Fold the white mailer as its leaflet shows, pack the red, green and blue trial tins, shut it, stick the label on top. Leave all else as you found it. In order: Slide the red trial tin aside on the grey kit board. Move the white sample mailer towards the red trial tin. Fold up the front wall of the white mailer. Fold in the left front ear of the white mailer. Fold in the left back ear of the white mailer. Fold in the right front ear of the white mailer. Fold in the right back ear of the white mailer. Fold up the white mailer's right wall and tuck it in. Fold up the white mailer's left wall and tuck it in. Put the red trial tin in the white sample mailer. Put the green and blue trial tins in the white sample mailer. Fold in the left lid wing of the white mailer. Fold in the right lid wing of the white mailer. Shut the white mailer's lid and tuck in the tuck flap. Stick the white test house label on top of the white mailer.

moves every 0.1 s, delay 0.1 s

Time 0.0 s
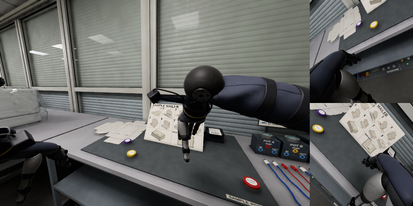C510 R524546328500600500512500599096t515488623i521606624m504606625r487607622l472604602e596520280 L423564315500600500488500401096t515512623i521394624m504394625r487393622l472396602e365553245 E507509

hold
R500498500 L500498500
R500494500e500494500 L500494500e500494500
R500488500e500487500 L500488500e500489500
R500482499e500482500 L500483499e500483501
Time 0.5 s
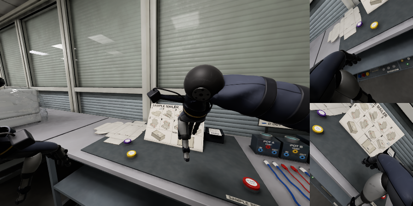C510 R524546328500600500512500599096t515488623i521606624m504606625r487607622l472604602e595521279 L423563315500600500488500401096t515512623i521394624m504394625r487393622l472396602e365554245 E507509

R500478499e500479500 L500478499e500477499
R500474500e499477500 L500473500e501472498
R500474500e499477499 L500474500e501473499
R500478500e500479499 L501478500e500478500
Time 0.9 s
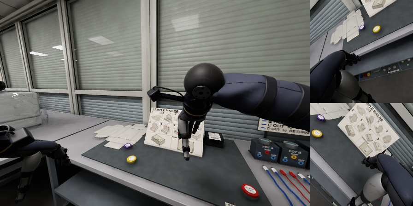C510 R524544328500600500512500599096t515488623i521606624m504606625r487607622l472604602e595521279 L423562315500600500488500401096t515512623i521394624m504394625r487393622l472396602e365553244 E507509

R500480500e500480500 L500480500e500479500
R500480500e500480500 L500479500e500479500
R500480500e500480500 L500480500e500481500
R500482500e501481500 L500482500e500482501
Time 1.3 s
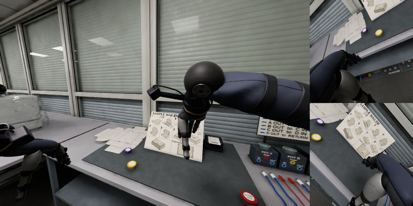C510 R524544328500600500512500599096t515488623i521606624m504606625r487607622l472604602e595519279 L423562315500600500488500401096t515512623i521394624m504394625r487393622l472396602e365551244 E507509

R500481500e501481500 L500481500e500481501
R501480500e500480500 L500480500e500480500
R501479500e500480500 L500480500e500480500
R500480499e500480500 L501480500e500480500
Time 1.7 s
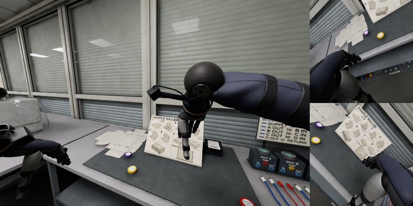C510 R524544328500600500512500599096t515488623i521606624m504606625r487607622l472604602e595520279 L423562315500600500488500401096t515512623i521394624m504394625r487393622l472396602e365552244 E507509

R500480499e500480500 L501480500e500480500
R500481500e500480500 L500480500e500481500
R500481500e500480500 L500480500e500481500
R500481500e500480500 L500481499e500481500
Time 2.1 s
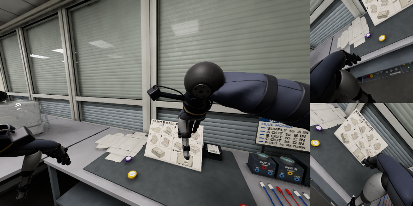C510 R524544328500600500512500599096t515488623i521606624m504606625r487607622l472604602e595519279 L423562315500600500488500401096t515512623i521394624m504394625r487393622l472396602e365551244 E507509

R500483500e501481501 L500483499e499484501
R500488500e502484501 L500488500e499490503
R500494500 L500494501e499496502
hold
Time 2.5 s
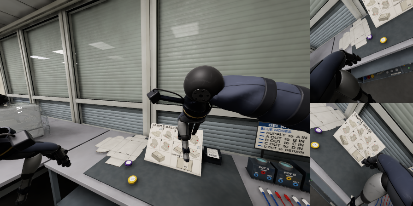C510 R524546328500600500512500599096t515488623i521606624m504606625r487607622l472604602e595521280 L423564315500600500488500401096t515512623i521394624m504394625r487393622l472396602e365554245 E507509

L500500500
hold
hold
hold
E505512
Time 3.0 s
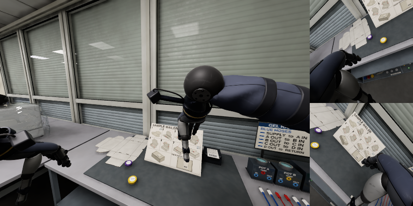C510 R524546328500600500512500599096t515488623i521606624m504606625r487607622l472604602e596520280 L423564315500600500488500401096t515512623i521394624m504394625r487393622l472396602e365553245 E507509

E517538
E532572
E545602
E551617
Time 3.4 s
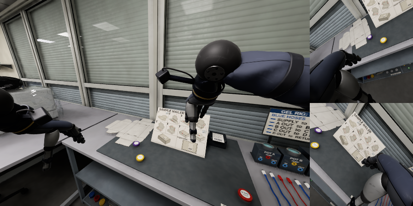C520 R532541326500600500520500598096t515488623i521606624m504606625r487607622l472604602e600515272 L431559321500600500480500402096t515512623i521394624m504394625r487393622l472396602e367548257 E512520

E550614
E541592
E526558
hold
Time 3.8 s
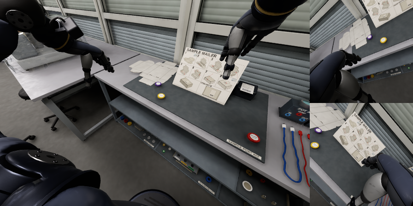C547 R553529323500600500539500592096t515488623i521606624m504606625r487607622l472604602e608504256 L452548339500600500460500408096t515512623i521394624m504394625r487393622l472396602e377537288 E523546

hold
hold
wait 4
R499501500500500501500
R497502500500501504500
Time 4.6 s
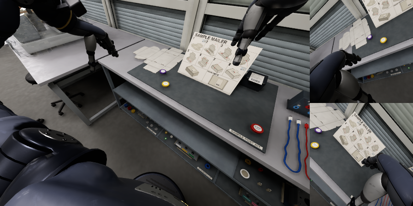C550 R555528322500600500542500591096t515488623i521606624m504606625r487607622l472604602e608502254 L455546341500600500458500409096t515512623i521394624m504394625r487393622l472396602e378536293 E525550

R493505501500501509500
R489508501499502514500e506507499
R486509501498504519500e508508498
R482508501498505524500e510511498
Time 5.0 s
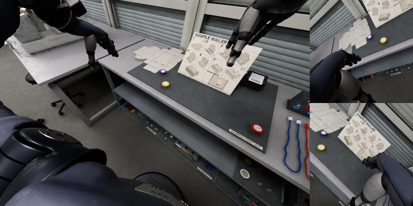C550 R552530322487599499543506590096t515488623i521606624m504606625r487607622l472604602e610504254 L455546341500600500458500409096t515512623i521394624m504394625r487393622l472396602e378536293 E525550

R478508501497507529500e512514498
R475506500495509533500e513517498
R474501499492511538500e514520497
R475495499489514542500e515521495
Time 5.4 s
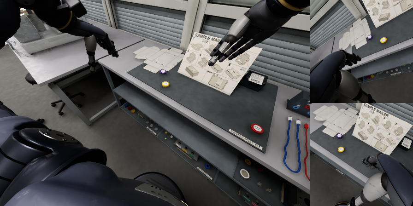C550 R541533323448585498545529584096t515488623i521606624m504606625r487607622l472604602e614510253 L455546341500600500458500409096t515512623i521394624m504394625r487393622l472396602e378536293 E525550

R478489500486516546500e515523494
R483482502482518549500e516525492
R490476505477520552500e516526491
R500471509473522554500e516527489
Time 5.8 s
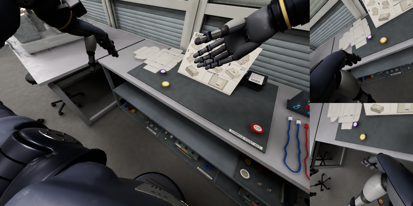C550 R528525323403525505523577559096t515488623i521606624m504606625r487607622l472604602e623523250 L455546341500600500458500409096t515512623i521394624m504394625r487393622l472396602e378536293 E525550

R511469514469523557500e515529488
R524471519465522559500e515530485
R539476523462521560500
R552483526460521562500
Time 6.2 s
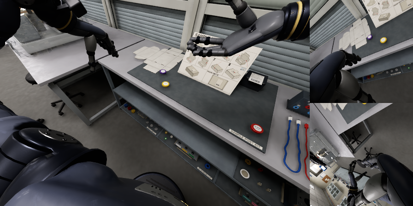C550 R536510332421456544460590517096t515488623i521606624m504606625r487607622l472604602e629535244 L455546341500600500458500409096t515512623i521394624m504394625r487393622l472396602e378536293 E525550

R562494528459520563500
R569508527460519564500
R575521524461519565500
R577535519462518565500
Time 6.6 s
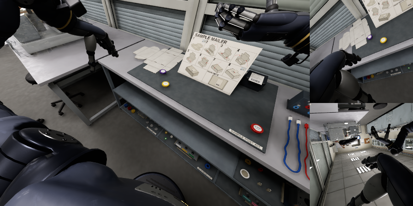C550 R561508344481451585406534499096t515488623i521606624m504606625r487607622l472604602e632543237 L455546341500600500458500409096t515512623i521394624m504394625r487393622l472396602e378536293 E525550

R576547513465519564500
R573556505468520563500e505521475
R567564497471522561500e504516475
R559567488474524558500e503513476
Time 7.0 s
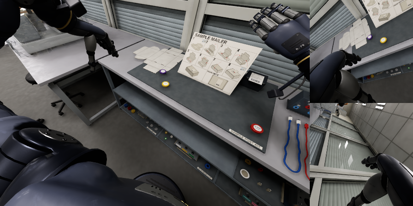C550 R600534350531520593427442537096t515488623i521606624m504606625r487607622l472604602e635554224 L455547341500600500458500409096t515512623i521394624m504394625r487393622l472396602e378536293 E525550

R551569481477525554500e502511477
R544568475479525549500
R536564470481526544500
R529560467482526539500
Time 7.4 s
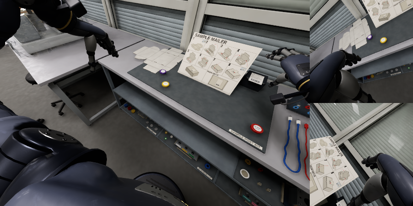C550 R619561342525568569494430571096t515488623i521606624m504606625r487607622l472604602e636557217 L455546341500600500458500409096t515512623i521394624m504394625r487393622l472396602e378536293 E525550

R523553466484525534500
R517547466486524529500
R512540468488522523500
R509532471489518519500
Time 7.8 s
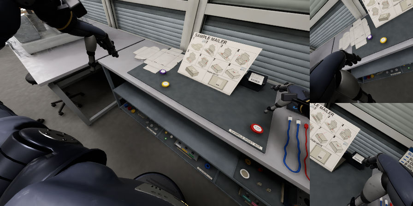C550 R629589325502591542558465574096t515488623i521606624m504606625r487607622l472604602e636560207 L455546341500600500458500409096t515512623i521394624m504394625r487393622l472396602e378536293 E525550

R506525476491515515500
R504518481493512511500
R502513486495508507500
R501507493497504503500
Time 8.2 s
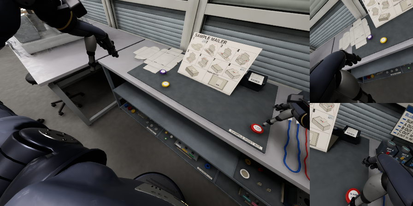C550 R631599315490594532577487562096t515488623i521606624m504606625r487607622l472604602e636560204 L455546341500600500458500409096t515512623i521394624m504394625r487393622l472396602e378536293 E525550

hold
R500500500
R501499500500500500500
hold
R500501500t500505501i500496501m500495500r500495500l500497502 L500501500
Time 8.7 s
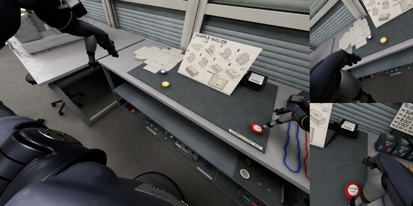C550 R631600313489595531579490560096t515488623i521606624m504606625r487607622l472604602e636560204 L455547341500600500458500409096t515512623i521394624m504394625r487393622l472396602e378536293 E525550

R500508500t500509501i500490501m500494500r500492500l500494503 L501506503
R501516501t500513503i500492502m500494500r500493500 L501513506499501499500
R502527501t500504500i500497500r500497500l500499501 L502524511498502497500
R502534501t500502500i500497500m500495500r500496500l500501500 L503533515498503496500
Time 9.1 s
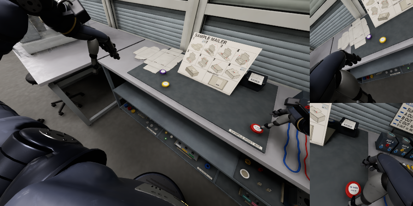C550 R632607314489595531579490560084t515499625i521597626m504600625r488599622l472599605e635562205 L456552344503600499456500410096t515512623i521394624m504394625r487393622l472396602e379543296 E525550

R501535502t500500499i500498499m500495500r500496500 L504540518498503496500
R501532501t500507501i500497500m500497500r500494500l501494503 L505543519498503496500
R501524500t501523500i500490501m500494500r500495500l501493503e499505503 L505544520498504496500
R501516500t500506500i500493500m500492500r500493500 L504543519498504496500
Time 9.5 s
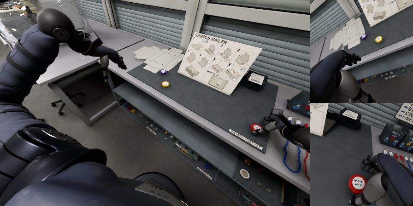C550 R632620314489595530579490560071t515507626i521592626m504595625r488593622l472595607e635566205 L458570352509599495452500413096t515512623i521394624m504394625r487393622l472396602e383565299 E525550

R500508500t500505499i500491500m500488500r500488500l500490502 L504543519498503496500e506530495
Rt499504499i500492499m500488500r500488500l500487502 L504543519498503496500
Ri500490499m500489500r500490500l500492501 L504540518498503496500
R500500500t501514498m500496499r500496500l500495500 L504534516498502496500
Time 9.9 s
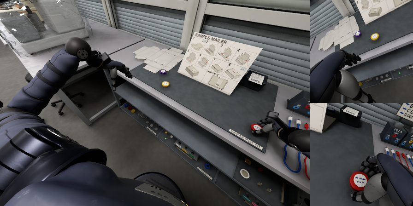C550 R632622314489595531579490560052t515514625i521581626m504582625r488581622l473583609e635566206 L460587359514599491448500415096t515512623i521394624m504394625r487393622l472396602e385574298 E525550

Rt502528493i500486498m500493498r500497500l500496500 L503525512499502497500
Rt503538488i499482496m500490497 L501516507500501498500
Rt502531491i499484497 L501507503
Rt501526493i499485497m501484497r500495500l500495500 L501502501500500500500
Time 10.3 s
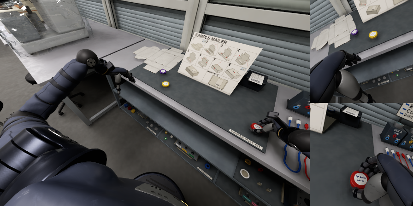C550 R632622314489594531579489560043t516521623i521576625m503582625r488577622l473578609e635566206 L461597364517598489446500416096t515512623i521394624m504394625r487393622l472396602e388581297 E525550

Rt500520495i499487498m501488498l500496500
Rt499514497i500491499m501490499
Rt498510498i500494499m501492499
Rt498506499i500496499m501493499
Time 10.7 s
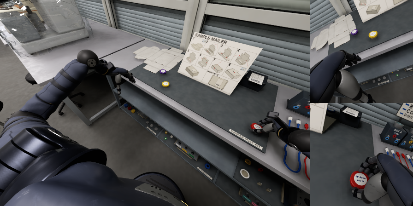C550 R632622314489594531579489560044t516520624i522575625m504582626r488573622l473575609e635566206 L461597364517598489446500416096t515512623i521394624m504394625r487393622l472396602e387581297 E525550

Rt498504500i499498500
Rt499503500i499499500m501494499
Rt499503500i499501501
Rt499504499m500494499r500499500
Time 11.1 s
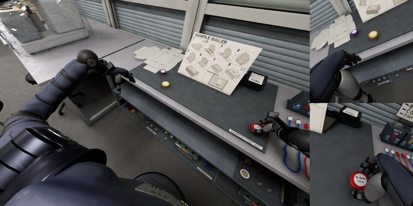C550 R632622314489594531579489560045t515518624i521575625m504581625r488573622l473575609e635566206 L461596364517598489446500416096t515512623i521394624m504394625r487393622l472396602e387581297 E525550

Rt499505499m500493499
Rm500494499
R500501500
R502498501
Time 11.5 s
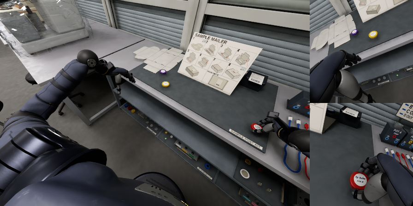C550 R632622314489594531579489560045t515518624i521575625m504581626r488572622l473575609e635566206 L461596364517598489446500416096t515512623i521394624m504394625r487393622l472396602e387581297 E525550

R505494504t500503500
R512489512
R519486520t500504500i500498500l500498500
R526488527t500498501i500501500m500500501r500505500l500504500
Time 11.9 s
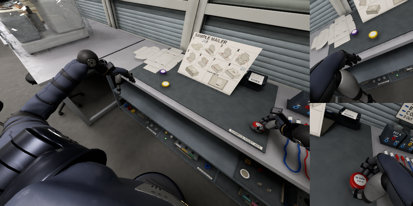C550 R636618318489595531579490560041t515520624i521576626m504576625r488572622l473575609e635566207 L461596364517598489446500416096t515512623i521394624m504394625r487393622l472396602e387581297 E525550

R531492531t500497500
R535496533e498501532
R536499534
R536501535
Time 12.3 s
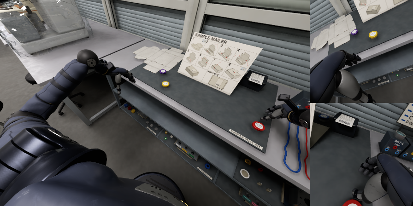C550 R652615333488595530579490561044t515518624i521576626m504576626r488577622l472578609e634567223 L461596364517598489446500416096t515512623i521394624m504394625r487393622l472396602e387580297 E525550

R534505534
R531507531
R527509526
R519510517
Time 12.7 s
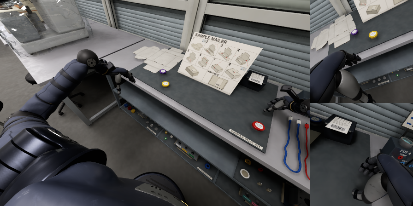C550 R664618345488595530579490561044t515517624i521577626m504576626r488577622l472578609e630568236 L461596364517598489446500416096t515512623i521394624m504394625r487393622l472396602e387580297 E525550

R511511510
R505509504
R501506500
R500503500
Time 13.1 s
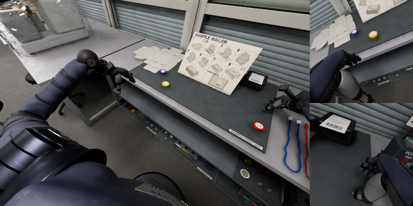C550 R668622349489595530579490561044t515517624i521577626m504576626r488577622l472578609e626570244 L461596364517598489446500416096t515512623i521394624m504394625r487393622l472396602e387580297 E525550

R500501500
hold
hold
Rt500495500i500504500m500505500r500504500l500505500
Rt500487500i500513500m500513500r500513500l500510500
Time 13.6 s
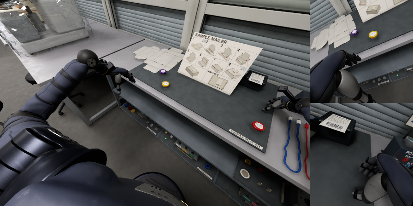C550 R668622349489595531579490560044t515517624i521577626m504576626r488577622l472579609e626570244 L461596364517598489446500416096t515512623i521394624m504394625r487393622l472396602e387580297 E525550

Rt500485500i500515500m500515500r500515500l500512499
hold
Rl500506498
Rr500502500l500503499
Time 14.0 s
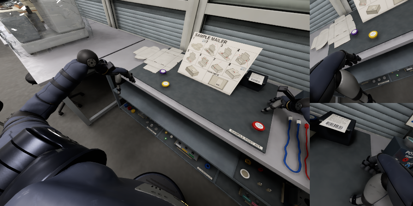C550 R668622349489595531579490560075t515502624i521592626m504592626r488592622l472593608e626570244 L461596364517598489446500416096t515512623i521394624m504394625r487393622l472396602e387580297 E525550

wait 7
R500498500
R500495500t500498501i500502500m500503500r500502500l500502499
R499486499t500498501
R496478496t500498500
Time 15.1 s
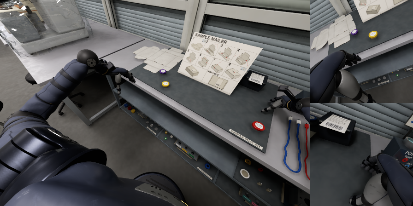C550 R668621349489595531579490560076t515501624i521593626m504593626r487594622l472594607e626570244 L461596364517598489446500416096t515512623i521394624m504394625r487393622l472396602e387580297 E525550

R490472489e512485481
R483470482e514485472
R474471474
R468474468
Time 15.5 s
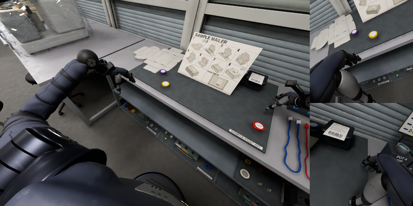C550 R662609344490594531579489560080t515499624i521594626m504595626r487595622l473594608e632564232 L461596364517598489446500416096t515512623i521394624m504394625r487393622l472396602e387581297 E525550

R465477466
R464479465
R463482464
R462485463
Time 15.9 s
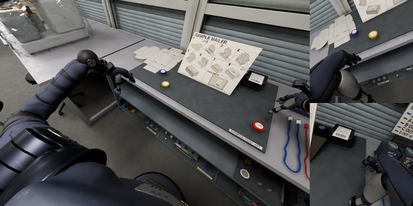C550 R649600331490594531579489560080t514499624i521594626m504595626r487595622l473594608e635562220 L461597364517598489446500416096t515512623i521394624m504394625r487393622l472396602e387581297 E525550

R462487463
R462487463e501487469
R463488464
R467489468
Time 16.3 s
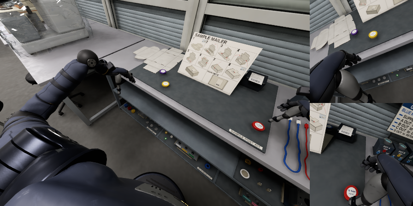C550 R631593313490594531579488560080t514499624i521594626m504595626r487595622l473594608e636556202 L461596364517598489446500416096t515512623i521394624m504394625r487393622l472396602e387581297 E525550

R475492476
R484495485 L500500500
R493498493
R498500498
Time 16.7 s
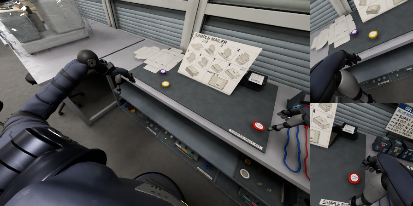C550 R622590304490594531579489560080t515499624i521594626m504595626r487595622l473594608e636554198 L461596364517598489446500416096t515512623i521394624m504394625r487393622l472396602e387581297 E525550

hold
R500500500
R501501501
R505505504499500500500
R509512508498500500500
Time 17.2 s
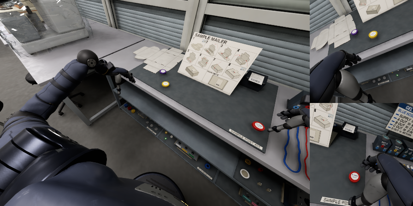C550 R622590304489595531579490560080t515499624i521594626m504595626r487595622l473594608e636555198 L461596364517598489446500416096t515512623i521394624m504394625r487393622l472396602e387581297 E525550

R516520515497500500500
R522528520496500501500
R525534523496501501500
R524536522496501500500
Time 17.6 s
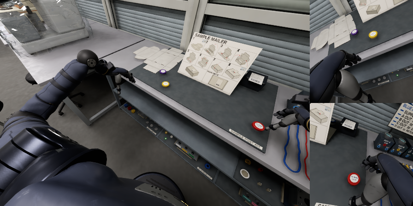C550 R628598309488596526579493561080t514499624i521594626m504595626r487595622l473594608e636557203 L461596364517598489446500416096t515512623i521394624m504394625r487393622l472396602e387581297 E525550

R519537517497500500500
R513537511498500500500e498511514
R506534505e498509509
R501529501t501505500i500496500m500496500r500496500l500494502e498509504
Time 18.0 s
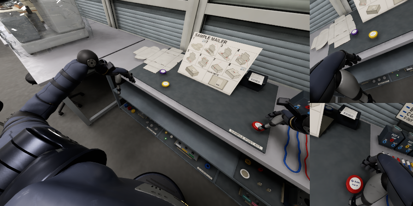C550 R637614317488597521579497561080t514499624i521594626m504595626r487595622l473594608e635563211 L461597364517598489446500416096t515512623i521394624m504394625r487393622l472396602e387581296 E525550

R500521500t500512500i500489500m500489500r500489500l500487502e499505502
R500514500m500489500r500489500l500487501e499504502
R500506500t500511500i500490500m500488500r500489500
R500503500t500510500i500489500m500488500r500488500l500494499
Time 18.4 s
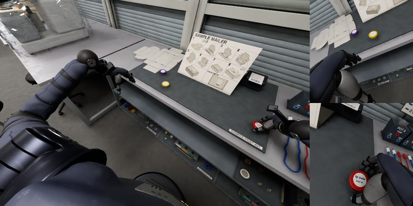C550 R637624317488597521579497561062t515508624i521585626m504586626r487586622l473581610e635566212 L461597364517598489446500416096t515512623i521394624m504394625r487393622l472396602e387581297 E525550

Rt500510500i500489500m500489500r500490500l500497500
Rt500498500i500499500m500494500r500494500l500497500
Rt501508499i500495499m500498499r500496500l500497500
Rt502525495i500487497m500495498
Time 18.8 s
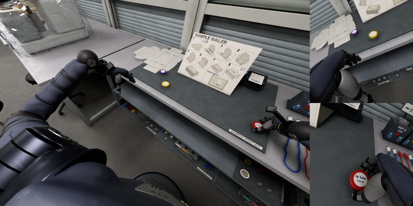C550 R637625317488597522579496561049t515512625i521578626m504575626r487573622l473575609e635566212 L461597364517598489446500416096t515512623i521394624m504394625r487393622l472396602e387581297 E525550

Rt503540489i499480495m500491497l500499500
Rt503540488i499478495m501489497
Rt504540487i499474494m501486496r500497500l500498500
Rt504538488l500497500
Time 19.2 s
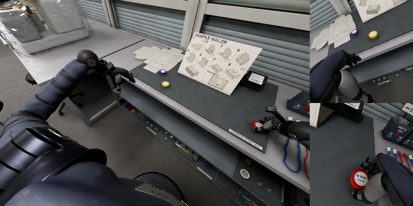C550 R637625317488597522579496561044t515518624i521578625m503576626r487571622l473573609e635566212 L461597364517598489446500416096t515512623i521394624m504394625r487393622l472396602e387581297 E525550

Rt503536489i499475494
R500499499t503533490i499478495m501487496
R500496499t503529492i499480496m501488497
R500492500t502526493i499482496m501489497
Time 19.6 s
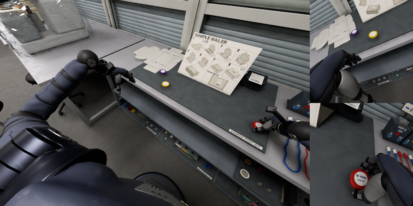C550 R637625317488597522579496561044t515518624i522578626m504576626r488569622l473571609e635566212 L461597364517598489446500416096t515512623i521394624m504394625r487393622l472396602e387581296 E525550

R500486500t502524495i499482497
R500482500t502523495i499483497m500490498
R500483500t502523495
R499489500t502523495m500491498
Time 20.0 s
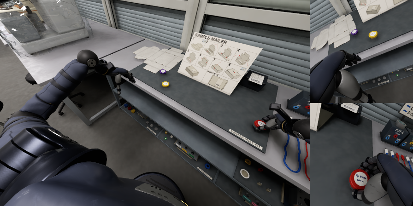C550 R637620317488597522580496561045t515517624i522577626m504576626r488569622l473571609e635565212 L461597364517598489446500416096t515512623i521394624m504394625r487393622l472396602e387581297 E525550

R500495500
Rt502525494i499482496m501490497
Rt502526494
hold
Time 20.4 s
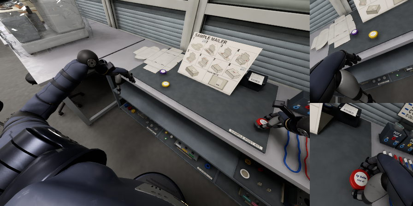C550 R637617317488597522579496561044t515517624i522577625m504575626r488569622l473571609e635564211 L461597364517598489446500416096t515512623i521394624m504394625r487393622l472396602e387581297 E525550

R501499501t502528493i498481496
R505499506
R511499512
R520500521
R528501528
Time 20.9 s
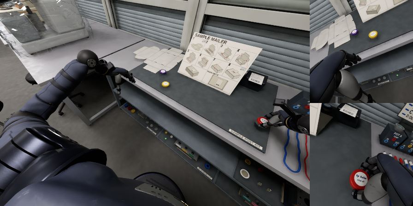C550 R639616320488597522579496561044t515517624i521577625m504575626r488569622l473571609e635564214 L461597364517598489446500416096t515512623i521394624m504394625r487393622l472396602e387581297 E525550

R532501534
R535502536e493503537
R535504536e491501542
R534505535
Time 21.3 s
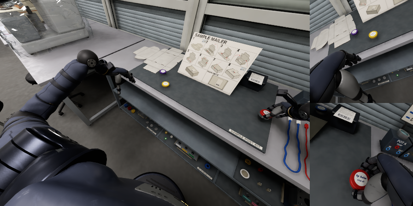C550 R653617334487597521579497561044t515517624i521577625m504575626r488569622l473571609e633566227 L461597364517598489446500416096t515512623i521394624m504394625r487393622l472396602e387581297 E525550

R531508532
R526510526
R517511517
R509511509
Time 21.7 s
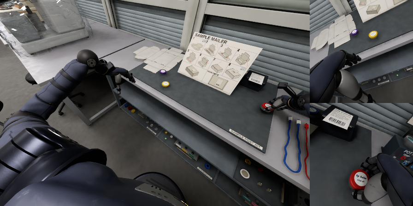C550 R666621347487597521579497561044t515517624i521577625m504575626r488569622l473571609e626567246 L461596364517598489446500416096t515512623i521394624m504394625r487393622l472396602e387581296 E525550

R504509503
R501506501
R501503500
R500501500
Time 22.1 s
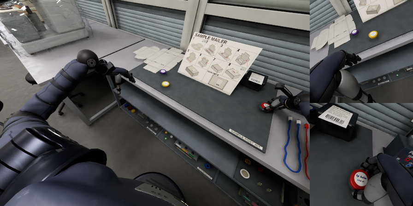C550 R668624350488597521579497561044t515517624i521577625m504575626r488569622l473571609e623569251 L461596364517598489446500416096t515512623i521394624m504394625r487393622l472396602e387580297 E525550

hold
hold
Rt501520496i500487498m501493498
Rt500506500i500496500m500498500
Rt500499500i500501500m500501500r500501500l500501500
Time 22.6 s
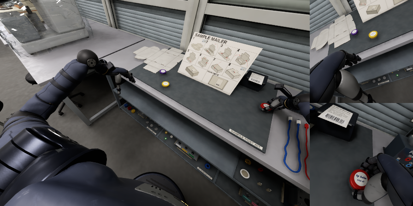C550 R668625350488597522579496561045t515516624i521577625m504575626r488569622l473571609e623569251 L461596364517598489446500416096t515512623i521394624m504394625r487393622l472396602e387581297 E525550

Rt500498500i499502500m500502500r500503500l500503500
Rt500498500i499503500m500503500r500504500l500504500
Rt500496500i500504500m500505500r500506500l500506500
Rt500488500i500512500m500512500r500514500l500519499
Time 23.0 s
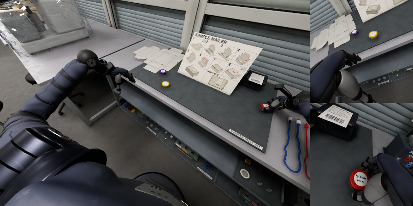C550 R668625350488597522579496561051t515513624i521580626m504578626r487572622l473574609e623569251 L461596364517598489446500416096t515512623i521394624m504394625r487393622l472396602e387581297 E525550

R500500500t500487500i500512500m500514500r500520500l500519498
Rt500491500r500515500
Rr500509499
Rm500501500
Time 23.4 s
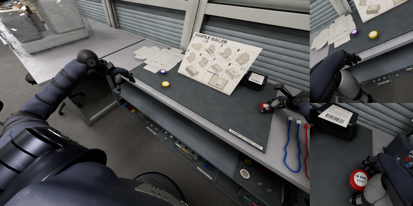C550 R668625350488597522579496561077t515501624i521593626m504593626r487591622l473592608e623569251 L461596364517598489446500416096t515512623i521394624m504394625r487393622l472396602e387581297 E525550

Rt500501500
Rl499503499
hold
hold
hold
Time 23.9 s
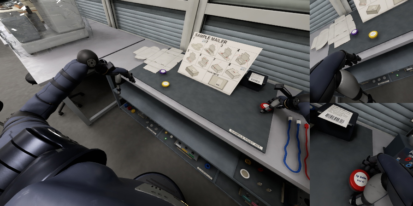C550 R668625350488597522579496561077t515501624i521593626m504593626r487593621l472593608e623569251 L461596364517598489446500416096t515512623i521394624m504394625r487393622l472396602e387581297 E525550

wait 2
R500499500t500498500i500502500m500502500r500502500l500502499
R500495500
R499489499
R497480496
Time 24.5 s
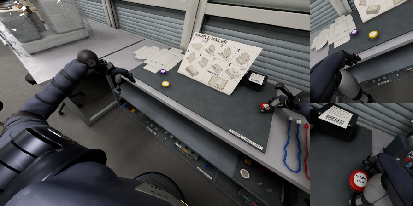C550 R668623350488597522579496561080t515499624i521595626m504595626r487595621l472594607e623569251 L461596364517598489446500416096t515512623i521394624m504394625r487393622l472396602e387581297 E525550

R494473492t500494500i500506500m500506500r500506500l500506497
R485471484t501489498i500511498m500512499r500509500l500507497
R476474476l500507497e518489462
R470478469t500494499r500506500l499507496e517490458
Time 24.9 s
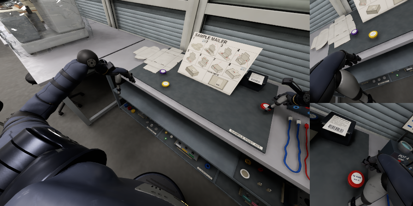C550 R663612345488597522580496560096t515492624i521603625m504603625r487602622l473598605e628565243 L461597364517598489446500416096t515512623i521394624m504394625r487393622l472396602e387581296 E525550

R466481466499499500500l499505497e514490459
R462485467497496499500
R459487470495493498500l500501500
R457491473492490496500
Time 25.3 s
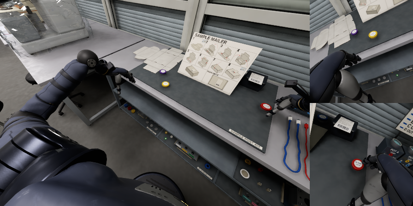C550 R648604331490598519577495563096t515487623i521606624m504607625r487607622l472604602e634561226 L461597364517598489446500416096t515512623i521394624m504394625r487393622l472396602e387581297 E525550

R455493476491487494500
R456494478490486494500
R460496480491488495500
R470497486493490496500
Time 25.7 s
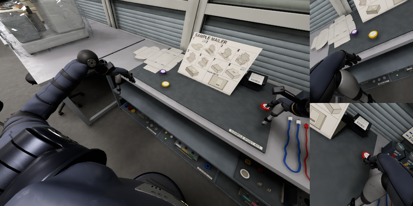C550 R630601320497600506565497576096t515488623i521606624m504607625r487607622l472604602e636559219 L461597364517598489446500416096t515512623i521394624m504394625r487393622l472396602e387581297 E525550

R481498491495493497500l500501500
R491499496
hold
hold
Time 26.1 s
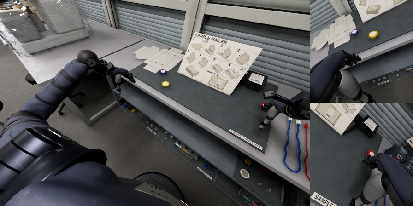C550 R623601316500600501559499581096t515487623i521606624m504607625r487607622l472603603e636558219 L461597364517598489446500416096t515512623i521394624m504394625r487393622l472396602e387581297 E525550

hold
hold
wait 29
B500500503
B500500510
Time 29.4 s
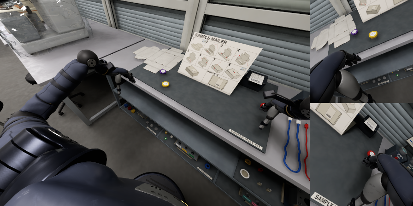C550 R623601316500600500558500581096t515487623i521606624m504607625r487607622l472603603e636558219 L461597364517598489446500416096t515512623i521394624m504394625r487393622l472396602e387581297 E525550

B500500519
R499500500 B500500528
R498500501 L498500500 B500500536
B500500543
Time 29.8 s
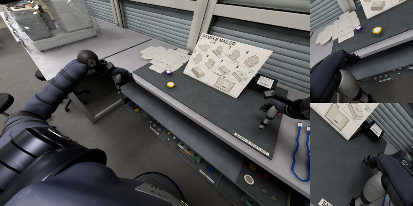C550 R623601316500600500558500581096t515487623i521606624m504607625r487607622l472603603e636558217 L461597364517598489446500416096t515512623i521394624m504394625r487393622l472396602e388581298 E525550

B500500550
B500500557
B500500563
L499500500 B500500568
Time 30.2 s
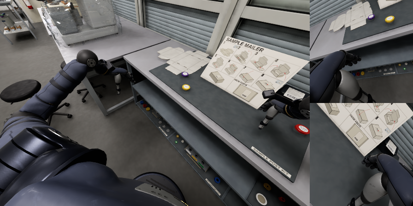C550 R623601316500600500558500581096t515487623i521606624m504607625r487607622l472603603e636558216 L461597364517598489446500416096t515512623i521394624m504394625r487393622l472396602e389581299 E525550

R499499501 B500500572
L499500499 B500500576
B500500579
B500500581
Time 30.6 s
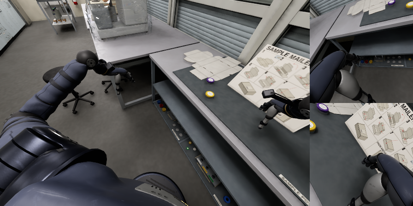C550 R623601317500600500558500581096t515487623i521606624m504607625r487607622l472603603e636558216 L461597363517598489446500416096t515512623i521394624m504394625r487393622l472396602e389581299 E525550

B500500583
B500500583
R500500500500499500500 B500500582
B500500580
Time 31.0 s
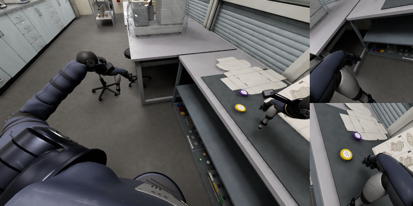C550 R623601317500600500558500582096t515487623i521606624m504607625r487607622l472603603e636558220 L461597363517598489446500416096t515512623i521394624m504394625r487393622l472396602e387581296 E525550

R500500499500500500500 B500500578
B500500575
B500500570
B500500565
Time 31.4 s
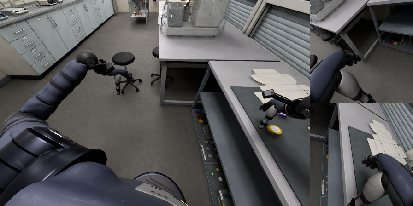C550 R623601317500600500558500582096t515487623i521606624m504607625r487607622l472603603e636558216 L461597363517598489446500416096t515512623i521394624m504394625r487393622l472396602e389581299 E525550

B500500560
B500500554
L501500500 B500500546
R501500499 B500500539
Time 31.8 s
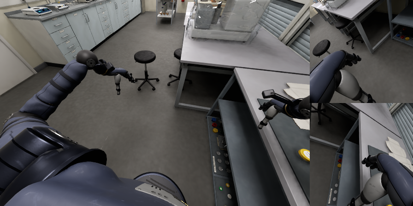C550 R623601317500600500558500582096t515487623i521606624m504607625r487607622l472603603e636558220 L461597363517598489446500416096t515512623i521394624m504394625r487393622l472396602e387581296 E525550

L501499500 B500500531
B500500523
B500500514
R501500498500501500500 L502500500 B500500506
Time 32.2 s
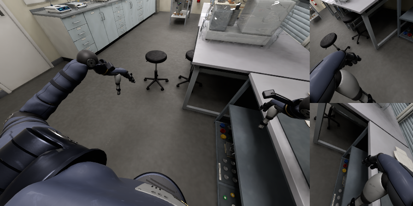C550 R623601316500600500558500582096t515487623i521606624m504607625r487607622l472603603e636558219 L461597364517598489446500416096t515512623i521394624m504394625r487393622l472396602e388581297 E525550

B503500501
B509500500
L500500501 B516500500
B523500500
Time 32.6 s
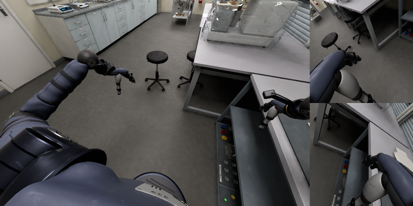C550 R623600316500600500559500581096t515487623i521606624m504607625r487607622l472603603e636558220 L461596364517598489446501416096t515512623i521394624m504394625r487393622l472396602e387581297 E525550

B529500500
B536500500
B542500499
B547500499
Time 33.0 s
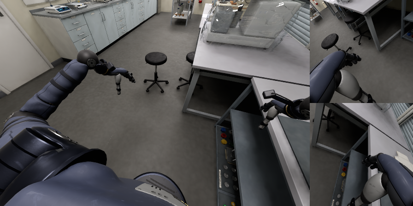C550 R623600316500600500559500581096t515487623i521606624m504607625r487607622l472603603e635558218 L461596364517598489446500416096t515512623i521394624m504394625r487393622l472396602e387581295 E525550

B552500500
B557500500
B561500500
B564500500
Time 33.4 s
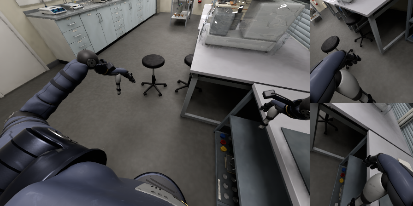C550 R623601316500600500559500581096t515487623i521606624m504607625r487607622l472603603e636558220 L461596364517598489446500416096t515512623i521394624m504394625r487393622l472396602e387581297 E525550

B567500501
B570500500
R500500501 B572500500
B573500500
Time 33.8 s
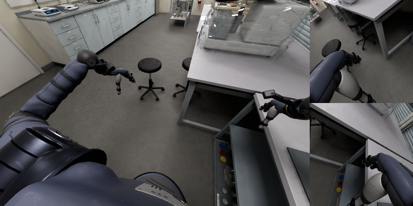C550 R623601316500600500559500581096t515487623i521606624m504607625r487607622l472603603e636558219 L461596364517598489446500416096t515512623i521394624m504394625r487393622l472396602e387581297 E525550

B573500500
B572500500
B571500500
B569500501
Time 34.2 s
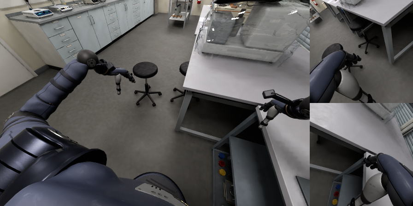C550 R623601316500600500559500581096t515487623i521606624m504607625r487607622l472603603e636558219 L461596364517598489446500416096t515512623i521394624m504394625r487393622l472396602e387581297 E525550

B567500500
B564500500
B561500500
B557500500
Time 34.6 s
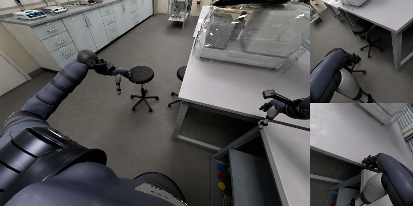C550 R623601316500600500559500581096t515487623i521606624m504607625r487607622l472603603e634558216 L461597364517598489446500416096t515512623i521394624m504394625r487393622l472396602e386580293 E525550

B552500500
B546500500
B541500500
B535500500
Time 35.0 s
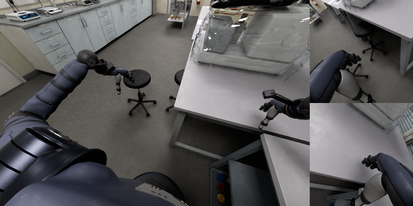C550 R623601316500600500559500581096t515487623i521606624m504607625r487607622l472603603e635558217 L461597364517598489446500416096t515512623i521394624m504394625r487393622l472396602e386580294 E525550

B529500500
B522500500
B515500500
B508500500
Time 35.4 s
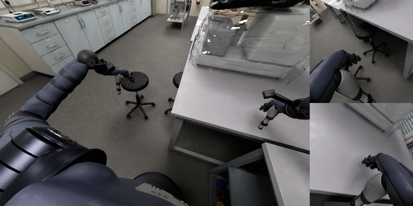C550 R623601316500600500559500581096t515487623i521606624m504607625r487607622l472603603e635558219 L461597364517598489446500416096t515512623i521394624m504394625r487393622l472396602e387580296 E525550

B503500499
B501500495
B502500488
B503500479
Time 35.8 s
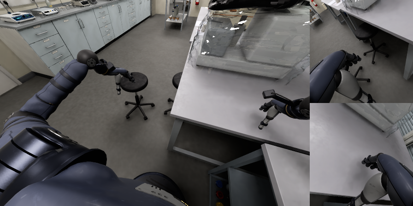C550 R623600316500600500559500581096t515487623i521606624m504607625r487607622l472603603e636558220 L461596364517598489446500416096t515512623i521394624m504394625r487393622l472396602e388581297 E525550

R502501500 B505500472
L502500500 B506500465
R501500499 B507500459
B508500453
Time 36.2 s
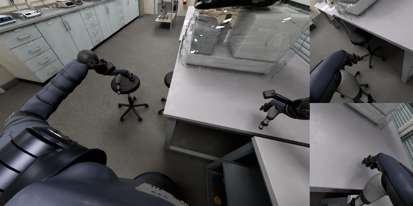C550 R623601316500600500559500581096t515487623i521606624m504607625r487607622l472603603e636558219 L462597364517598489446500416096t515512623i521394624m504394625r487393622l472396602e387581297 E525550

B509500448
B510500442
L501500500 B511500437
R501500499 B512499432
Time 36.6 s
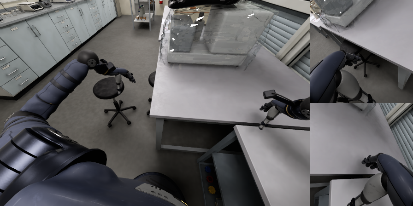C550 R623601316500600500559500581096t515487623i521606624m504607625r487607622l472603603e636558222 L462597364517598489446500416096t515512623i521394624m504394625r487393622l472396602e385581294 E525550

B513499428
B514499425
B514499422
B514499419
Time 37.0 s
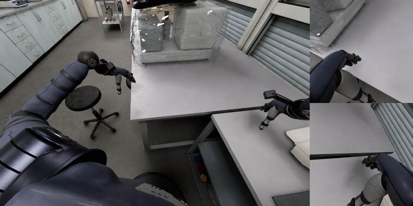C550 R624601316500600500559500581096t515487623i521606624m504607625r487607622l472603603e636558219 L462597364517598489446500416096t515512623i521394624m504394625r487393622l472396602e388581297 E525550

R500500499 B515499417
B515499416
L501500500 B515499415
B515499415
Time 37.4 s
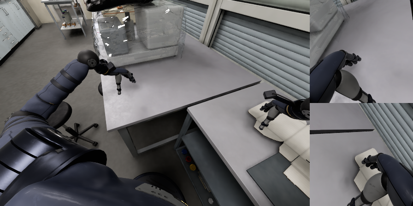C550 R624601316500600500559500581096t515487623i521606624m504607625r487607622l472603603e636558219 L462597364517598489446500416096t515512623i521394624m504394625r487393622l472396602e387580297 E525550

B515499416
B515499417
B515499419
B514499421
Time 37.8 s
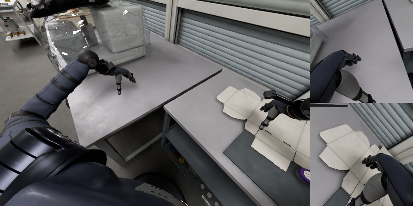C550 R624601316500600500559500581096t515487623i521606624m504607625r487607622l472603603e636558219 L462597364517598489446500416096t515512623i521394624m504394625r487393622l472396602e388580297 E525550

B513499424
B513499428
B512499433
B511499438
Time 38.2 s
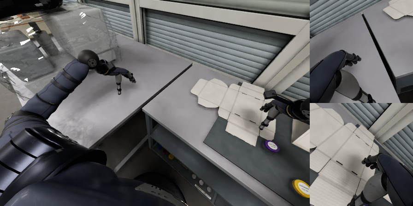C550 R624601316500600500559500581096t515487623i521606624m504607625r487607622l472603603e635558222 L462597364517598489446500416096t515512623i521394624m504394625r487393622l472396602e385581294 E525550

B510499443
L499499499 B509499448
B508499454
R499499500 L499500500 B507500461
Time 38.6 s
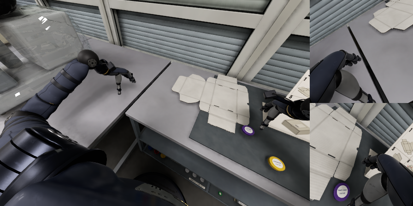C550 R624601316500600500559500581096t515487623i521606624m504607625r487607622l472603603e636558221 L462596364517598489446500416096t515512623i521394624m504394625r487393622l472396602e386580294 E525550

L499500500 B506500468
R499500501 B505500474
Re500497502 B504500480
L499500500 B502500487
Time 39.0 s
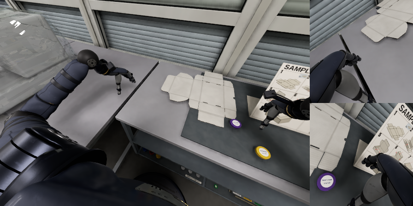C550 R623601316500600500559500581096t515487623i521606624m504607625r487607622l472603603e636558219 L462596364517598489446500416096t515512623i521394624m504394625r487393622l472396602e387580297 E525550

R499499500 L498500500
hold
hold
hold
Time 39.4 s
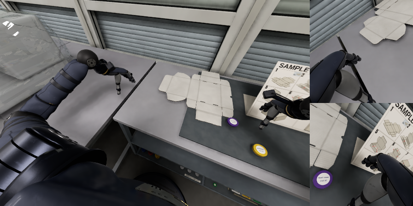C550 R623601316500600500559500581096t515487623i521606624m504607625r487607622l472603603e636557219 L461596364517598489446500416096t515512623i521394624m504394625r487393622l472396602e387580297 E525550

L501500500
hold
R500500500
hold
hold
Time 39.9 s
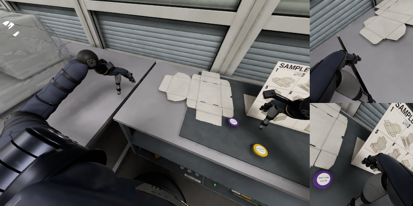C550 R623601316500600500559500581096t515487623i521606624m504607625r487607622l472603603e636557219 L461596364517598489446500416096t515512623i521394624m504394625r487393622l472396602e387580297 E525550

hold
E495500
E476500
E446500
E421500
E412500
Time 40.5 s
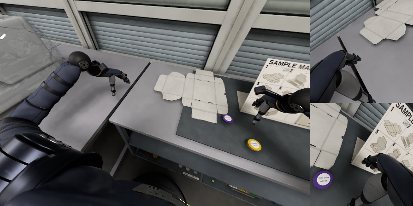C550 R611601331500600500548500588096t515487623i521606624m504607625r487607622l472603603e636557237 L444596357519598491457500410096t515512623i521394624m504394625r487393622l472396602e380581281 E518550

E426500
hold
hold
hold
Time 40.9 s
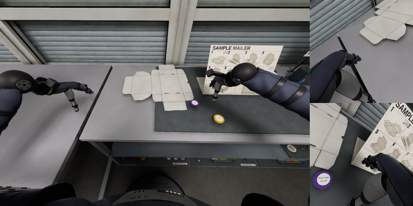C550 R578601358500600500521500598096t515487623i521606624m504607625r487607622l472603603e629557274 L411596336520598497484500401096t515512623i521394624m504394625r487393622l472396602e370581245 E501550

hold
hold
hold
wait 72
R495497504500499499500 L503501506500501502500
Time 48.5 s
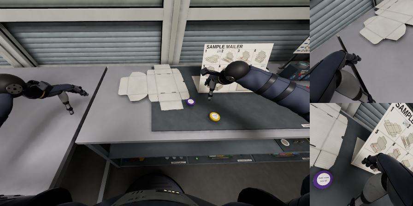C550 R575601360500600500519500598096t515487623i521606624m504607625r487607622l472603603e627557277 L408596334520598497486500401096t515512623i521394624m504394625r487393622l472396602e370581242 E500550

R489493509500498497500 L506503515501501505500
R480489517500496494500 L510506527502502508500
R474486524500495492500 L514508536502504511500
R470484529500494491500 L517509543503504514500
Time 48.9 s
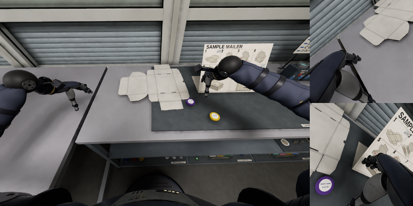C550 R567596367508600500513499599096t515487623i521606624m504607625r487607622l472603603e620557288 L412599345509600498483500402096t515512623i521394624m504394625r487393622l472396602e372581254 E500550

R470486531500494490500 L518510546503504515500
R477495532500494489500 L520510547503505516500
R486505533500493490500 L520510547503505516500
R496518535500493490500e476499518 L520510546504505515500
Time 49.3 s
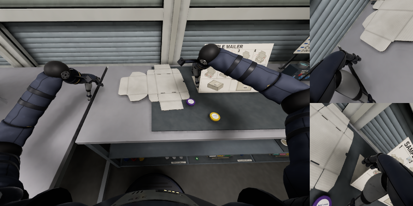C550 R558594380523597501504498600096t515488623i521606624m504607625r487607622l472603603e606555301 L419603365486599502476499403096t515512623i521394624m504394625r487393622l472396602e385585276 E500550

R504527536500493490500 L520511546504505515500
R507531536501493490500 L520511547504505516500
R508533536501493490500 L519511547503505516500
R508532534501494490500 L519512546503505515500
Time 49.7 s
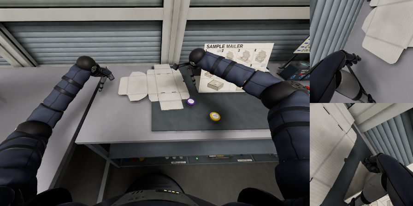C550 R560604394536593503494499600096t515488623i521606624m504607625r487607622l472603603e598556306 L426606383467594507470497405096t515512623i521394624m504394625r487393622l472396602e395585288 E500550

R507528530501495492500 L519512546504505515500
R505521522501496494500 L519512546504505516500
R504514515501497496500 L519512546504505515500
R502507507501498498500 L519512543503505514500
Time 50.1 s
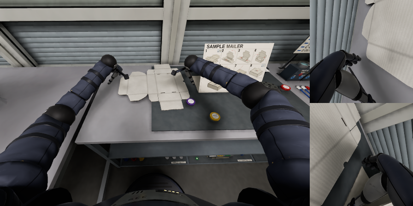C550 R563614407546589506487500599096t515488623i521606624m504607625r487607622l472603603e586561311 L434611406445582515464493407096t515512623i521394624m504394625r487393622l472396602e418579305 E500550

L517511539503505513500
L513508529503504510500
R501500499500500500500 L508506518502502506500
L503505508501501503500
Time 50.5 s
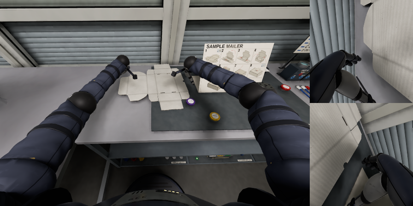C550 R563615407546588507486499599096t515488623i521606624m504607625r487607622l472603603e585562311 L438614420434572520461489408096t515512623i521394624m504394625r487393622l472396602e436572313 E500550

L501503502
L500502500
hold
R500500500
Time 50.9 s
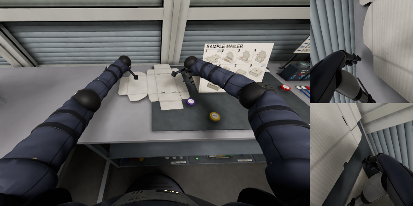C550 R563615407546588507486499599096t515488623i521606624m504607625r487607622l472603603e586562311 L439614420433571520461489409096t515512623i521394624m504394625r487393622l472396602e438571313 E500550

hold
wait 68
L500500500
R499504500500501500500 L500504500
R498509500501503500500 L500509500
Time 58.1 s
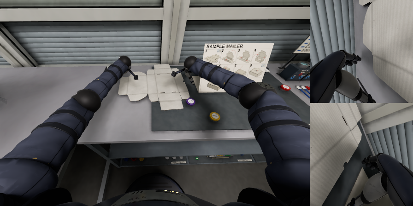C550 R563616407546588507487499599096t515488623i521606624m504607625r487607622l472603603e585562311 L439615420433572520461489409096t515512623i521394624m504394625r487393622l472396602e438572313 E500550

R497514499501504500500 L500515500
R498516499502505500500 L499518500
R498516499501504500500 L500516499
R498513500501502500500 L501512499
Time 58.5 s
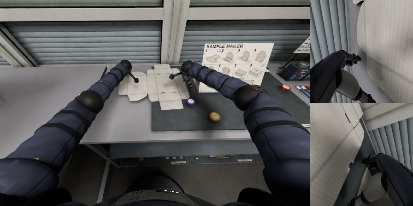C550 R562621407547588506493498600096t515488623i521606624m504607625r487607622l472603603e583564311 L439621420433572520461489408096t515512623i521394624m504394625r487393622l472396602e441573313 E500550

R499509500 L500508500
R501507500 L500506500
R501505500 L500503500
R500503500 L500502500
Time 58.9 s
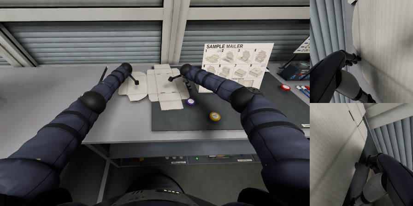C550 R562626407547588506494497600096t515488623i521606624m504607625r487607622l472603603e581567311 L439625420433572520461489409096t515512623i521394624m504394625r487393622l472396602e443573313 E500550

R498501499e498497502 L500501499
R497500499t501500500 L501501497
R494500500 L501501496
R491501499 L499500495
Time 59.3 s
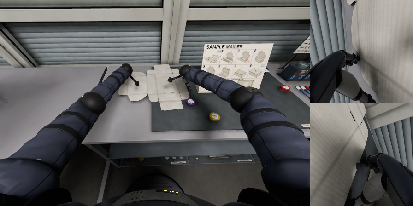C550 R561626407547588506494497600096t514488623i521606624m504607625r487607622l472603603e580567312 L439626420433572520461490409096t515512623i521394624m504394625r487393622l472396602e442574312 E500550

R487500499 L494500496
R483500500 L488500497
R479500500 L482500498
R477500499t502501500 L479500499
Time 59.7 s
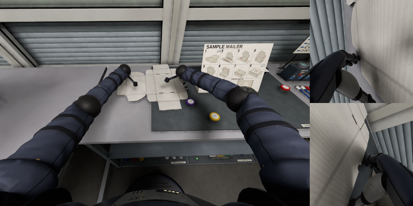C550 R555626407547588506494497600096t514487623i520606624m504607625r487607622l472603603e577567313 L436626418433572520461490409096t515512623i521394624m504394625r487393622l472396602e437577311 E500550

R478500498i501500500 L477500498
R479500496t503501500 L479500496
R482500492 L482500492
R485500487i501500500 L486500487
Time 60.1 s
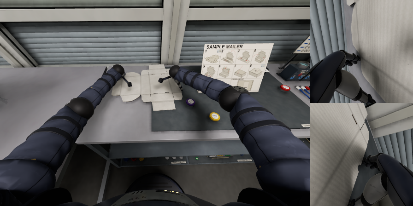C550 R546626405547588506494497600096t514488623i521606624m504607625r487607622l472603603e571568314 L427626417433572520461490409096t515512623i521394624m504394625r487393622l472396602e430579309 E500550

R490501481i501499500 L490500481500500500500
R495501475i501497501e519499496 L495500475e468512483
R499501470i501495502 L499500470
R502501467t504499500 L501500468
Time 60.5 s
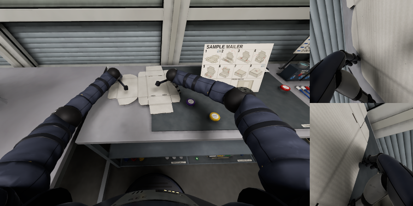C550 R542626395547588506493497600096t514490623i521604624m504607625r487607622l472603603e578568312 L423626406433571521461490409096t515512623i520394624m504394625r487393622l472396602e414585301 E500550

R503501466t504500500i500499501 L502501467
R504501466t504501500i500501499 L503500467
R504502466t504501500i500502499e521500492 L503500467i502501501
R503502466i499502499 L503500467
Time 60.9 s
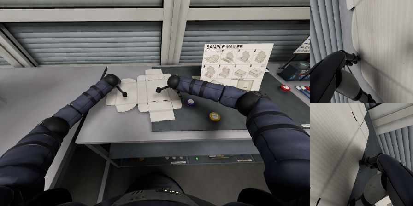C550 R543626381547588506493496600096t515493623i521601626m504607625r487607622l472603603e589569308 L424626392433572521461490409096t515512623i520394624m504394625r487393622l472396602e404590292 E500550

R503502467 L502501469
R503502470 L502501472
R503502477t505498500 L502501478
R503502485 L501501486i503499500
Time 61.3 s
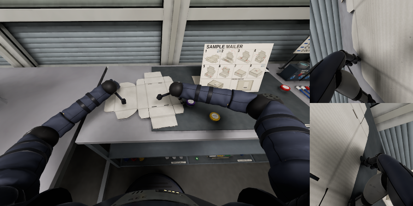C550 R544626369547588506493497600095t515494623i521602625m504607625r487607622l472603603e595569305 L425625380433572521461491409096t515512623i520396625m504394625r487393622l472396602e398592285 E500550

R502498493 L500501494
R501492498
R499483505499500501500
R497478513499499503500t498497500e498486505
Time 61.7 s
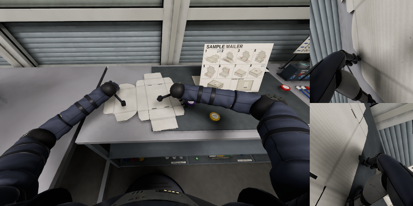C550 R544623367546588505493497600096t519492624i521602625m504607625r487607622l472603603e596569305 L425625378433572521461490408096t515512623i521394624m504394625r487393622l472396602e397592284 E500550

R493481524498498505500t496496500
R490487534496497507500
R488493542495495509500
R487497547496495510500
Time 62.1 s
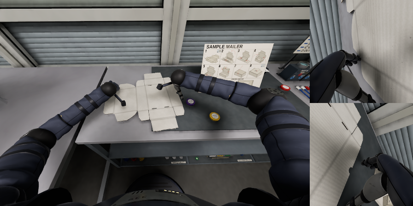C550 R540616378539592502490502599096t516488623i520602625m504607625r487607622l472603603e593564308 L425625378433572521461490408096t515512623i521394624m504394625r487393622l472396602e397592284 E500550

R486499549496495510500
R486499548496495510500
R487499544496495510500
R489500540497495509500
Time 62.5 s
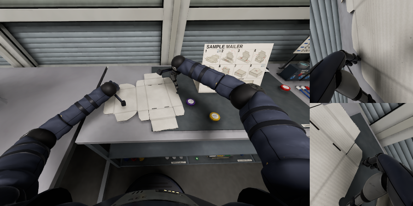C550 R533616401523597497481508598096t516488623i520602625m504607625r487607622l472603603e575564314 L425625378433572521461490408096t515512623i521394624m504394625r487393622l472396602e397592284 E500550

R492500531498496507500
R494500521499498504500
R497500512500499502500
hold
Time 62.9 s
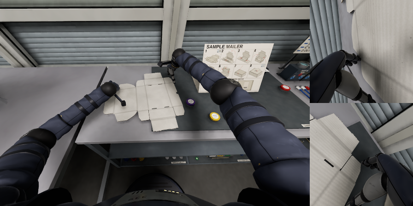C550 R530616410516599494477509597096t516488623i520602625m504607625r487607622l472603603e562562316 L425625378433572521461490408096t515512623i521394624m504394625r487393622l472396602e397592284 E500550

hold
hold
hold
hold
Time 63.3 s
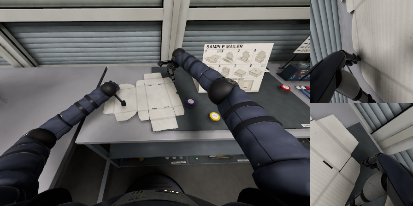C550 R530616411516599495476509597096t516488623i520602625m504607625r487607622l472603603e559561316 L425625378433572521461490408096t515512623i521394624m504394625r487393622l472396602e397592284 E500550

R499501501501499498500 L500499500
R499501502502497496500 L500496501499499499500
R499501504503494493500 L498493503498497496500i502500500
R499501506504492491500 L496491504498494494500
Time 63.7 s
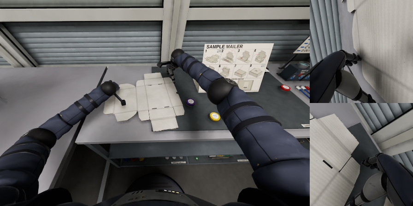C550 R530617412522598498472508596096t516488623i520602625m504607625r487607622l472603603e558561316 L425624378435574518463490408096t515512623i523395624m504394625r487393622l472396602e397592285 E500550

R499502507505490489500 L494493505497492491500i499500500
R498503507506489488500 L493497506496490489500i498499499
R499503507507489487500 L493500506497490490500
R498503507506489487500 L495501505498492492500
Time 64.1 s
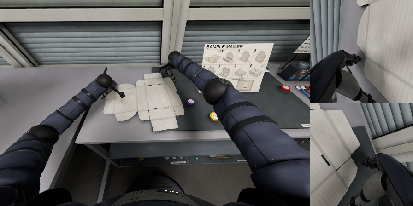C550 R530617415536593509461506592096t516488623i520602625m504607625r487607622l472603603e555562316 L423623380443582507473490404096t515512623i522397625m504394625r487393622l472396602e399591287 E500550

R499504507506490488500 L497503503498495494500
R499505507506491489500 L498505501499497497500
R500508505505492491500 L499507500500499499500
R499510504503494493500 L500507500
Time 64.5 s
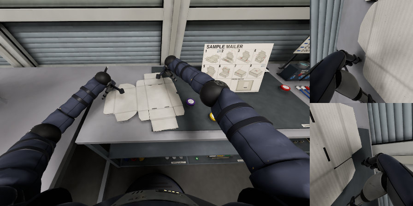C550 R530619419550583525447506585096t516488623i520602625m504607625r487607622l472603603e552564316 L422625381449586502479490403096t515512623i521399626m504394625r487393622l472396602e400591288 E500550

R500511502502497496500 L500505500
R499510500501498498500 L500504500i500495498
R500509500 Li501494498
R500506501 Li501493498
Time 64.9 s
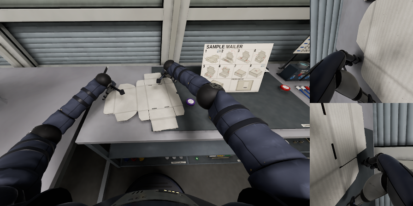C550 R530624419552581528445507583096t516488623i520602625m504607625r487607622l472603603e549566315 L422626381449586503478490403096t515512623i520399626m504394625r487393622l472396602e400592288 E500550

R500504501 Li502492497
R500503500
R500502499 L500502498
R501501497i501504499 L500502496i503497499
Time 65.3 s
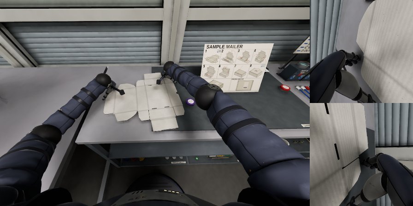C550 R530625419552581528445507583096t516488623i520602625m504607625r487607622l472603603e549566315 L422626381449586503478490403096t515512623i520393623m504394625r487393622l472396602e400592288 E500550

R501500493i501505499e521498502 L501502492i503499500e495498497
R503500488i501505499e530497502 L503502487i503501501
R505500481500501500500i501503499 L504501482i502504502
R506500475 L505501477499501500500i502506502
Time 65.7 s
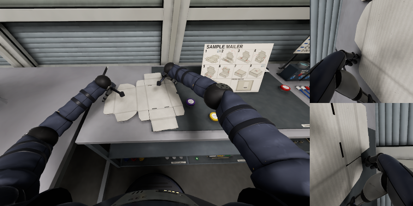C550 R531625414552580528445507583096t516488623i521608623m504607625r487607622l472603603e562566315 L423626376449586503478491403096t515512623i521388622m504394625r487393622l472396602e397592285 E500550

R507500470499501500500 L506501473i502507503
R508500467499501500500i501498501 L506501470499501500500
R508500466500501500500 L506502470498502500500i502506502
R508500466499502500500i501497501e530499492 L506502470i501506502
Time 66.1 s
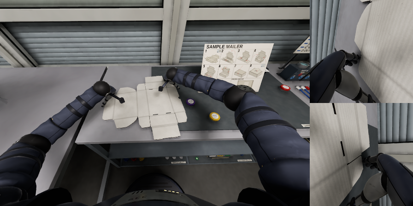C550 R534625402553580528446507584096t515488623i521608623m504607625r487607622l472603603e575566313 L425626365450586504477491403096t515512623i522392623m504394625r487393622l472396602e394593280 E500550

R508501467e526498492 L506502470499501501500i501506502
R507501467499501500500i500498501e525498491 L506502470499501501500i501506502
R507501467 L506502470498502500500
R508500467499502500500 L506502470
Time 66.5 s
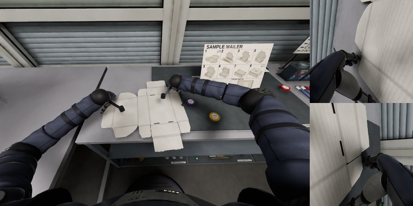C550 R538625387553581526448506585096t515488623i521607624m504607625r487607622l472603603e588566309 L428626353449586505475491404096t515512623i521394624m504394625r487393622l472396602e389594273 E500550

R508500469i500498501 L506502471
R507500472 L506502473498501501500i502505501
R505500479i500498501 L504502480
R503501486500501500500 L502502486i502506502
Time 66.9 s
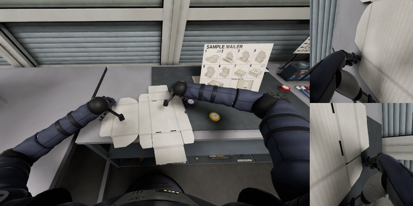C550 R541625375553581525449506586096t515488623i521605624m504607625r487607622l472603603e597567305 L431626342449586506473491404096t515512623i521395624m504394625r487393622l472396602e386595268 E500550

R501501493 L501503493i502509503
Li502510503
R500500500499500499500 Li502509502
L500503498
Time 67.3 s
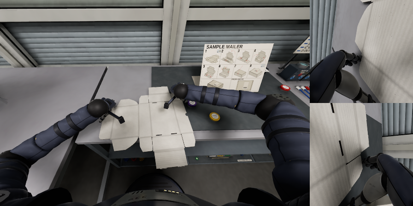C550 R541625372553581525450506586096t516488623i521605624m504607625r487607622l472603603e599567303 L431626340449586506473491404096t515512623i521397625m504394625r487393622l472396602e385595266 E500550

Li502508502
Li502511503
Li502512503
Li502510502
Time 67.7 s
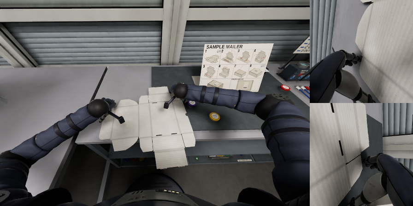C550 R541625372554581525450507586096t516488623i521605624m504607625r487607622l472603603e598567304 L431626340450586506473491404096t515512623i520400626m504394625r487393622l472396602e385595266 E500550

hold
hold
Rt499499500
Ri500499500
hold
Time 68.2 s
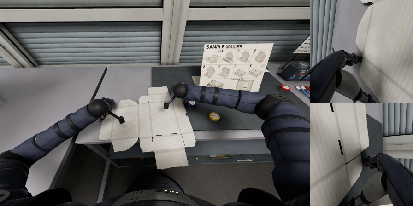C550 R541625372554581525450507586096t515488623i521605624m504607625r487607622l472603603e598567304 L431626340450586506473491404096t515512623i520401626m504394625r487393622l472396602e385595266 E500550

Ri500499500 Li503508502
R500499500i500499500 L499502498
R498495500i500499500 L498499499
R495489499i501500500 L498493498i502508502
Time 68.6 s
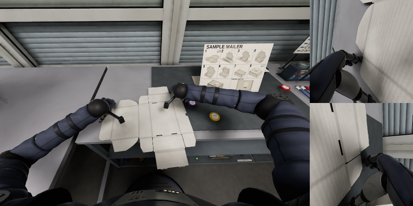C550 R541625372554581525450507586096t515488623i521605624m504607625r487607622l472603603e598567304 L431626340450586506473491404096t515512623i521402626m504394625r487393622l472396602e385595266 E500550

R490482495i500501500e496490505 L498485496
R486476489e497487505 L499477493i499494499
R484474483e496489505 L500474488500499500500i498488497
R485477483e495490505 L500476487i498488497
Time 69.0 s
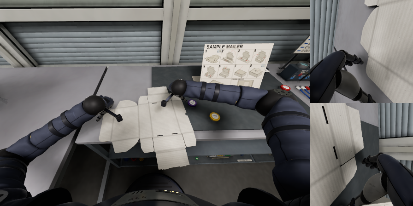C550 R537616368554581525450507586096t515488623i521606624m504607625r487607622l472603603e598564305 L431619337449586505473490404096t515512623i523404627m504394625r487393622l472396602e384593267 E500550

R488484486e495494504 L501483490i499493498
R493490492 L501489494
R497497497
hold
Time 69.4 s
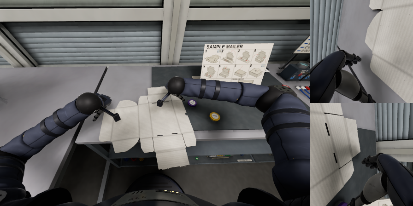C550 R533610363554581525450507586096t515488623i521606624m504607625r487607622l472603603e596561307 L431612333449586505474490404096t515512623i521395625m504394625r487393622l472396602e383591268 E500550

R500500500
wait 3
R500501500 Le498496500
Re500497499 Le498493498
Re500495499 Le499492496
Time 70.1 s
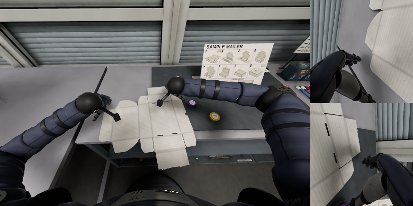C550 R532610363554581525450507586096t515488623i521606624m504607625r487607622l472603603e596561307 L431612333449586504474490404096t515512623i521395625m504394625r487393622l472396602e383590268 E500550

Re500494499 L500501499e500492495
Re499493499 Le499490494
Re499492499 L500501500e500487493
Re499491498 Le500485493
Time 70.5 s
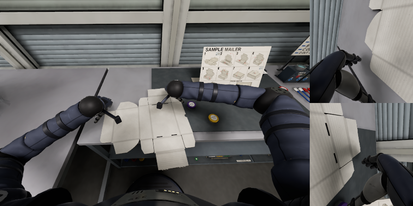C550 R532616363554580525450507586096t515488623i521606624m504607625r487607622l472603603e595563306 L431618333449586504474490404096t515512623i521395625m504394625r487393622l472396602e383591266 E500550

Re498490498 Le500485493
Re498489498 Le500485493
Re498489498 Le501485493
Re498490498 Le501485494
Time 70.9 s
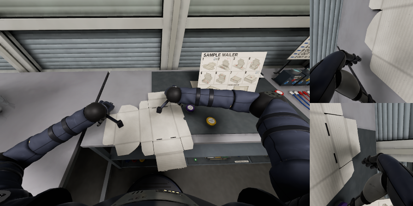C550 R532624363554581525450507586096t515488623i521606624m504607625r487607622l472603603e594567306 L431626333449586504474490404096t515512623i521395625m504394625r487393622l472396602e383593264 E500550

Re498491498 Le501486495
Re499492498 L500499499e501488495
Re499493499 L500499500e501490496
R500499499e499494499 Le501493498
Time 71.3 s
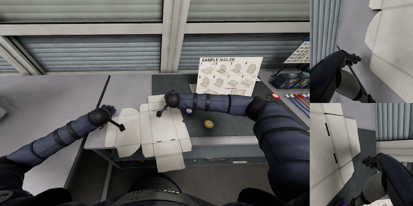C550 R532632363554581525450507586096t515488623i521606624m504607625r487607622l472603603e593571305 L431634333449586504474490404096t515512623i521395625m504394625r487393622l472396602e383595261 E500550

Re500496499 L500499500
R500499500 L500499500
hold
hold
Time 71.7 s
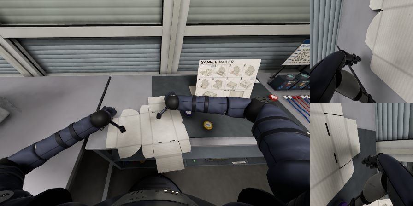C550 R532635363554581525450507586096t515488623i521606624m504607625r487607622l472603603e593573305 L431637333449586504474490404096t515512623i521395625m504394625r487393622l472396602e384596260 E500550

hold
hold
B499500500
B491500500
B478500500
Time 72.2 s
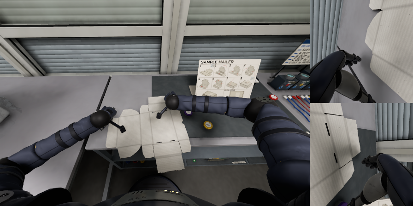C550 R532635363554581525450507586096t515488623i521606624m504607625r487607622l472603603e593573305 L431637333449586504474490404096t515512623i521395625m504394625r487393622l472396602e384596260 E500550

B470500500
B473500500
B486500500
hold
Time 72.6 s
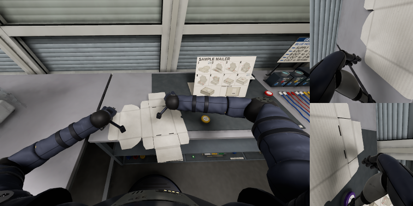C550 R532634364554580525450507586096t515488623i521606624m504607625r487607622l472603603e593573308 L431636334449586505474490404096t515512623i521395625m504394625r487393622l472396602e384596264 E500550

hold
hold
hold
hold
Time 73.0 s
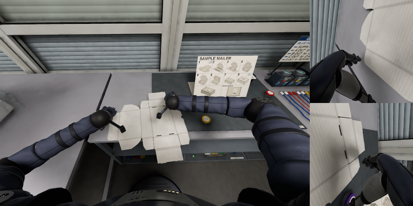C550 R532635363554581524450507586096t515488623i521606624m504607625r487607622l472603603e593573304 L431637333449586504474489404096t515512623i521395625m504394625r487393622l472396602e384596259 E500550

hold
hold
hold
hold
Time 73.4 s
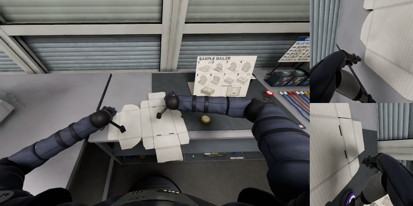C550 R532635363554581525450507586096t515488623i521606624m504607625r487607622l472603603e593573304 L431637333449586504474490404096t515512623i521395625m504394625r487393622l472396602e384596260 E500550

hold
hold
hold
hold
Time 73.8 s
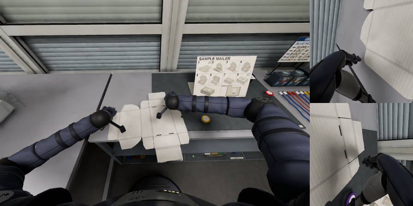C550 R532635363554581525450507586096t515488623i521606624m504607625r487607622l472603603e593573305 L431637333449586504474490404096t515512623i521395625m504394625r487393622l472396602e384596260 E500550

hold
hold
hold
hold
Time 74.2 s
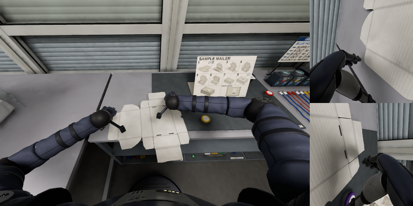C550 R532635363554581525450507586096t515488623i521606624m504607625r487607622l472603603e593573305 L431637333449586504474490404096t515512623i521395625m504394625r487393622l472396602e384596260 E500550

hold
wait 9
R499500499498499502500 L501500497501500497500t500497501i500502501m500503500r500504500l500502501
R499500498496498505500 L503500494501499494500t500493502i500504501m500502500
R499501496494497509500 L505500489502498490500t500498501i500502501m500503500
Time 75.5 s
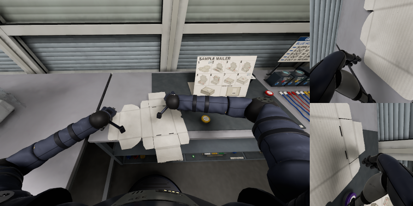C550 R532635363552582524449508585096t515488623i521606624m504607625r487607622l472603603e593573305 L431637332452588505474491404096t515511623i521397625m504395625r488396622l472397603e383596260 E500550

R498502495491495512500 L506500485504498487500t500491502i500504501m500504500
R497501495490494514500 L507500482504498484500t500501500i500499500m500501500
R497501495489495514500 L508500481504497482500
R497502494488495514500 L508501481504497482500
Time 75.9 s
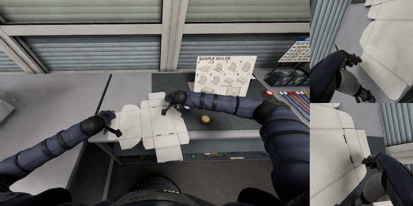C550 R530636361535593515441509580096t515488623i521606624m504607625r487607622l472603603e599572302 L435637326471595508476501403093t515506625i521399626m504398625r488397622l472398603e378593252 E500550

R497503495488494515500 L508501482504497482500i500499500
R497502495489494515500 L508501482504497482500
R498503495489494515500 L508502481504497482500
R497503495489494515500 L508502481505498482500
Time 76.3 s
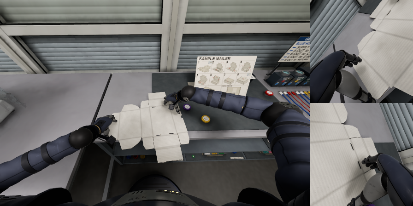C550 R528638357511599498431509572096t515488623i521606624m504607625r487607622l472603603e605571298 L440638317500599515484514402096t515508624i521398626m504397625r488397622l472398603e371584238 E500550

R497503495489495515500 L508502481505498482500
R497503495489495515500 L508503481504497482500
R497503495488494515500 L508503481504497482500
R497504495488494515500 L508502481504497482500
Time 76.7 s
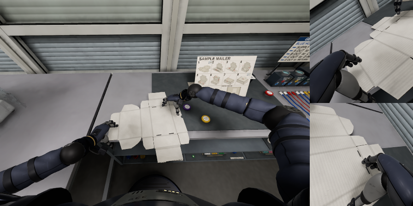C550 R526639355492598484425505566096t515488623i521606624m504607625r487607622l472603603e607573296 L444639310523595521492523403096t515509624i521399626m504397625r488397622l472398603e369579230 E500550

R496504495489494515500 L508503481504497482500e505501468
R496504494489494515500 L509504481504497482500e512510460
R496505494489495515500 L509504481504498482500e522517450
R496505495489495515500 L508503481504497482500
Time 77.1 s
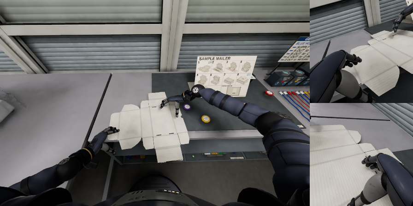C550 R523641352471588464418497558096t515488623i521606624m504607625r487607622l472603603e603582294 L449640301549582529504531405096t515509624i521399626m504397625r488397622l472398603e374582209 E500550

R496505495488494515500 L508504481504497483500
R496505495488494514500 L508504480504497483500
R495506495489494514500 L509504481504497482500
R496508495491495512500 L509504481504497482500
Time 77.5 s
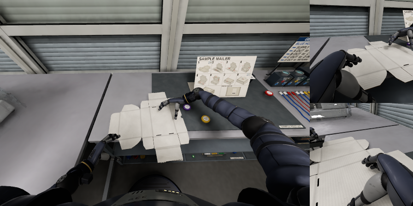C550 R521642349457573446415488552096t515488623i521606624m504607625r487607622l472603603e594590296 L454641293567565536517534408096t515509624i521399626m504397625r487397622l472398603e393591186 E500550

R497511496492496509500 L509504481505498482500
R498514498495497506500 L510504481505498482500
R499517499498499503500 L510504482504497482500
R500514499 L510504482504497482500
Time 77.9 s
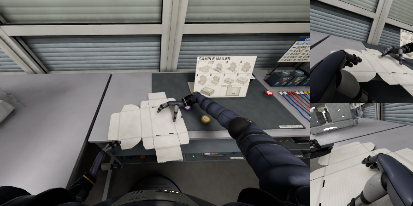C550 R520648347452563439415483549096t515488623i521606624m504607625r487607622l472603603e584594297 L458642285580542543530534411096t515509624i521399626m504397625r487397622l472398603e414595174 E500550

R500510500 L510504481504498482500
L510504481504498482500
Rt496501500 L510505482504498482500
R500505498500500500500t495501500 L510509484504498483500
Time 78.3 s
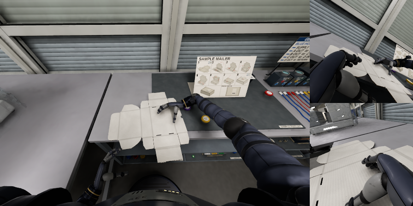C550 R520649348452563439415483549096t519487623i521606624m504607625r488607621l472603603e582595298 L462642278586520548541531414096t515509624i521399626m504397625r487397622l472398603e424597172 E500550

Rt494501500 L509514487503498486500e509511506
Rt493501500l499502499 L506525493502499490500e497516514
Rt492501500 L503536499501500494500e496523521
L501540507e501526526
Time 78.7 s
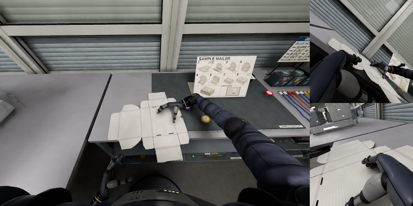C550 R520649348452563439415483549096t519487623i521606624m504607625r488607621l472604602e582594298 L465650273586501550548526416096t515509624i521399626m504397625r488397622l472398603e428601174 E500550

Rt491502499 L500537514e499525529
Rt490502499r498500501 L500527522e493521528
R500505499l500499500 L500516526e494517524
Rt489502500 L499507523
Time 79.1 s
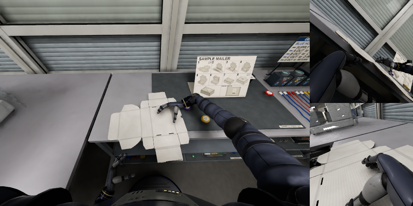C550 R520649348453563439414484549096t518487622i521606624m504607625r488608622l472605602e582594298 L466664280587500550548526416096t515509624i521399626m504397625r487397622l472398603e427612186 E500550

Rt489503500r498499500 L499502516
Rt488503500r498499500l501498501 L500500508
Rt488504499 L500500503
Rt487504499
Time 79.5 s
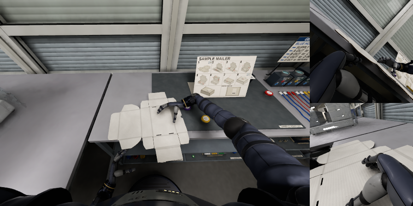C550 R520649348452563439415484549096t518487623i521606624m504607625r488607622l472603602e582594298 L465665286587500550548526416096t515509624i521399626m504397625r487397622l472398603e427615192 E500550

Rt487505499
Rt488505500r498498500
Rt490506500
Rt491506500
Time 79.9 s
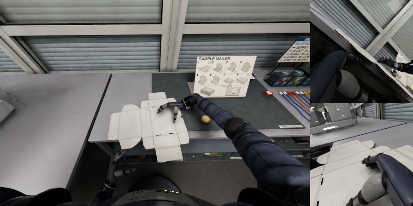C550 R520649348452563439415484550096t518487622i521606624m504607625r488608621l473603603e583595298 L465665286587500550548526416096t515509624i521399626m504397625r487397622l472398603e427615192 E500550

Rt488507500l499501500
Rt494506501r498497501
Rt491506501l499500501
Rt493505500l499501499
Rt494505500r498496501 L500500504
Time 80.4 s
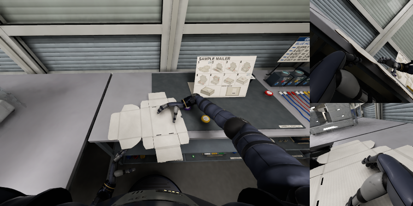C550 R520649348452563439415483549096t518488622i521606624m504607625r488608621l472604603e582595298 L465665286587500550548526416096t515509624i521399626m504397625r487397622l472398603e427615191 E500550

L500498507
Rr498496502 L500494512500500501500
Rl498503498 L500490516499502502500
Rl498504498 L499484516497505506500
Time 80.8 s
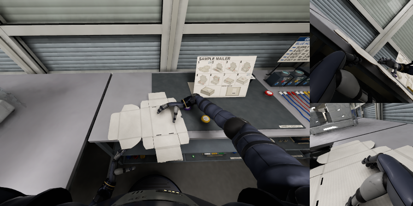C550 R520649348452563439415483549096t519489622i521606624m504607625r488607621l473602603e582595298 L465663290587501550548526416096t515509624i521399626m504397625r487397622l472398603e425616193 E500550

L499476513496507509500
Rr498496501l498504498 L501472510496509511500
Rl499501499 L503470509497510512500
Rl501499500 L508471509502508511500i501498499
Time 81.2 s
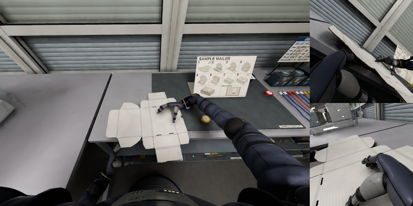C550 R520649348452563439415482549096t519489622i521606624m504607625r488607622l471606601e582595298 L465655294590514541536527411096t515509624i521399626m504397625r487397622l472398603e415611192 E500550

L514474511507505509500i501497499
L520478513512502508500
L524481514516502507500i502495498
L524487514516503508500i502495498
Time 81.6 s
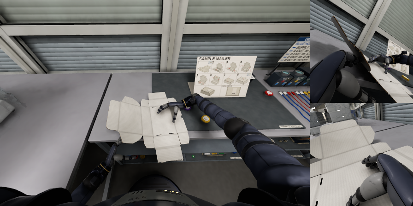C550 R520649348452563440415482549096t518490622i521606624m504607625r488607622l473602603e583595298 L472643299590524536524542412095t515509624i520400626m504397625r487397622l472398603e410611195 E500550

L522491515515504510500i502495498
Rl498503498 L520495515514505512500i502494498
Rr497497501 L519497514512505513500
Rl498504498 L518499513508504514500
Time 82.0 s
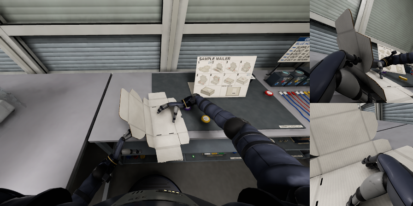C550 R520649348452563439415482549096t517490622i521606624m504607625r488607622l473602603e583595298 L481639305588530536510563423096t515509624i522399626m504397625r487397622l472398603e412616203 E500550

Rt497502500 L517499512503503515500i501495498
Rt496502500l498505497 L515499508499502516500i501496498
Rl500501499 L513500505495500517500
Rt495502500l501499501 L512500504493498517500i500497498
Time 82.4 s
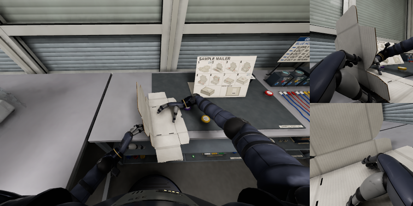C550 R520649348452563439415482549096t518490622i521606624m504607625r488607622l471606601e582595298 L487639308582545535495567426096t515509624i522396625m504397625r487397622l472398603e408616208 E500550

L512499504492498517500i500496498
L513501504493497517500i500496498
L512504505494496518500i501495497e481492549
L513507504497494518500i501495497e497501538
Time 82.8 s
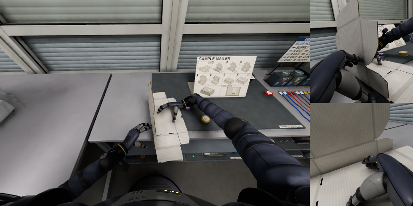C550 R520649348452563439415482549096t517490622i521606624m504607625r488607622l472605602e583595298 L493640310564569532482555418096t515509624i521396625m504397625r487397622l472398603e393612229 E500550

L513511503500493517500i501495497e513511521
L514512502502494516500e521516511
L514512503504497516500i501496498
L511512505505501516500i502497498
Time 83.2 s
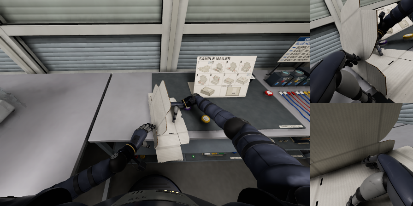C550 R520649348452563439415482549096t517490622i521606624m504607625r487607622l472605602e582595298 L496644311545581537478551417096t515509624i521393624m504397625r487397622l472398603e398615234 E500550

L508511505505505515500i502498498
Rt497502500 L505508505504506513500
Rt495502500 L504506504503506510500i501499499
L502505503502504507500i501499499
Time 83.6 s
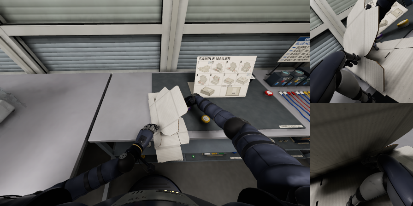C550 R520649348452563439415482549096t517490622i521606624m504607625r488607622l472605602e582595298 L499648313529586543463551422096t515509624i522392623m504397625r487397622l472398603e402618240 E500550

L501503501i501499499
Li501500499
Li501500499
Rr497497500 Li501500499
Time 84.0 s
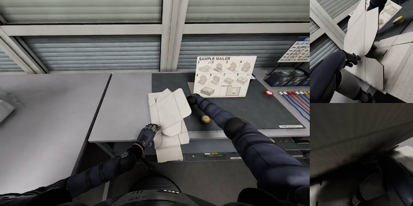C550 R520649348452563439415482549096t517490622i521606624m504607625r487607621l472605602e582595298 L500648314525586544457551425096t515509624i521392623m504397625r487397622l472398603e403618242 E500550

Li501500499
Li501501499
hold
Rt500502500
Rr498497502 Li500501500
Rt495503500 L500501500498499499500
Rt495503501 L499500499497497495500
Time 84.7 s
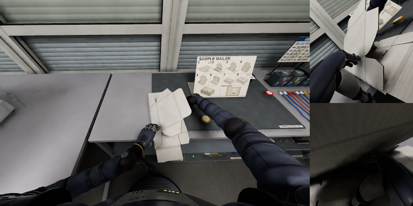C550 R520649348452563439415482549096t518490622i521606624m504607625r488607622l472605602e582595298 L500648313525586544458550424096t515509624i521393624m504397625r487397622l472398603e403618241 E500550

Rr497497501 L497498498496495491500
L495495497495494488500i501499499
L494493497494495487500i501498499
L492491497494498485500i501498498e486491493
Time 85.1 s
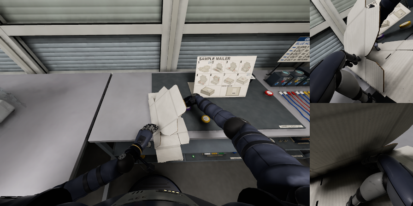C550 R520649348452563439415482549096t517490622i521606624m504607625r487607622l472605602e582595298 L498646312536584540472551418096t515509624i521396625m504397625r487397622l472398603e402618235 E500550

Rt498502500 L489489498494503484500i501497498e478485497
Rt495502500 L486489498496506484500i502495497e476483494
Rt496502500 L486489497499507484500i502494497
Rt495502500 L486492495502506484500i501494497
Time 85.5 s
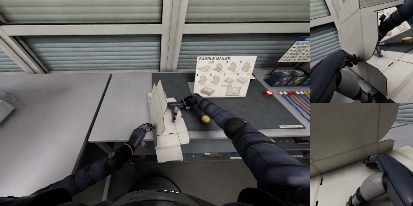C550 R520649348452563439415482549096t518490622i521606624m504607625r488607622l472605602e583595298 L493641310558575532479552417096t515509624i522396625m504397625r487397622l472398603e392611232 E500550

L486495494504505483500i501494497
Rr497498501 L486498492506504483500i500494497
L485500492507503483500i500498499
Rt499502500 L485502492507502484500i499502501
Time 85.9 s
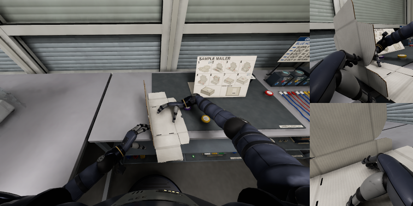C550 R520649348452563439415482549096t517490622i521606624m504607625r488607622l472605602e583595298 L489638307575558533487561422096t515509624i522394624m504397625r487397622l472398603e397612216 E500550

Rt496502500 L487501493507502485500
Rt495502500 L490500495506501487500i500501500
L493500497504501491500i500501500
L496500498502501495500
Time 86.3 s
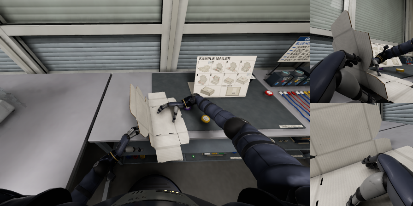C550 R520649348452563439415482549096t518490622i521606624m504607625r487607622l472605602e582595298 L483638304585538536499570428096t515509624i521397625m504397625r487397622l472398603e412616202 E500550

Rt497502500r497498500
Rt500501500
Rt495502500
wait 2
L499501501
R501504499 L496502500
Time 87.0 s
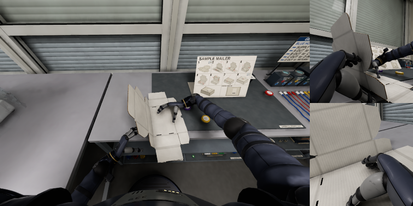C550 R520649348452563439415482549096t517490622i521606624m504607625r487607621l472605602e582595298 L483638304587535535500571429096t515509624i521398625m504397625r487397622l472398603e414616201 E500550

R500499499r498497501 L494503500
R500492499500500499500t497500501i500492502m500495501r499493501l500497502e510494500 L493504500
R497480500502498498500t499498501i500484501m500487500r501487500l500491505 L493503499
R493470500504496497500t501497501i500485501r502489500 L495502499
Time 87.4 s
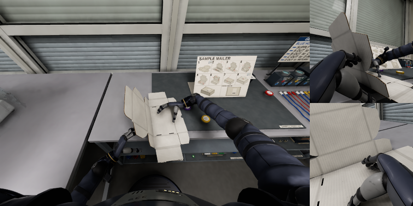C550 R519647347453564439414483549096t514491623i521601625m504604625r486602622l472603603e586592298 L480639303587535535500571429096t515509624i521398625m504397625r487397622l472398603e413616200 E500550

R488464498507493495500i500490500m500488500r501489500l501491504
R484461497511491493500t500499500i500496500m500488500r500488500l501490503
R481460497512489492500i500496500m500489500l500490502
R480461497512488492500i500496500m500495500r500496500l500493501e500473514
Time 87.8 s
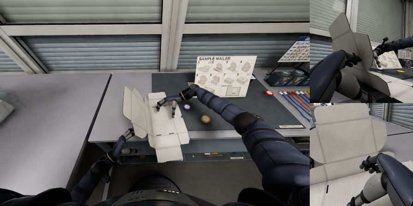C550 R514631347466575443408485536083t515488623i521587626m504587625r487586622l473589609e591584301 L479639303587535535500571429096t515509624i521398625m504397625r487397622l472398603e413616200 E500550

R479461497512488492500i500496500m500498500r500498500e497471515
R479461497513488492500t500509502m500498500e494472515
R479461496513488492500t501528505i500488499m500492499e490472515
R480461496512488492500t500510501i500499500m500499500e487472514
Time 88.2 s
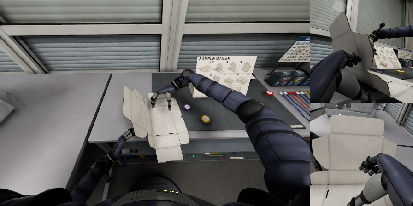C550 R507617346483587453402491519078t515490624i521583626m504583625r487583622l473585609e589575306 L479639303587535535500571429096t515509624i521398625m504397625r487397622l472398603e413616200 E500550

R480461496512488492500t500507499e484471514
R480461496513488492500e483469513
R480461495513488492500t500504499e481468512
R479462495513489492500t500503500i500497500m500499500e478466511
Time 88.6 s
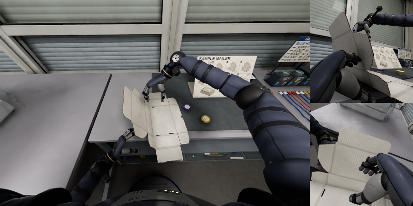C550 R499600345501595469400501500061t515505625i521582626m504581625r487583622l473585609e583562312 L479639303587535535500571429096t515509624i521398625m504397625r487397622l472398603e413616200 E500550

R478465495512489492500t501519499i500489499m500495499
R476470495512488492500t500504500i500501500m500501500
R470479495513488492500t500503499i500502500m500501500
R464488494513488492500t499494500i500507500m500503501
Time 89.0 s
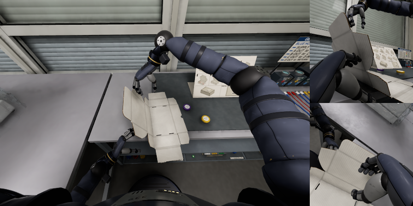C550 R490586344517598489402515484045t516517625i521575625m504579625r487583622l473585609e572548316 L479640303587535535500571429096t515509624i521398625m504397625r487397622l472398603e413616200 E500550

R460495492513488492500
R458499492513489492500e455481499
R459500492512489492500t500499500e455476495
R463500493511490493500e459478492
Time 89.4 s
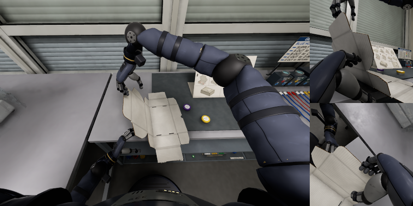C550 R474582341529595512409531472055t515512625i521582625m504582626r487583622l473585609e553540317 L479640303587535535500571429096t515509624i521398625m504397625r487397622l472398603e413616200 E500550

R472501495509492495500e468487493
R482501497506495497500
R492500499503497499500
hold
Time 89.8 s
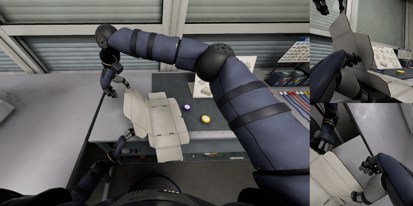C550 R461582340535589529416543466055t515511625i521582625m504582626r487583622l473585609e538534314 L479640303587535535500571429096t515509624i521398625m504397625r487397622l472398603e413616200 E500550

hold
hold
L493500497
L485500496500500501500t500503499i500497499m500497500r500496500l500498499
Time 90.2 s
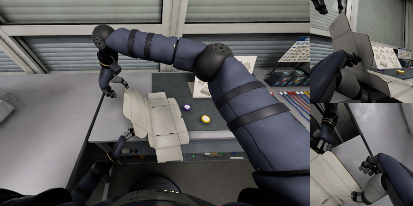C550 R461582340534589529416543466055t515511625i521582625m504582626r487583622l473585609e538534314 L479640303587535535500571429096t515509624i521398625m504397625r487397622l472398603e413615200 E500550

L478499497500500503500t500504499
L474497501499500506500m500497500e481489498
L475496508498500511500
L480495515498501515500i500499500
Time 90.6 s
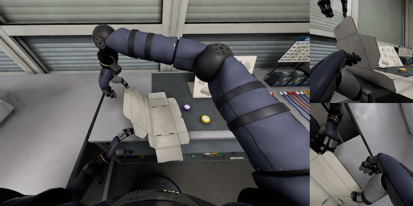C550 R461582340534589529416543466055t515511625i521582625m504582626r487583622l473585609e538534314 L469639303584542535495570428096t515512623i521395624m504394625r487393622l472396602e404610200 E500550

L484494519497501516500
R500501500t500504500i500496500m500495500r500496500l500496500 L486494521497501517500
R501504499t500505500i500490500r500490500l500490500 L486494522498501518500
R501508499i500495500m500495500r500495500l500495500 L486494522497500518500
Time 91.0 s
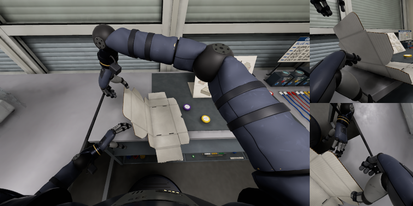C550 R461583339534589529416543466051t515513625i521580625m504579626r487581622l473582609e538534314 L461638311571563531477563426096t515512623i521394624m504394625r487393622l472396602e385600213 E500550

R501515498500500499500t500504500i500495500m500494500r500495500l500495500 L485493520496499517500
R502520498t500508500i500493500m500491500r500495500l500495500 L484492518496498516500
R503520498t500511500i500490500l500490500 L482492514495497514500
R504517499t500510500i500495500m500494500r500495500l500495500 L480492511494495511500
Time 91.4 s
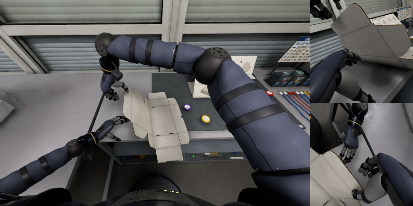C550 R461589339535589529417544466035t515520625i521571625m504571626r487573622l473574609e539538315 L454635319553580528464551422096t515513623i521394624m504394625r487393622l472396602e369579234 E500550

R505515499t500505500i500496500m500496500r500495500l500495500 L479492508494493509500
R506513499m500498500r500495500l500498500 L478491507493492510500
R506513500t501508498i500494499m500497499r500491500l500493500e504503502 L476491508492492510500
R505510501t500505500i500495500m500494500r500495500l500495500 L473490509491491511500
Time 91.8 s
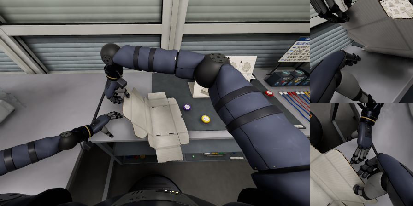C550 R463595338535589529417544466023t515527625i521566625m504566626r487567622l473568609e541540315 L446633322540588525466540415096t515513623i521394624m504394625r487393622l472396602e365565242 E500550

R503507500t500504500i500496500r500494500l500495500 L472489509490491512500
R502504500t499502500i500497500m500495500r500494500l500495500 L472489509490491512500
R501501500t500504500i500495500m500494500l500495500 L472489510490491512500
Rt500504500m500495500r500494500l500495500 L472489510490490512500
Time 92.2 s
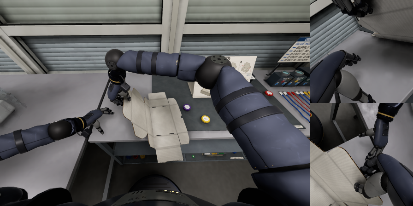C550 R465599339535589529417544466011t515533624i521560625m504560625r487558622l473560609e543542316 L431628327519597515474519405096t515513623i521394624m504394625r487393622l472396602e363555243 E500550

Rt500504500i500496500m500495500r500494500l500495500 L472489510490490512500
Rt500504500i500495500m500494500l500495500 L472489511490490512500
Rt500504500i500495500 L472489511490490512500
Ri500498500 L473489510490491511500
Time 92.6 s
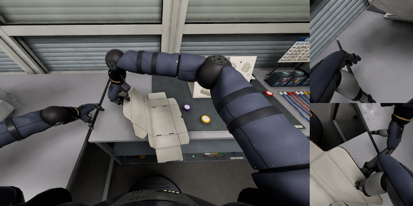C550 R465599339535589529417544466001t515538624i521555626m504552626r487552622l472554609e543542316 L417624331500600501487501401096t515513623i521394624m504394625r487393622l472396602e364555247 E500550

Rt501514495i500493497m501497498r500497500l500497500 L475491510491492510500
Rt503528486i499485492m501494495l500497500 L480493508494493509500
Rt505537478i498479489m501490494 L487495505496495506500
Rt504535480m501489494 L493497503498498503500
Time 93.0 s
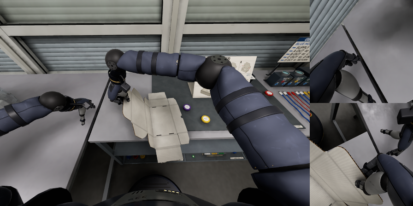C550 R465599339535589529417544466000t516541624i521554625m504552625r487549622l472551609e543542316 L408621334488599489498489401096t515513623i521394624m504394625r487393622l472396602e365557251 E500550

Ri498477489r502493496l500499500
R500500499500500499500m500488494 L500499500500500501500
hold
Rr501496498
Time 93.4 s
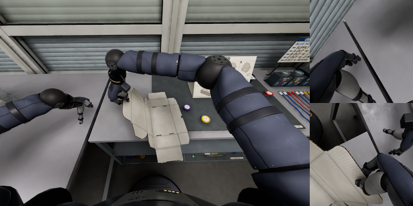C550 R465599339536589529417544466000t517542623i521554625m506551625r488548621l472550609e542542316 L406620334485598487501487401096t515513623i521394624m504394625r487393622l472396602e365557252 E500550

hold
R501497500
R501494500
R500488500
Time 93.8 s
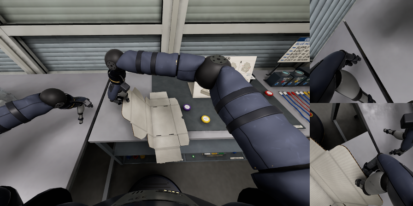C550 R465599339536589529417545466000t517542623i520554625m506551625r488548621l472550609e542541316 L406620334485598487501487401096t515513623i521394624m504394625r487393622l472396602e365557252 E500550

R500483500
R500479500
R500477500
R500472500
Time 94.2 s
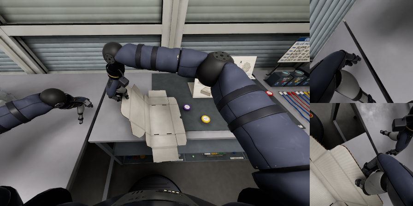C550 R465591339535589529417544466000t517542623i520555626m506551625r488547621l472550609e542537315 L406620334485598487501487401096t515513623i521394624m504394625r487393622l472396602e365557252 E500550

R500468500
R500464499e497479495
R500462499i499476488r500499499e497477494
R500462499
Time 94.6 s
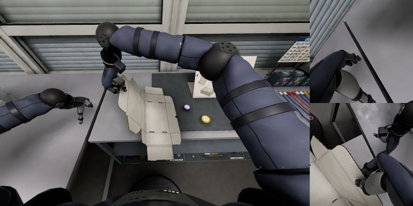C550 R465576339535589529417544466000t517541623i520555626m506550625r489546620l472550609e541529313 L406619334485598487501487401096t515513623i521394624m504394625r487393622l472396602e365557252 E500550

R500464500
R501473500
R501482500m499490494r499500500e497487495
R500490500e498488495
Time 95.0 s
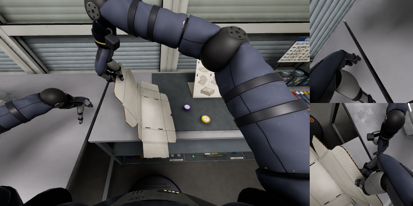C550 R465564339535589529417544466000t517541623i521555626m506550625r488546620l472550609e540524312 L406619334485598487501487401096t515513623i521394624m504394625r487393622l472396602e365557252 E500550

R500496500
Rt502534480m502492496r501499500
hold
hold
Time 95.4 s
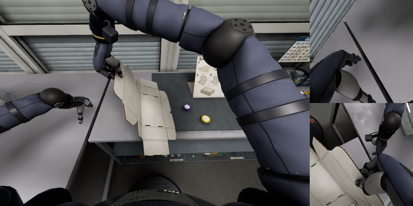C550 R465561339535589529417544466000t517541623i520555626m503550624r488546620l472550609e539521311 L406619334485598487501487401096t515513623i521394624m504394625r487393622l472396602e365557252 E500550

R503499501500502500500m500491495
R506497503500505500500
R511494507500510500500
R516492510500514499500
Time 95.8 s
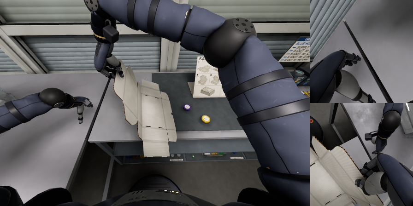C550 R466561339536589528416544469000t516541623i521555626m504550625r488547621l472550609e540521311 L406619334485598487501487401096t515513623i521394624m504394625r487393622l472396602e365557252 E500550

R519492512500516499500
R520494512500517500500
R521496513500518500500
R521498513500518500500
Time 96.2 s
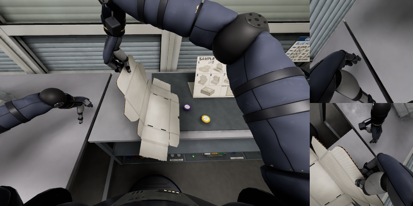C550 R474558344542589519411544489000t516541623i521555626m503550625r488547621l472550609e546519311 L406619334485598487501487401096t515513623i521394624m504394625r487393622l472396602e365557252 E500550

R521500513500518499500r499500500
R521500513501518499500e514495499
R521500513501518500500e514494499
R522499513500518500500
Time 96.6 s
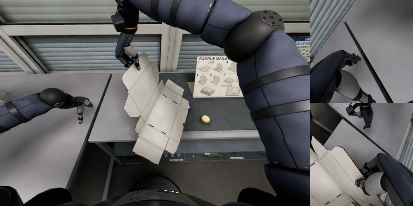C550 R483558349546589507412545514000t516541623i521555626m503550625r487547621l472550609e552518312 L406619334485598487501487401096t515513623i521394624m504394625r487393622l472396602e365557252 E500550

R522499513500518499500
R522500513500518499500
R522500513500518500500t501534480i498476487r501499500
R521500513500518500500
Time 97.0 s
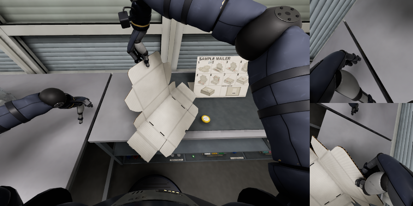C550 R494558355546589493420544540000t516541623i521555626m503550625r487547621l472550609e559517311 L406619334485598487501487401096t515513623i521394624m504394625r487393622l472396602e365557252 E500550

R522499513500518500500
R522499513500518499500e509496497
R521500512500518499500i497478489r500498499e508496497
R520500511500518500500e507498499
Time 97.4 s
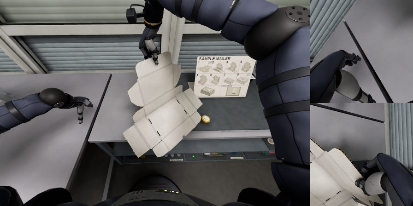C550 R502558360542589482432544558000t516540624i522553625m503550625r488548622l472550609e563516311 L406619334485598487501487401096t515513623i521394624m504394625r487393622l472396602e365557252 E500550

R518499510500518500500e506499499
R515499509500518500500e503498499
R510500506500518500500
R507500504499518499500
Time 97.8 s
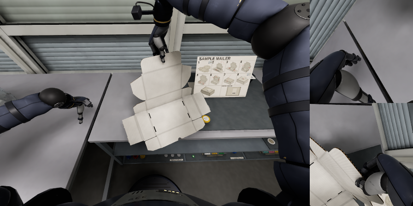C550 R510558365534589470453544576000t516541624i521554625m503550625r487547621l472550609e565515310 L406619334485598487501487401096t515513623i521394624m504394625r487393622l472396602e365557252 E500550

R504500503499517499500
R502499502500515500500
R501499500500512500500
R501499500500508500500t501535480i498477488m502492496
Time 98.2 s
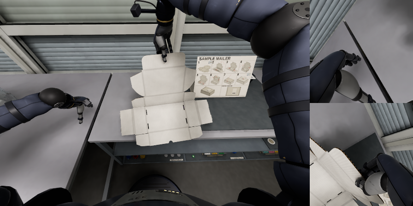C550 R511557366526589462473545585000t516541624i521554625m503550625r487547621l472550609e565515310 L406619334485598487501487401096t515513623i521394624m504394625r487393622l472396602e365557252 E500550

R501500500500504500500
hold
hold
hold
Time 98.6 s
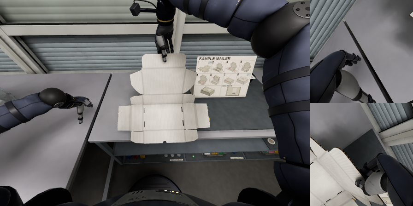C550 R511558366524589461478544587000t516541624i521554625m505551625r487547621l472550609e564515310 L406619334485598487501487401096t515513623i521394624m504394625r487393622l472396602e365557252 E500550

B500500498
B500500492
B500500484
L501500500 B500500477
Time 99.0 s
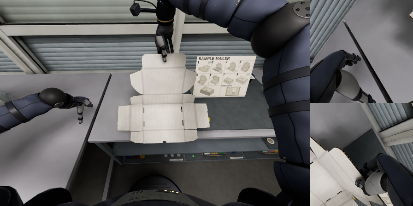C550 R511558366524589461478545587000t516541624i521554625m505551625r487547621l472550609e565515310 L406619334485598487501487401096t515513623i521394624m504394625r487393622l472396602e365557253 E500550

B500500471
L502500500 B500500465
R501499499500501500500 B500500458
B500500452
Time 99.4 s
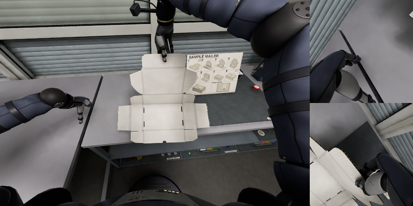C550 R511558366524589461478545587000t516541624i521554625m505551625r487547621l472550609e566515309 L406619334485598487501487401096t515513623i521394624m504394625r487393622l472396602e366557254 E500550

R502500500 B500500447
R502500500 L501499501 B500500442
B500500437
B500500432
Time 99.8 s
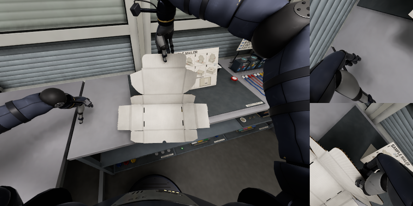C550 R512558366524589461478544587000t516541624i521554625m505551625r487547621l472550609e567515309 L406619335485598487501487401096t515513623i521394624m504394625r487393622l472396602e366557256 E500550

B500500428
B500500425
B500500423
L501500500 B500500420
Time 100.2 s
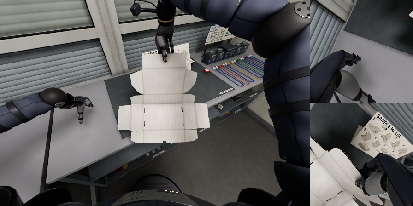C550 R512558365524589461478544587000t516541624i521554625m505551625r487547621l472550609e568515308 L406619335485598487501487401096t515513623i521394624m504394625r487393622l472396602e366557256 E500550

R501500499 B500500418
B500500416
R501499500 B500500415
B500500415
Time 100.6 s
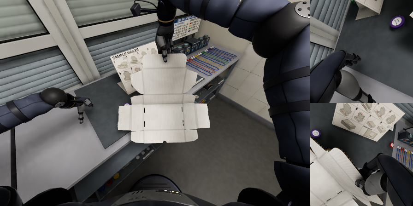C550 R512558365524589461478544587000t516541624i521554625m505551625r487547621l472550609e565515310 L406619335485598487501487401096t515513623i521394624m504394625r487393622l472396602e365557252 E500550

B500500416
B500500417
B500500418
B500500420
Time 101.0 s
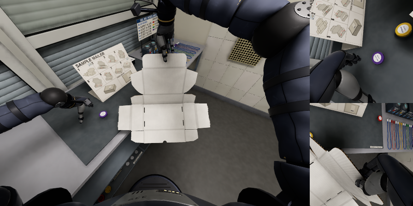C550 R512558366524589461478544587000t516541624i521554625m505551625r487547621l472550609e565515310 L406619335485598487501487401096t515513623i521394624m504394625r487393622l472396602e365557252 E500550

B500500423
B500500426
Ri498476487 B500500430
B500500434
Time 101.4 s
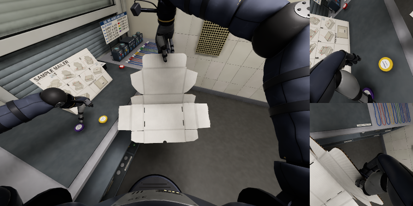C550 R512558366524589461478544587000t516541624i521554625m505551625r487547621l472550609e567515308 L406619335485598487501487401096t515513623i521394624m504394625r487393622l472396602e366557256 E500550

B500500439
B500500444
R499500499 L499500499 B500500450
B500500455
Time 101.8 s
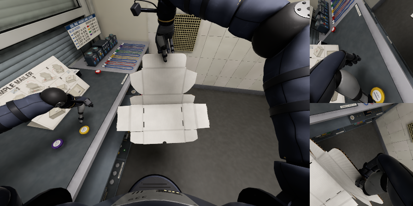C550 R512558366524589461478544587000t516540624i522553625m505551625r487548622l472550609e565515310 L406619335485598487501487401096t515513623i521394624m504394625r487393622l472396602e365557252 E500550

B500500461
L500499499 B500500467
R499499500 B500500474
L499500499 B500500481
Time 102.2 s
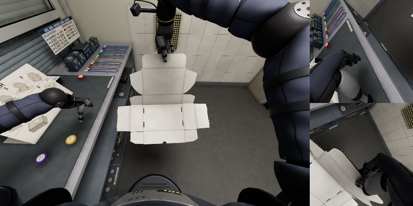C550 R512558366524589461478544587000t516540624i522553625m505551625r487548622l472550609e565515310 L406619334485598487501487401096t515513623i521394624m504394625r487393622l472396602e365557253 E500550

B500500488
R499500499 L499500499 B500500494
B503500499
B508500501
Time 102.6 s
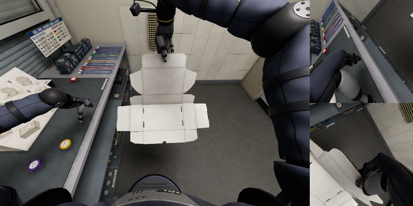C550 R511558366524589461478544587000t516540624i522553625m505551625r487548622l472550609e564515310 L406619334485598487501487401096t515513623i521394624m504394625r487393622l472396602e365557252 E500550

R500500501 B515500501
L500501502 B522500500
B528500500
B534500500
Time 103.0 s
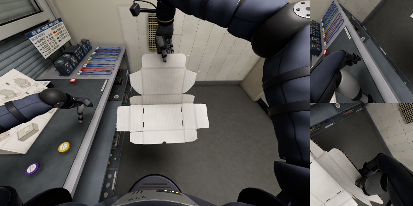C550 R511557366524589461478544587000t516540624i522553625m505551625r487548622l472550609e565515311 L406619335485598487501487401096t515513623i521394624m504394625r487393622l472396602e365557253 E500550

R500500501i497477488r501497499 B541500500
B546500500
B551500500
B556500500
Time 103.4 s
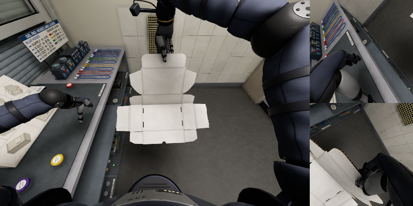C550 R511557366524589461478544587000t516540624i522553625m505551625r488547622l472550609e564515311 L406619335485598487501487401096t515513623i521394624m504394625r487393622l472396602e365557252 E500550

B560500500
B564500500
B567500500
B569500500
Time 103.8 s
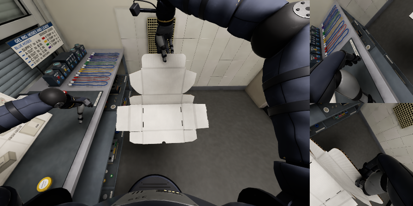C550 R511557366524589461478544587000t516540624i522553625m505551625r488547622l472550609e564515311 L406619334485598487501487401096t515513623i521394624m504394625r487393622l472396602e365557252 E500550

B571500500
B572500500
B573500500
B573500500
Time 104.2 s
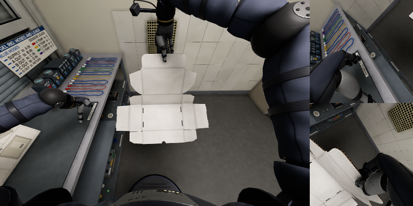C550 R511558366524589461478544587000t516540624i522553625m505551625r488547622l472550609e564515314 L406619334485598487501487401096t515513623i521394624m504394625r487393622l472396602e365557256 E500550

B572500501
B570500501
B568500500
B566500500
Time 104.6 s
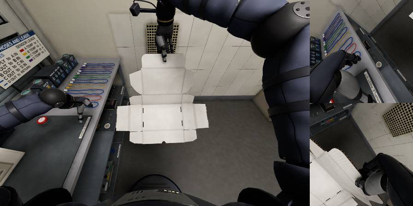C550 R511558365524589461478544587000t516540624i522553625m505551625r488547622l472550609e564515314 L406619334485598487501487401096t515513623i521394624m504394625r487393622l472396602e365557255 E500550

B563500500
B559500500
B554500500
B549500500
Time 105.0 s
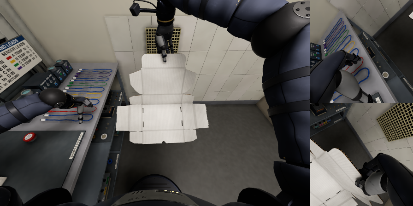C550 R511558365524589461478544587000t516540624i522553625m505551625r488547622l472550609e564515310 L406619334485598487501487401096t515513623i521394624m504394625r487393622l472396602e365557251 E500550

B544500500
B539500500
B533500500
Rm499492496r501496498 B527500500
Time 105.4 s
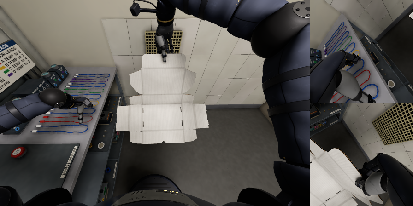C550 R511558365524589461478544587000t516540624i522553625m505551625r488547622l472550609e564515310 L406619334485598487501487401096t515513623i521394624m504394625r487393622l472396602e365557252 E500550

B520500500
B513500500
Rt501535481m501494498
B501500502
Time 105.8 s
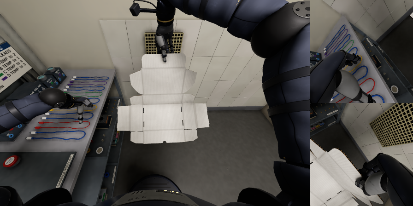C550 R511558365524589460478545587000t516540624i522553625m503551625r488547622l472550609e564515310 L406619334485598487501487401096t515513623i521394624m504394625r487393622l472396602e365557251 E500550

B501500507
B501500515
B502500522
R498500501 L499501500 B502500528
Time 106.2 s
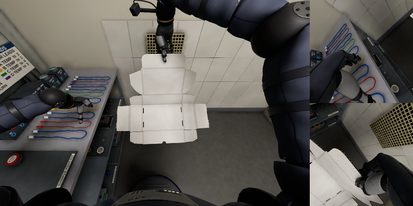C550 R511558366524589461478544587000t516540624i522553625m504551626r488547622l472550609e563515311 L406619334485598487501487401096t515513623i521394624m504394625r487393622l472396602e364557251 E500550

B503500534
B503500541
L499499499 B504500546
R499500500499499500500t501535480m501493496r500497498 B505500552
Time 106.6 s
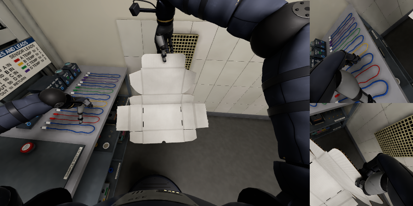C550 R511557366524589461478544587000t516540624i522553625m504551626r488547622l472550609e562515312 L406619334485598487501487401096t515513623i521394624m504394625r487393622l472396602e364557249 E500550

R499500500 B505500557
B505501562
L499500499 B506501566
L499500498500499500500 B507501570
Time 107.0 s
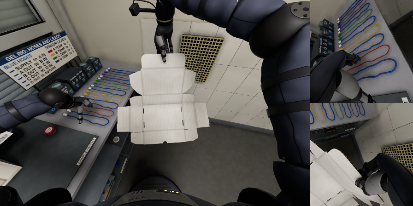C550 R511558365524588460477545586000t516540624i522553625m505551625r487547621l472550609e564515310 L405619334485598487501487401096t515513623i521394624m504394625r487393622l472396602e365557251 E500550

L500500499 B507501573
B506501576
B506501579
R499499499 B507501582
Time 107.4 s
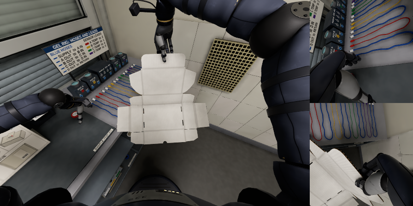C550 R511558365524588460478545586000t516540624i522553625m505551625r487547621l472550609e561515312 L405619334485598487502487401096t515513623i521394624m504394625r487393622l472396602e364557247 E500550

B508501583
B508501584
L500500500 B507501584
B507501584
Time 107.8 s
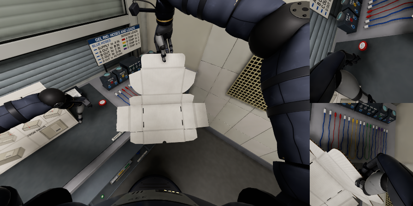C550 R510558366524588460478545586000t516540624i522553625m505551625r487547621l472550609e560515313 L405619334485598487502487401096t515513623i521394624m504394625r487393622l472396602e364557247 E500550

B507501583
B507501583
B507501581
B507501579
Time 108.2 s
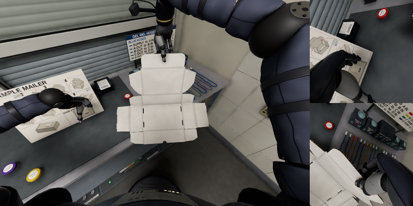C550 R511558366524588460478545586000t516540624i522553625m505551625r487547621l472550609e561515313 L405619334485598487502487401096t515513623i521394624m504394625r487393622l472396602e364557248 E500550

B506501575
B506501572
B506501569
B505501565
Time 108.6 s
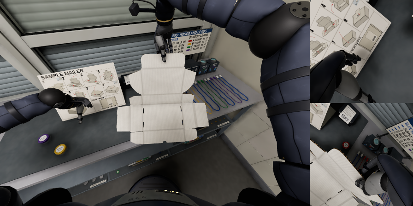C550 R511558366524588460478545586000t516540624i522553625m505551625r487547621l472550609e561515312 L405619334485598487502487401096t515513623i521394624m504394625r487393622l472396602e364557248 E500550

R501500500 B505501560
B505501555
B504501550
B503501544
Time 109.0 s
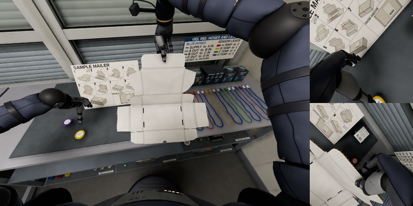C550 R511558366524588460478545586000t516540624i522553625m505551625r487547621l472550609e564515311 L405619334485598487502487401096t515513623i521394624m504394625r487393622l472396602e365557252 E500550

R501499499 L501499500 B503501538
R502499499 B503501532
B502501525
Ri497476487 L502500500 B501501519
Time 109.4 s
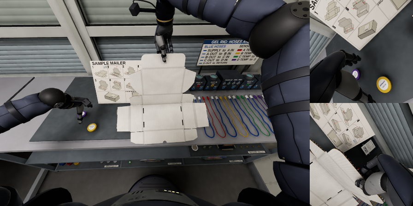C550 R511557366524588460478545586000t516540624i522553625m505551625r487547621l472550609e564515311 L405619334485598487502487401096t515513623i521394624m504394625r487393622l472396602e365557252 E500550

L502500500500501500500 B501501513
hold
R501500499
hold
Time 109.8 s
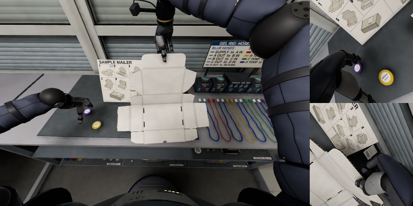C550 R511557366524588460478545586000t516540624i521553625m505551625r487547621l472550609e564515310 L406619334485598487501487401096t515513623i521394624m504394625r487393622l472396602e365557252 E500550

L501499500
hold
hold
R498504497500501500500 B500500500
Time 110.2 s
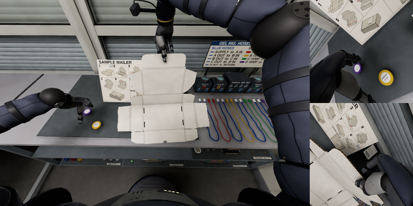C550 R511558365524589460478545586000t516540624i521553625m505551625r487547621l472550609e564515310 L406619334485598487501487401096t515513623i521394624m504394625r487393622l472396602e365557252 E500550

R497509494500502500500
R495517489500503500500
R492523486499505500500
R492526487499505500500
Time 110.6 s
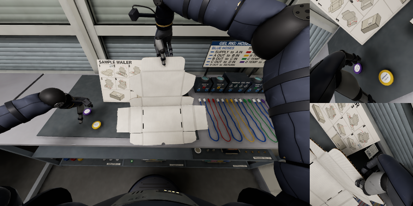C550 R510562363523589460480545587000t516540624i521553625m505551625r487547621l472550609e566516311 L406619334485598487501487401096t515513623i521394624m504394625r487393622l472396602e365557252 E500550

R494526492500504500500
R497525500
R499523507e496509504
R500521514
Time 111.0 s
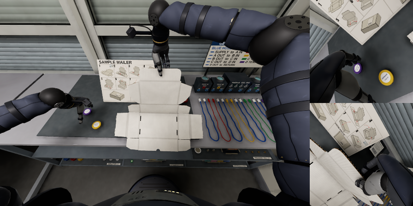C550 R507574360521589459485545588000t516540624i521553625m505551625r487547621l472550609e567521313 L406619334485598487501487401096t515513623i521394624m504394625r487393622l472396602e365557252 E500550

R501519517
R500519518
R500519518
R501520517
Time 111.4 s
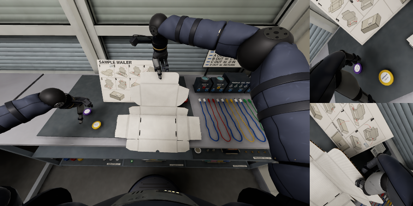C550 R507582366521588458485545588000t516540624i521553625m505551625r487548621l472550609e564526314 L406619334485598487501487401096t515513623i521394624m504394625r487393622l472396602e365557252 E500550

R501519516
R501518515
R500517514
R500516513
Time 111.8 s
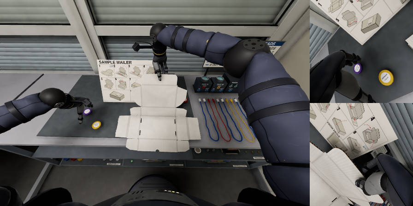C550 R507591374521588458485545588000t516541624i521553625m505551625r487548622l472550609e557534316 L406619334485598487501487401096t515513623i521394624m504394625r487393622l472396602e365557252 E500550

R500515511
R501514510
R501512509
R500509506
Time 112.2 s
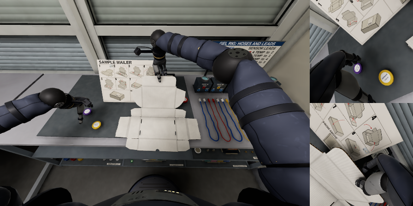C550 R507598379521588458485545588000t516541624i521553625m505551625r487549622l472550609e553539317 L406619334485598487501487401096t515513623i521394624m504394625r487393622l472396602e365557252 E500550

R500505503
R500502501
Rt502534481m500492496r502494498
hold
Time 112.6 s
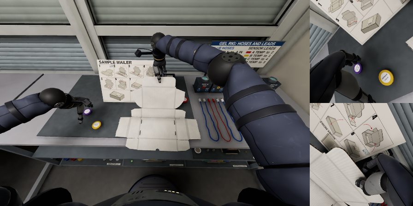C550 R507600381521588458485545588000t515541623i521553625m505551625r487549622l472550609e551540317 L406619334485598487501487401096t515513623i521394624m504394625r487393622l472396602e365557252 E500550

hold
R500501500t500518492i499487494m500496498r500497498
Rt500501500i500500501m501500500r499500500
Rt500499500i500502500m500502500r500502500l500502500
Rt500498500i499503500m500503500r500503500l500503500
Rt500497499i500504499m500504499r500505500l500505500
Rt500492500i500508500m500510500r500508500l499511500
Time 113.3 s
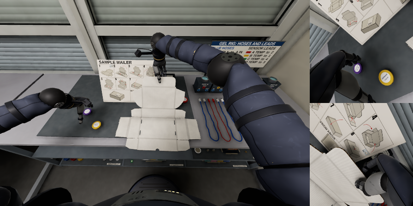C550 R507600381521588458485545588001t516538624i521556626m504553626r487551622l473551609e551540317 L406619334485598487501487401096t515513623i521394624m504394625r487393622l472396602e365557252 E500550

Rt500486501i500513500m500513500r500517500l500518500
Rm500513500l500513500
Rr500511499l500509500
Rm500503500l500505500
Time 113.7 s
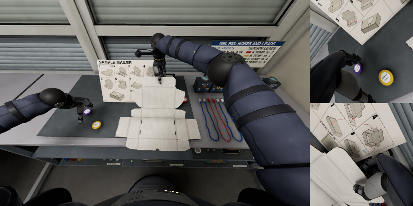C550 R507600381521588458485545588025t516526624i521568625m504566625r487566622l472568609e551540317 L406619334485598487501487401096t515513623i521394624m504394625r487393622l472396602e365557252 E500550

Rl500503500
hold
hold
R500500501
hold
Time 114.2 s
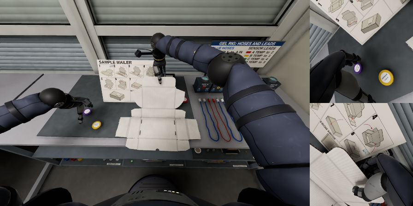C550 R507600381521588458485545588031t516524625i521570625m504569625r487571621l472572609e551540317 L406619334485598487501487401096t515513623i521394624m504394625r487393622l472396602e365557252 E500550

R500501501
L503500500500501500500
R500501501 L510500501500504499500
L520499503501508498500
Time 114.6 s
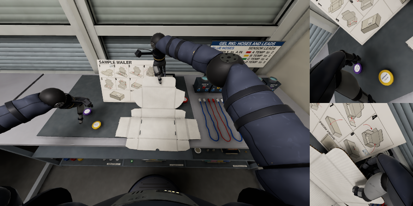C550 R507600381521588458485545588031t516524625i521570625m504569625r487571621l472572609e550541317 L407619334485598487500487401096t515513623i521394624m504394625r487393622l472396602e365557253 E500550

R500501501 L530499504501512497500
R501499503t499493500i500508500m500508500r500507500l500508500 L538499505502515496500
R501496504 L542498506502517495500
R500489507i500506500 L543498506501517495500
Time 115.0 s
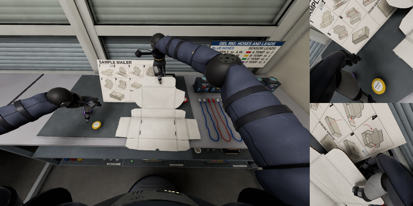C550 R507601382521588458485545588034t515522625i521571625m504571625r487572621l472574610e550541317 L418619336487599491483489402096t515513623i521394624m504394625r487393622l472396602e366560257 E500550

R501482511501500501500 L544498507502517495500
R506479509502502503500e502497500 L544499507502517495500
R513478500504503505500e535493503 L544499506502518495500
R520479491506504508500 L541498505502517495500
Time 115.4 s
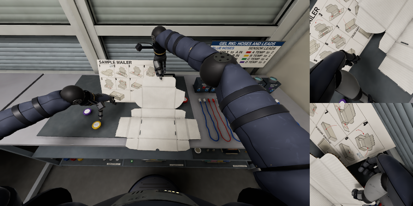C550 R509593386518590460485543589045t515517625i521577625m504577625r487577621l472580609e553539317 L440618340494600497455494411096t515513623i521394624m504394625r487393622l472396602e373566268 E500550

R524481483507505510500 L536498505502514496500
R524485477507506511500 L531499504501511497500
R525485473508507512500 L523499503501509497500
R527484470508508513500 L516500502501507498500e506501510
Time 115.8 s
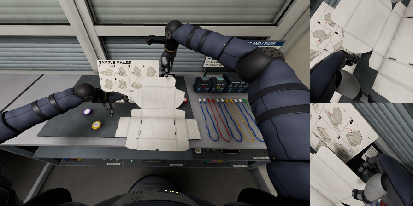C550 R516586380504595468487532594045t515517625i521577625m504577625r487577621l472580609e574536315 L453618342498600499439498421096t515513623i521394624m504394625r487393622l472396602e375570274 E500550

R530485469509507513500e565498470 L509500501
R531490468509505512500t500502500i500498500m500498500r500498500l500498500e559500466 L504499500500501499500
R530500466510502509500
R528511465510498505500
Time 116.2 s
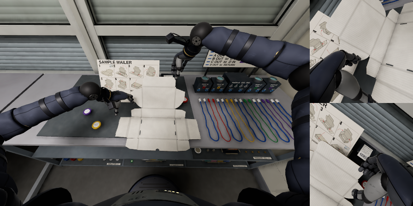C550 R528580367483597483492516598045t515517625i521577625m504577625r487577621l472579609e603535302 L458618342500600500433500425096t515513623i521394624m504394625r487393622l472396602e377570277 E500550

R527521465511495501500
R528527465511493498500
R527528465511493497500
R525526468510493498500
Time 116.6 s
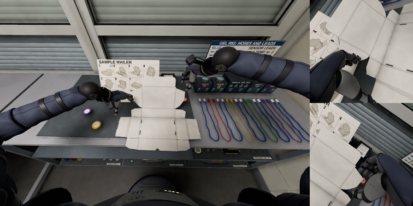C550 R542589351482598501484496599041t515519625i521575625m504575625r487576621l472578609e626544281 L458617342500600500434500425096t515513623i521394624m504394625r487393622l472396602e377570276 E500550

R518520475508495499500
R512513484505497499500
R506507492502498499500
hold
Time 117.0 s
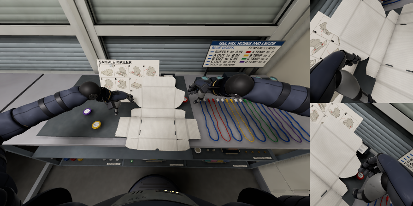C550 R549596343483598510478486597041t515519625i521575625m504575625r487576621l472578609e632547271 L458617343500600500434500425096t515513623i521394624m504394625r487393622l472396602e377570277 E500550

hold
hold
R500500500
B491500498
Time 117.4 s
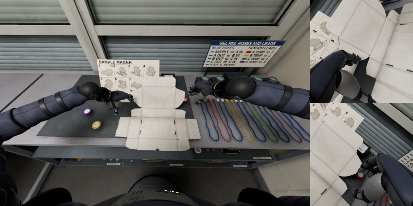C550 R550597342483598510477486596041t515519625i521575625m504575625r487576621l472578609e632547270 L458617342500600500434500425096t515513623i521394624m504394625r487393622l472396602e377570276 E500550

B477500494
B464500491
B461500491
B467500493
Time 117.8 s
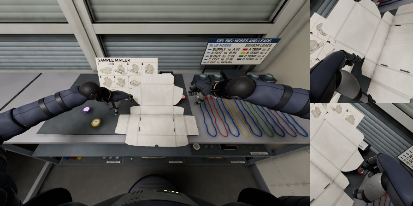C551 R550598341483598509477487596041t515519625i521575625m504575625r487576621l472578609e632547268 L458618342500600499434500425096t515513623i521394624m504394625r487393622l472396602e378569275 E500550

B483500497
hold
hold
hold
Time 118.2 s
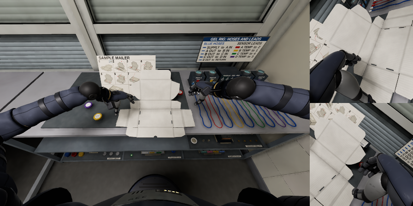C550 R550597342483598511477485596041t515519625i521575625m504575625r487576621l472578609e632548271 L458617343500600500434501425096t515513623i521394624m504394625r487393622l472396602e377570278 E500550

hold
hold
hold
hold
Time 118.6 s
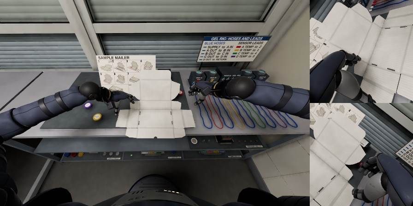C550 R550597342483598510477486596041t515519625i521575625m504575625r487576621l472578609e632548271 L458617343500600500434500425096t515513623i521394624m504394625r487393622l472396602e377570277 E500550

hold
hold
R497502499500497499500t500497500i500502500m500502500r500503500l500502500 L504502494502500499500t500497501i500502501m500502500r500503500l500502501
R494505500500494499500t500489500i500511500m500511500r500511500l500511500 L510506489504499497500t500489501i500511501m500511500r500511500l500508504
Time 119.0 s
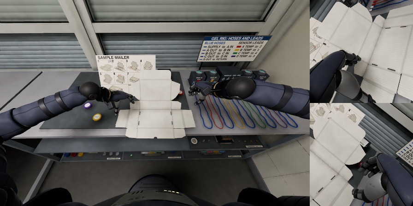C550 R550597342483598510477486596041t515519625i521575625m504575625r487576621l472578609e632547270 L458618342500600500434500425096t515513623i521394624m504394625r487393622l472396602e377570276 E500550

R489511501500490498500t500481500i500519500m500519500r500517500l501515498 L517513483506498495500t500489501i500511501m500512500r500512500
R484515502501485497500t501476499i500524499m500524500r500522500l500517495 L523517477508498494500t500488500i500512500m500512500r500512500
R482517502501483496500t501479498i500517499m500520500r500521500l500514493 L528520471510498492500t500488500i500511500m500512500r500512500l501506503
R481518501500482496500m500512500 L531521468511498491500t500487500i500512500m500512500r500512500l501513503
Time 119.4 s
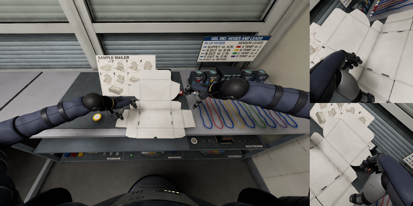C550 R544603342485599508459487590086t515497625i521598625m504598626r487597622l473594607e629549275 L467623334508599511436513424076t515499624i521408625m504408625r488408622l472404606e377577271 E500550

R481519501500481496500i500505499l499508496 L531522467511498491500t500487500i500512500m500512500r500512500l501518503
R481518502501481496500 L531522468511498491500t500499500i500502500m500504500r500505500l500508501
R481518502501482496500l499504498 L531522469512497491500t500490500i500505500m500502500r500505500l500504500
R481518502500482496500e484500521 L531522470512497491500t500499500m500503500r500503500l500502500
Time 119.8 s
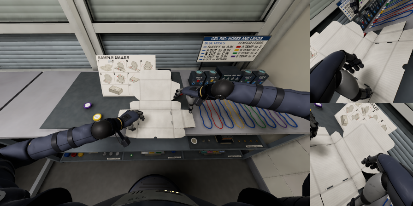C550 R537610343490599505437490577096t515488623i521606624m504606626r487607622l472603603e626550281 L479632323519595525441531426052t515487624i521420625m504419625r488420622l473419610e380590263 E500550

R481519502500482496500e483499521 L527524474510498493500t500497500i500505500m500505500r500504500l500504500e512526478
R481518502501482497500e482501521 L522527480508498494500i500501500m500502500l500502500e521532466
R480519502501482496500 L515528489506499496500t501484497i500508499m500503499
R481518501501481496500 L507528495503499498500t500497500i500501500m500502500
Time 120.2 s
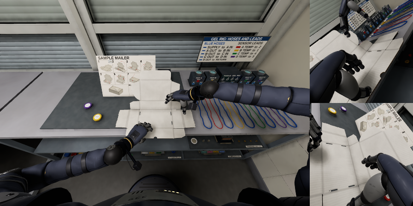C550 R528619344495600503416494554096t516488623i521606624m504606626r487607622l472604602e616551293 L493644311530587539449549429046t515484624i521423625m504423625r488424622l473422609e391609245 E500550

R481518501500481496500 L502521500t500492499i500506499m500504499
R481520503500482496500 L500515502t499506501i500497500m500501500
R484524505501485497500 L499507502
R488530507501488498500
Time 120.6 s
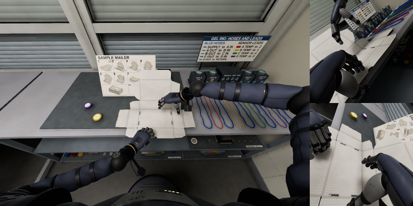C550 R520628345500600503404500529096t516488623i521606624m504606626r487607622l472604602e607556300 L494652311530586541450551430037t515478624i521427625m504426625r488424622l473422609e393611242 E500550

R493537510500493499500
R497542512500497499500e482524507
R499539510e486521504
R500531507e490519501
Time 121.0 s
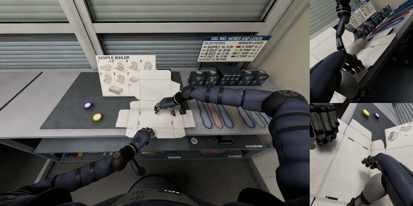C550 R517644349502600503402502520096t516488623i521606624m504606626r487607622l472604602e599566304 L494652311530586542450551430041t515481624i521425625m504425625r488424622l473422609e393612242 E500550

R500520503e494512500
R501510501
R502508499
L500501501
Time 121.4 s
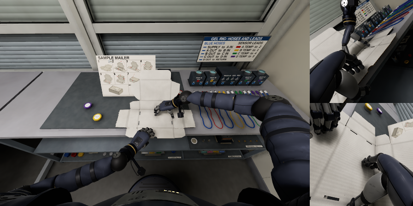C550 R517650351501600504402500520096t516488623i521606624m504606625r487607622l472604602e598569304 L494652312530586542450552431041t515481624i521425625m504425625r488424622l473422609e393612242 E500550

R501507500
hold
hold
Rt499500500m499501501
L500500502
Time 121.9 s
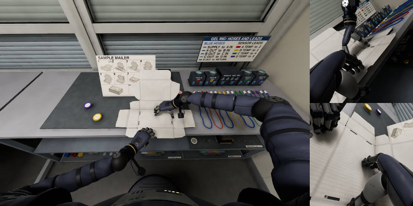C550 R517650351500600504402499521096t516487623i521606624m505606625r487607622l472604602e598570304 L494652312530586542450552431041t515481624i521425625m504425625r488424622l473422609e393612242 E500550

hold
Rm499501502
Rt500501500
Rm498501502
L499501502
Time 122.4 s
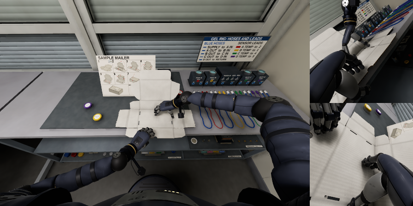C550 R517650351499600505402499521096t515488623i521606624m505606625r487607622l472604602e598570304 L494652312530586542450552431041t515481624i521425625m504425625r488424622l473422609e393612243 E500550

hold
Rt500499500
Rm498502500
L500500501
hold
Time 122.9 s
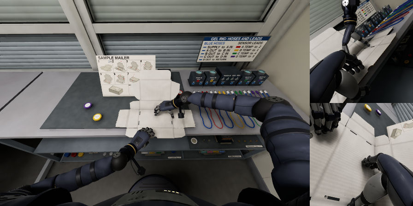C550 R516650351499600505402498520096t515487623i521606624m504606626r487607622l472604602e598570304 L494652312530586542450552431041t515481624i521425625m504425625r488424622l473422609e393612243 E500550

L500500502
Rm499502501 L500501506
R501507500 L499501511
L499499517499499501500
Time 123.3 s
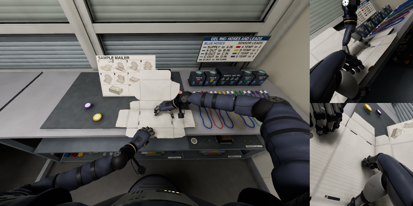C550 R517650351499600504402498520096t515487623i521606624m504606625r487607622l472604602e598570304 L494652313530586542450552431041t515481624i521425625m504425625r488424622l473422609e393612243 E500550

Rm499503501 L500496520497497502500
L500491519494495504500
L500485517492492505500e506496530
L500482516489490506500e510498532
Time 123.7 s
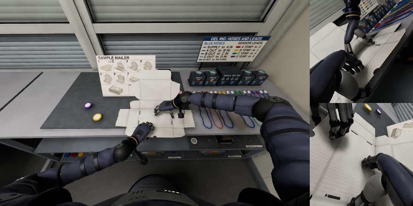C550 R517650351499600505402498521096t515487623i521606624m503607626r487607622l472604602e598570304 L493649320524589538452545425047t515486625i521425625m504425625r488424622l473422609e395611251 E500550

L501482516488489507500t500493500e516501531
Rm501501500 L501484517487489507500t499489499
L500487520487489506500t499486499
Rt501501500m502501500 L500490523486489506500t500483499
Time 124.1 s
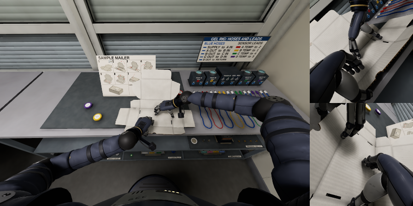C550 R517650352500600505402499521096t515487623i521606624m501608625r487607622l472604602e598569304 L493643326509597521464523410051t514491624i521425625m504425625r488424622l473422609e403611267 E500550

Rm503500500 L500492525486489506500t500482499
L500495527487490505500t501483499
Rm504499501 L499499528488492504500t501486499
L499503529490494503500
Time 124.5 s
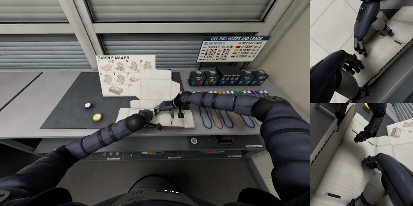C550 R517651351500600505402499521096t515488623i521606624m502609624r487607622l472604602e598570304 L492641334501600504475504403042t515482624i521425625m504425625r488424622l473422609e411611275 E500550

Rm504497502 L499506530492496502500
Rm504497502 L499508524495498501500
Rm504496502 L499507517
Rm504496502 L499504509500500500500
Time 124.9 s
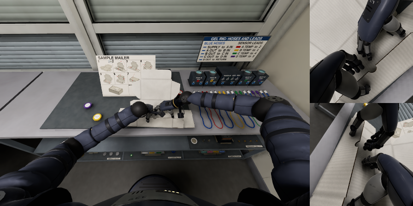C550 R517650352500600505402499521096t516488623i521606624m503608625r487607622l472604602e598569304 L492643343498600493479493402039t515479625i521425625m504425625r488424622l473422609e418609283 E500550

Lt500492498
L499500499t500493498
Rm504495501 L499497493502500500500e494500497
L499495484505501499500t499495499e489502491
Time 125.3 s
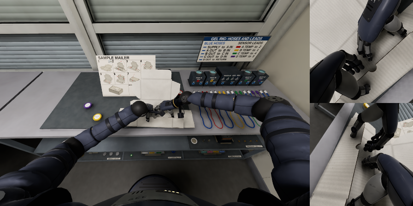C550 R517650352500600505402499522096t516488623i521606624m504608625r487607622l472604602e598569303 L492642342498600494479494402038t516477624i521425625m504425625r488424622l473422609e417609283 E500550

L500494477508503498500e485505485
Rt499500500m504495502 L500496473511505497500t500498500e481506479
Rm504495502 L500500473513507496500t500500501
L501503476513509496500t500502500
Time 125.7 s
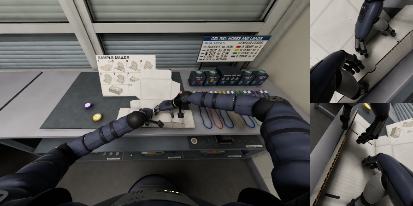C550 R517650352500600505402499522096t515488623i521606624m504608625r487607622l472604602e598569303 L492640333502600507474508404036t515475623i521425625m504425625r488424622l473422609e412610277 E500550

Rm504494502 L501504480511509496500t500504500
L500504486508507497500t500505500
L500503492505505498500
L501502496
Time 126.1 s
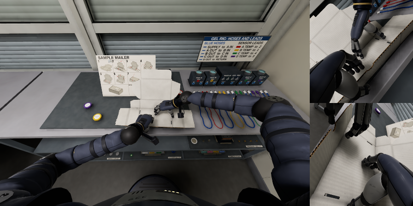C550 R517650352500600505402498522096t515488623i521606624m505607625r487607622l472604602e598569303 L493641326508597522463523410040t514480624i521425625m504425625r488424622l473422609e404611267 E500550

hold
Rm503494501 Lt501501500
hold
hold
Rm502494502
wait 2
Rm501494502
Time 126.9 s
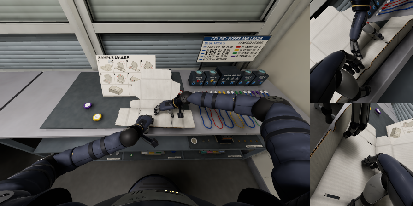C550 R516650351499600505402498521096t515488623i521606624m504607625r487607622l472604602e598569303 L493642325509597522462524410042t515481624i521425625m504425625r488424622l473422609e403611266 E500550

hold
hold
Rm501494502
hold
hold
hold
hold
Rm502494502
hold
hold
hold
hold
hold
hold
hold
hold
Rm502494501
hold
hold
hold
hold
hold
hold
hold
Rm502494502
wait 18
Rm501494502
hold
Lt500503500i500497500m500496500r500497500l500497500
L496497501501500499500t500505500i500495500m500494500r500495500l500495500
L490492502501499498500
L480485503501498498500
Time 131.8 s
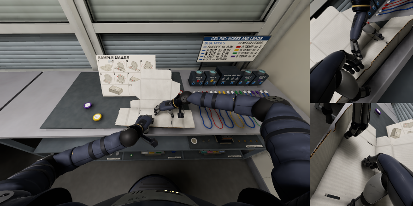C550 R516650351499600505402498521096t515488623i521606624m504606625r487607622l472604602e598569303 L492641326509597523463525411047t515484624i521422625m504422625r488421622l473419610e402611266 E500550

L472478504502497498500
L467474505503496497500
Rm502494502 L465473504503496495500e467474489
L467481498503495493500
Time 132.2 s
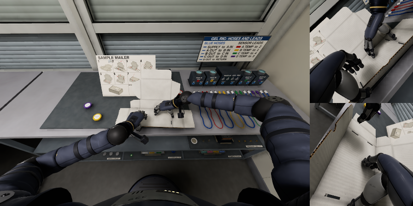C550 R516650351499600505402498521096t515488623i521606624m504606625r487607622l472604602e598570303 L481632327512596527468529410052t515486624i521420625m504419625r488419622l473417609e392605262 E500550

L471493492503494492500
L476507483503493489500
L481518477503492486500
L484525473503492485500
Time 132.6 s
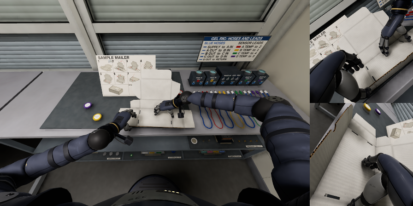C550 R516650351499600505402498521096t515488623i521606624m504606625r487607622l472604602e598569303 L468629322524591533482538409052t515486624i521420625m504419625r488419622l473417609e378595245 E500550

L485527472503492486500
L487527477503493487500
L490526484503494489500e504502465
L493525494502496493500
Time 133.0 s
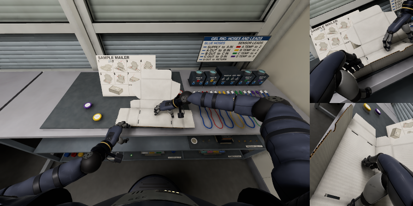C550 R516650351499600505402498521096t515488623i521606624m504606626r487607622l472604602e598569304 L462640312538583541501544410052t515486624i521420625m504419625r488419622l473417609e378595226 E500550

L496523504501498496500
L499518509500499498500
L500512509
L500507506
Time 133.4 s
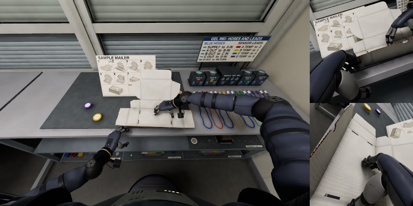C550 R516650351499600505402498521096t515488623i521606624m504606626r487607622l472604602e598570303 L461648312541580543506545411052t515486624i521420625m504419625r488419622l473417609e381598223 E500550

Rm502494501
hold
hold
hold
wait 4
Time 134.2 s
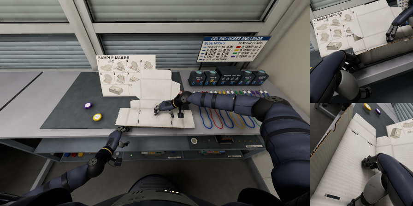C550 R516650351499600505402498521096t515488623i521606624m504606625r487607622l472604602e598570303 L461650314541580543506545411052t515486624i521420625m504419625r488419622l473417609e382600223 E500550

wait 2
L499498505
Rm502494502 L498495511499500501500
L498491519498500502500
L501488526497501502500
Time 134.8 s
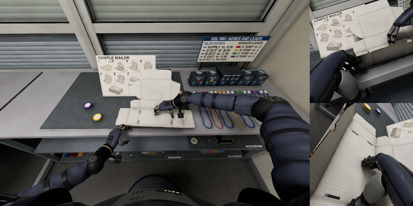C550 R516650351500600505402499521096t515488623i521606624m504606625r487607622l472604602e598570304 L460649317540581542505544410052t515486624i521420625m504420625r488419622l473417609e381599226 E500550

L508487529495501502500
L514487528492501503500m500500501
L521489523491502503500
L525492517492502503500t500498500i500501500m500503500r500503500l500502500e511506538
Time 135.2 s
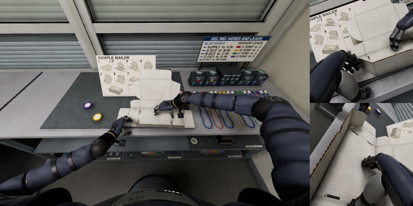C550 R516650351499600505402498521096t515488623i521606624m504606625r487607622l472604602e598570303 L466643329538587533502535406051t515486624i521421625m504420626r488419622l473417609e382600244 E500550

L522496510494502503500t500494500i500502500m500501499
L517498506495502502500t501487499i500506500m500502499r500505500l500505500
L512499503496501501500t501476496i500512499m500505499
L509500503497500501500t502475494i500513498m500508499r500505500l500505500
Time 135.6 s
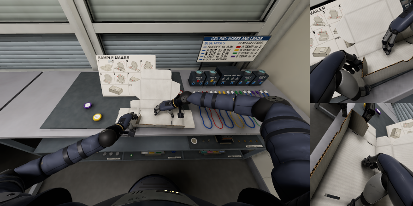C550 R516650351499600505402498521096t515488623i521606624m504606625r487607622l472604602e598570303 L473641332535590525499527404033t516473623i520428625m504423625r488424622l473422609e386602254 E500550

L508501502498501501500t502475492i500514497m500510499r500506500l500506500
L508499502t503488496i500508498m500505499
L508499501499501500500t503491497i500509498m500506499r500507500l500508500
Rm501495502 L508499500t502493499i500508499m500505500r500506500
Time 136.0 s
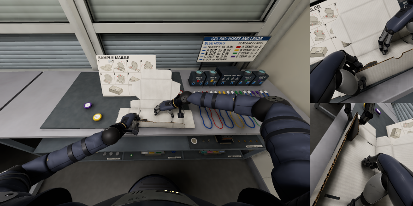C550 R517650351499600505402498521096t515488623i521606624m504606625r487607622l472604602e598570303 L476642332534591523498525403011t515460620i520437623m504431623r488429622l472428609e388603256 E500550

L508500499t502492498m500504500
L508500498t503488495i500507498m500505499r500504500l500503500
L508501498500501500500t504480490i500512495m500506498
L508501498t505480490i500513494
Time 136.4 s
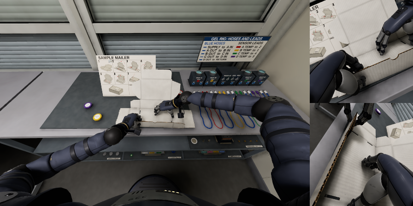C550 R517650351499600505402498521096t515488623i521606624m504605626r487607622l472604602e599570304 L479642331534591522497524403002t514457619i520440623m504439622r488436622l472434610e390605257 E500550

L507501498t505479490i500517494m500506499r500503500l500504500
Rm502498501 L507501498t505479490i500519493r500504500l500504500
Rm502499501 L506501498500501499500m500505499r500504500l500504500
Rm503500501 L505501498t503483492i499516494m500504499
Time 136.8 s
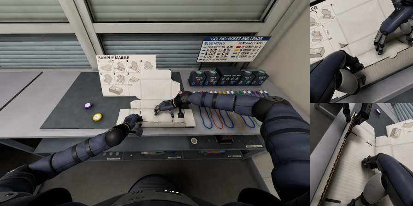C550 R517650352499600505402498521096t515488623i521606624m503603626r487607622l472604602e599570304 L480642330534591522497524403000t515456620i521440624m504442622r488440622l472438610e391606257 E500550

Rm503501501 L504501500t501494497i499505498m500501499r500499500l500499500
Rm503502501 Lt500500499i499499500m500498500r500496500l500497500
L502501503t500501500i500497500m500497500r500495500l500495500
Rm503503500 L499500504t501502500i500496500m500496500r500495500l500495500
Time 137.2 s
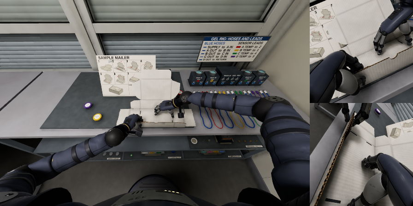C550 R517650352499600505402498521096t515488623i521606624m504604626r487607622l472604602e598569304 L480642330535591522497524403003t514458620i521438624m504441622r488439622l472437610e391606257 E500550

L495496503r500496500l500496500
L492490501t501500499m500499500
Rm503502501 L490482499
Rm502502501 L489476497e487485503
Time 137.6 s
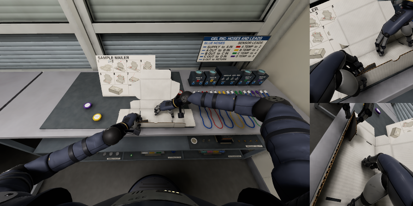C550 R517650352499600505402498521096t515488623i521606624m504605625r487607622l472604602e598569303 L477637330535591521496524403011t515462621i521434624m504438622r488434622l472432610e388603257 E500550

L491478497t500497499i501501500e488486503
Rm502503501 L494485497i500501500e492490501
L497493499t500506502m500498501r500498500l500497500
Lt500510504i500499501m500496502l500498500
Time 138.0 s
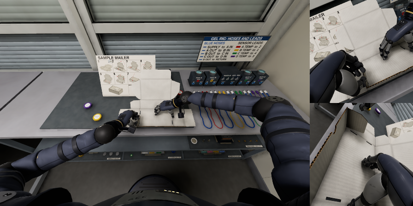C550 R517650352500600505402498521096t515488623i521606624m504605625r487607622l472604602e598569303 L475630328535591522496525403009t515460620i521435624m504438623r488433622l472432610e384599257 E500550

Lt500511504i500498501m500496502
Rm502504500 Lt500508503m500497502
Lt500505501i500499500m500498501
hold
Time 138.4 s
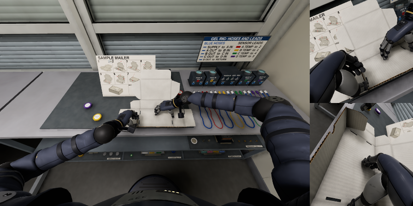C550 R517650352499600505402498521096t515488623i521606624m504605625r487607622l472604602e598569303 L475630328535591522496524403024t515472624i521434625m504434625r488432622l472430610e384599257 E500550

hold
Rm502504500
hold
Rm502505500
hold
hold
L499500501
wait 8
Rm501504501
hold
hold
hold
hold
hold
hold
hold
Rm501504500
hold
hold
hold
hold
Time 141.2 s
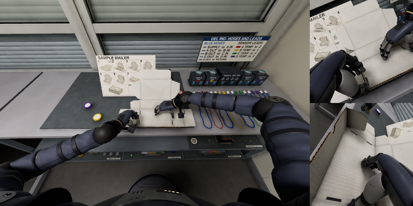C550 R517650351500600505402499521096t515488623i521606624m504607625r487607622l472604602e598570303 L474630328535591522496524403025t515473624i521433625m504433625r488432622l472430610e384598257 E500550

Rm501504499
hold
hold
hold
Rt501500500
Rm501504501
hold
Rm501503501
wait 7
Rm502504500
hold
Rm502503501 L499500503t500507500i500493500m500493500r500494500l501493500
L496499509499500498500t500512500i500488500m500488500r500489500l501488500
L492498518498500495500
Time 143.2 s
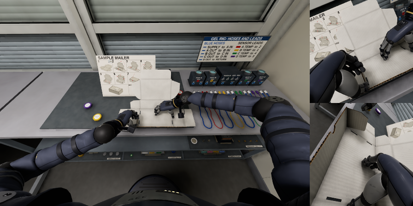C550 R517650351500600505402499521096t515488623i521606624m504607625r487607622l472604602e598570303 L474630329535591522496524403028t515475624i521432625m504431625r488430622l472429610e384598258 E500550

L488498529497501491500
L484496538497501489500
L481495544496501487500
L480495547496501486500
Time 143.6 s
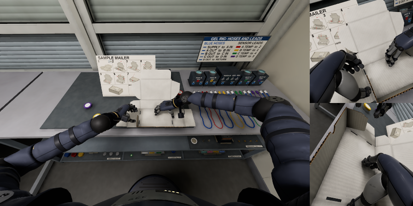C550 R517650351499600505402498521096t516488623i521606624m504606626r487607622l472604602e598570303 L470629340545587518498521402049t515485624i521421625m504421625r488421622l473418610e381594260 E500550

L480499547496501486500
L482503543496501487500e499482522
L486507534497501490500e501484520
Rm501504500 L489510527498501492500e503486519
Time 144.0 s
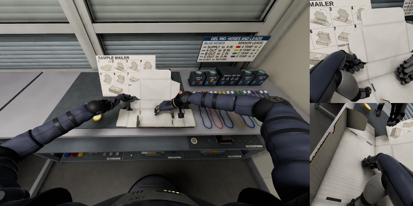C550 R517650351499600505402498521096t516488623i521606624m504606626r487607622l472604602e598569303 L463628359562577511499515401049t515485624i521421625m504421625r488421622l473418610e380586269 E500550

L490512523498500492500
L489512523498500493500e507497514
L489513524498500493500e513512509
L490513523498500493500e518524505
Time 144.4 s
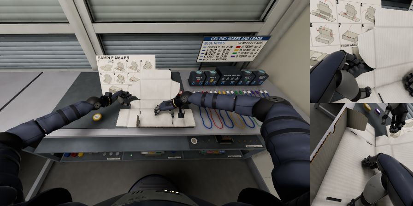C550 R517650351499600505402498521096t516488623i521606624m504607625r487607622l472604602e598569303 L458632370572569508500512401049t515485624i521421625m504421625r488421622l473418610e384584277 E500550

L491514522497501493500
L489515526497501492500
L487518532497501490500
L489518528498500491500
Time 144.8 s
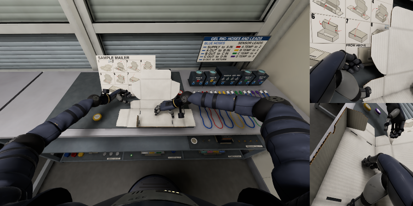C550 R517650351499600505402498521096t516488623i521606624m504607625r487607622l472604602e598570303 L455637379579562505500508400049t515485624i521421625m504421625r488421622l473418610e392593279 E500550

L493514520499500494500
L499508511499500497500
L507504505
L516502500
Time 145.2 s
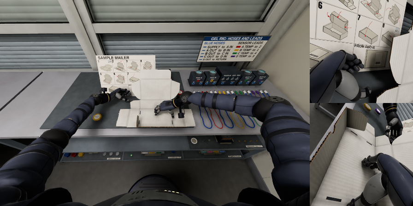C550 R517650351499600505402498521096t516488623i521606624m504607625r487607622l472604602e598569303 L452642388585553503500505400049t515485624i521421625m504421625r488421622l473418610e405598287 E500550

L524501497
Rm501503499 L522499491
L516496485498500499500
Rm501503500 L512495479495500496500e481496488
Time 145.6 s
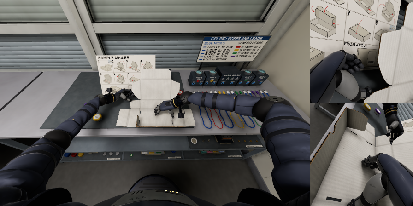C550 R517650351499600505402498521096t516488623i521606624m504607625r487607622l472604602e598570303 L461642386585553503500505400049t515485624i521421625m504421625r488421622l473418610e405599285 E500550

Rt499500500 L512496476492500494500
L515497479489499493500
L519498483488499491500t501499500i500501500m500502500r500502500
Rm502503501 L520500487492500492500t502497500i500502500m500501500l500502500
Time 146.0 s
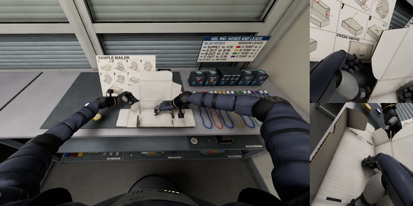C550 R517650351500600505402499521096t515487623i521606624m504606625r487607622l472604602e598570303 L468639376589545497501492400048t513484624i521421625m504421625r488421622l473418610e398597281 E500550

L517501490497500494500t503492500i500504500m500502500r500504500l500505500
L512501491502500497500t503482497i500510499m500505499
L506500491506500499500t503474493i500514497m500508498r500505500l500505500
L504502490509500499500t503475492i500515497m500510498
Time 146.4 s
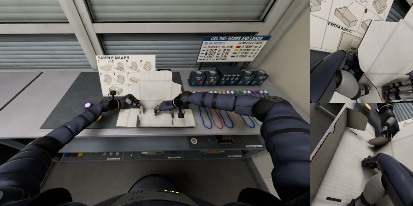C550 R517650351500600505402499521096t515488623i521606624m504606625r487607622l472604602e598570303 L474639371592538495500489401035t515475623i521426625m504424625r488424622l473423610e398600279 E500550

L506503489510500499500t502487496i500510498r500506500l500506500
L509504491508500499500t500499500m500502500
L511504494506500500500t499503502
L512504497504500500500t499502501
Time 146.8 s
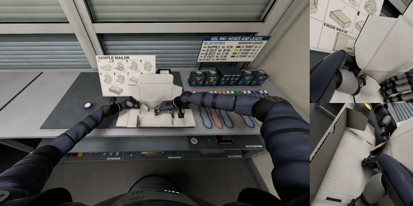C550 R517650351500600505402499521096t515488623i521606624m504606625r487607622l472604602e599570303 L477640367593538501500503400007t517456618i521436623m504433623r488431622l473429610e400606271 E500550

Rm501504501 L511503500t500493499i499509499m500505500r500503500l500502500
L509502502t503481491i499514496m500509498r500505500l500505500
L507502504t503481491i499515495
L507502504t503481490i500517494m501508498r500505500l500506500
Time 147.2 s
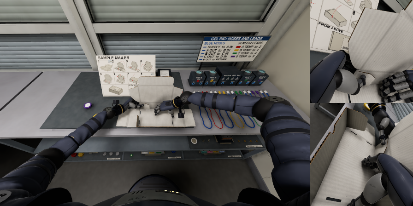C550 R517650351499600505402498521096t515488623i521606624m504606626r487607622l472604602e599570303 L480640367593538503501505400001t516454619i520438624m504438623r488435622l473433610e402608272 E500550

L508502503t503482491i500518494
L508502502t503481491i500519493r500504500l500503500
Rm502506500 L509502502i500520492m500506498l500502500
Lt502480490i500521492m500507498r500503500l500502500
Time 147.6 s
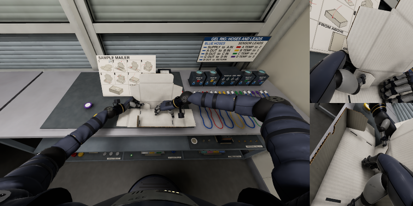C550 R517650352500600505402499521096t515488623i521606624m504605626r487607622l472604602e599570303 L481640368593538503501505400000t516454619i520438624m505440623r488439622l473437610e403608273 E500550

hold
hold
L509501499
Rm501504499
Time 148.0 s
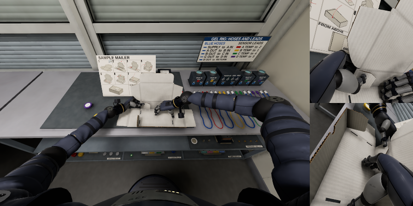C550 R517650351500600505402499521096t515488623i521606624m504607626r487607622l472604602e599570303 L481641369593538504502505400000t517454619i523438624m505441624r488442622l472439610e404608273 E500550

hold
hold
hold
Rt501500500m501502501 L507501499t501481490i497520492
L506501498t500483491i497519492
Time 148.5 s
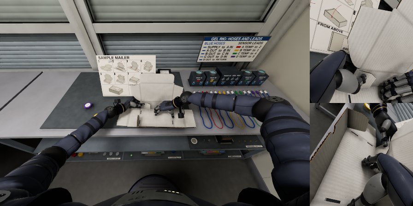C550 R517650351500600505402499521096t515487623i521606624m504608624r487607622l472604602e599570303 L481640369593538503501505400000t517454619i522438624m505440624r488442622l472439610e404608273 E500550

Rm501501501 L504501498t500487495i498515495m500505498
L503501497t499494498i500512496m500503498
Rm500500501 L502502497t500497499i501507498m500502499r500501499
L501502497t500499499i500502499m500501499r500501500
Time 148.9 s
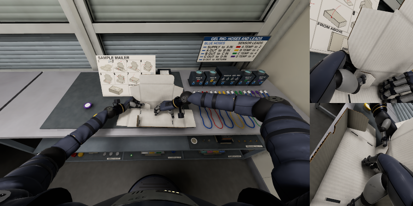C550 R517650351500600505402499521096t515488623i521606624m505609625r487607622l472604602e598570303 L481640368593538503501506400001t516455620i520438625m504440624r487441622l472439610e403608272 E500550

Rm500499501 L500502497t500500499i499499500m501500500r500499500l500499500
L499501498t500501499i499498500m500499500r500498500l500498500
L498501498t500500499r500500499
Rm500498502 L495500499499500500500t500501500i500498500m500499500r500499499l500497500
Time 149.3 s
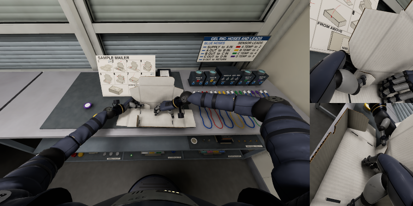C550 R517650351500600505402499521096t515488623i521606624m504609625r487607622l472604602e598570303 L480640367593538502500506400006t516457620i520435625m505437624r487438622l472438610e402608271 E500550

Rm500497502 L492499501498500500500t500507502i500495500m500496500r500495499l500493500
L489498504496500500500t500518504i501490500m500491500r501492499l501491500
L488498507494500500500t499519504i501493500r501492499l500492500
Rm501497501 L490499509493500501500t499518502i501492500m499491500r500490500l500491500
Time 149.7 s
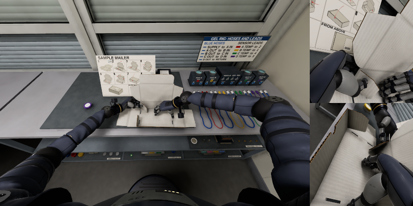C550 R516650351499600505402498521096t515487623i521606624m504608625r487607622l472604602e598570304 L477639367593537501500501400025t516468623i520428625m505430625r488432621l473430610e400606272 E500550

Rm501497501 L493499511492500501500t499509501m499496500r500494500l500494500e494484515
Rm501497501 L494500511492500501500t500507500i500494500m500496500r500494500l500493499e496485516
Rm501496501 L492500511494500502500t500505500i500496500m500497500r500495500l500495499
L487500509497500503500i500498500
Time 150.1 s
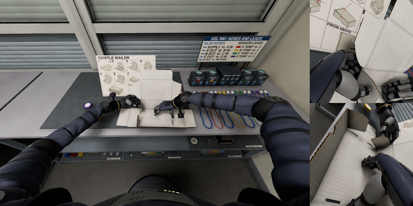C550 R516650351499600505402498521096t515487623i521606624m504608625r487607622l472604602e598570303 L474639371592539496500490400045t515482624i521421625m504424625r488423621l473421609e398600277 E500550

L481499507500501504500i500501500
Rm501496502 L473498501503501504500
L469497497504500504500
L473498494
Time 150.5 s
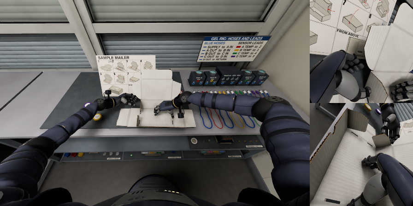C550 R516650351499600505402498521096t516487623i521606624m504607625r487607622l472604602e598570303 L464638373590544496500492400049t515485624i521421625m504422625r488420621l473419609e395597278 E500550

Rm501495502 L482498495
L491500498
hold
hold
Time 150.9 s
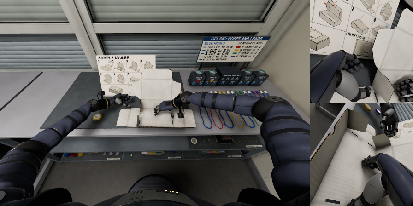C550 R516650351499600505402498521096t516487623i521606624m504607625r487607622l472604602e598570303 L457638371589545497500493400049t515485624i521421625m504422625r488420621l473419609e391596274 E500550

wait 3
Rm501495501
L500500501501500500500
Rm501494501
Rm501494502 L500501500
hold
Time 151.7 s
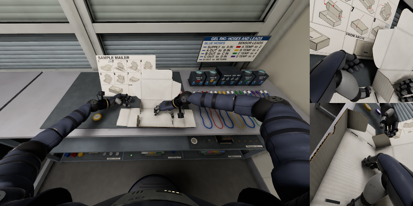C550 R516650351499600505402498521096t515487623i521606624m504607625r487607622l472604602e598570303 L457638371589545497500494400049t515485624i521421625m504422625r488420621l473419609e391597274 E500550

hold
hold
hold
hold
Rm501494502
hold
hold
hold
Rm501493502
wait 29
Rm501493501
hold
hold
hold
Rm501493502
hold
hold
hold
hold
hold
hold
Rm501492502
Rm501492503
hold
hold
hold
hold
hold
hold
hold
Rm501493501
hold
hold
hold
hold
hold
hold
hold
hold
hold
R503500498 L501498499501502501500t500506500i500494500m500494500r500494500l500494500
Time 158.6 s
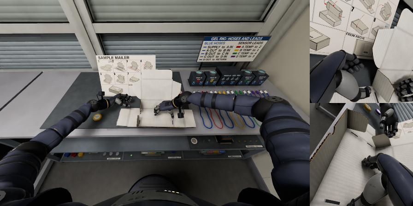C550 R516650351499600505402498521096t516487623i521606624m504606625r487607622l472604602e598570303 L457638371589545498500494400049t515485624i521421625m504422625r488420621l473419609e391597274 E500550

R504490499 L501495497502505503500t500515500i500486500m500485500r500486500l500487499
R504474500499501498500 L501490494505508506500t500522500i500479500m500478500r500479500l500482496
R503459500t499511502i500492502m500497500r500496500l500497502e509474501 L502486490507510508500t501521499i500482500m500479500r500479500l500485494
R504454495499501497500t499519502i500483502m499492499r500488500l500491505e509468501 L502483487507512508500
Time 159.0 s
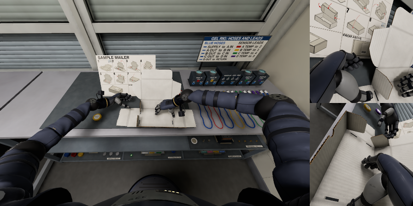C550 R518643350501600503402500522096t516488623i521606624m505599627r487607622l472604602e601563303 L458635368586551492492499400085t515503624i521403625m504403625r488402622l472403606e389594273 E500550

R506457489499502496500i500485501m499492499e511469498 L502482487508513509500i500495499m500494500l499494497
R508468483499505497500t500512500i500490500m499490499r500489500l501491504 L503482488509513509500
R511480480499508498500t500510500i500491500m500489500r500489500l501491503 L503483488509513509500e490485503
R513491481500511502500t500507500i500491500m500490500r500488500l500490502 L504483487508513510500e491484503
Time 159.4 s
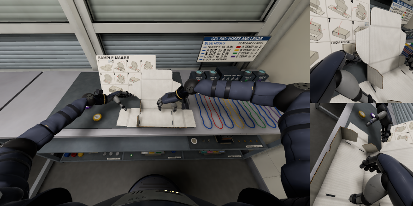C550 R521627345506600502404505527066t515507624i521588626m504589626r487593622l472594608e608552300 L459628362576563484473509404096t516512623i521395624m504394625r488393622l472396602e385588274 E500550

R513500484501514506500i500497500m500495500r500490500l500493501 L505484487508513510500e494487503
R512504485502515508500t500499500l500495500 L508488489508514509500
R512506485502515509500t501506499i500498499m500498499r500498500 L513494491508514509500
R512506486502516510500t500501500i500497500m500499500 L518498493509513509500
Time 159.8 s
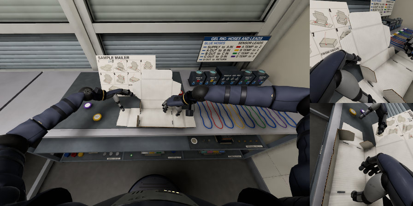C550 R526626338498600504411496546055t515512625i521583626m504582626r487581622l473583609e617553291 L461622357562576479453515413096t516512623i521395624m504394625r488393622l472396602e384584277 E500550

R512506486502516509500t500506500i500496500m500497500 L520502494509513509500
R512506486503516509500t500498500i500499500m500499500 L521503494508513509500
R512506486503516509500i500501500m500501500 L521504494508513510500
R512507486503515509500i500501500m500501500 L521504493509513510500
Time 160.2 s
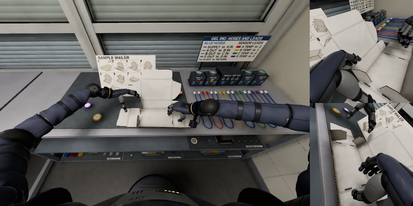C550 R531629332485598510427482566048t515516624i521579626m504579625r487581622l473583609e626563278 L469624354546586479434517426096t516512623i521395624m504394625r488393622l472396602e388584282 E500550

R512506487503515509500 L522503493509513509500
R512506487502516509500 L522504493508513509500
R512506486502516509500 L521504494508513509500
R512507486503516509500 L521504494509513509500e512495515
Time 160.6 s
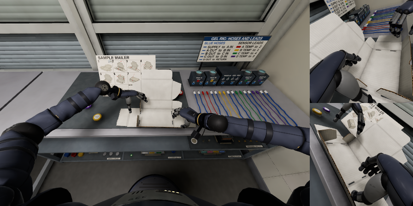C550 R535631327475595518447471580051t515514624i521580626m504580625r487581622l473583609e631571264 L478626352529594483419515443096t516512623i521395624m504394625r488393622l472396602e393584288 E500550

R512507486503516509500 L521504493509513510500
R511506486503516509500 L522504493509513510500
R511506486503516509500 L522504493509513509500
R511506486503516509500 L521505493508513509500
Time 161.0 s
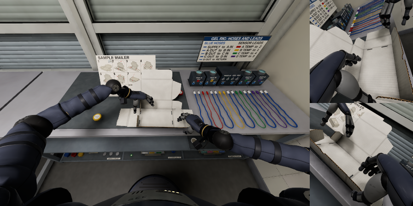C550 R540634321468590529472462588051t515513624i521580626m504580625r487581622l473583609e633576252 L486628349512599492408508462096t516512623i521395624m504394625r488393622l472396602e399582294 E500550

R511507485502515509500 L520507494508512509500
R508508484502515509500e500507486 L516515498507510507500
R505509483503514509500 L512524502505508505500
R498511479502511508500 L507533508
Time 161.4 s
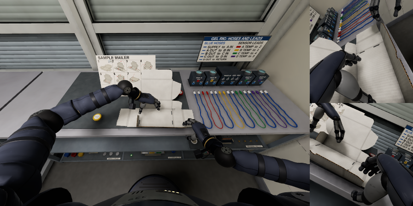C550 R544637315464584540499457590051t515513624i521580626m504580625r487581622l473583609e632580245 L494633348500600502402500479096t516512623i521395624m504394625r488393622l472396602e406583298 E500550

R493513476501507506500 L503539510501501501500
R491512479501504504500 L500536509
R492509485 L500529506
R495505492 L500519503
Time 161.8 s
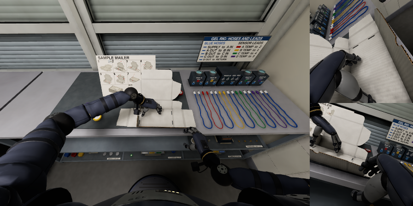C550 R542642306461580545511455589051t515513624i521580626m504580625r487581622l473583609e630586240 L495648352498600503402498481096t516512623i521395624m504394625r488393622l472396602e413589298 E500550

L499511500
L498511499
hold
Lt499500500m500499502
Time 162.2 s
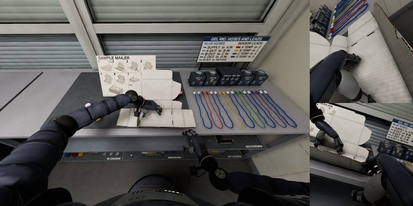C550 R541642305462580545511455589051t515513624i521580626m504580625r487581622l473583609e630587241 L496650353501600505402502481096t516512623i521395624m504394624r488393622l472396602e413590298 E500550

hold
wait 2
R500501502
R501501503 Lm499498502
hold
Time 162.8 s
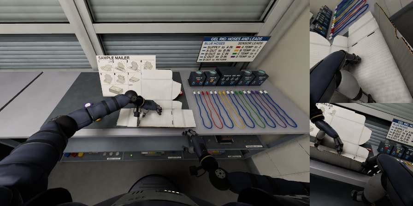C550 R541642305462580545511455589051t515513624i521580626m504580625r487581622l473583609e630587241 L496650353501600505402502481096t515512623i521395624m505394625r488393622l472396602e412590298 E500550

hold
R500501502
hold
R500502503 Lt499500500m499497501
R501505506
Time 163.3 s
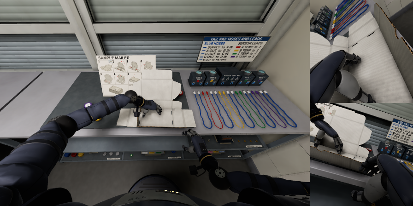C550 R541642305462580545511455589051t515513624i521580626m504580625r487581622l473583609e630587241 L496650353502600505402503481096t515512623i521395624m504394626r488393622l472396602e412590298 E500550

R501510510 Lm498497500
R501515514
R501516515 Lm498497500
R501513513
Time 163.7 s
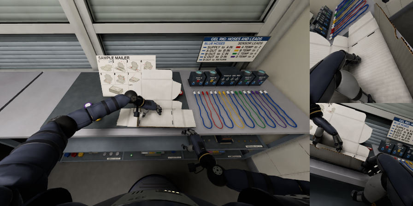C550 R541647310461580545511455589051t515513624i521580626m504580625r487581622l473583609e628590243 L496650353502600505402503481096t515512623i521395624m504394625r488393622l472396602e412590297 E500550

R501509509
R500505504 Lm499497501
R501501504
R503498508 Lm499496501
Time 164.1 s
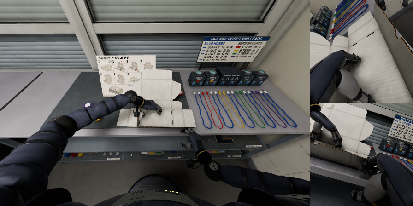C550 R541650312461580545511455589051t515513624i521580626m504580625r487581622l473583609e627592243 L496650353501600505402502481096t515512623i521395624m504394625r488393622l472396602e412590297 E500550

R504493516499500499500e503494510 L499510500
R503489524497500499500
R498487529495499498500
R491487531493498497500
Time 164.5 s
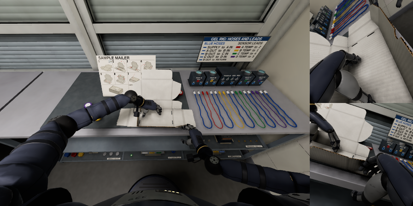C550 R542647318462582544510457590051t515513624i521580626m504580625r487581622l473583609e628590247 L496650353501600505402502481096t515512623i521395624m504394625r488393622l472396602e412590298 E500550

R484488528492498497500 Lm498496500
R478491523491498498500i500502500
R477495516492498498500t500503500i500498500m500499500r500497500l500498500
R481498510494499498500t500508500i500496500m500498500e488505523
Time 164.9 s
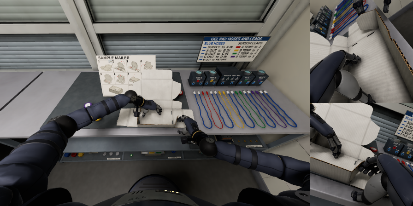C550 R536642329464587533506467594050t515513624i521578625m504580625r487581622l473583609e624591258 L496650353501600505402502481096t515512623i521395624m504394625r488393622l472396602e412590298 E500550

R487500507496499499500t501518498i500490499m500495499r500495500l500495500e491503517
R491500505497499499500t502530493i500484497m500491498
R493501503497499499500t502528492i500484497m500489498r500495500l500495500 L499510500498500504500t500501500
R493499504498499500500t502515495i500491498m500494499r500493500l500493500 Lm498496501
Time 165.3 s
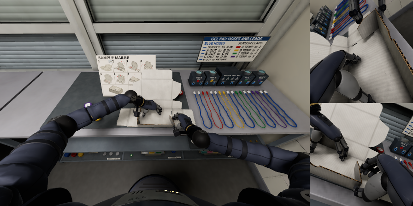C550 R529642331466591526504474596022t514532622i521567624m504573624r487576622l473578609e619593266 L496650353501600505402502481096t515512623i521395624m504394625r488393622l472396602e412590298 E500550

R492499504i500495499m500497500
R492499503499500500500t502504500i500495499m500496500r500494500l500495500
R493500501t502507499i500493499m500495500r500493500l500493500 Lm498495500
R492501500500499500500
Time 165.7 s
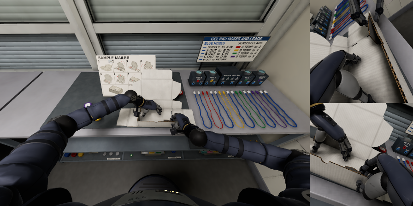C550 R526641331467591524503476597009t515539620i520560623m504566624r487568622l473570609e617595268 L496650353501600505402502481096t515513623i521395624m504394625r488393622l472396602e412590298 E500550

R493502499t504517493i500490497m500495499
R494502499500499501500t504520490i500488495m500495498 Lt500499500
R494502499t505523489i499483494m500492498r500498500l500498500
R493501499i499482493r500495500l500495500 Lt501499500m499494500
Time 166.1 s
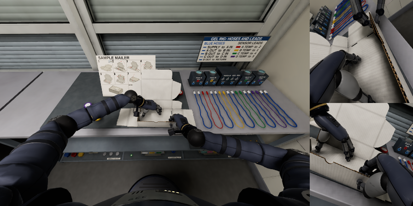C550 R525642330467591524503476597002t514543620i521559624m504561623r487564622l473565609e616595268 L495650353501600505402502481096t515513623i521395624m504394625r488393622l472396602e412590298 E500550

R493501499t505522490i500480492m500494499r500495500l500495500
R493502499t506523489i501478491m501494498r500495500l500495500
Rt503512495i500489496m500497499r500499500l500499500
Rt499501499i498499500m500501500r500503500l500503500 Lt500499501
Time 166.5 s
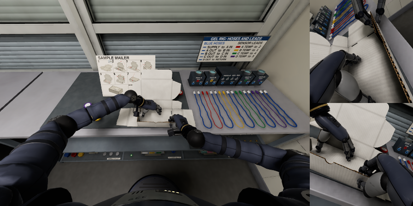C550 R524642330467591524503475597000t514543620i523559624m504557623r487558622l473560609e616596268 L495650354501600505402502481096t515512623i521395624m504395625r488393622l472396602e412590298 E500550

R495502502t499500499i496502500m500503500r500505500l500506500 Lt500498501
R498502504t500498499i498503500m500504500r500506500l500506500 Lm499494501
R502499505t501498500i499504500m500504500r500506500l500505500 Lt501498500
R506493503m500502500
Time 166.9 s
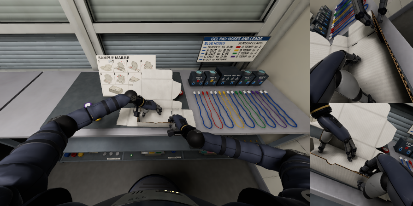C550 R524642329466591523502476597006t512540620i519561624m504560622r487562622l473565609e616596268 L496650353501600505402502481096t515511623i521395624m504391625r488393622l472396602e412590298 E500550

R509486500l500502500 Lm499498501
R511479498t501502499i499500499 Lt500499500m499499501
R510478496 Lm499500501
R508482497t500503498e509486500 Lt500498500m499501501
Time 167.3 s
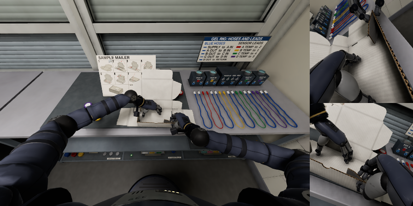C550 R527634329466591524502475597011t513537621i519565624m504562623r487567622l473568609e621591267 L496650353501600505402502481096t516511623i521395624m504389625r488393622l472396602e412590298 E500550

R505489499t500497501i501500501m500501501r500502500l500502500 Lt500497500m500502501
Rt501492503i502501501m500503502 Lm500503501
Rt501490504i502501501m500504502r500501500 Lm500503501
R501501502t501492503i502502501 Lt500497501m500504501
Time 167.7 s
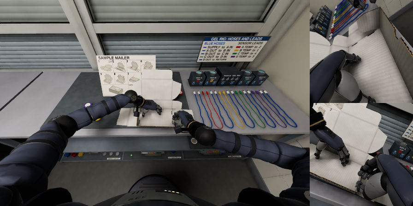C550 R529630328466591524502476597013t514536621i519565625m504563624r487568622l473569609e622589267 L496650353501600505402502481096t516510623i521395624m504390625r488393622l472396602e412590298 E500550

Rm500502501 Lm500504501
Rt501497500 Lm500505501
Rm500501500
Rt500499500m500501500 Lt500497501m500505502
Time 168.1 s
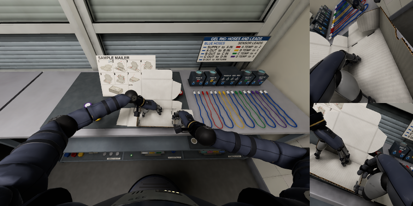C550 R529630328466591524502476597024t515527624i521567626m504567625r487568622l473570609e622588267 L496650353501600505402502481096t516510623i521395624m503391624r488393622l472396602e413590298 E500550

Lm500506502
hold
Lt500498500m501507502
hold
Lm501508503
R500501501 Lt500497501
Lm501509503
hold
Lt499498500
Lm501509502
hold
Lm501510503
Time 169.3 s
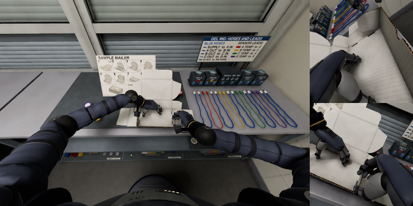C550 R529630328466591524502476597025t515527624i521567626m504567625r487568622l473570609e622588267 L496650354501600505402502481096t515509623i521395624m504393625r488393622l472396602e412590298 E500550

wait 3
Lm501510502
hold
Lt500499501
hold
Lm501510502
Lt501498500
Lt501499500
hold
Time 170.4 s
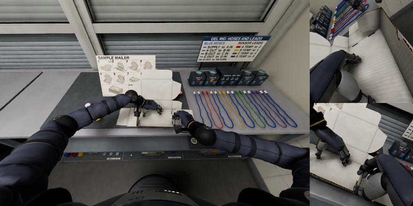C550 R529630328466591524502476597025t515527624i521567626m504567625r487568622l473570609e622588267 L496650354501600505402502481096t515509623i521395624m504393625r488393622l472396602e413590298 E500550

hold
hold
hold
Lm501511501
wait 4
Lm501511503
hold
hold
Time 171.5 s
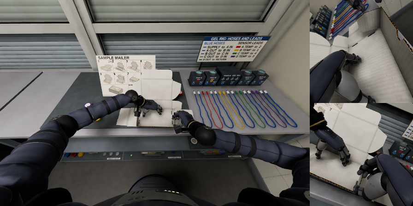C550 R529630328466591524502476597025t515527624i521567626m504567625r487568622l473570609e622588267 L496650354501600505402502481096t515509623i521395624m504393625r488393622l472396602e413590298 E500550

Lt501499500
hold
hold
Lt501498501
hold
Lt501499500
Lt501499500
hold
Lt501498501
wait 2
Lt501499500m500512503
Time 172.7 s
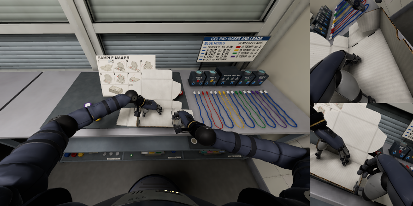C550 R529630328466591524502476597025t515527624i521567626m504567625r487568622l473570609e622588267 L496650354501600505402502481096t515509623i521395624m504393625r488393622l472396602e413590298 E500550

hold
hold
Lm501512502
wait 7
Lt500498501
hold
Lt500498500m501511501
Lt500499500
hold
Lt500498501
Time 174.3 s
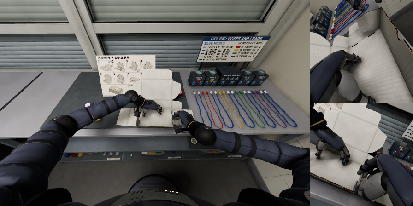C550 R529630328466591524502476597025t515527624i521567626m504567625r487568622l473570609e622588267 L496650353501600505402502481096t516510623i521395624m504394625r488393622l472396602e413590298 E500550

hold
Lt500498500m501511502
hold
Lm501511503
Lt500499500
hold
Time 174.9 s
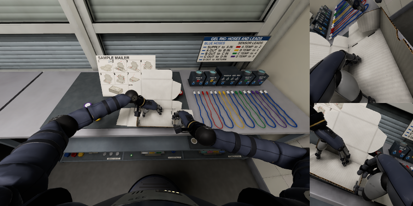C550 R529630328466591524502476597025t515527624i521567626m504567625r487568622l473570609e622588267 L496650353501600505402502481096t516509623i521395624m504393625r488393622l472396602e413590298 E500550

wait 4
Lm502512502
hold
hold
R505500507499499502500t500495500i500505500m500505500r500505500l500505500
R511499513497499505500t500488500i500512500m500512500r500511500l500511500
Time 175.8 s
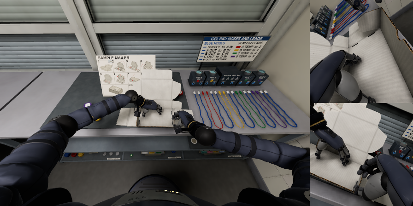C550 R529630328464591523502476597027t515526624i521568626m504568625r487569622l473571609e623587266 L496650354501600505402502481096t516509623i521395624m504393625r488393622l472396602e413590298 E500550

R520498523495498510500
R527498530493497514500l500506500
R532496535492496516500 Lm501512502
R532496535492496516500
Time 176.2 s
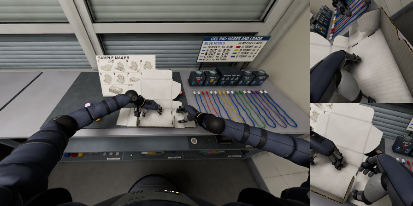C550 R539629339448584512501486599049t515515624i521579626m504579625r487579622l473581609e629577264 L496650354501600505402502481096t516509623i521395624m504394625r488393622l472396602e412590298 E500550

R525496529494498513500
R517498522496499510500
R513500517497499507500
R511500515497499506500e500480513
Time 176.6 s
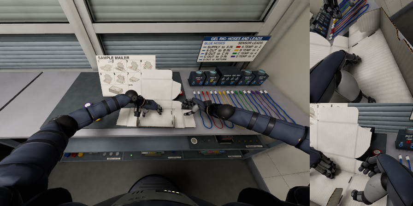C550 R547628349434575505499493600049t515515624i521579626m504579625r487579622l473581609e631569267 L496650354501600505402502481096t516509623i521395624m504394625r488393622l472396602e413590298 E500550

R511501515497499506500e499476516
R509502515498499505500e497482515
R506503515499500504500e496493511
R504504514500501503500e496507505
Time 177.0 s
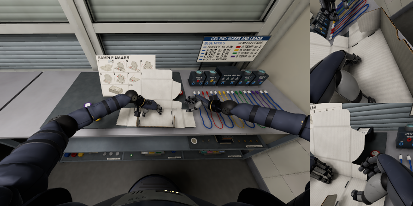C550 R551628354429571502499496600049t515515624i521579626m504579625r487579622l473581609e630562272 L496650353501600505402502481096t516509623i521395624m504394625r488393622l472396602e413590298 E500550

R504505513500500503500e497516499
R504505512499500503500e496521497 Lm501511503
R504504512499500503500e495520498
R503505512499500503500e495517499
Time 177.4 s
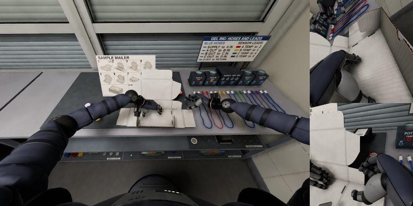C550 R552629360426567502499496600049t515515624i521579626m504579625r487579622l473581609e628568273 L496650354501600505402502481096t516509623i521395624m504394625r488393622l472396602e412590298 E500550

R503508519500500504500e490522504 Lt499501501
R504516534501501506500 Lt499501500
R505523545501502508500
R504526547501502508500
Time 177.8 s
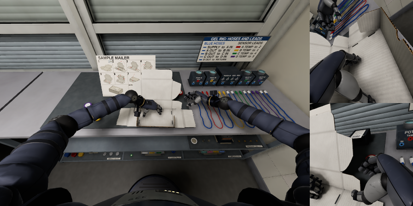C550 R554634371421561503500496600049t515515624i521579626m504579625r487579622l473581609e623579275 L496650354501600506402502481096t515510623i521395624m504394626r488393622l472396602e412590298 E500550

R503523542501502507500 Lm501511502
R502516530501502505500 Lt501498501
R499510519501501503500 Lt501497501
R493505509
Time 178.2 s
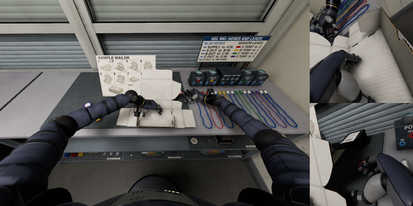C550 R555641386415553505502495600049t515515624i521579626m504579625r487579622l473581609e605593284 L496650353502600505402503481096t515510623i521395624m504394626r488393622l472396602e412590297 E500550

R485503503 Lt501498500m500511501
R478502499
R475500495499500500500e504499498
R480496488498500501500e512496493
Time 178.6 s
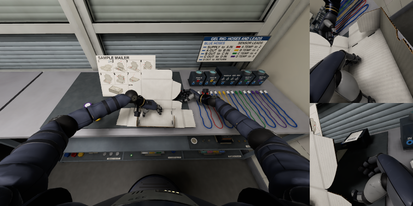C550 R548642386415553505502495600049t515515624i521579626m504579625r487579622l473581609e601595286 L496650353501600505402502481096t515509623i521395624m504393625r488393622l472396602e413590298 E500550

R485494482497501503500e517495489
R487496477494500505500
R485498477492500507500
R481498483490500508500
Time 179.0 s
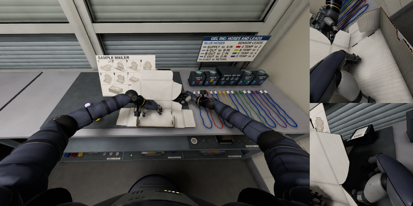C550 R540640377412547502503503600048t514516624i521579626m504579625r487579622l473581609e609592282 L496650353501600505402502481096t515509623i521395624m504394625r488393622l472396602e412590298 E500550

R478499487491500508500t501502500i500499499r500498500l500498500
R480499490496500507500t502506500i500496499m500498500 Lm501511503
R485500491501500505500t503514498i500492499m500496499r500496500l500496500
R491501491505500502500t504525494i499486498m500492498 Lm501511503
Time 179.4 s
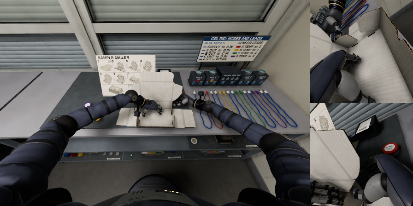C550 R533639372408538498503511599042t513520624i521576625m504578625r487577622l473579609e609593281 L496650353501600505402502481096t515509623i521395624m504394625r488393622l472396602e413590298 E500550

R493502491507500501500t503523494i499486498m500492499r500495500l500495500
R492503491508500500500t503521493i500487497m500491499
R491504492508500500500t502516494i500487497m500493499r500494500l500495500
R489504495506500500500t501507498i500492498m500497500l500496500 Lm501511502
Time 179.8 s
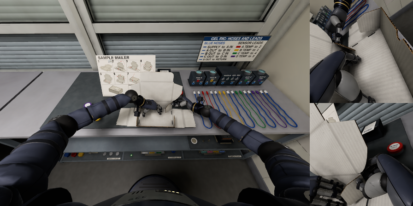C550 R530639367407537503503498600004t517546618i521564623m504567623r487571622l473573609e607600274 L496650354501600505402502481096t515509623i521395624m504394625r488393622l472396602e412590298 E500550

R488504497504500500500t500506499i500489498m500495500r500492500l500492500
R487504500t500502501i500490498r500493500l500493500
R488503502t501509497i499486496m500494499
R489503503t502516491i499484494m500495498
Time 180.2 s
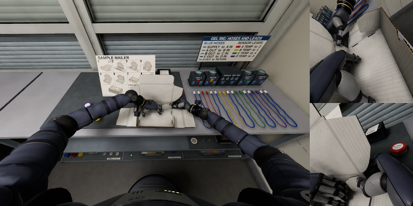C550 R527640367407537505503495600001t517546619i521561624m504562623r487563622l473565609e605603273 L496650354501600505402502481096t516509623i521395624m504395625r488393622l472396602e412590298 E500550

R489503503t502520489i499483494m500493498r500499500l500498500
R490503503i500482494r500497500l500496500 Lm502508502
R491503503i500481493 Lt501500500
R490503502t502519490i500479492m501494498r500496500l500497500 Lt500499500m501505502
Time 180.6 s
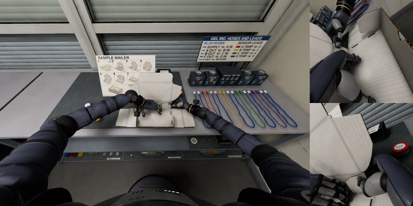C550 R526640369407537506504495600000t517548618i520562624m504559623r487560622l473562609e604603274 L496650354501600506402502481096t516509623i521395624m504397625r488393622l472396602e412590298 E500550

R490502502i499478492m501494498l500498500
Lt499501501m501503503
Lt499504500m501501502
Rt502520489i502477491m500493497r500499500l500499500 Lm501500502
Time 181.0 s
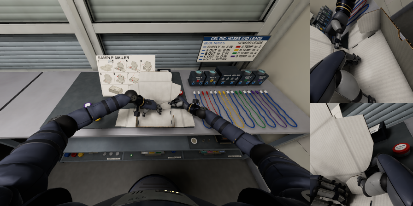C550 R525640369407537506504494600000t516548618i517562624m504559623r487558622l473560609e603603275 L496650354501600506402502481096t516509624i521395624m504399626r488393622l472396602e412590298 E500550

R492503499 Lt499503499
Lm501499502
Lm501498501
Lm500497501
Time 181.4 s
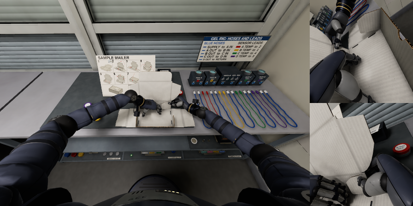C550 R525640369407537506504494600000t516548618i516562624m503559623r487557622l473559609e603604275 L495650354501600506402503481096t515513623i521395624m505398626r488393622l472396602e412590298 E500550

R493503499
R494503498t501516492i504478491m501494498l500499500 Lt500499500m500496500
R495503497t501513494i504479492m501495498 Lm500496500
R496503497t500507497i502490497m500497499 Lm500495500
R496502497t499501500i497500500m499500500l500501500
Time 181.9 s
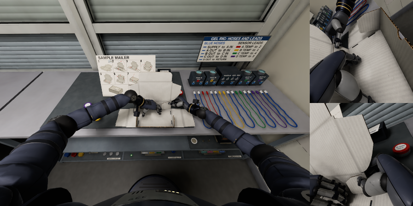C550 R526640369407537506504494600000t516547619i519562625m504559624r487557622l473558609e604603274 L495650354501600506402502481096t515512623i521395624m505396625r488393622l472396602e412590297 E500550

R497502498t499500500i496502500m499501500r500501500l500502500 Lm500495501
R498503498t500501499i498500499m500499499r500500499 L499510498
R500503498t500500499i499500499m501500499r500501500l500502500 Lm500495501
R502502498t500499499 Lt501501500m499495500
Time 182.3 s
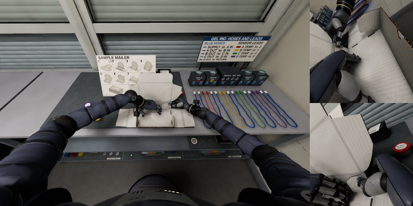C550 R526640368407537505503494600001t516547619i516564625m503561624r487559622l473560609e605603273 L496650354501600505402502481096t515512623i521395624m505395625r488393622l472396602e412590297 E500550

R504502499t499486502i501507500m500507500r500512500l499511500 Lm499495500
R507501501498500500500t499483505i503506501m501506501r501507499l500507500 Lm499495500
R510500503497500500500t499474505i503509501m501512501r501512499l501509500 Lm499495500
R512498505496500500500t500488503i504502501m501503501r500503500l500503500e508488506 Lt500500499
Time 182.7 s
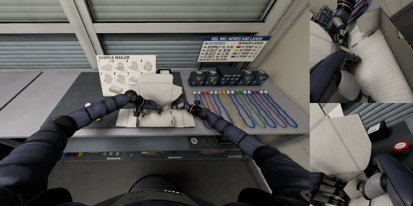C550 R527640367407537504503495600018t515536621i517570625m503567624r487567622l472568610e606603273 L496650353501600505402502481096t515512623i521395624m504394625r488393622l472396602e412590298 E500550

R510498507495500500500t500490501i503505500m500505500r500507500l500508500e507486509 Lm500494500
R508499509494500500500t500499500i502501499m500499500r500501500l500504500 Lt500499500
R507500510493500500500t500494500i501506499m500505500r500506500l500508500 Lt500500501
R507500511493500499500t500499500i500501500m500501500r500501500l500502500
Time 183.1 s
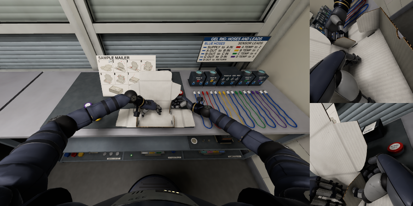C550 R531639369407537501503504600038t515521624i521575625m504573625r488574622l473575610e609597277 L495650354501600505402502481096t515512622i521395624m504394625r488393622l472396602e412590298 E500550

R511501510495500498500t500495500i500503500m500505500r500505500l500505499
R517501508498500496500
R524500504501500495500i500501500
R531498498503499496500l500501500 Lm499493501
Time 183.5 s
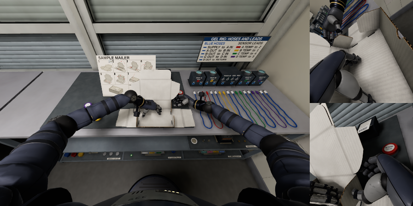C550 R536639372409540499503509600046t515516624i521578625m504578625r488578622l473580609e610593280 L495650353501600505402502481096t515512623i521395624m504394625r488393622l472396602e412590297 E500550

R530498495503499497500
R524499494 Lm499493500
R514500497 Lt500501500
Lm500492499
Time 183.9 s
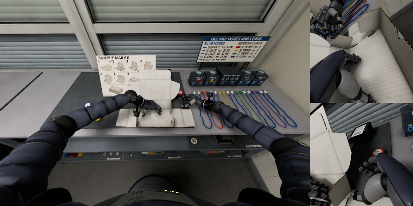C550 R548638370411545500503505600048t515515624i521578625m504578625r488579622l473581609e615591275 L495650354501600506402502481096t515512623i521395624m504395626r488393622l472396602e412590298 E500550

hold
hold
hold
R501501501
R502500501t500496500i500504500m500504500r500504500l500503500
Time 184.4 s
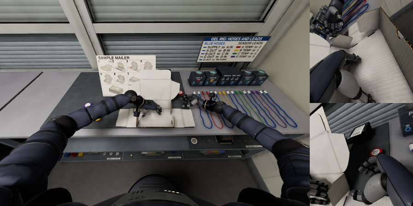C550 R549638370411545500503505600048t515515624i521578625m504578625r488579622l473581609e616591275 L495650353501600505402502481096t515513623i521395624m504392625r488393622l472396602e412590297 E500550

R507497503500502498500e507490501
R513493505500503494500l500503500 Lm499496500
R523486506500505489500
R530480507500507486500 Lm500498501
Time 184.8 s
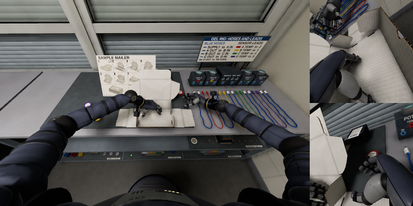C550 R553635371414550503506505600055t515512624i521582625m504582625r488583622l473585609e618587275 L495650353501600505402502481096t515513623i521395624m504390625r488393622l472396602e412590297 E500550

R535476509500508484500 Lt500499500m500499501
R536476509500508483500 Lm500500501
R535478507500507484500e512452501 Lm500501501
R531484504502507486500 Lt500498501m500502502
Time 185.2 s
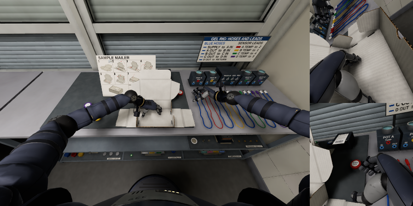C550 R570624374431571514520500598055t515512624i521582625m504582625r488583622l473585609e628561276 L496650353501600505402502481096t515513622i521395624m504390625r488393622l472396602e412590297 E500550

R522497497506504490500 Lm500503502
R511507490510500494500 Lm500503502
R503515486510498498500 Lm501504502
R499517486510496500500 Lt500497501
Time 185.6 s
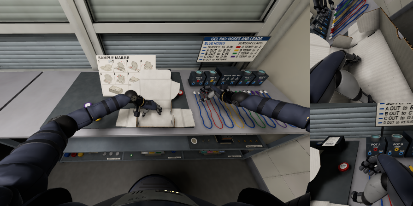C550 R576625371439575525522486597055t515512624i521582625m504582625r488583622l473585609e631562270 L496650353501600505402502481096t515513623i521395624m503390625r488393622l472396602e412590298 E500550

R496518486510496501500 Lm501505502
R496519486511496501500 Lm501505501
R497520484511496501500 Lm501506501
R498520484511496501500
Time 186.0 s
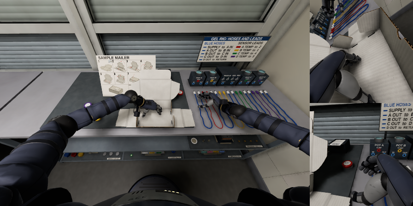C550 R574633364436570532515471594055t515512624i521582625m504582625r488583622l473585609e631576259 L496650353501600505402502481096t515513623i521395624m504391625r488393622l472396602e412590297 E500550

R497522483512496501500 Lm501507502
R496526481514496502500
R495528482512496502500 Lm501507502
R495526488508497501500 Lm501508503
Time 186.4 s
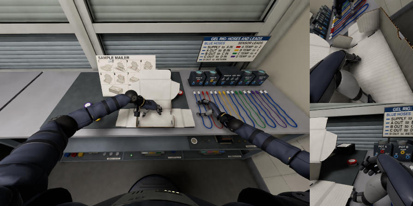C550 R573641357433563540511455589055t515512624i521582625m504582625r488583622l473585609e628586252 L496650353501600505402502481096t515513623i521395624m504391624r488393622l472396602e413590298 E500550

R496521495505498500500 Lt500497501
R497515499 Lm501509503
R499509500
Lm501509502
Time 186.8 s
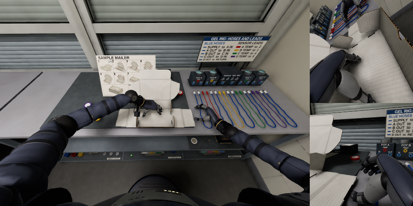C550 R572649355432560542509449586055t515512624i521582625m504582625r488583622l473585609e624593251 L496650353501600505402502481096t515512623i521395624m504392625r488393622l472396602e412590298 E500550

hold
Lm501510502
hold
R498502501t499498500
R496503502
R494503502t499497500 Lm501510502
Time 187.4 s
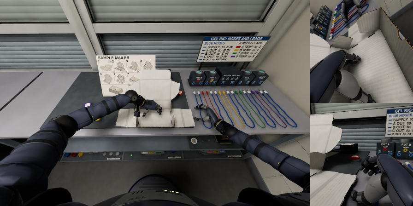C550 R571649355432560542509450586054t516513624i521582625m504582625r488583622l473585609e624593251 L496650354501600505402502481096t515512623i521395624m504392625r488393622l472396602e412590298 E500550

R493503501t499496501
R492503501 Lm502511502
R494501501t498495501
R496499501t498494500 Lt501498500
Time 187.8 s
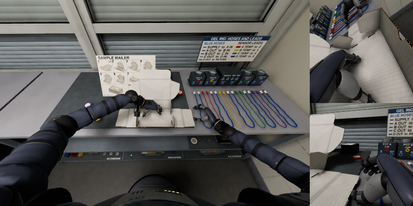C550 R569649355432560542509450586053t515514625i521582625m504582625r488583622l473585609e624594251 L496650354501600505402502481096t515512623i521395624m504393625r488393622l472396602e412590298 E500550

R496495501t499493500
R496491501
R494487501
R492484501499501501500t504497500 Lm501511503
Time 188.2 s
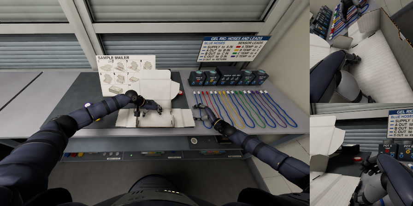C550 R567645355432560542509450586057t510510624i521582625m504582625r488583622l473585609e624593249 L496650353501600505402502481096t515511623i521395624m504393625r488393622l472396602e412590297 E500550

R489480501497502502500 Lt500498501
R483478502494504504500t508498500 Lt500498501
R476477503490506506500t510498501 Lt500497501
R469479502487508508500t511498501
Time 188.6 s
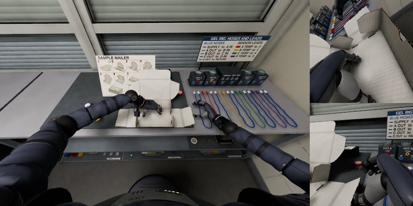C550 R563637355432561541514456589057t509510624i521582625m504582625r488583622l473585609e625593247 L496650354501600506402502481096t515511623i521395624m504394626r488393622l472396602e412590298 E500550

R468485502486510507500t509498501
R470491502486511506500t506500500e455547489
R470499502486511506500t504501500
R468504502487510505500t502501500 Lm502511502
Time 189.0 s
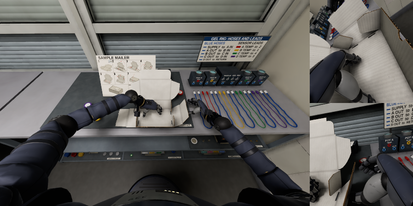C550 R551632355432563538530477593058t519509625i521583625m504582625r488583622l473585609e612609242 L496650354501600506402502481096t515509624i521395624m504393626r488393622l472396602e412590298 E500550

R468509502488509504500t501501500 Lt500499500
R470512502490508502500t500501500
R474513501492506500500t499500500 Lm502510501
R481511501495504499500t498500500 Lt501498500
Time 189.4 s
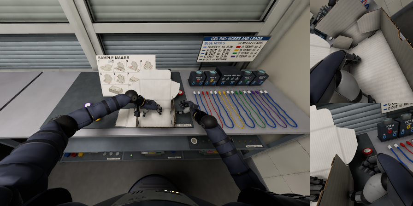C550 R538636355433565535542494591056t520511624i521583625m504582625r488583622l473585609e593622243 L496650354501600506402502481096t515510623i521395624m504393626r488393622l472396602e412590298 E500550

R489507501497502499500t497499500
R499501501499500500500 Lm501511502
R511495501501500502500t498498500
R523490501501501503500
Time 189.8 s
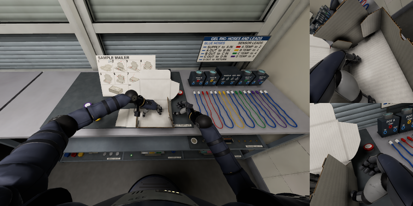C550 R536637355434567534544497590055t515513624i521583625m504582625r488583622l473585609e587624244 L496650354501600505402502481096t516509623i521395624m504393625r488393622l472396602e413590298 E500550

R532489500501502503500t500498500 Lt500499500
R535492499500503502500t500495500i500502500m500503500r500503500l500502500
R535498497498503500500t501495500
R533505495497504498500t501498500 Lt500498500
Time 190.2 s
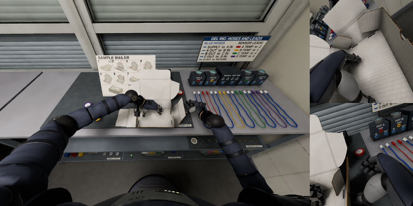C550 R552633354433565537547498588061t514508624i521584625m504584625r488585622l473587609e598619240 L496650353501600505402502481096t516509623i521395624m504393625r488393622l472396602e413590298 E500550

R531512492496505497500
R527514492496504496500t500501500e513492488 Lm501512503
R521512494497503496500t500501500
R513508496498502498500
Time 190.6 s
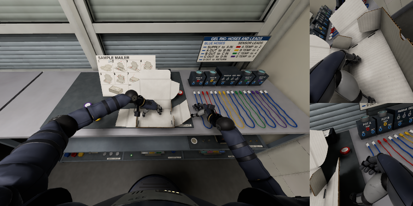C550 R564638351439570537552500585061t515508624i521584625m504585625r488586622l473587609e603616235 L496650354501600505402502481096t515509623i521395624m504393625r488393622l472396602e413590298 E500550

R505504499
hold
Lm502512502
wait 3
R499500500 Lt500499501
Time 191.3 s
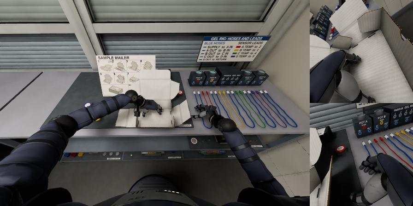C550 R565639350440570537553500585061t515508624i521584625m504585625r488586622l473587609e604616234 L496650354501600505402502481096t516509623i521395624m504394625r488393622l472396602e412590298 E500550

hold
hold
R500501501 Lt500499500
hold
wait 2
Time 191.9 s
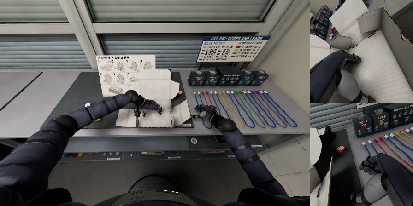C550 R565639350440570537553500585061t515508624i521584625m504585625r488586622l473587609e603616234 L496650354501600505402502481096t515509623i521395624m504394625r488393622l472396602e413590298 E500550

hold
Lt500498501m501511502
hold
hold
Lt500499500
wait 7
Lt501499500
hold
hold
hold
Lm502511502
hold
hold
Lt500499500
hold
hold
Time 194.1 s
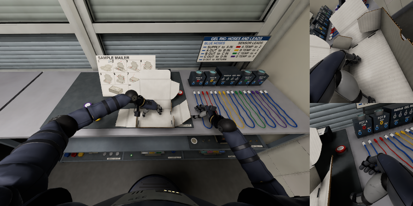C550 R565639350440570537553500585061t515508624i521584625m504585625r488586622l473587609e603616234 L496650354501600505402502481096t516509622i521395624m504394625r488393622l472396602e413590298 E500550

hold
hold
hold
hold
hold
hold
hold
hold
Lm501510502
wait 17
L495502497
L494492497
L495475499t500502501e492484506
L497459500499498501500t500504501m500499500e490478508
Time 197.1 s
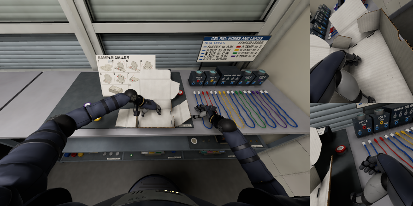C550 R565639350440570537553501585061t515508624i521584625m504585625r488586622l473587609e604616233 L495647352499600504402500481095t516508623i521395624m505402627r488393622l472396602e412589297 E500550

L497455499498496498500m499492498
L497459500496495496500t500501500m499491498
L497465501494493492500
L497471501492491489500
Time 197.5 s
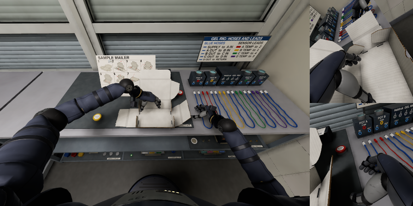C550 R565639350440570537553501585061t515508624i521584625m504585625r488586622l473587609e604616234 L494629352503600500403503475096t516512623i521395624m504395625r488393622l472396602e407582299 E500550

L498475501491489488500
L498476501492489488500
L498476501492489488500
L498477500491489488500
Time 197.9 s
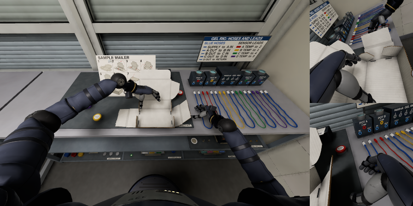C550 R565639350440570537553501585061t515508624i521584625m504585625r488586622l473587609e604616234 L493616352524596489412517457096t515512623i521395624m504394625r488393622l472396602e401581296 E500550

L498477501491489487500
L497477501492489487500
L496481500492489488500e487500490
L493487499491489488500
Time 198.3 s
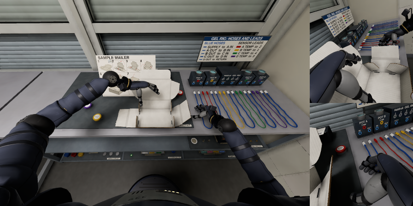C550 R565639350440570537553501585061t515508624i521584625m504585625r488586622l473587609e604616234 L493606352544588483425526440096t515512623i521395624m504394625r488393622l472396602e396582292 E500550

L488496499491489487500
L483506499491488487500
L480513498492488487500
L479516497492489488500
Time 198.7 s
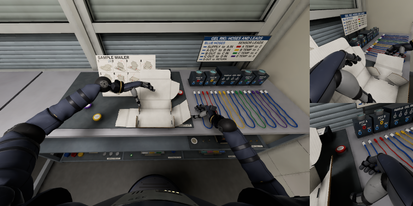C550 R565639350440570537553501585061t515508624i521584625m504585625r488586622l473587609e604616234 L487607352564575482442531424096t515512623i521395624m504394625r488393622l472396602e390586282 E500550

L478517497491489488500
L479516498491489487500
L479517498492489487500
L479517497492489488500
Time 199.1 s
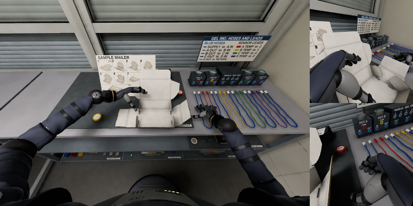C550 R565639350440570537553501585061t515508624i521584625m504585625r488586622l473587609e604616234 L478613351579559485462529412096t515512623i521395624m504394625r488393622l472396602e386593271 E500550

L478516497492489488500
L479516497492489488500
L481516497492490488500
L483514497492491489500
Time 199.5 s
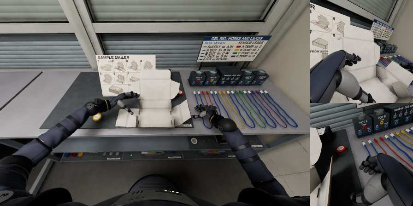C550 R565639350440570537553501585061t515508624i521584625m504585625r488586622l473587609e604616234 L469620350590542493482523404096t515512623i521395624m504394625r488393622l472396602e386599260 E500550

L487511498494493492500
L492507498497495494500
L496504499498497497500
hold
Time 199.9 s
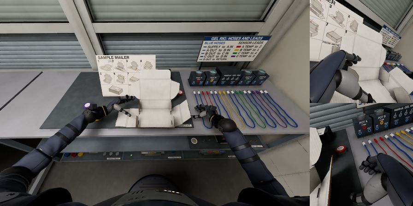C550 R565639350440570537553501585061t515508624i521584625m504585625r488586622l473587609e604616234 L465623349594533498491519402096t515512623i521395624m504394625r488393622l471396602e387602255 E500550

hold
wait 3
L501499499
hold
hold
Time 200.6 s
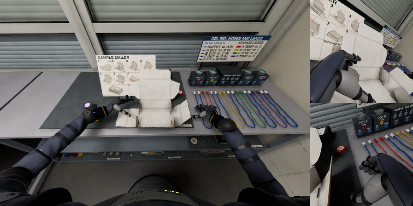C550 R565639350440570537553501585061t515508624i521584625m504585625r488586622l473587609e604616234 L465622349594534498492518402096t515512623i521395624m504394625r488393622l472396602e386602254 E500550

L500500500
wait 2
Lt500503499i500495498m500498499
Lt498511495i500487494m500491496r500495498l500498499
Lt498518490i500481488m500485491r500488493l500493495
Lt502520486i500482486m500485489r500481487l499485488
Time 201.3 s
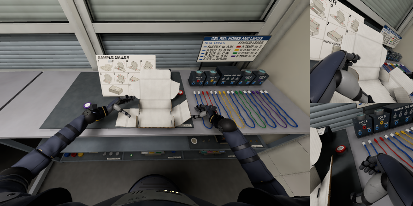C550 R565639350440570537553501585061t515508624i521584625m504585625r488586622l473587609e604616234 L465623349594534498492518402096t514519620i521386621m504388623r488390620l471395602e386602254 E500550

Lt503514488i500488489m500485488l498484485
Lt502507492i500493493m500489491r500492493l499488489
Lt497503497r500494494
Lt498501499m500498498l499496495
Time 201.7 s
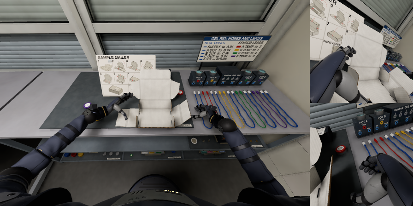C550 R565639350440570537553501585061t515508624i521584625m504585625r488586622l473587609e604616234 L465623349594534498492518402096t516536607i521371608m504370609r488373607l470378587e386602254 E500550

L501500500t499497503i500505504m500505504r500504504l501504504
L503503500t500490508i500506505m500508507r500504504l501503503
L507507499t500492507m500505505r500505504e504503502
L513510499t500497503i500505504m500505504r500505504l501502503e507505503
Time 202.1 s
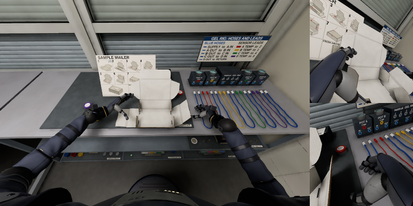C550 R565639350440570537553501585061t515508624i521584625m504585625r488586622l473587609e604616234 L466623349594534498492518402096t515530612i521375611m504375613r488375609l471381590e387603254 E500550

L518510499t500500501i500505504m500504503e509507504
L520508500t500499500e509507505
L519505500t500498501l500501501e508505506
L515502500t500498501i500503501m500502501e505503505
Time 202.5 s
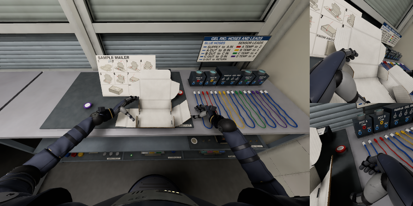C550 R565639350440570537553501585061t515508624i521584625m504585625r488586622l473587609e604616234 L474627349594533498492518402096t515528614i521380616m504380617r488379613l472383592e390606256 E500550

L510501499t500499500i501500500m500500499e503502503
L504502500t500498501i500502501m500501500e502501501
L501503500t501500500i500498500m500499500e502501500
L500504500t500501500i500499499e502502499
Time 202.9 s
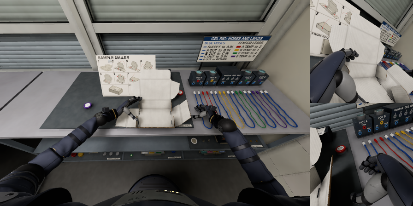C550 R565639350440570537553501585061t515508624i521584625m504585625r488586622l473587609e604616234 L478628349594534498492518402096t515526615i521382616m504381617r488379613l472383592e392607257 E500550

L500506500t500501500e503504499
L500506500e504504498
L500506499501500500500t500497502i500502502m500503502r500503502l500503502e504504498
L499505499502501500500t500495502i500501501m500502501
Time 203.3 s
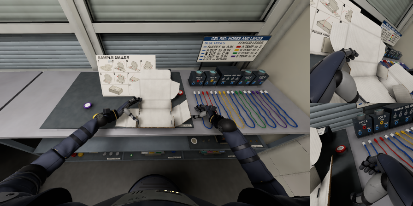C550 R565639350440570537553501585061t515508624i521584625m504585625r488586622l473587609e604616234 L478631349594534498492519402096t516526616i521381616m504380617r488380614l472384593e394608257 E500550

L498505500t499488505i500505502m500504501r500506504l500505504
L498504500502501500500t498481506i500509503m500506501r500503501l500504504
L499504499503501499500t498478506i499510504m500507502r499504502
L499504499503501499500r499504502
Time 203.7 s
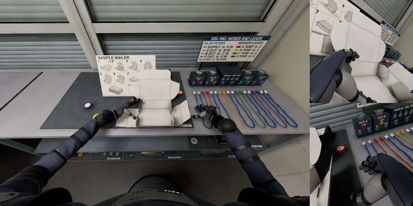C550 R565639350440570537553501585061t515508624i521584625m504585625r488586622l473587609e604616234 L477632349594533498490521403096t519511621i521388619m504386619r489383616l472388597e395609256 E500550

L498503499503501500500t497490502i500505502r499503501
L498503499503501500500t497494501i500504501m500502501r499503501l500502501
L499503499503501499500t498495501i500503502m500503502
L498503499503501499500t498495500i500504502m500504502l500503502
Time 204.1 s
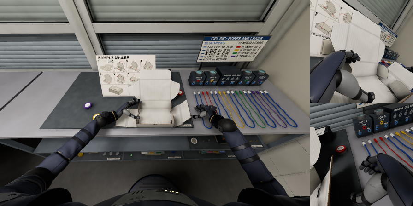C550 R565639350440570537553501585061t515508624i521584625m504585625r488586622l473587609e604616234 L476632349594533498489526404089t518497624i521395621m504390621r489386617l472391599e397612255 E500550

L498503499503501500500t498496500i500504502m500504502
L499503499503501500500t497491502i500510504m500509504l500506504
L499504499504501499500t498484501i500517504m500517503l501511507
L499505499505502499500t498482499i500519503m500518502l501511506
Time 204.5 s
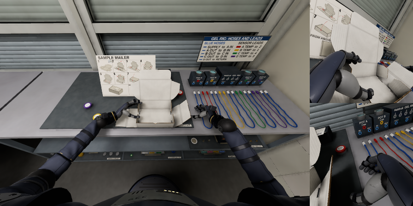C550 R565639350440570537553501585061t515508624i521584625m504585625r488586622l473587609e604616234 L476633348595532498488531406074t518489626i520403625m504398624r488386617l472396602e399613254 E500550

L500504499505503499500l501511505
L500504499505503498500t499491497i500509499m500508499
L500505499506503498500t499492497i500511498m500510499l500508502
L500505499506503499500t498501499i500505498m500507500r499500500
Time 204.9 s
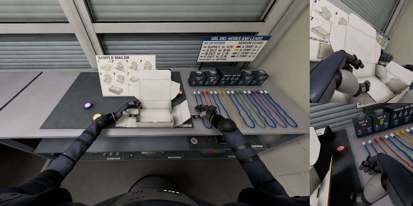C550 R565639350440570537553501585061t515508624i521584625m504585625r488586622l473587609e604616234 L475635348595530497485539409038t518471623i520421626m504415625r488386617l473408608e403616254 E500550

L500505499506503499500t497507500i500500499m500503500
L500505499505503499500t496511501i500496500r499508503l500501500
L500506499505503499500t495515502r500521505l500504500
L500507499504502499500t494518502i501497500r500530504l500504500
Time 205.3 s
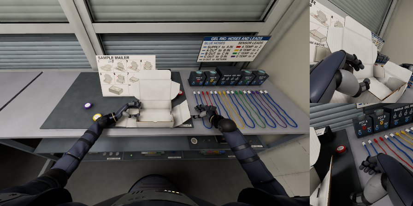C550 R565639350440570537553501585061t515508624i521584625m504585625r488586622l473587609e603616234 L475635348596529495482548414033t522469622i520423625m504420625r487394619l473414609e408618256 E500550

L500508498502502500500t493519502r500525502
Lt491521502m500500501r499518500l500501500
Lt489524502r499516499
L500509497500500500500t487526501r499516499
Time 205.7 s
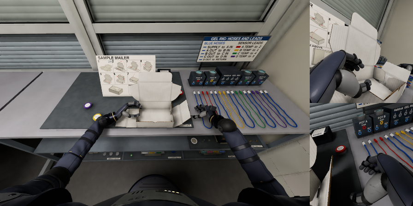C550 R565639350440570537553500585061t515508624i521584625m504585625r488586622l473587609e603616234 L475635348596528495481550415038t522473623i521421625m504420625r489414622l473422609e408618257 E500550

Lt486528500r499515498l500496500
Lt485529499r498513498l500494500
Lt483530498
Lt482530497r498510498l501491499
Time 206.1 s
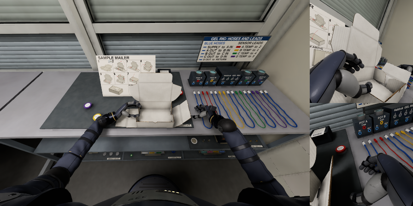C550 R565639350440570537553500585061t515508624i521584625m504585625r488586622l473587609e603616234 L475634349596528495481550416043t521478625i521421625m504420626r488421621l471423610e408618257 E500550

Lt482530496l501491499
Lt490514499i500501500m500501499r499501500l501494499
Lt495499499i499505500m500503499r500498500l501497499
Lt496489497i499510499m500506499l501499500
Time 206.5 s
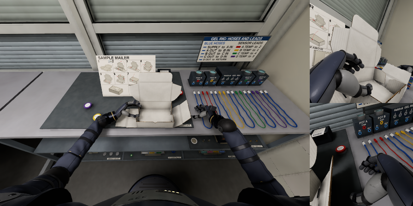C550 R565639350440570537553500585061t515508624i521584625m504585625r488586622l473587609e603616234 L475634348596528495481550415040t521476624i521422625m504421625r489419622l472418609e408618257 E500550

Lt496486496i499512498m500506499
L502510500499500500500t495495498i500505499m500503499
L501508501497500501500t495502500i500499500m499500500
L501507501496500501500t495510503i500496501m500500501r499505500l499502500
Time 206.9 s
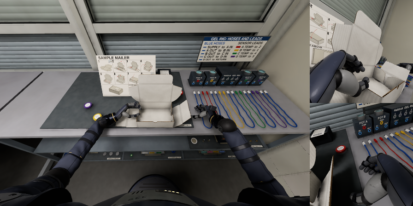C550 R565639350440570537553500585061t515508624i521584625m504585625r488586622l473587609e604616234 L475635347596529495480550416021t520464621i520431624m504426624r490418621l473417609e408618256 E500550

L501508501496501501500t495518503i500492501m500497501r498504500
L500508500496501501500t495516503i501496501m500500501r498507500l498503500
L500509499495501501500t494520503i501496501m500498501r498505500l498503500
L500509498495501501500t493519502i500500501m499500500r498507500l499504500
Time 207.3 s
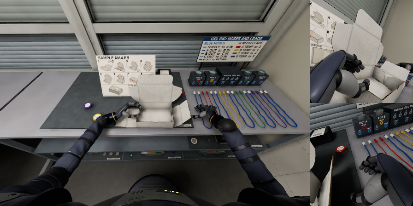C550 R565639350440570537553500585061t515508624i521584625m504585625r488586622l473587609e603616234 L475635347595529493479547414030t520469622i521425625m504425625r491420622l473420609e407618257 E500550

L500510498495501501500t492520502r497506499l499503500
L501510498495501502500t491520502m500501500r497506499l499504500
L501510498496501502500t490520501r497505499
L501511497496501501500t489520500r497505499l498501500
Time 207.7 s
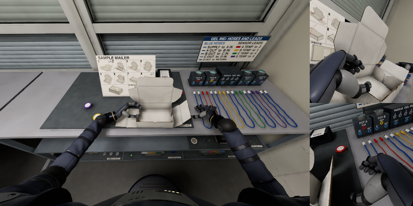C550 R565639350440570537553500585061t515508624i521584625m504585625r488586622l473587609e604616234 L475634347595530490477542412037t520477625i521425626m504425625r489425622l473425609e405616258 E500550

Lt488519499r496504499
Lt487519499
Lt486519499r497502499
Ll500498500
Lt485519499l500497501
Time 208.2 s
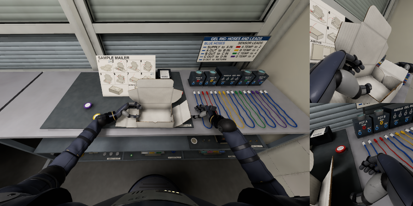C550 R565639350440570537553500585061t515508624i521584625m504585625r488586622l473587609e603616234 L475634347595530489477541412039t519479625i521425626m504425625r487426622l472427609e405616258 E500550

Lt485519498r498501499
Lt484519498l501495501
Ll501494500
Lt483520498r499502500l501494500
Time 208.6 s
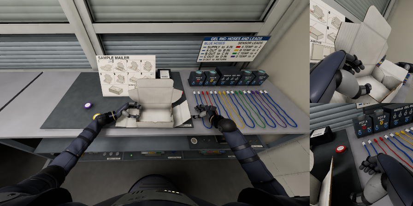C550 R565639350440570537553500585061t515508624i521584625m504585625r488586622l473587609e603616234 L475634347595530489477541412039t518479625i521425626m504425625r487424621l472426610e405616258 E500550

Re499497499 Lt483520497l501494499e503498499
Re498494499 L500514498r499504499l502494499e505495499
R499502501e497491498 Lt482521497l502494499e509494499
Re496489498 Lt491512499i500502499r500503499l501497500e511493499
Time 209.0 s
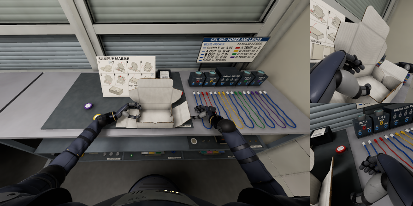C550 R565642350439570537553500585061t515508624i521584625m504585625r488586622l473587609e603616234 L475637347595529489477540411039t517479624i521425626m504425625r487423622l472424609e406616258 E500550

Re496487498 L500515497t497496499i500507498m500503499l501498500e512491500
R500502502e495485499 Lt498485497i500511498m500506499r500503499l501499500e513489501
Re495483499 Lt498484496i500510498m500506498e514487503
Re495483499 Lt496491498i500503499m500502499r499502500e515485504
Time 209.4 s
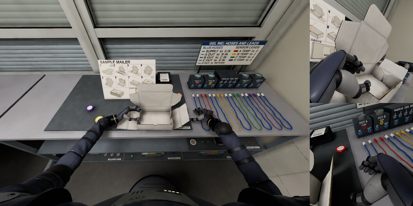C550 R565650350439570537553500585061t515508624i521584625m504585625r488586622l473587609e601618233 L476646347595530489477541412018t519466621i521435624m504430624r489421622l474422609e410618259 E500550

Re495483499 Lt497502501i500497501m500499500r498501500e514484506
Re495483500 Lt497509503i500494502m500497501r498501500e513483507
Re495483500 Lt497511503i500494501m500497501r498501500e513482508
R500500501e495483501 Lt497512503m500497501r498500500e513482509
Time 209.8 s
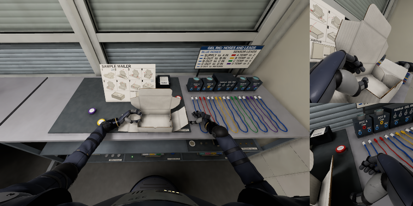C550 R565658350439570537553500585061t515508624i521584625m504585625r488586622l473587609e600620233 L476653347595530489477542412019t518464621i521432625m504429624r490420622l474424609e414620261 E500550

Re496484501 Lt497513502i500497500e512483509
Re496486501 L500507499t496512502e511485508
Re497489501 Lt496511502i500498501m500499500e509488506
R499500501e498492501 Lt495511502r498500500e508491505
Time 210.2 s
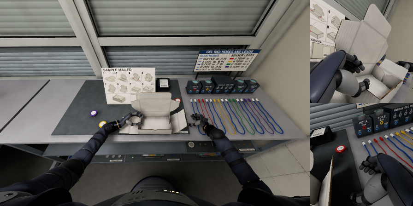C550 R565665350439570537553500585061t515508624i521584625m504585625r488586622l473587609e598620233 L476661347595530489477541412026t520468622i521428625m504427625r490419622l474424609e418620265 E500550

Re499495501
R500500501
Lr498500500
Lt495511501
Li500499500
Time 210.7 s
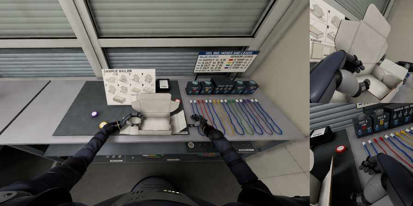C550 R565667350439570537553500585061t515508624i521584625m504585625r488586622l473587609e597620234 L476663347595530489476541412028t520469623i521427626m504426625r490419622l474424609e420620267 E500550

hold
Lr498500500
R499499501498501500500
R498498501495502501500 L500507498
R496495501492504503500 L499506498
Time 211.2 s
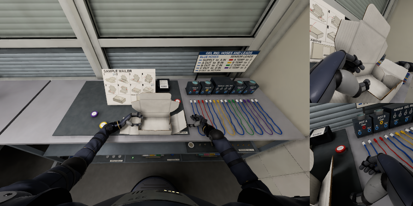C550 R565666350440571536554502584061t515508624i521584625m504585625r488586622l473587609e597620234 L476663347595530489476541412029t520469623i521426626m504426625r489418622l474423609e420620267 E500550

R494494500489506504500 L499505498
R491492500486506505500 L499504498r498500500
R489491501485506505500 L500504498
R485490502485507505500 L500504498
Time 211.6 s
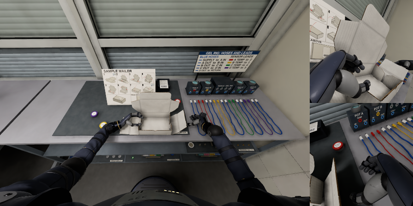C550 R562663349438573529560521577061t515508624i521584625m504585625r488586622l473587609e593622238 L476662347595530489476541412031t519472623i521426626m504426625r489417622l473423609e420620266 E500550

R480489502485507505500 L500504498
R475489502486506506500
R471490502487506505500 Lr499500499
R470492502489507504500
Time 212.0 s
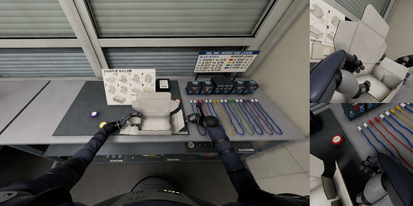C550 R554659349435573521564539566061t515508624i521584625m504585625r488586622l473587609e587624244 L476662347595530489476541412032t519473623i521426626m504426625r488417622l472423609e419620265 E500550

R472495502491506503500
R479498501494504502500 Lr499500500
R487499501496503502500
L500504498
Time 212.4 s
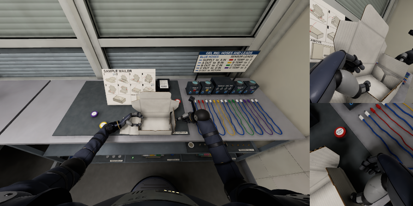C550 R542657350433572517568551553061t515509624i521584625m504585625r488586622l473587609e578626251 L476662347595530489477541412032t519473623i521426626m504426625r488416621l472423609e420620265 E500550

R498500501 Lr499500500
hold
hold
R496501500499500501500
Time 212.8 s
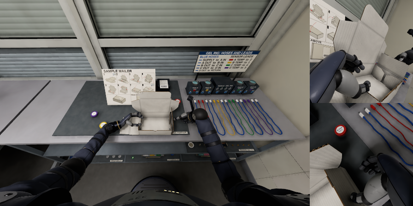C550 R541657350432572517568552552061t515509624i521584625m504585625r488586622l473587609e577626251 L476662347595530489476541412032t519473623i521426626m504426625r488416622l472423609e419620265 E500550

R491502500497501503500t501500500e497500504
R484504500496503504500e493501505
R478505499495505504500e492500506
R478506497495509503500t501499500e493500504
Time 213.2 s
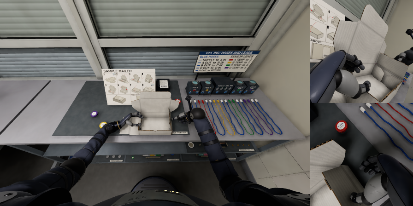C550 R535658349429569516567558546060t515510624i521584625m504585625r488586622l473587609e574626253 L476662347595530489476540412032t519473623i521426626m504426625r488416622l473423609e419620265 E500550

R480506496497512500500e494501502 Lr499500500
R484506495498515498500e495502500
R488504494499517497500e496501499
R491503493499518497500t500498500e498500500
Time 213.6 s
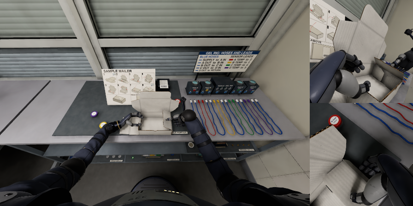C550 R529660348433570526574559532060t516509624i521584625m504585625r488586622l473587609e573626254 L476662347595530489476541412032t519473623i521426626m504426625r488416622l473423609e419620265 E500550

R493504493499518496500e500499503
R494505494499518495500e498499506
R493505495499517495500e493499508
R492506496498513492500t499499500e487500509
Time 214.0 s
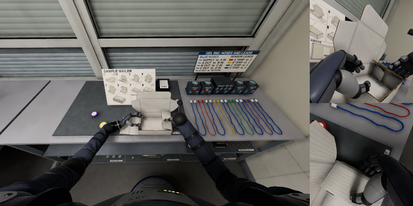C550 R526662345449574543584554507061t516508624i521584625m504585625r488586622l473587609e571626256 L476662347595530489476540412032t519473623i521426626m504426625r488416622l473423609e419620265 E500550

R493507498497507488500
R493508500497501486500t498500500
R493509502496497485500
R496508504497492486500
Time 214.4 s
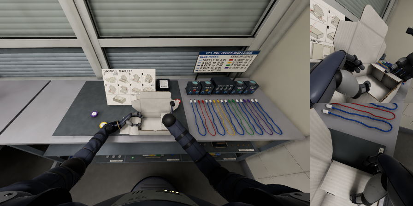C550 R524665345464583543592540501062t516507624i521584625m504585625r488586622l473587609e566626260 L476662347595530489476541412032t519473623i521426626m504426625r488416622l473423609e420620265 E500550

R498507505497488489500r500499500
R500506506498485491500
R502505507498483493500t498501500
R503505506498482493500
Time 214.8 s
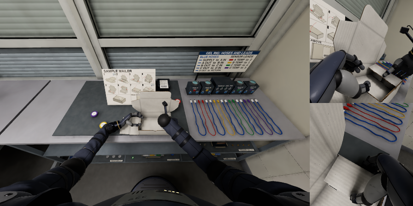C550 R524668347471590532595524520062t515507624i521585625m504585625r488586622l473587609e567624265 L476662347595530489477541412032t519473623i521426626m504426625r488416622l473423609e420620265 E500550

R502504507498482494500e515494509
R502504506498483494500t499502500e514494509
R502504506498485494500
R501503505499489496500t499503501
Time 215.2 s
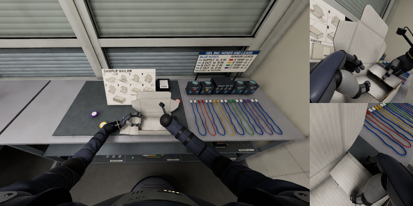C550 R525669349472593523590517541063t515507624i521585625m504585625r488586622l473587609e571622268 L476662347595530489476541412032t519473623i521426626m504426625r488416622l473423609e419620265 E500550

R501502503500492498500i500499500r500497500l500498500e502500499
R501502502500494499500t500508500i500496500m500499500r500494500l500494500
R502503501500496499500t500509499i500495500m500498500
R503505501500495500500
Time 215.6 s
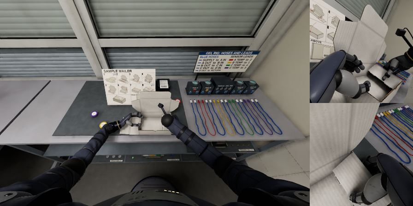C550 R525670350472594520585514551061t516508625i521585625m504585625r488581622l473583609e573621269 L476662347595530489476541412032t519473623i521426626m504426625r488416622l473423609e420620265 E500550

R504507501500493500500i500495500m500498500r500498500
R504508501500494500500t498507500i500495500m500498500r500498500l500498500
R504507500500497501500t498507500i500495500m500498500r500497500
R503505499500500501500t497508499m500498500l500498500 Lr499500500
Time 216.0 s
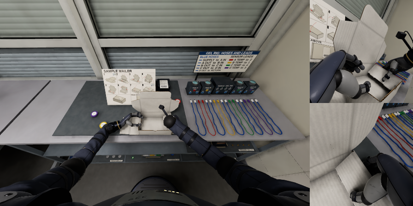C550 R527673350470594518581515557054t516512625i521580625m504582625r488578622l473580609e576621268 L476662347595530489476541412033t519474623i521426626m504426625r488415622l473423609e420620265 E500550

R502503498500503501500t498508499i501496500m500497500r500498500l500498500
R502502497500506501500t497508499i501496500m500497500r500498500l500497500
R503502497501506502500t498509499i500495500m500496500r500497500l500497500
R503502497501506502500t497510499i500494500m500496500r500497500l500497500
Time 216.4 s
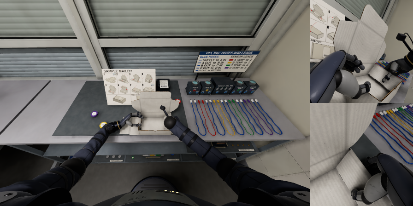C550 R528674348470593520584516552045t516517624i521576625m504579625r488575622l473577609e576622266 L476662347595530488476541412034t519475623i521426626m504426625r488415622l473423609e420620265 E500550

R503502497500506501500t498511499i500494500m500496500r500497500l500497500
R503501497500507501500t500512498i500494499m500496499r500496500l500497500
R503501497501508502500t500513498i499493499m500495499r500496500l500496500
R502501497501510502500t500513498i499493499m500495500r500496500l500496500
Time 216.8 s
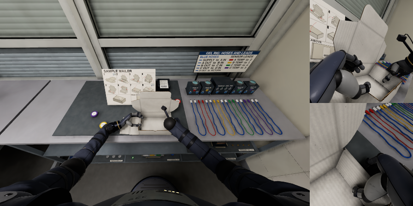C550 R529674347470592524589518543032t516524624i521569625m504573624r488571622l473573609e574623264 L476662346595530488476541412034t518475623i521426626m504426625r488415622l473423609e420620265 E500550

R502501497501511502500t500513497i500494499m500496500r500497500l500496500
R503502497501511502500t500513497i500493499m500495500r500496500l500496500
R503502497500511502500t500514496i500492498m500495499r500496500l500496500
R504502497500510501500t499516496e495501500
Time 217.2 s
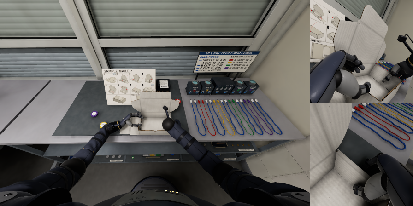C550 R529675346471591530594521528023t517528623i521565624m504567624r488566622l473568609e570624262 L476662347595530488477541412034t518475623i521426626m504426625r488415622l473423609e420620265 E500550

R504502498500508500500t499518495i500492498m500497499r500497500l500497500
R504502498500505500500t499519494m500497499
Rt499521493i500491498
Rt500522493m500497500r500499500l500499500
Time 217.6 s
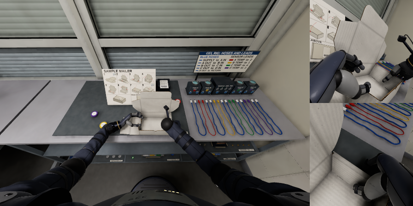C550 R529675346473590533595521521020t517529624i521564624m504564623r488563622l473565609e569625262 L476662347595530488477541412035t518475623i521426626m504426625r488415622l473423609e420620265 E500550

Rt500523492i499490497
Rt500524492i499489497
Rt500525491
Rt500526490m500498499
R504503499t500527490i499488496
Rt500527489i499487496m500497499
R505503498t500528489
Rt500529488i500486495
Rt500530488i500485495m500496499
R505503498499501500500t500531487m500496498
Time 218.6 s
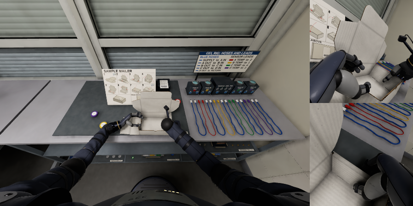C550 R529675345473590533595521521019t517529624i521564625m504563624r488562622l473564609e569625262 L476662346595530488477541412035t518475623i521426626m504426625r488415622l473423609e420620265 E500550

R505503498499501501500t500532486
R504503499499500502500t500533485i499484494m500496498
R505503499498500505500t501534485m500495498
R506503499498500507500t501534484i498483494
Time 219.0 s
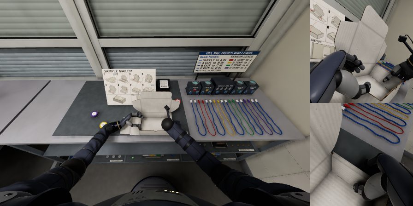C550 R530675345471590533595524520018t517530624i522564625m504562623r488562622l473564609e570625261 L476662346595530488477541412035t518475623i521426626m504426625r488415622l473423609e420620265 E500550

R505503499498499508500t501535483i498483494
R505502499498499508500
R505502499498500505500
Rt502535484i499481494m501492498r500499500l500499500 Lr499500500
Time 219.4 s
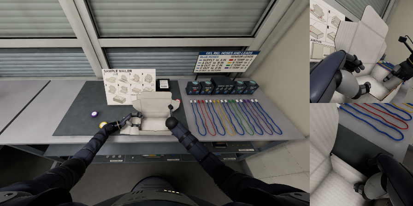C550 R530675345461587531592535519013t516534622i521562624m504561623r488562622l473564609e572625260 L476662346595530488476541412035t518476623i521426626m504426625r488415622l473423609e420620265 E500550

R502502499500500497500i499481493m501491497r500496500l500496500
R500502499501499494500t503526488i500481493m501491497
R500503499501499493500t503527487
R500502499501499493500t503529486i499480492m500490496r500498500l500498500
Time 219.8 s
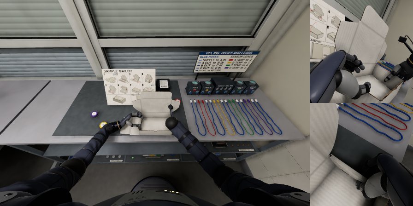C550 R530675345466589531594529519005t516538622i522559624m505559623r488559622l473561609e571625260 L476662346595530488476541412035t518476623i521426626m504426625r488415622l473423609e420620265 E500550

R500502500501500495500m500491497r500497500l500498500
R500502500500500497500
hold
hold
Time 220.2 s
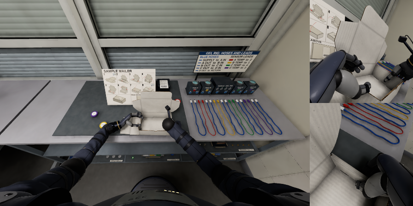C550 R530675345472590533596522519004t516539622i517558624m504558623r488556622l473559609e569625261 L476662347595530488476541412035t518476623i521426626m504426625r488415622l473423609e420620265 E500550

Rt502523490i502484494m500493497l500499500
R500502499t500508497i501495498m500498499 L500504499
R500500498498500501500t500499500i500501500m500501500r500501500l500501500
R500498497497500501500
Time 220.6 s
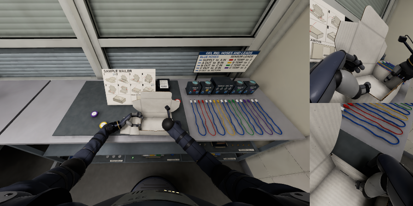C550 R530675345472591532596523519007t516537622i518559624m504558623r488556622l473558609e569625261 L476662346595530488476541412035t518476623i521426626m504426625r488415622l473423609e420620265 E500550

R500492498497500501500t500499500i499501500m500502500r500502500l500503500
R499484499497500501500t500499500i499502500m500503500r500503500l500504500e502498506
R497473501496501500500t499492500i500508500m500508501r500509500l499511500e499496512
R495467503495502500500t499489500i502508500m500508501r500509500l500511500e493495516
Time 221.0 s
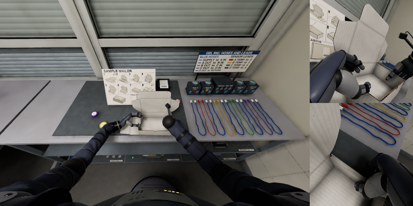C550 R530670344472592528595524518011t516535623i517562624m504561623r488559622l473562609e569625262 L476662346595530488476541412035t518476624i521426626m504426625r488414622l473423609e420620265 E500550

R489469505494504500500t499490501i502506501m500507501r500510500e485494518
R486476505494505499500i503503501m500504501l500504500
R487488504496504499500t500498501i501501501
R490498503i502500500l500501500
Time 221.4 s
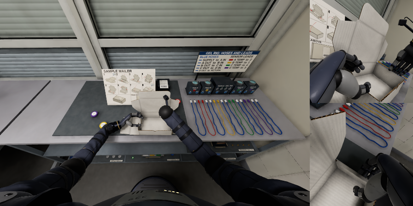C550 R526658345474594522597524509033t515524624i520572626m504572626r488571622l472572609e562622270 L476662346595530489476541412035t518476623i521426626m504426625r488414622l473423609e420620265 E500550

R493506501499501500500 Lr499500500
R495509501i502497499
R496509501m500496499
R496508500i501496499r499498499
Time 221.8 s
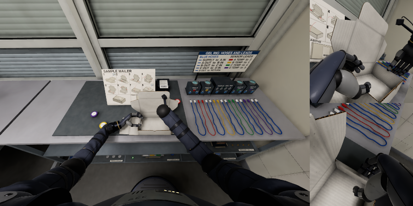C550 R525660345475594522597524508034t515523624i521572625m504573626r488572622l473573609e561622271 L476662346595530488476540412035t519476624i521426626m504426625r488414622l473423609e419620265 E500550

R496506500i500496500m500495499
R496505500m500494499r500497499
hold
Ri500497500m500495499
Rm500495499
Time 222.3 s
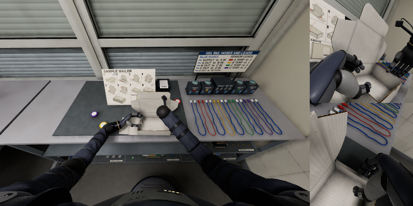C550 R525661345475594522597524508032t515523624i522570625m504571626r487570621l473573609e560622270 L476662346595530488476540412035t519476624i521426626m504426625r488413622l473423609e419620265 E500550

Ri499498500r500499500
Rm500495499
hold
R496502500
R496499500
R495496500500499502500
R494493501500499503500i499498499m500494498
R494493501500499504500
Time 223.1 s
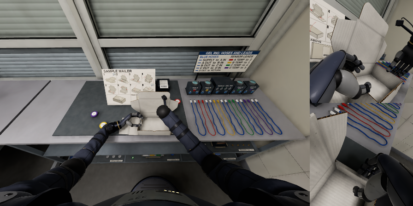C550 R524659345474594522597525508032t515523624i521570626m504571626r487570621l473573609e561622270 L476662346595530488476540412035t519476624i521426626m504426625r488413622l473423609e419620265 E500550

R493496501500499504500i500498499
R493502501500499504500m501494498r500500501
R493506501 Lr500501500
R495507501 Lr500501500
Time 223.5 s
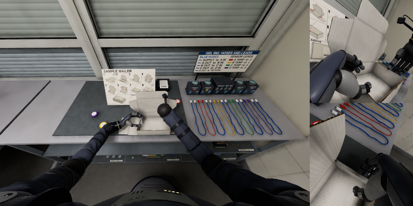C550 R523658346470593522595529509031t515523624i521570625m504571625r487570622l473573609e560622270 L475662346595530489477540412036t520476624i521426626m504426625r488413621l473423609e419620265 E500550

R496507500r500500499
R496507500
R496506500i500498500m500493498
R496505500
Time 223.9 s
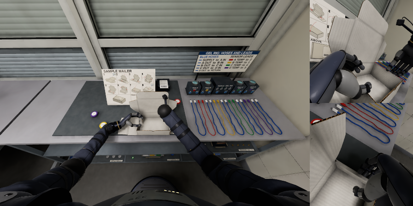C550 R523660346470593522595529509031t515523624i521570625m504571625r487571621l473573609e560622270 L475662346595530488477540411036t520477624i521426626m504426625r488413621l473423609e419620265 E500550

hold
Ri500499500
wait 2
R496500500
R496497500
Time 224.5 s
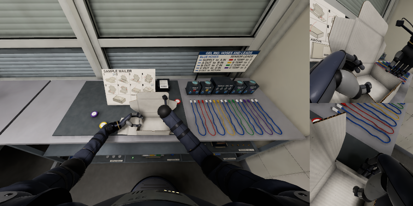C550 R523661346470593522595529509031t515523624i521570625m504571625r487571621l473573609e560622269 L475662346595530488477540411036t520477624i521426626m504426625r488413621l473423609e419620265 E500550

R497492500
R498489500e503498504
R499488500i499500500 Lr500501500
R500489500i499500501
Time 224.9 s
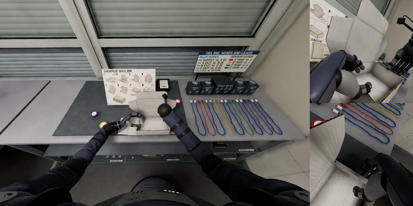C550 R523657346469593522595530509030t515523624i521569625m504569625r487571621l473573609e561622270 L476662346595530488477540411036t521477624i521426626m504426625r488413621l473423609e419620265 E500550

R498493501i500501500m500496499
R496497502m500503501
R494500501m500505502
R494501501500499500500m500505501
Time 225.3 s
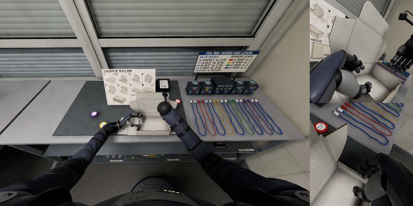C550 R522654346469593522595530509028t515524624i521570625m504565624r487571621l473573609e560621272 L476662346595530488476540411035t520476624i521426626m504426625r488413621l473423609e419620265 E500550

R496502501
R499501501
hold
hold
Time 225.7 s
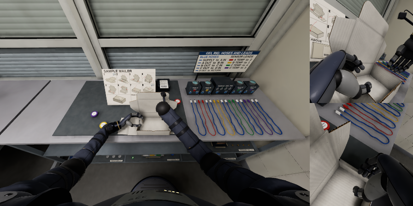C550 R520654346469593521595530510031t515524624i521570625m504570625r487571621l473573609e559621272 L476662346595530488476540411035t520476624i521426626m504426625r488413621l473423609e419620265 E500550

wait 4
R500503499
R501507499
R501510500
R500510500
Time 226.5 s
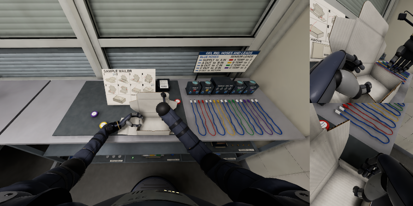C550 R521656346469593521595530510031t515524624i521570625m504570625r487571621l473573609e560622271 L476662346595530488477540411035t520476624i521426626m504426625r488413621l473423609e419620265 E500550

R500508500
R500506501
R500507500r500502501
R499508500m500502501r500503502
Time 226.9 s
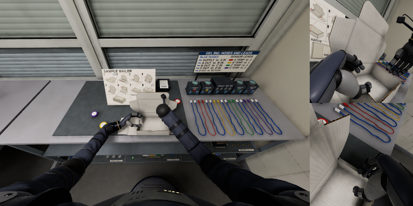C550 R521658346469593522595530510030t515524624i521570625m504568624r488568620l473573609e560622271 L476662347595530488477540411035t520476624i521426626m504426625r488413621l473423609e420620265 E500550

R499509500r500504502
R499509500m499504502r500506503
Rm499505502
Rm499506503r499508503
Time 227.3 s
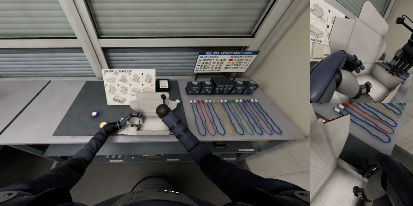C550 R521659346469593521595529510029t515524624i521570625m505567624r488566620l473573609e560622271 L476662347595530488477540411035t520476624i521426626m504426625r488413621l473423609e420620266 E500550

Rm499507503r499509504
Rr499509504
Rm499508503r499510504
Rr499510503
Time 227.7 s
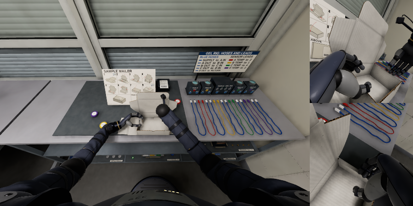C550 R521659346470593521595529510030t515524624i521570625m504568625r488568621l473573609e560622271 L476662347595530488477540411035t520476624i521426626m504426625r488413621l473423609e420620266 E500550

R499508501r499511503
R500504501m499508502r499511503 L500501500
R501498501t500496500i500504500m500513502r499516502l500504500 L500499500
R506489502502499503500t500494500i500506500m500514501r500517501l500506500 L500495501
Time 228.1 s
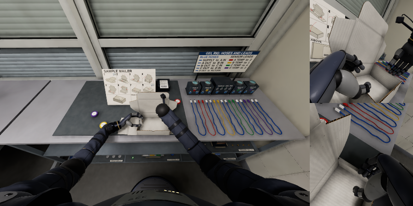C550 R521658346469593521595529510034t515523624i521571625m503573626r487572623l473574609e559622271 L476662346595530488476540411035t518476624i521426626m504426625r488413621l473423609e419620265 E500550

R512481505504497506500m500512500r500517500e519499499 L500490500
R520479507506495510500m500500499r501502499e535497500 L497487498
R526481510508494513500m500494499r500493499e543496495 L492488497t500502500m500499500r500512500
R529483511509493514500m500493499r500491499e542497487 L484491497
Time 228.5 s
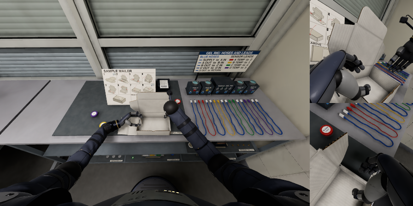C550 R526650348459588525591538517046t515518624i521576625m504582626r487585622l473579609e567621270 L474658346595530488476540411039t515480624i521426626m504426625r488414621l473423609e416620262 E500550

R530484512510492515500r500494499 L476493497500500501500t500505500i500496499m500495500r500505500l500496500
R529485511509492514500 L469493499498499503500t500511500i500489499m500489500r500492500l500489500
R525486509509491512500 L467491503496498506500i500490500
R516491505508489507500 L467489509494498510500
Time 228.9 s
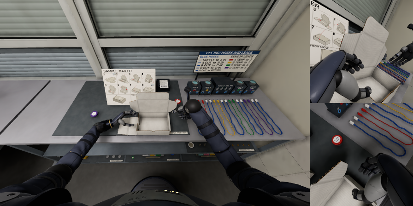C550 R539642354436571530576554536043t515518624i521576625m504577625r487577621l473579609e587620262 L462654345593535489476536410058t515489624i521417625m504417625r488416622l472413609e407617258 E500550

R506497500506487502500 L467487514492497513500l500499500e467478504
R496501495504485497500 L467487517491496514500e467474507
R490505491503484492500 L466487517491496515500
R487506489503484491500 L467486517492497515500
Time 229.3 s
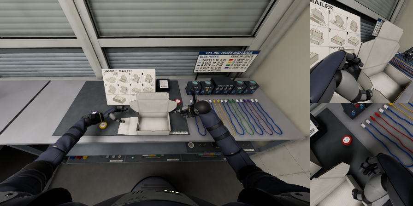C550 R538642352433572520568548555043t515518624i521576625m504577625r487577621l473579609e592618260 L447649352585551488475519405062t515492624i521415625m504415625r488415622l472412609e393606261 E500550

R486506489503484491500 L470486514492496515500
R486506489503483491500 L480487502494495514500
R487506489503483491500 L490489488497494512500
R487505488503484491500 L502491471500493509500
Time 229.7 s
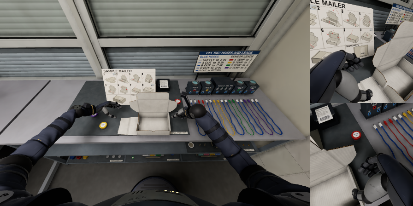C550 R533645346440580507557537573043t515518624i521576625m504577625r487577621l473579609e594617260 L437644353574567488480505402062t515492624i521415625m504415625r488415622l472412609e382595259 E500550

R486505488504484491500 L511493460503492507500e470471465
R486505489504483491500 L512498461504490506500
R487505489503484492500 L508502469504489505500
R489505492502487493500e504496506 L503506483503489503500e489480492
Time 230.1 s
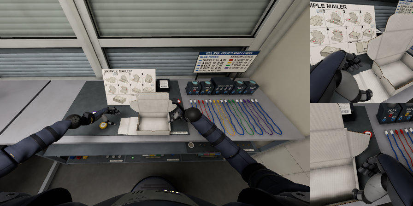C550 R528648342449586499544526586043t515518624i521576625m504577625r487577621l473579609e595616262 L440643340568574500491508401062t515492624i521415625m504415625r488415622l472412609e373585250 E500550

R491504494502489494500 L500508494501491502500
R492504494501490495500 L500509499501492502500
R491504492501489495500 L498512501501490502500e511528480
R488504490503487493500 L494517503502486503500e521543471
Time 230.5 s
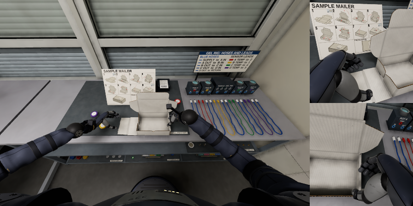C550 R524650338458591493531521593043t515518624i521576625m504577625r487577621l473579609e596614263 L440647336564576511505511401062t515492624i521415625m504415625r488415622l472412609e371582245 E500550

R486505489503485491500 L489520505502483504500
R485506488503483491500 L487522505502481505500
R486506488503483491500 L488522505501481505500
R486506489503483491500 L489521505501482505500
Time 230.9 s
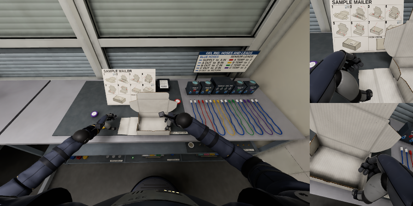C550 R519652333472596489510514599043t515518624i521576625m504577625r487577621l473579609e595614266 L436655339555578529529514405062t515492624i521415625m504415625r488415622l472412609e383602232 E500550

R486508489503484492500 L492518504501486504500
R487511489503485492500 L495513503501490503500
R489518491502488493500 L497508502501494502500
R492529495501492496500 L498504501500497501500
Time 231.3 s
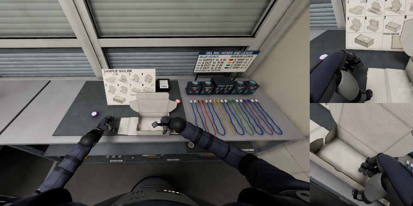C550 R513656329487599489488509599043t515518624i521576625m504577625r487577621l473579609e593614269 L432662341545580539545517412062t515492624i521415625m504415625r488415622l472412609e399616224 E500550

R495536498499495498500t500507500i500493500m500492500r500493500l500494500
R498538502496498499500t500503500i500499500m501499500r500494500e493503501
R499533505495500500500t501513498i500494499m501497499r500494500l500495500
R499525505495500501500t500503500i500496500m500495500r500496500l500495500
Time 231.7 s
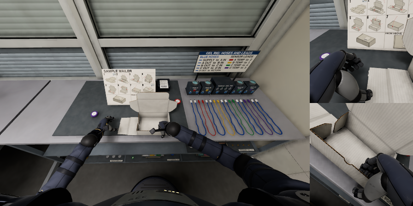C550 R512673329491598484482514597034t515523624i521572625m504574625r487571621l472573609e589616269 L432663341544581540546517413062t515492624i521415625m504415625r488415622l472412609e402617223 E500550

R499515503496500501500t500502500i500497500m500495500r500496500l500495500
R499507501t500500501i500498501m500496500r500496500l500495500
R500506499t500502501i500496501m500497501r500495500l500495500
Ri500496500r500496500l500495500
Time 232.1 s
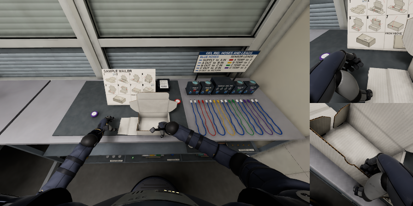C550 R511677330491598481482517597026t515526624i521568625m504567624r487567621l472568609e587616270 L432663341544581540546517413062t515492624i521415625m504415625r488415622l472412609e402617224 E500550

R501506498t500504500i500495500m500497501r500496500l500495500
R501507497t500505500i500494500m500497501r500496500l500495500
Rt500505500m500497501r500496500l500495500
R501507496t500505500i500494500m500497501r500495500l500495500
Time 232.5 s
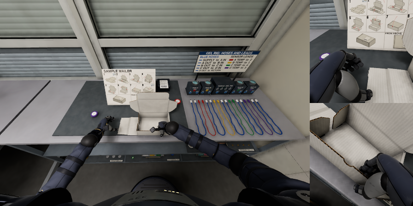C550 R511677331490598482482516597015t515531625i521562626m504561624r487561621l472560609e587616270 L432663341544581540546517413062t515492624i521415625m504415625r488415622l472412609e402617224 E500550

Rt500505500i500494500m500497501r500495500l500495500
Rt500501500i500494500m500497501r500495500l500495500
Ri500494500m500497501r500495500l500496500
Ri500493500m500497501r500495500l500497500
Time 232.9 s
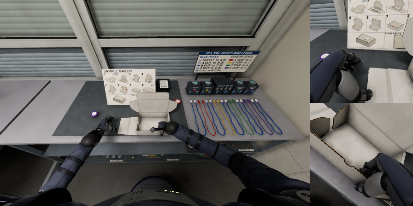C550 R511677331490598482482516597008t515533625i521556626m504556624r487554622l472554609e587616270 L432663341544581540546517413062t515492624i521415625m504415625r488415622l472412609e402617224 E500550

Rm500497501
Rm500497501 Li500499500
Rm500497501 Lt500504501i500494501m500497501r500499500
R501505496499501499500t501516495i499491497m500500499r500496500l500496500 Lt500511501i500488501m500491501r500494501l500497499
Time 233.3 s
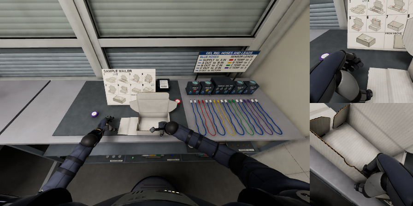C550 R511677331490598482482516597003t515533625i521551626m504552624r487551621l472553609e587616270 L432663341544581540546517413063t515492624i521415625m504415625r488414622l472412609e402617224 E500550

Rt503529488i498484493m500497497 Lt500517500i500483499m500484501r500489501l500492497
Rt504536482i498480490m500495496 Lt500516498i500489498m500483499r500486500l500489496
Li500492498m500488499r500485499l500490496
Rm500498499 Lr500490499l500491496
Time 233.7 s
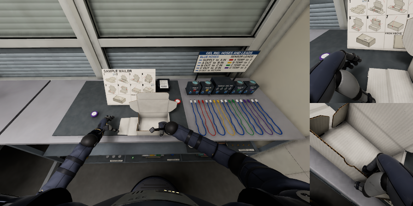C550 R511677331491598482483517597000t516536624i522550625m504548621r487547621l473549609e586616270 L432663341544581540546517413096t515511623i521397625m504395626r488399622l472401605e402617224 E500550

hold
Rt505533484 Lr500498500
Rt505536480i497478488m501496498
hold
Ri497478489
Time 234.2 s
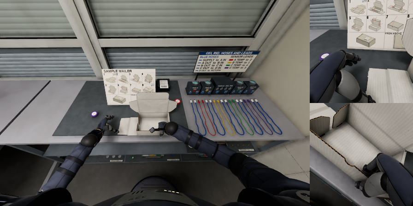C550 R511677331491598482483516597000t515537624i522550625m505548622r487547621l473549609e586616270 L432663341544581540546517413096t515512623i521394624m504394625r487393622l473397603e402617224 E500550

hold
hold
hold
hold
hold
hold
hold
hold
hold
hold
Rt506536481m500495498l498500500
hold
hold
hold
hold
hold
hold
hold
hold
hold
hold
hold
Rm500495496
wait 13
R504503499
R506500500t506535482
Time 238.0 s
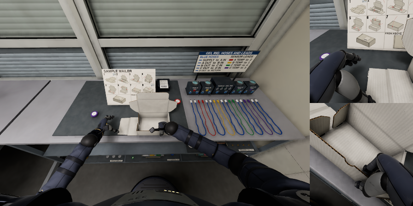C550 R511677331491598482482517597000t516537624i522550626m505548621r487547621l473549609e587616270 L432663341544581540546517413096t515512623i521394624m504394625r487393622l473397603e402617224 E500550

R511496502
R514491503 L501500501t500490502i500508501m500504500r500505500l500504502
R515487504i497477488 L501504503t500483502i500516501m500512500r500512500l500510505
R514485505 L501509506t500484501i500514501m500512500r500511500l500510505
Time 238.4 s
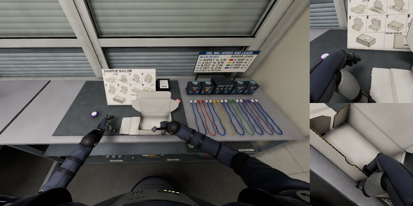C550 R515675331491598481483517597000t516537624i522550626m505548621r487547621l473549609e589615270 L432663341544581540546517413096t515510623i521397625m504394625r488394622l473398604e402617224 E500550

R512484505 L501516510t500489500i500512500m500512500r500511500l500510503
R510486504 L502521513t500497500i500505500m500511500r500511500l500504501
R507490503t505533483i497475487m500493496l500499500 L504523512500499500500t500497500i500504500m500505500r500504500l500503501
R505493502 L504520511m500505500r500504500
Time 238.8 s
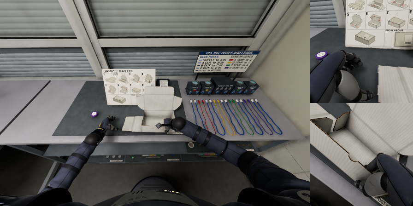C550 R520669333491598481483517597000t516539623i521551626m505549622r487547622l472549609e595612271 L433670346544581540546517413066t515494625i521414625m504412625r488411622l473411609e406620229 E500550

L505514507t500493500i500503500m500499500r500503500
R501499500 L503508503t500499500i500501500m500502500r500503500l500501500
L504504502t500493500i500504500m500503500
L505501502t500502500i500499500m500502500
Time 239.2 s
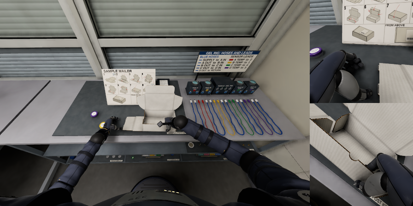C550 R521667333491598481483517597000t517538623i522551626m506549622r487547622l473548609e595611271 L434676349544581540547517413060t515489625i521416626m504413625r488414622l473413610e409622232 E500550

L508500502
L511499502
R500503500 L513500503
R500506500 L513500503
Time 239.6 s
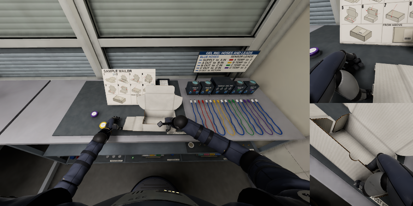C550 R521667333491598481483517597000t517538623i522551626m506549622r487547622l473548609e595611271 L438676350544581540547517413061t515491625i521415626m504415625r488414622l473413609e412623233 E500550

R500512499 L511500502
R498516499t504532484l500501500 L508501502
R497518500 L506501501
R497517500 L505501501t505503500
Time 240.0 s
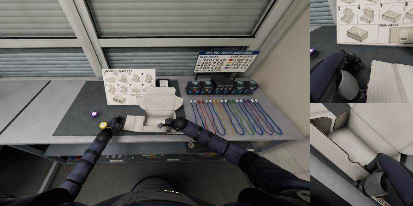C550 R522672333491598481483517597000t516538624i522551626m506549622r487547622l473548609e594612270 L441676351544581540547517413059t512489624i521415626m504415625r488414622l473413609e415624234 E500550

R497513500 L504498501499499498500
R497509499e498500502 L504493501497498496500t506504500
R498505499e500499503 L505487502494497493500
Rt505535482i497478488e499500501 L507484503491495490500e492497509
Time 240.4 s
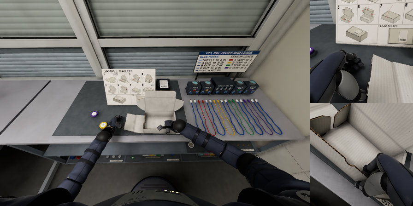C550 R521677334491598482483517597000t516537624i521550625m506548621r487547622l473549609e593613270 L442674351546580538548514413061t514491624i521415626m504415625r488414622l473413609e415624234 E500550

L507484503489493489500e496498509
L508484502488492488500e503501509
L509485501487492489500t501500500
L510485501487491490500t501499500
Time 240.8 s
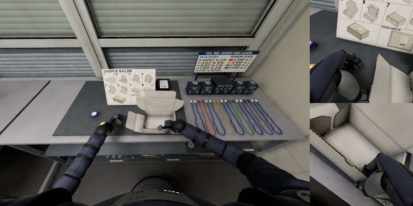C550 R521677334491598482483516597000t516537624i521550625m506548621r487547622l473549609e593613270 L445667352555577531556493418063t517493624i521415626m504415625r488414622l473413609e413624238 E500550

L514486502487491490500
L519487502486492491500t500499500
L524487503486492493500
L529488503486492494500t500499500
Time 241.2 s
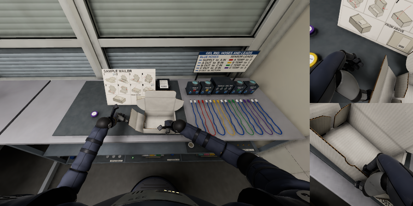C550 R521677334491598482483516597000t516537624i521550625m506548621r487547622l473549609e593613270 L453660352564573523564466431062t516492624i521415626m504415625r488414622l473413609e421626246 E500550

L532492502488493495500
L530495502490494496500e516500520
L523498502493495498500t500501500e505498516
L514499502495497499500e501497511
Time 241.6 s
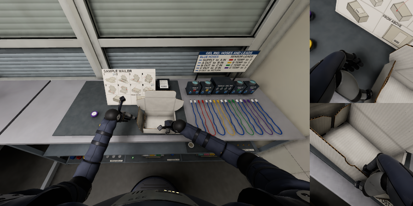C550 R521677334491598482483516597000t516537624i521550625m506548621r487547622l473549609e593613270 L465657352567572518567452443060t516490624i521415626m504415625r488414622l473413609e428626252 E500550

L506500501e500498505
L502501501e500500501
L500501501500500500500e500501500
L500501501
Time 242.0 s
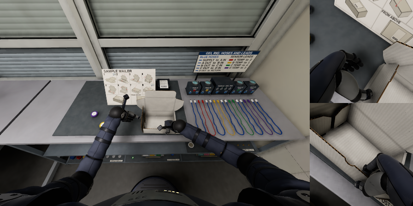C550 R521677334491598482483516597000t516537624i521550625m506548621r487547622l473549609e593613270 L469656352567572517568449447061t515491624i521415626m504415625r488414622l473413609e429626255 E500550

Lt500502500
hold
hold
L499502501
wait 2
L500501501
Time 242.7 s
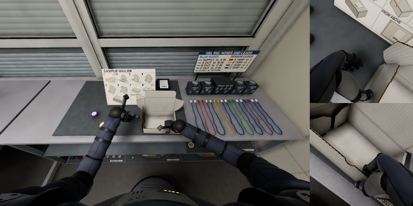C550 R521677334491598482483516597000t516537624i521550625m506548621r487547622l473549609e593613270 L469657352567572517568449447061t515492624i521415626m504415625r488414622l473413609e428626255 E500550

hold
L503501501499500499500
L507501502497500499500e498497507
L513502502495500498500t499501500e497495512
L519504502494500497500e499495516
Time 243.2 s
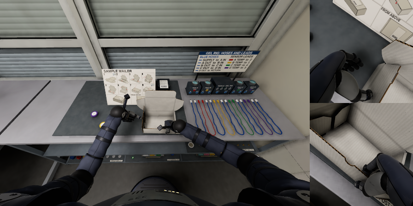C550 R521677334491598482483516597000t516537624i521550625m506548621r487547622l473549609e593613270 L471657353568572515567447449062t515492624i521415626m504415625r488414622l473413609e428625257 E500550

L523505500493498498500e502496516
L523505499494493499500t501501500e505497512
L520505497497488501500e506499506
L515506494498485502500e506500502
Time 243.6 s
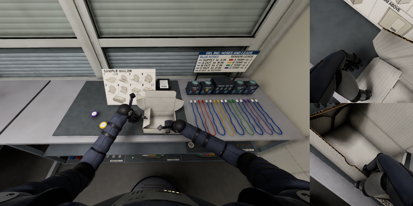C550 R522677334491598482483516597000t516537624i521550625m506548621r487547622l473549609e594613270 L480659352569571513569441459060t514490624i521415626m504415625r488414622l473413609e429624263 E500550

Rm499493495 L511505493499483503500t502502500e504500502
L508505494499481504500e501499504
Rm500494496 L506504494500481504500e505500504
Rm501496498 L505504494500482504500e513502500
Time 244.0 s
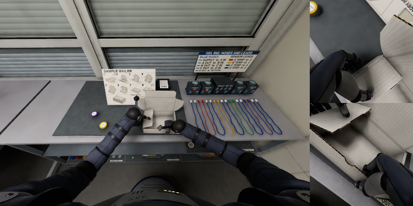C550 R521677334491598482483516597000t516537624i521550625m504547620r487547622l473549609e593613270 L484661350559574532581444482062t516492624i521415626m504415625r488414622l473413609e431623264 E500550

L506506495499485506500
Rm500494497 L507508497498489509500
L507508499497494513500t499500501
L507509501496499516500t499499501
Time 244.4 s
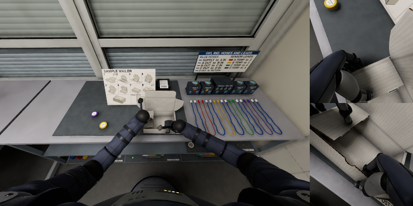C550 R521677334491598482483516597000t516537624i521550625m505548621r487547622l473549609e593613270 L485663348545580539588452496063t516493624i521415626m504415625r488414622l473413609e437624265 E500550

L506509502497504515500
L504508504497509513500t499500500l500502500
L501507505497514510500t499494500i500504500m500503500l500506500
L499506507498517508500
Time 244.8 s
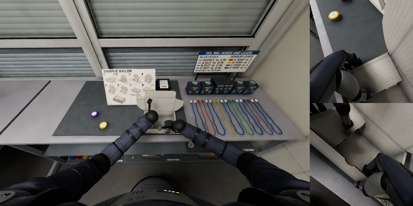C550 R521677334491598482483516597000t516537624i521550625m505548621r487547622l473549609e593613270 L487667349530590531595473487061t516491625i521415626m504415625r488414622l473416609e443621271 E500550

L498506507498518507500t499493500r500501500e489495510
L498505508498518507500t499495499i500504500m500502500l500501500e488494510
L498504508498517506500t499495499l500502500
L498504508499517506500i500504500m500502500
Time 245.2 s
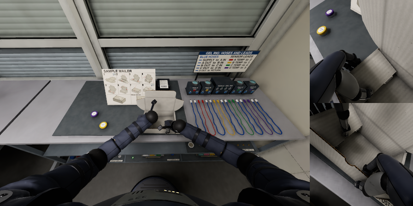C550 R521677334491598482483516597000t516537624i521550625m505548621r487547622l473549609e593613270 L486669352527594521591482463057t516489625i520417625m504418625r488415622l473419609e439619275 E500550

L498504506499514505500t499494500i501505500m500502500l500503500
L499503504499510503500t499495500i501504500
L499503504499507502500t499498500i500502500l500501500
L499503503500505501500t500501500i500499500m500499500l500498500
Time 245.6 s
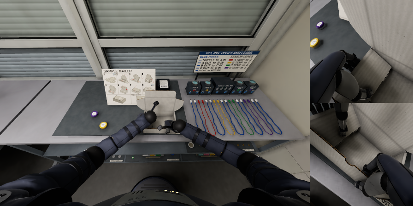C550 R521677334491598482483516597000t516537624i521550625m505548621r487547622l473549609e593613270 L486670353525596516585486450055t516489625i520418625m504420625r488415622l473422609e437618277 E500550

L498505502500505500500t500499500i500501500m500499500r500503500l500499500
L497507502500507499500i500501500
L496508501500507499500t499492500i501504500m500503500r500507500l500501500
L496507500t498491500r500507500
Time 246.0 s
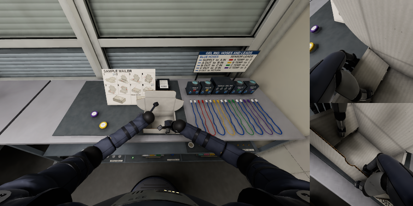C550 R521677334491598482483516597000t516537624i521550625m505548621r487547622l473549609e593613270 L485671353526596514581486442057t517491625i520417625m504419625r488418622l473421609e434618277 E500550

L496506499l500501500
L496505498500498499500t498493499i500504499m500503499r500504500l500502500
L497504498500495498500t499493499i500505499r500503500l500503500
L497503498500494499500t499492499i500505500m500504500r500504500l500504500
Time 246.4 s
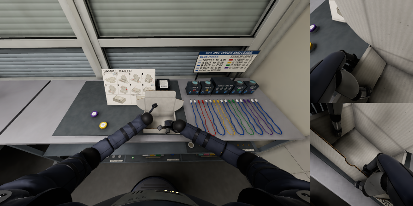C550 R521677334491598482483516597000t516537624i521550625m505548621r487547622l473549609e593613270 L484673353528595514581485443048t517485625i521422625m504423625r488425622l472423609e432618275 E500550

L497503497500494499500t499491499i500504500m500504500
L497502497501494498500t499490499i500504500m500504500r500503500l500503500
L497502498501493498500t499489498i500505499m500504499r500503500l500503500
L497502498500492499500t499488498i500506500m500504500r500504500l500504500e502500499
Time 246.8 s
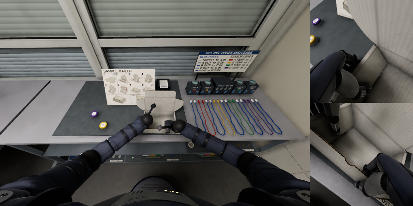C550 R521677334491598482483516597000t516537624i521550625m505548621r487547622l473549609e593613270 L483674351528594518586483452036t517479624i521427625m504428625r488429622l472427609e434620273 E500550

L497502498500491499500t499488498i500506500m500504500
L497501498501490498500t499488498i500506500m500504500r500503500l500503500
L497501497501489498500t500487497i500506499m500505499r500504500l500504500
L496502497501489498500t500485496i500507498m500505499r500504500l500504500
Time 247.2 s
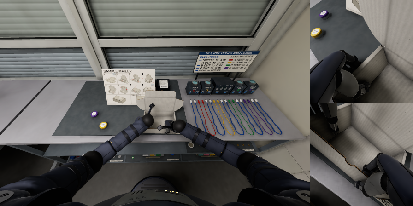C550 R521677334491598482483516597000t516537624i521550625m505548621r487547622l473549609e593613270 L482675350528593522591481463026t517474624i521432625m504433624r488433622l472431609e435620272 E500550

L496502497501490498500t500484496i500508498m500505499r500504500l500504500
Rt504534483m500494496 L496502498500491499500t500484495i500508498
L496502498500494500500t500482495m500503500r500502500l500502500
L496502498500497500500t500480494i499508498m500503499l500502500
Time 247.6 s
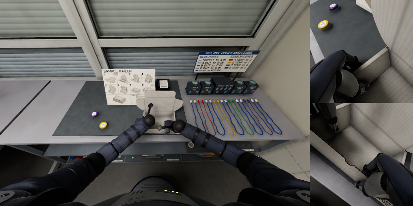C550 R521677334491598482483516597000t516537624i521550625m505548621r487547622l473549609e593613270 L482675349527592527595480475021t517472623i521435624m504437624r488437622l472435609e438621271 E500550

Lt500479493m500504499r500501500
L496503499499499500500t500478493i499509498m500505499r500501500
Lt500477492
Lt500476491i500510497m500505498
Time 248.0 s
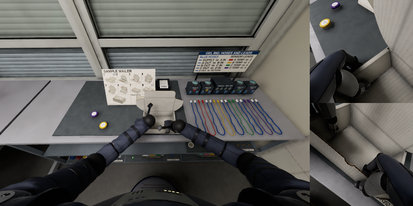C550 R521677334491598482483516597000t516537624i521550625m506548621r487547622l473549609e593613270 L481675349527592528595479477020t517472624i520436624m504438624r488439622l472437609e438622270 E500550

Lt500474491
Ri497479489m499493496l501499500 Lt501473490i500511497m500505498
hold
L496503499t501471489m500506498
Rm501497498l499500500 L496503498t501471488i499512496
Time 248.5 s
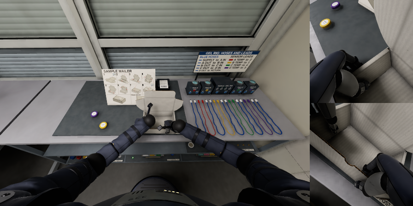C550 R521677334491598482483516597000t516537624i521550625m503547621r487547622l474548609e593613270 L481675349527592528595479477019t517471624i521436625m504438624r488439622l472437609e438622271 E500550

Lt501470487i499513495m500507497
hold
Rt503534483i497478489m501495498 L496503499499499500500t501468487i500514495
L495503499499499499500
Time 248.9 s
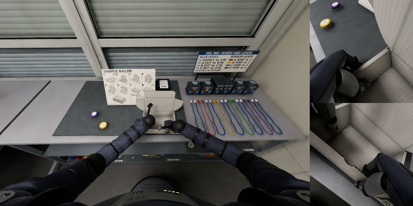C550 R521677334491598482483516597000t516537624i521550625m504548621r487547622l473549609e593613270 L481675349527592528595479477019t518471623i521436624m504438624r488439622l472437609e438622270 E500550

L495503499498500496500t501467485i499515495m500508497
Rm500494496l501500500 L495503499498500494500t501465485
L495503499498500493500t502464483i499516494m501509496
L495503499497500492500
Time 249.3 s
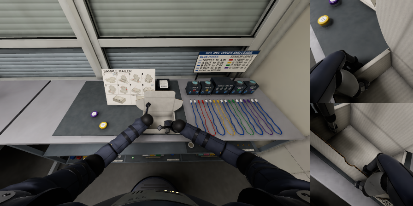C550 R521677334491598482483517597000t516537624i521550625m505548621r487547622l474549609e593613270 L481675349534590527593471478018t517470624i520437624m504438624r488439622l472437609e436622269 E500550

Rl499500500 L495503499497500493500
hold
L498502499500500501500t503467484i499517495m500512496r500503500l500503500
L499501499501501504500t503474488i499517495m500512496r500504500l500504500
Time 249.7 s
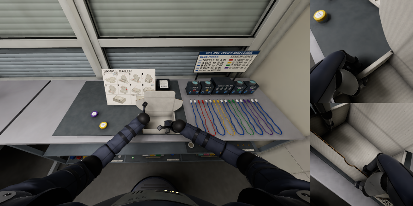C550 R521677334491598482483517597000t516537624i521549625m505548621r487547622l473549609e593613270 L481675349538589525592467479006t516461621i521440623m505440623r488439622l472438609e435622268 E500550

L500502499501501506500t503473487e501499504
L500502499501500507500t503472486
L501502499501500506500t503469485i500518493m500513495r500503500l501503500
L500502499500500504500
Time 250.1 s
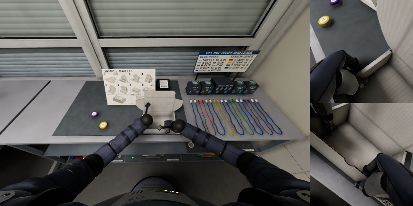C550 R521677334491598482483517597000t516537624i521549625m505548621r487547622l473549609e593613270 L480675349530591527595475479005t517462622i520441624m504442624r488443622l472441609e436622270 E500550

L500503499500501502500
L500503500500501501500
hold
Rl501500500
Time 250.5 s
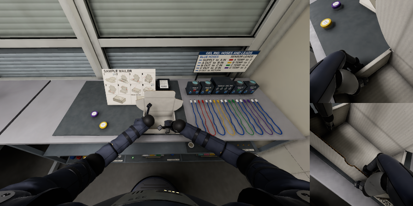C550 R521677334491598482483517597000t516537624i521550625m505548621r487547622l473549609e593613270 L480675349527592528595479478005t517462622i523441625m504444624r488445622l473443609e437622270 E500550

hold
hold
Rm500493496l499500500 L500502499t501483493i498510496m501506497
L500501499500500499500t500500499i500501500m500501500
L500499498500499498500t500502500i500499500m500499500r500498500l500498500
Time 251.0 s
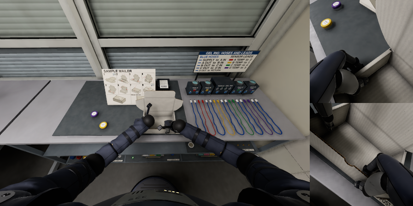C550 R521677334491598482483516597000t516537624i521549625m506548621r487547622l474549609e593613270 L480675348527592528595479478005t518462623i522441625m504443624r488445622l473443609e437622270 E500550

Ri497479489m499491494 L500496497500499498500t499500500r500499500l500499500
L501490498500499498500t499500500i500499500m500498500r500497500l500498500
Rm499493495l501500500 L501482500499499498500t500501500i500498500m500497500r500497500l500497500
Rm501497499 L500469501497499497500t499511501i500489500m500489500r500489500l500486500
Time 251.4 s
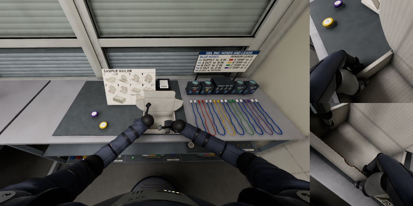C550 R521677334491598482483516597000t516537624i521549625m503547620r487547622l474549609e593613270 L481670347529591528595476480011t517465623i522438625m504440625r488442622l473441609e436622269 E500550

Rm502499500 L501459503495498497500t498512501i499487500m500489500l499488500e499493513
Rl498500500 L506463504494497498500t498509501i499493500m500492500r500490500l500490500
Rm501495497 L512474504495496499500i499500500
L514488504496496499500
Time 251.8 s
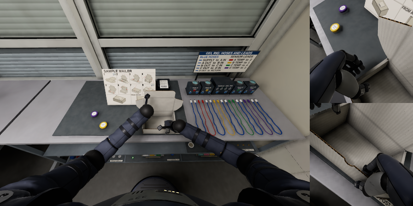C550 R521677334491598482483516597000t516537624i521550625m505548621r487547622l473549609e593613270 L482656348531592523595472485032t516476624i522428625m504430625r488431622l472429610e437620274 E500550

Rt503534483m500494496l501500500 L513497504497496500500
L508501502
hold
Rm500496498
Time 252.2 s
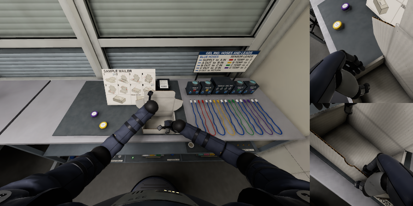C550 R521677334491598482483516597000t516537624i521549625m504547621r487547622l474549609e593613270 L486655349530593521595471490032t515476624i521430625m504430625r488430622l473428610e443618277 E500550

Rl498500500
hold
L500504501
Rm501497498l501500500 L500507501
L500509500
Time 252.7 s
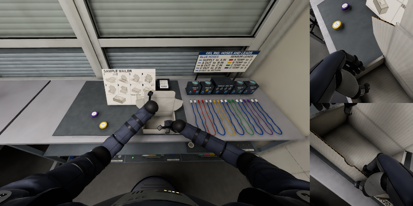C550 R521677334491598482483517597000t516537624i521549625m504547621r487547622l473549609e593613270 L486656349531593521595471490032t515476624i521430625m504430625r488430622l473428610e444619277 E500550

L499510500
Rm501495498l499500500 L499509501
L500508501
L500509500m500498501r499496501
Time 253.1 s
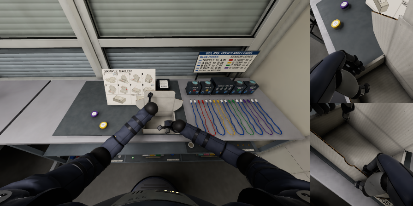C550 R521677334491598482483516597000t516537624i521550625m505548621r487547622l474549609e593613270 L486658349530593522595471490031t515476624i521430625m504432624r488433621l473428610e444619276 E500550

Rt502533483m500493496l501500500 L501510500
L501510500m500497502r499494502
L501510500m501496503r499493502
Rm499492495l498500500 Lm501495503r499492503
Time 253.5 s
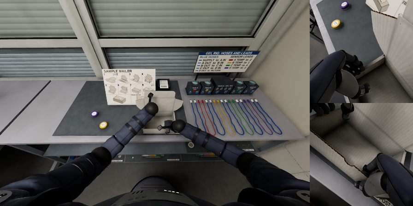C550 R521677334491598482483516597000t516537624i522550625m506548622r487547622l475549609e593613271 L486659349530593522595472490030t515476624i521430625m504433623r488434620l473428610e444619277 E500550

Lr499491503
Rm499492494l499500500 Lm500493503r499490503
Rl501500500 Lm500493503r499489503
Rm499493495 Lm500492503
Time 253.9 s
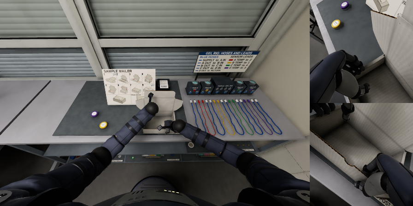C550 R521677334491598482483516597000t516537624i521550625m504547620r487547622l474549609e593613271 L486659349529593521595472490031t515476624i521430625m504433624r488433620l473428610e444619277 E500550

Rm501497498 Lr498488503
Rm502498499l498500500 L500509500m500492503r498488503
L499505500500500498500m499492504r498487503
Rm501495497l500499500 L496498500500500497500t500505500i500496500m499487503r498483502l500495500
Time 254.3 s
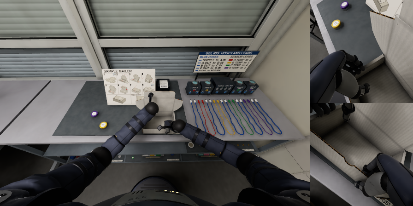C550 R521677334491598482483516597000t516537624i521550625m505548621r487547622l473549609e593613270 L487658349530593521595471490032t515476624i521430625m504430626r488430622l473428610e444619277 E500550

L489488501500503496500t500512500i500488500m500480501r499480501l500488500e484500499
R500504499 L480477502500506496500m500479499r499479500e474497502
R499502499 L471471504501511497500m500494498r501494499l500493499e459491507
R496499499m500494497l498501500 L463470505501515498500m500505498r501505499e450487505
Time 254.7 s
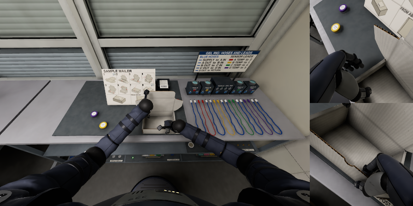C550 R521677334491598482483517597000t516537624i522550625m505548621r487547622l474548609e593613270 L479649349536591519593467482059t515488624i521419625m504409626r486409622l473416609e433617277 E500550

R485495500 L457471505501517499500m500508499r501508499e449486500
R474493500i497478488l500500499 L454472504502518500500e451486495
R463495500 L453473504502518500500r500502500e453484493
R456497500500499500500l499500500 L454472504502518500500r500501500e455481492
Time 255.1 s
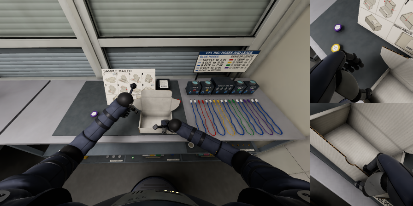C550 R513675333491598481483517597000t516537624i521550625m505548621r487547622l474548609e589614271 L462638350540591512586468460056t515489624i521418625m504417625r487416621l472415609e417613276 E500550

R452499500 L455472505502518500500e457479491
R452499501 L457473504503518501500
R451499501i497477488l502500500 L463475501504518502500
R452500500l500501500 L469477498505517503500
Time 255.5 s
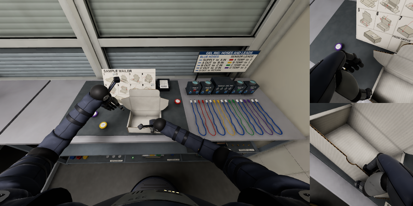C550 R490675334491598481483517597000t516537624i521550626m505548621r487547622l473549609e568618277 L442625351541591504570472435056t515489624i521418625m504417625r487417621l472415609e395602271 E500550

R454501500 L475478496507517504500
R457501500 L479479495508517504500e477486482
R466504500e469495507 L481479495508516504500e479487481
R478507500t502532484l502499500e481493508 L481479495508516505500
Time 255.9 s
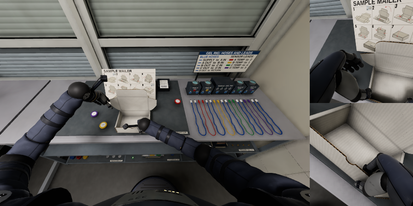C550 R473675334491598481482517597000t516537624i522550626m505548621r487547622l473549609e554617279 L433617350537593504555482418056t515489624i521418625m504417625r487417621l472415609e386596265 E500550

R489507500m500493496l500499500e492494507 L482479494508516505500
R497506500e498496505 L482479494508516504500
R500504500e501498503 L481480494508516504500
L480480494508516504500
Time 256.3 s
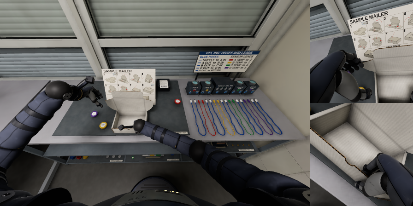C550 R468677334491598482482516597000t516537624i521550625m505548621r487547622l473548609e549615283 L423607347530595508531498405056t515489624i521418625m504417625r487417621l472415609e374586255 E500550

L480480495508516504500
L480480495508516504500
L481481495508515504500
L483482496507514504500
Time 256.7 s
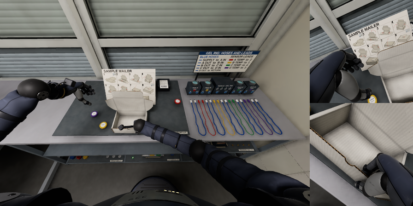C550 R469677334491598482483516597000t516537624i521550625m505548621r487547622l473548609e549614283 L414598345526596513507512401056t515489624i521418625m504417625r487417621l472415609e367573244 E500550

L487487497505511503500
L491492499504507502500
L496497500
hold
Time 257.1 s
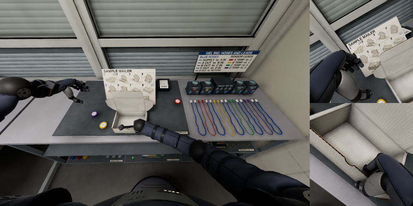C550 R469677334491598482483516597000t516537624i521550625m505548621r487547622l473548609e549614283 L410594344525596516495518402056t515489624i521418625m504417625r487417621l472415609e365567240 E500550

hold
L500500501
hold
R501503499e501505500 Le500503501
Re502508501 Le499505501
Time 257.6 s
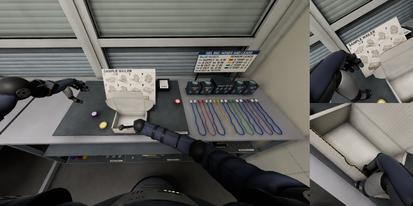C550 R469677334491598482483516597000t516537624i521550625m505548621r487547622l473548609e549614283 L411593344525596516495518402056t515489624i521418625m504417625r487417621l472415609e365566240 E500550

Re503510502 Le499505502
Re503511502 Le499506502
Re502513502 Le499507502
Re503514503 Le499508503
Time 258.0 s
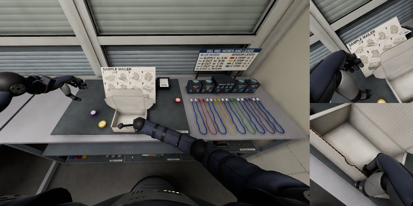C550 R469672334491598482483516597000t516537624i521550625m505548621r487547622l473548609e550613283 L411588344525596516495518402056t515489624i521418625m504417625r487417621l472415609e364564241 E500550

Re503515504 Le499510503
Re503517504 L499499501e499512504
Re502518504 Le499514505
Re502518504 Le500516505
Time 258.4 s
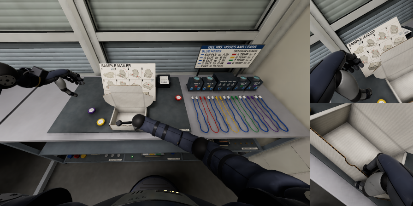C550 R469663334491598482483516597000t516537624i521550625m505548621r487547622l473548609e552613286 L410579344525596516495518402056t515489624i521418625m504417625r487417621l472415609e364561243 E500550

Rl502500500e501517504 Le500518506
Re501516505 Le501519507
Rt503533483l499500500e501516505 Le501521508
Re500517505 Le502522510
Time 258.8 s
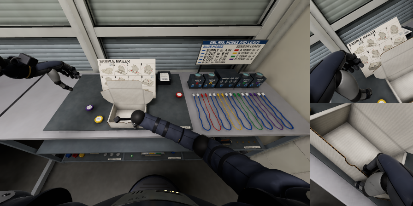C550 R469655334491598482483516597000t516537624i521550625m505548621r487547622l474549609e552610287 L410571344525596516495518402056t515489624i521418625m504417625r487417621l472415609e364559245 E500550

Re500517505 Le502523511
Rl502500500e499517505 Le503523512
Re499516505 L500501500e503523513
Rl499500500e499516505 Le503522513
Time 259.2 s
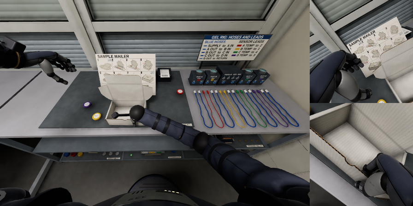C550 R469646334491598482483516597000t516537624i521550625m505548621r487547622l474549609e552608289 L411562344525596516495518402056t515489624i521418625m504417625r487417621l472415609e365560250 E500550

Re499515505 Le503521514
Re499513504 Le503517512
Rl502500500e499511503 Le503513510
Re499509502 L500501501e502510508
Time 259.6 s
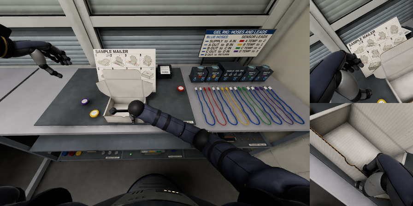C550 R469638334491598482483516597000t516537624i521550625m505548621r487547622l472549609e552607292 L411554344525596516495518402056t515489624i521418625m504417625r487417621l472415609e366560255 E500550

Rm499493495l499500500e499507502 Le502508506
hold
R501504499m500496497l498500500
Rm502500500
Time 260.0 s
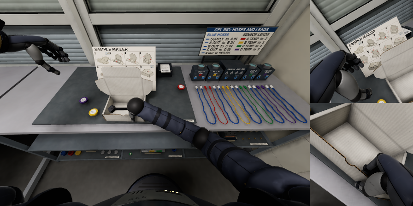C550 R469635334491598482483516597000t516537624i521550625m503547620r487547622l472549609e551606293 L411552344525596516495518402056t515489624i521418625m504417625r487417621l472415609e367561258 E500550

Rl502500500
Rt502533484m501497499
Rm500495497
Rm500494497l499500500
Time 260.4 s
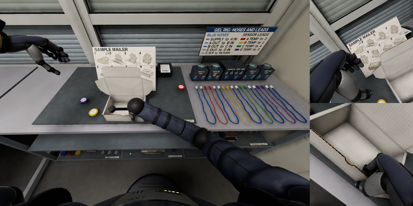C550 R469635334491598482483516597000t516537624i521550625m504548621r487547622l474549609e551606293 L411552344525596516495518402056t515489624i521418625m504417625r487417621l472415609e367561258 E500550

Rt501522491i498485493m500497498
R501503499t500506499i500496499m500499500l499500500
Rt500499500i500501500m500502500r500501500l501501500
R502502497500500500500t500498499i500503500m500503500r500503500l501503500
R502500496501500500500t500497499i500505500m500504500r500504500l500504500
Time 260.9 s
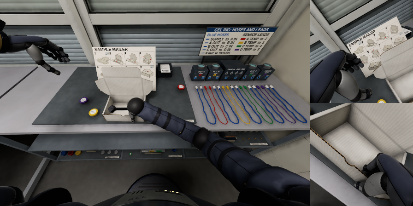C550 R469635334491598482483516597000t516535625i522551626m504549621r487548621l474549609e551606292 L411552344525596516495518402056t515489624i521418625m504417625r487417621l472415609e367561258 E500550

R503499496502500499500t500495500i500507500m500506501r500508500l500507500
R503498496t500488501i500517500m501515503r500522501l499518501
R502496496502501500500t499491500i500519499m500516503r500518501l499518501
R502492497t499498500i500508499m500508502r500508500l499508500
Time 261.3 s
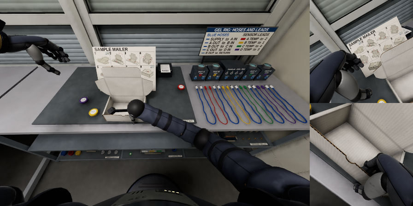C550 R470634332491598485483514598025t516525624i522568626m504564624r487567622l473566610e552607292 L411552344525596516495518402056t515489624i521418625m504417625r487417621l472415609e367561258 E500550

R502484497503500500500t499494500i500507500m500510502r500508499l499511499
R502473497504500500500t500491500i499506500m500511501r500509499l499508500
R504464499504501500500l500511500
R509461502504501501500t500497500i500502500m500503500r500503500l500503500e503487515
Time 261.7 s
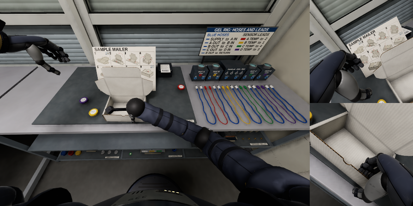C550 R471623331491599490484508598043t515518624i521576625m504576625r487576621l472577610e552605294 L411552344525596516495518402056t515489624i521418625m504417625r487417621l472415609e367561258 E500550

R518468509503501502500t500492500i500508500m500508500r500508500l500509499e519482520
R529477517502501503500t500485500i500516500m500516500r500516500l500511499e534477520
R538485524501501503500t500483500i500517500m500517500r500517500l500513498e543480512
R543490527500502504500e542489502
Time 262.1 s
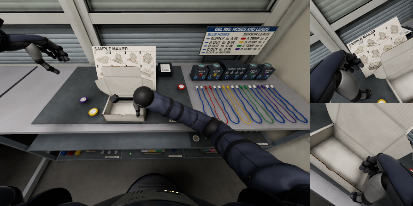C550 R480612337487599494485504599065t515507624i521588625m504587625r487588622l472588609e560598300 L411551344525596516495518402056t515489624i521418625m504417625r487417621l472415609e367561258 E500550

R544491527500502505500e540495496
R543492527500502505500l500502500
R542493529500501504500
R542496530501501503500l500502500e527500490
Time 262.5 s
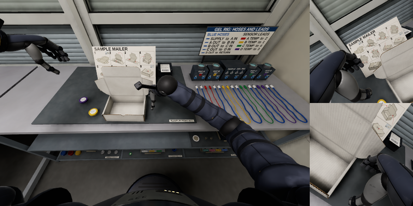C550 R500608351480598494488503599080t515499624i521595625m504594625r487595622l472594607e581594299 L411551344525596516495518402056t515489624i521418625m504417625r487417621l472415609e367561258 E500550

R540500532501500502500l500502499
R537505534501499501500
R535508536502498500500
R534511537502497499500
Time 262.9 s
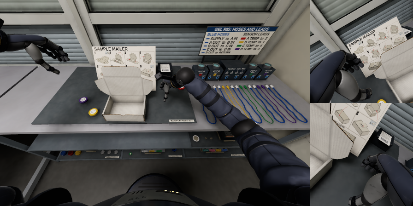C550 R515609363478597495487502599080t515499624i521595625m504594625r487595622l473593608e588593297 L411551344525596516495518402056t515489624i521418625m504417625r487417621l472415609e367561258 E500550

R533511538502497499500
R533512538502497498500
R533512538502496498500
R533512537502496499500
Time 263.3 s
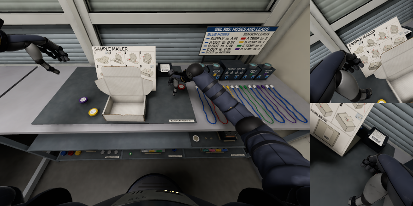C550 R529614380480598496481500598080t515499624i521595625m504594625r487595622l473593608e592590297 L411551344525596516495518402056t515489624i521418625m504417625r487417621l472415609e367561258 E500550

R532511537502497499500
R532512537502497498500
R530511536503497498500
R526510531502498499500
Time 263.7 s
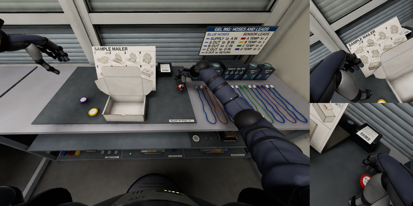C550 R544619396483598497476498597080t515499624i521595625m504594625r487595622l473593608e590585301 L411551344525596516495518402056t515489624i521418625m504417625r487417621l472415609e367561258 E500550

R519507522502498499500
R512504513
R505501506
hold
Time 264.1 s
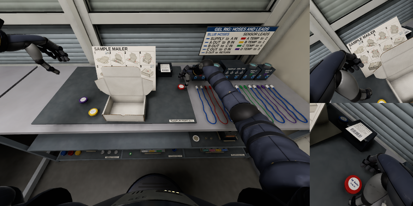C550 R551622405483599499474497596080t515499624i521595625m504594625r487595622l473593608e585581305 L411551344525596516495518402056t515489624i521418625m504417625r487417621l472415609e367561258 E500550

R499500500
hold
hold
hold
hold
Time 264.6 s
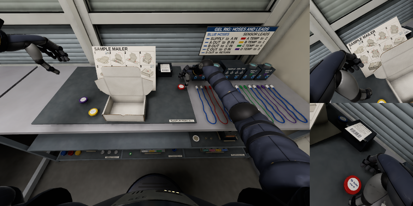C550 R551622405484599499474496596080t515499624i521595625m504594625r487595622l473593608e585581305 L411551344525596516495518402056t515489624i521418625m504417625r487417621l472415609e367561258 E500550

R500499499
hold
R500500500
hold
hold
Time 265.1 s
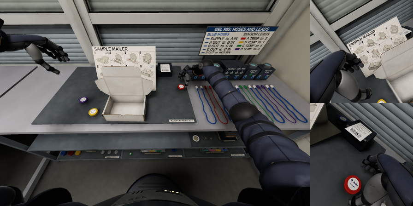C550 R551622405484599499474496596080t515499624i521595625m504594625r487595622l473593608e585581305 L411551344525596516495518402056t515489624i521418625m504417625r487417621l472415609e367561258 E500550

R499504500
R499510500
R499518499
R498524499t500502500i500498500m500498500r500498500l499497501
R499524500t500510500i500489500m500490500r500490500l499489501
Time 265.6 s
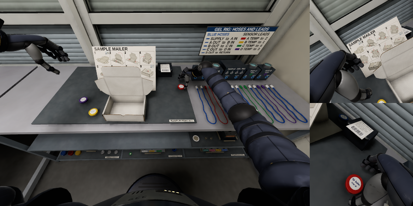C550 R551628405483599499474496596080t515499624i521595625m504594625r487595622l473593608e583583305 L411551344525596516495518402056t515489624i521418625m504417625r487417621l472415609e367561258 E500550

R500519500t500512500i500487500m500488500r500488500l499487501
R500512500t500512500i500488500m500488500r500488500
R500506500t500511500i500488500m500488500r500488500
Rt500511500i500495500m500490500r500490500l500495500
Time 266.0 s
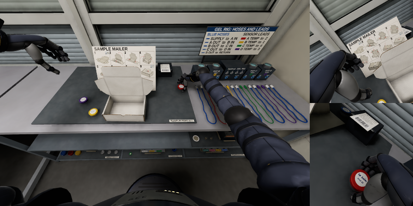C550 R550635405483599499474496596054t515511624i521580625m504581625r487582622l472579609e581585305 L411551344525596516495518402056t515489624i521418625m504417625r487417621l472415609e367561258 E500550

R500501500i500495500m500495500r500495500l500496500
R500501500t500502500i500498500m500500499r500495500l500495500
Rt501518497i500490498m500496498r500497500l500498500
Rt503533491i499482496m500491497
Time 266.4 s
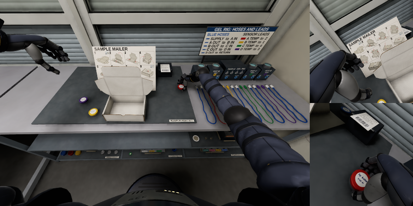C550 R550635405484599499474496596047t515514625i521576626m504577625r487573622l472574609e581585305 L411551344525596516495518402056t515489624i521418625m504417625r487417621l472415609e367561258 E500550

Rt504540487i499479495m501489497
Ri499479495 L500500500
Rt503538488i499476494m501485497r500497500l500497500
Rt503536489i499476494
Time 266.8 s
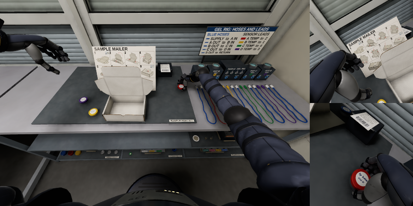C550 R550635405484599499474497596043t515518624i521576625m504577625r487571622l472573609e581585305 L411551344525596516495518402056t515489624i521418625m504417625r487417621l472415609e367561258 E500550

Rt502532490i499479495m500486497
R500499500t502529492i500482496m501489497
R500496500t501524494i500484497m501490498
R500489500t501521496i499485498
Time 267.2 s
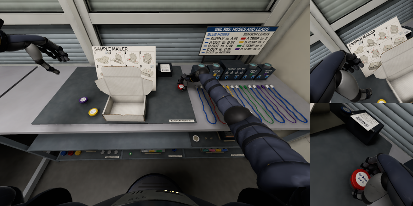C550 R550635405484599499474496596044t515517624i522576625m504576625r487568622l472571609e581585304 L411551344525596516495518402056t515489624i521418625m504417625r487417621l472415609e367561258 E500550

R500482500t501520496i499486497m500491498
R500481500t501519497i499487498
R500486500
R500492500t501522495i499487497
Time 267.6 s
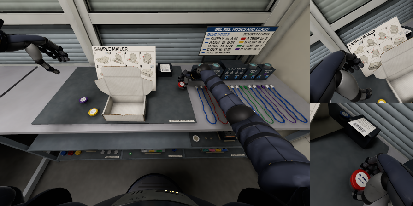C550 R550628405484599499474496596044t515515624i521575626m504575625r487568622l472571609e583583305 L411551344525596516495518402056t515489624i521418625m504417625r487417621l472415609e367561258 E500550

Rt502525495i499486497m501491498
Rt502526494i499485497
Rt502528494i499484497m501490498
hold
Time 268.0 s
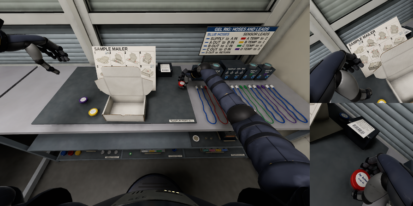C550 R550627405484599499474496596044t515516624i521575625m504576626r487568622l472571609e583583305 L411551344525596516495518402056t515489624i521418625m504417625r487417621l472415609e367561258 E500550

R497498496500499500500
R493496490t502527494e510502495
R487493480500498500500t502526494
R479489470500497500500t502525495i499485497
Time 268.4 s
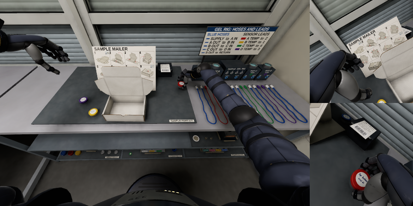C550 R547626400484599499472496596044t515516624i521575626m504576626r487568622l472571609e587584302 L411551344525596516495517402056t515489624i521418625m504417625r487417621l472415609e367561258 E500550

R474487463500497500500
R471486460499497500500
R470485459499497500500t502524495m500491497
R470485459499496500500
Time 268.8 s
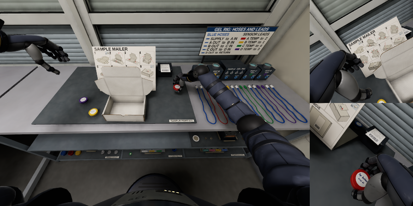C550 R535619384484599499468496595044t515516624i521575626m504576626r487568622l472571609e594589296 L411551344525596516495517402056t515489624i521418625m504417625r487417621l472415609e367561258 E500550

R471485459499496501500
R471485460499496501500
R470486460500496500500
R468488461500496500500
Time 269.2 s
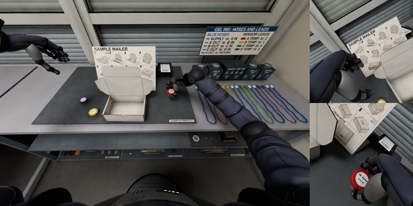C550 R524614368484599498463496593044t515516624i521575626m503575625r487568622l472571609e596592293 L411551344525596516495517402056t515489624i521418625m504417625r487417621l472415609e367561258 E500550

R464491465499496500500
R460494469499497500500t501525495
R457497472499497500500
R456499473499496500500e475505509
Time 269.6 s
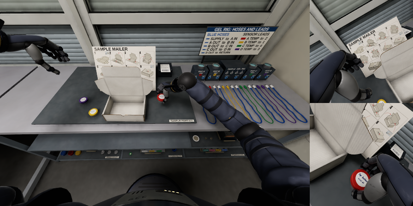C550 R508611353484599497459496591044t515516624i521575626m503576625r487568622l472571609e591594294 L411551344525596516495518402056t515489624i521418625m504417625r487417621l472415609e367561258 E500550

R455499473500496500500e473504510
R455499473500496500500
R456501477500497500500
R458502483500497500500
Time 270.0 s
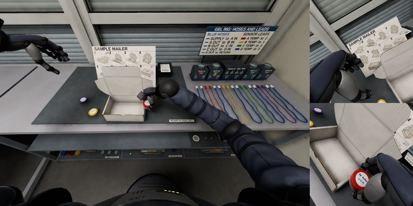C550 R489610342484599496454496589044t515516624i521575626m503576625r487568622l472571609e579597297 L411551344525596516495518402056t515489624i521418625m504417625r487417621l472415609e367561258 E500550

R465505497500497500500
R473508513
R481516522
R488525523
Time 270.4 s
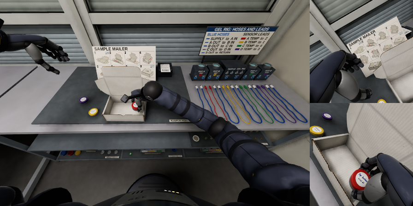C550 R474613343485599495451497587044t515516624i521575626m503576625r487568622l472571609e566597300 L411551344525596516495518402056t515489624i521418625m504417625r487417621l472415609e367561258 E500550

R494532516
R498535508
R501533502
R502527500
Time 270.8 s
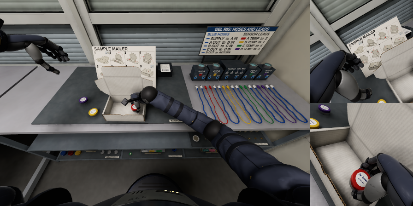C550 R472627348485599495451497587044t515516624i521575626m503576625r487568622l472571609e563600298 L411551344525596516495518402056t515489624i521418625m504417625r487417621l472415609e367561258 E500550

R501518500
R500511500
hold
R500501500
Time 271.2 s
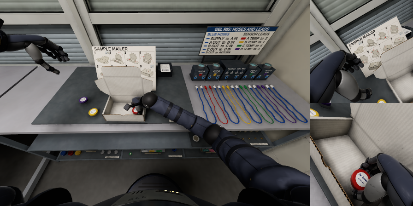C550 R472634348484599495451497587044t515516624i521575626m503575625r487568622l472571609e563603295 L411551344525596516495518402056t515489624i521418625m504417625r487417621l472415609e367561258 E500550

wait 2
Rt501517497i500490498m501494499
Rt500504500i500498500m500498500
Rt500499500i500501500m500501500r500501500l500501500
Rt500498500i500502500m500503500r500503500l500503500
Rt500497500i500503500m500504500r500504500l500504500
Rt500495500i500505500m500505500r500507500l500507500
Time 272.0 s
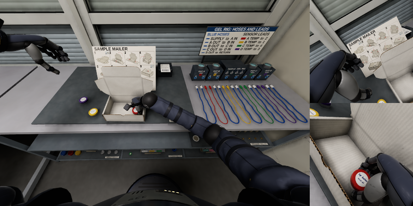C550 R472634349485599495451497587049t515514624i521578626m503578625r487570622l472573609e563603295 L411551344525596516495518402056t515489624i521418625m504417625r487417621l472415609e367561258 E500550

Rt500489500i500511500m500512500r500517500l500517500
Rt500489500i500508500m500509500r500514500
Rt500491500r500510500
Rt500495499m501500500
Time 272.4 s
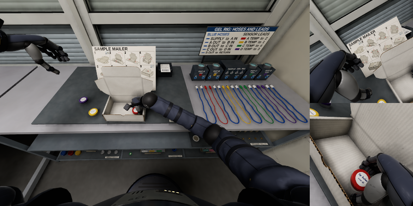C550 R472634349485599495451497587068t515505625i521587626m503588625r487586622l472589609e563603295 L411551344525596516495518402056t515489624i521418625m504417625r487417621l472415609e367561258 E500550

hold
Rt500502500i500499500
Rt501515501i499494500m500496500
Rt501524499i499490499m500493499
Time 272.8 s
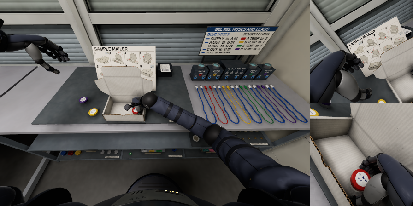C550 R472634349485599495451496587069t515503624i521587626m504588625r487588622l473589609e563603295 L411551344525596516495518402056t515489624i521418625m504417625r487417621l472415609e367561258 E500550

Rt500502500i500502500m499500500
Rt499493500m500503500
Rt499486500i500507500
Rt499489499i500502499
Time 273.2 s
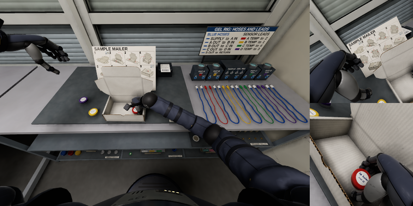C550 R472634349485599495451497587063t515509625i521587626m504587625r487588622l473589609e563603295 L411551344525596516495518402056t515489624i521418625m504417625r487417621l472415609e367561258 E500550

hold
hold
Rt500498500
R500499500t500503500
R500498500e502497502
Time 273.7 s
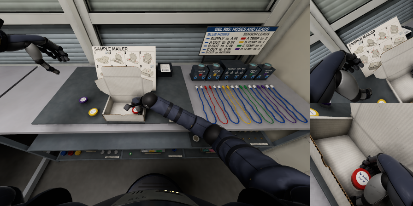C550 R472634349485599495451497587071t514502624i521587625m504587625r487588622l473589609e563603295 L411551344525596516495518402056t515489624i521418625m504417625r487417621l472415609e367561258 E500550

R500495500t501504500
R500488500
R501480499t500501501i500500501
R500469499
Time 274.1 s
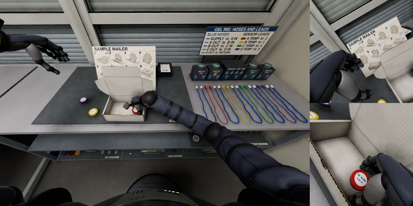C550 R472631348484599495451496587067t515506624i521588625m504587625r487588622l473589609e563602296 L411551344525596516495518402056t515489624i521418625m504417625r487417621l472415609e367561258 E500550

R502462496
R504461487
R509468478t500497500i500503500m500503500r500503500l500504499
R518477471499500501500
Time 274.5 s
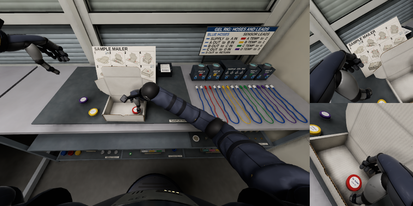C550 R473615344484599496451496587067t515506625i521588626m504588625r487588622l473589609e564598300 L411551344525596516495518402056t515489624i521418625m504417625r487417621l472415609e367561258 E500550

R528485469498500502500e529502493
R539489475496499503500
R546489483495499504500
R551491488495499505500
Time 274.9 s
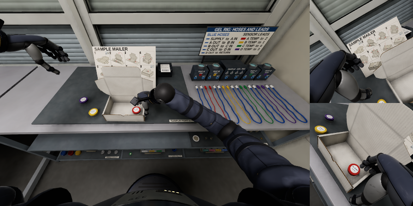C550 R486608333481598492451497587072t515503625i521590626m504590625r487591622l473592608e575598297 L411551344525596516495518402056t515489624i521418625m504417625r487417621l472415609e367561258 E500550

R553491490494499506500
R553491490494499506500
R553490490494499505500
R553490491494499505500
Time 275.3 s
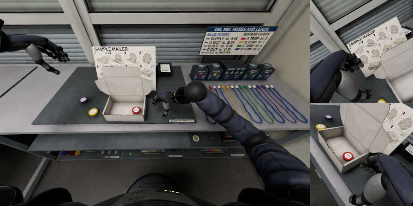C550 R511604328472595484450500587072t515503625i521590626m504590625r487591622l473593608e602597284 L411551344525596516495518402056t515489624i521418625m504417625r487417621l472415609e367561258 E500550

R553490491495499506500
R553491491495499506500
R553491491494499505500
R553491491495500505500
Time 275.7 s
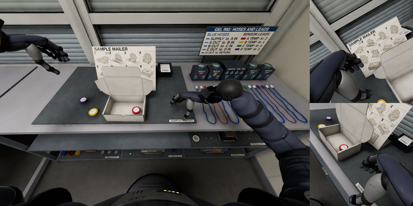C550 R534599323464590476449502586072t515503625i521590626m504590625r487591622l473593608e621589268 L410551344525596516495518402056t515489624i521418625m504417625r487417621l472415609e367561258 E500550

R552492490496500504500
R551495486498501501500
R547497485500502499500
R535499487502502497500
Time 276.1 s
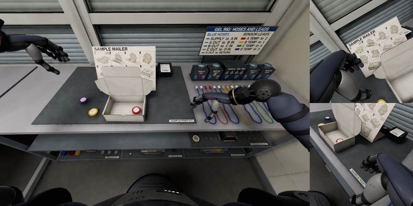C550 R554597319461588474450503587072t515503625i521590626m504590625r487591622l473593608e632579253 L410551344525596516495518402056t515489624i521418625m504417625r487417621l472415609e367561258 E500550

R524501489503502497500e513465471
R519502491503502497500e506482476
R519502491502501496500e500506479
R527502488503502495500e490536475
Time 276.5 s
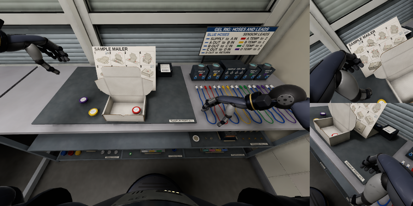C550 R565597315464591479453501588072t515503625i521590626m504590625r487591622l473593608e638565239 L411551344525596516495518402056t515489624i521418625m504417625r487417621l472415609e367561258 E500550

R539502482506504493500
R547504478507505492500
R549505476507505491500
R548504477507505491500
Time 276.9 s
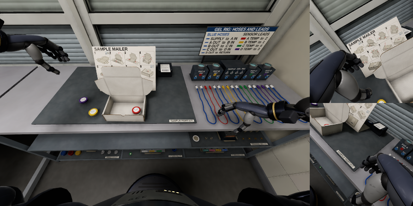C550 R582598307472596490458497591072t515503625i521591626m504590625r487591622l473593608e631583224 L411551344525596516495518402056t515489624i521418625m504417625r487417621l472415609e367561258 E500550

R548504477506505491500
R548505478506505491500
R549505478507505491500
R548505477507504491500
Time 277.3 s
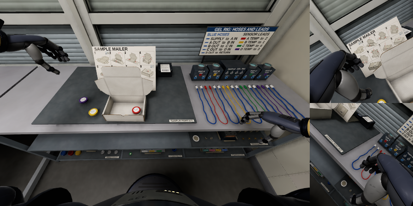C550 R604600298484599503465492593072t515503625i521591626m504590625r487591622l473593608e621594208 L411551344525596516495518402056t515489624i521418625m504417625r487417621l472415609e367561258 E500550

R548505477507504491500
R548505478507505491500
R548505478506505492500
R546505479506505492500
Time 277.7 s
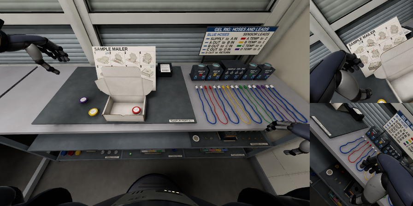C550 R625602288498599515470485594072t515503625i521591626m504590625r487591622l473593608e611599199 L411551344525596516495518402056t515489624i521418625m504417625r487417621l472415609e367561258 E500550

R544505480507505492500
R537504483506504493500
R526503489504503495500
R515501494
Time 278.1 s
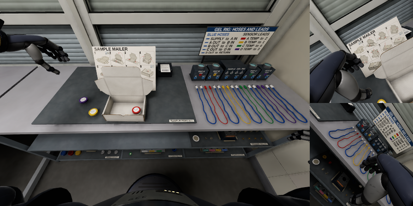C550 R643604281509597523474480594072t515503625i521591626m504590625r487591622l473593608e606602196 L411551344525596516495518402056t515489624i521418625m504417625r487417621l472415609e367561258 E500550

hold
R501500500500500499500
hold
hold
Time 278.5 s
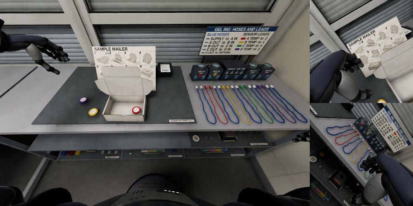C550 R646604280511596524475479594072t515503625i521591626m504590625r487591622l473593608e605602196 L411551344525596516495518402056t515489624i521418625m504417625r487417621l472415609e367561258 E500550

B501500497
B505500487
B510500472
R501501500 B514499457
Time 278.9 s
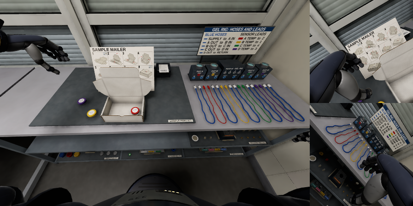C550 R646604280511596525475479594072t515503625i521591626m504590625r487591622l473593608e606602197 L411551344525596516495518402056t515489624i521418625m504417625r487417621l472415609e367561257 E500550

L502501503 B518499446
B522499438
R500500500 L501500501 B524499432
R500500500 L501500501500501500500 B525498427
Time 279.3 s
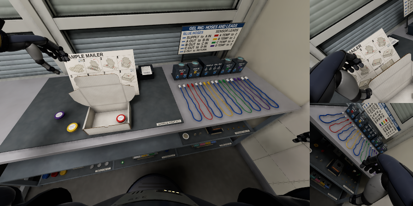C550 R646604280511596524475479594072t515503625i521591626m504590625r487591622l473593608e606602197 L411551344525596516495518402056t515489624i521418625m504417625r487417621l472415609e366561254 E500550

B525498427
L501499500500500500500 B523498432
B521499439
B518499447
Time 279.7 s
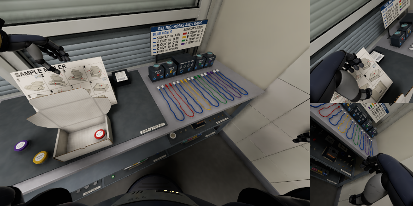C550 R646604279511596524475479594072t515503625i521591626m504590625r487591622l473593608e606602196 L411551344525596515495517402056t515489624i521418625m504417625r487417621l472415609e366561254 E500550

B515499458
L499500498 B510499471
R500499500 B505500486
R499499500 L498499497 B501500499
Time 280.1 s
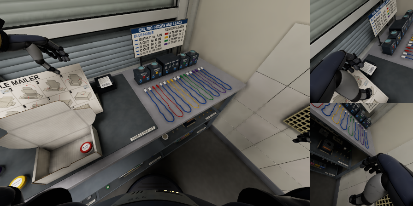C550 R646604279511596524475479594072t515503625i521591626m504590625r487591622l473593608e605602195 L411551344525596515495517402056t515489624i521418625m504417625r487417621l472415609e367561257 E500550

B500500508
B500500515
B500500521
R500500502 B500500528
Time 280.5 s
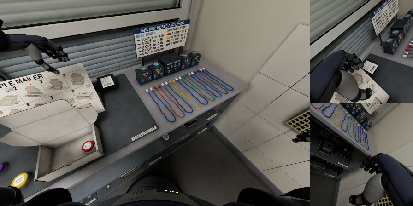C550 R646604280511596524475479594072t515503625i521591626m504590625r487591622l473593608e605602196 L410551344525596516495518402056t515489624i521418625m504417625r487417621l472415609e367561258 E500550

B500500534
L499500499 B500500540
R499500500 B500500546
L499500500500499500500 B500500552
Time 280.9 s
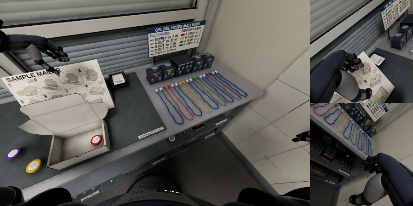C550 R646604280511596524475479594072t515503625i521591626m504590625r487591622l473593608e605602196 L410551343525596516495518402056t515489624i521418625m504417625r487417621l472415609e367561258 E500550

B501500557
B501500562
L500500499 B500500566
B500500570
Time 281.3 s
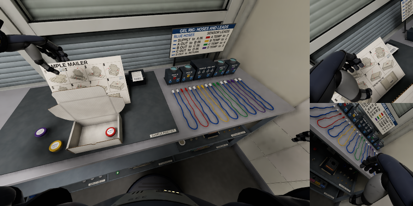C550 R645604280511596524475479594072t515503625i521591626m504590625r487591622l473593608e605602193 L410551343525596516496517402056t515489624i521418625m504417625r487417621l472415609e368561261 E500550

R500499500 L499499499 B501500574
B501500577
B500500580
B500500582
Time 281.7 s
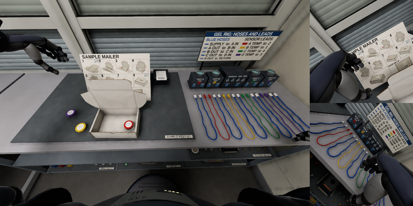C550 R646604280511596524475479594072t515503625i521591626m504590625r487591622l473593608e605602193 L410551343525596516496517402056t515489624i521418625m504417625r487417621l472415609e368560261 E500550

R499500499 B501500583
B501500584
L500500500 B501500585
B501500585
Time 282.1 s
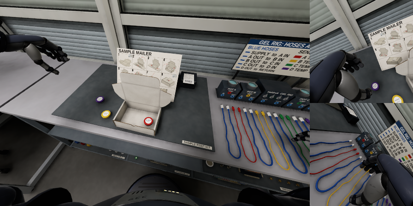C550 R645604280511596524475479594072t515503625i521591626m504590625r487591622l473593608e605602196 L410551343525596516496517402056t515489624i521418625m504417625r487417621l472415609e367560257 E500550

L500500499 B501500585
B500500584
B500500581
B501500579
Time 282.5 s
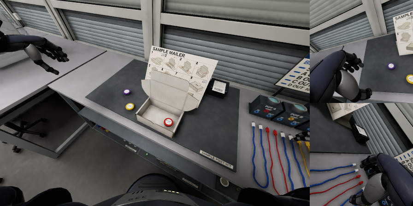C550 R645604280511596524475479594072t515503625i521591626m504590625r487591622l473593608e605602193 L410551343525596516496517402056t515489624i521418625m504417625r487417621l472415609e368560261 E500550

B501500576
B500500573
B500500569
B501500565
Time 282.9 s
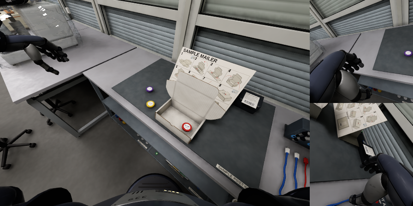C550 R645604280511596524475479594072t515503625i521591626m504590625r487591622l473593608e606602196 L410551343525596516496517402056t515489624i521418625m504417625r487417621l472415609e367560257 E500550

B501500560
R501500500 L501500501 B500500555
B500500550
B500500545
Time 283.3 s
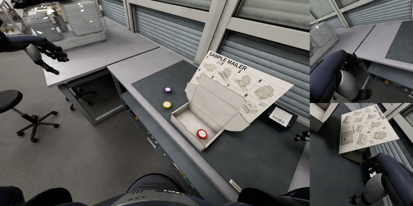C550 R646604280511596524475479594072t515503625i521591626m504590625r487591622l473593608e606602196 L410551343525596516496517402056t515489624i521418625m504417625r487417621l472415609e367560257 E500550

R500500499 B501500539
L501500501 B501500532
B500500525
B500500519
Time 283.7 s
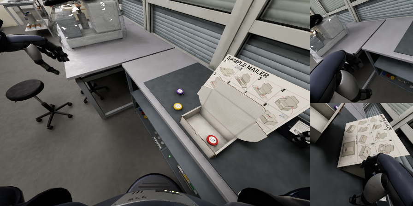C550 R646604280511596524475479594072t515503625i521591626m504590625r487591622l473593608e606602195 L410551343525596516496517402056t515489624i521418625m504417625r487417621l472415609e367561257 E500550

R501500498 B500500512
L501500500 B500500505
hold
hold
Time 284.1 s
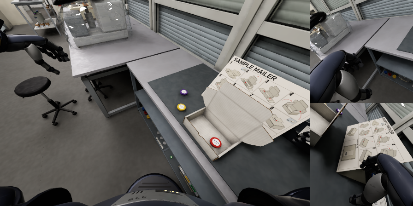C550 R646604280511596524475479594072t515503625i521591626m504590625r487591622l473593608e605602196 L411551344525596516496518402056t515489624i521418625m504417625r487417621l472415609e367561258 E500550

hold
hold
hold
E487498
E461494
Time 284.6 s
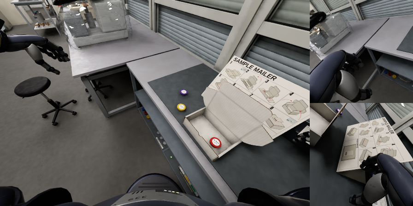C550 R646604280511596524474479594072t515503625i521591626m504590625r487591622l473593608e605602196 L410551343525596516496518402056t515489624i521418625m504417625r487417621l472415609e367561258 E500550

E427489
E396484
E375480
E369479
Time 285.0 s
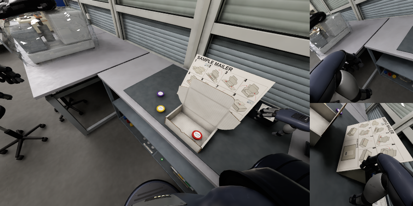C547 R615605330501596527440479577072t515503625i521591626m504590625r487591622l473593608e610603237 L374552299517596524534518407056t515489624i521418625m504417625r487417621l472415609e366562203 E477547

E377481
E400485
E434490
hold
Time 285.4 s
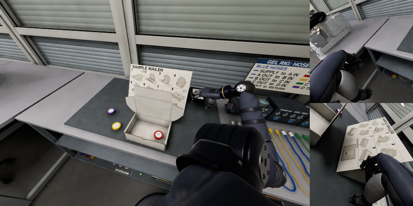C543 R557607370489596524412479542072t515503625i521591626m504590625r487591622l473593608e595605284 L356554233504596529572517432056t515489624i521418625m504417625r487417621l472415609e392564144 E451542

hold
hold
hold
hold
hold
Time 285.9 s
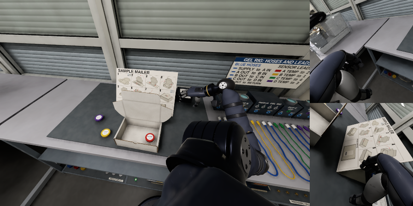C542 R550607372488596524410479538072t515503625i521591626m504590625r487591622l473593608e592605289 L356554226503596529575517436056t515489624i521418625m504417625r487417621l472415609e396564139 E448542

R503501507501499498500
R507503516502497497500
R512505527503495495500
R515507535505494493500
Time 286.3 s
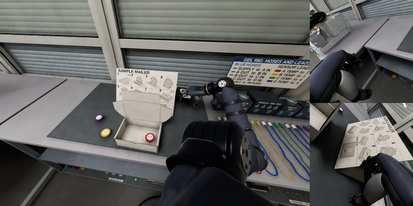C542 R553608377490596525408481535072t515503625i521591626m504590625r487591622l473593608e592604291 L356554226503596529575518436056t515489624i521418625m504417625r487417621l472415609e396564139 E448542

R514508535507494495500
R510509532508495499500
R504507530508497502500
R500505532506499503500
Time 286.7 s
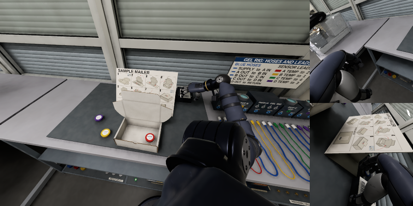C542 R558611392492594534405483525072t515503625i521591626m504590625r487591622l473593608e592601301 L356554226503596529575518436056t515489624i521418625m504417625r487417621l472415609e396564139 E448542

R498503537
R496501543502500501500
R496500545501500500500
R495499544
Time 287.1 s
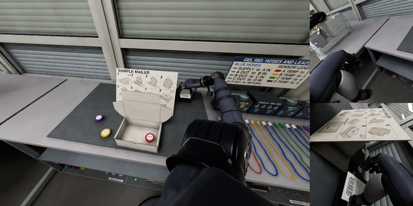C542 R556613409489592538405479524072t515503625i521591626m504590625r487591622l473593608e588598312 L356554226503596529575518436056t515489624i521418625m504417625r487417621l472415609e396564139 E448542

R492499541
R488500537
R481501531
R475502526
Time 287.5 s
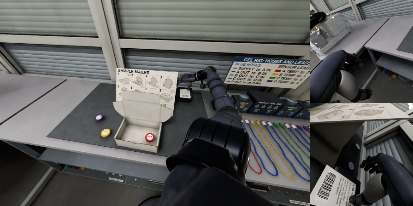C542 R551613428489592537405479524072t515503625i521591626m504590625r487591622l473593608e581587330 L356554226503596529575518436056t515489624i521418625m504417625r487417621l472415609e396564139 E448542

R472503522
R471504520
R471507517
R472510513
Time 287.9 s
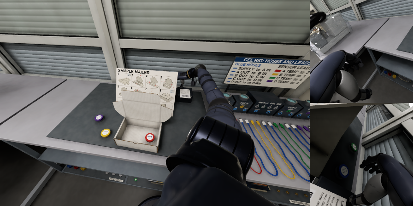C542 R539615437490592538405480524072t515503625i521591626m504590625r487591622l473593608e573583339 L356554226503596529575518436056t515489624i521418625m504417625r487417621l472415609e396564139 E448542

R474514510e485501509
R477514508
R483510505
R488507503
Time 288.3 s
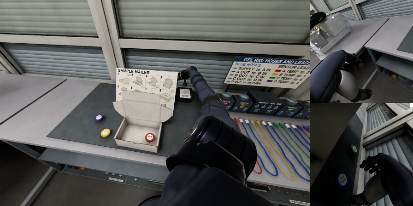C542 R530620440490592538405479524072t515503625i521591626m504590625r487591622l473593608e568583341 L356554226503596529575518436056t515489624i521418625m504417625r487417621l472415609e396564139 E448542

R494503501
R498501500
hold
hold
R500504500500499499500
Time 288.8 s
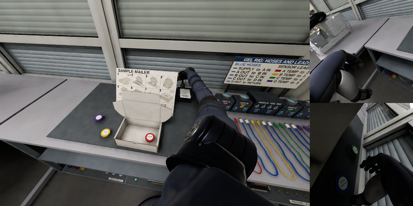C542 R528621441489592538405479524072t515503625i521591626m504590625r487591622l473593608e566584342 L356554226503596529575518436056t515489624i521418625m504417625r487417621l472415609e396564139 E448542

R499508500500498499500
R499514499500497498500
R499519499499496497500
R499522500499496497500
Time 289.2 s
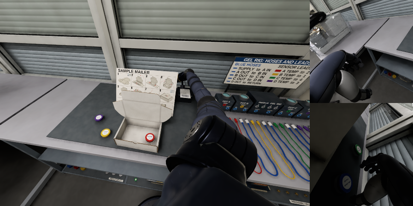C542 R528626441490592537404482521072t515503625i521591626m504590625r487591622l473593608e564585343 L356554226503596529575518436056t515489624i521418625m504417625r487417621l472415609e396564139 E448542

R499521500500497498500t500503500i500498500m500496500r500496500l500493501
R499519499t500511500i500490500m500488500r500488500l500485501
R500515500i500490500m500488500l500486501
R500510500t500510500i500490500m500488500r500488500l499490500
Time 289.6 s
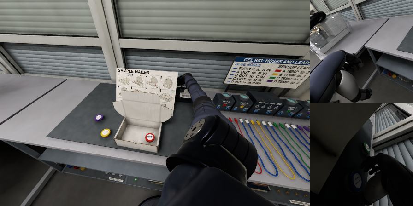C542 R527635440491593537403484517059t515509625i521584626m504583625r487583622l473581609e559586344 L356554226503596529575517436056t515489624i521418625m504417625r487417621l472415609e396564139 E448542

R500506500t500510500i500490500m500495500r500495500
R500503500t500497500i500495500m500499500r500495500l500498500
Rt501506499i500497499m500498499
Rt502522496i500489498m500494499
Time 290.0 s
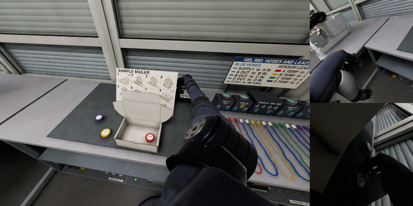C542 R527637441491593537403484517049t515513625i521578626m504577625r487574622l473575609e558587345 L356554226503596529575518436056t515489624i521418625m504417625r487417621l472415609e396564139 E448542

Rt503538489i500482496m500490497
Rt504539488i499479495m500489497
Rt504540487i499475494m500485496r500497500l500498500
Rr500496500l500496500
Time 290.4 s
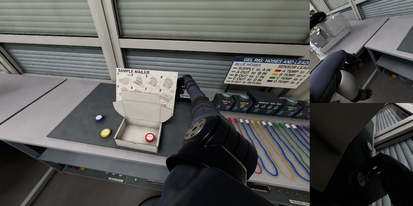C542 R527637441491593537403484517045t515517624i521578625m504576625r487573622l473575609e558587344 L356554226503596529575517436056t515489624i521418625m504417625r487417621l472415609e396564139 E448542

R500500500t504538488
R500501500t504535489i500477495m501486497
Rt503532491i500479496m501487497
R500498500t503529492i499480496m501488497
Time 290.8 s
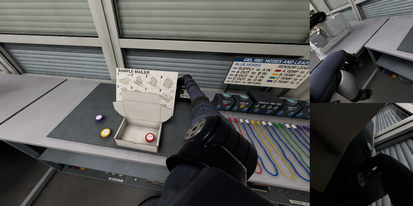C542 R527637441491593537403484517045t515517624i522578625m503576625r487569622l473571609e558587345 L356554226503596529575518436056t515489624i521418625m504417625r487417621l472415609e396564139 E448542

R501495500t502527493i499481496
R503490500t502525494i499482497m501489497
R503486499i499483497
R502487499t502524495
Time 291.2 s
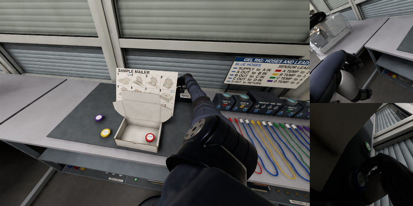C542 R528634440491593537403484517045t515516624i521578625m504576625r487569622l473571609e560586344 L356554226503596529575517436056t515489624i521418625m504417625r487417621l472415609e396564139 E448542

R502491499i499484497m500490498
R501495500t502525494
Rt502527494i500483497
Rt502529493i500482497m501489497
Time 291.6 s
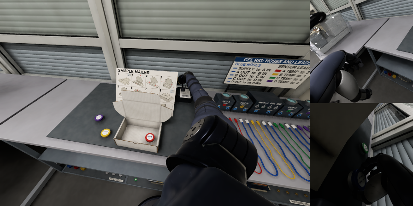C542 R529631440491593537403484517045t515516624i521578625m504576626r487569622l473571609e561585344 L356554226503596529575517436056t515489624i521418625m504417625r487417621l472415609e396564139 E448542

Rt502530493
E501500
E513500
E534499
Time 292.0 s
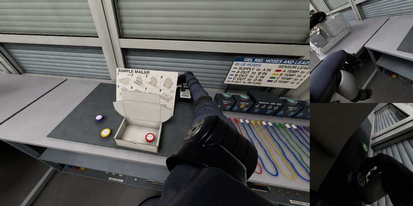C542 R529631440491593537403484518045t515516624i522578626m504576626r487569622l473571609e561585344 L356554227503596529575517436056t515489624i521418625m504417625r487417621l472415609e396564139 E448542

E563497
E592496
E619495
E640495
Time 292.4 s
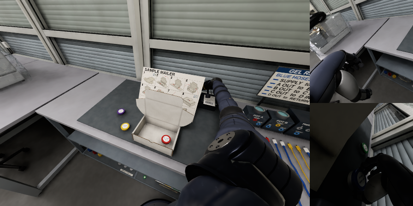C542 R587631424502593538412484544045t515516624i522578626m504576626r487569622l473571609e591585322 L361554267511596527554517417056t515489624i521418625m504417625r487417621l472415609e375564172 E464541

E656494
E664494
E666493
E660494
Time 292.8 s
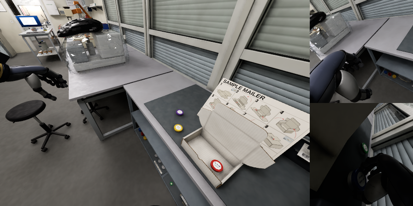C540 R699632309527593526467484593045t515516624i522578626m504576626r487569622l473571609e632586233 L427555352527596512482517403056t515489624i521418625m504417625r487417621l472415609e372565274 E508540

E647494
E627495
E601496
E572497
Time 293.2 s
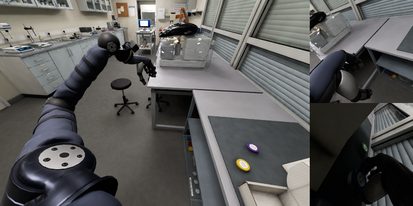C539 R712633185537593506524484596045t515516624i522578626m504576626r487569622l473571609e614587159 L509556372529596495431517430056t515489624i521418625m504417625r487417621l472415609e420565337 E542538

hold
hold
hold
hold
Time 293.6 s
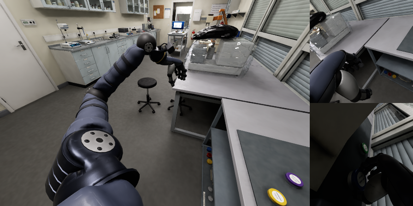C538 R704633156538593501537484592045t515516624i522578626m504576626r487569622l473571609e603587144 L530556369528596491422517440056t515489624i521418625m504417625r487417621l472415609e436565347 E550538

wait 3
R499495499t503529493m500488497 L501498502500501500500
R499490497 L503495505501502501500
R498483494 L505491509501504501500
R496477492 L507488512501505502500
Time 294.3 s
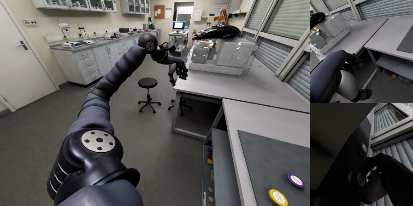C538 R704631155538593501537484592045t515516624i522578626m504575626r487569622l473571609e603586143 L530555370527596492421517441056t515489624i521418625m504417625r487417621l472415609e438566348 E550538

R494473488501501501500 L509487513502506502500
R492474484503503501500t502528494i498482497 L509486514502506502500
R488477480505504500500 L509486514502506502500
R483480477505503500500 L509485514503506502500
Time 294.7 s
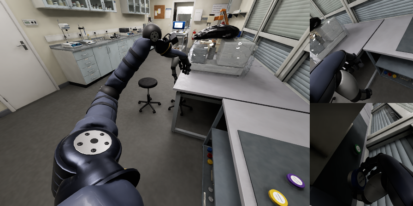C538 R701619149537593503540482590045t515516624i521578626m504575626r487569622l473571609e598583135 L534549377523597491415516450056t515489624i521418625m504417625r487417621l472415609e452564352 E550538

R477485475504502500500 L509485514503506502500
R472491474502502500500t502527494i500484497m501490497 L509485514502506502500
R466495476t502526494 L509486514502506503500
R462495479i500485497e467514484 L509486515502506502500
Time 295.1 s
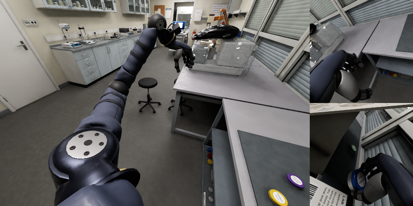C538 R692614140538592506542477588045t515516624i520577626m504575626r487569622l473571609e591585129 L538543382520598492411515457056t515489624i521418625m504417625r487417621l472415609e460560354 E550538

R456495485 L509486514502506502500
R451495492i499484497 L508487512502506502500
R449495499500500502500 L506490509502504501500
R449494506 L503494506502502501500
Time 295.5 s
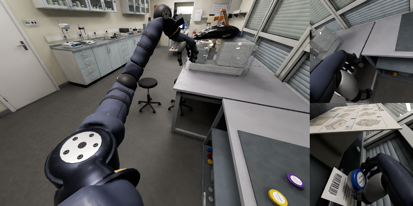C538 R671611133538592505543477587045t516515624i521577626m504575625r487569622l473571609e570595122 L542537388515599493406512467056t515489624i521418625m504417625r487417621l472415609e471552355 E550538

R451493515499501503500t501527494 L501497504501501500500
R453492521498502504500
R457493525498502505500e467509499 L500501500500500500500
R461494525499502505500e471506499 L500501500
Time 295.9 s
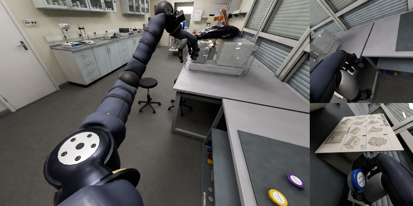C538 R650607139534594502546481587045t515515624i520577626m504575625r487569622l473571609e554601122 L543535390515599494406512469056t515489624i521418625m504417625r487417621l472415609e472551355 E550538

R470495519500502504500
R481497513
R491499507
R497501502500500501500
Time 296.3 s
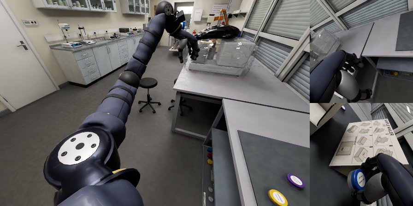C538 R638605146531595500549484586045t515515624i520577626m504575625r487569622l473571609e548603122 L543536390515599494406512469056t515489624i521418625m504417625r487417621l472415609e472551355 E550538

hold
hold
hold
hold
R501499501 L499499500
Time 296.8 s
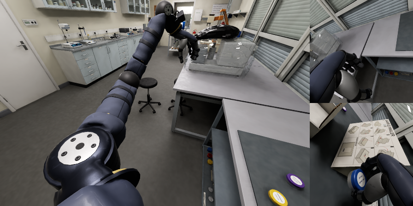C538 R638606146530595500549484586045t515515624i520577626m504575625r487569622l473571609e548603122 L543536390515599494406512469056t515489624i521418625m504417625r487417621l472415609e472551355 E550538

hold
L499499500
R500500500
Rt500527494
hold
Lt500501500i500498500m500501500
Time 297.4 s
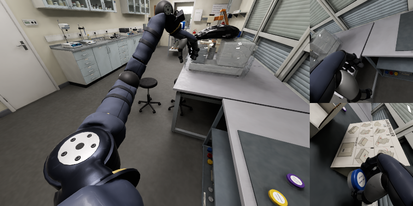C538 R638606146530595500549484586045t515516624i520577626m504575625r487569622l473571609e548603122 L542535390515599494406512469056t515489624i521418625m504417625r487417621l472415609e472551355 E550538

Lt500506501i498493501m500511497r500507499l500502500
Lt500514501i496485501m501526482r501526488l502517499
Lt500519499i495482499m502534464r502538469l506540484
Lt500517498i496485497m502526460r502534455l506543462
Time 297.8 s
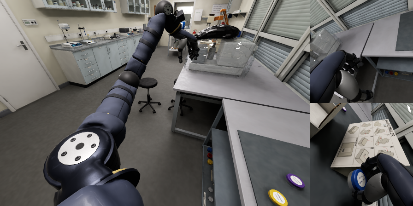C538 R638606146530595500549484586045t514516624i520577626m504575625r487569622l473571609e548603122 L542535390515599494406512469062t515499625i519406626m504438614r488436614l474427609e472551355 E550538

Lm501512472r502516459l504526458
Li499496499l500506470
Lm500501494l500498488
Lm500500496l500499495
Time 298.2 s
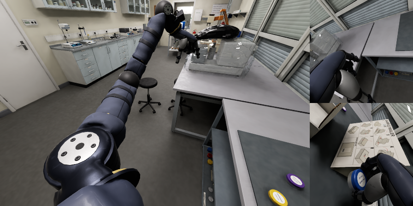C538 R638606146530595500549484586045t514516624i520577626m504575625r487569622l473571609e548603122 L542535390515599494406512469072t515512623i515394623m506456578r490460568l478462564e472551355 E550538

Lr500500499
Ll501500498 B500500499
B500500493
B500500484
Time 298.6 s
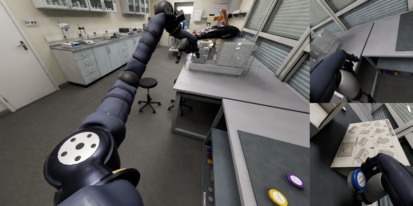C538 R638606146530595500549484586045t514516624i520577626m504575625r487569622l473571609e548603122 L542535390515599494406512469072t515512623i515394624m506456575r490460566l479461560e472551355 E550538

B500500475
R500500499 L501500499 B500500468
L501500499 B500500460
R499500499 L501500499 B500500453
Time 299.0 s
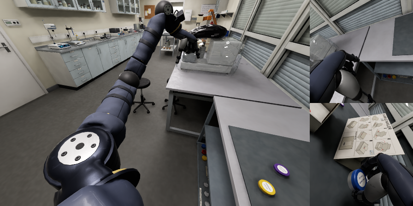C538 R638606146530595500549484586045t514516624i520577626m504575625r487569622l473571609e548603122 L542535390515599494406512469072t515512623i515394624m506456575r490460566l479461560e472551355 E550538

B500500447
R500500499 B500500441
L501500500 B500500435
R500500499 B500500430
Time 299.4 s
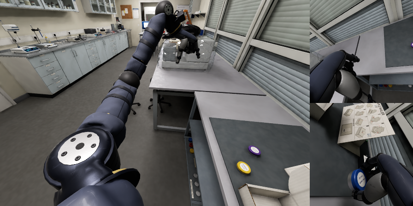C538 R638606146530595500549484586045t514516624i520577626m504575625r487569622l473571609e550603123 L543535389515599494406512469072t515512623i515394624m506456575r490460566l479461560e469551354 E550538

Rt503527494m501489496 B500500426
L500499499 B500500422
B500500420
Rt502528494 B500500418
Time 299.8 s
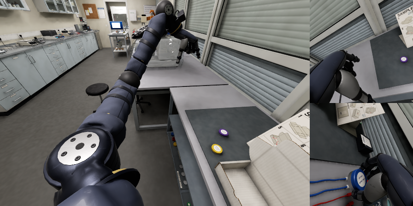C538 R638606146530595500549484586045t515516624i520577626m504575625r487569622l473571609e551603124 L543535389515599494406512469072t515512623i515394624m506456575r490460566l479461560e468551354 E550538

R499499499500501500500t502529493i500483497 B500500417
Rm501489497 L500500500 B500500417
R500500500 B500500418
B500500419
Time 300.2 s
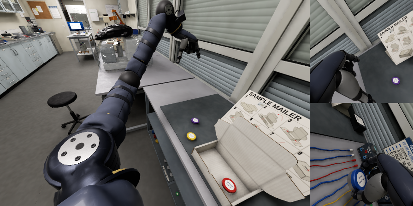C538 R638606146530595500549484585045t515516624i521577626m505575625r487569622l473571609e547603122 L543535389515599494406512469072t515512623i515394624m506456575r490460566l479461560e473551355 E550538

B500500421
B500500425
B500500429
B500500433
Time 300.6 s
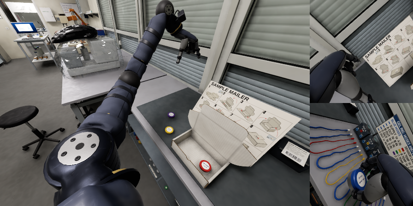C538 R638606146530595500549484585045t515516624i521577626m505575625r487569622l473571609e547603122 L543535389515599494406512469072t515512623i515394624m506456575r490460566l479461560e473551355 E550538

B500500439
L499500500 B500500445
R500499501 L498500500 B500500452
B500500458
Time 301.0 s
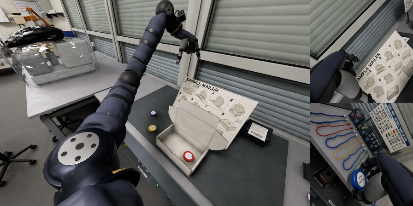C538 R638606146530595500549484585045t515516624i521577626m505575625r487569622l473571609e547603122 L543535389515599494406512469072t515512623i515394624m506456575r490460566l479461560e472551355 E550538

L499500501 B500500466
L499500501 B500500474
R500500501500499500500 B500500482
B500500490
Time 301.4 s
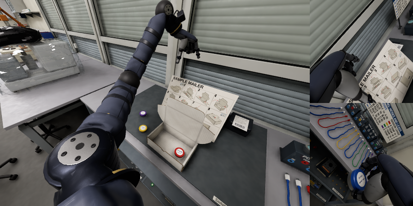C538 R638606146530595500549484586045t515516624i521577626m505575625r487569622l473571609e548603122 L543535390515599494406512469072t515512623i515394624m506456575r490460566l479461560e472551355 E550538

R500499501 L498500501
R500499501
hold
hold
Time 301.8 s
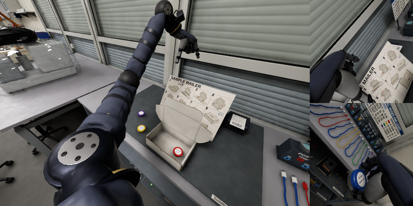C538 R638606146530595501549484586045t515516624i521577626m505575625r487569622l473571609e548603122 L542535390515599494406512469072t515512623i515394624m506456575r490460566l479461560e472551355 E550538

hold
hold
E491500
E474500
E449500
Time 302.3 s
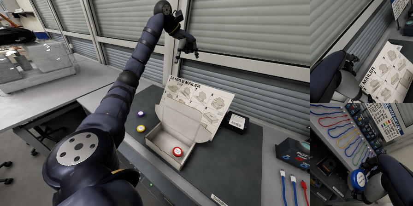C538 R640606149530595501547484587045t515516624i521577626m505575625r487569622l473571609e550603123 L539535390515599494406512467072t515512623i515394624m506456575r490460566l479461560e470551354 E549538

Rt503528494m500489497 E423500
E397500
E374500
E355500
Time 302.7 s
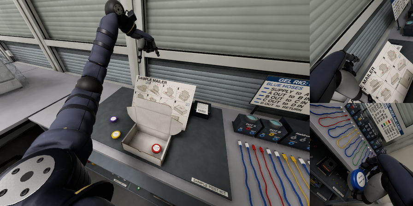C538 R658606200528595511515484598045t516516624i521577626m504575625r487569622l473571609e582603145 L482535394516599500423512437072t515512623i515394624m506456575r490460566l479461560e429551336 E529538

E341500
E330500
E324500
E324500
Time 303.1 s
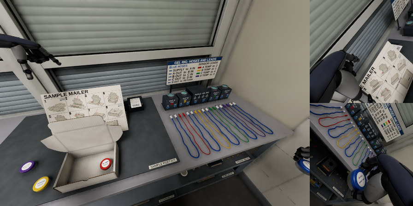C538 R630606319512595528441484579045t516515624i521577626m504575625r487569622l473571609e616603226 L369535330511599511490512401072t515512623i515394624m506456575r490460566l479461560e372551252 E484538

E328500
E337500
E351500
E369500
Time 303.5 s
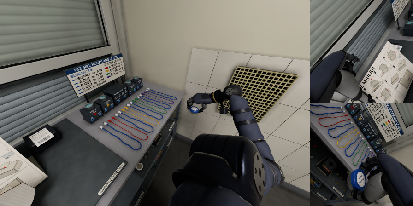C538 R548606378493595529405484528045t516515624i521577626m504575625r487569622l473571609e592603295 L333535229503599516552512415072t515512623i515394624m506456575r490460566l479461560e382551169 E447538

E391500
E416500
E444500
hold
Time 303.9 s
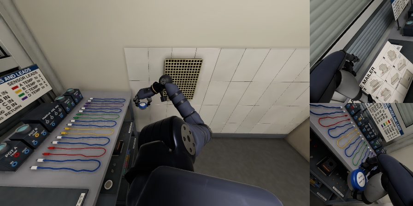C538 R475606383480595523403484483045t516515624i521577626m504575625r487569622l473571609e552603329 L349535153495599515584512448072t515512623i515394624m506456575r490460566l479461560e421551122 E420538

hold
hold
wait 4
B500500499
B500500494
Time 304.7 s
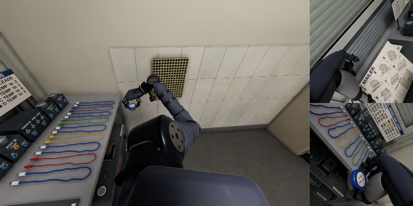C538 R464606381479595521404484476045t516515624i521577626m504575625r487569622l473571609e544603332 L355535143494599515588512454072t515512623i515394624m506456575r490460566l479461560e428551116 E416538

B500500487
B500500479
B500500472
R501500501 L500500501 B500500465
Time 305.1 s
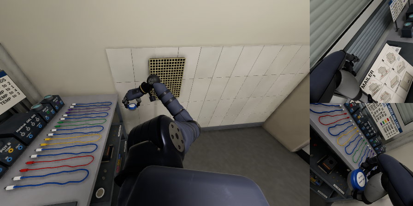C538 R464605381479595521404484476045t516515624i521577626m504575625r487569622l473571609e544603332 L355535143494599515588512454072t515512623i515394624m506456575r490460566l479461560e429551116 E416538

L500500501 B500500458
R501500500 B500500452
R501500500 L500500501 B500500446
B500500440
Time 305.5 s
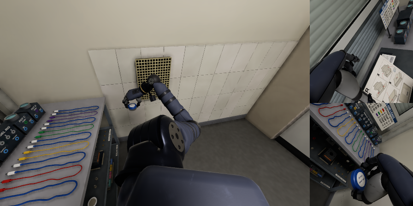C538 R465606381479595521404484476045t516515624i521577626m504575625r487569622l473571609e547603332 L355535143494599515588512454072t515512623i515394624m506456575r490460566l479461560e426551118 E416538

L500499501 B500500435
L500499501 B500500431
R501500500 B500500427
L500500500 B500500424
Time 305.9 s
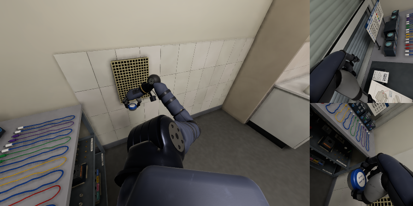C538 R465606381479595521404484476045t516515624i521577626m504575625r487569622l473571609e545603332 L355535143494599515588512454072t515512623i515394624m506456575r490460566l479461560e428551117 E416538

L500500500 B500500421
B500500418
B500500417
Rt501528494 B500500416
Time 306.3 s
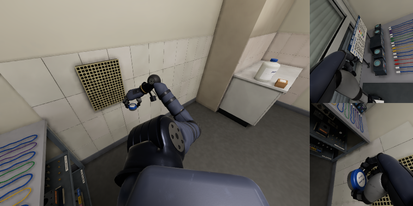C538 R465606381479595521404484476045t516515624i521577626m504575625r487569622l473571609e548603331 L354535143494599515588512454072t515512623i515394624m506456575r490460566l479461560e425551119 E416538

B500500416
B500500417
B500500418
B500500420
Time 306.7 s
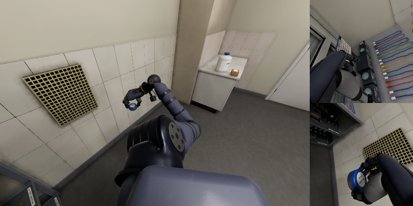C538 R465606381479595521404484476045t515515624i521577626m504575625r487569622l473571609e548603331 L355535143494599515588512454072t515512623i515394624m506456575r490460566l479461560e425551119 E416538

B500500422
B500500426
B500500430
R500499500 B500500435
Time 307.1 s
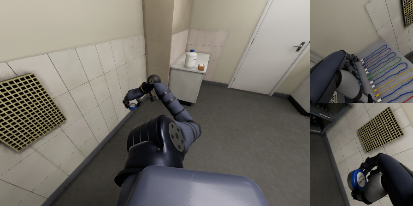C538 R465606381479595521404484476045t515515624i521577626m504575625r487569622l473571609e545603332 L355535143494599515588512454072t515512623i515394624m506456575r490460566l479461560e428551117 E416538

B500500439
B500500445
B500500451
L501500499 B500500458
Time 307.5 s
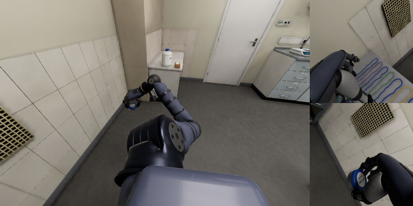C538 R465606381479595521404484476045t515515624i521577626m504575625r487569622l473571609e546603331 L355535143494599515588512454072t515512623i515394624m506456575r490460566l479461560e426551118 E416538

R499500499 B500500464
B500500471
L500500499 B500500478
B500500486
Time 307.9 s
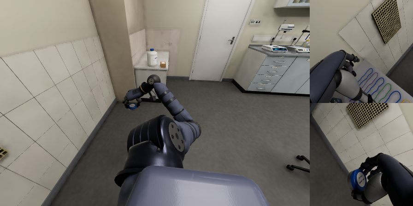C538 R464606381479595521404484476045t515515624i521577626m504575625r487569622l473571609e544603332 L355535143494599515588512454072t515512623i515394624m506456575r490460566l479461560e428551116 E416538

R499499499 L501500498 B500500493
B496500498
B488500500
Rt503528494i498484497 B477500501
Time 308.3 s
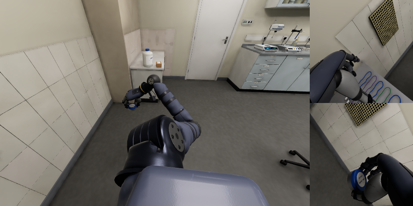C538 R464606381479595521404484476045t515515624i521577626m504575625r487569622l473571609e546603332 L355536143494599515588512454072t515512623i515394624m506456575r490460566l479461560e430551116 E416538

B465500501
B455500501
B448500500
B442500500
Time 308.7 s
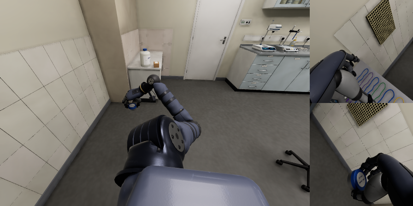C538 R464606381479595521404484476045t516515625i520577626m504575625r487569622l473571609e548603332 L355535143494599515588512454072t515512623i515394624m506456575r490460566l479461560e432551116 E416538

Rt502529493 B437500500
B434500500
B433500500
B435500500
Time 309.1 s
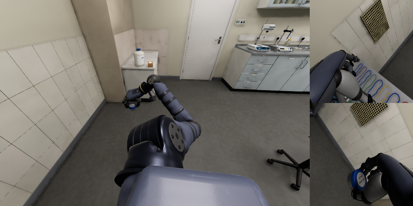C538 R464606381479595521404484476045t516515624i520577626m504575625r487569622l473571609e545603332 L355535143494599515588512454072t515512623i515394624m506456575r490460566l479461560e429551116 E416538

B438500500
B444500500
B451500500
B459500500
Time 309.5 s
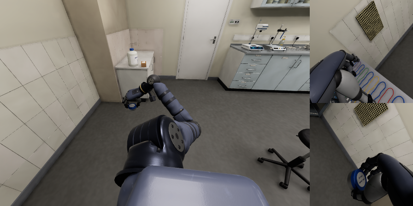C538 R464605381479595521404484476045t516516624i520577626m504575625r487569622l473571609e546603332 L355535143494599515588512454072t515512623i515394624m506456575r490460566l479461560e430551116 E416538

B469500500
B480500501
hold
Rt501529493i500483497 B498500500
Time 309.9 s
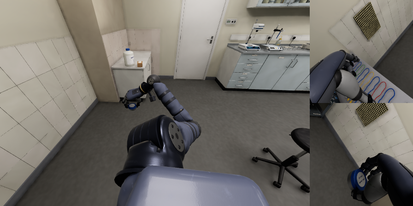C538 R464605381479595521404484476045t516516624i520577626m504575625r487569622l473571609e543603332 L355535143494599515588513454072t515512623i515394624m506456575r490460566l479461560e427551116 E416538

hold
B498500500
B497500500
B496500500
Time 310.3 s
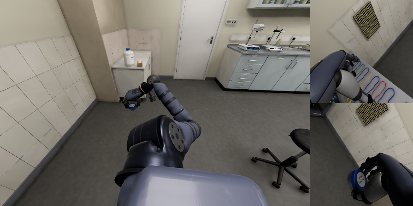C538 R464606381479595521404484476045t515516624i521577626m504575625r487569622l473571609e545603332 L355536143494599515588512454072t515512623i515394624m506456575r490460566l479461560e429551116 E416538

B495500500
B494500500
B494500500
B493500500
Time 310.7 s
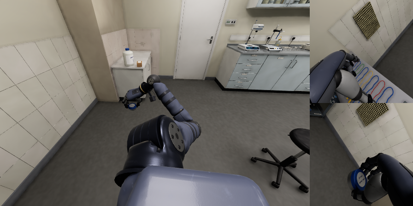C538 R464606381479595521404484476045t515516624i521577626m504575625r487569622l473571609e545603332 L355535143494599515588512454072t515512623i515394624m506456575r490460566l479461560e429551116 E416538

B492500500
B491500500
B491500500
B491500500
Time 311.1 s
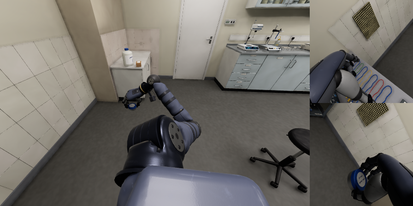C538 R464606381479595521404484476045t515516624i521577626m504575625r487569622l473571609e545603332 L355535143494599515588512454072t515512623i515394624m506456575r490460566l479461560e429551116 E416538

B490500500
B490500500
B490500500
B489500500
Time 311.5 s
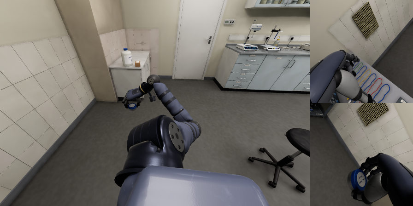C538 R464606381479595521404484476045t515516624i521577626m504575625r487569622l473571609e544603332 L355535143494599515588512454072t515512623i515394624m506456575r490460566l479461560e429551116 E416538

B489500500
B489500500
B489500500
B489500500
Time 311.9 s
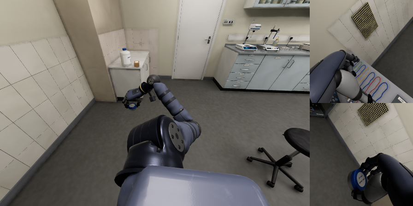C538 R464606381479595521404484476045t515516624i521577626m504575625r487569622l473571609e545603332 L355535143494599515588512454072t515512623i515394624m506456575r490460566l479461560e429551116 E416538

B490500500
B490500500
B491500500
B491500500
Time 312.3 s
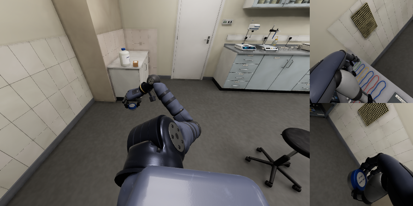C538 R464606381479595521404484476045t515516624i521577626m504575625r487569622l473571609e544603332 L355535143494599515588512454072t515512623i515394624m506456575r490460566l479461560e429551116 E416538

B492500500
B492500500
B493500500
B493500500
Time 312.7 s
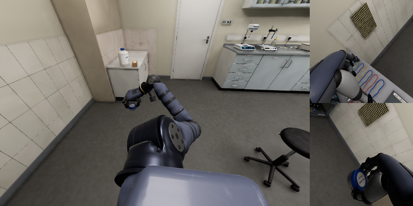C538 R464606381479595521404484476045t515516624i521577626m504575625r487569622l473571609e545603332 L355535143494599515588512454072t515512623i515394624m506456575r490460566l479461560e429551116 E416538

B494500500
B495500500
B496500500
B497500500
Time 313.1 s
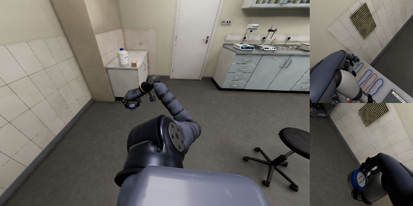C538 R464606381479595521404484476045t515516624i521577626m504575625r487569622l473571609e544603332 L355535143494599515588512454072t515512623i515394624m506456575r490460566l479461560e428551116 E416538

hold
B499500500
hold
hold
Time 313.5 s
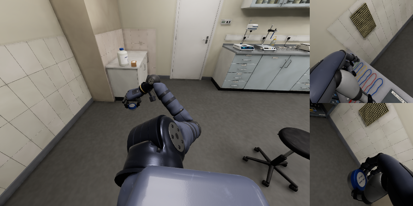C538 R464606381479595521404484476045t515516624i521577626m504575625r487569622l473571609e544603332 L355535143494599515588512454072t515512623i515394624m506456575r490460566l479461560e429551116 E416538

hold
hold
hold
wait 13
E507500
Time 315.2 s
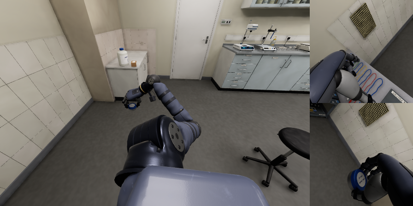C538 R464606381479595521404484476045t515516624i521577626m504575625r487569622l473571609e544603332 L355535143494599515588512454072t515512623i515394624m506456575r490460566l479461560e429551116 E416538

E524500
E548500
E575499
E600498
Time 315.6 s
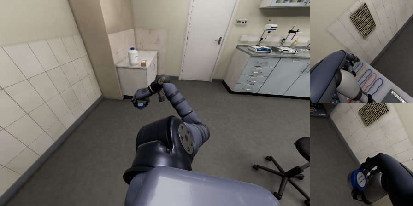C538 R483606384482595524402484488045t515516624i521577626m504575625r487569622l473571609e557603326 L346535161496599515581512443072t515512623i515394624m506456575r490460566l479461560e416551126 E423538

E623498
E642498
E658498
Rt501528494 E669498
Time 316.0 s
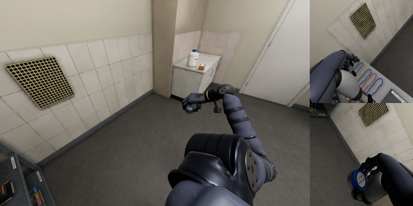C538 R567606371496595530410484540045t515516624i521577626m504575625r487569622l473571609e600603283 L334536250504599515541512410072t515512623i515394624m506456575r490460566l479461560e376551184 E454537

E676497
E677497
E674497
E666498
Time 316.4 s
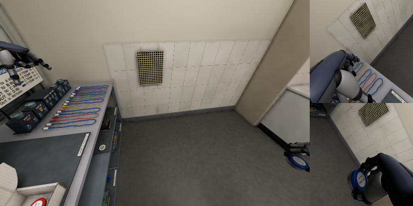C537 R648606286518595524462484591045t514515624i521577626m504575625r487569622l473571609e612603199 L397536358514599508467512406072t515512623i515394624m506456575r490460566l479461560e382551281 E498537

E653498
E636498
E616498
E592499
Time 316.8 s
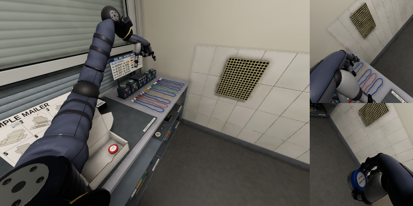C536 R654606183529595508526484595045t514515624i521577626m504575625r487569622l473571609e573604137 L500536394516599498417512446072t515512623i515394624m506456575r490460566l479461560e441551343 E535536

E565499
E537499
hold
hold
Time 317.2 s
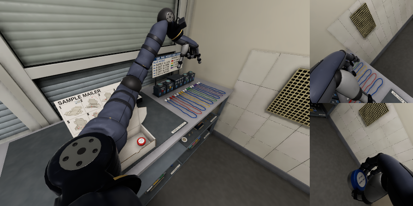C536 R636606142530595500551484584045t514515624i521577626m504575625r487569622l473571609e545604120 L547536388514599494405512471072t515512623i515394624m506456575r490460566l479461560e476552355 E552536

hold
hold
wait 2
B499500501
B490500509
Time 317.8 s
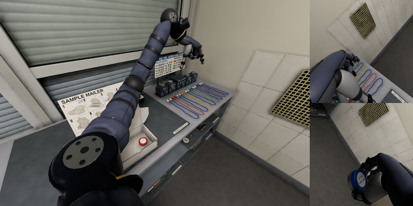C536 R635606141530595499552484584045t514515624i521577626m504575625r487569622l473571609e544604120 L548536388514599493405512472072t515512623i515394624m506456575r490460566l479461560e477552355 E552536

B476500523
R498499499 L496498498 B464499540
R496498499 B460498548
L490496499 B471499532
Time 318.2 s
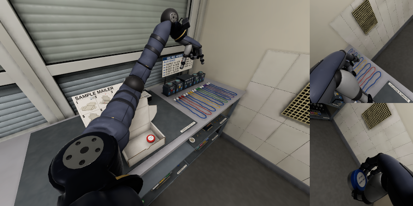C536 R635607141530595500552484584045t514515624i521577626m504575625r487569622l473571609e544604120 L547536388514599493405512472072t515512623i515394624m506456575r490460566l479461560e476551356 E552536

Rt503527494i499485497 B489500512
R508504501 L513505502 B501500511
B503500525
R502500502t502529493i500484497 L501502503 B502500544
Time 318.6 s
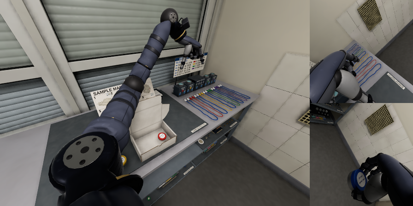C536 R635607141529596499552485584045t515515624i520577625m504575625r487569622l473571609e542604120 L548537387514599493405511472072t515512623i515394624m506456575r490460566l479461560e474552355 E552536

L488497501 B501500558
R494496501 B501500565
B500500565
B500500559
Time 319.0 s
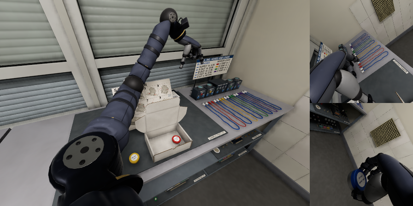C536 R636606141530595499552484584045t515515624i521577626m504575625r487569622l473571609e543604118 L548536388515599493405512472072t515512623i515394624m506456575r490460566l479461560e481552356 E552536

B500500548
B500500533
R498499499 L499499500 B500500516
R499500498 L502499499
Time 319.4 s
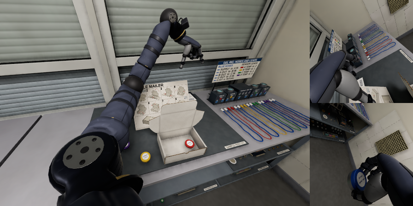C536 R636606141530595499552484584045t515515624i521577626m504575625r487569622l473571609e545604120 L548536388515599493405512472072t515512623i515394624m506456575r490460566l479461560e477552355 E552536

R501501498t502528494i499484497 L504500498
hold
hold
hold
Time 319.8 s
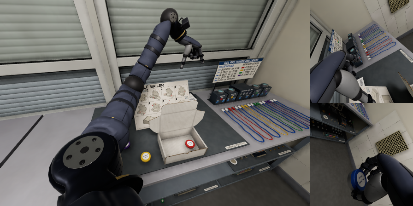C536 R635607141530595499552484584045t515515624i521577626m504575625r487569622l473571609e544604120 L548536388514599494405512472072t515512623i515394624m506456575r490460566l479461560e476552356 E552536

hold
hold
L493501503500497499500t500498501i500502501
L483502507499494499500t500490502i500510502
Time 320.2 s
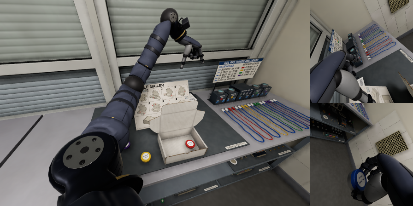C536 R635606141530595499552484584045t515515624i521577626m504575625r487569622l473571609e544604120 L548536388515599494405512472072t515512623i515394624m506456575r490460566l479461560e476552355 E552536

L469503513498490498500t500488501i500511501
L458505518498486497500t500487501i500507501
L452506520498483496500t500492500i500504500
L450506521497483496500t500503500i500505501m500500499
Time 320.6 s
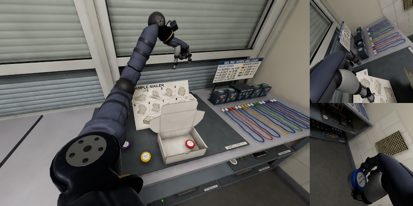C536 R635606141530595499552484584045t515515624i521577626m504575625r487569622l473571609e544604120 L531539395521598494414515452051t515496626i515406626m506456575r490460566l479461560e461556355 E552536

L449506521497483496500t500492501i500519501m500500497r500499498l500500498
L450506521498482496500t500501499i500502500m501500500r500499500l500500499
L450506521498482497500t500498498m500500501
L449507521497482497500t500498500i500505499m500501500r500501500
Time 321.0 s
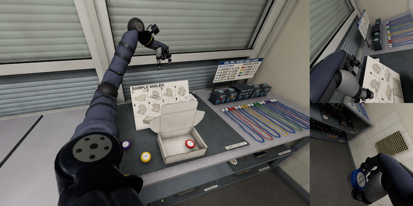C536 R635606141530595499552484584045t515515624i521577626m504575625r487569622l473571609e544604120 L512541403527596497428518433045t515495626i515415626m506456574r490459565l479461559e447558352 E552536

L449507522497482496500t501478500i502526497m500500497r500500497l500500498e454490480
L450507522497483496500t500498500i500501500m501500500r500501500l500500501e451480475
L450506521498483497500t500507498i499486500m500500501r500500501l500500501e451465467
L450505520498482497500
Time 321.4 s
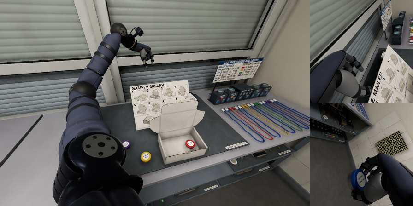C536 R635606141530595499552484584045t515515624i521577626m504575625r487569622l473571609e544604120 L490544413533594500449518416032t515487626i516423626m507456573r490460565l479461559e427553343 E552536

L451505520498482496500
L451509519497483495500
L454517516497485493500
L457526511497488491500
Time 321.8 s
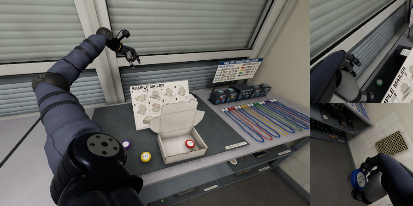C536 R635607141530595500552484584045t515515624i521577626m504575625r487569622l473571609e544604120 L469547422538592505474517405049t515497624i515410626m506457574r490460566l478461559e412540331 E552536

L461535504496491487500
L464542499496494485500
L466546498496495484500
L467547498496495484500
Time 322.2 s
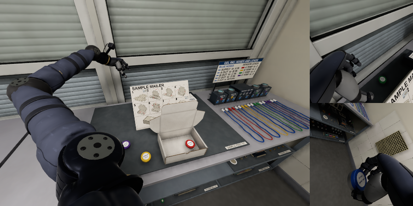C536 R635606141530595500552484584045t515515624i521577626m504575625r487569622l473571609e544604120 L453563423556583506489515402049t515497624i515410626m506457574r490460566l478461560e404540321 E552536

L468546497496495485500
L471542497497496486500
L478532498498497489500
Re500500500 L486521498498498493500e498520497
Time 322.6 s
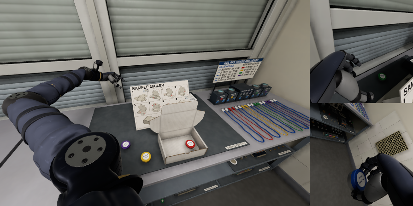C536 R635606141530595500552484584045t515515624i521577626m504575625r487569622l473571609e544604120 L441581422573568507499512401049t515497624i515410626m506457574r490460566l478461560e399549315 E552536

L494511499
hold
hold
L500500499500500500500
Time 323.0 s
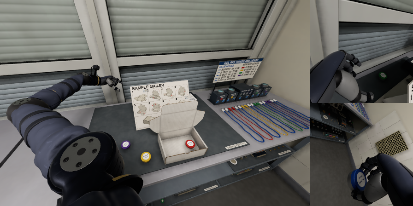C536 R635606141530595499552484584045t515515624i521577626m504575625r487569622l473571609e544604120 L438585422575566507500511401049t515497624i515410626m506457574r490460566l478461560e399554315 E552536

hold
hold
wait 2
L501499500
hold
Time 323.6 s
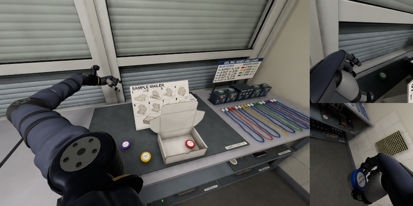C536 R635606141530595499552484584045t515515624i521577626m504575625r487569622l473571609e544604120 L438585421575565507501511401049t515497624i515410626m506457574r490460566l478461560e399554314 E552536

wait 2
R500501500 L500501500
R500505500e500506500 L500506499e500506499
R500512500e500512500 L500512500e500512499
R500517500e500518500 L500517500e500518500
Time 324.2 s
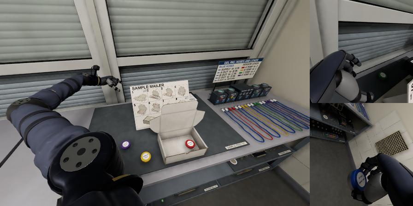C536 R635607141530595499552484584045t515515624i521577626m504575625r487569622l473571609e544604120 L438585421575565507500511401049t515497624i515410626m506457574r490460566l478461560e399555314 E552536

R500522500e499521500 L500522500e500521500
R500526500e498523501 L500527500e500524500
R500524500e499522501 L500524500e500522500
R500521500e500521500 L500520500e500520500
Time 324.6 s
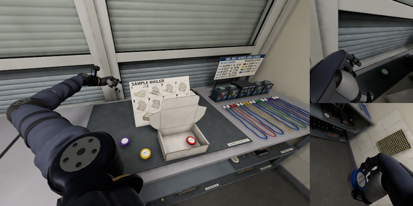C536 R635608141530595499552484584045t515515624i521577626m504575625r487569622l473571609e544605120 L438586421575565507500511401049t515497624i515410626m506457574r490460566l478461560e399556314 E552536

R500521500e500521500 L500521500e500521500
R500520500e500521500 L500520500e500521500
R500520500e500520500 L500520500e500520500
R500520500e500520500 L500521500e500520500
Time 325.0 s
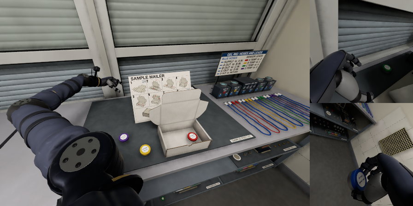C536 R635608141530595499552484584045t515515624i521577626m504575625r487569622l473571609e544604120 L438586421575565507501511401049t515497624i515410626m506457574r490460566l478461560e399555314 E552536

R500520500e500520500 L500521500e500521500
R500519500e500520500 L500518500e500520500
R500518500e500519500 L500518500e500519500
R500518500e500519500 L500518500e500518500
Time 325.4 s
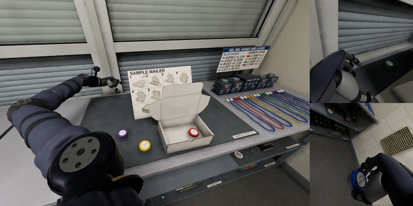C536 R635608141530595499552484584045t515515624i521577626m504575625r487569622l473571609e544605120 L438586421575565507500511401049t515497624i515410626m506457574r490460566l478461560e399556314 E552536

R500518500e500519500 L500519500e500519500
R500519500e500519500 L500520500e500519500
R500518500e500519499 L500519500e500519500
R499517500e501519499 L500517500e500519500
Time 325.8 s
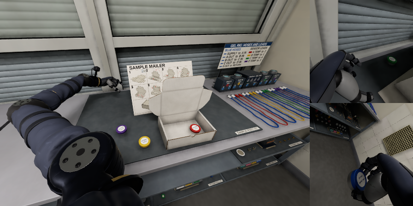C536 R635608141530595499552484584045t515515624i521577626m504575625r487569622l473571609e544605120 L438586421575565507500511401049t515497624i515410626m506457574r490460566l478461560e399555314 E552536

R500513500e502518498 L500513500e500518500
R500508500t503528494e502511499 L500507500e500511500
hold
hold
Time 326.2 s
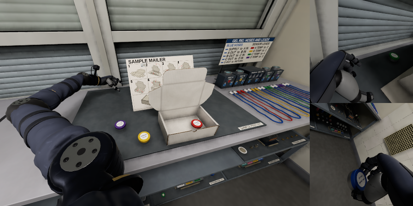C536 R635606141530595499552484584045t515515624i521577626m504575625r487569622l473571609e544604120 L438584421575565507501511401049t515497624i515410626m506457574r490460566l478461560e399554314 E552536

hold
L500501500
hold
L501501502
L504502507
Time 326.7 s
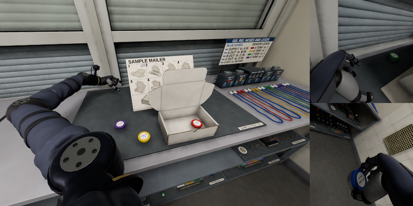C536 R635606141530595499552484584045t516515625i521577626m504575625r487569622l473571609e544604120 L438584421575565507500511401049t515497624i515410626m506457574r490460566l478461560e399555314 E552536

L509504514
L513506522
L518507527
L522507528
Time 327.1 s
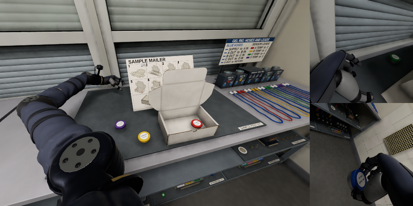C536 R635606141530595499552484584045t516515625i521577626m504575625r487569622l473571609e544604120 L442586427575565507500511401049t515497624i515410626m506457574r490460566l478461560e403555320 E552536

L526506525500499500500
L528505520
L530505516
L531504514
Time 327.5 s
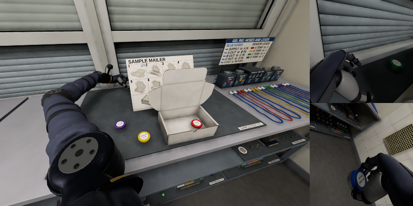C536 R635606141530595499552484584045t516515625i521577626m504575625r487569622l473571609e544604120 L454589439576565507501510401049t515497624i515410626m506457574r490460566l478461560e413555333 E552536

L531504512
L529503510
L527501508
L526500506
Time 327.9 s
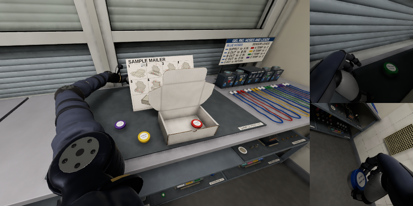C536 R635606141530595499552484584045t516515625i521577626m504575625r487569622l473571609e544604120 L467590444575565507501510401049t515497624i515410626m506457574r490460566l478461560e420554338 E552536

L526500506
L527501506
L526501506
L526500506
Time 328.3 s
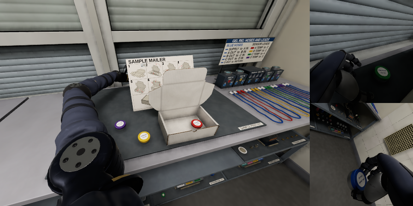C536 R635606141530595499552484584045t516515625i521577626m504575625r487569622l473571609e544604120 L479590447575565508501510401049t515497624i515410626m506457574r490460566l478461560e425554342 E552536

L525500506
Rt501528493m501490497 L524501506
L520501505
L514500503
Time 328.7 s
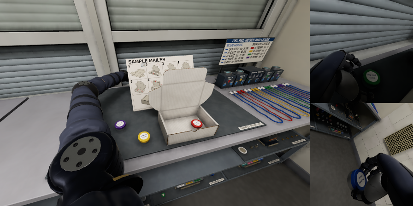C536 R635607141530595499552484584045t515515624i521577626m505575625r487569622l473571609e544604120 L490591449575565507501510401049t515497624i515410626m506457574r490460566l478461560e431554346 E552536

Rt502529493i499483497 L508500502
hold
hold
hold
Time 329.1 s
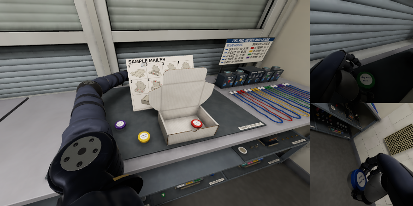C536 R635607141530595499552484584045t515516624i521577626m505575625r487569622l473571609e544604120 L493591450575565508501511401049t515497624i515410626m506457574r490460566l478461560e432554347 E552536

hold
L501502500
L502506500
L504511501
L505514501t500495500i500503500
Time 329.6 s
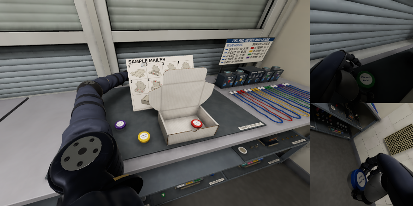C536 R635607141530595499552484584045t515516624i521577626m505575625r487569622l473571609e544604120 L493592450575565508501511401049t515497624i515410626m506457574r490460566l478461560e433554347 E552536

L505512501t500487500i500510500
L504508501t500487500i500510500
L503505500t500488500i500510500
Lt499500500i500503500
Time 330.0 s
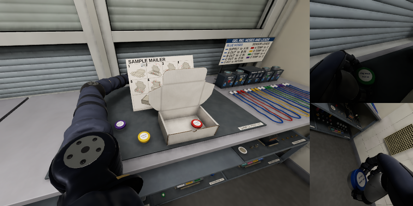C536 R635606141530595499552484584045t515516624i521577626m505575625r487569622l473571609e544604120 L495597450575565508501511401035t515487624i515418626m506457574r490460566l478461560e435555348 E552536

Lt500491499i501510499m500500499r500500499l500500499
L500501500t502476495i503526494m500500497r500500497l501500497
Lt504461488i505538487
Li505538487m500500497r500500497l501499497e500504499
Lt504459486i505540486m500500497r500500497l501500498
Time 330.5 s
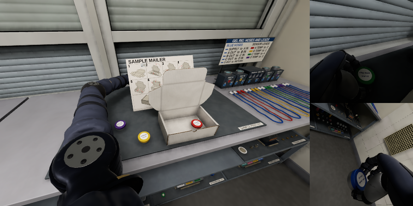C536 R635607141530595499552484584045t515516624i521577626m505575625r487569622l473571609e544604120 L495597450575565508501511401029t515483624i517423625m506457571r490460563l479461557e435556348 E552536

Lm500500497l500500498
Lm500500497r500500497l500500498
Lt503461487i506538488m500500497l500500498
L499500500t502465489i506534490m500500497r500499497l500499498
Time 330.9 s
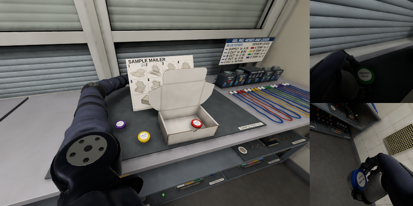C536 R635606141530595499552484584045t515516624i521577626m505575625r487569622l473571609e544604120 L495597450575565508501511401028t516483624i513423625m506457567r490460560l479460554e435556348 E552536

L498499499t502468491i506532492m500500497l500499498
L495496499t501471492i505529492
L492492499t501472493i504528493m500499498r499499499l500499499
L489489498l500499499
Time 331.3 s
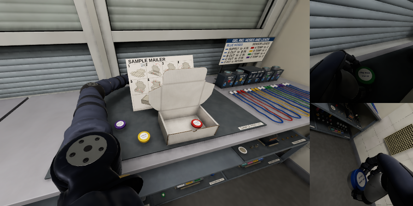C536 R635606141530595499552484584045t515516624i521577626m505575625r487569622l473571609e544604120 L494596450575565508501511401029t515483624i515422625m506456564r490459557l478459552e433556347 E552536

L489487498i503529493m500499499r500499499
L490489498t503471492i503530492r500499499
L494493499t503469492i503531492
L497496500t503468491i504532491r500499499
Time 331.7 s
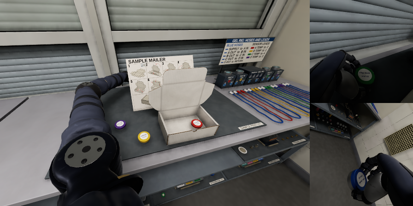C536 R635606141530595499552484584045t515516624i521577626m505575625r487569622l473571609e544604120 L490592449575565508501510401029t515483624i515422625m506455563r490458556l478458551e430555345 E552536

Lt503467491i504533491
hold
hold
L493499498
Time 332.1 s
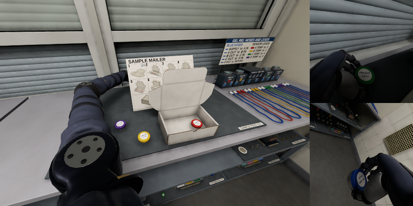C536 R635606141530595499552484584045t515516624i521577626m505575625r487569622l473571609e544604120 L489591449575565508501511401029t515483624i515422625m506455563r490457556l478458551e430555345 E552536

L484499496
L471497493
L461496490
L454495488
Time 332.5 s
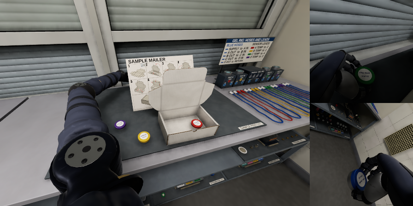C536 R635606141530595499552484584045t515516624i521577626m505575625r487569622l473571609e544604120 L478590446575565508501511401029t515483624i515422625m506455563r490457556l478458551e423554341 E552536

L452495486
L451494485
L452494483
L455493479
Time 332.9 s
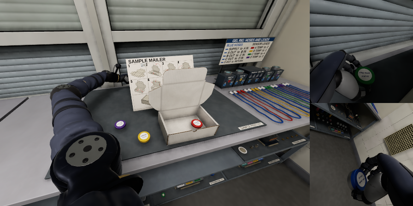C536 R635606141530595499552484584045t515516624i521577626m505575625r487569622l473571609e544604120 L457588440575565508501511401029t515483624i515422625m506455563r490457556l478458551e413552333 E552536

Re499500500 L458493475e475505474
L465493468e472508467
L473494462e471505462
L481493456
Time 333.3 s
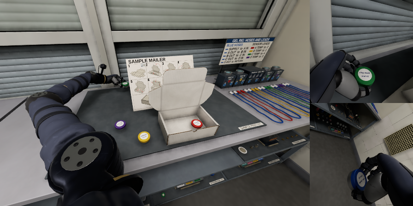C536 R635606141530595499552484584045t515516624i521577626m505575625r487569622l473571609e544604120 L441585426575565508501511401029t515483624i515422625m506455563r490457556l478458551e402554319 E552536

L489492453
L497492454
L504492459
L506494469
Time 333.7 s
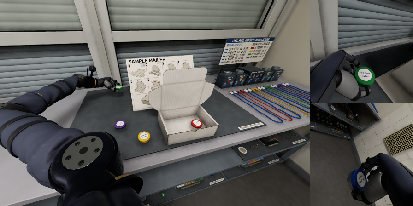C536 R635606141530595499552484584045t515516624i521577626m505575625r487569622l473571609e544604120 L439582409575565508502511401029t515483624i515422625m506455563r490457556l478458551e394552304 E552536

L505496480
L503498490
hold
hold
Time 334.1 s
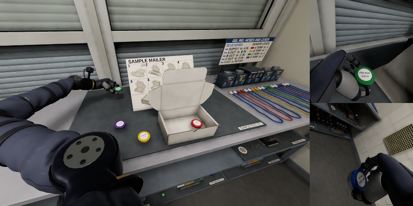C536 R635606141530595499552484584045t515516624i521577626m505575625r487569622l473571609e544604120 L440581401575565508501511401029t515483624i515422625m506455563r490457556l478458551e391550295 E552536

hold
R500499500 L500499500
R500496500e500496500 L500497500e500495501
R500492500e500492500 L500493500e500491501
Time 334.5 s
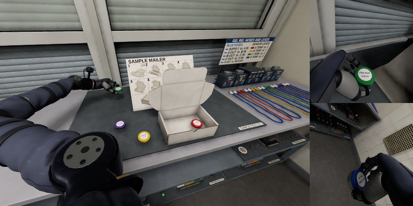C536 R635606141530595499552484584045t515516624i521577626m505575625r487569622l473571609e544604120 L441581401575565508501511401029t515483624i515422625m506455563r490457556l478458551e391549295 E552536

R500489500t503528493m500489497e500488500 L500489500e500488501
R500486500e500485500 L500485500e500485501
R500482500e500481500 L500481500e500482501
R500478500e501479500 L500478500e500480501
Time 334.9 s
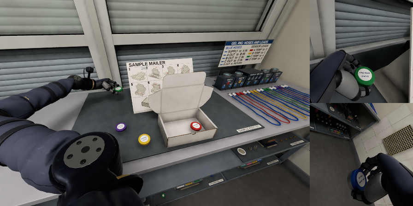C536 R635606141530595499552484584045t516516624i521577626m504575625r487569622l473571609e544605120 L441581401575565508501510401029t515483624i515422625m506455563r490457556l478458551e391550295 E552536

R500475500e502478499 L500476500e500478500
R500475500e502478499 L500476500t504467491e500478500
R500477500e501478499 L500477500e500478500
R500479500e500479500 L500479500e500479500
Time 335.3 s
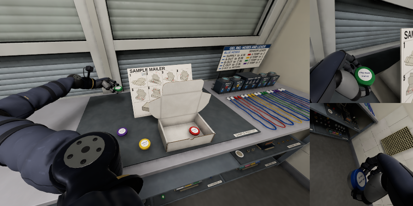C536 R635605141530595499552484584045t516516624i521577626m504575625r487569622l473571609e545604119 L441580401575565508501511401029t515483624i515422625m506455563r490457556l478458551e391550295 E552536

R500480500e500480500 L499480500e500480500
R500480500e500480500 L500480500e500480500
R500479500e500480500 L500479500e500479500
R500480500e500480500 L500479500e500480500
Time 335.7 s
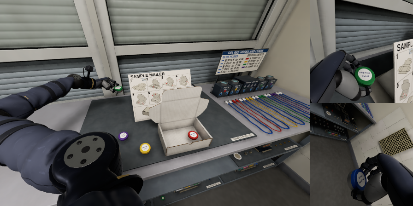C536 R635604141530595499552484584045t516516624i521577626m504575625r487569622l473571609e545603119 L441579401575565508501511401029t516483624i515422625m506455563r490457556l478458551e391549295 E552536

R500481500e499480500 L500481500e500481500
R500480500e500480500 L500480500e500480500
R500480500t501528494e500480500 L500479500e500480500
R500480499e500480500 L500480500e500480500
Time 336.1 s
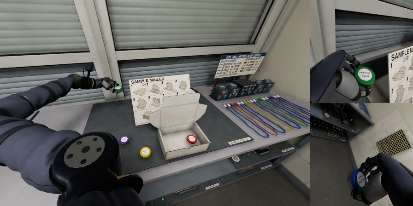C536 R635604141530595499552484584045t516516624i521577626m504575625r487569622l473571609e545603119 L441579401575565508501510401029t516483624i515422625m506455563r490457556l478458551e391549295 E552536

R500481499e499480500 L500481500e500480500
R500479500e500480500 L500479500e500479500
R500479500e500480500 L500479500e500480500
R500480500e500480500 L500480500e500480500
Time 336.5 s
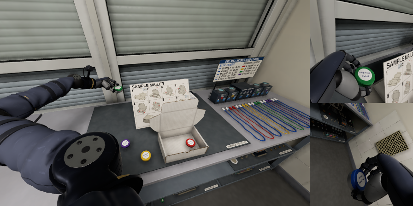C536 R635604141530595499552484584045t515515624i521577626m504575625r487569622l473571609e545603119 L441579401575565508501511401029t516483624i515422625m506455563r490457556l478458551e391549295 E552536

R500481500e500480500 L500481500e500481500
R500481500t501527494i500484497m500490497e500480500 L500481500e500481500
R500479500e500480500 L500479500e500480500
R500480500e500480500 L500479500e500479500
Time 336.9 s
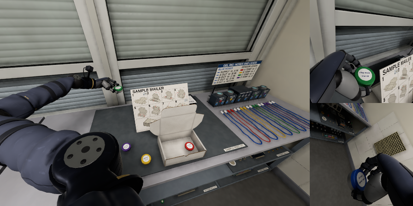C536 R635605141530595499552484584045t515515624i521577626m504575625r487569622l473571609e545603119 L441579401575565508501511401029t516483624i515422625m506455563r490457556l478458551e391549295 E552536

R500481500e500480500 L500481499e500480500
R500480500e500480500 L500481499e500481500
R500479500e500480500 L500479500e500480500
R500479500e500480500 L500479500e500480501
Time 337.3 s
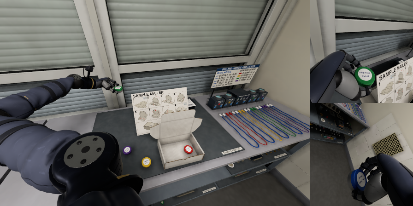C536 R635605141530595499552484584045t514515624i521577626m504575625r487569622l473571609e545604119 L441579401575565508501511401029t516483624i515422625m506455563r490457556l478458551e391550295 E552536

R500480500e500480500 L500480500e500480501
R500480500e500480500 L500480500e500480500
R500480500e500480500 L500480500e500480500
R500480500e500480500 L500480500e500480500
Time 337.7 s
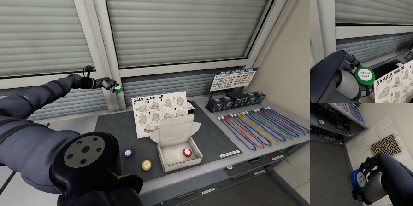C536 R635605141530595499552484584045t514515624i521577626m504575625r487569622l473571609e545604119 L441579401575565508501511401029t516483624i515422625m506455563r490457556l478458551e391550295 E552536

R500481500e500480500 L500480500e500480500
R500481500e499481500 L500481500e500481500
R500481500e499481501 L500481500e500481500
R500483500e498481501 L500483500e500481500
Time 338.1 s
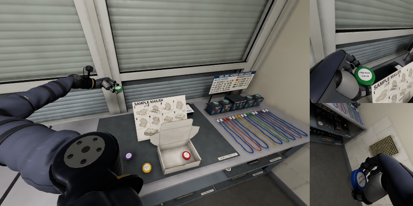C536 R635605141530595499552484584045t514515624i521577626m504575625r487569622l473571609e545604119 L441580401575565508501511401029t516483624i515422625m506455563r490457556l478458551e391550295 E552536

R500486500t503527495i499484497e498483502 L500486500e500483500
R499490499e499488501 L500490500e500489500
R500494500e500494500 L500494500e500494500
hold
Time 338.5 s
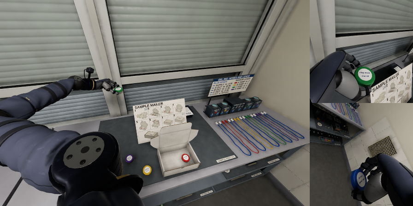C536 R635607141530595499552484584045t515515625i521577626m504575625r487569622l473571609e544604120 L441581401575565508501510401029t516483624i515422625m506455563r490457556l478458551e391550295 E552536

Rt502526494
Ri499485497
hold
Rt502528494i499484497
Rt502529493i499483496 B500500499
B500500492
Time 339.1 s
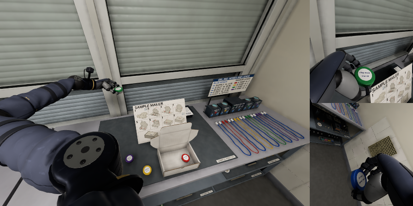C536 R635606141530595499552484584045t515516625i521577626m504575625r487569622l473571609e544604120 L441581401575565508501511401029t516483624i515422625m506455563r490457556l478458551e391549295 E552536

B500500480
R499500499t502530493m501489497 Lt502467490i504532491 B500500467
L502499500 B500500455
R500500498 B500500445
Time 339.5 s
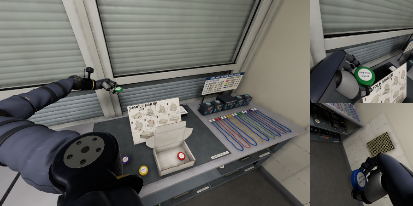C536 R635606141530595499552484584045t515516625i520577625m504575625r487569622l473571609e546604121 L441581401575565508501511401029t516483624i516422625m506455563r490457556l478458551e389549293 E552536

Lt503466490i503534490 B500500437
R500499499 L501500500 B500500431
B500500427
Lt503467490i505533491 B500500424
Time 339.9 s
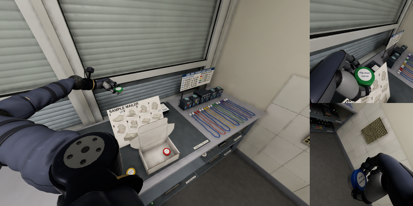C536 R635606141530595499552484584045t515516625i520577625m504575625r487569622l473571609e544604120 L441581401575565508501511401029t515483624i513422625m506455563r490457556l478458551e391549295 E552536

L500499500t502469491i505531492 B500500423
B500500425
B500500429
Lt502470492i505530493 B500500435
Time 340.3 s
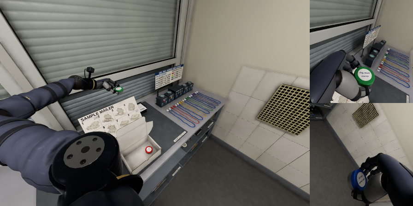C536 R635606141530595499552484584045t515516625i520577625m504575625r487569622l473571609e547604121 L441581401575565508501510401029t515483624i514422625m506455563r490457556l478458551e389549293 E552536

B500500442
B500500452
L499500500t503469491i503531491 B500500463
R500500501 L498500499 B500500475
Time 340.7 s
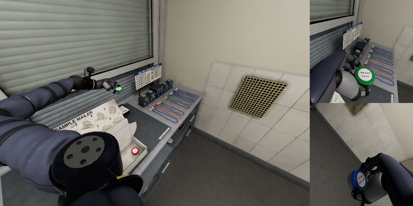C536 R635606141530595500552484584045t515516625i520577625m504575625r487569622l473571609e544604120 L441581402575565508501510401029t515483624i516422626m506455563r490457556l478458551e391549295 E552536

Lt504468491i503532491 B500500487
R500499501t501529493i500483497 L498500499 B503500498
R500499501 B510500507
L500500501t504467490i502533490 B521500515
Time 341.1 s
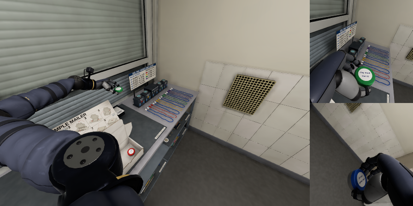C536 R635606141530595500552484584045t515516625i521577625m504575625r487569622l473571609e544604120 L441581401575565508501511401029t515483624i517422626m506455563r490457556l478458551e391549295 E552536

B531501522
R505501504 B540501528
L503501503 B548501532
B555502536
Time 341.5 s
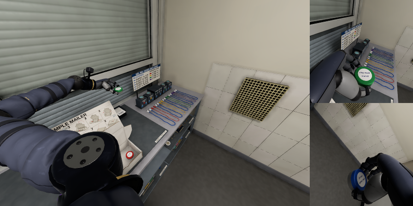C536 R636606141530595500552484584045t514516625i521577625m504575625r487569622l473571609e544604120 L440581401575565508501511401029t516483624i515422625m506455563r490457556l478458551e391550295 E552536

L499500501t503468491i504532492 B561502541
B565503542
R501500502 B567503544
B568503544
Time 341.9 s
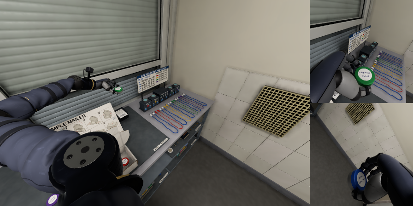C536 R636606141530595500552484584045t514516625i521577625m504575625r487569622l473571609e540604117 L440581401575565508501511401029t516483624i515422626m506455563r490457556l478458551e389550295 E552536

Lt503470492i503531492 B567503542
B564503542
B560502539
Li504530492 B554502534
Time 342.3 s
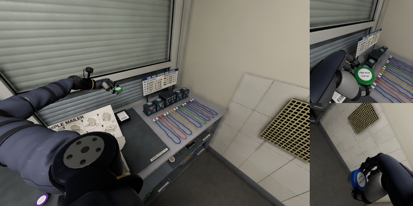C536 R635606141530595499552484584045t514516625i521577625m504575625r487569622l473571609e544604120 L440581401575565508501510401029t516483624i515422626m506455563r490457556l478458551e390550295 E552536

B546502530
Lt502471493i504529493 B538501526
R497499498 L498499498t502471492 B529501518
R497499497 L499499498t502470492i503530492 B519501512
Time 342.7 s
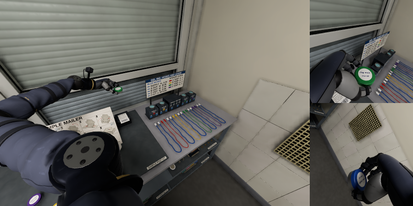C536 R635606141530596499552485584045t514516625i521577625m504575625r487569622l473571609e542604118 L440581401575565508501510401029t516483624i516422626m506455563r490457556l478458551e389550294 E552536

R497499497 Lt502469491i502531491 B509500505
Lt503467490i503533490 B502500503
B498500510
Lt503468491i504532491 B497500519
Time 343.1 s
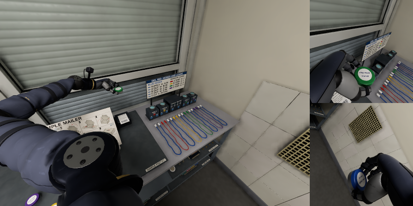C536 R635606141530595499552484584045t514516625i521577625m504575625r487569622l473571609e544604120 L441581401575565508501511401029t516483624i516422626m506455563r490457556l478458551e390549295 E552536

B496500527
R501500502 L499500501 B495500533
L499500500 B494500540
R500499500 Lt502469491i504530492 B493500546
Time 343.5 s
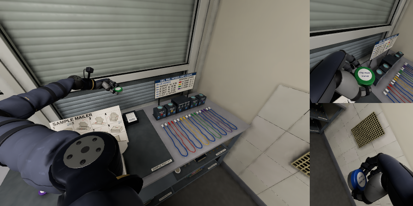C536 R635606141530595499552484584045t514516625i521577625m504575625r487569622l473571609e543604119 L440581401575565508501510401029t516483624i514422625m506455563r490457556l478458551e392549296 E552536

Lt502470492 B492500552
L499499499 B492500558
R500500500 Lt502471492i505528493 B491500564
L499500500 B490500568
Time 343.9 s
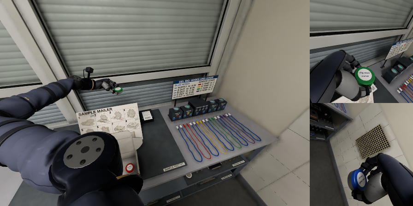C536 R636606141530595499552484584045t514516625i521577625m504575625r487569622l473571609e542604119 L440581401575565508501511401029t516483624i513422625m506455563r490457556l478458551e393550298 E552536

R500500501 Lt501472492 B489500572
Lt501470492i503530492 B489500577
B488499581
Lt502468491i504531491 B488499583
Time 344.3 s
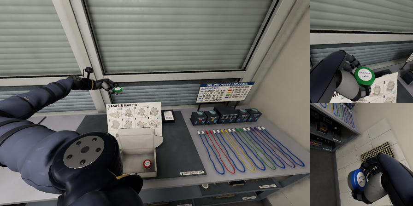C536 R636606142530595499552484584045t514516625i521577625m504575625r487569622l473571609e544604120 L440581401575565508501510401029t515483624i513422625m506455563r490457556l478458551e391550295 E552536

B487499584
Lt502470492i505530492 B487499585
B487499585
B488499585
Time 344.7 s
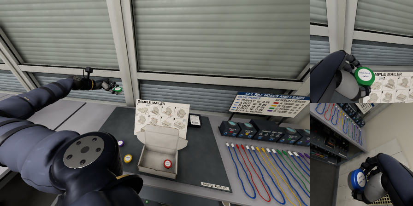C536 R636606142530595499552484584045t514516625i521577625m504575625r487569622l473571609e542604119 L440581401575565508501510401029t515483624i515422625m506455563r490457556l478458551e394550298 E552536

Rt503529493 B488499584
R501500500 B488499582
B488499579
B489499576
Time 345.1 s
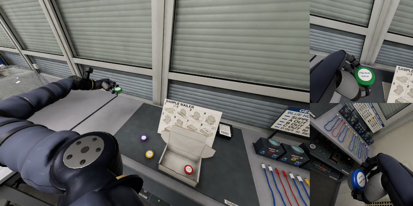C536 R636606142530595499552484584045t515516625i521577625m504575625r487569622l473571609e545604120 L440581401575565508501510401029t515483624i515422625m506455563r490457556l478458551e390550295 E552536

B489499572
B490499567
R500500499 B491500561
B492500556
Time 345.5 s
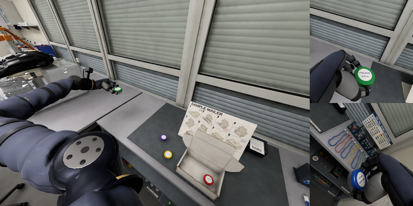C536 R636606142530595499552484584045t515516625i521577625m504575625r487569622l473571609e543604119 L440581401575565508501511401029t515483624i515422625m506455563r490457556l478458551e393550297 E552536

B492500550
L501499500 B493500544
L501499500 B494500536
R500500499 B496500529
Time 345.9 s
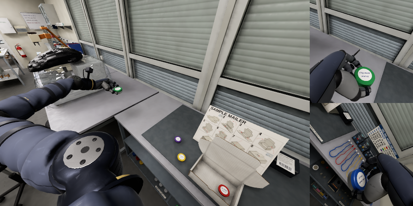C536 R636606142530595499552484584045t515516625i521577625m504575625r487569622l473571609e545604120 L440581401575565508501511401029t515483624i515422625m506455563r490457556l478458551e391550295 E552536

R500500499 L502500500 B497500522
B498500515
R500500499 L502500501
hold
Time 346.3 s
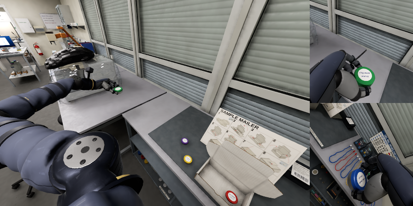C536 R635606141530595499552484584045t515516625i521577625m504575625r487569622l473571609e544604120 L440581401575565508501511401029t515483624i515422625m506455563r490457556l478458551e391550295 E552536

hold
L500500500
hold
hold
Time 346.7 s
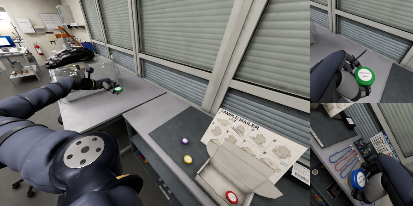C536 R635606141530595499552484584045t515516625i521577625m504575625r487569622l473571609e544604120 L440581401575565508501511401029t515483624i515422625m506455563r490457556l478458551e391549295 E552536

E497502
E479506
E448514
E414523
E386531
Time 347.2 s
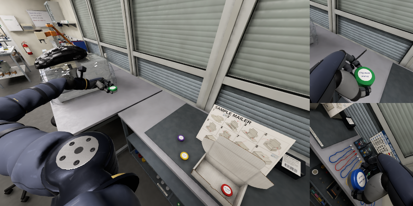C538 R645606159530595503541484590045t515516625i521577625m504575625r487569622l473571609e557603126 L419580393574565517513511401029t515483624i515422625m506455563r490457556l478458551e383549281 E545538

E371535
E370535
E384531
E412524
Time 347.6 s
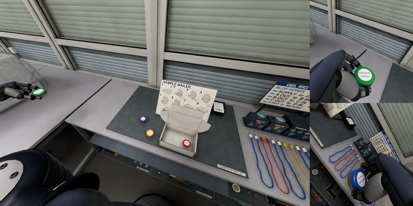C545 R660603233525595516496484599045t515516625i521577625m504575625r487569622l473571609e596600164 L353577339558565549557511418029t515483624i515422625m506455563r490457556l478458551e371546223 E518545

E448514
hold
hold
hold
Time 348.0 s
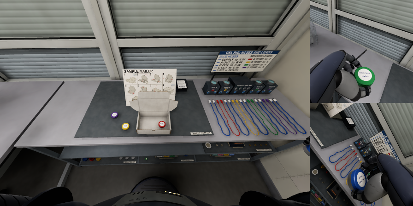C550 R651601282519595523466484593045t515516625i521577625m504575625r487569622l473571609e611598197 L326576291541565564579511439029t515483624i515422625m506455563r490457556l478458551e378544186 E500550

hold
hold
hold
L507502502499502501500
L515505505498504501500
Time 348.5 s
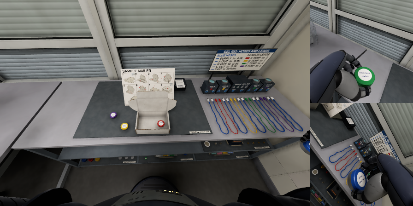C550 R651601283519595523466484593045t515516625i521577625m504575625r487569622l473571609e611598198 L327576290541566563578511438029t515483624i515422625m506455563r490457556l478458551e379544185 E500550

L526510510497507502500
L536513513496510503500
L543515515495513503500
L546517516495513504500
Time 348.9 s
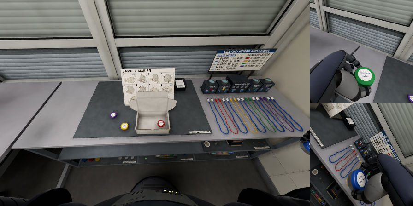C550 R651601283519595523466484593045t515516625i521577625m504575625r487569622l473571609e611598198 L341581295547571553568509427029t515483624i515422625m506455563r490457556l478458551e378543185 E500550

L546517517495513504500
R499500501 L546517517495514503500
R493502504498500500500 L546517516494514503500
R485504509496499500500 L547517516494513504500
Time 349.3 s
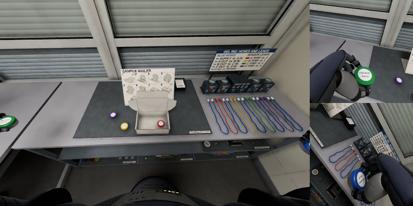C550 R650601283519595523466485593045t515516625i521577625m504575625r487569622l473571609e611598198 L359588301551576539554507416029t515483624i515422625m506455563r490457556l478458551e377541188 E500550

R473507517493498501500 L547517517495513504500
R464510523491497501500t501529493 L547517517495513503500
R458513527490497501500 L546517517495513503500
R455513529489497501500 L546517517495513504500
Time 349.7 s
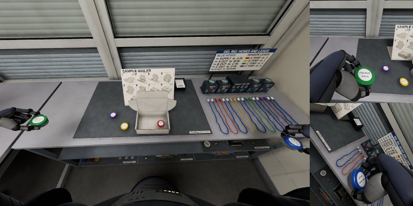C550 R638605290518598512463495593045t515516625i521577625m504575625r487569622l473571609e614597200 L380596308553582522536502407029t515483624i515422625m506455563r490457556l478458551e372537196 E500550

R454513529489497501500 L546518517495512504500
R454513529489497501500 L547518517496511503500
R454513529489497501500 L546519516499508502500
R454512529490497501500 L545520516501505501500
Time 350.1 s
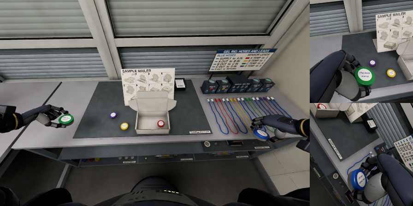C550 R615612304517598494458513590045t514516625i521577625m504575625r487569622l473571609e626588213 L403605316551586507518498402029t515483624i515422625m506455563r490457556l478458551e365535215 E500550

R458512526491497501500 L541519514501503500500t502469491
R461511524491497501500 L537518513501502500500
R467508520493497501500e521453543 L530515510502501500500
R478505514495499501500e516453531 L522510507
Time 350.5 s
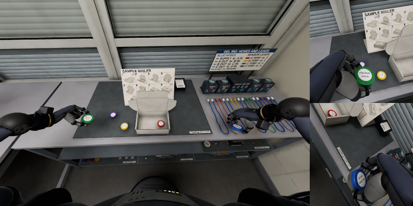C550 R598617313517597481454525585045t514516625i521577625m504575625r487569622l473571609e637570232 L419613321551586507514499401029t515483624i515422625m506455563r490457556l478458551e363542228 E500550

R485504509497500502500e506475523 L516506505501500500500
R488504509498500502500e498504519 L513506504501500500500
R487504510498499501500 L513506504
R486504510497499501500 L514507505501501500500
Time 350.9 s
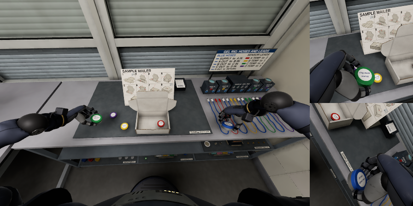C550 R592619317516596476454529584045t514516625i521577625m504575625r487569622l473571609e637569242 L426616324551585508514501401029t515483624i515422625m506455563r490457556l478458551e362546234 E500550

R482505512496499501500e485536524 L517509506
R470509517495498501500e476545536 L527514509501501500500
R458512520495498500500 L539519513502502500500
R454514516501499501500 L544522516502502500500
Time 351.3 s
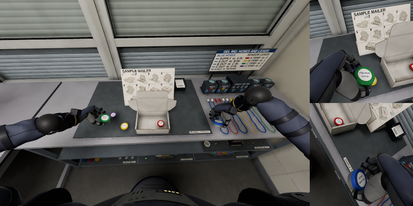C550 R582622323515594470452534581045t514516625i521577625m504575625r487569622l473571609e631581251 L435621327551585508512502401029t515483624i515422625m506455563r490457556l478458551e362551240 E500550

R454515508508500501500 L545523516502502500500
R455517498514501502500 L545522514502502500500
R455517492518502502500 L545520513503502500500
R456516491519502502500 L545520514
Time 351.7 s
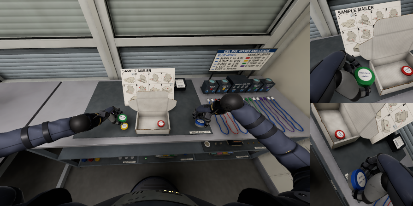C550 R562629325514598483452522585045t514516625i521577625m504575625r487569622l473571609e622594258 L455631333552585509509505400029t515483624i515422625m506455563r490457556l478458551e368566257 E500550

R456516492519502503500t503528493 L545522515502501500500
R457517494519502503500 L545523516502502500500e531533530
R461516494517502502500 L545522516502502500500e533530528
R471511495513501501500 L544522516503502500500e535529525
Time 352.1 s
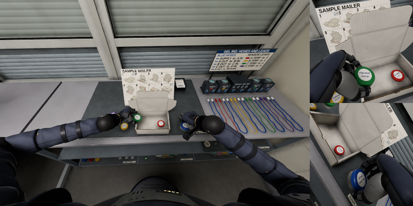C550 R543636323510599510454496589045t515516624i521577625m504575625r487569622l473571609e614606251 L475641340552585510506508400029t515483624i515422625m506455563r490457556l478458551e380582271 E500550

R482506496508500501500 L541524515e536528521
R492503498504500501500t502529493i499483497 L537527516501501500500e536525517
L531531516501501500500e534523512
L520534513e528521505
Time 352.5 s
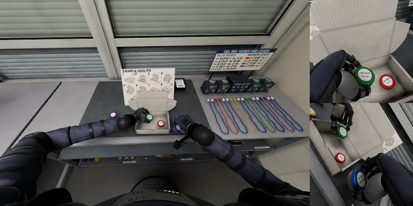C550 R536639322509598520455486588045t515516624i521577625m504575625r487569622l473571609e607612246 L492652348553584510504510401029t515483624i515422625m506455563r490457556l478458551e396594281 E500550

L510536508e522519499
L503535504e516517495
L499531501e513515493
L499524499e509511493
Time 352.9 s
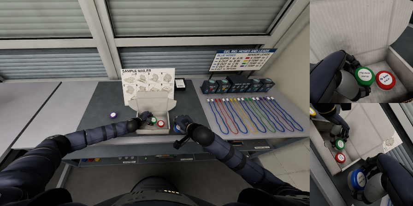C550 R536639322509598520455486588045t515516624i521577625m504575625r487569622l473571609e607612246 L497667351553584510503510401029t515483624i515422625m506455563r490457556l478458551e406602282 E500550

L500517499
R500500500 L499510500
L499506500
hold
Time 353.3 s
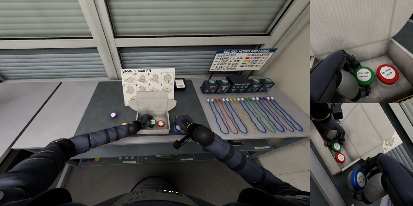C550 R536639323509598520455486588045t515516624i521577625m504575625r487569622l473571609e607612246 L496674351553584511504511401029t515483624i515422625m506455563r490457556l478458551e409606280 E500550

hold
Lt503470492
Lt501485498i502515498
Lt499500500i500499500
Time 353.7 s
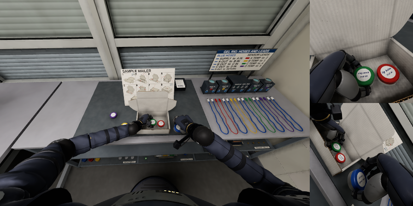C550 R536639323509598520455486588045t515516624i521577625m504575625r487569622l473571609e607612246 L496674351553584511504511401030t516483624i515422625m506455563r490457556l478458551e409606280 E500550

Lt499501500i500498500
Lt499503500i500497500
Lt499504500i500497500
L500501499t499511500i500493500m500501503r500501502l500501501
Lt499511500m500501507r500501504l500501503
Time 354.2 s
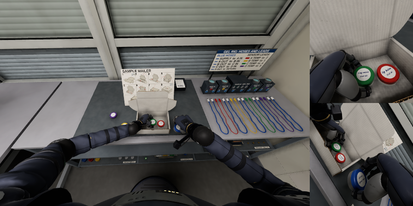C550 R536639323509598520455486588045t515516624i521577625m504575625r487569622l473571609e607612246 L496674351553584511504510401034t516485624i515417626m506455563r490457556l478458551e409606280 E500550

Lt498511500i500498500m500502507r500503505
Lm500500506r500501506l501501505
Li500502500m500500505
Lt497505500r500499503l500500503
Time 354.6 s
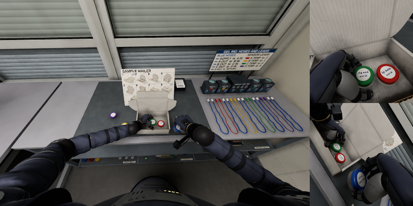C550 R536639323509598520455486588045t515516624i521577625m504575625r487569622l473571609e607612246 L496674351553584511504510401043t517493624i515414626m506457570r490460561l478460555e409606280 E500550

Lr500500502l500500502
Lt496503500r500500502l500500502
hold
Lt496502499r500500501
Lt496502499l501501501
hold
L499502500t495501500
L499499500
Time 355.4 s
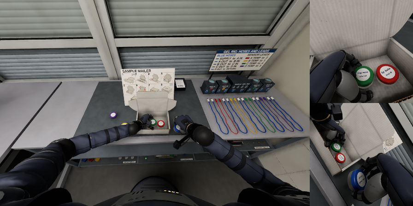C550 R536639323509598520455486588045t515516624i521577625m504575625r487569622l473571609e607612246 L497674351553584511504510401043t516494624i515415626m506457574r490460566l479461560e409606280 E500550

L499495500
L499485500t497500500
L500472500t501498500
L497462498t503498500
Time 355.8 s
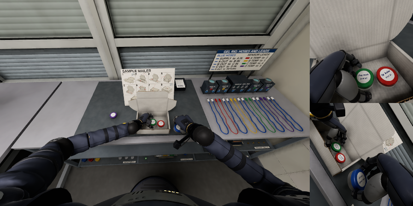C550 R536639323509598520455486588045t515516624i521577625m504575625r487569622l473571609e607612246 L496667351553584511504511401043t512494624i515415626m506457574r490460566l479461560e407604281 E500550

L493457496t503500500e479477508
L485459493498500500500t502492500i500509500
L476465490495499499500t501488500i500512500
L471473490491497498500i500512500
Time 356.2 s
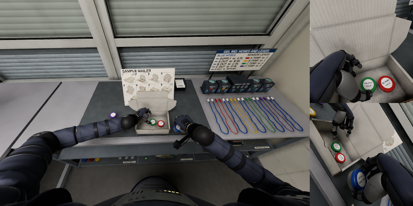C550 R536639323509598520455486588045t515516624i521577625m504575625r487569622l473571609e607612246 L492652349553584510504509400036t515489624i515419626m506457574r490460566l479461560e399596283 E500550

L469479491487495497500t500490500i500513500
R495500502 L470482493485494496500t500491500i500513500
R489502505500501499500 L471484494483494495500t500491500i500509500e478469498
R478504510501502498500 L470485495482494495500t500490500i500507500e480468498
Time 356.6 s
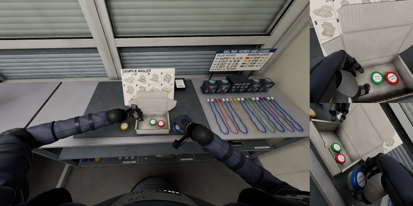C550 R533639324509597520455486588045t515516624i521577625m504575625r487569622l473571609e604614248 L477642344558582496513486402013t515475624i515437626m506457574r490460566l479461560e385581281 E500550

R466507516501502498500 L469485495482494496500t500497499i501506498
R456508520501502498500 L469487496484495495500t501485495i503519493m500500498r500500498l500499498
R452508521501503498500 L469489499488496494500t500497500i500500499m500500501r499500500l500499500
R452508521501503498500 L468495505495499493500t500500501i499495502r500500501l500500501
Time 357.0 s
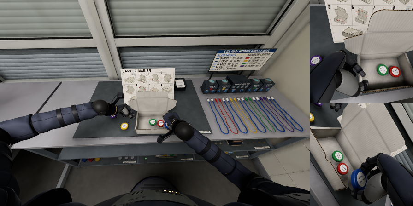C550 R516642332513597521458486590045t515516624i521577625m504575625r487569622l473571609e585622257 L464636342564575483519463409000t515463622i517450622m506457573r490460565l479460559e378571276 E500550

R452508522501503498500 L467501511503502491500t499503502l500501501
R455508521501503498500 L468506515508503490500t501493498i501507498m500500499r500500499l500500499
R459509519501502498500 L470508516511503490500t503479492i504521491m500500497r500500497l500500497
R464511518501501498500 L471508516512503491500t500501501i499497501m500499500r499500500l501500500
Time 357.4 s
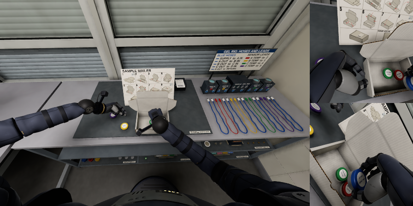C550 R497646341518596521462487591045t515516624i521577625m504575625r487569622l473571609e564624266 L451637348574566487510470405000t516460622i518449622m506457573r490460565l479461558e374570270 E500550

R470514517501501499500 L472508516512503492500i498491503m500500501r500500501l500500501e501522485
R474518516501501500500 L474508516512504492500e506533484
R480524515 L473509516513504491500e511539485
R486532512e489496507 L470509517514504490500e517540490
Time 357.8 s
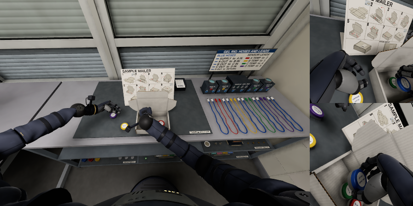C550 R486653347519596522463487592045t515516624i521577625m504575625r487569622l473571609e554622270 L440640354580559493503484401002t515466624i516441625m506457574r490460566l479461559e375578265 E500550

R491536507e498495509 L473508515512503491500e518534495
R497535503e502497506 L481505510509502494500
R501530500e501500500 L490503506506501497500
R502523499e501500500
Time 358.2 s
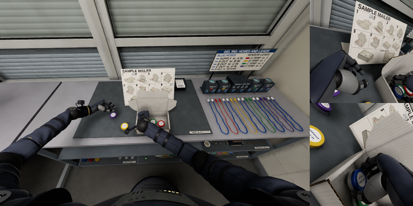C550 R483668350519596522463487592045t515516624i521577625m504575625r487569622l473571609e551620273 L430643360586551498499499400003t515466624i516441625m506457574r490460566l478461559e381592262 E500550

R501514499e503498504
R501508500e504497506
R501504500e503498504
R501502500t501529493m501489497e501499502
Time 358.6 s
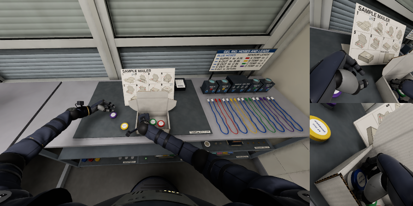C550 R483673350519596522463486592045t515516624i521577625m504575625r487569622l473571609e552619275 L430643360586550499499500400003t515466625i516441625m506457574r490460566l478461559e382593262 E500550

hold
hold
Lt500502501i500497501m500500501
Lt500511502i500486502m499499511r500500503l501501501
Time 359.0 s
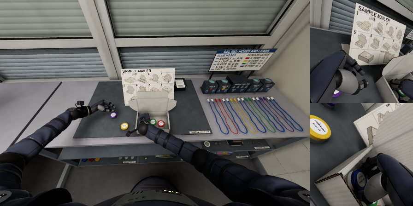C550 R483674350519596522463486592045t514516624i521577625m504575625r487569622l473571609e552619275 L430643360586550499499500400003t515466625i516441625m506457574r490460566l478461559e382593263 E500550

Lt500527502i501470502m498490531r499499525l502503513
Lt500538499i501466500m498462546r496474551l499491538
Lt500535497i505469497m498441537r496448551l493460546
Lt500521496i505482496m500449518r498437528l491434527
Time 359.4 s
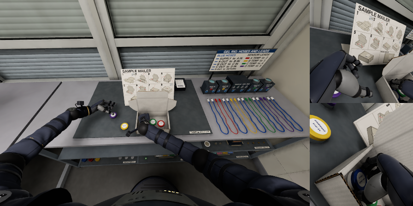C550 R483674350519596522463486592045t514516624i521577625m504575625r487569622l473571609e552619275 L430643360586550499499500400076t515503625i517403627m504422623r487437617l477452599e382593263 E500550

Lm501475502l492447506
Lm500491499r501480498l499476495
Ll501492496
Rt501515498i500491499m500494499 Lt500491501i500506500m500508500r500507499l502507503
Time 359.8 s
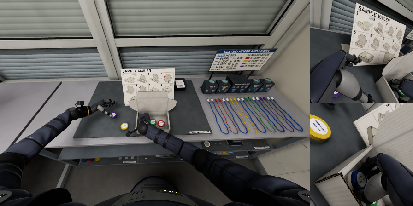C550 R483674350519596522463486592045t514516624i521577625m504575625r487569622l473571609e552619275 L430643360586550499499500400096t515512623i521398626m504395625r487394622l472401605e382593263 E500550

Rt501500500i500499500m500499500 Lt500489501i500509500m500512500r500511499l501511504
Rt500498500i500501500m500501500r500502500l500502500 Lt500486501i500510500m500512500r500511499l500510504
Rt500498500i500503500m500503500r500503500l500503500 Lt500488500i500509499m500512500r500512500l500510502
Rt500498500i500504500m500504500r500505500l500505500 Lt500488500i500510500m500512500r500513500l500513500
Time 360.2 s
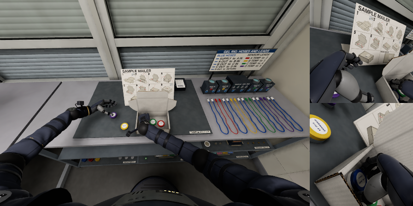C550 R483674350519596522463486592050t514513625i521579625m504577625r487571622l473572609e552619275 L430643360586550499499500400073t515497625i521410626m504409625r487408621l472412609e382593263 E500550

Rt500493500i500508500m500508500r500512500l500512500 Lt500488500i500511500m500512500r500513500l500512500
Ri500506500m500507500r500513500l500512500 Lt500489500i500512500m500512500r500512500l500510499
Rt501496500i500503500r500510500 Lt500490500i500512500m500512500r500512500l500512500
Rm500502500l500503500 Lt500491500i500512500m500512500r500512500l500512500
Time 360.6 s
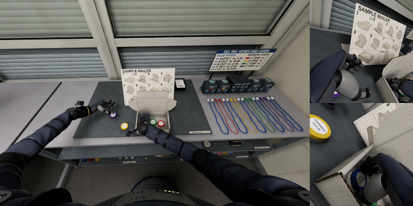C550 R483674350519596522463486592063t514507625i521586626m504585625r487584622l473585609e552619275 L430643360586550499499500400043t515483625i521425626m504425625r487424622l472428609e382593263 E500550

Rl500503500 Lt500490500i500513500m500512500r500512500l500505500
Rt501500500l500502500 Lt500490500i500512500m500511500r500511500l500504500
Lt500489500i500507500m500505500r500505500
Rt501501500 Lt500497499i500503499r500504500
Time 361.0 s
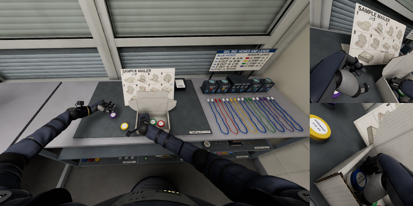C550 R483674350519596522463486592063t515507625i521586626m504585625r487586622l473588609e552619275 L430643360586550499499500400020t515473625i521438626m504438626r487437622l472436609e382593263 E500550

Lt501486495i500509497m500505498
Lt500497499i500502499m500501499
Lt501488497i500506499m500503499
Rt501501500 Lt502483494i499508497m500504498
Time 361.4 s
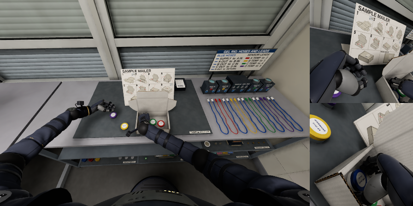C550 R483674350519596522463486592063t515507624i521586626m504585625r487586622l473588609e552619275 L430643360586550499499500400006t515462622i521444624m504440624r487440622l472437609e382593263 E500550

Lt502480492i499510496m500505498
Lt499507503i500496501m500499501
Rt501501500 Lt500512505i501494502m500496503
Lm500496502
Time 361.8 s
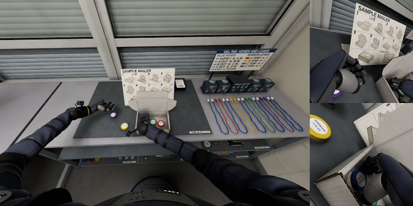C550 R483674350519596522463486592062t515508624i521586626m504585625r487586622l473588609e552619275 L430643360586550499499500400003t515460623i521443625m504442625r487440622l472437609e382593263 E500550

hold
Lt500502500
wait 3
R500499500
R500497500t500501500
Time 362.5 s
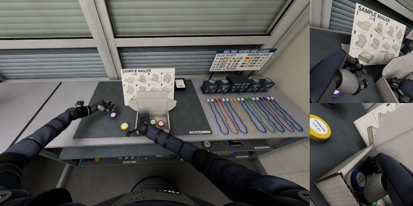C550 R483674350519596522463486592062t515508624i521586626m504585625r487586622l473588609e552619275 L430643360586550499499500400011t515466624i521440626m504440625r487440622l472437609e382593263 E500550

R500490500
R500481500t499500500
R501471500
R503462499
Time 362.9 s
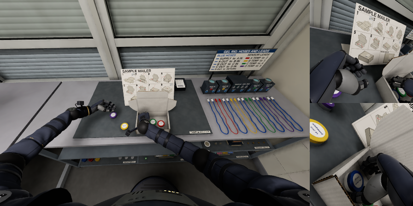C550 R483669350519596522463486592061t515509624i521586626m504585625r487586622l473588609e552619275 L430643360586550499499500400011t515466624i521440626m504440625r487440622l472437609e382593263 E500550

R509459497
R517463494500501501500e519499503
R525472492498503504500t500492500i500507500m500507500r500507500l500506498e525501499
R532483492496505507500e529503492
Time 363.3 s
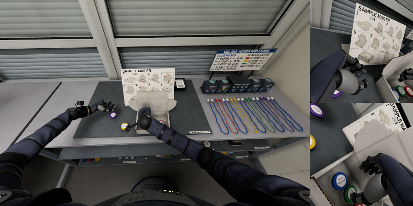C550 R487653348518596522463486592062t515509624i521586626m504585625r487586622l473588609e558619276 L430643360586550499499500400011t515466624i521440626m504440625r487440622l472437609e383593263 E500550

R535494494495506510500t500494500m500506500e530504486
R535501497494508513500e530504484
R534504498494509514500
R534504498494509514500
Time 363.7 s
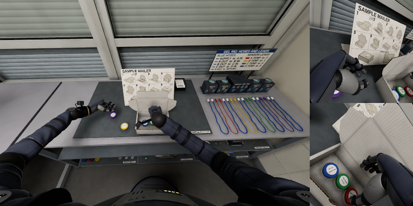C550 R500649346505599514474487596076t515501624i521592626m504592625r487592622l473594607e571620272 L430643360586550499499500400011t515466624i521440626m504440625r487440622l472437609e382593263 E500550

R534504498494509515500 L503500502
R534505498493509515500 L508501505
R535505499493509515500 L517503509
R534505499494509515500 L527505515
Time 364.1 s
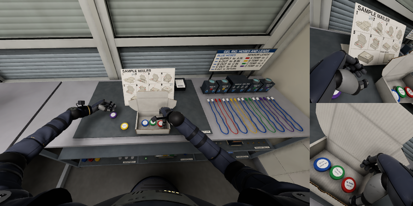C550 R515651344485599505489493599076t515501624i521593626m504592625r487592622l473594607e583621263 L432643362586550499498500400012t515466624i521440626m504440625r487440622l472437609e383594264 E500550

R529508499495508513500 L529506516
R522512500495506510500 L523504513
R512515501497504507500 L514503508500500500500
R503517502499502504500
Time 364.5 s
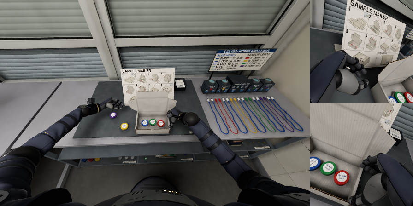C550 R527655344465594500502501600076t515501624i521593626m504593625r487592622l473594607e591620255 L443645368586550499498500400012t515466624i521440626m504440625r487440622l472437609e389597270 E500550

R498516502
R498511501
R499508499e501499501
hold
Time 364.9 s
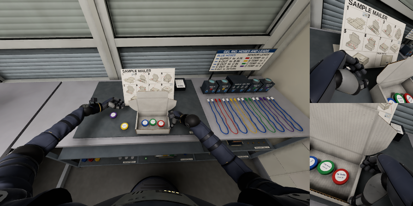C550 R527659345462593500503501600077t515500624i521592626m504593625r487592622l473594607e591620255 L444645369587550499498500400012t515466624i521440626m504440625r487440622l472437609e390597271 E500550

Rt500501500
L499501501
Rt500502500
hold
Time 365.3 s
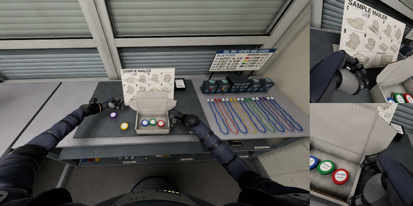C550 R527659346462593500503501600077t515500624i521592626m504593625r487592622l473594607e591620255 L443646369586550499498500400012t515466624i521440626m504440625r487440622l472437609e390597271 E500550

hold
Rt500503500i500502499 L500501502
Rt500503501
hold
R499508499
hold
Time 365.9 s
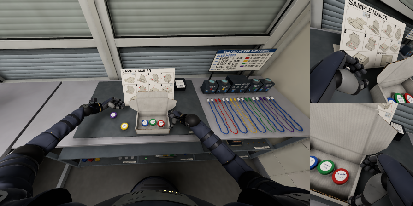C550 R527659345462593499503502600077t515500624i521593625m504593625r487592622l473594607e592620256 L443646369586550499498500400012t515466624i521440626m504440625r487440622l472437609e390597271 E500550

Rt500504500i500501501 L501501502
L503501506499500500500
Rt499504500 L505501511
L511501517499500500500
L518502520
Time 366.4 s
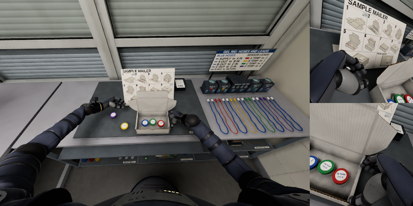C550 R527659346462593500503501600077t515501624i521593626m504593625r487592622l473594607e592620256 L445646371586550498498500400012t515466624i521440626m504440625r487440622l472437609e392598274 E500550

L523501517499500500500
Ri499500500 L524501510e509498512
L519501504e504498506
L512500500
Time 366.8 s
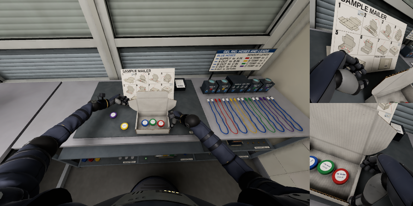C550 R527659345462592500503501600077t515500624i521593626m504593625r487592622l473594607e591620255 L455646377587550497498499400012t515466624i521440626m504440625r487440622l472437609e398598281 E500550

Rt499505501 L505501495502500500500
L501501491505500500500
L500501483509500499500
L501501476513500498500t500501500
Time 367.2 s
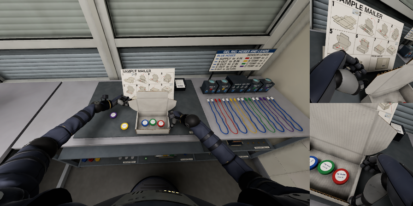C550 R527659345462592500503501600077t515500624i521593626m504593625r487592622l473594607e591620255 L457646375586550499498502400011t515466624i521440626m504440625r487440622l472437609e397599278 E500550

L502503475514501498500
L503504479513501497500t500505501i500497500m500497500r500497500l500497500
Ri500499499 L505504485510501497500t500507501
L506504490506501497500t499509501i500496500m500496500r500496500l500496500
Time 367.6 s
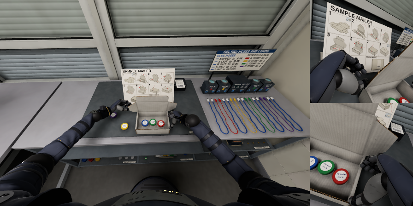C550 R527659346462593500503501600077t515501625i521593626m504593625r487592622l473594607e592620256 L458646365588547509498522402010t515464624i521439626m504439625r487439622l472437609e397607265 E500550

Rt500505500 L506504494504501496500t499512501i500496500m500496500r500496500l500497500
Rt499506500 L506504496502501496500t499511501l500497500
Ri500500501 L508503497499501496500t500514501i500496500m500495500r500495500l500496500
L510502498497501496500t500514501i500496500l500496500
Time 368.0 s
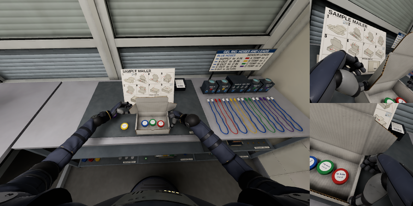C550 R527659345462593499503502600077t515500624i521592625m504593625r487592622l473594607e592620256 L460647362590542511498529404022t515471624i521434626m504434625r487434622l472432609e401612260 E500550

Ri500500501 L512502500494502495500t501515501i500495500m500495501r500495500l500495500
L515502503491502494500t501513500i500496500m500496500r500496500
Rt499506501 L518501506488501493500t502510500l500497500e502496513
L520500508487499493500t501502500i500501500m500501500r500501500l501501500e502495515
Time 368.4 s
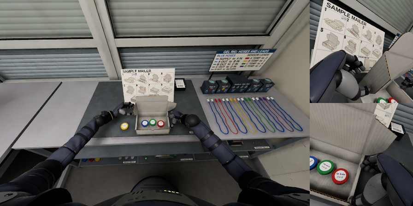C550 R527659345462593500503502600076t515501624i521592626m504593625r487592622l473594607e592620256 L465647362594535505498519402041t514484624i521429626m504428625r487428622l472426609e402612264 E500550

Ri501501500 L519500508488498494500t501489499i500505499m500503499e503497512
L518500507491498496500t502477497i499510498m500506499r500504500l500504500e505499509
L515500506496498498500t503467492i499514496m500508498l500503500e505500506
L512500505499498499500t504467489i499515495m500508497r500505500l500505500e504501504
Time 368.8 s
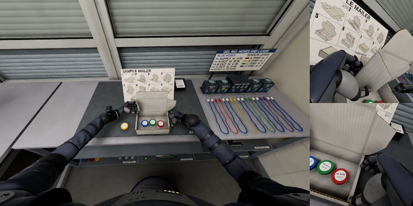C550 R527659345462593499503502600076t515501625i521592626m504593625r487592622l473594607e592620256 L473646365596528502501504400026t514474623i521434625m504433624r487430622l472429609e404611268 E500550

L509500505t503478492i500514495m500505498e504502503
L508500504500499500500t502485495i500516495m500506499r500507500l500507500
L506500504t501490497i500515496m500505500r500506500l500506500
L507502503500499500500t501487495i499516495m500505499
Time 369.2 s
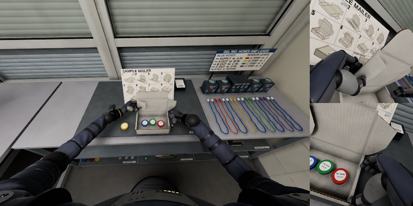C550 R527659345462593500503502600076t515501625i521592626m504593625r487592622l473594607e592620256 L476646366596527505504504400002t516457619i521442622m504440622r487437622l472435609e405611269 E500550

L507502503t502482492i499518493m501507498r500504500l500504500
L507502502t502480491i499518493m501507498r500504500l500504500
R498508500499500500500 L507502502t502478490i499519492m501508497
L506503502t502477489i498520492m500508497r501506498l500503500
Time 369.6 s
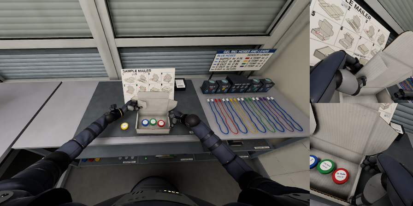C550 R527659346463593500504501600076t515501625i520593625m504593625r487592622l473594607e592620256 L477645368596527506505504400000t516458620i521443623m505442623r487442622l472441609e406611270 E500550

Rt500506500 Lt502476488i499520491m500509496r501506497
Ri501499499 Lt501482492i499516494m500507498r501504498
L500503498499502501500t500493497i497505498m500502499r500501500l500499500
Rt501506501i502499500 L492503495499503502500t499499500i499500500m500499500r499499501
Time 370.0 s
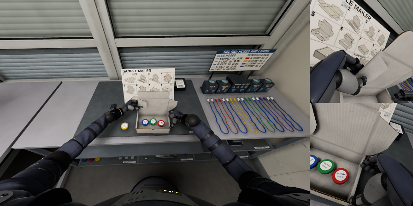C550 R527659346462593500504502600077t514501624i520593625m504593625r487592622l473594607e592620256 L477645368596527506505504400001t516459621i521444624m504443624r488443621l472442610e406611270 E500550

L478502492500504505500t500501499i499498499m500498499r500498500l500498500
Ri501499501 L465500490500504507500t500502499i499497499m500498499r500497500l500497500
R498507498i499499500 L459499486500502508500t500502499i499497499m500497499r500496500l500495500
L463499482500501507500t500508502i500493501m500493501r500491500l500489500
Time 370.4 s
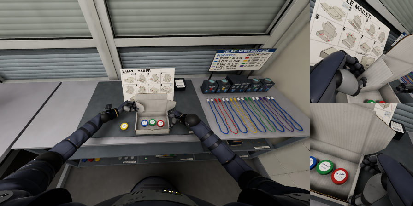C550 R526659345462592499503503600076t516501625i522593625m504593625r487592622l473594607e591620256 L468646364594533501500504400006t515461621i520440624m504440623r487440622l472440610e399608268 E500550

Rt499506500i499499500 L474500483500501505500t500511503i501493502m500492502r500491499l500489500
L485501486t500511503i501494501e485491488
Rt500505500 L494501492i501497501m500497501
Ri499498501 Lt500504501i501498500
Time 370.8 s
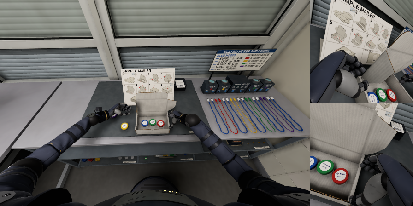C550 R527659345462592499503503600076t515502624i521593625m504593625r487592622l473594607e592620256 L457646357591540500498504400024t515471623i520433625m504432625r487431621l472428610e390603261 E500550

Lm500499500
Lt500502500i500499500m500499500
R500507499t500501501i500502501m500503500r500504500l499503499 L500500502t500504500i500496500m500496500r500497500l500497500
R503504499t500499501i500504500m500505500r500505500l499504498 L497497500499500502500t500513500i500488500m500488500r500488500l500489500
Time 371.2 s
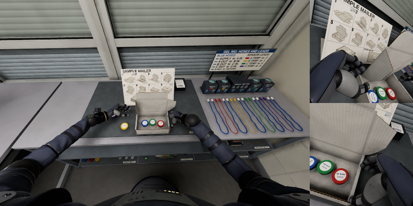C550 R527659345462592499503502600076t515502624i521593626m504593625r487593622l473594607e591620256 L456646356592540500498504400030t515476624i521431625m504431625r487430621l472427610e389603261 E500550

R505501499500499499500t500497501m500504500 L493495499499500504500t500520500i500480500m500482500r500482500l500482499
R504500499t499496500i499504499l500502499 L494495499t500519500i500481500m500481500r500481500l500483498e495497495
Rt499496500i500501500 L498498499500500501500e505509492
Rt500497499 Ll500496499e511515491
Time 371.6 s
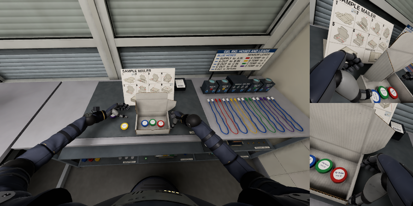C550 R528659344463593499502502600083t515499625i521597625m504597625r487597622l473595607e593619254 L454644355590543500498503400071t515496624i521410626m504411625r487410622l472408608e388602258 E500550

Le513516491
Le515517491
Le517517491
R504497501500500502500t500507500i500494500m500492500r500494500l500493503 L496496498500499503500e509511490
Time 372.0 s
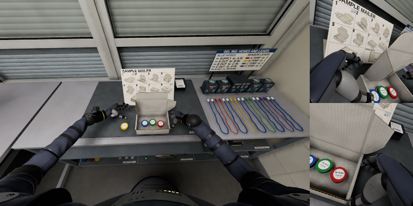C550 R528659344463593499503502600085t515497624i521597626m504597625r487597622l473596606e593619255 L454644355590544500498503400076t515499624i521408625m504408625r487407621l472407608e392607256 E500550

R512490504500499505500t500512500i500489500m500488500r500489500l500488503 L486487494499498510500e488493490
R518486510501498508500t500512500i500490500m500488500r500489500l500488502 L480482492498498515500e470475492
R519486516501497513500t500511500i500490500m500488500r500489500l500490500 L481482490498498517500e465465496
R520490521501497516500t500511500i500490500m500488500r500489500l499494499 L490490490498498517500
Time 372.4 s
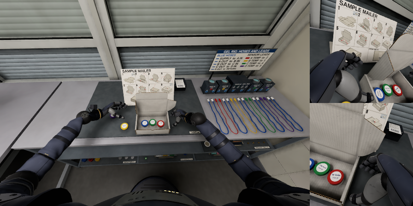C550 R532655347457590499501502600064t515507624i521587626m504586625r487587622l473584611e598617255 L449640353584555501500501400076t515499624i521408625m504407625r487407621l472407608e388605252 E500550

R521491525501497518500t500511500i500490500m500488500r500488500l499492499 L504501489498498518500
R521492527501498519500t500510500i500488500m500488500r500488500l500489500 L517511488498498518500
R521491527501499519500t500509500i500487500m500488500r500487500l500489500 L525517489499498518500
R520491526501498519500t500510500i500486500m500489500r500487500l500489500 L528521489499498518500
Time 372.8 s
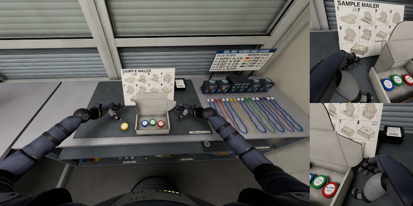C550 R541650358432574497496500600035t515521624i521573626m504569626r487571622l473571609e604610261 L450642347564577501504499400076t515499624i521408625m504407625r487407621l472407608e382598252 E500550

R518492527501498519500t500510500i500493500m500494500r500494499l500495500 L529522489499497517500
R510493528501498517500t500504500i500497499m500499500r500496499l500496500 L528523492499497516500
R499495529501499512500t501508498i500493498m500496499 L526523495499498513500
R488497527501499507500t500502500i500497500m500498500 L521522498499499509500
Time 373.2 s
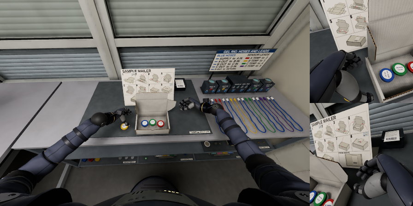C550 R547646369417556496493498600017t515530625i521563626m504562626r487562621l473564609e598611269 L461651344545589502508498400076t515499624i521408625m504407625r487407621l472407608e391607254 E500550

R477498519500500503500t500506498i500497499m500498499 L514522500499500505500
R474499510t501515495i500493497m500496498 L508518501500500502500
R479500502t500500501i500501500m500501500 L503512500
R487500497501500500500 L502511498
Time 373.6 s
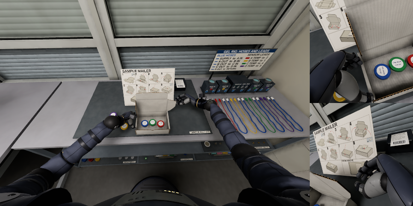C550 R538645378413550496493497600000t516542621i521555623m504557624r487561621l472562609e589611278 L467659344538593502509499400076t515499624i521409625m504407625r487407621l472407608e400613256 E500550

R496501493503500500500t499492503
R501502489506500501500
R502503482510500501500 Lt500500501i500498500
R501503478513500502500
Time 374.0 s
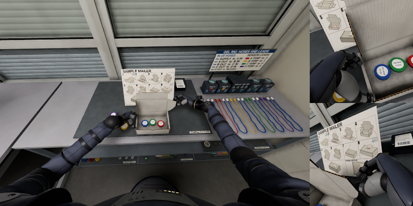C550 R536645373413550499493490599010t515535624i521560625m504560625r487561621l472562609e589615271 L467659345538593502509499400076t515499624i521409625m504407625r487407621l472407608e400613256 E500550

R500504477514500503500t500498500 Li500497500
R498505480512499503500t500494500i500503500m500503500r500502500l500503500
R496505486508499503500t500492500
R495504492505499504500t500487501i500505500m500505500r500505500l500505500 Li500496500
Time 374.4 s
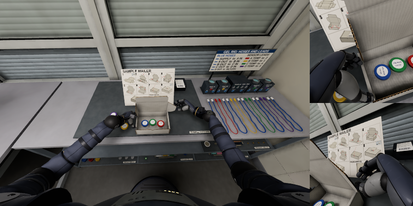C550 R535646365412546508493471595010t515536623i521561625m504562625r487562621l473564609e586621261 L467659345538593502509499400076t515499625i521409626m504407625r487407621l472407608e400613257 E500550

R495504495503499504500t499488501
R495504496501499503500t500486501i500505500m500505500r500505500l500505500
R494503498499498503500t500487501 Lt501499500i500499500m500501500
R492502500497498504500t500486501i500505500m500505500r500505500l500505500 Lt501494500i500502500m500502500
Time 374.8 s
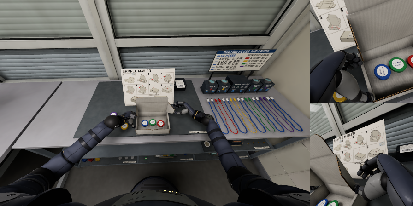C550 R534647362410542509494467594023t515528623i521566625m504566625r487566621l473568609e584622259 L467659345538593502509499400076t515499625i521409626m504407625r487407621l472407608e400613256 E500550

R490501501495499505500 Lt501489501i500505500m500503500
R487501503492499505500t501490501i500504500m500504500r500504500l500504500 Lt501489501
R485500506489499506500t501501500 Lt501492500i500503500m500501500
R483499507487499506500t501505500i500500501m500499500r500497500l500497500 Lt500494500i500502500m500499500
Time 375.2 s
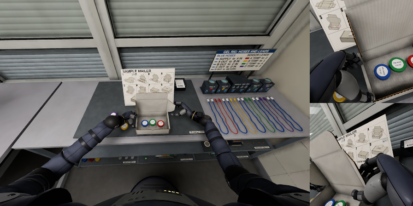C550 R529647362407536504494473596041t515514624i521571625m504571625r487571621l473573610e582622261 L467659345538593502509498400074t515498625i521409625m504410625r487407621l472407608e400613257 E500550

R482499508487500505500t501512499i500496500m500497500r500494500l500494500 Lt500496500
R483500507490501504500t500510499 Li500501500
R485500506494502503500t500508499i500495499m500497500r500496500l500496500 Lt500497500m500499500
R488500505497502501500t500507499i500495499m500497499r501499500l500499500
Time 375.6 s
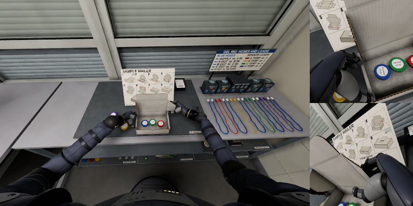C550 R521646364404528498495490599031t516523624i521570625m504570625r487567621l473569610e580621265 L467659345538593502509499400075t515499624i521409625m504409625r487407621l472407608e400613256 E500550

R491500504499502500500t500507499i500495499m500497499 Lt500498500i500500501m500499500
R493501504t500507499i500495499m500496499r500499500l500498500
R494502504499501500500t500506499i500495499l500496500
R495501504499501500500t500506499i500495499m500496500l500495500
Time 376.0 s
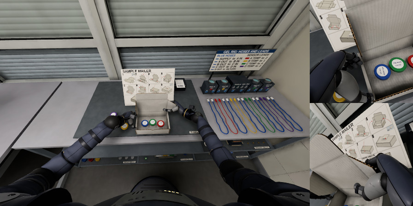C550 R517646366404527500498493600017t516533622i521564624m504565624r488566621l473567610e578622266 L467659345538593503509499400076t515499624i521409626m504408625r487407621l472407608e400613256 E500550

R497501503500501500500t500506498i500495499m500497500r500499500l500496500 Lt500499501
R498501503t501506498i500495499m500496500r500498500l500497500
R499501503t501506498i500494499m500496499l500497500
R499501503t500505499i500494499r500498500
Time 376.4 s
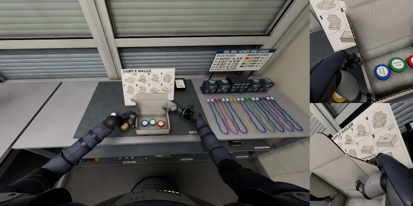C550 R515646366404527501499493600005t516540620i521560623m504561624r487564621l473562610e577622266 L467659345538593502509499400076t515499624i521409626m504408625r487407621l472407608e400613256 E500550

R498501503t500505499i499494499m500497500r500498500l500498500 Lt501498500
R498501503500501500500t500505499i499493498m500497500l500498500 Lt501497500
Rt500506498i500493498m500496500r500498499l500498500 Lt501496500
R498501501t501509497i500492498m500496499r500498499l500497500 Lt501497500
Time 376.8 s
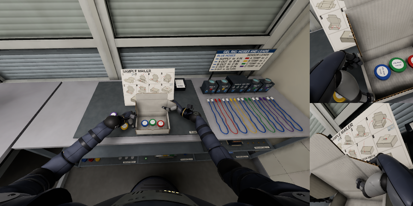C550 R515646367404527502500493600000t516543620i520557623m504558624r487562621l473559610e576622266 L467659345538593503509499400076t515499624i521409626m504408625r487407621l472407608e399613256 E500550

Rt501510496i500491497
Rt501512496i499490497m501495499l500498500 Lt500498501
Rt501513495i499489496m501494498l500498500
Rt501514494i499488496r500499500l500498499
R502501500499498499500t501508497i500493498m500497499l500499499
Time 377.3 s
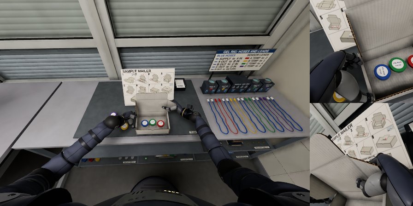C550 R515646367404527503501493600000t516543621i520556624m504556625r487560620l473557610e576622266 L467659345538593502509499400076t514499624i521409626m504408625r487407621l472407608e399613256 E500550

R510501497499497499500t500501500i501500500m499500500r500501500l500501500e512497501 Lt501497500
R522501495500497497500t500499500i500501500m500501500 Lt501495500i500501500
R535501494500497493500t500499499i500502499m500502499r500503500l500502500 Lt500494500m500501500
R540500491500497492500t500497499i500502499m500502499r500504500l500504500 Lt500495501
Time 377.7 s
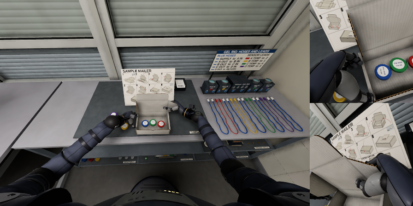C550 R521646365405531499497493600001t516542621i521559625m504559626r487561620l473558610e584620265 L468659344538592502509499400076t515499624i522409626m504408625r487407621l472407608e400613256 E500550

R537500486500498493500t500495500i500503499m500503499r500505500l500505500 Lt500496501i499501500m499500500
R529501483500499495500t499487502i500508500m500509500r500507501l500510500 Lt500497501m500499500
R519500485500499497500t499487503i500510501r500505501
R511500490t499489503i500509501m500506501l500508500 Lt500498500i501500500
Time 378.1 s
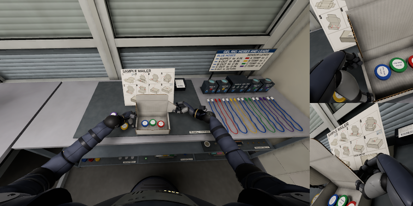C550 R535646359408540497494493600017t516533622i521566625m504565624r487568621l473566610e594618258 L467659345538593502508498400076t515499624i521408626m504408625r487407621l472407608e399613257 E500550

R505501496i500506501r500501500l500505500
Rt500497501i500503500r500501500 Lt500497500i500501500
Ri500499500 Lt500498500
Ri500497500
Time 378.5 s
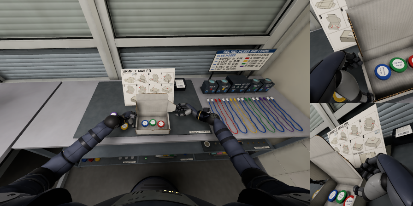C550 R537646356408540496493493600031t515525624i521574626m504569625r487570621l473572610e595618257 L467659345538593502509498400076t515499624i521408625m504408625r487407621l472407608e400613257 E500550

Ri500496500 Li499500500
hold
R500502502i500497500 Lt500498501
hold
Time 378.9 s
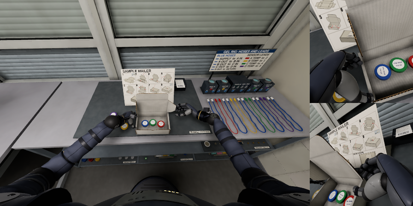C550 R537646357408540496493493600030t515524624i521571626m504569625r487570621l473572610e595618257 L467659345538593502508498400076t515499624i521408625m504408625r487407621l472407608e400613256 E500550

hold
Ri500498499
hold
Ri500499499
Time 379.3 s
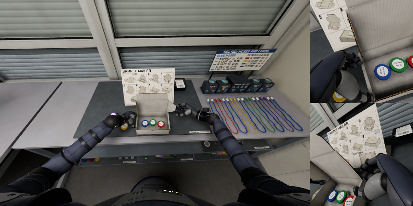C550 R537646357408540496493493600029t515524624i521569625m504569625r487570621l473572610e595618257 L467659345538593501508498400076t515499625i521408625m504408625r487407621l472407608e400613257 E500550

R501501501
R505501502
R510501504t500504500i500498500m500496500r500497500l500497500
R516501507t500505500i500491501m500495500r500490500l500490500
R520501508t500505500m500495500r500496500l500495500
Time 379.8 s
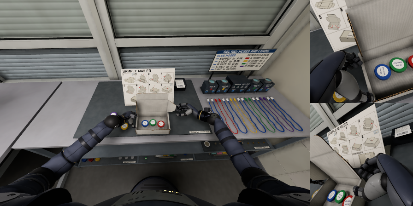C550 R539646357408540496493493600028t515525625i521568625m504568625r487569621l473572610e595618258 L467659345538593501508498400076t515499625i521408625m504408625r487407621l472407608e400613257 E500550

R518500510500501498500t500505500i500496500m500495500r500495500l500494500
R514500512499501496500t500504500i500498500m500495500r500497500
R510500513499501496500t500502499i500497499m500499499
R508500513500501496500t501509497i500493498m500498499
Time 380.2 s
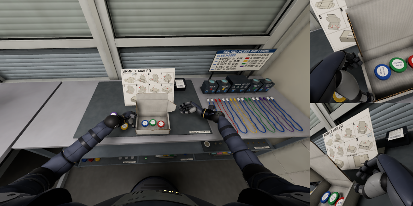C550 R547646362410543497494494600014t515532625i521561626m504561625r487561621l473563610e597615262 L467659345538593501508498400076t515499625i521408625m504408625r487407621l472407608e399613257 E500550

R506499513500501495500t500502500i500498500m500499500
R505500512499501495500t500508498i500497499m500497499
R504500510t501512496i499495498m500496499
R503500507500500498500t500497501i500503501m500501501
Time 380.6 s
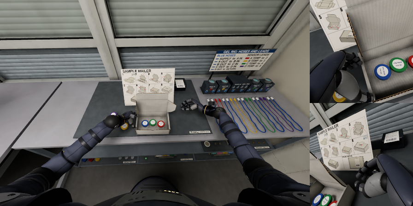C550 R550646366413548498495494600006t515537623i521557625m504559625r487560621l473563610e598613265 L467659345538593501508498400076t515499625i521408625m504408625r487407621l472407608e400613257 E500550

Rm500502501
Rt499491503
hold
hold
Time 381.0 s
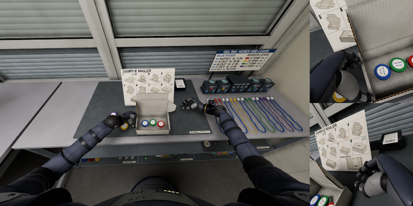C550 R550645367413550498494494600011t515534624i521560626m504560625r487560621l473563610e598613267 L467659345538593501508498400076t515499625i521408625m504408625r487407621l472407608e400613257 E500550

R499502499499500500500
R498502498
R492501503e501499502
R485501509499500500500
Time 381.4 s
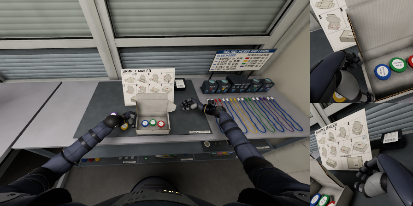C550 R549646367413550498495495600011t515534624i521560626m504560625r487560621l473563610e598613266 L467659345538593501508498400076t515499625i521408625m504408625r487407621l472407608e399613257 E500550

R478501511
R474501510
R479500506
R486501501t500499500i500501500m500501500r500501500l500501500
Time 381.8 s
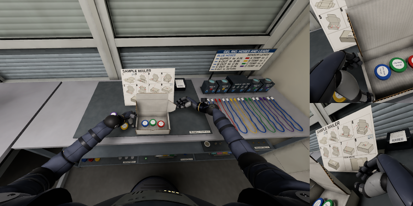C550 R540645370413550497494496600011t515534624i521560626m504560625r487560621l473563610e595613270 L467658345538593501508498400076t515499625i521408625m504408625r487407621l472407608e400613257 E500550

R492502496502500501500 Lt500498500
R495502493505500502500t500497500i500503500m500503500r500503500l500503500
R496503489508500503500r500503500
R495503486510500505500t500497500i500503500m500503500r500504500l500503500
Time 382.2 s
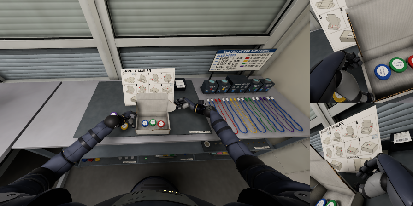C550 R536646368413549500494490599015t515532624i521562626m504562625r487562621l473565610e593615268 L467658345538593501508498400076t515499624i521408625m504408625r487407621l472407608e399613257 E500550

R494504486511500505500t500496500i500504500m500504500r500504500l500503500
R494505488511499504500t500495500l500503500
R493505491510499504500t500491500i500505499m500504500r500504500l500505500
R491505493508499505500t500491500l500503500 Lt500499500
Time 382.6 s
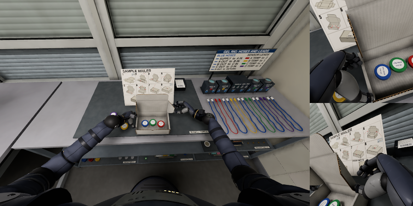C550 R533647362409541507495472596022t515529624i521567625m504567625r487567621l473569610e586622259 L467658345538593502508498400076t515499624i521408625m504408625r487407621l472407608e399613257 E500550

R488505495505498506500t501488501i500505500m500505500r500505500l500505500
R484504498500498507500t501488501
R481502502494499508500m500503500
R479499506490499507500t501499500m500500501r500499500l499499499
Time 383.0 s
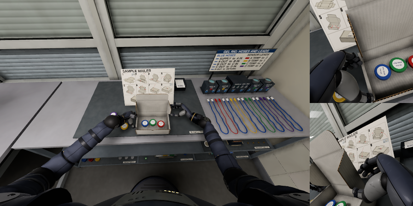C550 R528648360406533507496469595037t515518624i521571625m504571625r487572621l473574610e580623258 L467658345538593502508498400076t515499624i521408625m504408625r487407621l472407608e399613257 E500550

R478499508487500505500t501513499i500496500m500497500 Li501500500
R479499509487501503500t500513499r500494500l500494500
R484499509490502501500t500510499i500495499 L501511497
R490498508493502500500t500507499i500495499m500497499r500495500l500495500
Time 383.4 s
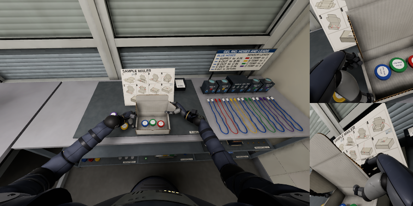C550 R520647363404527502499486599026t516528624i521569625m504569625r487568622l472570609e579623261 L467658345538593502509498400077t515500624i521409625m504408625r487407621l472407608e400613256 E500550

R494499506495501500500t500506499i500494499m500497499r500496500l500497500
R495500505t500506498i500495499m500497499l500497500
R496501504499501500500t500506499i500495499m500497500r500497500
R496500503t500505499i500495499m500497500l500498500
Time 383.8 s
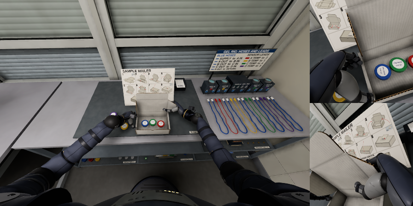C550 R517646365404527503501492600013t516536622i521563624m504565624r487563622l473565609e578622264 L467658344538593502509498400076t515499624i521408625m504408625r487407621l472407608e399613256 E500550

R498500503t500505499i500495499m500497500r500498500l500498500e502498502
R499501503t500505499i500494499m500496500r500497500l500497500
R499501503t500505499i500494499
Rt501505498i499494498m500497499r500497500l500497500
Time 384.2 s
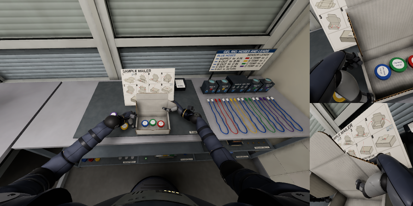C550 R516646366404527503501492600003t516542621i521559624m504561624r487560622l473562609e578622265 L467659344538593502509498400076t515499624i521408625m504408625r487407621l472407608e399613256 E500550

R499501502t501505498i499493498m500496499r500497500l500497500
R500501501i500495499m500498499r500498500l500498500
R507501498500499499500t500501500i500499500m500501500r500501500l500501500
R515502495501498498500t500499501i501501500m500503501r500502500l500503500
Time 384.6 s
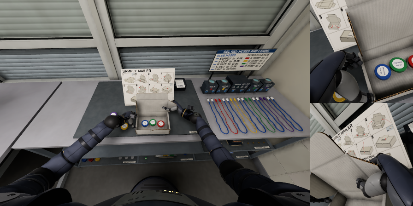C550 R516646366404527503501492600000t516543620i521558624m504559624r487558622l473560609e578622265 L467659344538593502509498400076t515499624i521408625m504408625r487407621l472407608e399613256 E500550

R528501494501497495500t500497501i500502500m500504501r500503500l500504500
R538500492499496493500t500496500i500503499m500504500r500503499l500505500
R540500488499497492500t500495501i500503500m500504500r500503499l500505500
R535500484499499493500t499490502i500505500m500505500r500508500l500508500
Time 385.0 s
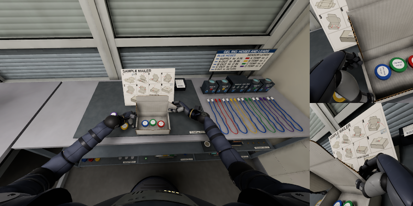C550 R528646362406535499496492600008t516540621i521563624m504564624r487562621l473565609e586620263 L467659344538593502509498400076t515499624i521408625m504408625r487407621l472407608e400613256 E500550

R524500483t499488503i500507501m500505501
R514500487500500499500t499489502i500506501
R506500493t500493501
Rt500496500
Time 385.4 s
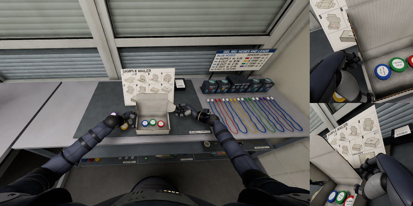C550 R538646356408540499495492600027t515528624i521571625m504569625r487570622l473572609e595618256 L467659345538593502509498400076t515499624i521408625m504408625r487407621l472407608e399613257 E500550

Rt500497500
hold
R501501502t500503501i500496500m500496500r501495500l499496500
R504501502t500509501i500489500m500495500
R509500504t500506500m500495500r500494500l500495500
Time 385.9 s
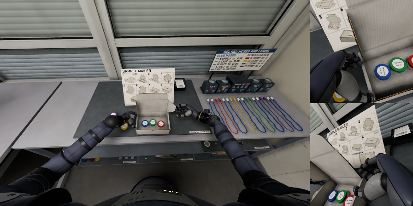C550 R538646355408539499495492600029t515525624i521571625m504569625r487569622l473571609e595618255 L467659344538593502509498400076t515499624i521408625m504408625r487407621l472407608e400613256 E500550

R515498506500500499500t500505500i500494500m500495500r500494500l500495500
R519496509m500499500l500495500
R518496514499500498500t501508498i500496499m500498499
R515495520499500496500t500502500i500499500m500497500e508489518
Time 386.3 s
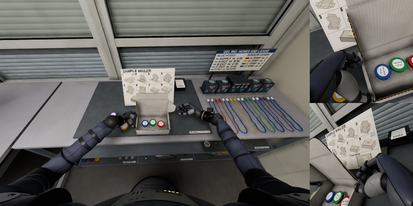C550 R544645357408540499495492600015t515532625i521561626m504563625r488561622l472564609e597617257 L467659345538593502509498400076t515499624i521408625m504408625r487407621l472407608e399613256 E500550

R508494524499500494500t500506498i500496498m500497499
R501494525499500493500t499497501i500501500m500498500
R492496520499501495500
R485497514500501497500
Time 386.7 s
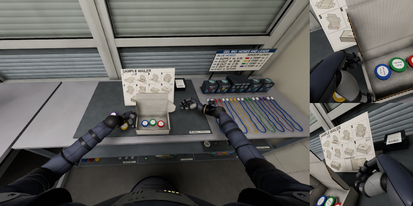C550 R547642368412548498494494600008t515536624i521559625m504560625r488560622l472563609e598612267 L467659344538593502509498400076t515499624i521408625m504408625r487407621l472407608e399613256 E500550

R480499507500500498500
R479500502
R484501499
R490501498i500501500m500501500r500501500
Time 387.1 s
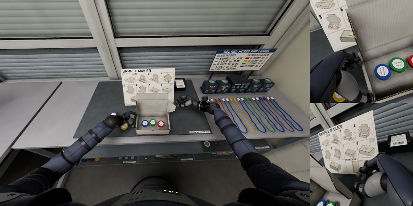C550 R539641370413550498494494600011t515534625i521560625m504560625r488560622l472563609e596612269 L467659344538593502509498400076t515499624i521408625m504408625r487407621l472407608e400613256 E500550

R495501497501500501500
R498502496502500501500t500498500i500502500m500503500r500503500l500502500
R498503493503500502500r500502500
R496503490505500504500t500496500i500504500m500504500r500504500l500504500
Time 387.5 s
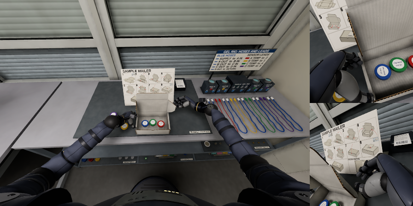C550 R537642368413549499494493600013t515533625i521561625m504561625r488562622l472563609e596613267 L467659344538593502509498400076t515499624i521408625m504408625r487407621l472407608e400613256 E500550

R495503489507500504500
R495503490508499504500t501496500i500504500m500503500r500503500l500504500
R495504491507499504500t501494500i500503500m500503500r500503500l500503500
R494504493506499504500t501493500i500503500m500503500r500503500l500503500
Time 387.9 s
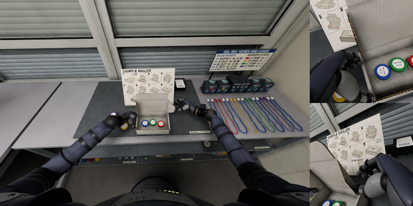C550 R534642363410544504495481598020t515530624i521566625m504565625r488566622l473568609e591619260 L467659344538593502509498400076t515499624i521408625m504408625r487407621l472407608e399613256 E500550

R493503495504499504500t500491500i500504500m500504500r500504500l500504500
R491503497501499504500t500491500i500504500m500504500r500504500l500504500
R490502500498499504500t501491500i500504500m500504500r500504500l500504500
R490501501497499505500t501492500
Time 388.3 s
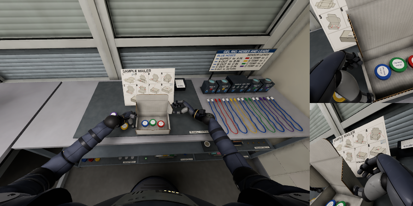C550 R531643360408538504495477597032t515523624i521570625m504570625r488571622l473573609e587621259 L467659344538593502509498400076t515499624i521408625m504408625r487407621l472407608e399613256 E500550

R491501502496499504500t501493500
R493501502497499503500t502495501l500501500
Rt502497501
R499501501t502499501
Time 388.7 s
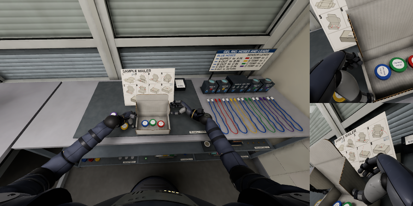C550 R528643361406533501494480598040t515517624i521572625m504572625r488573622l473575609e586621260 L467659344538593502509498400076t515499624i521408625m504408625r487407621l472407608e399613256 E500550

Rt501501501
hold
R500501502499501500500t501503500
R499500503497501500500t500505499i500498500m500499500
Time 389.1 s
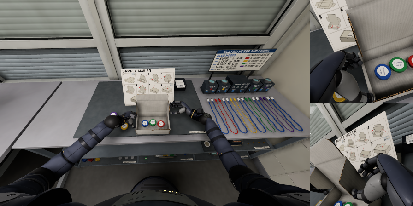C550 R528643361406533501494481598039t515518625i521572625m504572625r488573622l473575609e586621260 L467659344538593502509498400076t515499624i521408625m504408625r487407621l472407608e399613256 E500550

R498499505494500500500t500511498i499495500m500497500r500499500l500499500
R496498508491500501500t501516497i499492499m500496499
R494498510490501503500t502522494i499489497m500493498r500497500l500497500e506493512
R490499508492501503500t503521494i500489497m500493498e502496510
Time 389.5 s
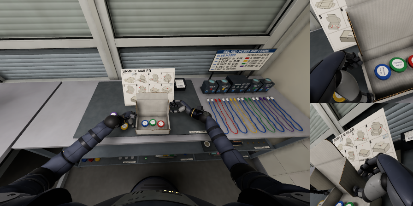C550 R527642363405532499495490599021t515530623i520565624m504569624r488572622l473574609e588619263 L467659345538593502509498400076t515499624i521408625m504408625r487407621l472407608e399613256 E500550

R485499506494501503500t502516495i500491498m500493499r500496500l500495500
R482500504497502503500t501507498r500494500l500494500
R481502503499502502500i500497500r500493500l500492500
R482504502
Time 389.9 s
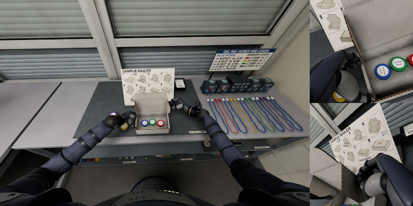C550 R523640365404528500499497600000t516548617i521557622m504561623r488567622l473569609e587619265 L466658345537593502509499400077t514499624i519408625m504408625r487407621l472407608e399613256 E500550

R483504502499500500500t501505499i500493498m500496499r500494500l500494500
R483505502499500499500
R483505501499500499500t501506498i499492498m500496499
R484506500t501508498i499490498m500496500r500497500l500497500
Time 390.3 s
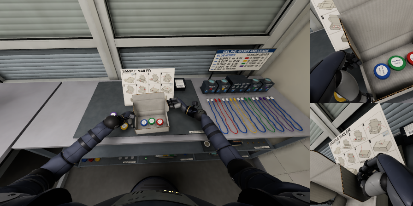C550 R520640367404527503502497600000t516550617i521557622m504557622r488559622l473561609e584619266 L466658345537593503510500401077t513500624i518407625m504408625r487407621l472407608e399613256 E500550

R486506500t502508497i499489497
Rt502505498i499490497
R490505498t501500500i500493498m500499500
R490505498t501495502i500496499m500501501
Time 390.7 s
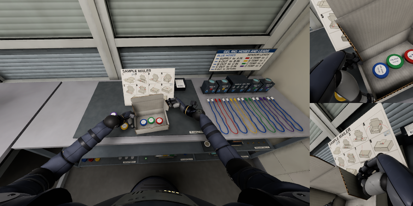C550 R519640367404527503502497600000t516551617i521557623m504556623r488557622l473559609e584619266 L466659345537593502510498401077t515500624i521409625m502409624r487407621l472407608e399613256 E500550

Rt500490504i500499500m500503501
R490504499t499486506i500502501m500504502
R492504498
R500504495500498499500t499484506i500503501m500504501r500503500l499503500
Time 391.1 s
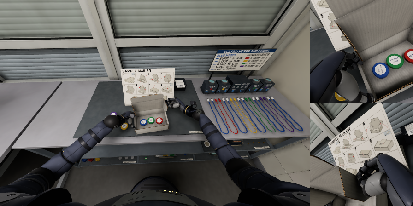C550 R519640368404527503502497600000t516549618i521559624m504559624r488557622l473559609e584619266 L466659345537593501510498401077t515500624i521409625m501408624r487407621l472407608e399613256 E500550

R509504492500496498500t499482506i500504501m500504501r500506500l499506500
R520502491500495495500t499476506i500510501m500509501r500509499l500511500
R529500489500495492500t499477505r500509500l500511500
R532500485500497492500t500479504r500508500
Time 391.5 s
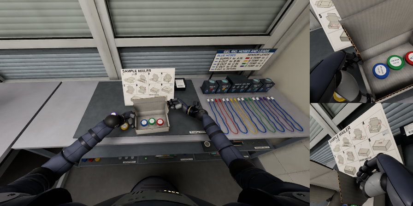C550 R526641364405532498497497600015t515535622i521566626m504566625r488564621l472567609e591617264 L467659344538593500508497400077t514500624i523409625m504408625r487407621l472407608e399613257 E500550

R530499483500499494500t500485502
R523500483500499496500t500496501
R515500487t500503500
R506500493t500506500
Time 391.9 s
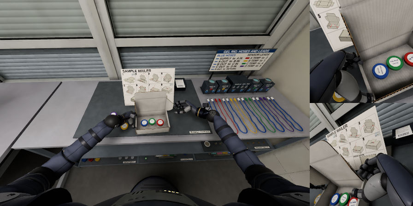C550 R537641358408540497495497600036t515518625i521569626m504569626r488570622l472572609e599615258 L467659344538593500508497400077t515499624i522408625m504408625r487407621l472407608e399613257 E500550

Rt500504499
hold
hold
R505500504t500505500i500495500m500495500r500496500l500496500 L501506498
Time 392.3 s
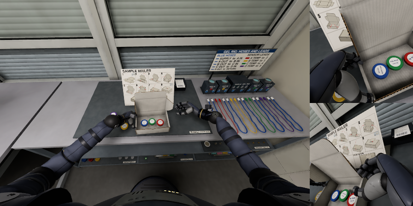C550 R538641356408540496495497600030t515524624i521569626m504569626r488570622l472572609e600615256 L467659344538593500508497400077t515500624i523408625m504408625r487407621l472407608e399613257 E500550

R509500507i500494500m500494500r500495500l500495500 L501503497
R513499513500499500500i500494500m500494500r500495500l500495500e501494513 L500499498502497500500
R514498518500497500500t500505500i500496500r500495500l500495500 L499497498502495500500
R510498525500494499500t500507498i500495499m500498499 L499501498501495500500
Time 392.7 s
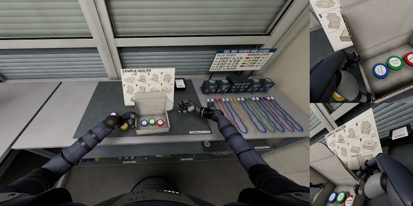C550 R543641361408540494493497600018t515529624i521563626m504563626r488564622l472566609e600613261 L467658343537593502511498401075t514498624i522408625m504408625r487407621l472407608e400614255 E500550

R502499530500491498500t500502500i500499500m500499500 L498507498500496500500t501501500i499499500
R496499531501490498500 L498509499
R490500529501490498500 L499512499
R484500521500492498500
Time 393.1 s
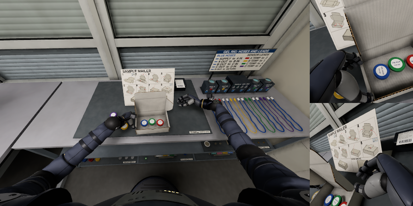C550 R543640372411541483480496598015t515531624i521561626m504562626r488562622l472564609e594609276 L467659344538592504515498401076t515499624i522408625m504408625r487407621l472407608e401614254 E500550

R481500512500495498500 L500512498
R479502504 L500512498
R479501499t500501500 Lt499499501i498498500
R484502498
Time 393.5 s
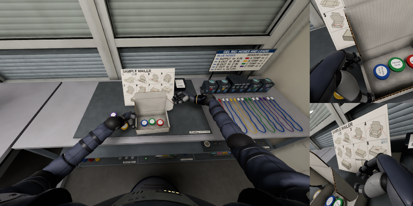C550 R534640375413543478473497596015t515531624i521562626m504562626r488562622l472564609e586605287 L467659344538592504514499401077t516500624i522409625m504408625r487407621l472407608e401614255 E500550

R490501498t500499500i500501500m500501500r500501500l500501500 Li497497500
R494501499t500499500
R497502500499499501500t500497500i500503500m500503500r500503500l500503500 Lt499499500
R498502500499498502500l500503500 Lt499499500
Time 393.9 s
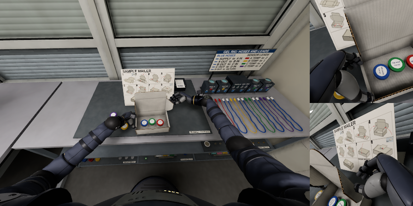C550 R530640374413543477473497596017t515530624i521563626m504563626r488564622l472565609e585607285 L467658344538592504514498401076t515499625i522409626m504408625r487407621l472407608e401614255 E500550

R497502500499498503500t500497500i500503500m500503500r500503500l500503500 Li497497499
R497502499498497503500t500496500i500504500m500504500r500504500l500504500 Li497496499
R497503498498497502500t500497500r500503500l500503500
R497502498499497502500t500496500i500505500m500504500r500504500l500504500
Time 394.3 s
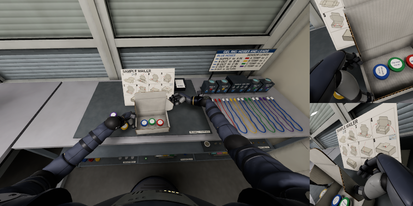C550 R529640372412539473470498595025t515527624i521567626m504568626r488568622l472570609e584607286 L467658344538592504514498401076t515499625i521408625m504408625r487407621l472407608e401614255 E500550

R496503498498497503500t500496500i500503500 Lt499499500
R495502499498497503500t500492500i500505500m500505500r500505500l500505500
R494502498499496502500i500502500m500503500r500503500l500503500
R492502498499495501500t501490500i500505500m500505500r500505500l500505500
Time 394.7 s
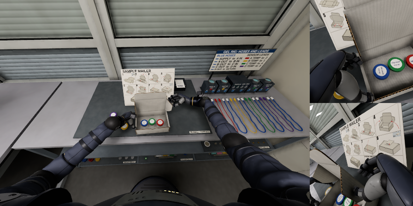C550 R527641371412535468465498594036t514521624i521572626m504572626r488573622l473575609e581606288 L467658344538592504514498401076t515499624i521408625m504408625r487407621l472407608e400614255 E500550

R490502499499494501500t501492500
R488501499499494500500t501493500
R487501499500495500500t501498500i500499499m500499499r500499500l500499500
R487500500500497500500t501500500 Li498496499
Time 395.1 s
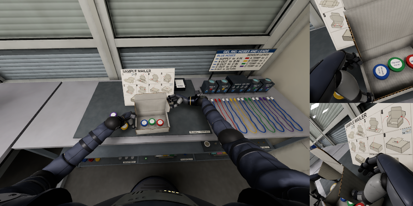C550 R523641369415534460457498590045t514515624i521575625m504575625r488576622l473578609e577604292 L467658344538592504514498401076t515499624i521408625m504408625r487407621l472407608e400614255 E500550

R488500501t501504501i500498500m500498500r500498500l500498500
R492500501t501506500i500498500m500499500
R496501501500501500500t502517497i499493499m500496499r500499500 Li498496500
R498501502t503529493i499486497m500492498
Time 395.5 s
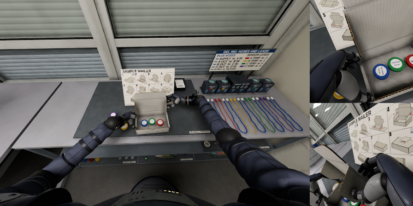C550 R519640369415534459456498590040t515518624i521573625m504573625r488574622l473576609e576604292 L467658344538592504514498401077t515499624i521407625m504408625r487407621l472407608e400614255 E500550

R498501502t502527493i499487497 L499512499500499501500
Rt500492502i500504501m500503501 Li498497500
Rt499482504i501507502
Rt500479504i501509502
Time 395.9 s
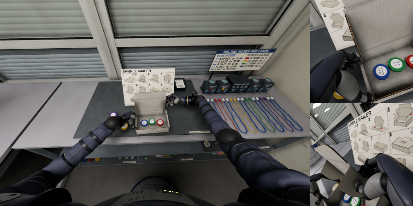C550 R519640369415534460457498590029t515526624i521571625m504571625r488574622l473576609e576605292 L467658344538592504514499401077t515499624i521407626m504408625r487407621l472407608e401614255 E500550

Rt500486501i500503500
Ri500499499
Rt501496500
R500502502t501500500i500499500 Li498498499
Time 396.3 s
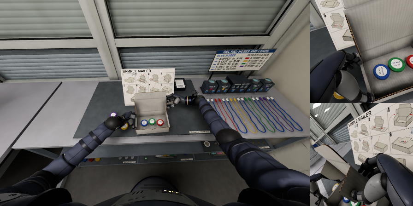C550 R519640369415534460457498590044t514513625i521573625m504573625r488574622l473576609e576605292 L467658344538592504514499401077t515499624i521407626m504408625r487407621l472407608e401614255 E500550

Rt501498500r500499500
Rt501506500i500499500m500499500l500498500
Ri500498500r500498500
R500501503500499500500t500507500i500497500m500497500r500497500l500496500
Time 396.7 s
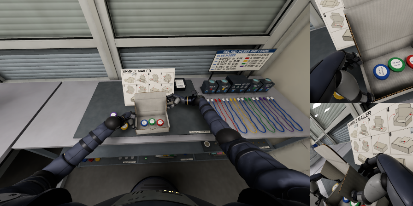C550 R519640369415534460457498590043t515514625i521572625m504572625r488573622l473575609e576605292 L467658344538592504514498401077t515499624i521407625m504408625r487407621l472407608e401614255 E500550

R500501504t500506500i500497500m500497500r500497500
R499500505t500506500i500496500m500496500r500496500l500496500 Lt498498500
R498500504t500507500i500495500m500496500r500496500l500496500 Li499499500
R496501504500503500500t500507499i500500499m500496500r500495500l500495500
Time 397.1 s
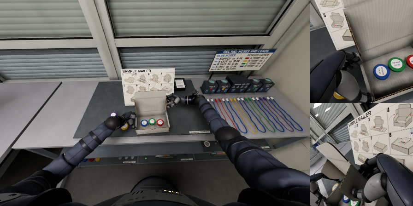C550 R519640370415534459456498590033t515520625i521569626m504568625r488568622l473570609e575603294 L467658344538592504514498401077t515500624i521407625m504408625r487407621l472407608e401614255 E500550

R494502503500506500500t500508499i500501499m500495500r500496500l500496500
R493501501500508500500t500503499i500502500m500495500r500495500l500495500
R492501501500510500500t501509498i500497500m500499499r500498500l500498500e510515480
R493502501500509501500e509513482 Lt498497501
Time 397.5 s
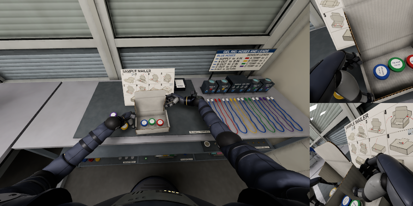C550 R517640371411534469466498594028t515523624i521569625m504564625r488562622l473564609e578608287 L467659344538592504515499401077t515500624i521407625m504408625r487407621l472407608e401614255 E500550

R494502501500507501500t501509499l500499500e504510487 L499512498
R495502502500506500500t500506499i500498500m500498500r500499500 Li499500500
R497501502500505500500
R498501501500504500500i500497500m500497500
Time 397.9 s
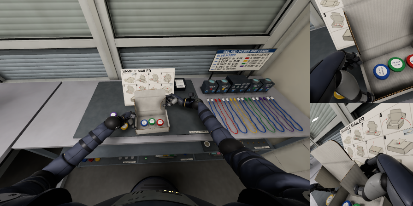C550 R515640371409534477474497597022t515528624i521566625m504564624r488562622l473564609e579611283 L467658344538592504515498401077t515499625i521407625m504408625r487407621l472407608e400614255 E500550

R498501501500503500500r500499500l500499500 L500512498
R498502501500503500500i500497499m501497499r500498500
R497502502500504500500t501505499l500499500
R497501502500504501500t501507499i500497499 Lt497497500
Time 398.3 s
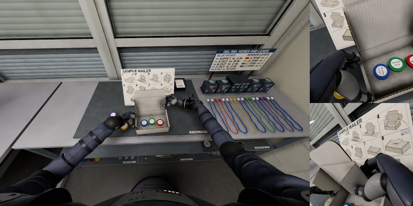C550 R515640371408534482479497598020t515528623i521564625m504562624r488561622l473563609e580613281 L467658344538592504515498401077t515499625i521407625m504408625r487407621l472407608e400614255 E500550

R497501501500503501500m500498500 Li499500500
R497501501500502500500t501507499
R498501502500502500500t501508498i500497499m500497499r500499500l500499500 Li499501501
Rt501509498i500496499m500496499r500498500l500498500
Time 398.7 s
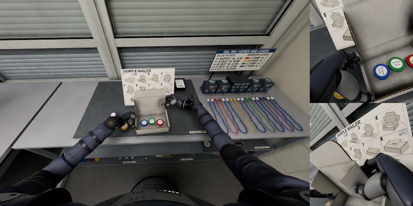C550 R514640371407533486484496599016t515531623i521563624m504561624r488560622l473562609e580614279 L467658344538592504515498401077t515499625i521407625m504408625r487407621l472407608e400614255 E500550

Rt501510498i500495499m500496499
Ri500495499m500496499
Rt501510497i500495499m500495499l500499500
Rt501511497i500494499m500495499r500498500l500498500 Lt497496500
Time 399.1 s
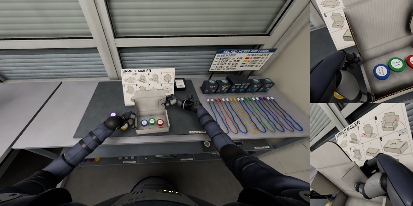C550 R514640371407533487484496599009t515535623i521560624m504559624r488559622l473561609e580614278 L467658344538592505515499401077t515499625i521407626m504408625r487407621l472407608e401615254 E500550

Rt501511497i499494499m500495499 Li499501499
Rt501511496i499494498m500495498r500498500l499498500
Rt501511496i500493498m500494498r500498500l499498500
Rt501509497m500495499l500498500
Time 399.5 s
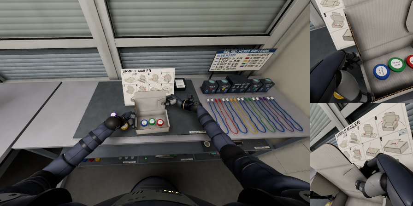C550 R514640371407533486484496599002t515539622i520556623m504556623r488556622l472558609e580614278 L467658344538592504515498401077t515500624i521407625m504408625r487407621l472407608e401615254 E500550

R500501500499500500500t500503499i500498500m500499500r500500499l501500500 Lt496496500
R501501500499501500500t500499500i499502500m500501500r500502500l501502500
R502502499499502501500t500498500i499503500m500503500r500503500l500504500 Lt496495500i499502501
R503502498498502502500t500497500i500504500m500504500r500504500l500505500
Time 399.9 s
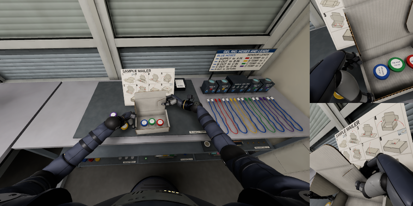C550 R514640371406533487485497599005t515536623i520557624m504557624r488557622l473559609e581615278 L467658344538592504515498401078t515500624i521407625m504408625r487407621l472407608e401615255 E500550

R504502498498503503500t500497500i500504500m500504500r500505500l500505500
R506502499498503502500t500500499i500501499m500501499r500502500l500502500 Li499503500
R510502500t501493501i500509501m500509500r500511500l500509500
R516502501499500499500i501507501m501507500r500507499l499507500
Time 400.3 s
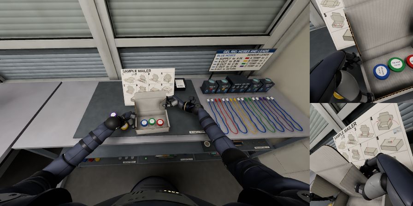C550 R516640370405529490489499599016t515532623i520563624m504563624r488563622l473564609e582616275 L467658344538592504515499401077t515499624i521407625m504408625r487407621l472407608e401615254 E500550

R523501504499498496500t500493501i501507501m501506500r500506499
R527498507500498494500t500497501i500500501m500501501r500501500 Lt496495501i498503501
R531495506501498493500t500499501m500499501r500499500
R532493503501499494500t500501500 Li498504501
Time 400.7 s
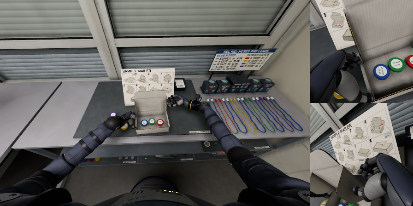C550 R529639371408537488487500599029t515525625i521569626m504569625r487570621l472570609e589612276 L467658344538592504515499401077t515500624i521407626m504408625r487407621l472407608e401615254 E500550

R527492501500500496500i500499500m500499500r500499500 Li499503500
R519493498 Lt496494500
R510497499
hold
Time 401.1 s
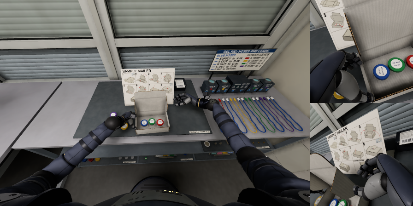C550 R538636370409540488487500599027t515526624i521568626m504568625r488569621l472570609e594610275 L467658344538592504515498401077t515499624i521407625m504408625r487407621l472407608e401615255 E500550

hold
Li499504500
hold
Li499504501
R498499501501500499500t500492500i500508500m500507500r500507500l500508500
R495496501502500496500t500491500i500509500m500509500r500509500l500509500e507496499 Li499505501
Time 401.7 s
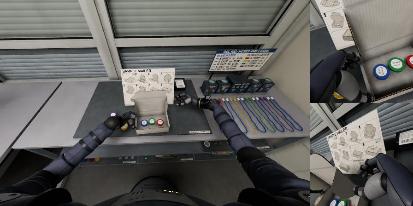C550 R538636370409540488487500599027t515526624i521568626m504568625r488569621l472571609e594610274 L467658344538592504515498401077t515499624i521407625m504408625r487407621l472407608e401615255 E500550

R491492501502501493500
R485485502504502489500 Lt496494501
R480481501506502485500
R478479500507503484500 Lt496493501
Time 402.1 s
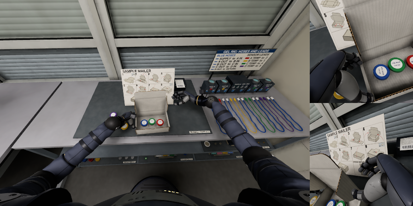C550 R533632370415552492488496599044t515517624i521577626m504577625r487577622l472579609e598608274 L467658344538592504515499401077t515499624i521407626m504408625r487407621l472407608e401615254 E500550

R477478499507503483500
R476478499507502483500 Lt496493500
R476478500507503483500
R476478501507503483500
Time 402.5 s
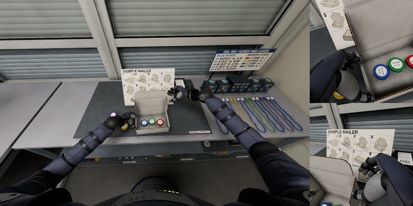C550 R524623370431572502490488599045t515517624i521577626m504577625r488578621l472579609e603602277 L467658344538592504515498401077t515499625i521407626m504408625r487407621l472407608e401615255 E500550

R476478501507503483500
R476479501507503483500
R476480501507503483500 Li500505500
R476479501508503483500
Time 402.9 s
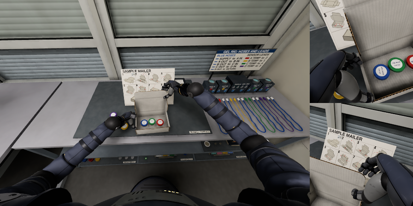C550 R514613370452586514491479597045t515517624i521577626m504577625r488578621l472579609e596601284 L467658344538592504515499401077t515499624i521407626m504408625r487407621l472407608e401615255 E500550

R476480501507503483500
R477481500507502483500 Lt496492500
R479485500507502485500t500506500i500495500m500495500r500495500l500496500
R483494500507502488500
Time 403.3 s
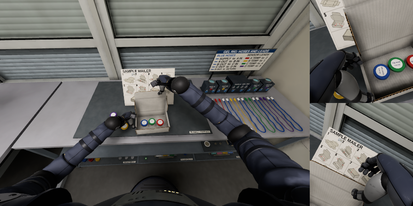C550 R504604369477594527488470595043t515518624i521576626m504576625r488577622l472578609e583598296 L467658344538592504515498401077t515499624i522407625m504408625r487407621l472407608e401615255 E500550

R489506501507502492500i500494500m500495500r500495500l500496500 Li499505500
R495518501506501497500t500504500i500495500m500495500r500495500l500496500
R499523501505500500500t499504500i500494500m500495500r500495500l500496500 Li498505501
R500521501505500500500i500494500m500495500r500495500l500496500
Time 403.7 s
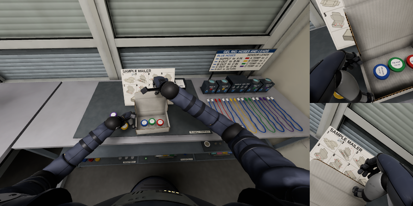C550 R501608369484592535487463592031t516524624i521569626m504570625r488570622l473574609e580599296 L467658344538592504515498401077t515499624i522408625m504408625r487407621l472407608e401615255 E500550

R500515501504500500500t500504500i500494500m500495500r500495500l500496500 Lt495492500
R499509501503500501500t500504500i500494500m500495500r500495500l500495500
R500504502t500504500i500494500m500495500r500495500l500495500
R500502502501500500500t500505500i500494500m500495500r500495500l500494500
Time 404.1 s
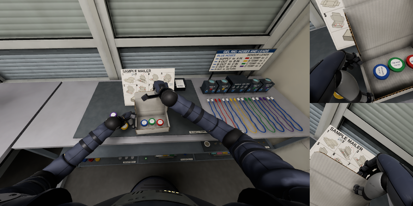C550 R501613369484590541488457590018t515529624i521561626m504563625r488563622l473567610e581603291 L467658344538592505515499401077t515499624i521408626m504408625r487407621l472407608e401615254 E500550

R500501502502500500500t500504500i500494500m500495500r500495500l500494500 Lt496492501
Rt500505500i500494500m500495500r500495500l500494500
R499501502501500500500t500505500i500493500m500495500r500495500l500494500
R500501502501500500500t500505500m500494500r500495500l500494500
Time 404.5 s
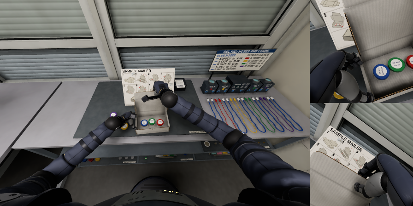C550 R502613369484589542488455589007t515534624i521555626m504557626r488558622l473561610e581604291 L467658344538592504515498401077t515499624i521408626m504408625r487407621l472407608e401615254 E500550

Rt500505500m500494500r500495500l500494500
R500502502501500500500t500506498i500494498m500499499r500492500l500491500
R500502502502500500500t502521491i499485494m500497497
R500503503504500501500t504534482i498479490m500494495l501497499
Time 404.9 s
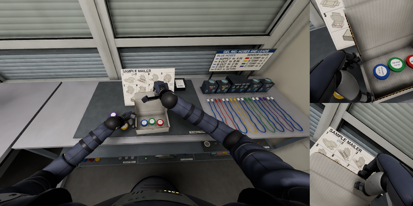C550 R502613369484588544488454588001t515535625i521552626m504552625r487551622l471553610e582604290 L467658344538592504515498401076t515499625i521408626m504408625r487407621l472407608e401615255 E500550

R500503505508500502500t505539478i497479489m501492495r501494497l502496498
R500503506513500502500i497478489m501493497r501493497e503508489
R499504507516500502500e502511486
R499504507518501503500t505537480l502496499e499515483 Lt496492500i499504500
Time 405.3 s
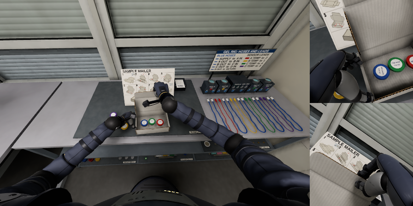C550 R501613371481579558488439578000t515537624i521551626m505550624r487549622l472552610e583608286 L467658344538592504515498401076t515499625i521408626m504408625r487407621l472407608e401615255 E500550

R499505509519501503500r502493497l503496498
R499506511520501503500
R499506512518501503500
R499507512515501503500
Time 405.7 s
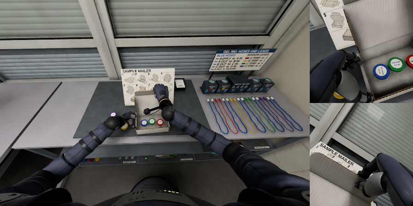C550 R501614374479563575490422562000t516537624i521550626m505550624r487548622l472553610e582613280 L467658344538592504515498401076t515499624i521407625m504408625r487407621l472407608e401615255 E500550

R499508508512501502500
R500507499509501502500
R501505490 Li499505500
R502504484
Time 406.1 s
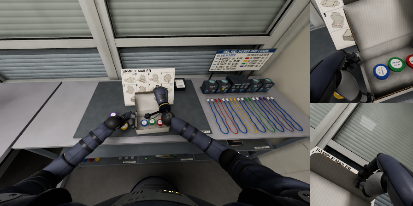C550 R501616375478551583492414550000t515537624i521550625m505550624r487548622l472552610e578617275 L467658344538592504515498401076t515499624i521407625m504408625r487407621l472407608e401615255 E500550

R502506480501501501500
R502508479i498480490r502493496l502498499e508505485 Li499505501
R501509484
R500508494
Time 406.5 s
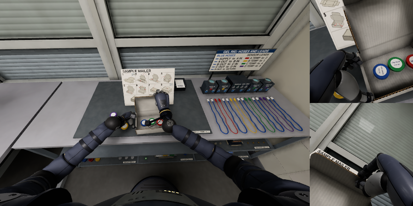C550 R502617365478549584492413549000t515538624i521550625m505550624r487549622l473551609e582619268 L467658344538592504515498401076t515498624i521408625m504408625r487407621l472407608e401615255 E500550

R500507501
Lt496494500
hold
hold
R500514498 Lt496494501
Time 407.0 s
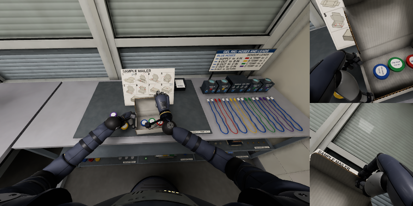C550 R502617364478549584492413548000t515538624i520550625m505550624r487549622l473551609e582620268 L467658344538592504515499401076t515498624i521408625m504408625r487407621l472407608e401615255 E500550

R501521492t503528487i499484492m500495497r502493497l500499500
R501525492t501510497i500494498m500498499r501497499l499500500 Li499504500
R501523496t500499500i500501500m500501500r500501500l499502500
R501518498497500500500t500499499i500503500m500503500r500502500l500503500
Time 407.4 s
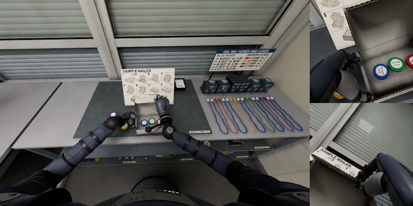C550 R502623361478548585493413548000t515536624i521550625m505551623r488550622l473551609e582621264 L467658344538592504515498401075t515498625i521408625m504408625r487407621l472407608e401615255 E500550

R501515499496500500500t500502499i500501500m500499500r500499500l501501500
R501512499496500500500t501503499i500505501m500499500r500500499l500502500 Li499503501
R501511499496500500500t501500499i500507500m500504500r500503499l500506500
R502511499495500500500t501497499i500515499m500510500r500512498l500512500 Li498502501
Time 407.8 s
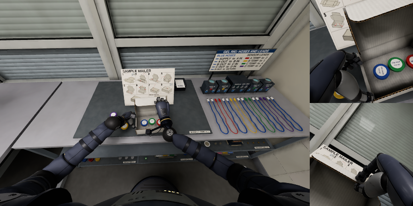C550 R503627359478551583492414550009t515531625i521554627m505556625r487555623l473555609e583622262 L467658344538592504515498401075t515498625i521409626m504408625r487407621l472407608e401615255 E500550

R502510499t500500499i500512498m499506500r500511499l499507500 Lt495495500
R502508499496501500500t500494500i500515497m499511500r500513498l500509500
R501508499495501500500t500496501i500506500m499507500r501506499l500507500
R502509500494500500500t500495501i500503501m499508500r501504500l500509500 Lt496495499i499501499
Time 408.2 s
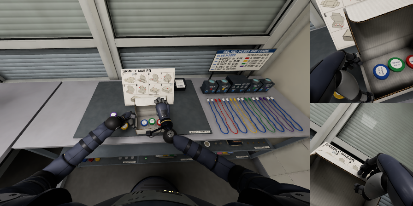C550 R503629357478555581492417555029t515527624i521570624m504571625r487569621l473567609e583622261 L467658344538592505515499401075t515498625i521409626m504408625r487407621l472407608e401615255 E500550

R502510500493500499500t500494500i500502501m499506499r500504501l500508500
R501510500492501499500
R501510499491501499500t500495500i500502500m500503499r500503500l500504500 Li499501500
R501509498490500499500t500496500i500503500m500500501r500502500l500504500
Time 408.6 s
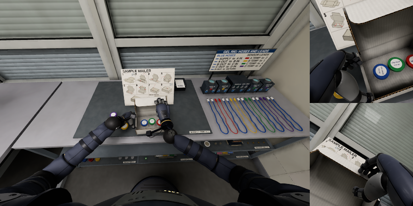C550 R504632355479562575491422562039t515521624i521574625m503578624r488576622l473574609e584622260 L467658344538592504515499401076t515498624i521408625m504408625r487407621l472407608e401615255 E500550

R502506497489500499500t500495500i501505500m501501501r500504500l500506500
R502501494489500499500t500496500
R501496492489500499500t500495500i500504500m500499500r500504500l500505500e508494508 Lt496496501
R501492490488500499500t500496500m500499500
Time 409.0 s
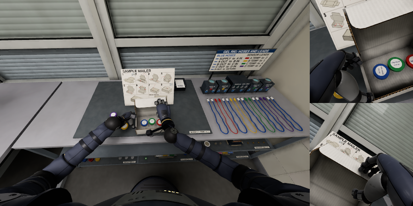C550 R504631351480572566490432572049t515516624i521579625m504582625r488580622l472581609e587620262 L467658344538592504515499401076t515498624i521408625m504408625r487407621l472407608e401615255 E500550

R501489490488500498500t500495500i500504500m500501500r500503500l500503500 Li500501501
R501488491487500498500i500503500m500501500l500503500
R500486494486500498500r500502500
R500485499484500498500 Li499499500
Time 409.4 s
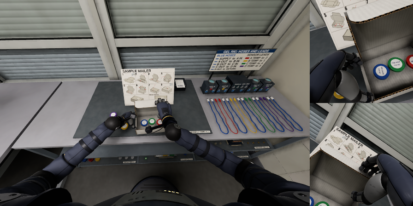C550 R505627347482582554489444582056t515512624i521582625m504584626r488582622l472584609e588618265 L467658344538592504515499401076t515498625i521409626m504408625r487407621l472407608e401615255 E500550

R499484504482500498500t500499500i500501500r500501500l500501500
R498483507481500498500
R497484508480500498500 Lt496496500
R494487514481501500500
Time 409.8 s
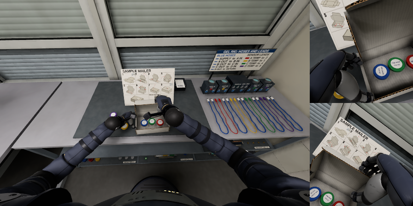C550 R505620346484594530487468594057t515511624i521583625m504584626r488583622l472586609e585614276 L467658344538592504515499401076t515499625i521409626m504408625r487407621l472407608e401615255 E500550

R489490521482503503500e476485530 Li499498499
R485493527484504505500
R484495529486505506500
R487498524489504505500e480489518
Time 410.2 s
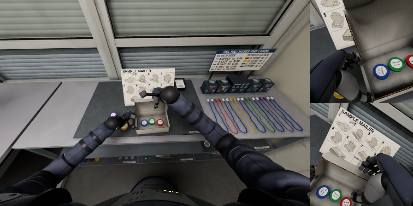C550 R500616354481598506492493599057t515511624i521583625m504583626r488583622l472586609e574608289 L467658344538592504515498401076t515499624i521408625m504408625r487407621l472407608e401615254 E500550

R491499516493503504500e491489514 Lt496496500
R496500509497502502500 Li499498500
hold
R500501502 Li500497500
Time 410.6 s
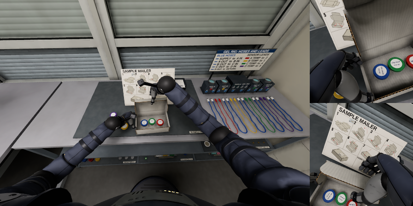C550 R496615359476597498496502600057t515511624i521583625m504583626r488583622l472586609e569604295 L467658344538592504515498401076t515499624i521408625m504408625r487407621l472407608e401615255 E500550

hold
R500501503
R500502506 Lt496497500i499497500
R499502511
R498501518
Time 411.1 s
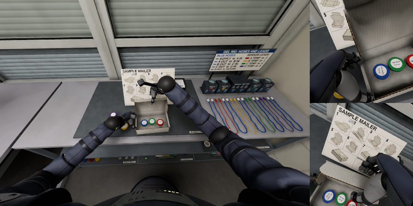C550 R496615360476597498496501600057t515511624i521583625m504583626r488583622l472586609e568603296 L467658344538592504515498401076t515498624i521408625m504408625r487407621l472407608e401615255 E500550

R498502523 Li499497500
R498504521 Lt496498501
R498505515
R499507506
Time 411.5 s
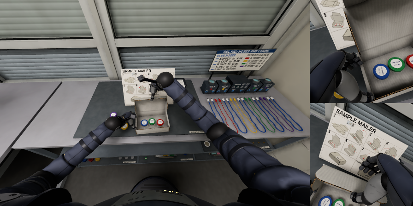C550 R495615368476597498496501600058t515510624i521583625m504583626r488583622l472586609e566601298 L467658344538592504515498401076t515498625i521407626m504408625r487407621l472407608e401615255 E500550

R501510496
R502512488
R502512485
R501512484498500500500
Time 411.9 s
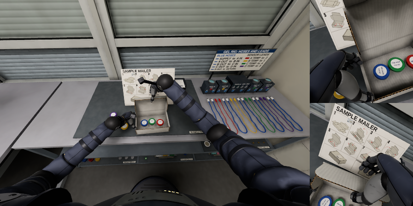C550 R496619365476597498496501600058t515510624i521583625m504583626r488583622l472586609e568604295 L467658344538592504515498401076t515499625i521407626m504408625r487407621l472407608e401615255 E500550

R501512485496500500500 Lt495498499
R501515488491500499500
R501520491486500499500
R501527494482500498500r499502501
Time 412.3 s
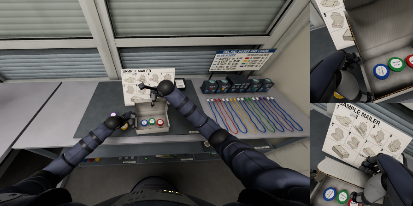C550 R496622359477597492497508600056t515510624i521583625m505580624r488581620l472586609e567606294 L467658344538592504515498401076t515497624i521406625m504408625r487407621l472407608e401615256 E500550

R500534496480499498500m499506502 Lt495500500i500501500
R500541497483499499500m499511503r499509502 Lt495501500i500502500
R500545497t501507500m499515504r499514504 Lt495503500
R501547496499500501500t501511501m499522506 Li500503500
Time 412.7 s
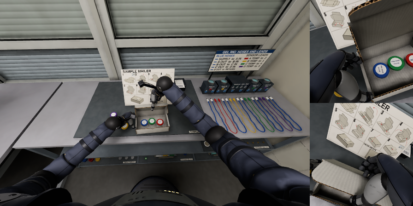C550 R496626356479595476496524597057t514502624i521583625m504567620r488566616l472586609e565605297 L466659345538593504515498401075t514496624i521405625m504408625r487407621l472407608e401615257 E500550

R501551496507501502500t501507501i500499500m499515508r499521508l500497500 Lt497505499
R501551498511501503500t501515501i500496500m500496501r499511508l500490500e520524468 L499513506t498507499i501501500
R498503516495500500500t501527502i500492500m501486499r499512509e496495506 L498508510498500500500t498509499
R495482520t505532500i500490499m501489498r500499501 Lt502504500
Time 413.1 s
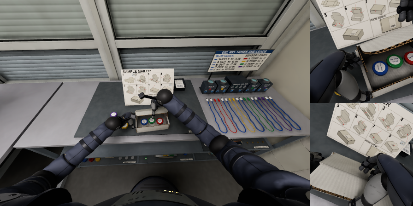C550 R498638350480597487496513599068t509496623i521581625m504578626r488578621l472579609e568610291 L466658345537593505515500401078t511498624i522404625m504408625r487407621l472407608e400615257 E500550

Rt505525499 Lt503500501i498503501
Rt505522499i500494499m500493499l500497500 L498505497
Rm500492499 L500505498t502498500i498496500
Rt504508500i500501500m500494499r500499500 Li497499500
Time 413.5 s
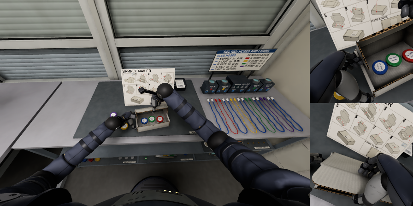C550 R497630352480596480496520598044t511513624i521571624m504574625r488576621l472575609e567608292 L467659344538593505515499401078t514500625i522407626m504408625r487407621l472407608e401615255 E500550

Rt503501501i500505501m500496499
Rt500495501i500506501
Rt499495501i500505501m500501501
R500502501t500499500i500501500
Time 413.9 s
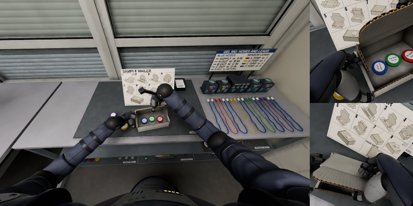C550 R497631352479596479496520598045t514513624i521575625m504570624r488575621l472573609e567608291 L467658344538592505515499401075t515499624i521409626m504408625r487407621l472407608e401615254 E500550

R500499502t500503500i500498500m499500500
R500495502t501503499m500500499r500501500l500501500 Li498498499
R500490501t501501500i500501500m500502500r500503500l500503500e505492508 Li498497499
R500485500t500497500i500503500m500503500r500504500l500504500e508487512
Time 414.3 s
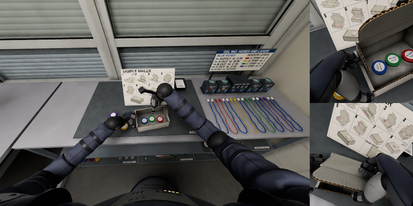C550 R497630352480596479496521598045t513513624i521575625m504572625r488575621l472573609e567608291 L467658344538592505515499401075t515499624i521409626m504408625r487407621l472407608e401615254 E500550

R500482501t500495500i500506500m500507500r500506500l500507500e506486512
R499480502t501489500i500513500m500517500r500512500l500516499e505485513 Li498496500
R498480504t501493500r500511500e504483514
R498480507i500508500e502483514
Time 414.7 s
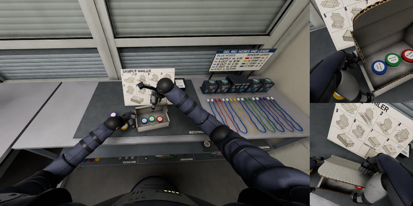C550 R497621352479596479496521598064t514506624i521585625m504584625r488586621l472588609e570600298 L467658344538592505515499401076t515499624i521408625m504408625r487407621l472407608e401615254 E500550

R498479509m500503500l501502500e501481515
R497479511e500479515
R497480515e497480514
R496482517 L497505501
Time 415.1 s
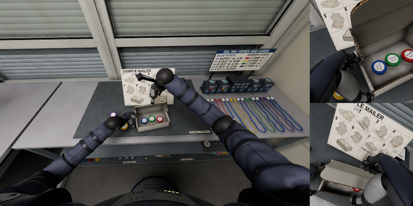C550 R496613355480596479496521598071t515504624i521590625m504590625r488590621l472592608e570593303 L467658344538592505515499401076t515499624i521408626m504408625r487407621l472407608e401615254 E500550

R496485519 L497503500i499496499
R496488518 L496500501498499500500
R497491514 L497498503498497500500
R498494508 L500497504499495500500i499500500
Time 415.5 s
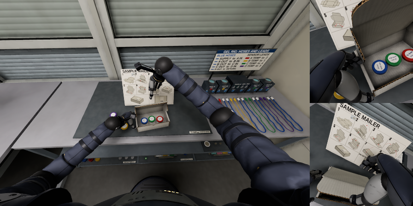C550 R494605363480595478496521598071t515504624i521590625m504590625r488590621l473592608e566586307 L466658344538593504516498401078t515499624i520405625m504408625r487407621l472407608e401615254 E500550

R499497503 L504500504499494501500i501502500
L504505504499494501500i501503501
R501500500 L504509504500495500500
R501501500 L502512502
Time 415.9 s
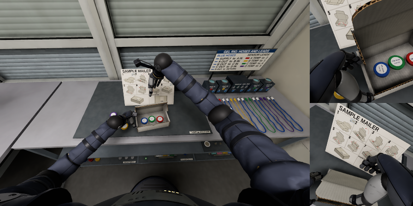C550 R494604364479596479496521598071t515504624i521590625m504590625r488590621l473592608e566585308 L467658346537593506524497403076t515499624i520407625m504408625r487407621l472407608e405617255 E500550

L502515500i501498500
L502516500i501497500
hold
Li501495500
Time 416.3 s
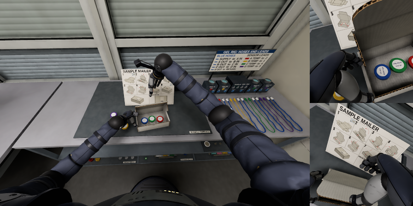C550 R494604365480596479496521598071t515504624i521590625m504590625r488590621l473592608e566586309 L467659348537592510526500403076t516500624i521411626m504408625r487407621l472407608e406618256 E500550

L503516499
Lt499499501i501494500
Li501493499
Lt499498501i501492499
R501502505 L503516499497500501500
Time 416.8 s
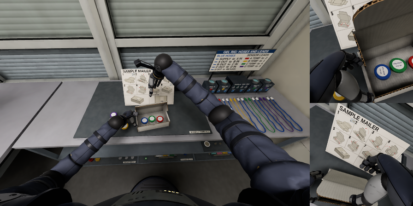C550 R494604365480596479496521598071t515504624i521590625m504590625r488590621l473592608e566586309 L467659348537592509526499403075t516499625i521411625m504408625r487407621l472407608e406618256 E500550

R502502505 Li501491499
R501502505 Lt498499500
Li500490499
hold
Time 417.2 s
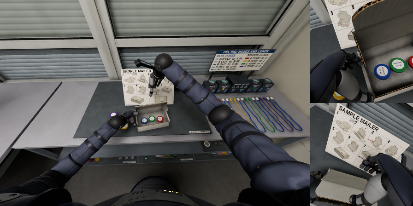C550 R495604365479596479496521598071t515504624i521590625m504590625r488590621l473592608e566586309 L467659348537593509527498404076t515499625i521409625m504408625r487407621l472407608e406618256 E500550

Rt500502500i500499500m500499500r500498500l500498501 Lt499499500
R500503502501500500500t500510500i500491500m500491500r500490500l500489501 L502516499
R502503499504499500500t500512500i500488500m500488500r500488500l500488501
R505504495508498500500t501505500i500498500m500499500r500495500l500496500 Li500499500
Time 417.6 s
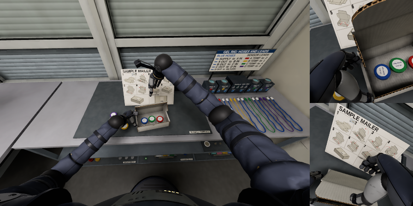C550 R494604365480596481496519598060t515509624i521584625m504585625r488584621l473584610e566586308 L467659348537593508526498404080t515500624i521403625m504408625r487407621l472407608e406617256 E500550

R507506491512498500500t501518498i500492499m500496500r500496500l500498500 Lt499497500
R508507489515497500500t500499500i500499500m500499500l500499500 Li500500501
R508508487517497500500t501513498i500490499m500493499 Li500501501
R508509486517497500500t500495500i500500501m500497500 Li500502500
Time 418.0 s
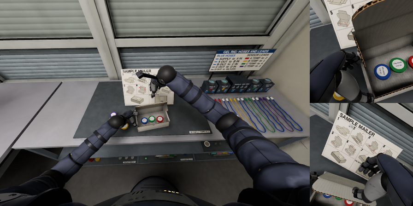C550 R498606360480598503492495600043t515519624i521577625m504579625r488578621l473580610e576593302 L467659348537593509526498404080t515500624i521403625m504408625r487407621l472407608e406618256 E500550

R508509487517496501500t500497500 Li500503500
R508508487517496501500i500503500 Li500504500
R509509486517497500500 Lt499496501i500504501
R509509486517497500500 L503515498t498495501i500505501
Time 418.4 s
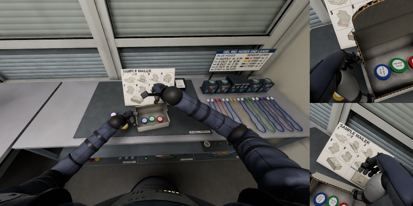C550 R501609353479594528487469594045t515517624i521577625m504577625r488578621l473580609e587600292 L467659348537593508527498404080t515501624i521404625m504408625r487407621l472407608e406618256 E500550

R509509487517497501500e524510475
R508509488517496501500 Lt498494501i499506501
R508510489516497500500t500501500 Li499507501
R506513494514498500500t500505500i500496500m500496500r500495500l500492500
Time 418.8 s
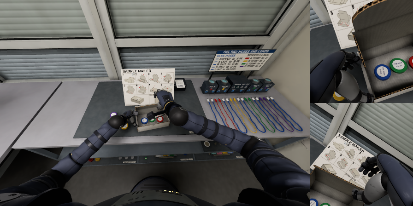C550 R505612348476584550483446582045t515517624i521577625m504577625r488578621l473580609e596605281 L467659348537593508527498404080t515501624i521404625m504408625r487407621l472407608e406618256 E500550

R503515502512498501500l500491500 Lt499493500i500508501
R500518510510499501500i500496500m500496500r500495500l500497500 Li500509501
R498519515507499502500t500503500i500496500m500496500r500496500l500496500 Lt499492500
R498517515505500502500t500503500i500496500m500496500r500496500l500496500 Li500510501
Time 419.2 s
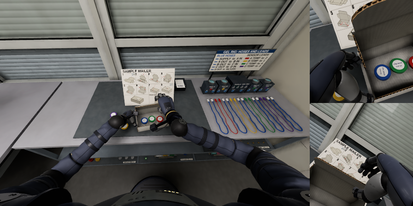C550 R505618349474575561482435573036t515521624i521573625m504573625r488573621l472573610e598608275 L467659348537593509527498404080t515501624i521404625m504408625r487407621l472407608e406618256 E500550

R499513513504500501500i500496500m500496500r500496500 Lt499491501
R499509509503500501500t500503500i500496500m500496500r500496500l500495500 Li500511501
R500505505502500501500t500503500i500496500m500496500r500496500l500494500 Lt499490501
Rt500503500i500496500m500496500r500496500l500494500 Li499512501
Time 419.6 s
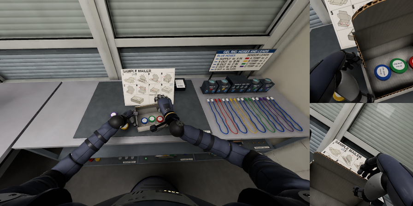C550 R504622353473571565483430569028t515524624i521568625m504568625r488567621l472567610e596611272 L467659348537593509527499404080t515501624i521405625m504408625r487407621l472407608e407618256 E500550

R501501502501500500500t500503500i500496500m500496500r500496500l500494500 Lt499489501i499512501
R501501502501500500500t500503500i500496500m500496500r500496500l500494500 Lt499488501i499513501
R500502502501500500500t500503500i500496500m500496500r500496500l500494500 Lt500488501
R500502503501500501500t500504500i500496500m500496500r500496500l500494500 Lt500487501i500514501
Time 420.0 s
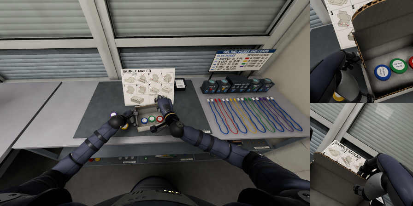C550 R504622353473570566483429568019t515528624i521562625m504562625r488562621l472558610e596612271 L467659348537593509527499404080t515501624i521405625m504408625r487407621l472407608e407618256 E500550

R500502503501500501500t500504500i500496500m500496500r500496500l500495500 Li500515501
R500501502501500500500t500504500i500496500m500496500r500496500 Lt500486501
Rt499504500i500495500m500496500r500496500 Li499516501
Rt499504500i500495500m500496500r500496500 Lt500485502
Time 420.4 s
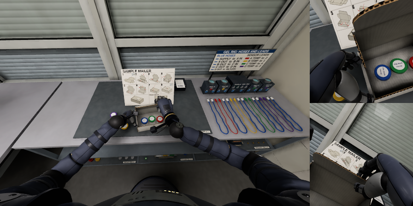C550 R504622353472568567483427567009t515533624i521557625m504557625r488557621l472554610e595612271 L467659348537593509527499404080t515501624i521405625m504408625r487407621l472407608e407618256 E500550

Rt500504500i500495500m500495500r500496500 Li499517501
Rt500504500i500495500m500495500r500495500 Lt500484501
R501502503t500504500m500496500
Rt500502500m500499500r500497500l501499500 Lt500484501i499517501
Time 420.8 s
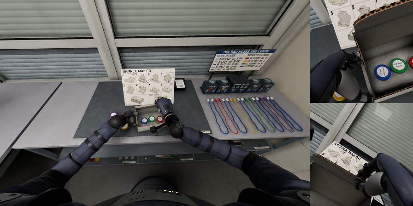C550 R504622353472568568483427567001t515536624i521552626m504552626r488552622l472553610e595612271 L467659348537593509527498404079t515501624i521406625m504408625r487407621l472407608e406618256 E500550

Rt502517494i499491496m500497498r500496500l501496500 Lt500484501
Rt504531485i498484492m500493495r500496498
Rt505538478i498480489m500490494r501494497 Lt500484500
R500500505502500501500t505537479r501493497e499500501 L503516497
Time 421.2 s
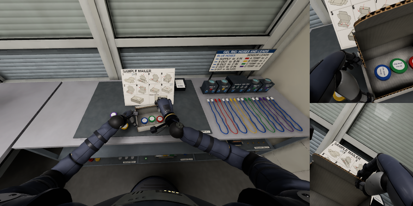C550 R504622353472568568483427567000t515538624i523551625m504551624r487551622l473550610e596612271 L467659348537593509527499404077t515500625i521408626m504408625r487407621l472407608e407618256 E500550

R499499509505500502500i496480490r501494497l500497499e497501501 Lt500483500
R499498515507501502500
R498497519509501503500i498479490r502493497l501497498 Li500515500
R497497523509500503500r502494497
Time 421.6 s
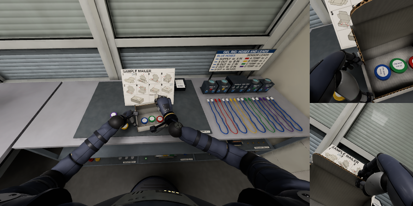C550 R503620357471562573484421560000t515539624i521551625m502551624r487550622l472550610e594613271 L467659348537593509527499404075t515498624i521408626m504408625r487407621l472407608e407618256 E500550

R497497525509500503500
R496499526507501503500 Lt500486500
R496503525504501502500
R497507520502501501500e489501508 Li499513500
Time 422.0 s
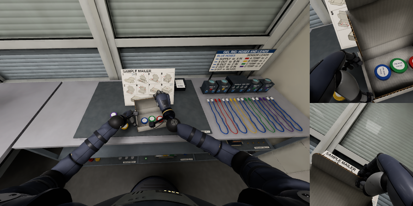C550 R501618367469551580487414550000t515539624i521551626m502551624r488551622l472551610e589615273 L467659348537593509527499404075t515498624i521409625m504408625r487407621l472407608e407618256 E500550

R499513514e492501505
R500518506 Lt499486501i499512500
R502522500t503529486i498482491m502492496r500495498l502498499
R502523498t501512496i499493498m501497499r500498499l501500500 Lt500487501i500511501
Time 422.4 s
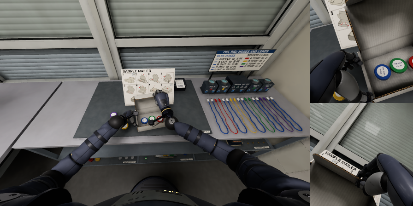C550 R501622370469549581487413548000t515539624i521551626m502552625r488551622l473549609e585616274 L467659348537593509527499404074t515497624i521410625m504408625r487407621l472407608e407618256 E500550

R502522498497501500500t500500499i500501500m500499500r500501500l499502501 Li500510501
R502519499496500500500t500499499i500502500m499500499r500502500l498504501 Lt500489501
R502516500495500500500t500502499m500497499r501499499l499502500 Li500509500
R503514500t501504499i500502500m500498499r501500499l500502500
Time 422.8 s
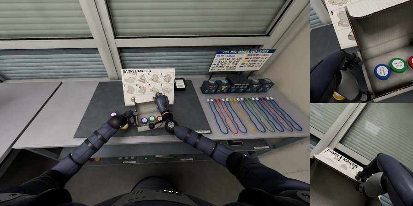C550 R501627368469550581487414549008t514531625i521552626m501557626r487554622l472552609e585617272 L467659348537593509527498404073t515497625i521410626m504408625r487407621l472407608e407618256 E500550

R503513500495500500500t501503499i500507501m500500499r501502499l500505500 Lt499490500
R504513499495500499500t501497498i500515498m501508499r500511499l500512500 Li500508501
R504512500496500499500t501503498i500508497m502501498r500506499l500505500 Lt499491500i500507501
R504511500495500500500t501494499i500518495m502507498r500508499l500510500
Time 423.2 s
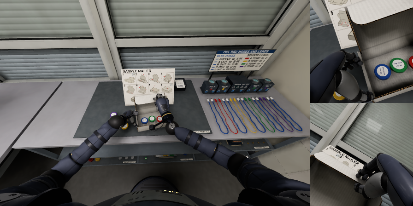C550 R502629366469553579487415552016t515530624i521561627m502564625r488561621l472559609e586617271 L467659348537593509527498404073t515497625i521410625m504408625r487407621l472407608e407618256 E500550

R503510500495500499500t500497501i500510499m502504499r500505500l500508500 Li500506501
R502510500494501499500t500493501i500507501m502508499r500508501l501509500 Lt499492500
R502510500492501499500t500494501i500502502m502508500r499509501l500510500 Li500505501
R502511500491500498500t500495500m502506500r499508500 Li500504500
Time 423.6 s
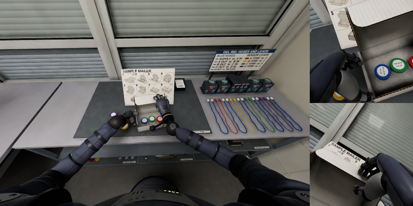C550 R502632365471558576486419557032t515525624i521572624m505572624r488570622l473569609e587617270 L467659348537593509527499404073t515497625i521410626m504408625r487407621l472407608e406618256 E500550

R502511500491499498500t500495500i500502500m501505500r499506500l500507500 Lt499493500
R501509499490500498500t500496500i500502500m500503500r499504500l500504500 Li500503500
R501506497490500498500t500495500i500504500m500503501r500505500l500505500
R501500494489499498500t500495500i500504500 Lt499494501
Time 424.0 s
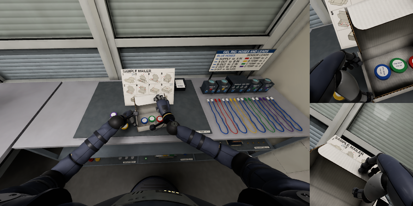C550 R503634363473568568484427566043t515519624i521575625m506581624r487579622l473577609e589616271 L467659348537593509527499404074t515497624i521410625m504408625r487407621l472407608e406618256 E500550

R502495492489499498500t500495500i500505500m499501501r500503500l500504500 Li500502501
R502492491489500497500t500496500r500501500l500504500
R502490490489500497500t500496500i500504500m499501500r500501500l500504500 Lt499495501i500501501
R502488493487500497500t500497500m499501500l500503500e510483517 Li501500500
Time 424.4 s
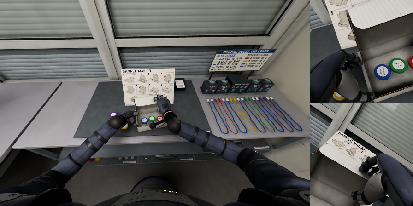C550 R504630357475579557481439577054t515513624i521581625m505584625r487582622l473584609e594610276 L467659348537593509527499404073t515497625i521410626m504408625r487407621l472407608e406618256 E500550

R502487497486500497500t500497500r500501500
R501486501484499496500 Lt499496500i501499500
R501485504482499496500i500501500m500499500r500501500l500501500 Lt499496500
R499484507481500496500 Li501498500
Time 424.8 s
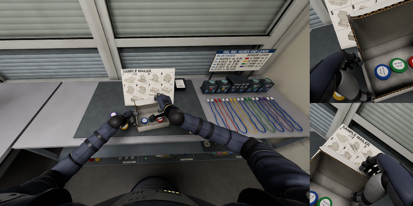C550 R505624355480591537478459589058t515511624i521583625m504585625r487583622l473585609e595602286 L467659348537593509527499404073t515497625i521410626m504408625r487407621l472407608e406618256 E500550

R497485510481501497500 Lt499497500i501497500
R493488515482501499500
R488491521482502501500 Lt499498500i501497500
R484494526483504503500 Li500496500
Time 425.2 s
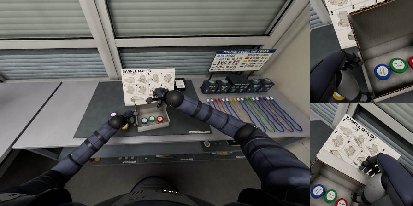C550 R502618359482598512479485597058t515511624i521583625m504584625r487584622l473586609e587595297 L467659348537593509527499404073t515497624i521410626m504408625r487407621l472407608e406618256 E500550

R482496528485505505500e471487522
R485499523488504504500 Lt499499500i500495500
R491500517492503503500
R496501510 Li501494499
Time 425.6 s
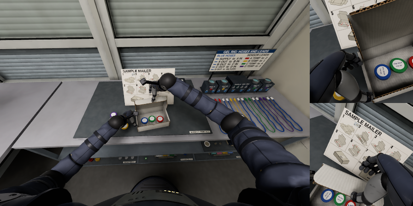C550 R495616367477597495485502599058t515511624i521583625m504584625r487584622l473586609e577590304 L467659348537592509527499404074t515497624i521410626m504408625r487407621l472407608e407618256 E500550

hold
Lt499500500i501493499
R500502503 L502516499
Li501493499
Lt498501500i501492499
hold
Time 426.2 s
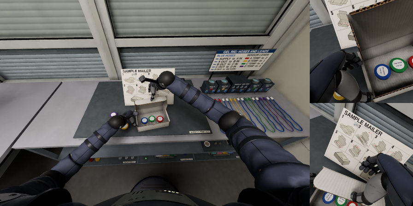C550 R495616367476597495486502599058t515511624i521583625m504584625r487584622l473586609e576590304 L467659348537593509527498404074t515497624i521409625m504408625r487407621l472407608e406618256 E500550

Lt498502501i501492500
hold
hold
R501502502 Lt498502500
Li500499500
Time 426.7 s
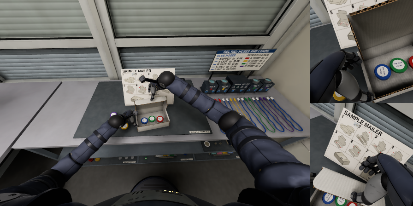C550 R495616367476597495486502599058t515511624i521583625m504584625r487584622l473586609e577590304 L467659348537593508526498404078t515498625i522403625m504408625r487407621l472407608e406617256 E500550

R500503503
R500506505 Lt498502499i499501500
R499509506 Li499502500
R499511506 Lt498502499i499503500
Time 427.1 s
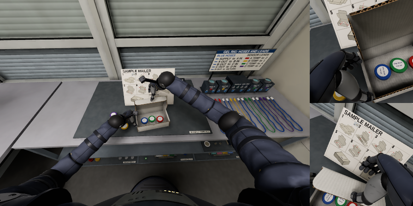C550 R495617367476597495486502599058t515511624i521583625m504584625r487584622l473586609e576590304 L467659348537593508526498404078t515499625i522403625m504408625r487407621l472407608e406617256 E500550

R500513504
R501513499 Li499504500
R503513493 Lt498501500i499505500
R503513489 Li499506501
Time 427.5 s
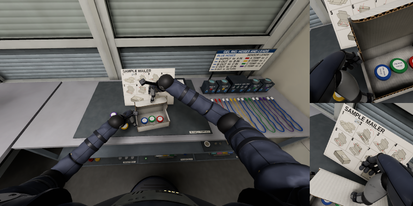C550 R494621368477597495486502599058t515511624i521583625m504584625r487584622l473586609e576592303 L467659348537592508526498404079t515500624i522404625m504408625r487407621l472407608e406617256 E500550

R504515487499500500500
R504516487498500500500 Li499507501
R503519488496500499500 Li499508501
R502521491493500499500
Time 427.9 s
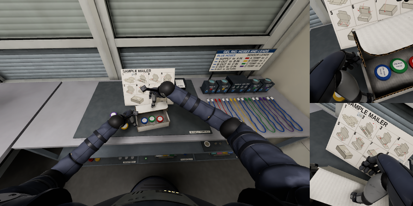C550 R496628361477597493486504599058t515510624i521583625m504584625r487584622l473586609e579596298 L467659348537593508526498404079t515500624i521404625m504408625r487407621l472407608e406617256 E500550

R502524493492500499500 Lt498500500i499509501
R501525496494500499500 Li499510501
R501526497499500499500e501506494 Lt498499501
R501526497505500501500 Li499511502
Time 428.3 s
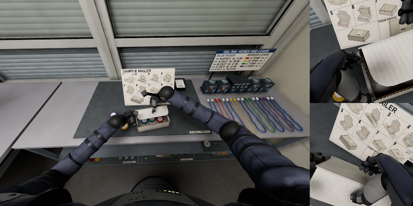C550 R497637357478596484486513598061t515507624i521583625m504584625r487584622l473586609e579599296 L467659348537593508526498404079t515500624i521404625m504408625r487407621l472407608e406617256 E500550

R501522498509500502500t501505500
R501517499508501502500 Lt498498500i499511501
R501511501506501501500t501508500 Li499512501
Rt501510500
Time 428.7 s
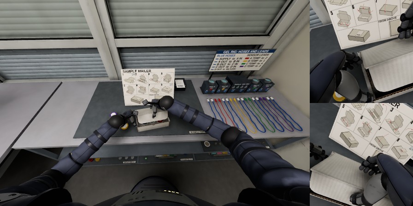C550 R497645355476597494486503599063t515505624i521583625m504584625r487584622l473586609e581604292 L467659348537593508527498404078t515499625i521405625m504408625r487407621l472407608e406617256 E500550

Li499513501
Rt501511500
Rt501512500
Lt498497501i499514501
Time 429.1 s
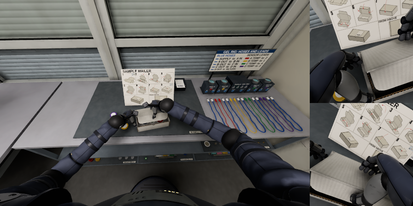C550 R497646355476597495486502599062t515506624i521583625m504584625r487584622l473586609e581604291 L467659348537593509527499404079t515500624i521405625m504408625r487407621l472407608e406618256 E500550

Rt502512500
Rt502512500
Rt502512500 Li499514500
Lt498497500
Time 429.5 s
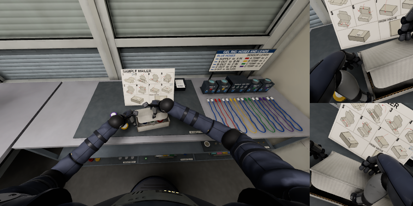C550 R497646355476597495486502599059t515509624i521583625m504584625r487584622l473586609e581604291 L467659348537592509527498404077t515499625i521407626m504408625r487407621l472407608e406618256 E500550

Rt502512500
hold
Li499511500
Rt501510500 Li500510500
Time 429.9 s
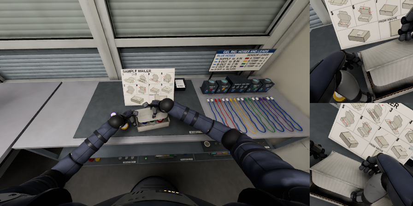C550 R497646355476597495486502599057t515511624i521583625m504584625r487584622l473586609e581604292 L467659348537593509527499404076t515500625i520410625m504408625r487407621l472407608e406618256 E500550

Lt498496500
R500502504501500501500t501509500 L502515496i500509501
R501504503504500501500 L500514496t497496499
R502506502507500501500t502508500 L496510495i500508501
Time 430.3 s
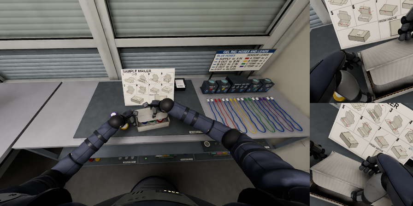C550 R497646355476597495486501599056t515512625i521583625m504584625r487584622l473586609e582604291 L467659348537593509527498404076t515499624i521410625m504408625r487407621l472407608e406618256 E500550

R502508500512500502500 L488503492
R502510498516500503500t501508500 L480494490
R502512495518500504500 L475482491t502502501i499499500
R502513491518500504500t499505499 L476477490t502503501i500492500
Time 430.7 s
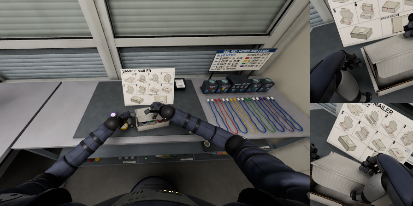C550 R498648354473596510486486598055t517514625i521583625m504584625r487584622l473586609e584608284 L462658344536593508527498404069t512496624i521417626m504408625r487407621l472407608e402616252 E500550

R503515490517500504500t498504499m500499500e504518469 L482482492i500492499
R503515490515501502500t498502499e501516471 L488489495t501501500i500495499
R503515490509501499500t498501500r501499500
R502512491502502497500t498501500m499498500
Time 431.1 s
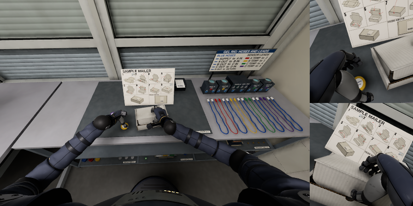C550 R498654350469589534487461591055t517514624i521583625m504585625r487585622l473586609e587616270 L453650341536593507526497404076t514498625i521408625m504408625r487407621l472407608e393610249 E500550

R502509492494502495500t498500500m499497500r500498500 L500500501
R501506492489502493500t499496500m499496500r500498500
R501504494485501492500t500495500
R500505494483501492500m500495500l500499500
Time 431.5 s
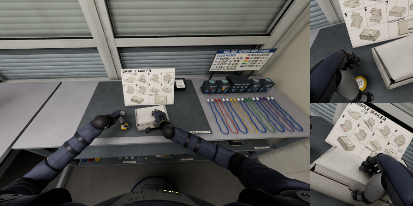C550 R499658346478594526486471595055t514513624i521583625m503585625r488583622l473586609e585615273 L453650341536593507526497404076t515499624i521408625m504408625r487407621l472407608e393610249 E500550

R500505496484501493500m500495500
R500505497486501494500
R500503498491500496500
R500501498494500498500m501498500
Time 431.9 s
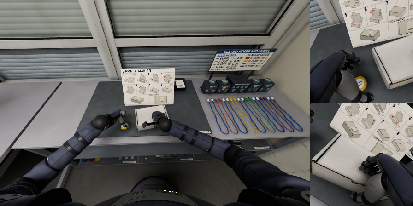C550 R500659344487599505486493599057t515511624i521583625m503582625r488583622l473585609e581613279 L453650341536593507526497404076t515499624i521408625m504408625r487407621l472407608e393610249 E500550

R500496498496500499500
R500488498e502495507
R501478499498500500500m500501500
R501475499
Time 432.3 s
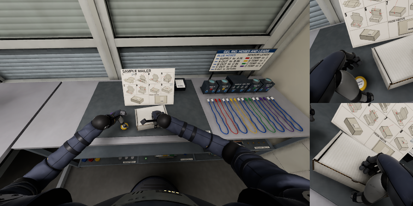C550 R500657342489599501486497599056t515511624i521583625m504580625r488583622l473585609e581612281 L453650341536593507526497404076t515499624i521408625m504408625r487407621l472407608e393610249 E500550

R500480499498500500500m500502500
R500487499
R500494500m500501500
hold
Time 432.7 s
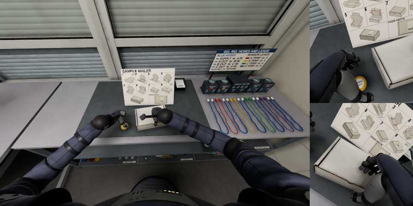C550 R500648342489599498486500599057t515511624i521583625m504582625r488583622l473585609e582609283 L453650341536593507526497404076t515499624i521408625m504408625r487407621l472407608e393610249 E500550

hold
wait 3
R500499499
R500498497 L501500499
L501500498
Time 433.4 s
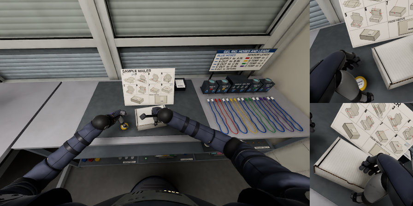C550 R500648342489599498485500599057t515511624i521583625m504583625r488583622l473585609e582609283 L453650341536593507526497404076t515499624i521408625m504408625r487407621l472407608e393610249 E500550

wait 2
R500500500
hold
Rt500498501i499502501m500497499
Rt500492501i498509501m500484492r500491498l500496500
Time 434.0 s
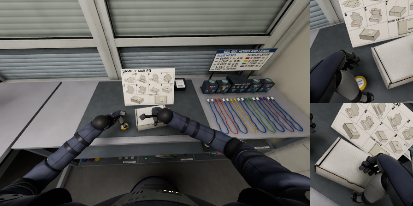C550 R500648341489599498486500599057t515511624i521583625m504583625r488583622l473585609e582610283 L454650340536593507526497404076t515499624i521408625m504408625r487407621l472407608e393610248 E500550

Rt500485500i496516500m501468475r501468483l503476496
Rt500481498i495518498m502466460r502458458l506456477
Rt501485498i498513498m500479462r502471452l506461456
Ri498507498m500492476r501491467l502481457
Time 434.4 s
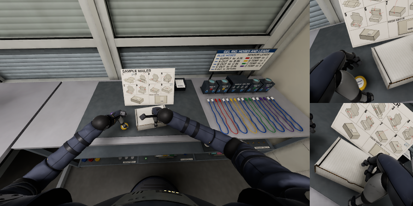C550 R500647341489599498486500599068t515491624i517604624m505544585r489540582l478541586e582610283 L454650340536593507526497404076t515499624i521408625m504408625r487407621l472407608e393610248 E500550

Ri499502499m501498492r501499488
Rm501500496r500500498l500502493
Rr500500498l500501498
Rm500501498r500500496l500500498 B501500506
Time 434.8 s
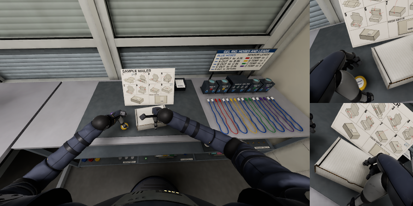C550 R500647341489599498486500599070t515488623i516603625m507543575r490540570l478539561e582610283 L454650340536593507526497404076t515499624i521408625m504408625r487407621l472407608e393610248 E500550

Rr500500498 B505500521
R499500500r500500498 L499500500 B510500539
B513501554
B515501563
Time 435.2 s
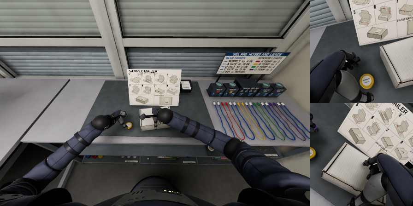C550 R500647341489599498485500599070t515488623i516603625m506544575r490540567l478539559e583610281 L453650341536593507526497404076t515499624i521408625m504408625r487407621l472407608e393610250 E500550

R498500500 L498501500 B517501566
B516501564
B514501557
B511501545
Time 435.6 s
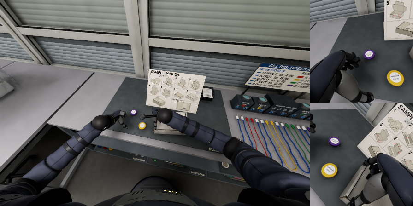C550 R500647341489599498486500599070t515488623i516603625m506544575r490540566l478539559e583610280 L453650340536593507526497404076t515499624i521408625m504408625r487407621l472407608e394610250 E500550

B508500529
B504500512
R503500499 L503499500
hold
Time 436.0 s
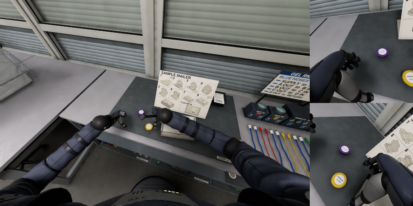C550 R500648341489599498486500599070t516488623i516603625m506544575r490540566l478539559e582610283 L454650340537593507526497404076t515499624i521408625m504408625r487407621l472407608e393610248 E500550

hold
L499500500
R499500501
hold
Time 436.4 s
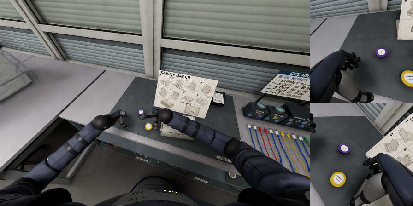C550 R500648341489599498486500599070t515488623i516603625m506544575r490540566l478539559e582610283 L454650340536593507526497404076t515499624i521408625m504408625r487407621l472407608e393610248 E500550

hold
hold
R508500500502501499500t499508501i499492501
R518500500504503498500t499511501i499488501
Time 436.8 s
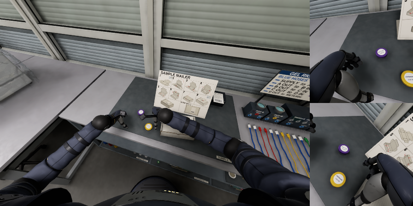C550 R501647341490599499486499599067t515490624i515601625m506544575r490540566l478539559e583610283 L454650340536593507526497404076t515499624i521408625m504408625r487407621l472407608e393610248 E500550

R532501499507506496500t500514501i500490500
R543500499510508494500t500512500
R550501499511508493500t500512500i500493499e532496480
R553501500512509493500t500513500i500489500e533493479
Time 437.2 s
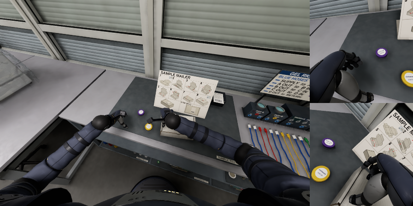C550 R519648342498599513496487599045t515506624i515589625m506544575r490540566l478539559e594609276 L454650340536593507526497404076t515499624i521408625m504408625r487407621l472407608e393610248 E500550

R553502500513509493500t500512500i500488500e531493478
R553502500513509493500t500511500i500488500e528493477
R553502500512509492500t500509500i500490500e526492477
R553502501512510492500t500502500i500495500e523491478
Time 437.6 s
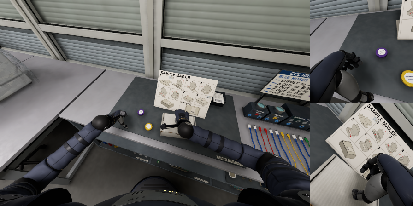C550 R540648343509595529506470595025t515519624i515575626m506544575r490540566l478539559e605607268 L454650340536593507526497404076t515499624i521408625m504408625r487407621l472407608e393610248 E500550

R553502501512510493500t500502500i500496500e521490479
R553502501512509493500i500496499e520490480
R553502502512509493500t501510498i501488498m500500498r500500498l501500499e518490482
R552503504512508493500t500503499i500497499m500500499r500500499l501500500e515490485
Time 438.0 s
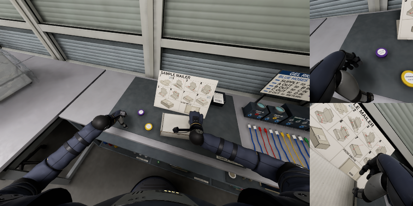C550 R567649344526585545515450585017t515524624i516567625m506544574r490540566l479539559e616601257 L454650340536593507526497404076t515499624i521408625m504408625r487407621l472407608e393610248 E500550

R550504510511506496500t500500501i500503500r500500501e513489490
R548506518509504498500t499497501i499506501m500500501r500500501l500500501e511489494
R546507525508501500500e509489498
R544507529507499502500
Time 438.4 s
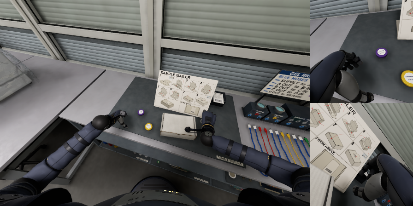C550 R588651352532577555518438576017t515524624i515570625m506544574r490540566l479539559e621596254 L454650341536593507526497404076t515499624i521408625m504408625r487407621l472407608e393610249 E500550

R544507531507498503500
R544507531507498503500
R544507531507499503500
R544507531506499503500e494502513
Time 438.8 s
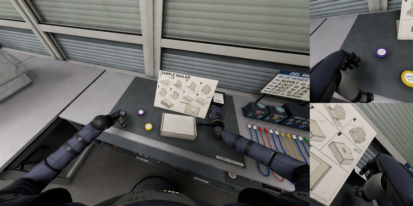C550 R607654366527572564519431570018t515524624i515570625m506544574r490540566l479539560e621595256 L454650340536593507526497404076t515499624i521408625m504408625r487407621l472407608e393610248 E500550

R541507530506498503500e492503516
R538507528506498502500e489505518
R528506521505499502500
R518503513
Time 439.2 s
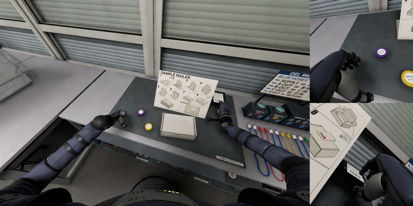C550 R622656377523568569520427565018t515524624i515570625m506544574r490540566l479539560e618596261 L454650340536593507526497404076t515499624i521408625m504408625r487407621l472407608e393610248 E500550

R508501506
R502499502501500500500
hold
hold
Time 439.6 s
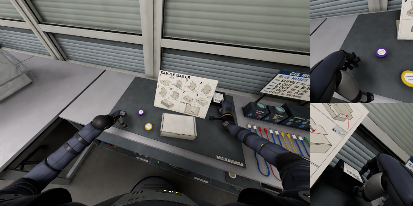C550 R625657379523567571520426564018t515524624i515570625m506544574r490540566l479539560e616597265 L454650340536593507526497404076t515499624i521408625m504408625r487407621l472407608e393610248 E500550

hold
hold
R499500501
hold
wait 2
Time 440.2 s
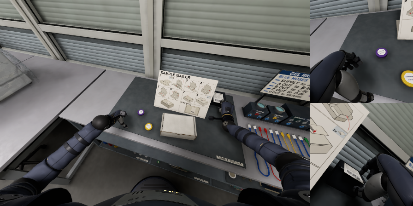C550 R625657380523567571520426564018t515524624i515570625m506544574r490540566l479539560e616597265 L454650340536593507526497404076t515499624i521408625m504408625r487407621l472407608e393610248 E500550

R501500503
R502500508
R503501513
R505502515t500502500i500498500
R504502515t501506499i501495499r500500499
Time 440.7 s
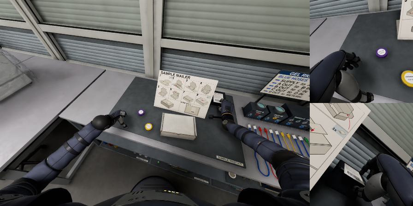C550 R626657383523567571520426564018t515524624i515570625m506544574r490540566l479539560e614598268 L454650341536593507526497404076t515499624i521408625m504408625r487407621l472407608e393610249 E500550

R504502512t500504500i500497500r500500499
R503501509t500506499i500495499
R502500507t501515496i501485496m500500497r500500497l500500498
R502501505t500503500i500497500m500500501r500500501l501500500
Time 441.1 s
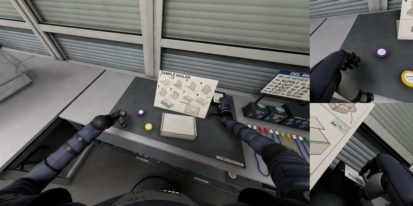C550 R628658389522567571520426564009t515530624i516565625m506544574r490540565l479539560e609599274 L454650340536593507526497404076t515499624i521408625m504408625r487407621l472407608e393610248 E500550

R501500503i500501501m500500501r500500501l500500501
R500500501t499497502i499503502l500500501
Rt500501501i500499501
R500500500t500503501
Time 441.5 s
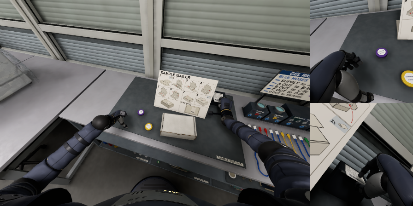C550 R628658390523567571520426564004t515533624i516561625m506544574r490540566l479539560e608599275 L454650340536593507526497404076t515499624i521408625m504408625r487407621l472407608e393610248 E500550

Rt500504500i500496500
Rt500505500i500496500
R500499500t500505500i500496500
R500496498t500504500i501496500
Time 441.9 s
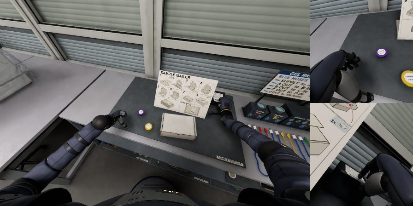C550 R628658390523567571520426564000t515537624i516558625m506544574r490540566l479539560e608599276 L454650340536593507526497404076t515499624i521408625m504408625r487407621l472407608e393610248 E500550

R500493496t500504500i501495500
R499489494
R497485493t501512496i502489496m500500499r500500499
R497482491t503526488i504476488m500500497r500500497l501500497
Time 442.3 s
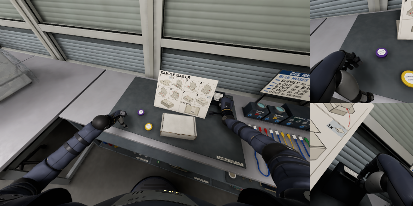C550 R628654388523567571520426564000t515541625i517554626m506544574r490540566l479539560e612597271 L454650340536593507526497404076t515499624i521408625m504408625r487407621l472407608e393610248 E500550

R497480491t505537478i507466478
R497477491t505536478i507465477m500500497r500500497
R497473492t506536478i507464476m500500497r500500497l501500497
R497472491m500500497
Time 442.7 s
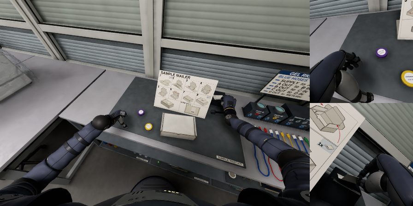C550 R626645384523567571520426564000t514545623i517553625m506544571r490540562l479539557e620592264 L454650340536593507526497404076t515499624i521408625m504408625r487407621l472407608e393610248 E500550

R497470490t507535479m500500497r500500497e518480488
R497469489m500500497r500500497l500500498e518477489
R497469490
R497475492m500500497r500501498l500501498
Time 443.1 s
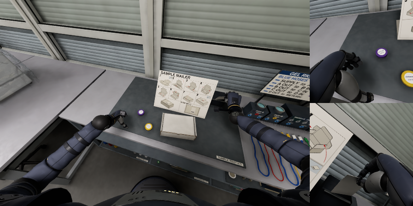C550 R625634380523567571520426564000t514545623i517552625m506544567r490540559l479539554e626586260 L454650341536593507526497404076t515499624i521408625m504408625r487407621l472407608e393610248 E500550

R498482495
R499491497
R500497499m500501498r499501499l500501499
hold
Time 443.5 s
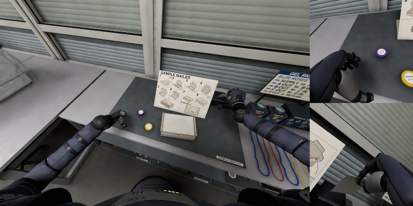C550 R624626378523567571520426564000t514545623i517552625m506544565r491541558l479540552e630581257 L454650340536593507526497404076t515499624i521408625m504408625r487407621l472407608e393610248 E500550

hold
Rt508535479r500501499l500501499
hold
R499501497501501499500
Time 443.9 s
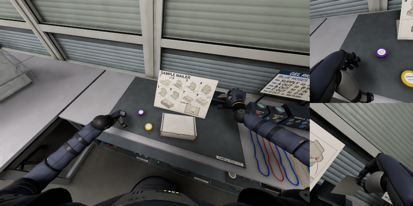C550 R624626378523567571520426564000t514545623i517552625m506545563r490541557l478541551e630581257 L454650340536593507526497404076t515499624i521408625m504408625r487407621l472407608e393610248 E500550

R497503490502502497500
R493507479504504494500
R490509467507507491500
R488512459510508489500
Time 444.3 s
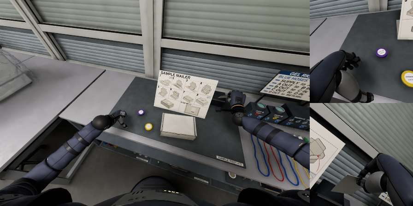C550 R623627371530562573518421559000t514545623i517552625m506545563r490542556l478542551e630583253 L454650340536593507526497404076t515499624i521408625m504408625r487407621l472407608e393610248 E500550

R486514455511509488500e495515488
R484514456510509488500
R482513458509508489500
R475510464507503492500 L503500500500501500500t500492500i500509500m500508500r500509500l500509501
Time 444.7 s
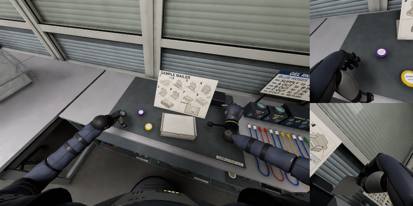C550 R618632355547546575512412546000t514545623i517552625m506545563r490542556l478542551e628588249 L454650341536593507526497404076t515499624i521408625m504408625r487407621l472407608e393610249 E500550

R466504472504497496500 L508499500501504501500t500488500i500513500m500512500r500512500l500512501
R458498480502492500500 L517498500501508502500t500489500i500513500m500512500r500512500l500512501
R452496486500489502500 L527498500501512503500t500489500i500512500m500512500r500512500l500512500
R449494489498487504500e500501500 L535498501502515504500t500490500i500512500m500512500r500512500l500512500
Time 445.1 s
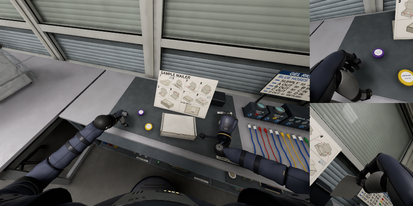C550 R602633341546538581504409540000t514545623i517552625m506545563r490542556l478542551e626593245 L459649341535594505518499402052t515487624i521421625m504420625r487419621l472420609e395611252 E500550

R449494489498486504500e500500501 L539498501502517504500t500491500i500512500m500512500r500512500l500511500
R450494490498487505500e497504501 L540497500502517504500t500490500i500505500m500505500r500505500l500505500
R449496491499488506500e493510502 L540496500502517504500t500495500i500504500m500505500r500505500l500502500
R449499494500491509500t509535479i508465477r500501500 L540497500502518504500t500496500
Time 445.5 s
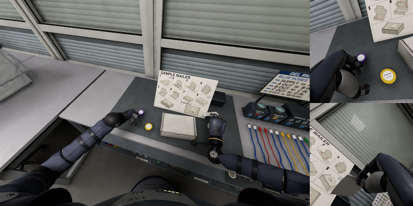C550 R579630337527543586502410544000t514545623i517552625m506545563r490542556l478542551e624595245 L476648340529596500493502400028t515476625i520433625m504432625r487431622l472432609e402613261 E500550

R449504498500496512500 L540497500502518504500t500497499m500501500
R451510502501501514500 L540497500502518504500t501488497i500506499m500503499
R453514504501504516500 L539497500502518504500t500496499i500502499m500501499
R461516503501504514500e460531508 L539497500503517504500t501492498i500504499m500503499
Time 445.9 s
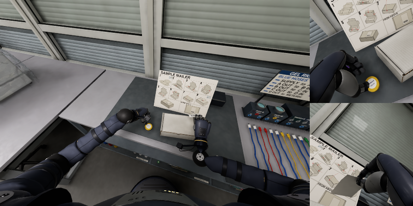C550 R556633336516546588517411543000t514545623i517553625m506545563r490543556l478542551e610610248 L493647340522597496466503406016t515468623i520438625m504435625r487434622l473432609e411613272 E500550

R473519501501503510500e469521506 L540497500503517504500t500505502i501497501m500499501
R485520499500502505500e479514503 L541496500502518504500
R494520497500501502500 L541496500502518504500
R499518495500500501500 L541497499502517504500
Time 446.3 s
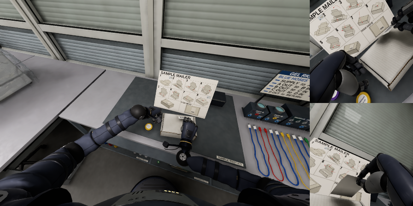C550 R546640337514547587530414541000t514545623i517553625m506545563r490543556l478542551e601616249 L508646340515599494445504417019t515469624i521436625m504435625r487434622l473432609e420611280 E500550

R499516493 L540497499502517504500
R499514491 L538497499502517504500
R499514491 L536497500502516503500
R499514493 L530497500502513503500
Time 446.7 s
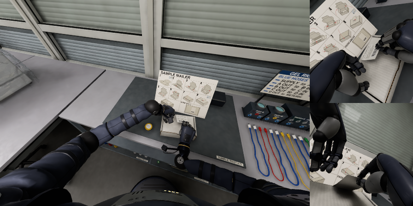C550 R546647334513547587531414541000t514545623i517553625m506545563r490543556l478542551e598618247 L525645340507600494425501434021t515471625i521436626m504435626r487434622l473432609e433607290 E500550

R499513494 L522498499501509502500
R499511495 L512499499501505501500
R499508496 L504499500501502500500
R499504498
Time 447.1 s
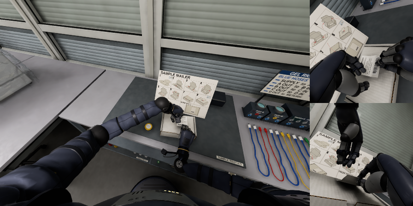C550 R545653331513547587531414541000t514545623i517553625m506545563r490543556l478542551e596619246 L535644340502600496416500446021t515471625i521436626m504435626r487434622l473432609e441604294 E500550

hold
R500500500
hold
Rt510535479
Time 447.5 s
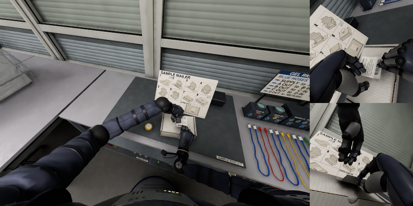C550 R545654331513547587531414541000t514545623i517553625m506545563r490543556l478542551e596620246 L535644340503600496416500446021t515471625i521436626m504435626r487434622l473432609e442604294 E500550

hold
hold
L499500500
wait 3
L506504503
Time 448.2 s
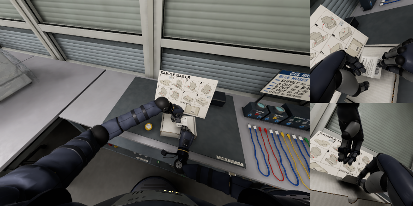C550 R545654331513547587531414541000t515544623i517553625m506545563r490543556l478542551e596620246 L535644340503600496416500446021t515471625i521436626m504435626r487434622l473432609e441604294 E500550

L514509507
L524515511
L530519512e531489508
L526521511e527485510
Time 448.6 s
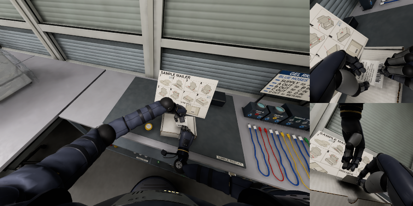C550 R545654331513547587531414541000t515544623i517553625m506545563r490543556l478542551e596620246 L542649344503600495416500446021t515471625i521436626m504435626r487434622l473432609e448603295 E500550

L518520509e521487507
L509518505e512492505
L502515502e504494504
L499512500e501496503
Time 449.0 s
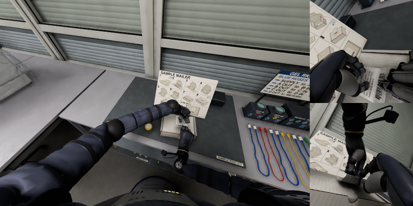C550 R545655331513547587531414542000t515544624i517552625m506545563r490543556l478542551e596620246 L549657347503600496416500446022t516472625i521436626m504435626r487434622l473432609e458597299 E500550

L498510500500500500500t499499500e500498502
L498510499e499501500
hold
Lt498498499
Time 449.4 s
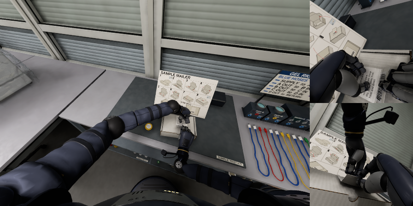C550 R545655331513547587531414542000t515544624i517552625m506545563r490543556l478542551e596620246 L550658347503600496416500446023t516473625i521436626m504435625r487434622l473432609e458596300 E500550

hold
hold
Rt508528486i506472485 Lt497497500
Rt503510496i502490496
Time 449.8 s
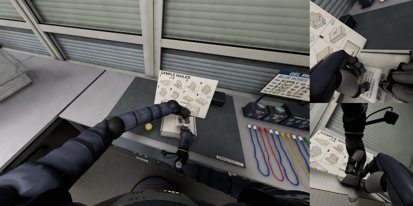C550 R545655331513547587531414542000t515544624i517552625m506545563r490543556l478542551e596620246 L550658347503600496416500446023t516473624i521436626m504435625r487434622l473432609e458596300 E500550

Rt500499500i500501500 Lt497496500
R500497498t500498500i500502500 Lm499499500
Rt500498500i499504500 Lt497496499
Rt501499499i499505500
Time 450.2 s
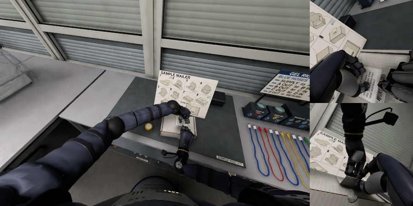C550 R545655331513547587531414541000t514538625i517554625m506545563r490543556l478542551e596620246 L550658347503600496416500446023t515473625i521436626m504435625r487434622l473432609e458596300 E500550

R499499500t501493499i499508500m500498503r500499502l500498504 Lt498496499
Rt502492498m500498505r500498506l500499503 Lt498495499
Rt502493499m500499507r500499504l501498506 Li499499500m501499501
Rt503496499l501499504 Lm501499502
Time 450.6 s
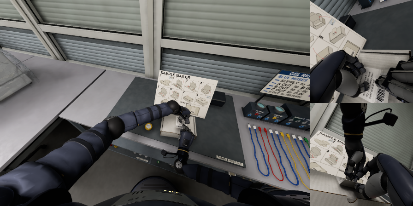C550 R545654331513547587531414541008t513529624i516562625m507543568r490541561l478540555e596620246 L550658347503600496416501446022t514472624i521436625m503435624r487434622l473432609e458596300 E500550

Rt504499500r500500502l500500503
R499500499i500501500m500500502l500500502
Rt505501500m500500502r500500502l500500502
R498499498t505502500m500500502r500500502 Lt500498500m500497502
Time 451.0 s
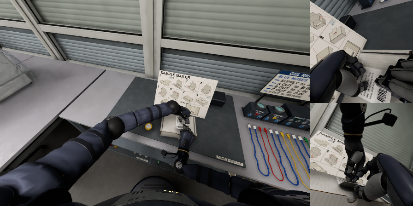C550 R545654331514547587531414541011t514527624i516563625m507543571r490541563l478539558e596620246 L550658347503600497416501446019t514470624i520435625m504436624r487434622l473432609e458596300 E500550

R498499498t504503500m500500502r500500502
R498499497m500500502r500500502 Lt500499500i501499500
R498499495t504503500 Lm500496503
R497498493t504504500r500499501 Lt501500500
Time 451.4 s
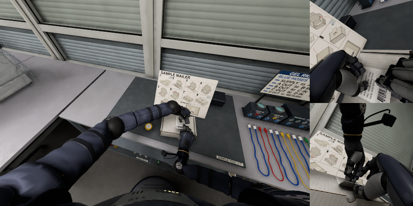C550 R545654330514547587531414541011t515527624i516563625m507543574r490541565l478539559e596620245 L550658347504600496416501446019t514470624i521435625m504436625r487434622l473432609e458596300 E500550

R497498491t503505500r500499501 Lm499496503
R496498489 Lt501500500m499495503
R496498488t502506499 Lm499494503
R496498487t501506498 Lm499492503
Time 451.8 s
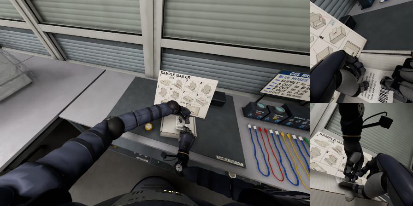C550 R545654327514546588531414541009t517529625i516563625m507543574r490540566l478539559e597620244 L550658347503600496416501446019t515471624i521435625m504438624r487434622l473432609e458596300 E500550

R498499488t498501499 Lt500501500i500501500
R498498489t497498500 Lm500492503
R499498486e503499495 Lm500492504
R502496483e506497494 Lt500502501i499500500m500491504
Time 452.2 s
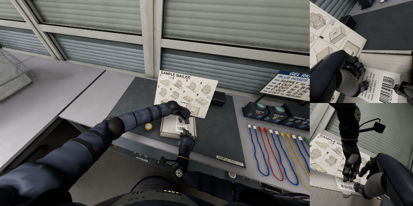C550 R544653320513547587531414541007t516531624i516563625m507543574r490540566l478539559e598619241 L550658347504600497416501446019t515470624i522435625m504438624r487434622l473432609e458596300 E500550

R506492481e510494491 Lm500490504
R517488480e519488488
R528486481e528482488 Lt500503501m499489504
R536484482e533476489
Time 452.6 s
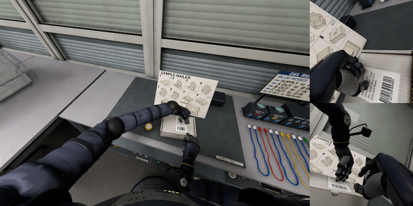C550 R549649312513547587531414541007t515531624i516563625m507543574r490540566l478539559e603617238 L550658347504600497416501446019t515469624i520435625m504437625r487434622l473432609e458596300 E500550

R537483484 Lt500504501m499489504
R529487488 Lm499488504
R519492493 Lt500505501
R509496497 Lm500487504
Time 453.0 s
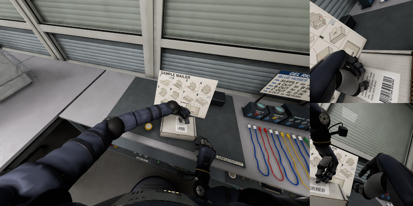C550 R562642306513547587531414541007t515531624i516563625m507543574r490540566l478539559e616606233 L550658347503600497416501446019t515470624i520435625m504437625r487434622l473432609e458596301 E500550

R503499501
Lt500506500
Lm500487504
Lt500506501m500487505
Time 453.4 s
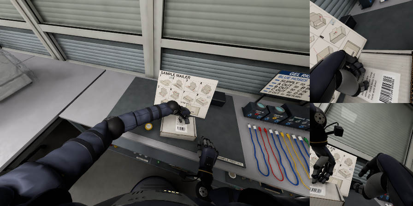C550 R564641305513547587531414541007t515531624i516563625m507543574r490540566l478539559e618604233 L550658347504600497416501446021t515471624i520435625m504436624r487434622l473432609e458596300 E500550

Li501500500
R501501502 Lt500498500i500501500m500495502
R502502502 Lt500492498i500504499m500500501
Lt500490498i500505499m500501500
Lt500491498i500503499
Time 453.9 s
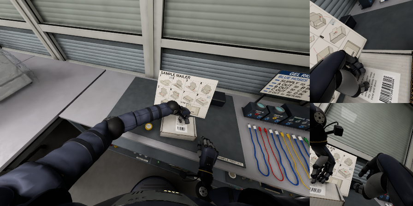C550 R564642305513547588531414541007t515531624i516563625m507543574r490540566l478539559e618604233 L550658347504600497416501446018t515469624i521437625m504436624r487434622l473432609e458596300 E500550

Lt500504501i500497501m500498502
Lt499508502i500495501m499496502
R500499500t499490500i499509500 L496507498t499509502i500494502m499495503
R503498501t499482500i499517500 L496507497t499507502i501494502e498499501
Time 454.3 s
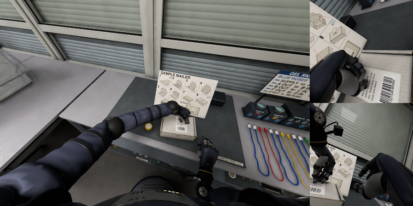C550 R564642305513547587531414541007t515531624i516564625m507543574r490540566l478539559e618604233 L550658347504600497416501446015t515467623i521437625m504437624r487434622l473432609e458596300 E500550

R507497501t500475500i500524500 L496507496t500507501e496498502
R510495501t501473500i500526500 L496508493t500506501m500496503e494499502
R513493501t501477500i500522500 L495508490i500497500e493501501
R514492501t500482498i500516498 L495508488
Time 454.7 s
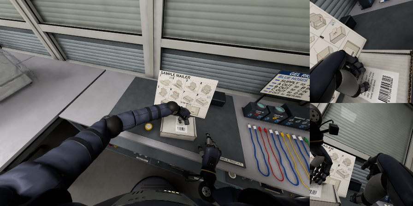C550 R567640305513547587531414541052t515501625i515593626m507543574r490540566l478539559e620601232 L549658346504600497416502446026t515474625i521433626m503434625r487434622l473432609e456595301 E500550

R515492500i500509498 L496508488t500501500i500501499
R515492500 L496508488i500502499m501500501
R515492501 L496508488t500499500i500503500
R515492501 L496508488
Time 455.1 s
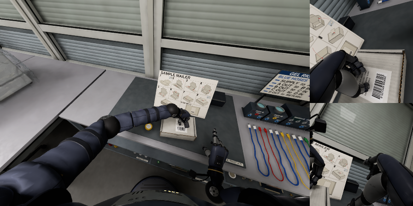C550 R574636305513547587531414541071t515488623i515606623m507543574r490540566l478539559e626594232 L548658342504600497416502446025t514474625i521434625m504433626r487434622l473432609e453596301 E500550

R515492500 L496508488t501499500m501500501
R514492500 L496507488t501499500
R511494501 L496507488t501499500m501500502
R508496501 L496507488t500498500
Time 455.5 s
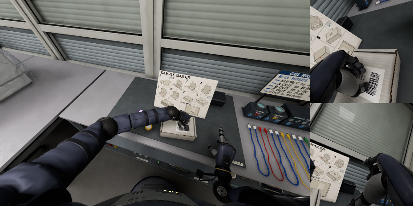C550 R580632305513547587531414541072t515488623i515606623m507543574r490540566l478539559e630588232 L548658338504600497416502446023t515473625i521435626m504434625r487434622l473432609e450598300 E500550

R505498500 L496507488m500500502
R502499500 L496507488
L497508489
L497508491m500499501
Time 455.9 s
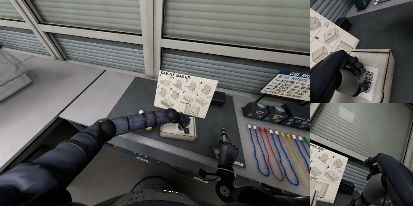C550 R581632305513547587531414541072t515488623i515606623m507543574r490540566l478539559e630586232 L547658334504600497416502446021t515471625i521435626m504435625r487434622l473432609e449599299 E500550

L497508492
L497508494
hold
hold
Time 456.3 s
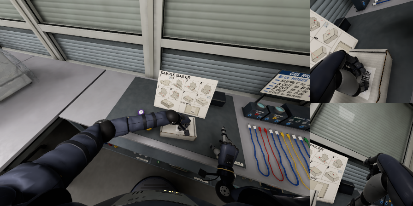C550 R581632305513547587531414541072t515488623i515606623m507543574r490540566l478539559e630586232 L547658332504600497416502446021t515471625i521435626m504435625r487434622l473432609e448600298 E500550

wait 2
Lm500498502
hold
L497505497
L497502497
L497495497
L497485498
L492477497t500507500i500493500m500493500r500493500l500493500e488491508
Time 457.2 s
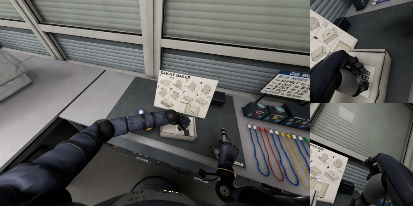C550 R581632305513547587531414541072t515488623i515606623m507543574r490540566l478539559e630586232 L546657331503600496416500446022t515471625i521435626m504433627r487434622l473432609e447599298 E500550

L482476493t500516500i500484500m500486499r501488500l501487500
L469477490t500523500i500477500m500483499r501482501l500481500
L460477487t500526499i500474499m500480499r500477500l500480497
L454478484t500525499i500478499m500476500r500476500l500481494
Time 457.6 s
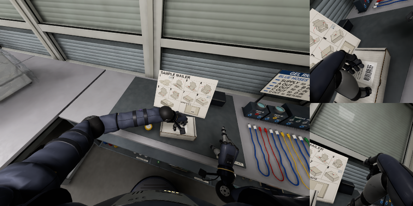C550 R581632305513547587531414541072t515488623i515606623m507543574r490540566l478539559e630586232 L536646328503600496416500446058t515490625i521416626m504418626r488419622l473414610e437596300 E500550

L452479483t500519498i500485499m500479499r500478499
L453479483r500487499l500492497e452487492
L453479483i500496499
L454479484l499498499
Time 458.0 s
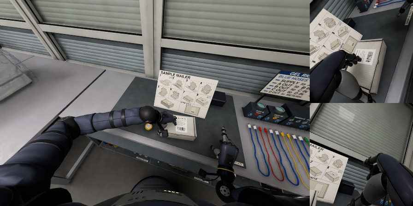C550 R581632305513547587531414541072t515488623i515606623m507543574r490540566l478539559e630586232 L514636320503600496416501446096t515512623i521396625m504394625r488393621l473398603e412591296 E500550

L455480485l499497499
L463484487
L474489490
L485494494
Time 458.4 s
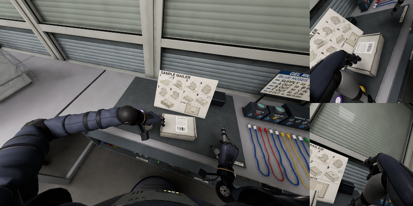C550 R581631305513547587531414541072t515488623i515606623m507543574r490540566l478539559e631586232 L498629314503600496416501446096t515513623i521395624m504394625r488393621l472397603e397585289 E500550

hold
hold
L500500501
hold
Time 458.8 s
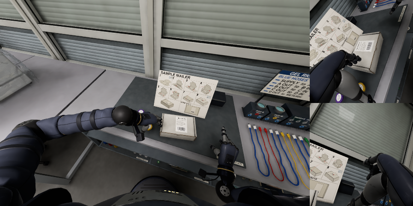C550 R581632305513547587531414541072t515488623i515606623m507543574r490540566l478539559e630586232 L496628314503600496416500446096t515513623i521395624m504394625r488393621l472397603e395585288 E500550

hold
hold
R499499499
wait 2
R500500499
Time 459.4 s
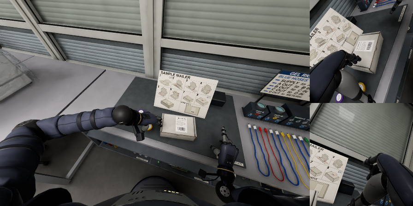C550 R581631305513547587531414541072t515488623i515606623m507543574r490540566l478539559e630586232 L496628314503600496416500446096t515513623i521395624m504394625r488393621l472397603e395585289 E500550

hold
hold
hold
hold
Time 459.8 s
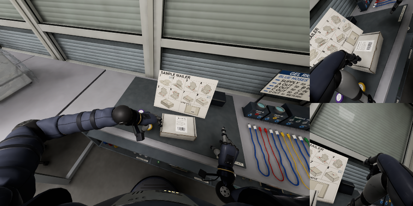C550 R581631305513547587531414541072t515488623i515606623m507543574r490540566l478539559e630586232 L496628314503600496416500446096t515513623i521395624m504394625r488393621l472397603e395585289 E500550

hold
hold
hold
hold
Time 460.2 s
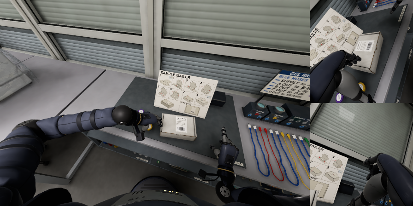C550 R581631305513547587531414541072t515488623i515606623m507543574r490540566l478539559e630586232 L496628314503600496416500446096t515513623i521395624m504394625r488393621l472397603e395585289 E500550

done
